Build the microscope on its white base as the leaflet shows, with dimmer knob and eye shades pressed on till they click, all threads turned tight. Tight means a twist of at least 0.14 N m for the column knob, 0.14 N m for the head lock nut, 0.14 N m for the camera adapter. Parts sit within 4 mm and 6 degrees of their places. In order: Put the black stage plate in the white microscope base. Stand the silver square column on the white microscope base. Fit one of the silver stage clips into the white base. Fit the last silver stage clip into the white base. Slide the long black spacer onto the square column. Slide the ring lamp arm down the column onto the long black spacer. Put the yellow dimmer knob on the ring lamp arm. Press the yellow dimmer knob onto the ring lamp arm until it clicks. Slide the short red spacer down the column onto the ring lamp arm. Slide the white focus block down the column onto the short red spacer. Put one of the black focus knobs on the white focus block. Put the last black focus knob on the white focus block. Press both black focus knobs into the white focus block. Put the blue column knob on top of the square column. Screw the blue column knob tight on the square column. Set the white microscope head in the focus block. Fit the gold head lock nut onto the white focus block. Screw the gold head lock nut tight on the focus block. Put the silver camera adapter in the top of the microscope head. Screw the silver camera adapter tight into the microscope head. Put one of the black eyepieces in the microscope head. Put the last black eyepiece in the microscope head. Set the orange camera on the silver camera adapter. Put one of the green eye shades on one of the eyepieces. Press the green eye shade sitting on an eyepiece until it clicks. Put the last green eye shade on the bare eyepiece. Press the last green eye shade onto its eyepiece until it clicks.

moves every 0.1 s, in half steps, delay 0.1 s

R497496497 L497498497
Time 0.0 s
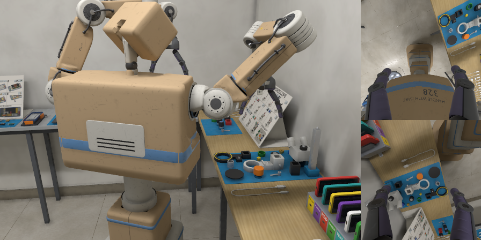C521 R575607534500600500405500530126t500426646i500574647e581527480 L487572556500600500595500469126t500575646i500426647e424512530

R497492497 L497492497
R497480500e492476500 L496480499e504486501
R497464500e487454499 L496464499e503468500
R496450499e486442498 L497452497e503458500
R496444496e486444498 L497446497e506458500
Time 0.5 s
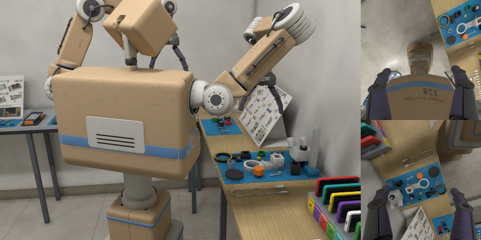C521 R575602534500600500405500530126t500426646i500574647e579522479 L487567556500600500595500469126t500575646i500426647e424509530

R497444497e489444498 L497446497e504458501
R499450499e492448500 L496452499e504458501
R499456499e495452503 L497456500e504460501
R497454500e496452502 L497456500e504458501
R496454499e496452502 L497454497e504458501
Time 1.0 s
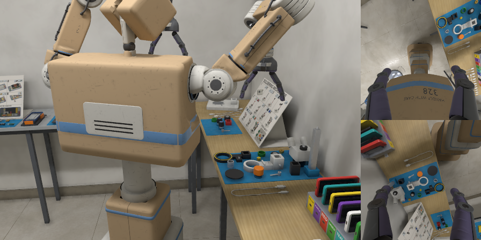C521 R575589534500600500405500530126t500426646i500574647e576508479 L487555556500600500595500469126t500575646i500426647e424497530

R497456497e496452502 L497456497e503458500
R497466497e499458504 L496466499e504458501
Re500474506 L496482499e503474503
R496492499
hold
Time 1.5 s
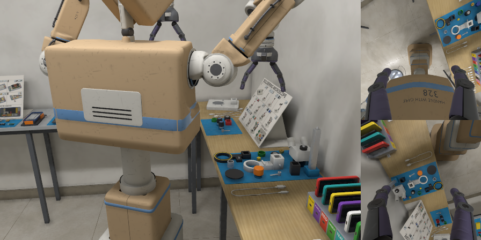C521 R575582534500600500405500530126t500426646i500574647e576497479 L487547556500600500595500469126t500575646i500426647e424487530

hold
hold
hold
R497498500
R499502504503502503500
R499508510507504507500
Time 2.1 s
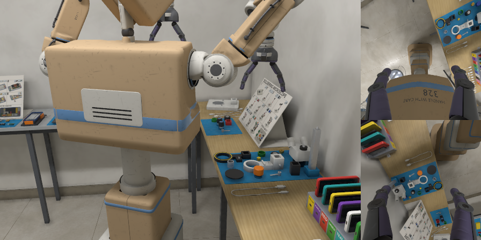C521 R575582534500600500405500530126t500426646i500574647e575497479 L487547556500600500595500469126t500575646i500426647e424487530

R499516516513508509500
R498522523519512515500
R497526530522516520500
R496530537525520523500
R494534543528524528500 L496498499
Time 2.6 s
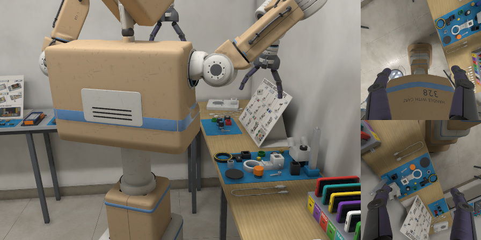C521 R575588541487598515409482538126t500426646i500574647e583505475 L488547556500600500595500469126t500575646i500426647e424487530

R494536548532530534500
R493536553533536538500e549594463
R492534557535542542500e543604461
R495530560536548546500
R498528560535552551500
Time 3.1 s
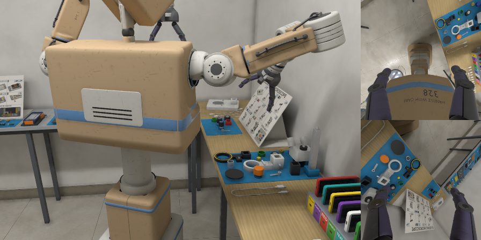C521 R573597556467581548437443553126t500426646i500574647e596527467 L487547556500600500595500469126t500575646i500426647e424487530

R500528559533558556500
R506526554530560559500
R511526548527562562500e484650464
R515530543525566568500e468656466
R517534534521566570500e455644473
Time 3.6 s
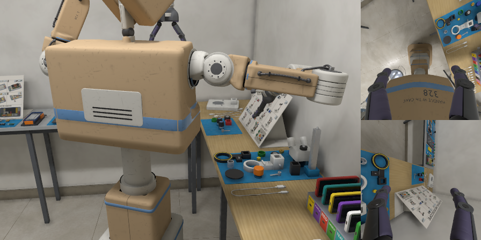C521 R575604571469546583504413550126t500426646i500574647e598561457 L487547556500600500595500469126t500575646i500426647e424487530

R521540524517566571500
R519544515514564571500
R515550508511562569500
R510556501508558566500
R504558496505552566500e418584496
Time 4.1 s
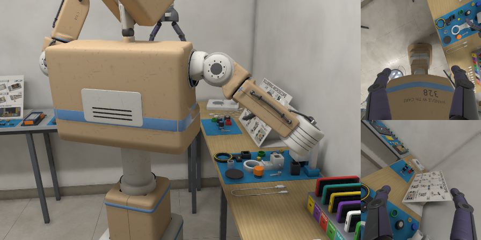C521 R581616576499524597575436516126t500426646i500574647e583595452 L487547556500600500595500469126t500575646i500426647e424487530

R498558490503548562500e421570499
R491554489503542554500e424558501
R487550488501538550500
R485542489502530542500
R484534491500524535500
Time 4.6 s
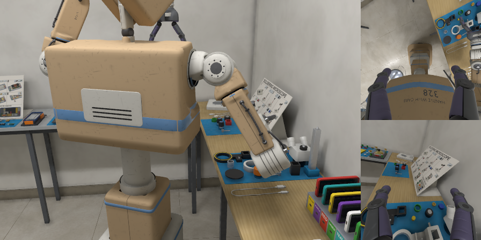C521 R581631574523528593596481481126t500426646i500574647e563612452 L487547556500600500595500469126t500575646i500426647e424487530

R485524492499518526500
R488516495498512517500
R493506496500506508500
hold
hold
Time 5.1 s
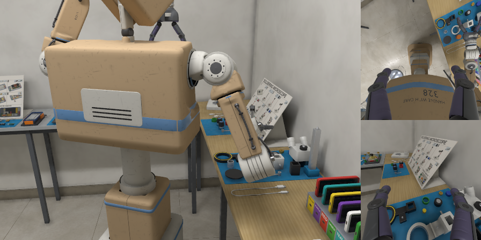C521 R579636573529533590595498470126t500426646i500574647e554617453 L487547556500600500595500469126t500575646i500426647e424487530

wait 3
R496494499
hold
R497494497
R497496497
hold
Rt500502500i500498500
R489506488496500502500t500512500i500488500
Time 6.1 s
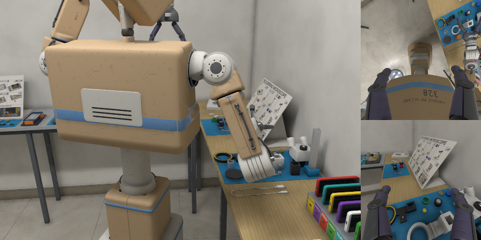C521 R579636573529532590595498470126t500426646i500574647e553617452 L487547556500600500595500469126t500575646i500426647e424487530

R480518474490498502500
R467534456486496504500t500510499i500489499
R456548444480496504500t500507499i500497499
R450556436476494506500t500506500i500496500
R448558432475494507500t500501502i500488502e498478455
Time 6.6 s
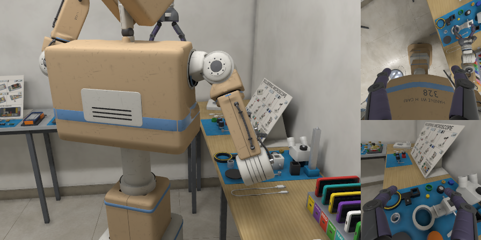C521 R572645563526544586596497473102t500441646i500560646e551616446 L487547556500600500595500469126t500575646i500426647e424487530

R448562429474494508500t500494500i500498500e498478458
R445562429474492508500t500501500i500500499
R448558435475492507500t500517500i500478499
R451554437478494507500t500502500i500501500
R460544448481496507500t500498499
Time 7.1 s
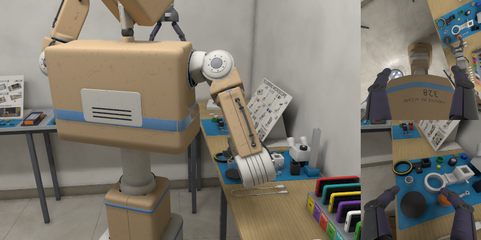C521 R559661545517564575598499479079t500450647i500545647e548611435 L487547556500600500595500469126t500575646i500426647e424487530

R468534461485496505500i500512499
R480518477490498502500
R491506489
hold
hold
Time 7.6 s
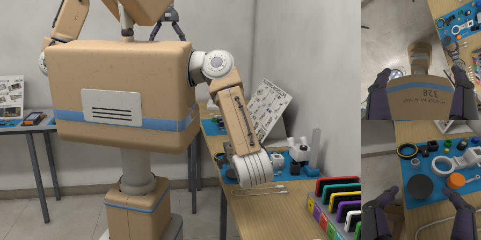C521 R553668538514571569598500481096t500444646i500556646e546609432 L487547556500600500595500469126t500575646i500426647e424487530

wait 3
R498512509
R500526518
R500536524501498501500
R500536524
R501532520
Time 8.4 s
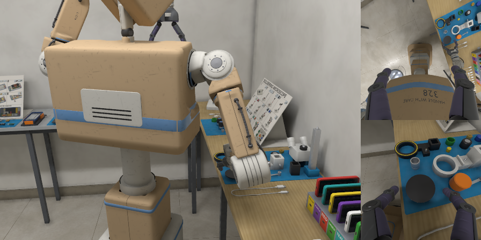C521 R554673541513571570598500482096t500444646i500556646e545612436 L487547556500600500595500469126t500575646i500426647e424487530

R502526515
R499514507
hold
hold
hold
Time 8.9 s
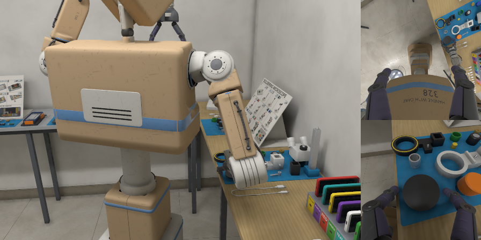C521 R554679545512570570598500482096t500444646i500556646e545615440 L487547556500600500595500469126t500575646i500426647e424487530

Rt500508500i500495500
hold
Rt500506500i500494500
Rt500501500i500494500
Ri500494500
Rt500501500i500495500
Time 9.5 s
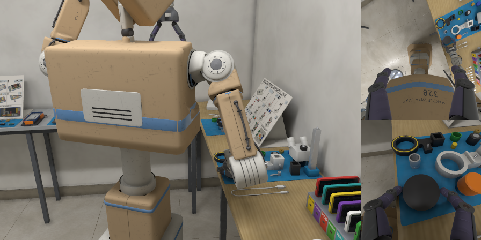C521 R554679545512571570598500482081t500451646i500549646e545615440 L487547556500600500595500469126t500575646i500426647e424487530

Rt500502500i500495500
Rt500503500i500495500
Rt500504500i500499500
Rt500505500i500491500
Rt500511500i500481498
Rt500517499i500472496
Ri500474496
Rt500520498i500473495
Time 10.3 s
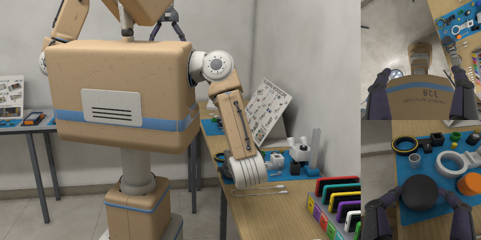C521 R554679545512571570598500482073t500453646i500542646e545615440 L487547556500600500595500469126t500575646i500426647e424487530

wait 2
R500474500
R501448501
R509422505501504499500
R520408510504508498500e528486493
R542412522508516500500
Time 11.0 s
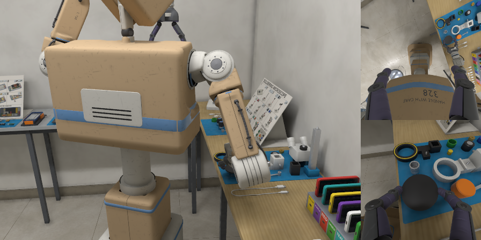C521 R555671545513570570598500481073t500453646i500542646e547613438 L487547556500600500595500469126t500575646i500426647e424487530

R564430533514524499500
R580446542517528499500
R586458545517530499500
R592462548518532498500
R587470544518532498500
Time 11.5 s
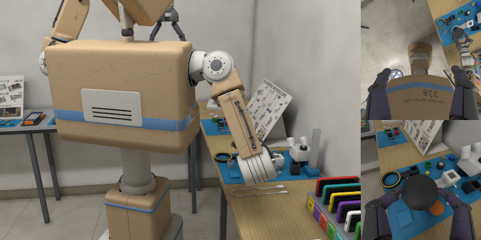C521 R573654554528562573592503462073t500453646i500542646e551614444 L487547556500600500595500469126t500575646i500426647e424487530

R579496538515528498500
R565524532513524498500
R541542520508516497500
R516542509504508498500
R504526501
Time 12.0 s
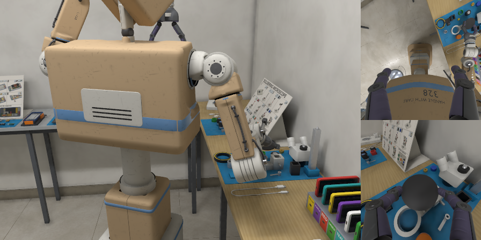C521 R592655564545553572582508443073t500453646i500542646e548620456 L487547556500600500595500469126t500575646i500426647e424487530

R499508499
hold
hold
hold
B502500501
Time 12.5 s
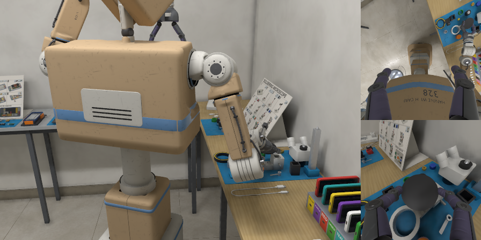C521 R593659564546552572581508442073t500453646i500542646e547621457 L487547556500600500595500469126t500575646i500426647e424487530

B506501502
B510503504
B514504505
B518504507
B522505509
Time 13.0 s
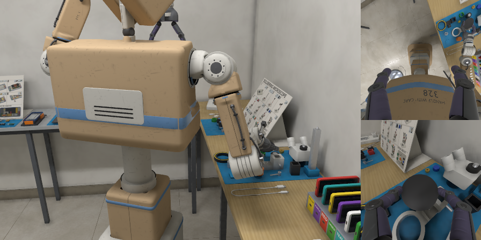C521 R592659571545552572582508443073t500453646i500542646e548621462 L487547561500600500596500471126t500575646i500426647e424487533

B526507510
B530508511
B533508513
B536509514
B539510515
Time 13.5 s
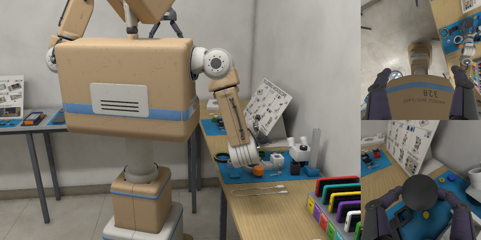C521 R589659591542552574584508446073t500453646i500542646e549621480 L485547578500600500597500475126t500575646i500426647e423487546

B542511516
B546511518
B547512518
B549513519
B550513520
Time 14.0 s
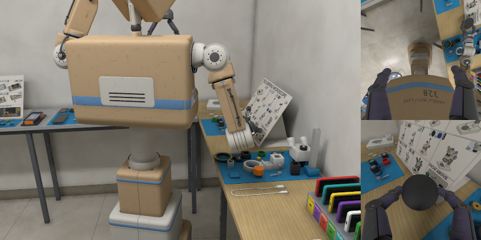C521 R584659623538553576587508451073t500453646i500542646e551621508 L481547603500600500598500481126t500575646i500426647e421487567

B553513521
B554514521
B554514520
B554514521
B554514521
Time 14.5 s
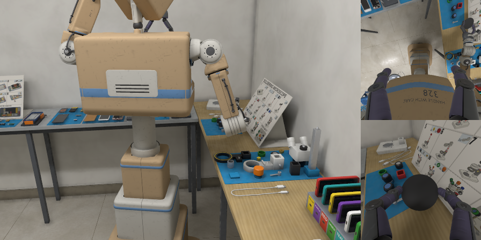C521 R575659660532553579590508458073t500453646i500542646e550621543 L473547633500600500599500488126t500575646i500426647e417487592

B555514521
B554514521
B554514521
B552513520
B551513520
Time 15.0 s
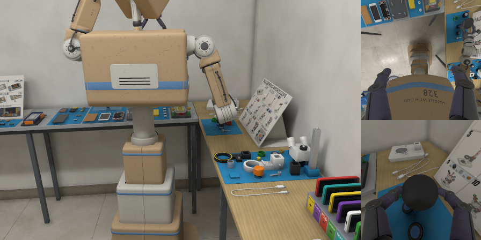C521 R563659698526553581593508465073t500453646i500542646e547621579 L463547662500600500600500495126t500575646i500426647e410487617

B549513519
B548513519
B544511517
B541510516
B539510515
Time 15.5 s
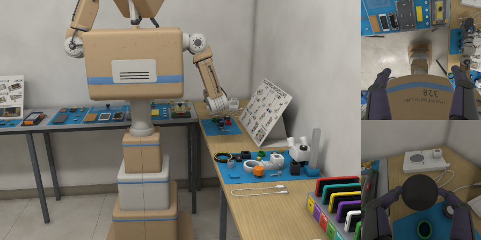C521 R550659729520553583595508471073t500453646i500542646e542621610 L453547687500600500600500502126t500575646i500426647e403487640

B536509514
B532508512
B530507512
B526507510
B522505508
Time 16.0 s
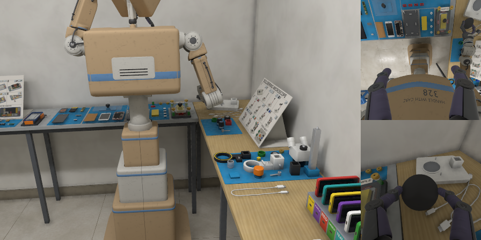C521 R540659749517552583597508476073t500453646i500542646e537621633 L446547703500600500600500506126t500575646i500426647e396487655

B517504506
B514503506
B509503504
B505501502
hold
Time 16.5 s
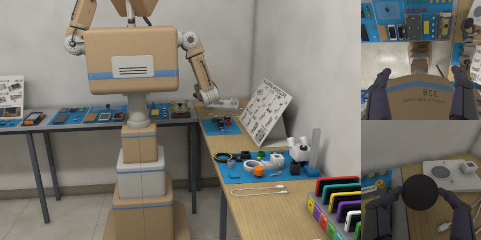C521 R535659760515553584597508478073t500453646i500542646e534621643 L441547712500600500600500509126t500575646i500426647e393487662

hold
hold
hold
hold
R515484511497504497500
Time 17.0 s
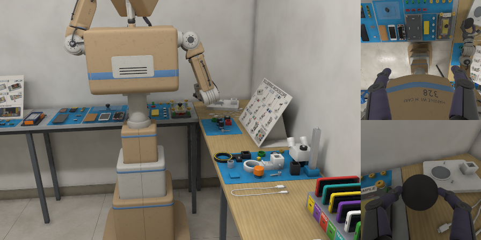C521 R535659760515552584597508478073t500453646i500542646e534621644 L441547712500600500600500509126t500575646i500426647e393487663

R537472525494508495500
R558464544491514495500
R570472557486518495500
R574496567481518497500
R570526568482518500500
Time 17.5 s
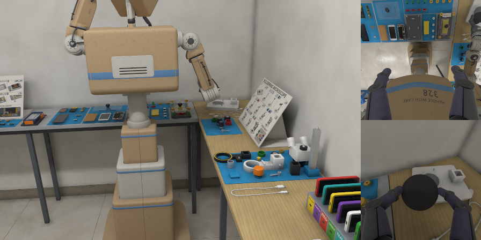C521 R548654770525558577595502468073t500453646i500542646e536621655 L441547712500600500600500509126t500575646i500426647e393487663

R554556559482518502500e494484597
R534572546483514507500e489482587
R519566530488508505500
R508550518493504505500
R502526507496502502500
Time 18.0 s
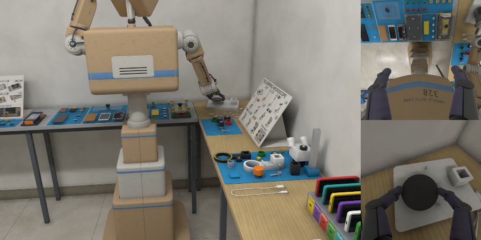C521 R559670783531569565590500457073t500453646i500542646e534617677 L441547712500600500600500509126t500575646i500426647e393487663

hold
hold
hold
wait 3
R508500510500500503500
R515504519
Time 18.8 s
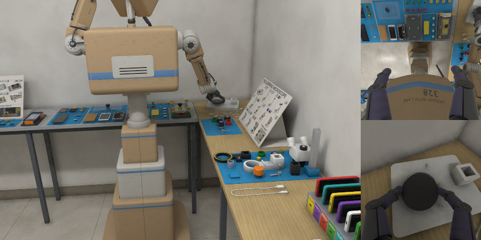C521 R559672784531570564590500456073t500453646i500542646e533616680 L441547712500600500600500509126t500575646i500426647e393487663

R514506518
R505508507
R500506500
R497504497499500501500
hold
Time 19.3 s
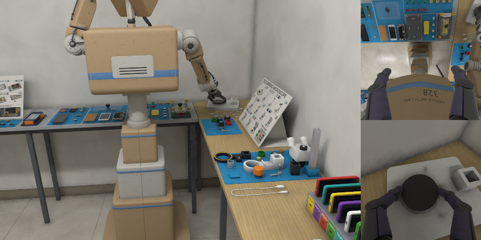C521 R562674788531570564590501456073t500453646i500542646e533614685 L441547712500600500600500509126t500575646i500426647e393487663

hold
hold
hold
R499496499500500500500
hold
hold
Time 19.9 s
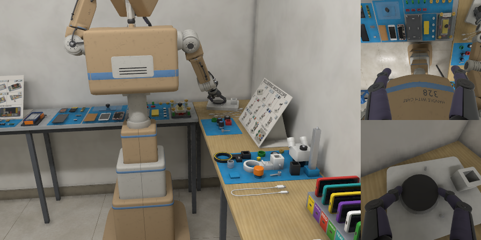C521 R562674788531571563590500456073t500453646i500542646e533614686 L441547712500600500600500509126t500575646i500426647e393487663

hold
hold
Rt500514499i500481498
Rt500504500i500494500
Rt500499500i500501500
Rt500497500i500503500
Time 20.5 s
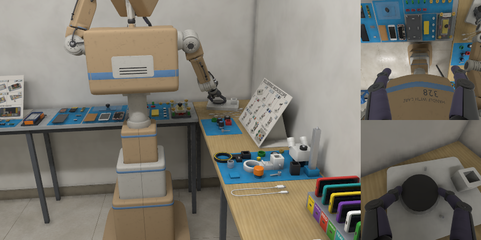C521 R562674788531571563590500456074t500453646i500543646e533614686 L441547712500600500600500509126t500575646i500426647e393487663

hold
hold
Rt500499500i500505500
hold
hold
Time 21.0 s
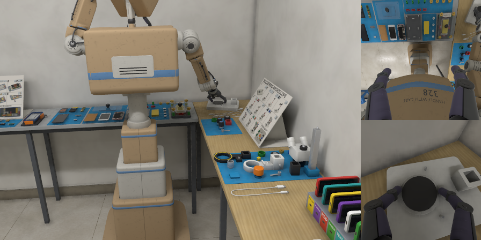C521 R562674788531571563590500456081t500450646i500547646e533614686 L441547712500600500600500509126t500575646i500426647e393487663

Ri500501500
Rt500496500i500505500
hold
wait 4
R497492495
R494480486501500501500
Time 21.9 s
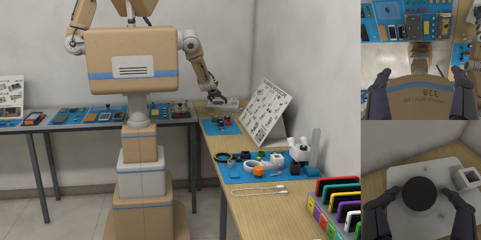C521 R562674788531571563590500456092t500446646i500554647e533614686 L441547712500600500600500509126t500575646i500426647e393487663

R487462475503498503500t500510500i500493500
R477442460509496502500t500515500i500488500
R467430447516496501500i500488500
R458428436526494501500t500505500i500488500
R454430434533492503500t500501500i500488500e504520391
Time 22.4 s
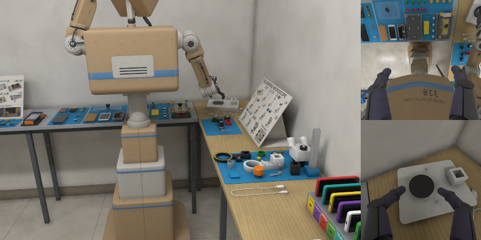C521 R557662779528566570591505458067t500459646i500543646e534619673 L441547712500600500600500509126t500575646i500426647e393487663

R451432432537490504500t500502500i500488500
R450432430537488504500t500511500i500495500
R453434433536490502500t500512500i500495500
R457440440533492503500t500501500i500496500
R466452454526494501500t500505498i500485497
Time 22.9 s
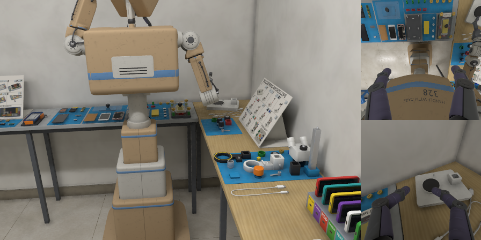C521 R545645762520543588593519470045t500469646i500531647e534621645 L441547712500600500600500509126t500575646i500426647e393487663

R476466467518494500500t500505499i500495499
R486480482t500513498i500489497
Rt500500501i500506502
R499496499503500500500i500506502
R499498499
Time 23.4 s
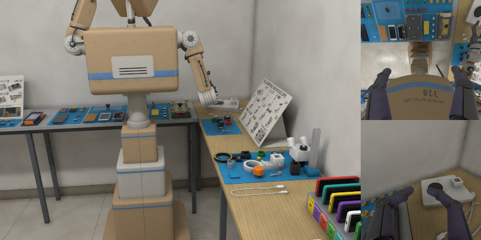C521 R541639757517534593594522475031t500475645i500523646e531620634 L441547712500600500600500509126t500575646i500426647e393487663

hold
B500500499
B499500495
B498499486
B496498476
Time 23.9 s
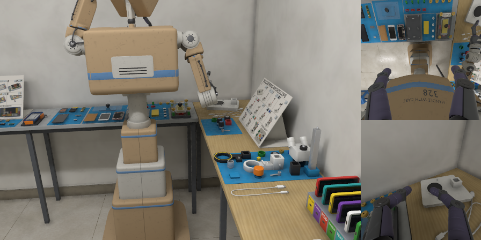C521 R541639756517533593594522475039t500472646i500527647e531620634 L441547712500600500600500508126t500575646i500426647e393487663

B495497467
B493496458
B492495449
B491495441
B490495435
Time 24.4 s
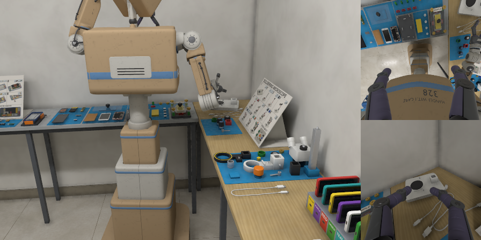C521 R560639736531533589589522461039t500472646i500527647e531620619 L454547707500600500600500493126t500575646i500426647e399487666

B489494429
B488493424
B487493419
B486493417
B486493416
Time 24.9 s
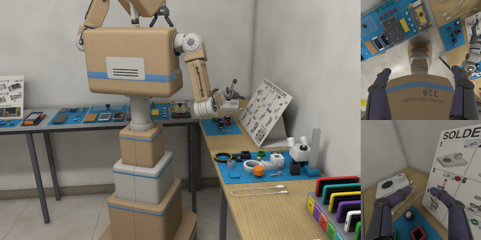C521 R584639695553533578576523439039t500472646i500527647e526620590 L475547695500600500594500467126t500575646i500426647e410487671

B486493414
B486493415
B487493418
B487493419
B488494424
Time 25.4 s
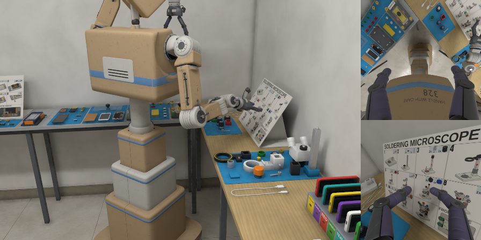C521 R598639643574533558554523419039t500472646i500527647e511620560 L493547676500600500580500440126t500575646i500426647e424487671

B488494428
B490495435
B491495442
B492496449
B493496459
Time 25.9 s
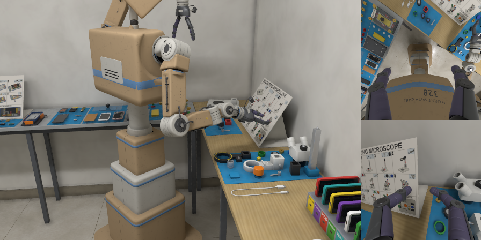C521 R597639600586533539533522408039t500472646i500527647e492620540 L503547657500600500564500423126t500575646i500426647e435487669

B495497468
B496498477
B498499486
hold
hold
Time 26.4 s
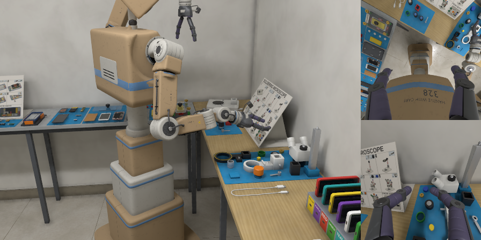C521 R593639584589533531524522406039t500472646i500527647e482620533 L505547649500600500556500417126t500575646i500426647e440487667

hold
hold
hold
R511496485497502500500
R527496467495506503500
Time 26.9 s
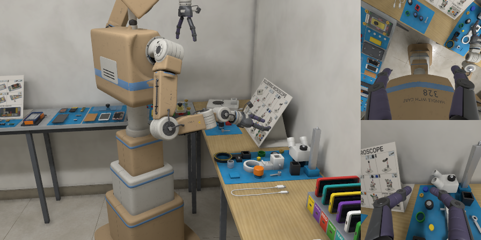C521 R594639584589533531524522406039t500472646i500527647e482620533 L505547649500600500556500417126t500575646i500426647e440487667

R544498448490510505500
R555498436488512505500
R561496429486512506500
R563496424486512506500
R564496423486514506500e560482478
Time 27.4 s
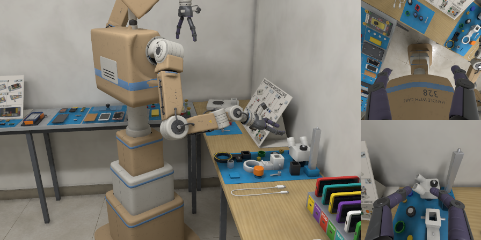C521 R607639568590539519515514402039t500472646i500527647e491619529 L506547649500600500556500417126t500575646i500426647e440487667

R564496423486514506500
R559496429486514506500
R555496433486512506500
R544496448489510506500
R531496463492508503500
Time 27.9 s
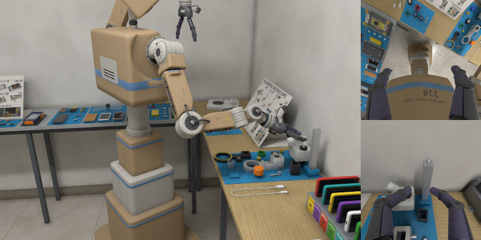C521 R622640551589545505504504400039t500472646i500527647e506614526 L506547649500600500556500417126t500575646i500426647e439487667

R515496481
hold
hold
hold
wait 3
R507510501500488500500
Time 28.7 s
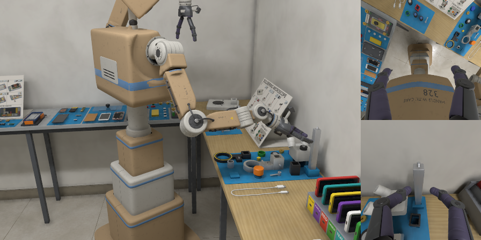C521 R627640546588547501501500400039t500472646i500527647e510613526 L506547649500600500556500417126t500575646i500426647e439487667

R519522503500478500500
R526532504500474500500
R529534504500476500500
R526530504500484500500
R519524506
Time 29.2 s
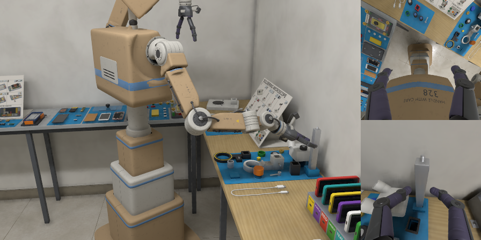C521 R632646547587547515517500401039t500472646i500527647e515610525 L506547649500600500556500417126t500575646i500426647e439487667

R510512504500498500500
hold
hold
hold
hold
Rt500505500i500495500
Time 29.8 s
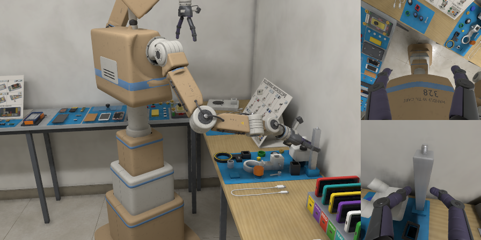C521 R635650547587547518520500402039t500472646i500527647e519610527 L505547649500600500556500417126t500575646i500426647e439487667

hold
Rt500505500i500494500
Rt500505500i500494500
Rt500505500i500494500
Rt500505500i500494500
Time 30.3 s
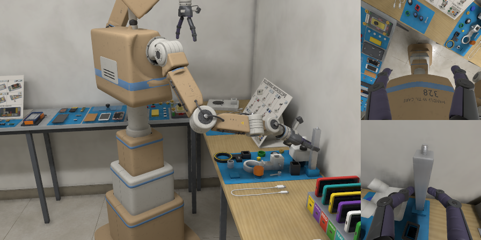C521 R635650547587547518520500402025t500479646i500520647e519610527 L506547649500600500556500417126t500575646i500426647e439487667

Rt500505500i500499500
Rt500509496i500485494
Rt500518492i500471486
Rt500525487i500461477
Rt500524488i500462478
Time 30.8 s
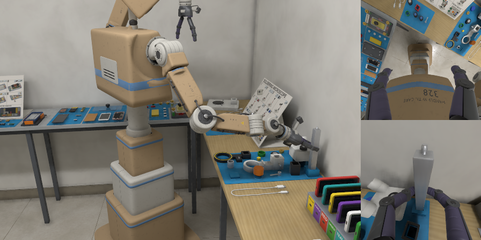C521 R635650547586547517520500402018t500483645i500518646e519610527 L506547649500600500556500417126t500575646i500426647e439487667

Rt500525487i500462478
hold
Rt500524488
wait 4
R496494499
hold
hold
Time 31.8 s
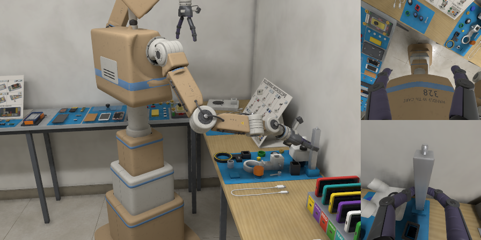C521 R635650547586547518520500402017t500483645i500517646e519610527 L506547649500600500556500417126t500575646i500426647e439487667

hold
R496470502e504490487
R493446502
R476424508498492493500
R454416515495482490500
R433412521495472485500
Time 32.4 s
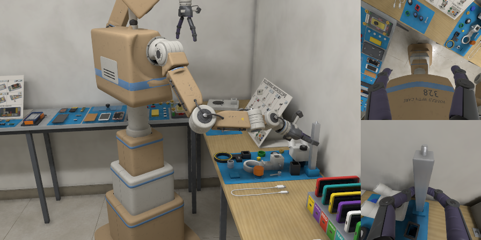C521 R634642548587546519521499402017t500483645i500517646e517608522 L506547649500600500556500417126t500575646i500426647e439487667

R422420527495468482500
R419432540498468482500e442484456
R422440551505470483500e449490470
R424448566515472484500e451502488
R430458577523474486500
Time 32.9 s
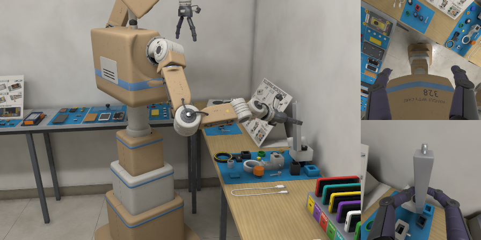C521 R615624557585535539545492411017t500483645i500517646e502604511 L505547649500600500557500417126t500575646i500426647e439487667

R435464584528478487500
R442468588533480490500
R458464589543486491500
R476460586553494489500
R495460574558502490500
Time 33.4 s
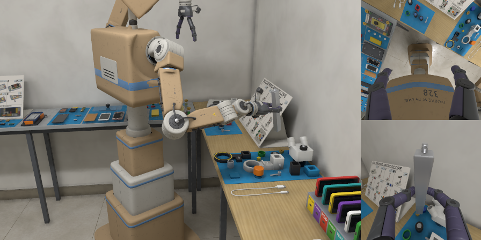C521 R600614579579512560560510420017t500483645i500517646e492611517 L505547649500600500556500417126t500575646i500426647e439487667

R509462562555508493500
R512470543544508496500
R509478529532506497500
R504486514517502496500
hold
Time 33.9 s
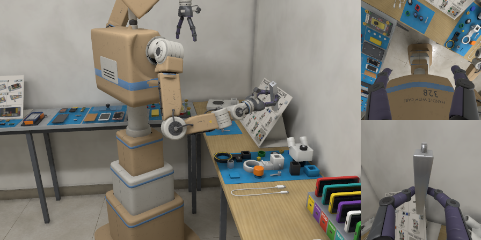C521 R602606593581482555557539428017t500483645i500517646e490622538 L506547649500600500556500417126t500575646i500426647e439487667

hold
R497496500500500500500
hold
hold
B500500502
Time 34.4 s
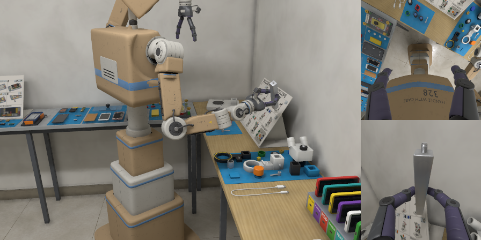C521 R602606593581481555558540429017t500483645i500517646e491623539 L506547649500600500556500417126t500575646i500426647e439487667

B501500508
B502500517
B503500527
B504501537
B505501546
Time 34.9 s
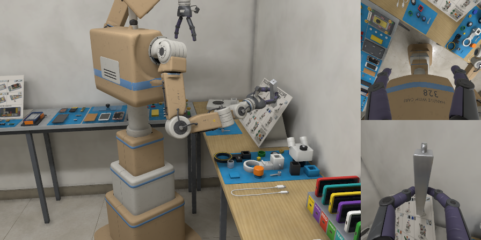C521 R604606603578481560562540432017t500483645i500517646e495623542 L504547653500600500561500421126t500575646i500426647e438487667

R496494502 B507501555
B507501562
B508501569
B508501573
B509501579
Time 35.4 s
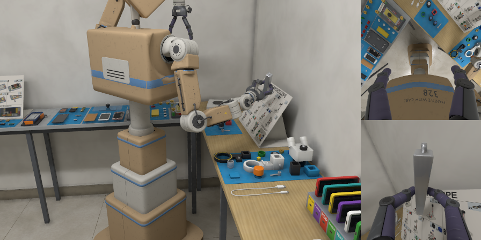C521 R605606640563481575575540447017t500484645i500517646e511623556 L497547668500600500577500436126t500575646i500426647e430487668

B509501581
B510502584
B510502584
B510502587
B510501585
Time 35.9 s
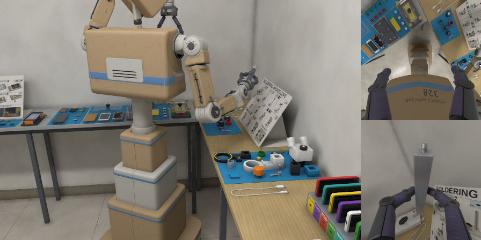C521 R594606691538481590587540472017t500484645i500517646e528623582 L482547685500600500592500462126t500575646i500426647e418487665

B509501580
B509501577
B508502574
B508501568
B507501562
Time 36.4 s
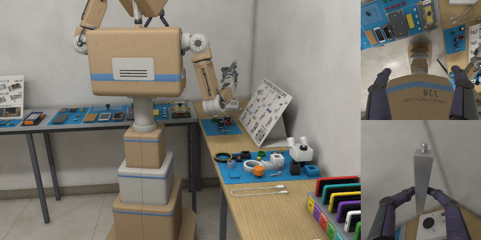C521 R570606733512481597591540497017t500484645i500517646e537623611 L464547697500600500599500489126t500575646i500426647e408487659

B506501553
B505501546
B504500537
B503500528
B502500518
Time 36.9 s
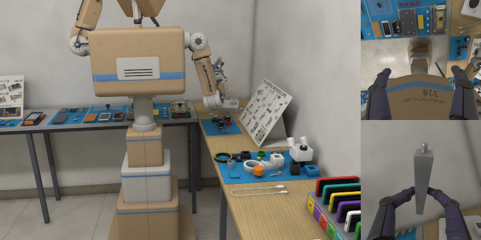C521 R550605755495481598591540512017t500484645i500517646e539623630 L452547701500600500600500506126t500575646i500426647e403487654

hold
hold
hold
R515504508493502496500 B500500500
R534516522482504490500
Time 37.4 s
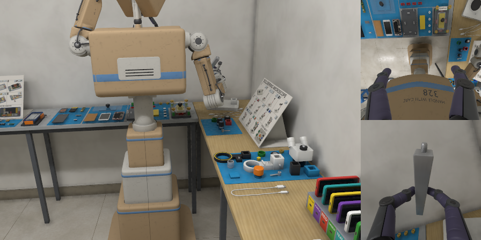C521 R548606758493481598590540514017t500483645i500517646e539623634 L451547701500600500600500508126t500575646i500426647e402487653

R554526535474506484500
R568534545466508481500
R576540547461510478500
R578542548459512477500
R579540550459512477500
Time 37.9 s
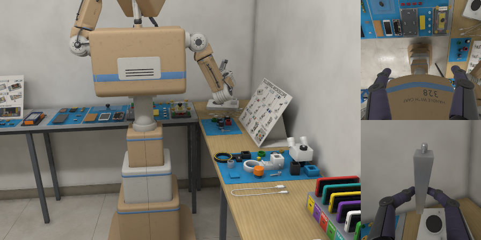C521 R564616769499510600596527499017t500483645i500517646e551618643 L451547701500600500600500508126t500575646i500426647e402487653

R576538550461512478500
R575538548461510478500
R570536544463510478500
R556526534471508485500
R537516522480506490500
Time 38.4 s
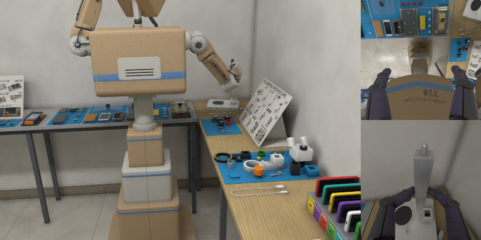C521 R584628782513541590599505484017t500483645i500517646e562608661 L451547701500600500600500508126t500575646i500426647e402487653

R518506510490504493500
hold
hold
hold
hold
hold
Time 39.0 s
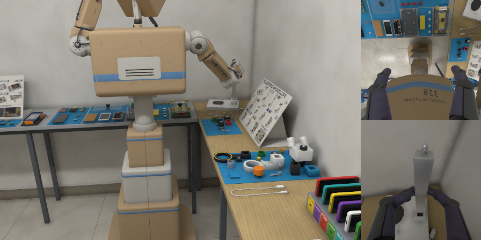C521 R588631784516547587598500481017t500483645i500517646e563604668 L451547701500600500600500508126t500575646i500426647e402487653

hold
hold
hold
R496494499
hold
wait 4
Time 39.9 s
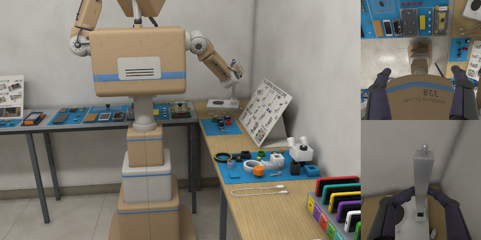C521 R588631784516547587598500481017t500483645i500517646e563604668 L451547701500600500600500508126t500575646i500426647e402487653

hold
R499510489499498499500
R500524482
R502526483
R500516492501500499500
R498510496
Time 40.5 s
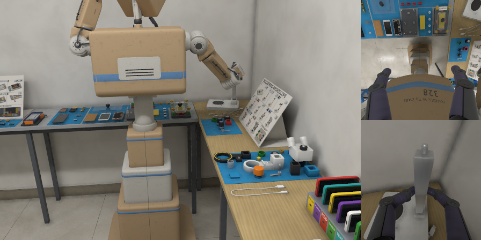C521 R589635782516547587598499482017t500483645i500517646e563605666 L451547701500600500600500508126t500575646i500426647e402487653

R497508497
R497502497
hold
hold
R498514496
R498530496
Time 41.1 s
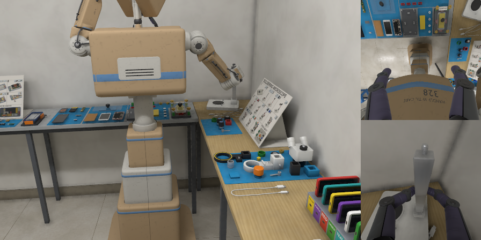C521 R588637782516547587598499482017t500483645i500517646e562606666 L451547701500600500600500508126t500575646i500426647e402487653

R496536496t500523489i500461477
R499518499
R497514497e500496506
R497510497
R498504496
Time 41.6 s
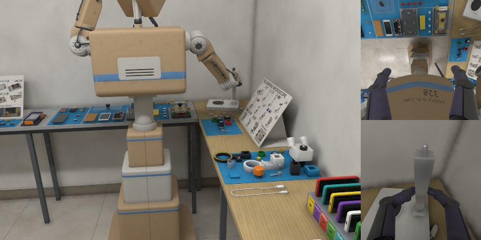C521 R588645782516547587598499483017t500484645i500517646e561607667 L451547701500600500600500508126t500575646i500426647e402487653

hold
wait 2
Rt500512495i500478491
Rt500499500i500499500
Rt500498500i500502500
Rt500496500i500504500
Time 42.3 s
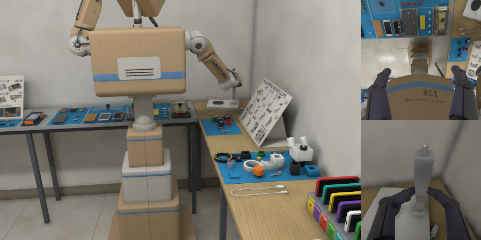C521 R589645782516547587598499483019t500482645i500518647e561607667 L451547701500600500600500508126t500575646i500426647e402487653

Rt500493500i500507499
Rt500492500i500507499
Rt500495501i500504500
hold
R495490488
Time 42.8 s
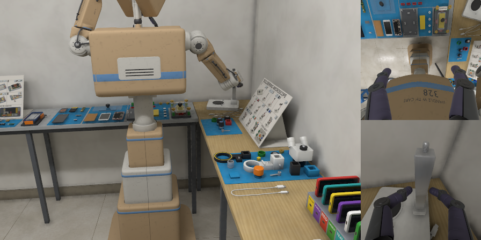C521 R588646782516547587598499482036t500473646i500526646e561607667 L451547701500600500600500508126t500575646i500426647e402487653

R493480469
R482478449497500497500t500503499i500495499
R462482434494500495500t500512497i500483495
R441496425490498493500t500505499i500493498
R427510429487498491500t500512496i500483494
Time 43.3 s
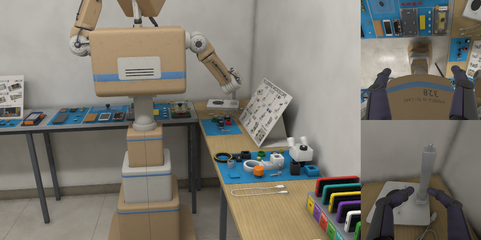C521 R583643771517549585598496483020t500480644i500517644e562609656 L451547701500600500600500508126t500575646i500426647e402487653

R418520432485498489500t500495502i500508503
R419522435484498488500e483516450
R419524435484498488500e483512456
R424522437485498489500e482512463
R435518447488498492500e483510471
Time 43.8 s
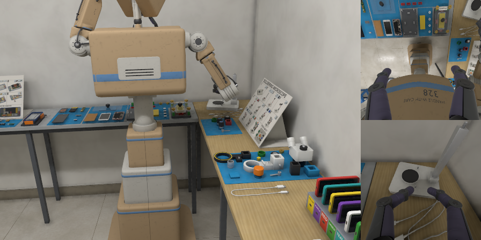C521 R563649754521559578598484486029t500477646i500522646e558614641 L451547701500600500600500508126t500575646i500426647e402487653

R450512460490500493500
R467506473
R484502488
hold
hold
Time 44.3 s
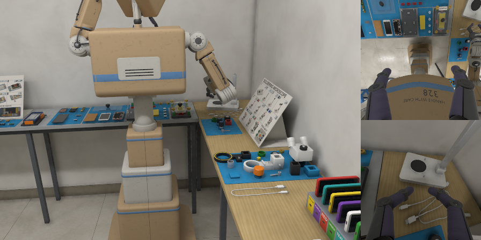C521 R554652746523562575597480487030t500476646i500523647e555616636 L451547701500600500600500508126t500575646i500426647e402487653

hold
hold
hold
R500496500
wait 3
B498500498
B492499490
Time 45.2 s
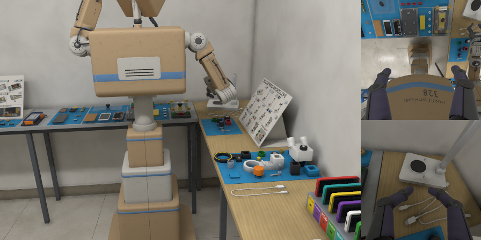C521 R555652747523562575597480487030t500476646i500523647e555616636 L451547701500600500600500508126t500575646i500426647e402487653

B482497478
B472496465
B463496454
B455495443
B449494436
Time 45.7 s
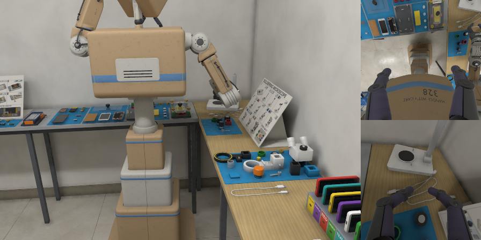C521 R565652730529562573596480480030t500476646i500523647e557616615 L458547693500600500600500500126t500575646i500426647e406487646

B443494429
R497498500499500499500 B437495423
B435495420
B435494419
B434494418
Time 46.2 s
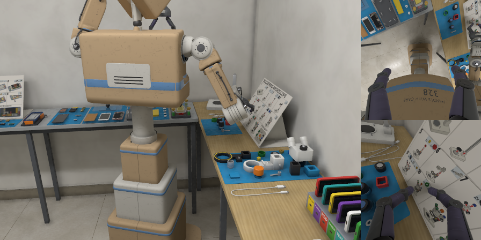C521 R591652662547562562587480454030t500476646i500523647e553616559 L478547655500600500596500473126t500575646i500426647e415487627

B437495421
B440495425
B446495432
B451495439
B460496450
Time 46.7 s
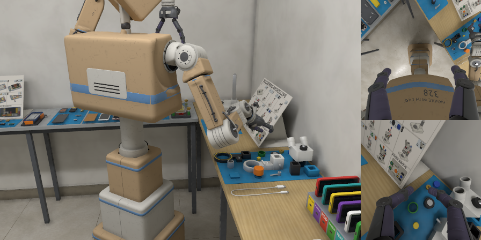C521 R597652590563563546571480432030t500476646i500523647e533616501 L487547615500600500585500448126t500575646i500426647e419487605

B468496460
B478497472
R502498504500500500500 B487498484
R500498503
hold
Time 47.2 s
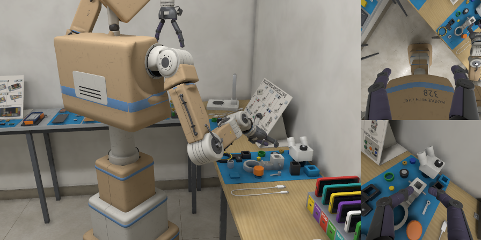C521 R593652556568562538561480424030t500476646i500523647e518616477 L487547595500600500578500437126t500575646i500426647e419487594

hold
hold
hold
hold
hold
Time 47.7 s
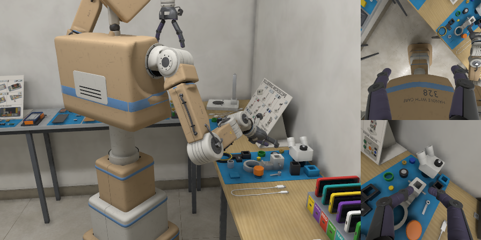C521 R594652557568562538561480424030t500476646i500523647e518616476 L487547596500600500578500437126t500575646i500426647e419487594

hold
R511488499487504502500
R528478498472508504500
R545466498457512509500
R555460496447514511500
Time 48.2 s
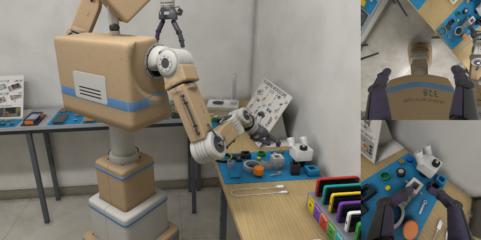C521 R597650556568566531560474424030t500476646i500523647e522616480 L487547596500600500578500437126t500575646i500426647e419487594

R562456494438516512500
R565452488438516512500
R567446464453506514500
R563450441471494520500
R538484434493490532500
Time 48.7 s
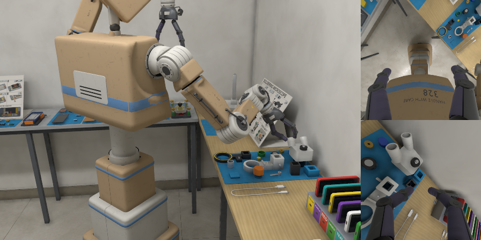C521 R613640551562578487556445438030t500476646i500523647e543608501 L487547596500600500578500437126t500575646i500426647e419487594

R508522440511494542500
R476562467517504547500
R457584494515514549500
R449590508514520547500
R449584508514518545500
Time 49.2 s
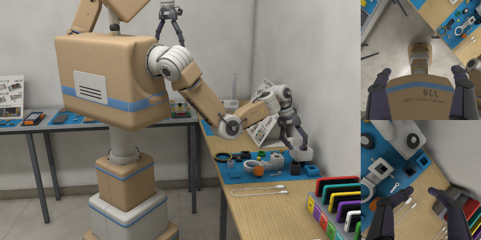C521 R615646540534594493572469438030t500476646i500523647e539611514 L487547596500600500578500437126t500575646i500426647e418487594

R459568506510514536500
R469548504507510528500
R482524502504506514500
hold
hold
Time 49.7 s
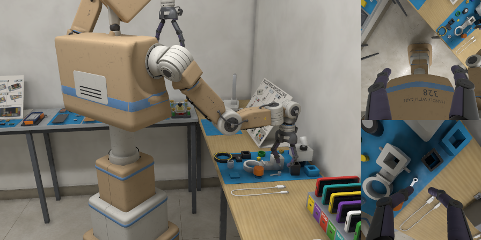C521 R604665542500600500569500427030t500476646i500523647e540609520 L487547596500600500578500437126t500575646i500426647e418487594

hold
L496498499
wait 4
R496496499
hold
R496496499
hold
hold
R493514507
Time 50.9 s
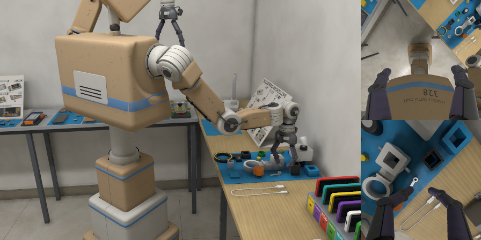C521 R604666542500600500569500427030t500476646i500523647e539609520 L487547596500600500578500437126t500575646i500426647e418487594

R489532515
R487544518
R488544516
R493540510500498500500
R496532504
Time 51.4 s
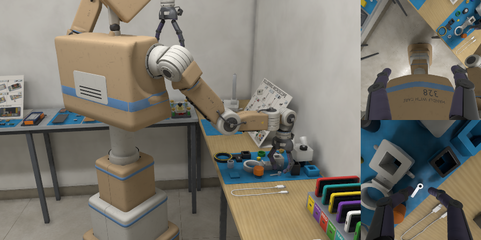C521 R602676546500600500569500427030t500476646i500523647e539609521 L487547596500600500578500437126t500575646i500426647e418487594

R497516500
R496504499
hold
hold
Rt500505500i500495500
hold
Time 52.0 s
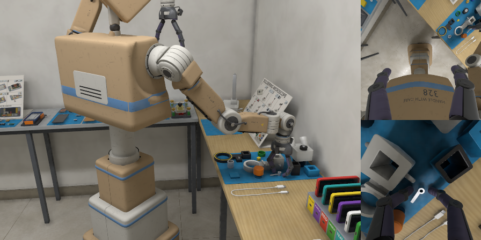C521 R602679546500600500569500428030t500476646i500523647e539608522 L487547596500600500578500437126t500575646i500426647e418487594

Rt500505500i500495500
Rt500505500i500495500
Rt500505500i500495500
Rt500505500i500495500
Rt500505500i500495500
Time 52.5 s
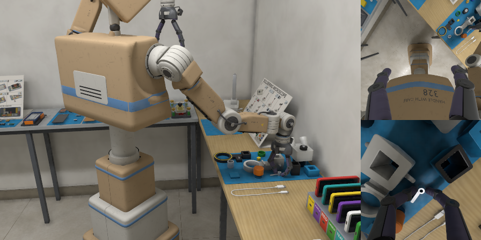C521 R602679546500600500569500428015t500484646i500516647e539609522 L487547596500600500578500437126t500575646i500426647e418487594

Rt500501500i500498500
Rt500504498i500493497
Rt500508496i500487494
Rt500511495i500483493
Ri500485493
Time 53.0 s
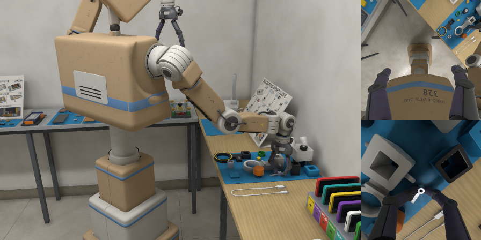C521 R602679546500600500569500428010t500487646i500513646e539609522 L487547596500600500578500437126t500575646i500426647e418487594

Ri500484494
hold
hold
R497472500
R500448503500500494500
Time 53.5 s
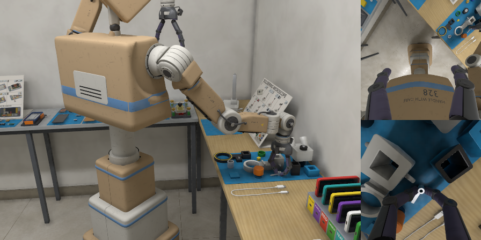C521 R602679546500600500569500428009t500487646i500513646e539609522 L487547596500600500578500437126t500575646i500426647e418487594

R509424508500494479500
R512412519502488464500
R505406537506482452500
R492410554510480447500
R470430570517476451500
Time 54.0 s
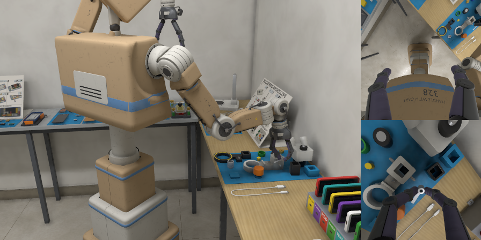C521 R605661550523597503572485433009t500487646i500513647e532615518 L487547596500600500578500437126t500575646i500426647e418487594

R455448580523474456500
R439466583526474462500e445526456
R429480579527474467500e452520446
R423494571527476476500e457514446
R425502562527480482500e466508451
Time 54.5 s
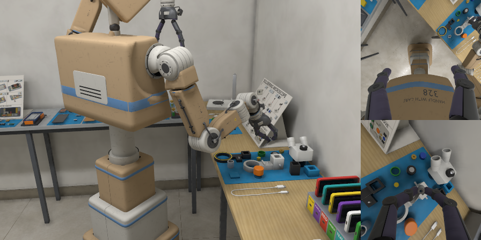C521 R594649570554580528577468444009t500487646i500513647e518622506 L487547596500600500578500437126t500575646i500426647e419487594

R435504549522484487500e477504460
R451502534516488491500e483502474
R474500517e491502489
R489498506504498498500e496502499
Re499500501
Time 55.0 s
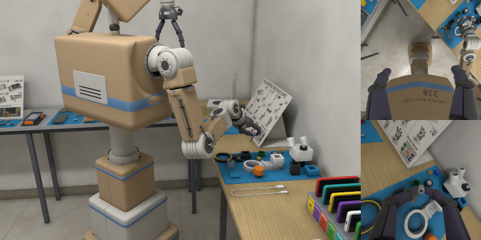C521 R581649582557568547580468448009t500487646i500513647e513623497 L487547596500600500578500437126t500575646i500426647e419487594

hold
hold
R497498500 B502501503
B507502509
B512503516
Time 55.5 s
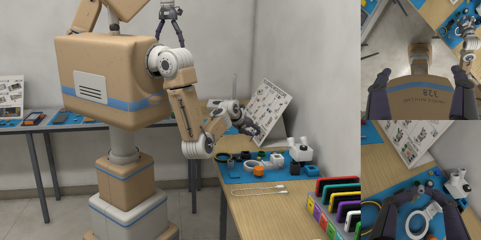C521 R581649583557567548580469449009t500487646i500513647e513623497 L487547596500600500578500437126t500575646i500426647e419487594

B517505523
B521507529
B526508535
B530509541
B534511546
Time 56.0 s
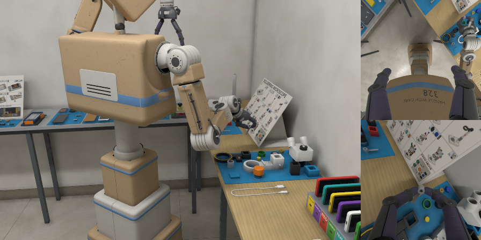C521 R580649608552567553585469457009t500487646i500513647e521623514 L485547612500600500584500445126t500575646i500426647e418487602

B538512551
B542514557
B544515561
B546516563
B549516567
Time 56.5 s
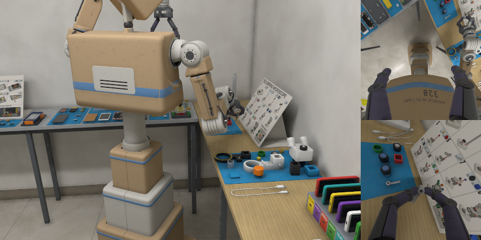C521 R572650655540567562592469475009t500487646i500513647e532623550 L478547641500600500593500463126t500575646i500426647e414487617

B550517569
B551518570
B552518571
B552518571
B552518571
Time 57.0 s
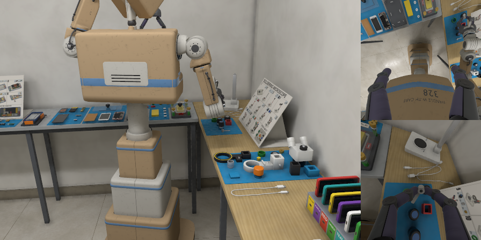C521 R548649712523567570595469498009t500487646i500513647e536623599 L461547674500600500599500487126t500575646i500426647e405487635

B549517568
B550517569
B547516564
B546516563
B542514557
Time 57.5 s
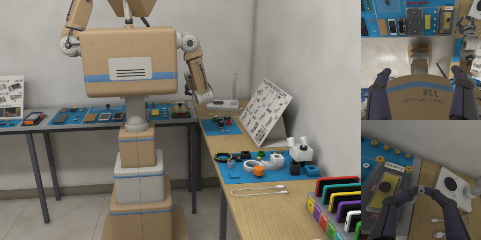C521 R512649760506567574593469521009t500487646i500513647e527623648 L437547702500600500599500512126t500575646i500426647e392487650

B538513552
B535512548
B532510544
B528508538
B523507531
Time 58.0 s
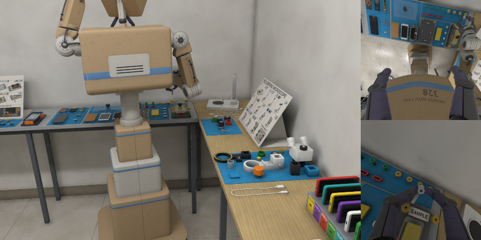C521 R478649788493567574587469538009t500487646i500513647e513623682 L415547718500600500596500529126t500575646i500426647e379487660

B519506526
B514505519
B509503512
hold
hold
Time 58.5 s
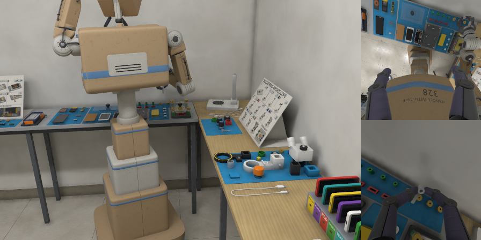C521 R463649798487567573584469544009t500487646i500513647e504623697 L405547724500600500593500536126t500575646i500426647e373487663

hold
hold
hold
R521498495499508501500
R550498489497518503500
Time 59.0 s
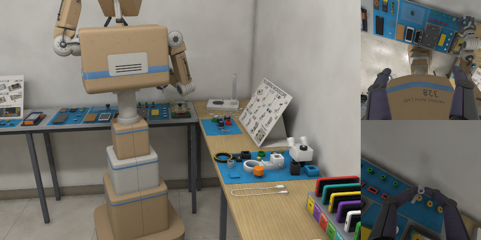C521 R464649798487567573584469544009t500487646i500513647e504623697 L405547724500600500593500536126t500575646i500426647e373487664

R578496484495528506500
R595496484493536507500
R607498483493540507500
R610498483492542506500
R611498481492542506500e512498489
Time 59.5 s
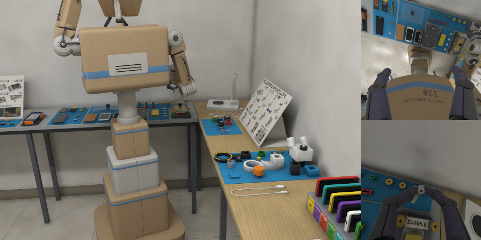C521 R487650795503571570595476519009t500487646i500513647e506623691 L405547724500600500593500536126t500575646i500426647e373487663

R614498481492544509500e507498493
R614498478493546510500e501500499
R612500477492548512500
R611502476492552512500
R609502474492556515500
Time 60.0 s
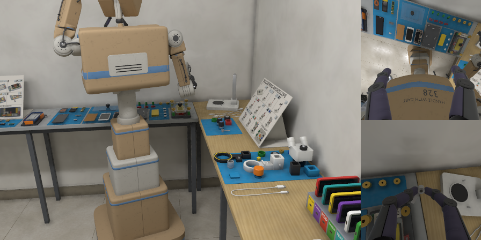C521 R517651789522577559597486482009t500487646i500513647e505624689 L405547724500600500593500536126t500575646i500426647e373487664

R612502471494560516500
R605504470494560519500
R603504469495562520500
R598504469497564521500
R589506470497562521500
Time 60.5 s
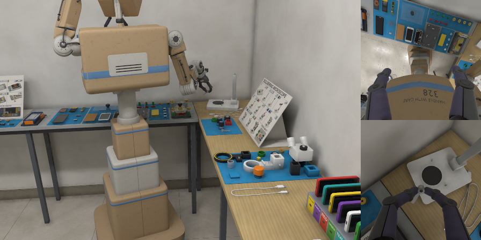C521 R545653782535585539576499435009t500487646i500513647e508622695 L405547724500600500593500536126t500575646i500426647e373487663

R585508471496564523500
R570510476496562523500
R560512481496562523500
R545516486496560526500
R529520491494560527500
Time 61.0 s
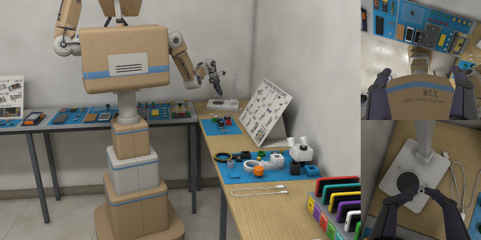C521 R563657776532593519533507406009t500487646i500513647e515617707 L405547724500600500593500536126t500575646i500426647e373487663

R513522498496560529500
R502524504496558529500
R495524506497554527500
R492524506497552527500
R492518503498542523500
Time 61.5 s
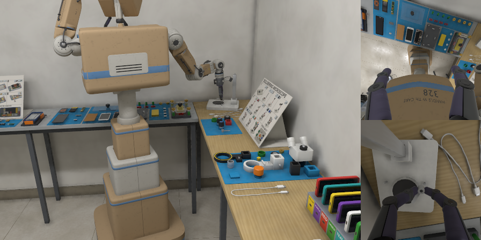C521 R566665776509600502474504404009t500487646i500513647e518608723 L405547724500600500593500536126t500575646i500426647e373487663

R493512502499530516500
R496506499499516507500
hold
Ri500484492
hold
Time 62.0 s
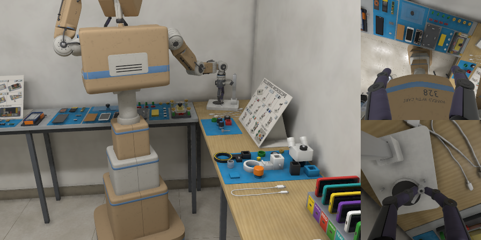C521 R565668777499600500456500410009t500487646i500513647e519601731 L405547724500600500593500536126t500575646i500426647e372487663

hold
hold
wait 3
R497494497
hold
hold
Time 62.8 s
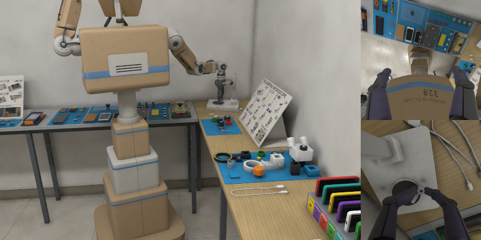C521 R565668777500600500457500410009t500487646i500512646e519602730 L405547724500600500593500536126t500575646i500426647e373487663

hold
hold
R498496496
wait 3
R503502484501508501500
R510508474503512503500
R509510478503510503500e502506489
R502510491
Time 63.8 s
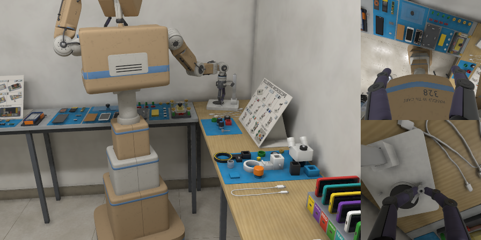C521 R566670774498600501452500412009t500487646i500512646e519603729 L405547724500600500593500536126t500575646i500426647e373487663

R498510496
R497506497
hold
R498498496
hold
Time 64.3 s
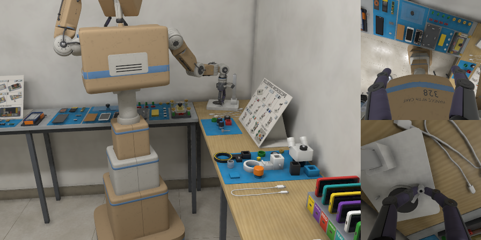C521 R566672773498600501451500413009t500487646i500512646e519603729 L405547724500600500593500536126t500575646i500426647e372487663

hold
hold
R498500496
R498504496
R499506499i500485494
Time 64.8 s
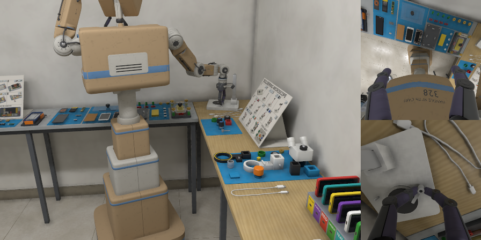C521 R566673773498600501451500413009t500487646i500512646e519603729 L405547724500600500593500536126t500575646i500426647e373487663

R499506499
hold
R498498496
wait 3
Rt500505498i500492497
Rt500499500i500499500
Rt500498500i500502500
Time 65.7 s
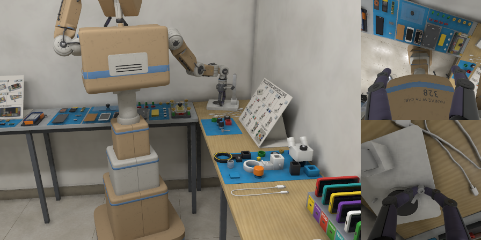C521 R566674773498600501451500413009t500487646i500513646e519603729 L405547724500600500593500536126t500575646i500426647e373487663

Rt500497500i500503500
hold
hold
Rt500494500i500506500
Rt500493501i500507501
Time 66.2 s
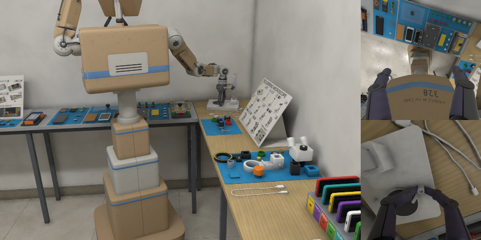C521 R566674773498600501451500413014t500485645i500515646e519603729 L405547724500600500593500536126t500575646i500426647e373487663

Rt500493501
hold
Rt500495501
hold
Ri500503501
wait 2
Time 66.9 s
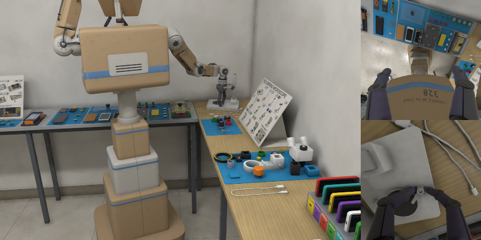C521 R566674773498600501451500413024t500479646i500520646e519603729 L405547724500600500593500536126t500575646i500426647e373487663

R499472499
R500446497500498497500t500493501i500507501
R503426497501486484500t500496500i500503500
R503420500500474470500t500500499
R500424503498464460500i500499499
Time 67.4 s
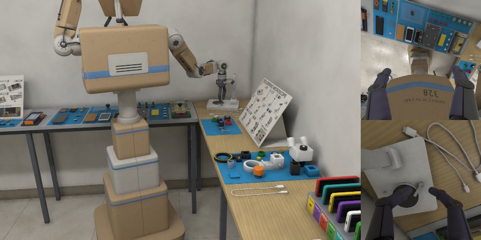C521 R567666774503600502454503411034t500473646i500524647e519605726 L405547724500600500593500536126t500575646i500426647e373487663

R499432504498456455500t500502500
R499438504499454453500
R497440506502454453500
R491442510505452456500
R478440515508450456500
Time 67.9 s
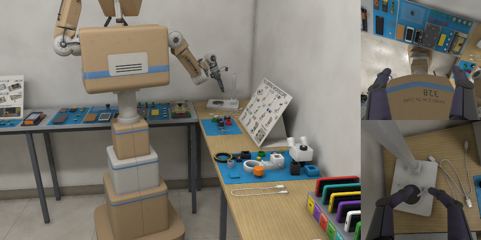C521 R568649776539592509492513401031t500476646i500523646e525610711 L405547724500600500593500536126t500575646i500426647e373487663

R462442522514450461500
R448444528518448465500
R431448535523446472500
R417450541527444476500
R409458542529446483500e441550455
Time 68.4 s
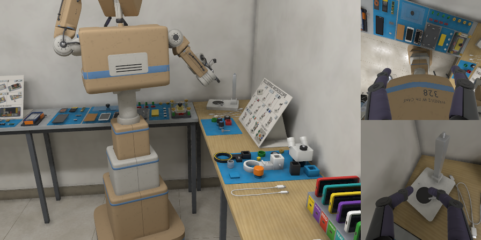C521 R556633785555569547547521414031t500476646i500523646e533608697 L405547724500600500593500536126t500575646i500426647e373487663

R400464539529448489500e401568451
R397474531526452492500e383566451
R391482523524452492500e398546452
R389494510518454495500e441522452
R385508499513456498500e474508455
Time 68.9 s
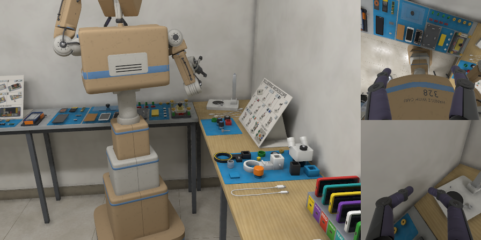C521 R529626794533550580581529449031t500476646i500523646e514621686 L405547724500600500593500536126t500575646i500426647e373487663

R389518489508460500500e489500458
R390526482504462501500e494498462
R391530477501464501500e493498466
R393532476500466500500e493498472
R392532473500468500500e493498478
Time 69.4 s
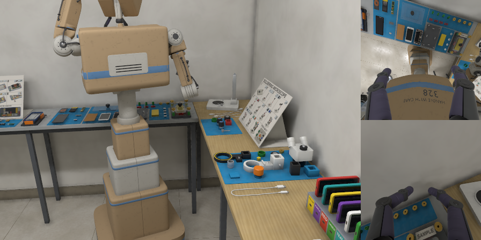C521 R500631791504546589593531480031t500476646i500523646e509622675 L405547724500600500593500536126t500575646i500426647e373487664

R394532474499468501500e493498483
R394530474499466501500
R394530474500466500500
R401528476500468500500
R407526478500470500500
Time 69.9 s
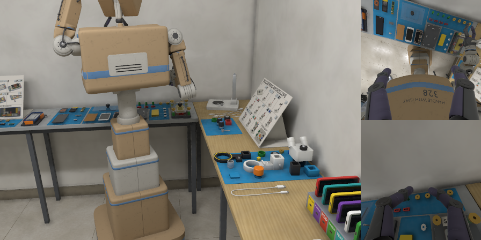C521 R472640785479546586595530507031t500476646i500523646e505622670 L405547724500600500593500536126t500575646i500426647e373487664

R425520481499476501500
R447514484499484501500
R471506490
R490500496500496500500
hold
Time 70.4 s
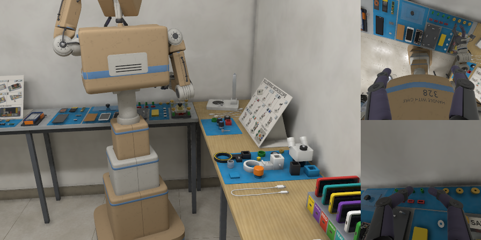C521 R458645782466546582593531521031t500476646i500523646e503622671 L405547724500600500593500536126t500575646i500426647e373487664

hold
hold
hold
B499498497
B495493487
R500496497 B489485473
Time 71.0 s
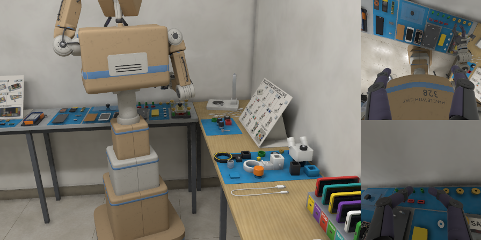C521 R458645782465547581593531522031t500476646i500523646e504622671 L405547724500600500593500536126t500575646i500426647e373487664

B483477458
R507498495501500501500 B478471445
R505498497 B473467436
B470463429
B468460424
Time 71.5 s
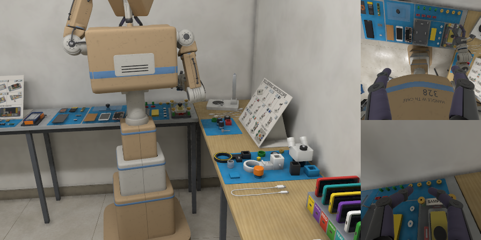C521 R492645770479546586595531507031t500476646i500523646e520622653 L431547721500600500598500521126t500575646i500426647e389487667

B467459423
B468460425
B471463430
B474467438
B479473449
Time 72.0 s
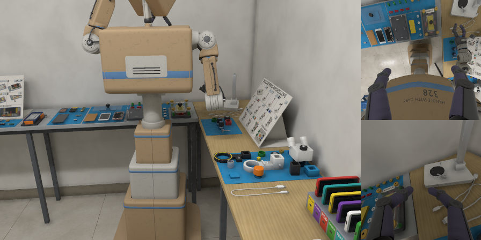C521 R540645742500546589594531484031t500476646i500523646e540622619 L469547709500600500600500496126t500575646i500426647e418487666

B484480462
B491488477
hold
hold
hold
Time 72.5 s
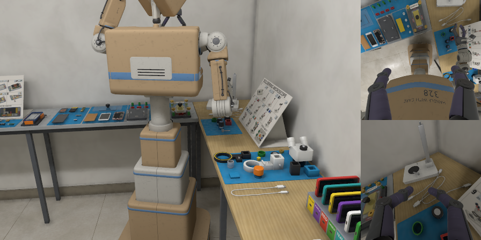C521 R565644720513546588590531471031t500476646i500523646e545622602 L490547697500600500598500482126t500575646i500426647e430487664

hold
hold
hold
hold
hold
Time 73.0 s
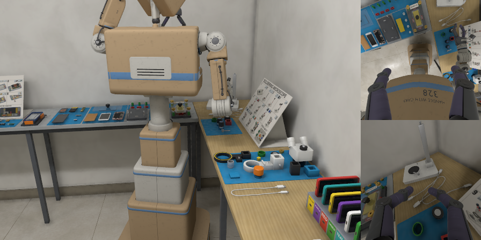C521 R564645720513546588590531471031t500476646i500523646e546622602 L489547698500600500598500482126t500575646i500426647e430487664

R498490482497488495500
R498482463491474489500 L497498497
R500476443485458484500
R499476432483448480500
R496484424480442477500
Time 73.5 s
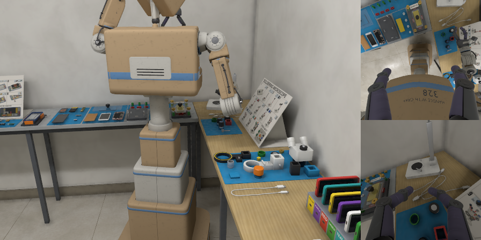C521 R564642714502550586596523484031t500476646i500523646e560618597 L489547698500600500598500482126t500575646i500426647e430487664

R494492422478440477500
R494504422478438477500
R494516422478438477500
R494526422478438477500
R494532422478440477500
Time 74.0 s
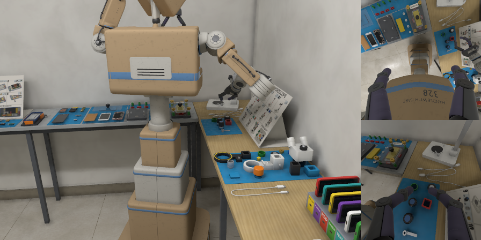C521 R563643694473568569594504533031t500476646i500523646e590595592 L489547698500600500598500482126t500575646i500426647e430487664

R494544422478438477500
R494556422479438476500
R495564428480442477500
R494568432481446480500
R494558446483458482500
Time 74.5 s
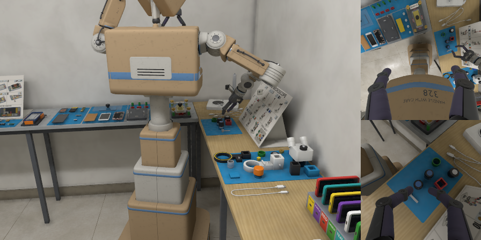C521 R561656674460585536564498576031t500476646i500523646e601584598 L489547698500600500598500482126t500575646i500426647e430487664

R496542459488470486500
R497520476493484493500
R497504492497494497500
hold
hold
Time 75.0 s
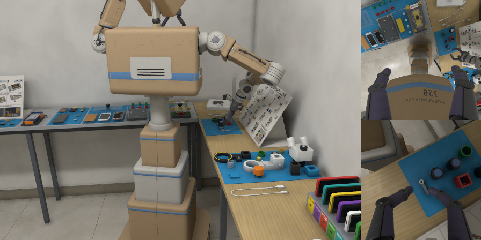C521 R561666665462591519545500589031t500476646i500523646e602585603 L489547698500600500598500482126t500575646i500426647e430487664

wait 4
R499498499
hold
hold
R499498499
hold
hold
R490514502500498500500
R483532507500496500500
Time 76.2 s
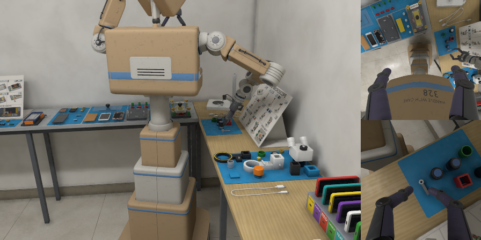C521 R561666665462591519545500589031t500476646i500523646e602586604 L489547698500600500598500482126t500575646i500426647e430487664

R481542510500496500500
R481542510500496500500
R483540507
R486532504
R492516500501500499500
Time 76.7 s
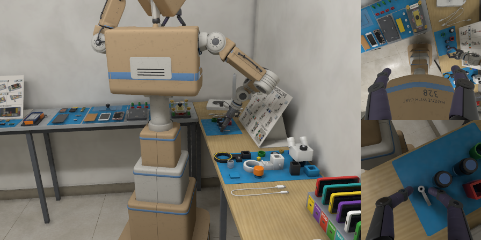C521 R557678668461590517542501591031t500476646i500523646e597595607 L489547698500600500598500482126t500575646i500426647e430487664

hold
R499498499
hold
Rt500505500i500496500
hold
Rt500505500i500496500
Rt500505500i500496500
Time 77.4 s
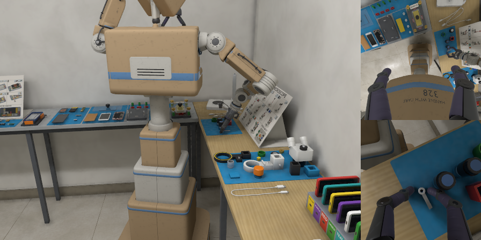C521 R556679668462591517542500591026t500479646i500521646e596597607 L489547698500600500598500482126t500575646i500426647e430487664

Rt500505500i500496500
Rt500505500i500496500
Rt500505500i500496500
Rt500505500i500496500
Rt500505500i500496500
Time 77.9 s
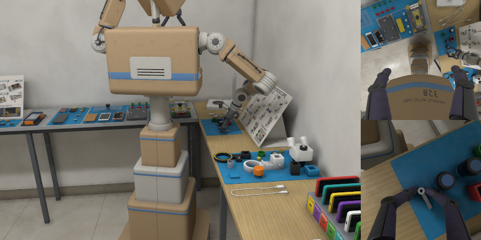C521 R556679668461591517542500591014t500485646i500515646e596597607 L489547698500600500598500482126t500575646i500426647e430487664

Rt500502499i500498499
Rt500506497i500492497
Rt500509495i500486494
Rt500511495i500485493
R499498499t500508497i500487495
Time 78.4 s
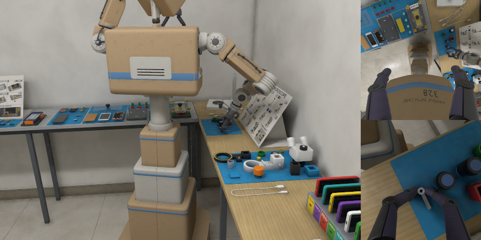C521 R556679668462591518542500591009t500487645i500514646e596597607 L489547698500600500598500482126t500575646i500426647e430487664

Rt500505498i500492497
Rt500504499i500494498
hold
R499494499t500504499
R501474496501502499500t500505498i500491497
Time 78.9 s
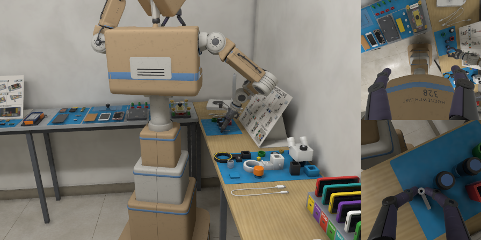C521 R556679668462591518542500591010t500487646i500514646e596597607 L489547698500600500598500482126t500575646i500426647e430487664

R507454490503508497500t500504499i500493498
R521454473508526488500
R536464463513544482500t500506498i500492497
R540468479519556485500t500507497i500490496
R536468514522560493500t500508496i500489495
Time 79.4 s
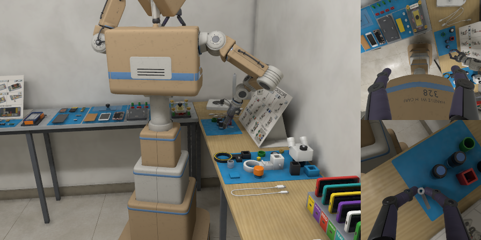C521 R561671664472592528557493582010t500487646i500513646e598587596 L489547698500600500598500482126t500575646i500426647e430487664

R528468549524562503500t500509496i500487495
R520466574526562510500t500510496i500486494
R513468584528558514500i500485494
R514470586528558517500
R519472584526560518500
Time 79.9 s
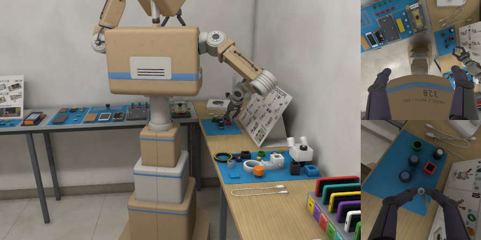C521 R569663677491583556590483539009t500488646i500513646e587593584 L489547698500600500598500482126t500575646i500426647e430487664

R518474581524558521500
R521478581523558526500
R525482579521558527500
R528484576520556529500
R529484572520554529500
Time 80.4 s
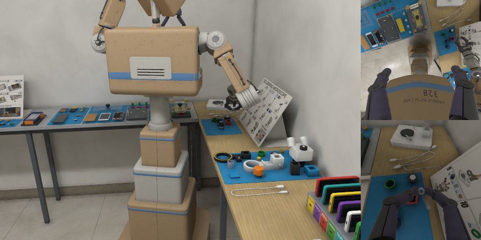C521 R576658699510570571599501485009t500488646i500513646e572610591 L489547698500600500598500482126t500575646i500426647e430487664

R529486572521552530500
R526488564518548527500
R520488553515540522500
R512490538511528515500
R507492519506516508500
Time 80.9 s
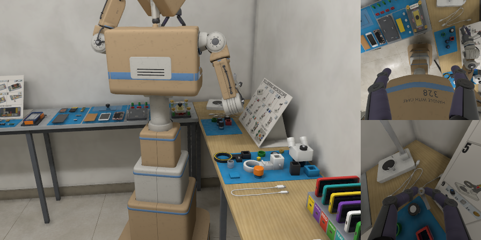C521 R583655717525563574580530448009t500488646i500513646e558621606 L489547698500600500598500482126t500575646i500426647e430487664

Rt500508497i500487495
Rt500505498i500492497
Rt500504499i500494498
hold
B503502508
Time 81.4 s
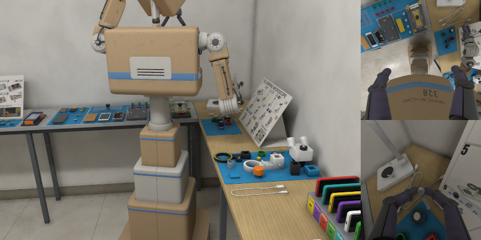C521 R585654719528562574575534443009t500487646i500513646e555623610 L489547698500600500598500482126t500575646i500426647e430487664

Rt500505498 B508506521
B514511536
B518515549
B522519561
B525521569
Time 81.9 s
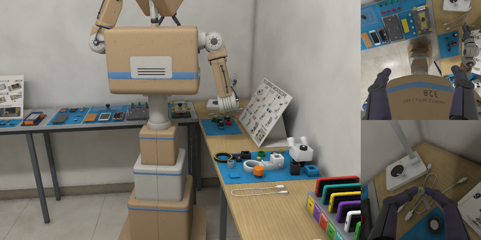C521 R573654735521562576580534450010t500487646i500513646e554623623 L480547705500600500600500492126t500575646i500426647e424487666

B528524576
B528524576
B527524575
B525521569
B522518560
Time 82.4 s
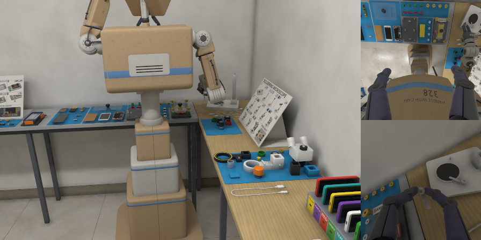C521 R531654773500562579590534473010t500487646i500513646e542623660 L449547720500600500598500518126t500575646i500426647e406487667

B519515550
B514511536
B508507521
hold
hold
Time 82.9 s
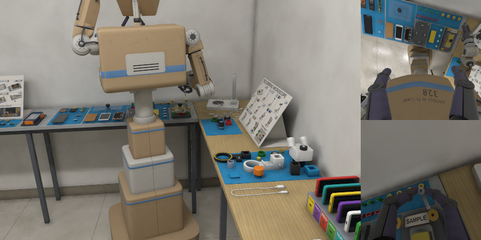C521 R502654791488562578593534487010t500487646i500513646e531623680 L430547725500600500594500533126t500575646i500426647e395487666

hold
hold
R496498502
hold
hold
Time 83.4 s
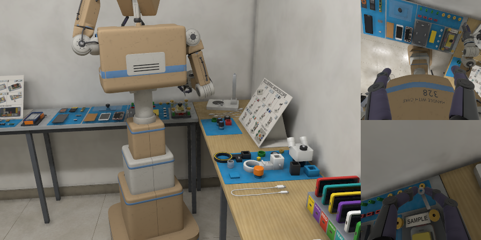C521 R502654791488562578593534488010t500487646i500513646e531623681 L430547725500600500594500533126t500575646i500426647e395487666

hold
hold
hold
R519484493504504498500
R543472488507508498500
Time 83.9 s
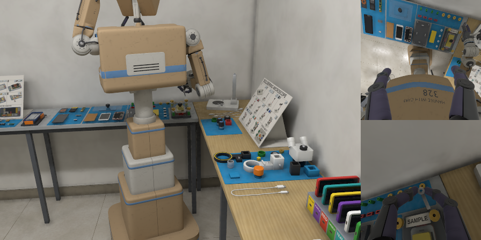C521 R502654791488562578593534488010t500487646i500513646e531623681 L430547725500600500594500533126t500575646i500426647e395487666

R567460482513512498500
R582452480514516496500
R597452482513522498500i500493497
R602462492510526498500t500506497i500491496
R608476506503530497500t500505498i500493497e518492500
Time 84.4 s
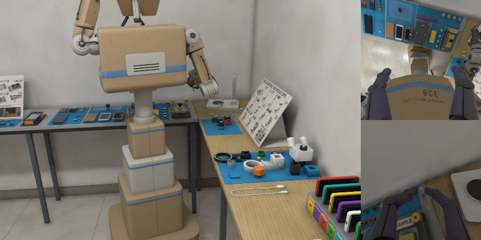C521 R520645787499554584592534479010t500487646i500513646e537619672 L430547725500600500594500533126t500575646i500426647e395487666

R610490518497536497500t500506498i500491497e511500523
R609504528493540499500t500505498i500493498e500508545
R604514534492542500500e493510561
R600522536485546502500t500506498i500491497e494508581
R597528539479550505500t500507497i500489496e498500601
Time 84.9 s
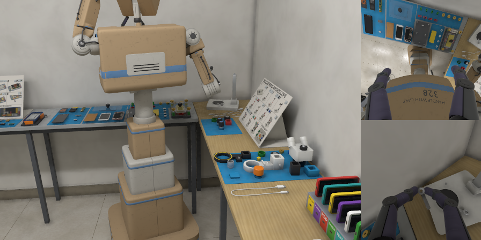C521 R549644793525556579581532451010t500487646i500514646e539620679 L430547725500600500594500533126t500575646i500426647e395487666

R578536535474554511500t500508497i500488495e502488617
R561544531468556514500t500509496i500486494
R539548522466556517500t500510495i500485493
R521548516463554520500
R511546512464550522500t500510496
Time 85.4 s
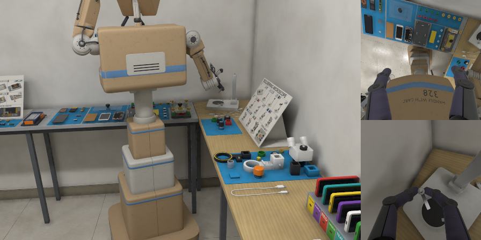C521 R568654800547573550551524417009t500488646i500513646e538616707 L430547725500600500594500533126t500575646i500426647e395487666

R505542510466546520500
R500534506473536518500
R499524501479526514500
R497512497490514508500
hold
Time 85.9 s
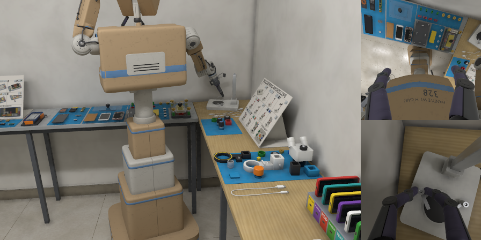C521 R570667803543590506510502400009t500487646i500513646e530602735 L430547725500600500594500533126t500575646i500426647e395487665

R498496496500500500500t500509496i500488495
Rt500505498i500493497
Rt500504498i500494498
R498496496500500500500
hold
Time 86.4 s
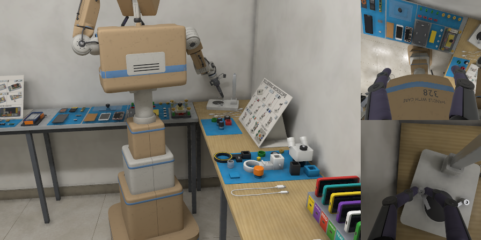C521 R570668803542591503508500400010t500487646i500513646e529600737 L430547725500600500594500533126t500575646i500426647e395487665

hold
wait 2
R500494494
hold
hold
R498494496
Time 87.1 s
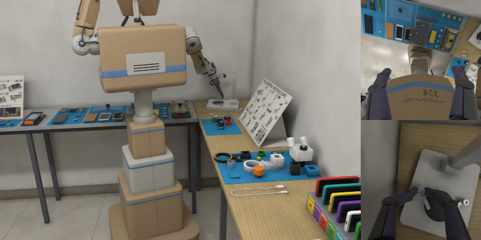C521 R570668803542591503508500400010t500487646i500513646e529600737 L430547725500600500594500533126t500575646i500426647e395487665

hold
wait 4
R503500494500492500500
R507506493500486500500
R505512491500488500500
R500512494
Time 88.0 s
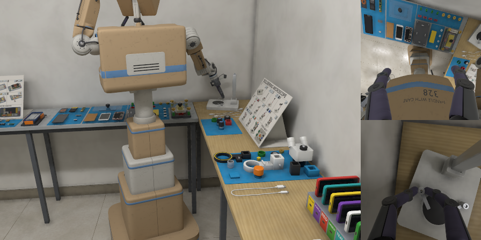C521 R571669802542591506513500401010t500487646i500513646e530601735 L430547725500600500594500533126t500575646i500426647e395487665

R498510496
R499506499
hold
hold
hold
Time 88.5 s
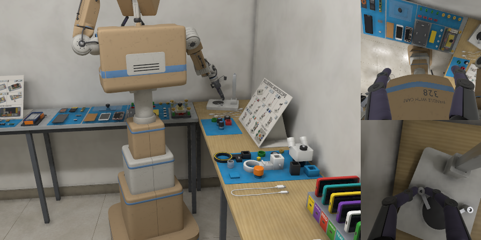C521 R571672802542591506515500401010t500487646i500513646e530601736 L430547725500600500594500533126t500575646i500426647e395487666

R498500496
R498504496
R498506496
R498504496
R498502496
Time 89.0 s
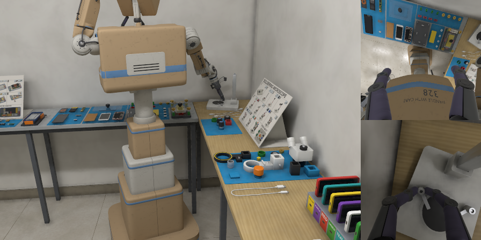C521 R572674802542591506514500401010t500487646i500513646e529601736 L430547725500600500594500533126t500575646i500426647e395487666

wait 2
Rt500504499
Rt500505499i500491497
Rt500506498i500490496
Rt500507497i500488495
Rt500508497i500487494
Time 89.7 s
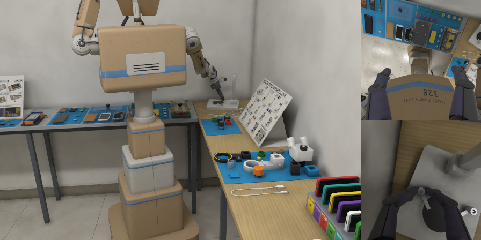C521 R571674802542591506514500401010t500487646i500513646e529600737 L430547725500600500594500533126t500575646i500426647e395487666

Rt500507498i500489496
Rt500502499i500496499
Rt500499500i500502500
Rt500497500i500503500
hold
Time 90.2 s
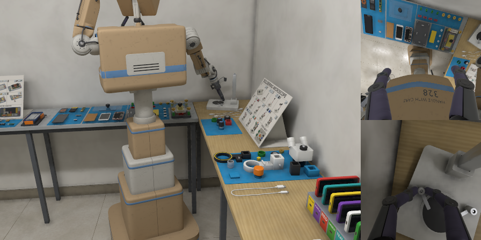C521 R571674802542591506514500401010t500487646i500514646e529600737 L430547725500600500594500533126t500575646i500426647e395487666

hold
Rt500493500i500504500
Rt500492501i500506501
Rt500492501i500506501
Rt500494501i500506501
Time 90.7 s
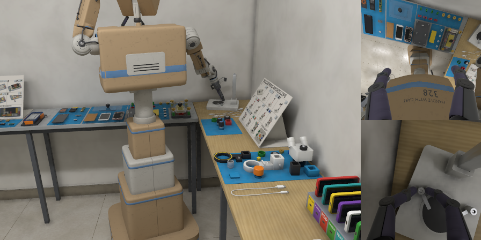C521 R571674802542591506514500401019t500482645i500517646e529600737 L430547725500600500594500533126t500575646i500426647e395487666

Rt500495501i500506501
Rt500496501
Rt500500501i500498500
Rt500506499i500491498
Rt500510497i500484495
R498494493t500511496i500485494
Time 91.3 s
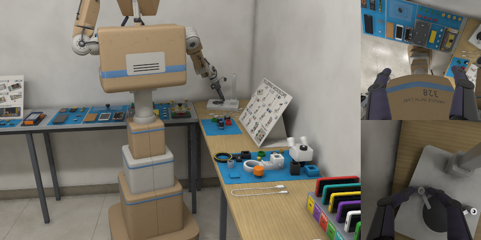C521 R571674802542591506515500401023t500479646i500519646e529600737 L430547725500600500594500533126t500575646i500426647e395487666

R494476495t500496501i500506502
R484456497501498499500t500488503i500515503
R464442495504488498500t500476502i500527503e513534458
R443444489510476498500t500484501i500518501
R424456486515462498500t500493500i500509500
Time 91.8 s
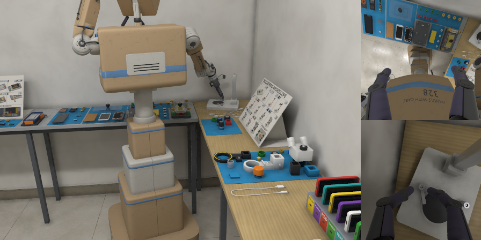C521 R568668802542590509518501402037t500473646i500526647e530605732 L430547725500600500594500533126t500575646i500426647e395487666

R411468485520450496500i500501500
R406476485520444496500i500499500
R406478488522444496500
R409478491522446496500
R410478489522446496500
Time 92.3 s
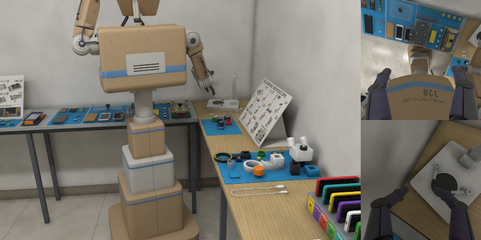C521 R546660800534585540557515419053t500465646i500534647e532618711 L430547725500600500594500533126t500575646i500426647e395487666

R413480489520448496500
R423480490518454498500e462520444
R434484492515462498500e464514457
R454488494511474499500
R474492496506486500500
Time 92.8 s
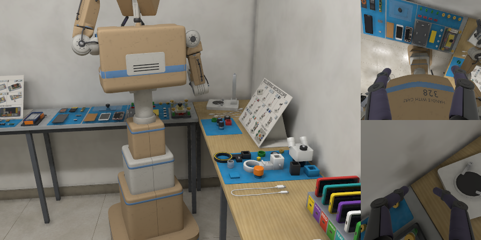C521 R525655798514576564585523453052t500465646i500534647e524624695 L430547725500600500594500533126t500575646i500426647e395487666

hold
hold
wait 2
R499496499
R499498501
hold
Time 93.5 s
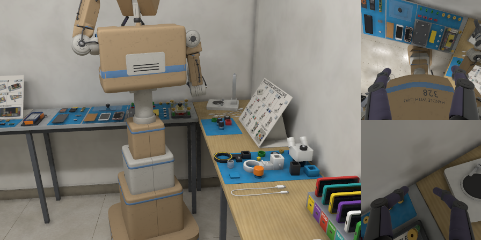C521 R522654798510574566588524459052t500465646i500534647e521624693 L430547725500600500594500533126t500575646i500426647e395487666

hold
hold
B499500498
B495501492
B489502482
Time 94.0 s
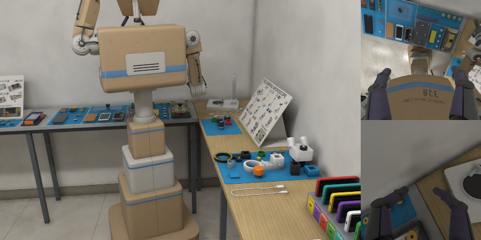C521 R523655798511574566588524458052t500465646i500534647e521624693 L430547725500600500594500533126t500575646i500426647e395487666

B483503472
B478503463
B473504455
B467506446
B463507439
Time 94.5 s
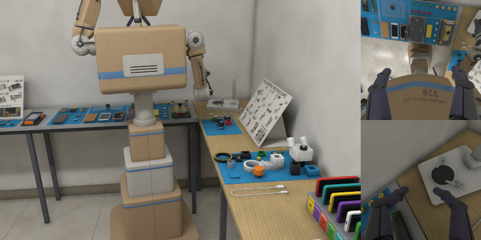C521 R542655777519574564582524448052t500465646i500534647e526624675 L441547715500600500598500521126t500575646i500426647e398487662

B460508433
B457509427
B453510422
B451510419
B449511415
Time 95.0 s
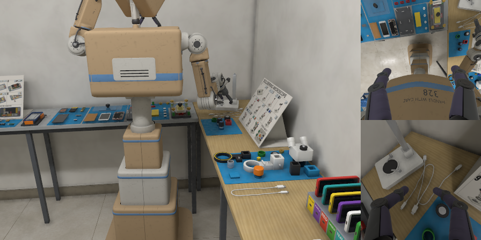C521 R571655726535574557566525429052t500465646i500534647e530624634 L457547693500600500600500495126t500575646i500426647e402487652

B448511413
B450511415
B451510417
B450511417
B453510422
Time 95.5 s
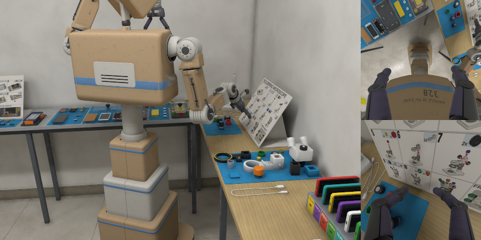C521 R588655658550574544541524412052t500465646i500534647e521624583 L469547661500600500594500465126t500575646i500426647e405487639

B455509426
B459508431
B463507438
B467507444
B471505452
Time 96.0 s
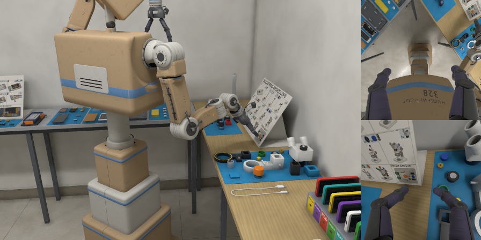C521 R585655601560574530518525405052t500465646i500534647e501624543 L471547633500600500582500443126t500575646i500426647e404487628

B477504462
B483503472
B488502481
B494501490
hold
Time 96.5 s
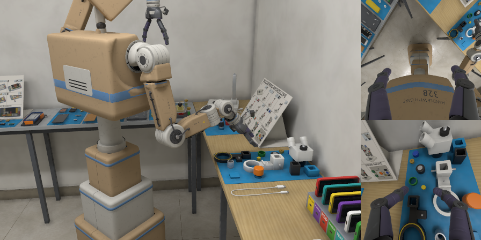C521 R580655576563574523507525403052t500465646i500534647e488624526 L470547621500600500575500434126t500575646i500426647e402487622

hold
hold
hold
hold
hold
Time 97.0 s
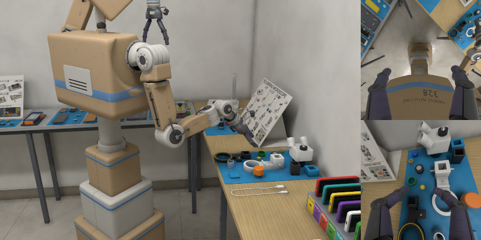C521 R580655576563574523507524403052t500465646i500534647e487624525 L470547621500600500575500434126t500575646i500426647e402487622

hold
R516500485497502500500
R535502467492504500500
R555504447487506499500
R569508435484508499500
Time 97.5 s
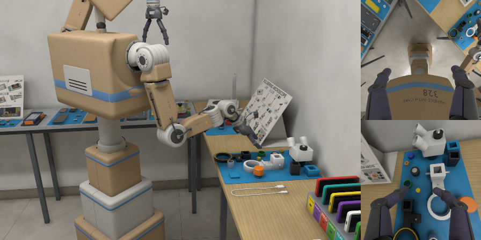C521 R585656572563575519505521402052t500465646i500534647e489624526 L470547621500600500575500434126t500575646i500426647e402487622

R576508431483508498500e559482491
R580508426482508500500e566476487
R577508429482508500500
R572508435484508499500
R555504447487508499500
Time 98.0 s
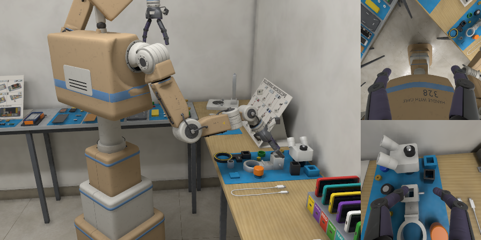C521 R605659553564577503498505400052t500465646i500534647e504619524 L470547621500600500575500434126t500575646i500426647e402487622

R536500463490506499500
R519498479
hold
hold
hold
hold
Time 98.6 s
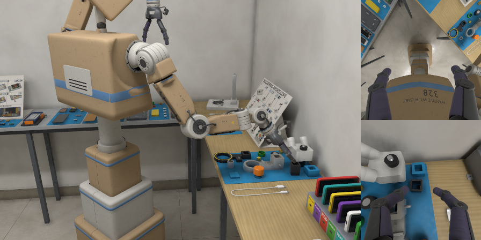C521 R613660546564577497495500400052t500465646i500534647e511615524 L470547621500600500575500434126t500575646i500426647e401487622

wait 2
R505512507
R513528512500498500500
R518540513
R518542513
R515538508
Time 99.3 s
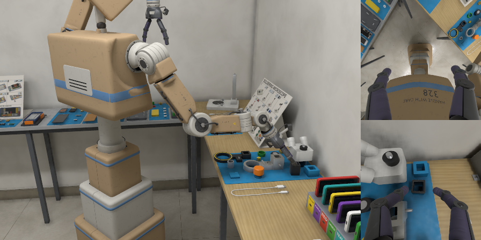C521 R615664548564577497495500400052t500465646i500534647e514614527 L470547621500600500575500434126t500575646i500426647e401487622

R511528502
R506514500
hold
hold
hold
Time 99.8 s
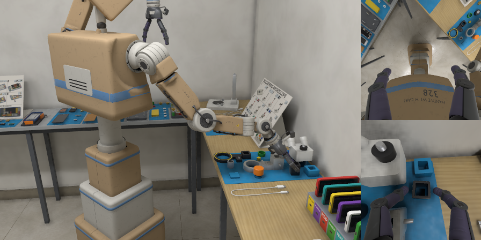C521 R619673549564577497496500400052t500465646i500534647e518611531 L470547621500600500575500434126t500575646i500426647e401487622

hold
Rt500506500i500494500
hold
Rt500506500i500494500
Rt500506500i500494500
Rt500506500i500494500
Rt500506500i500494500
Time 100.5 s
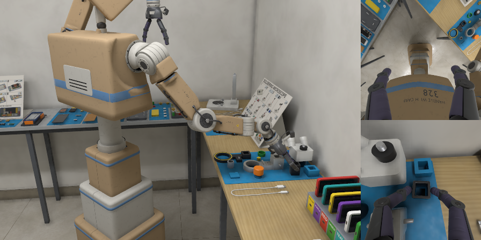C521 R619673549564577497496500400038t500473647i500528647e518611531 L470547621500600500575500434126t500575646i500426647e401487622

Rt500502499i500498499
Rt500509497i500487496
Rt500517493i500475490
Rt500523491i500467486
Rt500522491i500468486
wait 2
R494472500501498499500
R492448503500496497500e492506479
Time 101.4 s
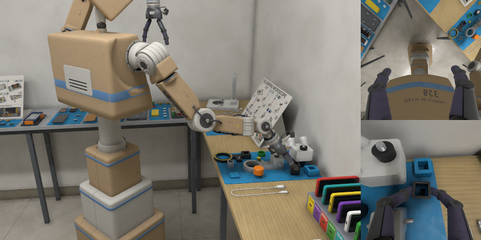C521 R619673549564577497496500400030t500478646i500524646e518611531 L470547621500600500575500434126t500575646i500426647e401487622

R477428517497488492500e476516467
R459420530494480486500e463522461
R444416541492474482500e457522458
R441412544492470482500e462514458
R443412546490468481500
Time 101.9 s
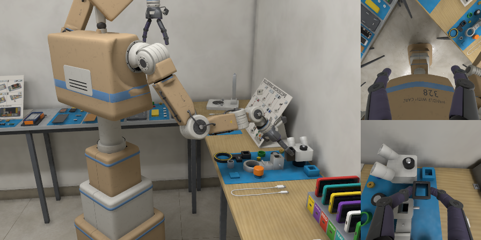C521 R612656555571571503508496400030t500478646i500524646e509616522 L470547621500600500575500434126t500575646i500426647e401487622

R446412545490468481500
R446416545492470482500
R450424541493474483500
R458436532494478486500
R469452523495484488500
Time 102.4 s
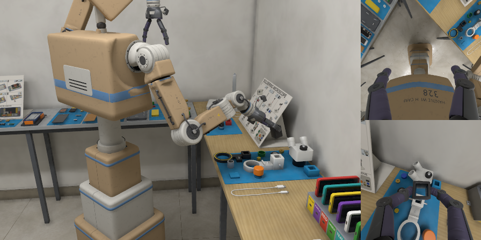C521 R598634567578560518533485407030t500478646i500524646e503617512 L470547621500600500575500434126t500575646i500426647e402487622

R482474514
R492488506500496497500
hold
hold
hold
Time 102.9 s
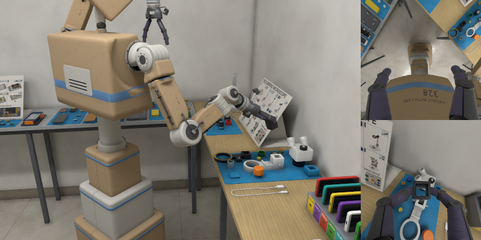C521 R594628570580556523539481410030t500478646i500524646e502617510 L470547621500600500575500434126t500575646i500426647e402487622

B503500506
B509499516
B516499528
B522499540
B528499550
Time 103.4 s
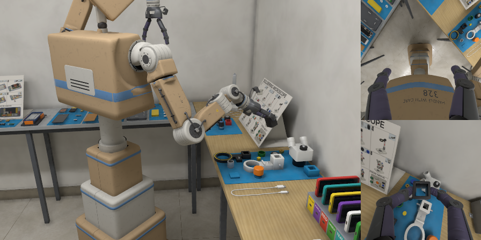C521 R596628579579556526543482411030t500478646i500524646e507617517 L470547625500600500578500437126t500575646i500426647e402487624

B534499559
B538499566
B541500573
R497496500 B543500578
B545500581
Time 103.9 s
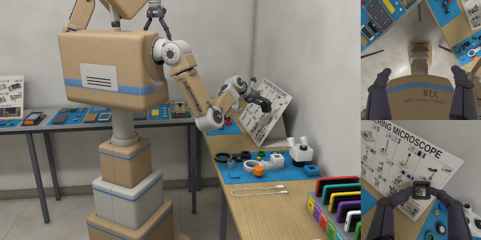C521 R602628632571556543561482423030t500478646i500524646e529617551 L469547649500600500590500456126t500575646i500426647e402487633

B547500583
B546500582
B544500578
B542499575
B539499569
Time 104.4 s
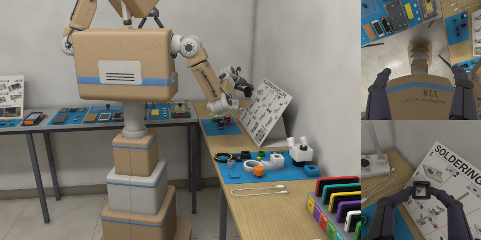C521 R591629701556556561580481444030t500478646i500524646e544617602 L459547679500600500599500483126t500575646i500426647e400487644

B534499560
B529500552
B523500541
B517499530
B510499518
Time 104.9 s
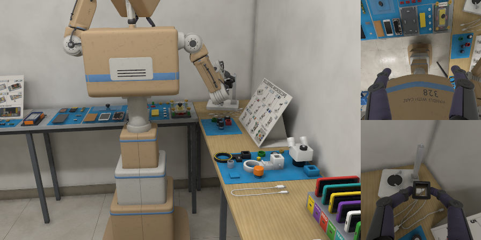C521 R571628747542556571590481461030t500478646i500524646e546617640 L446547698500600500600500504126t500575646i500426647e396486651

hold
hold
hold
hold
hold
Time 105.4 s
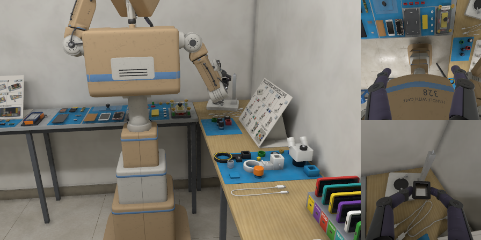C521 R568628753540556573592482464030t500478646i500524646e545617646 L444547700500600500600500507126t500575646i500426647e395487652

R514482505500500503500
R533466508500500506500
R550450516500502508500
R558442528499504513500
R555438547494504513500
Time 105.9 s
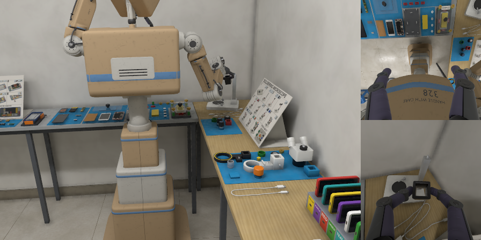C521 R574623756538557573592485464030t500478646i500524646e537619655 L444547700500600500600500507126t500575646i500426647e396487652

R547438564489504512500
R544434574486506509500
R541440574486504509500
R531464568484494512500
R516490557484482515500
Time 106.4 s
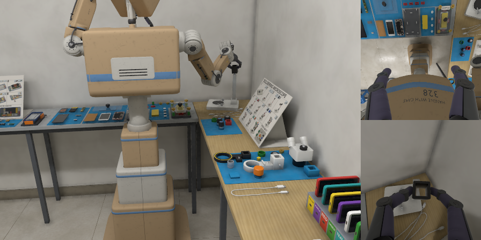C521 R587609773534568566592492462030t500478646i500524646e541604684 L445547701500600500600500507126t500575646i500426647e395487652

R501510538487476515500
R494516519492478512500
R493510505497486506500
R496502499500494503500
hold
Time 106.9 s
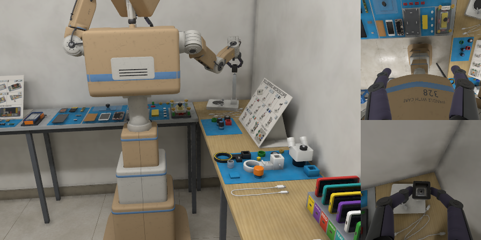C521 R588611782515577562597499478030t500478646i500524646e545589694 L445547700500600500600500507126t500575646i500426647e395486652

hold
hold
hold
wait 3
R496494496
hold
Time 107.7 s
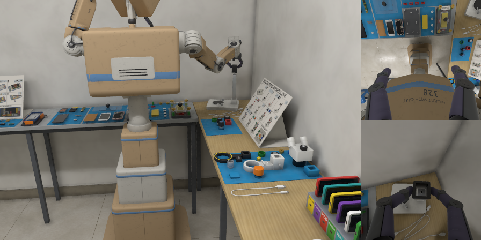C521 R588611782514577562598500478030t500478646i500524646e545589694 L444547700500600500600500507126t500575646i500426647e395487652

hold
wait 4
R500506500
R503516503500502500500
R503518500
R500514497
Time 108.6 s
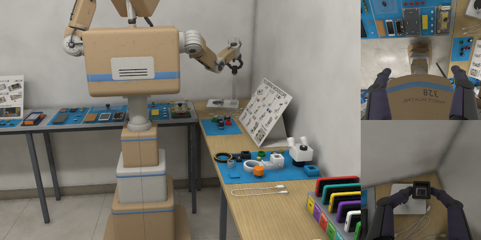C521 R588614783514577562597500477030t500478646i500524646e545589694 L444547700500600500600500507126t500575646i500426647e395487652

R498510496
R497508497
hold
hold
hold
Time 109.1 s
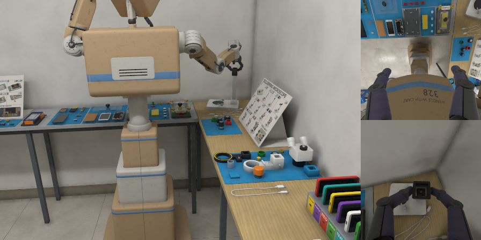C521 R588617783515577562597500477030t500478645i500524646e545590693 L444547700500600500600500507126t500575646i500426647e395487652

R497518495501500499500t500517494i500472489e509506490
R497540495504500498500t500515495i500475491
R497554495511500497500t500513496i500478492
R496558496521500495500t500512496i500480493
R496560496525500493500i500481493
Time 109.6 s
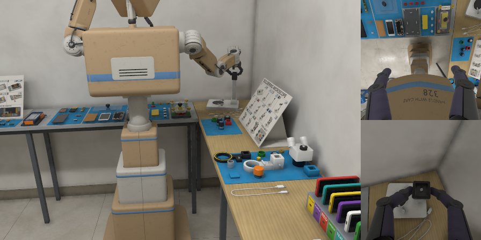C521 R588624783515575565597500477030t500477646i500524646e546595689 L444547700500600500600500507126t500575646i500426647e395487652

R497562495525500493500t500511497i500482494
R497560495524500494500
R496560496524500494500t500510497i500483494
R496560496524500494500
R497560495520500496500i500484495
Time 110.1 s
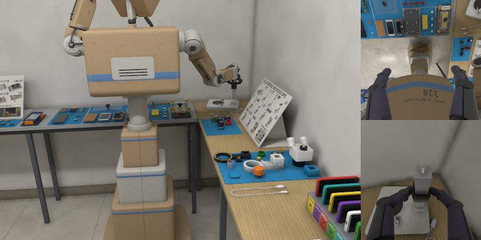C521 R588642783519557580597499477031t500477646i500524646e542606679 L444547700500600500600500507126t500575646i500426647e395487652

R496558496511500497500
R497556497
R497544497
R497536497t500510497
R497524497
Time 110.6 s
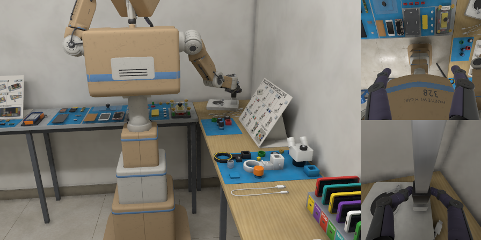C521 R588657783520551584597499477031t500477646i500524646e542607678 L444547700500600500600500507126t500575646i500426647e395487652

R496514496
R496504496
hold
hold
R497496497500500500500
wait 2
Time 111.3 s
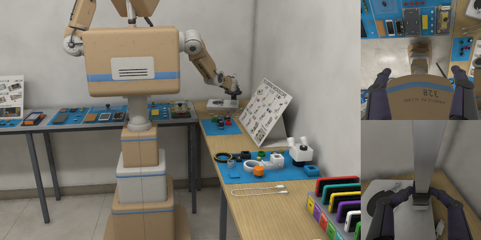C521 R588660783520550584597499477031t500477646i500524646e543605680 L444547700500600500600500507126t500575646i500426647e395487652

hold
R497494497
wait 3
Rt500509497i500485495
Rt500504499i500493498
Rt500499500i500501500
Rt500498500i500502500
Rt500496500i500504500
Rt500491500i500507500
Rt500493500
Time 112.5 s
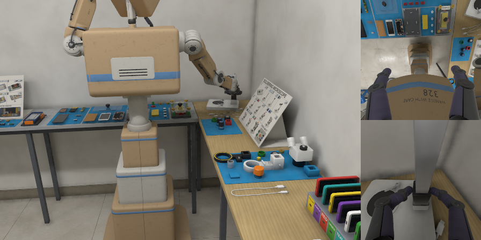C521 R588660783520551584597499477038t500473646i500528647e543605680 L444547700500600500600500507126t500575646i500426647e395487652

Ri500503500
hold
R496482496
R496460496
R492446488494510489500
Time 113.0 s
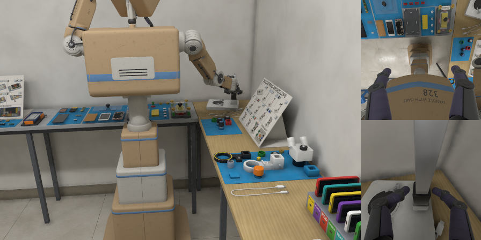C521 R588658783520551584597499477048t500467646i500532647e543606680 L444547700500600500600500507126t500575646i500426647e395487652

R486444474486522474500
R472448459482532463500
R462454450482536457500
R450450442492528464500
R440438435507514474500
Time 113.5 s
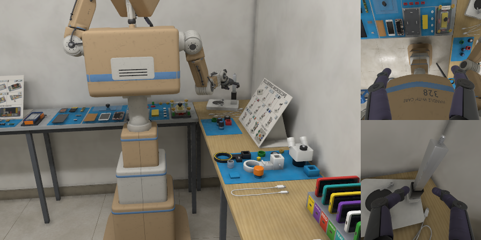C521 R585647776547552572588474461048t500467646i500532647e530616671 L444547700500600500600500507126t500575646i500426647e395487652

R436430434522498485500e480534415
R433422437532486494500
R433420440537478498500
R433418443538474499500
R432422444540474501500 L497498497
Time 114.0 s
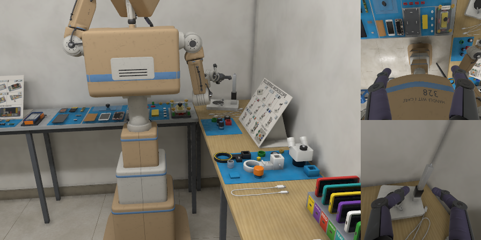C521 R567626759547529583587474459048t500467646i500532647e524624649 L444547700500600500600500507126t500575646i500426647e396487652

R433422445543474501500
R433422445543474501500
R433422445543472501500
R432422444543472501500e521478422
R432420444543472501500e519476434
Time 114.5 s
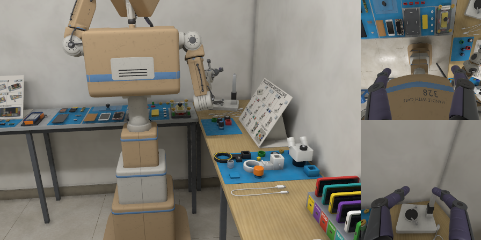C521 R550606745527497596596487473048t500467646i500532647e526623625 L444547700500600500600500507126t500575646i500426647e396487653

R433420445543472501500e510478444
R434422448541472499500
R432424447541472499500
R431422446543472501500
R435422447541474502500
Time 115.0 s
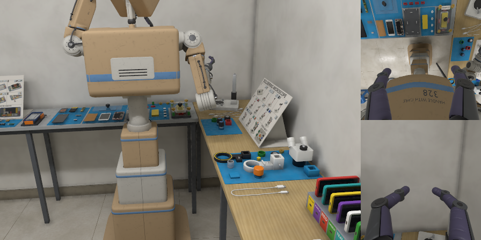C521 R532586732504464593600494493048t500467646i500532647e528617611 L444547700500600500600500507126t500575646i500426647e396487653

R432420447540474501500
R425442454534476498500
R417472463527480497500
R423516481511486497500
R436554502497494495500
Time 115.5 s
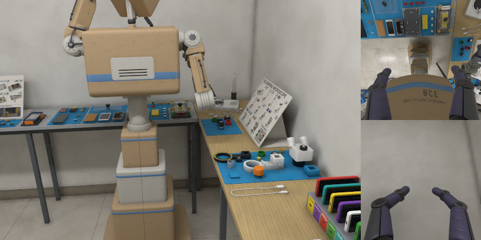C521 R513572720487439578599494512048t500467646i500532647e526616607 L444547700500600500600500507126t500575646i500426647e396487653

R457570512490498493500
R470560513488500495500
R481536507
R490512502
R496500499499500499500
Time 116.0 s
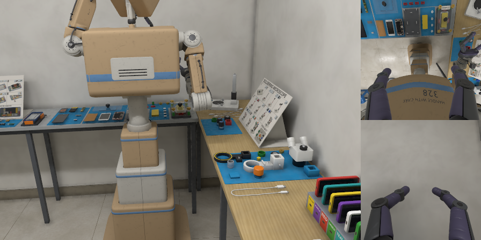C521 R504586723484445582599491513048t500467646i500532647e522617607 L444547700500600500600500507126t500575646i500426647e396487653

hold
hold
B499500497
B496499490
B492498479
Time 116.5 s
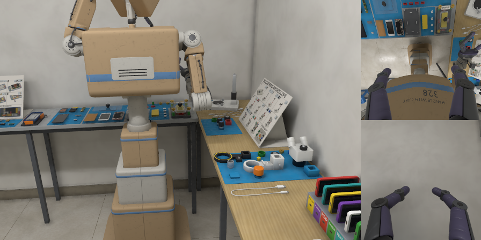C521 R505586722485446582599491513048t500467646i500532647e522617607 L445547700500600500600500507126t500575646i500426647e396487653

B488496468
B484495458
B481495449
B477494441
B474493433
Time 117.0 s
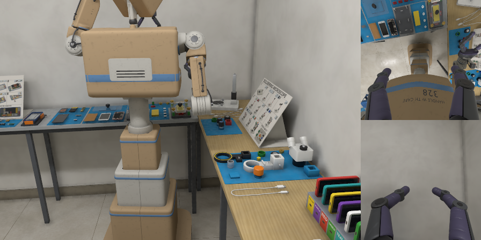C521 R520586705496446584600491499048t500467646i500532647e521617590 L457547691500600500600500492126t500575646i500426647e401487651

B472493428
B470493421
B469493419
B468492416
B467492416
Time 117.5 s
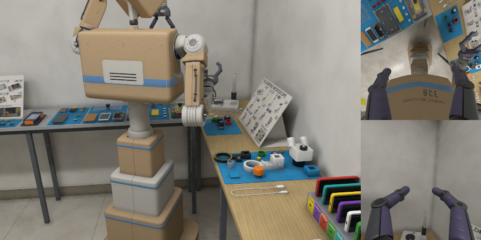C521 R541586666519446582595491472048t500467646i500532647e511617557 L477547670500600500594500466126t500575646i500426647e412487647

B468493418
B469493420
B471493425
B473493429
B476494436
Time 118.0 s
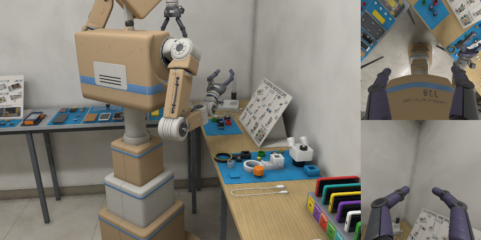C521 R551586620542446573583491446048t500467646i500532647e491617524 L491547642500600500580500440126t500575646i500426647e422487639

B479494443
B481495451
B485496462
R497498500 B489497473
B493498482
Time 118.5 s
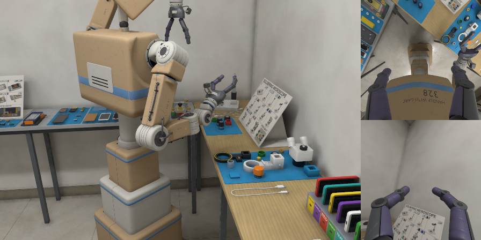C521 R551586591554446564572491432048t500467646i500532647e473617506 L495547624500600500568500427126t500575646i500426647e428487632

B497499492
B499497493
B498491485
B495485474
B493479463
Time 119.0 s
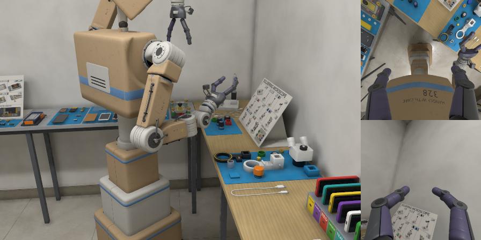C521 R551586583557446562569491428048t500467646i500532647e469617501 L498547619500600500564500424126t500575646i500426647e430487630

B491474454
B488468443
B486464437
B485460429
B484458425
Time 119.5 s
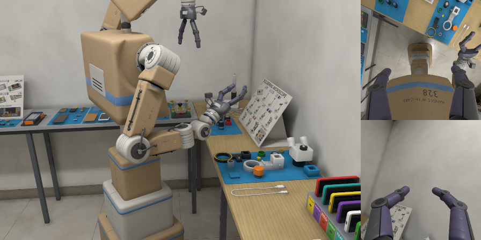C521 R555586550567446551556491417048t500467646i500532647e459617482 L508547594500600500551500414126t500575646i500426647e444487616

B482455419
B482454418
B481453416
B481453416
B481454417
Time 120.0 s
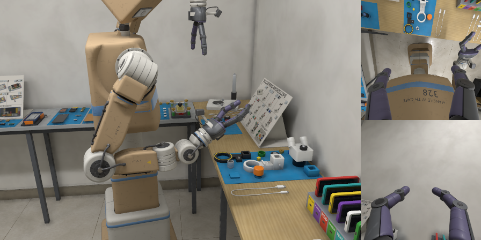C521 R548586489579446528527491404048t500467646i500532647e438617457 L517547545500600500521500402126t500575646i500426647e461487589

B483457421
B484459426
B486462433
B487466440
B489471448
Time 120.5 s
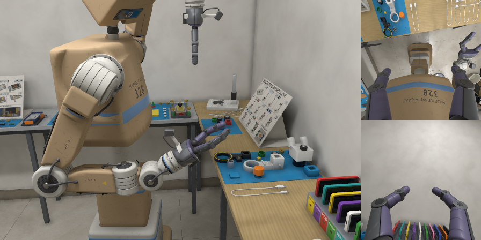C521 R526586441584446506501491400048t500467646i500532647e411617439 L511547503500600500495500400126t500575646i500426647e470487560

B491476457
B494481467
B496487478
B498494490
hold
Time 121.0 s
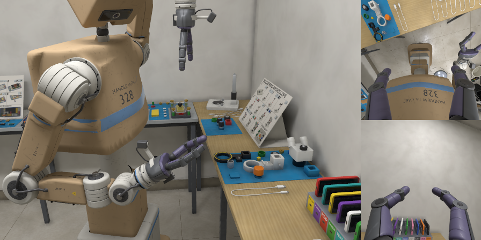C521 R512586421584446495488491401048t500467646i500532647e396617433 L505547485500600500482500402126t500575646i500426647e471487545

hold
hold
hold
hold
hold
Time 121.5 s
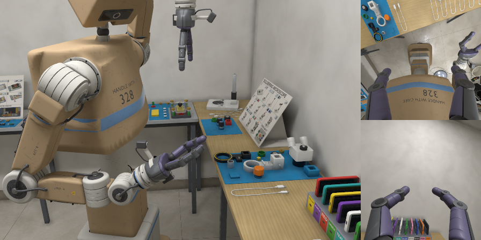C521 R512586421584446495488491401048t500467646i500532647e395617433 L505547485500600500482500402126t500575646i500426647e471487544

L496502502499500501500
R499496504 L490506496497500506500
L484512488495498512500
L479516481494498516500
L475520477493498520500
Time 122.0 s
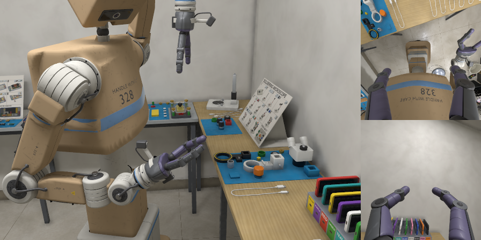C521 R512586421584446495488491401048t500467646i500532647e395617433 L502549482494600498483497402126t500575646i500426647e473487544

L467522473491496525500
L460522470489494530500
L453518466488494535500
L447514463486492539500
L444508463487488545500
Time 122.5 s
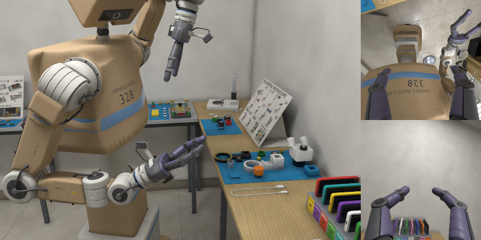C521 R512586421584446495488491401048t500467646i500532647e395617433 L493555474470595489489485402126t500575646i500426647e486492544

L441500463488484549500
L444490463489480554500
L446480465492476560500
L452468467496472567500e577580513
L463456472500470572500e573588515
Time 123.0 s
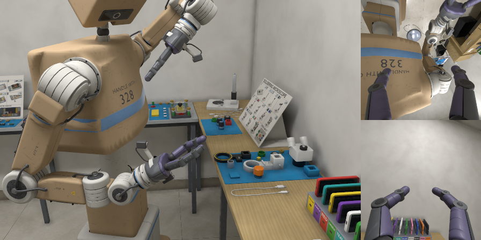C521 R512586421584446495488491401048t500467646i500532647e395617433 L479553464437573475512477403126t500575646i500426647e505506546

L479444476503468578500
L496434480507468582500
L518430486510470587500
L544428493515472591500
L571430502518472597500
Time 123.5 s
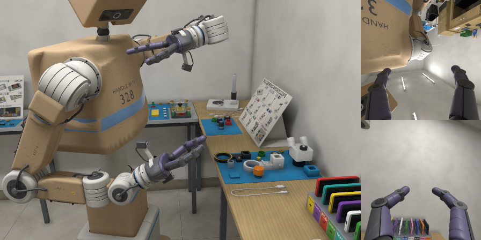C521 R512586421584446495488491401048t500467646i500532647e395617433 L475538457413521455546503411126t500575646i500426647e521532550

L594440512518476600500
L619456523518480602500
L638476532517484604500
L654498544517488607500e475636545
L664524556516490611500
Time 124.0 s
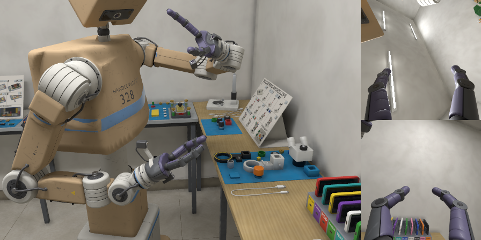C521 R512586421584446495488491401048t500467646i500532647e395617433 L506523460439454435530562428126t500575646i500426647e525567560

L665552568512492610500
L659576578509496610500
L648600587504498609500
L637620596500498608500
L622636604497496602500
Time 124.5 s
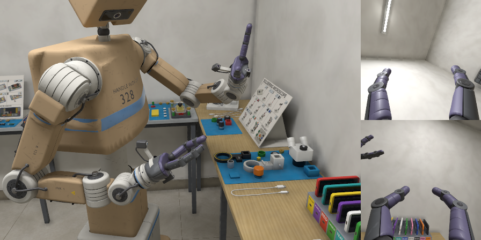C521 R512586421584446495488491401048t500467646i500532647e395617433 L546538477496431428470570435126t500575646i500426647e511598573

L607648612493494601500
L589656620490488595500
L572656624490480585500e403552536
L562660631493470577500e404542529
L551660635497462570500e409532520
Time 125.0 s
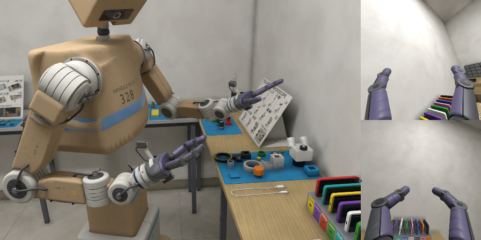C521 R512586421584446495488491401048t500467646i500532647e395617433 L576582510561454436435516426126t500575646i500426647e487616586

L539664645503454565500e412526515
L521662648510452560500e415520507
L501664651516450557500e419516503
L481656647518454554500e426512498
L465640635518458549500e435508495
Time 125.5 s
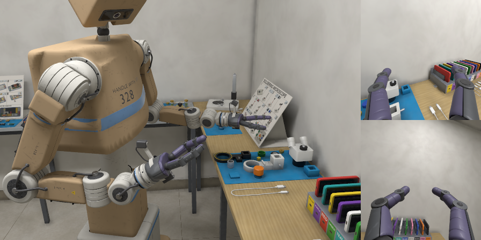C521 R512586421584446495488491401048t500467646i500532647e395617433 L583621545593496464463494407126t500575646i500426647e465622591

L454624623518464546500e443504495
L449604605518470540500e452502494
L452580583514478532500e463500493
L458558562510482525500e471500493
L468538541507488517500e481500497
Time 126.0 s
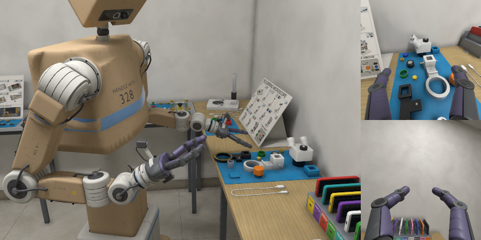C521 R512586421584446495488491401048t500467646i500532647e395617433 L571655577593536495494500400126t500575646i500426647e451623591

L481518521505494510500e491500498
L493504507
hold
hold
hold
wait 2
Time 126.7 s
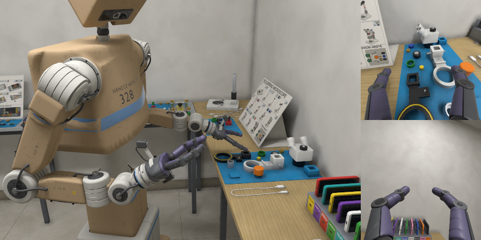C521 R512586421584446495488491401048t500467646i500532647e395617433 L568659582591542500498503400126t500575646i500426647e448623590

L499494499
hold
L499494499
hold
hold
L489520503497496503500t500498500i500502500
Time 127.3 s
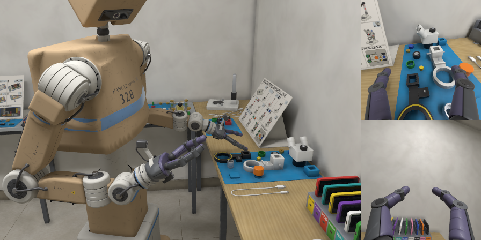C521 R512586421584446495488491401048t500467646i500532647e395617433 L568658581591542500498503400126t500575646i500426647e448623590

L478540507496492507500t500488500i500512500
L474548508496490510500t500488500i500512500
L476542508496492510500t500490500i500511500
L485526505t500493500i500511500
Lt500495500i500511500
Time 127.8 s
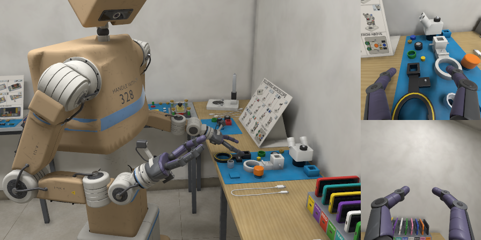C521 R512586421584446495488491401048t500467646i500532647e395617433 L564667583588547503504500400107t500562646i500439647e446623587

Lt500495500i500511500
Lt500494500i500511500
Lt500493500i500511500
Lt500492500i500511500
Lt500492500i500505500
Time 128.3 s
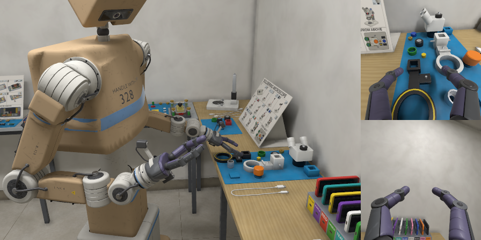C521 R512586421584446495488491401048t500467646i500532647e395617433 L563669583588548504504500400083t500554647i500454647e446623587

Lt500492500i500505500
Lt500492500
Lt500492500
Lt500496499i500511498
L501500501t500497500i500501500
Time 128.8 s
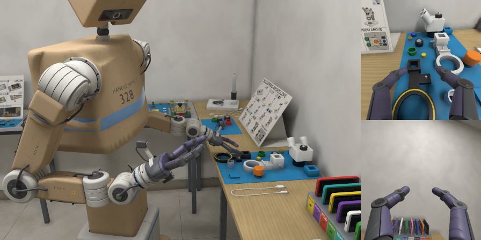C521 R512586421584446495488491401048t500467646i500532647e395617433 L563669583588548504504500400060t500540647i500463647e446623587

L510510509500498500500i500499500
L522522517500496500500t500499500
L531532520500494500500
L534538519
L529534513
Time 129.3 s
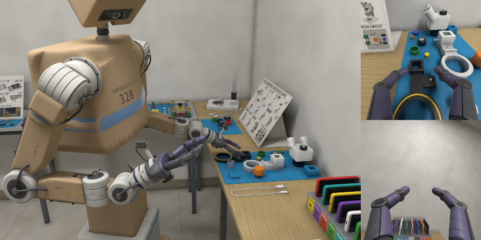C521 R512586421584446495488491401048t500467646i500532647e395617433 L567673586587548506507500400055t500537646i500465647e452624586

L523526507
L511514502
hold
L499496499
hold
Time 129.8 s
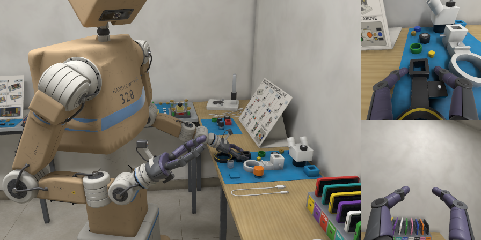C521 R512586421584446495488491401048t500467646i500532647e395617433 L572679588587548506507500400055t500537646i500465647e459624585

Lt500495500i500505500
hold
Lt500495500i500505500
Lt500495500i500505500
Lt500495500i500505500
Lt500495500i500505500
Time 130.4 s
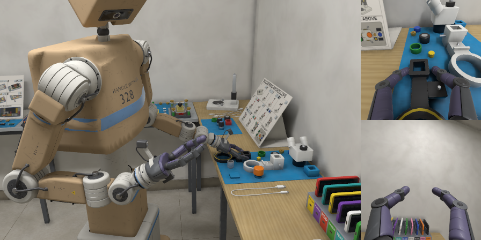C521 R512586421584446495488491401048t500467646i500532647e395617433 L573679588587548506507500400046t500531646i500469647e459624585

Lt500495500i500505500
Lt500499500i500501500
Lt500485495i500523492
L497498500500498500500t500470486i500544477
Lt500460477i500554462
L499496499i500553464
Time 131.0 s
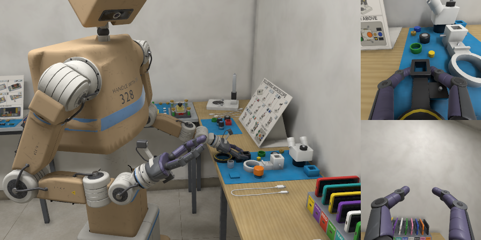C521 R512586421584446495488491401048t500467646i500532647e395617433 L572679588587548507508500400033t500524645i500475646e459624585

Lt500461478i500554463
Lt500462479
hold
L499492501
L497474503
L493454507500502500500
L482440532500506503500
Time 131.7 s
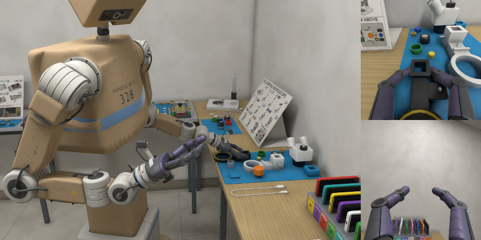C521 R512586421584446495488491401048t500467646i500532647e395617433 L572679588587548507508500400033t500524645i500475646e458624585

L469438558502512504500e460478577
L459434576502516504500e458466597
L458436580500516506500e461458600
L458436583500516506500e467450597
L458436583500516506500e471440595
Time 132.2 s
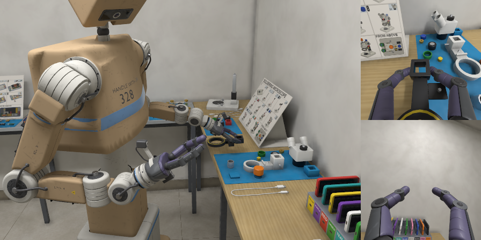C521 R512586422584446495488491401048t500467646i500532647e395617433 L566664600586551500500501400033t500524645i500475646e448618603

L456434582500516506500
L456434582500516506500
L459438579499516504500
L463442571499514504500
L469452558499512504500
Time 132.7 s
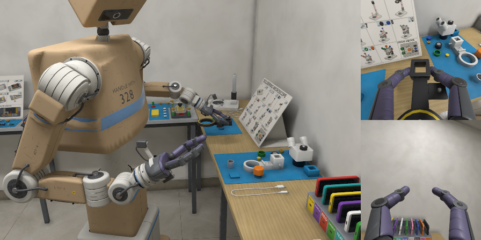C521 R512586422584445495488491401048t500467646i500532647e395617433 L554647623583555488485501401032t500524645i500475646e441602624

L477464541500508503500
L488480522
hold
hold
L499496499501500501500
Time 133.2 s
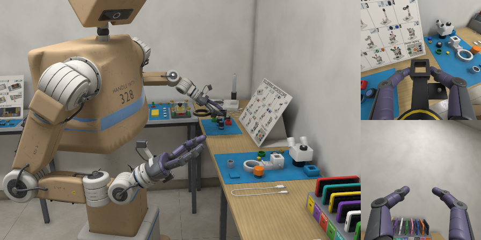C521 R512586422584446495488491401048t500467646i500532647e395617433 L549640632581556482479500402032t500524645i500475646e440594631

hold
hold
hold
R499490499e500492500 L499488499e503498497
R499476499e501478501 L499476499e504494490
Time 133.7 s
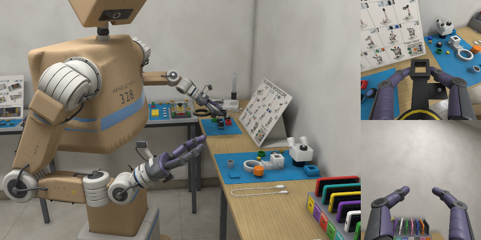C521 R512586422584446495488491401048t500467646i500532647e395617433 L549640632580557483479501402032t500524645i500475646e440593631

R497462497e500464503 L499460499e505484486
R497452497e500458503 L499448499e506476487
R499444499e500458500 L499442499e507470490
R500448497e500458500 L499446499e505468494
R499454499e500458500 L499452499e505466494
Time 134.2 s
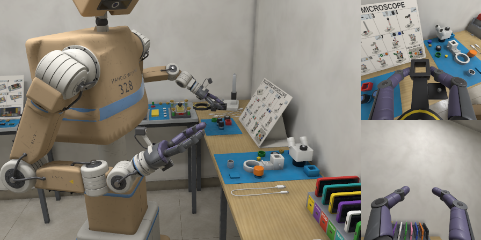C521 R512576422584446495488491401048t500467646i500532647e395608433 L549630632580557483479500402032t500524645i500475646e441589628

R497458497e501458501 L499456499e505466494
R497458497e500458500 L500456497e505466494
R497458497e501458501 L500454497e505466494
R499456499e501458501 L497454497e505464494
R499458499e501458501 L496456499e505466494
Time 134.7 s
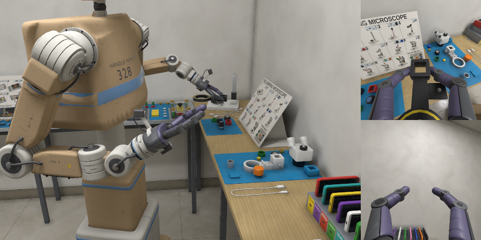C521 R512565422584446495488491401048t500467646i500532647e395597433 L550619632580557483479500402032t500524645i500475646e442581626

R499458499e501458501 L499456499e507466493
R498468496e501458501 L499464499e507470490
R498482496e501472501 L499480499e507482490
hold
R499498499
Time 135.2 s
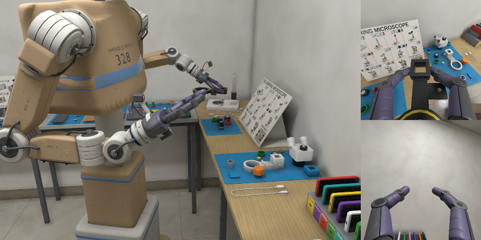C521 R512556422584446495488491401048t500467646i500532647e395587433 L549610632580557483479501402032t500524645i500475646e443573624

hold
hold
hold
L498494496 B500502500
B500506500
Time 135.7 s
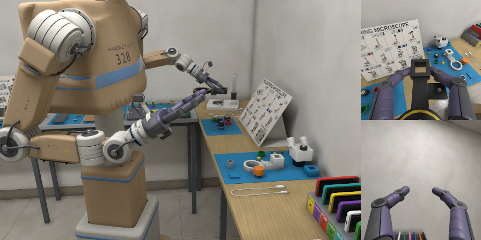C521 R512556422584446495488491401048t500467646i500532647e395587433 L549611632580557483479500402032t500524645i500475646e443573623

B500512500
B501518500
B501524499
B501530499
B501535500
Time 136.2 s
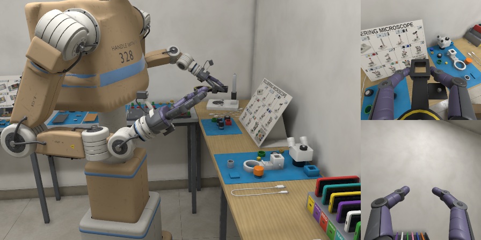C521 R513557430584446495488491401048t500467646i500532647e397587440 L551610640580557483479501402032t500524645i500475646e445573630

B501540500
B502545500
B502549499
B502554499
B502557499
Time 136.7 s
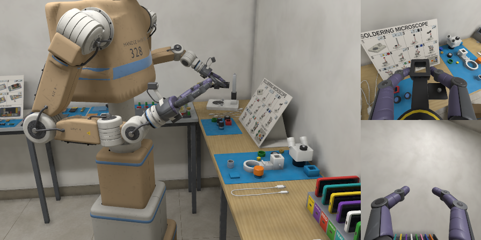C521 R517556449584446495488491401048t500467646i500532647e401587461 L556610659580557483479501402032t500524645i500475646e449573651

B502560500
B502564500
B502564499
B502566499
B502567499
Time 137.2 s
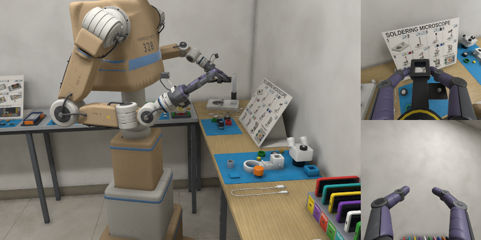C521 R525556483584446495488491401048t500467646i500532647e408587492 L564611693580557482478500402032t500524645i500475646e456573682

B503568500
B503567500
B502567499
B502565499
B502565499
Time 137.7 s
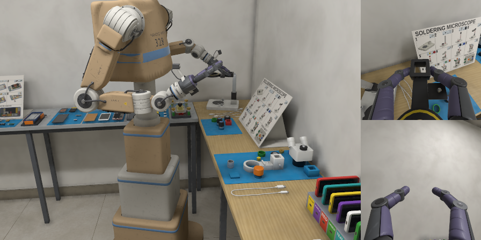C521 R532556517584446494487491401048t500467646i500532647e415587526 L572611727580557482478501402032t500524645i500475646e464573716

B502561500
L499496499 B502558500
B502556500
B502553499
B502547499
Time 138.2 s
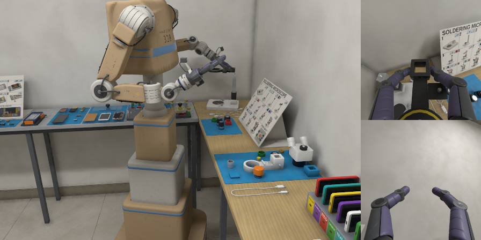C521 R539556547584446494487491401048t500467646i500532647e422587557 L578611757580557482478500402032t500524645i500475646e471574747

B502543499
B501538500
B501533500
B501528500
B501523500
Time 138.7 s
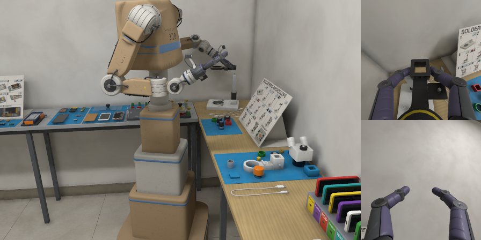C521 R543556567584446494487491401048t500467646i500532647e427587578 L583611777580557482478501403032t500524645i500475646e476574768

B500516500
B500510500
hold
hold
hold
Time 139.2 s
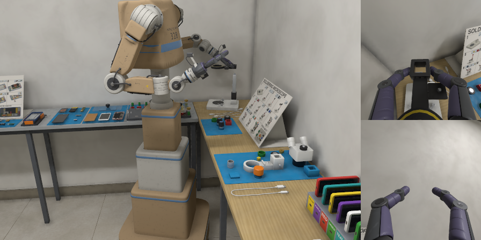C521 R545556573584446494487491401048t500467646i500532647e428587586 L585611783580557482478500403032t500524645i500475646e478574776

hold
hold
hold
hold
hold
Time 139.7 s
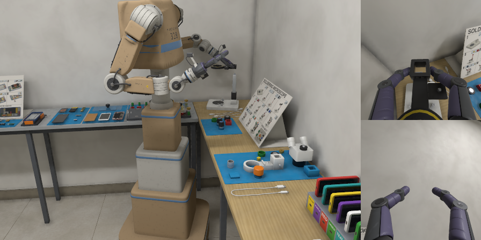C521 R545556573584446494487491401048t500467646i500532647e428587586 L585611783580557482478500402032t500524645i500475646e478573776

hold
hold
hold
L507516501501498501500
L513536504501496501500
L513540504
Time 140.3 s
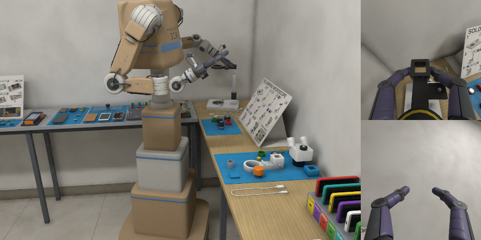C521 R544556573584446494487491401048t500467646i500532647e428587586 L585612783580557483478501402032t500524645i500475646e479574775

L507534501
L504524498500498503500
L500518497
L497512497t500462480i500555462
L497508500
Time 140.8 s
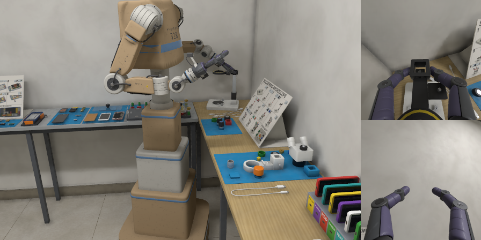C521 R545556573584446494487491401048t500467646i500532647e428587586 L588621784580558484480501402032t500524645i500475646e482576773

L499502499
hold
hold
hold
L497518497
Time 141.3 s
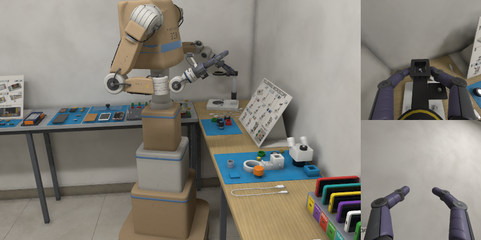C521 R545556573584446494487491401048t500467646i500532647e428587586 L588623784580558484480501402032t500524645i500475646e482577773

L499542499
L499556499
L499556499
L497560497
L497560497500500500500
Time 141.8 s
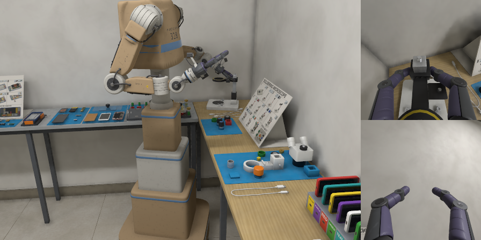C521 R545556573584446494487491401048t500467646i500532647e428587586 L588635784580558484480500402033t500524645i500475646e484579771

L499558499
L499554499
L499546499
L499538499
L499524499
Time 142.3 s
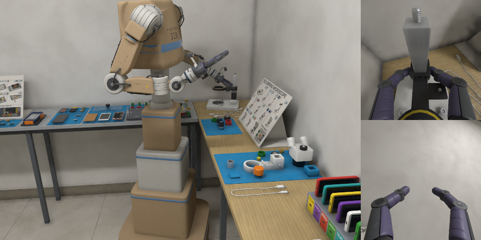C521 R545556573584446494487491401048t500467646i500532647e428587586 L588650784580558484480500402033t500524645i500475646e491581768

L497516497
hold
hold
hold
hold
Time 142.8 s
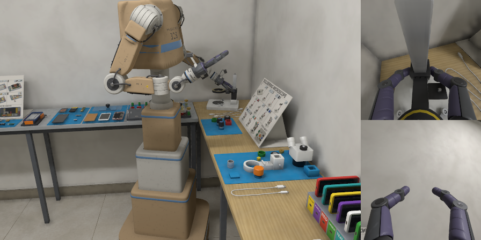C521 R545556573584446494487491401048t500467646i500532647e428587586 L587653784580558484480500402033t500524645i500474646e494581767

L499498499500500500500t500480492i500533486
Lt500501500i500501500
Lt500502500i500498500
Lt500503500i500496500
L500498497t500507500i500494500
Lt500508501i500494500
hold
Li500498501
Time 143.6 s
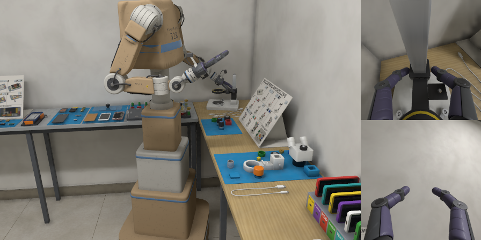C521 R545556573584446494487491401048t500467646i500532647e428587586 L588653784580558484480500402047t500532645i500468646e495581767

L492488500
L480470501
L463460493506494500500t500495500i500505500
L445458480513482501500i500506499
L429466466520466499500t500495500i500506499
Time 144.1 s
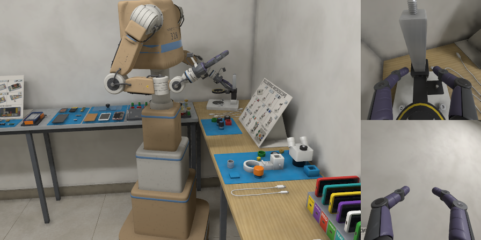C521 R545556573584446494487491401048t500467646i500532647e428587586 L585650784580558485481501402052t500534646i500466647e487582767

L421480453524454500500t500495500i500505500
L414494452519452506500t500496499i500505499
L409504458503456511500t500484495i500524492
L405512465487464515500t500494499i500509498e438488425
L405520474473472518500t500486496i500520493
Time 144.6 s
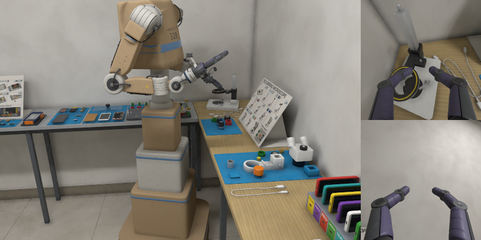C521 R544556573584445494487491401048t500467646i500532647e428587586 L563646775575562522516515402027t500523644i500479645e460588738

L428536476465480512500t500508503i500488504
L469554469462488498500i500487504
L503558467468492488500
L518548474478496486500
L519530482488498489500
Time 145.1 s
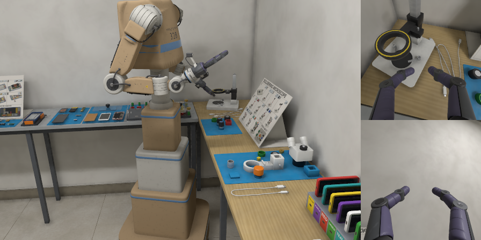C521 R544556573584445494487491401048t500467646i500532647e428587586 L549656767569571515531489406031t500524646i500477646e454586733

L510510492494500495500
hold
hold
hold
hold
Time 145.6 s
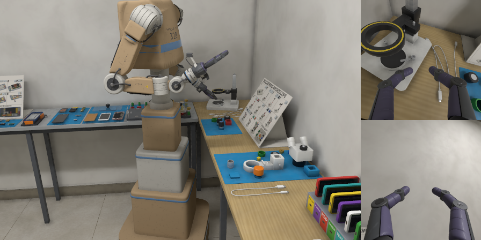C521 R544556573584446494487491401048t500467646i500532647e428587586 L552660765573568511531482407034t500525646i500475646e457588733

hold
L501500501
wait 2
L500498500
hold
B500500499
B500497492
B501490480
B501482464
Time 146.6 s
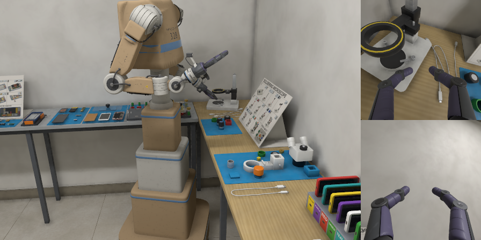C521 R544556572584446494486491401048t500467646i500532647e428587586 L553661764573568511531482407034t500525646i500475646e457588733

B501476451
B500471439
B500466431
B500464426
B500463424
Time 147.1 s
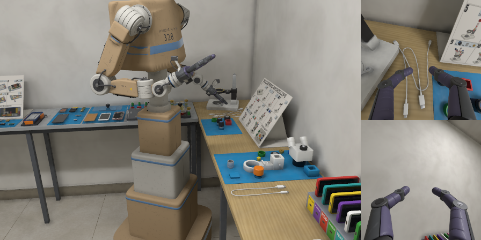C521 R525556547581446478469491406048t500467646i500532647e413587582 L569661735573568497513482402034t500525646i500475646e469588722

B500464425
B501466431
B501471440
B501476451
B500482463
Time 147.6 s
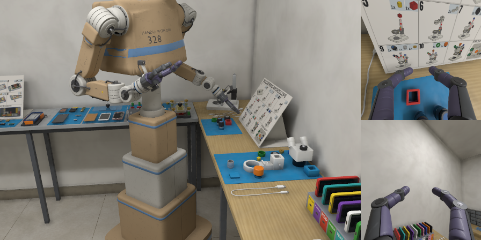C521 R491557520573446459446491416048t500467646i500532647e392587582 L581660690570568479488482402034t500525646i500475646e481588703

B500490479
B501495491
B505491487
B509480474
B514468459
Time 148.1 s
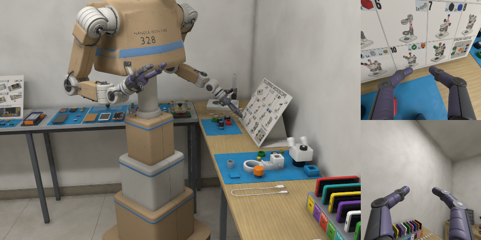C521 R479556514569445453439491421048t500467646i500532647e385587583 L583661675568568473480482404034t500525646i500475646e484588695

B518458445
B521450435
B523444428
B524441424
B523443426
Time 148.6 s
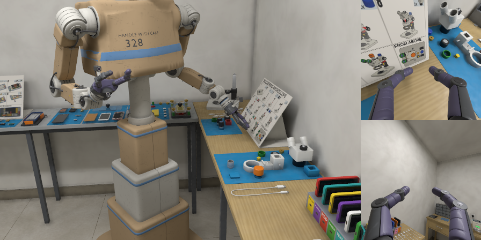C521 R447556488558446440424491435048t500467646i500532647e370587575 L582661625562568460461482410034t500525646i500475646e489588666

B522445428
B520450435
B518457444
B514467457
B510478472
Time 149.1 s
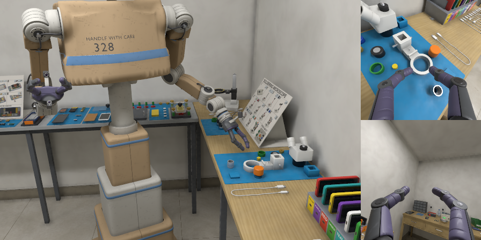C521 R404557467542446427411491455048t500467646i500532647e350587571 L568660568550568446440482422034t500525646i500475646e488588630

B505490486
hold
hold
hold
hold
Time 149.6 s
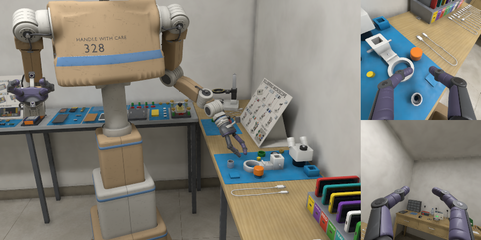C521 R395556465538445425409491460048t500467646i500532647e346587571 L564661557547568444436482425034t500525646i500475646e487588622

L509500514506490503500
L526506531512478505500
L541510550516466506500
R501498501 L548514560522458509500
L553516564525456509500
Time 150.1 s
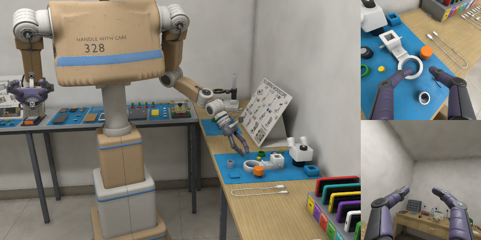C521 R394556464538446425409491460048t500467646i500532647e346587571 L568662563552573455448486416034t500525646i500475646e487589620

L551514562525458509500
L541512550519464506500
L529508537514474505500
L514502521509486502500
hold
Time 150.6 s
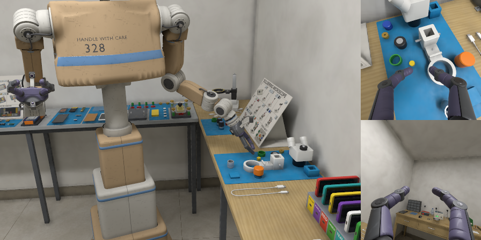C521 R395556464538446425409491460048t500467646i500532647e346587571 L579666577556581484477498403034t500525646i500475646e490592612

L500498500
hold
hold
hold
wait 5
L509512505500498500500
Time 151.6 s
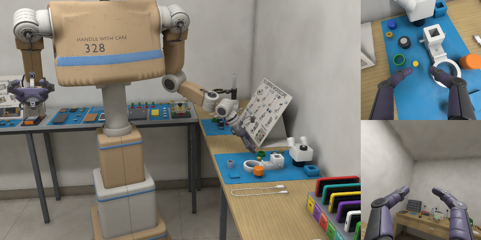C521 R395556464538446425409491460048t500467646i500532647e346587571 L581667579556582489480500402034t500525646i500475646e491592611

L519530509
L526542510500498500500
L526544507499498501500
L523540504
L516532501
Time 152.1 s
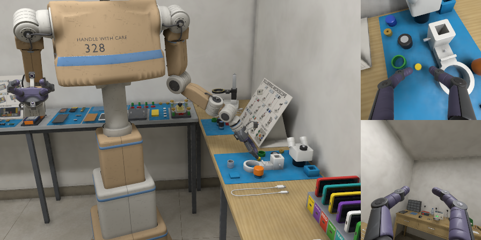C521 R395556464538446425409491460048t500467646i500532647e346587571 L585675580556582490482500402034t500525646i500475646e497593608

L508518500
hold
hold
hold
Lt500495500i500504501
hold
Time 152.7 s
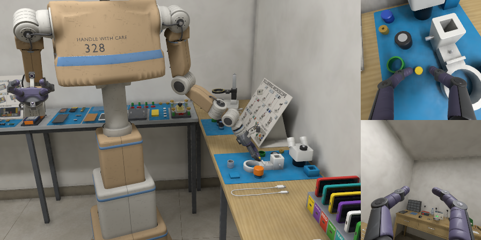C521 R395556464538446425409491460048t500467646i500532647e346587571 L588679580556582489482500402034t500525646i500475646e502594606

Lt500495500i500505500
Lt500495500i500506500
Lt500495500i500506500
Lt500495500i500506500
Lt500495500i500506500
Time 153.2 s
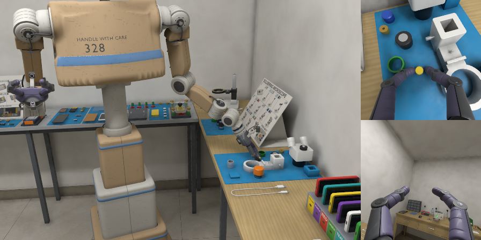C521 R395556464538446425409491460048t500467646i500532647e346587571 L588679581556582490482500402020t500517646i500480647e501594606

Lt500495500i500506500
Lt500497499i500505498
Lt500492496i500513494
Lt500487493i500521490
Lt500486493i500523490
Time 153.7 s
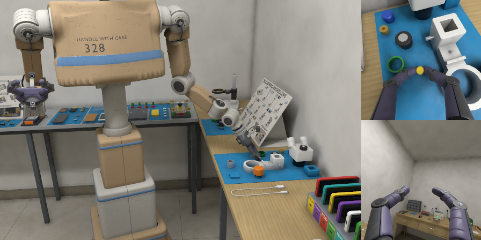C521 R395556464538446425409491460048t500467646i500532647e346587571 L588679580556582490482500402013t500514646i500484647e501594606

hold
Lt500491496i500516494
Lt500495498i500510497
hold
Lt500494498
L500496500
L500480500
L499460501503502500500e487496521
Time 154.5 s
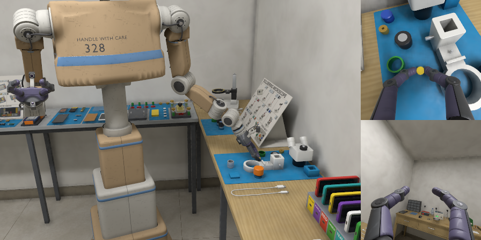C521 R395556464538446425409491460048t500467646i500532647e346587571 L588679580556582490482500402013t500514646i500484646e501594606

L496444502516510503500e490494529
L493438499527520506500e500492530
L493440496533526508500t500491497i500512496
L494448497533526508500t500490496i500514494
L494458497529522507500t500489495i500517493
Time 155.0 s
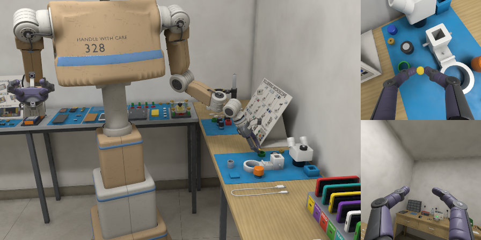C521 R395556464538445425409491460048t500467646i500532647e346587571 L587667580552585497470514406013t500514646i500484647e500592612

L496470499522516506500t500488495i500519492
L497482500513508504500t500489495i500517493
Lt500494498i500510497
hold
Li500510496
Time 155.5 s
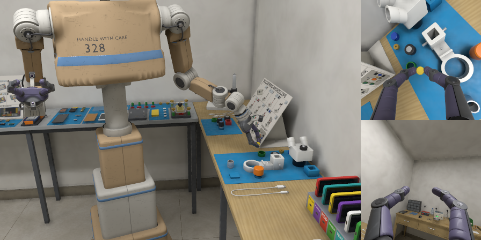C521 R395556464538446425409491460048t500467646i500532647e346587571 L586660580549587505458528414013t500513645i500484647e504590616

hold
B500503505
B498507516
B497513528
L502500504 B495518539
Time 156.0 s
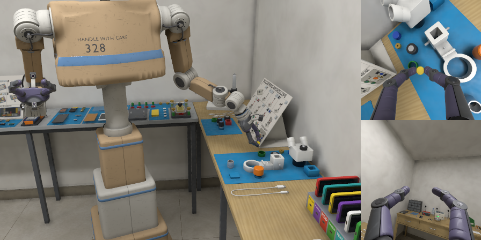C521 R397557464539446426409491459048t500467646i500532647e347587570 L586660584549587506460528413013t500514646i500484646e504590618

B494524550
B493528560
B492531566
B490534573
B489537579
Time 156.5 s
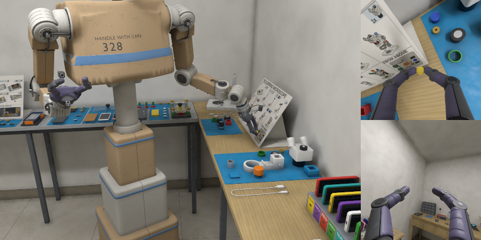C521 R428556468552446434419491443048t500467646i500532647e359587563 L592660620547587515477528407013t500514646i500484646e505590638

B489538581
B489539583
B489538582
B490536578
B490535574
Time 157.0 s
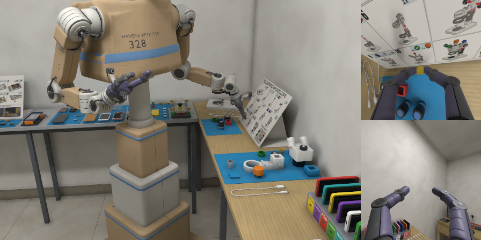C521 R469556484568445450436491423048t500467646i500532647e380587556 L587661673541587526502528404013t500514646i500484646e497590671

B491532568
B492528559
B494524552
B495520542
B497514530
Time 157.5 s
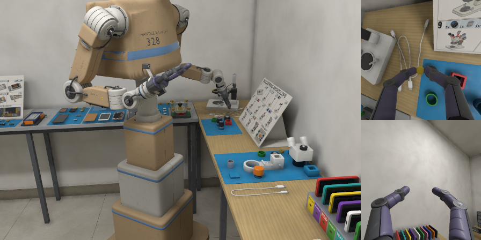C521 R504556509578445470458491410048t500467646i500532647e397587556 L569660723533587536527528408013t500514646i500484646e485590694

B498508518
hold
hold
hold
hold
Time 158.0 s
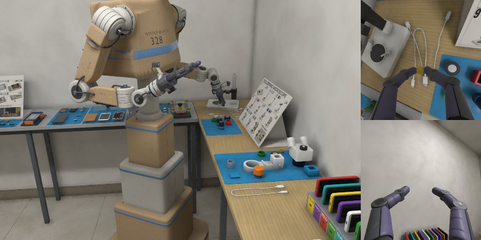C521 R511556516580445474464491407048t500467646i500532647e401587556 L563660733531587538532528410013t500514646i500484646e480590700

hold
hold
hold
hold
L504490520500490494500
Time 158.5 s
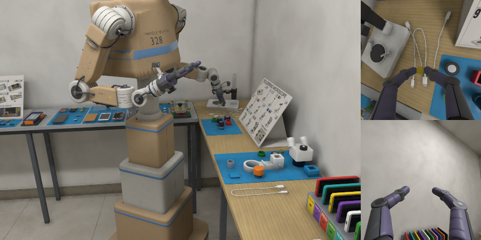C521 R511556516580446474464491407048t500467646i500532647e401587556 L563660733531587538532528410013t500514646i500484646e481590700

L509480543497476489500
L518470567493464481500
L521464584492456476500
L522462592493450475500
L524460596493446475500t500492497i500512496e556500510
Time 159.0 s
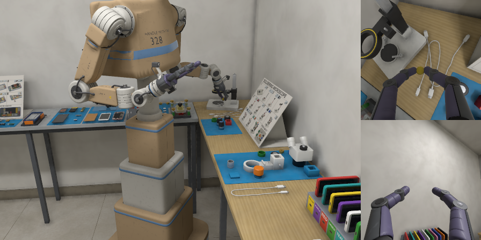C521 R511556516580446474464491407048t500467646i500532647e401587556 L567654748532585542559517421013t500514646i500484646e486592698

L525460592493448475500t500490496i500514495e558496517
L523462585493454478500t500489495i500516494e556492518
L518468567495464482500t500487494i500519492e548490516
L511474550496472486500t500486494i500521491
L504484525t500488495i500519492
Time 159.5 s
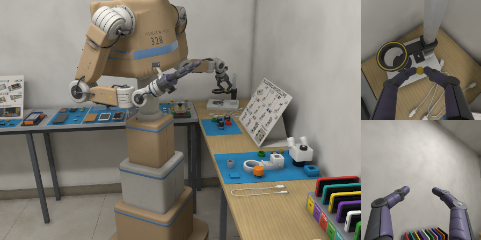C521 R511556516580446474464491407048t500467646i500532647e401587556 L572647769530582549586499448012t500513645i500484646e500591701

L499492507t500493497i500512496
Lt500494498i500510497
L499496499501500499500
hold
hold
hold
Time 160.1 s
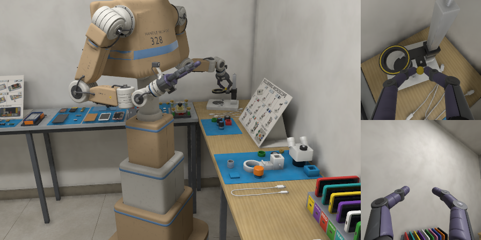C521 R511556516580446474464491407048t500467646i500532647e401587556 L573645772530581550589496454013t500514646i500484647e502590701

hold
hold
L496496499
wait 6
L506498514499498501500
L516502527
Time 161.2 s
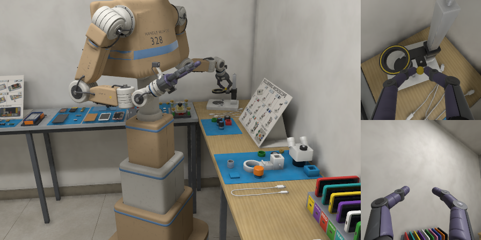C521 R511556516580446474464491407048t500467646i500532647e401587556 L573645772530581550589496454013t500514646i500484647e502590701

L518506527
L512510516499500501500
L506510505
L500508500
L499506499
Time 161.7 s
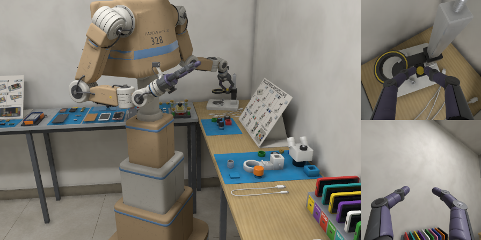C521 R511556516580446474464491407048t500467646i500532647e401587556 L577648777528582549589497455013t500514646i500484647e509587705

L499506499i500510496
hold
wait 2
Lt500497499i500505499
Lt500499500i500500501
Lt500502500i500498500
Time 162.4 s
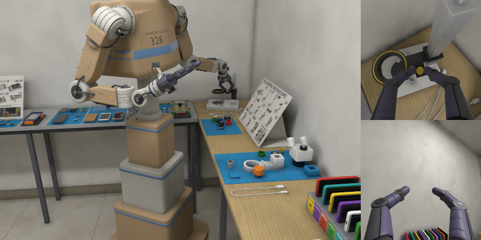C521 R511556516580446474464491407048t500467646i500532647e401587556 L577650778528582549589497455014t500514646i500484647e509587705

Lt500504500i500496500
Lt500507500i500495499
Lt500506500
Li500499500
hold
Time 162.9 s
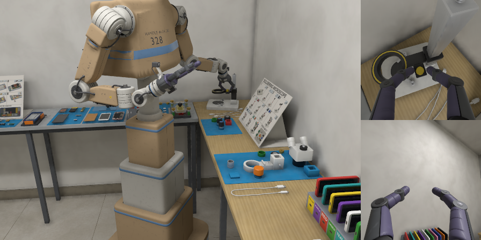C521 R511556516580446474464491407048t500467646i500532647e401587556 L577650778528582549589497455025t500520646i500479647e509587705

L499490499
L500476500
L500474500
hold
L499494499
hold
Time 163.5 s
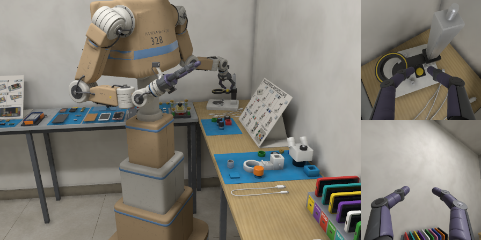C521 R511556516580446474464491407048t500467646i500532647e401587556 L577646778528582549589497455026t500522646i500479647e509587705

Lt500495500i500506500
hold
Lt500495500i500506500
Lt500495500i500506500
Lt500495500i500506500
Lt500495500i500506500
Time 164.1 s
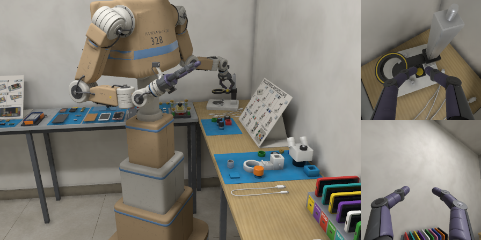C521 R511556516580446474464491407048t500467646i500532647e401587556 L577646778528582549589497455013t500515646i500486647e509587705

Lt500495500i500506500
Lt500495500i500501499
Lt500495500
Lt500499500i500504499
Lt500490495i500520492
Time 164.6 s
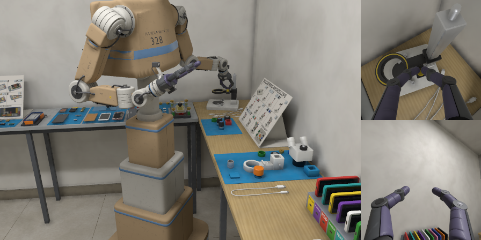C521 R511556516580446474464491407048t500467646i500532647e401587556 L577646778528582549589497455001t500508646i500490647e509587705

L499500499t500477485i500539475
L499502499t500467474i500549455
L498502496500500500500t500465471i500549450
Lt500465470i500550447
hold
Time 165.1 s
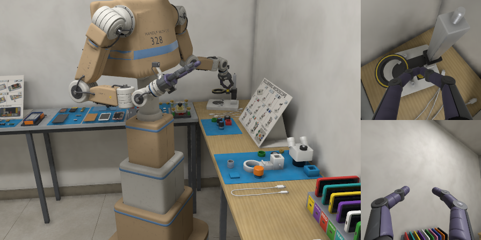C521 R511556516580446474464491407048t500467646i500532647e401587556 L577647778528582550589497455000t500504644i500495646e509587706

hold
L495504493t500466472
L497508492i500551447
L497514489
L497518489
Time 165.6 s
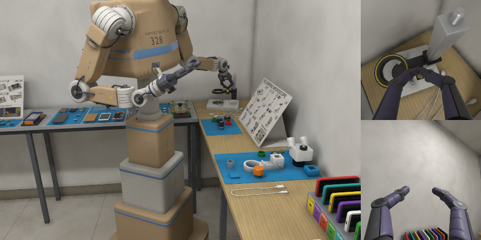C521 R511556516580446474464491407048t500467646i500532647e401587556 L578647778529582550589496455000t500503643i500494646e509587705

L497524489
L497528489
L495530488
L495532488
L498534487i500551448
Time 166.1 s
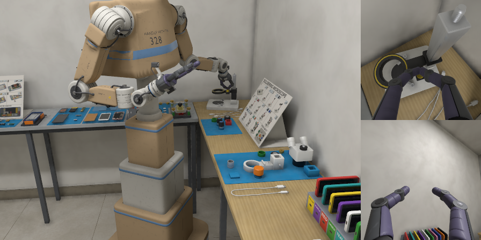C521 R510556515580445474464491407048t500467646i500532647e401587556 L578647778529581552589496455000t500503643i500494645e510587706

L498536487
L498538487
hold
hold
L498540487t500470477i500547457
Lt500475482i500541466
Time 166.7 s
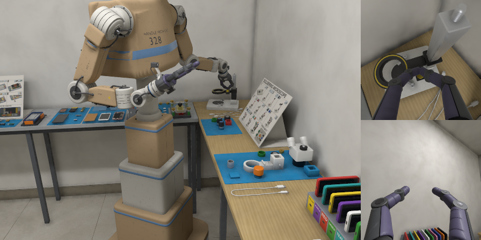C521 R510556515580445474464491407048t500467646i500532647e401587556 L578647778529580552589496455000t500503643i500494645e510587706

Lt500481486i500535474
Lt500487490i500528482
L496538486t500474480i500542465
Lt500467472i500548452
L496526483t500467473i500548453
L495506485t500467474i500549453
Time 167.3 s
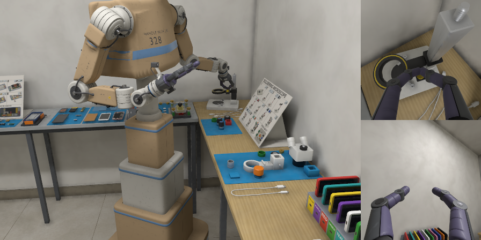C521 R510556515580445474464491407048t500467646i500532647e401587556 L578648779529580552589496455000t500504642i500495643e511587706

L495484485t500472479i500545461
L495462485495502503500t500493495i500522486
L503452470500512503500t500522504i500486500
L519462449511528502500t500531505i500472502
L532488432520544502500
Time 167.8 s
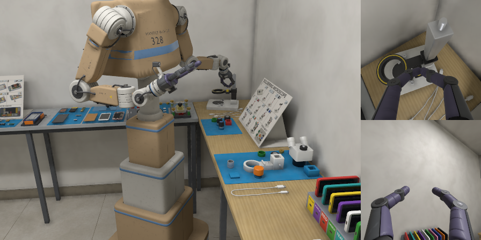C521 R511556516580446474464491407048t500467646i500532647e401587556 L578642776529582549588498452000t500508642i500495643e508588704

L537508423524554500500e451514486
L524524417523558499500e441512488
L504534406516558501500e434510484
L488538403508556500500e435508482
L476542404504556501500e438502488
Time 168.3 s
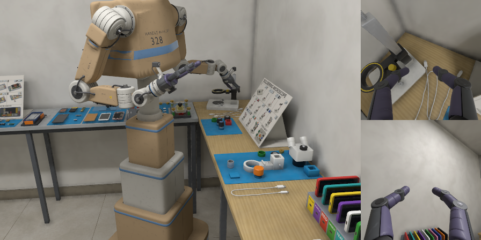C521 R511556516580446474464491407048t500467646i500532647e401587556 L585645755550574545557511419051t500534646i500467646e495591700

L468542404500552503500e443498492
L465540404497546503500e449496494
L462534404493540505500
L460530404492534506500
L457524405489526506500
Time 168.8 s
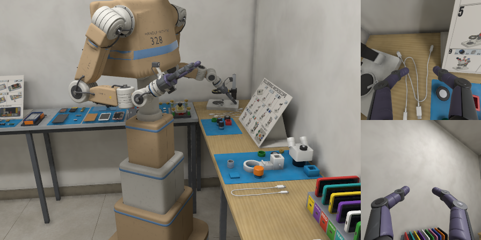C521 R511556516580446474464491407048t500467646i500532647e401587556 L578656730562575521518512402051t500534646i500466646e481591697

L454520408486520506500
L453516406486516506500
L453514412486514506500
L461510424488512508500
L469508442490510505500
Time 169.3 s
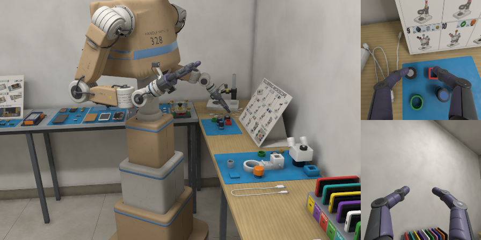C521 R511556516580445474464491407048t500467646i500532647e401587556 L567661705560580502500502400051t500534646i500466646e471591690

L483506466495506503500
L493502483
hold
L500498500
hold
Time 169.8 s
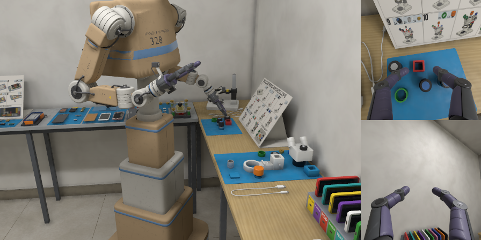C521 R511556516580446474464491407048t500467646i500532647e401587556 L562663696557582495495498400051t500534646i500466646e468590688

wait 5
L501500501
hold
hold
hold
L504518501
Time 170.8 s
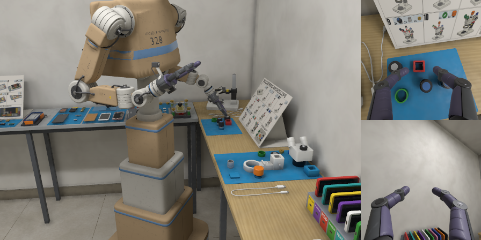C521 R511556516580446474464491407048t500467646i500532647e401587556 L563663697557582495495498400051t500534646i500466646e468590688

L511538499501502499500
L517552499503502497500
L517554499504502498500
L517548499
L514536499
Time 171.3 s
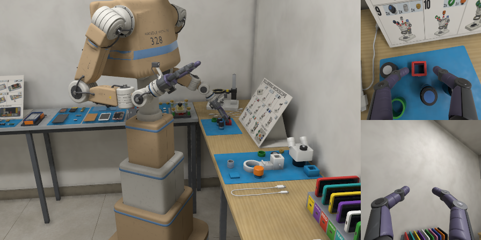C521 R511556516580446474464491407048t500467646i500532647e401587556 L566675697558581496494499400051t500534646i500466646e474592688

L507518498
L500506500
hold
hold
Lt500495500i500505500
hold
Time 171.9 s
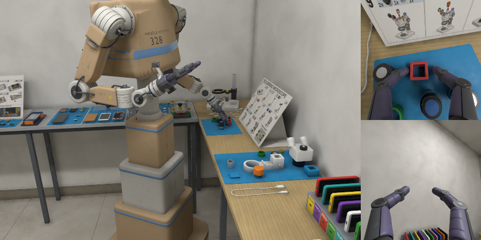C521 R511556516580446474464491407048t500467646i500532647e401587556 L568678697558581496494500400051t500534646i500466646e479593688

Lt500495500i500505500
Lt500495500i500505500
Lt500495500i500505500
Lt500495500i500505500
L500498500t500495500i500505500
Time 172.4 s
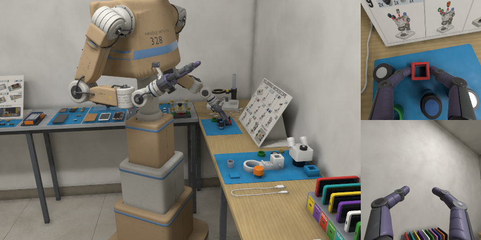C521 R511556516580446474464491407048t500467646i500532647e401587556 L568678697558581496494500400035t500526646i500474646e479593688

Lt500499500i500501500
Lt500491497i500513496
Lt500483494i500525491
Lt500478491i500532486
hold
Lt500478491i500532486
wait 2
L499474501
L500452506500496500500
L507434525500486500500e475494504
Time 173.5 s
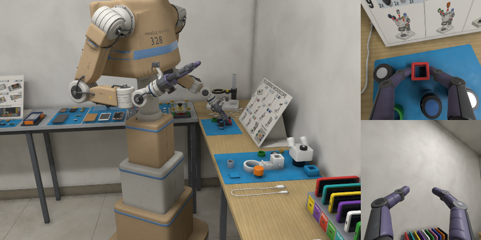C521 R511556516580446474464491407048t500467646i500532647e401587556 L568677697558581496494500400030t500522646i500476646e478593688

L512424546500476500500
L516416560499470499500
L516416566499466499500
L518418570501464499500
L521418573501462499500
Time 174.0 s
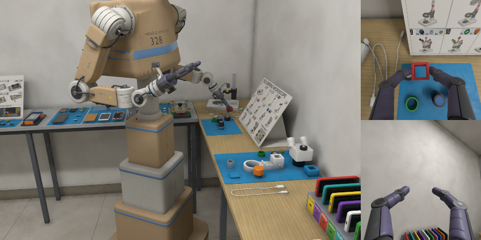C521 R511556516580445474464491407048t500467646i500532647e401587556 L571658709558581507514499401030t500522646i500476646e474592689

L521422575500462500500
L522426577500462500500
L521428581501460501500
L521432581501458501500e551500527
L523434582500456500500e553496540
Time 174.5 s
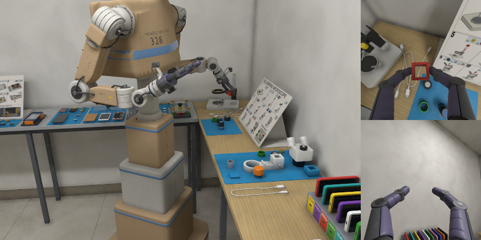C521 R511556516580446474464491407048t500467646i500532647e401587556 L575641727553581525543499410030t500522646i500476646e483594690

L523438585500456500500
L525442589501454501500
L526446591501452501500
L526454593500452500500
L528462598500450500500
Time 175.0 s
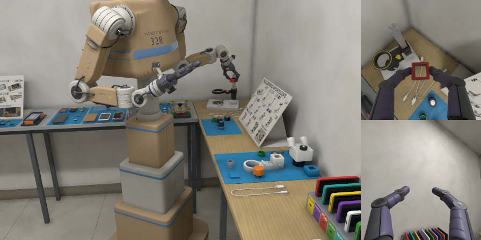C521 R511556516580446474464491407048t500467646i500532647e401587556 L582625749539581543575499434030t500522646i500476646e498590703

L526472593501452501500
L522478587503456500500
L518482570503464500500
L513486549500474500500
L504490525500486500500
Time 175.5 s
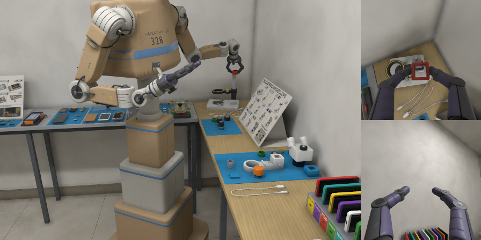C521 R511556516580446474464491407048t500467646i500532647e401587556 L588618775516581556596499473030t500522646i500476646e516578717

L499494507
hold
hold
hold
hold
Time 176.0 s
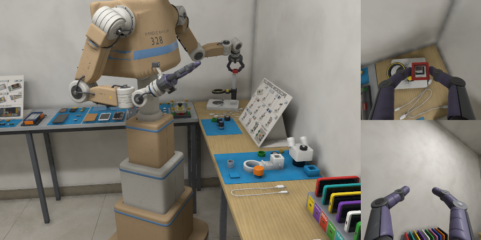C521 R511556516580446474464491407048t500467646i500532647e401587556 L589617779513582557598500479030t500522646i500476646e520575719

hold
hold
hold
L496496499
L494494497
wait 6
L494500513504500498500
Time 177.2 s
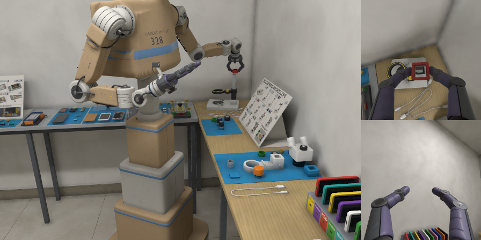C521 R511556516580446474464491407048t500467646i500532647e401587556 L589617779513582557598500479030t500522646i500476646e519575719

L493506526507498498500
L494512522507498498500
L496514510
L496514502
L496512499e497498503
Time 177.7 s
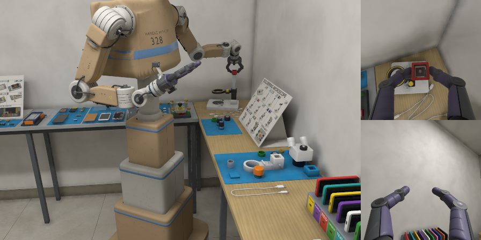C521 R511556516580446474464491407048t500467646i500532647e401587556 L588620783513579560598499480030t500522646i500476646e519575719

L497508497
L497504500
hold
L499498499
hold
hold
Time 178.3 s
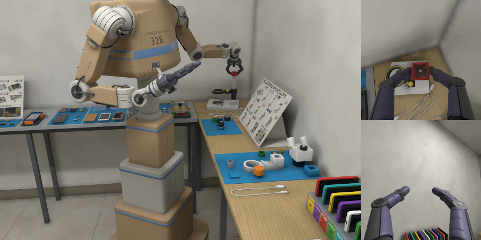C521 R511556516580446474464491407048t500467646i500532647e401587556 L588622783513579560598499479030t500522646i500476646e519575720

hold
L497514500
L497532500
L499544499
L499548499
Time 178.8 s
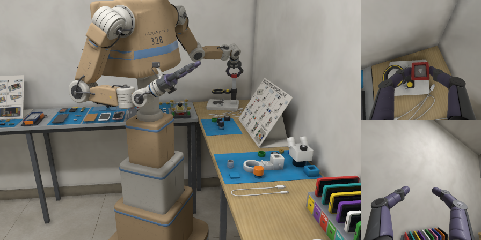C521 R511556516580446474464491407048t500467646i500532647e401587556 L588626783513579560598500480030t500522646i500476646e519575719

L499548499
L499548499
L499546499
L499542499
L499532499
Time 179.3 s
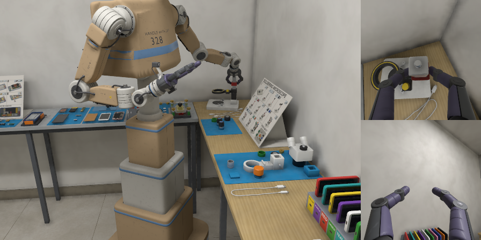C521 R511556516580446474464491407048t500467646i500532647e401587556 L589640783513579560598500480030t500522646i500476646e524575716

L497522500
L497514500
L499508499
L497504497
L496502499
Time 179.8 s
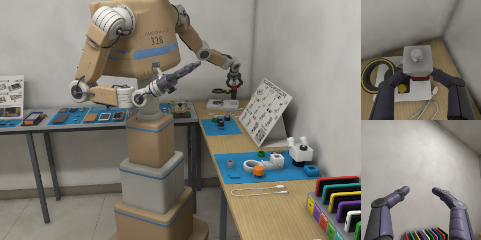C521 R511556516580446474464491407048t500467646i500532647e401587556 L589646784513579560598499480030t500522645i500476646e529573714

hold
hold
hold
L497496500500500500500
hold
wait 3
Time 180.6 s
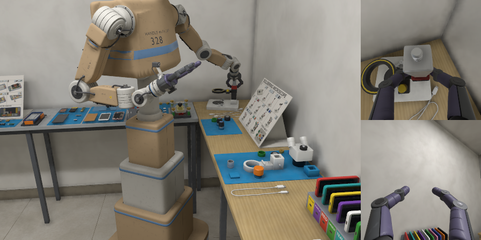C521 R511556516580446474464491407048t500467646i500532647e401587556 L589646784513579560598499480030t500522645i500476646e529573714

hold
L499496499
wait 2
Lt500489497i500517495
Lt500501500i500501500
Lt500502500i500498500
Lt500504500i500496500
Lt500508500i500493500
Li500493500
Li500496500
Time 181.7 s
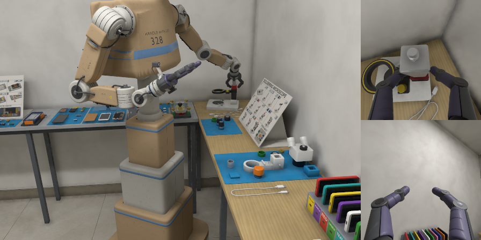C521 R511556516580446474464491407048t500467646i500532647e401587556 L589646784513579560598499479043t500529646i500470647e529573714

Li500499500
L495486493
L491468484
L487462461501508499500t500508500i500492500
L484472431505518494500
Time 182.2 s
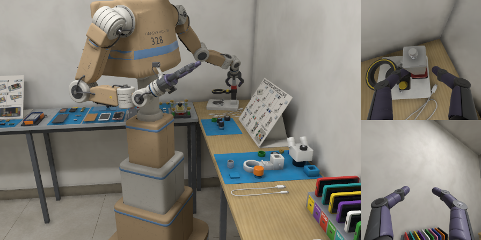C521 R511556516580446474464491407048t500467646i500532647e401587556 L589642782514579560598499479049t500533646i500467647e526575714

L484490407508528491500
L483510393511536488500e399538487
L486524390512542487500t500501500i500499500e405524492
L484530386512544487500e413516495
L486530387512544487500e427508494
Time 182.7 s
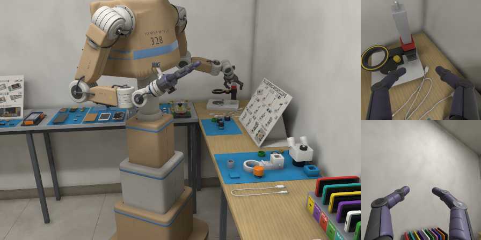C521 R511556516580446474464491407048t500467646i500532647e401587556 L586643757538571559587494451064t500540646i500460647e501585712

L484528389512544487500e439504493
L486528390512546487500e450504490
L486528390512546487500e458504487
L486528393511544485500e468506485
L486528390511544485500e475506480
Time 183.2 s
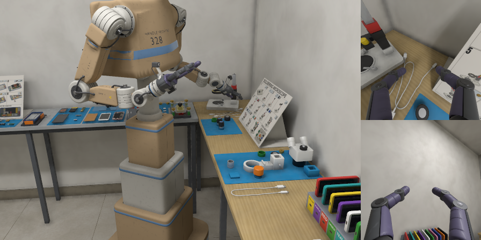C521 R511556516580446474464491407048t500467646i500532647e401587556 L584651728567560545560492421064t500540646i500460647e487587709

L487528392512544487500e483508480
L489528393512544487500
L489528396512542487500
L489526401511540488500
L491522414509534490500
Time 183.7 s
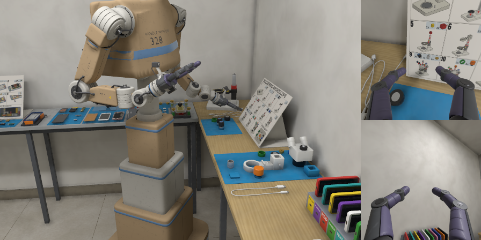C521 R511556516580446474464491407048t500467646i500532647e401587556 L581659700586547522526497403064t500540646i500460647e483590703

L494516432505526491500
L495508458503516494500
L496502480501508499500
hold
hold
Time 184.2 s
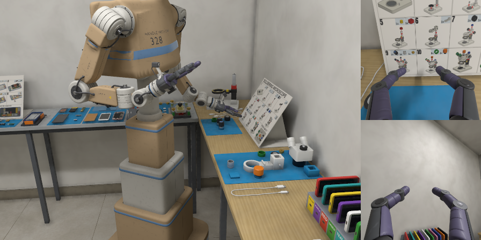C521 R511556516580446474464491407048t500467646i500532647e401587556 L580662687590542509509500400064t500540646i500460647e483591698

hold
hold
L500498500
L501500501
L503500503
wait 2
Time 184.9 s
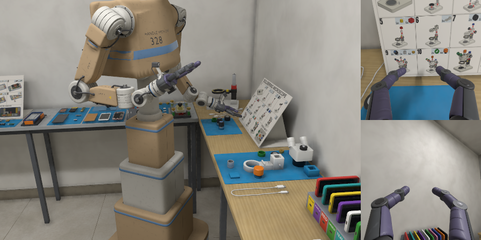C521 R511556516580446474464491407048t500467646i500532647e401587556 L580662687590542509509500400064t500540646i500460647e484591698

hold
B500497500
B501489500
B502476500
B504463499
B505452499
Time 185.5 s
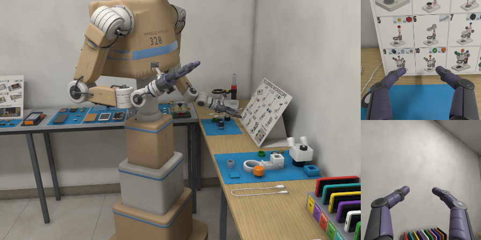C521 R510556513580446475464491407048t500467646i500532647e400587552 L579663684590542508509500400064t500540646i500460647e482591694

B506443499
B506437500
B506434499
B506432499
B506434499
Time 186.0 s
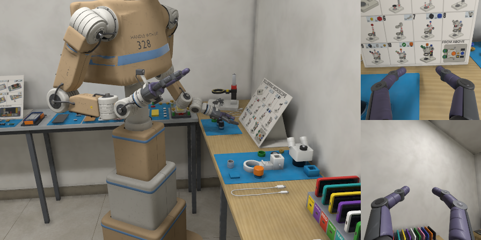C521 R500557483580446474464491407048t500467646i500532647e390587524 L569662655590542508509500400064t500540646i500460647e473591666

B506439500
B505447499
B504456499
B503468499
B502481500
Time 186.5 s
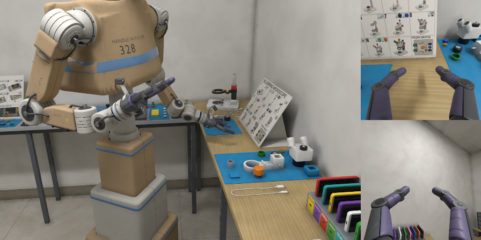C521 R489557455580446474463491407048t500467646i500532647e380587496 L560662626590542508509501400064t500540646i500460647e463591638

B502492500
B507494500
B516490500
B526483499
B534476499
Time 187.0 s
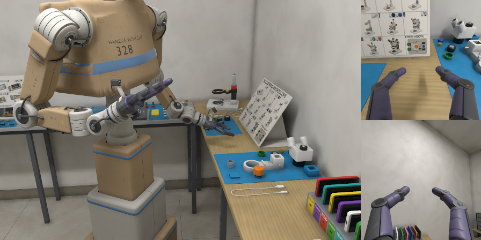C521 R489556449580445474463491407048t500467646i500532647e380587489 L560662620590542508509500400064t500540646i500460647e464591631

B541470499
B546467499
B551464498
B551463498
B552463498
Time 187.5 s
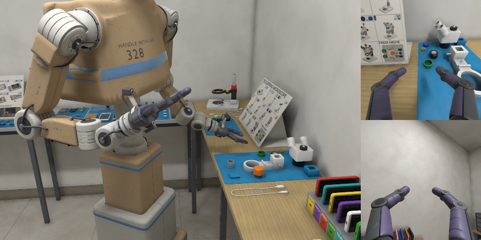C521 R502556424580446473463491408048t500467646i500532647e393587466 L573662595590542508508500400064t500540646i500460647e477591607

B549466499
B546468499
B537473499
B531477499
B521485499
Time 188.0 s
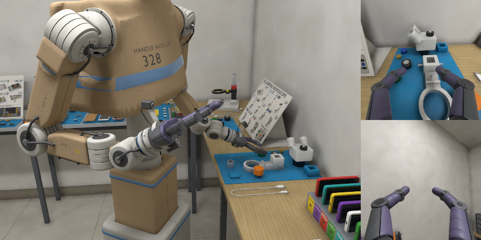C521 R516557400580446473463491408048t500467646i500532647e407587440 L588662570590542507508501400064t500540646i500460647e492591581

B512492499
hold
hold
hold
hold
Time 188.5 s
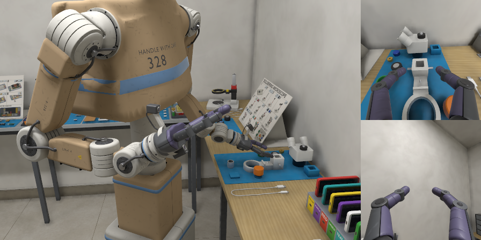C521 R519556392579445473462491408048t500467646i500532647e410587434 L592662562590542507508500400064t500540646i500460647e496591575

hold
hold
hold
hold
hold
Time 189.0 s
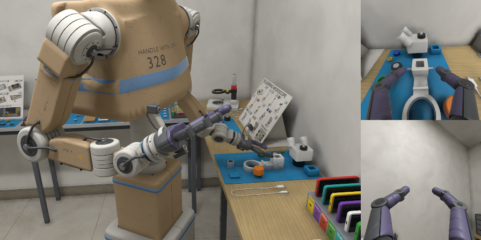C521 R520556392579446473462491408048t500467646i500532647e411587434 L592662562590542507508500400064t500540646i500460647e496591575

hold
hold
L511510499
L524524500
L533534500
L533534503
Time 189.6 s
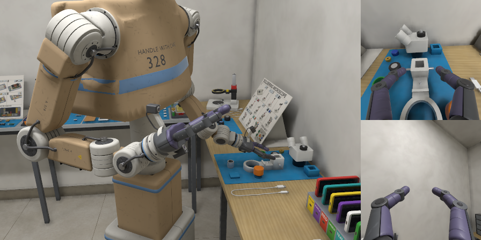C521 R519556392579446473462491408048t500467646i500532647e411587434 L595666562590542507507500400064t500540646i500460647e499592573

L530530503
L523524502
L513514501
hold
L497500500499500501500
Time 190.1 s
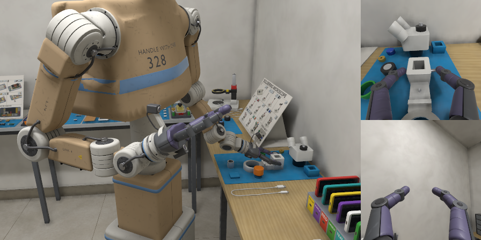C521 R520556392579446473462491408048t500467646i500532647e411587434 L601672563591542507508501400064t500540646i500460646e509594564

hold
Lt500495500i500505500
hold
Lt500495500
Lt500495500i500505500
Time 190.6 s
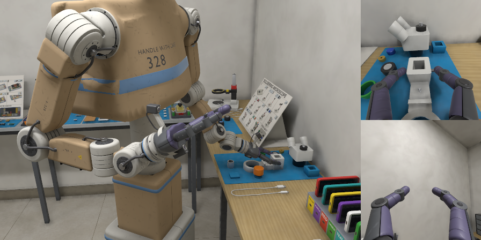C521 R520556392579446473462491408048t500467646i500532647e411587434 L601672563590542507508500400059t500536646i500461647e509594565

Lt500495500i500505500
Lt500495500i500505500
Lt500495500i500499500
Lt500495500i500499500
Lt500495500
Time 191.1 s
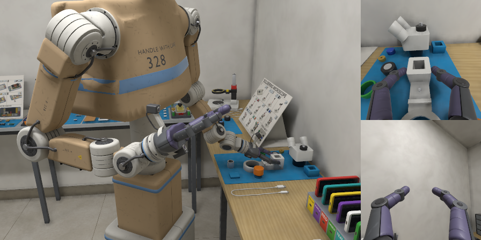C521 R519556392579446473462491408048t500467646i500532647e411587434 L601672563590542507507500400050t500528646i500462647e509594565

Lt500495500
Lt500495500
Lt500492497i500514498
Lt500475489i500540487
Lt500461478i500558470
Lt500458475i500559465
Lt500457474i500560464
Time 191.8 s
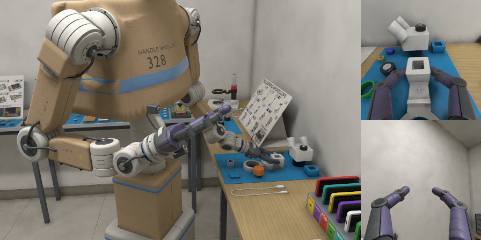C521 R520556392579446473462491408048t500467646i500532647e411587434 L601672562590542507507500400041t500523645i500466646e509594564

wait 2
L500476506
L505448507499502499500
L519418509493506496500
L530402511487510496500e482470592
L539392514486514495500e498462598
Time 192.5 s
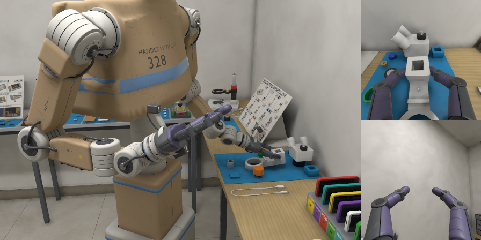C521 R520556392579446473462491408048t500467646i500532647e411587434 L603664564591542505506498400040t500523645i500466646e504593573

L543390515486516495500
L542396513486516495500
L540404512486514495500
L532420510488512495500
L522440506490508496500
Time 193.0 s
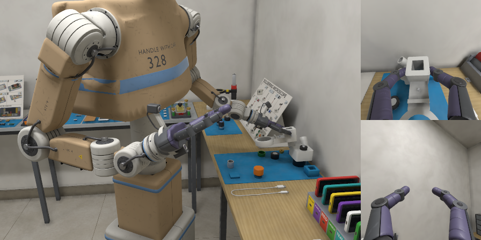C521 R520556392579446473462491408048t500467646i500532647e411587434 L614638567592538488493485401040t500523645i500466646e506582595

L509468502
L503484500499502499500
hold
hold
hold
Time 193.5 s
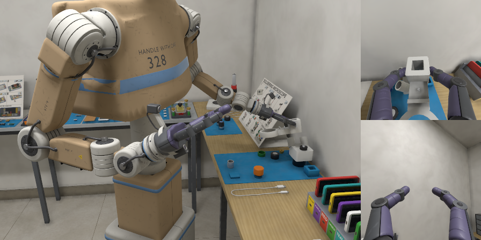C521 R520556392579446473462491408048t500467646i500532647e411587434 L617630567592536483489481402040t500523645i500466646e507578599

B497504502
B491510504
B484517508
B478523511
B472529513
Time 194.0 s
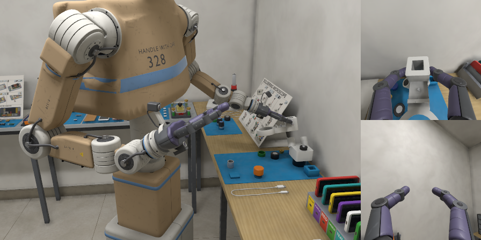C521 R519557398580446474464491407048t500467646i500532647e409587438 L614630576592536484491481402040t500523645i500466646e504578604

B468533515
B465536517
B463538518
B463538518
L499496499 B464538517
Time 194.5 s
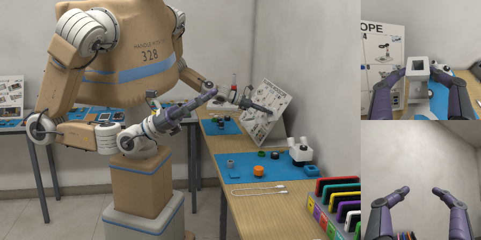C521 R516556426581446479469491405048t500467646i500532647e405587458 L601631608593536490496481402040t500523645i500466646e490578629

B467535516
B470532514
B475526512
B481520509
B488513506
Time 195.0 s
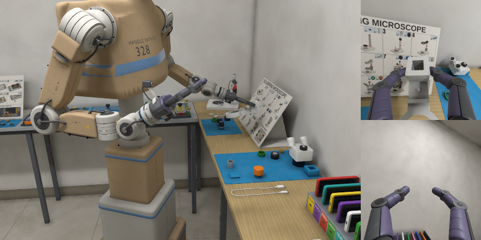C521 R512556450582445483474491404048t500467646i500532647e399587477 L587631636593536494501481402040t500523645i500466646e475578652

B494506503
B498505502
B499509502
B499517503
B498524504
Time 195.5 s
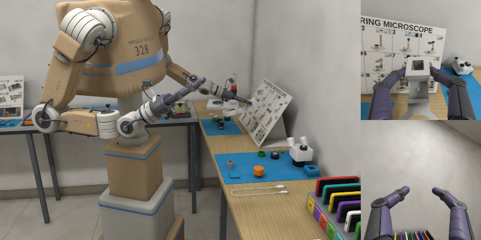C521 R513557455582446484475491404048t500467646i500532647e398587482 L585630642593536496503481402040t500523645i500466646e472579659

B497532506
B497539508
B496544509
B495549509
B495554510
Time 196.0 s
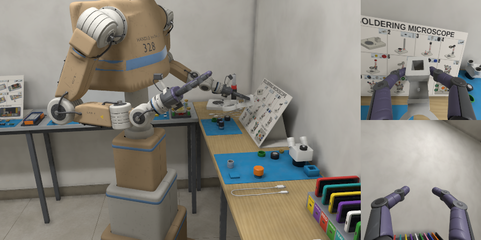C521 R519556476583446486478491403048t500467646i500532647e404587498 L587631665593536498505481402040t500523645i500466646e473578676

B495558511
B494559512
B494560512
B494563512
B494561512
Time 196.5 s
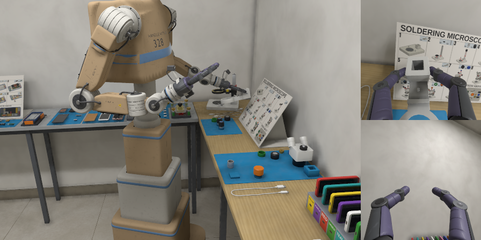C521 R528556509583446490482491402048t500467646i500532647e412587525 L588631701593536502509481402040t500523645i500466646e474578706

B494558511
B495555511
B495552510
B495549510
B496542508
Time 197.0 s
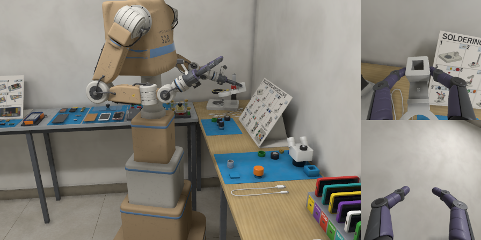C521 R535556541584446493486491401048t500467646i500532647e419587553 L588631735593536505513481403040t500523645i500466646e473579736

B497537507
B497529506
B498523505
B499515503
hold
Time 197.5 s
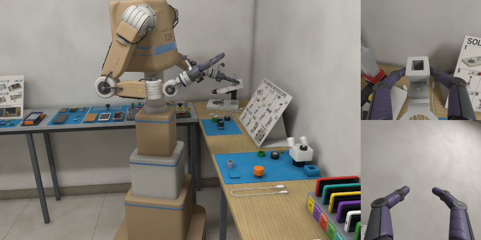C521 R539556559584446495488491401048t500467646i500532647e422587570 L587631754593536507515481403040t500523645i500466646e472579754

hold
hold
hold
hold
L500478508503502497500
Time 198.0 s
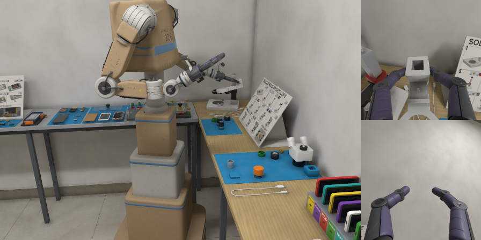C521 R539557559584446495488491401048t500467646i500532647e423587571 L587630754593536508515481403040t500523645i500466646e473579756

L501456514505506491500
L503432521508510488500t500459476i500560463
L506418529511512485500
L509410543515516486500
L510414555518518492500e509432559
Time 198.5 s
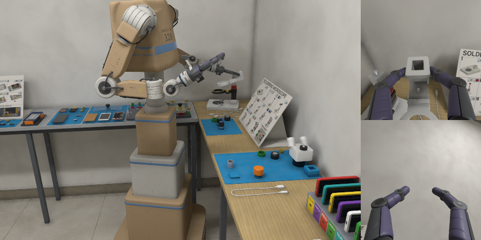C521 R539556559584446495488491401048t500467646i500532647e423587571 L588617760596527503507486401040t500523645i500466646e471573762

L511422569521518500500e519414566
L513436579525520511500
L513448587526520518500e532408551
L510466587524520521500e536436532
L499502579513516525500e536466516
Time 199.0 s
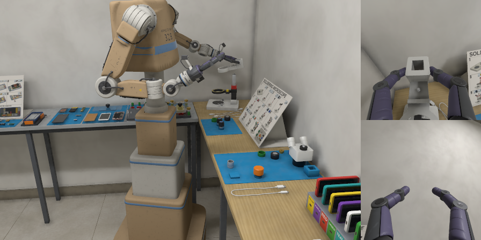C521 R539556560584446495488491401048t500467646i500532647e423587571 L591602777594532492490504401040t500523645i500466646e476551777

L488532562500512524500e540484506
L484540542494508519500e537496501
L486534525494504513500e528500498
L491520510e517502499
Le510502501
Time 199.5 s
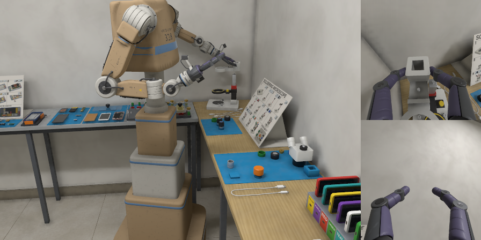C521 R539556559584446495488491401048t500467646i500532647e423587571 L590610792585549482478503402040t500523645i500466646e485547779

hold
hold
hold
hold
R497498497
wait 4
L494492497
hold
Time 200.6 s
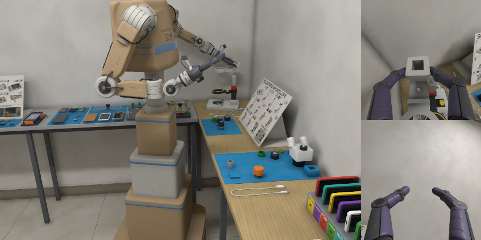C521 R539556559584446495488491401048t500467646i500532647e423587571 L590610792585549482478503402040t500523645i500466646e485547779

hold
L497494497
hold
hold
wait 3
L488496481500500503500
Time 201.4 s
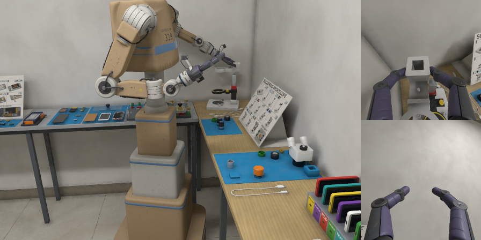C521 R539556559584446495488491401048t500467646i500532647e423587571 L589610792585549482478503402040t500523645i500466646e485547779

L481498464502498504500
L475500456500496506500e464508498
L478500459500496506500e468520493
L484508473
L492512485
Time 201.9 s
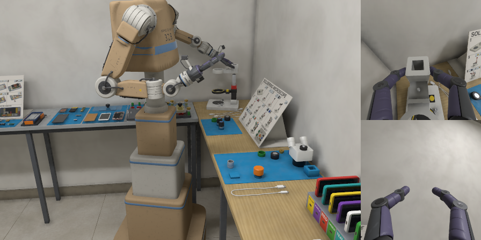C521 R539556559584446495488491401048t500467646i500532647e423587571 L585611784584552485481502402040t500523645i500466646e478548778

L497512495
L497508497
L499506499
L497504497
L497500497
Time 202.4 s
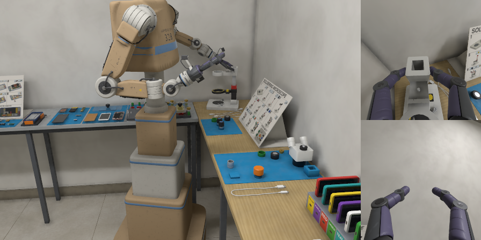C521 R539556559584446495488491401048t500467646i500532647e423587571 L585615783584552484481502402040t500523645i500466646e478551777

hold
hold
hold
L499512499
L499530499
L497542500
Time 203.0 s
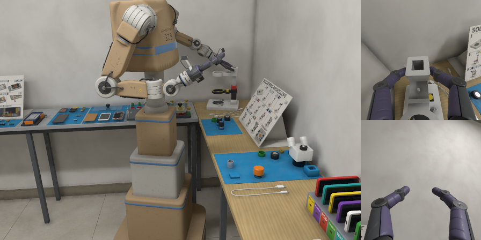C521 R539556559584446495488491401048t500467646i500532647e423587571 L585617783584552484480502402040t500523645i500466646e479552777

L497544500
L499544499
L499540499
L499530499
L497520497
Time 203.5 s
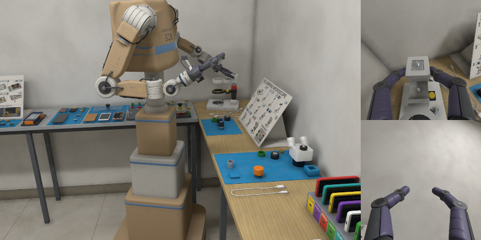C521 R539556559584446495488491401048t500467646i500532647e423587571 L585629783584552484480502402040t500523645i500466646e483560772

L497510497
L497508497
hold
hold
L496500499
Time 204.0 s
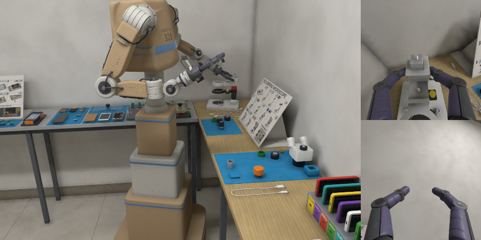C521 R539556559584446495488491401048t500467646i500532647e423587571 L585633783584552484480502402040t500523645i500466645e485563771

hold
hold
L499496499
hold
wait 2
L497494497
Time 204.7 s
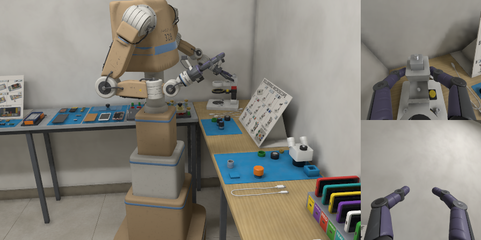C521 R539556559584446495488491401048t500467646i500532647e423587571 L585633783584552484481502402040t500523645i500466645e485563771

hold
hold
hold
Lt500461478i500558465
L499496499500500500500t500479492i500533489
Lt500501500i500500501
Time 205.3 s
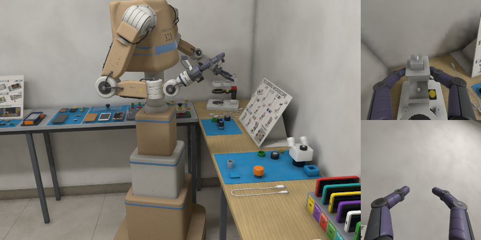C521 R539556559584446495488491401048t500467646i500532647e423587571 L585633783584552484481502402041t500523645i500466646e485563771

Lt500502500i500498500
Lt500504500i500497500
Lt500513500i500494500
Lt500515500i500493500
Lt500515500i500497500
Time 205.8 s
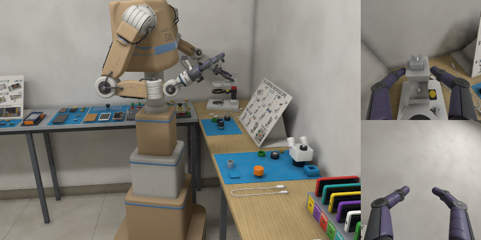C521 R539556559584446495488491401048t500467646i500532647e423587571 L585633783584552484481502402056t500532645i500460646e485563771

Lt500506501i500501501
L489488501t500499501i500503501
L476472503t500499501i500502501
L460464488509504502500t500495500i500505500
L445464459520508507500t500494500i500508499
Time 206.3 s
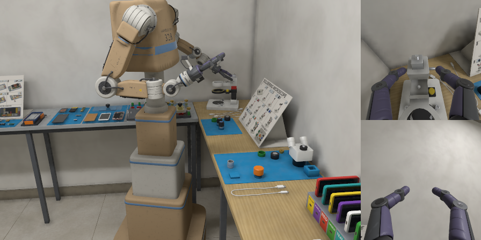C521 R539556559584446495488491401048t500467646i500532647e423587571 L582630784584552485481502402064t500540646i500460647e482561772

L443484432520506507500t500479496i500530493
L447512415512498505500t500478495i500532491
L456538412497486500500t500505501i500494501e449540467
L458550412489478498500
L457558413483472495500
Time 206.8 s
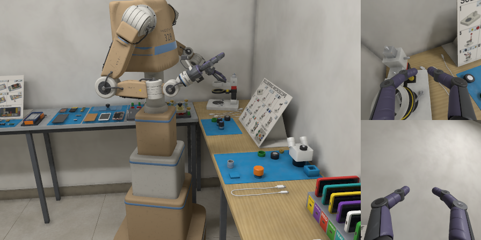C521 R539556559584445495488491401048t500467646i500532647e423587571 L569632766581557492483510402032t500527645i500479644e466559771

L454564416480464495500
L451568423477458496500
L450570433473452497500
L450570445474450499500
L451568450474448499500
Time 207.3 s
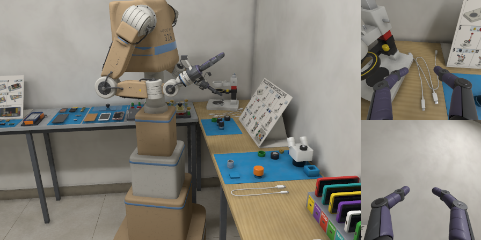C521 R539556559584446495488491401048t500467646i500532647e423587571 L557650747583555510519490402054t500536646i500465646e453578748

L457558458479454500500
L469542469483466501500
L481524483489480501500
L490510493
hold
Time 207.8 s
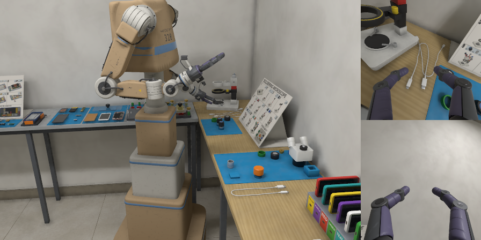C521 R539556559584446495488491401048t500467646i500532647e423587571 L549662739577558526547475415055t500536646i500465646e450587725

hold
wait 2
L501498501
L503498503
L503500503
hold
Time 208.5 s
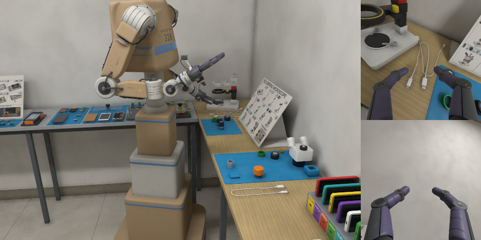C521 R539556559584446495488491401048t500467646i500532647e423587571 L549662740577558526547475415055t500536646i500465646e450587724

hold
hold
B500500498
B500499492
B500498482
B501497471
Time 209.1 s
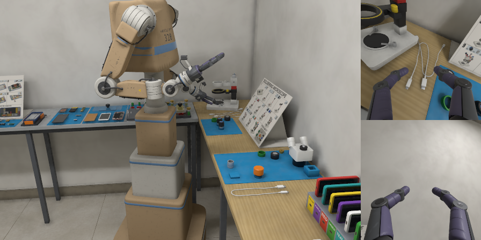C521 R538556558584446494487491401048t500467646i500532647e422587571 L550662739577558526547475415055t500536646i500465646e451587724

B501497462
B501496454
B501495446
B501493437
B501493431
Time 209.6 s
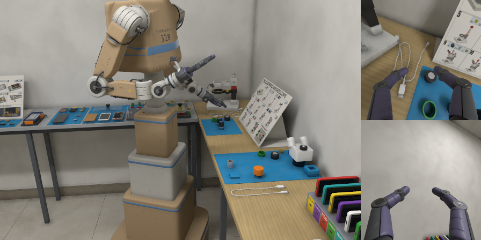C521 R526556547582446482473491404048t500467646i500532647e413587576 L563662724580558514534475409055t500536646i500465646e463587723

B501492425
B501492421
B502492417
B502492417
B501492414
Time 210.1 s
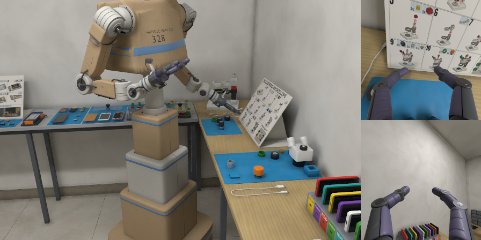C521 R500556531575446463451491413048t500467646i500532647e396587589 L579662694581558495511475404055t500536646i500465646e485587717

B501492414
B501492417
B501492420
B501492422
B502493429
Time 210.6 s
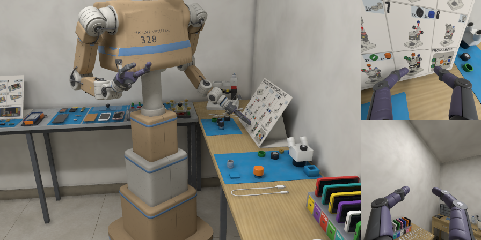C521 R462556521559446440425491434048t500467646i500532647e383587607 L590662649575558468479475405055t500536646i500465646e506587703

B502493433
B501494441
B500495448
B501496458
B501497467
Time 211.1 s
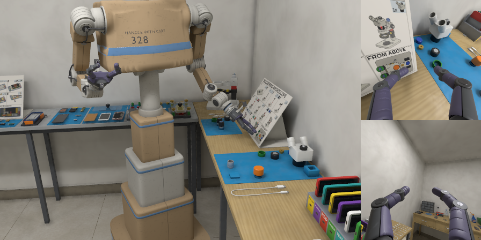C521 R434557521544446428412491453048t500467646i500532647e377587623 L588662617566558452458476413055t500536646i500465646e519587688

B501498476
B500499486
hold
hold
hold
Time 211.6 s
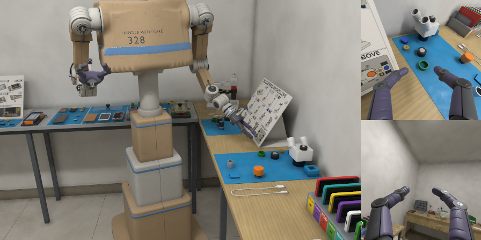C521 R425556523538446425409491460048t500467646i500532647e376587629 L586662606562558447451475416055t500536646i500465646e522587683

hold
L500476500
L503452497501502499500
L519444482505506494500
L538454461514512488500
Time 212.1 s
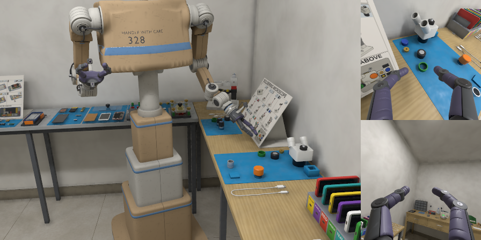C521 R425556523538446425409491460048t500467646i500532647e376587629 L586658606562558447451476416055t500536646i500465646e522586685

L558482442519520482500
L566514433522524479500
L555546445519518482500
L536564463514512488500
L515562484507506495500
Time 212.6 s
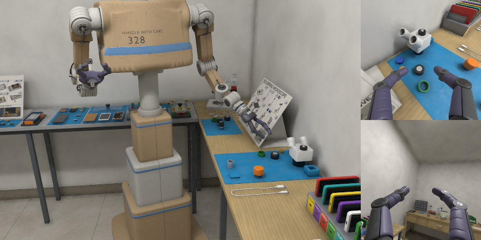C521 R425556523538446425409491460048t500467646i500532647e376587629 L599657593562557446437496423055t500536646i500465646e534590675

L501548496
L497528500
hold
L499498501
hold
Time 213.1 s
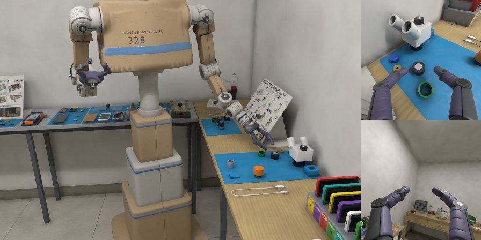C521 R425556523538446425409491460048t500467646i500532647e376587629 L601668591562557446434500424055t500536646i500465646e536593666

hold
hold
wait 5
L507512495
L516528488
L522538485
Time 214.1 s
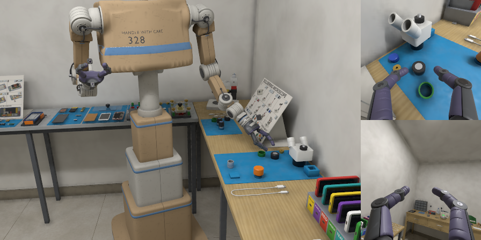C521 R425556523538446425409491460048t500467646i500532647e376587629 L602670590562557446435500424055t500536646i500465646e536593665

L523538483
L520534483
L514526488501498501500
L507514495
L501504499
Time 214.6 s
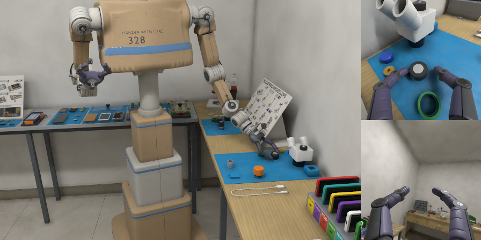C521 R425556523538446425409491460048t500467646i500532647e376587629 L607678586562557447435500424055t500536646i500465646e541594651

L500498500
hold
Lt500494500i500505500
hold
Lt500494500i500505500
Lt500494500i500505500
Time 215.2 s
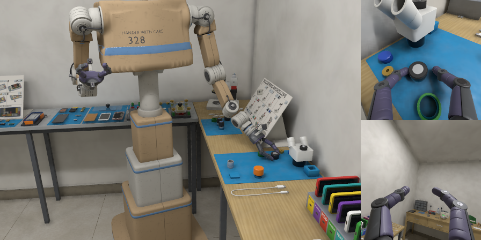C521 R425556523538446425409491460048t500467646i500532647e376587629 L607679586562558447435500424047t500532646i500468647e542594649

Lt500494500i500505500
Lt500494500i500505500
Lt500494500i500505500
Lt500495498i500507498
Lt500487495i500520494
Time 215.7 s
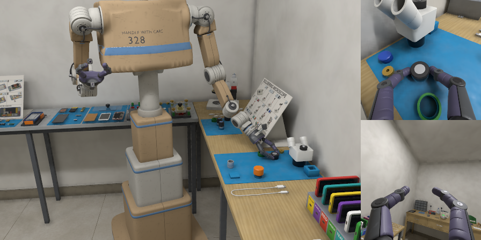C521 R425556523538446425409491460048t500467646i500532647e376587629 L607679586562558447435500424036t500524647i500472647e541594649

Lt500480491i500531487
Lt500479491i500532486
Lt500478491i500533486
Li500532487
hold
Lt500479492
L499494501
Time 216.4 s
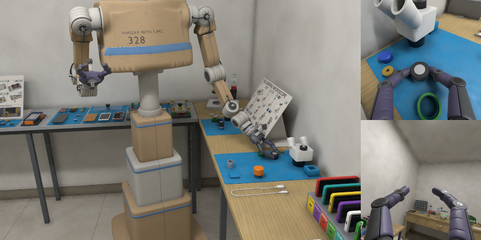C521 R425556523538446425409491460048t500467646i500532647e376587629 L607679586562558447435500424032t500523645i500474646e542594649

L497476503
L493456505501504496500e499498555
L478444513509518484500e497492575
L459444519517532475500
L447446523521540468500
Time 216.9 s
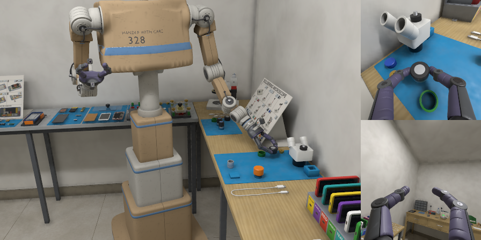C521 R425556523538446425409491460048t500467646i500532647e376587629 L605671588562556445429508430032t500523646i500474646e541593659

L443448524524542465500
L443450524524544465500
L445450523524544465500
L447452523522542466500
L452456521521538468500
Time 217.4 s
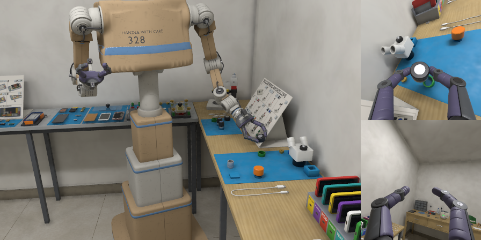C521 R425556523538445425409491460048t500467646i500532647e376587629 L590658593555552434417543465032t500523646i500474646e541587680

L461464516516532474500
L472474513510522482500
L485486508505512491500
L494494500501504496500
L499496499
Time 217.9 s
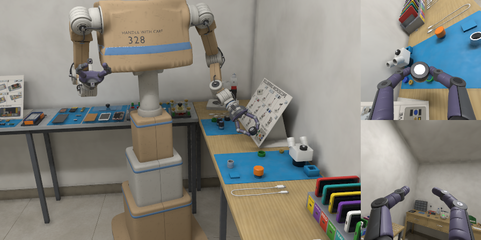C521 R425556523538445425409491460048t500467646i500532647e376587629 L582652596549551429421560488032t500523646i500474646e545581689

hold
hold
hold
B500501504
B500502513
B500503524
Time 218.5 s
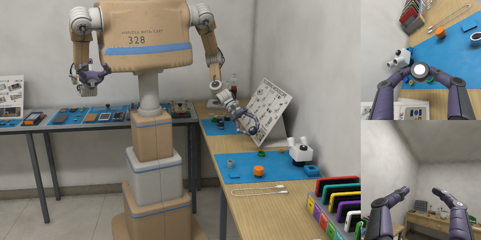C521 R426556523539446426409491460048t500467646i500532647e376587629 L583651597550550429421560487032t500523646i500474646e544581689

B500504534
B500505542
B500506551
B500507559
B500508565
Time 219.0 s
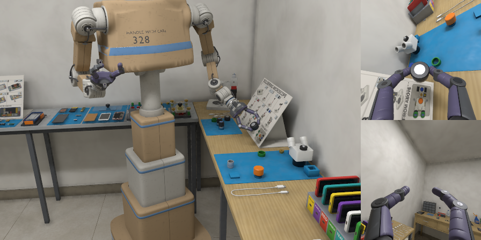C521 R442556520548445431415491448048t500467646i500532647e379587619 L588651614558551436423560477032t500523646i500474646e538581701

B500509572
B500510577
B500510581
B500510583
B499510587
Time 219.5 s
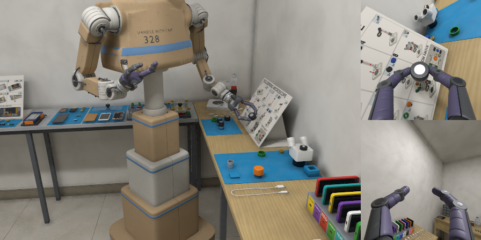C521 R475556522564445446431491428048t500467646i500532647e389587601 L592651650573551453432560458032t500523646i500474646e521581721

B499510584
B500511584
B500510581
B500510579
B499509575
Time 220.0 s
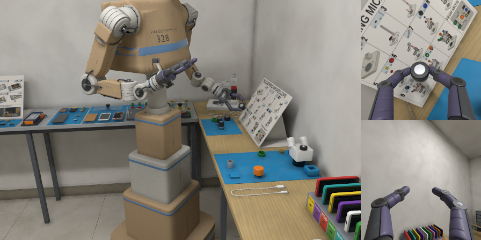C521 R508556532576445465453491412048t500467646i500532647e405587584 L585651688583551475446560441032t500523646i500474646e495581738

L499498499 B500509569
B500508562
B500507554
B500505545
B500504537
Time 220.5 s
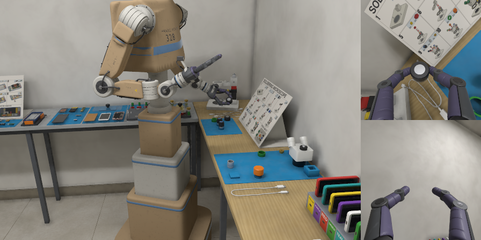C521 R536556551583445487478491403048t500467646i500532647e421587574 L570652721586551498463560429032t500523646i500474646e473581745

B500503527
B500502518
hold
hold
hold
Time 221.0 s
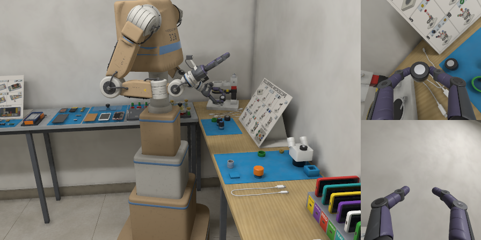C521 R544556559584445494487491401048t500467646i500532647e428587572 L562652731586551506470560426032t500523646i500474646e464581746

L506494514511502502500 B500500500
L516490530526502504500
L525484547540504506500
L532480561549506509500
L535480566556506510500
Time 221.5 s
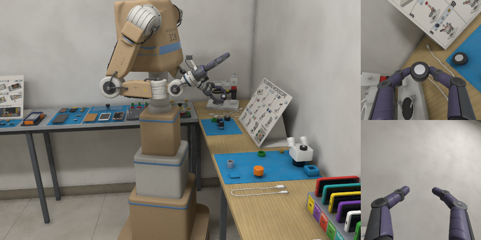C521 R544556559584446494487491401048t500467646i500532647e428587572 L565650737585551512467570437032t500523646i500474646e466581748

L536480570559506510500
L535482569559506510500
L533480570560506511500
L532480566557504511500
L529482558549504509500
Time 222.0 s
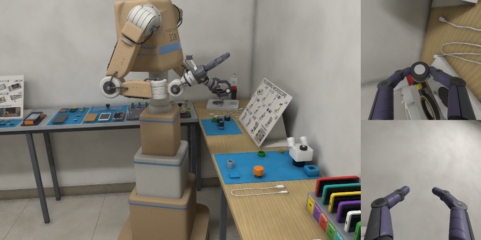C521 R544556559584446494487491401048t500467646i500532647e428587572 L574646756582547533457588481032t500523646i500474646e475582750

L524486548540504506500
L516488536530502505500
L508492518517500502500
Le510498504
hold
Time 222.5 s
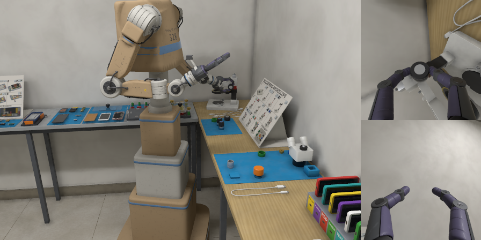C521 R544556559584446494487491401048t500467646i500532647e428587572 L580643767580539545452587510032t500523646i500474646e481583750

hold
hold
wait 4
L497498497
hold
hold
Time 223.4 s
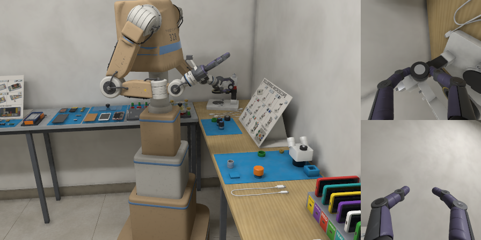C521 R544556559584446494487491401048t500467646i500532647e428587572 L580643767580539545452587510032t500523646i500474646e482583751

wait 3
Li500533486
hold
hold
L508484500
L518470500
L523466502
L520470502
L512482505
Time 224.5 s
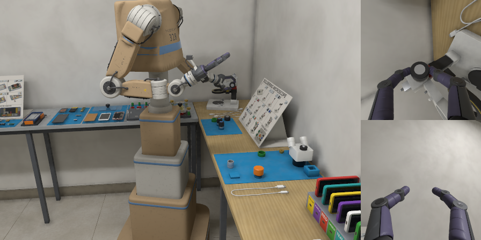C521 R544556559584446494487491401048t500467646i500532647e428587572 L583639767580539545452587510032t500523646i500474646e483582752

L505490510499500499500
L501494511
L499496510
hold
hold
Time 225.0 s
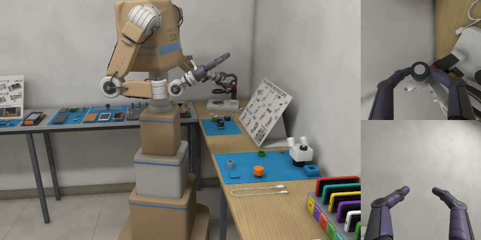C521 R544556559584446494487491401048t500467646i500532647e428587572 L585637770580539545452587510032t500523646i500474646e484581754

hold
L499496501
L500496506
L502496510
L501496511
L502496513
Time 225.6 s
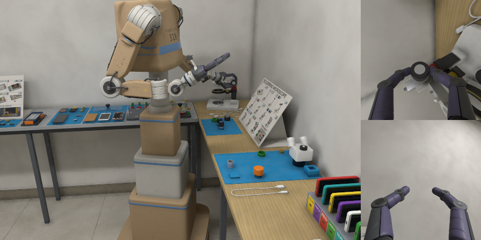C521 R544556559584446494487491401048t500467646i500532647e428587572 L585637771580539545452587510032t500523646i500474646e484580755

L501498511
L500496508
L499496507
L500496508
L502496510
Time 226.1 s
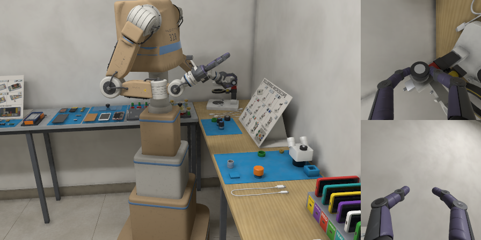C521 R544557558584446494487491401048t500467646i500532647e428587572 L586637773581539545452587510032t500523646i500474646e484579756

hold
hold
L499498501
L498498496t500484495i500525491
L498498496t500495499i500509498
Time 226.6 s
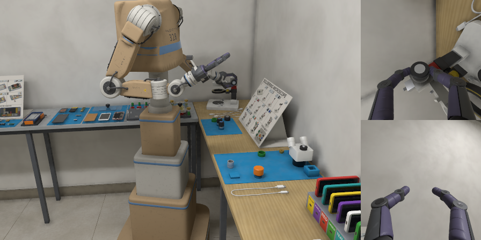C521 R544556558584446494487491401048t500467646i500532647e428587572 L586637773580539545452587510032t500523646i500474646e484579756

Lt500501500i500499500
Lt500503500i500497500
Lt500505500i500496500
Lt500509500i500493500
Li500495500
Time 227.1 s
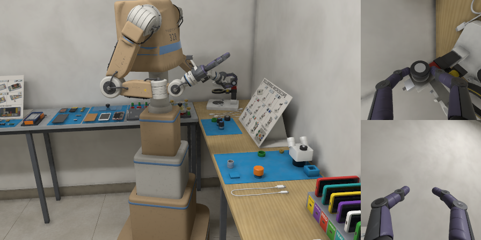C521 R544556559584446494487491401048t500467646i500532647e428587572 L586637773580539545452587510041t500528646i500470646e484580755

Lt500504500
L496494496
L480486490
L462480482501502501500t500502500i500498500
L451490464509514508500
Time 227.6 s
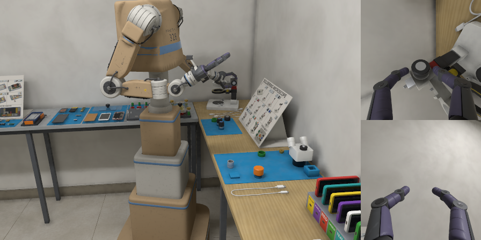C521 R544556559584446494487491401048t500467646i500532647e428587572 L583635772580539545452587510051t500534646i500466646e483579756

L450506447519528515500t500502500
L463522440526538518500
L475532438531546520500
L481538440534548522500
L483538441532550524500
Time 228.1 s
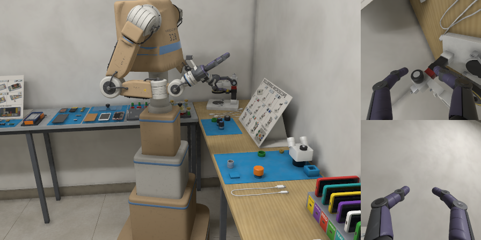C521 R544556559584446494487491401048t500467646i500532647e428587572 L574640758585544528448574542055t500536646i500465646e477575759

L484534443531548525500
L484534443532548524500
L484534443532548524500
L484534443532550524500
L486532444531548525500
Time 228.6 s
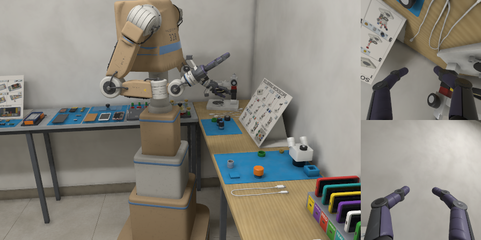C521 R544556559584446494487491401048t500467646i500532647e428587572 L570650744583555509459549577055t500536646i500465646e481572763

L487534443531548525500
L485536438531550525500
L484534440531548525500
L484534440531546522500
L486532444528542520500
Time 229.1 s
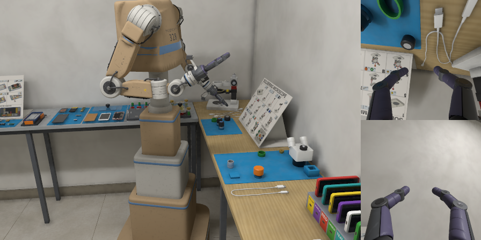C521 R544556559584446494487491401048t500467646i500532647e428587572 L566661727567574493495514599055t500536646i500465646e489571764

L489526452522534517500
L491518465516524515500
L493508481509512508500
L497502492
hold
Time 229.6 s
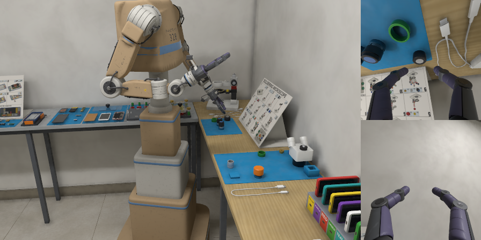C521 R544556559584446494487491401048t500467646i500532647e428587572 L564667718556582491516499599055t500536646i500465646e495575761

hold
hold
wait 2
L504514498500502500500
L511532499
L514540499499502499500
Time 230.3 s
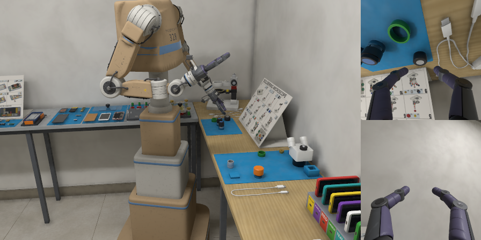C521 R544556559584446494487491401048t500467646i500532647e428587572 L565669718556582491517500599055t500536646i500465646e495575760

L513542498
L513538498
L510530498
L507514498
hold
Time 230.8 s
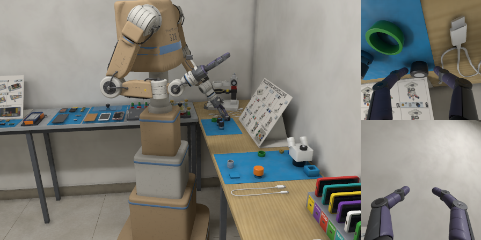C521 R544556559584446494487491401048t500467646i500532647e428587572 L568679718557582490518500598055t500536646i500465646e498581752

hold
hold
Lt500495500i500504501
L497498500
Lt500495500i500505500
Lt500495500i500505500
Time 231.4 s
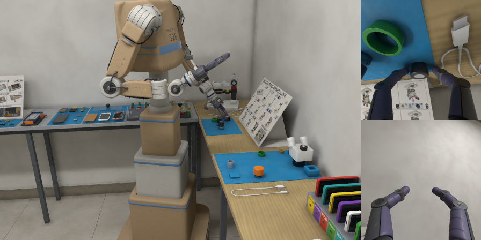C521 R544556559584446494487491401048t500467646i500532647e428587572 L568679718557582490518500598048t500532646i500467647e498582751

Lt500495500i500505500
Lt500498500i500505500
Lt500500499i500505500
Lt500501500i500505500
Li500505500
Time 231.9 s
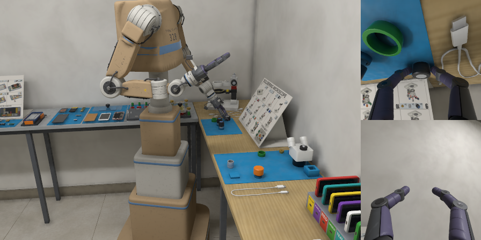C521 R544556559584446494487491401048t500467646i500532647e428587572 L568679718557582490518500598039t500529646i500474647e498582752

Li500505500
Li500506500
Lt500491498i500511497
Lt500482495i500522492
Lt500479493i500526488
Lt500486496i500517494
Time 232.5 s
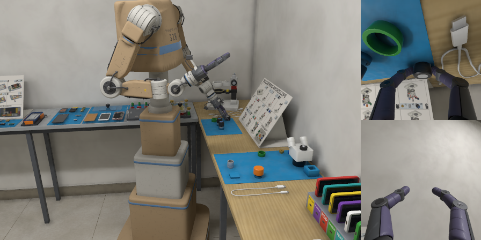C521 R544556559584446494487491401048t500467646i500532647e428587572 L568679718557582490518500598033t500528646i500478647e498582752

Lt500490497i500513495
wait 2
L499472499499498501500
L500444497493494502500
L503418494482482502500i500515495e496460550
L504400490468468503500t500487496i500518493e493454553
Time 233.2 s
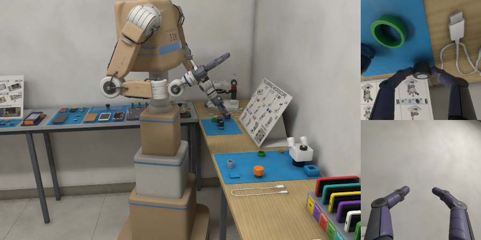C521 R544556559584446494487491401048t500467646i500532647e428587572 L568674718556582489516502599034t500528646i500478646e498579755

L506390487458458505500t500485496i500522492e491452551
L506396484456454507500t500483494i500524490e492456541
L506414484455452508500t500481494i500527489
L506432487452452508500t500478493i500530487
L505460491454454510500t500479493
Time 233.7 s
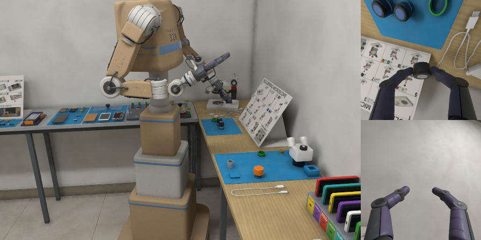C521 R544556559584445494487491401048t500467646i500532647e428587572 L570649714557580482480535591033t500527645i500478646e496568767

L504478493452452511500
L503492494452452511500
L503496494452452511500
L503496497452454511500
L500498497454456512500
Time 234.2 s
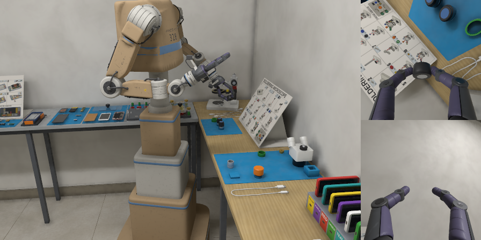C521 R544556559584446494487491401048t500467646i500532647e428587572 L572644712560576474443563553033t500527645i500478646e492567767

L497498500454454512500
L499498501454454512500
L497498503453454514500
L496496504453456514500
L495498506454456512500
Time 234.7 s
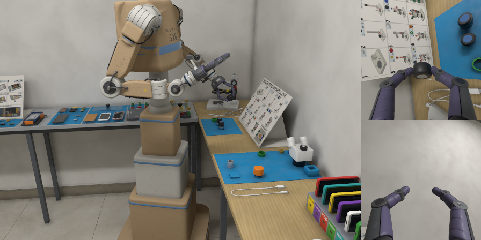C521 R544556559584446494487491401048t500467646i500532647e428587572 L572644712563571468425566496033t500527645i500478646e486570765

L495502506453456514500
L493516507453456514500
L492534509453456514500
L489556509453456514500
L489574512453458514500
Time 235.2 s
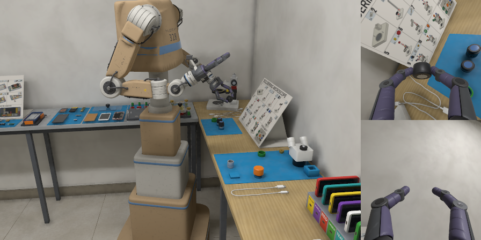C521 R544556559584446494487491401048t500467646i500532647e428587572 L571648715568564465430543443033t500527645i500478646e479574761

L489586512454460512500
L489592512457462512500
L490576508467470510500
L492558506474478508500
L495540503488488505500
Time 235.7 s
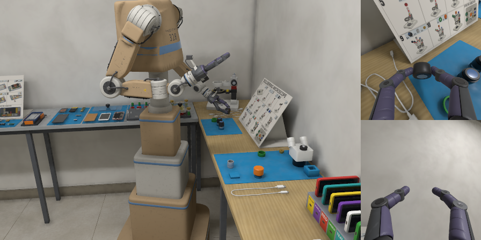C521 R544556559584446494487491401048t500467646i500532647e428587572 L569669718573558464452506412033t500527645i500478646e479586745

L497530500t500485496i500522492
L500524500t500492498i500513496
L499522501500500500500
L500512500
L497504500t500490497
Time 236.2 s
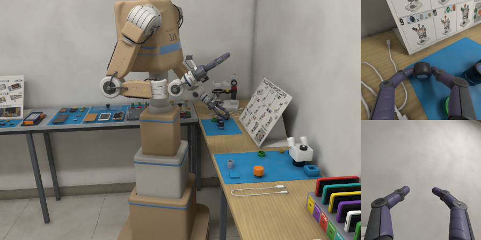C521 R544556559584446494487491401048t500467646i500532647e428587572 L568677718574557465457500410034t500528646i500478646e485589740

L497502500t500488497i500516495
Lt500485496i500519493
Lt500483495i500522492
Lt500481494i500525490
L500498500500500500500t500479493i500528488
hold
Lt500480493
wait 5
Lt500481494i500527489
Lt500491498i500513496
Lt500501500i500500501
Lt500502500i500498500
Lt500503500i500497500
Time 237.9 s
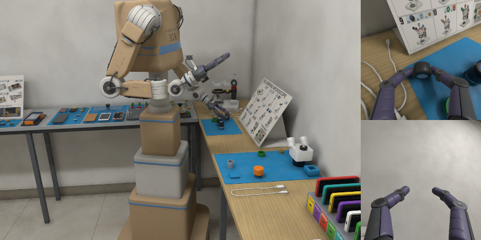C521 R544556559584446494487491401048t500467646i500532647e428587572 L568678718575556464457499410034t500528646i500478646e485589739

hold
L499496499
L499496499i500497500
Lt500498500i500496500
L500498500503500508500t500499500
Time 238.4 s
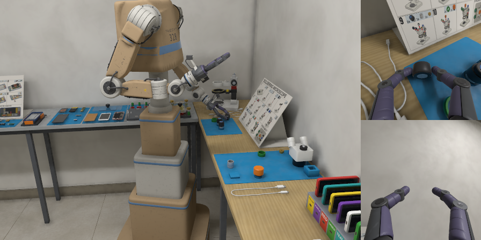C521 R544556559584446494487491401048t500467646i500532647e428587572 L568678718574557464457500410040t500531646i500474646e485589739

L499498499511500521500
L500496497517500534500
L501494493522500547500
L505490491524500554500
L505490491527500559500
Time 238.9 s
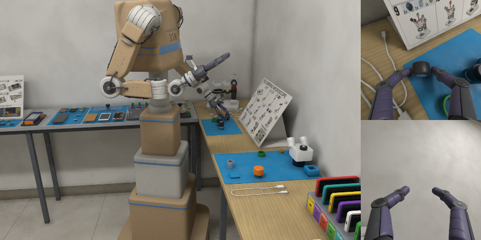C521 R544556559584446494487491401048t500467646i500532647e428587572 L568678718560575472458500409043t500530646i500471646e485588743

L505492494527500559500
L507492495529502561500
L508494494530502559500
L507492493527500557500
L504492490521500548500
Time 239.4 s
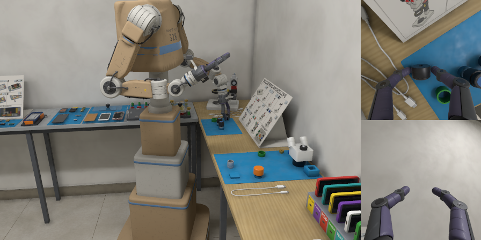C521 R544556559584446494487491401048t500467646i500532647e428587572 L569678717514599494458500409043t500530646i500471646e508587737

L502492491516500539500
L498494493511502523500
Lt500499500i500501500
Lt500496500i500505500
hold
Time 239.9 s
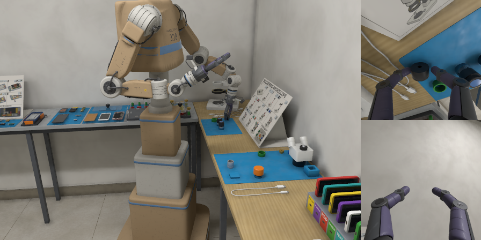C521 R544557558584446494487491401048t500467646i500532647e427587572 L569677716486599506457500410043t500530646i500471646e527583725

Lt500496500i500505500
Lt500499500i500501500
Lt500491498i500513496
Lt500483495i500525491
Lt500479492i500531487
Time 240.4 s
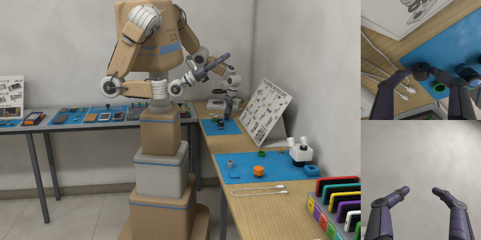C521 R544557558584446494487491401048t500467646i500532647e428587572 L569677716486599506457500410034t500526646i500475646e527582725

hold
Lt500478492i500532487
hold
hold
L499474501501500501500
L498450509
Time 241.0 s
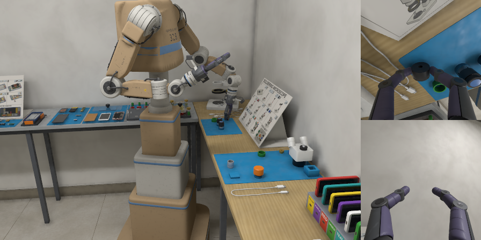C521 R544556558584446494487491401048t500467646i500532647e428587572 L569677716486599506457500410032t500525645i500476646e527583725

L493434534509506502500e500494521
L489428560514514505500e500494521
L490428571516518506500e496502504
L490430574517518505500e482518475
L489428578520518505500e471530452
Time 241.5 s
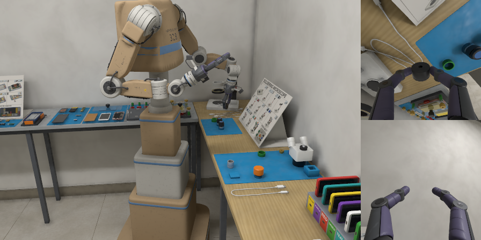C521 R544557559584446494487491401048t500467646i500532647e428587572 L568660728485597517449507415032t500525645i500476646e525583729

L482428583522518509500e469528448
L478426585523520510500e468522466
L478426585523520510500e457520499
L480426585523520507500e448516531
L483424584522520506500e446508554
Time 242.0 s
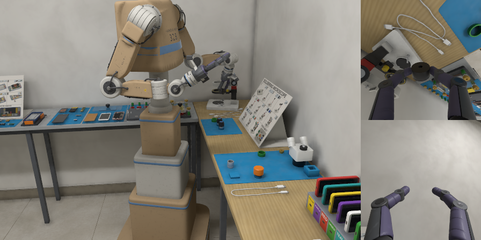C521 R544557558584446494487491401048t500467646i500532647e428587572 L564642750484592536435518426032t500525645i500476646e516589720

L488426586520520505500e458500562
L492428587519522503500e472492558
L500434589514524502500e486488549
L508438593511526499500e495484544
L516444595507530495500
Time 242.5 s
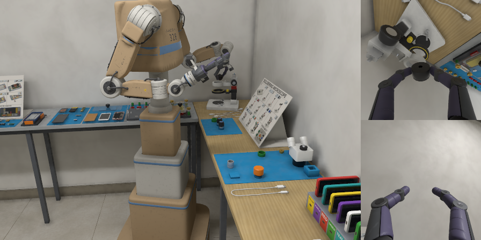C521 R544556559584446494487491401048t500467646i500532647e428587572 L563624773491585551421525444032t500525645i500476646e507589734

L526450596501532493500
L535458596497534492500
L538464593494536489500
L533472580485544487500
L523486561478550486500
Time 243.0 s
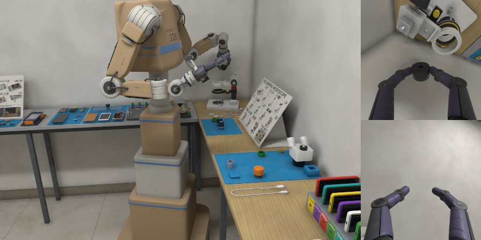C521 R544556559584446494487491401048t500467646i500532647e428587572 L572613799513586549410531469032t500525645i500476646e510583745

L514504529471554487500
L506518503468554488500
L520542483471550493500e526476516
L540562479480546501500e498474538
L554574484492534509500e488472543
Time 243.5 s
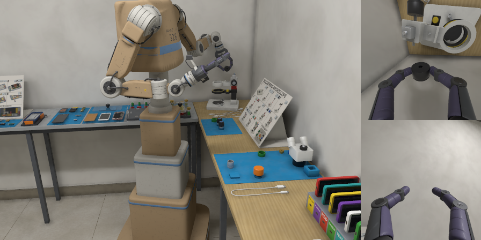C521 R544557559584446494487491401048t500467646i500532647e428587572 L578619802536592514407536504032t500525645i500476646e520576748

L558574490503520511500
L549560496509510511500
L535544497509506508500
L520524499
hold
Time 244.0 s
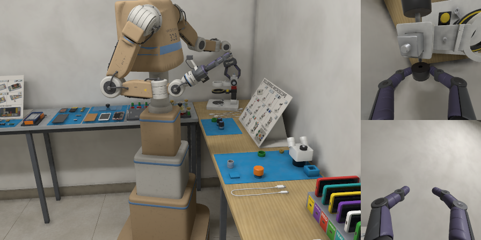C521 R544557559584446494487491401048t500467646i500532647e428587571 L591635800530595510406527519032t500525645i500476646e522568755

hold
L496496499503500500500
hold
hold
hold
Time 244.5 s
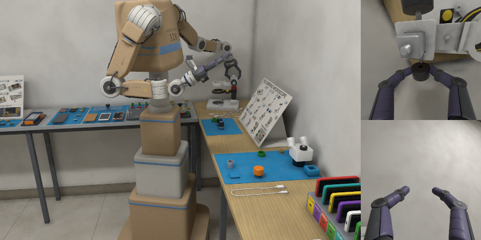C521 R544556559584446494487491401048t500467646i500532647e428587572 L592636800530595511406527519032t500525645i500476646e523568755

hold
hold
hold
hold
L497494497
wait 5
L492494488499498499500
L488494481
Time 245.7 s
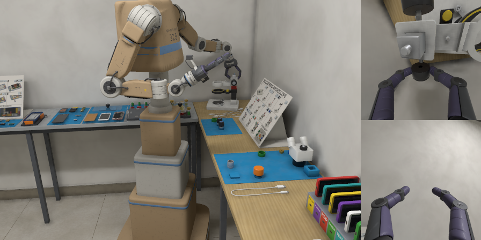C521 R544556559584446494487491401048t500467646i500532647e428587572 L592636800530595512406527519032t500525645i500476646e523568755

L489496479
L492496485499500499500
hold
hold
L497496497
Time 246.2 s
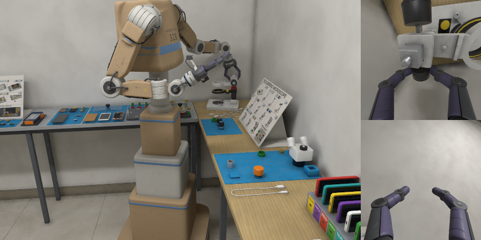C521 R544556559584446494487491401048t500467646i500532647e428587572 L590636797530595511406528518032t500525645i500476646e520572753

hold
hold
hold
L497496495
L497496492
L495498490
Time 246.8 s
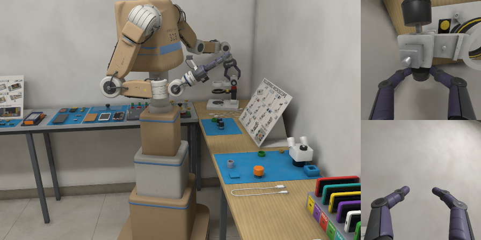C521 R544556559584446494487491401048t500467646i500532647e428587572 L590635797530595511406528518032t500525645i500476646e520572753

L495498490
L495498490
L495498490
hold
L495500490
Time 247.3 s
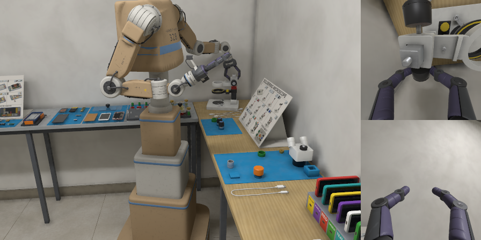C521 R544556559584446494487491401048t500467646i500532647e428587572 L590635795531595511406528518032t500524645i500476646e520573752

L497500489
L497498489
L497498489
hold
hold
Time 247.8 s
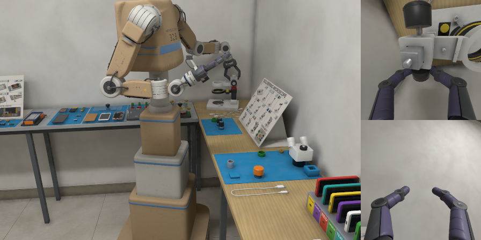C521 R544556559584446494487491401048t500467646i500532647e428587571 L590635795531595511406528518032t500524645i500475646e519574751

L497500497
L499500504t500484495i500525491
Lt500495499i500509498
Lt500501500i500499500
L497498500t500503500i500497500
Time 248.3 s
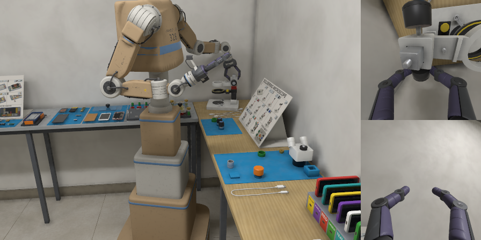C521 R544557558584446494487491401048t500467646i500532647e428587571 L590635796530595511406528518034t500525646i500475647e520573752

Lt500505500i500496500
Lt500508500i500492500
Lt500506500i500494500
hold
L497492497i500499500
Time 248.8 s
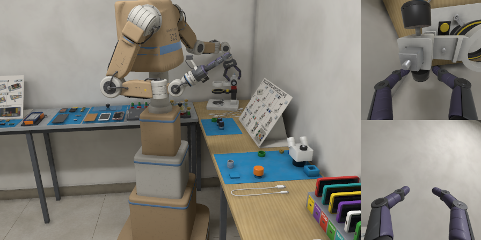C521 R544556559584446494487491401048t500467646i500532647e428587572 L590636796530595511406528518049t500533646i500468647e520573752

L493474496
L486450495t500506500i500494500
L484424497501494496500t500518500i500482500
L489402501501486490500t500529500i500471500
L496390504499476486500t500531501i500466500
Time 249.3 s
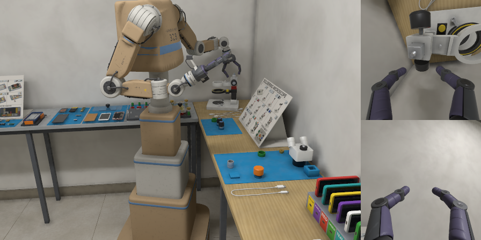C521 R544556559584446494487491401048t500467646i500532647e428587572 L588624796532594512406530516073t500546646i500456647e520574750

L502388507499472483500
L503388508499470483500t500511499
L502388507498468482500t500505499
L502388510493466478500
L502394513486466471500t500501500
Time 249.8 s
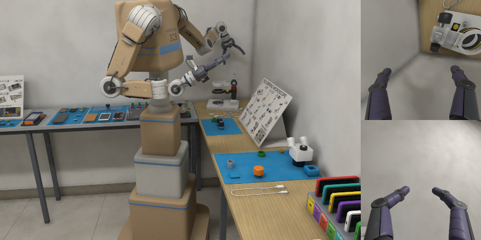C521 R544556559584446494487491401048t500467646i500532647e428587572 L589596798543588521411545491126t500574646i500426647e533571741

L499420516473468467500
L497446516461470462500
L491474513458474463500
L486486506455476460500
L478492491456476463500
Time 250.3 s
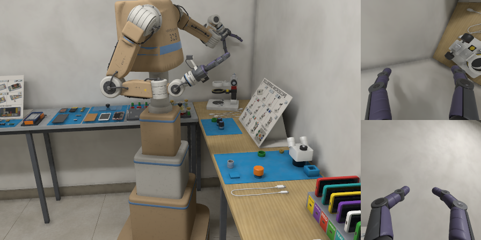C521 R544556559584446494487491401048t500467646i500532647e428587572 L589582802564576510436561454126t500575646i500426647e544559739

L469494475456474466500
L458500457456470468500
L452508446453468471500e530464460
L453530444452472476500e515498460
L458556451451478477500e498530469
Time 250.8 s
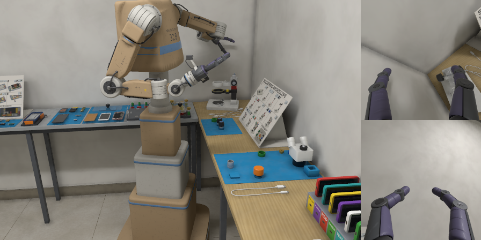C521 R544556559584446494487491401048t500467646i500532647e428587572 L580582793584555502470549418126t500575646i500426647e553547733

L470584470457488482500e481548497
L482600490463496488500
L490606499467500492500
L493610499467502492500
L494606500470504492500
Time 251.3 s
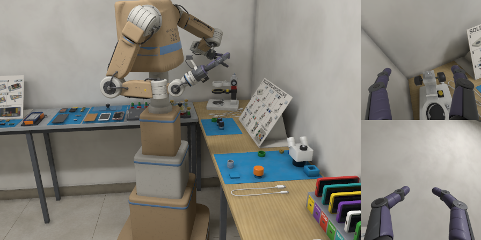C521 R544556559584446494487491401048t500467646i500532647e428587572 L576607787591541491482519404126t500575646i500426647e548557734

L494594500474504493500
L496574499480502495500
L497552497486500498500
L497526497493500499500
L497506497497500500500
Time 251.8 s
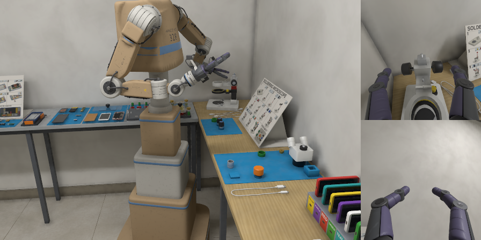C521 R544556559584446494487491401048t500467646i500532647e428587571 L575627788593532481480501402126t500575646i500426647e533570743

hold
hold
hold
hold
hold
L515508492
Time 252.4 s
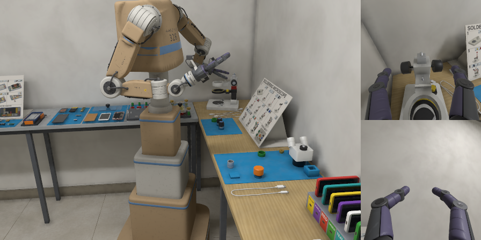C521 R544556559584446494487491401048t500467646i500532647e428587572 L575627788593533481480500402126t500575646i500426647e532571743

L530520487
L542528484500498500500
L542530484
L536528487
L526524492
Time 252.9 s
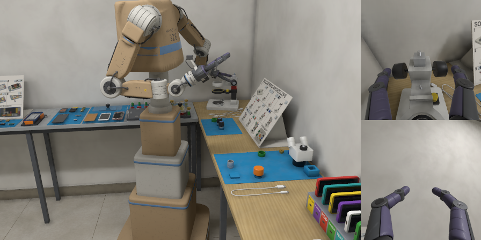C521 R544556559584446494487491401048t500467646i500532647e428587572 L584634784593532482481500402126t500575646i500426647e531573742

L512514495
L503502497i500501500
hold
hold
Li500502501
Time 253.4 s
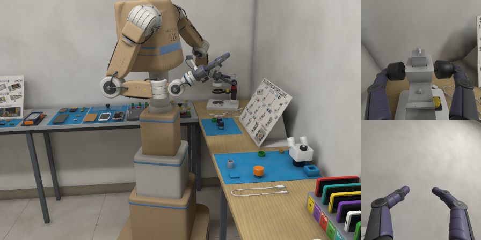C521 R544556559584446494487491401048t500467646i500532647e428587572 L587637784593533482481500402126t500575646i500425646e528574743

Lt500495500
hold
Lt500496500
Lt500497500
Lt500497500
Lt500497500
hold
Lt500501500
Lt500490503i500521506
Lt500470503i500551506
Lt500451499i500578495
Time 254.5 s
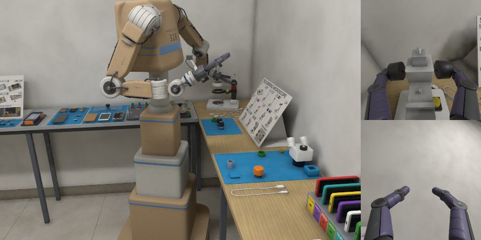C521 R544556559584446494487491401048t500467646i500532647e428587572 L587637784593533482481500402123t500566647i500427647e528574743

Lt500447495i500581488
Lt500450492i500578484
Lt500453491i500576482
hold
hold
hold
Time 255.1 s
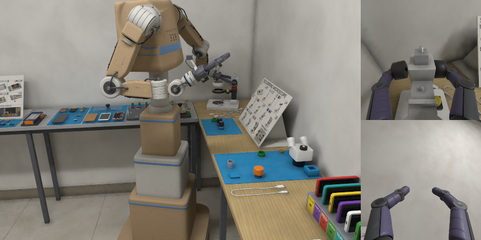C521 R544556559584446494487491401048t500467646i500532647e428587572 L587637784593533482481500402100t500555648i500438650e528574743

hold
hold
hold
hold
hold
hold
hold
hold
hold
hold
hold
Li500576483
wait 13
Li500575483
hold
Li500575484
hold
hold
hold
hold
hold
hold
L498498496
L498498493
hold
hold
hold
hold
hold
hold
hold
Li500575484
hold
hold
hold
hold
hold
hold
hold
Lt500454493
Li500575485
hold
hold
hold
hold
hold
hold
Li500574485
hold
hold
hold
L499496499500500500500
hold
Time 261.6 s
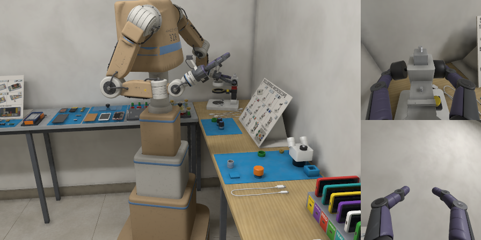C521 R544556559584446494487491401048t500467646i500532647e428587572 L587637784593533482481500402100t500553648i500437649e529574742

hold
Lt500451486i500570476
hold
Lt500464493i500553489
Lt500490500i500517501
Lt500503501i500500501
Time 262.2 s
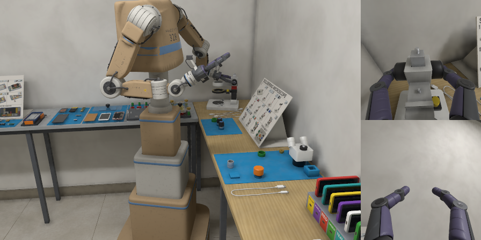C521 R544556559584446494487491401048t500467646i500532647e428587572 L587636784593532482481501402089t500549648i500443649e529574742

Lt500505501i500498502
Lt500507501i500495502
Lt500519499i500489499
Lt500518498i500489497
Lt500513498i500491497
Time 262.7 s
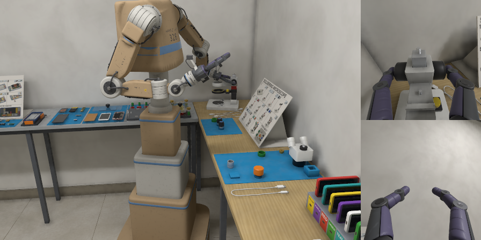C521 R544556559584446494487491401048t500467646i500532647e428587572 L587637784593533482481500402115t500566648i500435650e529574742

Lt500505498
L497496497t500502499i500496498
hold
hold
hold
hold
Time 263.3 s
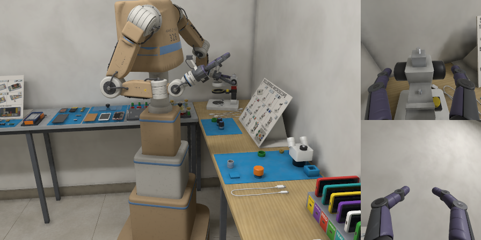C521 R544556559584446494487491401048t500467646i500532647e428587572 L587637784593533482481500402126t500575646i500426647e529574742

hold
hold
L498496496500500497500
L498496496500502497500
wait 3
Lt500495500i500505500
hold
Lt500495500i500505500
Lt500496500i500505500
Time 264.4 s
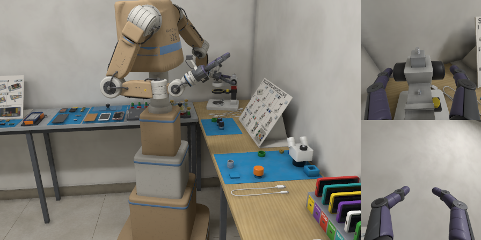C521 R544556559584446494487491401048t500467646i500532647e428587572 L587637783593532482480500402121t500569646i500432647e528574743

Lt500496500i500505500
Li500504500
Lt500497500i500504500
Lt500497500i500504500
Lt500497500i500504500
Lt500497500i500504500
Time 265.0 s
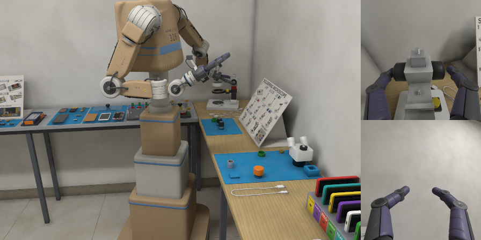C521 R544556559584446494487491401048t500467646i500532647e428587572 L587637783593532482480500402107t500563646i500440647e528574743

Lt500497500i500504500
Lt500497500i500504500
Lt500497500i500499500
Lt500497500
Lt500497500
Lt500501500i500502500
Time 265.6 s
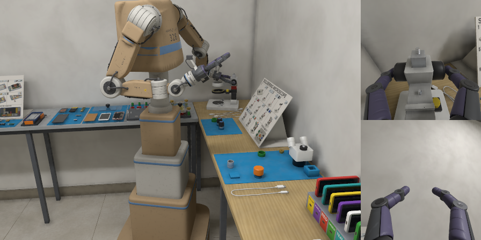C521 R544556559584446494487491401048t500467646i500532647e428587572 L587637783593532482480500402099t500557646i500441647e528574743

Lt500489501i500521501
Lt500470498i500548494
Lt500453491i500569479
Lt500451488i500572474
Lt500449486i500573471
Li500573470
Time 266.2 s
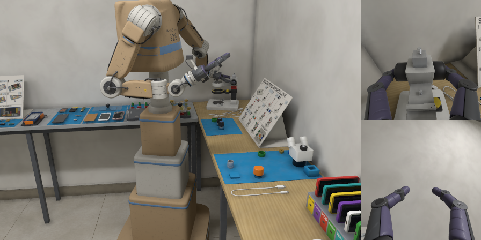C521 R544556559584446494487491401048t500467646i500532647e428587572 L587637784593532482480501402089t500551647i500446647e528574743

hold
hold
hold
hold
hold
hold
hold
hold
hold
hold
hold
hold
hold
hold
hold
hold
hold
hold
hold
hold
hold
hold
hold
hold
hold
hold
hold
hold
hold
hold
L497496497
hold
hold
hold
hold
hold
hold
hold
hold
hold
hold
Li500573471
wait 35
Lt500474497i500542494
Lt500501500i500500501
Lt500502500i500498500
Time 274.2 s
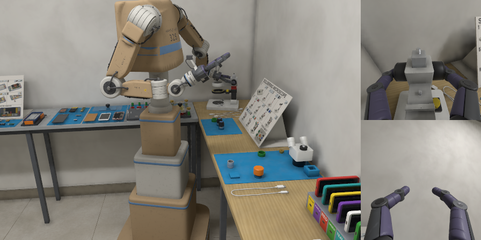C521 R544556559584446494487491401048t500467646i500532647e428587572 L587637783593532482481500402089t500551646i500445647e528574743

Lt500504500i500497500
Lt500512500i500492500
Li500491500
Lt500506500i500495500
Li500502500
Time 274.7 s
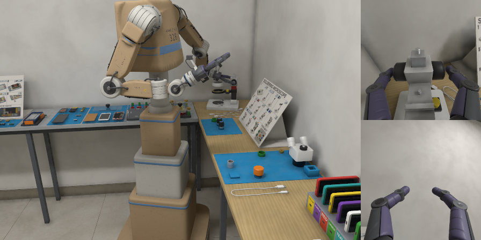C521 R544556559584446494487491401048t500467646i500532647e428587572 L587637783593532482480500402112t500563646i500435647e528574743

L489488501
L473472503
L469448504496498499500t500488500i500509500
L476420503490498499500i500511500
L497402500482496500500i500511500
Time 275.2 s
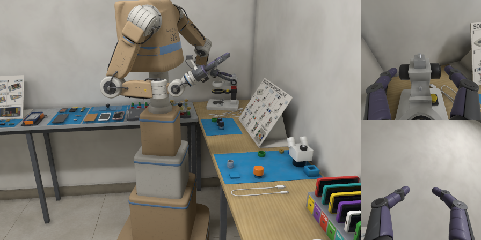C521 R544556559584446494487491401048t500467646i500532647e428587572 L583630784593531482482499402098t500557646i500442647e532572741

L521394495476494500500t500496500i500511500
L534394493482498502500t500497500i500511500
L536398490497508506500t500495500i500511500
L528416490517516508500t500493500i500511500
L514448491539526508500t500492500i500511500
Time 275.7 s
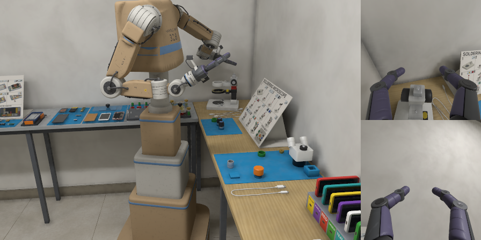C521 R544556559584446494487491401048t500467646i500532647e428587572 L589605783592533478481488402072t500548646i500459647e545561735

L502474491551530506500t500492500i500505500
L497486492556532507500t500492500i500504500
L498488490556532507500t500496499i500508498
L498488490556532507500t500481496i500531491
L497488492556532507500t500495499i500507499
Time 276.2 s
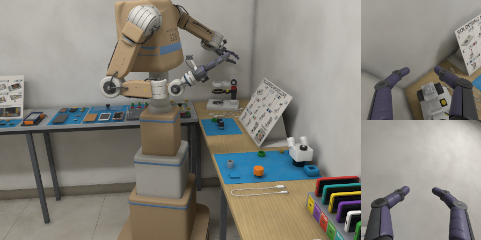C521 R544556559584446494487491401048t500467646i500532647e428587572 L589600781582551475456528415049t500536646i500471646e547560730

L497488492557532508500t500500501i500492502
L497488492554530508500
L498488490554530508500
L497490489556532507500
L495490490556532507500
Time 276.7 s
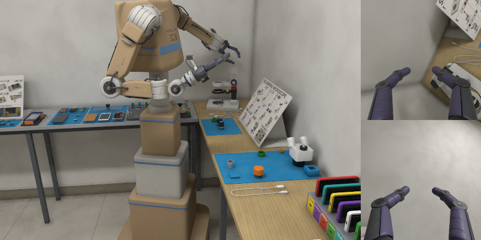C521 R544556559584446494487491401048t500467646i500532647e428587572 L589598780572568482435556449046t500532646i500470647e547563724

L495490490554530508500i500499500e496514472
L498490490554530508500
L498490490557532508500
L495490490557532508500
L497490489556532507500
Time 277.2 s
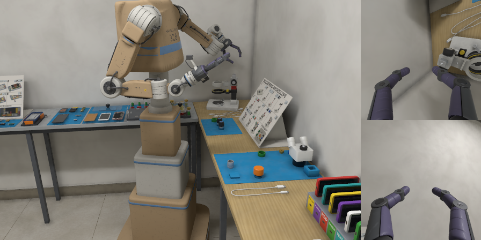C521 R544556559584446494487491401048t500467646i500532647e428587572 L589597778562578503422562507048t500533646i500468647e545568717

L497490489554530508500
L495492488554530508500
L494492489554532508500
L494500486548526503500
L492516482538518497500
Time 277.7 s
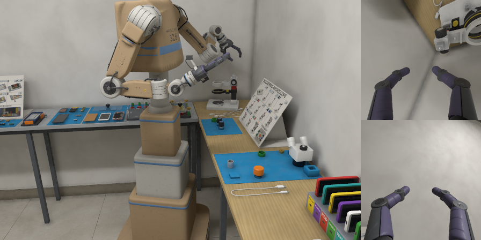C521 R544556559584446494487491401048t500467646i500532647e428587572 L588595776560576525426540555048t500533646i500468647e537577710

L490528481528510493500
L490532481524508492500
L490540475515508486500e304562577
L491552468506504481500e305530570
L490558467502500480500
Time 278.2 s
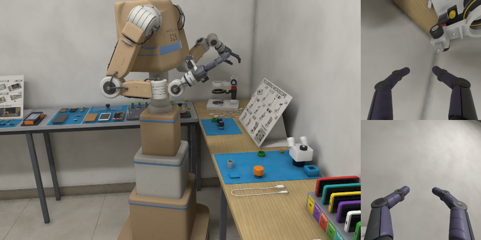C521 R544556559584446494487491401048t500467646i500532647e428587572 L586603770567566535434531569048t500533646i500468647e504594718

L487556470503498481500e387498514
L489548477505498483500e429496492
L491532486504498487500e461498486
L494512495e487500491
hold
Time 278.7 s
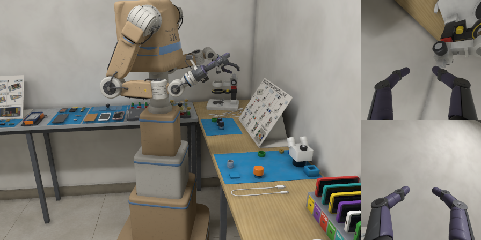C521 R544556558584446494487491401048t500467646i500532647e428587572 L585615764575555537438538569048t500533646i500468647e478594721

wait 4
L500498500
hold
hold
hold
B500499499
B500493494
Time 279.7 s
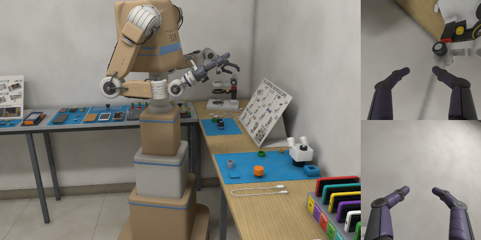C521 R544556559584446494487491401048t500467646i500532647e428588572 L585616764575555537438538569048t500533646i500468647e478594721

B501483485
B501471475
B502460466
B502451458
B501444452
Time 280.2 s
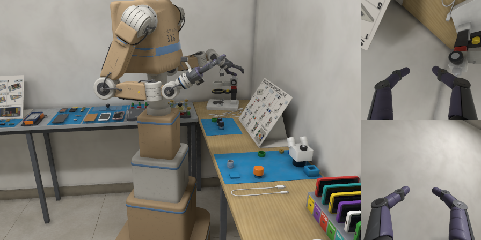C521 R537556543583446489481491402048t500467646i500532647e421588563 L591616746577555532443538573048t500533646i500468647e481594709

B501437445
B501434442
B501431440
B500431440
L497496500 B500433442
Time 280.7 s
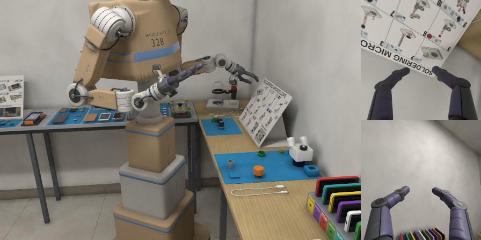C521 R509556500579446473462491408048t500467646i500532647e400588543 L602616689582555516458538582048t500533646i500468647e487594674

B501435444
B501441449
B501448455
B501456462
B501467472
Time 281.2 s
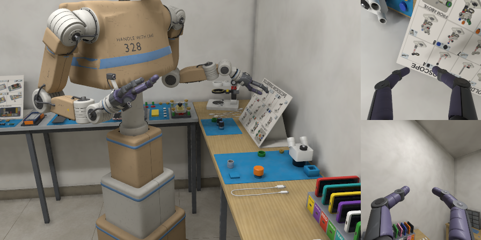C521 R474557464573446458445491417048t500467646i500532647e375588527 L601615631584555501474538589048t500533646i500468647e486594640

B501478481
B501490491
B502499492
B505506483
B509512468
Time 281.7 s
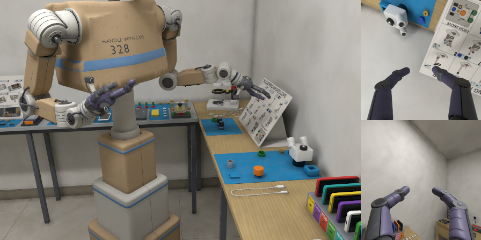C521 R461556454570445453440491421048t500467646i500532647e367588524 L599615613583555495480538590048t500533646i500468647e485594628

B513516454
B517520441
B520522432
B521524426
B522525425
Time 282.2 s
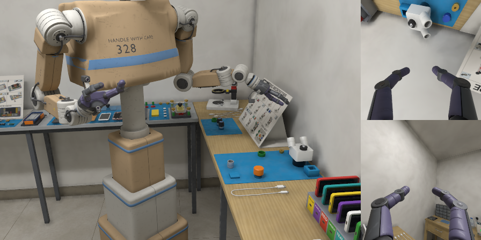C521 R453556454560446442427491433048t500467646i500532647e372588538 L616615585581555480497538592048t500533646i500468647e506594621

B522525426
B521523428
B518520436
B515517447
L494494500500500500500 B512514459
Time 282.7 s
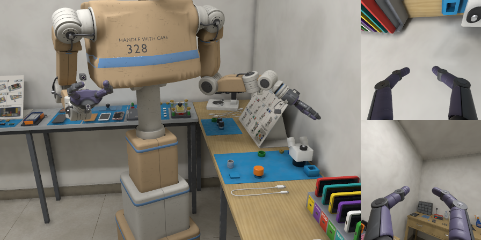C521 R441556455544446428412491453048t500467646i500532647e384588557 L633616540573555461520538590048t500533646i500468647e535594603

B507509474
L497496503
hold
hold
hold
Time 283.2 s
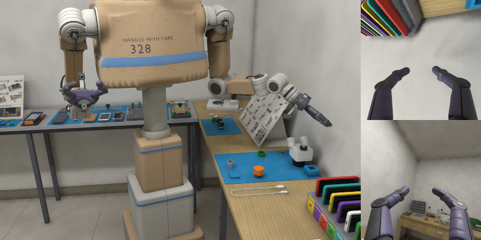C521 R437556456537446425408491461048t500467646i500532647e389587563 L635616525570555455527538588048t500533646i500468647e543594595

hold
hold
hold
hold
L497498503501500499500
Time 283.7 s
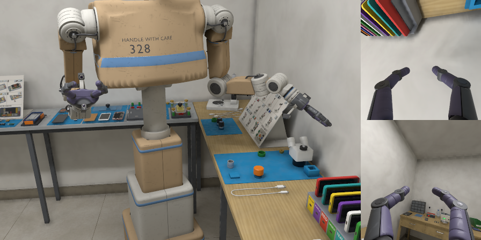C521 R437556456538446425408491461048t500467646i500532647e389588562 L635616525570555455527538588048t500533646i500468647e543594595

L499500513513502498500
L500504524527504494500
L499506537541508491500
L501510547550510489500
L500514557558510493500
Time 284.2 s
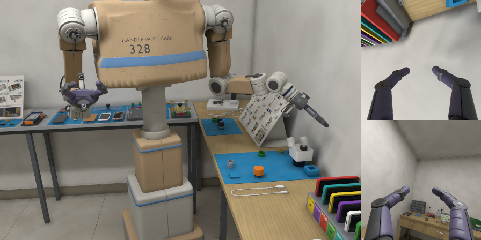C521 R437556456538446425408491461048t500467646i500532647e389588562 L635617531571561464533517593048t500533646i500468647e545594598

L496520564562510500500
L493530574559512515500
L490536580551510530500
L489538581542506543500
L483542576533504553500
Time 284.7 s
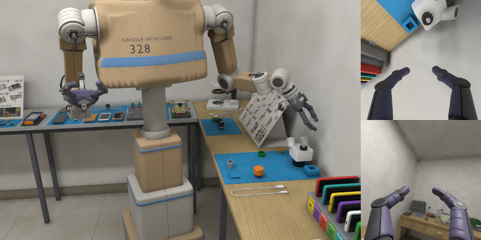C521 R437556456538446425408491461048t500467646i500532647e389588562 L634624547563576488542478588048t500533646i500468647e555590605

L476550572527506557500e496518421
L470558572524510557500e514506445
L466566571518518549500e507504463
L458574570512528540500e491506471
L455576562506536529500
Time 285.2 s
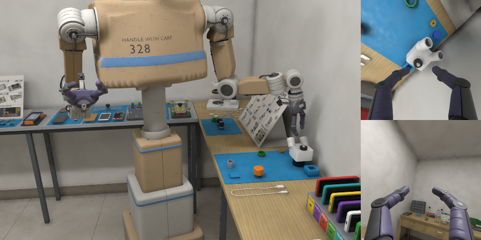C521 R437557456538446425408491461048t500467646i500532647e389588562 L625641569518598506563484576048t500533646i500468647e552594588

L452578556500540521500
L450576549497542516500
L453572546496540513500
L459568533496534513500
L473568516495526512500
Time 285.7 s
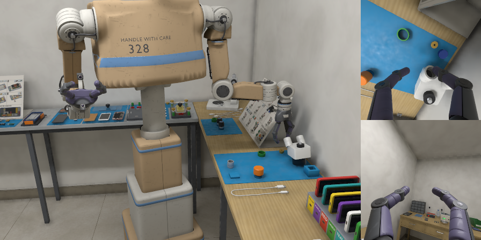C521 R435557456537445425408491461048t500467646i500532647e389587562 L613658583504600502586495550048t500533645i500468647e544596583

L495536509497516506500t500500501
hold
hold
L499492499500500500500
hold
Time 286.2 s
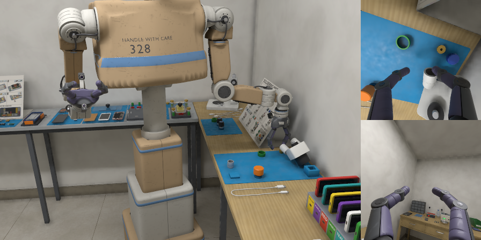C521 R437556456538446425408491461048t500467646i500532647e389588562 L611666585500600500591500542048t500532646i500468647e544596581

L501496499
hold
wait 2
L501494499t500501500
L503492497
L504490496
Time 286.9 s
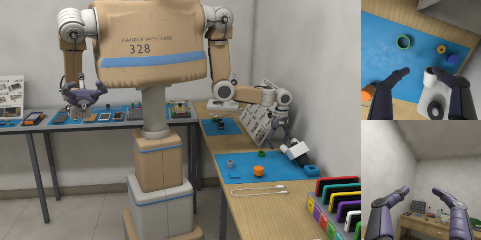C521 R437556456538446425408491461048t500467646i500532647e389588562 L611665585500600500591500542048t500532646i500468647e544596581

L505488494
L505486494
L505486491
L505488491
L505488491
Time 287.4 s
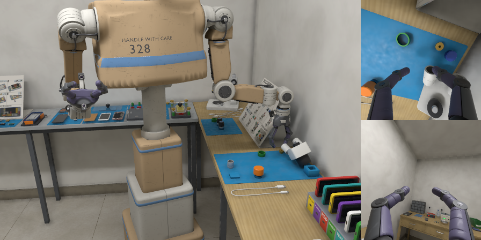C521 R437556456538446425408491461048t500467646i500532647e389588562 L612663583500600500591500542048t500533646i500468647e545596581

L505488494
L505488494
hold
L500494497
hold
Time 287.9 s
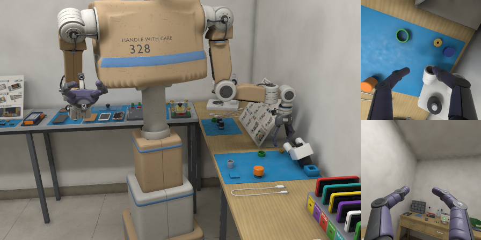C521 R437556456538446425408491461048t500467646i500532647e389588562 L614661581500600500591500542048t500533646i500468647e546596581

hold
hold
hold
hold
Lt500499499
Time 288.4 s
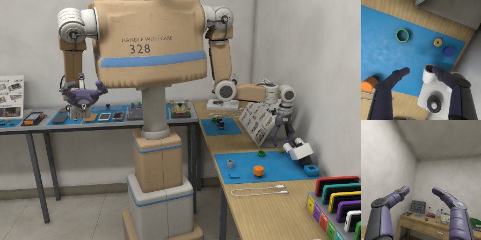C521 R437556456538446425408491461048t500467646i500532647e389588562 L614661581500600500591500542048t500533646i500468647e546596581

hold
hold
hold
L503494497t500501501
L504492496
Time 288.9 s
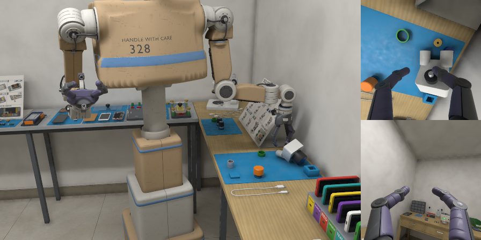C521 R437556456538446425408491461048t500467646i500532647e389588562 L614661581500600500591500542048t500532645i500468647e546596581

L505490494
L505490491
L505488491
L505488491
L505486491t500499500
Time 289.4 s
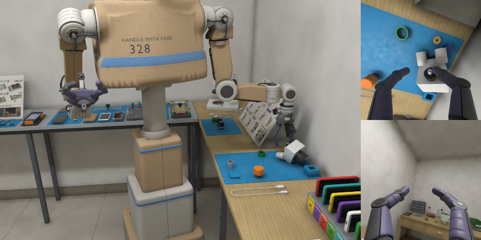C521 R437556456538446425408491461048t500467646i500532647e389588562 L615659580500600500591500542049t500533646i500468647e547595581

L507488490
L507488490
L507490490
L507490490
L505492491
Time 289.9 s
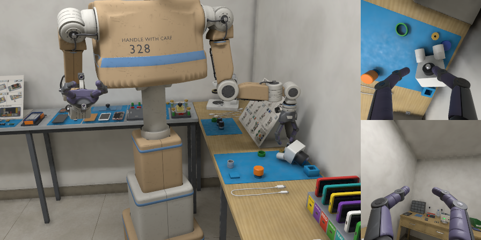C521 R437556456538446425408491461048t500467646i500532647e389588562 L617656577500600500591500542048t500533646i500468647e549595580

L505490491
L504492493
L504494496
L501496499
hold
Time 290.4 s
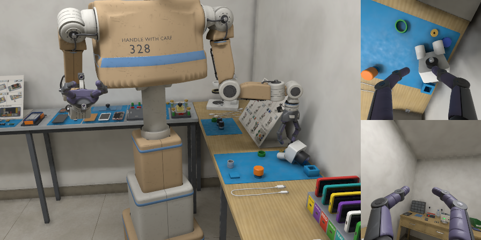C521 R437556456538446425408491461048t500467646i500532647e389588562 L618655575500600500591500542047t500532646i500468647e551595580

Lt500501500
Lt500502500
hold
L500496500
L500486500
L500474500
L497468500
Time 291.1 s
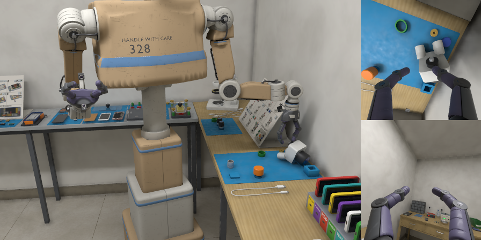C521 R437556456538446425408491461048t500467646i500532647e389588562 L619654575500600500591500542048t500533646i500468647e551595580

L499470501499500499500t500506500i500494500
L506482505496494496500t500517500i500482500
L518494510490486493500t500520500i500479500
L526500516484480491500
L531500517482476490500
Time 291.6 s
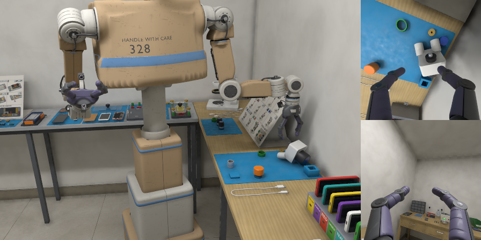C521 R437556456538446425408491461048t500467646i500532647e389588562 L620649576503600497589499546078t500548646i500454647e551595578

L525500514484478491500
L519500512488484492500
L510500507494492495500
hold
hold
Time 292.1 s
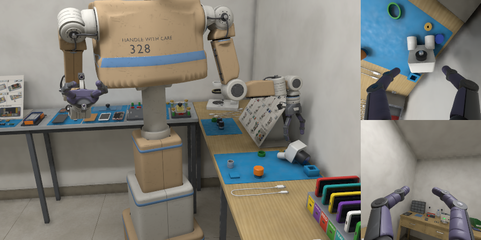C521 R437556456538446425408491461048t500467646i500532647e389588562 L627650579511598485581500559091t500554646i500447647e554594572

hold
hold
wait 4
L496516507500498500500
L495536512
L495550512
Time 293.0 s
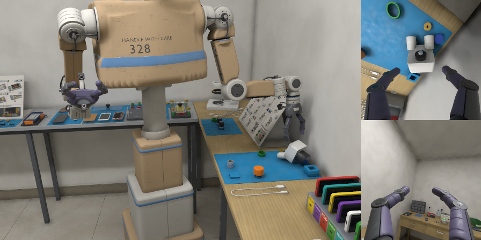C521 R437556456538446425408491461048t500467646i500532647e389588562 L627651579511598486580500560091t500554646i500447647e554594572

L498550509e505500512
L500548506e505500518
L501546501e507500519
L501540499e506500514
L500534497
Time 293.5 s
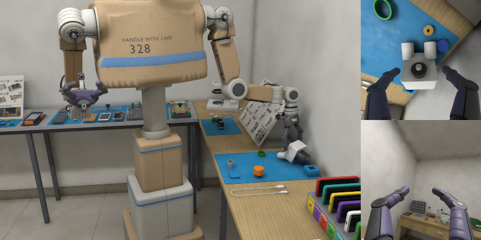C521 R437556456538446425408491461048t500467646i500532647e389588562 L627665581511598486580500560091t500554646i500447647e555594575

L499518499
hold
L497498500
hold
hold
Lt500493500i500505500
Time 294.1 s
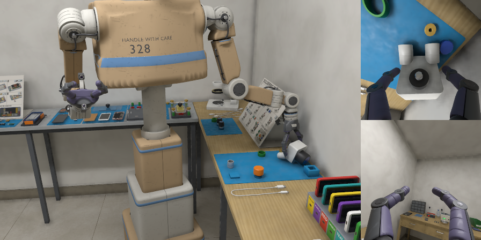C521 R437556456538446425408491461048t500467646i500532647e389588562 L627670580511598486580500560091t500554646i500447647e556594577

hold
Lt500495500i500505500
Li500505500
Li500505500
Lt500499500i500505500
Lt500497500i500499500
Lt500497500i500499500
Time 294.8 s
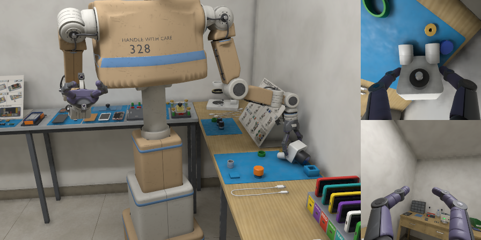C521 R437556456538446425408491461048t500467646i500532647e389588562 L627670580511598486580500560078t500547646i500453647e556594577

Lt500497500
Lt500497500
hold
Lt500496500
Lt500496500
Lt500500499i500502500
Lt500495499i500510500
Lt500490499i500518499
Lt500486499i500522498
hold
Lt500485498i500522497
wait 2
L500488500503500503500
L500478500506500505500
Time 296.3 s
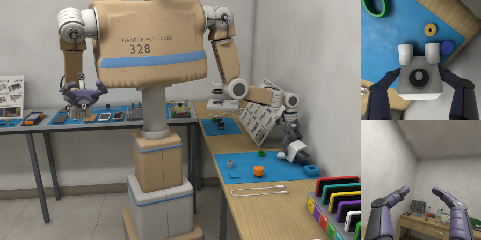C521 R437556456538446425408491461048t500467646i500532647e389588562 L627670580511598486580500560070t500541646i500454647e556594577

L500472500507500507500
L500470500506500505500
L500464500507500504500
L499466499509500505500
L497468500507500507500
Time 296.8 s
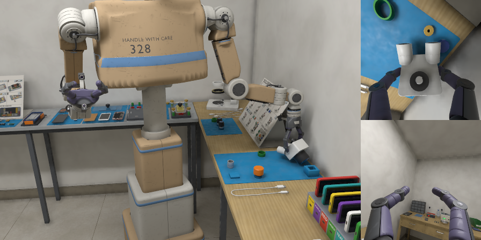C521 R437556456538446425408491461048t500467646i500532647e389588562 L627665580506599492580500560070t500541646i500454647e557594578

L497472500507500507500
L500470500507500507500
L500472500507500507500
L499480501
hold
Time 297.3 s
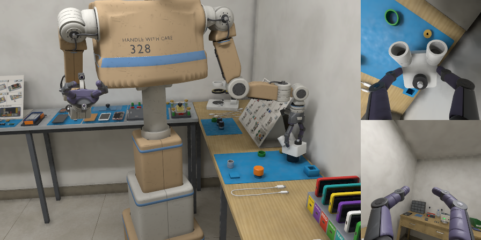C521 R437556456538446425408491461048t500467646i500532647e389588562 L627659580500600499580500560069t500541646i500455646e559593581

L497502500t500492499i500515498
Lt500488498i500516497
Lt500488498i500513497
Lt500488498i500511498
Lt500490498i500509498
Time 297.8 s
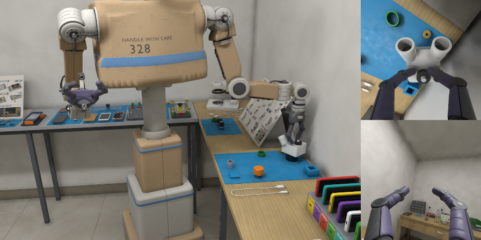C521 R437556456538446425408491461048t500467646i500532647e389588562 L628658580500600500580500560019t500519643i500484642e560593581

L497496500t500491499i500507499
Lt500492499i500506499
Lt500493499i500505500
L499494499
L499488499t500503501i500496502
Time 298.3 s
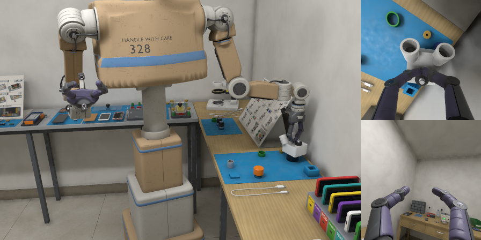C521 R437556456538446425408491461048t500467646i500532647e389588562 L627658580500600500580500560000t500508642i500494641e560593581

L500486500500502500500t500511503i500488504
L503488503500508500500t500527503i500471505
L506494505501516499500t500541502i500462504
L505496507500518500500t500538499i500464501
L503496508500514500500t500521499
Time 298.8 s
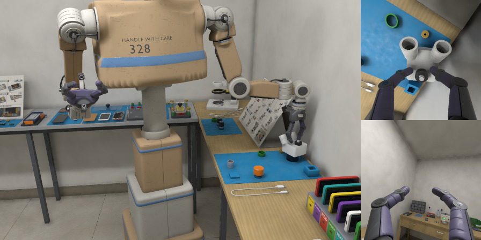C521 R437556456538446425408491461048t500467646i500532647e389588562 L628656580500600500583500555049t500535647i500469647e560593581

Lt500506500
hold
hold
hold
hold
L499514501500504500500
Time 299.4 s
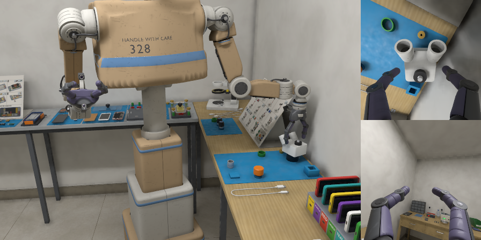C521 R437556456538446425408491461048t500467646i500532647e389588562 L629656581500600500587500550092t500555646i500446646e561592581

L500532500500508500500
L500538500500508500500
L499534499499508499500
L497520500
hold
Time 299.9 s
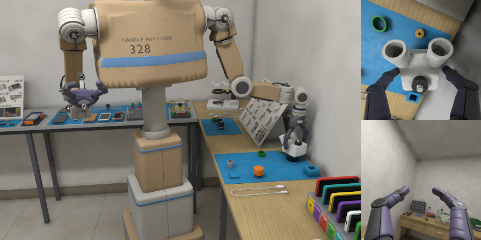C521 R437556456538446425408491461048t500467646i500532647e389588562 L629664581500600500589501545092t500555646i500446646e563592582

hold
Lt500493500i500506500
hold
Lt500495500i500506500
Li500506500
Li500505500
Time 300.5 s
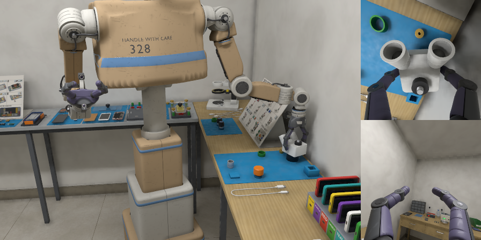C521 R437556456538446425408491461048t500467646i500532647e389588562 L629665581500600500589500545080t500548646i500452646e563592583

Lt500499500i500501500
Lt500497500
Lt500496500
hold
Lt500497500
hold
Lt500496500
Lt500493500i500513500
Lt500476495i500538492
Lt500461487i500558478
Lt500456484i500563472
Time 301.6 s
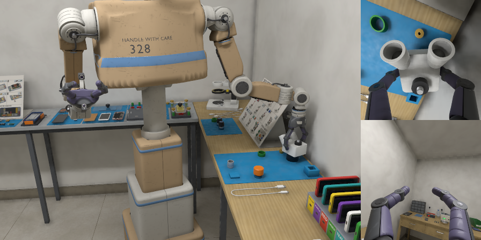C521 R437556456538446425408491461048t500467646i500532647e389588562 L629665581500600500589500545070t500542646i500455646e563592582

Lt500455483i500564471
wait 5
L497494500
hold
hold
L494472497501496499500
L491454492501488499500
L485458475500470500500
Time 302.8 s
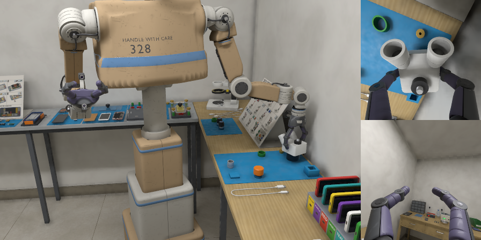C521 R437556456538446425408491461048t500467646i500532647e389588562 L629662581500600500589500546068t500540646i500455646e562592582

L478472459499450501500
L472486448500438500500
L472492448500434500500
L468496449500434500500
L470494449500432500500
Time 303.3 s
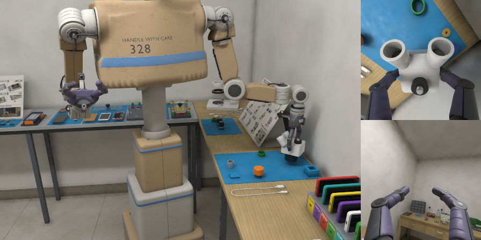C521 R437556456538446425408491461048t500467646i500532647e389588562 L623659570500600500557500582068t500540646i500455646e556594579

L470494449500436500500
L474496455497442500500
L478506467497458500500
L488516481500476500500
L495512493500492500500
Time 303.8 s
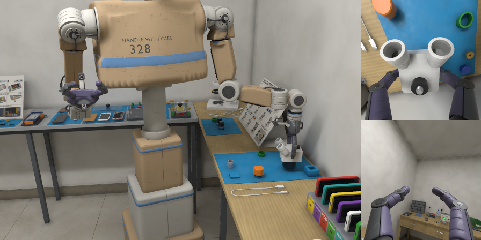C521 R437556456538446425408491461048t500467646i500532647e389588562 L617661558500600500512500599068t500540646i500455646e552595576

hold
hold
hold
L496492502
hold
hold
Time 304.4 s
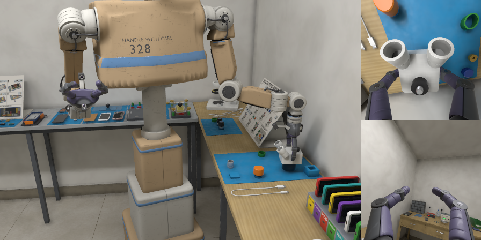C521 R437556456538446425408491461048t500467646i500532647e389588562 L617662558500600500510500600068t500540646i500455646e552595575

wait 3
L499492501
hold
hold
L499496501499500501500
L500500500499500504500
L500502500
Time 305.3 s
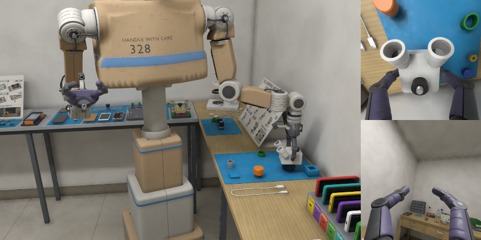C521 R437556456538446425408491461048t500467646i500532647e389588562 L617663558500600500510500600068t500540646i500455646e552595575

L501502501500500503500
hold
hold
hold
hold
hold
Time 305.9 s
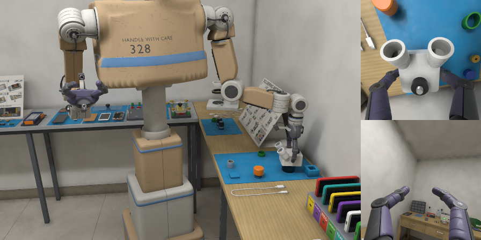C521 R437556456538446425408491461048t500467646i500532647e389588562 L617665558498600500510501600068t500540646i500455646e554594574

L497496500
L497498500
hold
L499500501
hold
L499500501
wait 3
L499494501
hold
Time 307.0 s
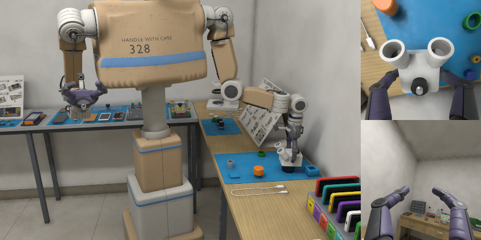C521 R437557456537446425408491461048t500467646i500532647e389588562 L617665558498600500510501600068t500540646i500455646e554594574

hold
L499494501
L499492501
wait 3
L497496500t500468491i500549485
Lt500490499i500516499
Lt500501500i500499500
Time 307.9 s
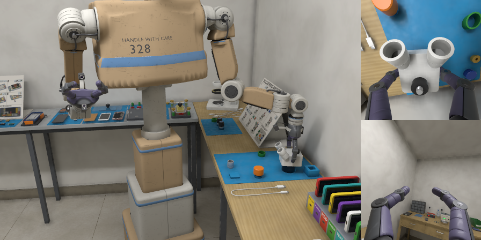C521 R437556456538446425408491461048t500467646i500532647e389588562 L617665558498600500510501600069t500541646i500455646e554594574

Lt500503500i500497500
Lt500505500i500495500
Lt500513500i500488500
Lt500513500i500492500
L497498503t500507500i500497500
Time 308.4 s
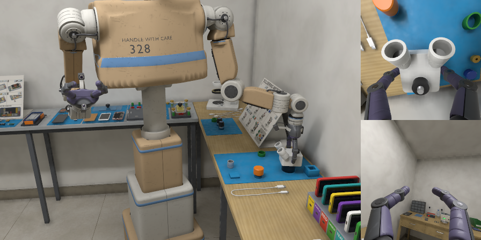C521 R437556456538446425408491461048t500467646i500532647e389588562 L617665557498600499510501600089t500552646i500446647e554594574

Lt500501500
Lt500498500
L499494501i500501500
L499478501
L502456504500498500500t500493500i500507500
L513434512500488497500t500489500i500512500
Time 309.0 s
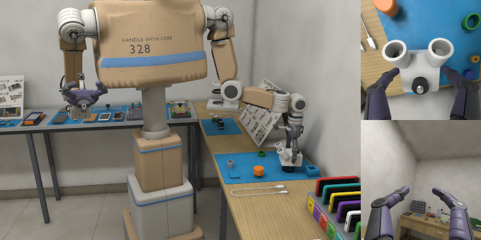C521 R437556456538446425408491461048t500467646i500532647e389588562 L617663558498600500510501600092t500554646i500445646e553594574

L527422524500474494500t500490500i500512500
L541432545501458493500t500493500i500512500
L546454563504444493500t500496500i500512500
L536484583505440497500t500496500i500505500
L521508597507442501500t500496500i500505500
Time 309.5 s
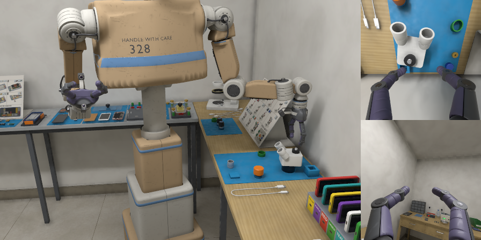C521 R437556456538446425408491461048t500467646i500532647e389588562 L625648566502600501482500598064t500542646i500462647e558593580

L514532598506444503500t500495500
L518548594503446503500t500495500
L521560581499450501500t500499500i500501500
L521562567496456499500t500493499i500512498
L517552550494466497500t500499500i500502500
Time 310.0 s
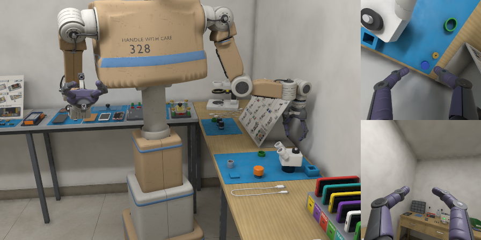C521 R437556456538446425408491461048t500467646i500532647e389588562 L630657590499600503438497578053t500536646i500466647e565591582

L512536532497476497500t500491499i500512498
L505518515t500501501i500495501
L499504504500496497500
L497496500
hold
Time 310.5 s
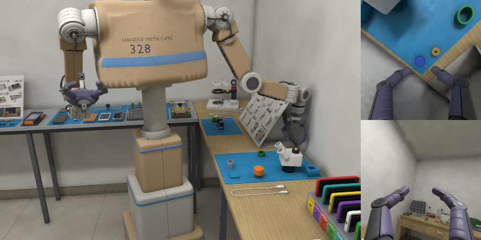C521 R437556456538446425408491461048t500467646i500532647e389588562 L633666597500600500424500565045t500532646i500471646e571588581

hold
Li500499500
hold
hold
L497516500
L497536500500502500500
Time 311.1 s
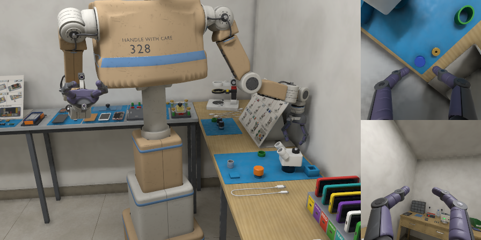C521 R437556456538446425408491461048t500467646i500532647e389588562 L633666597500600500424500565049t500533646i500467647e571588581

L496546499
L496546502
L496540502
L497534500
L497518500
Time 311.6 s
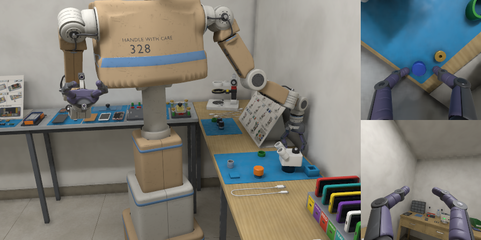C521 R437556456538446425408491461048t500467646i500532647e389588562 L633678597500600500424500565050t500533646i500467647e576585581

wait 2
L497500500
hold
Lt500495500i500504501
Li500505500
Lt500495500
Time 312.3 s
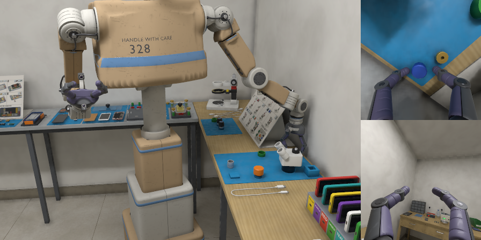C521 R437556456538446425408491461048t500467646i500532647e389588562 L633679597500600500424500565047t500532646i500468647e578584582

Lt500494500i500505500
Li500505500
Lt500494500i500505500
Lt500494500i500505500
Lt500494500i500505500
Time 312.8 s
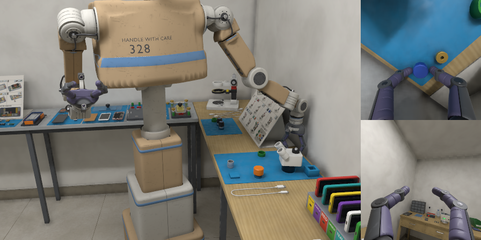C521 R437556456538446425408491461048t500467646i500532647e389588562 L633679597500600500424500565034t500526646i500475646e578584582

Lt500494499i500505500
Lt500496499i500505499
Lt500491497i500512496
Lt500487495i500519493
Lt500486495i500519493
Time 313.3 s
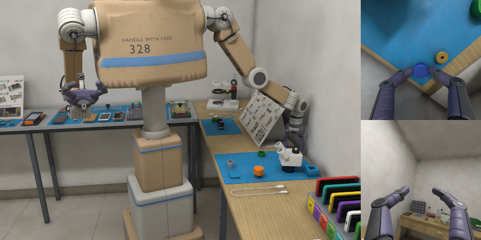C521 R437556456538446425408491461048t500467646i500532647e389588562 L633679597500600500424500565029t500523646i500477646e578584582

Li500520493
hold
hold
L497476500
L496452499
L490424496494502497500
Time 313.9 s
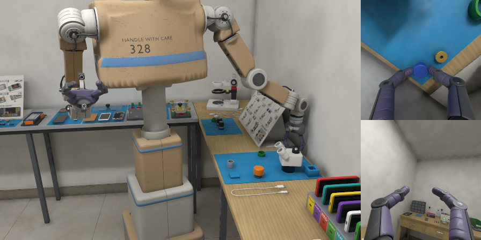C521 R437556456538446425408491461048t500467646i500532647e389588562 L633677597500600500424500565028t500522646i500478646e577585582

L482406490490504493500
L478394483488506492500
L475392474487506491500
L470400459487506491500
L463412442489508488500
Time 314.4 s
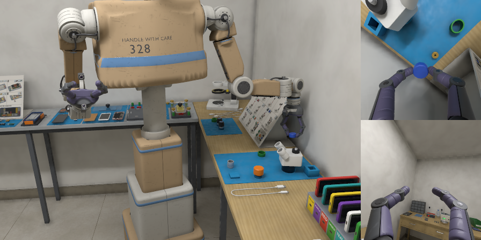C521 R437556456537446425408491461048t500467646i500532647e389588562 L629653593507599491427511568028t500522646i500478646e562592579

L459430423494508486500e438516498
L456448412496506486500e436512502
L454458402498506487500
L454460402499506486500
L455462403498506485500
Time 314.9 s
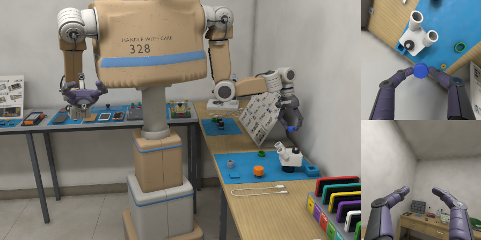C521 R437556456537446425408491461048t500467646i500532647e389588562 L619638571518598488433521571028t500522646i500478646e546596580

L457462405498506485500
L457462402498508485500
L455462400498508485500
L455462400496506486500
L454462399496506486500
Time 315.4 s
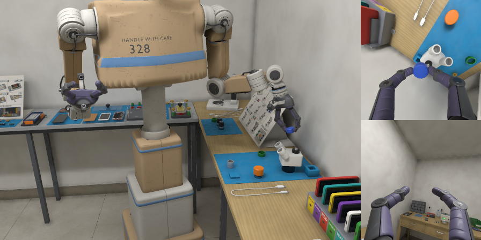C521 R436556456537446425408491461048t500467646i500532647e389588562 L610630549531594488440529575028t500522646i500478646e542595594

L451466399496508486500
L452474403496512486500
L460508419495520485500
L465546434492530485500
L474578463488534489500
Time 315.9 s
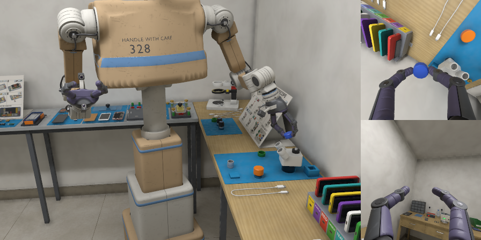C521 R437557455538446425408491461048t500467646i500532647e389588562 L599627523544588482455539580028t500522646i500478646e567587599

L484586491487534494500
L489576503490528496500
L492556506493522496500
L496528502
hold
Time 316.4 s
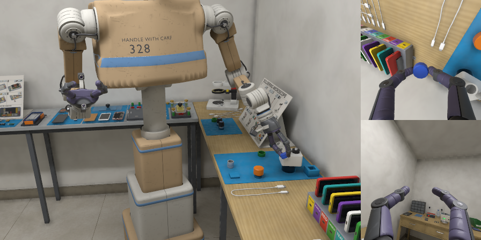C521 R437556456538446425408491461048t500467646i500532647e389588562 L597644519542584466476547585028t500522646i500478646e563587606

hold
hold
B500499501
B497494509
B493485523
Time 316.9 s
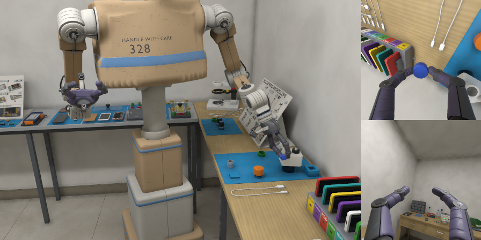C521 R437556456538446425409491461048t500467646i500532647e389588562 L597645520542584465477547585028t500522646i500478646e562587607

B489474540
B485464554
B482456565
B481453570
L497498500 B482454570
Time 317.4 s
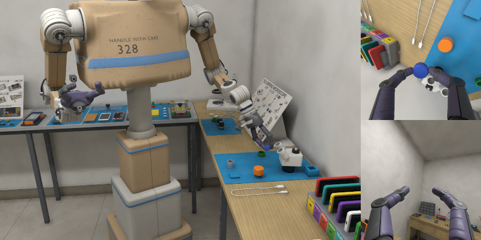C521 R437556452550445433417491445048t500467646i500532647e373587550 L583645543548584473463547580028t500522646i500478646e539587620

B482456566
B484463556
B488471544
B493482527
B496493512
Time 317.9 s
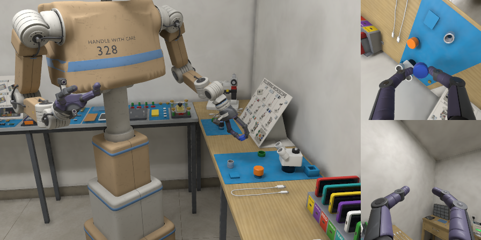C521 R439556447563445444430491430048t500467646i500532647e356588529 L564645566552583483447548570028t500522646i500478646e502587633

B498504505
B496513508
B494521515
B491529521
B489536526
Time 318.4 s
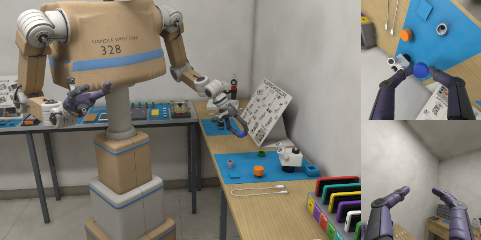C521 R447557452565446447433491427048t500467646i500532647e358588530 L566645576553584485444547568028t500522646i500478646e499587640

B486542530
B484546534
B483549537
B482553540
B482555541
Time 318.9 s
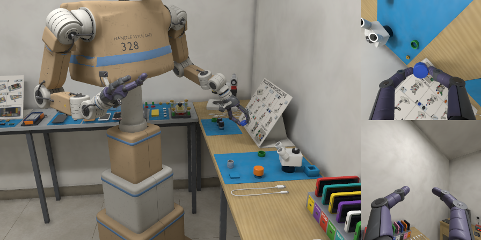C521 R470557477571446455442491419048t500467646i500532647e372588542 L574645614554584492437547561028t500522646i500478646e500587667

B482554540
B482552539
B482551538
B484548535
B486543531
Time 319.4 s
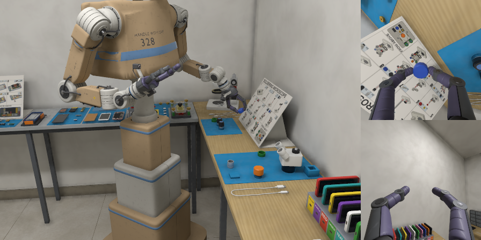C521 R493556506576446465453491412048t500467646i500532647e389588560 L578645656555584498429547552028t500522646i500478646e497587702

B488536527
B490530523
B493522517
B495515511
hold
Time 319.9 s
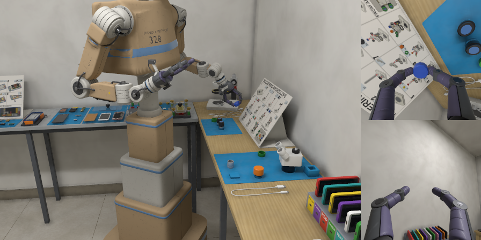C521 R506556530579445472461491408048t500467646i500532647e397588572 L577645687555584504425547545028t500522646i500478646e492587724

hold
hold
hold
hold
hold
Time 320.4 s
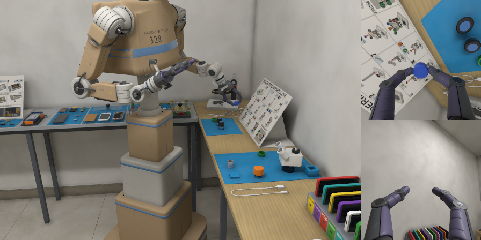C521 R507557530579446472462491408048t500467646i500532647e398588574 L577645688555584504424547545028t500522646i500478646e492587726

hold
hold
hold
L507486519501492499500
L518476540501484499500
L529464564504478498500
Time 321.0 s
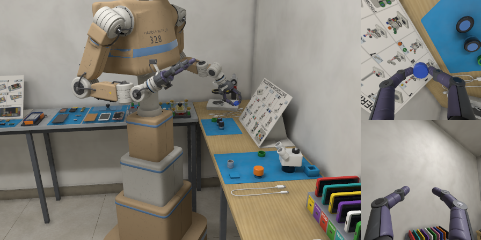C521 R507556530579446472462491408048t500467646i500532647e398588574 L577645688555584504424547545028t500522646i500478646e492587726

L535456577505472497500
L539450586505468497500
L542448591505466497500
L542448591505466497500
L542448591505464494500
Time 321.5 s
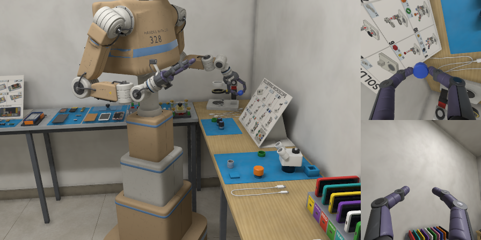C521 R507556531579446472462491408048t500467646i500532647e398588573 L587634710553582522416548525028t500522646i500478646e494588725

L538448593504462496500
L533448595503460497500
L525448598500456497500
L518450600496454496500
L510450603491448495500
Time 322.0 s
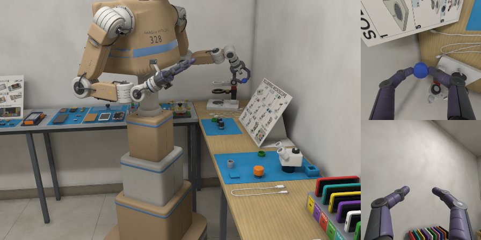C521 R507556531579446472462491408048t500467646i500532647e398588573 L595623732546580539413550500028t500522646i500478646e505586726

L503452602490444496500
L496454604488440495500
L490456601484438494500
L485462594481438494500
L482470586479440497500
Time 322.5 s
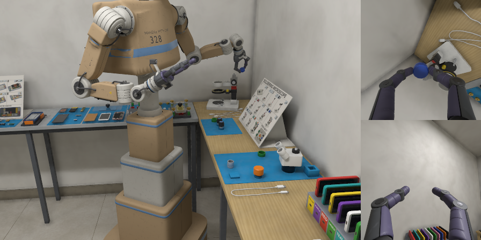C521 R507556531579446473462491408048t500467646i500532647e398588573 L596610762525584549430550449028t500522646i500478646e518581728

L478480575474440496500
L476492559470442495500
L474508538466444496500
L470518524463446496500
L470526513463452496500
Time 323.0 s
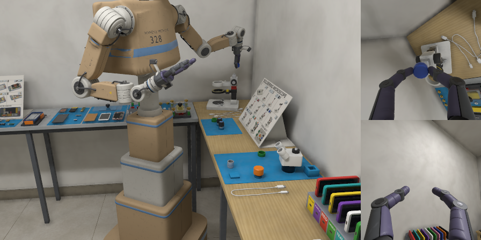C521 R507556531579446473462491408048t500467646i500532647e398588573 L592607779507593536465536414028t500522646i500478646e530571731

L471528509464456495500
L476524503471466496500
L483514501480474498500
L490506499490486499500
hold
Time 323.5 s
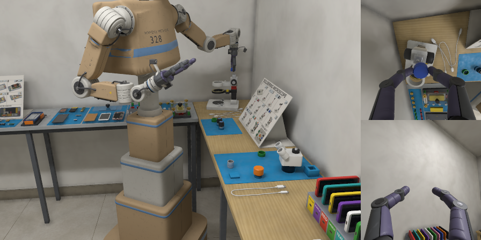C521 R507556531579446473462491408048t500467646i500532647e398588573 L585615781502600506504506400028t500522646i500478646e536565732

L496496499
hold
L496496499
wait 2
L507502507
L516508512
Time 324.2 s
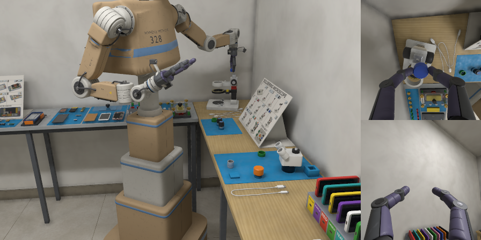C521 R507556531579446472462491408048t500467646i500532647e398588573 L585615781502600504506504400028t500522646i500478646e536565732

L515512511500498500500
L506516503
L500512500
L497508500
L497506500
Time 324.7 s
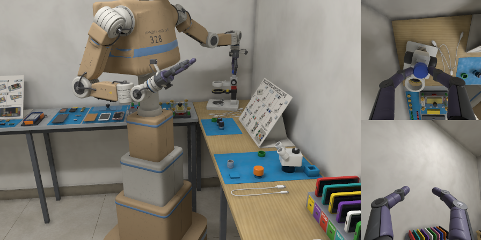C521 R507556531579446472462491408048t500467646i500532647e398588573 L588619783501600504507504400028t500522646i500478646e540560733

L496508499
L497508497
hold
hold
hold
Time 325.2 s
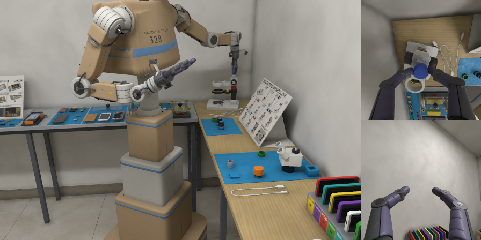C521 R507556530579446472462491408048t500467646i500532647e398588574 L588620783502600505507505400028t500522646i500478646e540560733

L496496496
L496488496
L496488496
hold
hold
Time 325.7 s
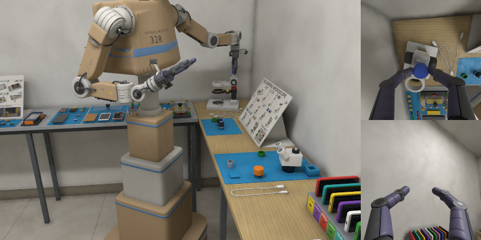C521 R507556531579446472462491408048t500467646i500532647e398588574 L588619783501600504507504400028t500522646i500478646e540560733

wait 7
L496496499
hold
hold
hold
L496498499501500501500
L496500499504500501500
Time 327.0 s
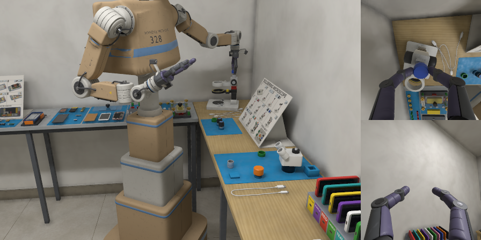C521 R507556531579446472462491408048t500467646i500532647e398588573 L587619783501600504507504400028t500522646i500478646e539561732

L496502499
L496504499
L496506499
L496506499
hold
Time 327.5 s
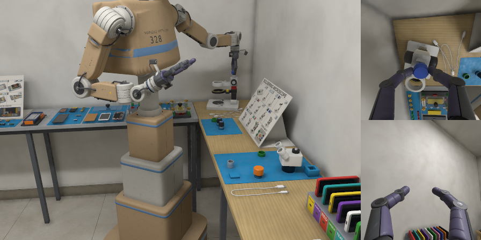C521 R507556530579446472462491408048t500467646i500532647e398587573 L587620783501600506507506400028t500522646i500478646e539561732

L499504499
hold
hold
hold
L494496497
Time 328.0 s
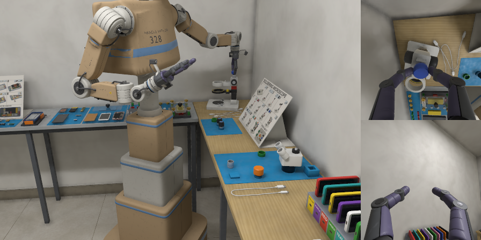C521 R507556531579446472462491408048t500467646i500532647e398588574 L587620783501600507507506400028t500522646i500478646e539561732

L493488496
L493492496
L494500497
L496506499
L496506499
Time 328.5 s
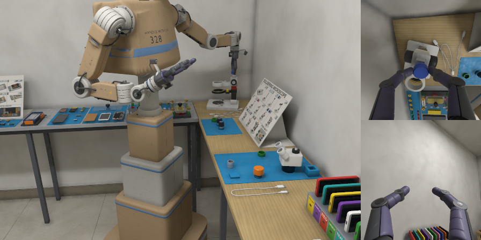C521 R507556531579446472462491408048t500467646i500532647e398588573 L587620783501600506507506400028t500522646i500478646e539562732

hold
hold
hold
L500494497
L503486497
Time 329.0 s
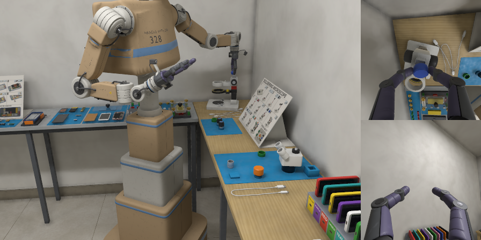C521 R507556531579446472462491408048t500467646i500532647e398588574 L587620783501600506507506400028t500522646i500478646e539562732

L504490498
L501498499
L499504499500498500500
L497506500
hold
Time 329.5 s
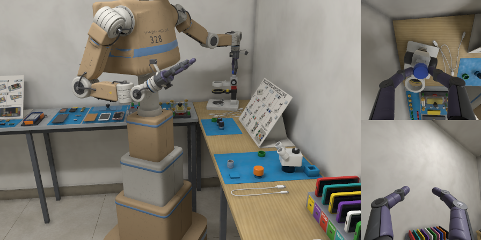C521 R507556530579446472462491408048t500467646i500532647e398588573 L588620783500600506508506400028t500522646i500478646e540561732

L496504499
hold
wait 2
L494496497
L493488499
L493492502
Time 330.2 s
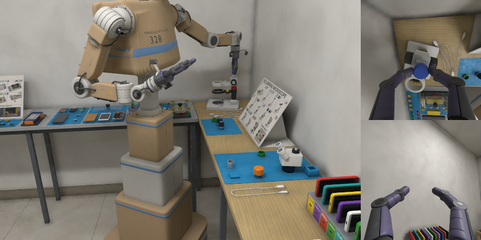C521 R507556531579446472462491408048t500467646i500532647e398588574 L588620783501600506508506401028t500522646i500478646e540560732

L493498502
L494504500
L496506499
L499504499
hold
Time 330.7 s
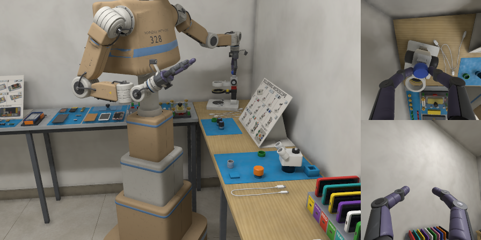C521 R507556530579446472462491408048t500467646i500532647e398588573 L587620784500600506508506400028t500522646i500478646e539561732

hold
hold
hold
L497492495
L497486492
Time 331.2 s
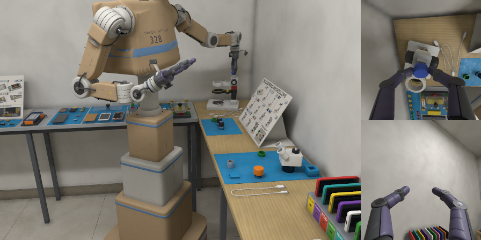C521 R507556531579446472462491408048t500467646i500532647e398588573 L587621784501600506508506401028t500522646i500478646e540560733

L497490492
L495498493
L496506496
L497508497
hold
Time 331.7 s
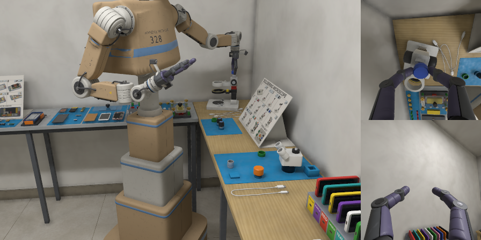C521 R507556531579446472462491408048t500467646i500532647e398588573 L587620783500600506508506401028t500522646i500478646e539562732

hold
hold
L494496500
L493488502
L495492503
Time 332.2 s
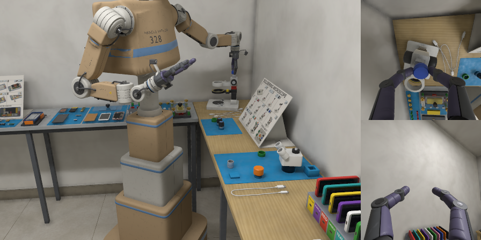C521 R507556531579446472462491408048t500467646i500532647e398588574 L587620783500600506508506401028t500522646i500478646e539561732

L495498503
L494504500
L494504500
L497504500
hold
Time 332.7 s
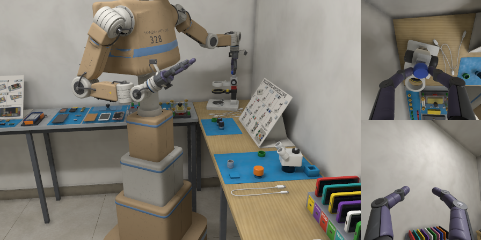C521 R507556530579446472462491408048t500467646i500532647e398588573 L587620783500600506508506400028t500522646i500478646e539561732

hold
hold
hold
L497492497
L497486495
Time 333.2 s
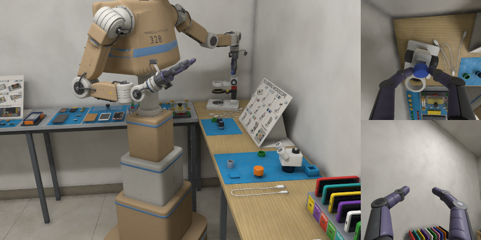C521 R507556531579446472462491408048t500467646i500532647e398588574 L587621784500600506508506400028t500522646i500478646e539561732

L501488493
L504494493t500488496i500520492
L503500494
L498502496
L497504497
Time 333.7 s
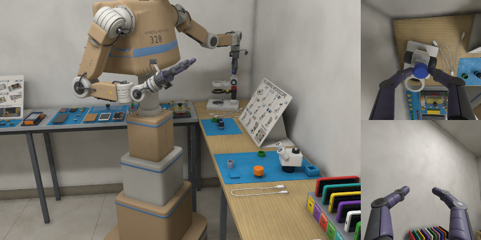C521 R507556531579446472462491408048t500467646i500532647e398588573 L588620783500600506508506400028t500522646i500478646e540561732

L496506499
hold
hold
hold
L497494500
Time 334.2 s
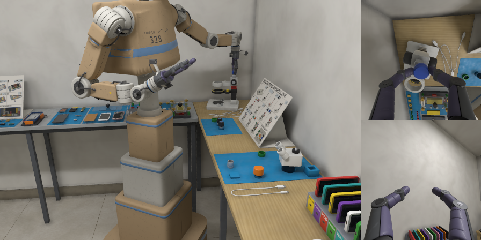C521 R507556530579446472462491408048t500467646i500532647e398588573 L588620783501600506508506401027t500523646i500479645e540561732

L496488502
L496492504
L496498504
L496504502
L496504499
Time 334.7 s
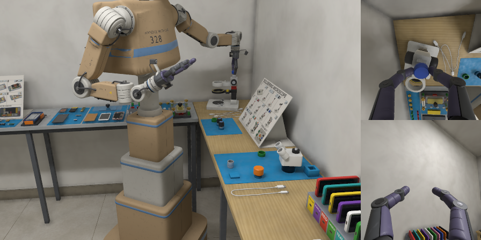C521 R507556531579446472462491408048t500467646i500532647e398588573 L588620784500600506508506400028t500523646i500479645e540560732

L497502497
L497502497
hold
hold
hold
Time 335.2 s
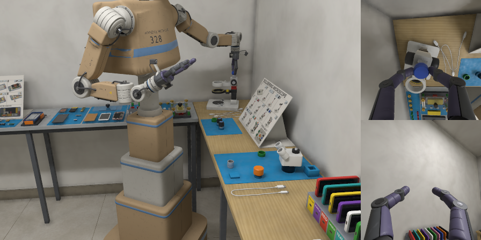C521 R507556531579446472462491408048t500467646i500532647e398588573 L588621784500600506508506400028t500523646i500479645e540560732

Lt500490497i500514496
Lt500497499i500505499
Lt500501500i500499500
Lt500503500i500497500
Lt500505500i500496500
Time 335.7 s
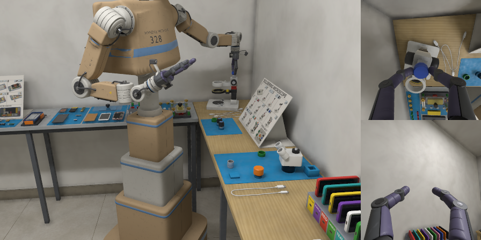C521 R507556531579446472462491408048t500467646i500532647e398588573 L588621784500600506508506400031t500524646i500477646e540560732

hold
hold
Lt500502500
Li500498500
L497498495501500496500
L495498493503502494500i500498501
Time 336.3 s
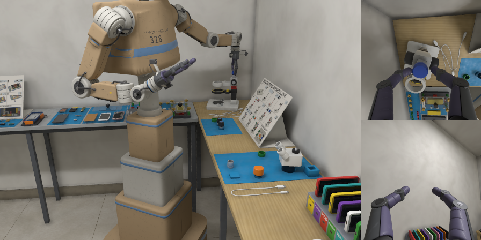C521 R507556531579446472462491408048t500467646i500532647e398588573 L588621784500600506508506400040t500530646i500473646e540560732

Li500498501
L496496496
hold
Lt500495500i500505500
hold
Lt500495500i500505500
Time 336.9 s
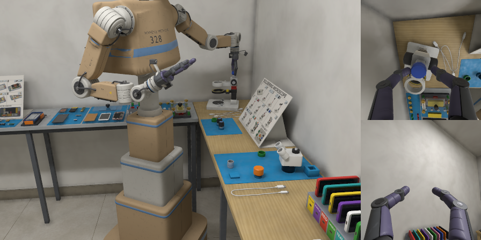C521 R507556531579446472462491408048t500467646i500532647e398588573 L588621783503600507507507400041t500529646i500471647e539563731

Lt500495500i500500499
Lt500495500
Lt500495500i500499500
Lt500495500
Lt500495500
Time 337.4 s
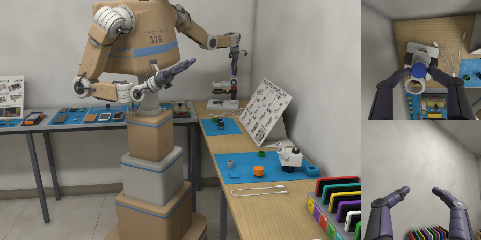C521 R507556531579446472462491408048t500467646i500532647e398588573 L588621783503600507507507400032t500520646i500472646e539563731

Lt500498499i500506498
Lt500494497i500514496
Lt500489495i500521493
Lt500488495i500520494
Li500520494
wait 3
Lt500486495i500522493
L496498499
L497500500500524500500
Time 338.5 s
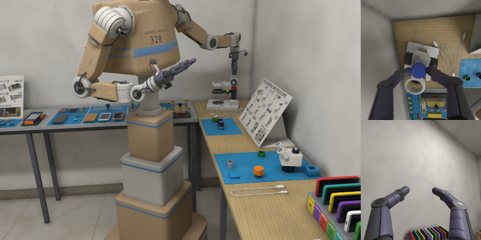C521 R507556531579446472462491408048t500467646i500532647e398588573 L588622783503600507507507400028t500518645i500474646e539563731

L497500500502566504500
L496500499503600505500
L497502497503614508500
L497500497503616508500
L499500499503616508500
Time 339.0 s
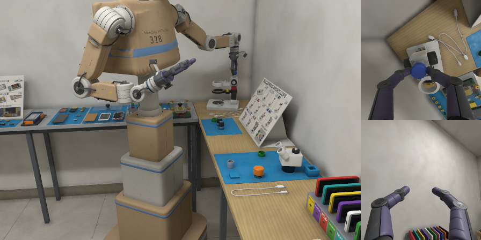C521 R507556531579446472462491408048t500467646i500532647e398588573 L587622783503600507450508414027t500518645i500474646e536565732

L499500499502614507500
L497500497502616507500
L497502497502616507500
L497502497503616508500
L496500496503614508500
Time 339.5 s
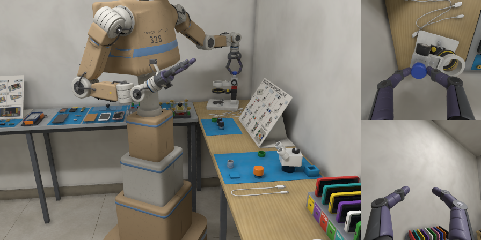C521 R507556531579446472462491408048t500467646i500532647e398588573 L588622783503600507400503500027t500518645i500474646e535563735

L497500495503616508500
L497502495502616510500
L495502493502616510500
L493500493502616510500
L493502493500614508500
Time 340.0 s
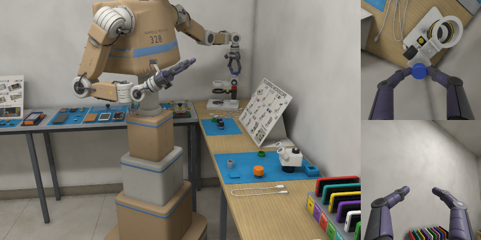C521 R507556531579446472462491408048t500467646i500532647e398588573 L588622784503600508439496579027t500519646i500475645e535557740

L494502495500590506500
L493502493500548503500t500483493i500518495
hold
L494502495
hold
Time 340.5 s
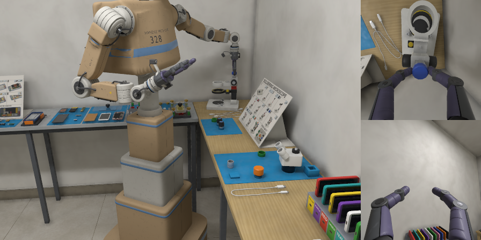C521 R507556531579446472462491408048t500467646i500532647e398588573 L588622783504600507506493600027t500521646i500477645e535551743

hold
L495498493t500491497i500509498
L495496493500492500500t500499500i500501500
L495496493499456499500t500502500i500498500
L494496495497416495500t500503499i500496500e496528486
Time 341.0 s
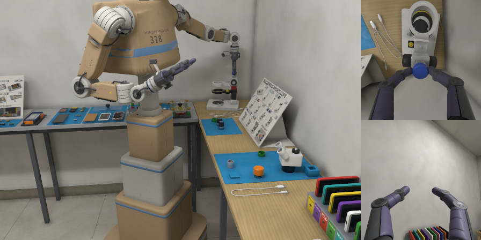C521 R507556531579446472462491408048t500467646i500532647e398588573 L588622783503600507506493600028t500521646i500477645e535551743

L496498496497394492500t500503499i500495500e495536482
L496498496497388492500i500498500
L497498497497390492500i500501500
L496496499497388492500
L496496499498388493500
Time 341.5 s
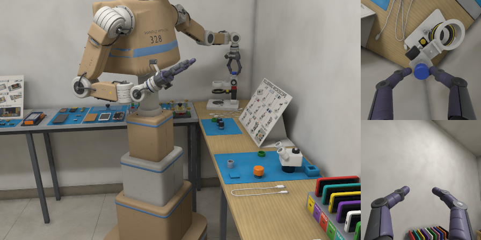C521 R507556531579446472462491408048t500467646i500532647e398587573 L588622783503600507428498569037t500527646i500473645e534559739

L497496497498390493500t500503500i500499501
L499496499497390492500i500498501
L499498499497390492500t500502500i500498501
L496496499497392495500
L497496497497394495500
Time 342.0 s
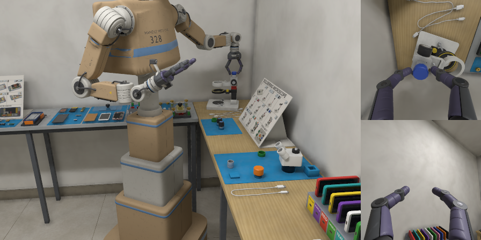C521 R507556531579446472462491408048t500467646i500532647e398587573 L588622783503600507403505476040t500529646i500473646e535564734

L499496499498390493500i500499500
L497496500500392492500
L496496499497390492500
L497496497497392492500
L499496499498392493500
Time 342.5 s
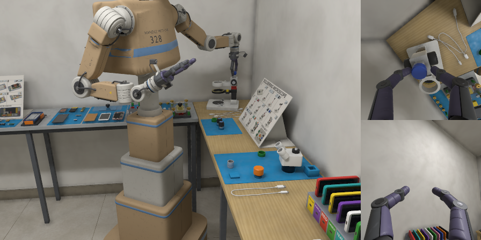C521 R507556531579446472462491408048t500467646i500532647e398587573 L588622783503600506466507406041t500529646i500472646e537564732

L497496500498390493500
L496496499498390493500
L496496499498392493500
L497496497495390493500
L497496497495398493500
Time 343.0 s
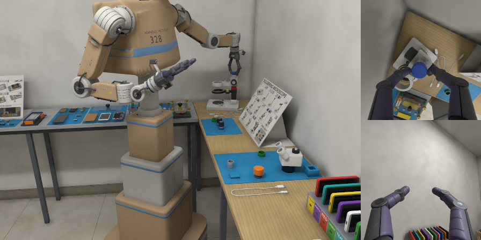C521 R507556531579446472462491408048t500467646i500532647e398587573 L588622783503600507559504419041t500529646i500471646e541561730

L496496499498434496500
L496494499501476499500
hold
Lt500495500i500505500
hold
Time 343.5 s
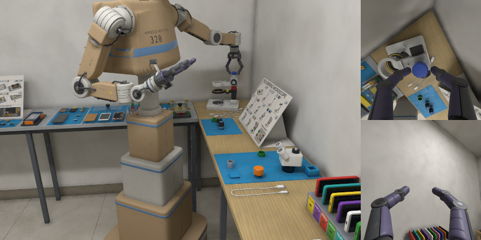C521 R507556531579446472462491408048t500467646i500532647e398587573 L588622783503600507590500457041t500529646i500471646e544557730

Lt500495500i500505500
Lt500495500i500505500
Lt500495500i500499500
Lt500499500i500501500
Lt500495498i500510497
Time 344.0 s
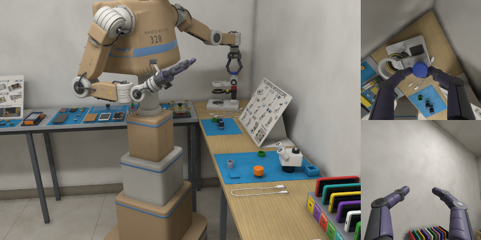C521 R507556531579446472462491408048t500467646i500532647e398587573 L588622783503600507590500456031t500522646i500475647e544557730

Lt500489496i500520494
L496496499500506500500t500485494i500525491
L497496500500544503500i500523491
L499496499503584505500t500485494i500523491
L497496497505604507500
L496496499505610507500
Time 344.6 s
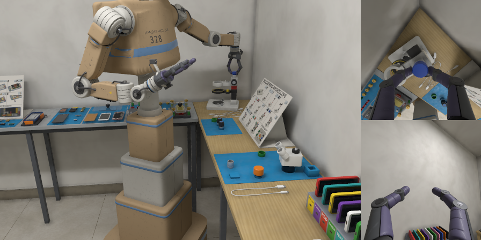C521 R507556531579446472462491408048t500467646i500532647e398587573 L588622783503600507566503425027t500521645i500477646e543558730

L496496499502608507500
L497496497502610507500
L497496497502608507500
L497496497505608507500
L497496497503608505500
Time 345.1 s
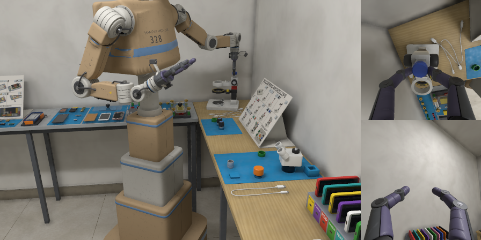C521 R507556531579446472462491408048t500467646i500532647e398587573 L588622783503600507474507404027t500520645i500477646e538564731

L497496497502608507500
L497496497502610507500
L496496496502608507500
L496496496502610507500
L495496493503610508500
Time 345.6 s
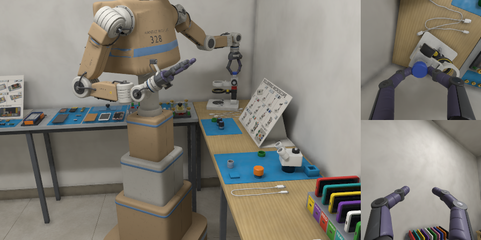C521 R507556531579446472462491408048t500467646i500532647e398587573 L588622783503600507406505467027t500520645i500476647e535564733

L495496493503612508500
L493496493502610507500
L493496493502610507500
L493496493503610508500
L493496493502610510500
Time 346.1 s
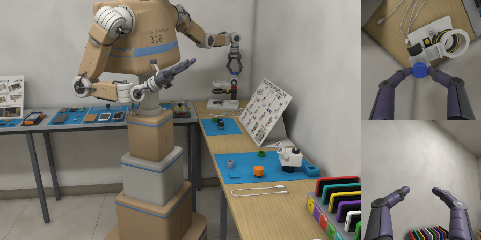C521 R507556531579446472462491408048t500467646i500532647e398587573 L588622784504600508420498560027t500520645i500477646e534562737

L493496493502612510500
L493496493500610508500
L493496493503610508500
L493496496503610508500
L493496496503608508500
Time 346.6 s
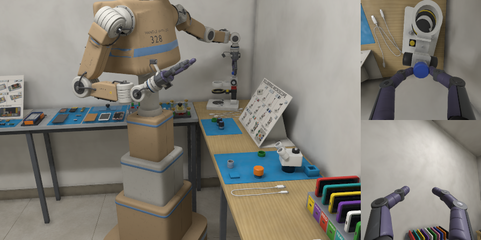C521 R507556531579446472462491408048t500467646i500532647e398587573 L588622783503600507507492599027t500523646i500479645e535553743

L493496499503608508500i500520493
L493496499503610508500
L493496499503608508500
L494496500503600505500e503490503
L494496500502566504500
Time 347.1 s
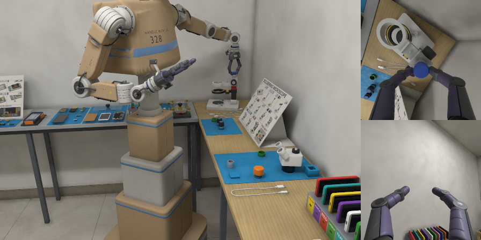C521 R507556531579446472462491408048t500467646i500532647e398587573 L588622783503600507582494557027t500523646i500479646e537546744

hold
L496496499500504500500
hold
hold
Lt500487496i500516495
Lt500496499i500505499
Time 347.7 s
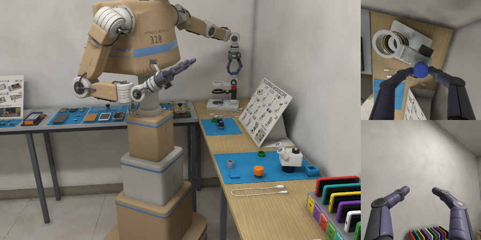C521 R507556531579446472462491408048t500467646i500532647e398588573 L588622783503600507595495531027t500522646i500479646e537545745

Lt500501500i500499500
Lt500503500i500497500
Lt500504500i500495500
L496496499
Lt500502500
Li500498500
L497496497500492500500t500501500
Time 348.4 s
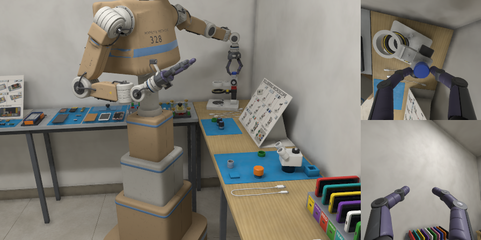C521 R507556531579446472462491408048t500467646i500532647e398588573 L588622783503600507595495531038t500528646i500473646e537545745

L497496497500454497500
L496496499498412493500i500499500
L496496499497390492500e494518497
L497496497497386492500
L497496497497386492500
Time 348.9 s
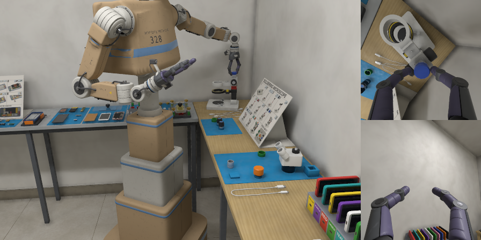C521 R507556531579446472462491408048t500467646i500532647e398588573 L588622783503600507567493574040t500529646i500472646e536547744

L496496499497384492500
L497496497497386492500e494528489
L497496497497384492500
L496498496497386492500
L496498499497386492500
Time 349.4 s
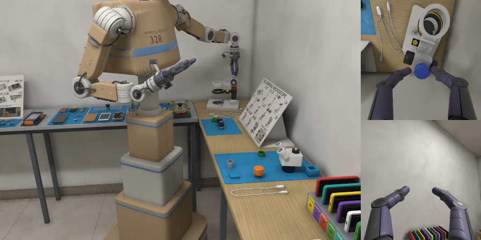C521 R507556531579446472462491408048t500467646i500532647e398588573 L588622783503600507480494598040t500529646i500472646e535554742

L496496499497386492500
L496496499497384492500
L497496497495386493500
L499496499497384492500
L499496499498388493500
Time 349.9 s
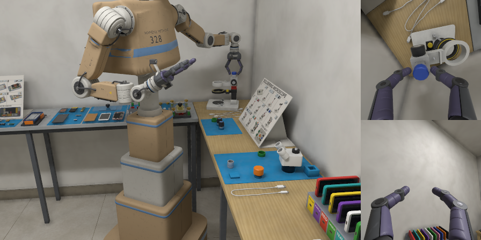C521 R507556531579446472462491408048t500467646i500532647e398588573 L588622783503600506403502523040t500529646i500472646e534561737

L496496499498388493500
L496496499498388493500
L497496497497386492500
L499496499497386492500
L499496499497386492500
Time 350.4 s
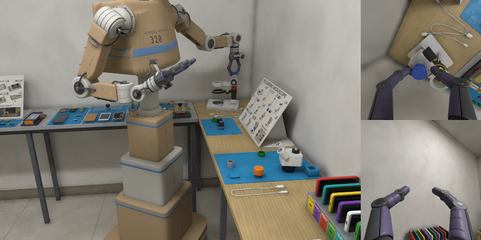C521 R507556531579446472462491408048t500467646i500532647e398588573 L588622783503600507430507429040t500529646i500472646e535565733

L496498499498384493500
L496496499498388493500
L499496499497384492500
L499496499497386492500
L496496499497386495500
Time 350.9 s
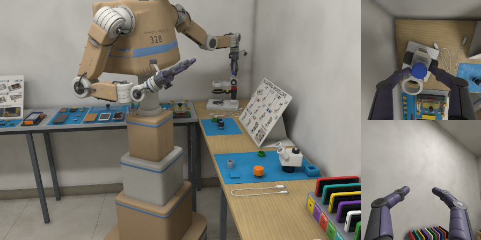C521 R507556531579446472462491408048t500467646i500532647e398588573 L588622783504600507526505404040t500529646i500472646e539563731

L496494499497394495500
L496494499498430496500
hold
hold
Lt500495500i500504500
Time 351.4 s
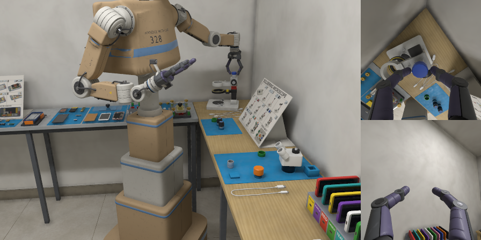C521 R507556531579446472462491408048t500467646i500532647e398588573 L588622783503600507583501445040t500529646i500472646e543559730

hold
Lt500495500i500504500
Lt500495500i500504500
Lt500495500i500499500
Lt500499500i500501500
Lt500495498i500508498
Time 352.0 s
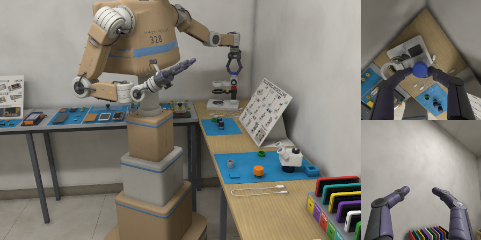C521 R507556531579446472462491408048t500467646i500532647e398588573 L587622783503600507583501444031t500522646i500475647e543559730

Lt500490496i500517495
L497496500500506500500t500486495i500522493
L499496499501542501500t500487495
L499496499503584505500t500486495i500521493
L496496499505606507500t500485494i500521492
L496496499503610508500i500522492
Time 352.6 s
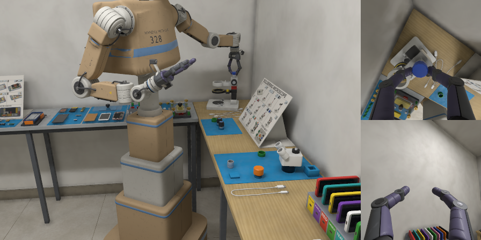C521 R507556531579446472462491408048t500467646i500532647e398588573 L588622783503600507555504417027t500520646i500477646e541560731

L496496499502608507500
L497496497503608505500
L497496497503610505500
L497496497502608507500
L497496497502610507500
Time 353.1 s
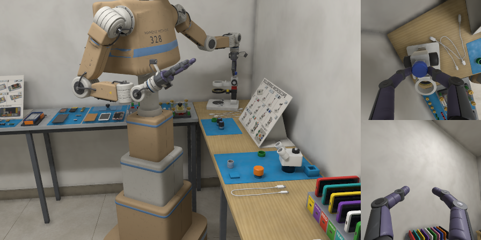C521 R507556531579446472462491408048t500467646i500532647e398588573 L588622783503600507471508405027t500520645i500477646e537565732

L497496497502608507500
L496496496505608507500
L497496495503610508500
L497496495502612507500
L495496493502610507500
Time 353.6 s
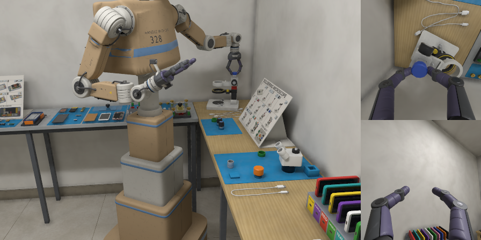C521 R507556531579446473462491408048t500467646i500532647e398588573 L588622784503600508402504481027t500519645i500476646e535564734

L494496492502610507500
L494496492502608510500
L493496493502610510500
L491496492502608510500
L490496493503608508500
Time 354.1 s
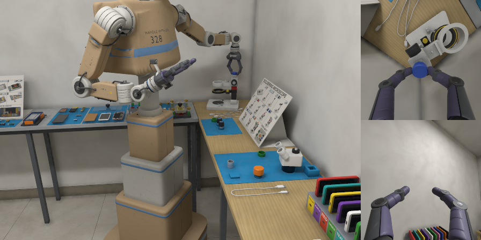C521 R507556531579446472462491408048t500467646i500532647e398588573 L588622784504600507430497571027t500521646i500477646e534559739

L491496495503610508500
L491496495502610510500
L491496495502608510500
L490496496503608508500
L491496498505610507500
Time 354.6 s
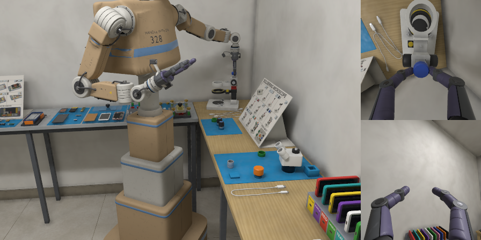C521 R507556531579446472462491408048t500467646i500532647e398587573 L588622783503600507511493599027t500522646i500479646e536550743

L491496498503608508500
L492496500503608508500
L493496502505610507500e501494501
L493496502505602507500
L493496502503566505500
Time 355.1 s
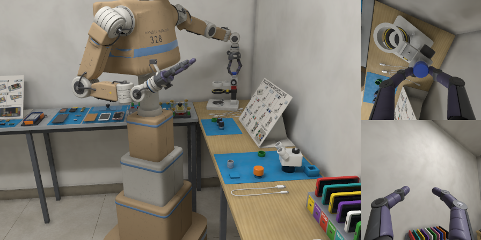C521 R507556530579446472462491408048t500467646i500532647e398587573 L588622783503600507593495536027t500522646i500479646e537546745

L494496500501524501500
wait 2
Lt500487496i500515495
Lt500496499i500505499
Lt500501500i500499500
Lt500503500i500497500
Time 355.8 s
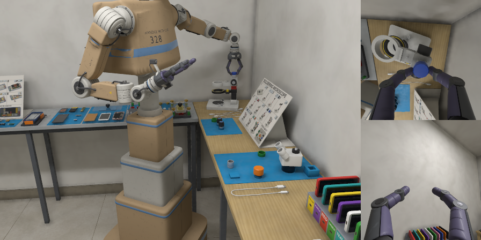C521 R507556531579446472462491408048t500467646i500532647e398587573 L588622783503600507598496517028t500523646i500478646e537545745

Lt500504500i500495500
Lt500505499i500494500
hold
Lt500502500i500498501
L497496497500494500500
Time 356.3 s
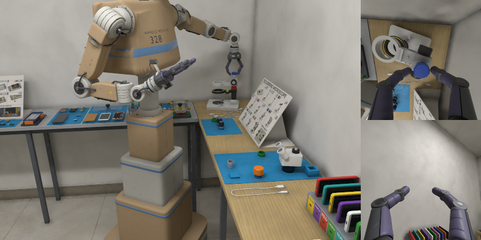C521 R507556531579446472462491408048t500467646i500532647e398588573 L588622783503600507598496518041t500529646i500472646e537545745

L497496497498458496500
L497496497498416493500
L496496499497394492500
L496496499495390493500
L497496497495390493500e496518496
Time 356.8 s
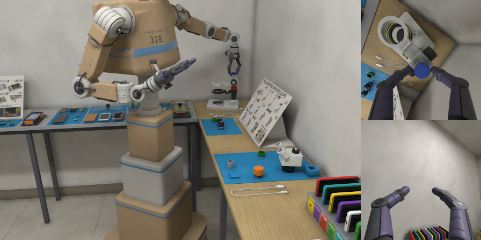C521 R507556531579446472462491408048t500467646i500532647e398588573 L588622783503600507572493569041t500530646i500472647e537546745

L497496497498390493500
L496496499498392493500
L496496499497390492500
L497496497497390492500e494528489
L497496497497388492500
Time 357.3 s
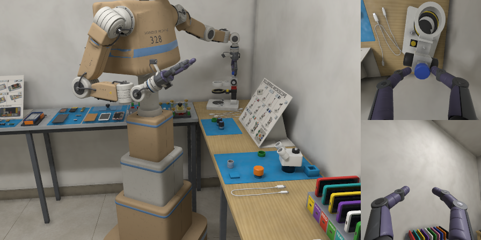C521 R507556531579446472462491408048t500467646i500532647e398588573 L588622783503600507481494598041t500530646i500472647e535551743

L497496497497392492500
L496496499498392493500
L496496499498390493500
L497496497497390492500
L497496497497390492500
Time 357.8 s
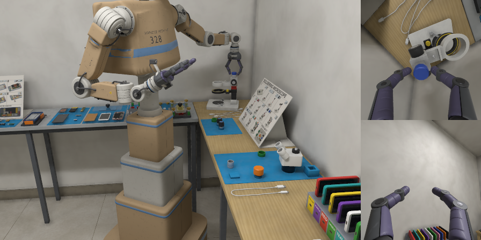C521 R507556531579446472462491408048t500467646i500532647e398588573 L588622783503600507408500539041t500529646i500472647e534559739

L497496497497392492500
L496496499498392493500
L499498499498392493500
L499498499498392493500
L499496499497390492500
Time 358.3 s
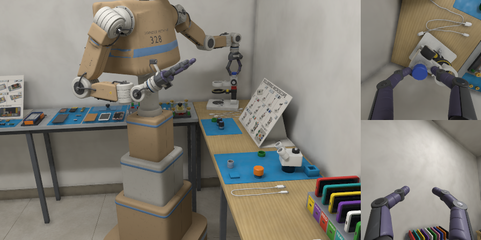C521 R507556531579446472462491408048t500467646i500532647e398588573 L588622783503600507417506445041t500529646i500472647e535564734

L496494499497390492500
L496496499497392492500
L496498499498390493500
L499496499497390495500
L499496499497390495500
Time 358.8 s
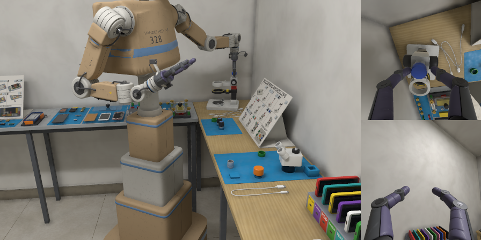C521 R507556531579446472462491408048t500467646i500532647e398588573 L588623783503600507500507400041t500529646i500472647e537565732

L496496499498392493500
L496496499498392493500
L497494497498400493500
L496494499498436496500
L496496499500474497500
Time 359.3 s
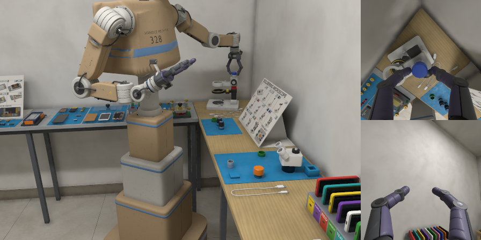C521 R507556531579446472462491408048t500467646i500532647e398588573 L588622783503600507580502441041t500529646i500472647e542560731

L497496500500496500500
Lt500495500i500506500
L497496497
Lt500495500i500506500
Lt500495500i500501500
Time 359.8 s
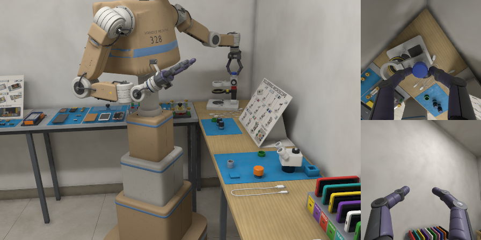C521 R507556531579446472462491408048t500467646i500532647e398588573 L588622783503600507583501445033t500525646i500475647e542559731

Lt500495500
Lt500499500i500503499
Lt500495498i500513496
Lt500489496i500521493
L497496500500508500500t500485494i500525490
L499496499501544501500i500524491
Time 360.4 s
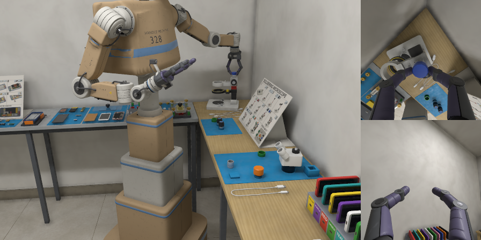C521 R507556531579446472462491408048t500467646i500532647e398588573 L588622783503600507583501444028t500522646i500478647e542559730

L496496499503584505500t500485494
L496496499505606507500
L496496499505610507500t500487495i500522492
L496496499502610507500t500486495i500524491
L496496499502610507500
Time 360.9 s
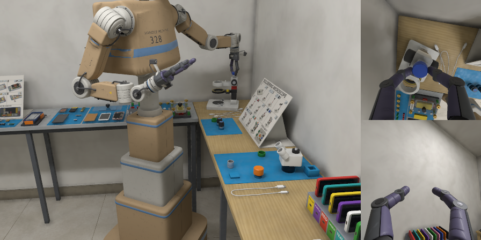C521 R507556531579446472462491408048t500467646i500532647e398588573 L588623783503600507518507402027t500521645i500478647e539563731

L497496497502610507500
L497496497505612507500
L497496497503608505500
L497496497502608507500
L497496495502612507500
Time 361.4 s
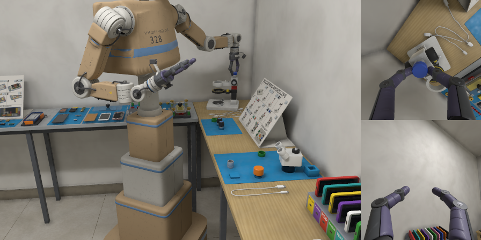C521 R507556531579446473462491408048t500467646i500532647e398588573 L588623783503600507428507431027t500521645i500477647e535565733

L497496495502610507500
L496496496503610508500
L494496495503610508500
L494496495502608507500
L493496493502610507500
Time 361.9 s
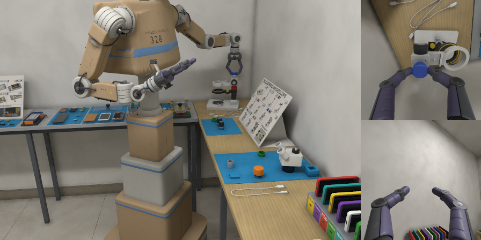C521 R507556531579446472462491408048t500467646i500532647e398588573 L588623784503600508402502522027t500521645i500477647e534563736

L493496493502612510500
L493496493502604510500
L493496493500566506500
hold
L493496496500504500500
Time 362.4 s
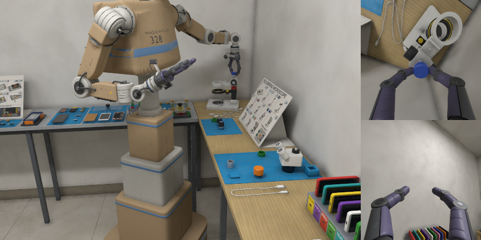C521 R507556531579446472462491408048t500467646i500532647e398588573 L588622783503600507448496585027t500523646i500479646e535556741

Lt500483494i500521492
hold
L493496496500500503500t500480492i500525489
L493496496500514503500t500474488i500534483
L493496496500530503500t500473488i500535483
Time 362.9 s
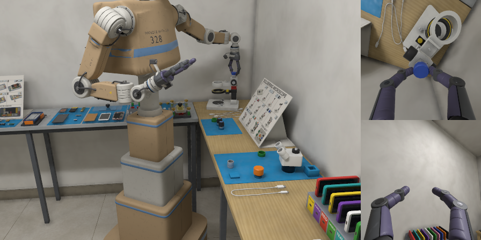C521 R507556531579446472462491408048t500467646i500532647e398588573 L588623783503600507450496587027t500523646i500479646e535555741

L493496496503538503500i500535483
L493496496503540503500
L493496496502542504500
L493496496502542504500
L493496496502540504500
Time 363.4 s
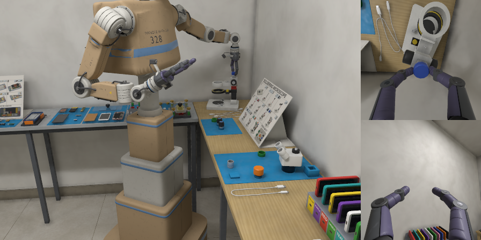C521 R507556531579446472462491408048t500467646i500532647e398588573 L588623783503600507484494598026t500523646i500480646e535552743

L493496496502540504500
L491496498500540503500
L493496499501540501500
L493496499503540503500
L493496499503540503500
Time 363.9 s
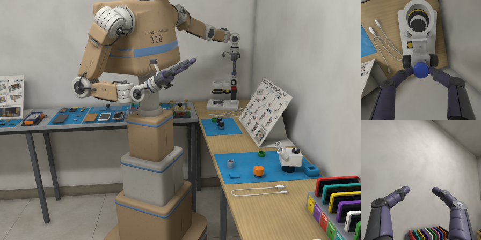C521 R507556531579446472462491408048t500467646i500532647e398588573 L588623783504600507521493597026t500523646i500480646e536549744

L493496499502540504500
L493496499502542504500
L493496499503542503500
L493496499503540503500
L492496500503530503500
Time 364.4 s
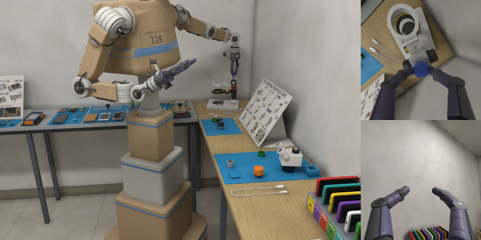C521 R507556531579446472462491408048t500467646i500532647e398588573 L588623782504600507555493583025t500522646i500480646e536547744

L490496502501520501500
L492496503501514501500t500473487
L492496503501512501500
L496496499500500500500
hold
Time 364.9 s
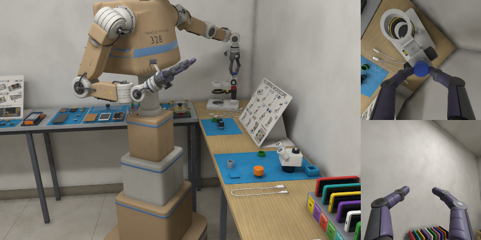C521 R507556531579446472462491408048t500467646i500532647e398588574 L588623782504600506569493572024t500522646i500481646e537546744

hold
L493496499
hold
Lt500473487
L493496499500502500500t500469484i500539478
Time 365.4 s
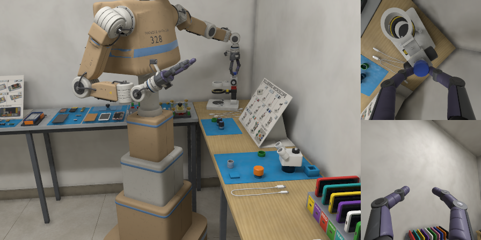C521 R507556531579446472462491408048t500467646i500532647e398588573 L589623782504600506567493574024t500522645i500481646e537546744

L493496499501508501500t500468483i500540477
L493496499503512500500
L493496499503512500500
L492496500501508501500t500469484
L492496500500504500500
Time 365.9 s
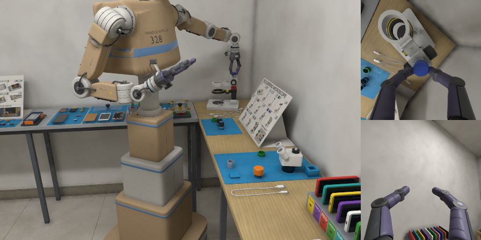C521 R507556531579446472462491408048t500467646i500532647e398588573 L589623782504600507573493568024t500521645i500481646e537546744

hold
hold
L493496502501492501500
L493496502500484500500t500476489i500532485
Lt500491497i500512496
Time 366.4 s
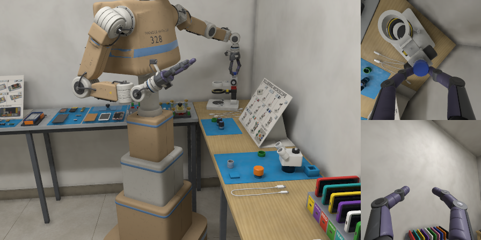C521 R507556531579446472462491408048t500467646i500532647e398588573 L589623782504600506573493568024t500521645i500481646e537546744

Lt500501500i500499500
Lt500503500i500497500
Lt500504500i500495500
L494496500t500507500i500490500
Lt500508500i500492500
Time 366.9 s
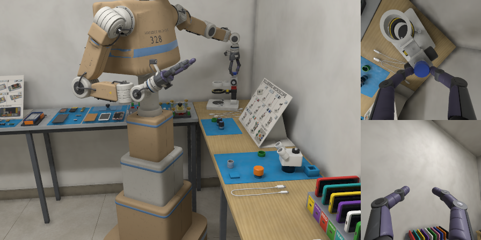C521 R507556531579446473462491408048t500467646i500532647e398588573 L588623782504600506570493571033t500527646i500477646e537546744

Lt500504500
L497492497t500505500i500493500
L497472497503498500500t500515500i500483500
L497446500504494501500t500522500i500477500
L501420514511478502500
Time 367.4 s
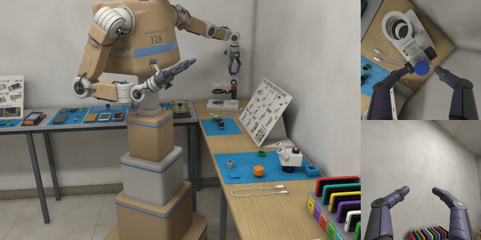C521 R507556531579446472462491408048t500467646i500532647e398588573 L588620782503600508569492572064t500541646i500461646e537546745

L506408529521460503500
L508406539530448503500i500496500
L509414541531444501500
L506430535529442494500e509504490
L503452527527442484500
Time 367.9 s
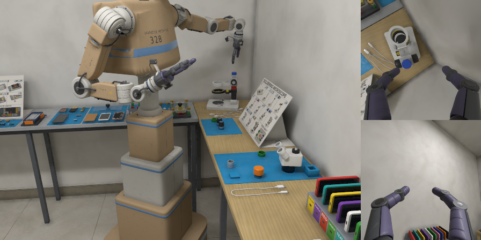C521 R507556531579446472462491408048t500467646i500532647e398588573 L591598792495596528536475590092t500555646i500446646e540540744

L497476516527446473500
L492492509525448466500
L490502505525450463500
L493506502523448462500
L495512493522448461500
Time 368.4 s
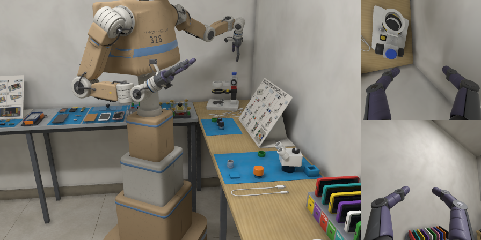C521 R507556531579446472462491408048t500467646i500532647e398588573 L591594796500589546488454588092t500555646i500446646e536551743

L501520484518448459500
L506532473513448458500
L511540461511448458500
L517550448505448459500
L522558437501448457500
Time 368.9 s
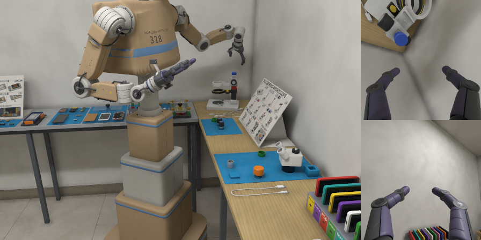C521 R507556531579446472462491408048t500467646i500532647e398588573 L593602790505579561431459559092t500555646i500446646e528564740

L523560427496448456500
L517560418493450456500
L509556409492450458500
L500552401489450458500
L490542394487452461500
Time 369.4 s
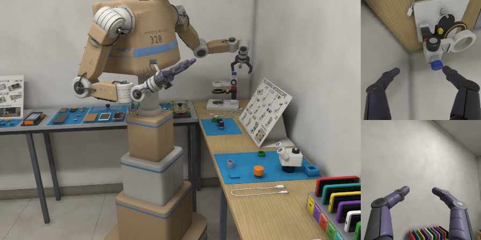C521 R507556531579446472462491408048t500467646i500532647e398588573 L598618770507580560402493520092t500555646i500446646e526572733

L483538390484456464500
L479532392483458468500
L476530392483458468500
L476528389481458467500
L473528392483458468500
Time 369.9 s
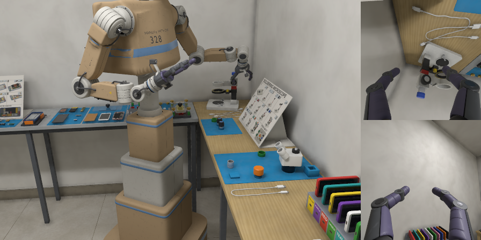C521 R507556531579446472462491408048t500467646i500532647e398588574 L593628741510585552405524479092t500555646i500446646e521581724

L472530394481458470500
L472532394480460474500
L472538394480460477500
L469542397479462481500
L468544401479464487500
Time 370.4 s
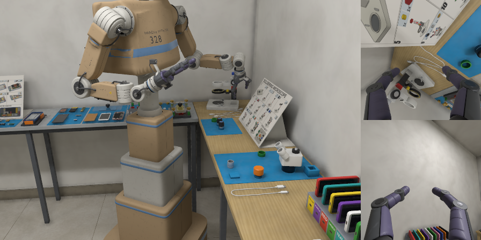C521 R507556531579446472462491408048t500467646i500532647e398588574 L587638713514590542428538442092t500555646i500446646e517586717

L465548404477466493500
L462554407476466497500
L461556411474468499500
L459556414475470501500
L463552424476472503500
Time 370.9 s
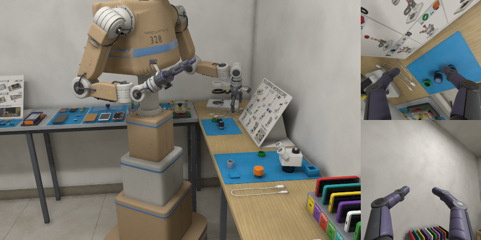C521 R507556530579446472462491408048t500467646i500532647e398588574 L578652688508596526451527417092t500555646i500446646e514591704

L470542438480478501500
L476530455486484501500
L486516477492492500500
hold
hold
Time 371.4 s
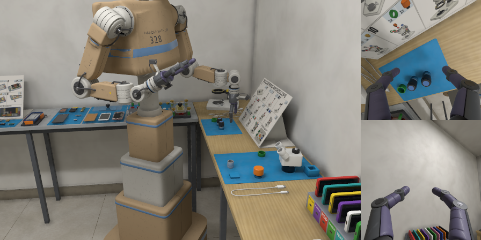C521 R507557530579446472462491408048t500467646i500532647e398588574 L572661675504599514464514408092t500555646i500446646e509594693

hold
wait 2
L500498503
hold
L501498501
hold
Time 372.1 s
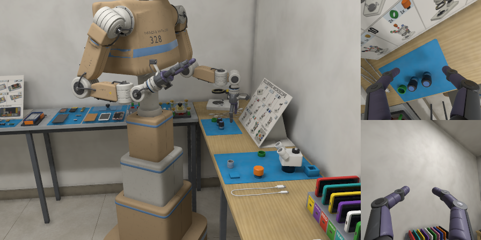C521 R507557530579446472462491408048t500467646i500532647e398588574 L572661676504599514464514408092t500555646i500446646e509594693

hold
B500499499
B502493496
B505482489
B509469480
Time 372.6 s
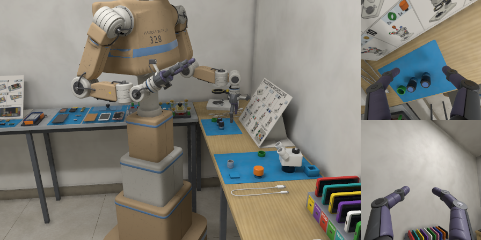C521 R506556530579446472461491408048t500467646i500532647e398588573 L573662675504599513464514408092t500555646i500446646e509594691

B512457472
B514446465
B515441462
B516438460
B516438461
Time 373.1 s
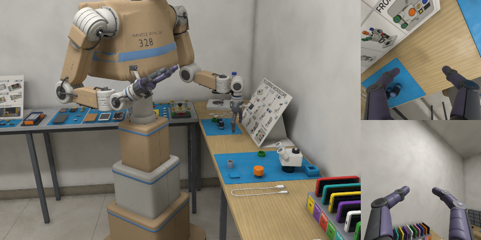C521 R491557501576446464452491413048t500467646i500532647e387588556 L571661639505599513454514412092t500555646i500446646e510594662

B516440462
B514447466
B511458472
B508468479
B505481488
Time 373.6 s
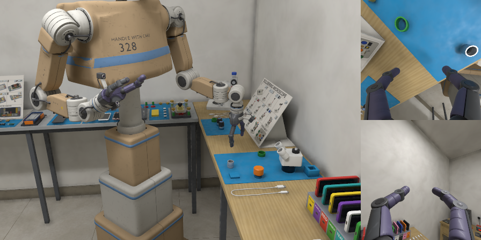C521 R465557467570446454441491420048t500467646i500532647e371587537 L564661593507599513443515419092t500555646i500446646e507594627

L500500506 B504494492
B510501483
B520504466
B531504449
B536504441
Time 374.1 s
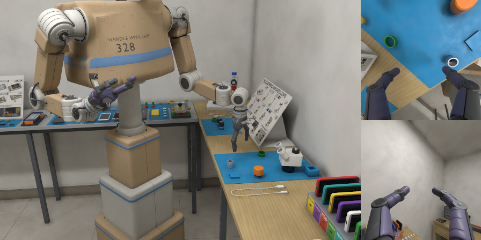C521 R460556462566445449435491425048t500467646i500532647e370588535 L568661579508599511437514424092t500555646i500446646e512594616

B538504437
B533504444
B526503456
B516502474
hold
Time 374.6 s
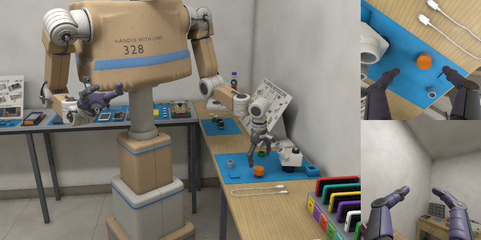C521 R452557448556446437422491439048t500467646i500532647e377587540 L580662543510599510423514437092t500555646i500446646e532594591

hold
hold
hold
hold
hold
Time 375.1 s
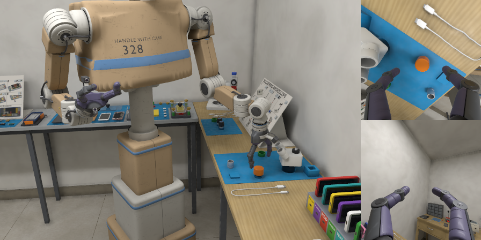C521 R451556449555445437421491439048t500467646i500532647e378587540 L580661542510599510423514438092t500555646i500446646e534594588

hold
hold
hold
hold
L496476499491496492500
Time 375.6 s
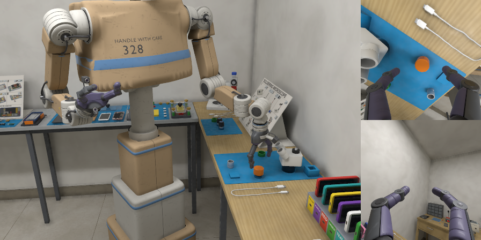C521 R451556448555446437421491439048t500467646i500532647e378588540 L580662542510599510423514438092t500555646i500446646e534594588

L494452500481490483500
L507432507476478481500
L530422511478468486500
L563430516489458501500
L589442524498450514500
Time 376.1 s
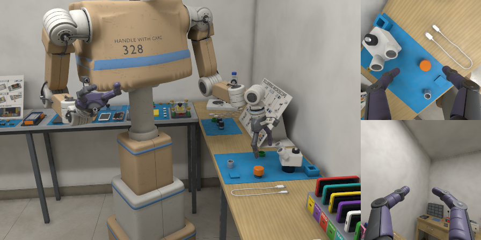C521 R451556449555445437421491439048t500467646i500532647e378588540 L584647543521598498437512423092t500555646i500446646e533595597

L598450526501448523500
L601450529501448523500
L598460532501448523500
L591478536500450518500
L560522535498466509500
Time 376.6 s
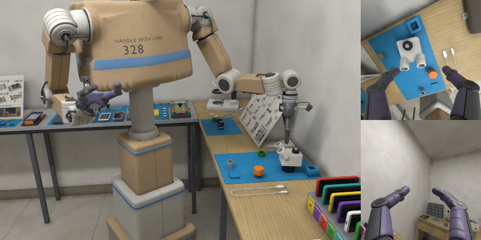C521 R452557448555446437421491439048t500467646i500532647e378588540 L609637550501600503477503403092t500555646i500446646e551587584

L530560532497482500500
L506568524498492496500
L498552517497498495500
L496528510498500496500
hold
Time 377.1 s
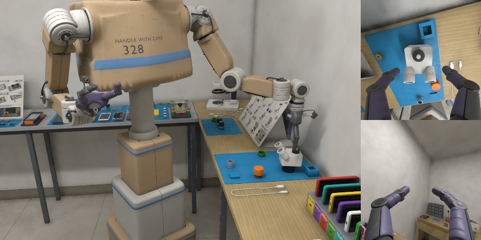C521 R452556448555446437421491439048t500467646i500532647e378587540 L616649557499600499490499400092t500555646i500446646e554584577

L497500500
L497498500
hold
hold
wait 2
L501516501
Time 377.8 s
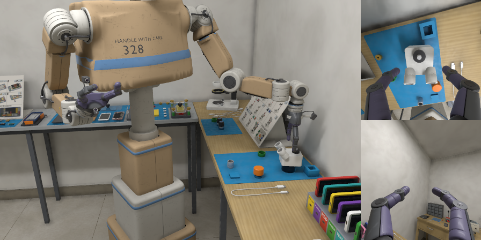C521 R452556448555446437421491439048t500467646i500532647e378587540 L616650557500600500490500400092t500555646i500446646e554585577

L503534500
L504546498500500497500
L503546500
L500540500
L499532499
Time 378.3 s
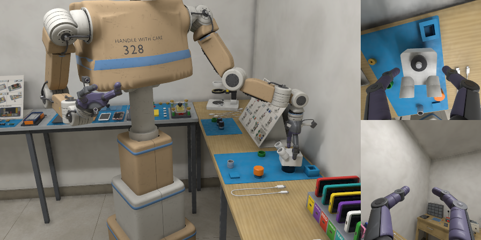C521 R452556448555446437421491439048t500467646i500532647e378587540 L617660556500600500490500400092t500555646i500446646e555583574

L497518500
L499502501
L499496501500500500500
hold
hold
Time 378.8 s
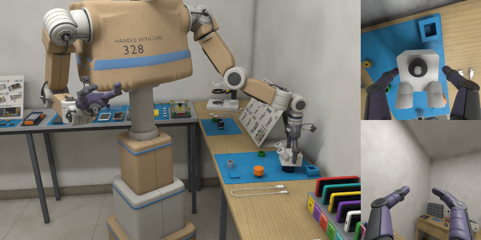C521 R452556448555446437421491439048t500467646i500532647e378587540 L617664556500600500490500400092t500555646i500446646e557582573

Lt500492500i500506500
hold
Lt500494500i500506500
Lt500499500i500506500
Li500501500
Lt500499500
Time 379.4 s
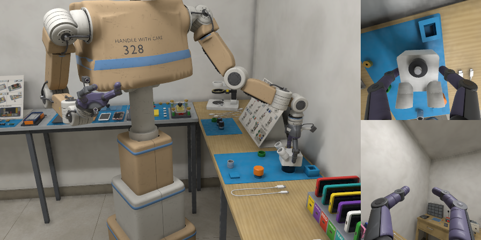C521 R452556448555446437421491439048t500467646i500532647e378587540 L617664556500600500490500400079t500547646i500452646e557581573

Lt500497500
hold
Lt500497500
Lt500497500
Lt500496500
Lt500496500
Lt500496500
Lt500493500i500513500
Lt500476495i500539493
Lt500461487i500559479
Lt500457483i500564473
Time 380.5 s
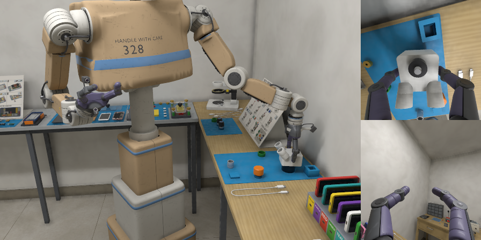C521 R452556448555446437421491439048t500467646i500532647e378587540 L617664556500600500490500400070t500540646i500453646e557581573

Lt500455482i500564472
hold
hold
Li500565472
hold
L497496503
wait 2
L497472503
L499446501
L507416493496500499500
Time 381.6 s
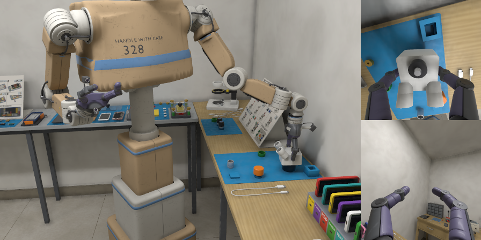C521 R452557448555446437421491439048t500467646i500532647e378587540 L617663557500600500490500400068t500538645i500453646e556582574

L509392490493498499500
L507384493
L497392500500500500500
L489418506504502501500
L488436508506502503500
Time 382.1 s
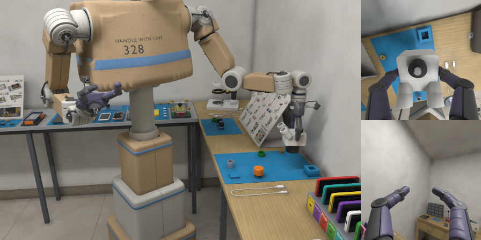C521 R452556448555446437421491439048t500467646i500532647e378587540 L618640555501600497491497400068t500538645i500453646e556584579

L492462506
hold
L497490500
hold
L497490500501500499500 B500500501
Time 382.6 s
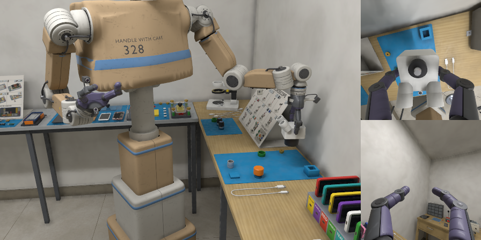C521 R452556448555446437421491439048t500467646i500532647e378587540 L617632556500600500490500400068t500538645i500453646e558583583

B496499509
B490497523
B484495540
L493494505 B479494554
B474493564
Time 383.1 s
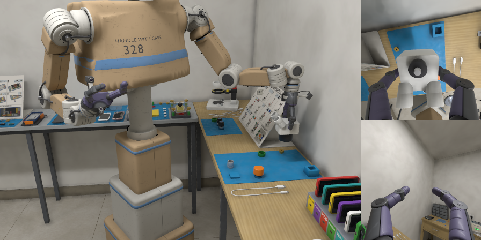C521 R457556451560446441426491433048t500467646i500532647e376587538 L613632572500600500498500400068t500538645i500453646e553584592

L497494500 B471491570
B470491573
B472491569
B476493558
B480494548
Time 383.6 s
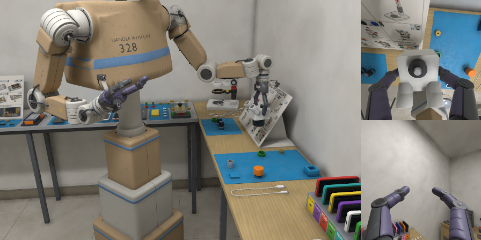C521 R471556463572445458445491417048t500467646i500532647e372587527 L592632619501600500523500403068t500538645i500453646e531584623

B487496532
B494499515
B498505508
B499514513
B497524525
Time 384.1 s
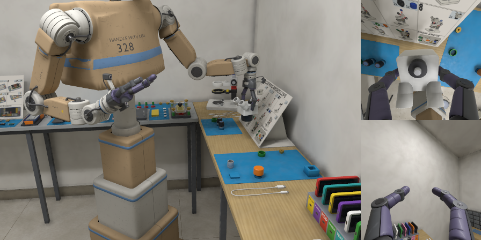C521 R475557468576446464452491413048t500467646i500532647e372588523 L584632633501600500531500405068t500538645i500453646e520583634

B495535535
B493544544
B492550551
B491554556
B491557559
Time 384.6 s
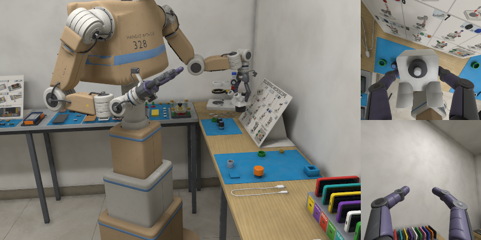C521 R496556492580446474464491407048t500467646i500532647e386587532 L582632669500600500543500410068t500538645i500453646e517584662

B491556557
B491553555
B492547548
B494540541
B495531531
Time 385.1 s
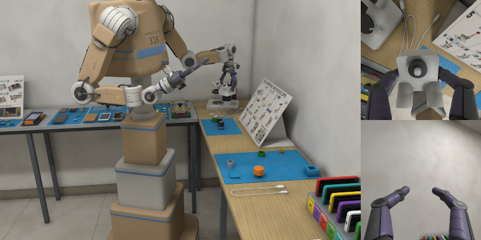C521 R522556535583446492484491402048t500467646i500532647e405587549 L568633727500600500561500421068t500538645i500453646e508584703

B497521521
B499510510
hold
hold
hold
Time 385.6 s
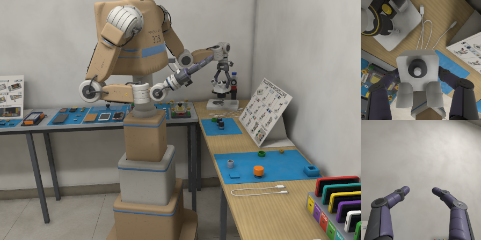C521 R527557545584446496489491401048t500467646i500532647e410587556 L563632739500600501565500424068t500538645i500453646e503584716

hold
hold
hold
hold
hold
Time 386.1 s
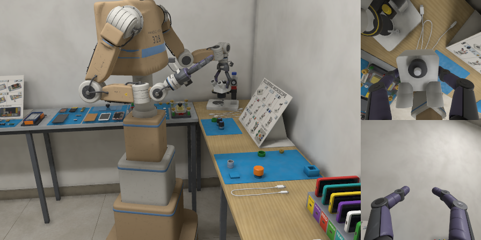C521 R527556546584446496489491401048t500467646i500532647e410587556 L563633740500600500565500424068t500538645i500453646e503583716

hold
hold
L496472513503506497500
L496450529505514491500
L495426547508522485500
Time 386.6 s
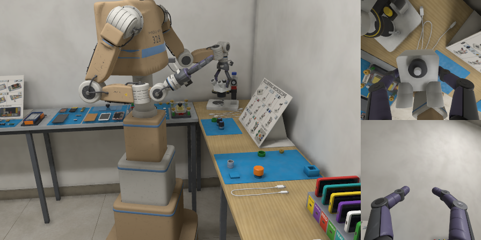C521 R527556545584446496489491401048t500467646i500532647e410587556 L563630741502600502563500422068t500538645i500453646e503583716

L495416557511528485500
L494410573512532487500
L494414581514536494500
L494428591514540502500
L494442599516544512500
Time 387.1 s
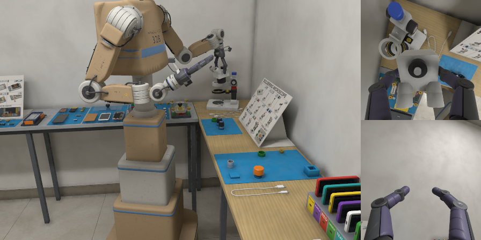C521 R527556546584446496489491401048t500467646i500532647e410587556 L563611759513599509539503408068t500538645i500453646e501581725

L493458604517546518500
L489472605514548521500
L476510589498548517500
L465540568485546514500
L467550540481536510500
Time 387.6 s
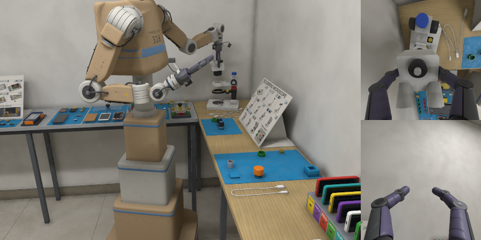C521 R527556546584446496489491401048t500467646i500532647e410587556 L559608785503599510497510401068t500538645i500453646e507569736

L473538524483526507500
L483520507
L493502499497504500500
hold
L497490497
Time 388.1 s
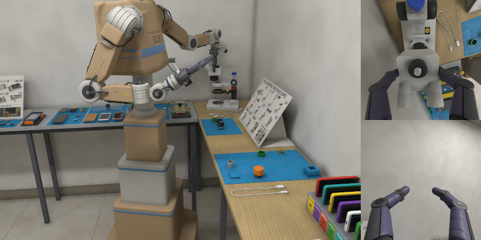C521 R527556545584446496489491401048t500467646i500532647e410587556 L555616789500600500481500402068t500538645i500453646e509564739

hold
hold
hold
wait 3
L497490495
hold
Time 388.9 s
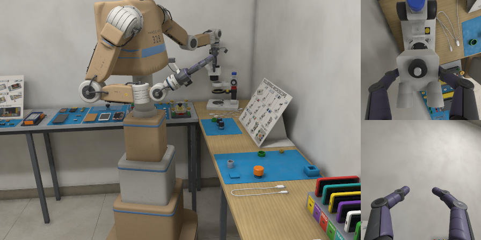C521 R527556546584446496489491401048t500467646i500532647e410587556 L555616789500600500481500402068t500538645i500453646e509564739

hold
hold
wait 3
L514496494503500503500
L529502491503500505500
L531504490503498505500
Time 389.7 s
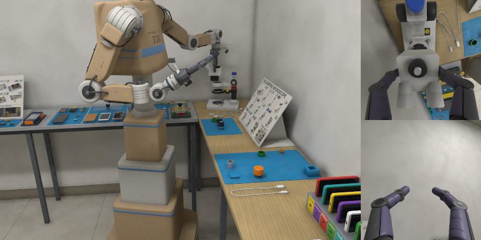C521 R527556546584446496489491401048t500467646i500532647e410587556 L557617788499600501481500402068t500538645i500453646e510564739

L519504493503498503500
L510504495
L500502497
L497500497500500500500
L497500497
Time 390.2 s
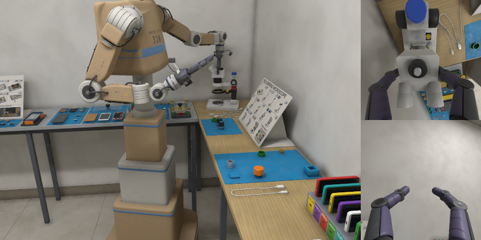C521 R527556546584446496489491401048t500467646i500532647e410587556 L561620788497600502482501402068t500538645i500453646e514558739

L497496497
hold
hold
hold
hold
L497510497
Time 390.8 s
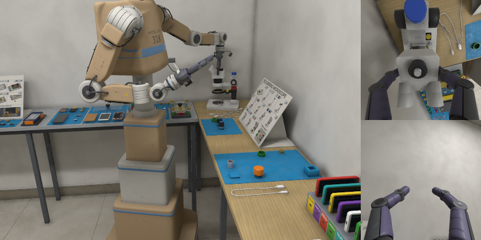C521 R527556546584446496489491401048t500467646i500532647e410587556 L561621788496600502482501402068t500538645i500453646e514558739

L497528497
L497532497
L497520497
L497512497
L496506496
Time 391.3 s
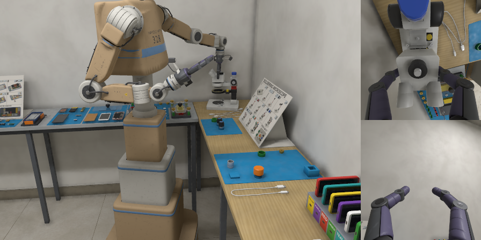C521 R527556546584446496489491401048t500467646i500532647e410587556 L562629788496600501481501402068t500538645i500453646e516554740

L496500496
hold
hold
hold
L496498496t500477495i500537493
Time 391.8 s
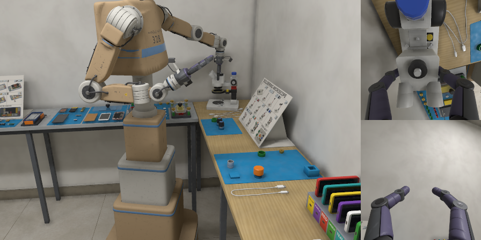C521 R527556545584446496489491401048t500467646i500532647e410587556 L562630788496600501482501402068t500538645i500453646e517550742

Lt500499500i500500501
Lt500502500i500498500
Lt500504500i500497500
Lt500513500i500493500
Lt500514500i500492500
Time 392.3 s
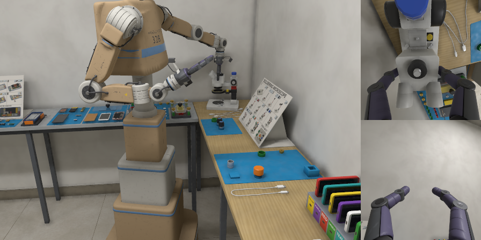C521 R527556546584446496489491401048t500467646i500532647e410587556 L562631788496600502482501402076t500542646i500449647e517550742

Lt500509500i500496500
Lt500502500i500503500
L497482497
L497458497
L505432488503496503500t500487500i500510500
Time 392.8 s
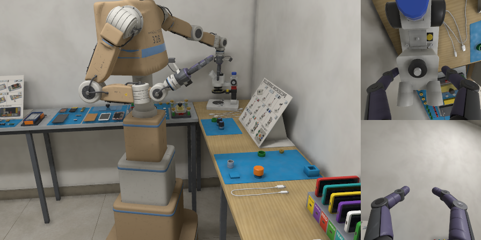C521 R527556545584446496489491401048t500467646i500532647e410587556 L562629788496600502482501402089t500553646i500447647e517550741

L516414474506490511500t500488500i500512500
L530406457510484519500i500512500
L541404448511480526500t500496500i500512500
L542404447517478523500t500497500i500512500
L544400451526478516500t500493500i500511500
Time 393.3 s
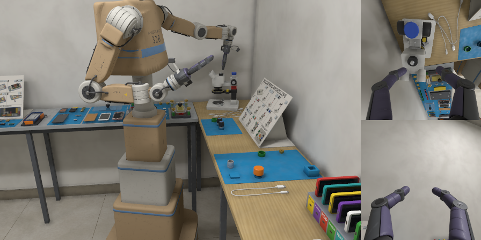C521 R527556545584446496489491401048t500467646i500532647e410588556 L568610781484598507491505401064t500541646i500461647e523547736

L538418464533486505500t500489500i500505500
L525448482531496493500t500499500e502536477
L512478492529504483500t500490498i500518495e480570495
L511488497529508480500t500496500i500502500e469566507
L511492502536512475500t500488498i500515496
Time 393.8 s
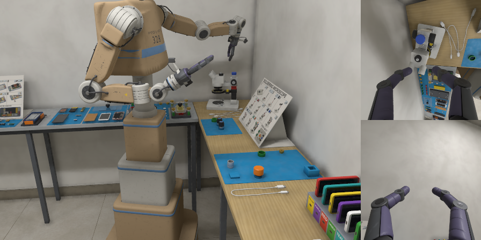C521 R527556546584446496489491401048t500467646i500532647e410587556 L578593775484593532501532405035t500530645i500478645e528546730

L510496509544516467500t500500501i500493502
L510500509549520461500t500502501
L510502509549522461500
L513504498546526461500
L513508485540532461500
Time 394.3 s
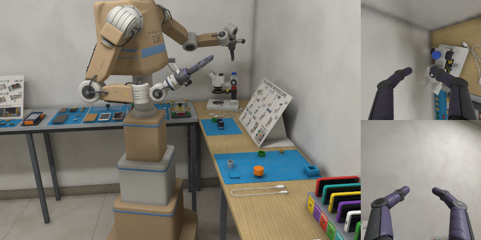C521 R527556545584446496489491401048t500467646i500532647e410587556 L582592778515576563503563423038t500528646i500473647e511563738

L515512465535540464500
L516516447531546466500
L516520428525552469500
L515526417520556475500
L514544413513554485500e428526502
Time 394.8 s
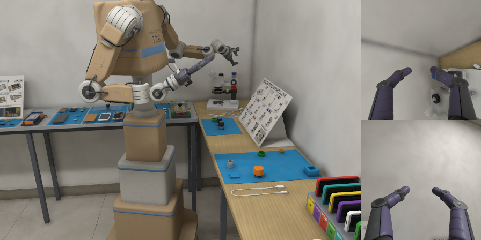C521 R527556545584446496489491401048t500467646i500532647e410587556 L589596765564542565501584445039t500528646i500472647e492575740

L508564419510548498500e453512504
L502588440502530515500e481512494
L495600466497510533500
L489604488494494543500
L484608499493484550500
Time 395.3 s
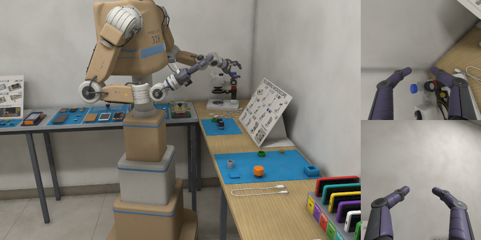C521 R527556546584446496489491401048t500467646i500532647e410588556 L590617750574548548478584450039t500528646i500472647e483580738

L478606504493482550500
L472602499490486547500
L457594485485494538500
L440584471482504526500
L430564458478514513500
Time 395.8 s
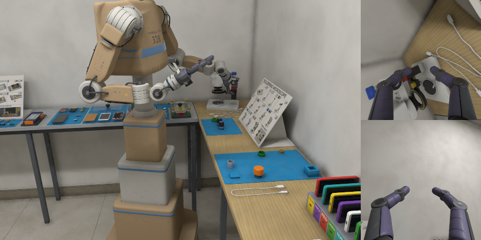C521 R527557545584446496489491401048t500467646i500532647e410588556 L582645749544576548454565440040t500528646i500472647e491585726

L427550453478520504500e419522494
L433536458480520498500e423516498
L450524469484516497500
L472512480490510499500
hold
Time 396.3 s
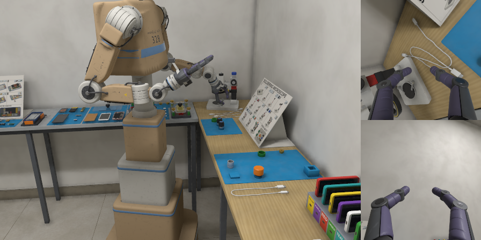C521 R527556545584445496489491401048t500467646i500532647e410588556 L567656739548583529444555438040t500528646i500472647e474590724

hold
hold
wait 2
L499498499
L500500500
hold
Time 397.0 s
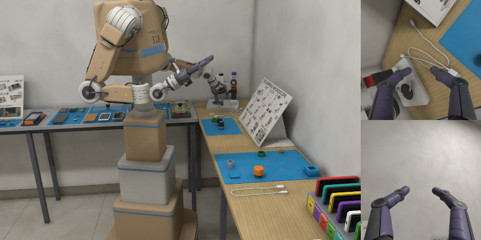C521 R527556545584446496489491401048t500467646i500532647e410588556 L566657738548583527443553438040t500528646i500472647e472590724

hold
hold
B500498499
B500492494
B501481487
B501470480
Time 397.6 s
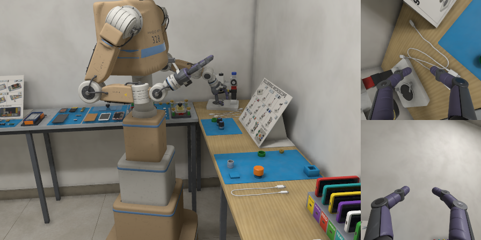C521 R526556545584446496489491401048t500467646i500532647e410588555 L567658737548583526442553438040t500528646i500472647e473590723

B502459473
B502450466
B502441460
B501436457
B501433455
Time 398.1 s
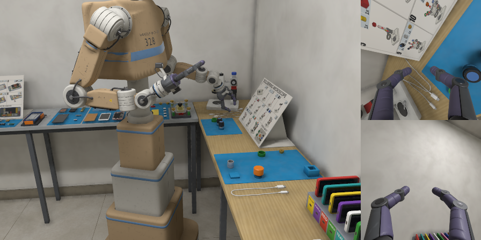C521 R514557514583446487478491403048t500467646i500532647e399588537 L575658702551583521436553444040t500528646i500472647e479590698

B501431453
B501430453
B501433455
B501438458
B501445463
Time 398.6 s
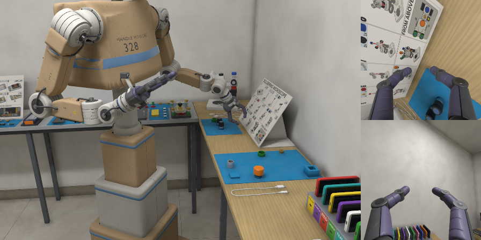C521 R488557471580446473463491408048t500467646i500532647e378587513 L578657645554583513428553456040t500528646i500472647e484590658

B501451467
B501462474
B501473482
B501485490
B502497493
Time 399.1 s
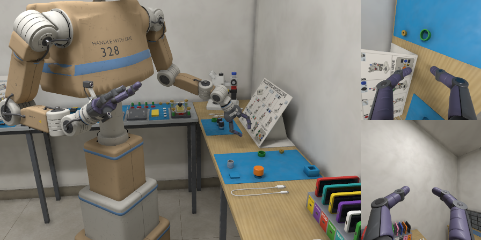C521 R466557445576446465453491412048t500467646i500532647e363588499 L575657609555583507424553464040t500528646i500472647e483590631

B507506486
B516514471
B525521455
B533526440
B537529432
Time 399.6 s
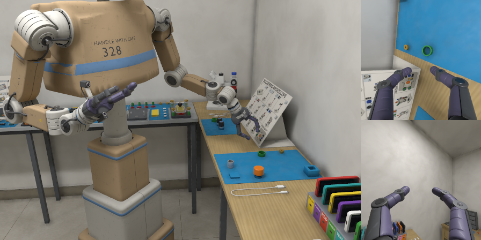C521 R464556443574445460448491415048t500467646i500532647e366588504 L583657600556583503422554468040t500528646i500472647e497590626

B539531429
B539531429
B535527437
B530523446
B522518458
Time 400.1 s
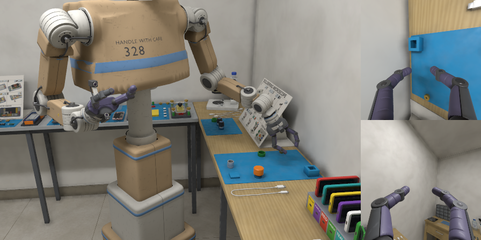C521 R464556438562446444429491430048t500467646i500532647e381588521 L617658562554583490416553488040t500528646i500472647e538590608

B512510476
hold
hold
hold
hold
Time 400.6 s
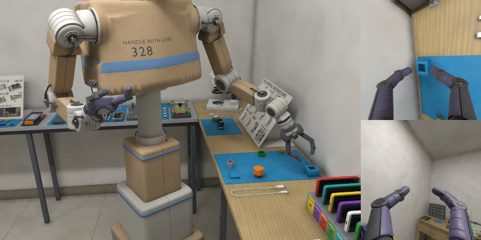C521 R461556436556445438422491438048t500467646i500532647e386587526 L626657543553583485415553497040t500528646i500472647e550590600

hold
hold
hold
hold
L494500524499490507500
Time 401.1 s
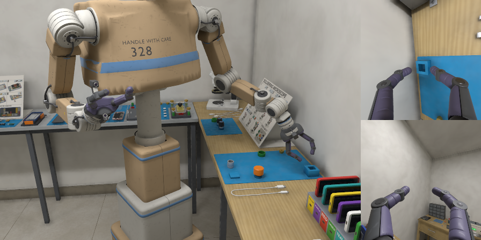C521 R462556436556446438422491438048t500467646i500532647e387588526 L627658543553583485415553497040t500528646i500472647e550590600

L493504550498478514500
L491508576496466523500
L488510594496458529500
L487510607496454534500
L488512613496450534500
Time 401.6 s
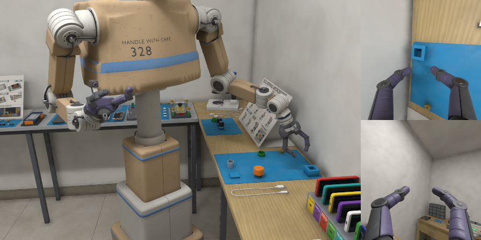C521 R461556436556446438422491438048t500467646i500532647e387588526 L625660557543590492411540477040t500528646i500472647e546591600

L486512611495450536500
L488512613495450536500
L487512604496454534500
L488512597499456531500
L491508578499464526500
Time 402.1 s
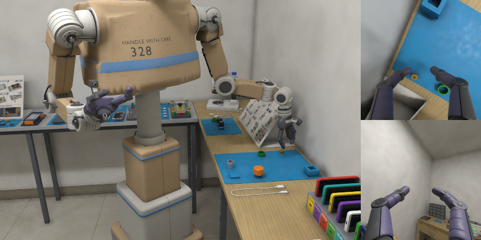C521 R461556436556446438422491438048t500467646i500532647e387588526 L621664586514599500422511438040t500528646i500472647e548592593

R497498500 L495502557498474517500
L496498531500486508500
hold
L497496503
hold
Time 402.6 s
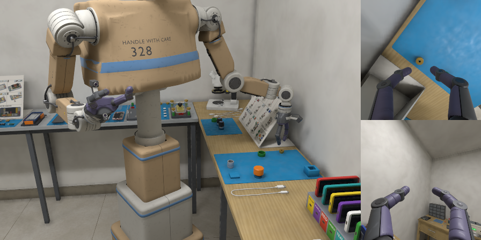C521 R462556436556446438422491438048t500467646i500532647e387588526 L619666599500600500435500424040t500528646i500472647e555589594

hold
hold
hold
L500516497
L500534494499500501500
L500546494
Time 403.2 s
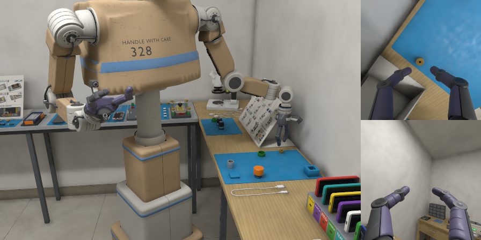C521 R462556436556446438422491438048t500467646i500532647e387588526 L619668598500600500435500424040t500528646i500472647e556589595

L501546496
L500540497
L499532499
L497518500
hold
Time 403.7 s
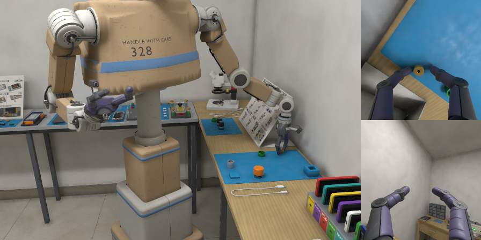C521 R462556436556446438422491438048t500467646i500532647e387588526 L620679598499600500435499424039t500528646i500472647e562585595

hold
hold
Lt500495500i500504500
hold
Lt500495500i500504500
Lt500495500i500504500
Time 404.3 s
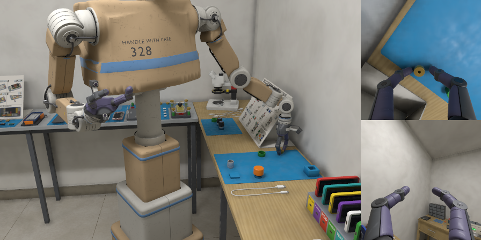C521 R462556436556446438422491438048t500467646i500532647e387588526 L620679598500600500435500424034t500525646i500474646e563585595

Lt500495500i500504500
L497498500t500495500i500504500
Lt500495500i500504500
Lt500495500i500504500
Lt500495500i500504500
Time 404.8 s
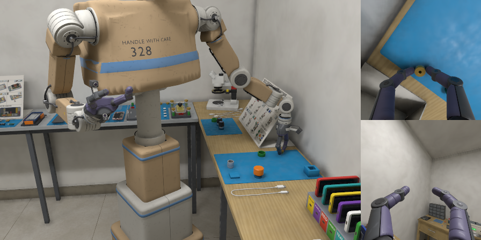C521 R461556436556446438422491438048t500467646i500532647e387588526 L620679598500600500435499424022t500518646i500479646e563585595

Lt500498499i500503499
Lt500493497i500511496
Lt500489495i500518493
Lt500488495i500518493
Lt500487495i500518493
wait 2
L498474496500502497500t500488495
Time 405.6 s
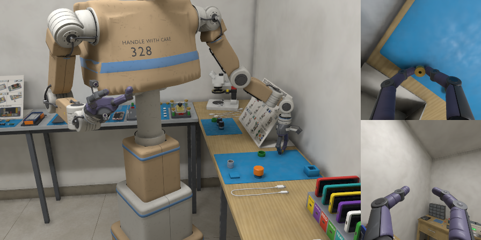C521 R462556436556446438422491438048t500467646i500532647e387588526 L620679598499600500435499424018t500516645i500481646e563585595

L499452486501506496500
L502446456501516487500
L506454425502526477500
L508460402503534470500e449522491
L511460392501536469500
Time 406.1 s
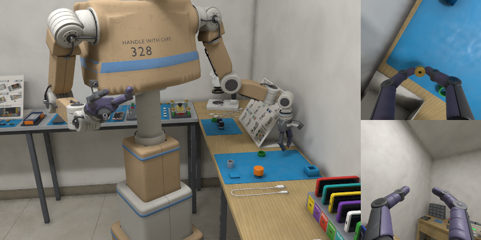C521 R461556436556446438422491438048t500467646i500532647e387588526 L621669587511599500426509434018t500516645i500481646e553590593

L510462393501536469500
L511462395501536469500
L507464396500536470500
L509466403500534473500
L506474425502528477500
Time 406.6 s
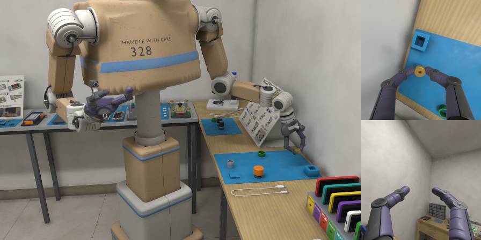C521 R462556436556446438422491438048t500467646i500532647e387588526 L625660559537593494414532460018t500516645i500481646e546592594

L504480447499520483500
L500488473498510490500
hold
hold
hold
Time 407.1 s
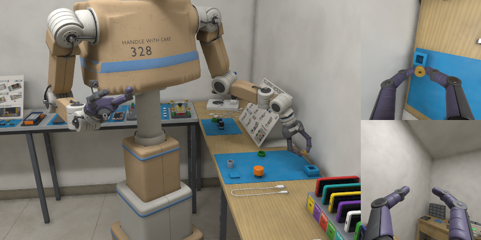C521 R461556436556446438422491438048t500467646i500532647e387588526 L627657549545589490414541471018t500516645i500481646e547592596

B500500501
B495497509
B486492524
B476485540
B468480555
B463476564
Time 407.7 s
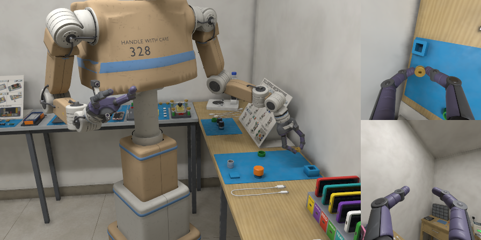C521 R464557438560446441426491433048t500467646i500532647e382587524 L621658562545589493415540465018t500516645i500481646e538592604

L499496499 B459474570
B459474570
B462475566
B468479555
B476485542
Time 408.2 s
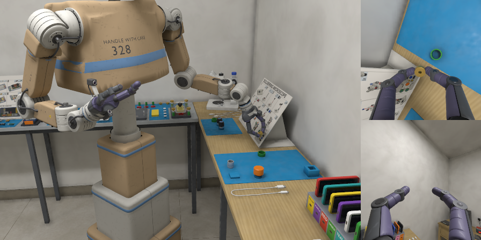C521 R466556448572445457444491417048t500467646i500532647e368588512 L590657606546589504426541446018t500516645i500481646e500592626

B485491527
B494498511
B499505504
B500514507
B499523513
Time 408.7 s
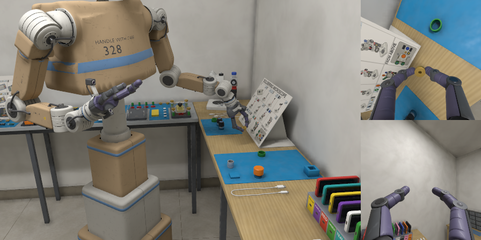C521 R468557452576446464452491413048t500467646i500532647e365588507 L577657620546589508431541440018t500516645i500481646e486592633

B497531519
B496539524
B496546528
B496551531
B495555534
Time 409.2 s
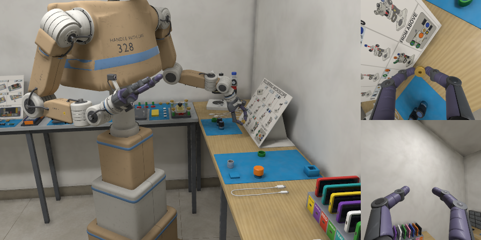C521 R483556470578445469458491410048t500467646i500532647e376587518 L580657646545589511436541435018t500516645i500481646e488592652

B494558536
B494562538
B494561538
B494562538
B494561537
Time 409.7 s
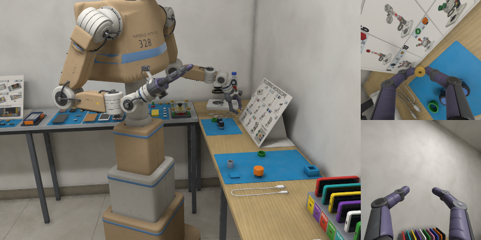C521 R507556506581446480470491405048t500467646i500532647e394587539 L580657693543589517445541427018t500516645i500481646e488592687

B494557535
B495552533
B496548530
B496542525
B497535521
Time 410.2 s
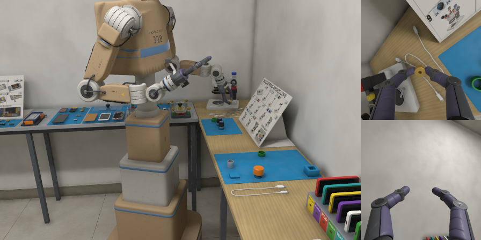C521 R525556543583446490482491402048t500467646i500532647e409587561 L574657737541589522454540421018t500516645i500481646e484592719

B498528518
B499519512
B499511507
hold
hold
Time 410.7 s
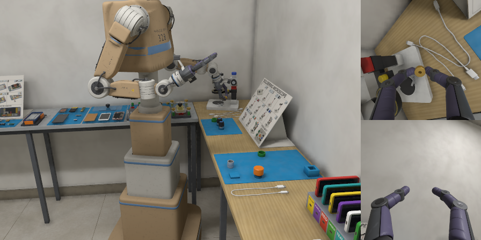C521 R532556560584446495488491401048t500467646i500532647e415588571 L570657756539589524459540418018t500516645i500481646e481592734

hold
hold
hold
L500472508497498503500
L504444514495494506500
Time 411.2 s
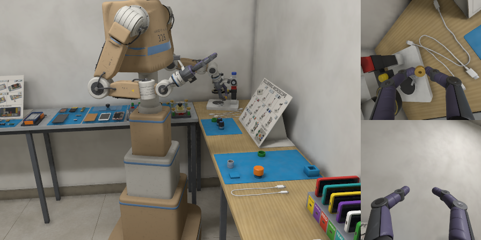C521 R532556559584446495488491401048t500467646i500532647e415588571 L570657756539589524459541418018t500516645i500481646e481592734

L507418522491490510500
L509402532488488513500
L512392543483484519500
L514394553477480522500
L519410560473476527500
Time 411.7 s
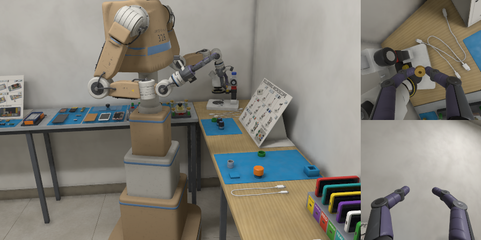C521 R532556559584446495488491401048t500467646i500532647e415588571 L572637763529594519463529412018t500516645i500481646e494591727

L521430567472474528500
L517464561476478527500
L511492548481482521500
L503502527489490512500
L499498507497496503500
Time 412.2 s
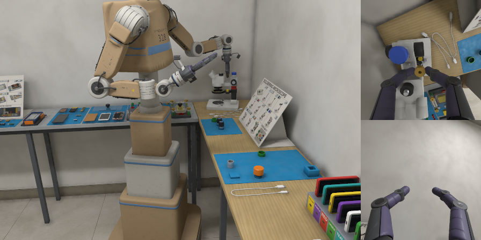C521 R532556559584446495488491401048t500467646i500532647e415587571 L576625778505600500478501402018t500516645i500481646e518573740

L497494497
hold
hold
hold
hold
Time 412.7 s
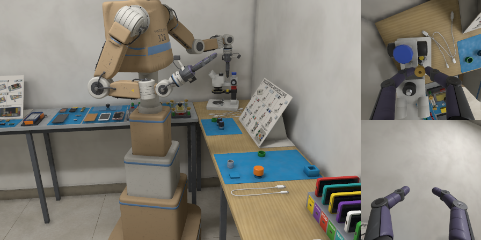C521 R532556559584446495488491401048t500467646i500532647e415587571 L576625779503600498480499402018t500516645i500481646e519571741

R497498497
hold
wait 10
L499508510501498501500
L500520524503498503500
L502526531503498503500
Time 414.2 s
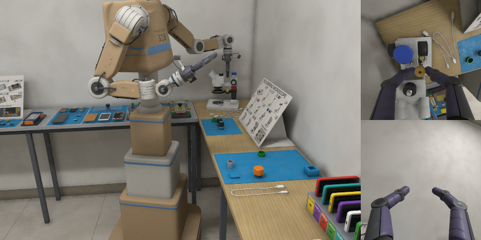C521 R532556559584446495488491401048t500467646i500532647e415587571 L576626779503600499481499402018t500516645i500481646e519570742

L502526528503498503500
L499520516501498501500
L497514506
L497508500
L499506499
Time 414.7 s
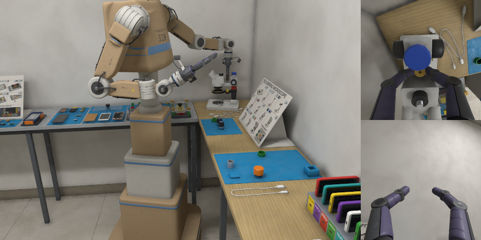C521 R532556559584446495488491401048t500467646i500532647e415587571 L577633785500600500482500402018t500516645i500481646e521564748

L497506497
L497508497
hold
hold
hold
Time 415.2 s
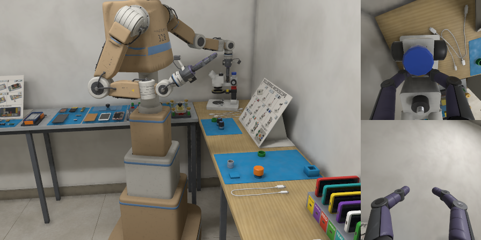C521 R532556559584446495488491401048t500467646i500532647e415587571 L577635786501600500482500402018t500516645i500481646e522563748

hold
L494498497500492500500t500485494i500523491
L494500497500476500500i500524490
L494500497500466500500t500484493
L493500496500466500500
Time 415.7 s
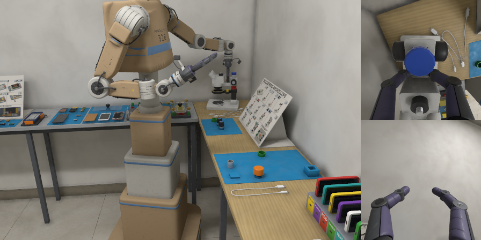C521 R532556559584446495488491401048t500467646i500532647e415587571 L578635786501600500489500401017t500515645i500482646e522564748

L493498496500476500500
L494500497
L494500497499510501500
L496498496501538501500
L494500497501558501500
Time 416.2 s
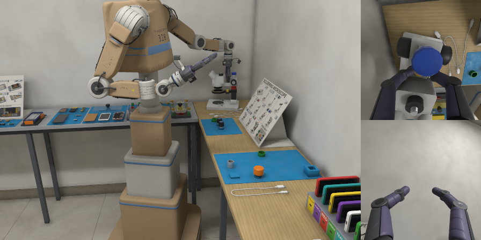C521 R532556559584446495488491401048t500467646i500532647e415587571 L577635786501600500505500400018t500515645i500481646e522564747

L494500497500566500500
L494500497500554500500
L496498496500530500500
hold
hold
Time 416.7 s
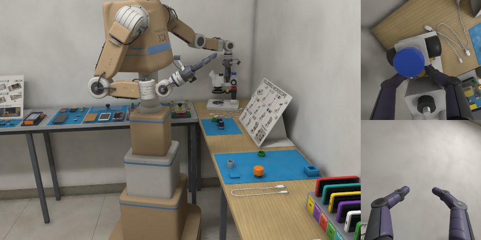C521 R532556559584446495488491401048t500467646i500532647e415587571 L577635786501600501460501408017t500515645i500481646e521563749

L494496497t500488496i500519493
L494494497500494500500t500496499i500507498
L496494496499464501500t500501500i500499500
L497496497499430501500t500502500i500498500
L497496497500412500500
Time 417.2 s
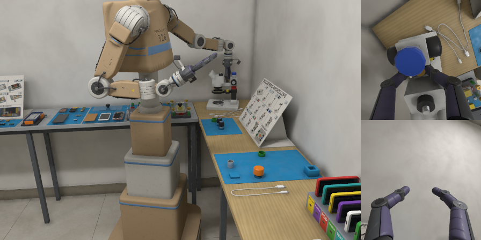C521 R532556559584446495488491401048t500467646i500532647e415587571 L577635785501600500468501405020t500516646i500480646e521563749

L497494497501424499500t500498499i500503499
L497494497501492499500t500490497i500513496
L497496497500566500500t500484494i500522492
L497496500500608500500t500484493i500525490
L497496497500602500500t500489495i500518493
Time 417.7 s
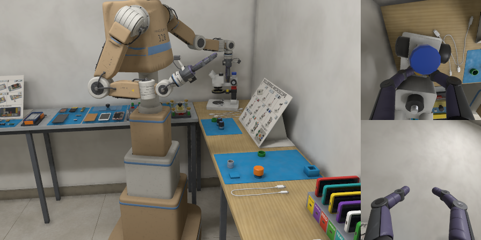C521 R532556559584446495488491401048t500467646i500532647e415587571 L577635785501600500492500400018t500515645i500480646e521565747

L497496497500526500500t500496498i500506498
L498496496500440500500t500501500i500499500
L498496496499392499500t500502500i500498500
L497496497499398499500t500499500i500503500
L496496499500476500500t500492497i500514496
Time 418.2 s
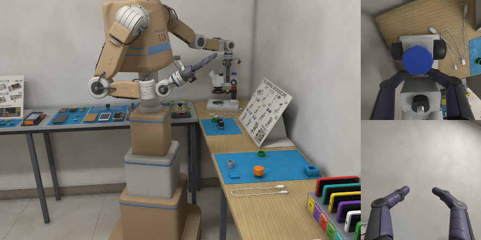C521 R532556559584446495488491401048t500467646i500532647e415587571 L577635785501600500492500400022t500517645i500478646e522564747

L497496497503560500500t500485494i500522492
L497496497503608500500t500484493i500524490e496484523
L497496497501602499500t500488495i500518493
L497494497499522499500t500497499i500506498
L498494496499440499500t500502500i500499500
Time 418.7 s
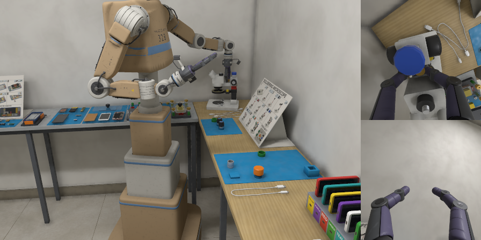C521 R531556559584446495488491401048t500467646i500532647e415588571 L577635786501600501456501410018t500515645i500481646e521563749

L498496496499394501500t500502500i500498500
L497496497499398501500t500499500i500503500
L496496499500474500500t500492498i500514496
L496496499501560499500t500485494i500523491
L496496499503606500500t500484493i500525489
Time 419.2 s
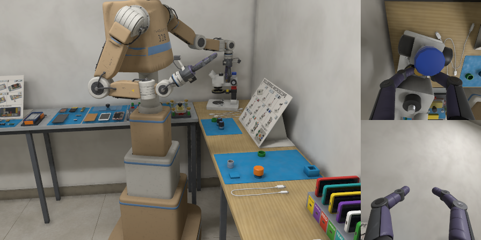C521 R532557559584446495488491401048t500467646i500532647e415587571 L577635785501600500509500400020t500516645i500480646e522565747

L497496497501600499500t500488495i500519493
L497496497500524500500t500496499i500506499
L497494497499440499500t500502500i500498500
L497494497499392499500t500503500i500498500
L497496497499400501500t500498500i500504499
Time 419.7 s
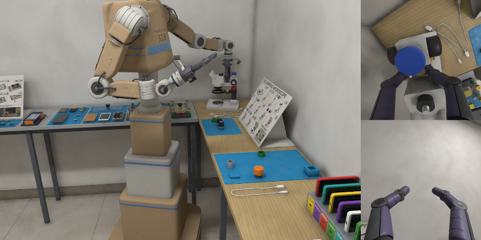C521 R532556559584446495488491401048t500467646i500532647e415588571 L577635786501600500472501404020t500516645i500480646e521564748

L497496497500476500500t500491498i500515496
L497496497503560500500t500485494i500523491
L496498499503606500500t500483492i500525489
L499496499500602500500t500490496i500516494e503472524
L500496497499526499500t500497500i500505499
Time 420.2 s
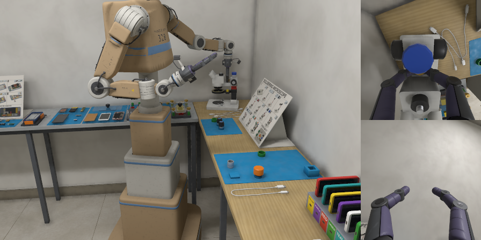C521 R532556559584446495488491401048t500467646i500532647e415587571 L577635786501600501473501404017t500515645i500481646e521565748

L498496496499440499500t500502500i500498500
L498496496500392500500t500503500i500497500
L498496496500396500500t500498499i500503499
L497496497500474500500t500490497i500514496
L496496499500560500500t500484494i500523492
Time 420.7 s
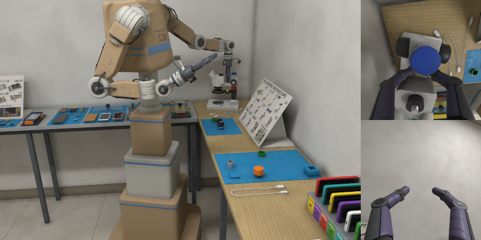C521 R532557559584446495488491401048t500467646i500532647e415587571 L577634785501600500510500400022t500518646i500479646e522565746

L496496499500606500500t500483493i500526489
L497496497501600499500t500490496i500516494
L497496497500526500500t500497499i500505499
L498496496500440500500t500501500i500499500
L498496496499394499500t500502500i500498500
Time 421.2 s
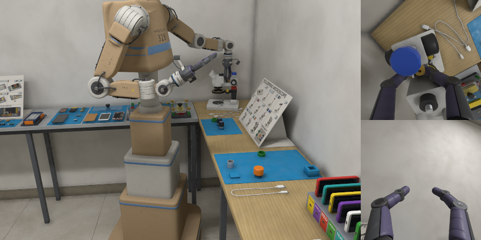C521 R532556559584446495488491401048t500467646i500532647e415587571 L577635786501600500456501410019t500516646i500481646e521563749

L497496497499396499500t500498500i500503500
L496496499500474500500t500492498i500514496
L496496499501562501500t500485494i500523491
L496496499503608500500e499480528
L499496499501600499500t500492497i500513496
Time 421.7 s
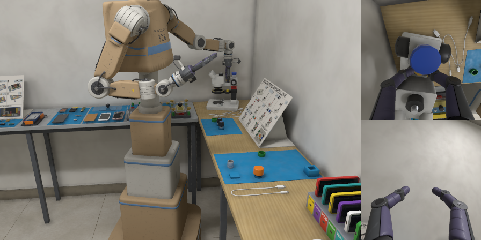C521 R532556559584446495488491401048t500467646i500532647e415587571 L577635785501600500502500400019t500515646i500480646e522564747

L498494496499526499500t500498499i500504499
L498494496499440499500t500502500i500498500
L498496496499394499500t500503500i500497500
L497496497500396500500t500499500i500503500
L496496499500476500500t500492498i500512497
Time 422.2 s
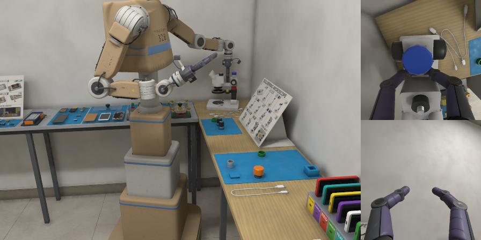C521 R532556559584446495488491401048t500467646i500532647e415588571 L577635785501600500492500400023t500517646i500478646e521564748

L496496499500558500500t500486495i500521493
L496496499501588501500t500483493i500526489
L497496497501574501500t500489495i500518493
L498496496500544500500t500493497i500510496
Li500512496
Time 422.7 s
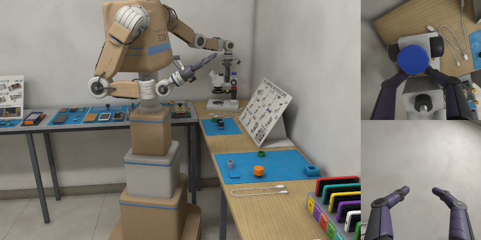C521 R532556559584446495488491401048t500467646i500532647e415587571 L577635786500600501466501406017t500515645i500481646e521563749

Lt500491497i500515495
Lt500489495i500518493
Lt500487495i500520492
Lt500486494i500523491
Lt500489495i500518493
Lt500496498i500506498
Lt500501500i500499500
Lt500503500i500497500
hold
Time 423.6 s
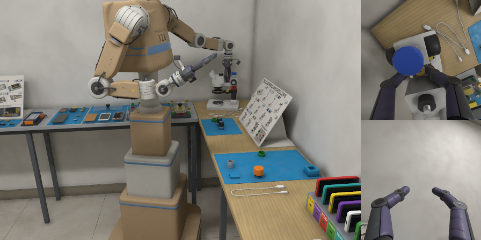C521 R532556559584446495488491401048t500467646i500532647e415588571 L577635785500600500459500409021t500516645i500479646e521562750

hold
L497496497500494500500
L496494499500464500500
L496494499500430500500
L497496497500412500500t500502500i500502500
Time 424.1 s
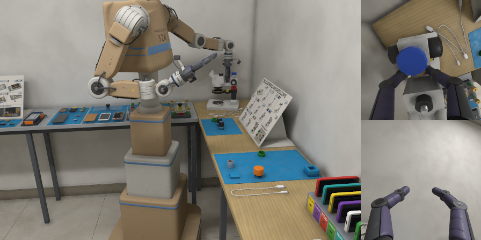C521 R532556559584446495488491401048t500467646i500532647e415587571 L577634785500600500475500403024t500518645i500477646e522563749

L497498497500422500500t500498501i500504501
L499496499501490499500
L497496497501568499500t500501500i500502500
L496496499501608499500t500497498i500507497
L496496499500602500500t500496498i500508497
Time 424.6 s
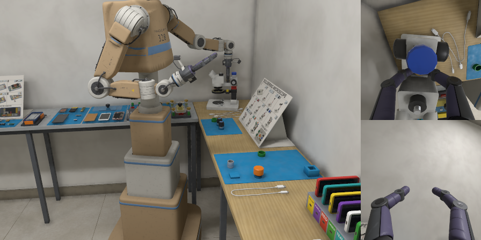C521 R532556559584446495488491401048t500467646i500532647e415587571 L577635785501600500482500402023t500518646i500479647e521564747

L497496497500524500500t500498500i500502500
L498494496500440500500t500504501i500496501
L498494496500394500500i500495501
L497496497500400500500t500498499i500505498
L496496499500474500500t500489497i500517495
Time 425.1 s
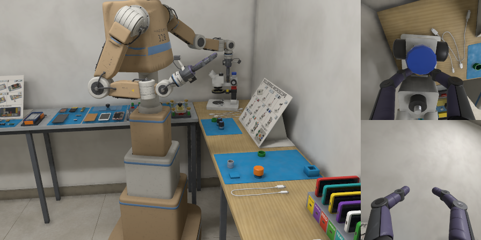C521 R532557559584446495488491401048t500467646i500532647e415587571 L577634785501600500502500400026t500520646i500477647e522564747

L497498497500560500500t500488496i500519493
L497496497501606499500t500499500i500505499
L497496497501600499500t500497499i500507498e498480523
L497496497500526500500t500499499i500502499
L498496496499440499500t500501500i500499500
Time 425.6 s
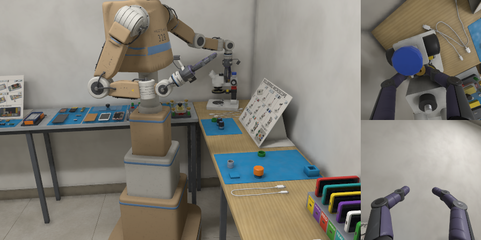C521 R531556559584446495488491401048t500467646i500532647e415587571 L577635786501600501456501410020t500517645i500481647e521563749

L498496496499394499500t500502500i500498500
L497496497500398500500t500499500i500504499
L496496499500474500500t500492497i500515495
L496496499500560500500t500485495i500524491
L496496499501606501500t500484493i500525489
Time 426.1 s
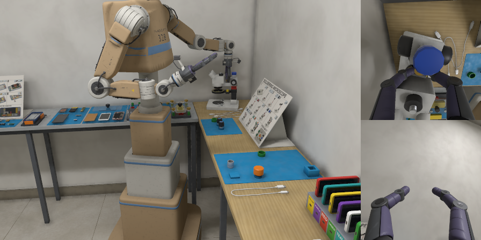C521 R532556559584446495488491401048t500467646i500532647e415587571 L577635785501600500502500400019t500516645i500481646e522565747

L497494497503602500500t500489496i500519493
L498494496501526499500t500497499i500506498
L498496496499442499500t500501500i500499500
L498496496499394499500t500502500i500498500
L498496496499398499500t500499500i500504499
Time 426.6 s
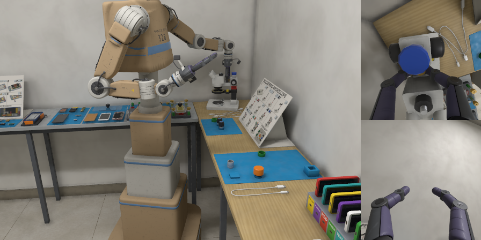C521 R532556559584446495488491401048t500467646i500532647e415587571 L577635786501600500482500402021t500517645i500480646e521564748

L496496499500474500500t500492497i500514495
L496496499500560500500t500485494i500524491
L497496497501606501500t500484493i500526489
L497494497501600499500t500490496i500516494
L498494496500524500500t500497499i500505499
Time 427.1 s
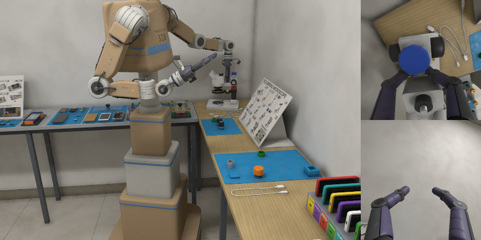C521 R532556559584446495488491401048t500467646i500532647e415587571 L577635786500600500463501407017t500515645i500481646e521563748

L498494496499440499500t500502500i500499500
L498494496499392499500t500502500i500498500
L497496497500398500500t500499500i500503499
L496496499500476500500t500492498i500514496
L497496497500560500500t500486495i500523491e498486517
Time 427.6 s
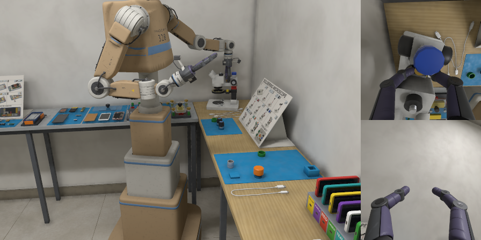C521 R532557559584446495488491401048t500467646i500532647e415587571 L577634785501600500513500401021t500517645i500480646e522565746

L496496499503606500500t500484493i500526489
L497496497501602499500t500489496i500519493
L498496496500526500500t500496499i500506498
L498496496497440500500t500502500i500499500
L498496496499394499500t500502500i500497500
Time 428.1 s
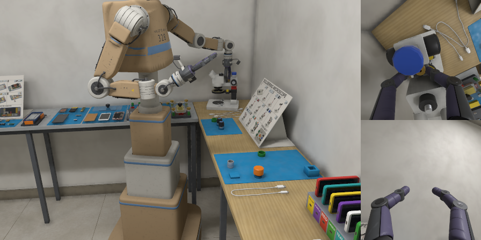C521 R532556559584446495488491401048t500467646i500532647e415588571 L577635786501600501462501407019t500516645i500481646e521562750

L497496497500396500500t500498500i500503500
L496496496500472500500t500491497i500514496
L497496497500560500500t500485494i500523491
L496496499503608500500t500484493i500526489
L497496497501600499500t500489496i500519493
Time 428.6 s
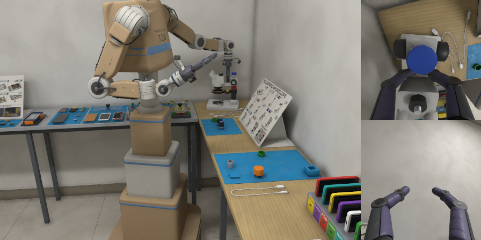C521 R532556559584446495488491401048t500467646i500532647e415587571 L577635785501600500483500402018t500515645i500481646e521564748

L497496497500524500500t500496499i500506499
L497494497497438500500t500501500i500498500
L498496496499392499500t500502500i500497500
L497496497500398500500t500498500i500505499
L496496499500474500500t500491497i500515495
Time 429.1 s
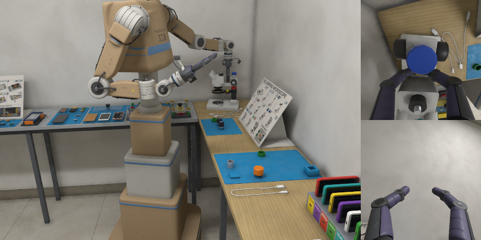C521 R532557559584446495488491401048t500467646i500532647e415588571 L577635785501600500501500400022t500517646i500478646e521565747

L497496497500556500500t500485494i500524491
L497496497503588500500e498482523
L497496497501576499500t500492497i500514495
L497496497500544500500t500494498i500511497
hold
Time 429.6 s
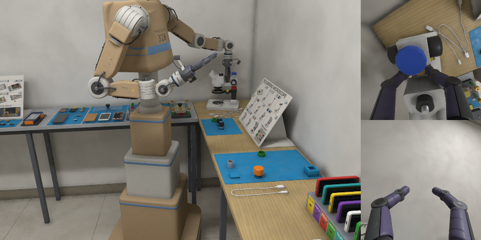C521 R532556559584446495488491401048t500467646i500532647e415587571 L577635786501600500462501408018t500516645i500481646e521563750

hold
L497496497499500499500t500491497i500514495
Lt500490496i500517494
Lt500488495i500520492
Lt500490496i500516494
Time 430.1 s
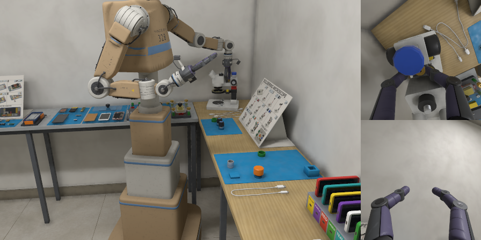C521 R532556559584446495488491401048t500467646i500532647e415587571 L577635786501600500459500409018t500516646i500481646e521562750

Lt500497499i500505499
Lt500501500i500499500
Lt500503500i500497500
Lt500503500i500497500
hold
L497496497500494500500i500499500
L497496497500462500500t500502500i500502500
L497494497500430500500i500502500
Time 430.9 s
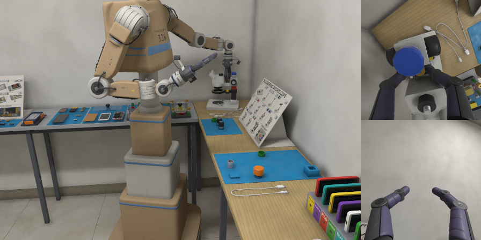C521 R532556559584446495488491401048t500467646i500532647e415587571 L577635785501600500460500408026t500519646i500477647e521562750

L497496497500412500500
L496496499500420500500t500496500i500500499
L496496499500490500500t500496499i500507498
L497496497503568500500t500491497i500514495
L499496499503608500500t500488495i500521492
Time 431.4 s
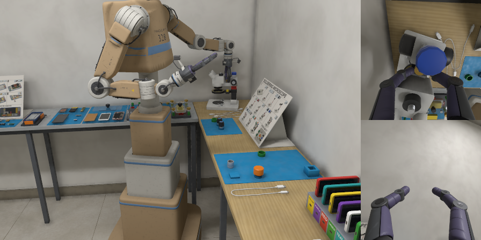C521 R532556559584446495488491401048t500467646i500532647e415587571 L577635785501600500510499400022t500518646i500479646e522564747

L497496497500602500500t500489496i500518493
L497494497499524499500t500497499i500505498
L498494496499438499500t500502501i500498501
L498496496500392500500t500502500
L496496496500398500500t500499500i500502500
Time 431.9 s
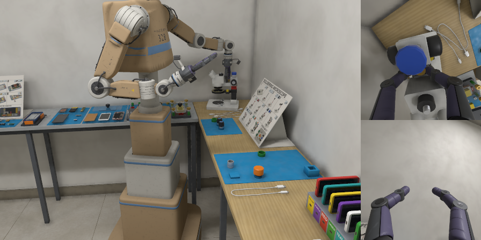C521 R532556559584446495488491401048t500467646i500532647e415587571 L577635786501600500472500404020t500517645i500480646e521563749

L496496496500474500500t500492497i500513495
L496496499500560500500t500486495i500522491
L497496500503608500500t500485494i500525490
L499494499501600499500t500489496i500518493
L498496496500524500500t500496499i500505499
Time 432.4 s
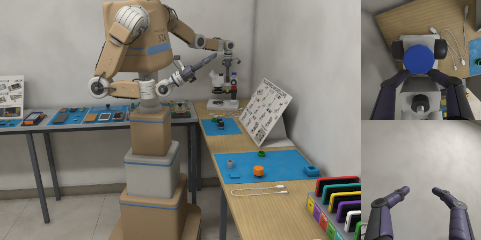C521 R532556559584446495488491401048t500467646i500532647e415587571 L577635786501600500473501404018t500516645i500482645e521563749

L498496496499438499500t500501500i500498500
L498496496499394499500
L497496497500400500500t500499500i500503499
L496496499500474500500t500492498i500514496
L496496499500558500500t500486495i500523492
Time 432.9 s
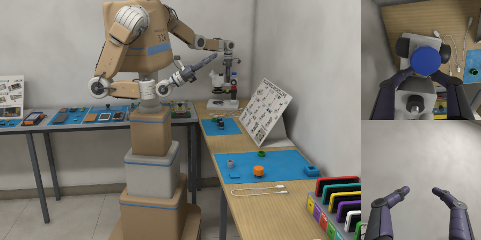C521 R532557559584446495488491401048t500467646i500532647e415587571 L577635785501600500509500400022t500517645i500479646e522565747

L496496499501606501500t500484493i500525490
L497494497503602500500t500488495i500518493e504474525
L498496496500524500500t500496498i500506498
L498494496499442499500t500501500i500499500
L498494496499394499500t500502500i500498500
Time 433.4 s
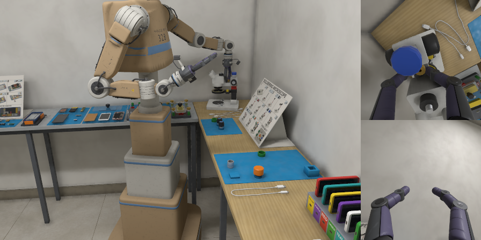C521 R532556559584446495488491401048t500467646i500532647e415587571 L577635786500600501457501410018t500516645i500481646e521561750

L496496496499400499500t500499500i500503500
L494498497500476500500t500492498i500514496
L496496499501560501500t500485494i500523491
L499496499503606500500t500484493i500525489
L499496499501602499500t500491496i500516494
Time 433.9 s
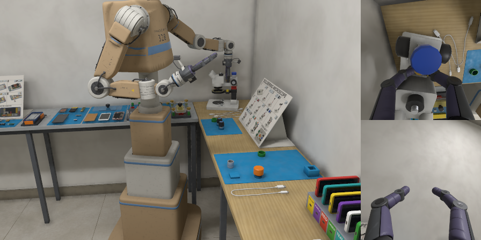C521 R532556559584446495488491401048t500467646i500532647e415587571 L577635785500600500493500400018t500516645i500481646e521564748

L497494497499526499500t500497499i500505499
L498494496499440499500t500502500i500498500
L498496496500394500500t500502500i500497500
L497496497500398500500t500499500i500503499
L497496497500476500500t500492498i500514496
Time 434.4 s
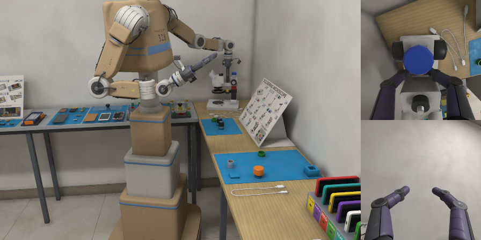C521 R532557559584446495488491401048t500467646i500532647e415587571 L577635785501600500493500400022t500518645i500479646e521564748

L496496499500560500500t500486495i500523492
L496496499500608500500t500484493i500525489
L497496497501604499500t500490496i500516494
L498496496500528500500t500497499i500505499
L498496496500440500500t500501500i500498500
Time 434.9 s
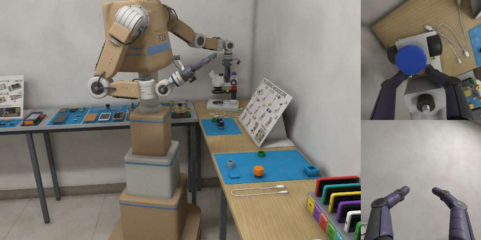C521 R532556559584446495488491401048t500467646i500532647e415587571 L577635786501600500456501410018t500516645i500482646e521562750

L498496496499392499500t500502500i500498500
L497496497499396499500t500499500i500503500
L496496499500474500500t500492498i500514496
L497496497501560501500t500485495i500522492
L497496497503606500500t500486494i500521491
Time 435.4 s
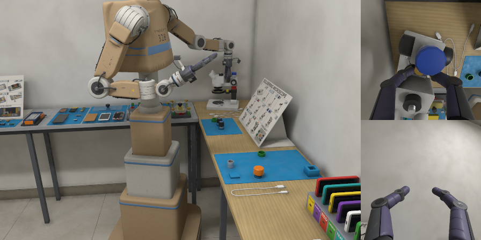C521 R532556559584446495488491401048t500467646i500532647e415587571 L577635785501600500509500400020t500517646i500481646e521565747

L499496499501600499500t500492497i500513496e503474524
L498496496500524500500t500498499i500504499
L498494496499440499500t500502500i500499500
L498496496499394499500t500503500i500498500
L497496497497396500500t500499500i500503499
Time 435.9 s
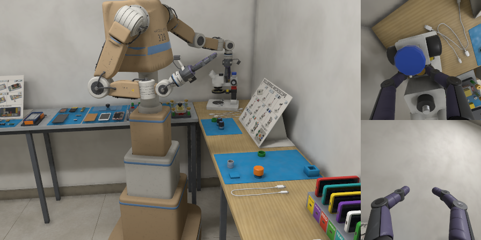C521 R532556559584446495488491401048t500467646i500532647e415587571 L577635786501600501463501407020t500516646i500480646e521563749

L496496499500476500500t500492498i500512497
L496496499503556500500t500486495i500521492
L496496499503586500500t500486494i500523491
L497496497500574500500t500492497i500514495
L497496497500544500500t500494498i500511497
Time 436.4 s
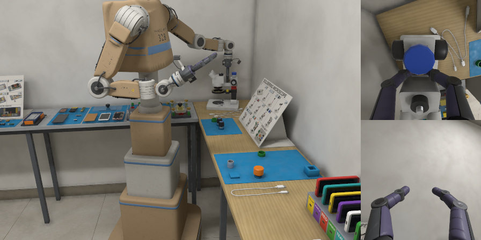C521 R532556559584446495488491401048t500467646i500532647e415587571 L577635786501600501478501403018t500516645i500481646e521563748

hold
Lt500491497i500514495
Lt500493497i500511496
Lt500492497i500514495
Lt500490496i500517494
Lt500495498i500510497
Lt500498499i500503499
Lt500501500i500499500
Lt500503500i500497500
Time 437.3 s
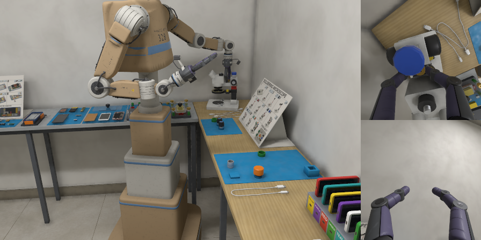C521 R532556559584446495488491401048t500467646i500532647e415587571 L577635786501600501459501409019t500516646i500481646e521562750

hold
hold
L497496497500494500500
L497496497500464500500
L497496497499430499500t500501500i500502500
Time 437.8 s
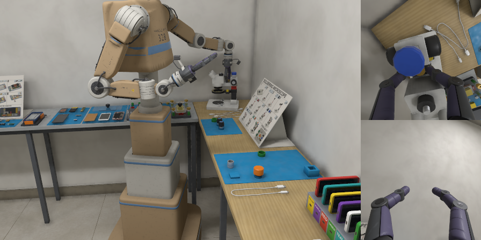C521 R532556559584446495488491401048t500467646i500532647e415587571 L577635785501600500463501407025t500519646i500478647e521562749

L497496497499414499500t500502500
L497496497500424500500t500497500i500505500
L499494499501492501500t500500501i500501499
L499496499501566501500t500496499i500507498
L497496497501608499500t500492497i500514495
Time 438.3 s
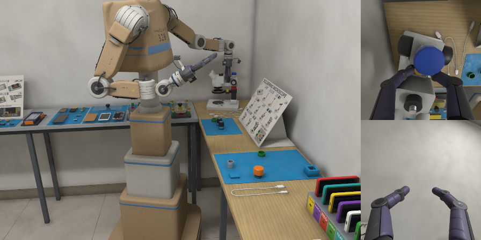C521 R532556559584446495488491401048t500467646i500532647e415587571 L577635785501600500510500400023t500519646i500480647e522564747

L496496499501604499500t500489495i500518493
L497496497500524500500t500494498i500512496
L497494497497438500500t500501500i500504499
L497494495499392499500t500504501i500498501
L496496496500400500500t500499500i500502500
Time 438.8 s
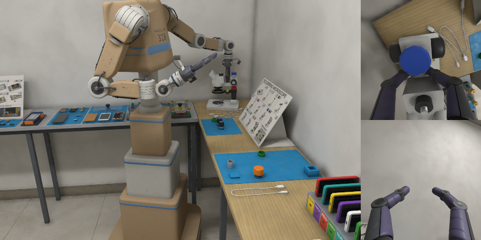C521 R532556559584446495488491401048t500467646i500532647e415587571 L577635786501600500482500402020t500518645i500481646e522563749

L496496496500474500500t500491498i500513496
L497496497500558500500t500485495i500523491e500486518
L496496499503606500500
L497496497501600499500t500493497i500514495
L498496496500524500500t500498499i500504499
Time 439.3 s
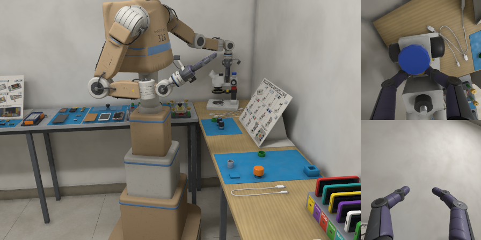C521 R531556559584446495488491401048t500467646i500532647e415588571 L577635786501600501463501407018t500516645i500482646e521563749

L498496496497438500500t500501500i500499500
L498496496499392499500t500502500i500497500
L497496497500396500500t500499500i500503499
L494496497500474500500t500494498i500513496
L496494499500560500500t500487495i500521492
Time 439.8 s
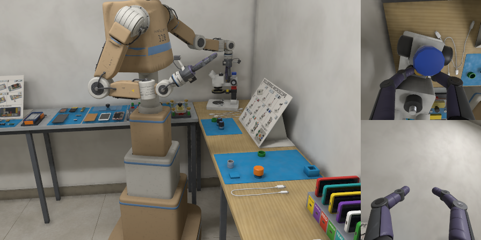C521 R532556559584446495488491401048t500467646i500532647e415588571 L577635785501600500513500401021t500517645i500480646e521565747

L496496499501606499500t500486494i500523491e503476524
L499494499501600499500t500492497i500513495
L498494496500526500500t500498499i500504499
L500496494500440500500t500501500i500498500
L498494496499392499500t500502500i500498500
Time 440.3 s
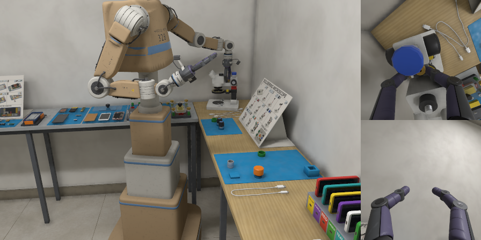C521 R532556559584446495488491401048t500467646i500532647e415587571 L577635786501600500462501407019t500517645i500481646e521561750

L497496497499396499500t500500501i500503499
L496496499500472500500t500494499i500512497
L496496499501558501500t500488496i500520493
L497496497501606501500t500486494i500522491
L497496497500602500500t500492497i500513496
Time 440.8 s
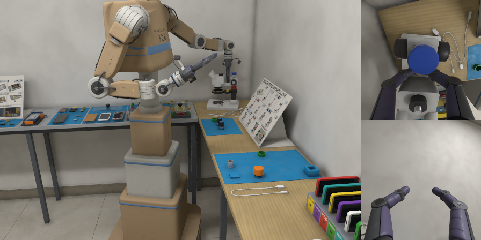C521 R532556559584446495488491401048t500467646i500532647e415587571 L577635786500600500483500401018t500516646i500482646e521564748

L498494496499524499500t500498499i500504499
L498494496499440499500t500502500i500498500
L498496496499392499500t500503500i500497500
L497496497500398500500t500499500i500503500
L496496496500472500500t500493498i500512497
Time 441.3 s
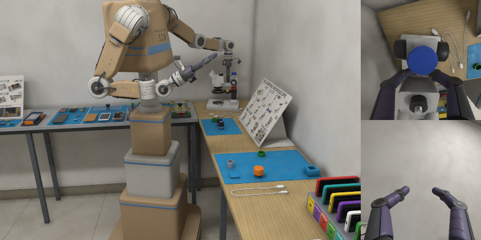C521 R532557559584446495488491401048t500467646i500532647e415587571 L577635785501600500501500400023t500519646i500479646e522563748

L496496499503560500500t500487496i500521493
L496496499503606500500t500486495i500523491
L497496497500600500500t500492497i500514495e504472525
L497496497500522500500t500498499i500504499
L497496497499440499500t500501500i500499500
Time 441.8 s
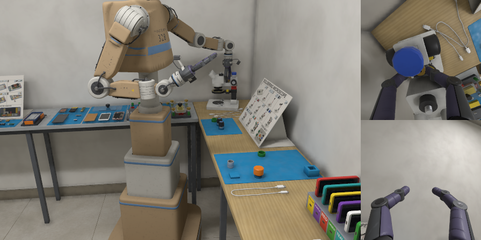C521 R532556559584446495488491401048t500467646i500532647e415587571 L577635786501600500453501412018t500516645i500481646e521562750

L497496497499392499500t500502500i500497500
L496496496499398499500t500499500i500503499
L497496497500476500500t500493498i500512496
L497496497501562501500t500487495i500521492
L499496499501608501500t500484493i500527489
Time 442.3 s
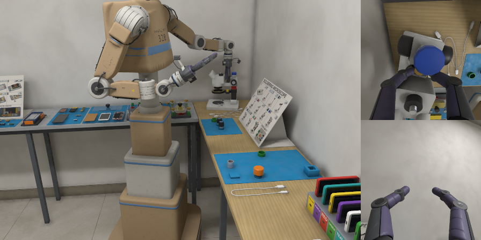C521 R532556559584446495488491401048t500467646i500532647e415588571 L577635785501600500509500400020t500517645i500480646e521565747

L497496497500604500500t500488495i500520492
L497494497499522499500t500496499i500506498
L498494496499440499500t500501500i500498500
L498496496500392500500t500502500i500497500
L496496496500398500500t500498499i500504499
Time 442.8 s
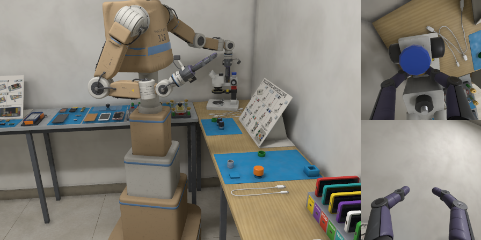C521 R532556559584446495488491401048t500467646i500532647e415588571 L577635785501600500481500402021t500517646i500480646e522562749

L494496497501476499500t500491497i500515495
L496496499501558499500t500485494i500524491e498486517
L499496499501586501500t500484493i500526489
L497496497500576500500
L497496497500542500500i500524490
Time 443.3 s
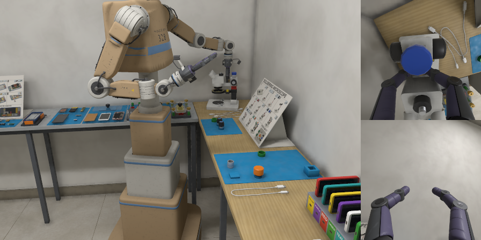C521 R531556559584446495488491401048t500467646i500532647e415587571 L577635786500600501471501404017t500516645i500482646e522562750

L497496497500516500500
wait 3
Lt500492497i500513496
Lt500499500i500501500
Lt500502500i500498500
Lt500502500
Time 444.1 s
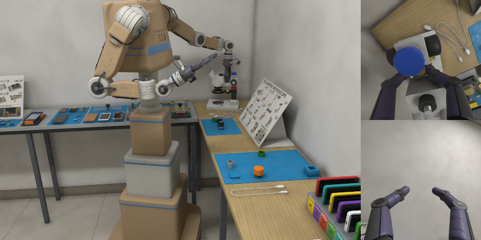C521 R532556559584446495488491401048t500467646i500532647e415587571 L577635786500600500459501409020t500517645i500481646e522561751

hold
hold
L497496497500480500500
L497496497499444499500
L496496496499418499500
L497496497500410500500
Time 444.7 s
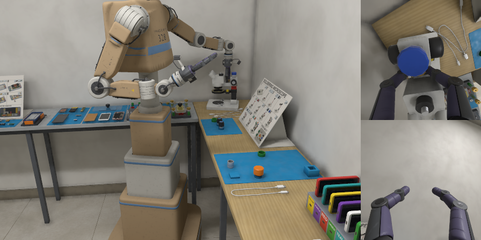C521 R532556559584446495488491401048t500467646i500532647e415587571 L577635785501600500475500403023t500518645i500479646e522562750

L497496497500452500500t500498500i500504499
L497496497503530500500t500492498i500514496
L496496499503592500500t500486494i500522491
L496496499501616501500t500486494i500524490
L497494497500568500500t500493497i500512496
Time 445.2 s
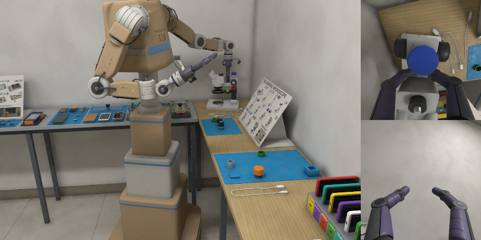C521 R532556559584446495488491401048t500467646i500532647e415587571 L577635785501600501483501401018t500516645i500481646e521563749

L498494496499480499500t500501500i500499500
L498494496499410499500t500502500i500498500
L497494497499384499500
L496496499500432500500t500496499i500509498
L497498497500520500500t500489497i500518494
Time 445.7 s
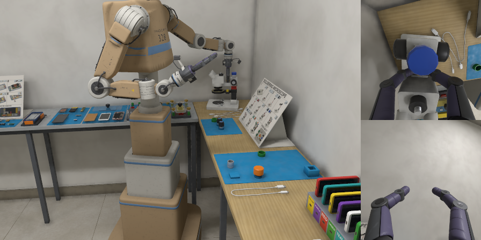C521 R532556559584446495488491401048t500467646i500532647e415587571 L577635785501600500503500400023t500518645i500479646e521564748

L497496497503590500500t500484494i500525490
L497496497503616500500
L497496497500568500500t500493497i500512496
L497496497499478499500t500501500i500499500
L497496497499410499500t500502500i500499500
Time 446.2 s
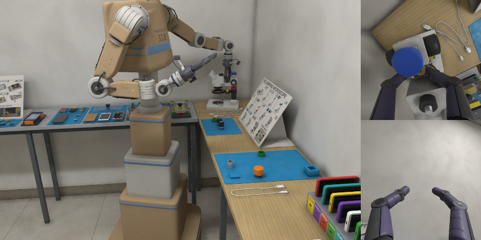C521 R532556559584446495488491401048t500467646i500532647e415587571 L577635786501600501454501411018t500516645i500482646e522561750

L497496497499388499500i500499500
L497496497500434500500t500496499i500509498
L497496497501522501500t500489496i500518494
L496496499501590501500t500484494i500525490e501478523
L496496499500614500500
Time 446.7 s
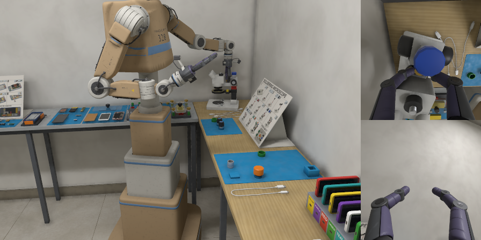C521 R532556559584446495488491401048t500467646i500532647e415587571 L577635785501600500502500400019t500517645i500481646e522564748

L497494497500566500500t500492497i500512496
L498494496499478499500t500501500i500499500
L496496496499410499500t500502500i500498500
L496496496499386499500t500501500
L496496496500434500500t500496499i500509498
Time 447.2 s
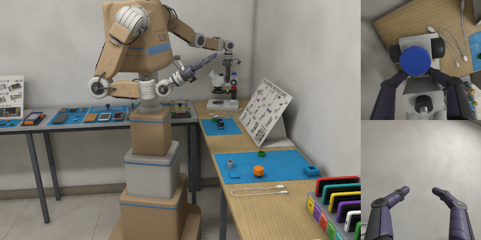C521 R532556559584446495488491401048t500467646i500532647e415588571 L577635786501600500483500402022t500518645i500480646e521563749

L497496497501522501500t500489497i500519494
L497496500503588500500t500484494i500526490
L499496499501614499500
L498496496500566500500t500493497i500512496
L498496496500480500500t500501500i500499500
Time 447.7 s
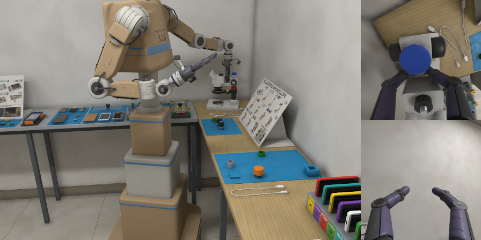C521 R531556559584446495488491401048t500467646i500532647e415588571 L577635786501600501463501407017t500516645i500482646e521562750

L498496496499412499500t500502500i500498500
L498496496499386499500i500498500
L496496496500430500500t500495499i500509498
L497496497500520500500t500488496i500519493e500490506
L496496499500590500500t500487495i500523491
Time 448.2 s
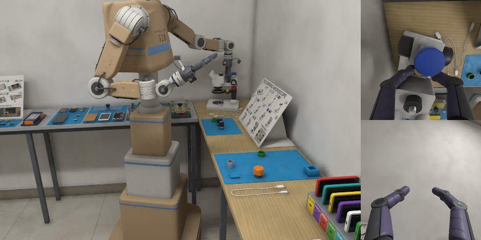C521 R532557559584446495488491401048t500467646i500532647e415588571 L577635785501600500512500401021t500517645i500480646e521565747

L496494499500614500500t500493497i500514495
L497494497501568499500t500497499i500507498
L498496496500480500500t500501500i500499500
L498496496500410500500t500502500i500498500
L498494496499386499500i500498500
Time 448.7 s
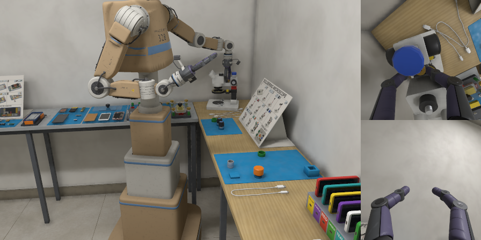C521 R532556559584446495488491401048t500467646i500532647e415587571 L577635786501600500463501407020t500517645i500481646e521562750

Lt500498500i500506499
L494498497500520500500t500492498i500514496
L496498499501590501500t500488496i500521493e501476523
L497496497503614500500
Lt500495498i500509497
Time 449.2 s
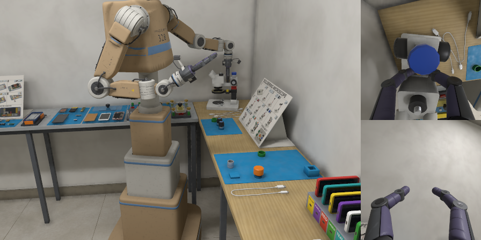C521 R532556559584446495488491401048t500467646i500532647e415588571 L577635786501600500484500401018t500516645i500482646e521563749

L498496496499480499500t500501500i500499500
L498496496497410500500t500502500i500498500
L498496496499384499500i500498500
L497496497500430500500t500496499i500508498
L496496499500520500500t500490497i500517494
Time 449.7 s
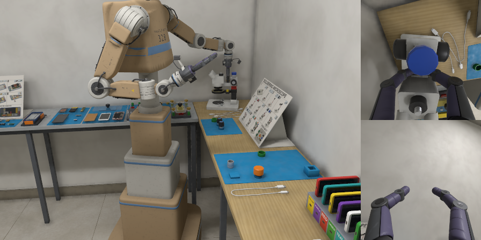C521 R532556559584446495488491401048t500467646i500532647e415588571 L577635785501600500492500400022t500518645i500479647e521564748

L496494499501578501500t500486495i500524491
L497496497501584499500t500489496i500519493
L497496497501560499500t500492497i500515495
L496494496500528500500
Li500516494
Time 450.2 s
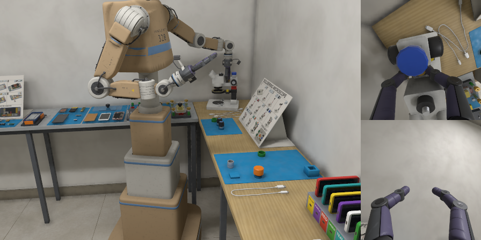C521 R532556559584446495488491401048t500467646i500532647e415588571 L577635786501600501462501407018t500516645i500482646e521562750

L497496497t500490496i500518493
Lt500489496i500520492
Lt500487495i500522491
Lt500487494i500523490
Lt500493497i500512496
Lt500501500i500500501
Lt500502500i500498500
Lt500502500i500498500
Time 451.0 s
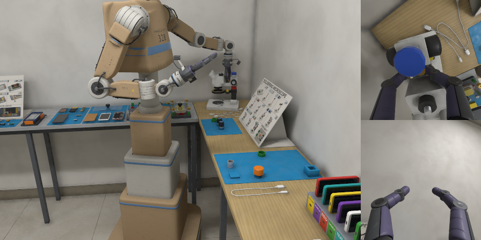C521 R532556559584446495488491401048t500467646i500532647e415588571 L577635786501600500460501409019t500517645i500481647e522561751

hold
Lt500501500
L497496497500480500500
L497496497500446500500
L497496497500420500500
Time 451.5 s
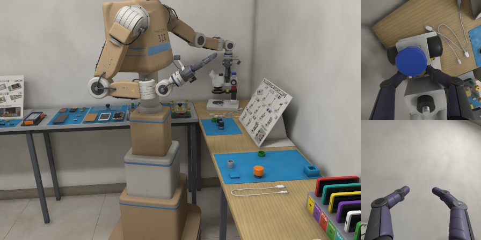C521 R532556559584446495488491401048t500467646i500532647e415588571 L577635785501600500469500405024t500519645i500479647e522562750

L497496497500410500500t500501500i500501499
L496496499500452500500i500503499
L497498497500532500500t500495499i500510497e498488509
L496496499501592499500t500500501i500502499
L497496497501612499500t500495498i500510497
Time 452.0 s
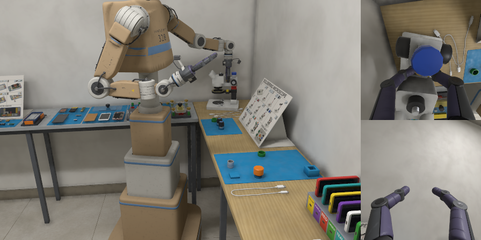C521 R532556559584446495488491401048t500467646i500532647e415588571 L577635786501600500493500400020t500518645i500481646e522563748

Lt500496498i500508497
L498494496500478500500t500499499i500504499
L497494495499410499500t500503501i500499501
L496494496499386499500t500504501i500498501
L496496496500432500500t500496499i500507498
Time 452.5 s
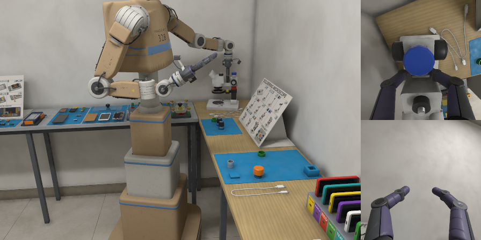C521 R532556559584446495488491401048t500467646i500532647e415588571 L577635785501600500492500400023t500519645i500480646e521563749

L497498497501522501500t500488496i500518493
L496496499501588501500e504472522
L496496499500612500500t500487495i500524490
Lt500493498i500512496
L497494497499476499500t500501500i500499500
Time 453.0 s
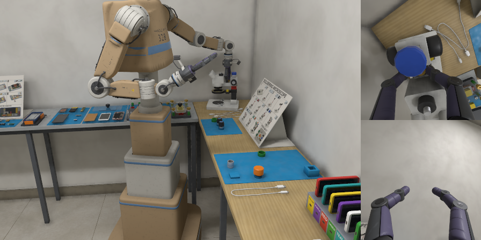C521 R532556559584446495488491401048t500467646i500532647e415587571 L577635786501600501455501411018t500516645i500482646e522560751

L497494495499410499500t500501500i500498500
L496496496500386500500
L497496497500434500500t500496499i500509498
L499496499500524500500t500490497i500519494
L499496499500590500500t500487495i500522492
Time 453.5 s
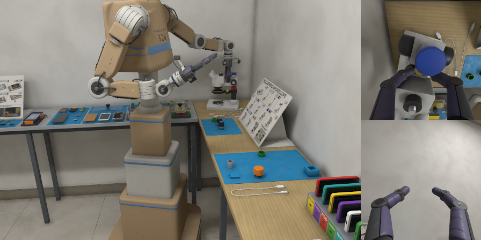C521 R532556559584446495488491401048t500467646i500532647e415587571 L577635785501600500510500400020t500517645i500481646e521564748

L497496497501614499500t500493498i500513496
L497496497501568499500t500497499i500506498
L497496497500478500500t500501500i500499500
L498496496500410500500t500501500i500498500
L496496496500386500500i500499500
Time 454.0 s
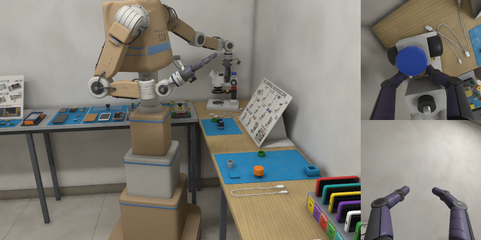C521 R532556559584446495488491401048t500467646i500532647e415587571 L577635786501600500472500404021t500518645i500480646e522560751

L496496496499432499500t500498500i500506499
L496496499500522500500t500493498i500513496
L496496499501590501500t500490497i500518494
L497496497503614500500t500493497i500514495
L497496497500568500500t500497499i500506498
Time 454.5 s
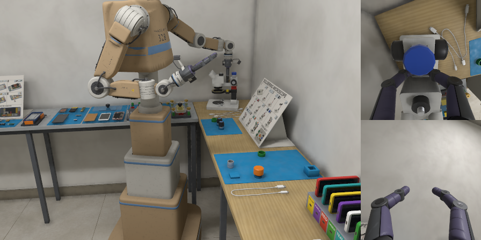C521 R532556559584446495488491401048t500467646i500532647e415587571 L577635786500600501472501404018t500517645i500482646e522562749

L497496497499478499500t500501500i500499500
L497496497499410499500t500502500i500498500
L496496496499384499500
L497496497500432500500t500497500i500506499
L497496497501524501500t500492498i500513496
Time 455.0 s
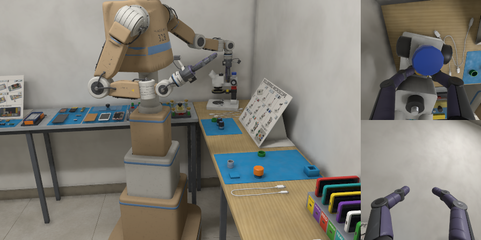C521 R532556559584446495488491401048t500467646i500532647e415587571 L577635785501600500511500401023t500519645i500480646e521564748

L499494499501590501500t500488496i500520493e504472522
L497496497500614500500t500492497i500513495
L497494497499568499500t500497499i500506498
L497494497499476499500t500501500i500499500
L497496497499410499500t500502500i500498500
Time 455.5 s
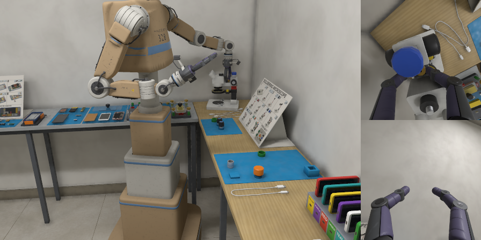C521 R532556559584446495488491401048t500467646i500532647e415587571 L577635786501600500456500410019t500517645i500481646e522559752

L496496496500386500500
L496496496500434500500t500497500i500506499
L497496497501522499500t500492497i500513496
L496496499503590500500t500487496i500520493
L497496497501614501500t500492497i500514495
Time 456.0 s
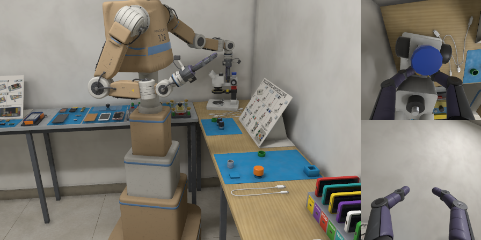C521 R532556559584446495488491401048t500467646i500532647e415587571 L577635785501600500493500400019t500516645i500481646e521563749

L497496497500568500500t500496499i500507498
L497496497499478499500t500501500i500499500e501496501
L498496496499410499500t500502500i500498500
L497496497500384500500
L497496497500432500500t500497500i500506499
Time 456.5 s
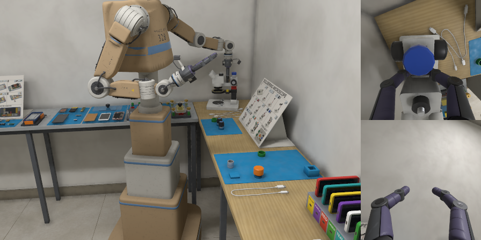C521 R532556559584446495488491401048t500467646i500532647e415587571 L577635785501600500492500400023t500518645i500479646e522561750

L496496499500522500500t500492497i500513496
L496496499500580500500t500487495i500520493
L496494499501586499500t500487495i500520492
L500494497501560499500t500487495i500520492
L501494496500530500500t500486494i500523490
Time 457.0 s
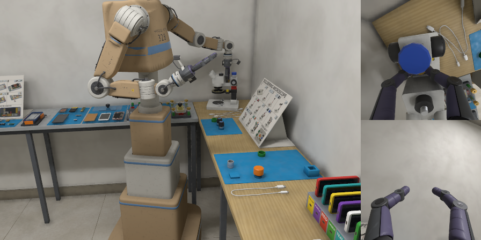C521 R531556559584446495488491401048t500467646i500532647e415587571 L577635786501600500471500404017t500516645i500482646e521561751

Lt500485494i500524490
hold
hold
L497496497500494500500t500482492i500528487
L498496496500488500500t500484493i500525489
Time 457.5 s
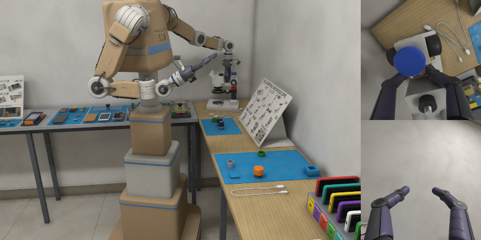C521 R532556559584446495488491401048t500467646i500532647e415587571 L577635786500600500459500409017t500516645i500482646e522559751

L498496496501478499500t500494498i500509497
L497496497501468499500t500501500i500499500
L497496497499450499500t500503500i500497500
L497496497499436499500t500504500i500496500
L497496497500456500500t500503500
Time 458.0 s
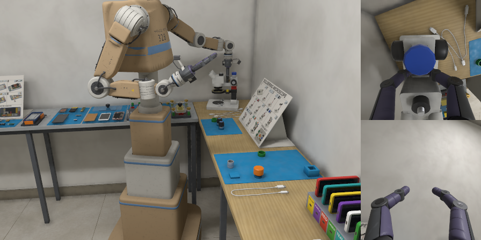C521 R532556559584446495488491401048t500467646i500532647e415587571 L577635786501600500489500401023t500519645i500479646e522561750

L496496496500482500500t500503500
Lt500503500
L496496499t500496501i500504501
Lt500496501
Lt500496500i500504500
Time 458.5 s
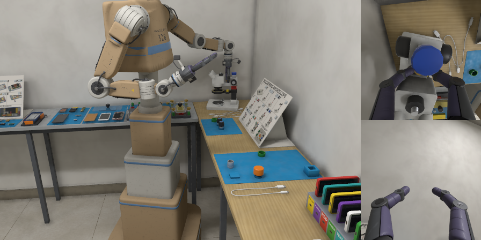C521 R532556559584446495488491401048t500467646i500532647e415587571 L577635785501600500503500400025t500520646i500479647e521563749

Lt500494500i500506500
Li500501500
Lt500495498i500508497
Lt500486493i500523490
Lt500478488i500535481
L497496497501502501500t500476487i500537479
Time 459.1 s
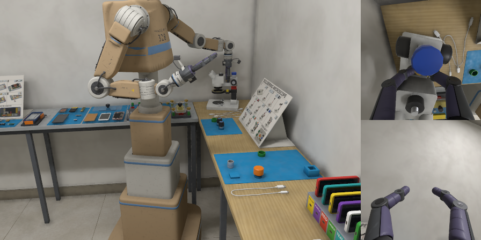C521 R532556559584446495488491401048t500467646i500532647e415587571 L577635785501600500503500400018t500516646i500482646e521563749

L497494497501514501500t500476488
L497494497500526500500t500476488
L499494499501532499500
L500494497501530499500t500479490i500533483
L500494497500530500500t500477488i500536480
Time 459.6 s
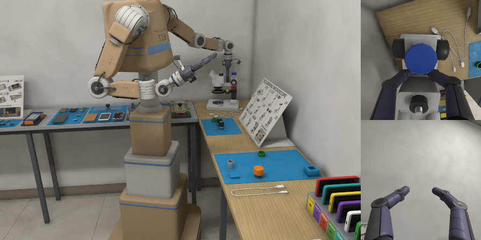C521 R531556559584446495488491401048t500467646i500532647e415587571 L577635786501600501486501401016t500515645i500482646e521562749

L500494497499528499500
L501494496499518499500
hold
hold
hold
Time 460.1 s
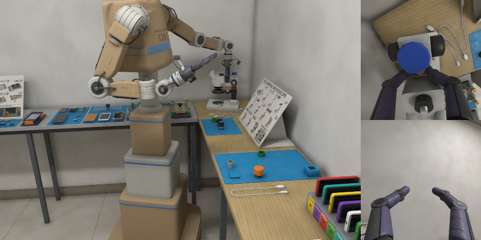C521 R532556559584446495488491401048t500467646i500532647e415587571 L577635786500600500471500404015t500514645i500483646e522561751

L501494496501496499500
L501494496501490499500t500482492i500528487
L501494496499486499500t500494498i500510497
L500494497499482499500t500501500i500499500
L500494497500466500500t500503500i500497500
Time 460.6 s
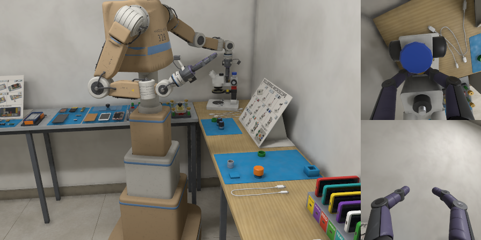C521 R532556559584446495488491401048t500467646i500532647e415587571 L577635786500600500478500402017t500515646i500482646e522561750

L501496496501454499500t500504500i500496500
L500496497500464500500t500507500i500494500
L496496499500484500500t500507500i500495500
Lt500504500i500498500
Lt500496500i500505500
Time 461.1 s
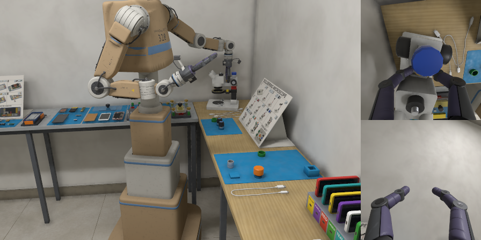C521 R532557559584446495488491401048t500467646i500532647e415587571 L577635785500600500503500400031t500523646i500476647e522563749

Lt500496500i500505500
Lt500496500i500505500
Lt500496500i500505500
Lt500496500i500505500
Lt500496500i500501500
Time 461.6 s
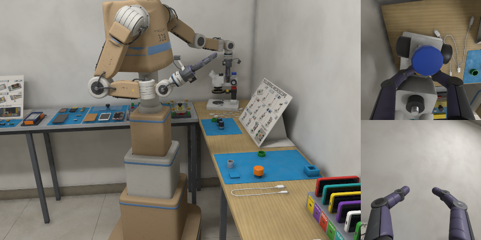C521 R532556559584446495488491401048t500467646i500532647e415587571 L577635786501600500503500400021t500518646i500480647e521563749

Lt500496498i500508497
Lt500487494i500522490
L497496497t500478489i500534482
Lt500477488i500536480
L497494497500502500500
L497494497500514500500t500477489
L497494497501526499500e501490511
L497494497501530499500
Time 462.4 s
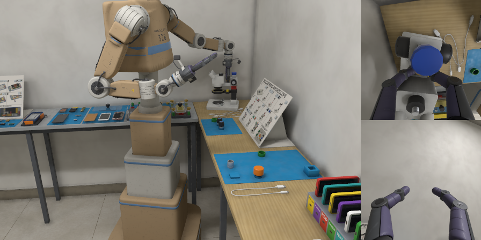C521 R532556559584446495488491401048t500467646i500532647e415587571 L577635786500600500499500400017t500516645i500483646e522563749

L498494496500530500500
L501494496499530499500
L501494496499528499500
L501494496499518499500
hold
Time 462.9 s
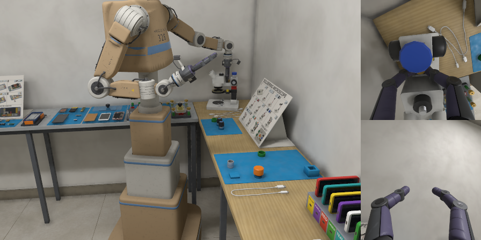C521 R532556559584446495488491401048t500467646i500532647e415587571 L577635786501600500474500404015t500515645i500483646e522560751

hold
L501494496501496499500t500476487i500539476
L501494496501490499500t500480490i500533483
L501494496500486500500t500493497i500512496
L501494496499482499500t500501500i500499500
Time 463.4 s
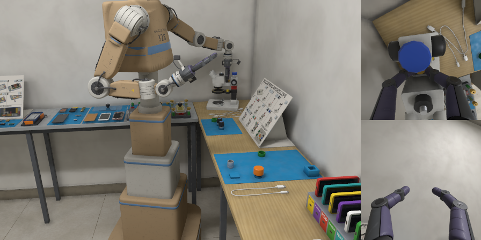C521 R532556559584446495488491401048t500467646i500532647e415587571 L577635786501600500474501403015t500515645i500483646e521561751

L500494497499466499500t500503500i500497500
L498496496500454500500t500505500i500496500
L498496496500466500500t500506501i500496500
L497496497t500506501i500496500
hold
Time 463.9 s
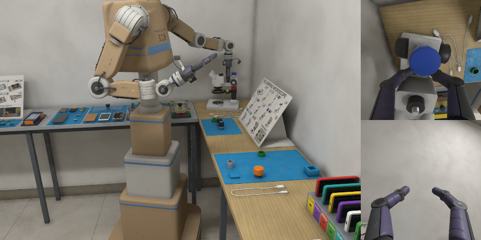C521 R532557559584446495488491401048t500467646i500532647e415587571 L577635785501600500501500400026t500521645i500478646e522562749

Lt500496500i500505500
Lt500495500i500505500
hold
Lt500496500i500505500
Lt500496500i500501500
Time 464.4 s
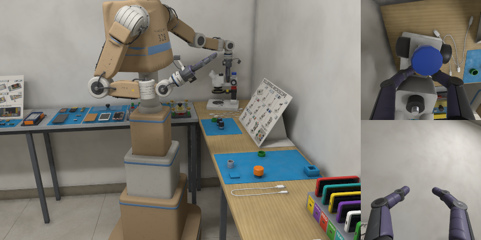C521 R532556559584446495488491401048t500467646i500532647e415587571 L577635785501600500502500400023t500519646i500480647e522562749

Lt500496500i500499500
Lt500494498i500511497
Lt500483492i500529487
Lt500473484i500543474
Lt500471483i500544471
L497496497501502499500t500470483i500544471
L497494497501512499500
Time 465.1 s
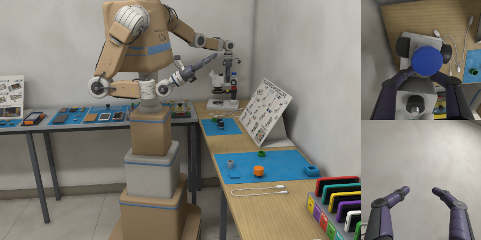C521 R532556559584446495488491401048t500467646i500532647e415587571 L577635785501600500502500400016t500515645i500482646e522562749

L497494497500524500500
L497496497500532500500
L499494499500532500500
L500494497500530500500
L501494496500530500500
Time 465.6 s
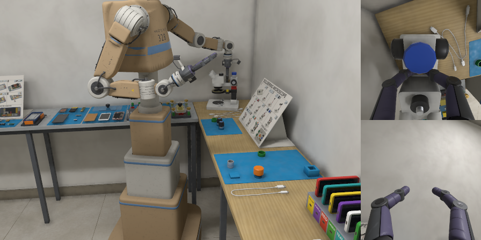C521 R531556559584446495488491401048t500467646i500532647e415587571 L576635786500600500483500402015t500514645i500483646e521561750

L501494496501520499500
hold
hold
L501494496499506499500
L501494496499512499500
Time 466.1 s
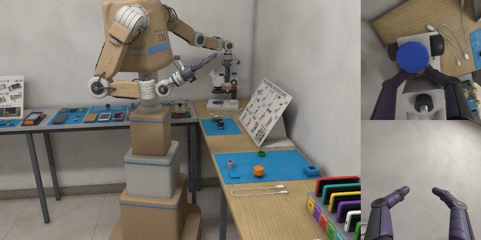C521 R532556559584446495488491401048t500467646i500532647e415587571 L577635786500600501470501405015t500514645i500483646e521561751

L501496496499516499500
L501496496500514500500
L503496494501508499500
hold
L500496494
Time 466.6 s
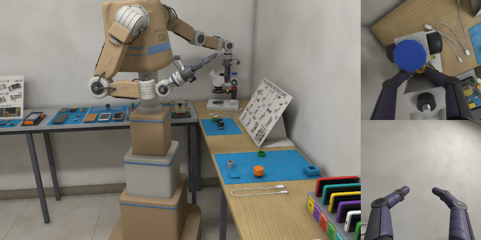C521 R532556559584446495488491401048t500467646i500532647e415587571 L577635786500600500461501408013t500513645i500484646e522559752

L500496494499504499500
hold
hold
L501496493500490500500
L501496493500478500500t500479489i500534482
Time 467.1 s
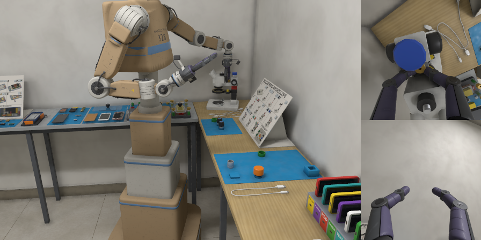C521 R532556559584446495488491401048t500467646i500532647e415587571 L577635786501600500461500408013t500513645i500484646e522560752

L501496493500482500500t500493497i500512496
Lt500501500i500499500
Lt500503500i500497500
Lt500505500i500496500
L500496497t500508501i500494500
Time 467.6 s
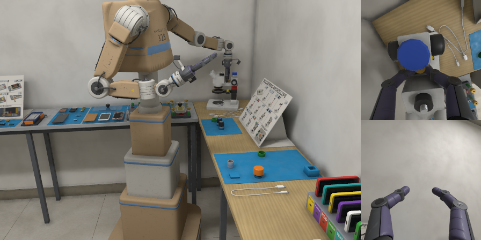C521 R532556559584446495488491401048t500467646i500532647e415587571 L577635785500600500472500404019t500516645i500481646e522560751

Lt500509501i500495500
Lt500505501
L496492499501498499500i500499500
L497478497501490499500i500501500
L497460495500482500500t500506500i500495500
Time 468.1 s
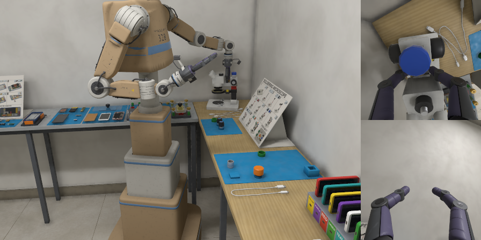C521 R532556559584446495488491401048t500467646i500532647e415587571 L577635785501600500472500404034t500525646i500475647e522560751

L498434485501484501500i500494500
L496424469503494503500t500505500
L492456437507498504500
L489502407509498505500t500501500
L486538393507496504500
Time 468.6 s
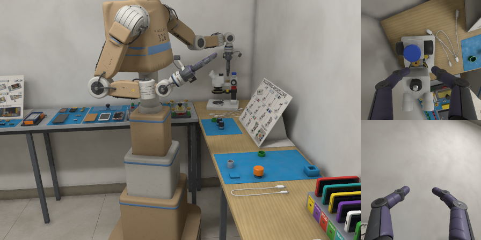C521 R532556559584446495488491401048t500467646i500532647e415587571 L577622780500600503481503402045t500531646i500469647e521568744

L483552399503492503500
L479562403500488500500
L478564408499486499500
L474566409499486499500
L474566412499486499500
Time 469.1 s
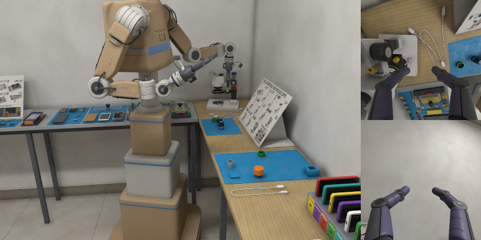C521 R532556559584446495488491401048t500467646i500532647e415587571 L573636754498600506489506401046t500531646i500469647e513582727

L473570414496486499500
L472572418494486497500
L472568426493488496500
L472566429493488496500
L477552442494490497500e478510491
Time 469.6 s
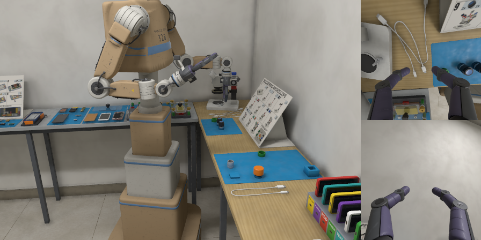C521 R532556559584446495488491401048t500467646i500532647e415587571 L567653735498600504500504400046t500531646i500469647e502590720

L484536461497492497500
L490518481
hold
hold
hold
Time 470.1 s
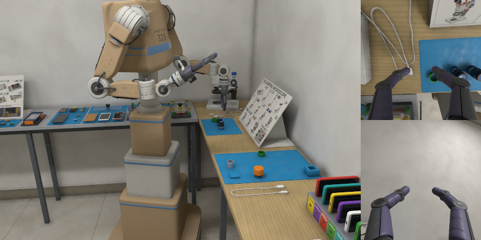C521 R532556559584446495488491401048t500467646i500532647e415587571 L563663724500600501507500400046t500531646i500469647e498591718

hold
hold
L500498500
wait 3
B500499498
B500494490
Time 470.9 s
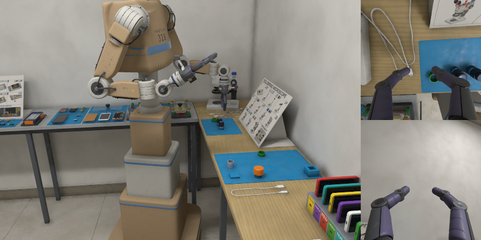C521 R532556559584446495488491401048t500467646i500532647e415587571 L564664724500600500507500400046t500531646i500469647e498591718

B500487478
B500480467
B499472455
B499466445
B499462437
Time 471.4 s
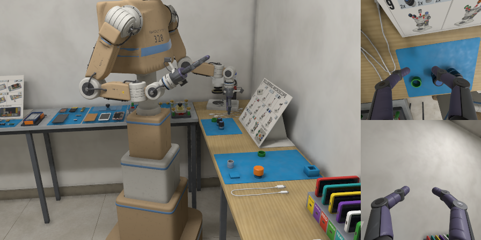C521 R520557542583446485477491403048t500467646i500532647e407587568 L570664702500600500496500400046t500531646i500469647e503591706

B498457430
B498454424
L497496500500500500500 B498452420
B497450418
B497450419
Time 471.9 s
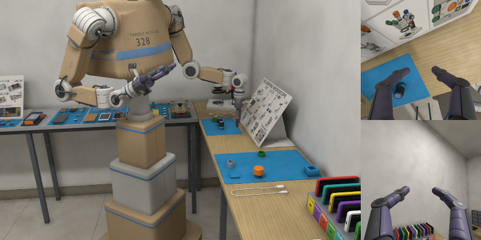C521 R489556510577446466455491411048t500467646i500532647e383587561 L575664654500600500472500404046t500531646i500469647e512591671

B497450418
B498453422
B498455427
B498459433
B498466444
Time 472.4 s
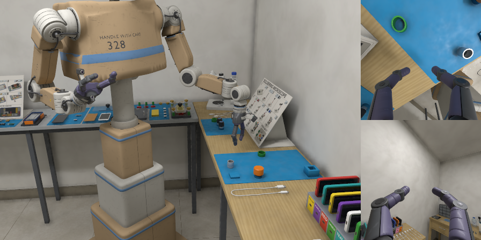C521 R442557482564446446432491428048t500467646i500532647e356587562 L566663596500600500446500416046t500531646i500469647e510591630

B499471452
B500477462
B500484473
B500491486
hold
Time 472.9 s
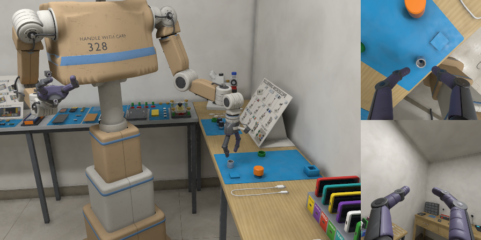C521 R413557473555446437421491439048t500467646i500532647e341587565 L554663566500600500434501425046t500531646i500469647e505591608

hold
hold
hold
hold
hold
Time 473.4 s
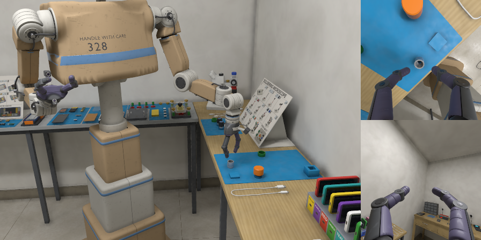C521 R412556473554446436420491440048t500467646i500532647e340587565 L553664564500600500433500426046t500531646i500469647e504591607

hold
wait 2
L497516503500498500500
L496534504500496500500
L497546506
L497546503499498499500
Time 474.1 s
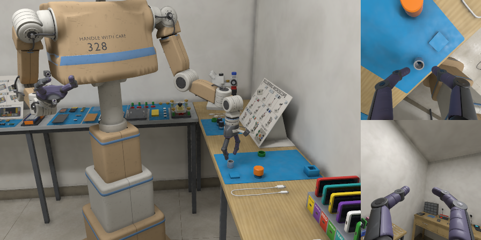C521 R412557473554446436420491440048t500467646i500532647e340587565 L553667565500600500434500425046t500531646i500469647e505591607

L497542503499498499500
L497532503
L499516501
L499504501500500500500
hold
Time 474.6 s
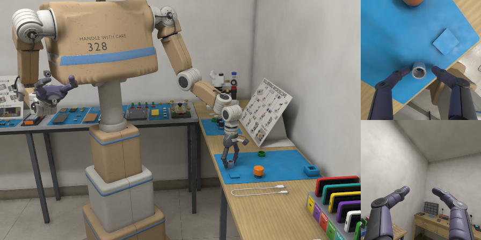C521 R412556473554446436420491440048t500467646i500532647e340587565 L553677565500600500435500424046t500531646i500469647e508590607

hold
hold
hold
L497498500
L496498499
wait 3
Lt500495500i500505500
hold
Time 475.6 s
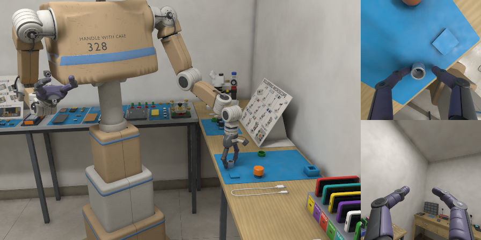C521 R412556473554446436420491440048t500467646i500532647e340587565 L553677565500600500435500424046t500531646i500469647e508590606

Lt500495500i500505500
Lt500495500i500505500
Lt500495500i500505500
Lt500495500i500505500
Lt500495500i500505500
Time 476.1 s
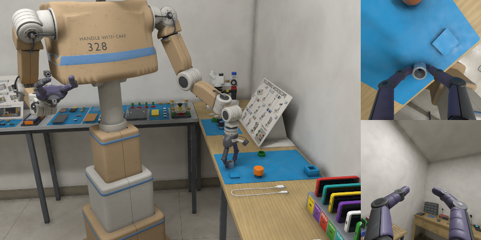C521 R412556473554446436420491440048t500467646i500532647e340587565 L553677565500600500435500424031t500523646i500476647e508590606

Lt500495500i500502500
Lt500496499i500507498
Lt500492497i500515495
Lt500488495i500521492
Lt500488495
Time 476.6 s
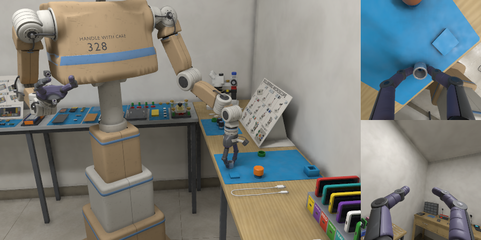C521 R412557473554446436420491440048t500467646i500532647e340587565 L553677565500600500435500424025t500520646i500478647e508590606

Lt500486495i500520493
hold
Lt500487495
hold
hold
L499478501
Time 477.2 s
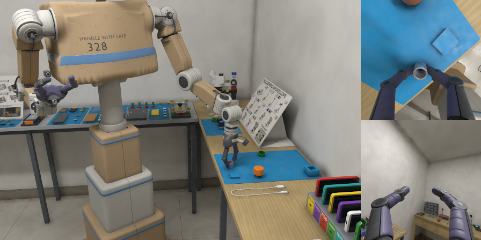C521 R412556473554446436420491440048t500467646i500532647e340587565 L553677565500600500435500424024t500519646i500479646e508590606

L504458501
L523446504
L546444506500500497500
L560448505501502496500
L563454505501502496500
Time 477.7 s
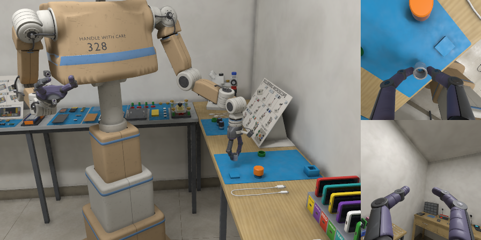C521 R412556473554446436420491440048t500467646i500532647e340587565 L557668565501600500435500424024t500519646i500479646e508590607

L553464504500502497500
L536472505
L516484503
L504490501500500497500
hold
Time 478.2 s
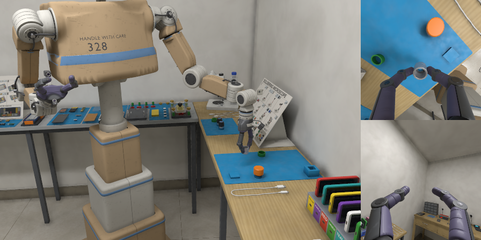C521 R413556473554446436420491440048t500467646i500532647e340587565 L569660566503600500434502425024t500519646i500479646e515586605

hold
hold
B499503506
B498508516
L500498503 B497515528
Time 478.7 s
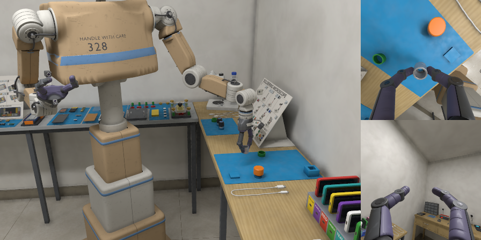C521 R414557473555446437421491439048t500467646i500532647e341587565 L570660568504600500435503424024t500519646i500479646e515586606

B495521539
B493526549
B492531559
B491535566
B489538574
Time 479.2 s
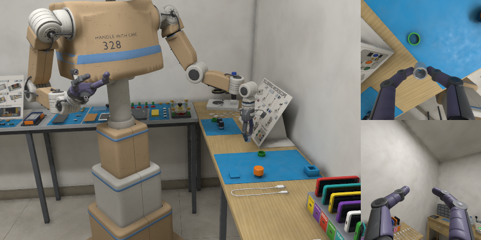C521 R441557484565446447432491427048t500467646i500532647e352587563 L579660603504600501448503414024t500519646i500479646e518586628

B488540578
B488543582
B488542581
B488543583
B488542580
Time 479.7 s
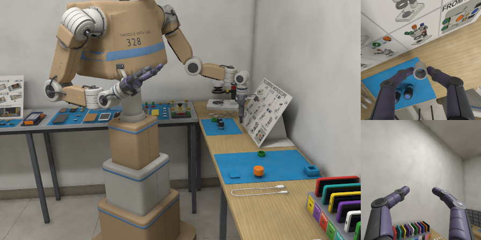C521 R482556512577446467456491411048t500467646i500532647e373587562 L580660666503600502475502403024t500519646i500479646e515587671

B489539575
B490536570
B491533563
B492529555
B494523544
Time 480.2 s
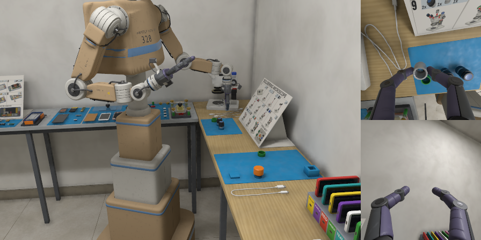C521 R508556542583445486478491403048t500467646i500532647e393587567 L568660715503600502498502400024t500519646i500479646e501587709

B496518534
B497512522
B499505510
hold
hold
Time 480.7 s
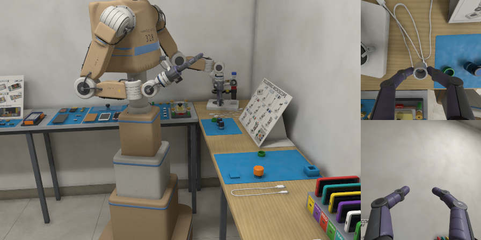C521 R518556559584445495488491401048t500467646i500532647e401587570 L558660736503600503509502400024t500519646i500479646e493586723

hold
hold
L499474507500502500500
L499446513500504500500
L500420524500508500500
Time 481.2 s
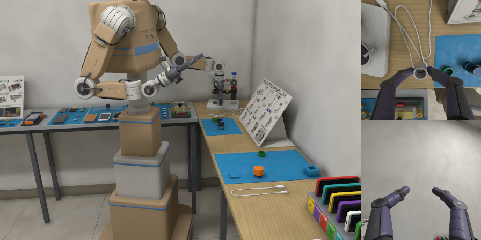C521 R518556558584446495488491401048t500467646i500532647e401587570 L559657737503600503508503400024t500519646i500479646e493587723

L500406535500510500500
L503406554500516500500
L504412571500522503500
L506414583500524503500
L506418586500524503500
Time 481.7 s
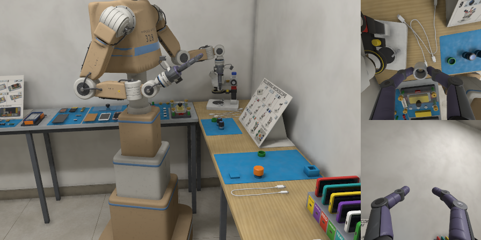C521 R518557558584446495488491401048t500467646i500532647e401587570 L560635750503600502494502400024t500519646i500479646e497584723

L505420585500526500500
L505420585500526500500
L505420585501526501500
R497498497 L506422583501524501500
L507442582500524500500
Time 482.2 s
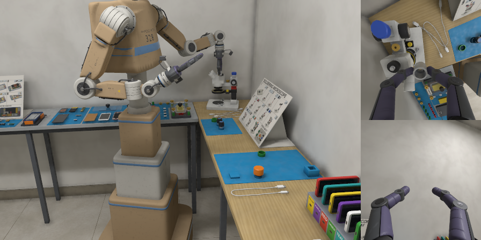C521 R518556558584446495488491401048t500467646i500532647e401587570 L562617770503600501474502404024t500519646i500479646e507572734

L505470575500522500500
L503500556500518500500e498446562
L499524534501510499500e492468541
L498522511501504499500
hold
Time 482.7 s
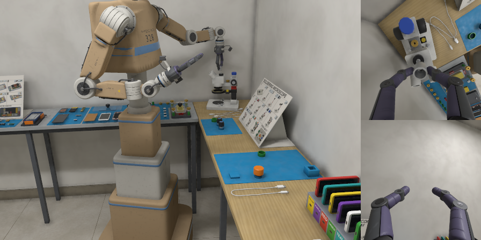C521 R518556558584446495488491401048t500467646i500532647e401587570 L563614787502600500457501410024t500519646i500479646e509558750

L497498497
hold
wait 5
L497494497
hold
L496494499
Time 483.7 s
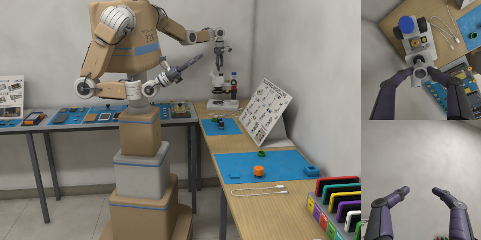C521 R518556558584446495488491401048t500467646i500532647e401587570 L563614787503600501457502410024t500519646i500479646e508558751

hold
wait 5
L507502495499500499500
L514510496497500497500
L510512498
L501510499
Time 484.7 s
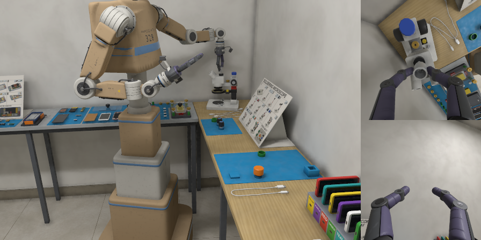C521 R518556558584446495488491401048t500467646i500532647e401587570 L564615787503600500457501410024t500519646i500479646e509557751

L497508497
L497506497
L497502497
hold
hold
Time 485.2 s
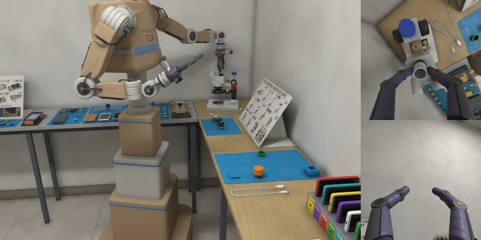C521 R518556558584446495488491401048t500467646i500532647e401587570 L566618787504600499457501410024t500519646i500479646e509556752

Lt500486495i500522492
Lt500485494i500523491
L497500497500508500500
L497500497501542499500
L497498497503580500500
L497498497504600498500
L497500497504606498500
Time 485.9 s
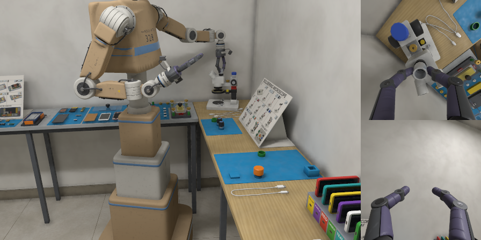C521 R518556558584446495488491401048t500467646i500532647e401587570 L566618787504600499441502420023t500519646i500479646e509554753

L497500497503606500500
L497498497503606500500
L497498497504608498500
L498498496504606498500
L498498496503604500500
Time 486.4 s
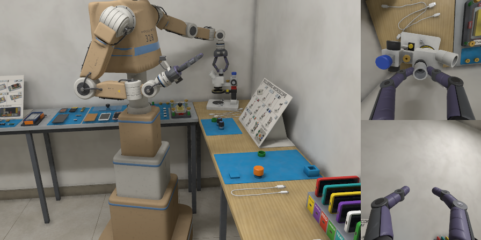C521 R518556558584446495488491401048t500467646i500532647e401587570 L565618788504600499400504501023t500519646i500479646e510547757

L498500496503606500500
L498498496504608498500
L498498496504606498500
L498498496504606498500
L497498495504606498500
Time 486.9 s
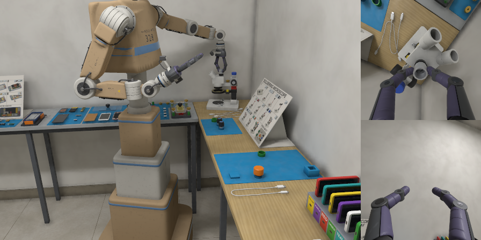C521 R518556558584446495488491401048t500467646i500532647e401587570 L566618788504600499441503581023t500519646i500479646e511543757

L497498495504608498500
L497498495504606498500
L496498496504606498500
L496498496504606498500
L496500496504606498500
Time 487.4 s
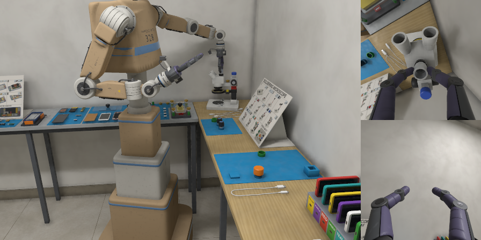C521 R518556558584446495488491401048t500467646i500532647e401587570 L566618788504600499540499592023t500519646i500480646e511541758

L496500496506598500500
L496498496503566500500
hold
hold
hold
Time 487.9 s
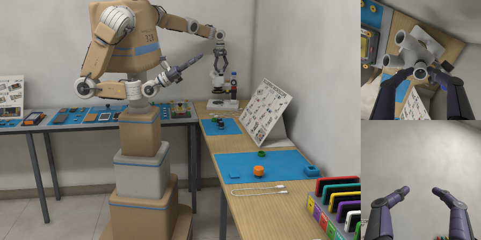C521 R518556558584446495488491401048t500467646i500532647e401587570 L566618788504600499588497548023t500519646i500480646e511541758

Lt500492497i500512496
L496496496500494500500t500500499i500501500e496514499
L496496496499456501500t500502500i500498500e497516497
L496496496496414502500t500503500i500496500
L497496497496390502500t500505500i500494500
L497494497496388502500t500505500i500496500e496518496
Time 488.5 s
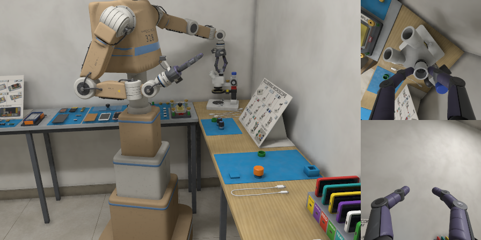C521 R518556558584446495488491401048t500467646i500532647e401587570 L566618787504600499570498572029t500523646i500478646e511543757

L497494497497390500500t500503500
L496496496497386500500
L496496496496386502500
L497496497494388500500
L497496497494388500500
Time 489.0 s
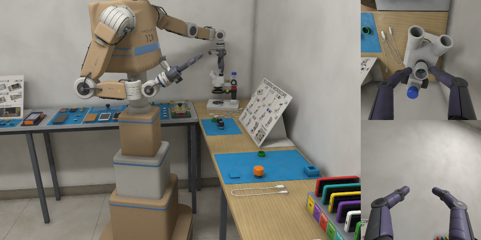C521 R518556558584446495488491401048t500467646i500532647e401587570 L566618787504600499477502597037t500527646i500474646e510547756

L497496497496390502500
L497496497496388502500
L496496496497388500500
L494496497497388500500
L497496497496390502500
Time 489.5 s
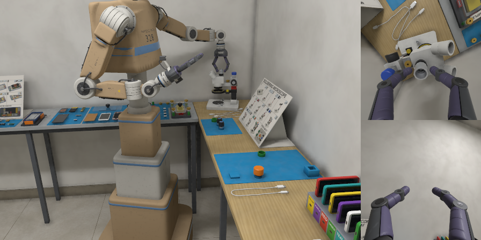C521 R518556558584446495488491401048t500467646i500532647e401587570 L566618787504600499409504541037t500527646i500474646e509554753

L497496497496388502500
L497496497497388500500
L497498497497390500500
L499496499497388500500
L497496497496390502500
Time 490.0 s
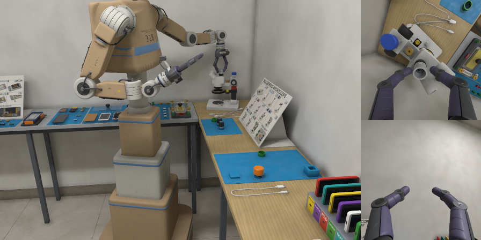C521 R518556558584446495488491401048t500467646i500532647e401587570 L566618787504600499423502437037t500527646i500474646e509560748

L497496497496388502500
L497496497496388502500
L497496500497388500500
L497496497497388500500
L497496497497390503500
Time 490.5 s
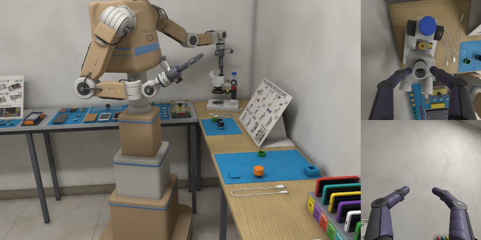C521 R518556558584446495488491401048t500467646i500532647e401587570 L566618787504600498512498401037t500527646i500474646e510561745

L497496497496386502500
L497496500496396502500
L497496497499434501500
hold
L497496497500496500500
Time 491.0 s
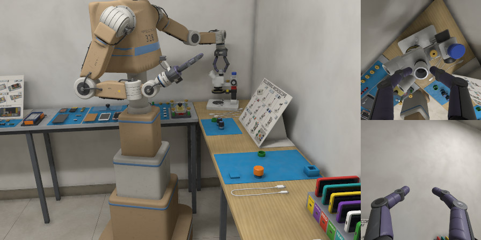C521 R518556558584446495488491401048t500467646i500532647e401587570 L566618788504600498583496444037t500527646i500474646e513558744

L497496497500500500500t500495500i500505500
hold
Lt500495500
Lt500495500i500505500
Lt500495500i500505500
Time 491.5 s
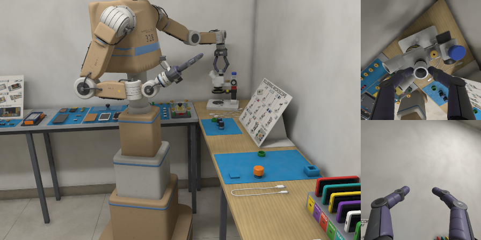C521 R518556558584446495488491401048t500467646i500532647e401587570 L566618787504600499585496448028t500522646i500478646e514558744

Lt500498499i500503499
Lt500493497i500512496
Lt500487495i500520492
L496496499500508500500t500485494i500522491
L497496497501544499500t500485494i500522491
L497494497504584498500
L497494497504604498500
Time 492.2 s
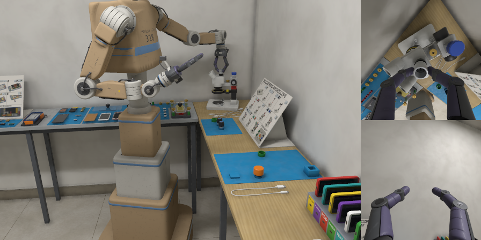C521 R518556558584446495488491401048t500467646i500532647e401587570 L566618787504600499573496432023t500520645i500480646e513558744

L497496497504610498500
L497496497504608498500
L497496497504608498500
L497494497504610498500
L497494497504612498500
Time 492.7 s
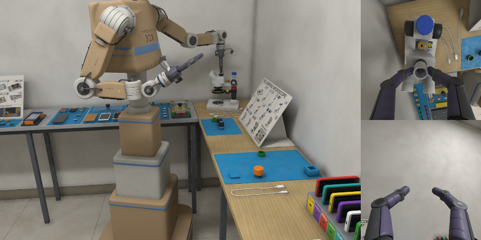C521 R518556558584446495488491401048t500467646i500532647e401587570 L566618788504600500484500401023t500520645i500480646e510562745

L497496497504610498500
L497496497503608500500
L497494497503608500500e500476524
L497494497501610499500
L497496497503610497500
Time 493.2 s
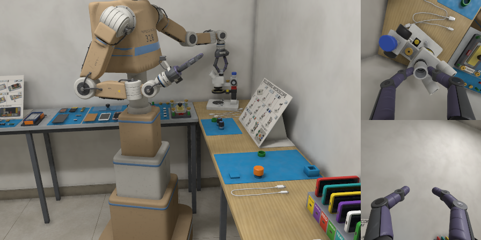C521 R518556558584446495488491401048t500467646i500532647e401587570 L566618788503600500409503458023t500520645i500480646e509560749

L496494496504612498500
L496494496504610498500
L496496496503610500500
L496496496503610500500
L496494496504610498500
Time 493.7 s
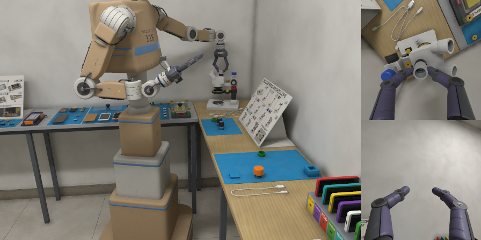C521 R518556558584446495488491401048t500467646i500532647e401588570 L566619788504600499415504553023t500520645i500480646e509553754

L496494496504608498500
L494494497504608498500
L494494497504608498500
L494496497506608500500
L494496497506610500500
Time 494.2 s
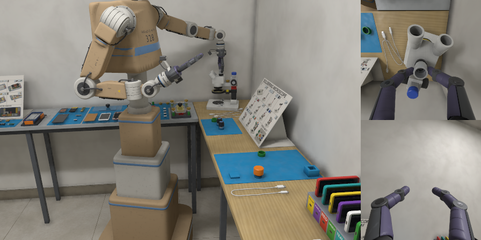C521 R518556558584446495488491401048t500467646i500532647e401588570 L566618787504600499498501600023t500520645i500480646e510546757

L494494497506608500500
L496496499504610498500
L496496499504610498500
L496494499506610500500
L496494499506604500500
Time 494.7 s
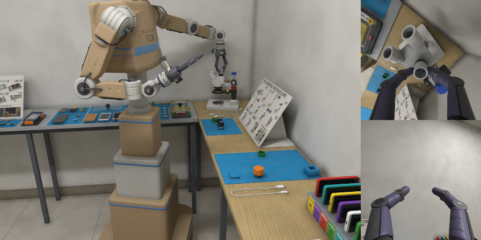C521 R518556558584446495488491401048t500467646i500532647e401588570 L566619787504600499582497558023t500520645i500480646e511542758

L496494499503566500500
L496494499501526499500
hold
hold
hold
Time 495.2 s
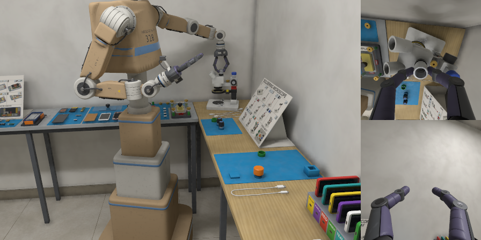C521 R518556558584446495488491401048t500467646i500532647e401588570 L566619787504600499598496521023t500520645i500480646e511542758

Lt500489497i500517494
Lt500496499i500506498
Lt500501500i500499500
Lt500503500i500497500
Lt500504500i500496500
hold
Li500497500
Lt500501500
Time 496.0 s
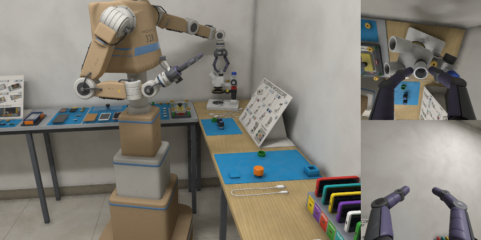C521 R518556558584446495488491401048t500467646i500532647e401588570 L566618788504600499598496522033t500525646i500476646e511542758

L496496496500492500500t500501500i500498500
L496496496499456501500t500501500
L496496499497416500500t500501500
L497496497497396500500e497512497
L496496499496390502500
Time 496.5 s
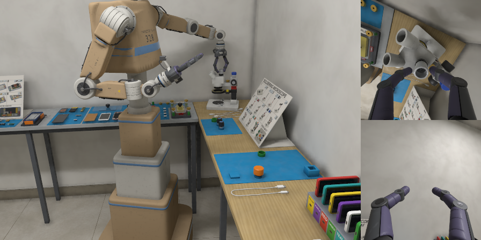C521 R518556558584446495488491401048t500467646i500532647e401588570 L566618788504600499582497557036t500526646i500474646e511542758

L496496496496390502500
L497496497496388502500
L497496497496388502500
L496496496494390500500e494518497
L496496496497390500500
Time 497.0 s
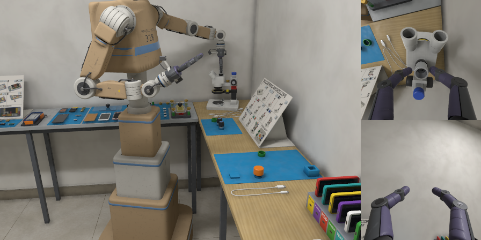C521 R518556558584446495488491401048t500467646i500532647e401587570 L566618788504600499498501600037t500527646i500474646e510544757

L496496499497390500500
L497496497496388502500
L497496497494390500500
L497496497496390502500
L496496499497390500500
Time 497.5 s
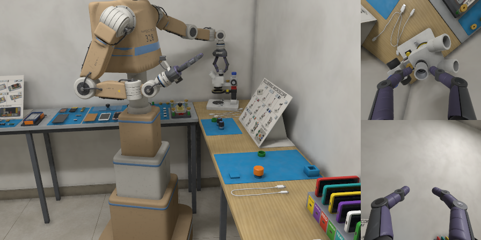C521 R518556558584446495488491401048t500467646i500532647e401587570 L566618788504600499415504553037t500527646i500474646e509550755

L496496496497390500500
L497496497497390500500
L497496497496390502500
L497496497496392502500
L497496497497392500500
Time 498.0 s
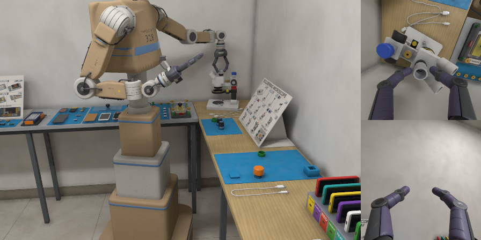C521 R518556558584446495488491401048t500467646i500532647e401587570 L566618788504600499409503459037t500527646i500474646e509557751

L497498497497390500500
L497496497497390500500
L497496497496390502500
L497496497496390502500
L497496497497392500500
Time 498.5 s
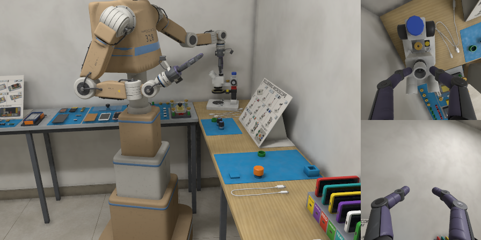C521 R518556558584446495488491401048t500467646i500532647e401587570 L566618787504600498485499401037t500527646i500474646e509561747

L497496497497392500500
L497496497496392502500
L497496497496392502500
L497496500497398503500
L497496500499434501500
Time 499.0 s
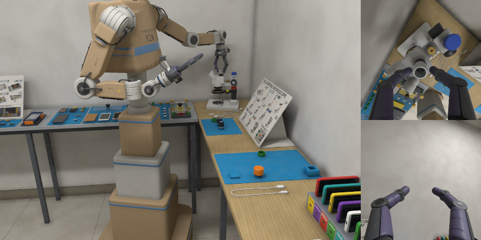C521 R518556558584446495488491401048t500467646i500532647e401587570 L566619787504600499573496432037t500527646i500474646e511560745

hold
hold
L496496496t500495500i500505500
L496496496500500500500
L497496497t500495500
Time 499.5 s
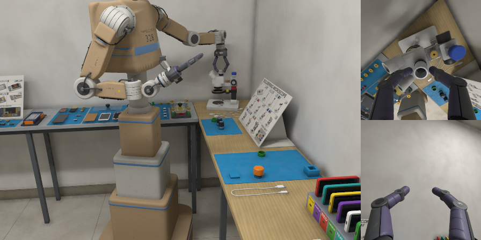C521 R518556558584446495488491401048t500467646i500532647e401587570 L565618787504600499585496448032t500524646i500476646e513559744

Lt500495500i500504500
Lt500501500i500501500
Lt500495498i500508498
Lt500490496i500515495
Lt500486495i500520492
L497496497500508500500
L497496497503544500500t500486495i500520492
L497496497504584498500
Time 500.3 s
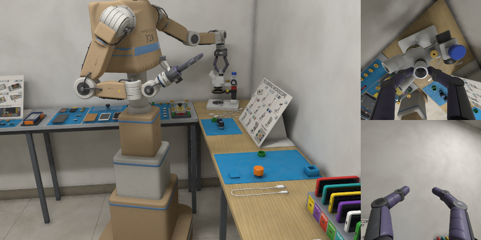C521 R518556558584446495488491401048t500467646i500532647e401587570 L566619787504600499584496446024t500520645i500480646e513559744

L497496497504604498500t500486495
L499496499504610498500t500486495i500522492
L499496499504612498500
L497496497504610498500
L497496497504608498500i500522491
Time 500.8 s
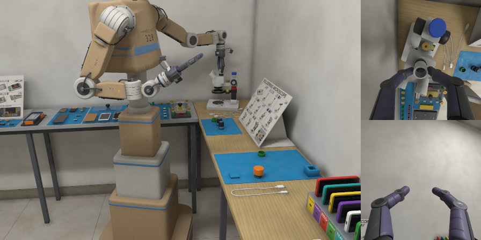C521 R518556558584446495488491401048t500467646i500532647e401587570 L565619788504600499512499401023t500520645i500480646e510561746

L497496497504610498500
L497496497504608498500
L498496496503608500500
L498496496503610500500
L498496496501608499500e501470525
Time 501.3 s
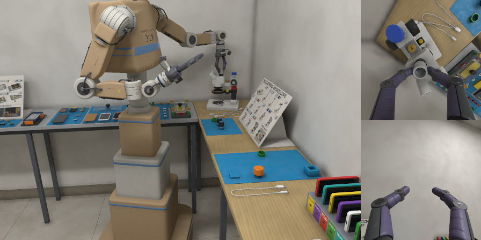C521 R518556558584446495488491401048t500467646i500532647e401587570 L565619788504600500424503435023t500519645i500479646e509561748

L498496496503608497500
L497496497504610498500
L496496496504610498500
L497496495503610500500
L496496496503610500500
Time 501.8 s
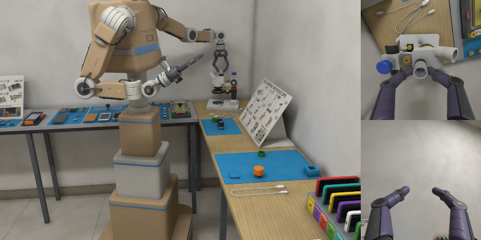C521 R518556558584446495488491401048t500467646i500532647e401588570 L566619788504600500403504526023t500520645i500480646e509554754

L496496496503610500500
L496496496504608498500
L494494497504610498500
L493496496504610498500
L494496497506612500500
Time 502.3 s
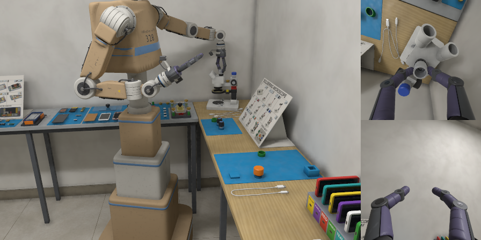C521 R518556558584446495488491401048t500467646i500532647e401588570 L566619787504600499468502595023t500520646i500480646e510546757

L494496497506610500500
L493496499506610500500
L493496499504608498500
L493496499504610498500
L494496500506608500500
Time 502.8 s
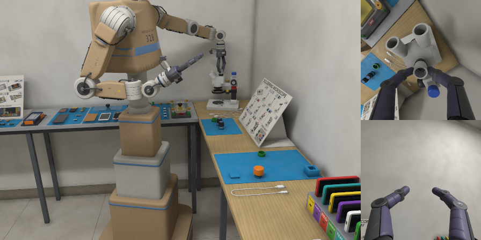C521 R518556558584446495488491401048t500467646i500532647e401587570 L566619787504600499554498584023t500520646i500480646e511543757

L494496500506600500500
L494494500503566500500
L494494500501528499500
hold
hold
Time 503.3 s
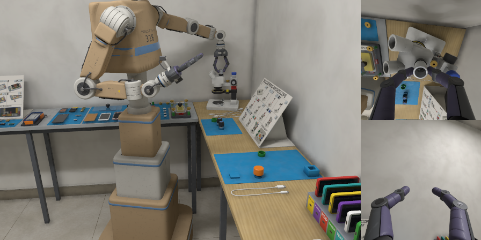C521 R518556558584446495488491401048t500467646i500532647e401587570 L566619787504600499598496522023t500520646i500480646e511542758

Lt500489496i500517494
Lt500496499i500506499
Lt500501500i500499500
L496496499t500503500i500497500
Lt500504500i500495500
hold
Li500498500
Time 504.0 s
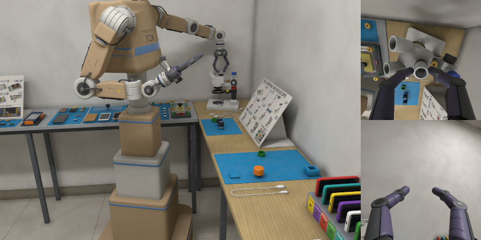C521 R518556558584446495488491401048t500467646i500532647e401587570 L566619788504600499598496522032t500524646i500476646e511542758

Lt500502500i500499500
L497496497500492500500i500499500e500508497
L497496497499456501500e496520496
L496496496496414502500
L496496496496390502500
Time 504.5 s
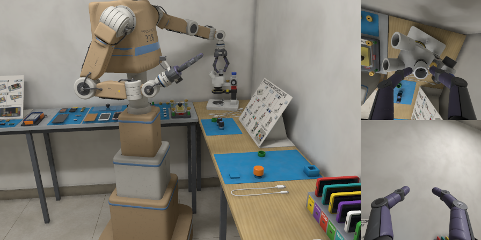C521 R518556558584446495488491401048t500467646i500532647e401587570 L566619788504600499591497541036t500527646i500474647e511543757

L497496497496386502500e497518495
L497496497496386502500
L496496499496386502500
L496494499497386500500
L496496496497386500500
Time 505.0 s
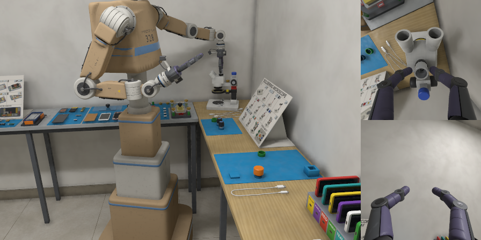C521 R518556558584446495488491401048t500467646i500532647e401588570 L566619788504600499523500597036t500527646i500474647e510548756

L496496496496388502500e496530483
L497496497494386500500
L497496497496386502500
L497496497496388502500
L497496497496390502500
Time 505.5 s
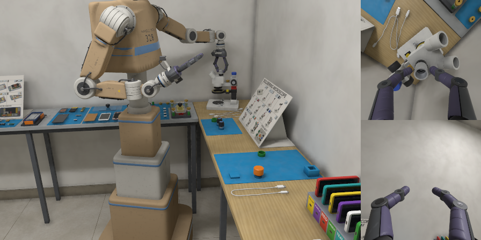C521 R518557558584446495488491401048t500467646i500532647e401587570 L566619788504600499423504563036t500527646i500474647e509556752

L497496497497386500500
L497496497497388500500
L497496497496388502500
L497496497496388502500
L497496497496388502500
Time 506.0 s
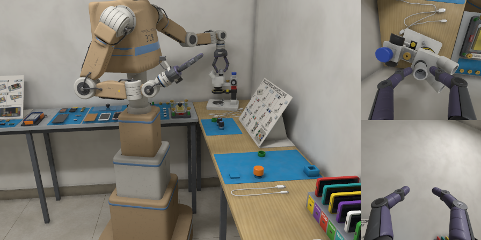C521 R518556558584446495488491401048t500467646i500532647e401587570 L566619787504600498405503468036t500527646i500474647e509561747

L497498497496388502500
L497496500499388501500
L497496497499386501500
L497496497496386502500
L497496497496388502500
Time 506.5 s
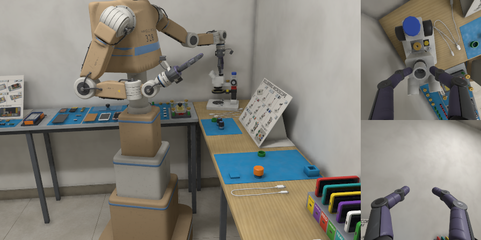C521 R518556558584446495488491401048t500467646i500532647e401587570 L566619787504600499478500402036t500527646i500474647e511561745

L497496500496388502500
L497494497496386502500
L497494497497394500500
L497496497499434501500
hold
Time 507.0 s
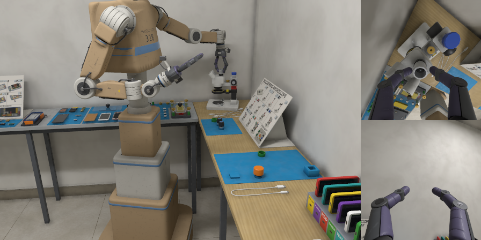C521 R518556558584446495488491401048t500467646i500532647e401587570 L566619787504600499568496426036t500527646i500474647e515555744

hold
Lt500495500i500505500
hold
Lt500495500i500505500
Lt500495500i500501500
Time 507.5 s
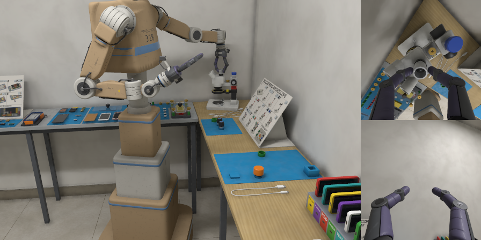C521 R518556558584446495488491401048t500467646i500532647e401587570 L566619787504600499571497429028t500522646i500477647e516554744

Lt500495500
Lt500497499i500506498
Lt500492497i500516495
Lt500487494i500524491
L496494499501506499500t500486494i500524491
L497494497501542499500t500485494
L497496497504582498500
L497496497504602498500
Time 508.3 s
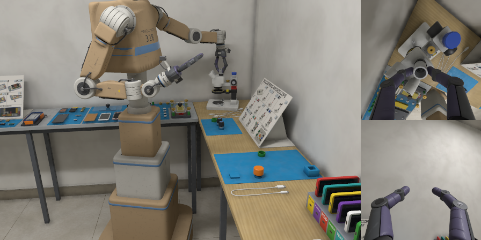C521 R518556558584446495488491401048t500467646i500532647e401587570 L566619787504600499555497417024t500519646i500479646e515555744

L497496497504606498500t500490496i500516494
L497496497504606498500t500488496i500519494
L497494497504606498500t500486495i500521492
L498494496504606498500t500485494i500523491
L497496497504606498500
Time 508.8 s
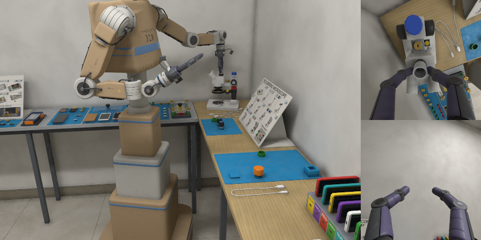C521 R518556558584446495488491401048t500467646i500532647e401587570 L565619788504600499472501404024t500519646i500479647e511561745

L497496497503608500500t500487495i500521492
L497496497503606500500t500485495i500523491
L498496496503606497500
L497496497503608497500t500485494
L497496497504608498500
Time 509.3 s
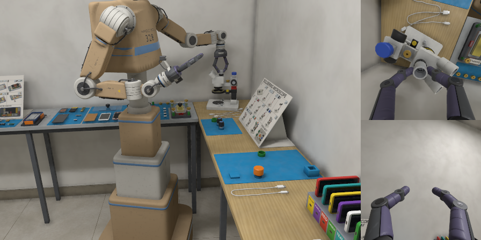C521 R518556558584446495488491401048t500467646i500532647e401587570 L565619788504600499403504476024t500519646i500479646e509562746

L498496496503608500500
L498494496503608500500
L496496496503600500500
L496496496501566499500
hold
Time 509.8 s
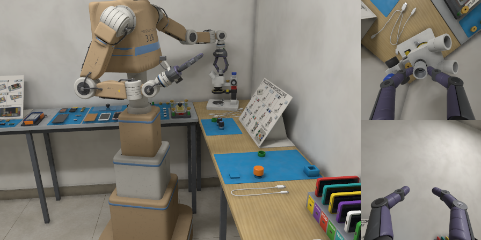C521 R518556558584446495488491401048t500467646i500532647e401587570 L566619788504600499422503563024t500519646i500479646e509557751

hold
hold
L496494496501516499500t500479490i500533484
L496494496503532500500t500476488i500536481
L496496496503540500500t500475488i500537481
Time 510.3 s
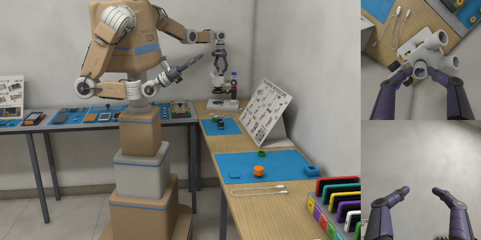C521 R518556558584446495488491401048t500467646i500532647e401587570 L566619788504600499431504572023t500519646i500480646e509557752

L496496496500540500500
L494496497500540500500
L494496497501540499500
L494496497503540500500
L494496497503542500500
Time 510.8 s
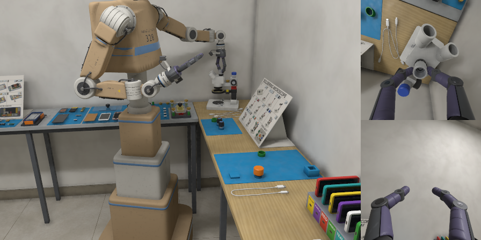C521 R518556558584446495488491401048t500467646i500532647e401587570 L566619788504600499462502592022t500519645i500480646e509553754

L494494497501540501500
L494494497500540500500
L494496497501540499500
L494496497501540499500
L494496497503540500500
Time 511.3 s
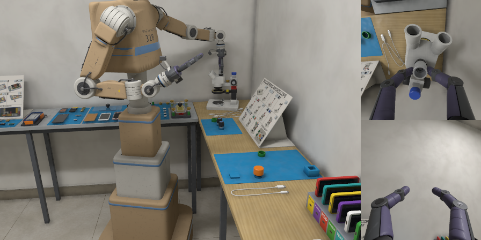C521 R518556558584446495488491401048t500467646i500532647e401587570 L566619787505600499498501600022t500519645i500480646e509550755

L494496497501542501500
L493496499501542501500
L493494499503538500500
L493494499503530500500
L493496499500520500500
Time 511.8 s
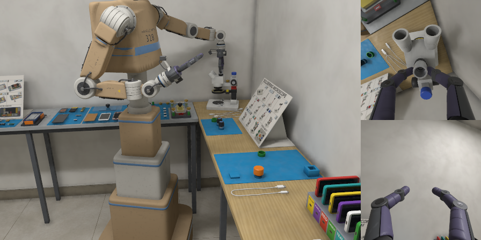C521 R518556558584446495488491401048t500467646i500532647e401587570 L566619787504600499533499594022t500518645i500480646e510548756

L494496497500498500500
hold
hold
hold
hold
L494496497500506500500
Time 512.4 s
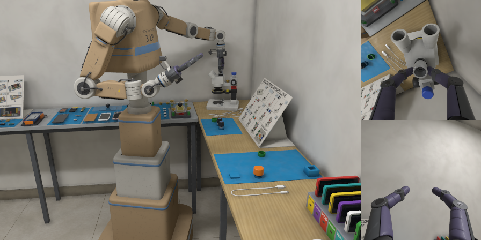C521 R518556558584446495488491401048t500467646i500532647e401587570 L566619787504600499535499594022t500519645i500480646e510547756

L494496497500512500500t500471485i500541475
L494494497503516500500t500470484i500543474
L493494499503516500500
L493496499501518501500
L493496499500516500500
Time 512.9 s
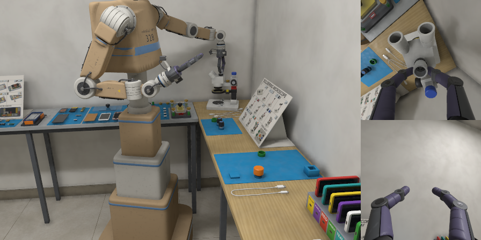C521 R518556558584446495488491401048t500467646i500532647e401587570 L566619787505600499546499589021t500518645i500481646e510547756

L493494499500510500500
hold
hold
hold
L493496499501492501500
L493496499501486501500t500477489i500534482
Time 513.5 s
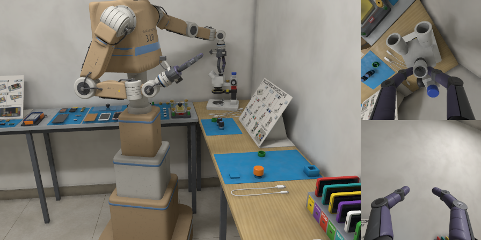C521 R518556558584446495488491401048t500467646i500532647e401587570 L566619787505600499552499586021t500518645i500481646e510546757

Lt500492497i500513496
L493494499500496500500t500501500i500499500
Lt500503500i500497500
Lt500504500i500495500
Lt500507500i500493500
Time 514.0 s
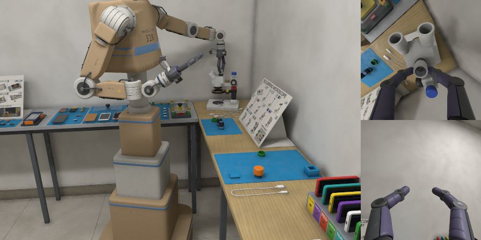C521 R518556558584446495488491401048t500467646i500532647e401587570 L566619787504600499547499588026t500521646i500478647e510546757

Lt500507500
Lt500504500
Li500499500
Le504490501
L497496497e507476504
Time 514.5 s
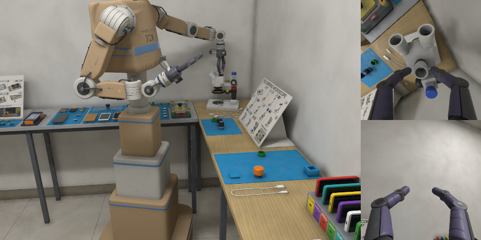C521 R518556558584446495488491401048t500467646i500532647e401587570 L566619787504600499546499589040t500529646i500472647e510546757

Le510468504
L497492497t500504500i500496500e513464501
L497472497e509466502
L501450499505498497500i500496500e504472504
L521438495524496492500e503500497
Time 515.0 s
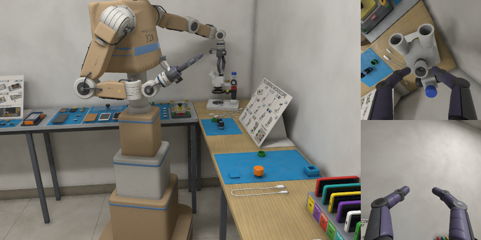C521 R518556558584446495488491401048t500467646i500532647e401587570 L566618787504600499546499589044t500531646i500470647e512539757

L542444486540492488500
L556466483542476489500
L565486488536458490500
L566498492529448489500
L563504490522442487500
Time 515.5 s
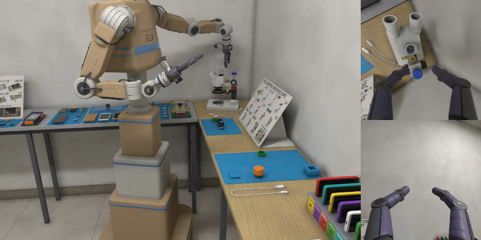C521 R518557558584446495488491401048t500467646i500532647e401587570 L578607786509595529530469590048t500533646i500468647e515543752

L548506476506444481500
L536510457490446475500
L517514440471456469500
L500516428461466465500
L489516428456472463500
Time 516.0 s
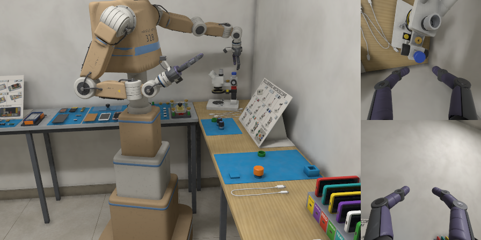C521 R518557558584446495488491401048t500467646i500532647e401587570 L591610778509594532481471594049t500533646i500468647e522542742

L486516426453476463500
L486518423450476463500
L484522419450472466500
L477530415452468470500
L468536410455462475500
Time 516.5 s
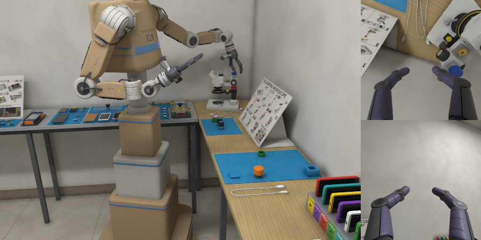C521 R518556558584446495488491401048t500467646i500532647e401587570 L589615758537593499456518588049t500533646i500468647e510562744

L460544407461458486500
L455548409467456497500
L454552413472456510500e456560420
L450556418477454520500
L446558419483454528500
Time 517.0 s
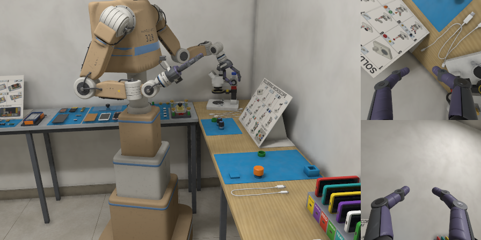C521 R518556558584446495488491401048t500467646i500532647e401587570 L582626737549586487434546559049t500533646i500468647e496583728

L442556424485454532500
L441554425485454532500
L438554425482450529500
L435550428481446524500
L432544429480442517500
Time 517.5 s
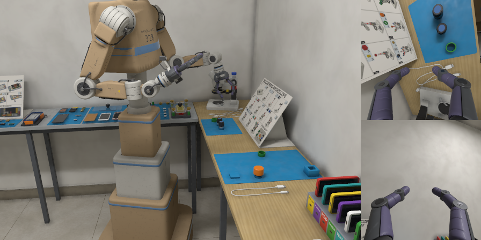C521 R518556558584446495488491401048t500467646i500532647e401587570 L566643715529595489406530513049t500533646i500468647e487590712

L431534433481442507500
L431526436480440501500
L433520443481440494500
L439518445481442491500
L447522445474448490500
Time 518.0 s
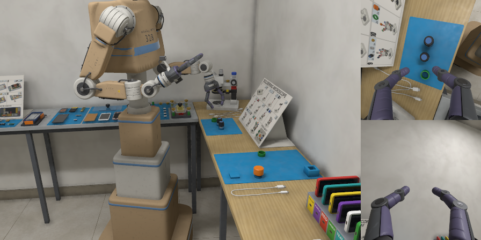C521 R518557558584446495488491401048t500467646i500532647e401587570 L549652698530595487412522459049t500533646i500468647e465595705

L469526451466460493500
L505532467462486498500e513496444
L534534483462516501500e585498466
L542528489465528500500
L535516494470524500500
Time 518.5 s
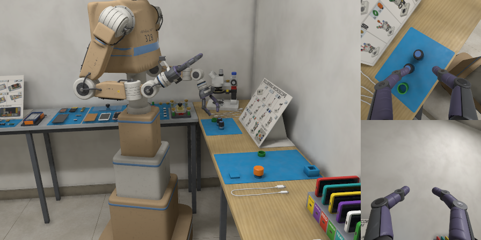C521 R517556558584445495488491401048t500467646i500532647e401587570 L544658687538589473426511433049t500533646i500468647e461595699

L520504499484514499500
hold
hold
L499498501
hold
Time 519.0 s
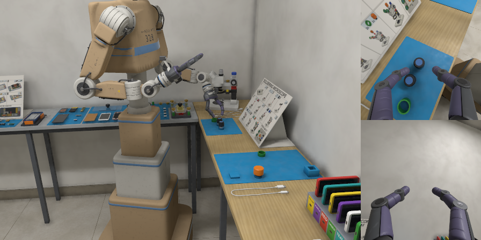C521 R517556558584446495488491401048t500467646i500532647e401587570 L550662686532582453417500444049t500533646i500468647e473594702

hold
hold
hold
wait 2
L500498500
L501498501
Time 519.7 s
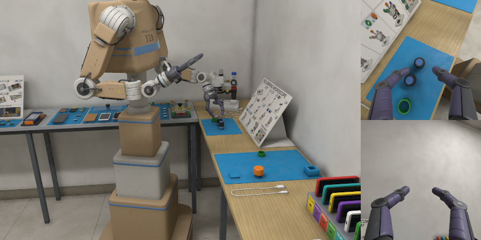C521 R518557558584446495488491401048t500467646i500532647e401587570 L550662686532582453417500444049t500533646i500468647e473594703

L500498503
hold
hold
hold
L504512490
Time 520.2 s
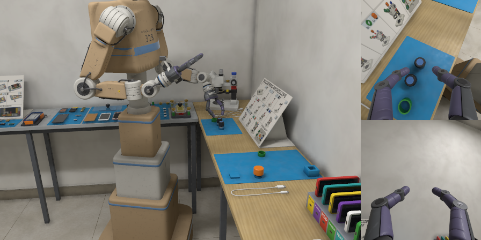C521 R518557558584446495488491401048t500467646i500532647e401587570 L551662686532582453417500444049t500533646i500468647e474594703

L509528481497500500500
L512538478
L512542478
L509538481
L505532488
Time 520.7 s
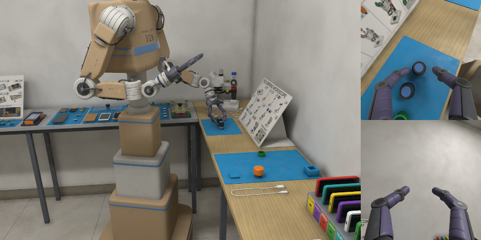C521 R518557558584446495488491401048t500467646i500532647e401587570 L553671681532582452417499444049t500533646i500468647e477594704

L503518494
hold
hold
L497496500
Lt500495500i500505500
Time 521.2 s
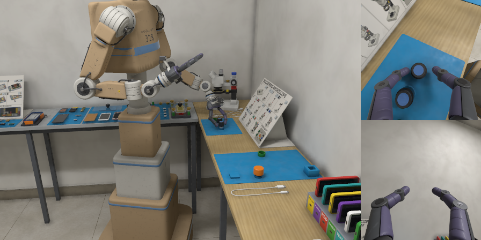C521 R518557558584446495488491401048t500467646i500532647e401587570 L554674680532582452417500444049t500533646i500468647e480593705

hold
Li500505500
Lt500496500i500505500
Lt500496500i500505500
Lt500496500i500501500
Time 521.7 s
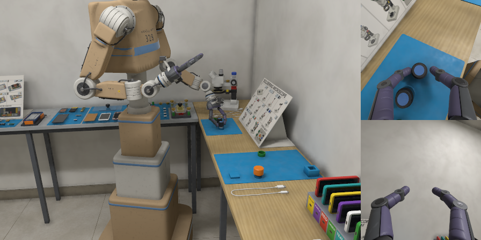C521 R518557558584446495488491401048t500467646i500532647e401587570 L554674680532582452417500444038t500527646i500473647e479593705

Lt500496500
Lt500496500i500499500
Lt500496500
Lt500496500
Lt500497499i500508498
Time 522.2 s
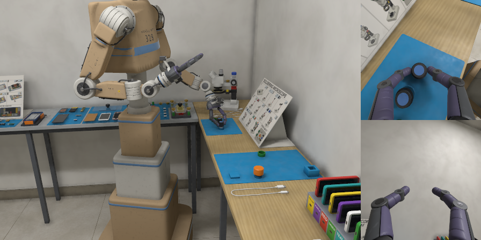C521 R518557558584446495488491401048t500467646i500532647e401587570 L554674680532582452417500444032t500521646i500472647e479593705

Lt500490496i500521493
Lt500483492i500532487
Lt500480491i500532487
Lt500480491
hold
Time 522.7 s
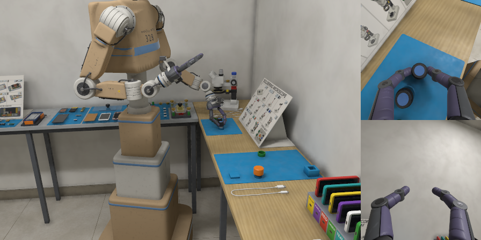C521 R518557558584446495488491401048t500467646i500532647e401587570 L554674680532582452417500444027t500519645i500475646e479593705

hold
L496474502500498500500
L489454509500496500500
L466456534500488497500
L441470560498482496500
L425478578498476496500
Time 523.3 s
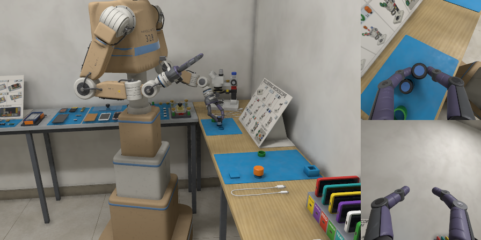C521 R518557558584446495488491401048t500467646i500532647e401587570 L550667685536582455421501439027t500519645i500475646e473594703

L421482582498474496500
L419482584498474496500
L421482582498474496500
L422482581498474496500
L421482582498472496500e427490521
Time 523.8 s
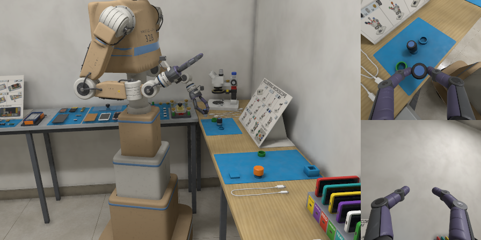C521 R518557558584445495488491401048t500467646i500532647e401587570 L530663706548580463437503423027t500519645i500475646e453595702

L422480583497472495500e420486535
L428480583495474493500e423480538
L430476587497474492500
L438472590497474489500e439476532
L445468591495474488500e442476537
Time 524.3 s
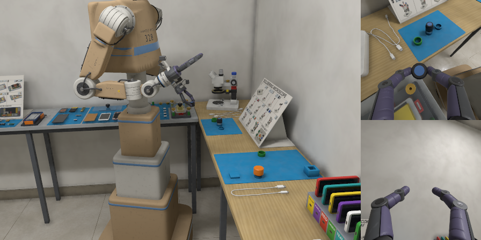C521 R517556558584445495488491401048t500467646i500532647e401587570 L512657728560576474457503410027t500519645i500475646e434591709

L450464595496474486500
L457460593495474485500
L461458594495474482500
L468456595493476481500
L477454595495476479500e482480541
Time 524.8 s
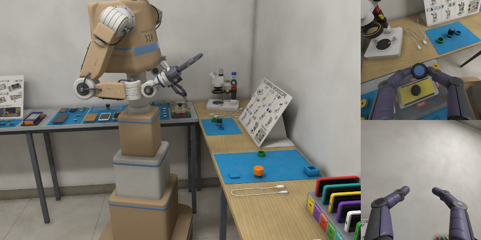C521 R517556558584445495488491401048t500467646i500532647e401588570 L500647753575565487480503402027t500519645i500475646e423585718

L488450594493476478500e484478545
L501448592492476476500
L527444581489482474500
L553444567487486472500
L579446547486492474500
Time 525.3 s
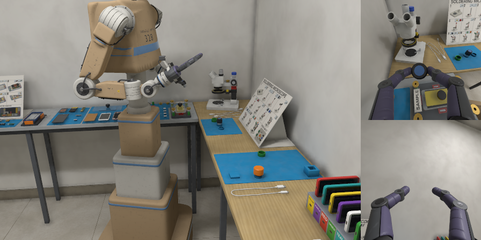C521 R517556558584445495488491401048t500467646i500532647e401587570 L502634776588547497499497400027t500519645i500475646e422581730

L594452528485498475500
L597458515486502477500
L593462511489502479500
L571470508492500485500
L551476503494500489500
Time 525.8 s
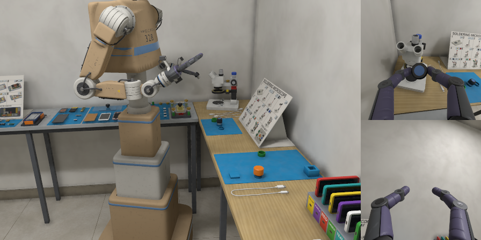C521 R517556558584446495488491401048t500467646i500532647e401587570 L525623783596528493498484401027t500519645i500475646e436584741

L527486500
L508494500500500497500
hold
hold
hold
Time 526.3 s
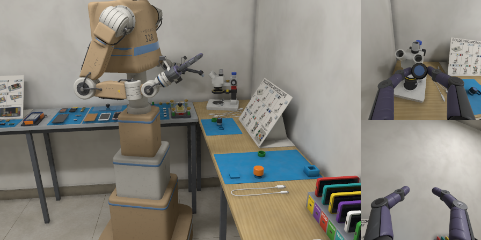C521 R517556558584446495488491401048t500467646i500532647e401587570 L530621783597524493497482402027t500519645i500475646e441584743

hold
hold
hold
hold
L500496494
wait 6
L517484502500502500500
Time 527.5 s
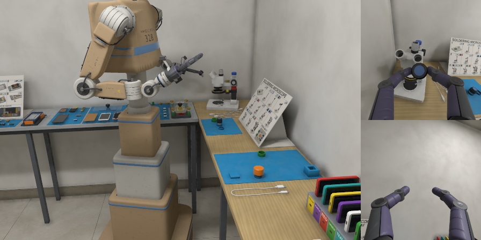C521 R517556558584446495488491401048t500467646i500532647e401587570 L530621783597524493497483402027t500519645i500475646e441585742

L537472507
L546468509500504500500
L541474508
L530486503
L518500498
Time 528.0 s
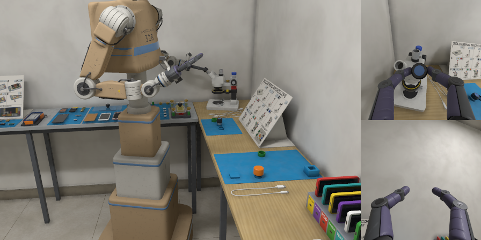C521 R518556558584446495488491401048t500467646i500532647e401587570 L539615785597524491495482402027t500519645i500475646e446584746

L510506495
L505506497
L503502497
hold
L500496497
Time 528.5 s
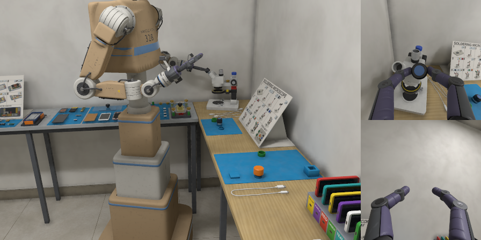C521 R517556558584446495488491401048t500467646i500532647e401587570 L541617785597524491495482402027t500519645i500475646e448584747

hold
hold
L507506495
L514512494
L514514494
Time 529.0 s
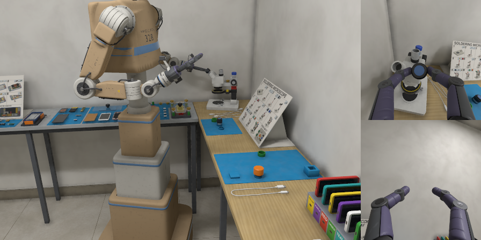C521 R517556558584446495488491401048t500467646i500532647e401587570 L542618785597524491495482402027t500519645i500475646e448584747

L510510495
L505504497
hold
hold
hold
L501498499500500500500
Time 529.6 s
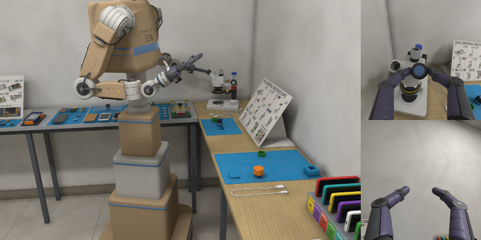C521 R517556558584445495488491401048t500467646i500532647e401587570 L544620784597523491495482402027t500519645i500475646e450584747

hold
hold
hold
L500496497
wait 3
Lt500481492i500530488
L501498499t500491497i500515496
Lt500501500i500500501
Lt500502500i500498500
Lt500504500i500496500
Lt500509500i500494499
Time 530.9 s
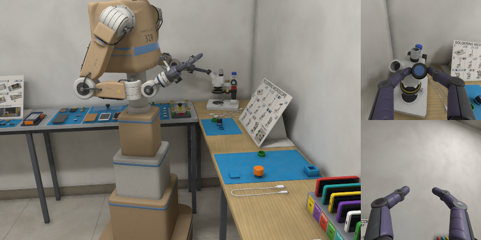C521 R517556558584445495488491401048t500467646i500532647e401587570 L544620784597523491495482402031t500521645i500473647e450584747

Lt500509501i500494500
Li500498500
L497496497i500501500
L487488499
L473474503501502501500t500502500i500499500
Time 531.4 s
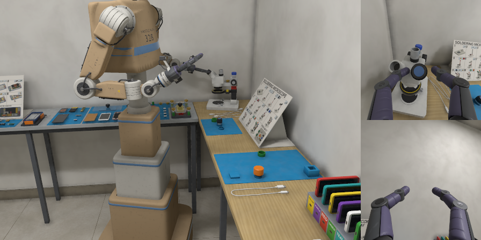C521 R517556558584446495488491401048t500467646i500532647e401587570 L544620784597523491495482402046t500531646i500468646e450584747

L481456491510508509500
L510440471524518521500t500502500
L540438450533524532500
L562444437539528538500
L565462424540528539500e534466555
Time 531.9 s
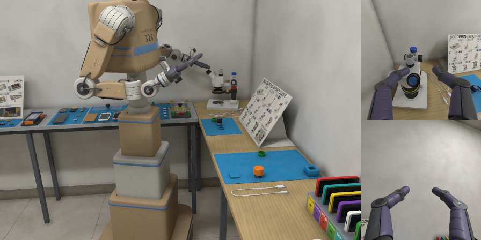C521 R517556558584445495488491401048t500467646i500532647e401587570 L544610779591538485486495401048t500533646i500468646e447583748

L558488412539524538500e537464552
L536520403532518534500e527474535
L516542399524510527500e520496507
L501558404515504519500e512518481
L497564408511500515500e511532461
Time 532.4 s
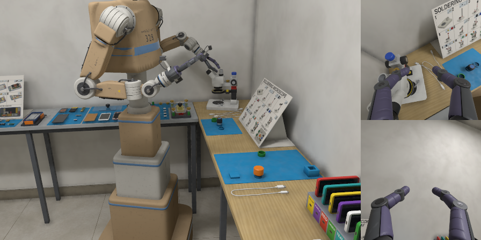C521 R518556558584446495488491401048t500467646i500532647e401587570 L556611757571569487467517407049t500533646i500468646e455577758

L494568408508500515500
L491566408505498512500
L490566410501494511500
L488568409496492510500
L487568407493490507500
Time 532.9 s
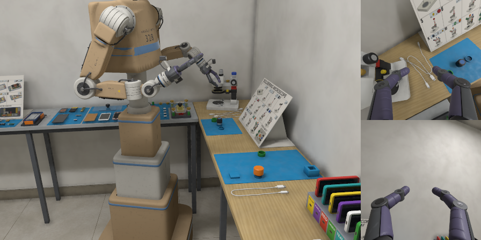C521 R518556558584446495488491401048t500467646i500532647e401587570 L555629734562578493466519408049t500533646i500468646e456586745

L484568407489490506500
L483568412488488505500
L484568413489488503500
L486564417489488503500
L486562420489488503500
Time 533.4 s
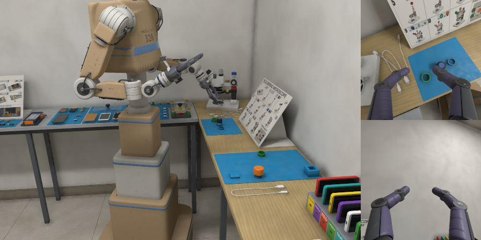C521 R518556558584446495488491401048t500467646i500532647e401587570 L551648710558581491474508404049t500533646i500468646e452593727

L488554433490490502500e504508463
L490540445493492502500e506506473
L496522469496496502500
L496508486
hold
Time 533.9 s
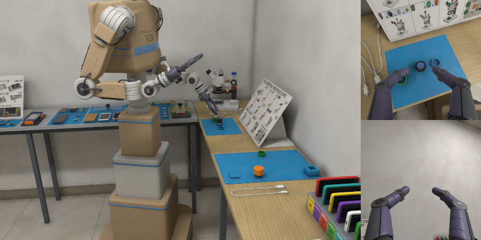C521 R518557558584446495488491401048t500467646i500532647e401588570 L549661694556582489481500402049t500533646i500468646e453595718

hold
hold
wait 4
L497498503
L499498504
hold
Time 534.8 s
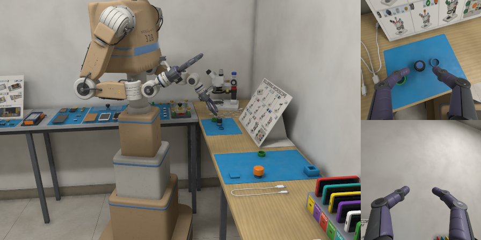C521 R518557558584446495488491401048t500467646i500532647e401588570 L549661694556582489481500402049t500533646i500468646e453595718

hold
L500500500
L504516498
L510532498
L514542496
L517544496
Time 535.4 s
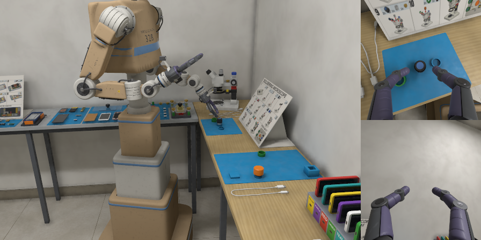C521 R518557558584446495488491401048t500467646i500532647e401588570 L550665694556582489481500402049t500533646i500468646e455595717

L515538495
L511530497
L504518498
hold
L497498500
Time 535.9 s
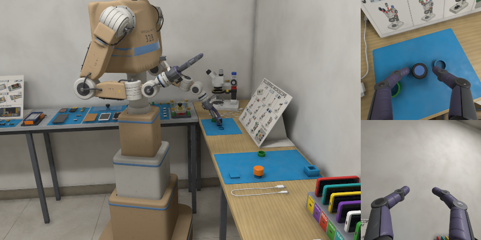C521 R518557558584446495488491401048t500467646i500532647e401588570 L554674694556582489481500402049t500533646i500468646e462596714

hold
Lt500495500i500504500
hold
Lt500495500i500505500
Lt500495500i500504500
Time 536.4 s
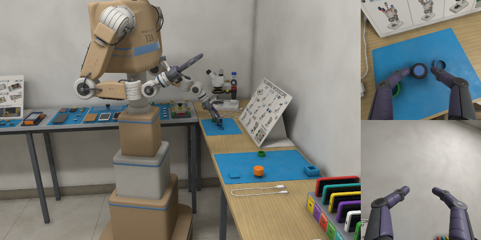C521 R518557558584446495488491401048t500467646i500532647e401588570 L554674693556582489481500402041t500529646i500471646e462596714

Lt500495500i500504500
Lt500495500i500504500
Lt500495500i500504500
Lt500495500i500504500
Lt500495498i500506498
Lt500488495i500519493
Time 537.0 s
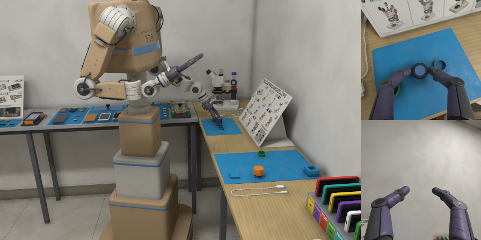C521 R518557558584446495488491401048t500467646i500532647e401588570 L554674693556582489481500402031t500522647i500475647e462596714

Lt500481491i500530487
Lt500479491i500531487
Li500531487
hold
hold
L497474503500498497500
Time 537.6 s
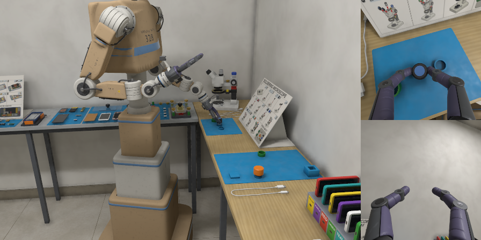C521 R518557558584446495488491401048t500467646i500532647e401588570 L554674694556582489481500402027t500520645i500476646e462596714

L491450510
L472440537498494496500
L455442565495488493500e427488542
L442444582495484490500
L442446585494484489500
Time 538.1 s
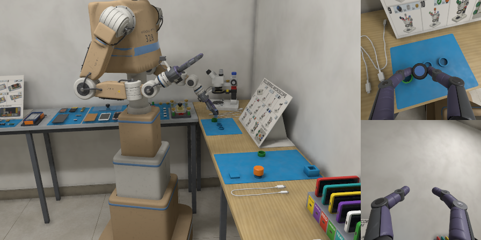C521 R518557558584446495488491401048t500467646i500532647e401587570 L549664701559580491486499401027t500520645i500476646e451595719

L441446587494484489500
L441446587494484489500
L444446589495484488500
L448448591495484488500
L451448593495484488500e439448544
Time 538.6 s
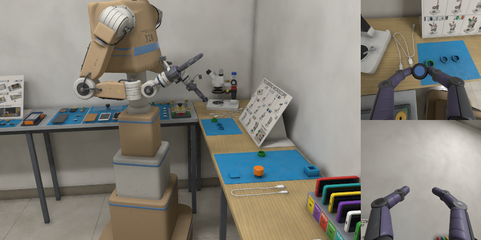C521 R517556558584445495488491401048t500467646i500532647e401588570 L533648725568573497501494400027t500520645i500476646e430586730

L455448594495484485500
L460448598495486482500
L466450601495486482500
L471452601495486482500
L476454602493486481500
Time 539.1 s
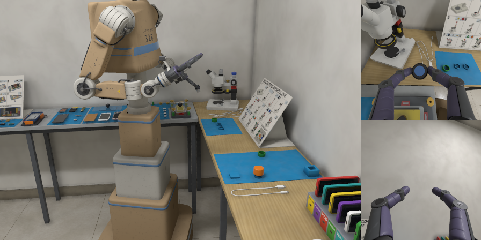C521 R517556558584445495488491401048t500467646i500532647e401587570 L522635751578563502513488402027t500520645i500476646e417573740

L477454603493486478500
L484454604493486478500e492488506
L501460603493488475500e513506509
L523466604491492471500
L546478592491496471500
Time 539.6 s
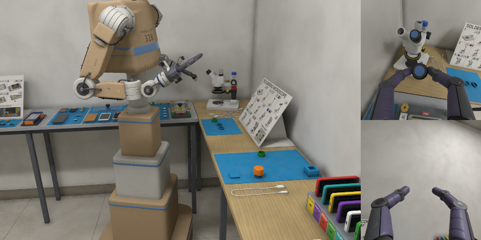C521 R517556558584445495488491401048t500467646i500532647e401587570 L520624778589546508520477405027t500520645i500476646e414567744

L558488579491498471500
L556492561494498476500
L540494542496498483500
L521494522
L506496505500500497500
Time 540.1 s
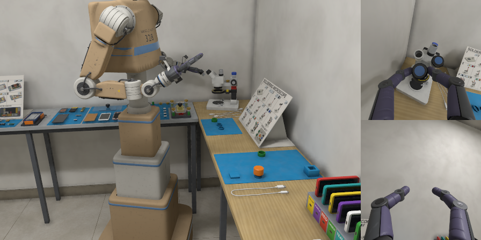C521 R518556558584446495488491401048t500467646i500532647e401587570 L532621795596527506515468407027t500520645i500476646e430573753

hold
hold
hold
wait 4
L500496494
hold
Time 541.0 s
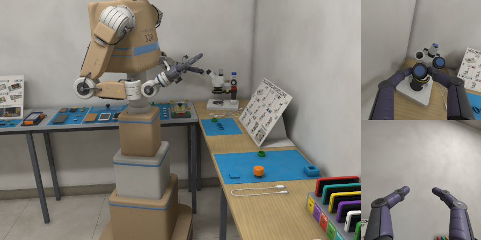C521 R517556558584445495488491401048t500467646i500532647e401587570 L532621796596526506515468407027t500520645i500476646e432573754

hold
hold
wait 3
L514486505
L529476513
L539470516499500501500
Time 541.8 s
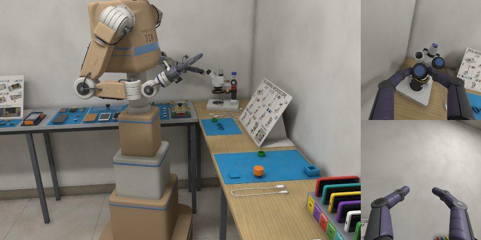C521 R517556558584445495488491401048t500467646i500532647e401587570 L533621796596526506515468407027t500520645i500476646e432573754

L541470518
L536476514
L530484508
L517496502
L510502498
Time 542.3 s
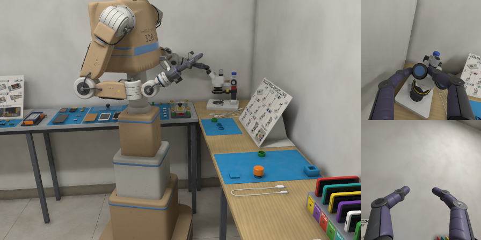C521 R517556558584446495488491401048t500467646i500532647e401587570 L543615800596527506515467407027t500520645i500476646e438572758

L505504497
L505504497
hold
L501498496
hold
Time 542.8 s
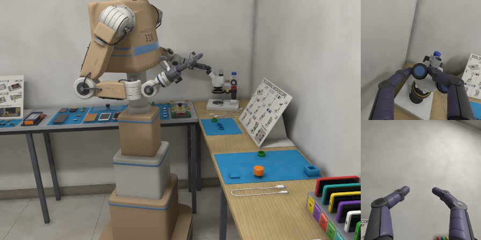C521 R517556558584446495488491401048t500467646i500532647e401587570 L545617800596527506515467407027t500520645i500476646e441573758

hold
hold
L505504497
L512512495
L515514495
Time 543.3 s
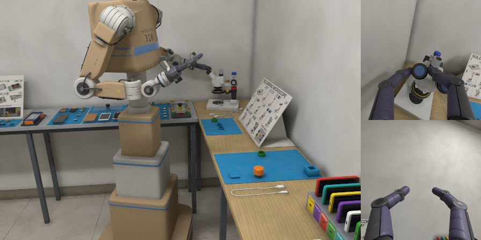C521 R517556558584445495488491401048t500467646i500532647e401587570 L546618799596527506515467407027t500520645i500476646e441573758

L512510495
L507504495
hold
hold
hold
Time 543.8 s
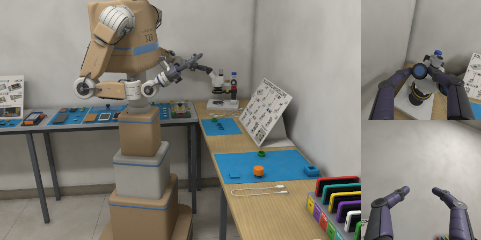C521 R517556558584445495488491401048t500467646i500532647e401587570 L547620799596527506515467407027t500520645i500476646e444574758

L501498499500500500500
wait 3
Lt500483494i500527489
Lt500493498i500512497
Lt500501500i500499500
Lt500503500i500497500
Lt500504500i500496500
Lt500509500i500494500
Lt500510500
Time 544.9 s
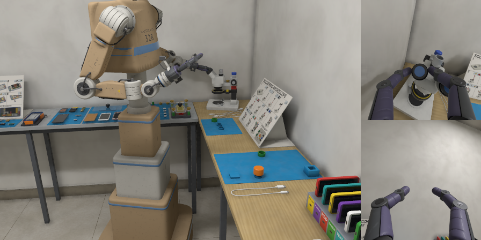C521 R517556558584446495488491401048t500467646i500532647e401587570 L548620799596527506515467407035t500524646i500473646e444574758

Lt500509500i500498500
L497496497t500506500
L484484497
L467470497t500508500i500495500
L466446481501504501500i500494500
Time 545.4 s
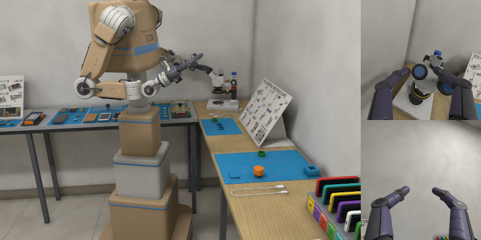C521 R518556558584446495488491401048t500467646i500532647e401587570 L546618799596527506515467407049t500535646i500469646e443574758

L478428456504508504500t500502501i500494501
L498430428507514504500
L513448407509518505500t500498500
L526474397509520505500
L528496388509520505500e497504495
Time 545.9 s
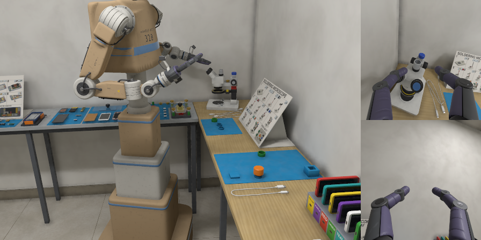C521 R517556558584445495488491401048t500467646i500532647e401587570 L543605786595530499508472404059t500538646i500463647e431570756

L527508390509520505500
L527510387510522507500
L527510387510522507500
L527510387510522507500
L527512387510522507500
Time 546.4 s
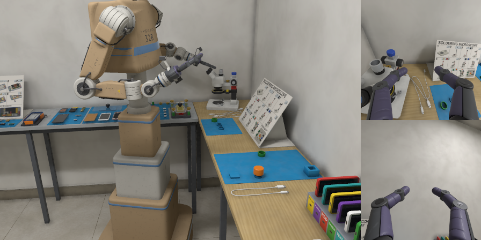C521 R517556558584446495488491401048t500467646i500532647e401587570 L551607754591537484491481402059t500538646i500463647e432573754

L528512385510522507500
L527510390509520508500
L527510387509522508500
L527510390509522508500
L527510390510522507500
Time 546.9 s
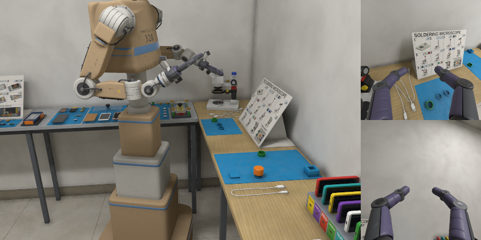C521 R517556558584446495488491401048t500467646i500532647e401587570 L559611725584545471473488404059t500538646i500463647e442579752

L525510388510520507500
L524510387510520507500
L525510388509522508500
L525512388507522507500
L527510390507520507500
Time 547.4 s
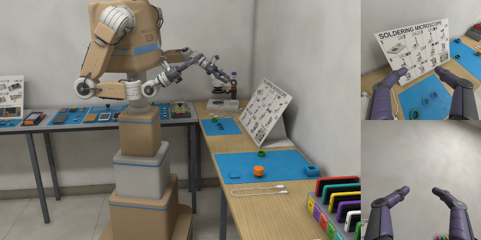C521 R518556558584446495488491401048t500467646i500532647e401587570 L566615695575553461457495410059t500538646i500463647e459586745

L525510388510520507500
L525516391510520507500
L524526393510520507500e571504442
L522542404507518507500
L517556418506516505500
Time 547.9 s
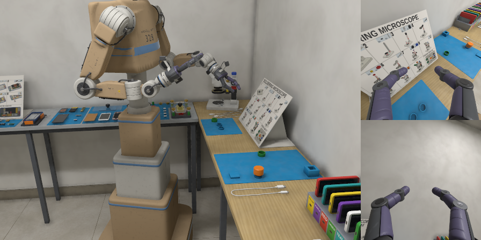C521 R518557558584446495488491401048t500467646i500532647e401587570 L573621667564561453442499419059t500538646i500463647e478590730

L511558440504512504500
L506546457503508503500
L503526479
L500508494
hold
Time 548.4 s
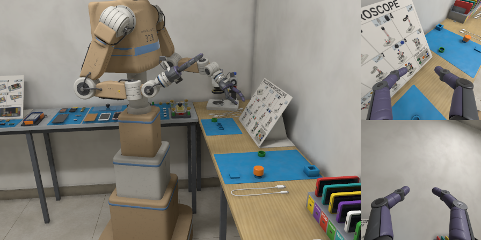C521 R518557558584446495488491401048t500467646i500532647e401587570 L576633655559564450436500423059t500538646i500463647e485590720

hold
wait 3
L497498503
hold
L497498503
hold
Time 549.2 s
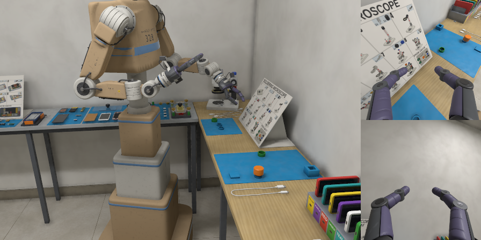C521 R518557558584446495488491401048t500467646i500532647e401587570 L575633655559564450436500423059t500538646i500463647e485590720

hold
B501498499
B503491495
B506480488
B510467481
B514456475
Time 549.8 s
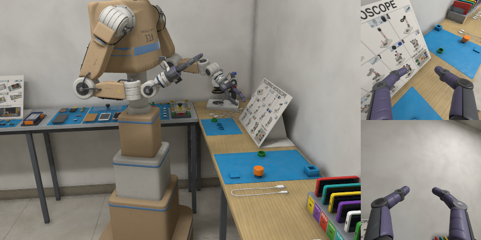C521 R517556554584446494487491401048t500467646i500532647e401587567 L576633650558564449435499424059t500538646i500463647e487590715

B517446469
B518441465
B519437463
B519437463
B519438464
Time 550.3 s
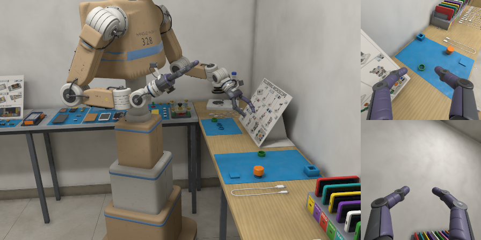C521 R510557516582446484476491403048t500467646i500532647e395587543 L579633606552564443427500432059t500538646i500463647e498590682

B517442466
B515449470
B513459476
B510471483
B505483490
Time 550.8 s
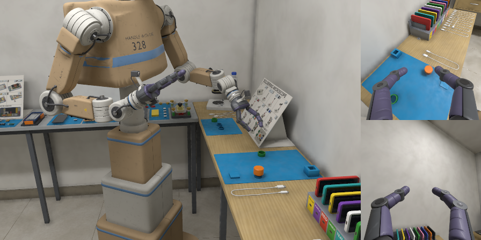C521 R497557480580446475465491407048t500467646i500532647e387587520 L576633561545564438419500441059t500538646i500463647e504590646

hold
hold
hold
hold
hold
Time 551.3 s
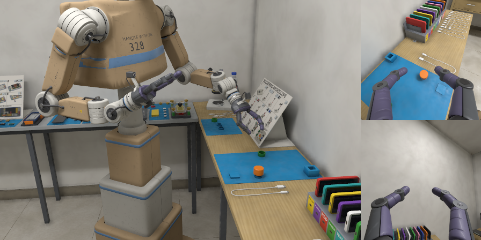C521 R495556476580445474463491407048t500467646i500532647e385587517 L576633555544564437418499442059t500538646i500463647e505590641

hold
hold
hold
hold
hold
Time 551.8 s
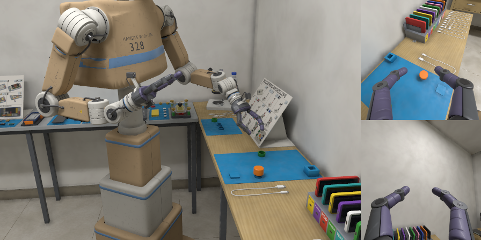C521 R495557475580446474463491407048t500467646i500532647e385587517 L576633555544564437418500442059t500538646i500463647e505590641

hold
R497504500e501508499 L497504500e494510492
R497518500e500520500 L499516501e485526484
R499532501e501536501 L499532501e479544478
R499544501e501544501 L497544500e480550477
R499554501e503546500 L499554501e482552478
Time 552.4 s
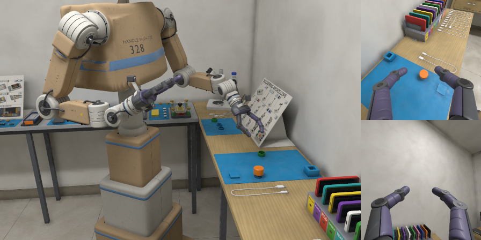C521 R495559475580446474463491407048t500467646i500532647e385591517 L576636555544564437418499442059t500538646i500463647e502595638

R497550500e500544500 L499548501e486548482
R497542500e500544500 L499542501e491546486
R497540503e500544500 L499540501e492546488
R497540503e500544500 L499540501e492546488
R499540501e500544500 L497540500e491546486
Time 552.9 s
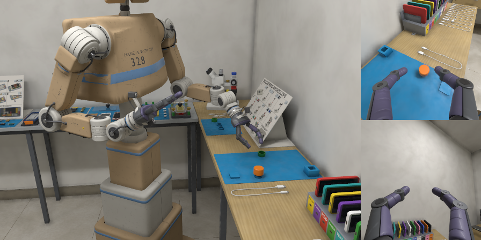C521 R495573475580446474463491407048t500467646i500532647e386602517 L576650555544564437418499442059t500538646i500463647e499608634

R499536501e503542500 L499536499e491544486
R499540501e503544500 L497540500e491544486
R497538500e500544500 L499538501e489546485
R497528500e500544500 L499526501e489544482
R499514501e500528500 L499512501e489530482
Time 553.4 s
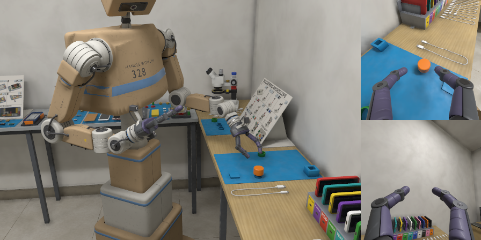C521 R495584475580446474463491407048t500467646i500532647e386614517 L575660555544564437418499442059t500538646i500463647e496620631

L499502501e494510489
hold
hold
hold
L498498490
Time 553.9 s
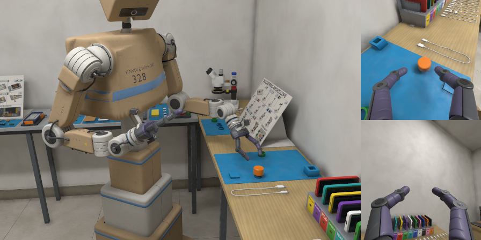C521 R495586475580446474463491407048t500467646i500532647e386617517 L576663555544564437418500442059t500538646i500463647e495623628

L498498482500502500500
L497500479
L499500480501502499500
hold
hold
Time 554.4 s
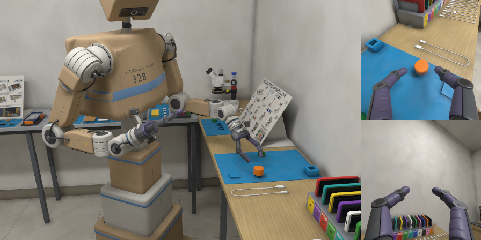C521 R495586475580446474463491407048t500467646i500532647e386617517 L576663551543564437418500443059t500538646i500463647e496623626

L499496501
hold
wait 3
L501514493
L505530486
L507538480499498501500
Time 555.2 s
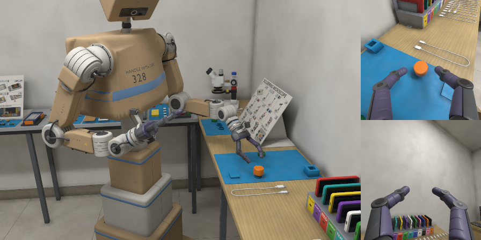C521 R495586475580446474463491407048t500467646i500532647e386617517 L576664550543564437418500443059t500538646i500463647e496623625

L509540478
L509536481
L506526487
L503514494
hold
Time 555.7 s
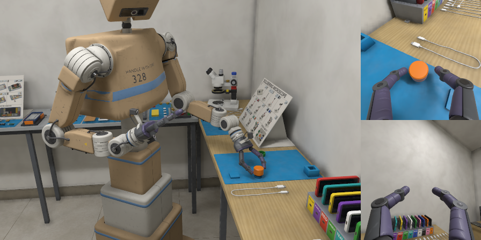C521 R495586475580446474463491407048t500467646i500532647e386617517 L578673545543564437418499443059t500538646i500463647e501620621

hold
hold
Lt500495500i500505499
hold
Lt500495500i500505500
Lt500495500i500505500
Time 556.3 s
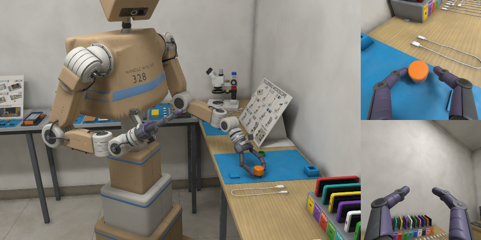C521 R495586475580446474463491407048t500467646i500532647e386617517 L578675544544564437418499443052t500534646i500466646e501620620

Lt500495500
Lt500495500i500505500
Lt500495500i500499500
Lt500495500i500499500
Lt500495500
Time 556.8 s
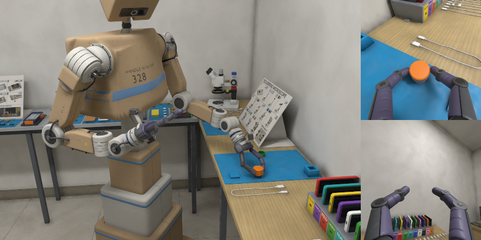C521 R495586475580446474463491407048t500467646i500532647e386617517 L579675544544564437418499443041t500527646i500470647e501620621

Lt500495500
Lt500498499i500506499
Lt500493497i500517496
Lt500487495i500526493
Lt500485494i500525492
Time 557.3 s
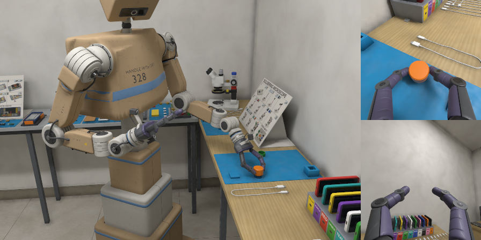C521 R495586475580446474463491407048t500467646i500532647e386617517 L578675544544564437418499443037t500523646i500470646e501620621

Lt500484494
hold
hold
L500474506t500484495
L501454517501498499500
L504456549503492497500
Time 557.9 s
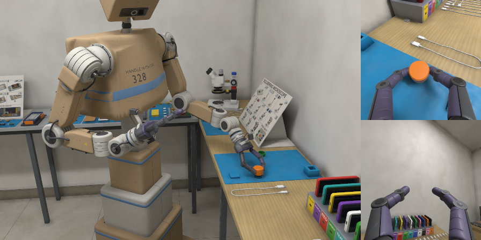C521 R495586475580446474463491407048t500467646i500532647e386617517 L579673544544564437418499443035t500523645i500471646e501620621

L506470583505486494500
L510480606505482494500
L510482611507480493500
L510482611505480491500
L512482613505480491500e469506558
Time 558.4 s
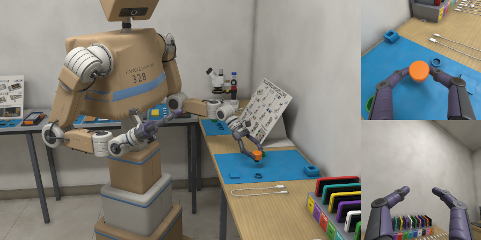C521 R495586475580446474463491407048t500467646i500532647e386617517 L581666565554565446426506433035t500523646i500471646e492624632

L512482613507480493500
L510484611507480493500
L509484613507480493500
L510484611507480493500
L512482613507480493500
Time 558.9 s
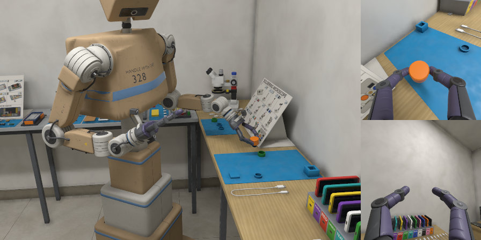C521 R495586476580446474463491407048t500467646i500532647e386617517 L584662595566563460439514422035t500523646i500471646e484625645

L510482611507480493500
L509482610507480493500
L509480613507478493500
L506478613507478493500e481488542
L506474607507480493500
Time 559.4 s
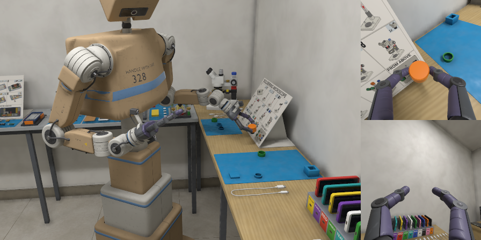C521 R495586476580446474463491407048t500467646i500532647e386617517 L587658624576561476455522413035t500523646i500471646e478623656

L503470610505478491500
L502466609505478491500
L500464608507478493500
L500460605505478494500
L497458605505476494500
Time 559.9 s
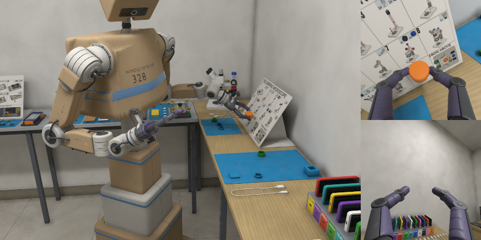C521 R495586476580446474463491407048t500467646i500532647e386617517 L588650653583556494474529408035t500523646i500471646e473620665

L496454604507476493500
L493452604507476493500
L491448602505476491500
L491446600505476491500e494484527
L491444600504474493500
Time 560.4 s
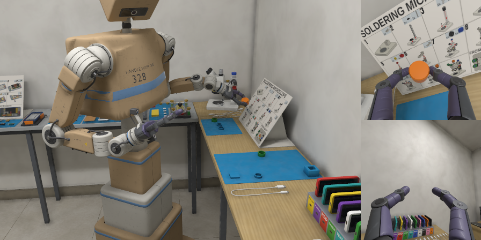C521 R495586476580446474463491407048t500467646i500532647e386617517 L588640678585552512493534406035t500523646i500471646e471616671

L490444598505474494500
L490442598505476494500
L491442597507476493500
L491442597505474491500
L490442598505474491500e514484523
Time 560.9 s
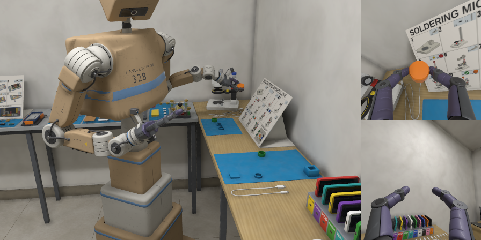C521 R495586476580446474463491407048t500467646i500532647e386617517 L586626704583545532515537408035t500523646i500471646e472612678

L490444598505476494500e517480526
L491444597505476494500e520480526
L490442598504474493500e524480524
L485444597502472491500e525480523
L483448597500470492500e527480521
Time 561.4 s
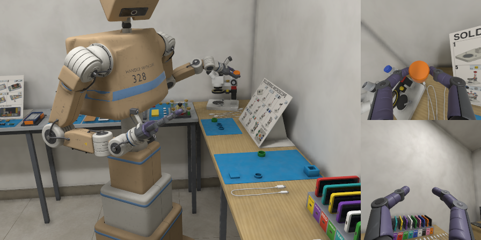C521 R495586476580446474463491407048t500467646i500532647e386617517 L583611734576538553539539417035t500523646i500471646e477608684

L477454600494464492500e534480519
L469460601487458491500e539478519
L458468597478452488500e542478516
L452478592472448486500e545476516
L449488581467446486500e548472516
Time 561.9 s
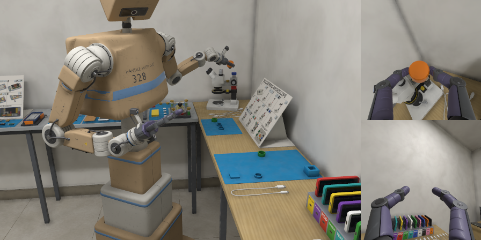C521 R495586476580446474463491407048t500467646i500532647e386617517 L576601760558538572567528431035t500523646i500471646e486602689

L446494575464446486500
L447496568464448486500
L449498562465452488500
L459498549473460492500
L469498534480472493500
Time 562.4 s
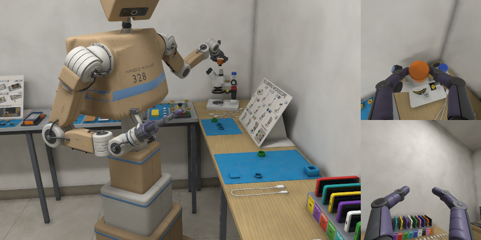C521 R495586476580446474463491407048t500467646i500532647e386617517 L562601780529557577593501464035t500523646i500471646e498593693

L482496517490484496500
L493496505
hold
hold
hold
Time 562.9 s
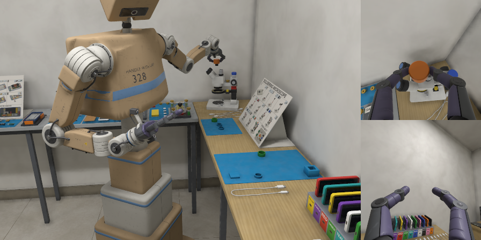C521 R495586476580446474463491407048t500467646i500532647e386617517 L558601785521563575597495477035t500523646i500471646e502588695

hold
hold
hold
L497496497
L496496496
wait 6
L514506502499500499500
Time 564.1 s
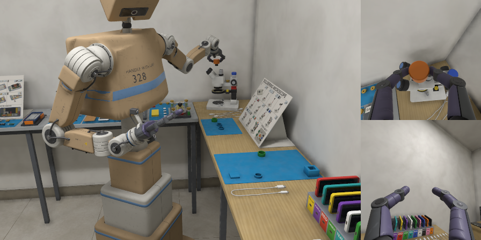C521 R495586476580446474463491407048t500467646i500532647e386617517 L558601785521563575597495477035t500523646i500471646e501588695

L532518507
L536524508497500497500
L529522507
L517518502499502499500
L504512498
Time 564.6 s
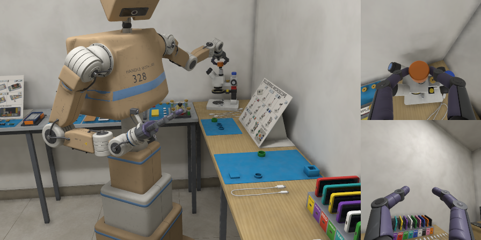C521 R495586476580446474463491407048t500467646i500532647e386617517 L566607787522564574597494477035t500523646i500471646e506584695

L497510497
L497508497
hold
hold
hold
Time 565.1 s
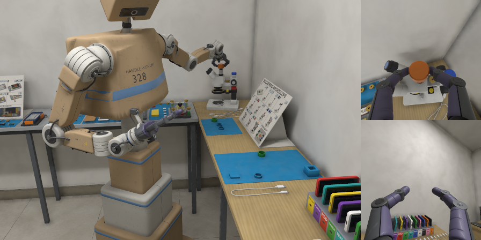C521 R495586476580446474463491407048t500467646i500532647e386617517 L566610787522564573597494476035t500523646i500471646e507585695

hold
L497502497
L499508499
L499512499
L499510499
L497506497
L497500497
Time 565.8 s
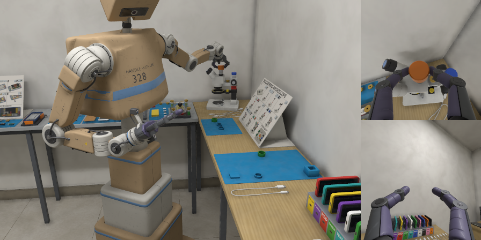C521 R495586476580446474463491407048t500467646i500532647e386617517 L566612787522564573597494476035t500523646i500471646e507585695

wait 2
Lt500488496i500519495
Lt500496499i500507499
Lt500501500i500499500
Lt500503500i500497500
Lt500505500i500495500
Lt500512500i500492500
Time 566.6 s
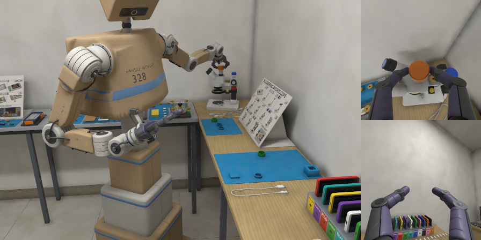C521 R495586476580446474463491407048t500467646i500532647e386617517 L566613787522564573597494476040t500525646i500469646e507585695

Lt500510500i500495500
Lt500506500i500499500
L497494495t500501500i500502500
L492482479
L488470460i500501500e474528496
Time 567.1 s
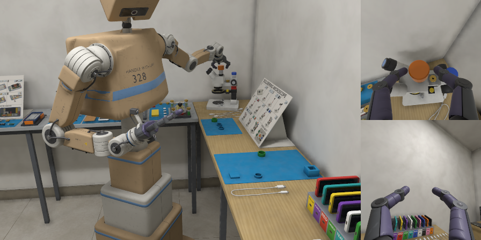C521 R495586476580446474463491407048t500467646i500532647e386617517 L566613787522564573597494476056t500536646i500464646e507586694

L491474433500508500500t500495499i500506499e467546486
L497492408500516503500t500499500i500501500
L503512392499522504500t500501500
L510526390497526506500
L513532390497528506500
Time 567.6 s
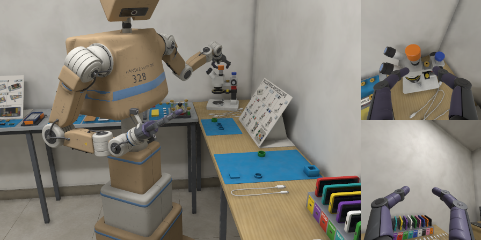C521 R495586476580446474463491407048t500467646i500532647e386617517 L565610768528564571594495467051t500534646i500467646e499599689

L513534390499530504500
L514534389499530504500
L514534389497532506500
L514534389497532506500
L514534392497532506500
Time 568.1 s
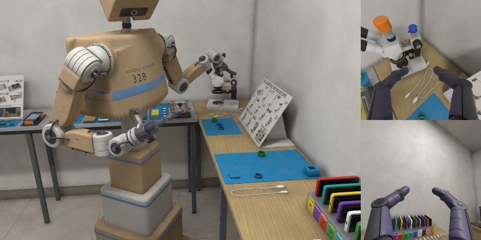C521 R495586476580446474463491407048t500467646i500532647e386617517 L569619740542567561583499444053t500535646i500466646e494613674

L514534389497532506500
L514534389497532506500
L514532392499532504500
L514532394499532504500
L514534392497532506500
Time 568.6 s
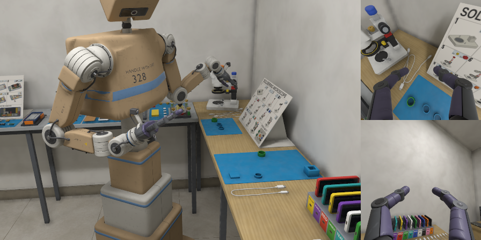C521 R495586476580446474463491407048t500467646i500532647e386617517 L574629711554570547564502423053t500535646i500466646e491622656

L514532392497532506500
L514532392497534506500e494508441
L514534392499534504500e491504447
L514534392497534506500e488504460
L514534392497534506500e487504470
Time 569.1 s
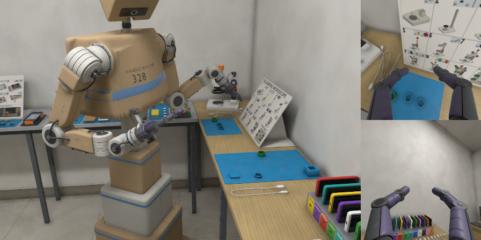C521 R495586476580446474463491407048t500467646i500532647e386617517 L578638683562573529539504408053t500535646i500466646e487625642

L514534392497532506500
L514534394496532504500
L516534393496532504500
L517534389497532506500
L514534394499532504500
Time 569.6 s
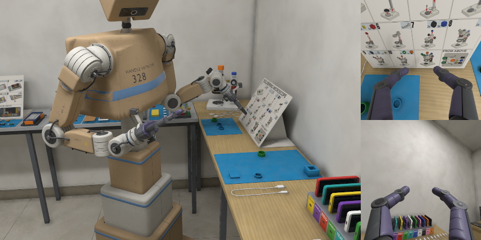C521 R495586476580446474463491407048t500467646i500532647e386617517 L582647655564577509510503401053t500535646i500466646e484625639

L513534393499532504500
L514534392496530504500e520498502
L516534393497530506500e527498497
L516534393499530504500e532496488
L516532393499530504500e536496484
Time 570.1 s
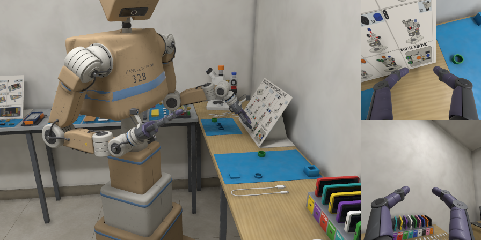C521 R495586476580446474463491407048t500467646i500532647e386617517 L586657626560580492483502401053t500535646i500466646e487625642

L513530399497528503500e537494480
L513528404497526503500e538494475
L510522423497520503500e531494477
L506514446497514503500
L501506472499508501500
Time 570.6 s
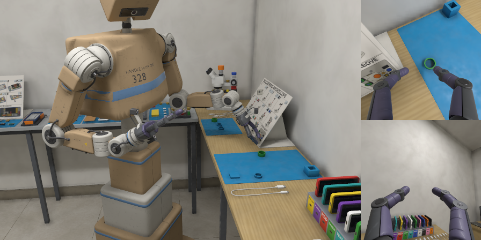C521 R495586475580446474463491407048t500467646i500532647e386617517 L590665601554582478461501408053t500535646i500466646e496623637

hold
L499498501
L499498501
hold
hold
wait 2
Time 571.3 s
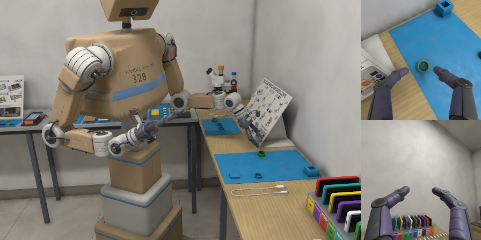C521 R495586475580446474463491407048t500467646i500532647e386617517 L591667597552582476458500409053t500535646i500466646e498623636

hold
L499498501
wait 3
L500514494
L502532486500502500500
L506544481
L508546483
L509540487
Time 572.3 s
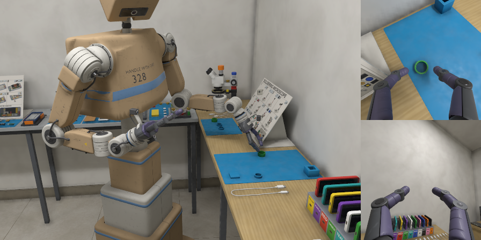C521 R495586475580446474463491407048t500467646i500532647e386617517 L592673595552582475457500410053t500535646i500466646e499623636

L510532492
L504516498
hold
L497502500
Li500499501
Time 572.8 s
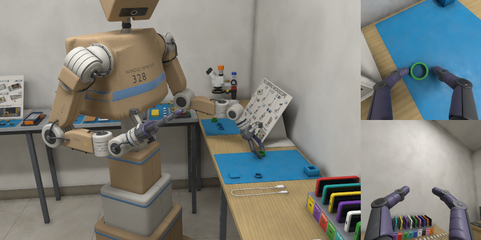C521 R495586475580446474463491407048t500467646i500532647e386617517 L594680593552582475457500410052t500535646i500466646e502622635

Lt500496501i500504501
hold
Lt500495500i500505500
Lt500494500i500505500
Lt500494500i500505500
Lt500495500i500505500
Lt500494500i500505500
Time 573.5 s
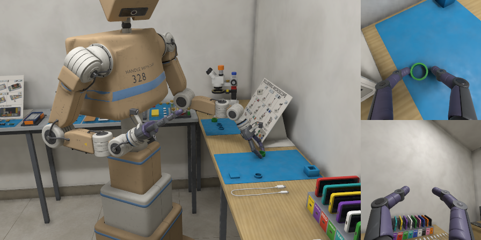C521 R495586475580446474463491407048t500467646i500532647e386617517 L594679593552582475457500410043t500530646i500470647e502622635

Lt500494500i500505500
Lt500494500i500505500
Lt500494499i500505500
Lt500498499i500501500
Lt500492497i500511497
Lt500486495i500520493
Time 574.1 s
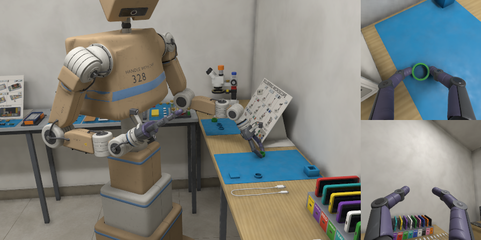C521 R495586475580446474463491407048t500467646i500532647e386617517 L594679592552582475457500410033t500525646i500475647e502622634

Lt500481493i500526490
hold
hold
L496478502t500483494
L496450504
L502418513499496499500t500486496i500521493
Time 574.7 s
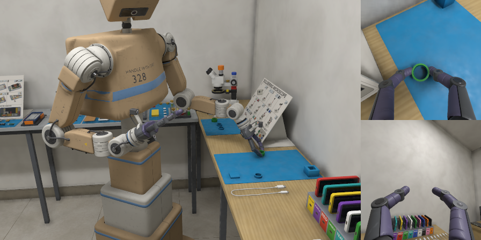C521 R495586475580446474463491407048t500467646i500532647e386617517 L594677593552582475457500410030t500523645i500477646e502622635

L506404524498492496500t500484495i500524491e495502503
L509398541495486493500t500483494i500525490e493502505
L513404557494480489500
L517414571492474488500
L520422580491470486500
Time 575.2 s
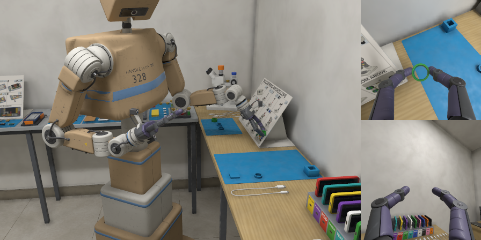C521 R495586475580446474463491407048t500467646i500532647e386617517 L596654602560578479468499405030t500523646i500477646e499623635

L521426584491468484500
L521428584491468484500
L522424587491468484500
L523430582491470484500
L521452581493470483500t500486495i500521492e505496548
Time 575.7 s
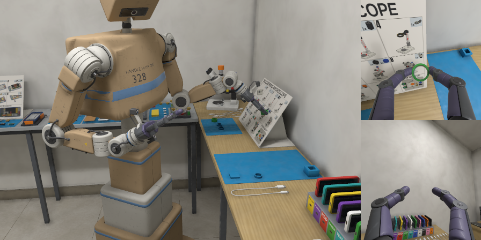C521 R495586476580446474463491407048t500467646i500532647e386617517 L602636622572568489492493401029t500523646i500477646e498623636

L520478577494472486500t500488496i500519494e498496562
L513510555495480490500t500489497i500516495e489498554
L506530532497488492500t500493498i500511497e483500533
L501526514t500492498i500513497
L499508504501498499500t500492498i500511497
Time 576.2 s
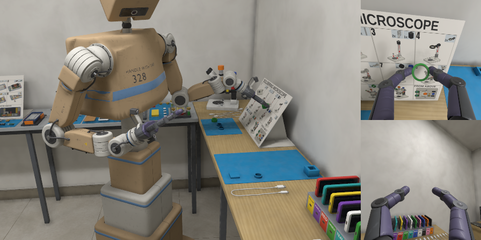C521 R495586476580446474463491407048t500467646i500532647e386617517 L607635639580560502511488401031t500523646i500476646e497622646

hold
hold
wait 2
L497496497
hold
hold
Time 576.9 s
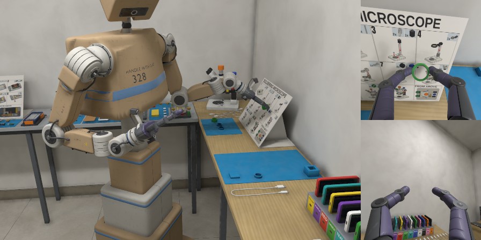C521 R495586476580446474463491407048t500467646i500532647e386617517 L607635639580559502512488401031t500523646i500476646e496622647

hold
B498501503
B493506514
B485512528
L496498504 B476518543
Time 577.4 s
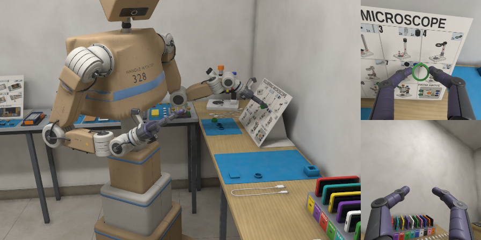C521 R497587478580446476466491406048t500467646i500532647e386617518 L604635644580559505514489402031t500523646i500476646e494622649

B468522556
B463526566
B460528571
B457529575
B456529576
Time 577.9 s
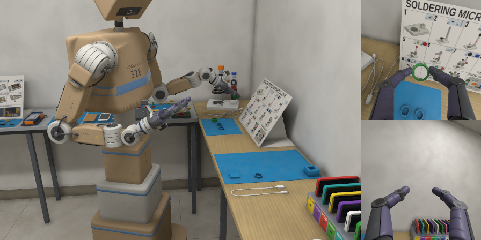C521 R504586511584446494487491401048t500467646i500532647e388617524 L573635696577559522535488407031t500523646i500476646e468623675

B459528572
B464526565
B470522555
B477517541
B485511527
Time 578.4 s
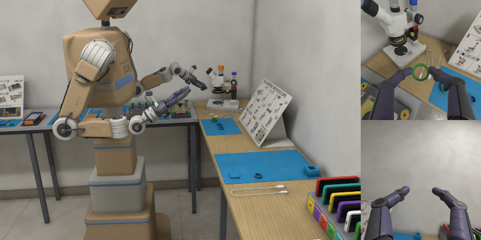C521 R505586546583445513510491401048t500467646i500532647e389617532 L529635742571559539555488418031t500523646i500476646e430622698

B493505512
hold
hold
hold
hold
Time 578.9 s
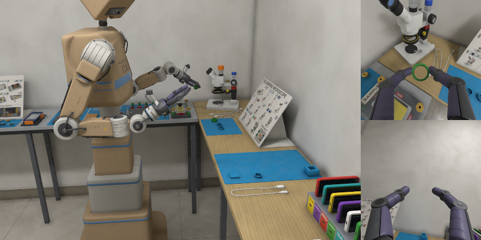C521 R504587551582446516513491401048t500467646i500532647e388617534 L522635747569559541558488420031t500523646i500476646e421622701

hold
hold
hold
L507484517491492495500
L513468539481482488500
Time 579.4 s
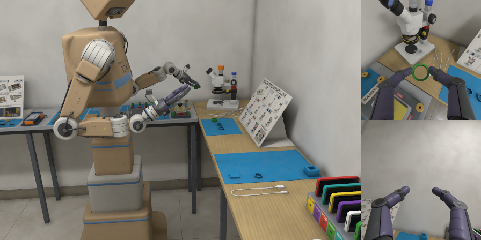C521 R504586551582446516513491401048t500467646i500532647e388617534 L522635747569559541558488420031t500523646i500476646e421622701

L521454557471474482500
L525446571465466476500
L528440576460462475500
L528436582459460474500i500513496
L528438579459462474500t500490497i500516495
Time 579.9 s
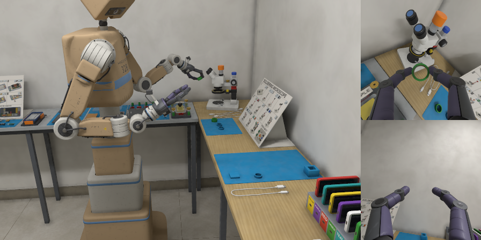C521 R504586551582446516513491401048t500467646i500532647e388617534 L529623765569559542572455447031t500523646i500476646e440618699

L525440574463464475500t500488496i500519493
L519452557471472482500t500486495i500521492e540456539
L511464542481480488500t500484494i500523491
L504478522490488493500t500486495i500520493
Lt500492498i500512497
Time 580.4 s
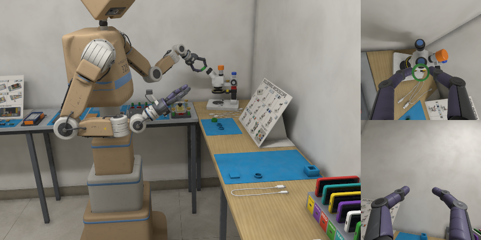C521 R504586551582446516513491401048t500467646i500532647e388617534 L534612780568559543571433479030t500523646i500477646e455606707

Lt500493498i500511497
L499496499
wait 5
L496496499
hold
hold
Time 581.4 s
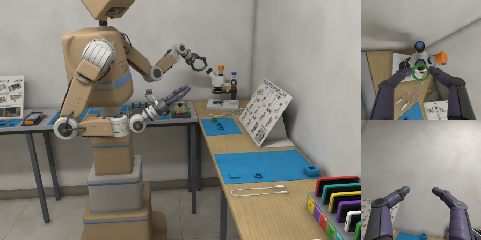C521 R504586551582446516513491401048t500467646i500532647e388617534 L534611781568559544571432481031t500523646i500476646e455605707

hold
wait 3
L509504514501500499500
L521510527501498499500
L524514527501496499500
L519512515t500491497i500514495
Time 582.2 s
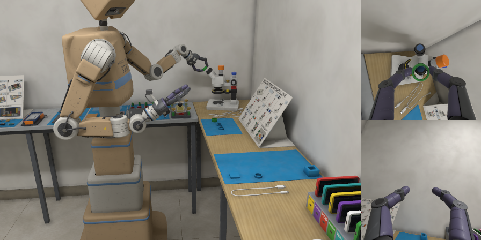C521 R504586551582446516513491401048t500467646i500532647e388617534 L537613785568559545571432482031t500523646i500476646e456603709

L512508505t500493498i500512497
L507506498
L505504494t500492498
L505504494
hold
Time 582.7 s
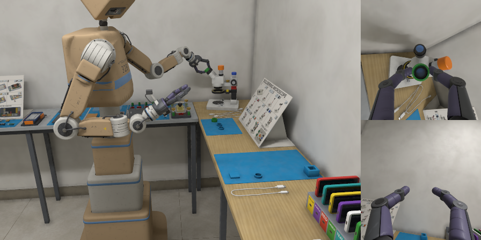C521 R504586551582446516513491401048t500467646i500532647e388617534 L540616786567558545571432482031t500524646i500476646e457601711

hold
hold
L500498497t500490497i500515495
L503502497t500483494i500525490
L505506497t500476490i500534484
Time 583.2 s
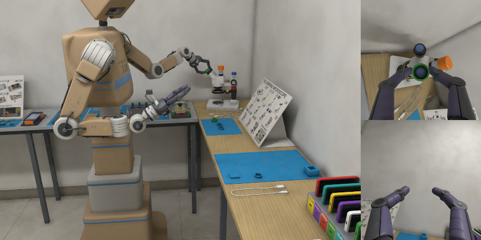C521 R504586551582446516513491401048t500467646i500532647e388617534 L541616786567558545571432482030t500523646i500477646e457601711

L510508495t500472487i500539479
L511512494t500468484i500544474
L512514492t500465481i500548469
L514516494t500462478i500552464
L514518494t500459474i500555458
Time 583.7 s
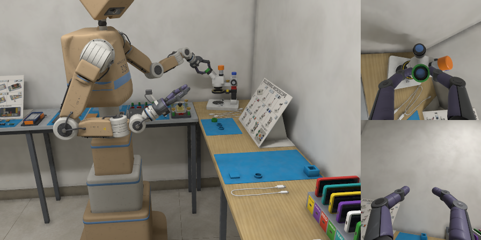C521 R504586551582445516513491401048t500467646i500532647e388617534 L542617786568557546570431482027t500521645i500478644e458601711

L511514494t500466478i500544466
L506510487501502501500t500470480i500535473
L505508486
L506512487i500536471
L508514488t500468477i500538468
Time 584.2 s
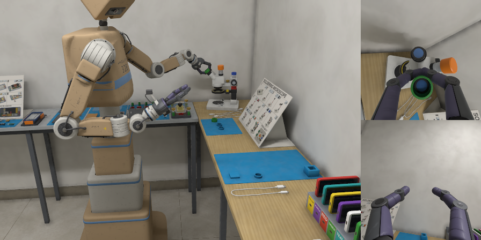C521 R504586551582446516513491401048t500467646i500532647e388617534 L545620786568557546571432482000t500507642i500498639e459600711

Lt500467476i500538467
hold
L499502489t500467475i500539465
hold
hold
L497500489
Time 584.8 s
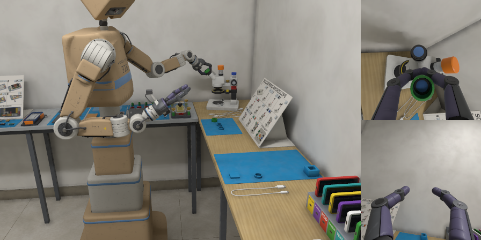C521 R504586551582446516513491401048t500467646i500532647e388617534 L546621786568558546571432482000t500507642i500498639e459600711

Lt500467476i500539467
Lt500478486i500527481
L498498490t500503499i500498500
Lt500521504i500474507
L498500490t500524504i500472507
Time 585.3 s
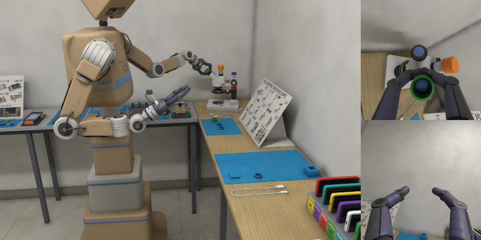C521 R504586551582446516513491401048t500467646i500532647e388617534 L545621786567558546571432482000t500509642i500498640e459600711

Lt500523503i500472505
Lt500510501i500482501
Lt500501500i500495500
Lt500497500i500502500
hold
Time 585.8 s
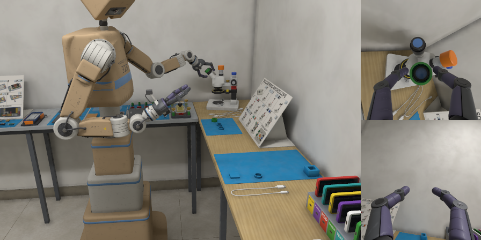C521 R504586551582446516513491401048t500467646i500532647e388617534 L546621785568558546571432481053t500534646i500465647e459600710

hold
hold
hold
L485480502
L471464506
L460452512
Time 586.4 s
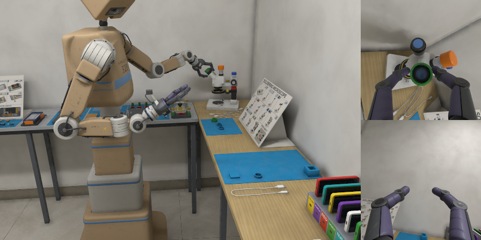C521 R504586551582446516513491401048t500467646i500532647e388617534 L545621785567558546571432482046t500531646i500469647e458600710

L458446516
L463450518500498500500
L471460514
L483476507
hold
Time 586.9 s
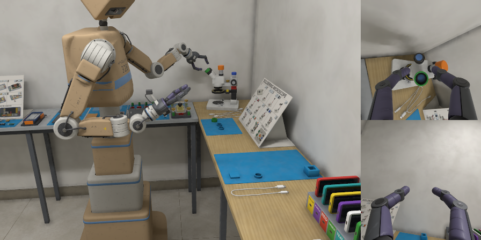C521 R504586551582446516513491401048t500467646i500532647e388617534 L536610789567558546571432482046t500531646i500469647e458600712

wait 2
Lt500502500i500499500
Lt500512503i500488502
Lt500528503i500473503
Lt500533501i500463500
Lt500527497i500469497
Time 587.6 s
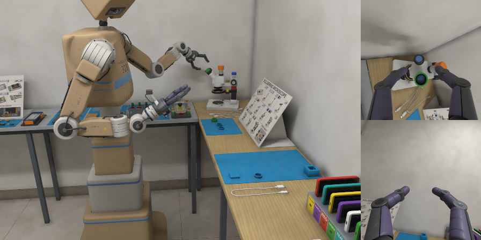C521 R504586551582446516513491401048t500467646i500532647e388617534 L535608790567558546571432482071t500545649i500457650e458600712

Lt500517496
hold
hold
hold
hold
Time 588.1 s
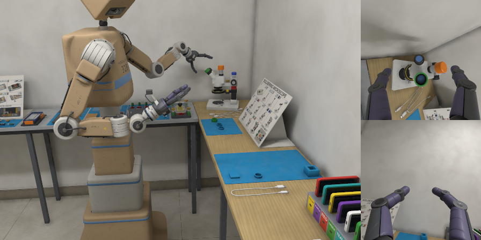C521 R504586551582446516513491401048t500467646i500532647e388617534 L535608790567558546571432482126t500574646i500427647e458600712

Lt500488501i500512500
Lt500487500
Lt500489500i500511500
Lt500493499i500510499
Lt500495500i500510500
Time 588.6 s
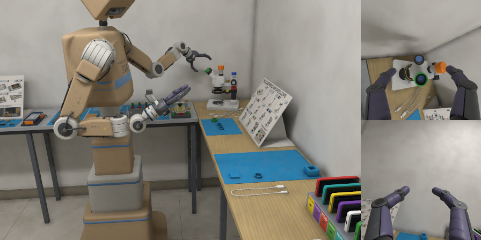C521 R504586551582446516513491401048t500467646i500532647e388617534 L535608790567558546571432482107t500562646i500439647e458600712

Lt500495500i500504500
Lt500494500i500504500
Lt500499501i500509500
Lt500483501i500534497
Lt500498500i500500499
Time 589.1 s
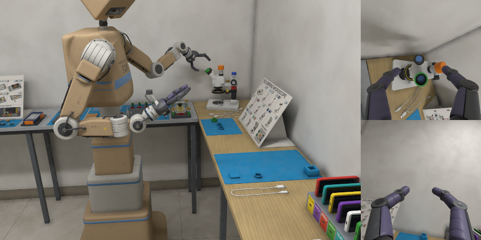C521 R504586551582446516513491401048t500467646i500532647e388617534 L535608790567558546571432482088t500554646i500449647e458600712

Li500491500
hold
hold
hold
Lt500489495i500511493
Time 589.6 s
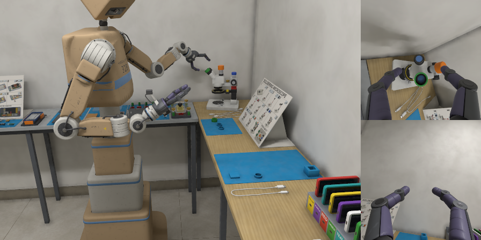C521 R504586551582446516513491401048t500467646i500532647e388617534 L535608790567558546571432482085t500552646i500450647e458600712

Lt500486490
Lt500489492i500514487
Lt500491492i500512489
Lt500489494i500504500
Lt500485496i500518497
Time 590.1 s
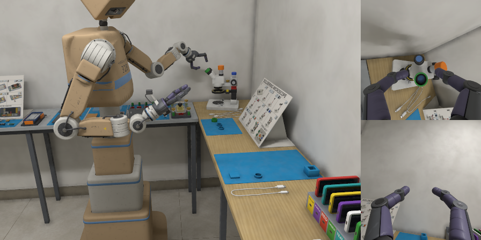C521 R504586551582446516513491401048t500467646i500532647e388617534 L535608790567558546571432482050t500535636i500468633e458600712

Lt500502500i500502497
Lt500507499i500498495
Lt500506496i500494497
Lt500498496
L503502497t500496498i500505500
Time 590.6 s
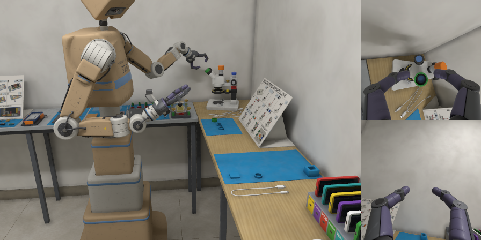C521 R504586551582446516513491401048t500467646i500532647e388617534 L535608790567558546571432482045t500533632i500471631e458600712

L511512494501500499500i500505500
L518518492t500493500i500505500
L519520490i500505500
L514512494i500505500
Lt500498500i500505500
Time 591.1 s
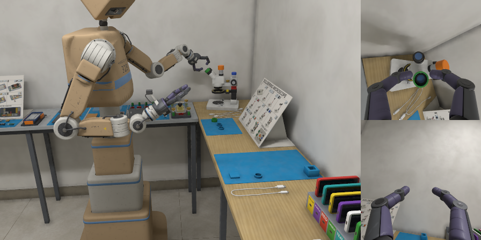C521 R504586551582446516513491401048t500467646i500532647e388617534 L539613789567557546571432482030t500524630i500477631e458600712

L501500496t500498500i500505500
L504504496t500497500i500505500
L510508495t500496500i500505500
L510508495t500496500i500505500
L507504495t500496500i500505500
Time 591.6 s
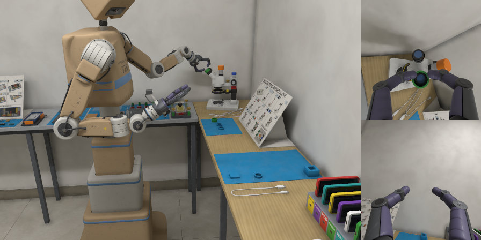C521 R504586551582446516513491401048t500467646i500532647e388617534 L541615788567557546571432482020t500521630i500484631e458600711

Lt500496500i500505500
L501500496t500496500i500505500
Lt500496500i500505500
Lt500496500i500505500
L500502497t500497501i500505500
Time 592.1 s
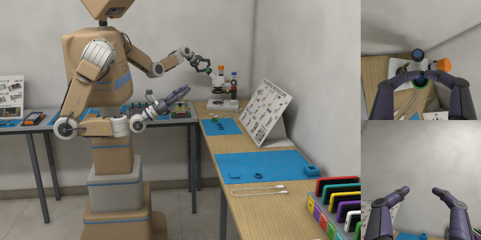C521 R504586551582446516513491401048t500467646i500532647e388617534 L542615788568557547571432482005t500513629i500492630e459600711

L501508499t500497501
L503512497t500497501
L507514495t500497501
L511518494t500497501
L514522494499502501500t500497501
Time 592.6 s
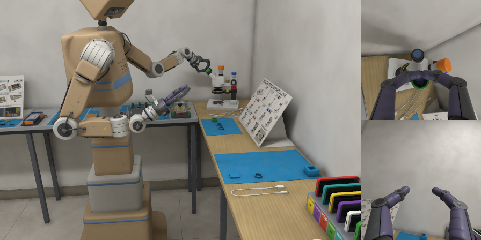C521 R504586551582445516513491401048t500467646i500532647e388617534 L542616788568556547570431482000t500509629i500495631e459600711

L517526493
L517528493t500497502
L519530493t500494497i500512492
L519532493t500486490i500525479
L519534493t500479483i500533466
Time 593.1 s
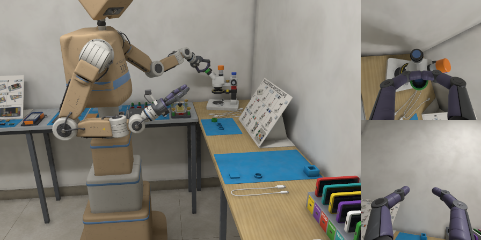C521 R503586550582445516513491401048t500467646i500532647e388617534 L542616788569556547569430481000t500507627i500496628e459599711

Lt500479485i500532469
L518536492i500532470
L519536493
hold
hold
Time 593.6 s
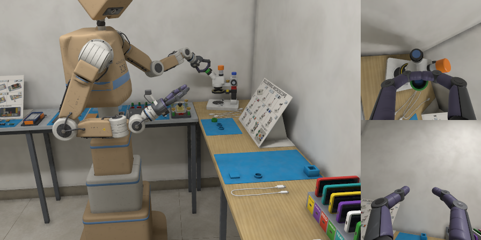C521 R503586550582445516513491401048t500467646i500532647e389617534 L543616788569555547569430482000t500507626i500497627e459599712

L505520497
L490504499i500531471
L476490506497500506500t500487491i500522481
L462474509499500507500t500502500i500499496
L457456509t500514503i500482501
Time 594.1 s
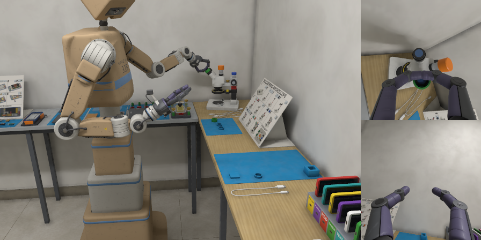C521 R505587551583446516513491401048t500467646i500532647e388617534 L541616788567558545571432482000t500508627i500497629e459600711

L462454506t500516504i500480502
L479472503
L492486500t500505501
hold
Lt500500499
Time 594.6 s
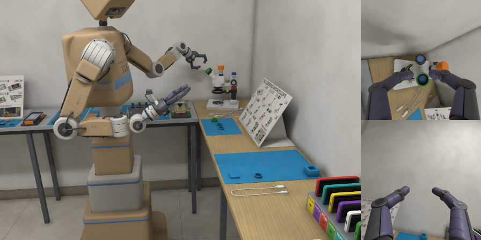C521 R504586551582446516513491401048t500467646i500532647e388617534 L534609790567559545572433482029t500524631i500478630e458600712

Li500499501
Lt500506505i500494506
Lt500519514i500478515
Lt500539516i500461516
Lt500538510i500457509
Lt500530502
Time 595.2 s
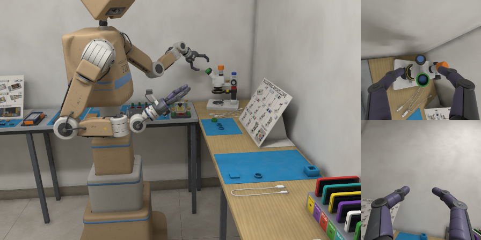C521 R504586551582446516513491401048t500467646i500532647e388617534 L534609790567559546572433482089t500553647i500447647e458600712

hold
Lt500506499i500496499
hold
L498498496500502500500t500495500i500506500
L499502483501506501500t500488500i500512500
L500508465506510503500i500511500
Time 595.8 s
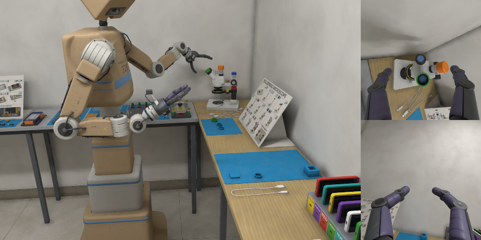C521 R504586551582446516513491401048t500467646i500532647e388617534 L534609790567559545572433482126t500573647i500428647e458600712

L504526442512516508500t500491499i500511499
L507546426514524515500t500494499i500511499
L507560415514528518500t500494500i500511500e471540466
L507564412515530519500t500494500i500512500
L508562413515530519500t500493500i500513500
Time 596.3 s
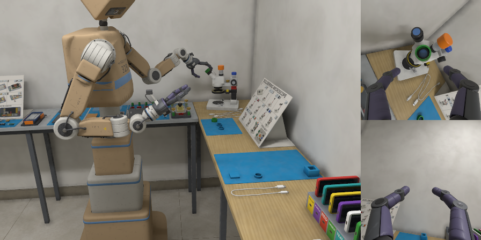C521 R504586551582446516513491401048t500467646i500532647e388617534 L536620773568562539573444461092t500557646i500449646e454607704

L509560412515532519500t500492500i500512500
L509562409515532519500t500492500i500511500
L508562413515532519500t500492500i500505500
L508564413517532520500t500492500i500504500
L508562413515532519500t500492500e474512499
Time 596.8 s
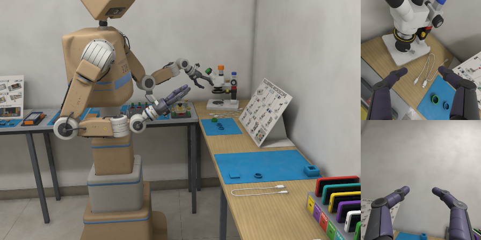C521 R504586551582446516513491401048t500467646i500532647e388617534 L539636752566569530568462437066t500546646i500463646e446615698

L508560413515532519500t500496500e479510503
L508560413515532519500t500495500
L508562413515530519500i500505500
L509562412515530519500t500489498i500517497
L508558416512528519500t500496499i500506499
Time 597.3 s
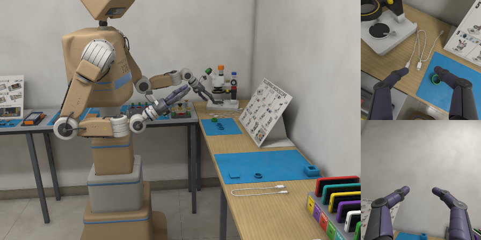C521 R504586551582446516513491401048t500467646i500532647e388617534 L541655727560577523551486415052t500536646i500467646e441618698

L509554422512528516500t500501500i500495500
L507542436509522514500
L503530455508516510500i500493501
L500514476
hold
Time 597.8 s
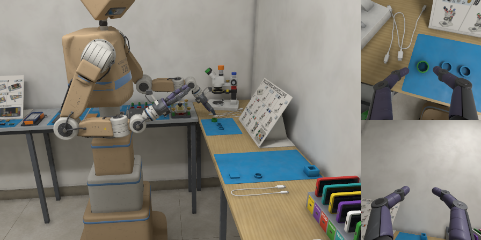C521 R504586551582446516513491401048t500467646i500532647e388617534 L543667711554582520534500406052t500535646i500466646e444617696

hold
hold
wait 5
L500498500
hold
hold
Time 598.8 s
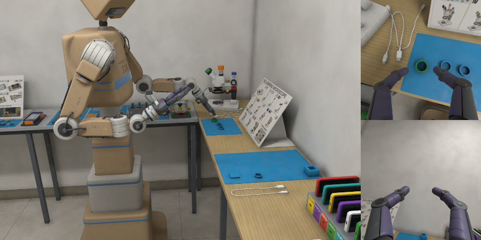C521 R504586551582446516513491401048t500467646i500532647e388617534 L543667711554582519534500406052t500535646i500466646e444617695

hold
L503514500
L510532498
L514542499501502501500
L514544499
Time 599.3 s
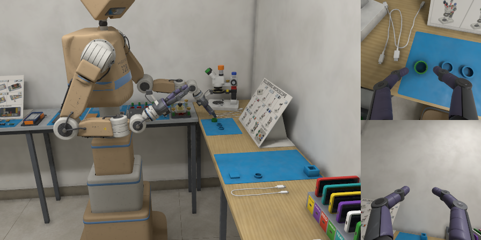C521 R504586551582446516513491401048t500467646i500532647e388617534 L545670711554582519534500406052t500535646i500466646e445616695

L513540501
L510532501
L504516501
hold
hold
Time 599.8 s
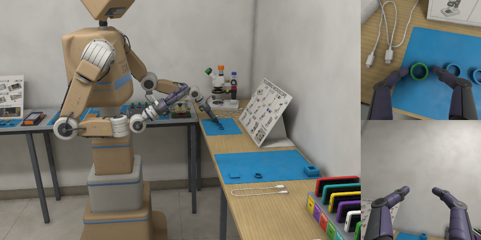C521 R504586551582446516513491401048t500467646i500532647e388617534 L548679711554582519533501406052t500535646i500466646e451612694

hold
Lt500496500i500505500
hold
Lt500495500
Lt500495500i500504500
Li500505500
Lt500495500
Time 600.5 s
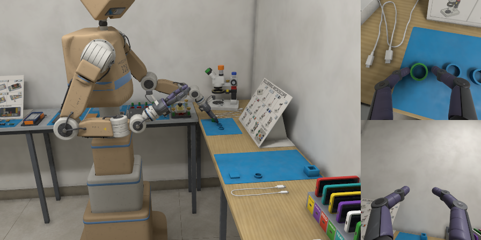C521 R504586551582446516513491401048t500467646i500532647e388617534 L548679711554582519533500406045t500530646i500469646e452612694

Li500504500
Lt500495500i500504500
Lt500495500i500504500
Li500504500
Lt500495500i500504500
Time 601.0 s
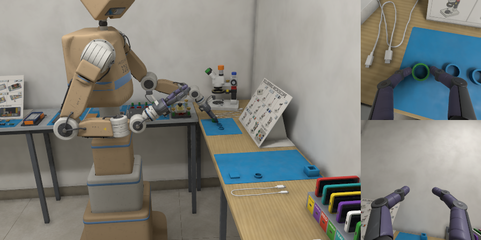C521 R504586551582446516513491401048t500467646i500532647e388617534 L548679711554582519533500406035t500526646i500474646e452612694

Lt500495500i500504500
Lt500496499i500505499
Lt500490496i500515495
Lt500483494i500524491
Lt500483494i500525491
Lt500483494i500525491
hold
Li500524491
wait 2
L495480503500500500500e492502512
L492454509500498497500
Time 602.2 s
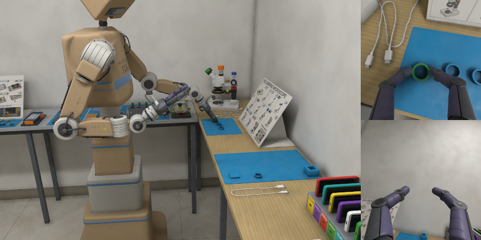C521 R504586551582446516513491401048t500467646i500532647e388617534 L548679711554582519533500406030t500524646i500477646e452612694

L484430526501494490500t500485495i500520493
L473422545502490483500t500483494i500523491
L468416557503488476500t500482494i500524491
L464414564503486473500
L464416567503486473500e440518524
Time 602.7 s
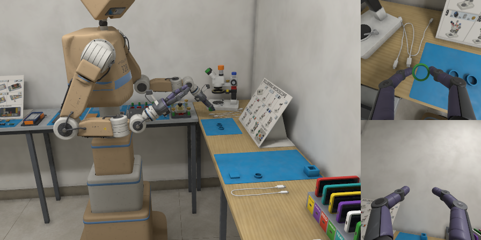C521 R504586551582446516513491401048t500467646i500532647e388617534 L543661720563574524539496408030t500523646i500477646e440617698

L464416567503486473500e446512524
L467416567501486472500e454508518
L465416568501484472500
L467420570501482474500
L467420573500480476500
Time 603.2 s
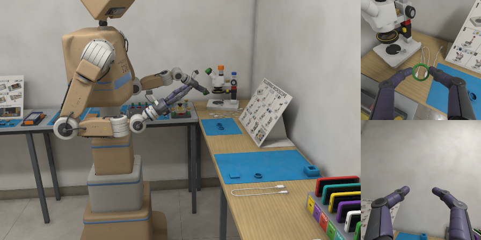C521 R504586551582446516513491401048t500467646i500532647e388617534 L535640738575557534549486414030t500523646i500477646e427621703

L469420574497480476500
L471424574496480478500t500485495i500522492e494498513
L473426575495480479500t500490497i500515496
L472424579495478479500t500493498i500511497
L472426579493476481500
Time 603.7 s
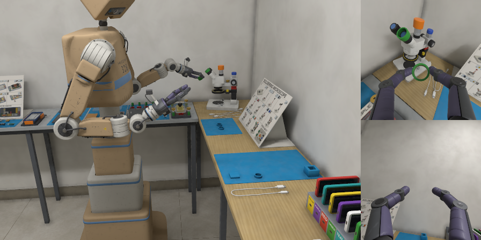C521 R504586551582446516513491401048t500467646i500532647e388617534 L528620758578543546559473424030t500524646i500477646e424621706

L475428582492476482500
L482434583486474482500e537480525
L492440587478470483500e551472530
L517466577464470486500e572460527
L540492566451470488500t500491497i500513496e589448526
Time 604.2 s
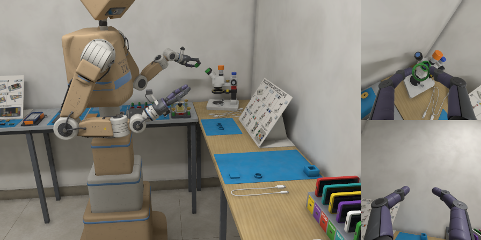C521 R504586551582446516513491401048t500467646i500532647e388617534 L524604780572539558569453445031t500524646i500476646e432616711

L552512550449474491500t500489497i500515495e585440525
L554522538449478494500t500488496i500518494e578434524
L544520523457484497500t500486496i500520493
L533516514467488497500t500484495i500523492
L517508505484494499500t500483494i500525490
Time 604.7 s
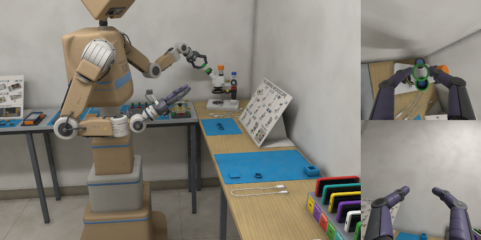C521 R504586551582446516513491401048t500467646i500532647e388617534 L536609792564558550573433484030t500523646i500477646e453601717

Lt500486495i500522492
Lt500491498i500514496
Lt500493498i500511497
hold
hold
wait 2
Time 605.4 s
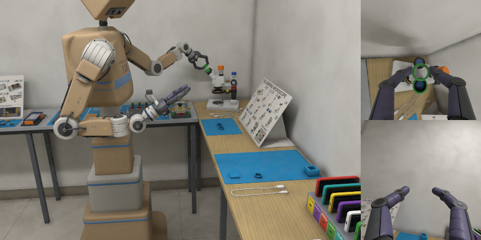C521 R504586551582446516513491401048t500467646i500532647e388617534 L538610792563560549573433488031t500524646i500476646e456598718

hold
L496494496
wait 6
L507504517
L515514535
L516518536499498499500t500491497i500513496
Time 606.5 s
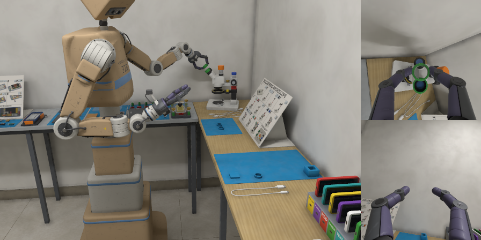C521 R504586551582446516513491401048t500467646i500532647e388617534 L538611793563560549573433488031t500524646i500476646e456597718

L514516523t500489497i500515495
L510510509t500488496i500518494
L507506501t500492498i500511497
L505504497
L505504497
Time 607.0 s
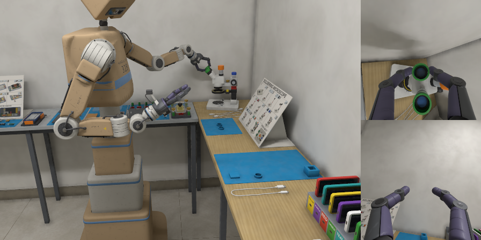C521 R504586551582446516513491401048t500467646i500532647e388617534 L542615799563560549573432489031t500524646i500476646e458592722

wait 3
Lt500494498i500509497
Lt500498499i500503499
Lt500501500i500499500
Lt500503500i500497500
Lt500505500i500495500
Lt500506500i500494500
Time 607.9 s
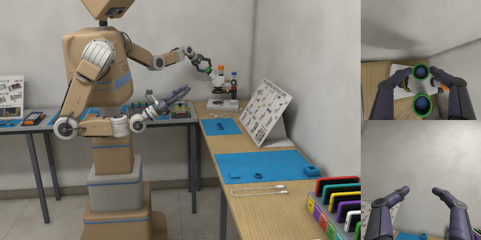C521 R504586551582446516513491401048t500467646i500532647e388617534 L543616799563560549573432489036t500526646i500474646e459591722

Lt500504500i500496500
hold
L496492499
L484480499
L470466503
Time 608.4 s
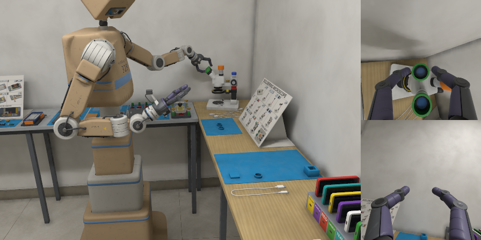C521 R504586551582446516513491401048t500467646i500532647e388617534 L543616799563560549573432489045t500531646i500470646e459591722

L468460509
L474460514
L486474509
L495488503
hold
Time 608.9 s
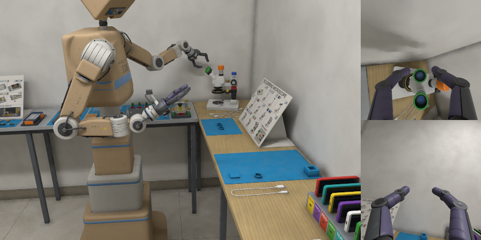C521 R504586551582446516513491401048t500467646i500532647e388617534 L537608802563560549573432489045t500531646i500469646e457592723

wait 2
Lt500506502i500494502
Lt500520504i500480504
Lt500534502i500466502
Lt500531499i500464498
Lt500523496
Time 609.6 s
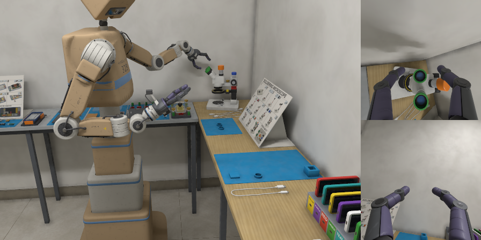C521 R504586551582446516513491401048t500467646i500532647e388617534 L537608802563560549573432489084t500552650i500451650e457591723

hold
hold
hold
Lt500495500i500505500
Lt500488500i500511500
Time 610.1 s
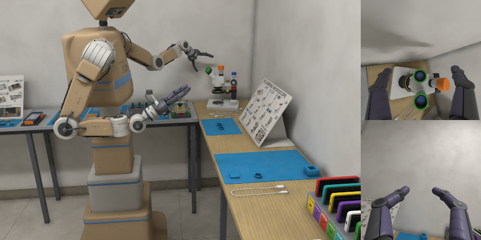C521 R504586551582446516513491401048t500467646i500532647e388617534 L537608802563560549573432489126t500574646i500427647e457591723

Lt500488500i500511500
Lt500491499i500510499
Lt500494499i500510499
Lt500495500i500509500
Lt500494500i500504500
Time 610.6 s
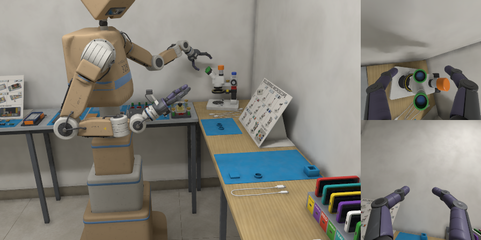C521 R504586551582446516513491401048t500467646i500532647e388617534 L537608802563560549573432489100t500559646i500443647e457591723

Lt500499500
Lt500491501i500520499
Lt500499500i500502500
Lt500498500i500504500
Li500492500
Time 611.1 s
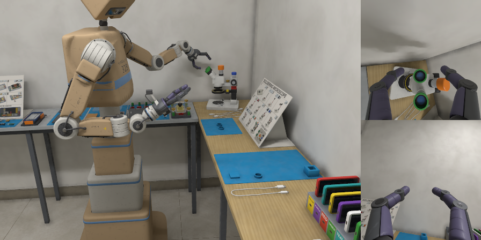C521 R504586551582446516513491401048t500467646i500532647e388617534 L537608802563560549573432489077t500551647i500457647e457591723

Lt500496499i500506494
Lt500488493i500511488
Lt500487491i500513486
Lt500490491i500511489
Lt500489489i500504494
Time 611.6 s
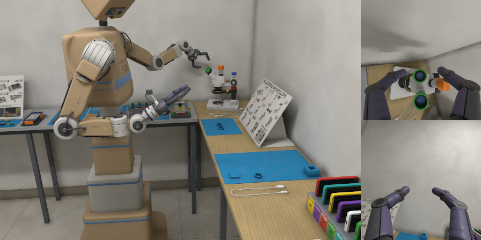C521 R504586551582446516513491401048t500467646i500532647e388617534 L537608802563560549573432489060t500541641i500465636e457591723

Lt500492493i500499500
Lt500491500i500510496
Lt500506505i500502499
Lt500504499
Lt500500495i500497501
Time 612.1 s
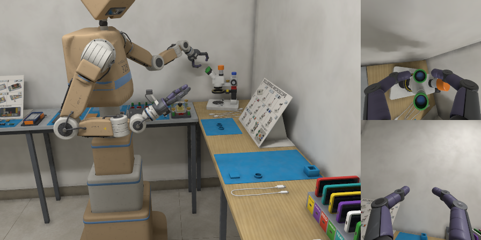C521 R504586551582446516513491401048t500467646i500532647e388617534 L537608802563560549573432489040t500530635i500474629e457591723

L500498497t500494496i500509497
L507506495t500486495i500523490
L515514495t500496500i500504501
L519518493503502500500t500496500i500501504
L517516493i500499505
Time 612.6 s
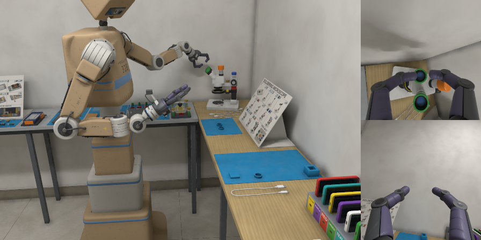C521 R504586551582446516513491401048t500467646i500532647e388617534 L539611802563560549573432489021t500523629i500486625e458591723

L510508495t500497500
L503500497500500500500t500495500i500505500
L503500497t500494500i500505500
L505504497i500505500
L508508497t500496500i500505500
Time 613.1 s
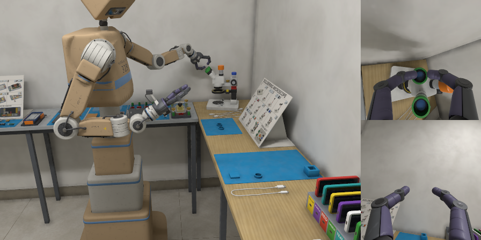C521 R504586551582446516513491401048t500467646i500532647e388617534 L542614801563560549573433488016t500519630i500486630e459590723

L507508495t500497500i500505500
Lt500496500i500505500
Lt500496500i500505500
Li500504500
Lt500496501
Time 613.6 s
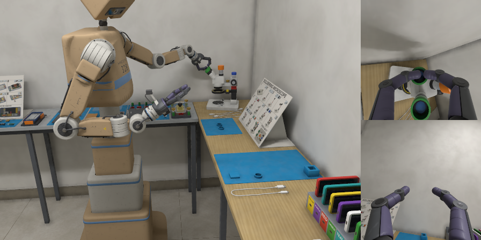C521 R504586551582446516513491401048t500467646i500532647e388617534 L543615801564560549573432488002t500512629i500494630e459589723

L500500497
L503506497t500496501
L503510497t500496501
L507512495t500499500i500504498
L511516494t500490492i500519486
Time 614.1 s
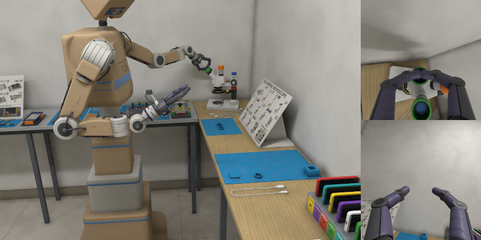C521 R504586551582446516513491401048t500467646i500532647e388617534 L544616801564559549572432488000t500507630i500495631e460588724

L515518492t500481484i500530472
L516520491t500477480i500534464
L518522489i500533467
L518524489t500478482
L519526488
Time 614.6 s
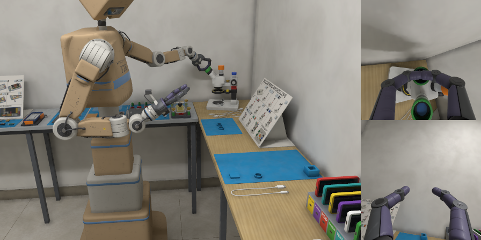C521 R503586551582445516513491401048t500467646i500532647e388617534 L544617802564559550572432488000t500506627i500496629e460586724

L522526487
L522528487
L523530486
hold
hold
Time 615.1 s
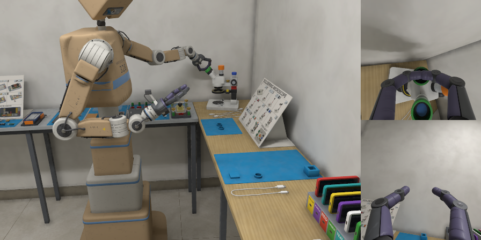C521 R503586551582445516513491401048t500467646i500532647e389617534 L545617802563559550573432488000t500506628i500496629e461584725

hold
L509516487
L495500488t500479482
L480484490t500487489i500524479
L466468491496500499500t500503498i500502495
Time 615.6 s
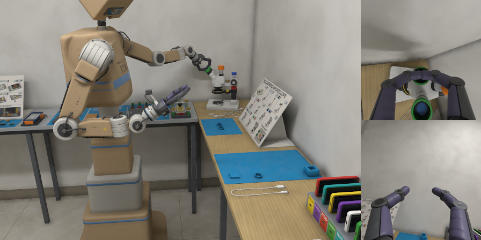C521 R504586551582446516513491401048t500467646i500532647e389617534 L544617801563560549573433488000t500506628i500496629e461586724

L459454495t500516502i500483501
L462454498t500516503i500480502
L476470500i500483503
Lt500505501
hold
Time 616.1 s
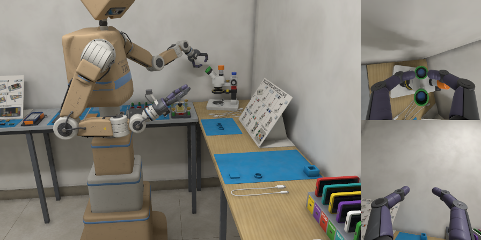C521 R504586551582446516513491401048t500467646i500532647e388617534 L537609801563561548573432489025t500522630i500480630e458592722

hold
L497494497
Lt500506506i500494506
Lt500520514i500478515
Lt500534516i500461516
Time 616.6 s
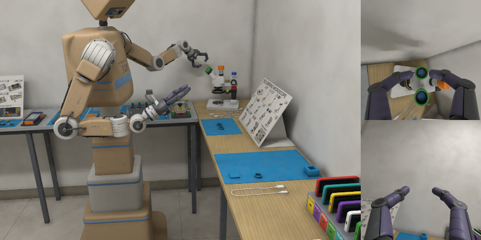C521 R504586551582446516513491401048t500467646i500532647e388617534 L537609801563561548573433489033t500525632i500476632e458592722

Lt500539510i500457509
Lt500529502
Lt500517498
Lt500507498i500496499
hold
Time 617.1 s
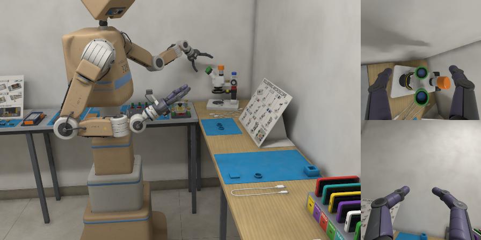C521 R504586551582446516513491401048t500467646i500532647e388617534 L537609801563561548573433489126t500570647i500428647e458592722

L496494496
L484480497501500499500
L470462492503500500500
L449444479
L433432467500500500500
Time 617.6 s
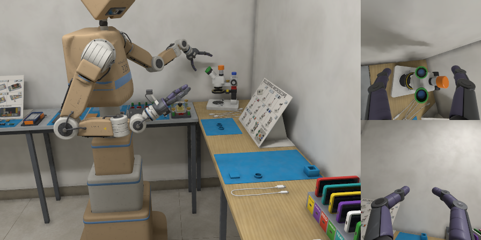C521 R504586551582446516513491401048t500467646i500532647e388617534 L534605800563560549573432488126t500575646i500426647e457593721

L427428461
L430432461
L445446469
L459460477
L477476487
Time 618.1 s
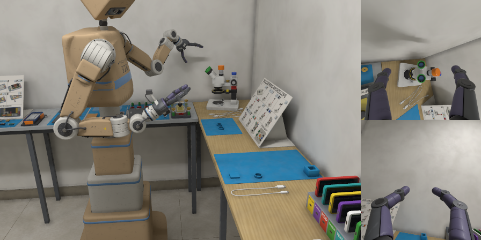C521 R504586551582446516513491401048t500467646i500532647e388617534 L518590792564560549573432488126t500575646i500426646e457598717

L490488493497500500500
hold
L499496499
hold
hold
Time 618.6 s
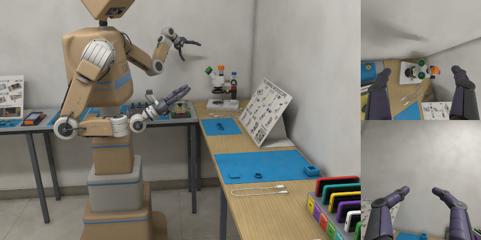C521 R504586551582446516513491401048t500467646i500532647e388617534 L515587791564561548573432489126t500575646i500426646e457597717

hold
hold
hold
hold
hold
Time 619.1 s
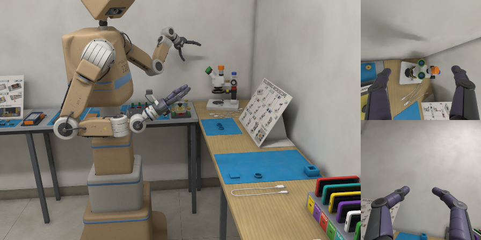C521 R504586551582446516513491401048t500467646i500532647e388617534 L515587791564561548573432489126t500575646i500426646e457597717

hold
hold
hold
hold
hold
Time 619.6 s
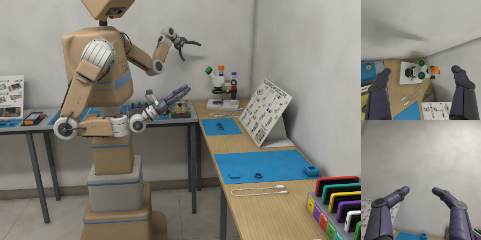C521 R504586551582446516513491401048t500467646i500532647e388617534 L515587791564561548573432489126t500575646i500426646e457597717

done
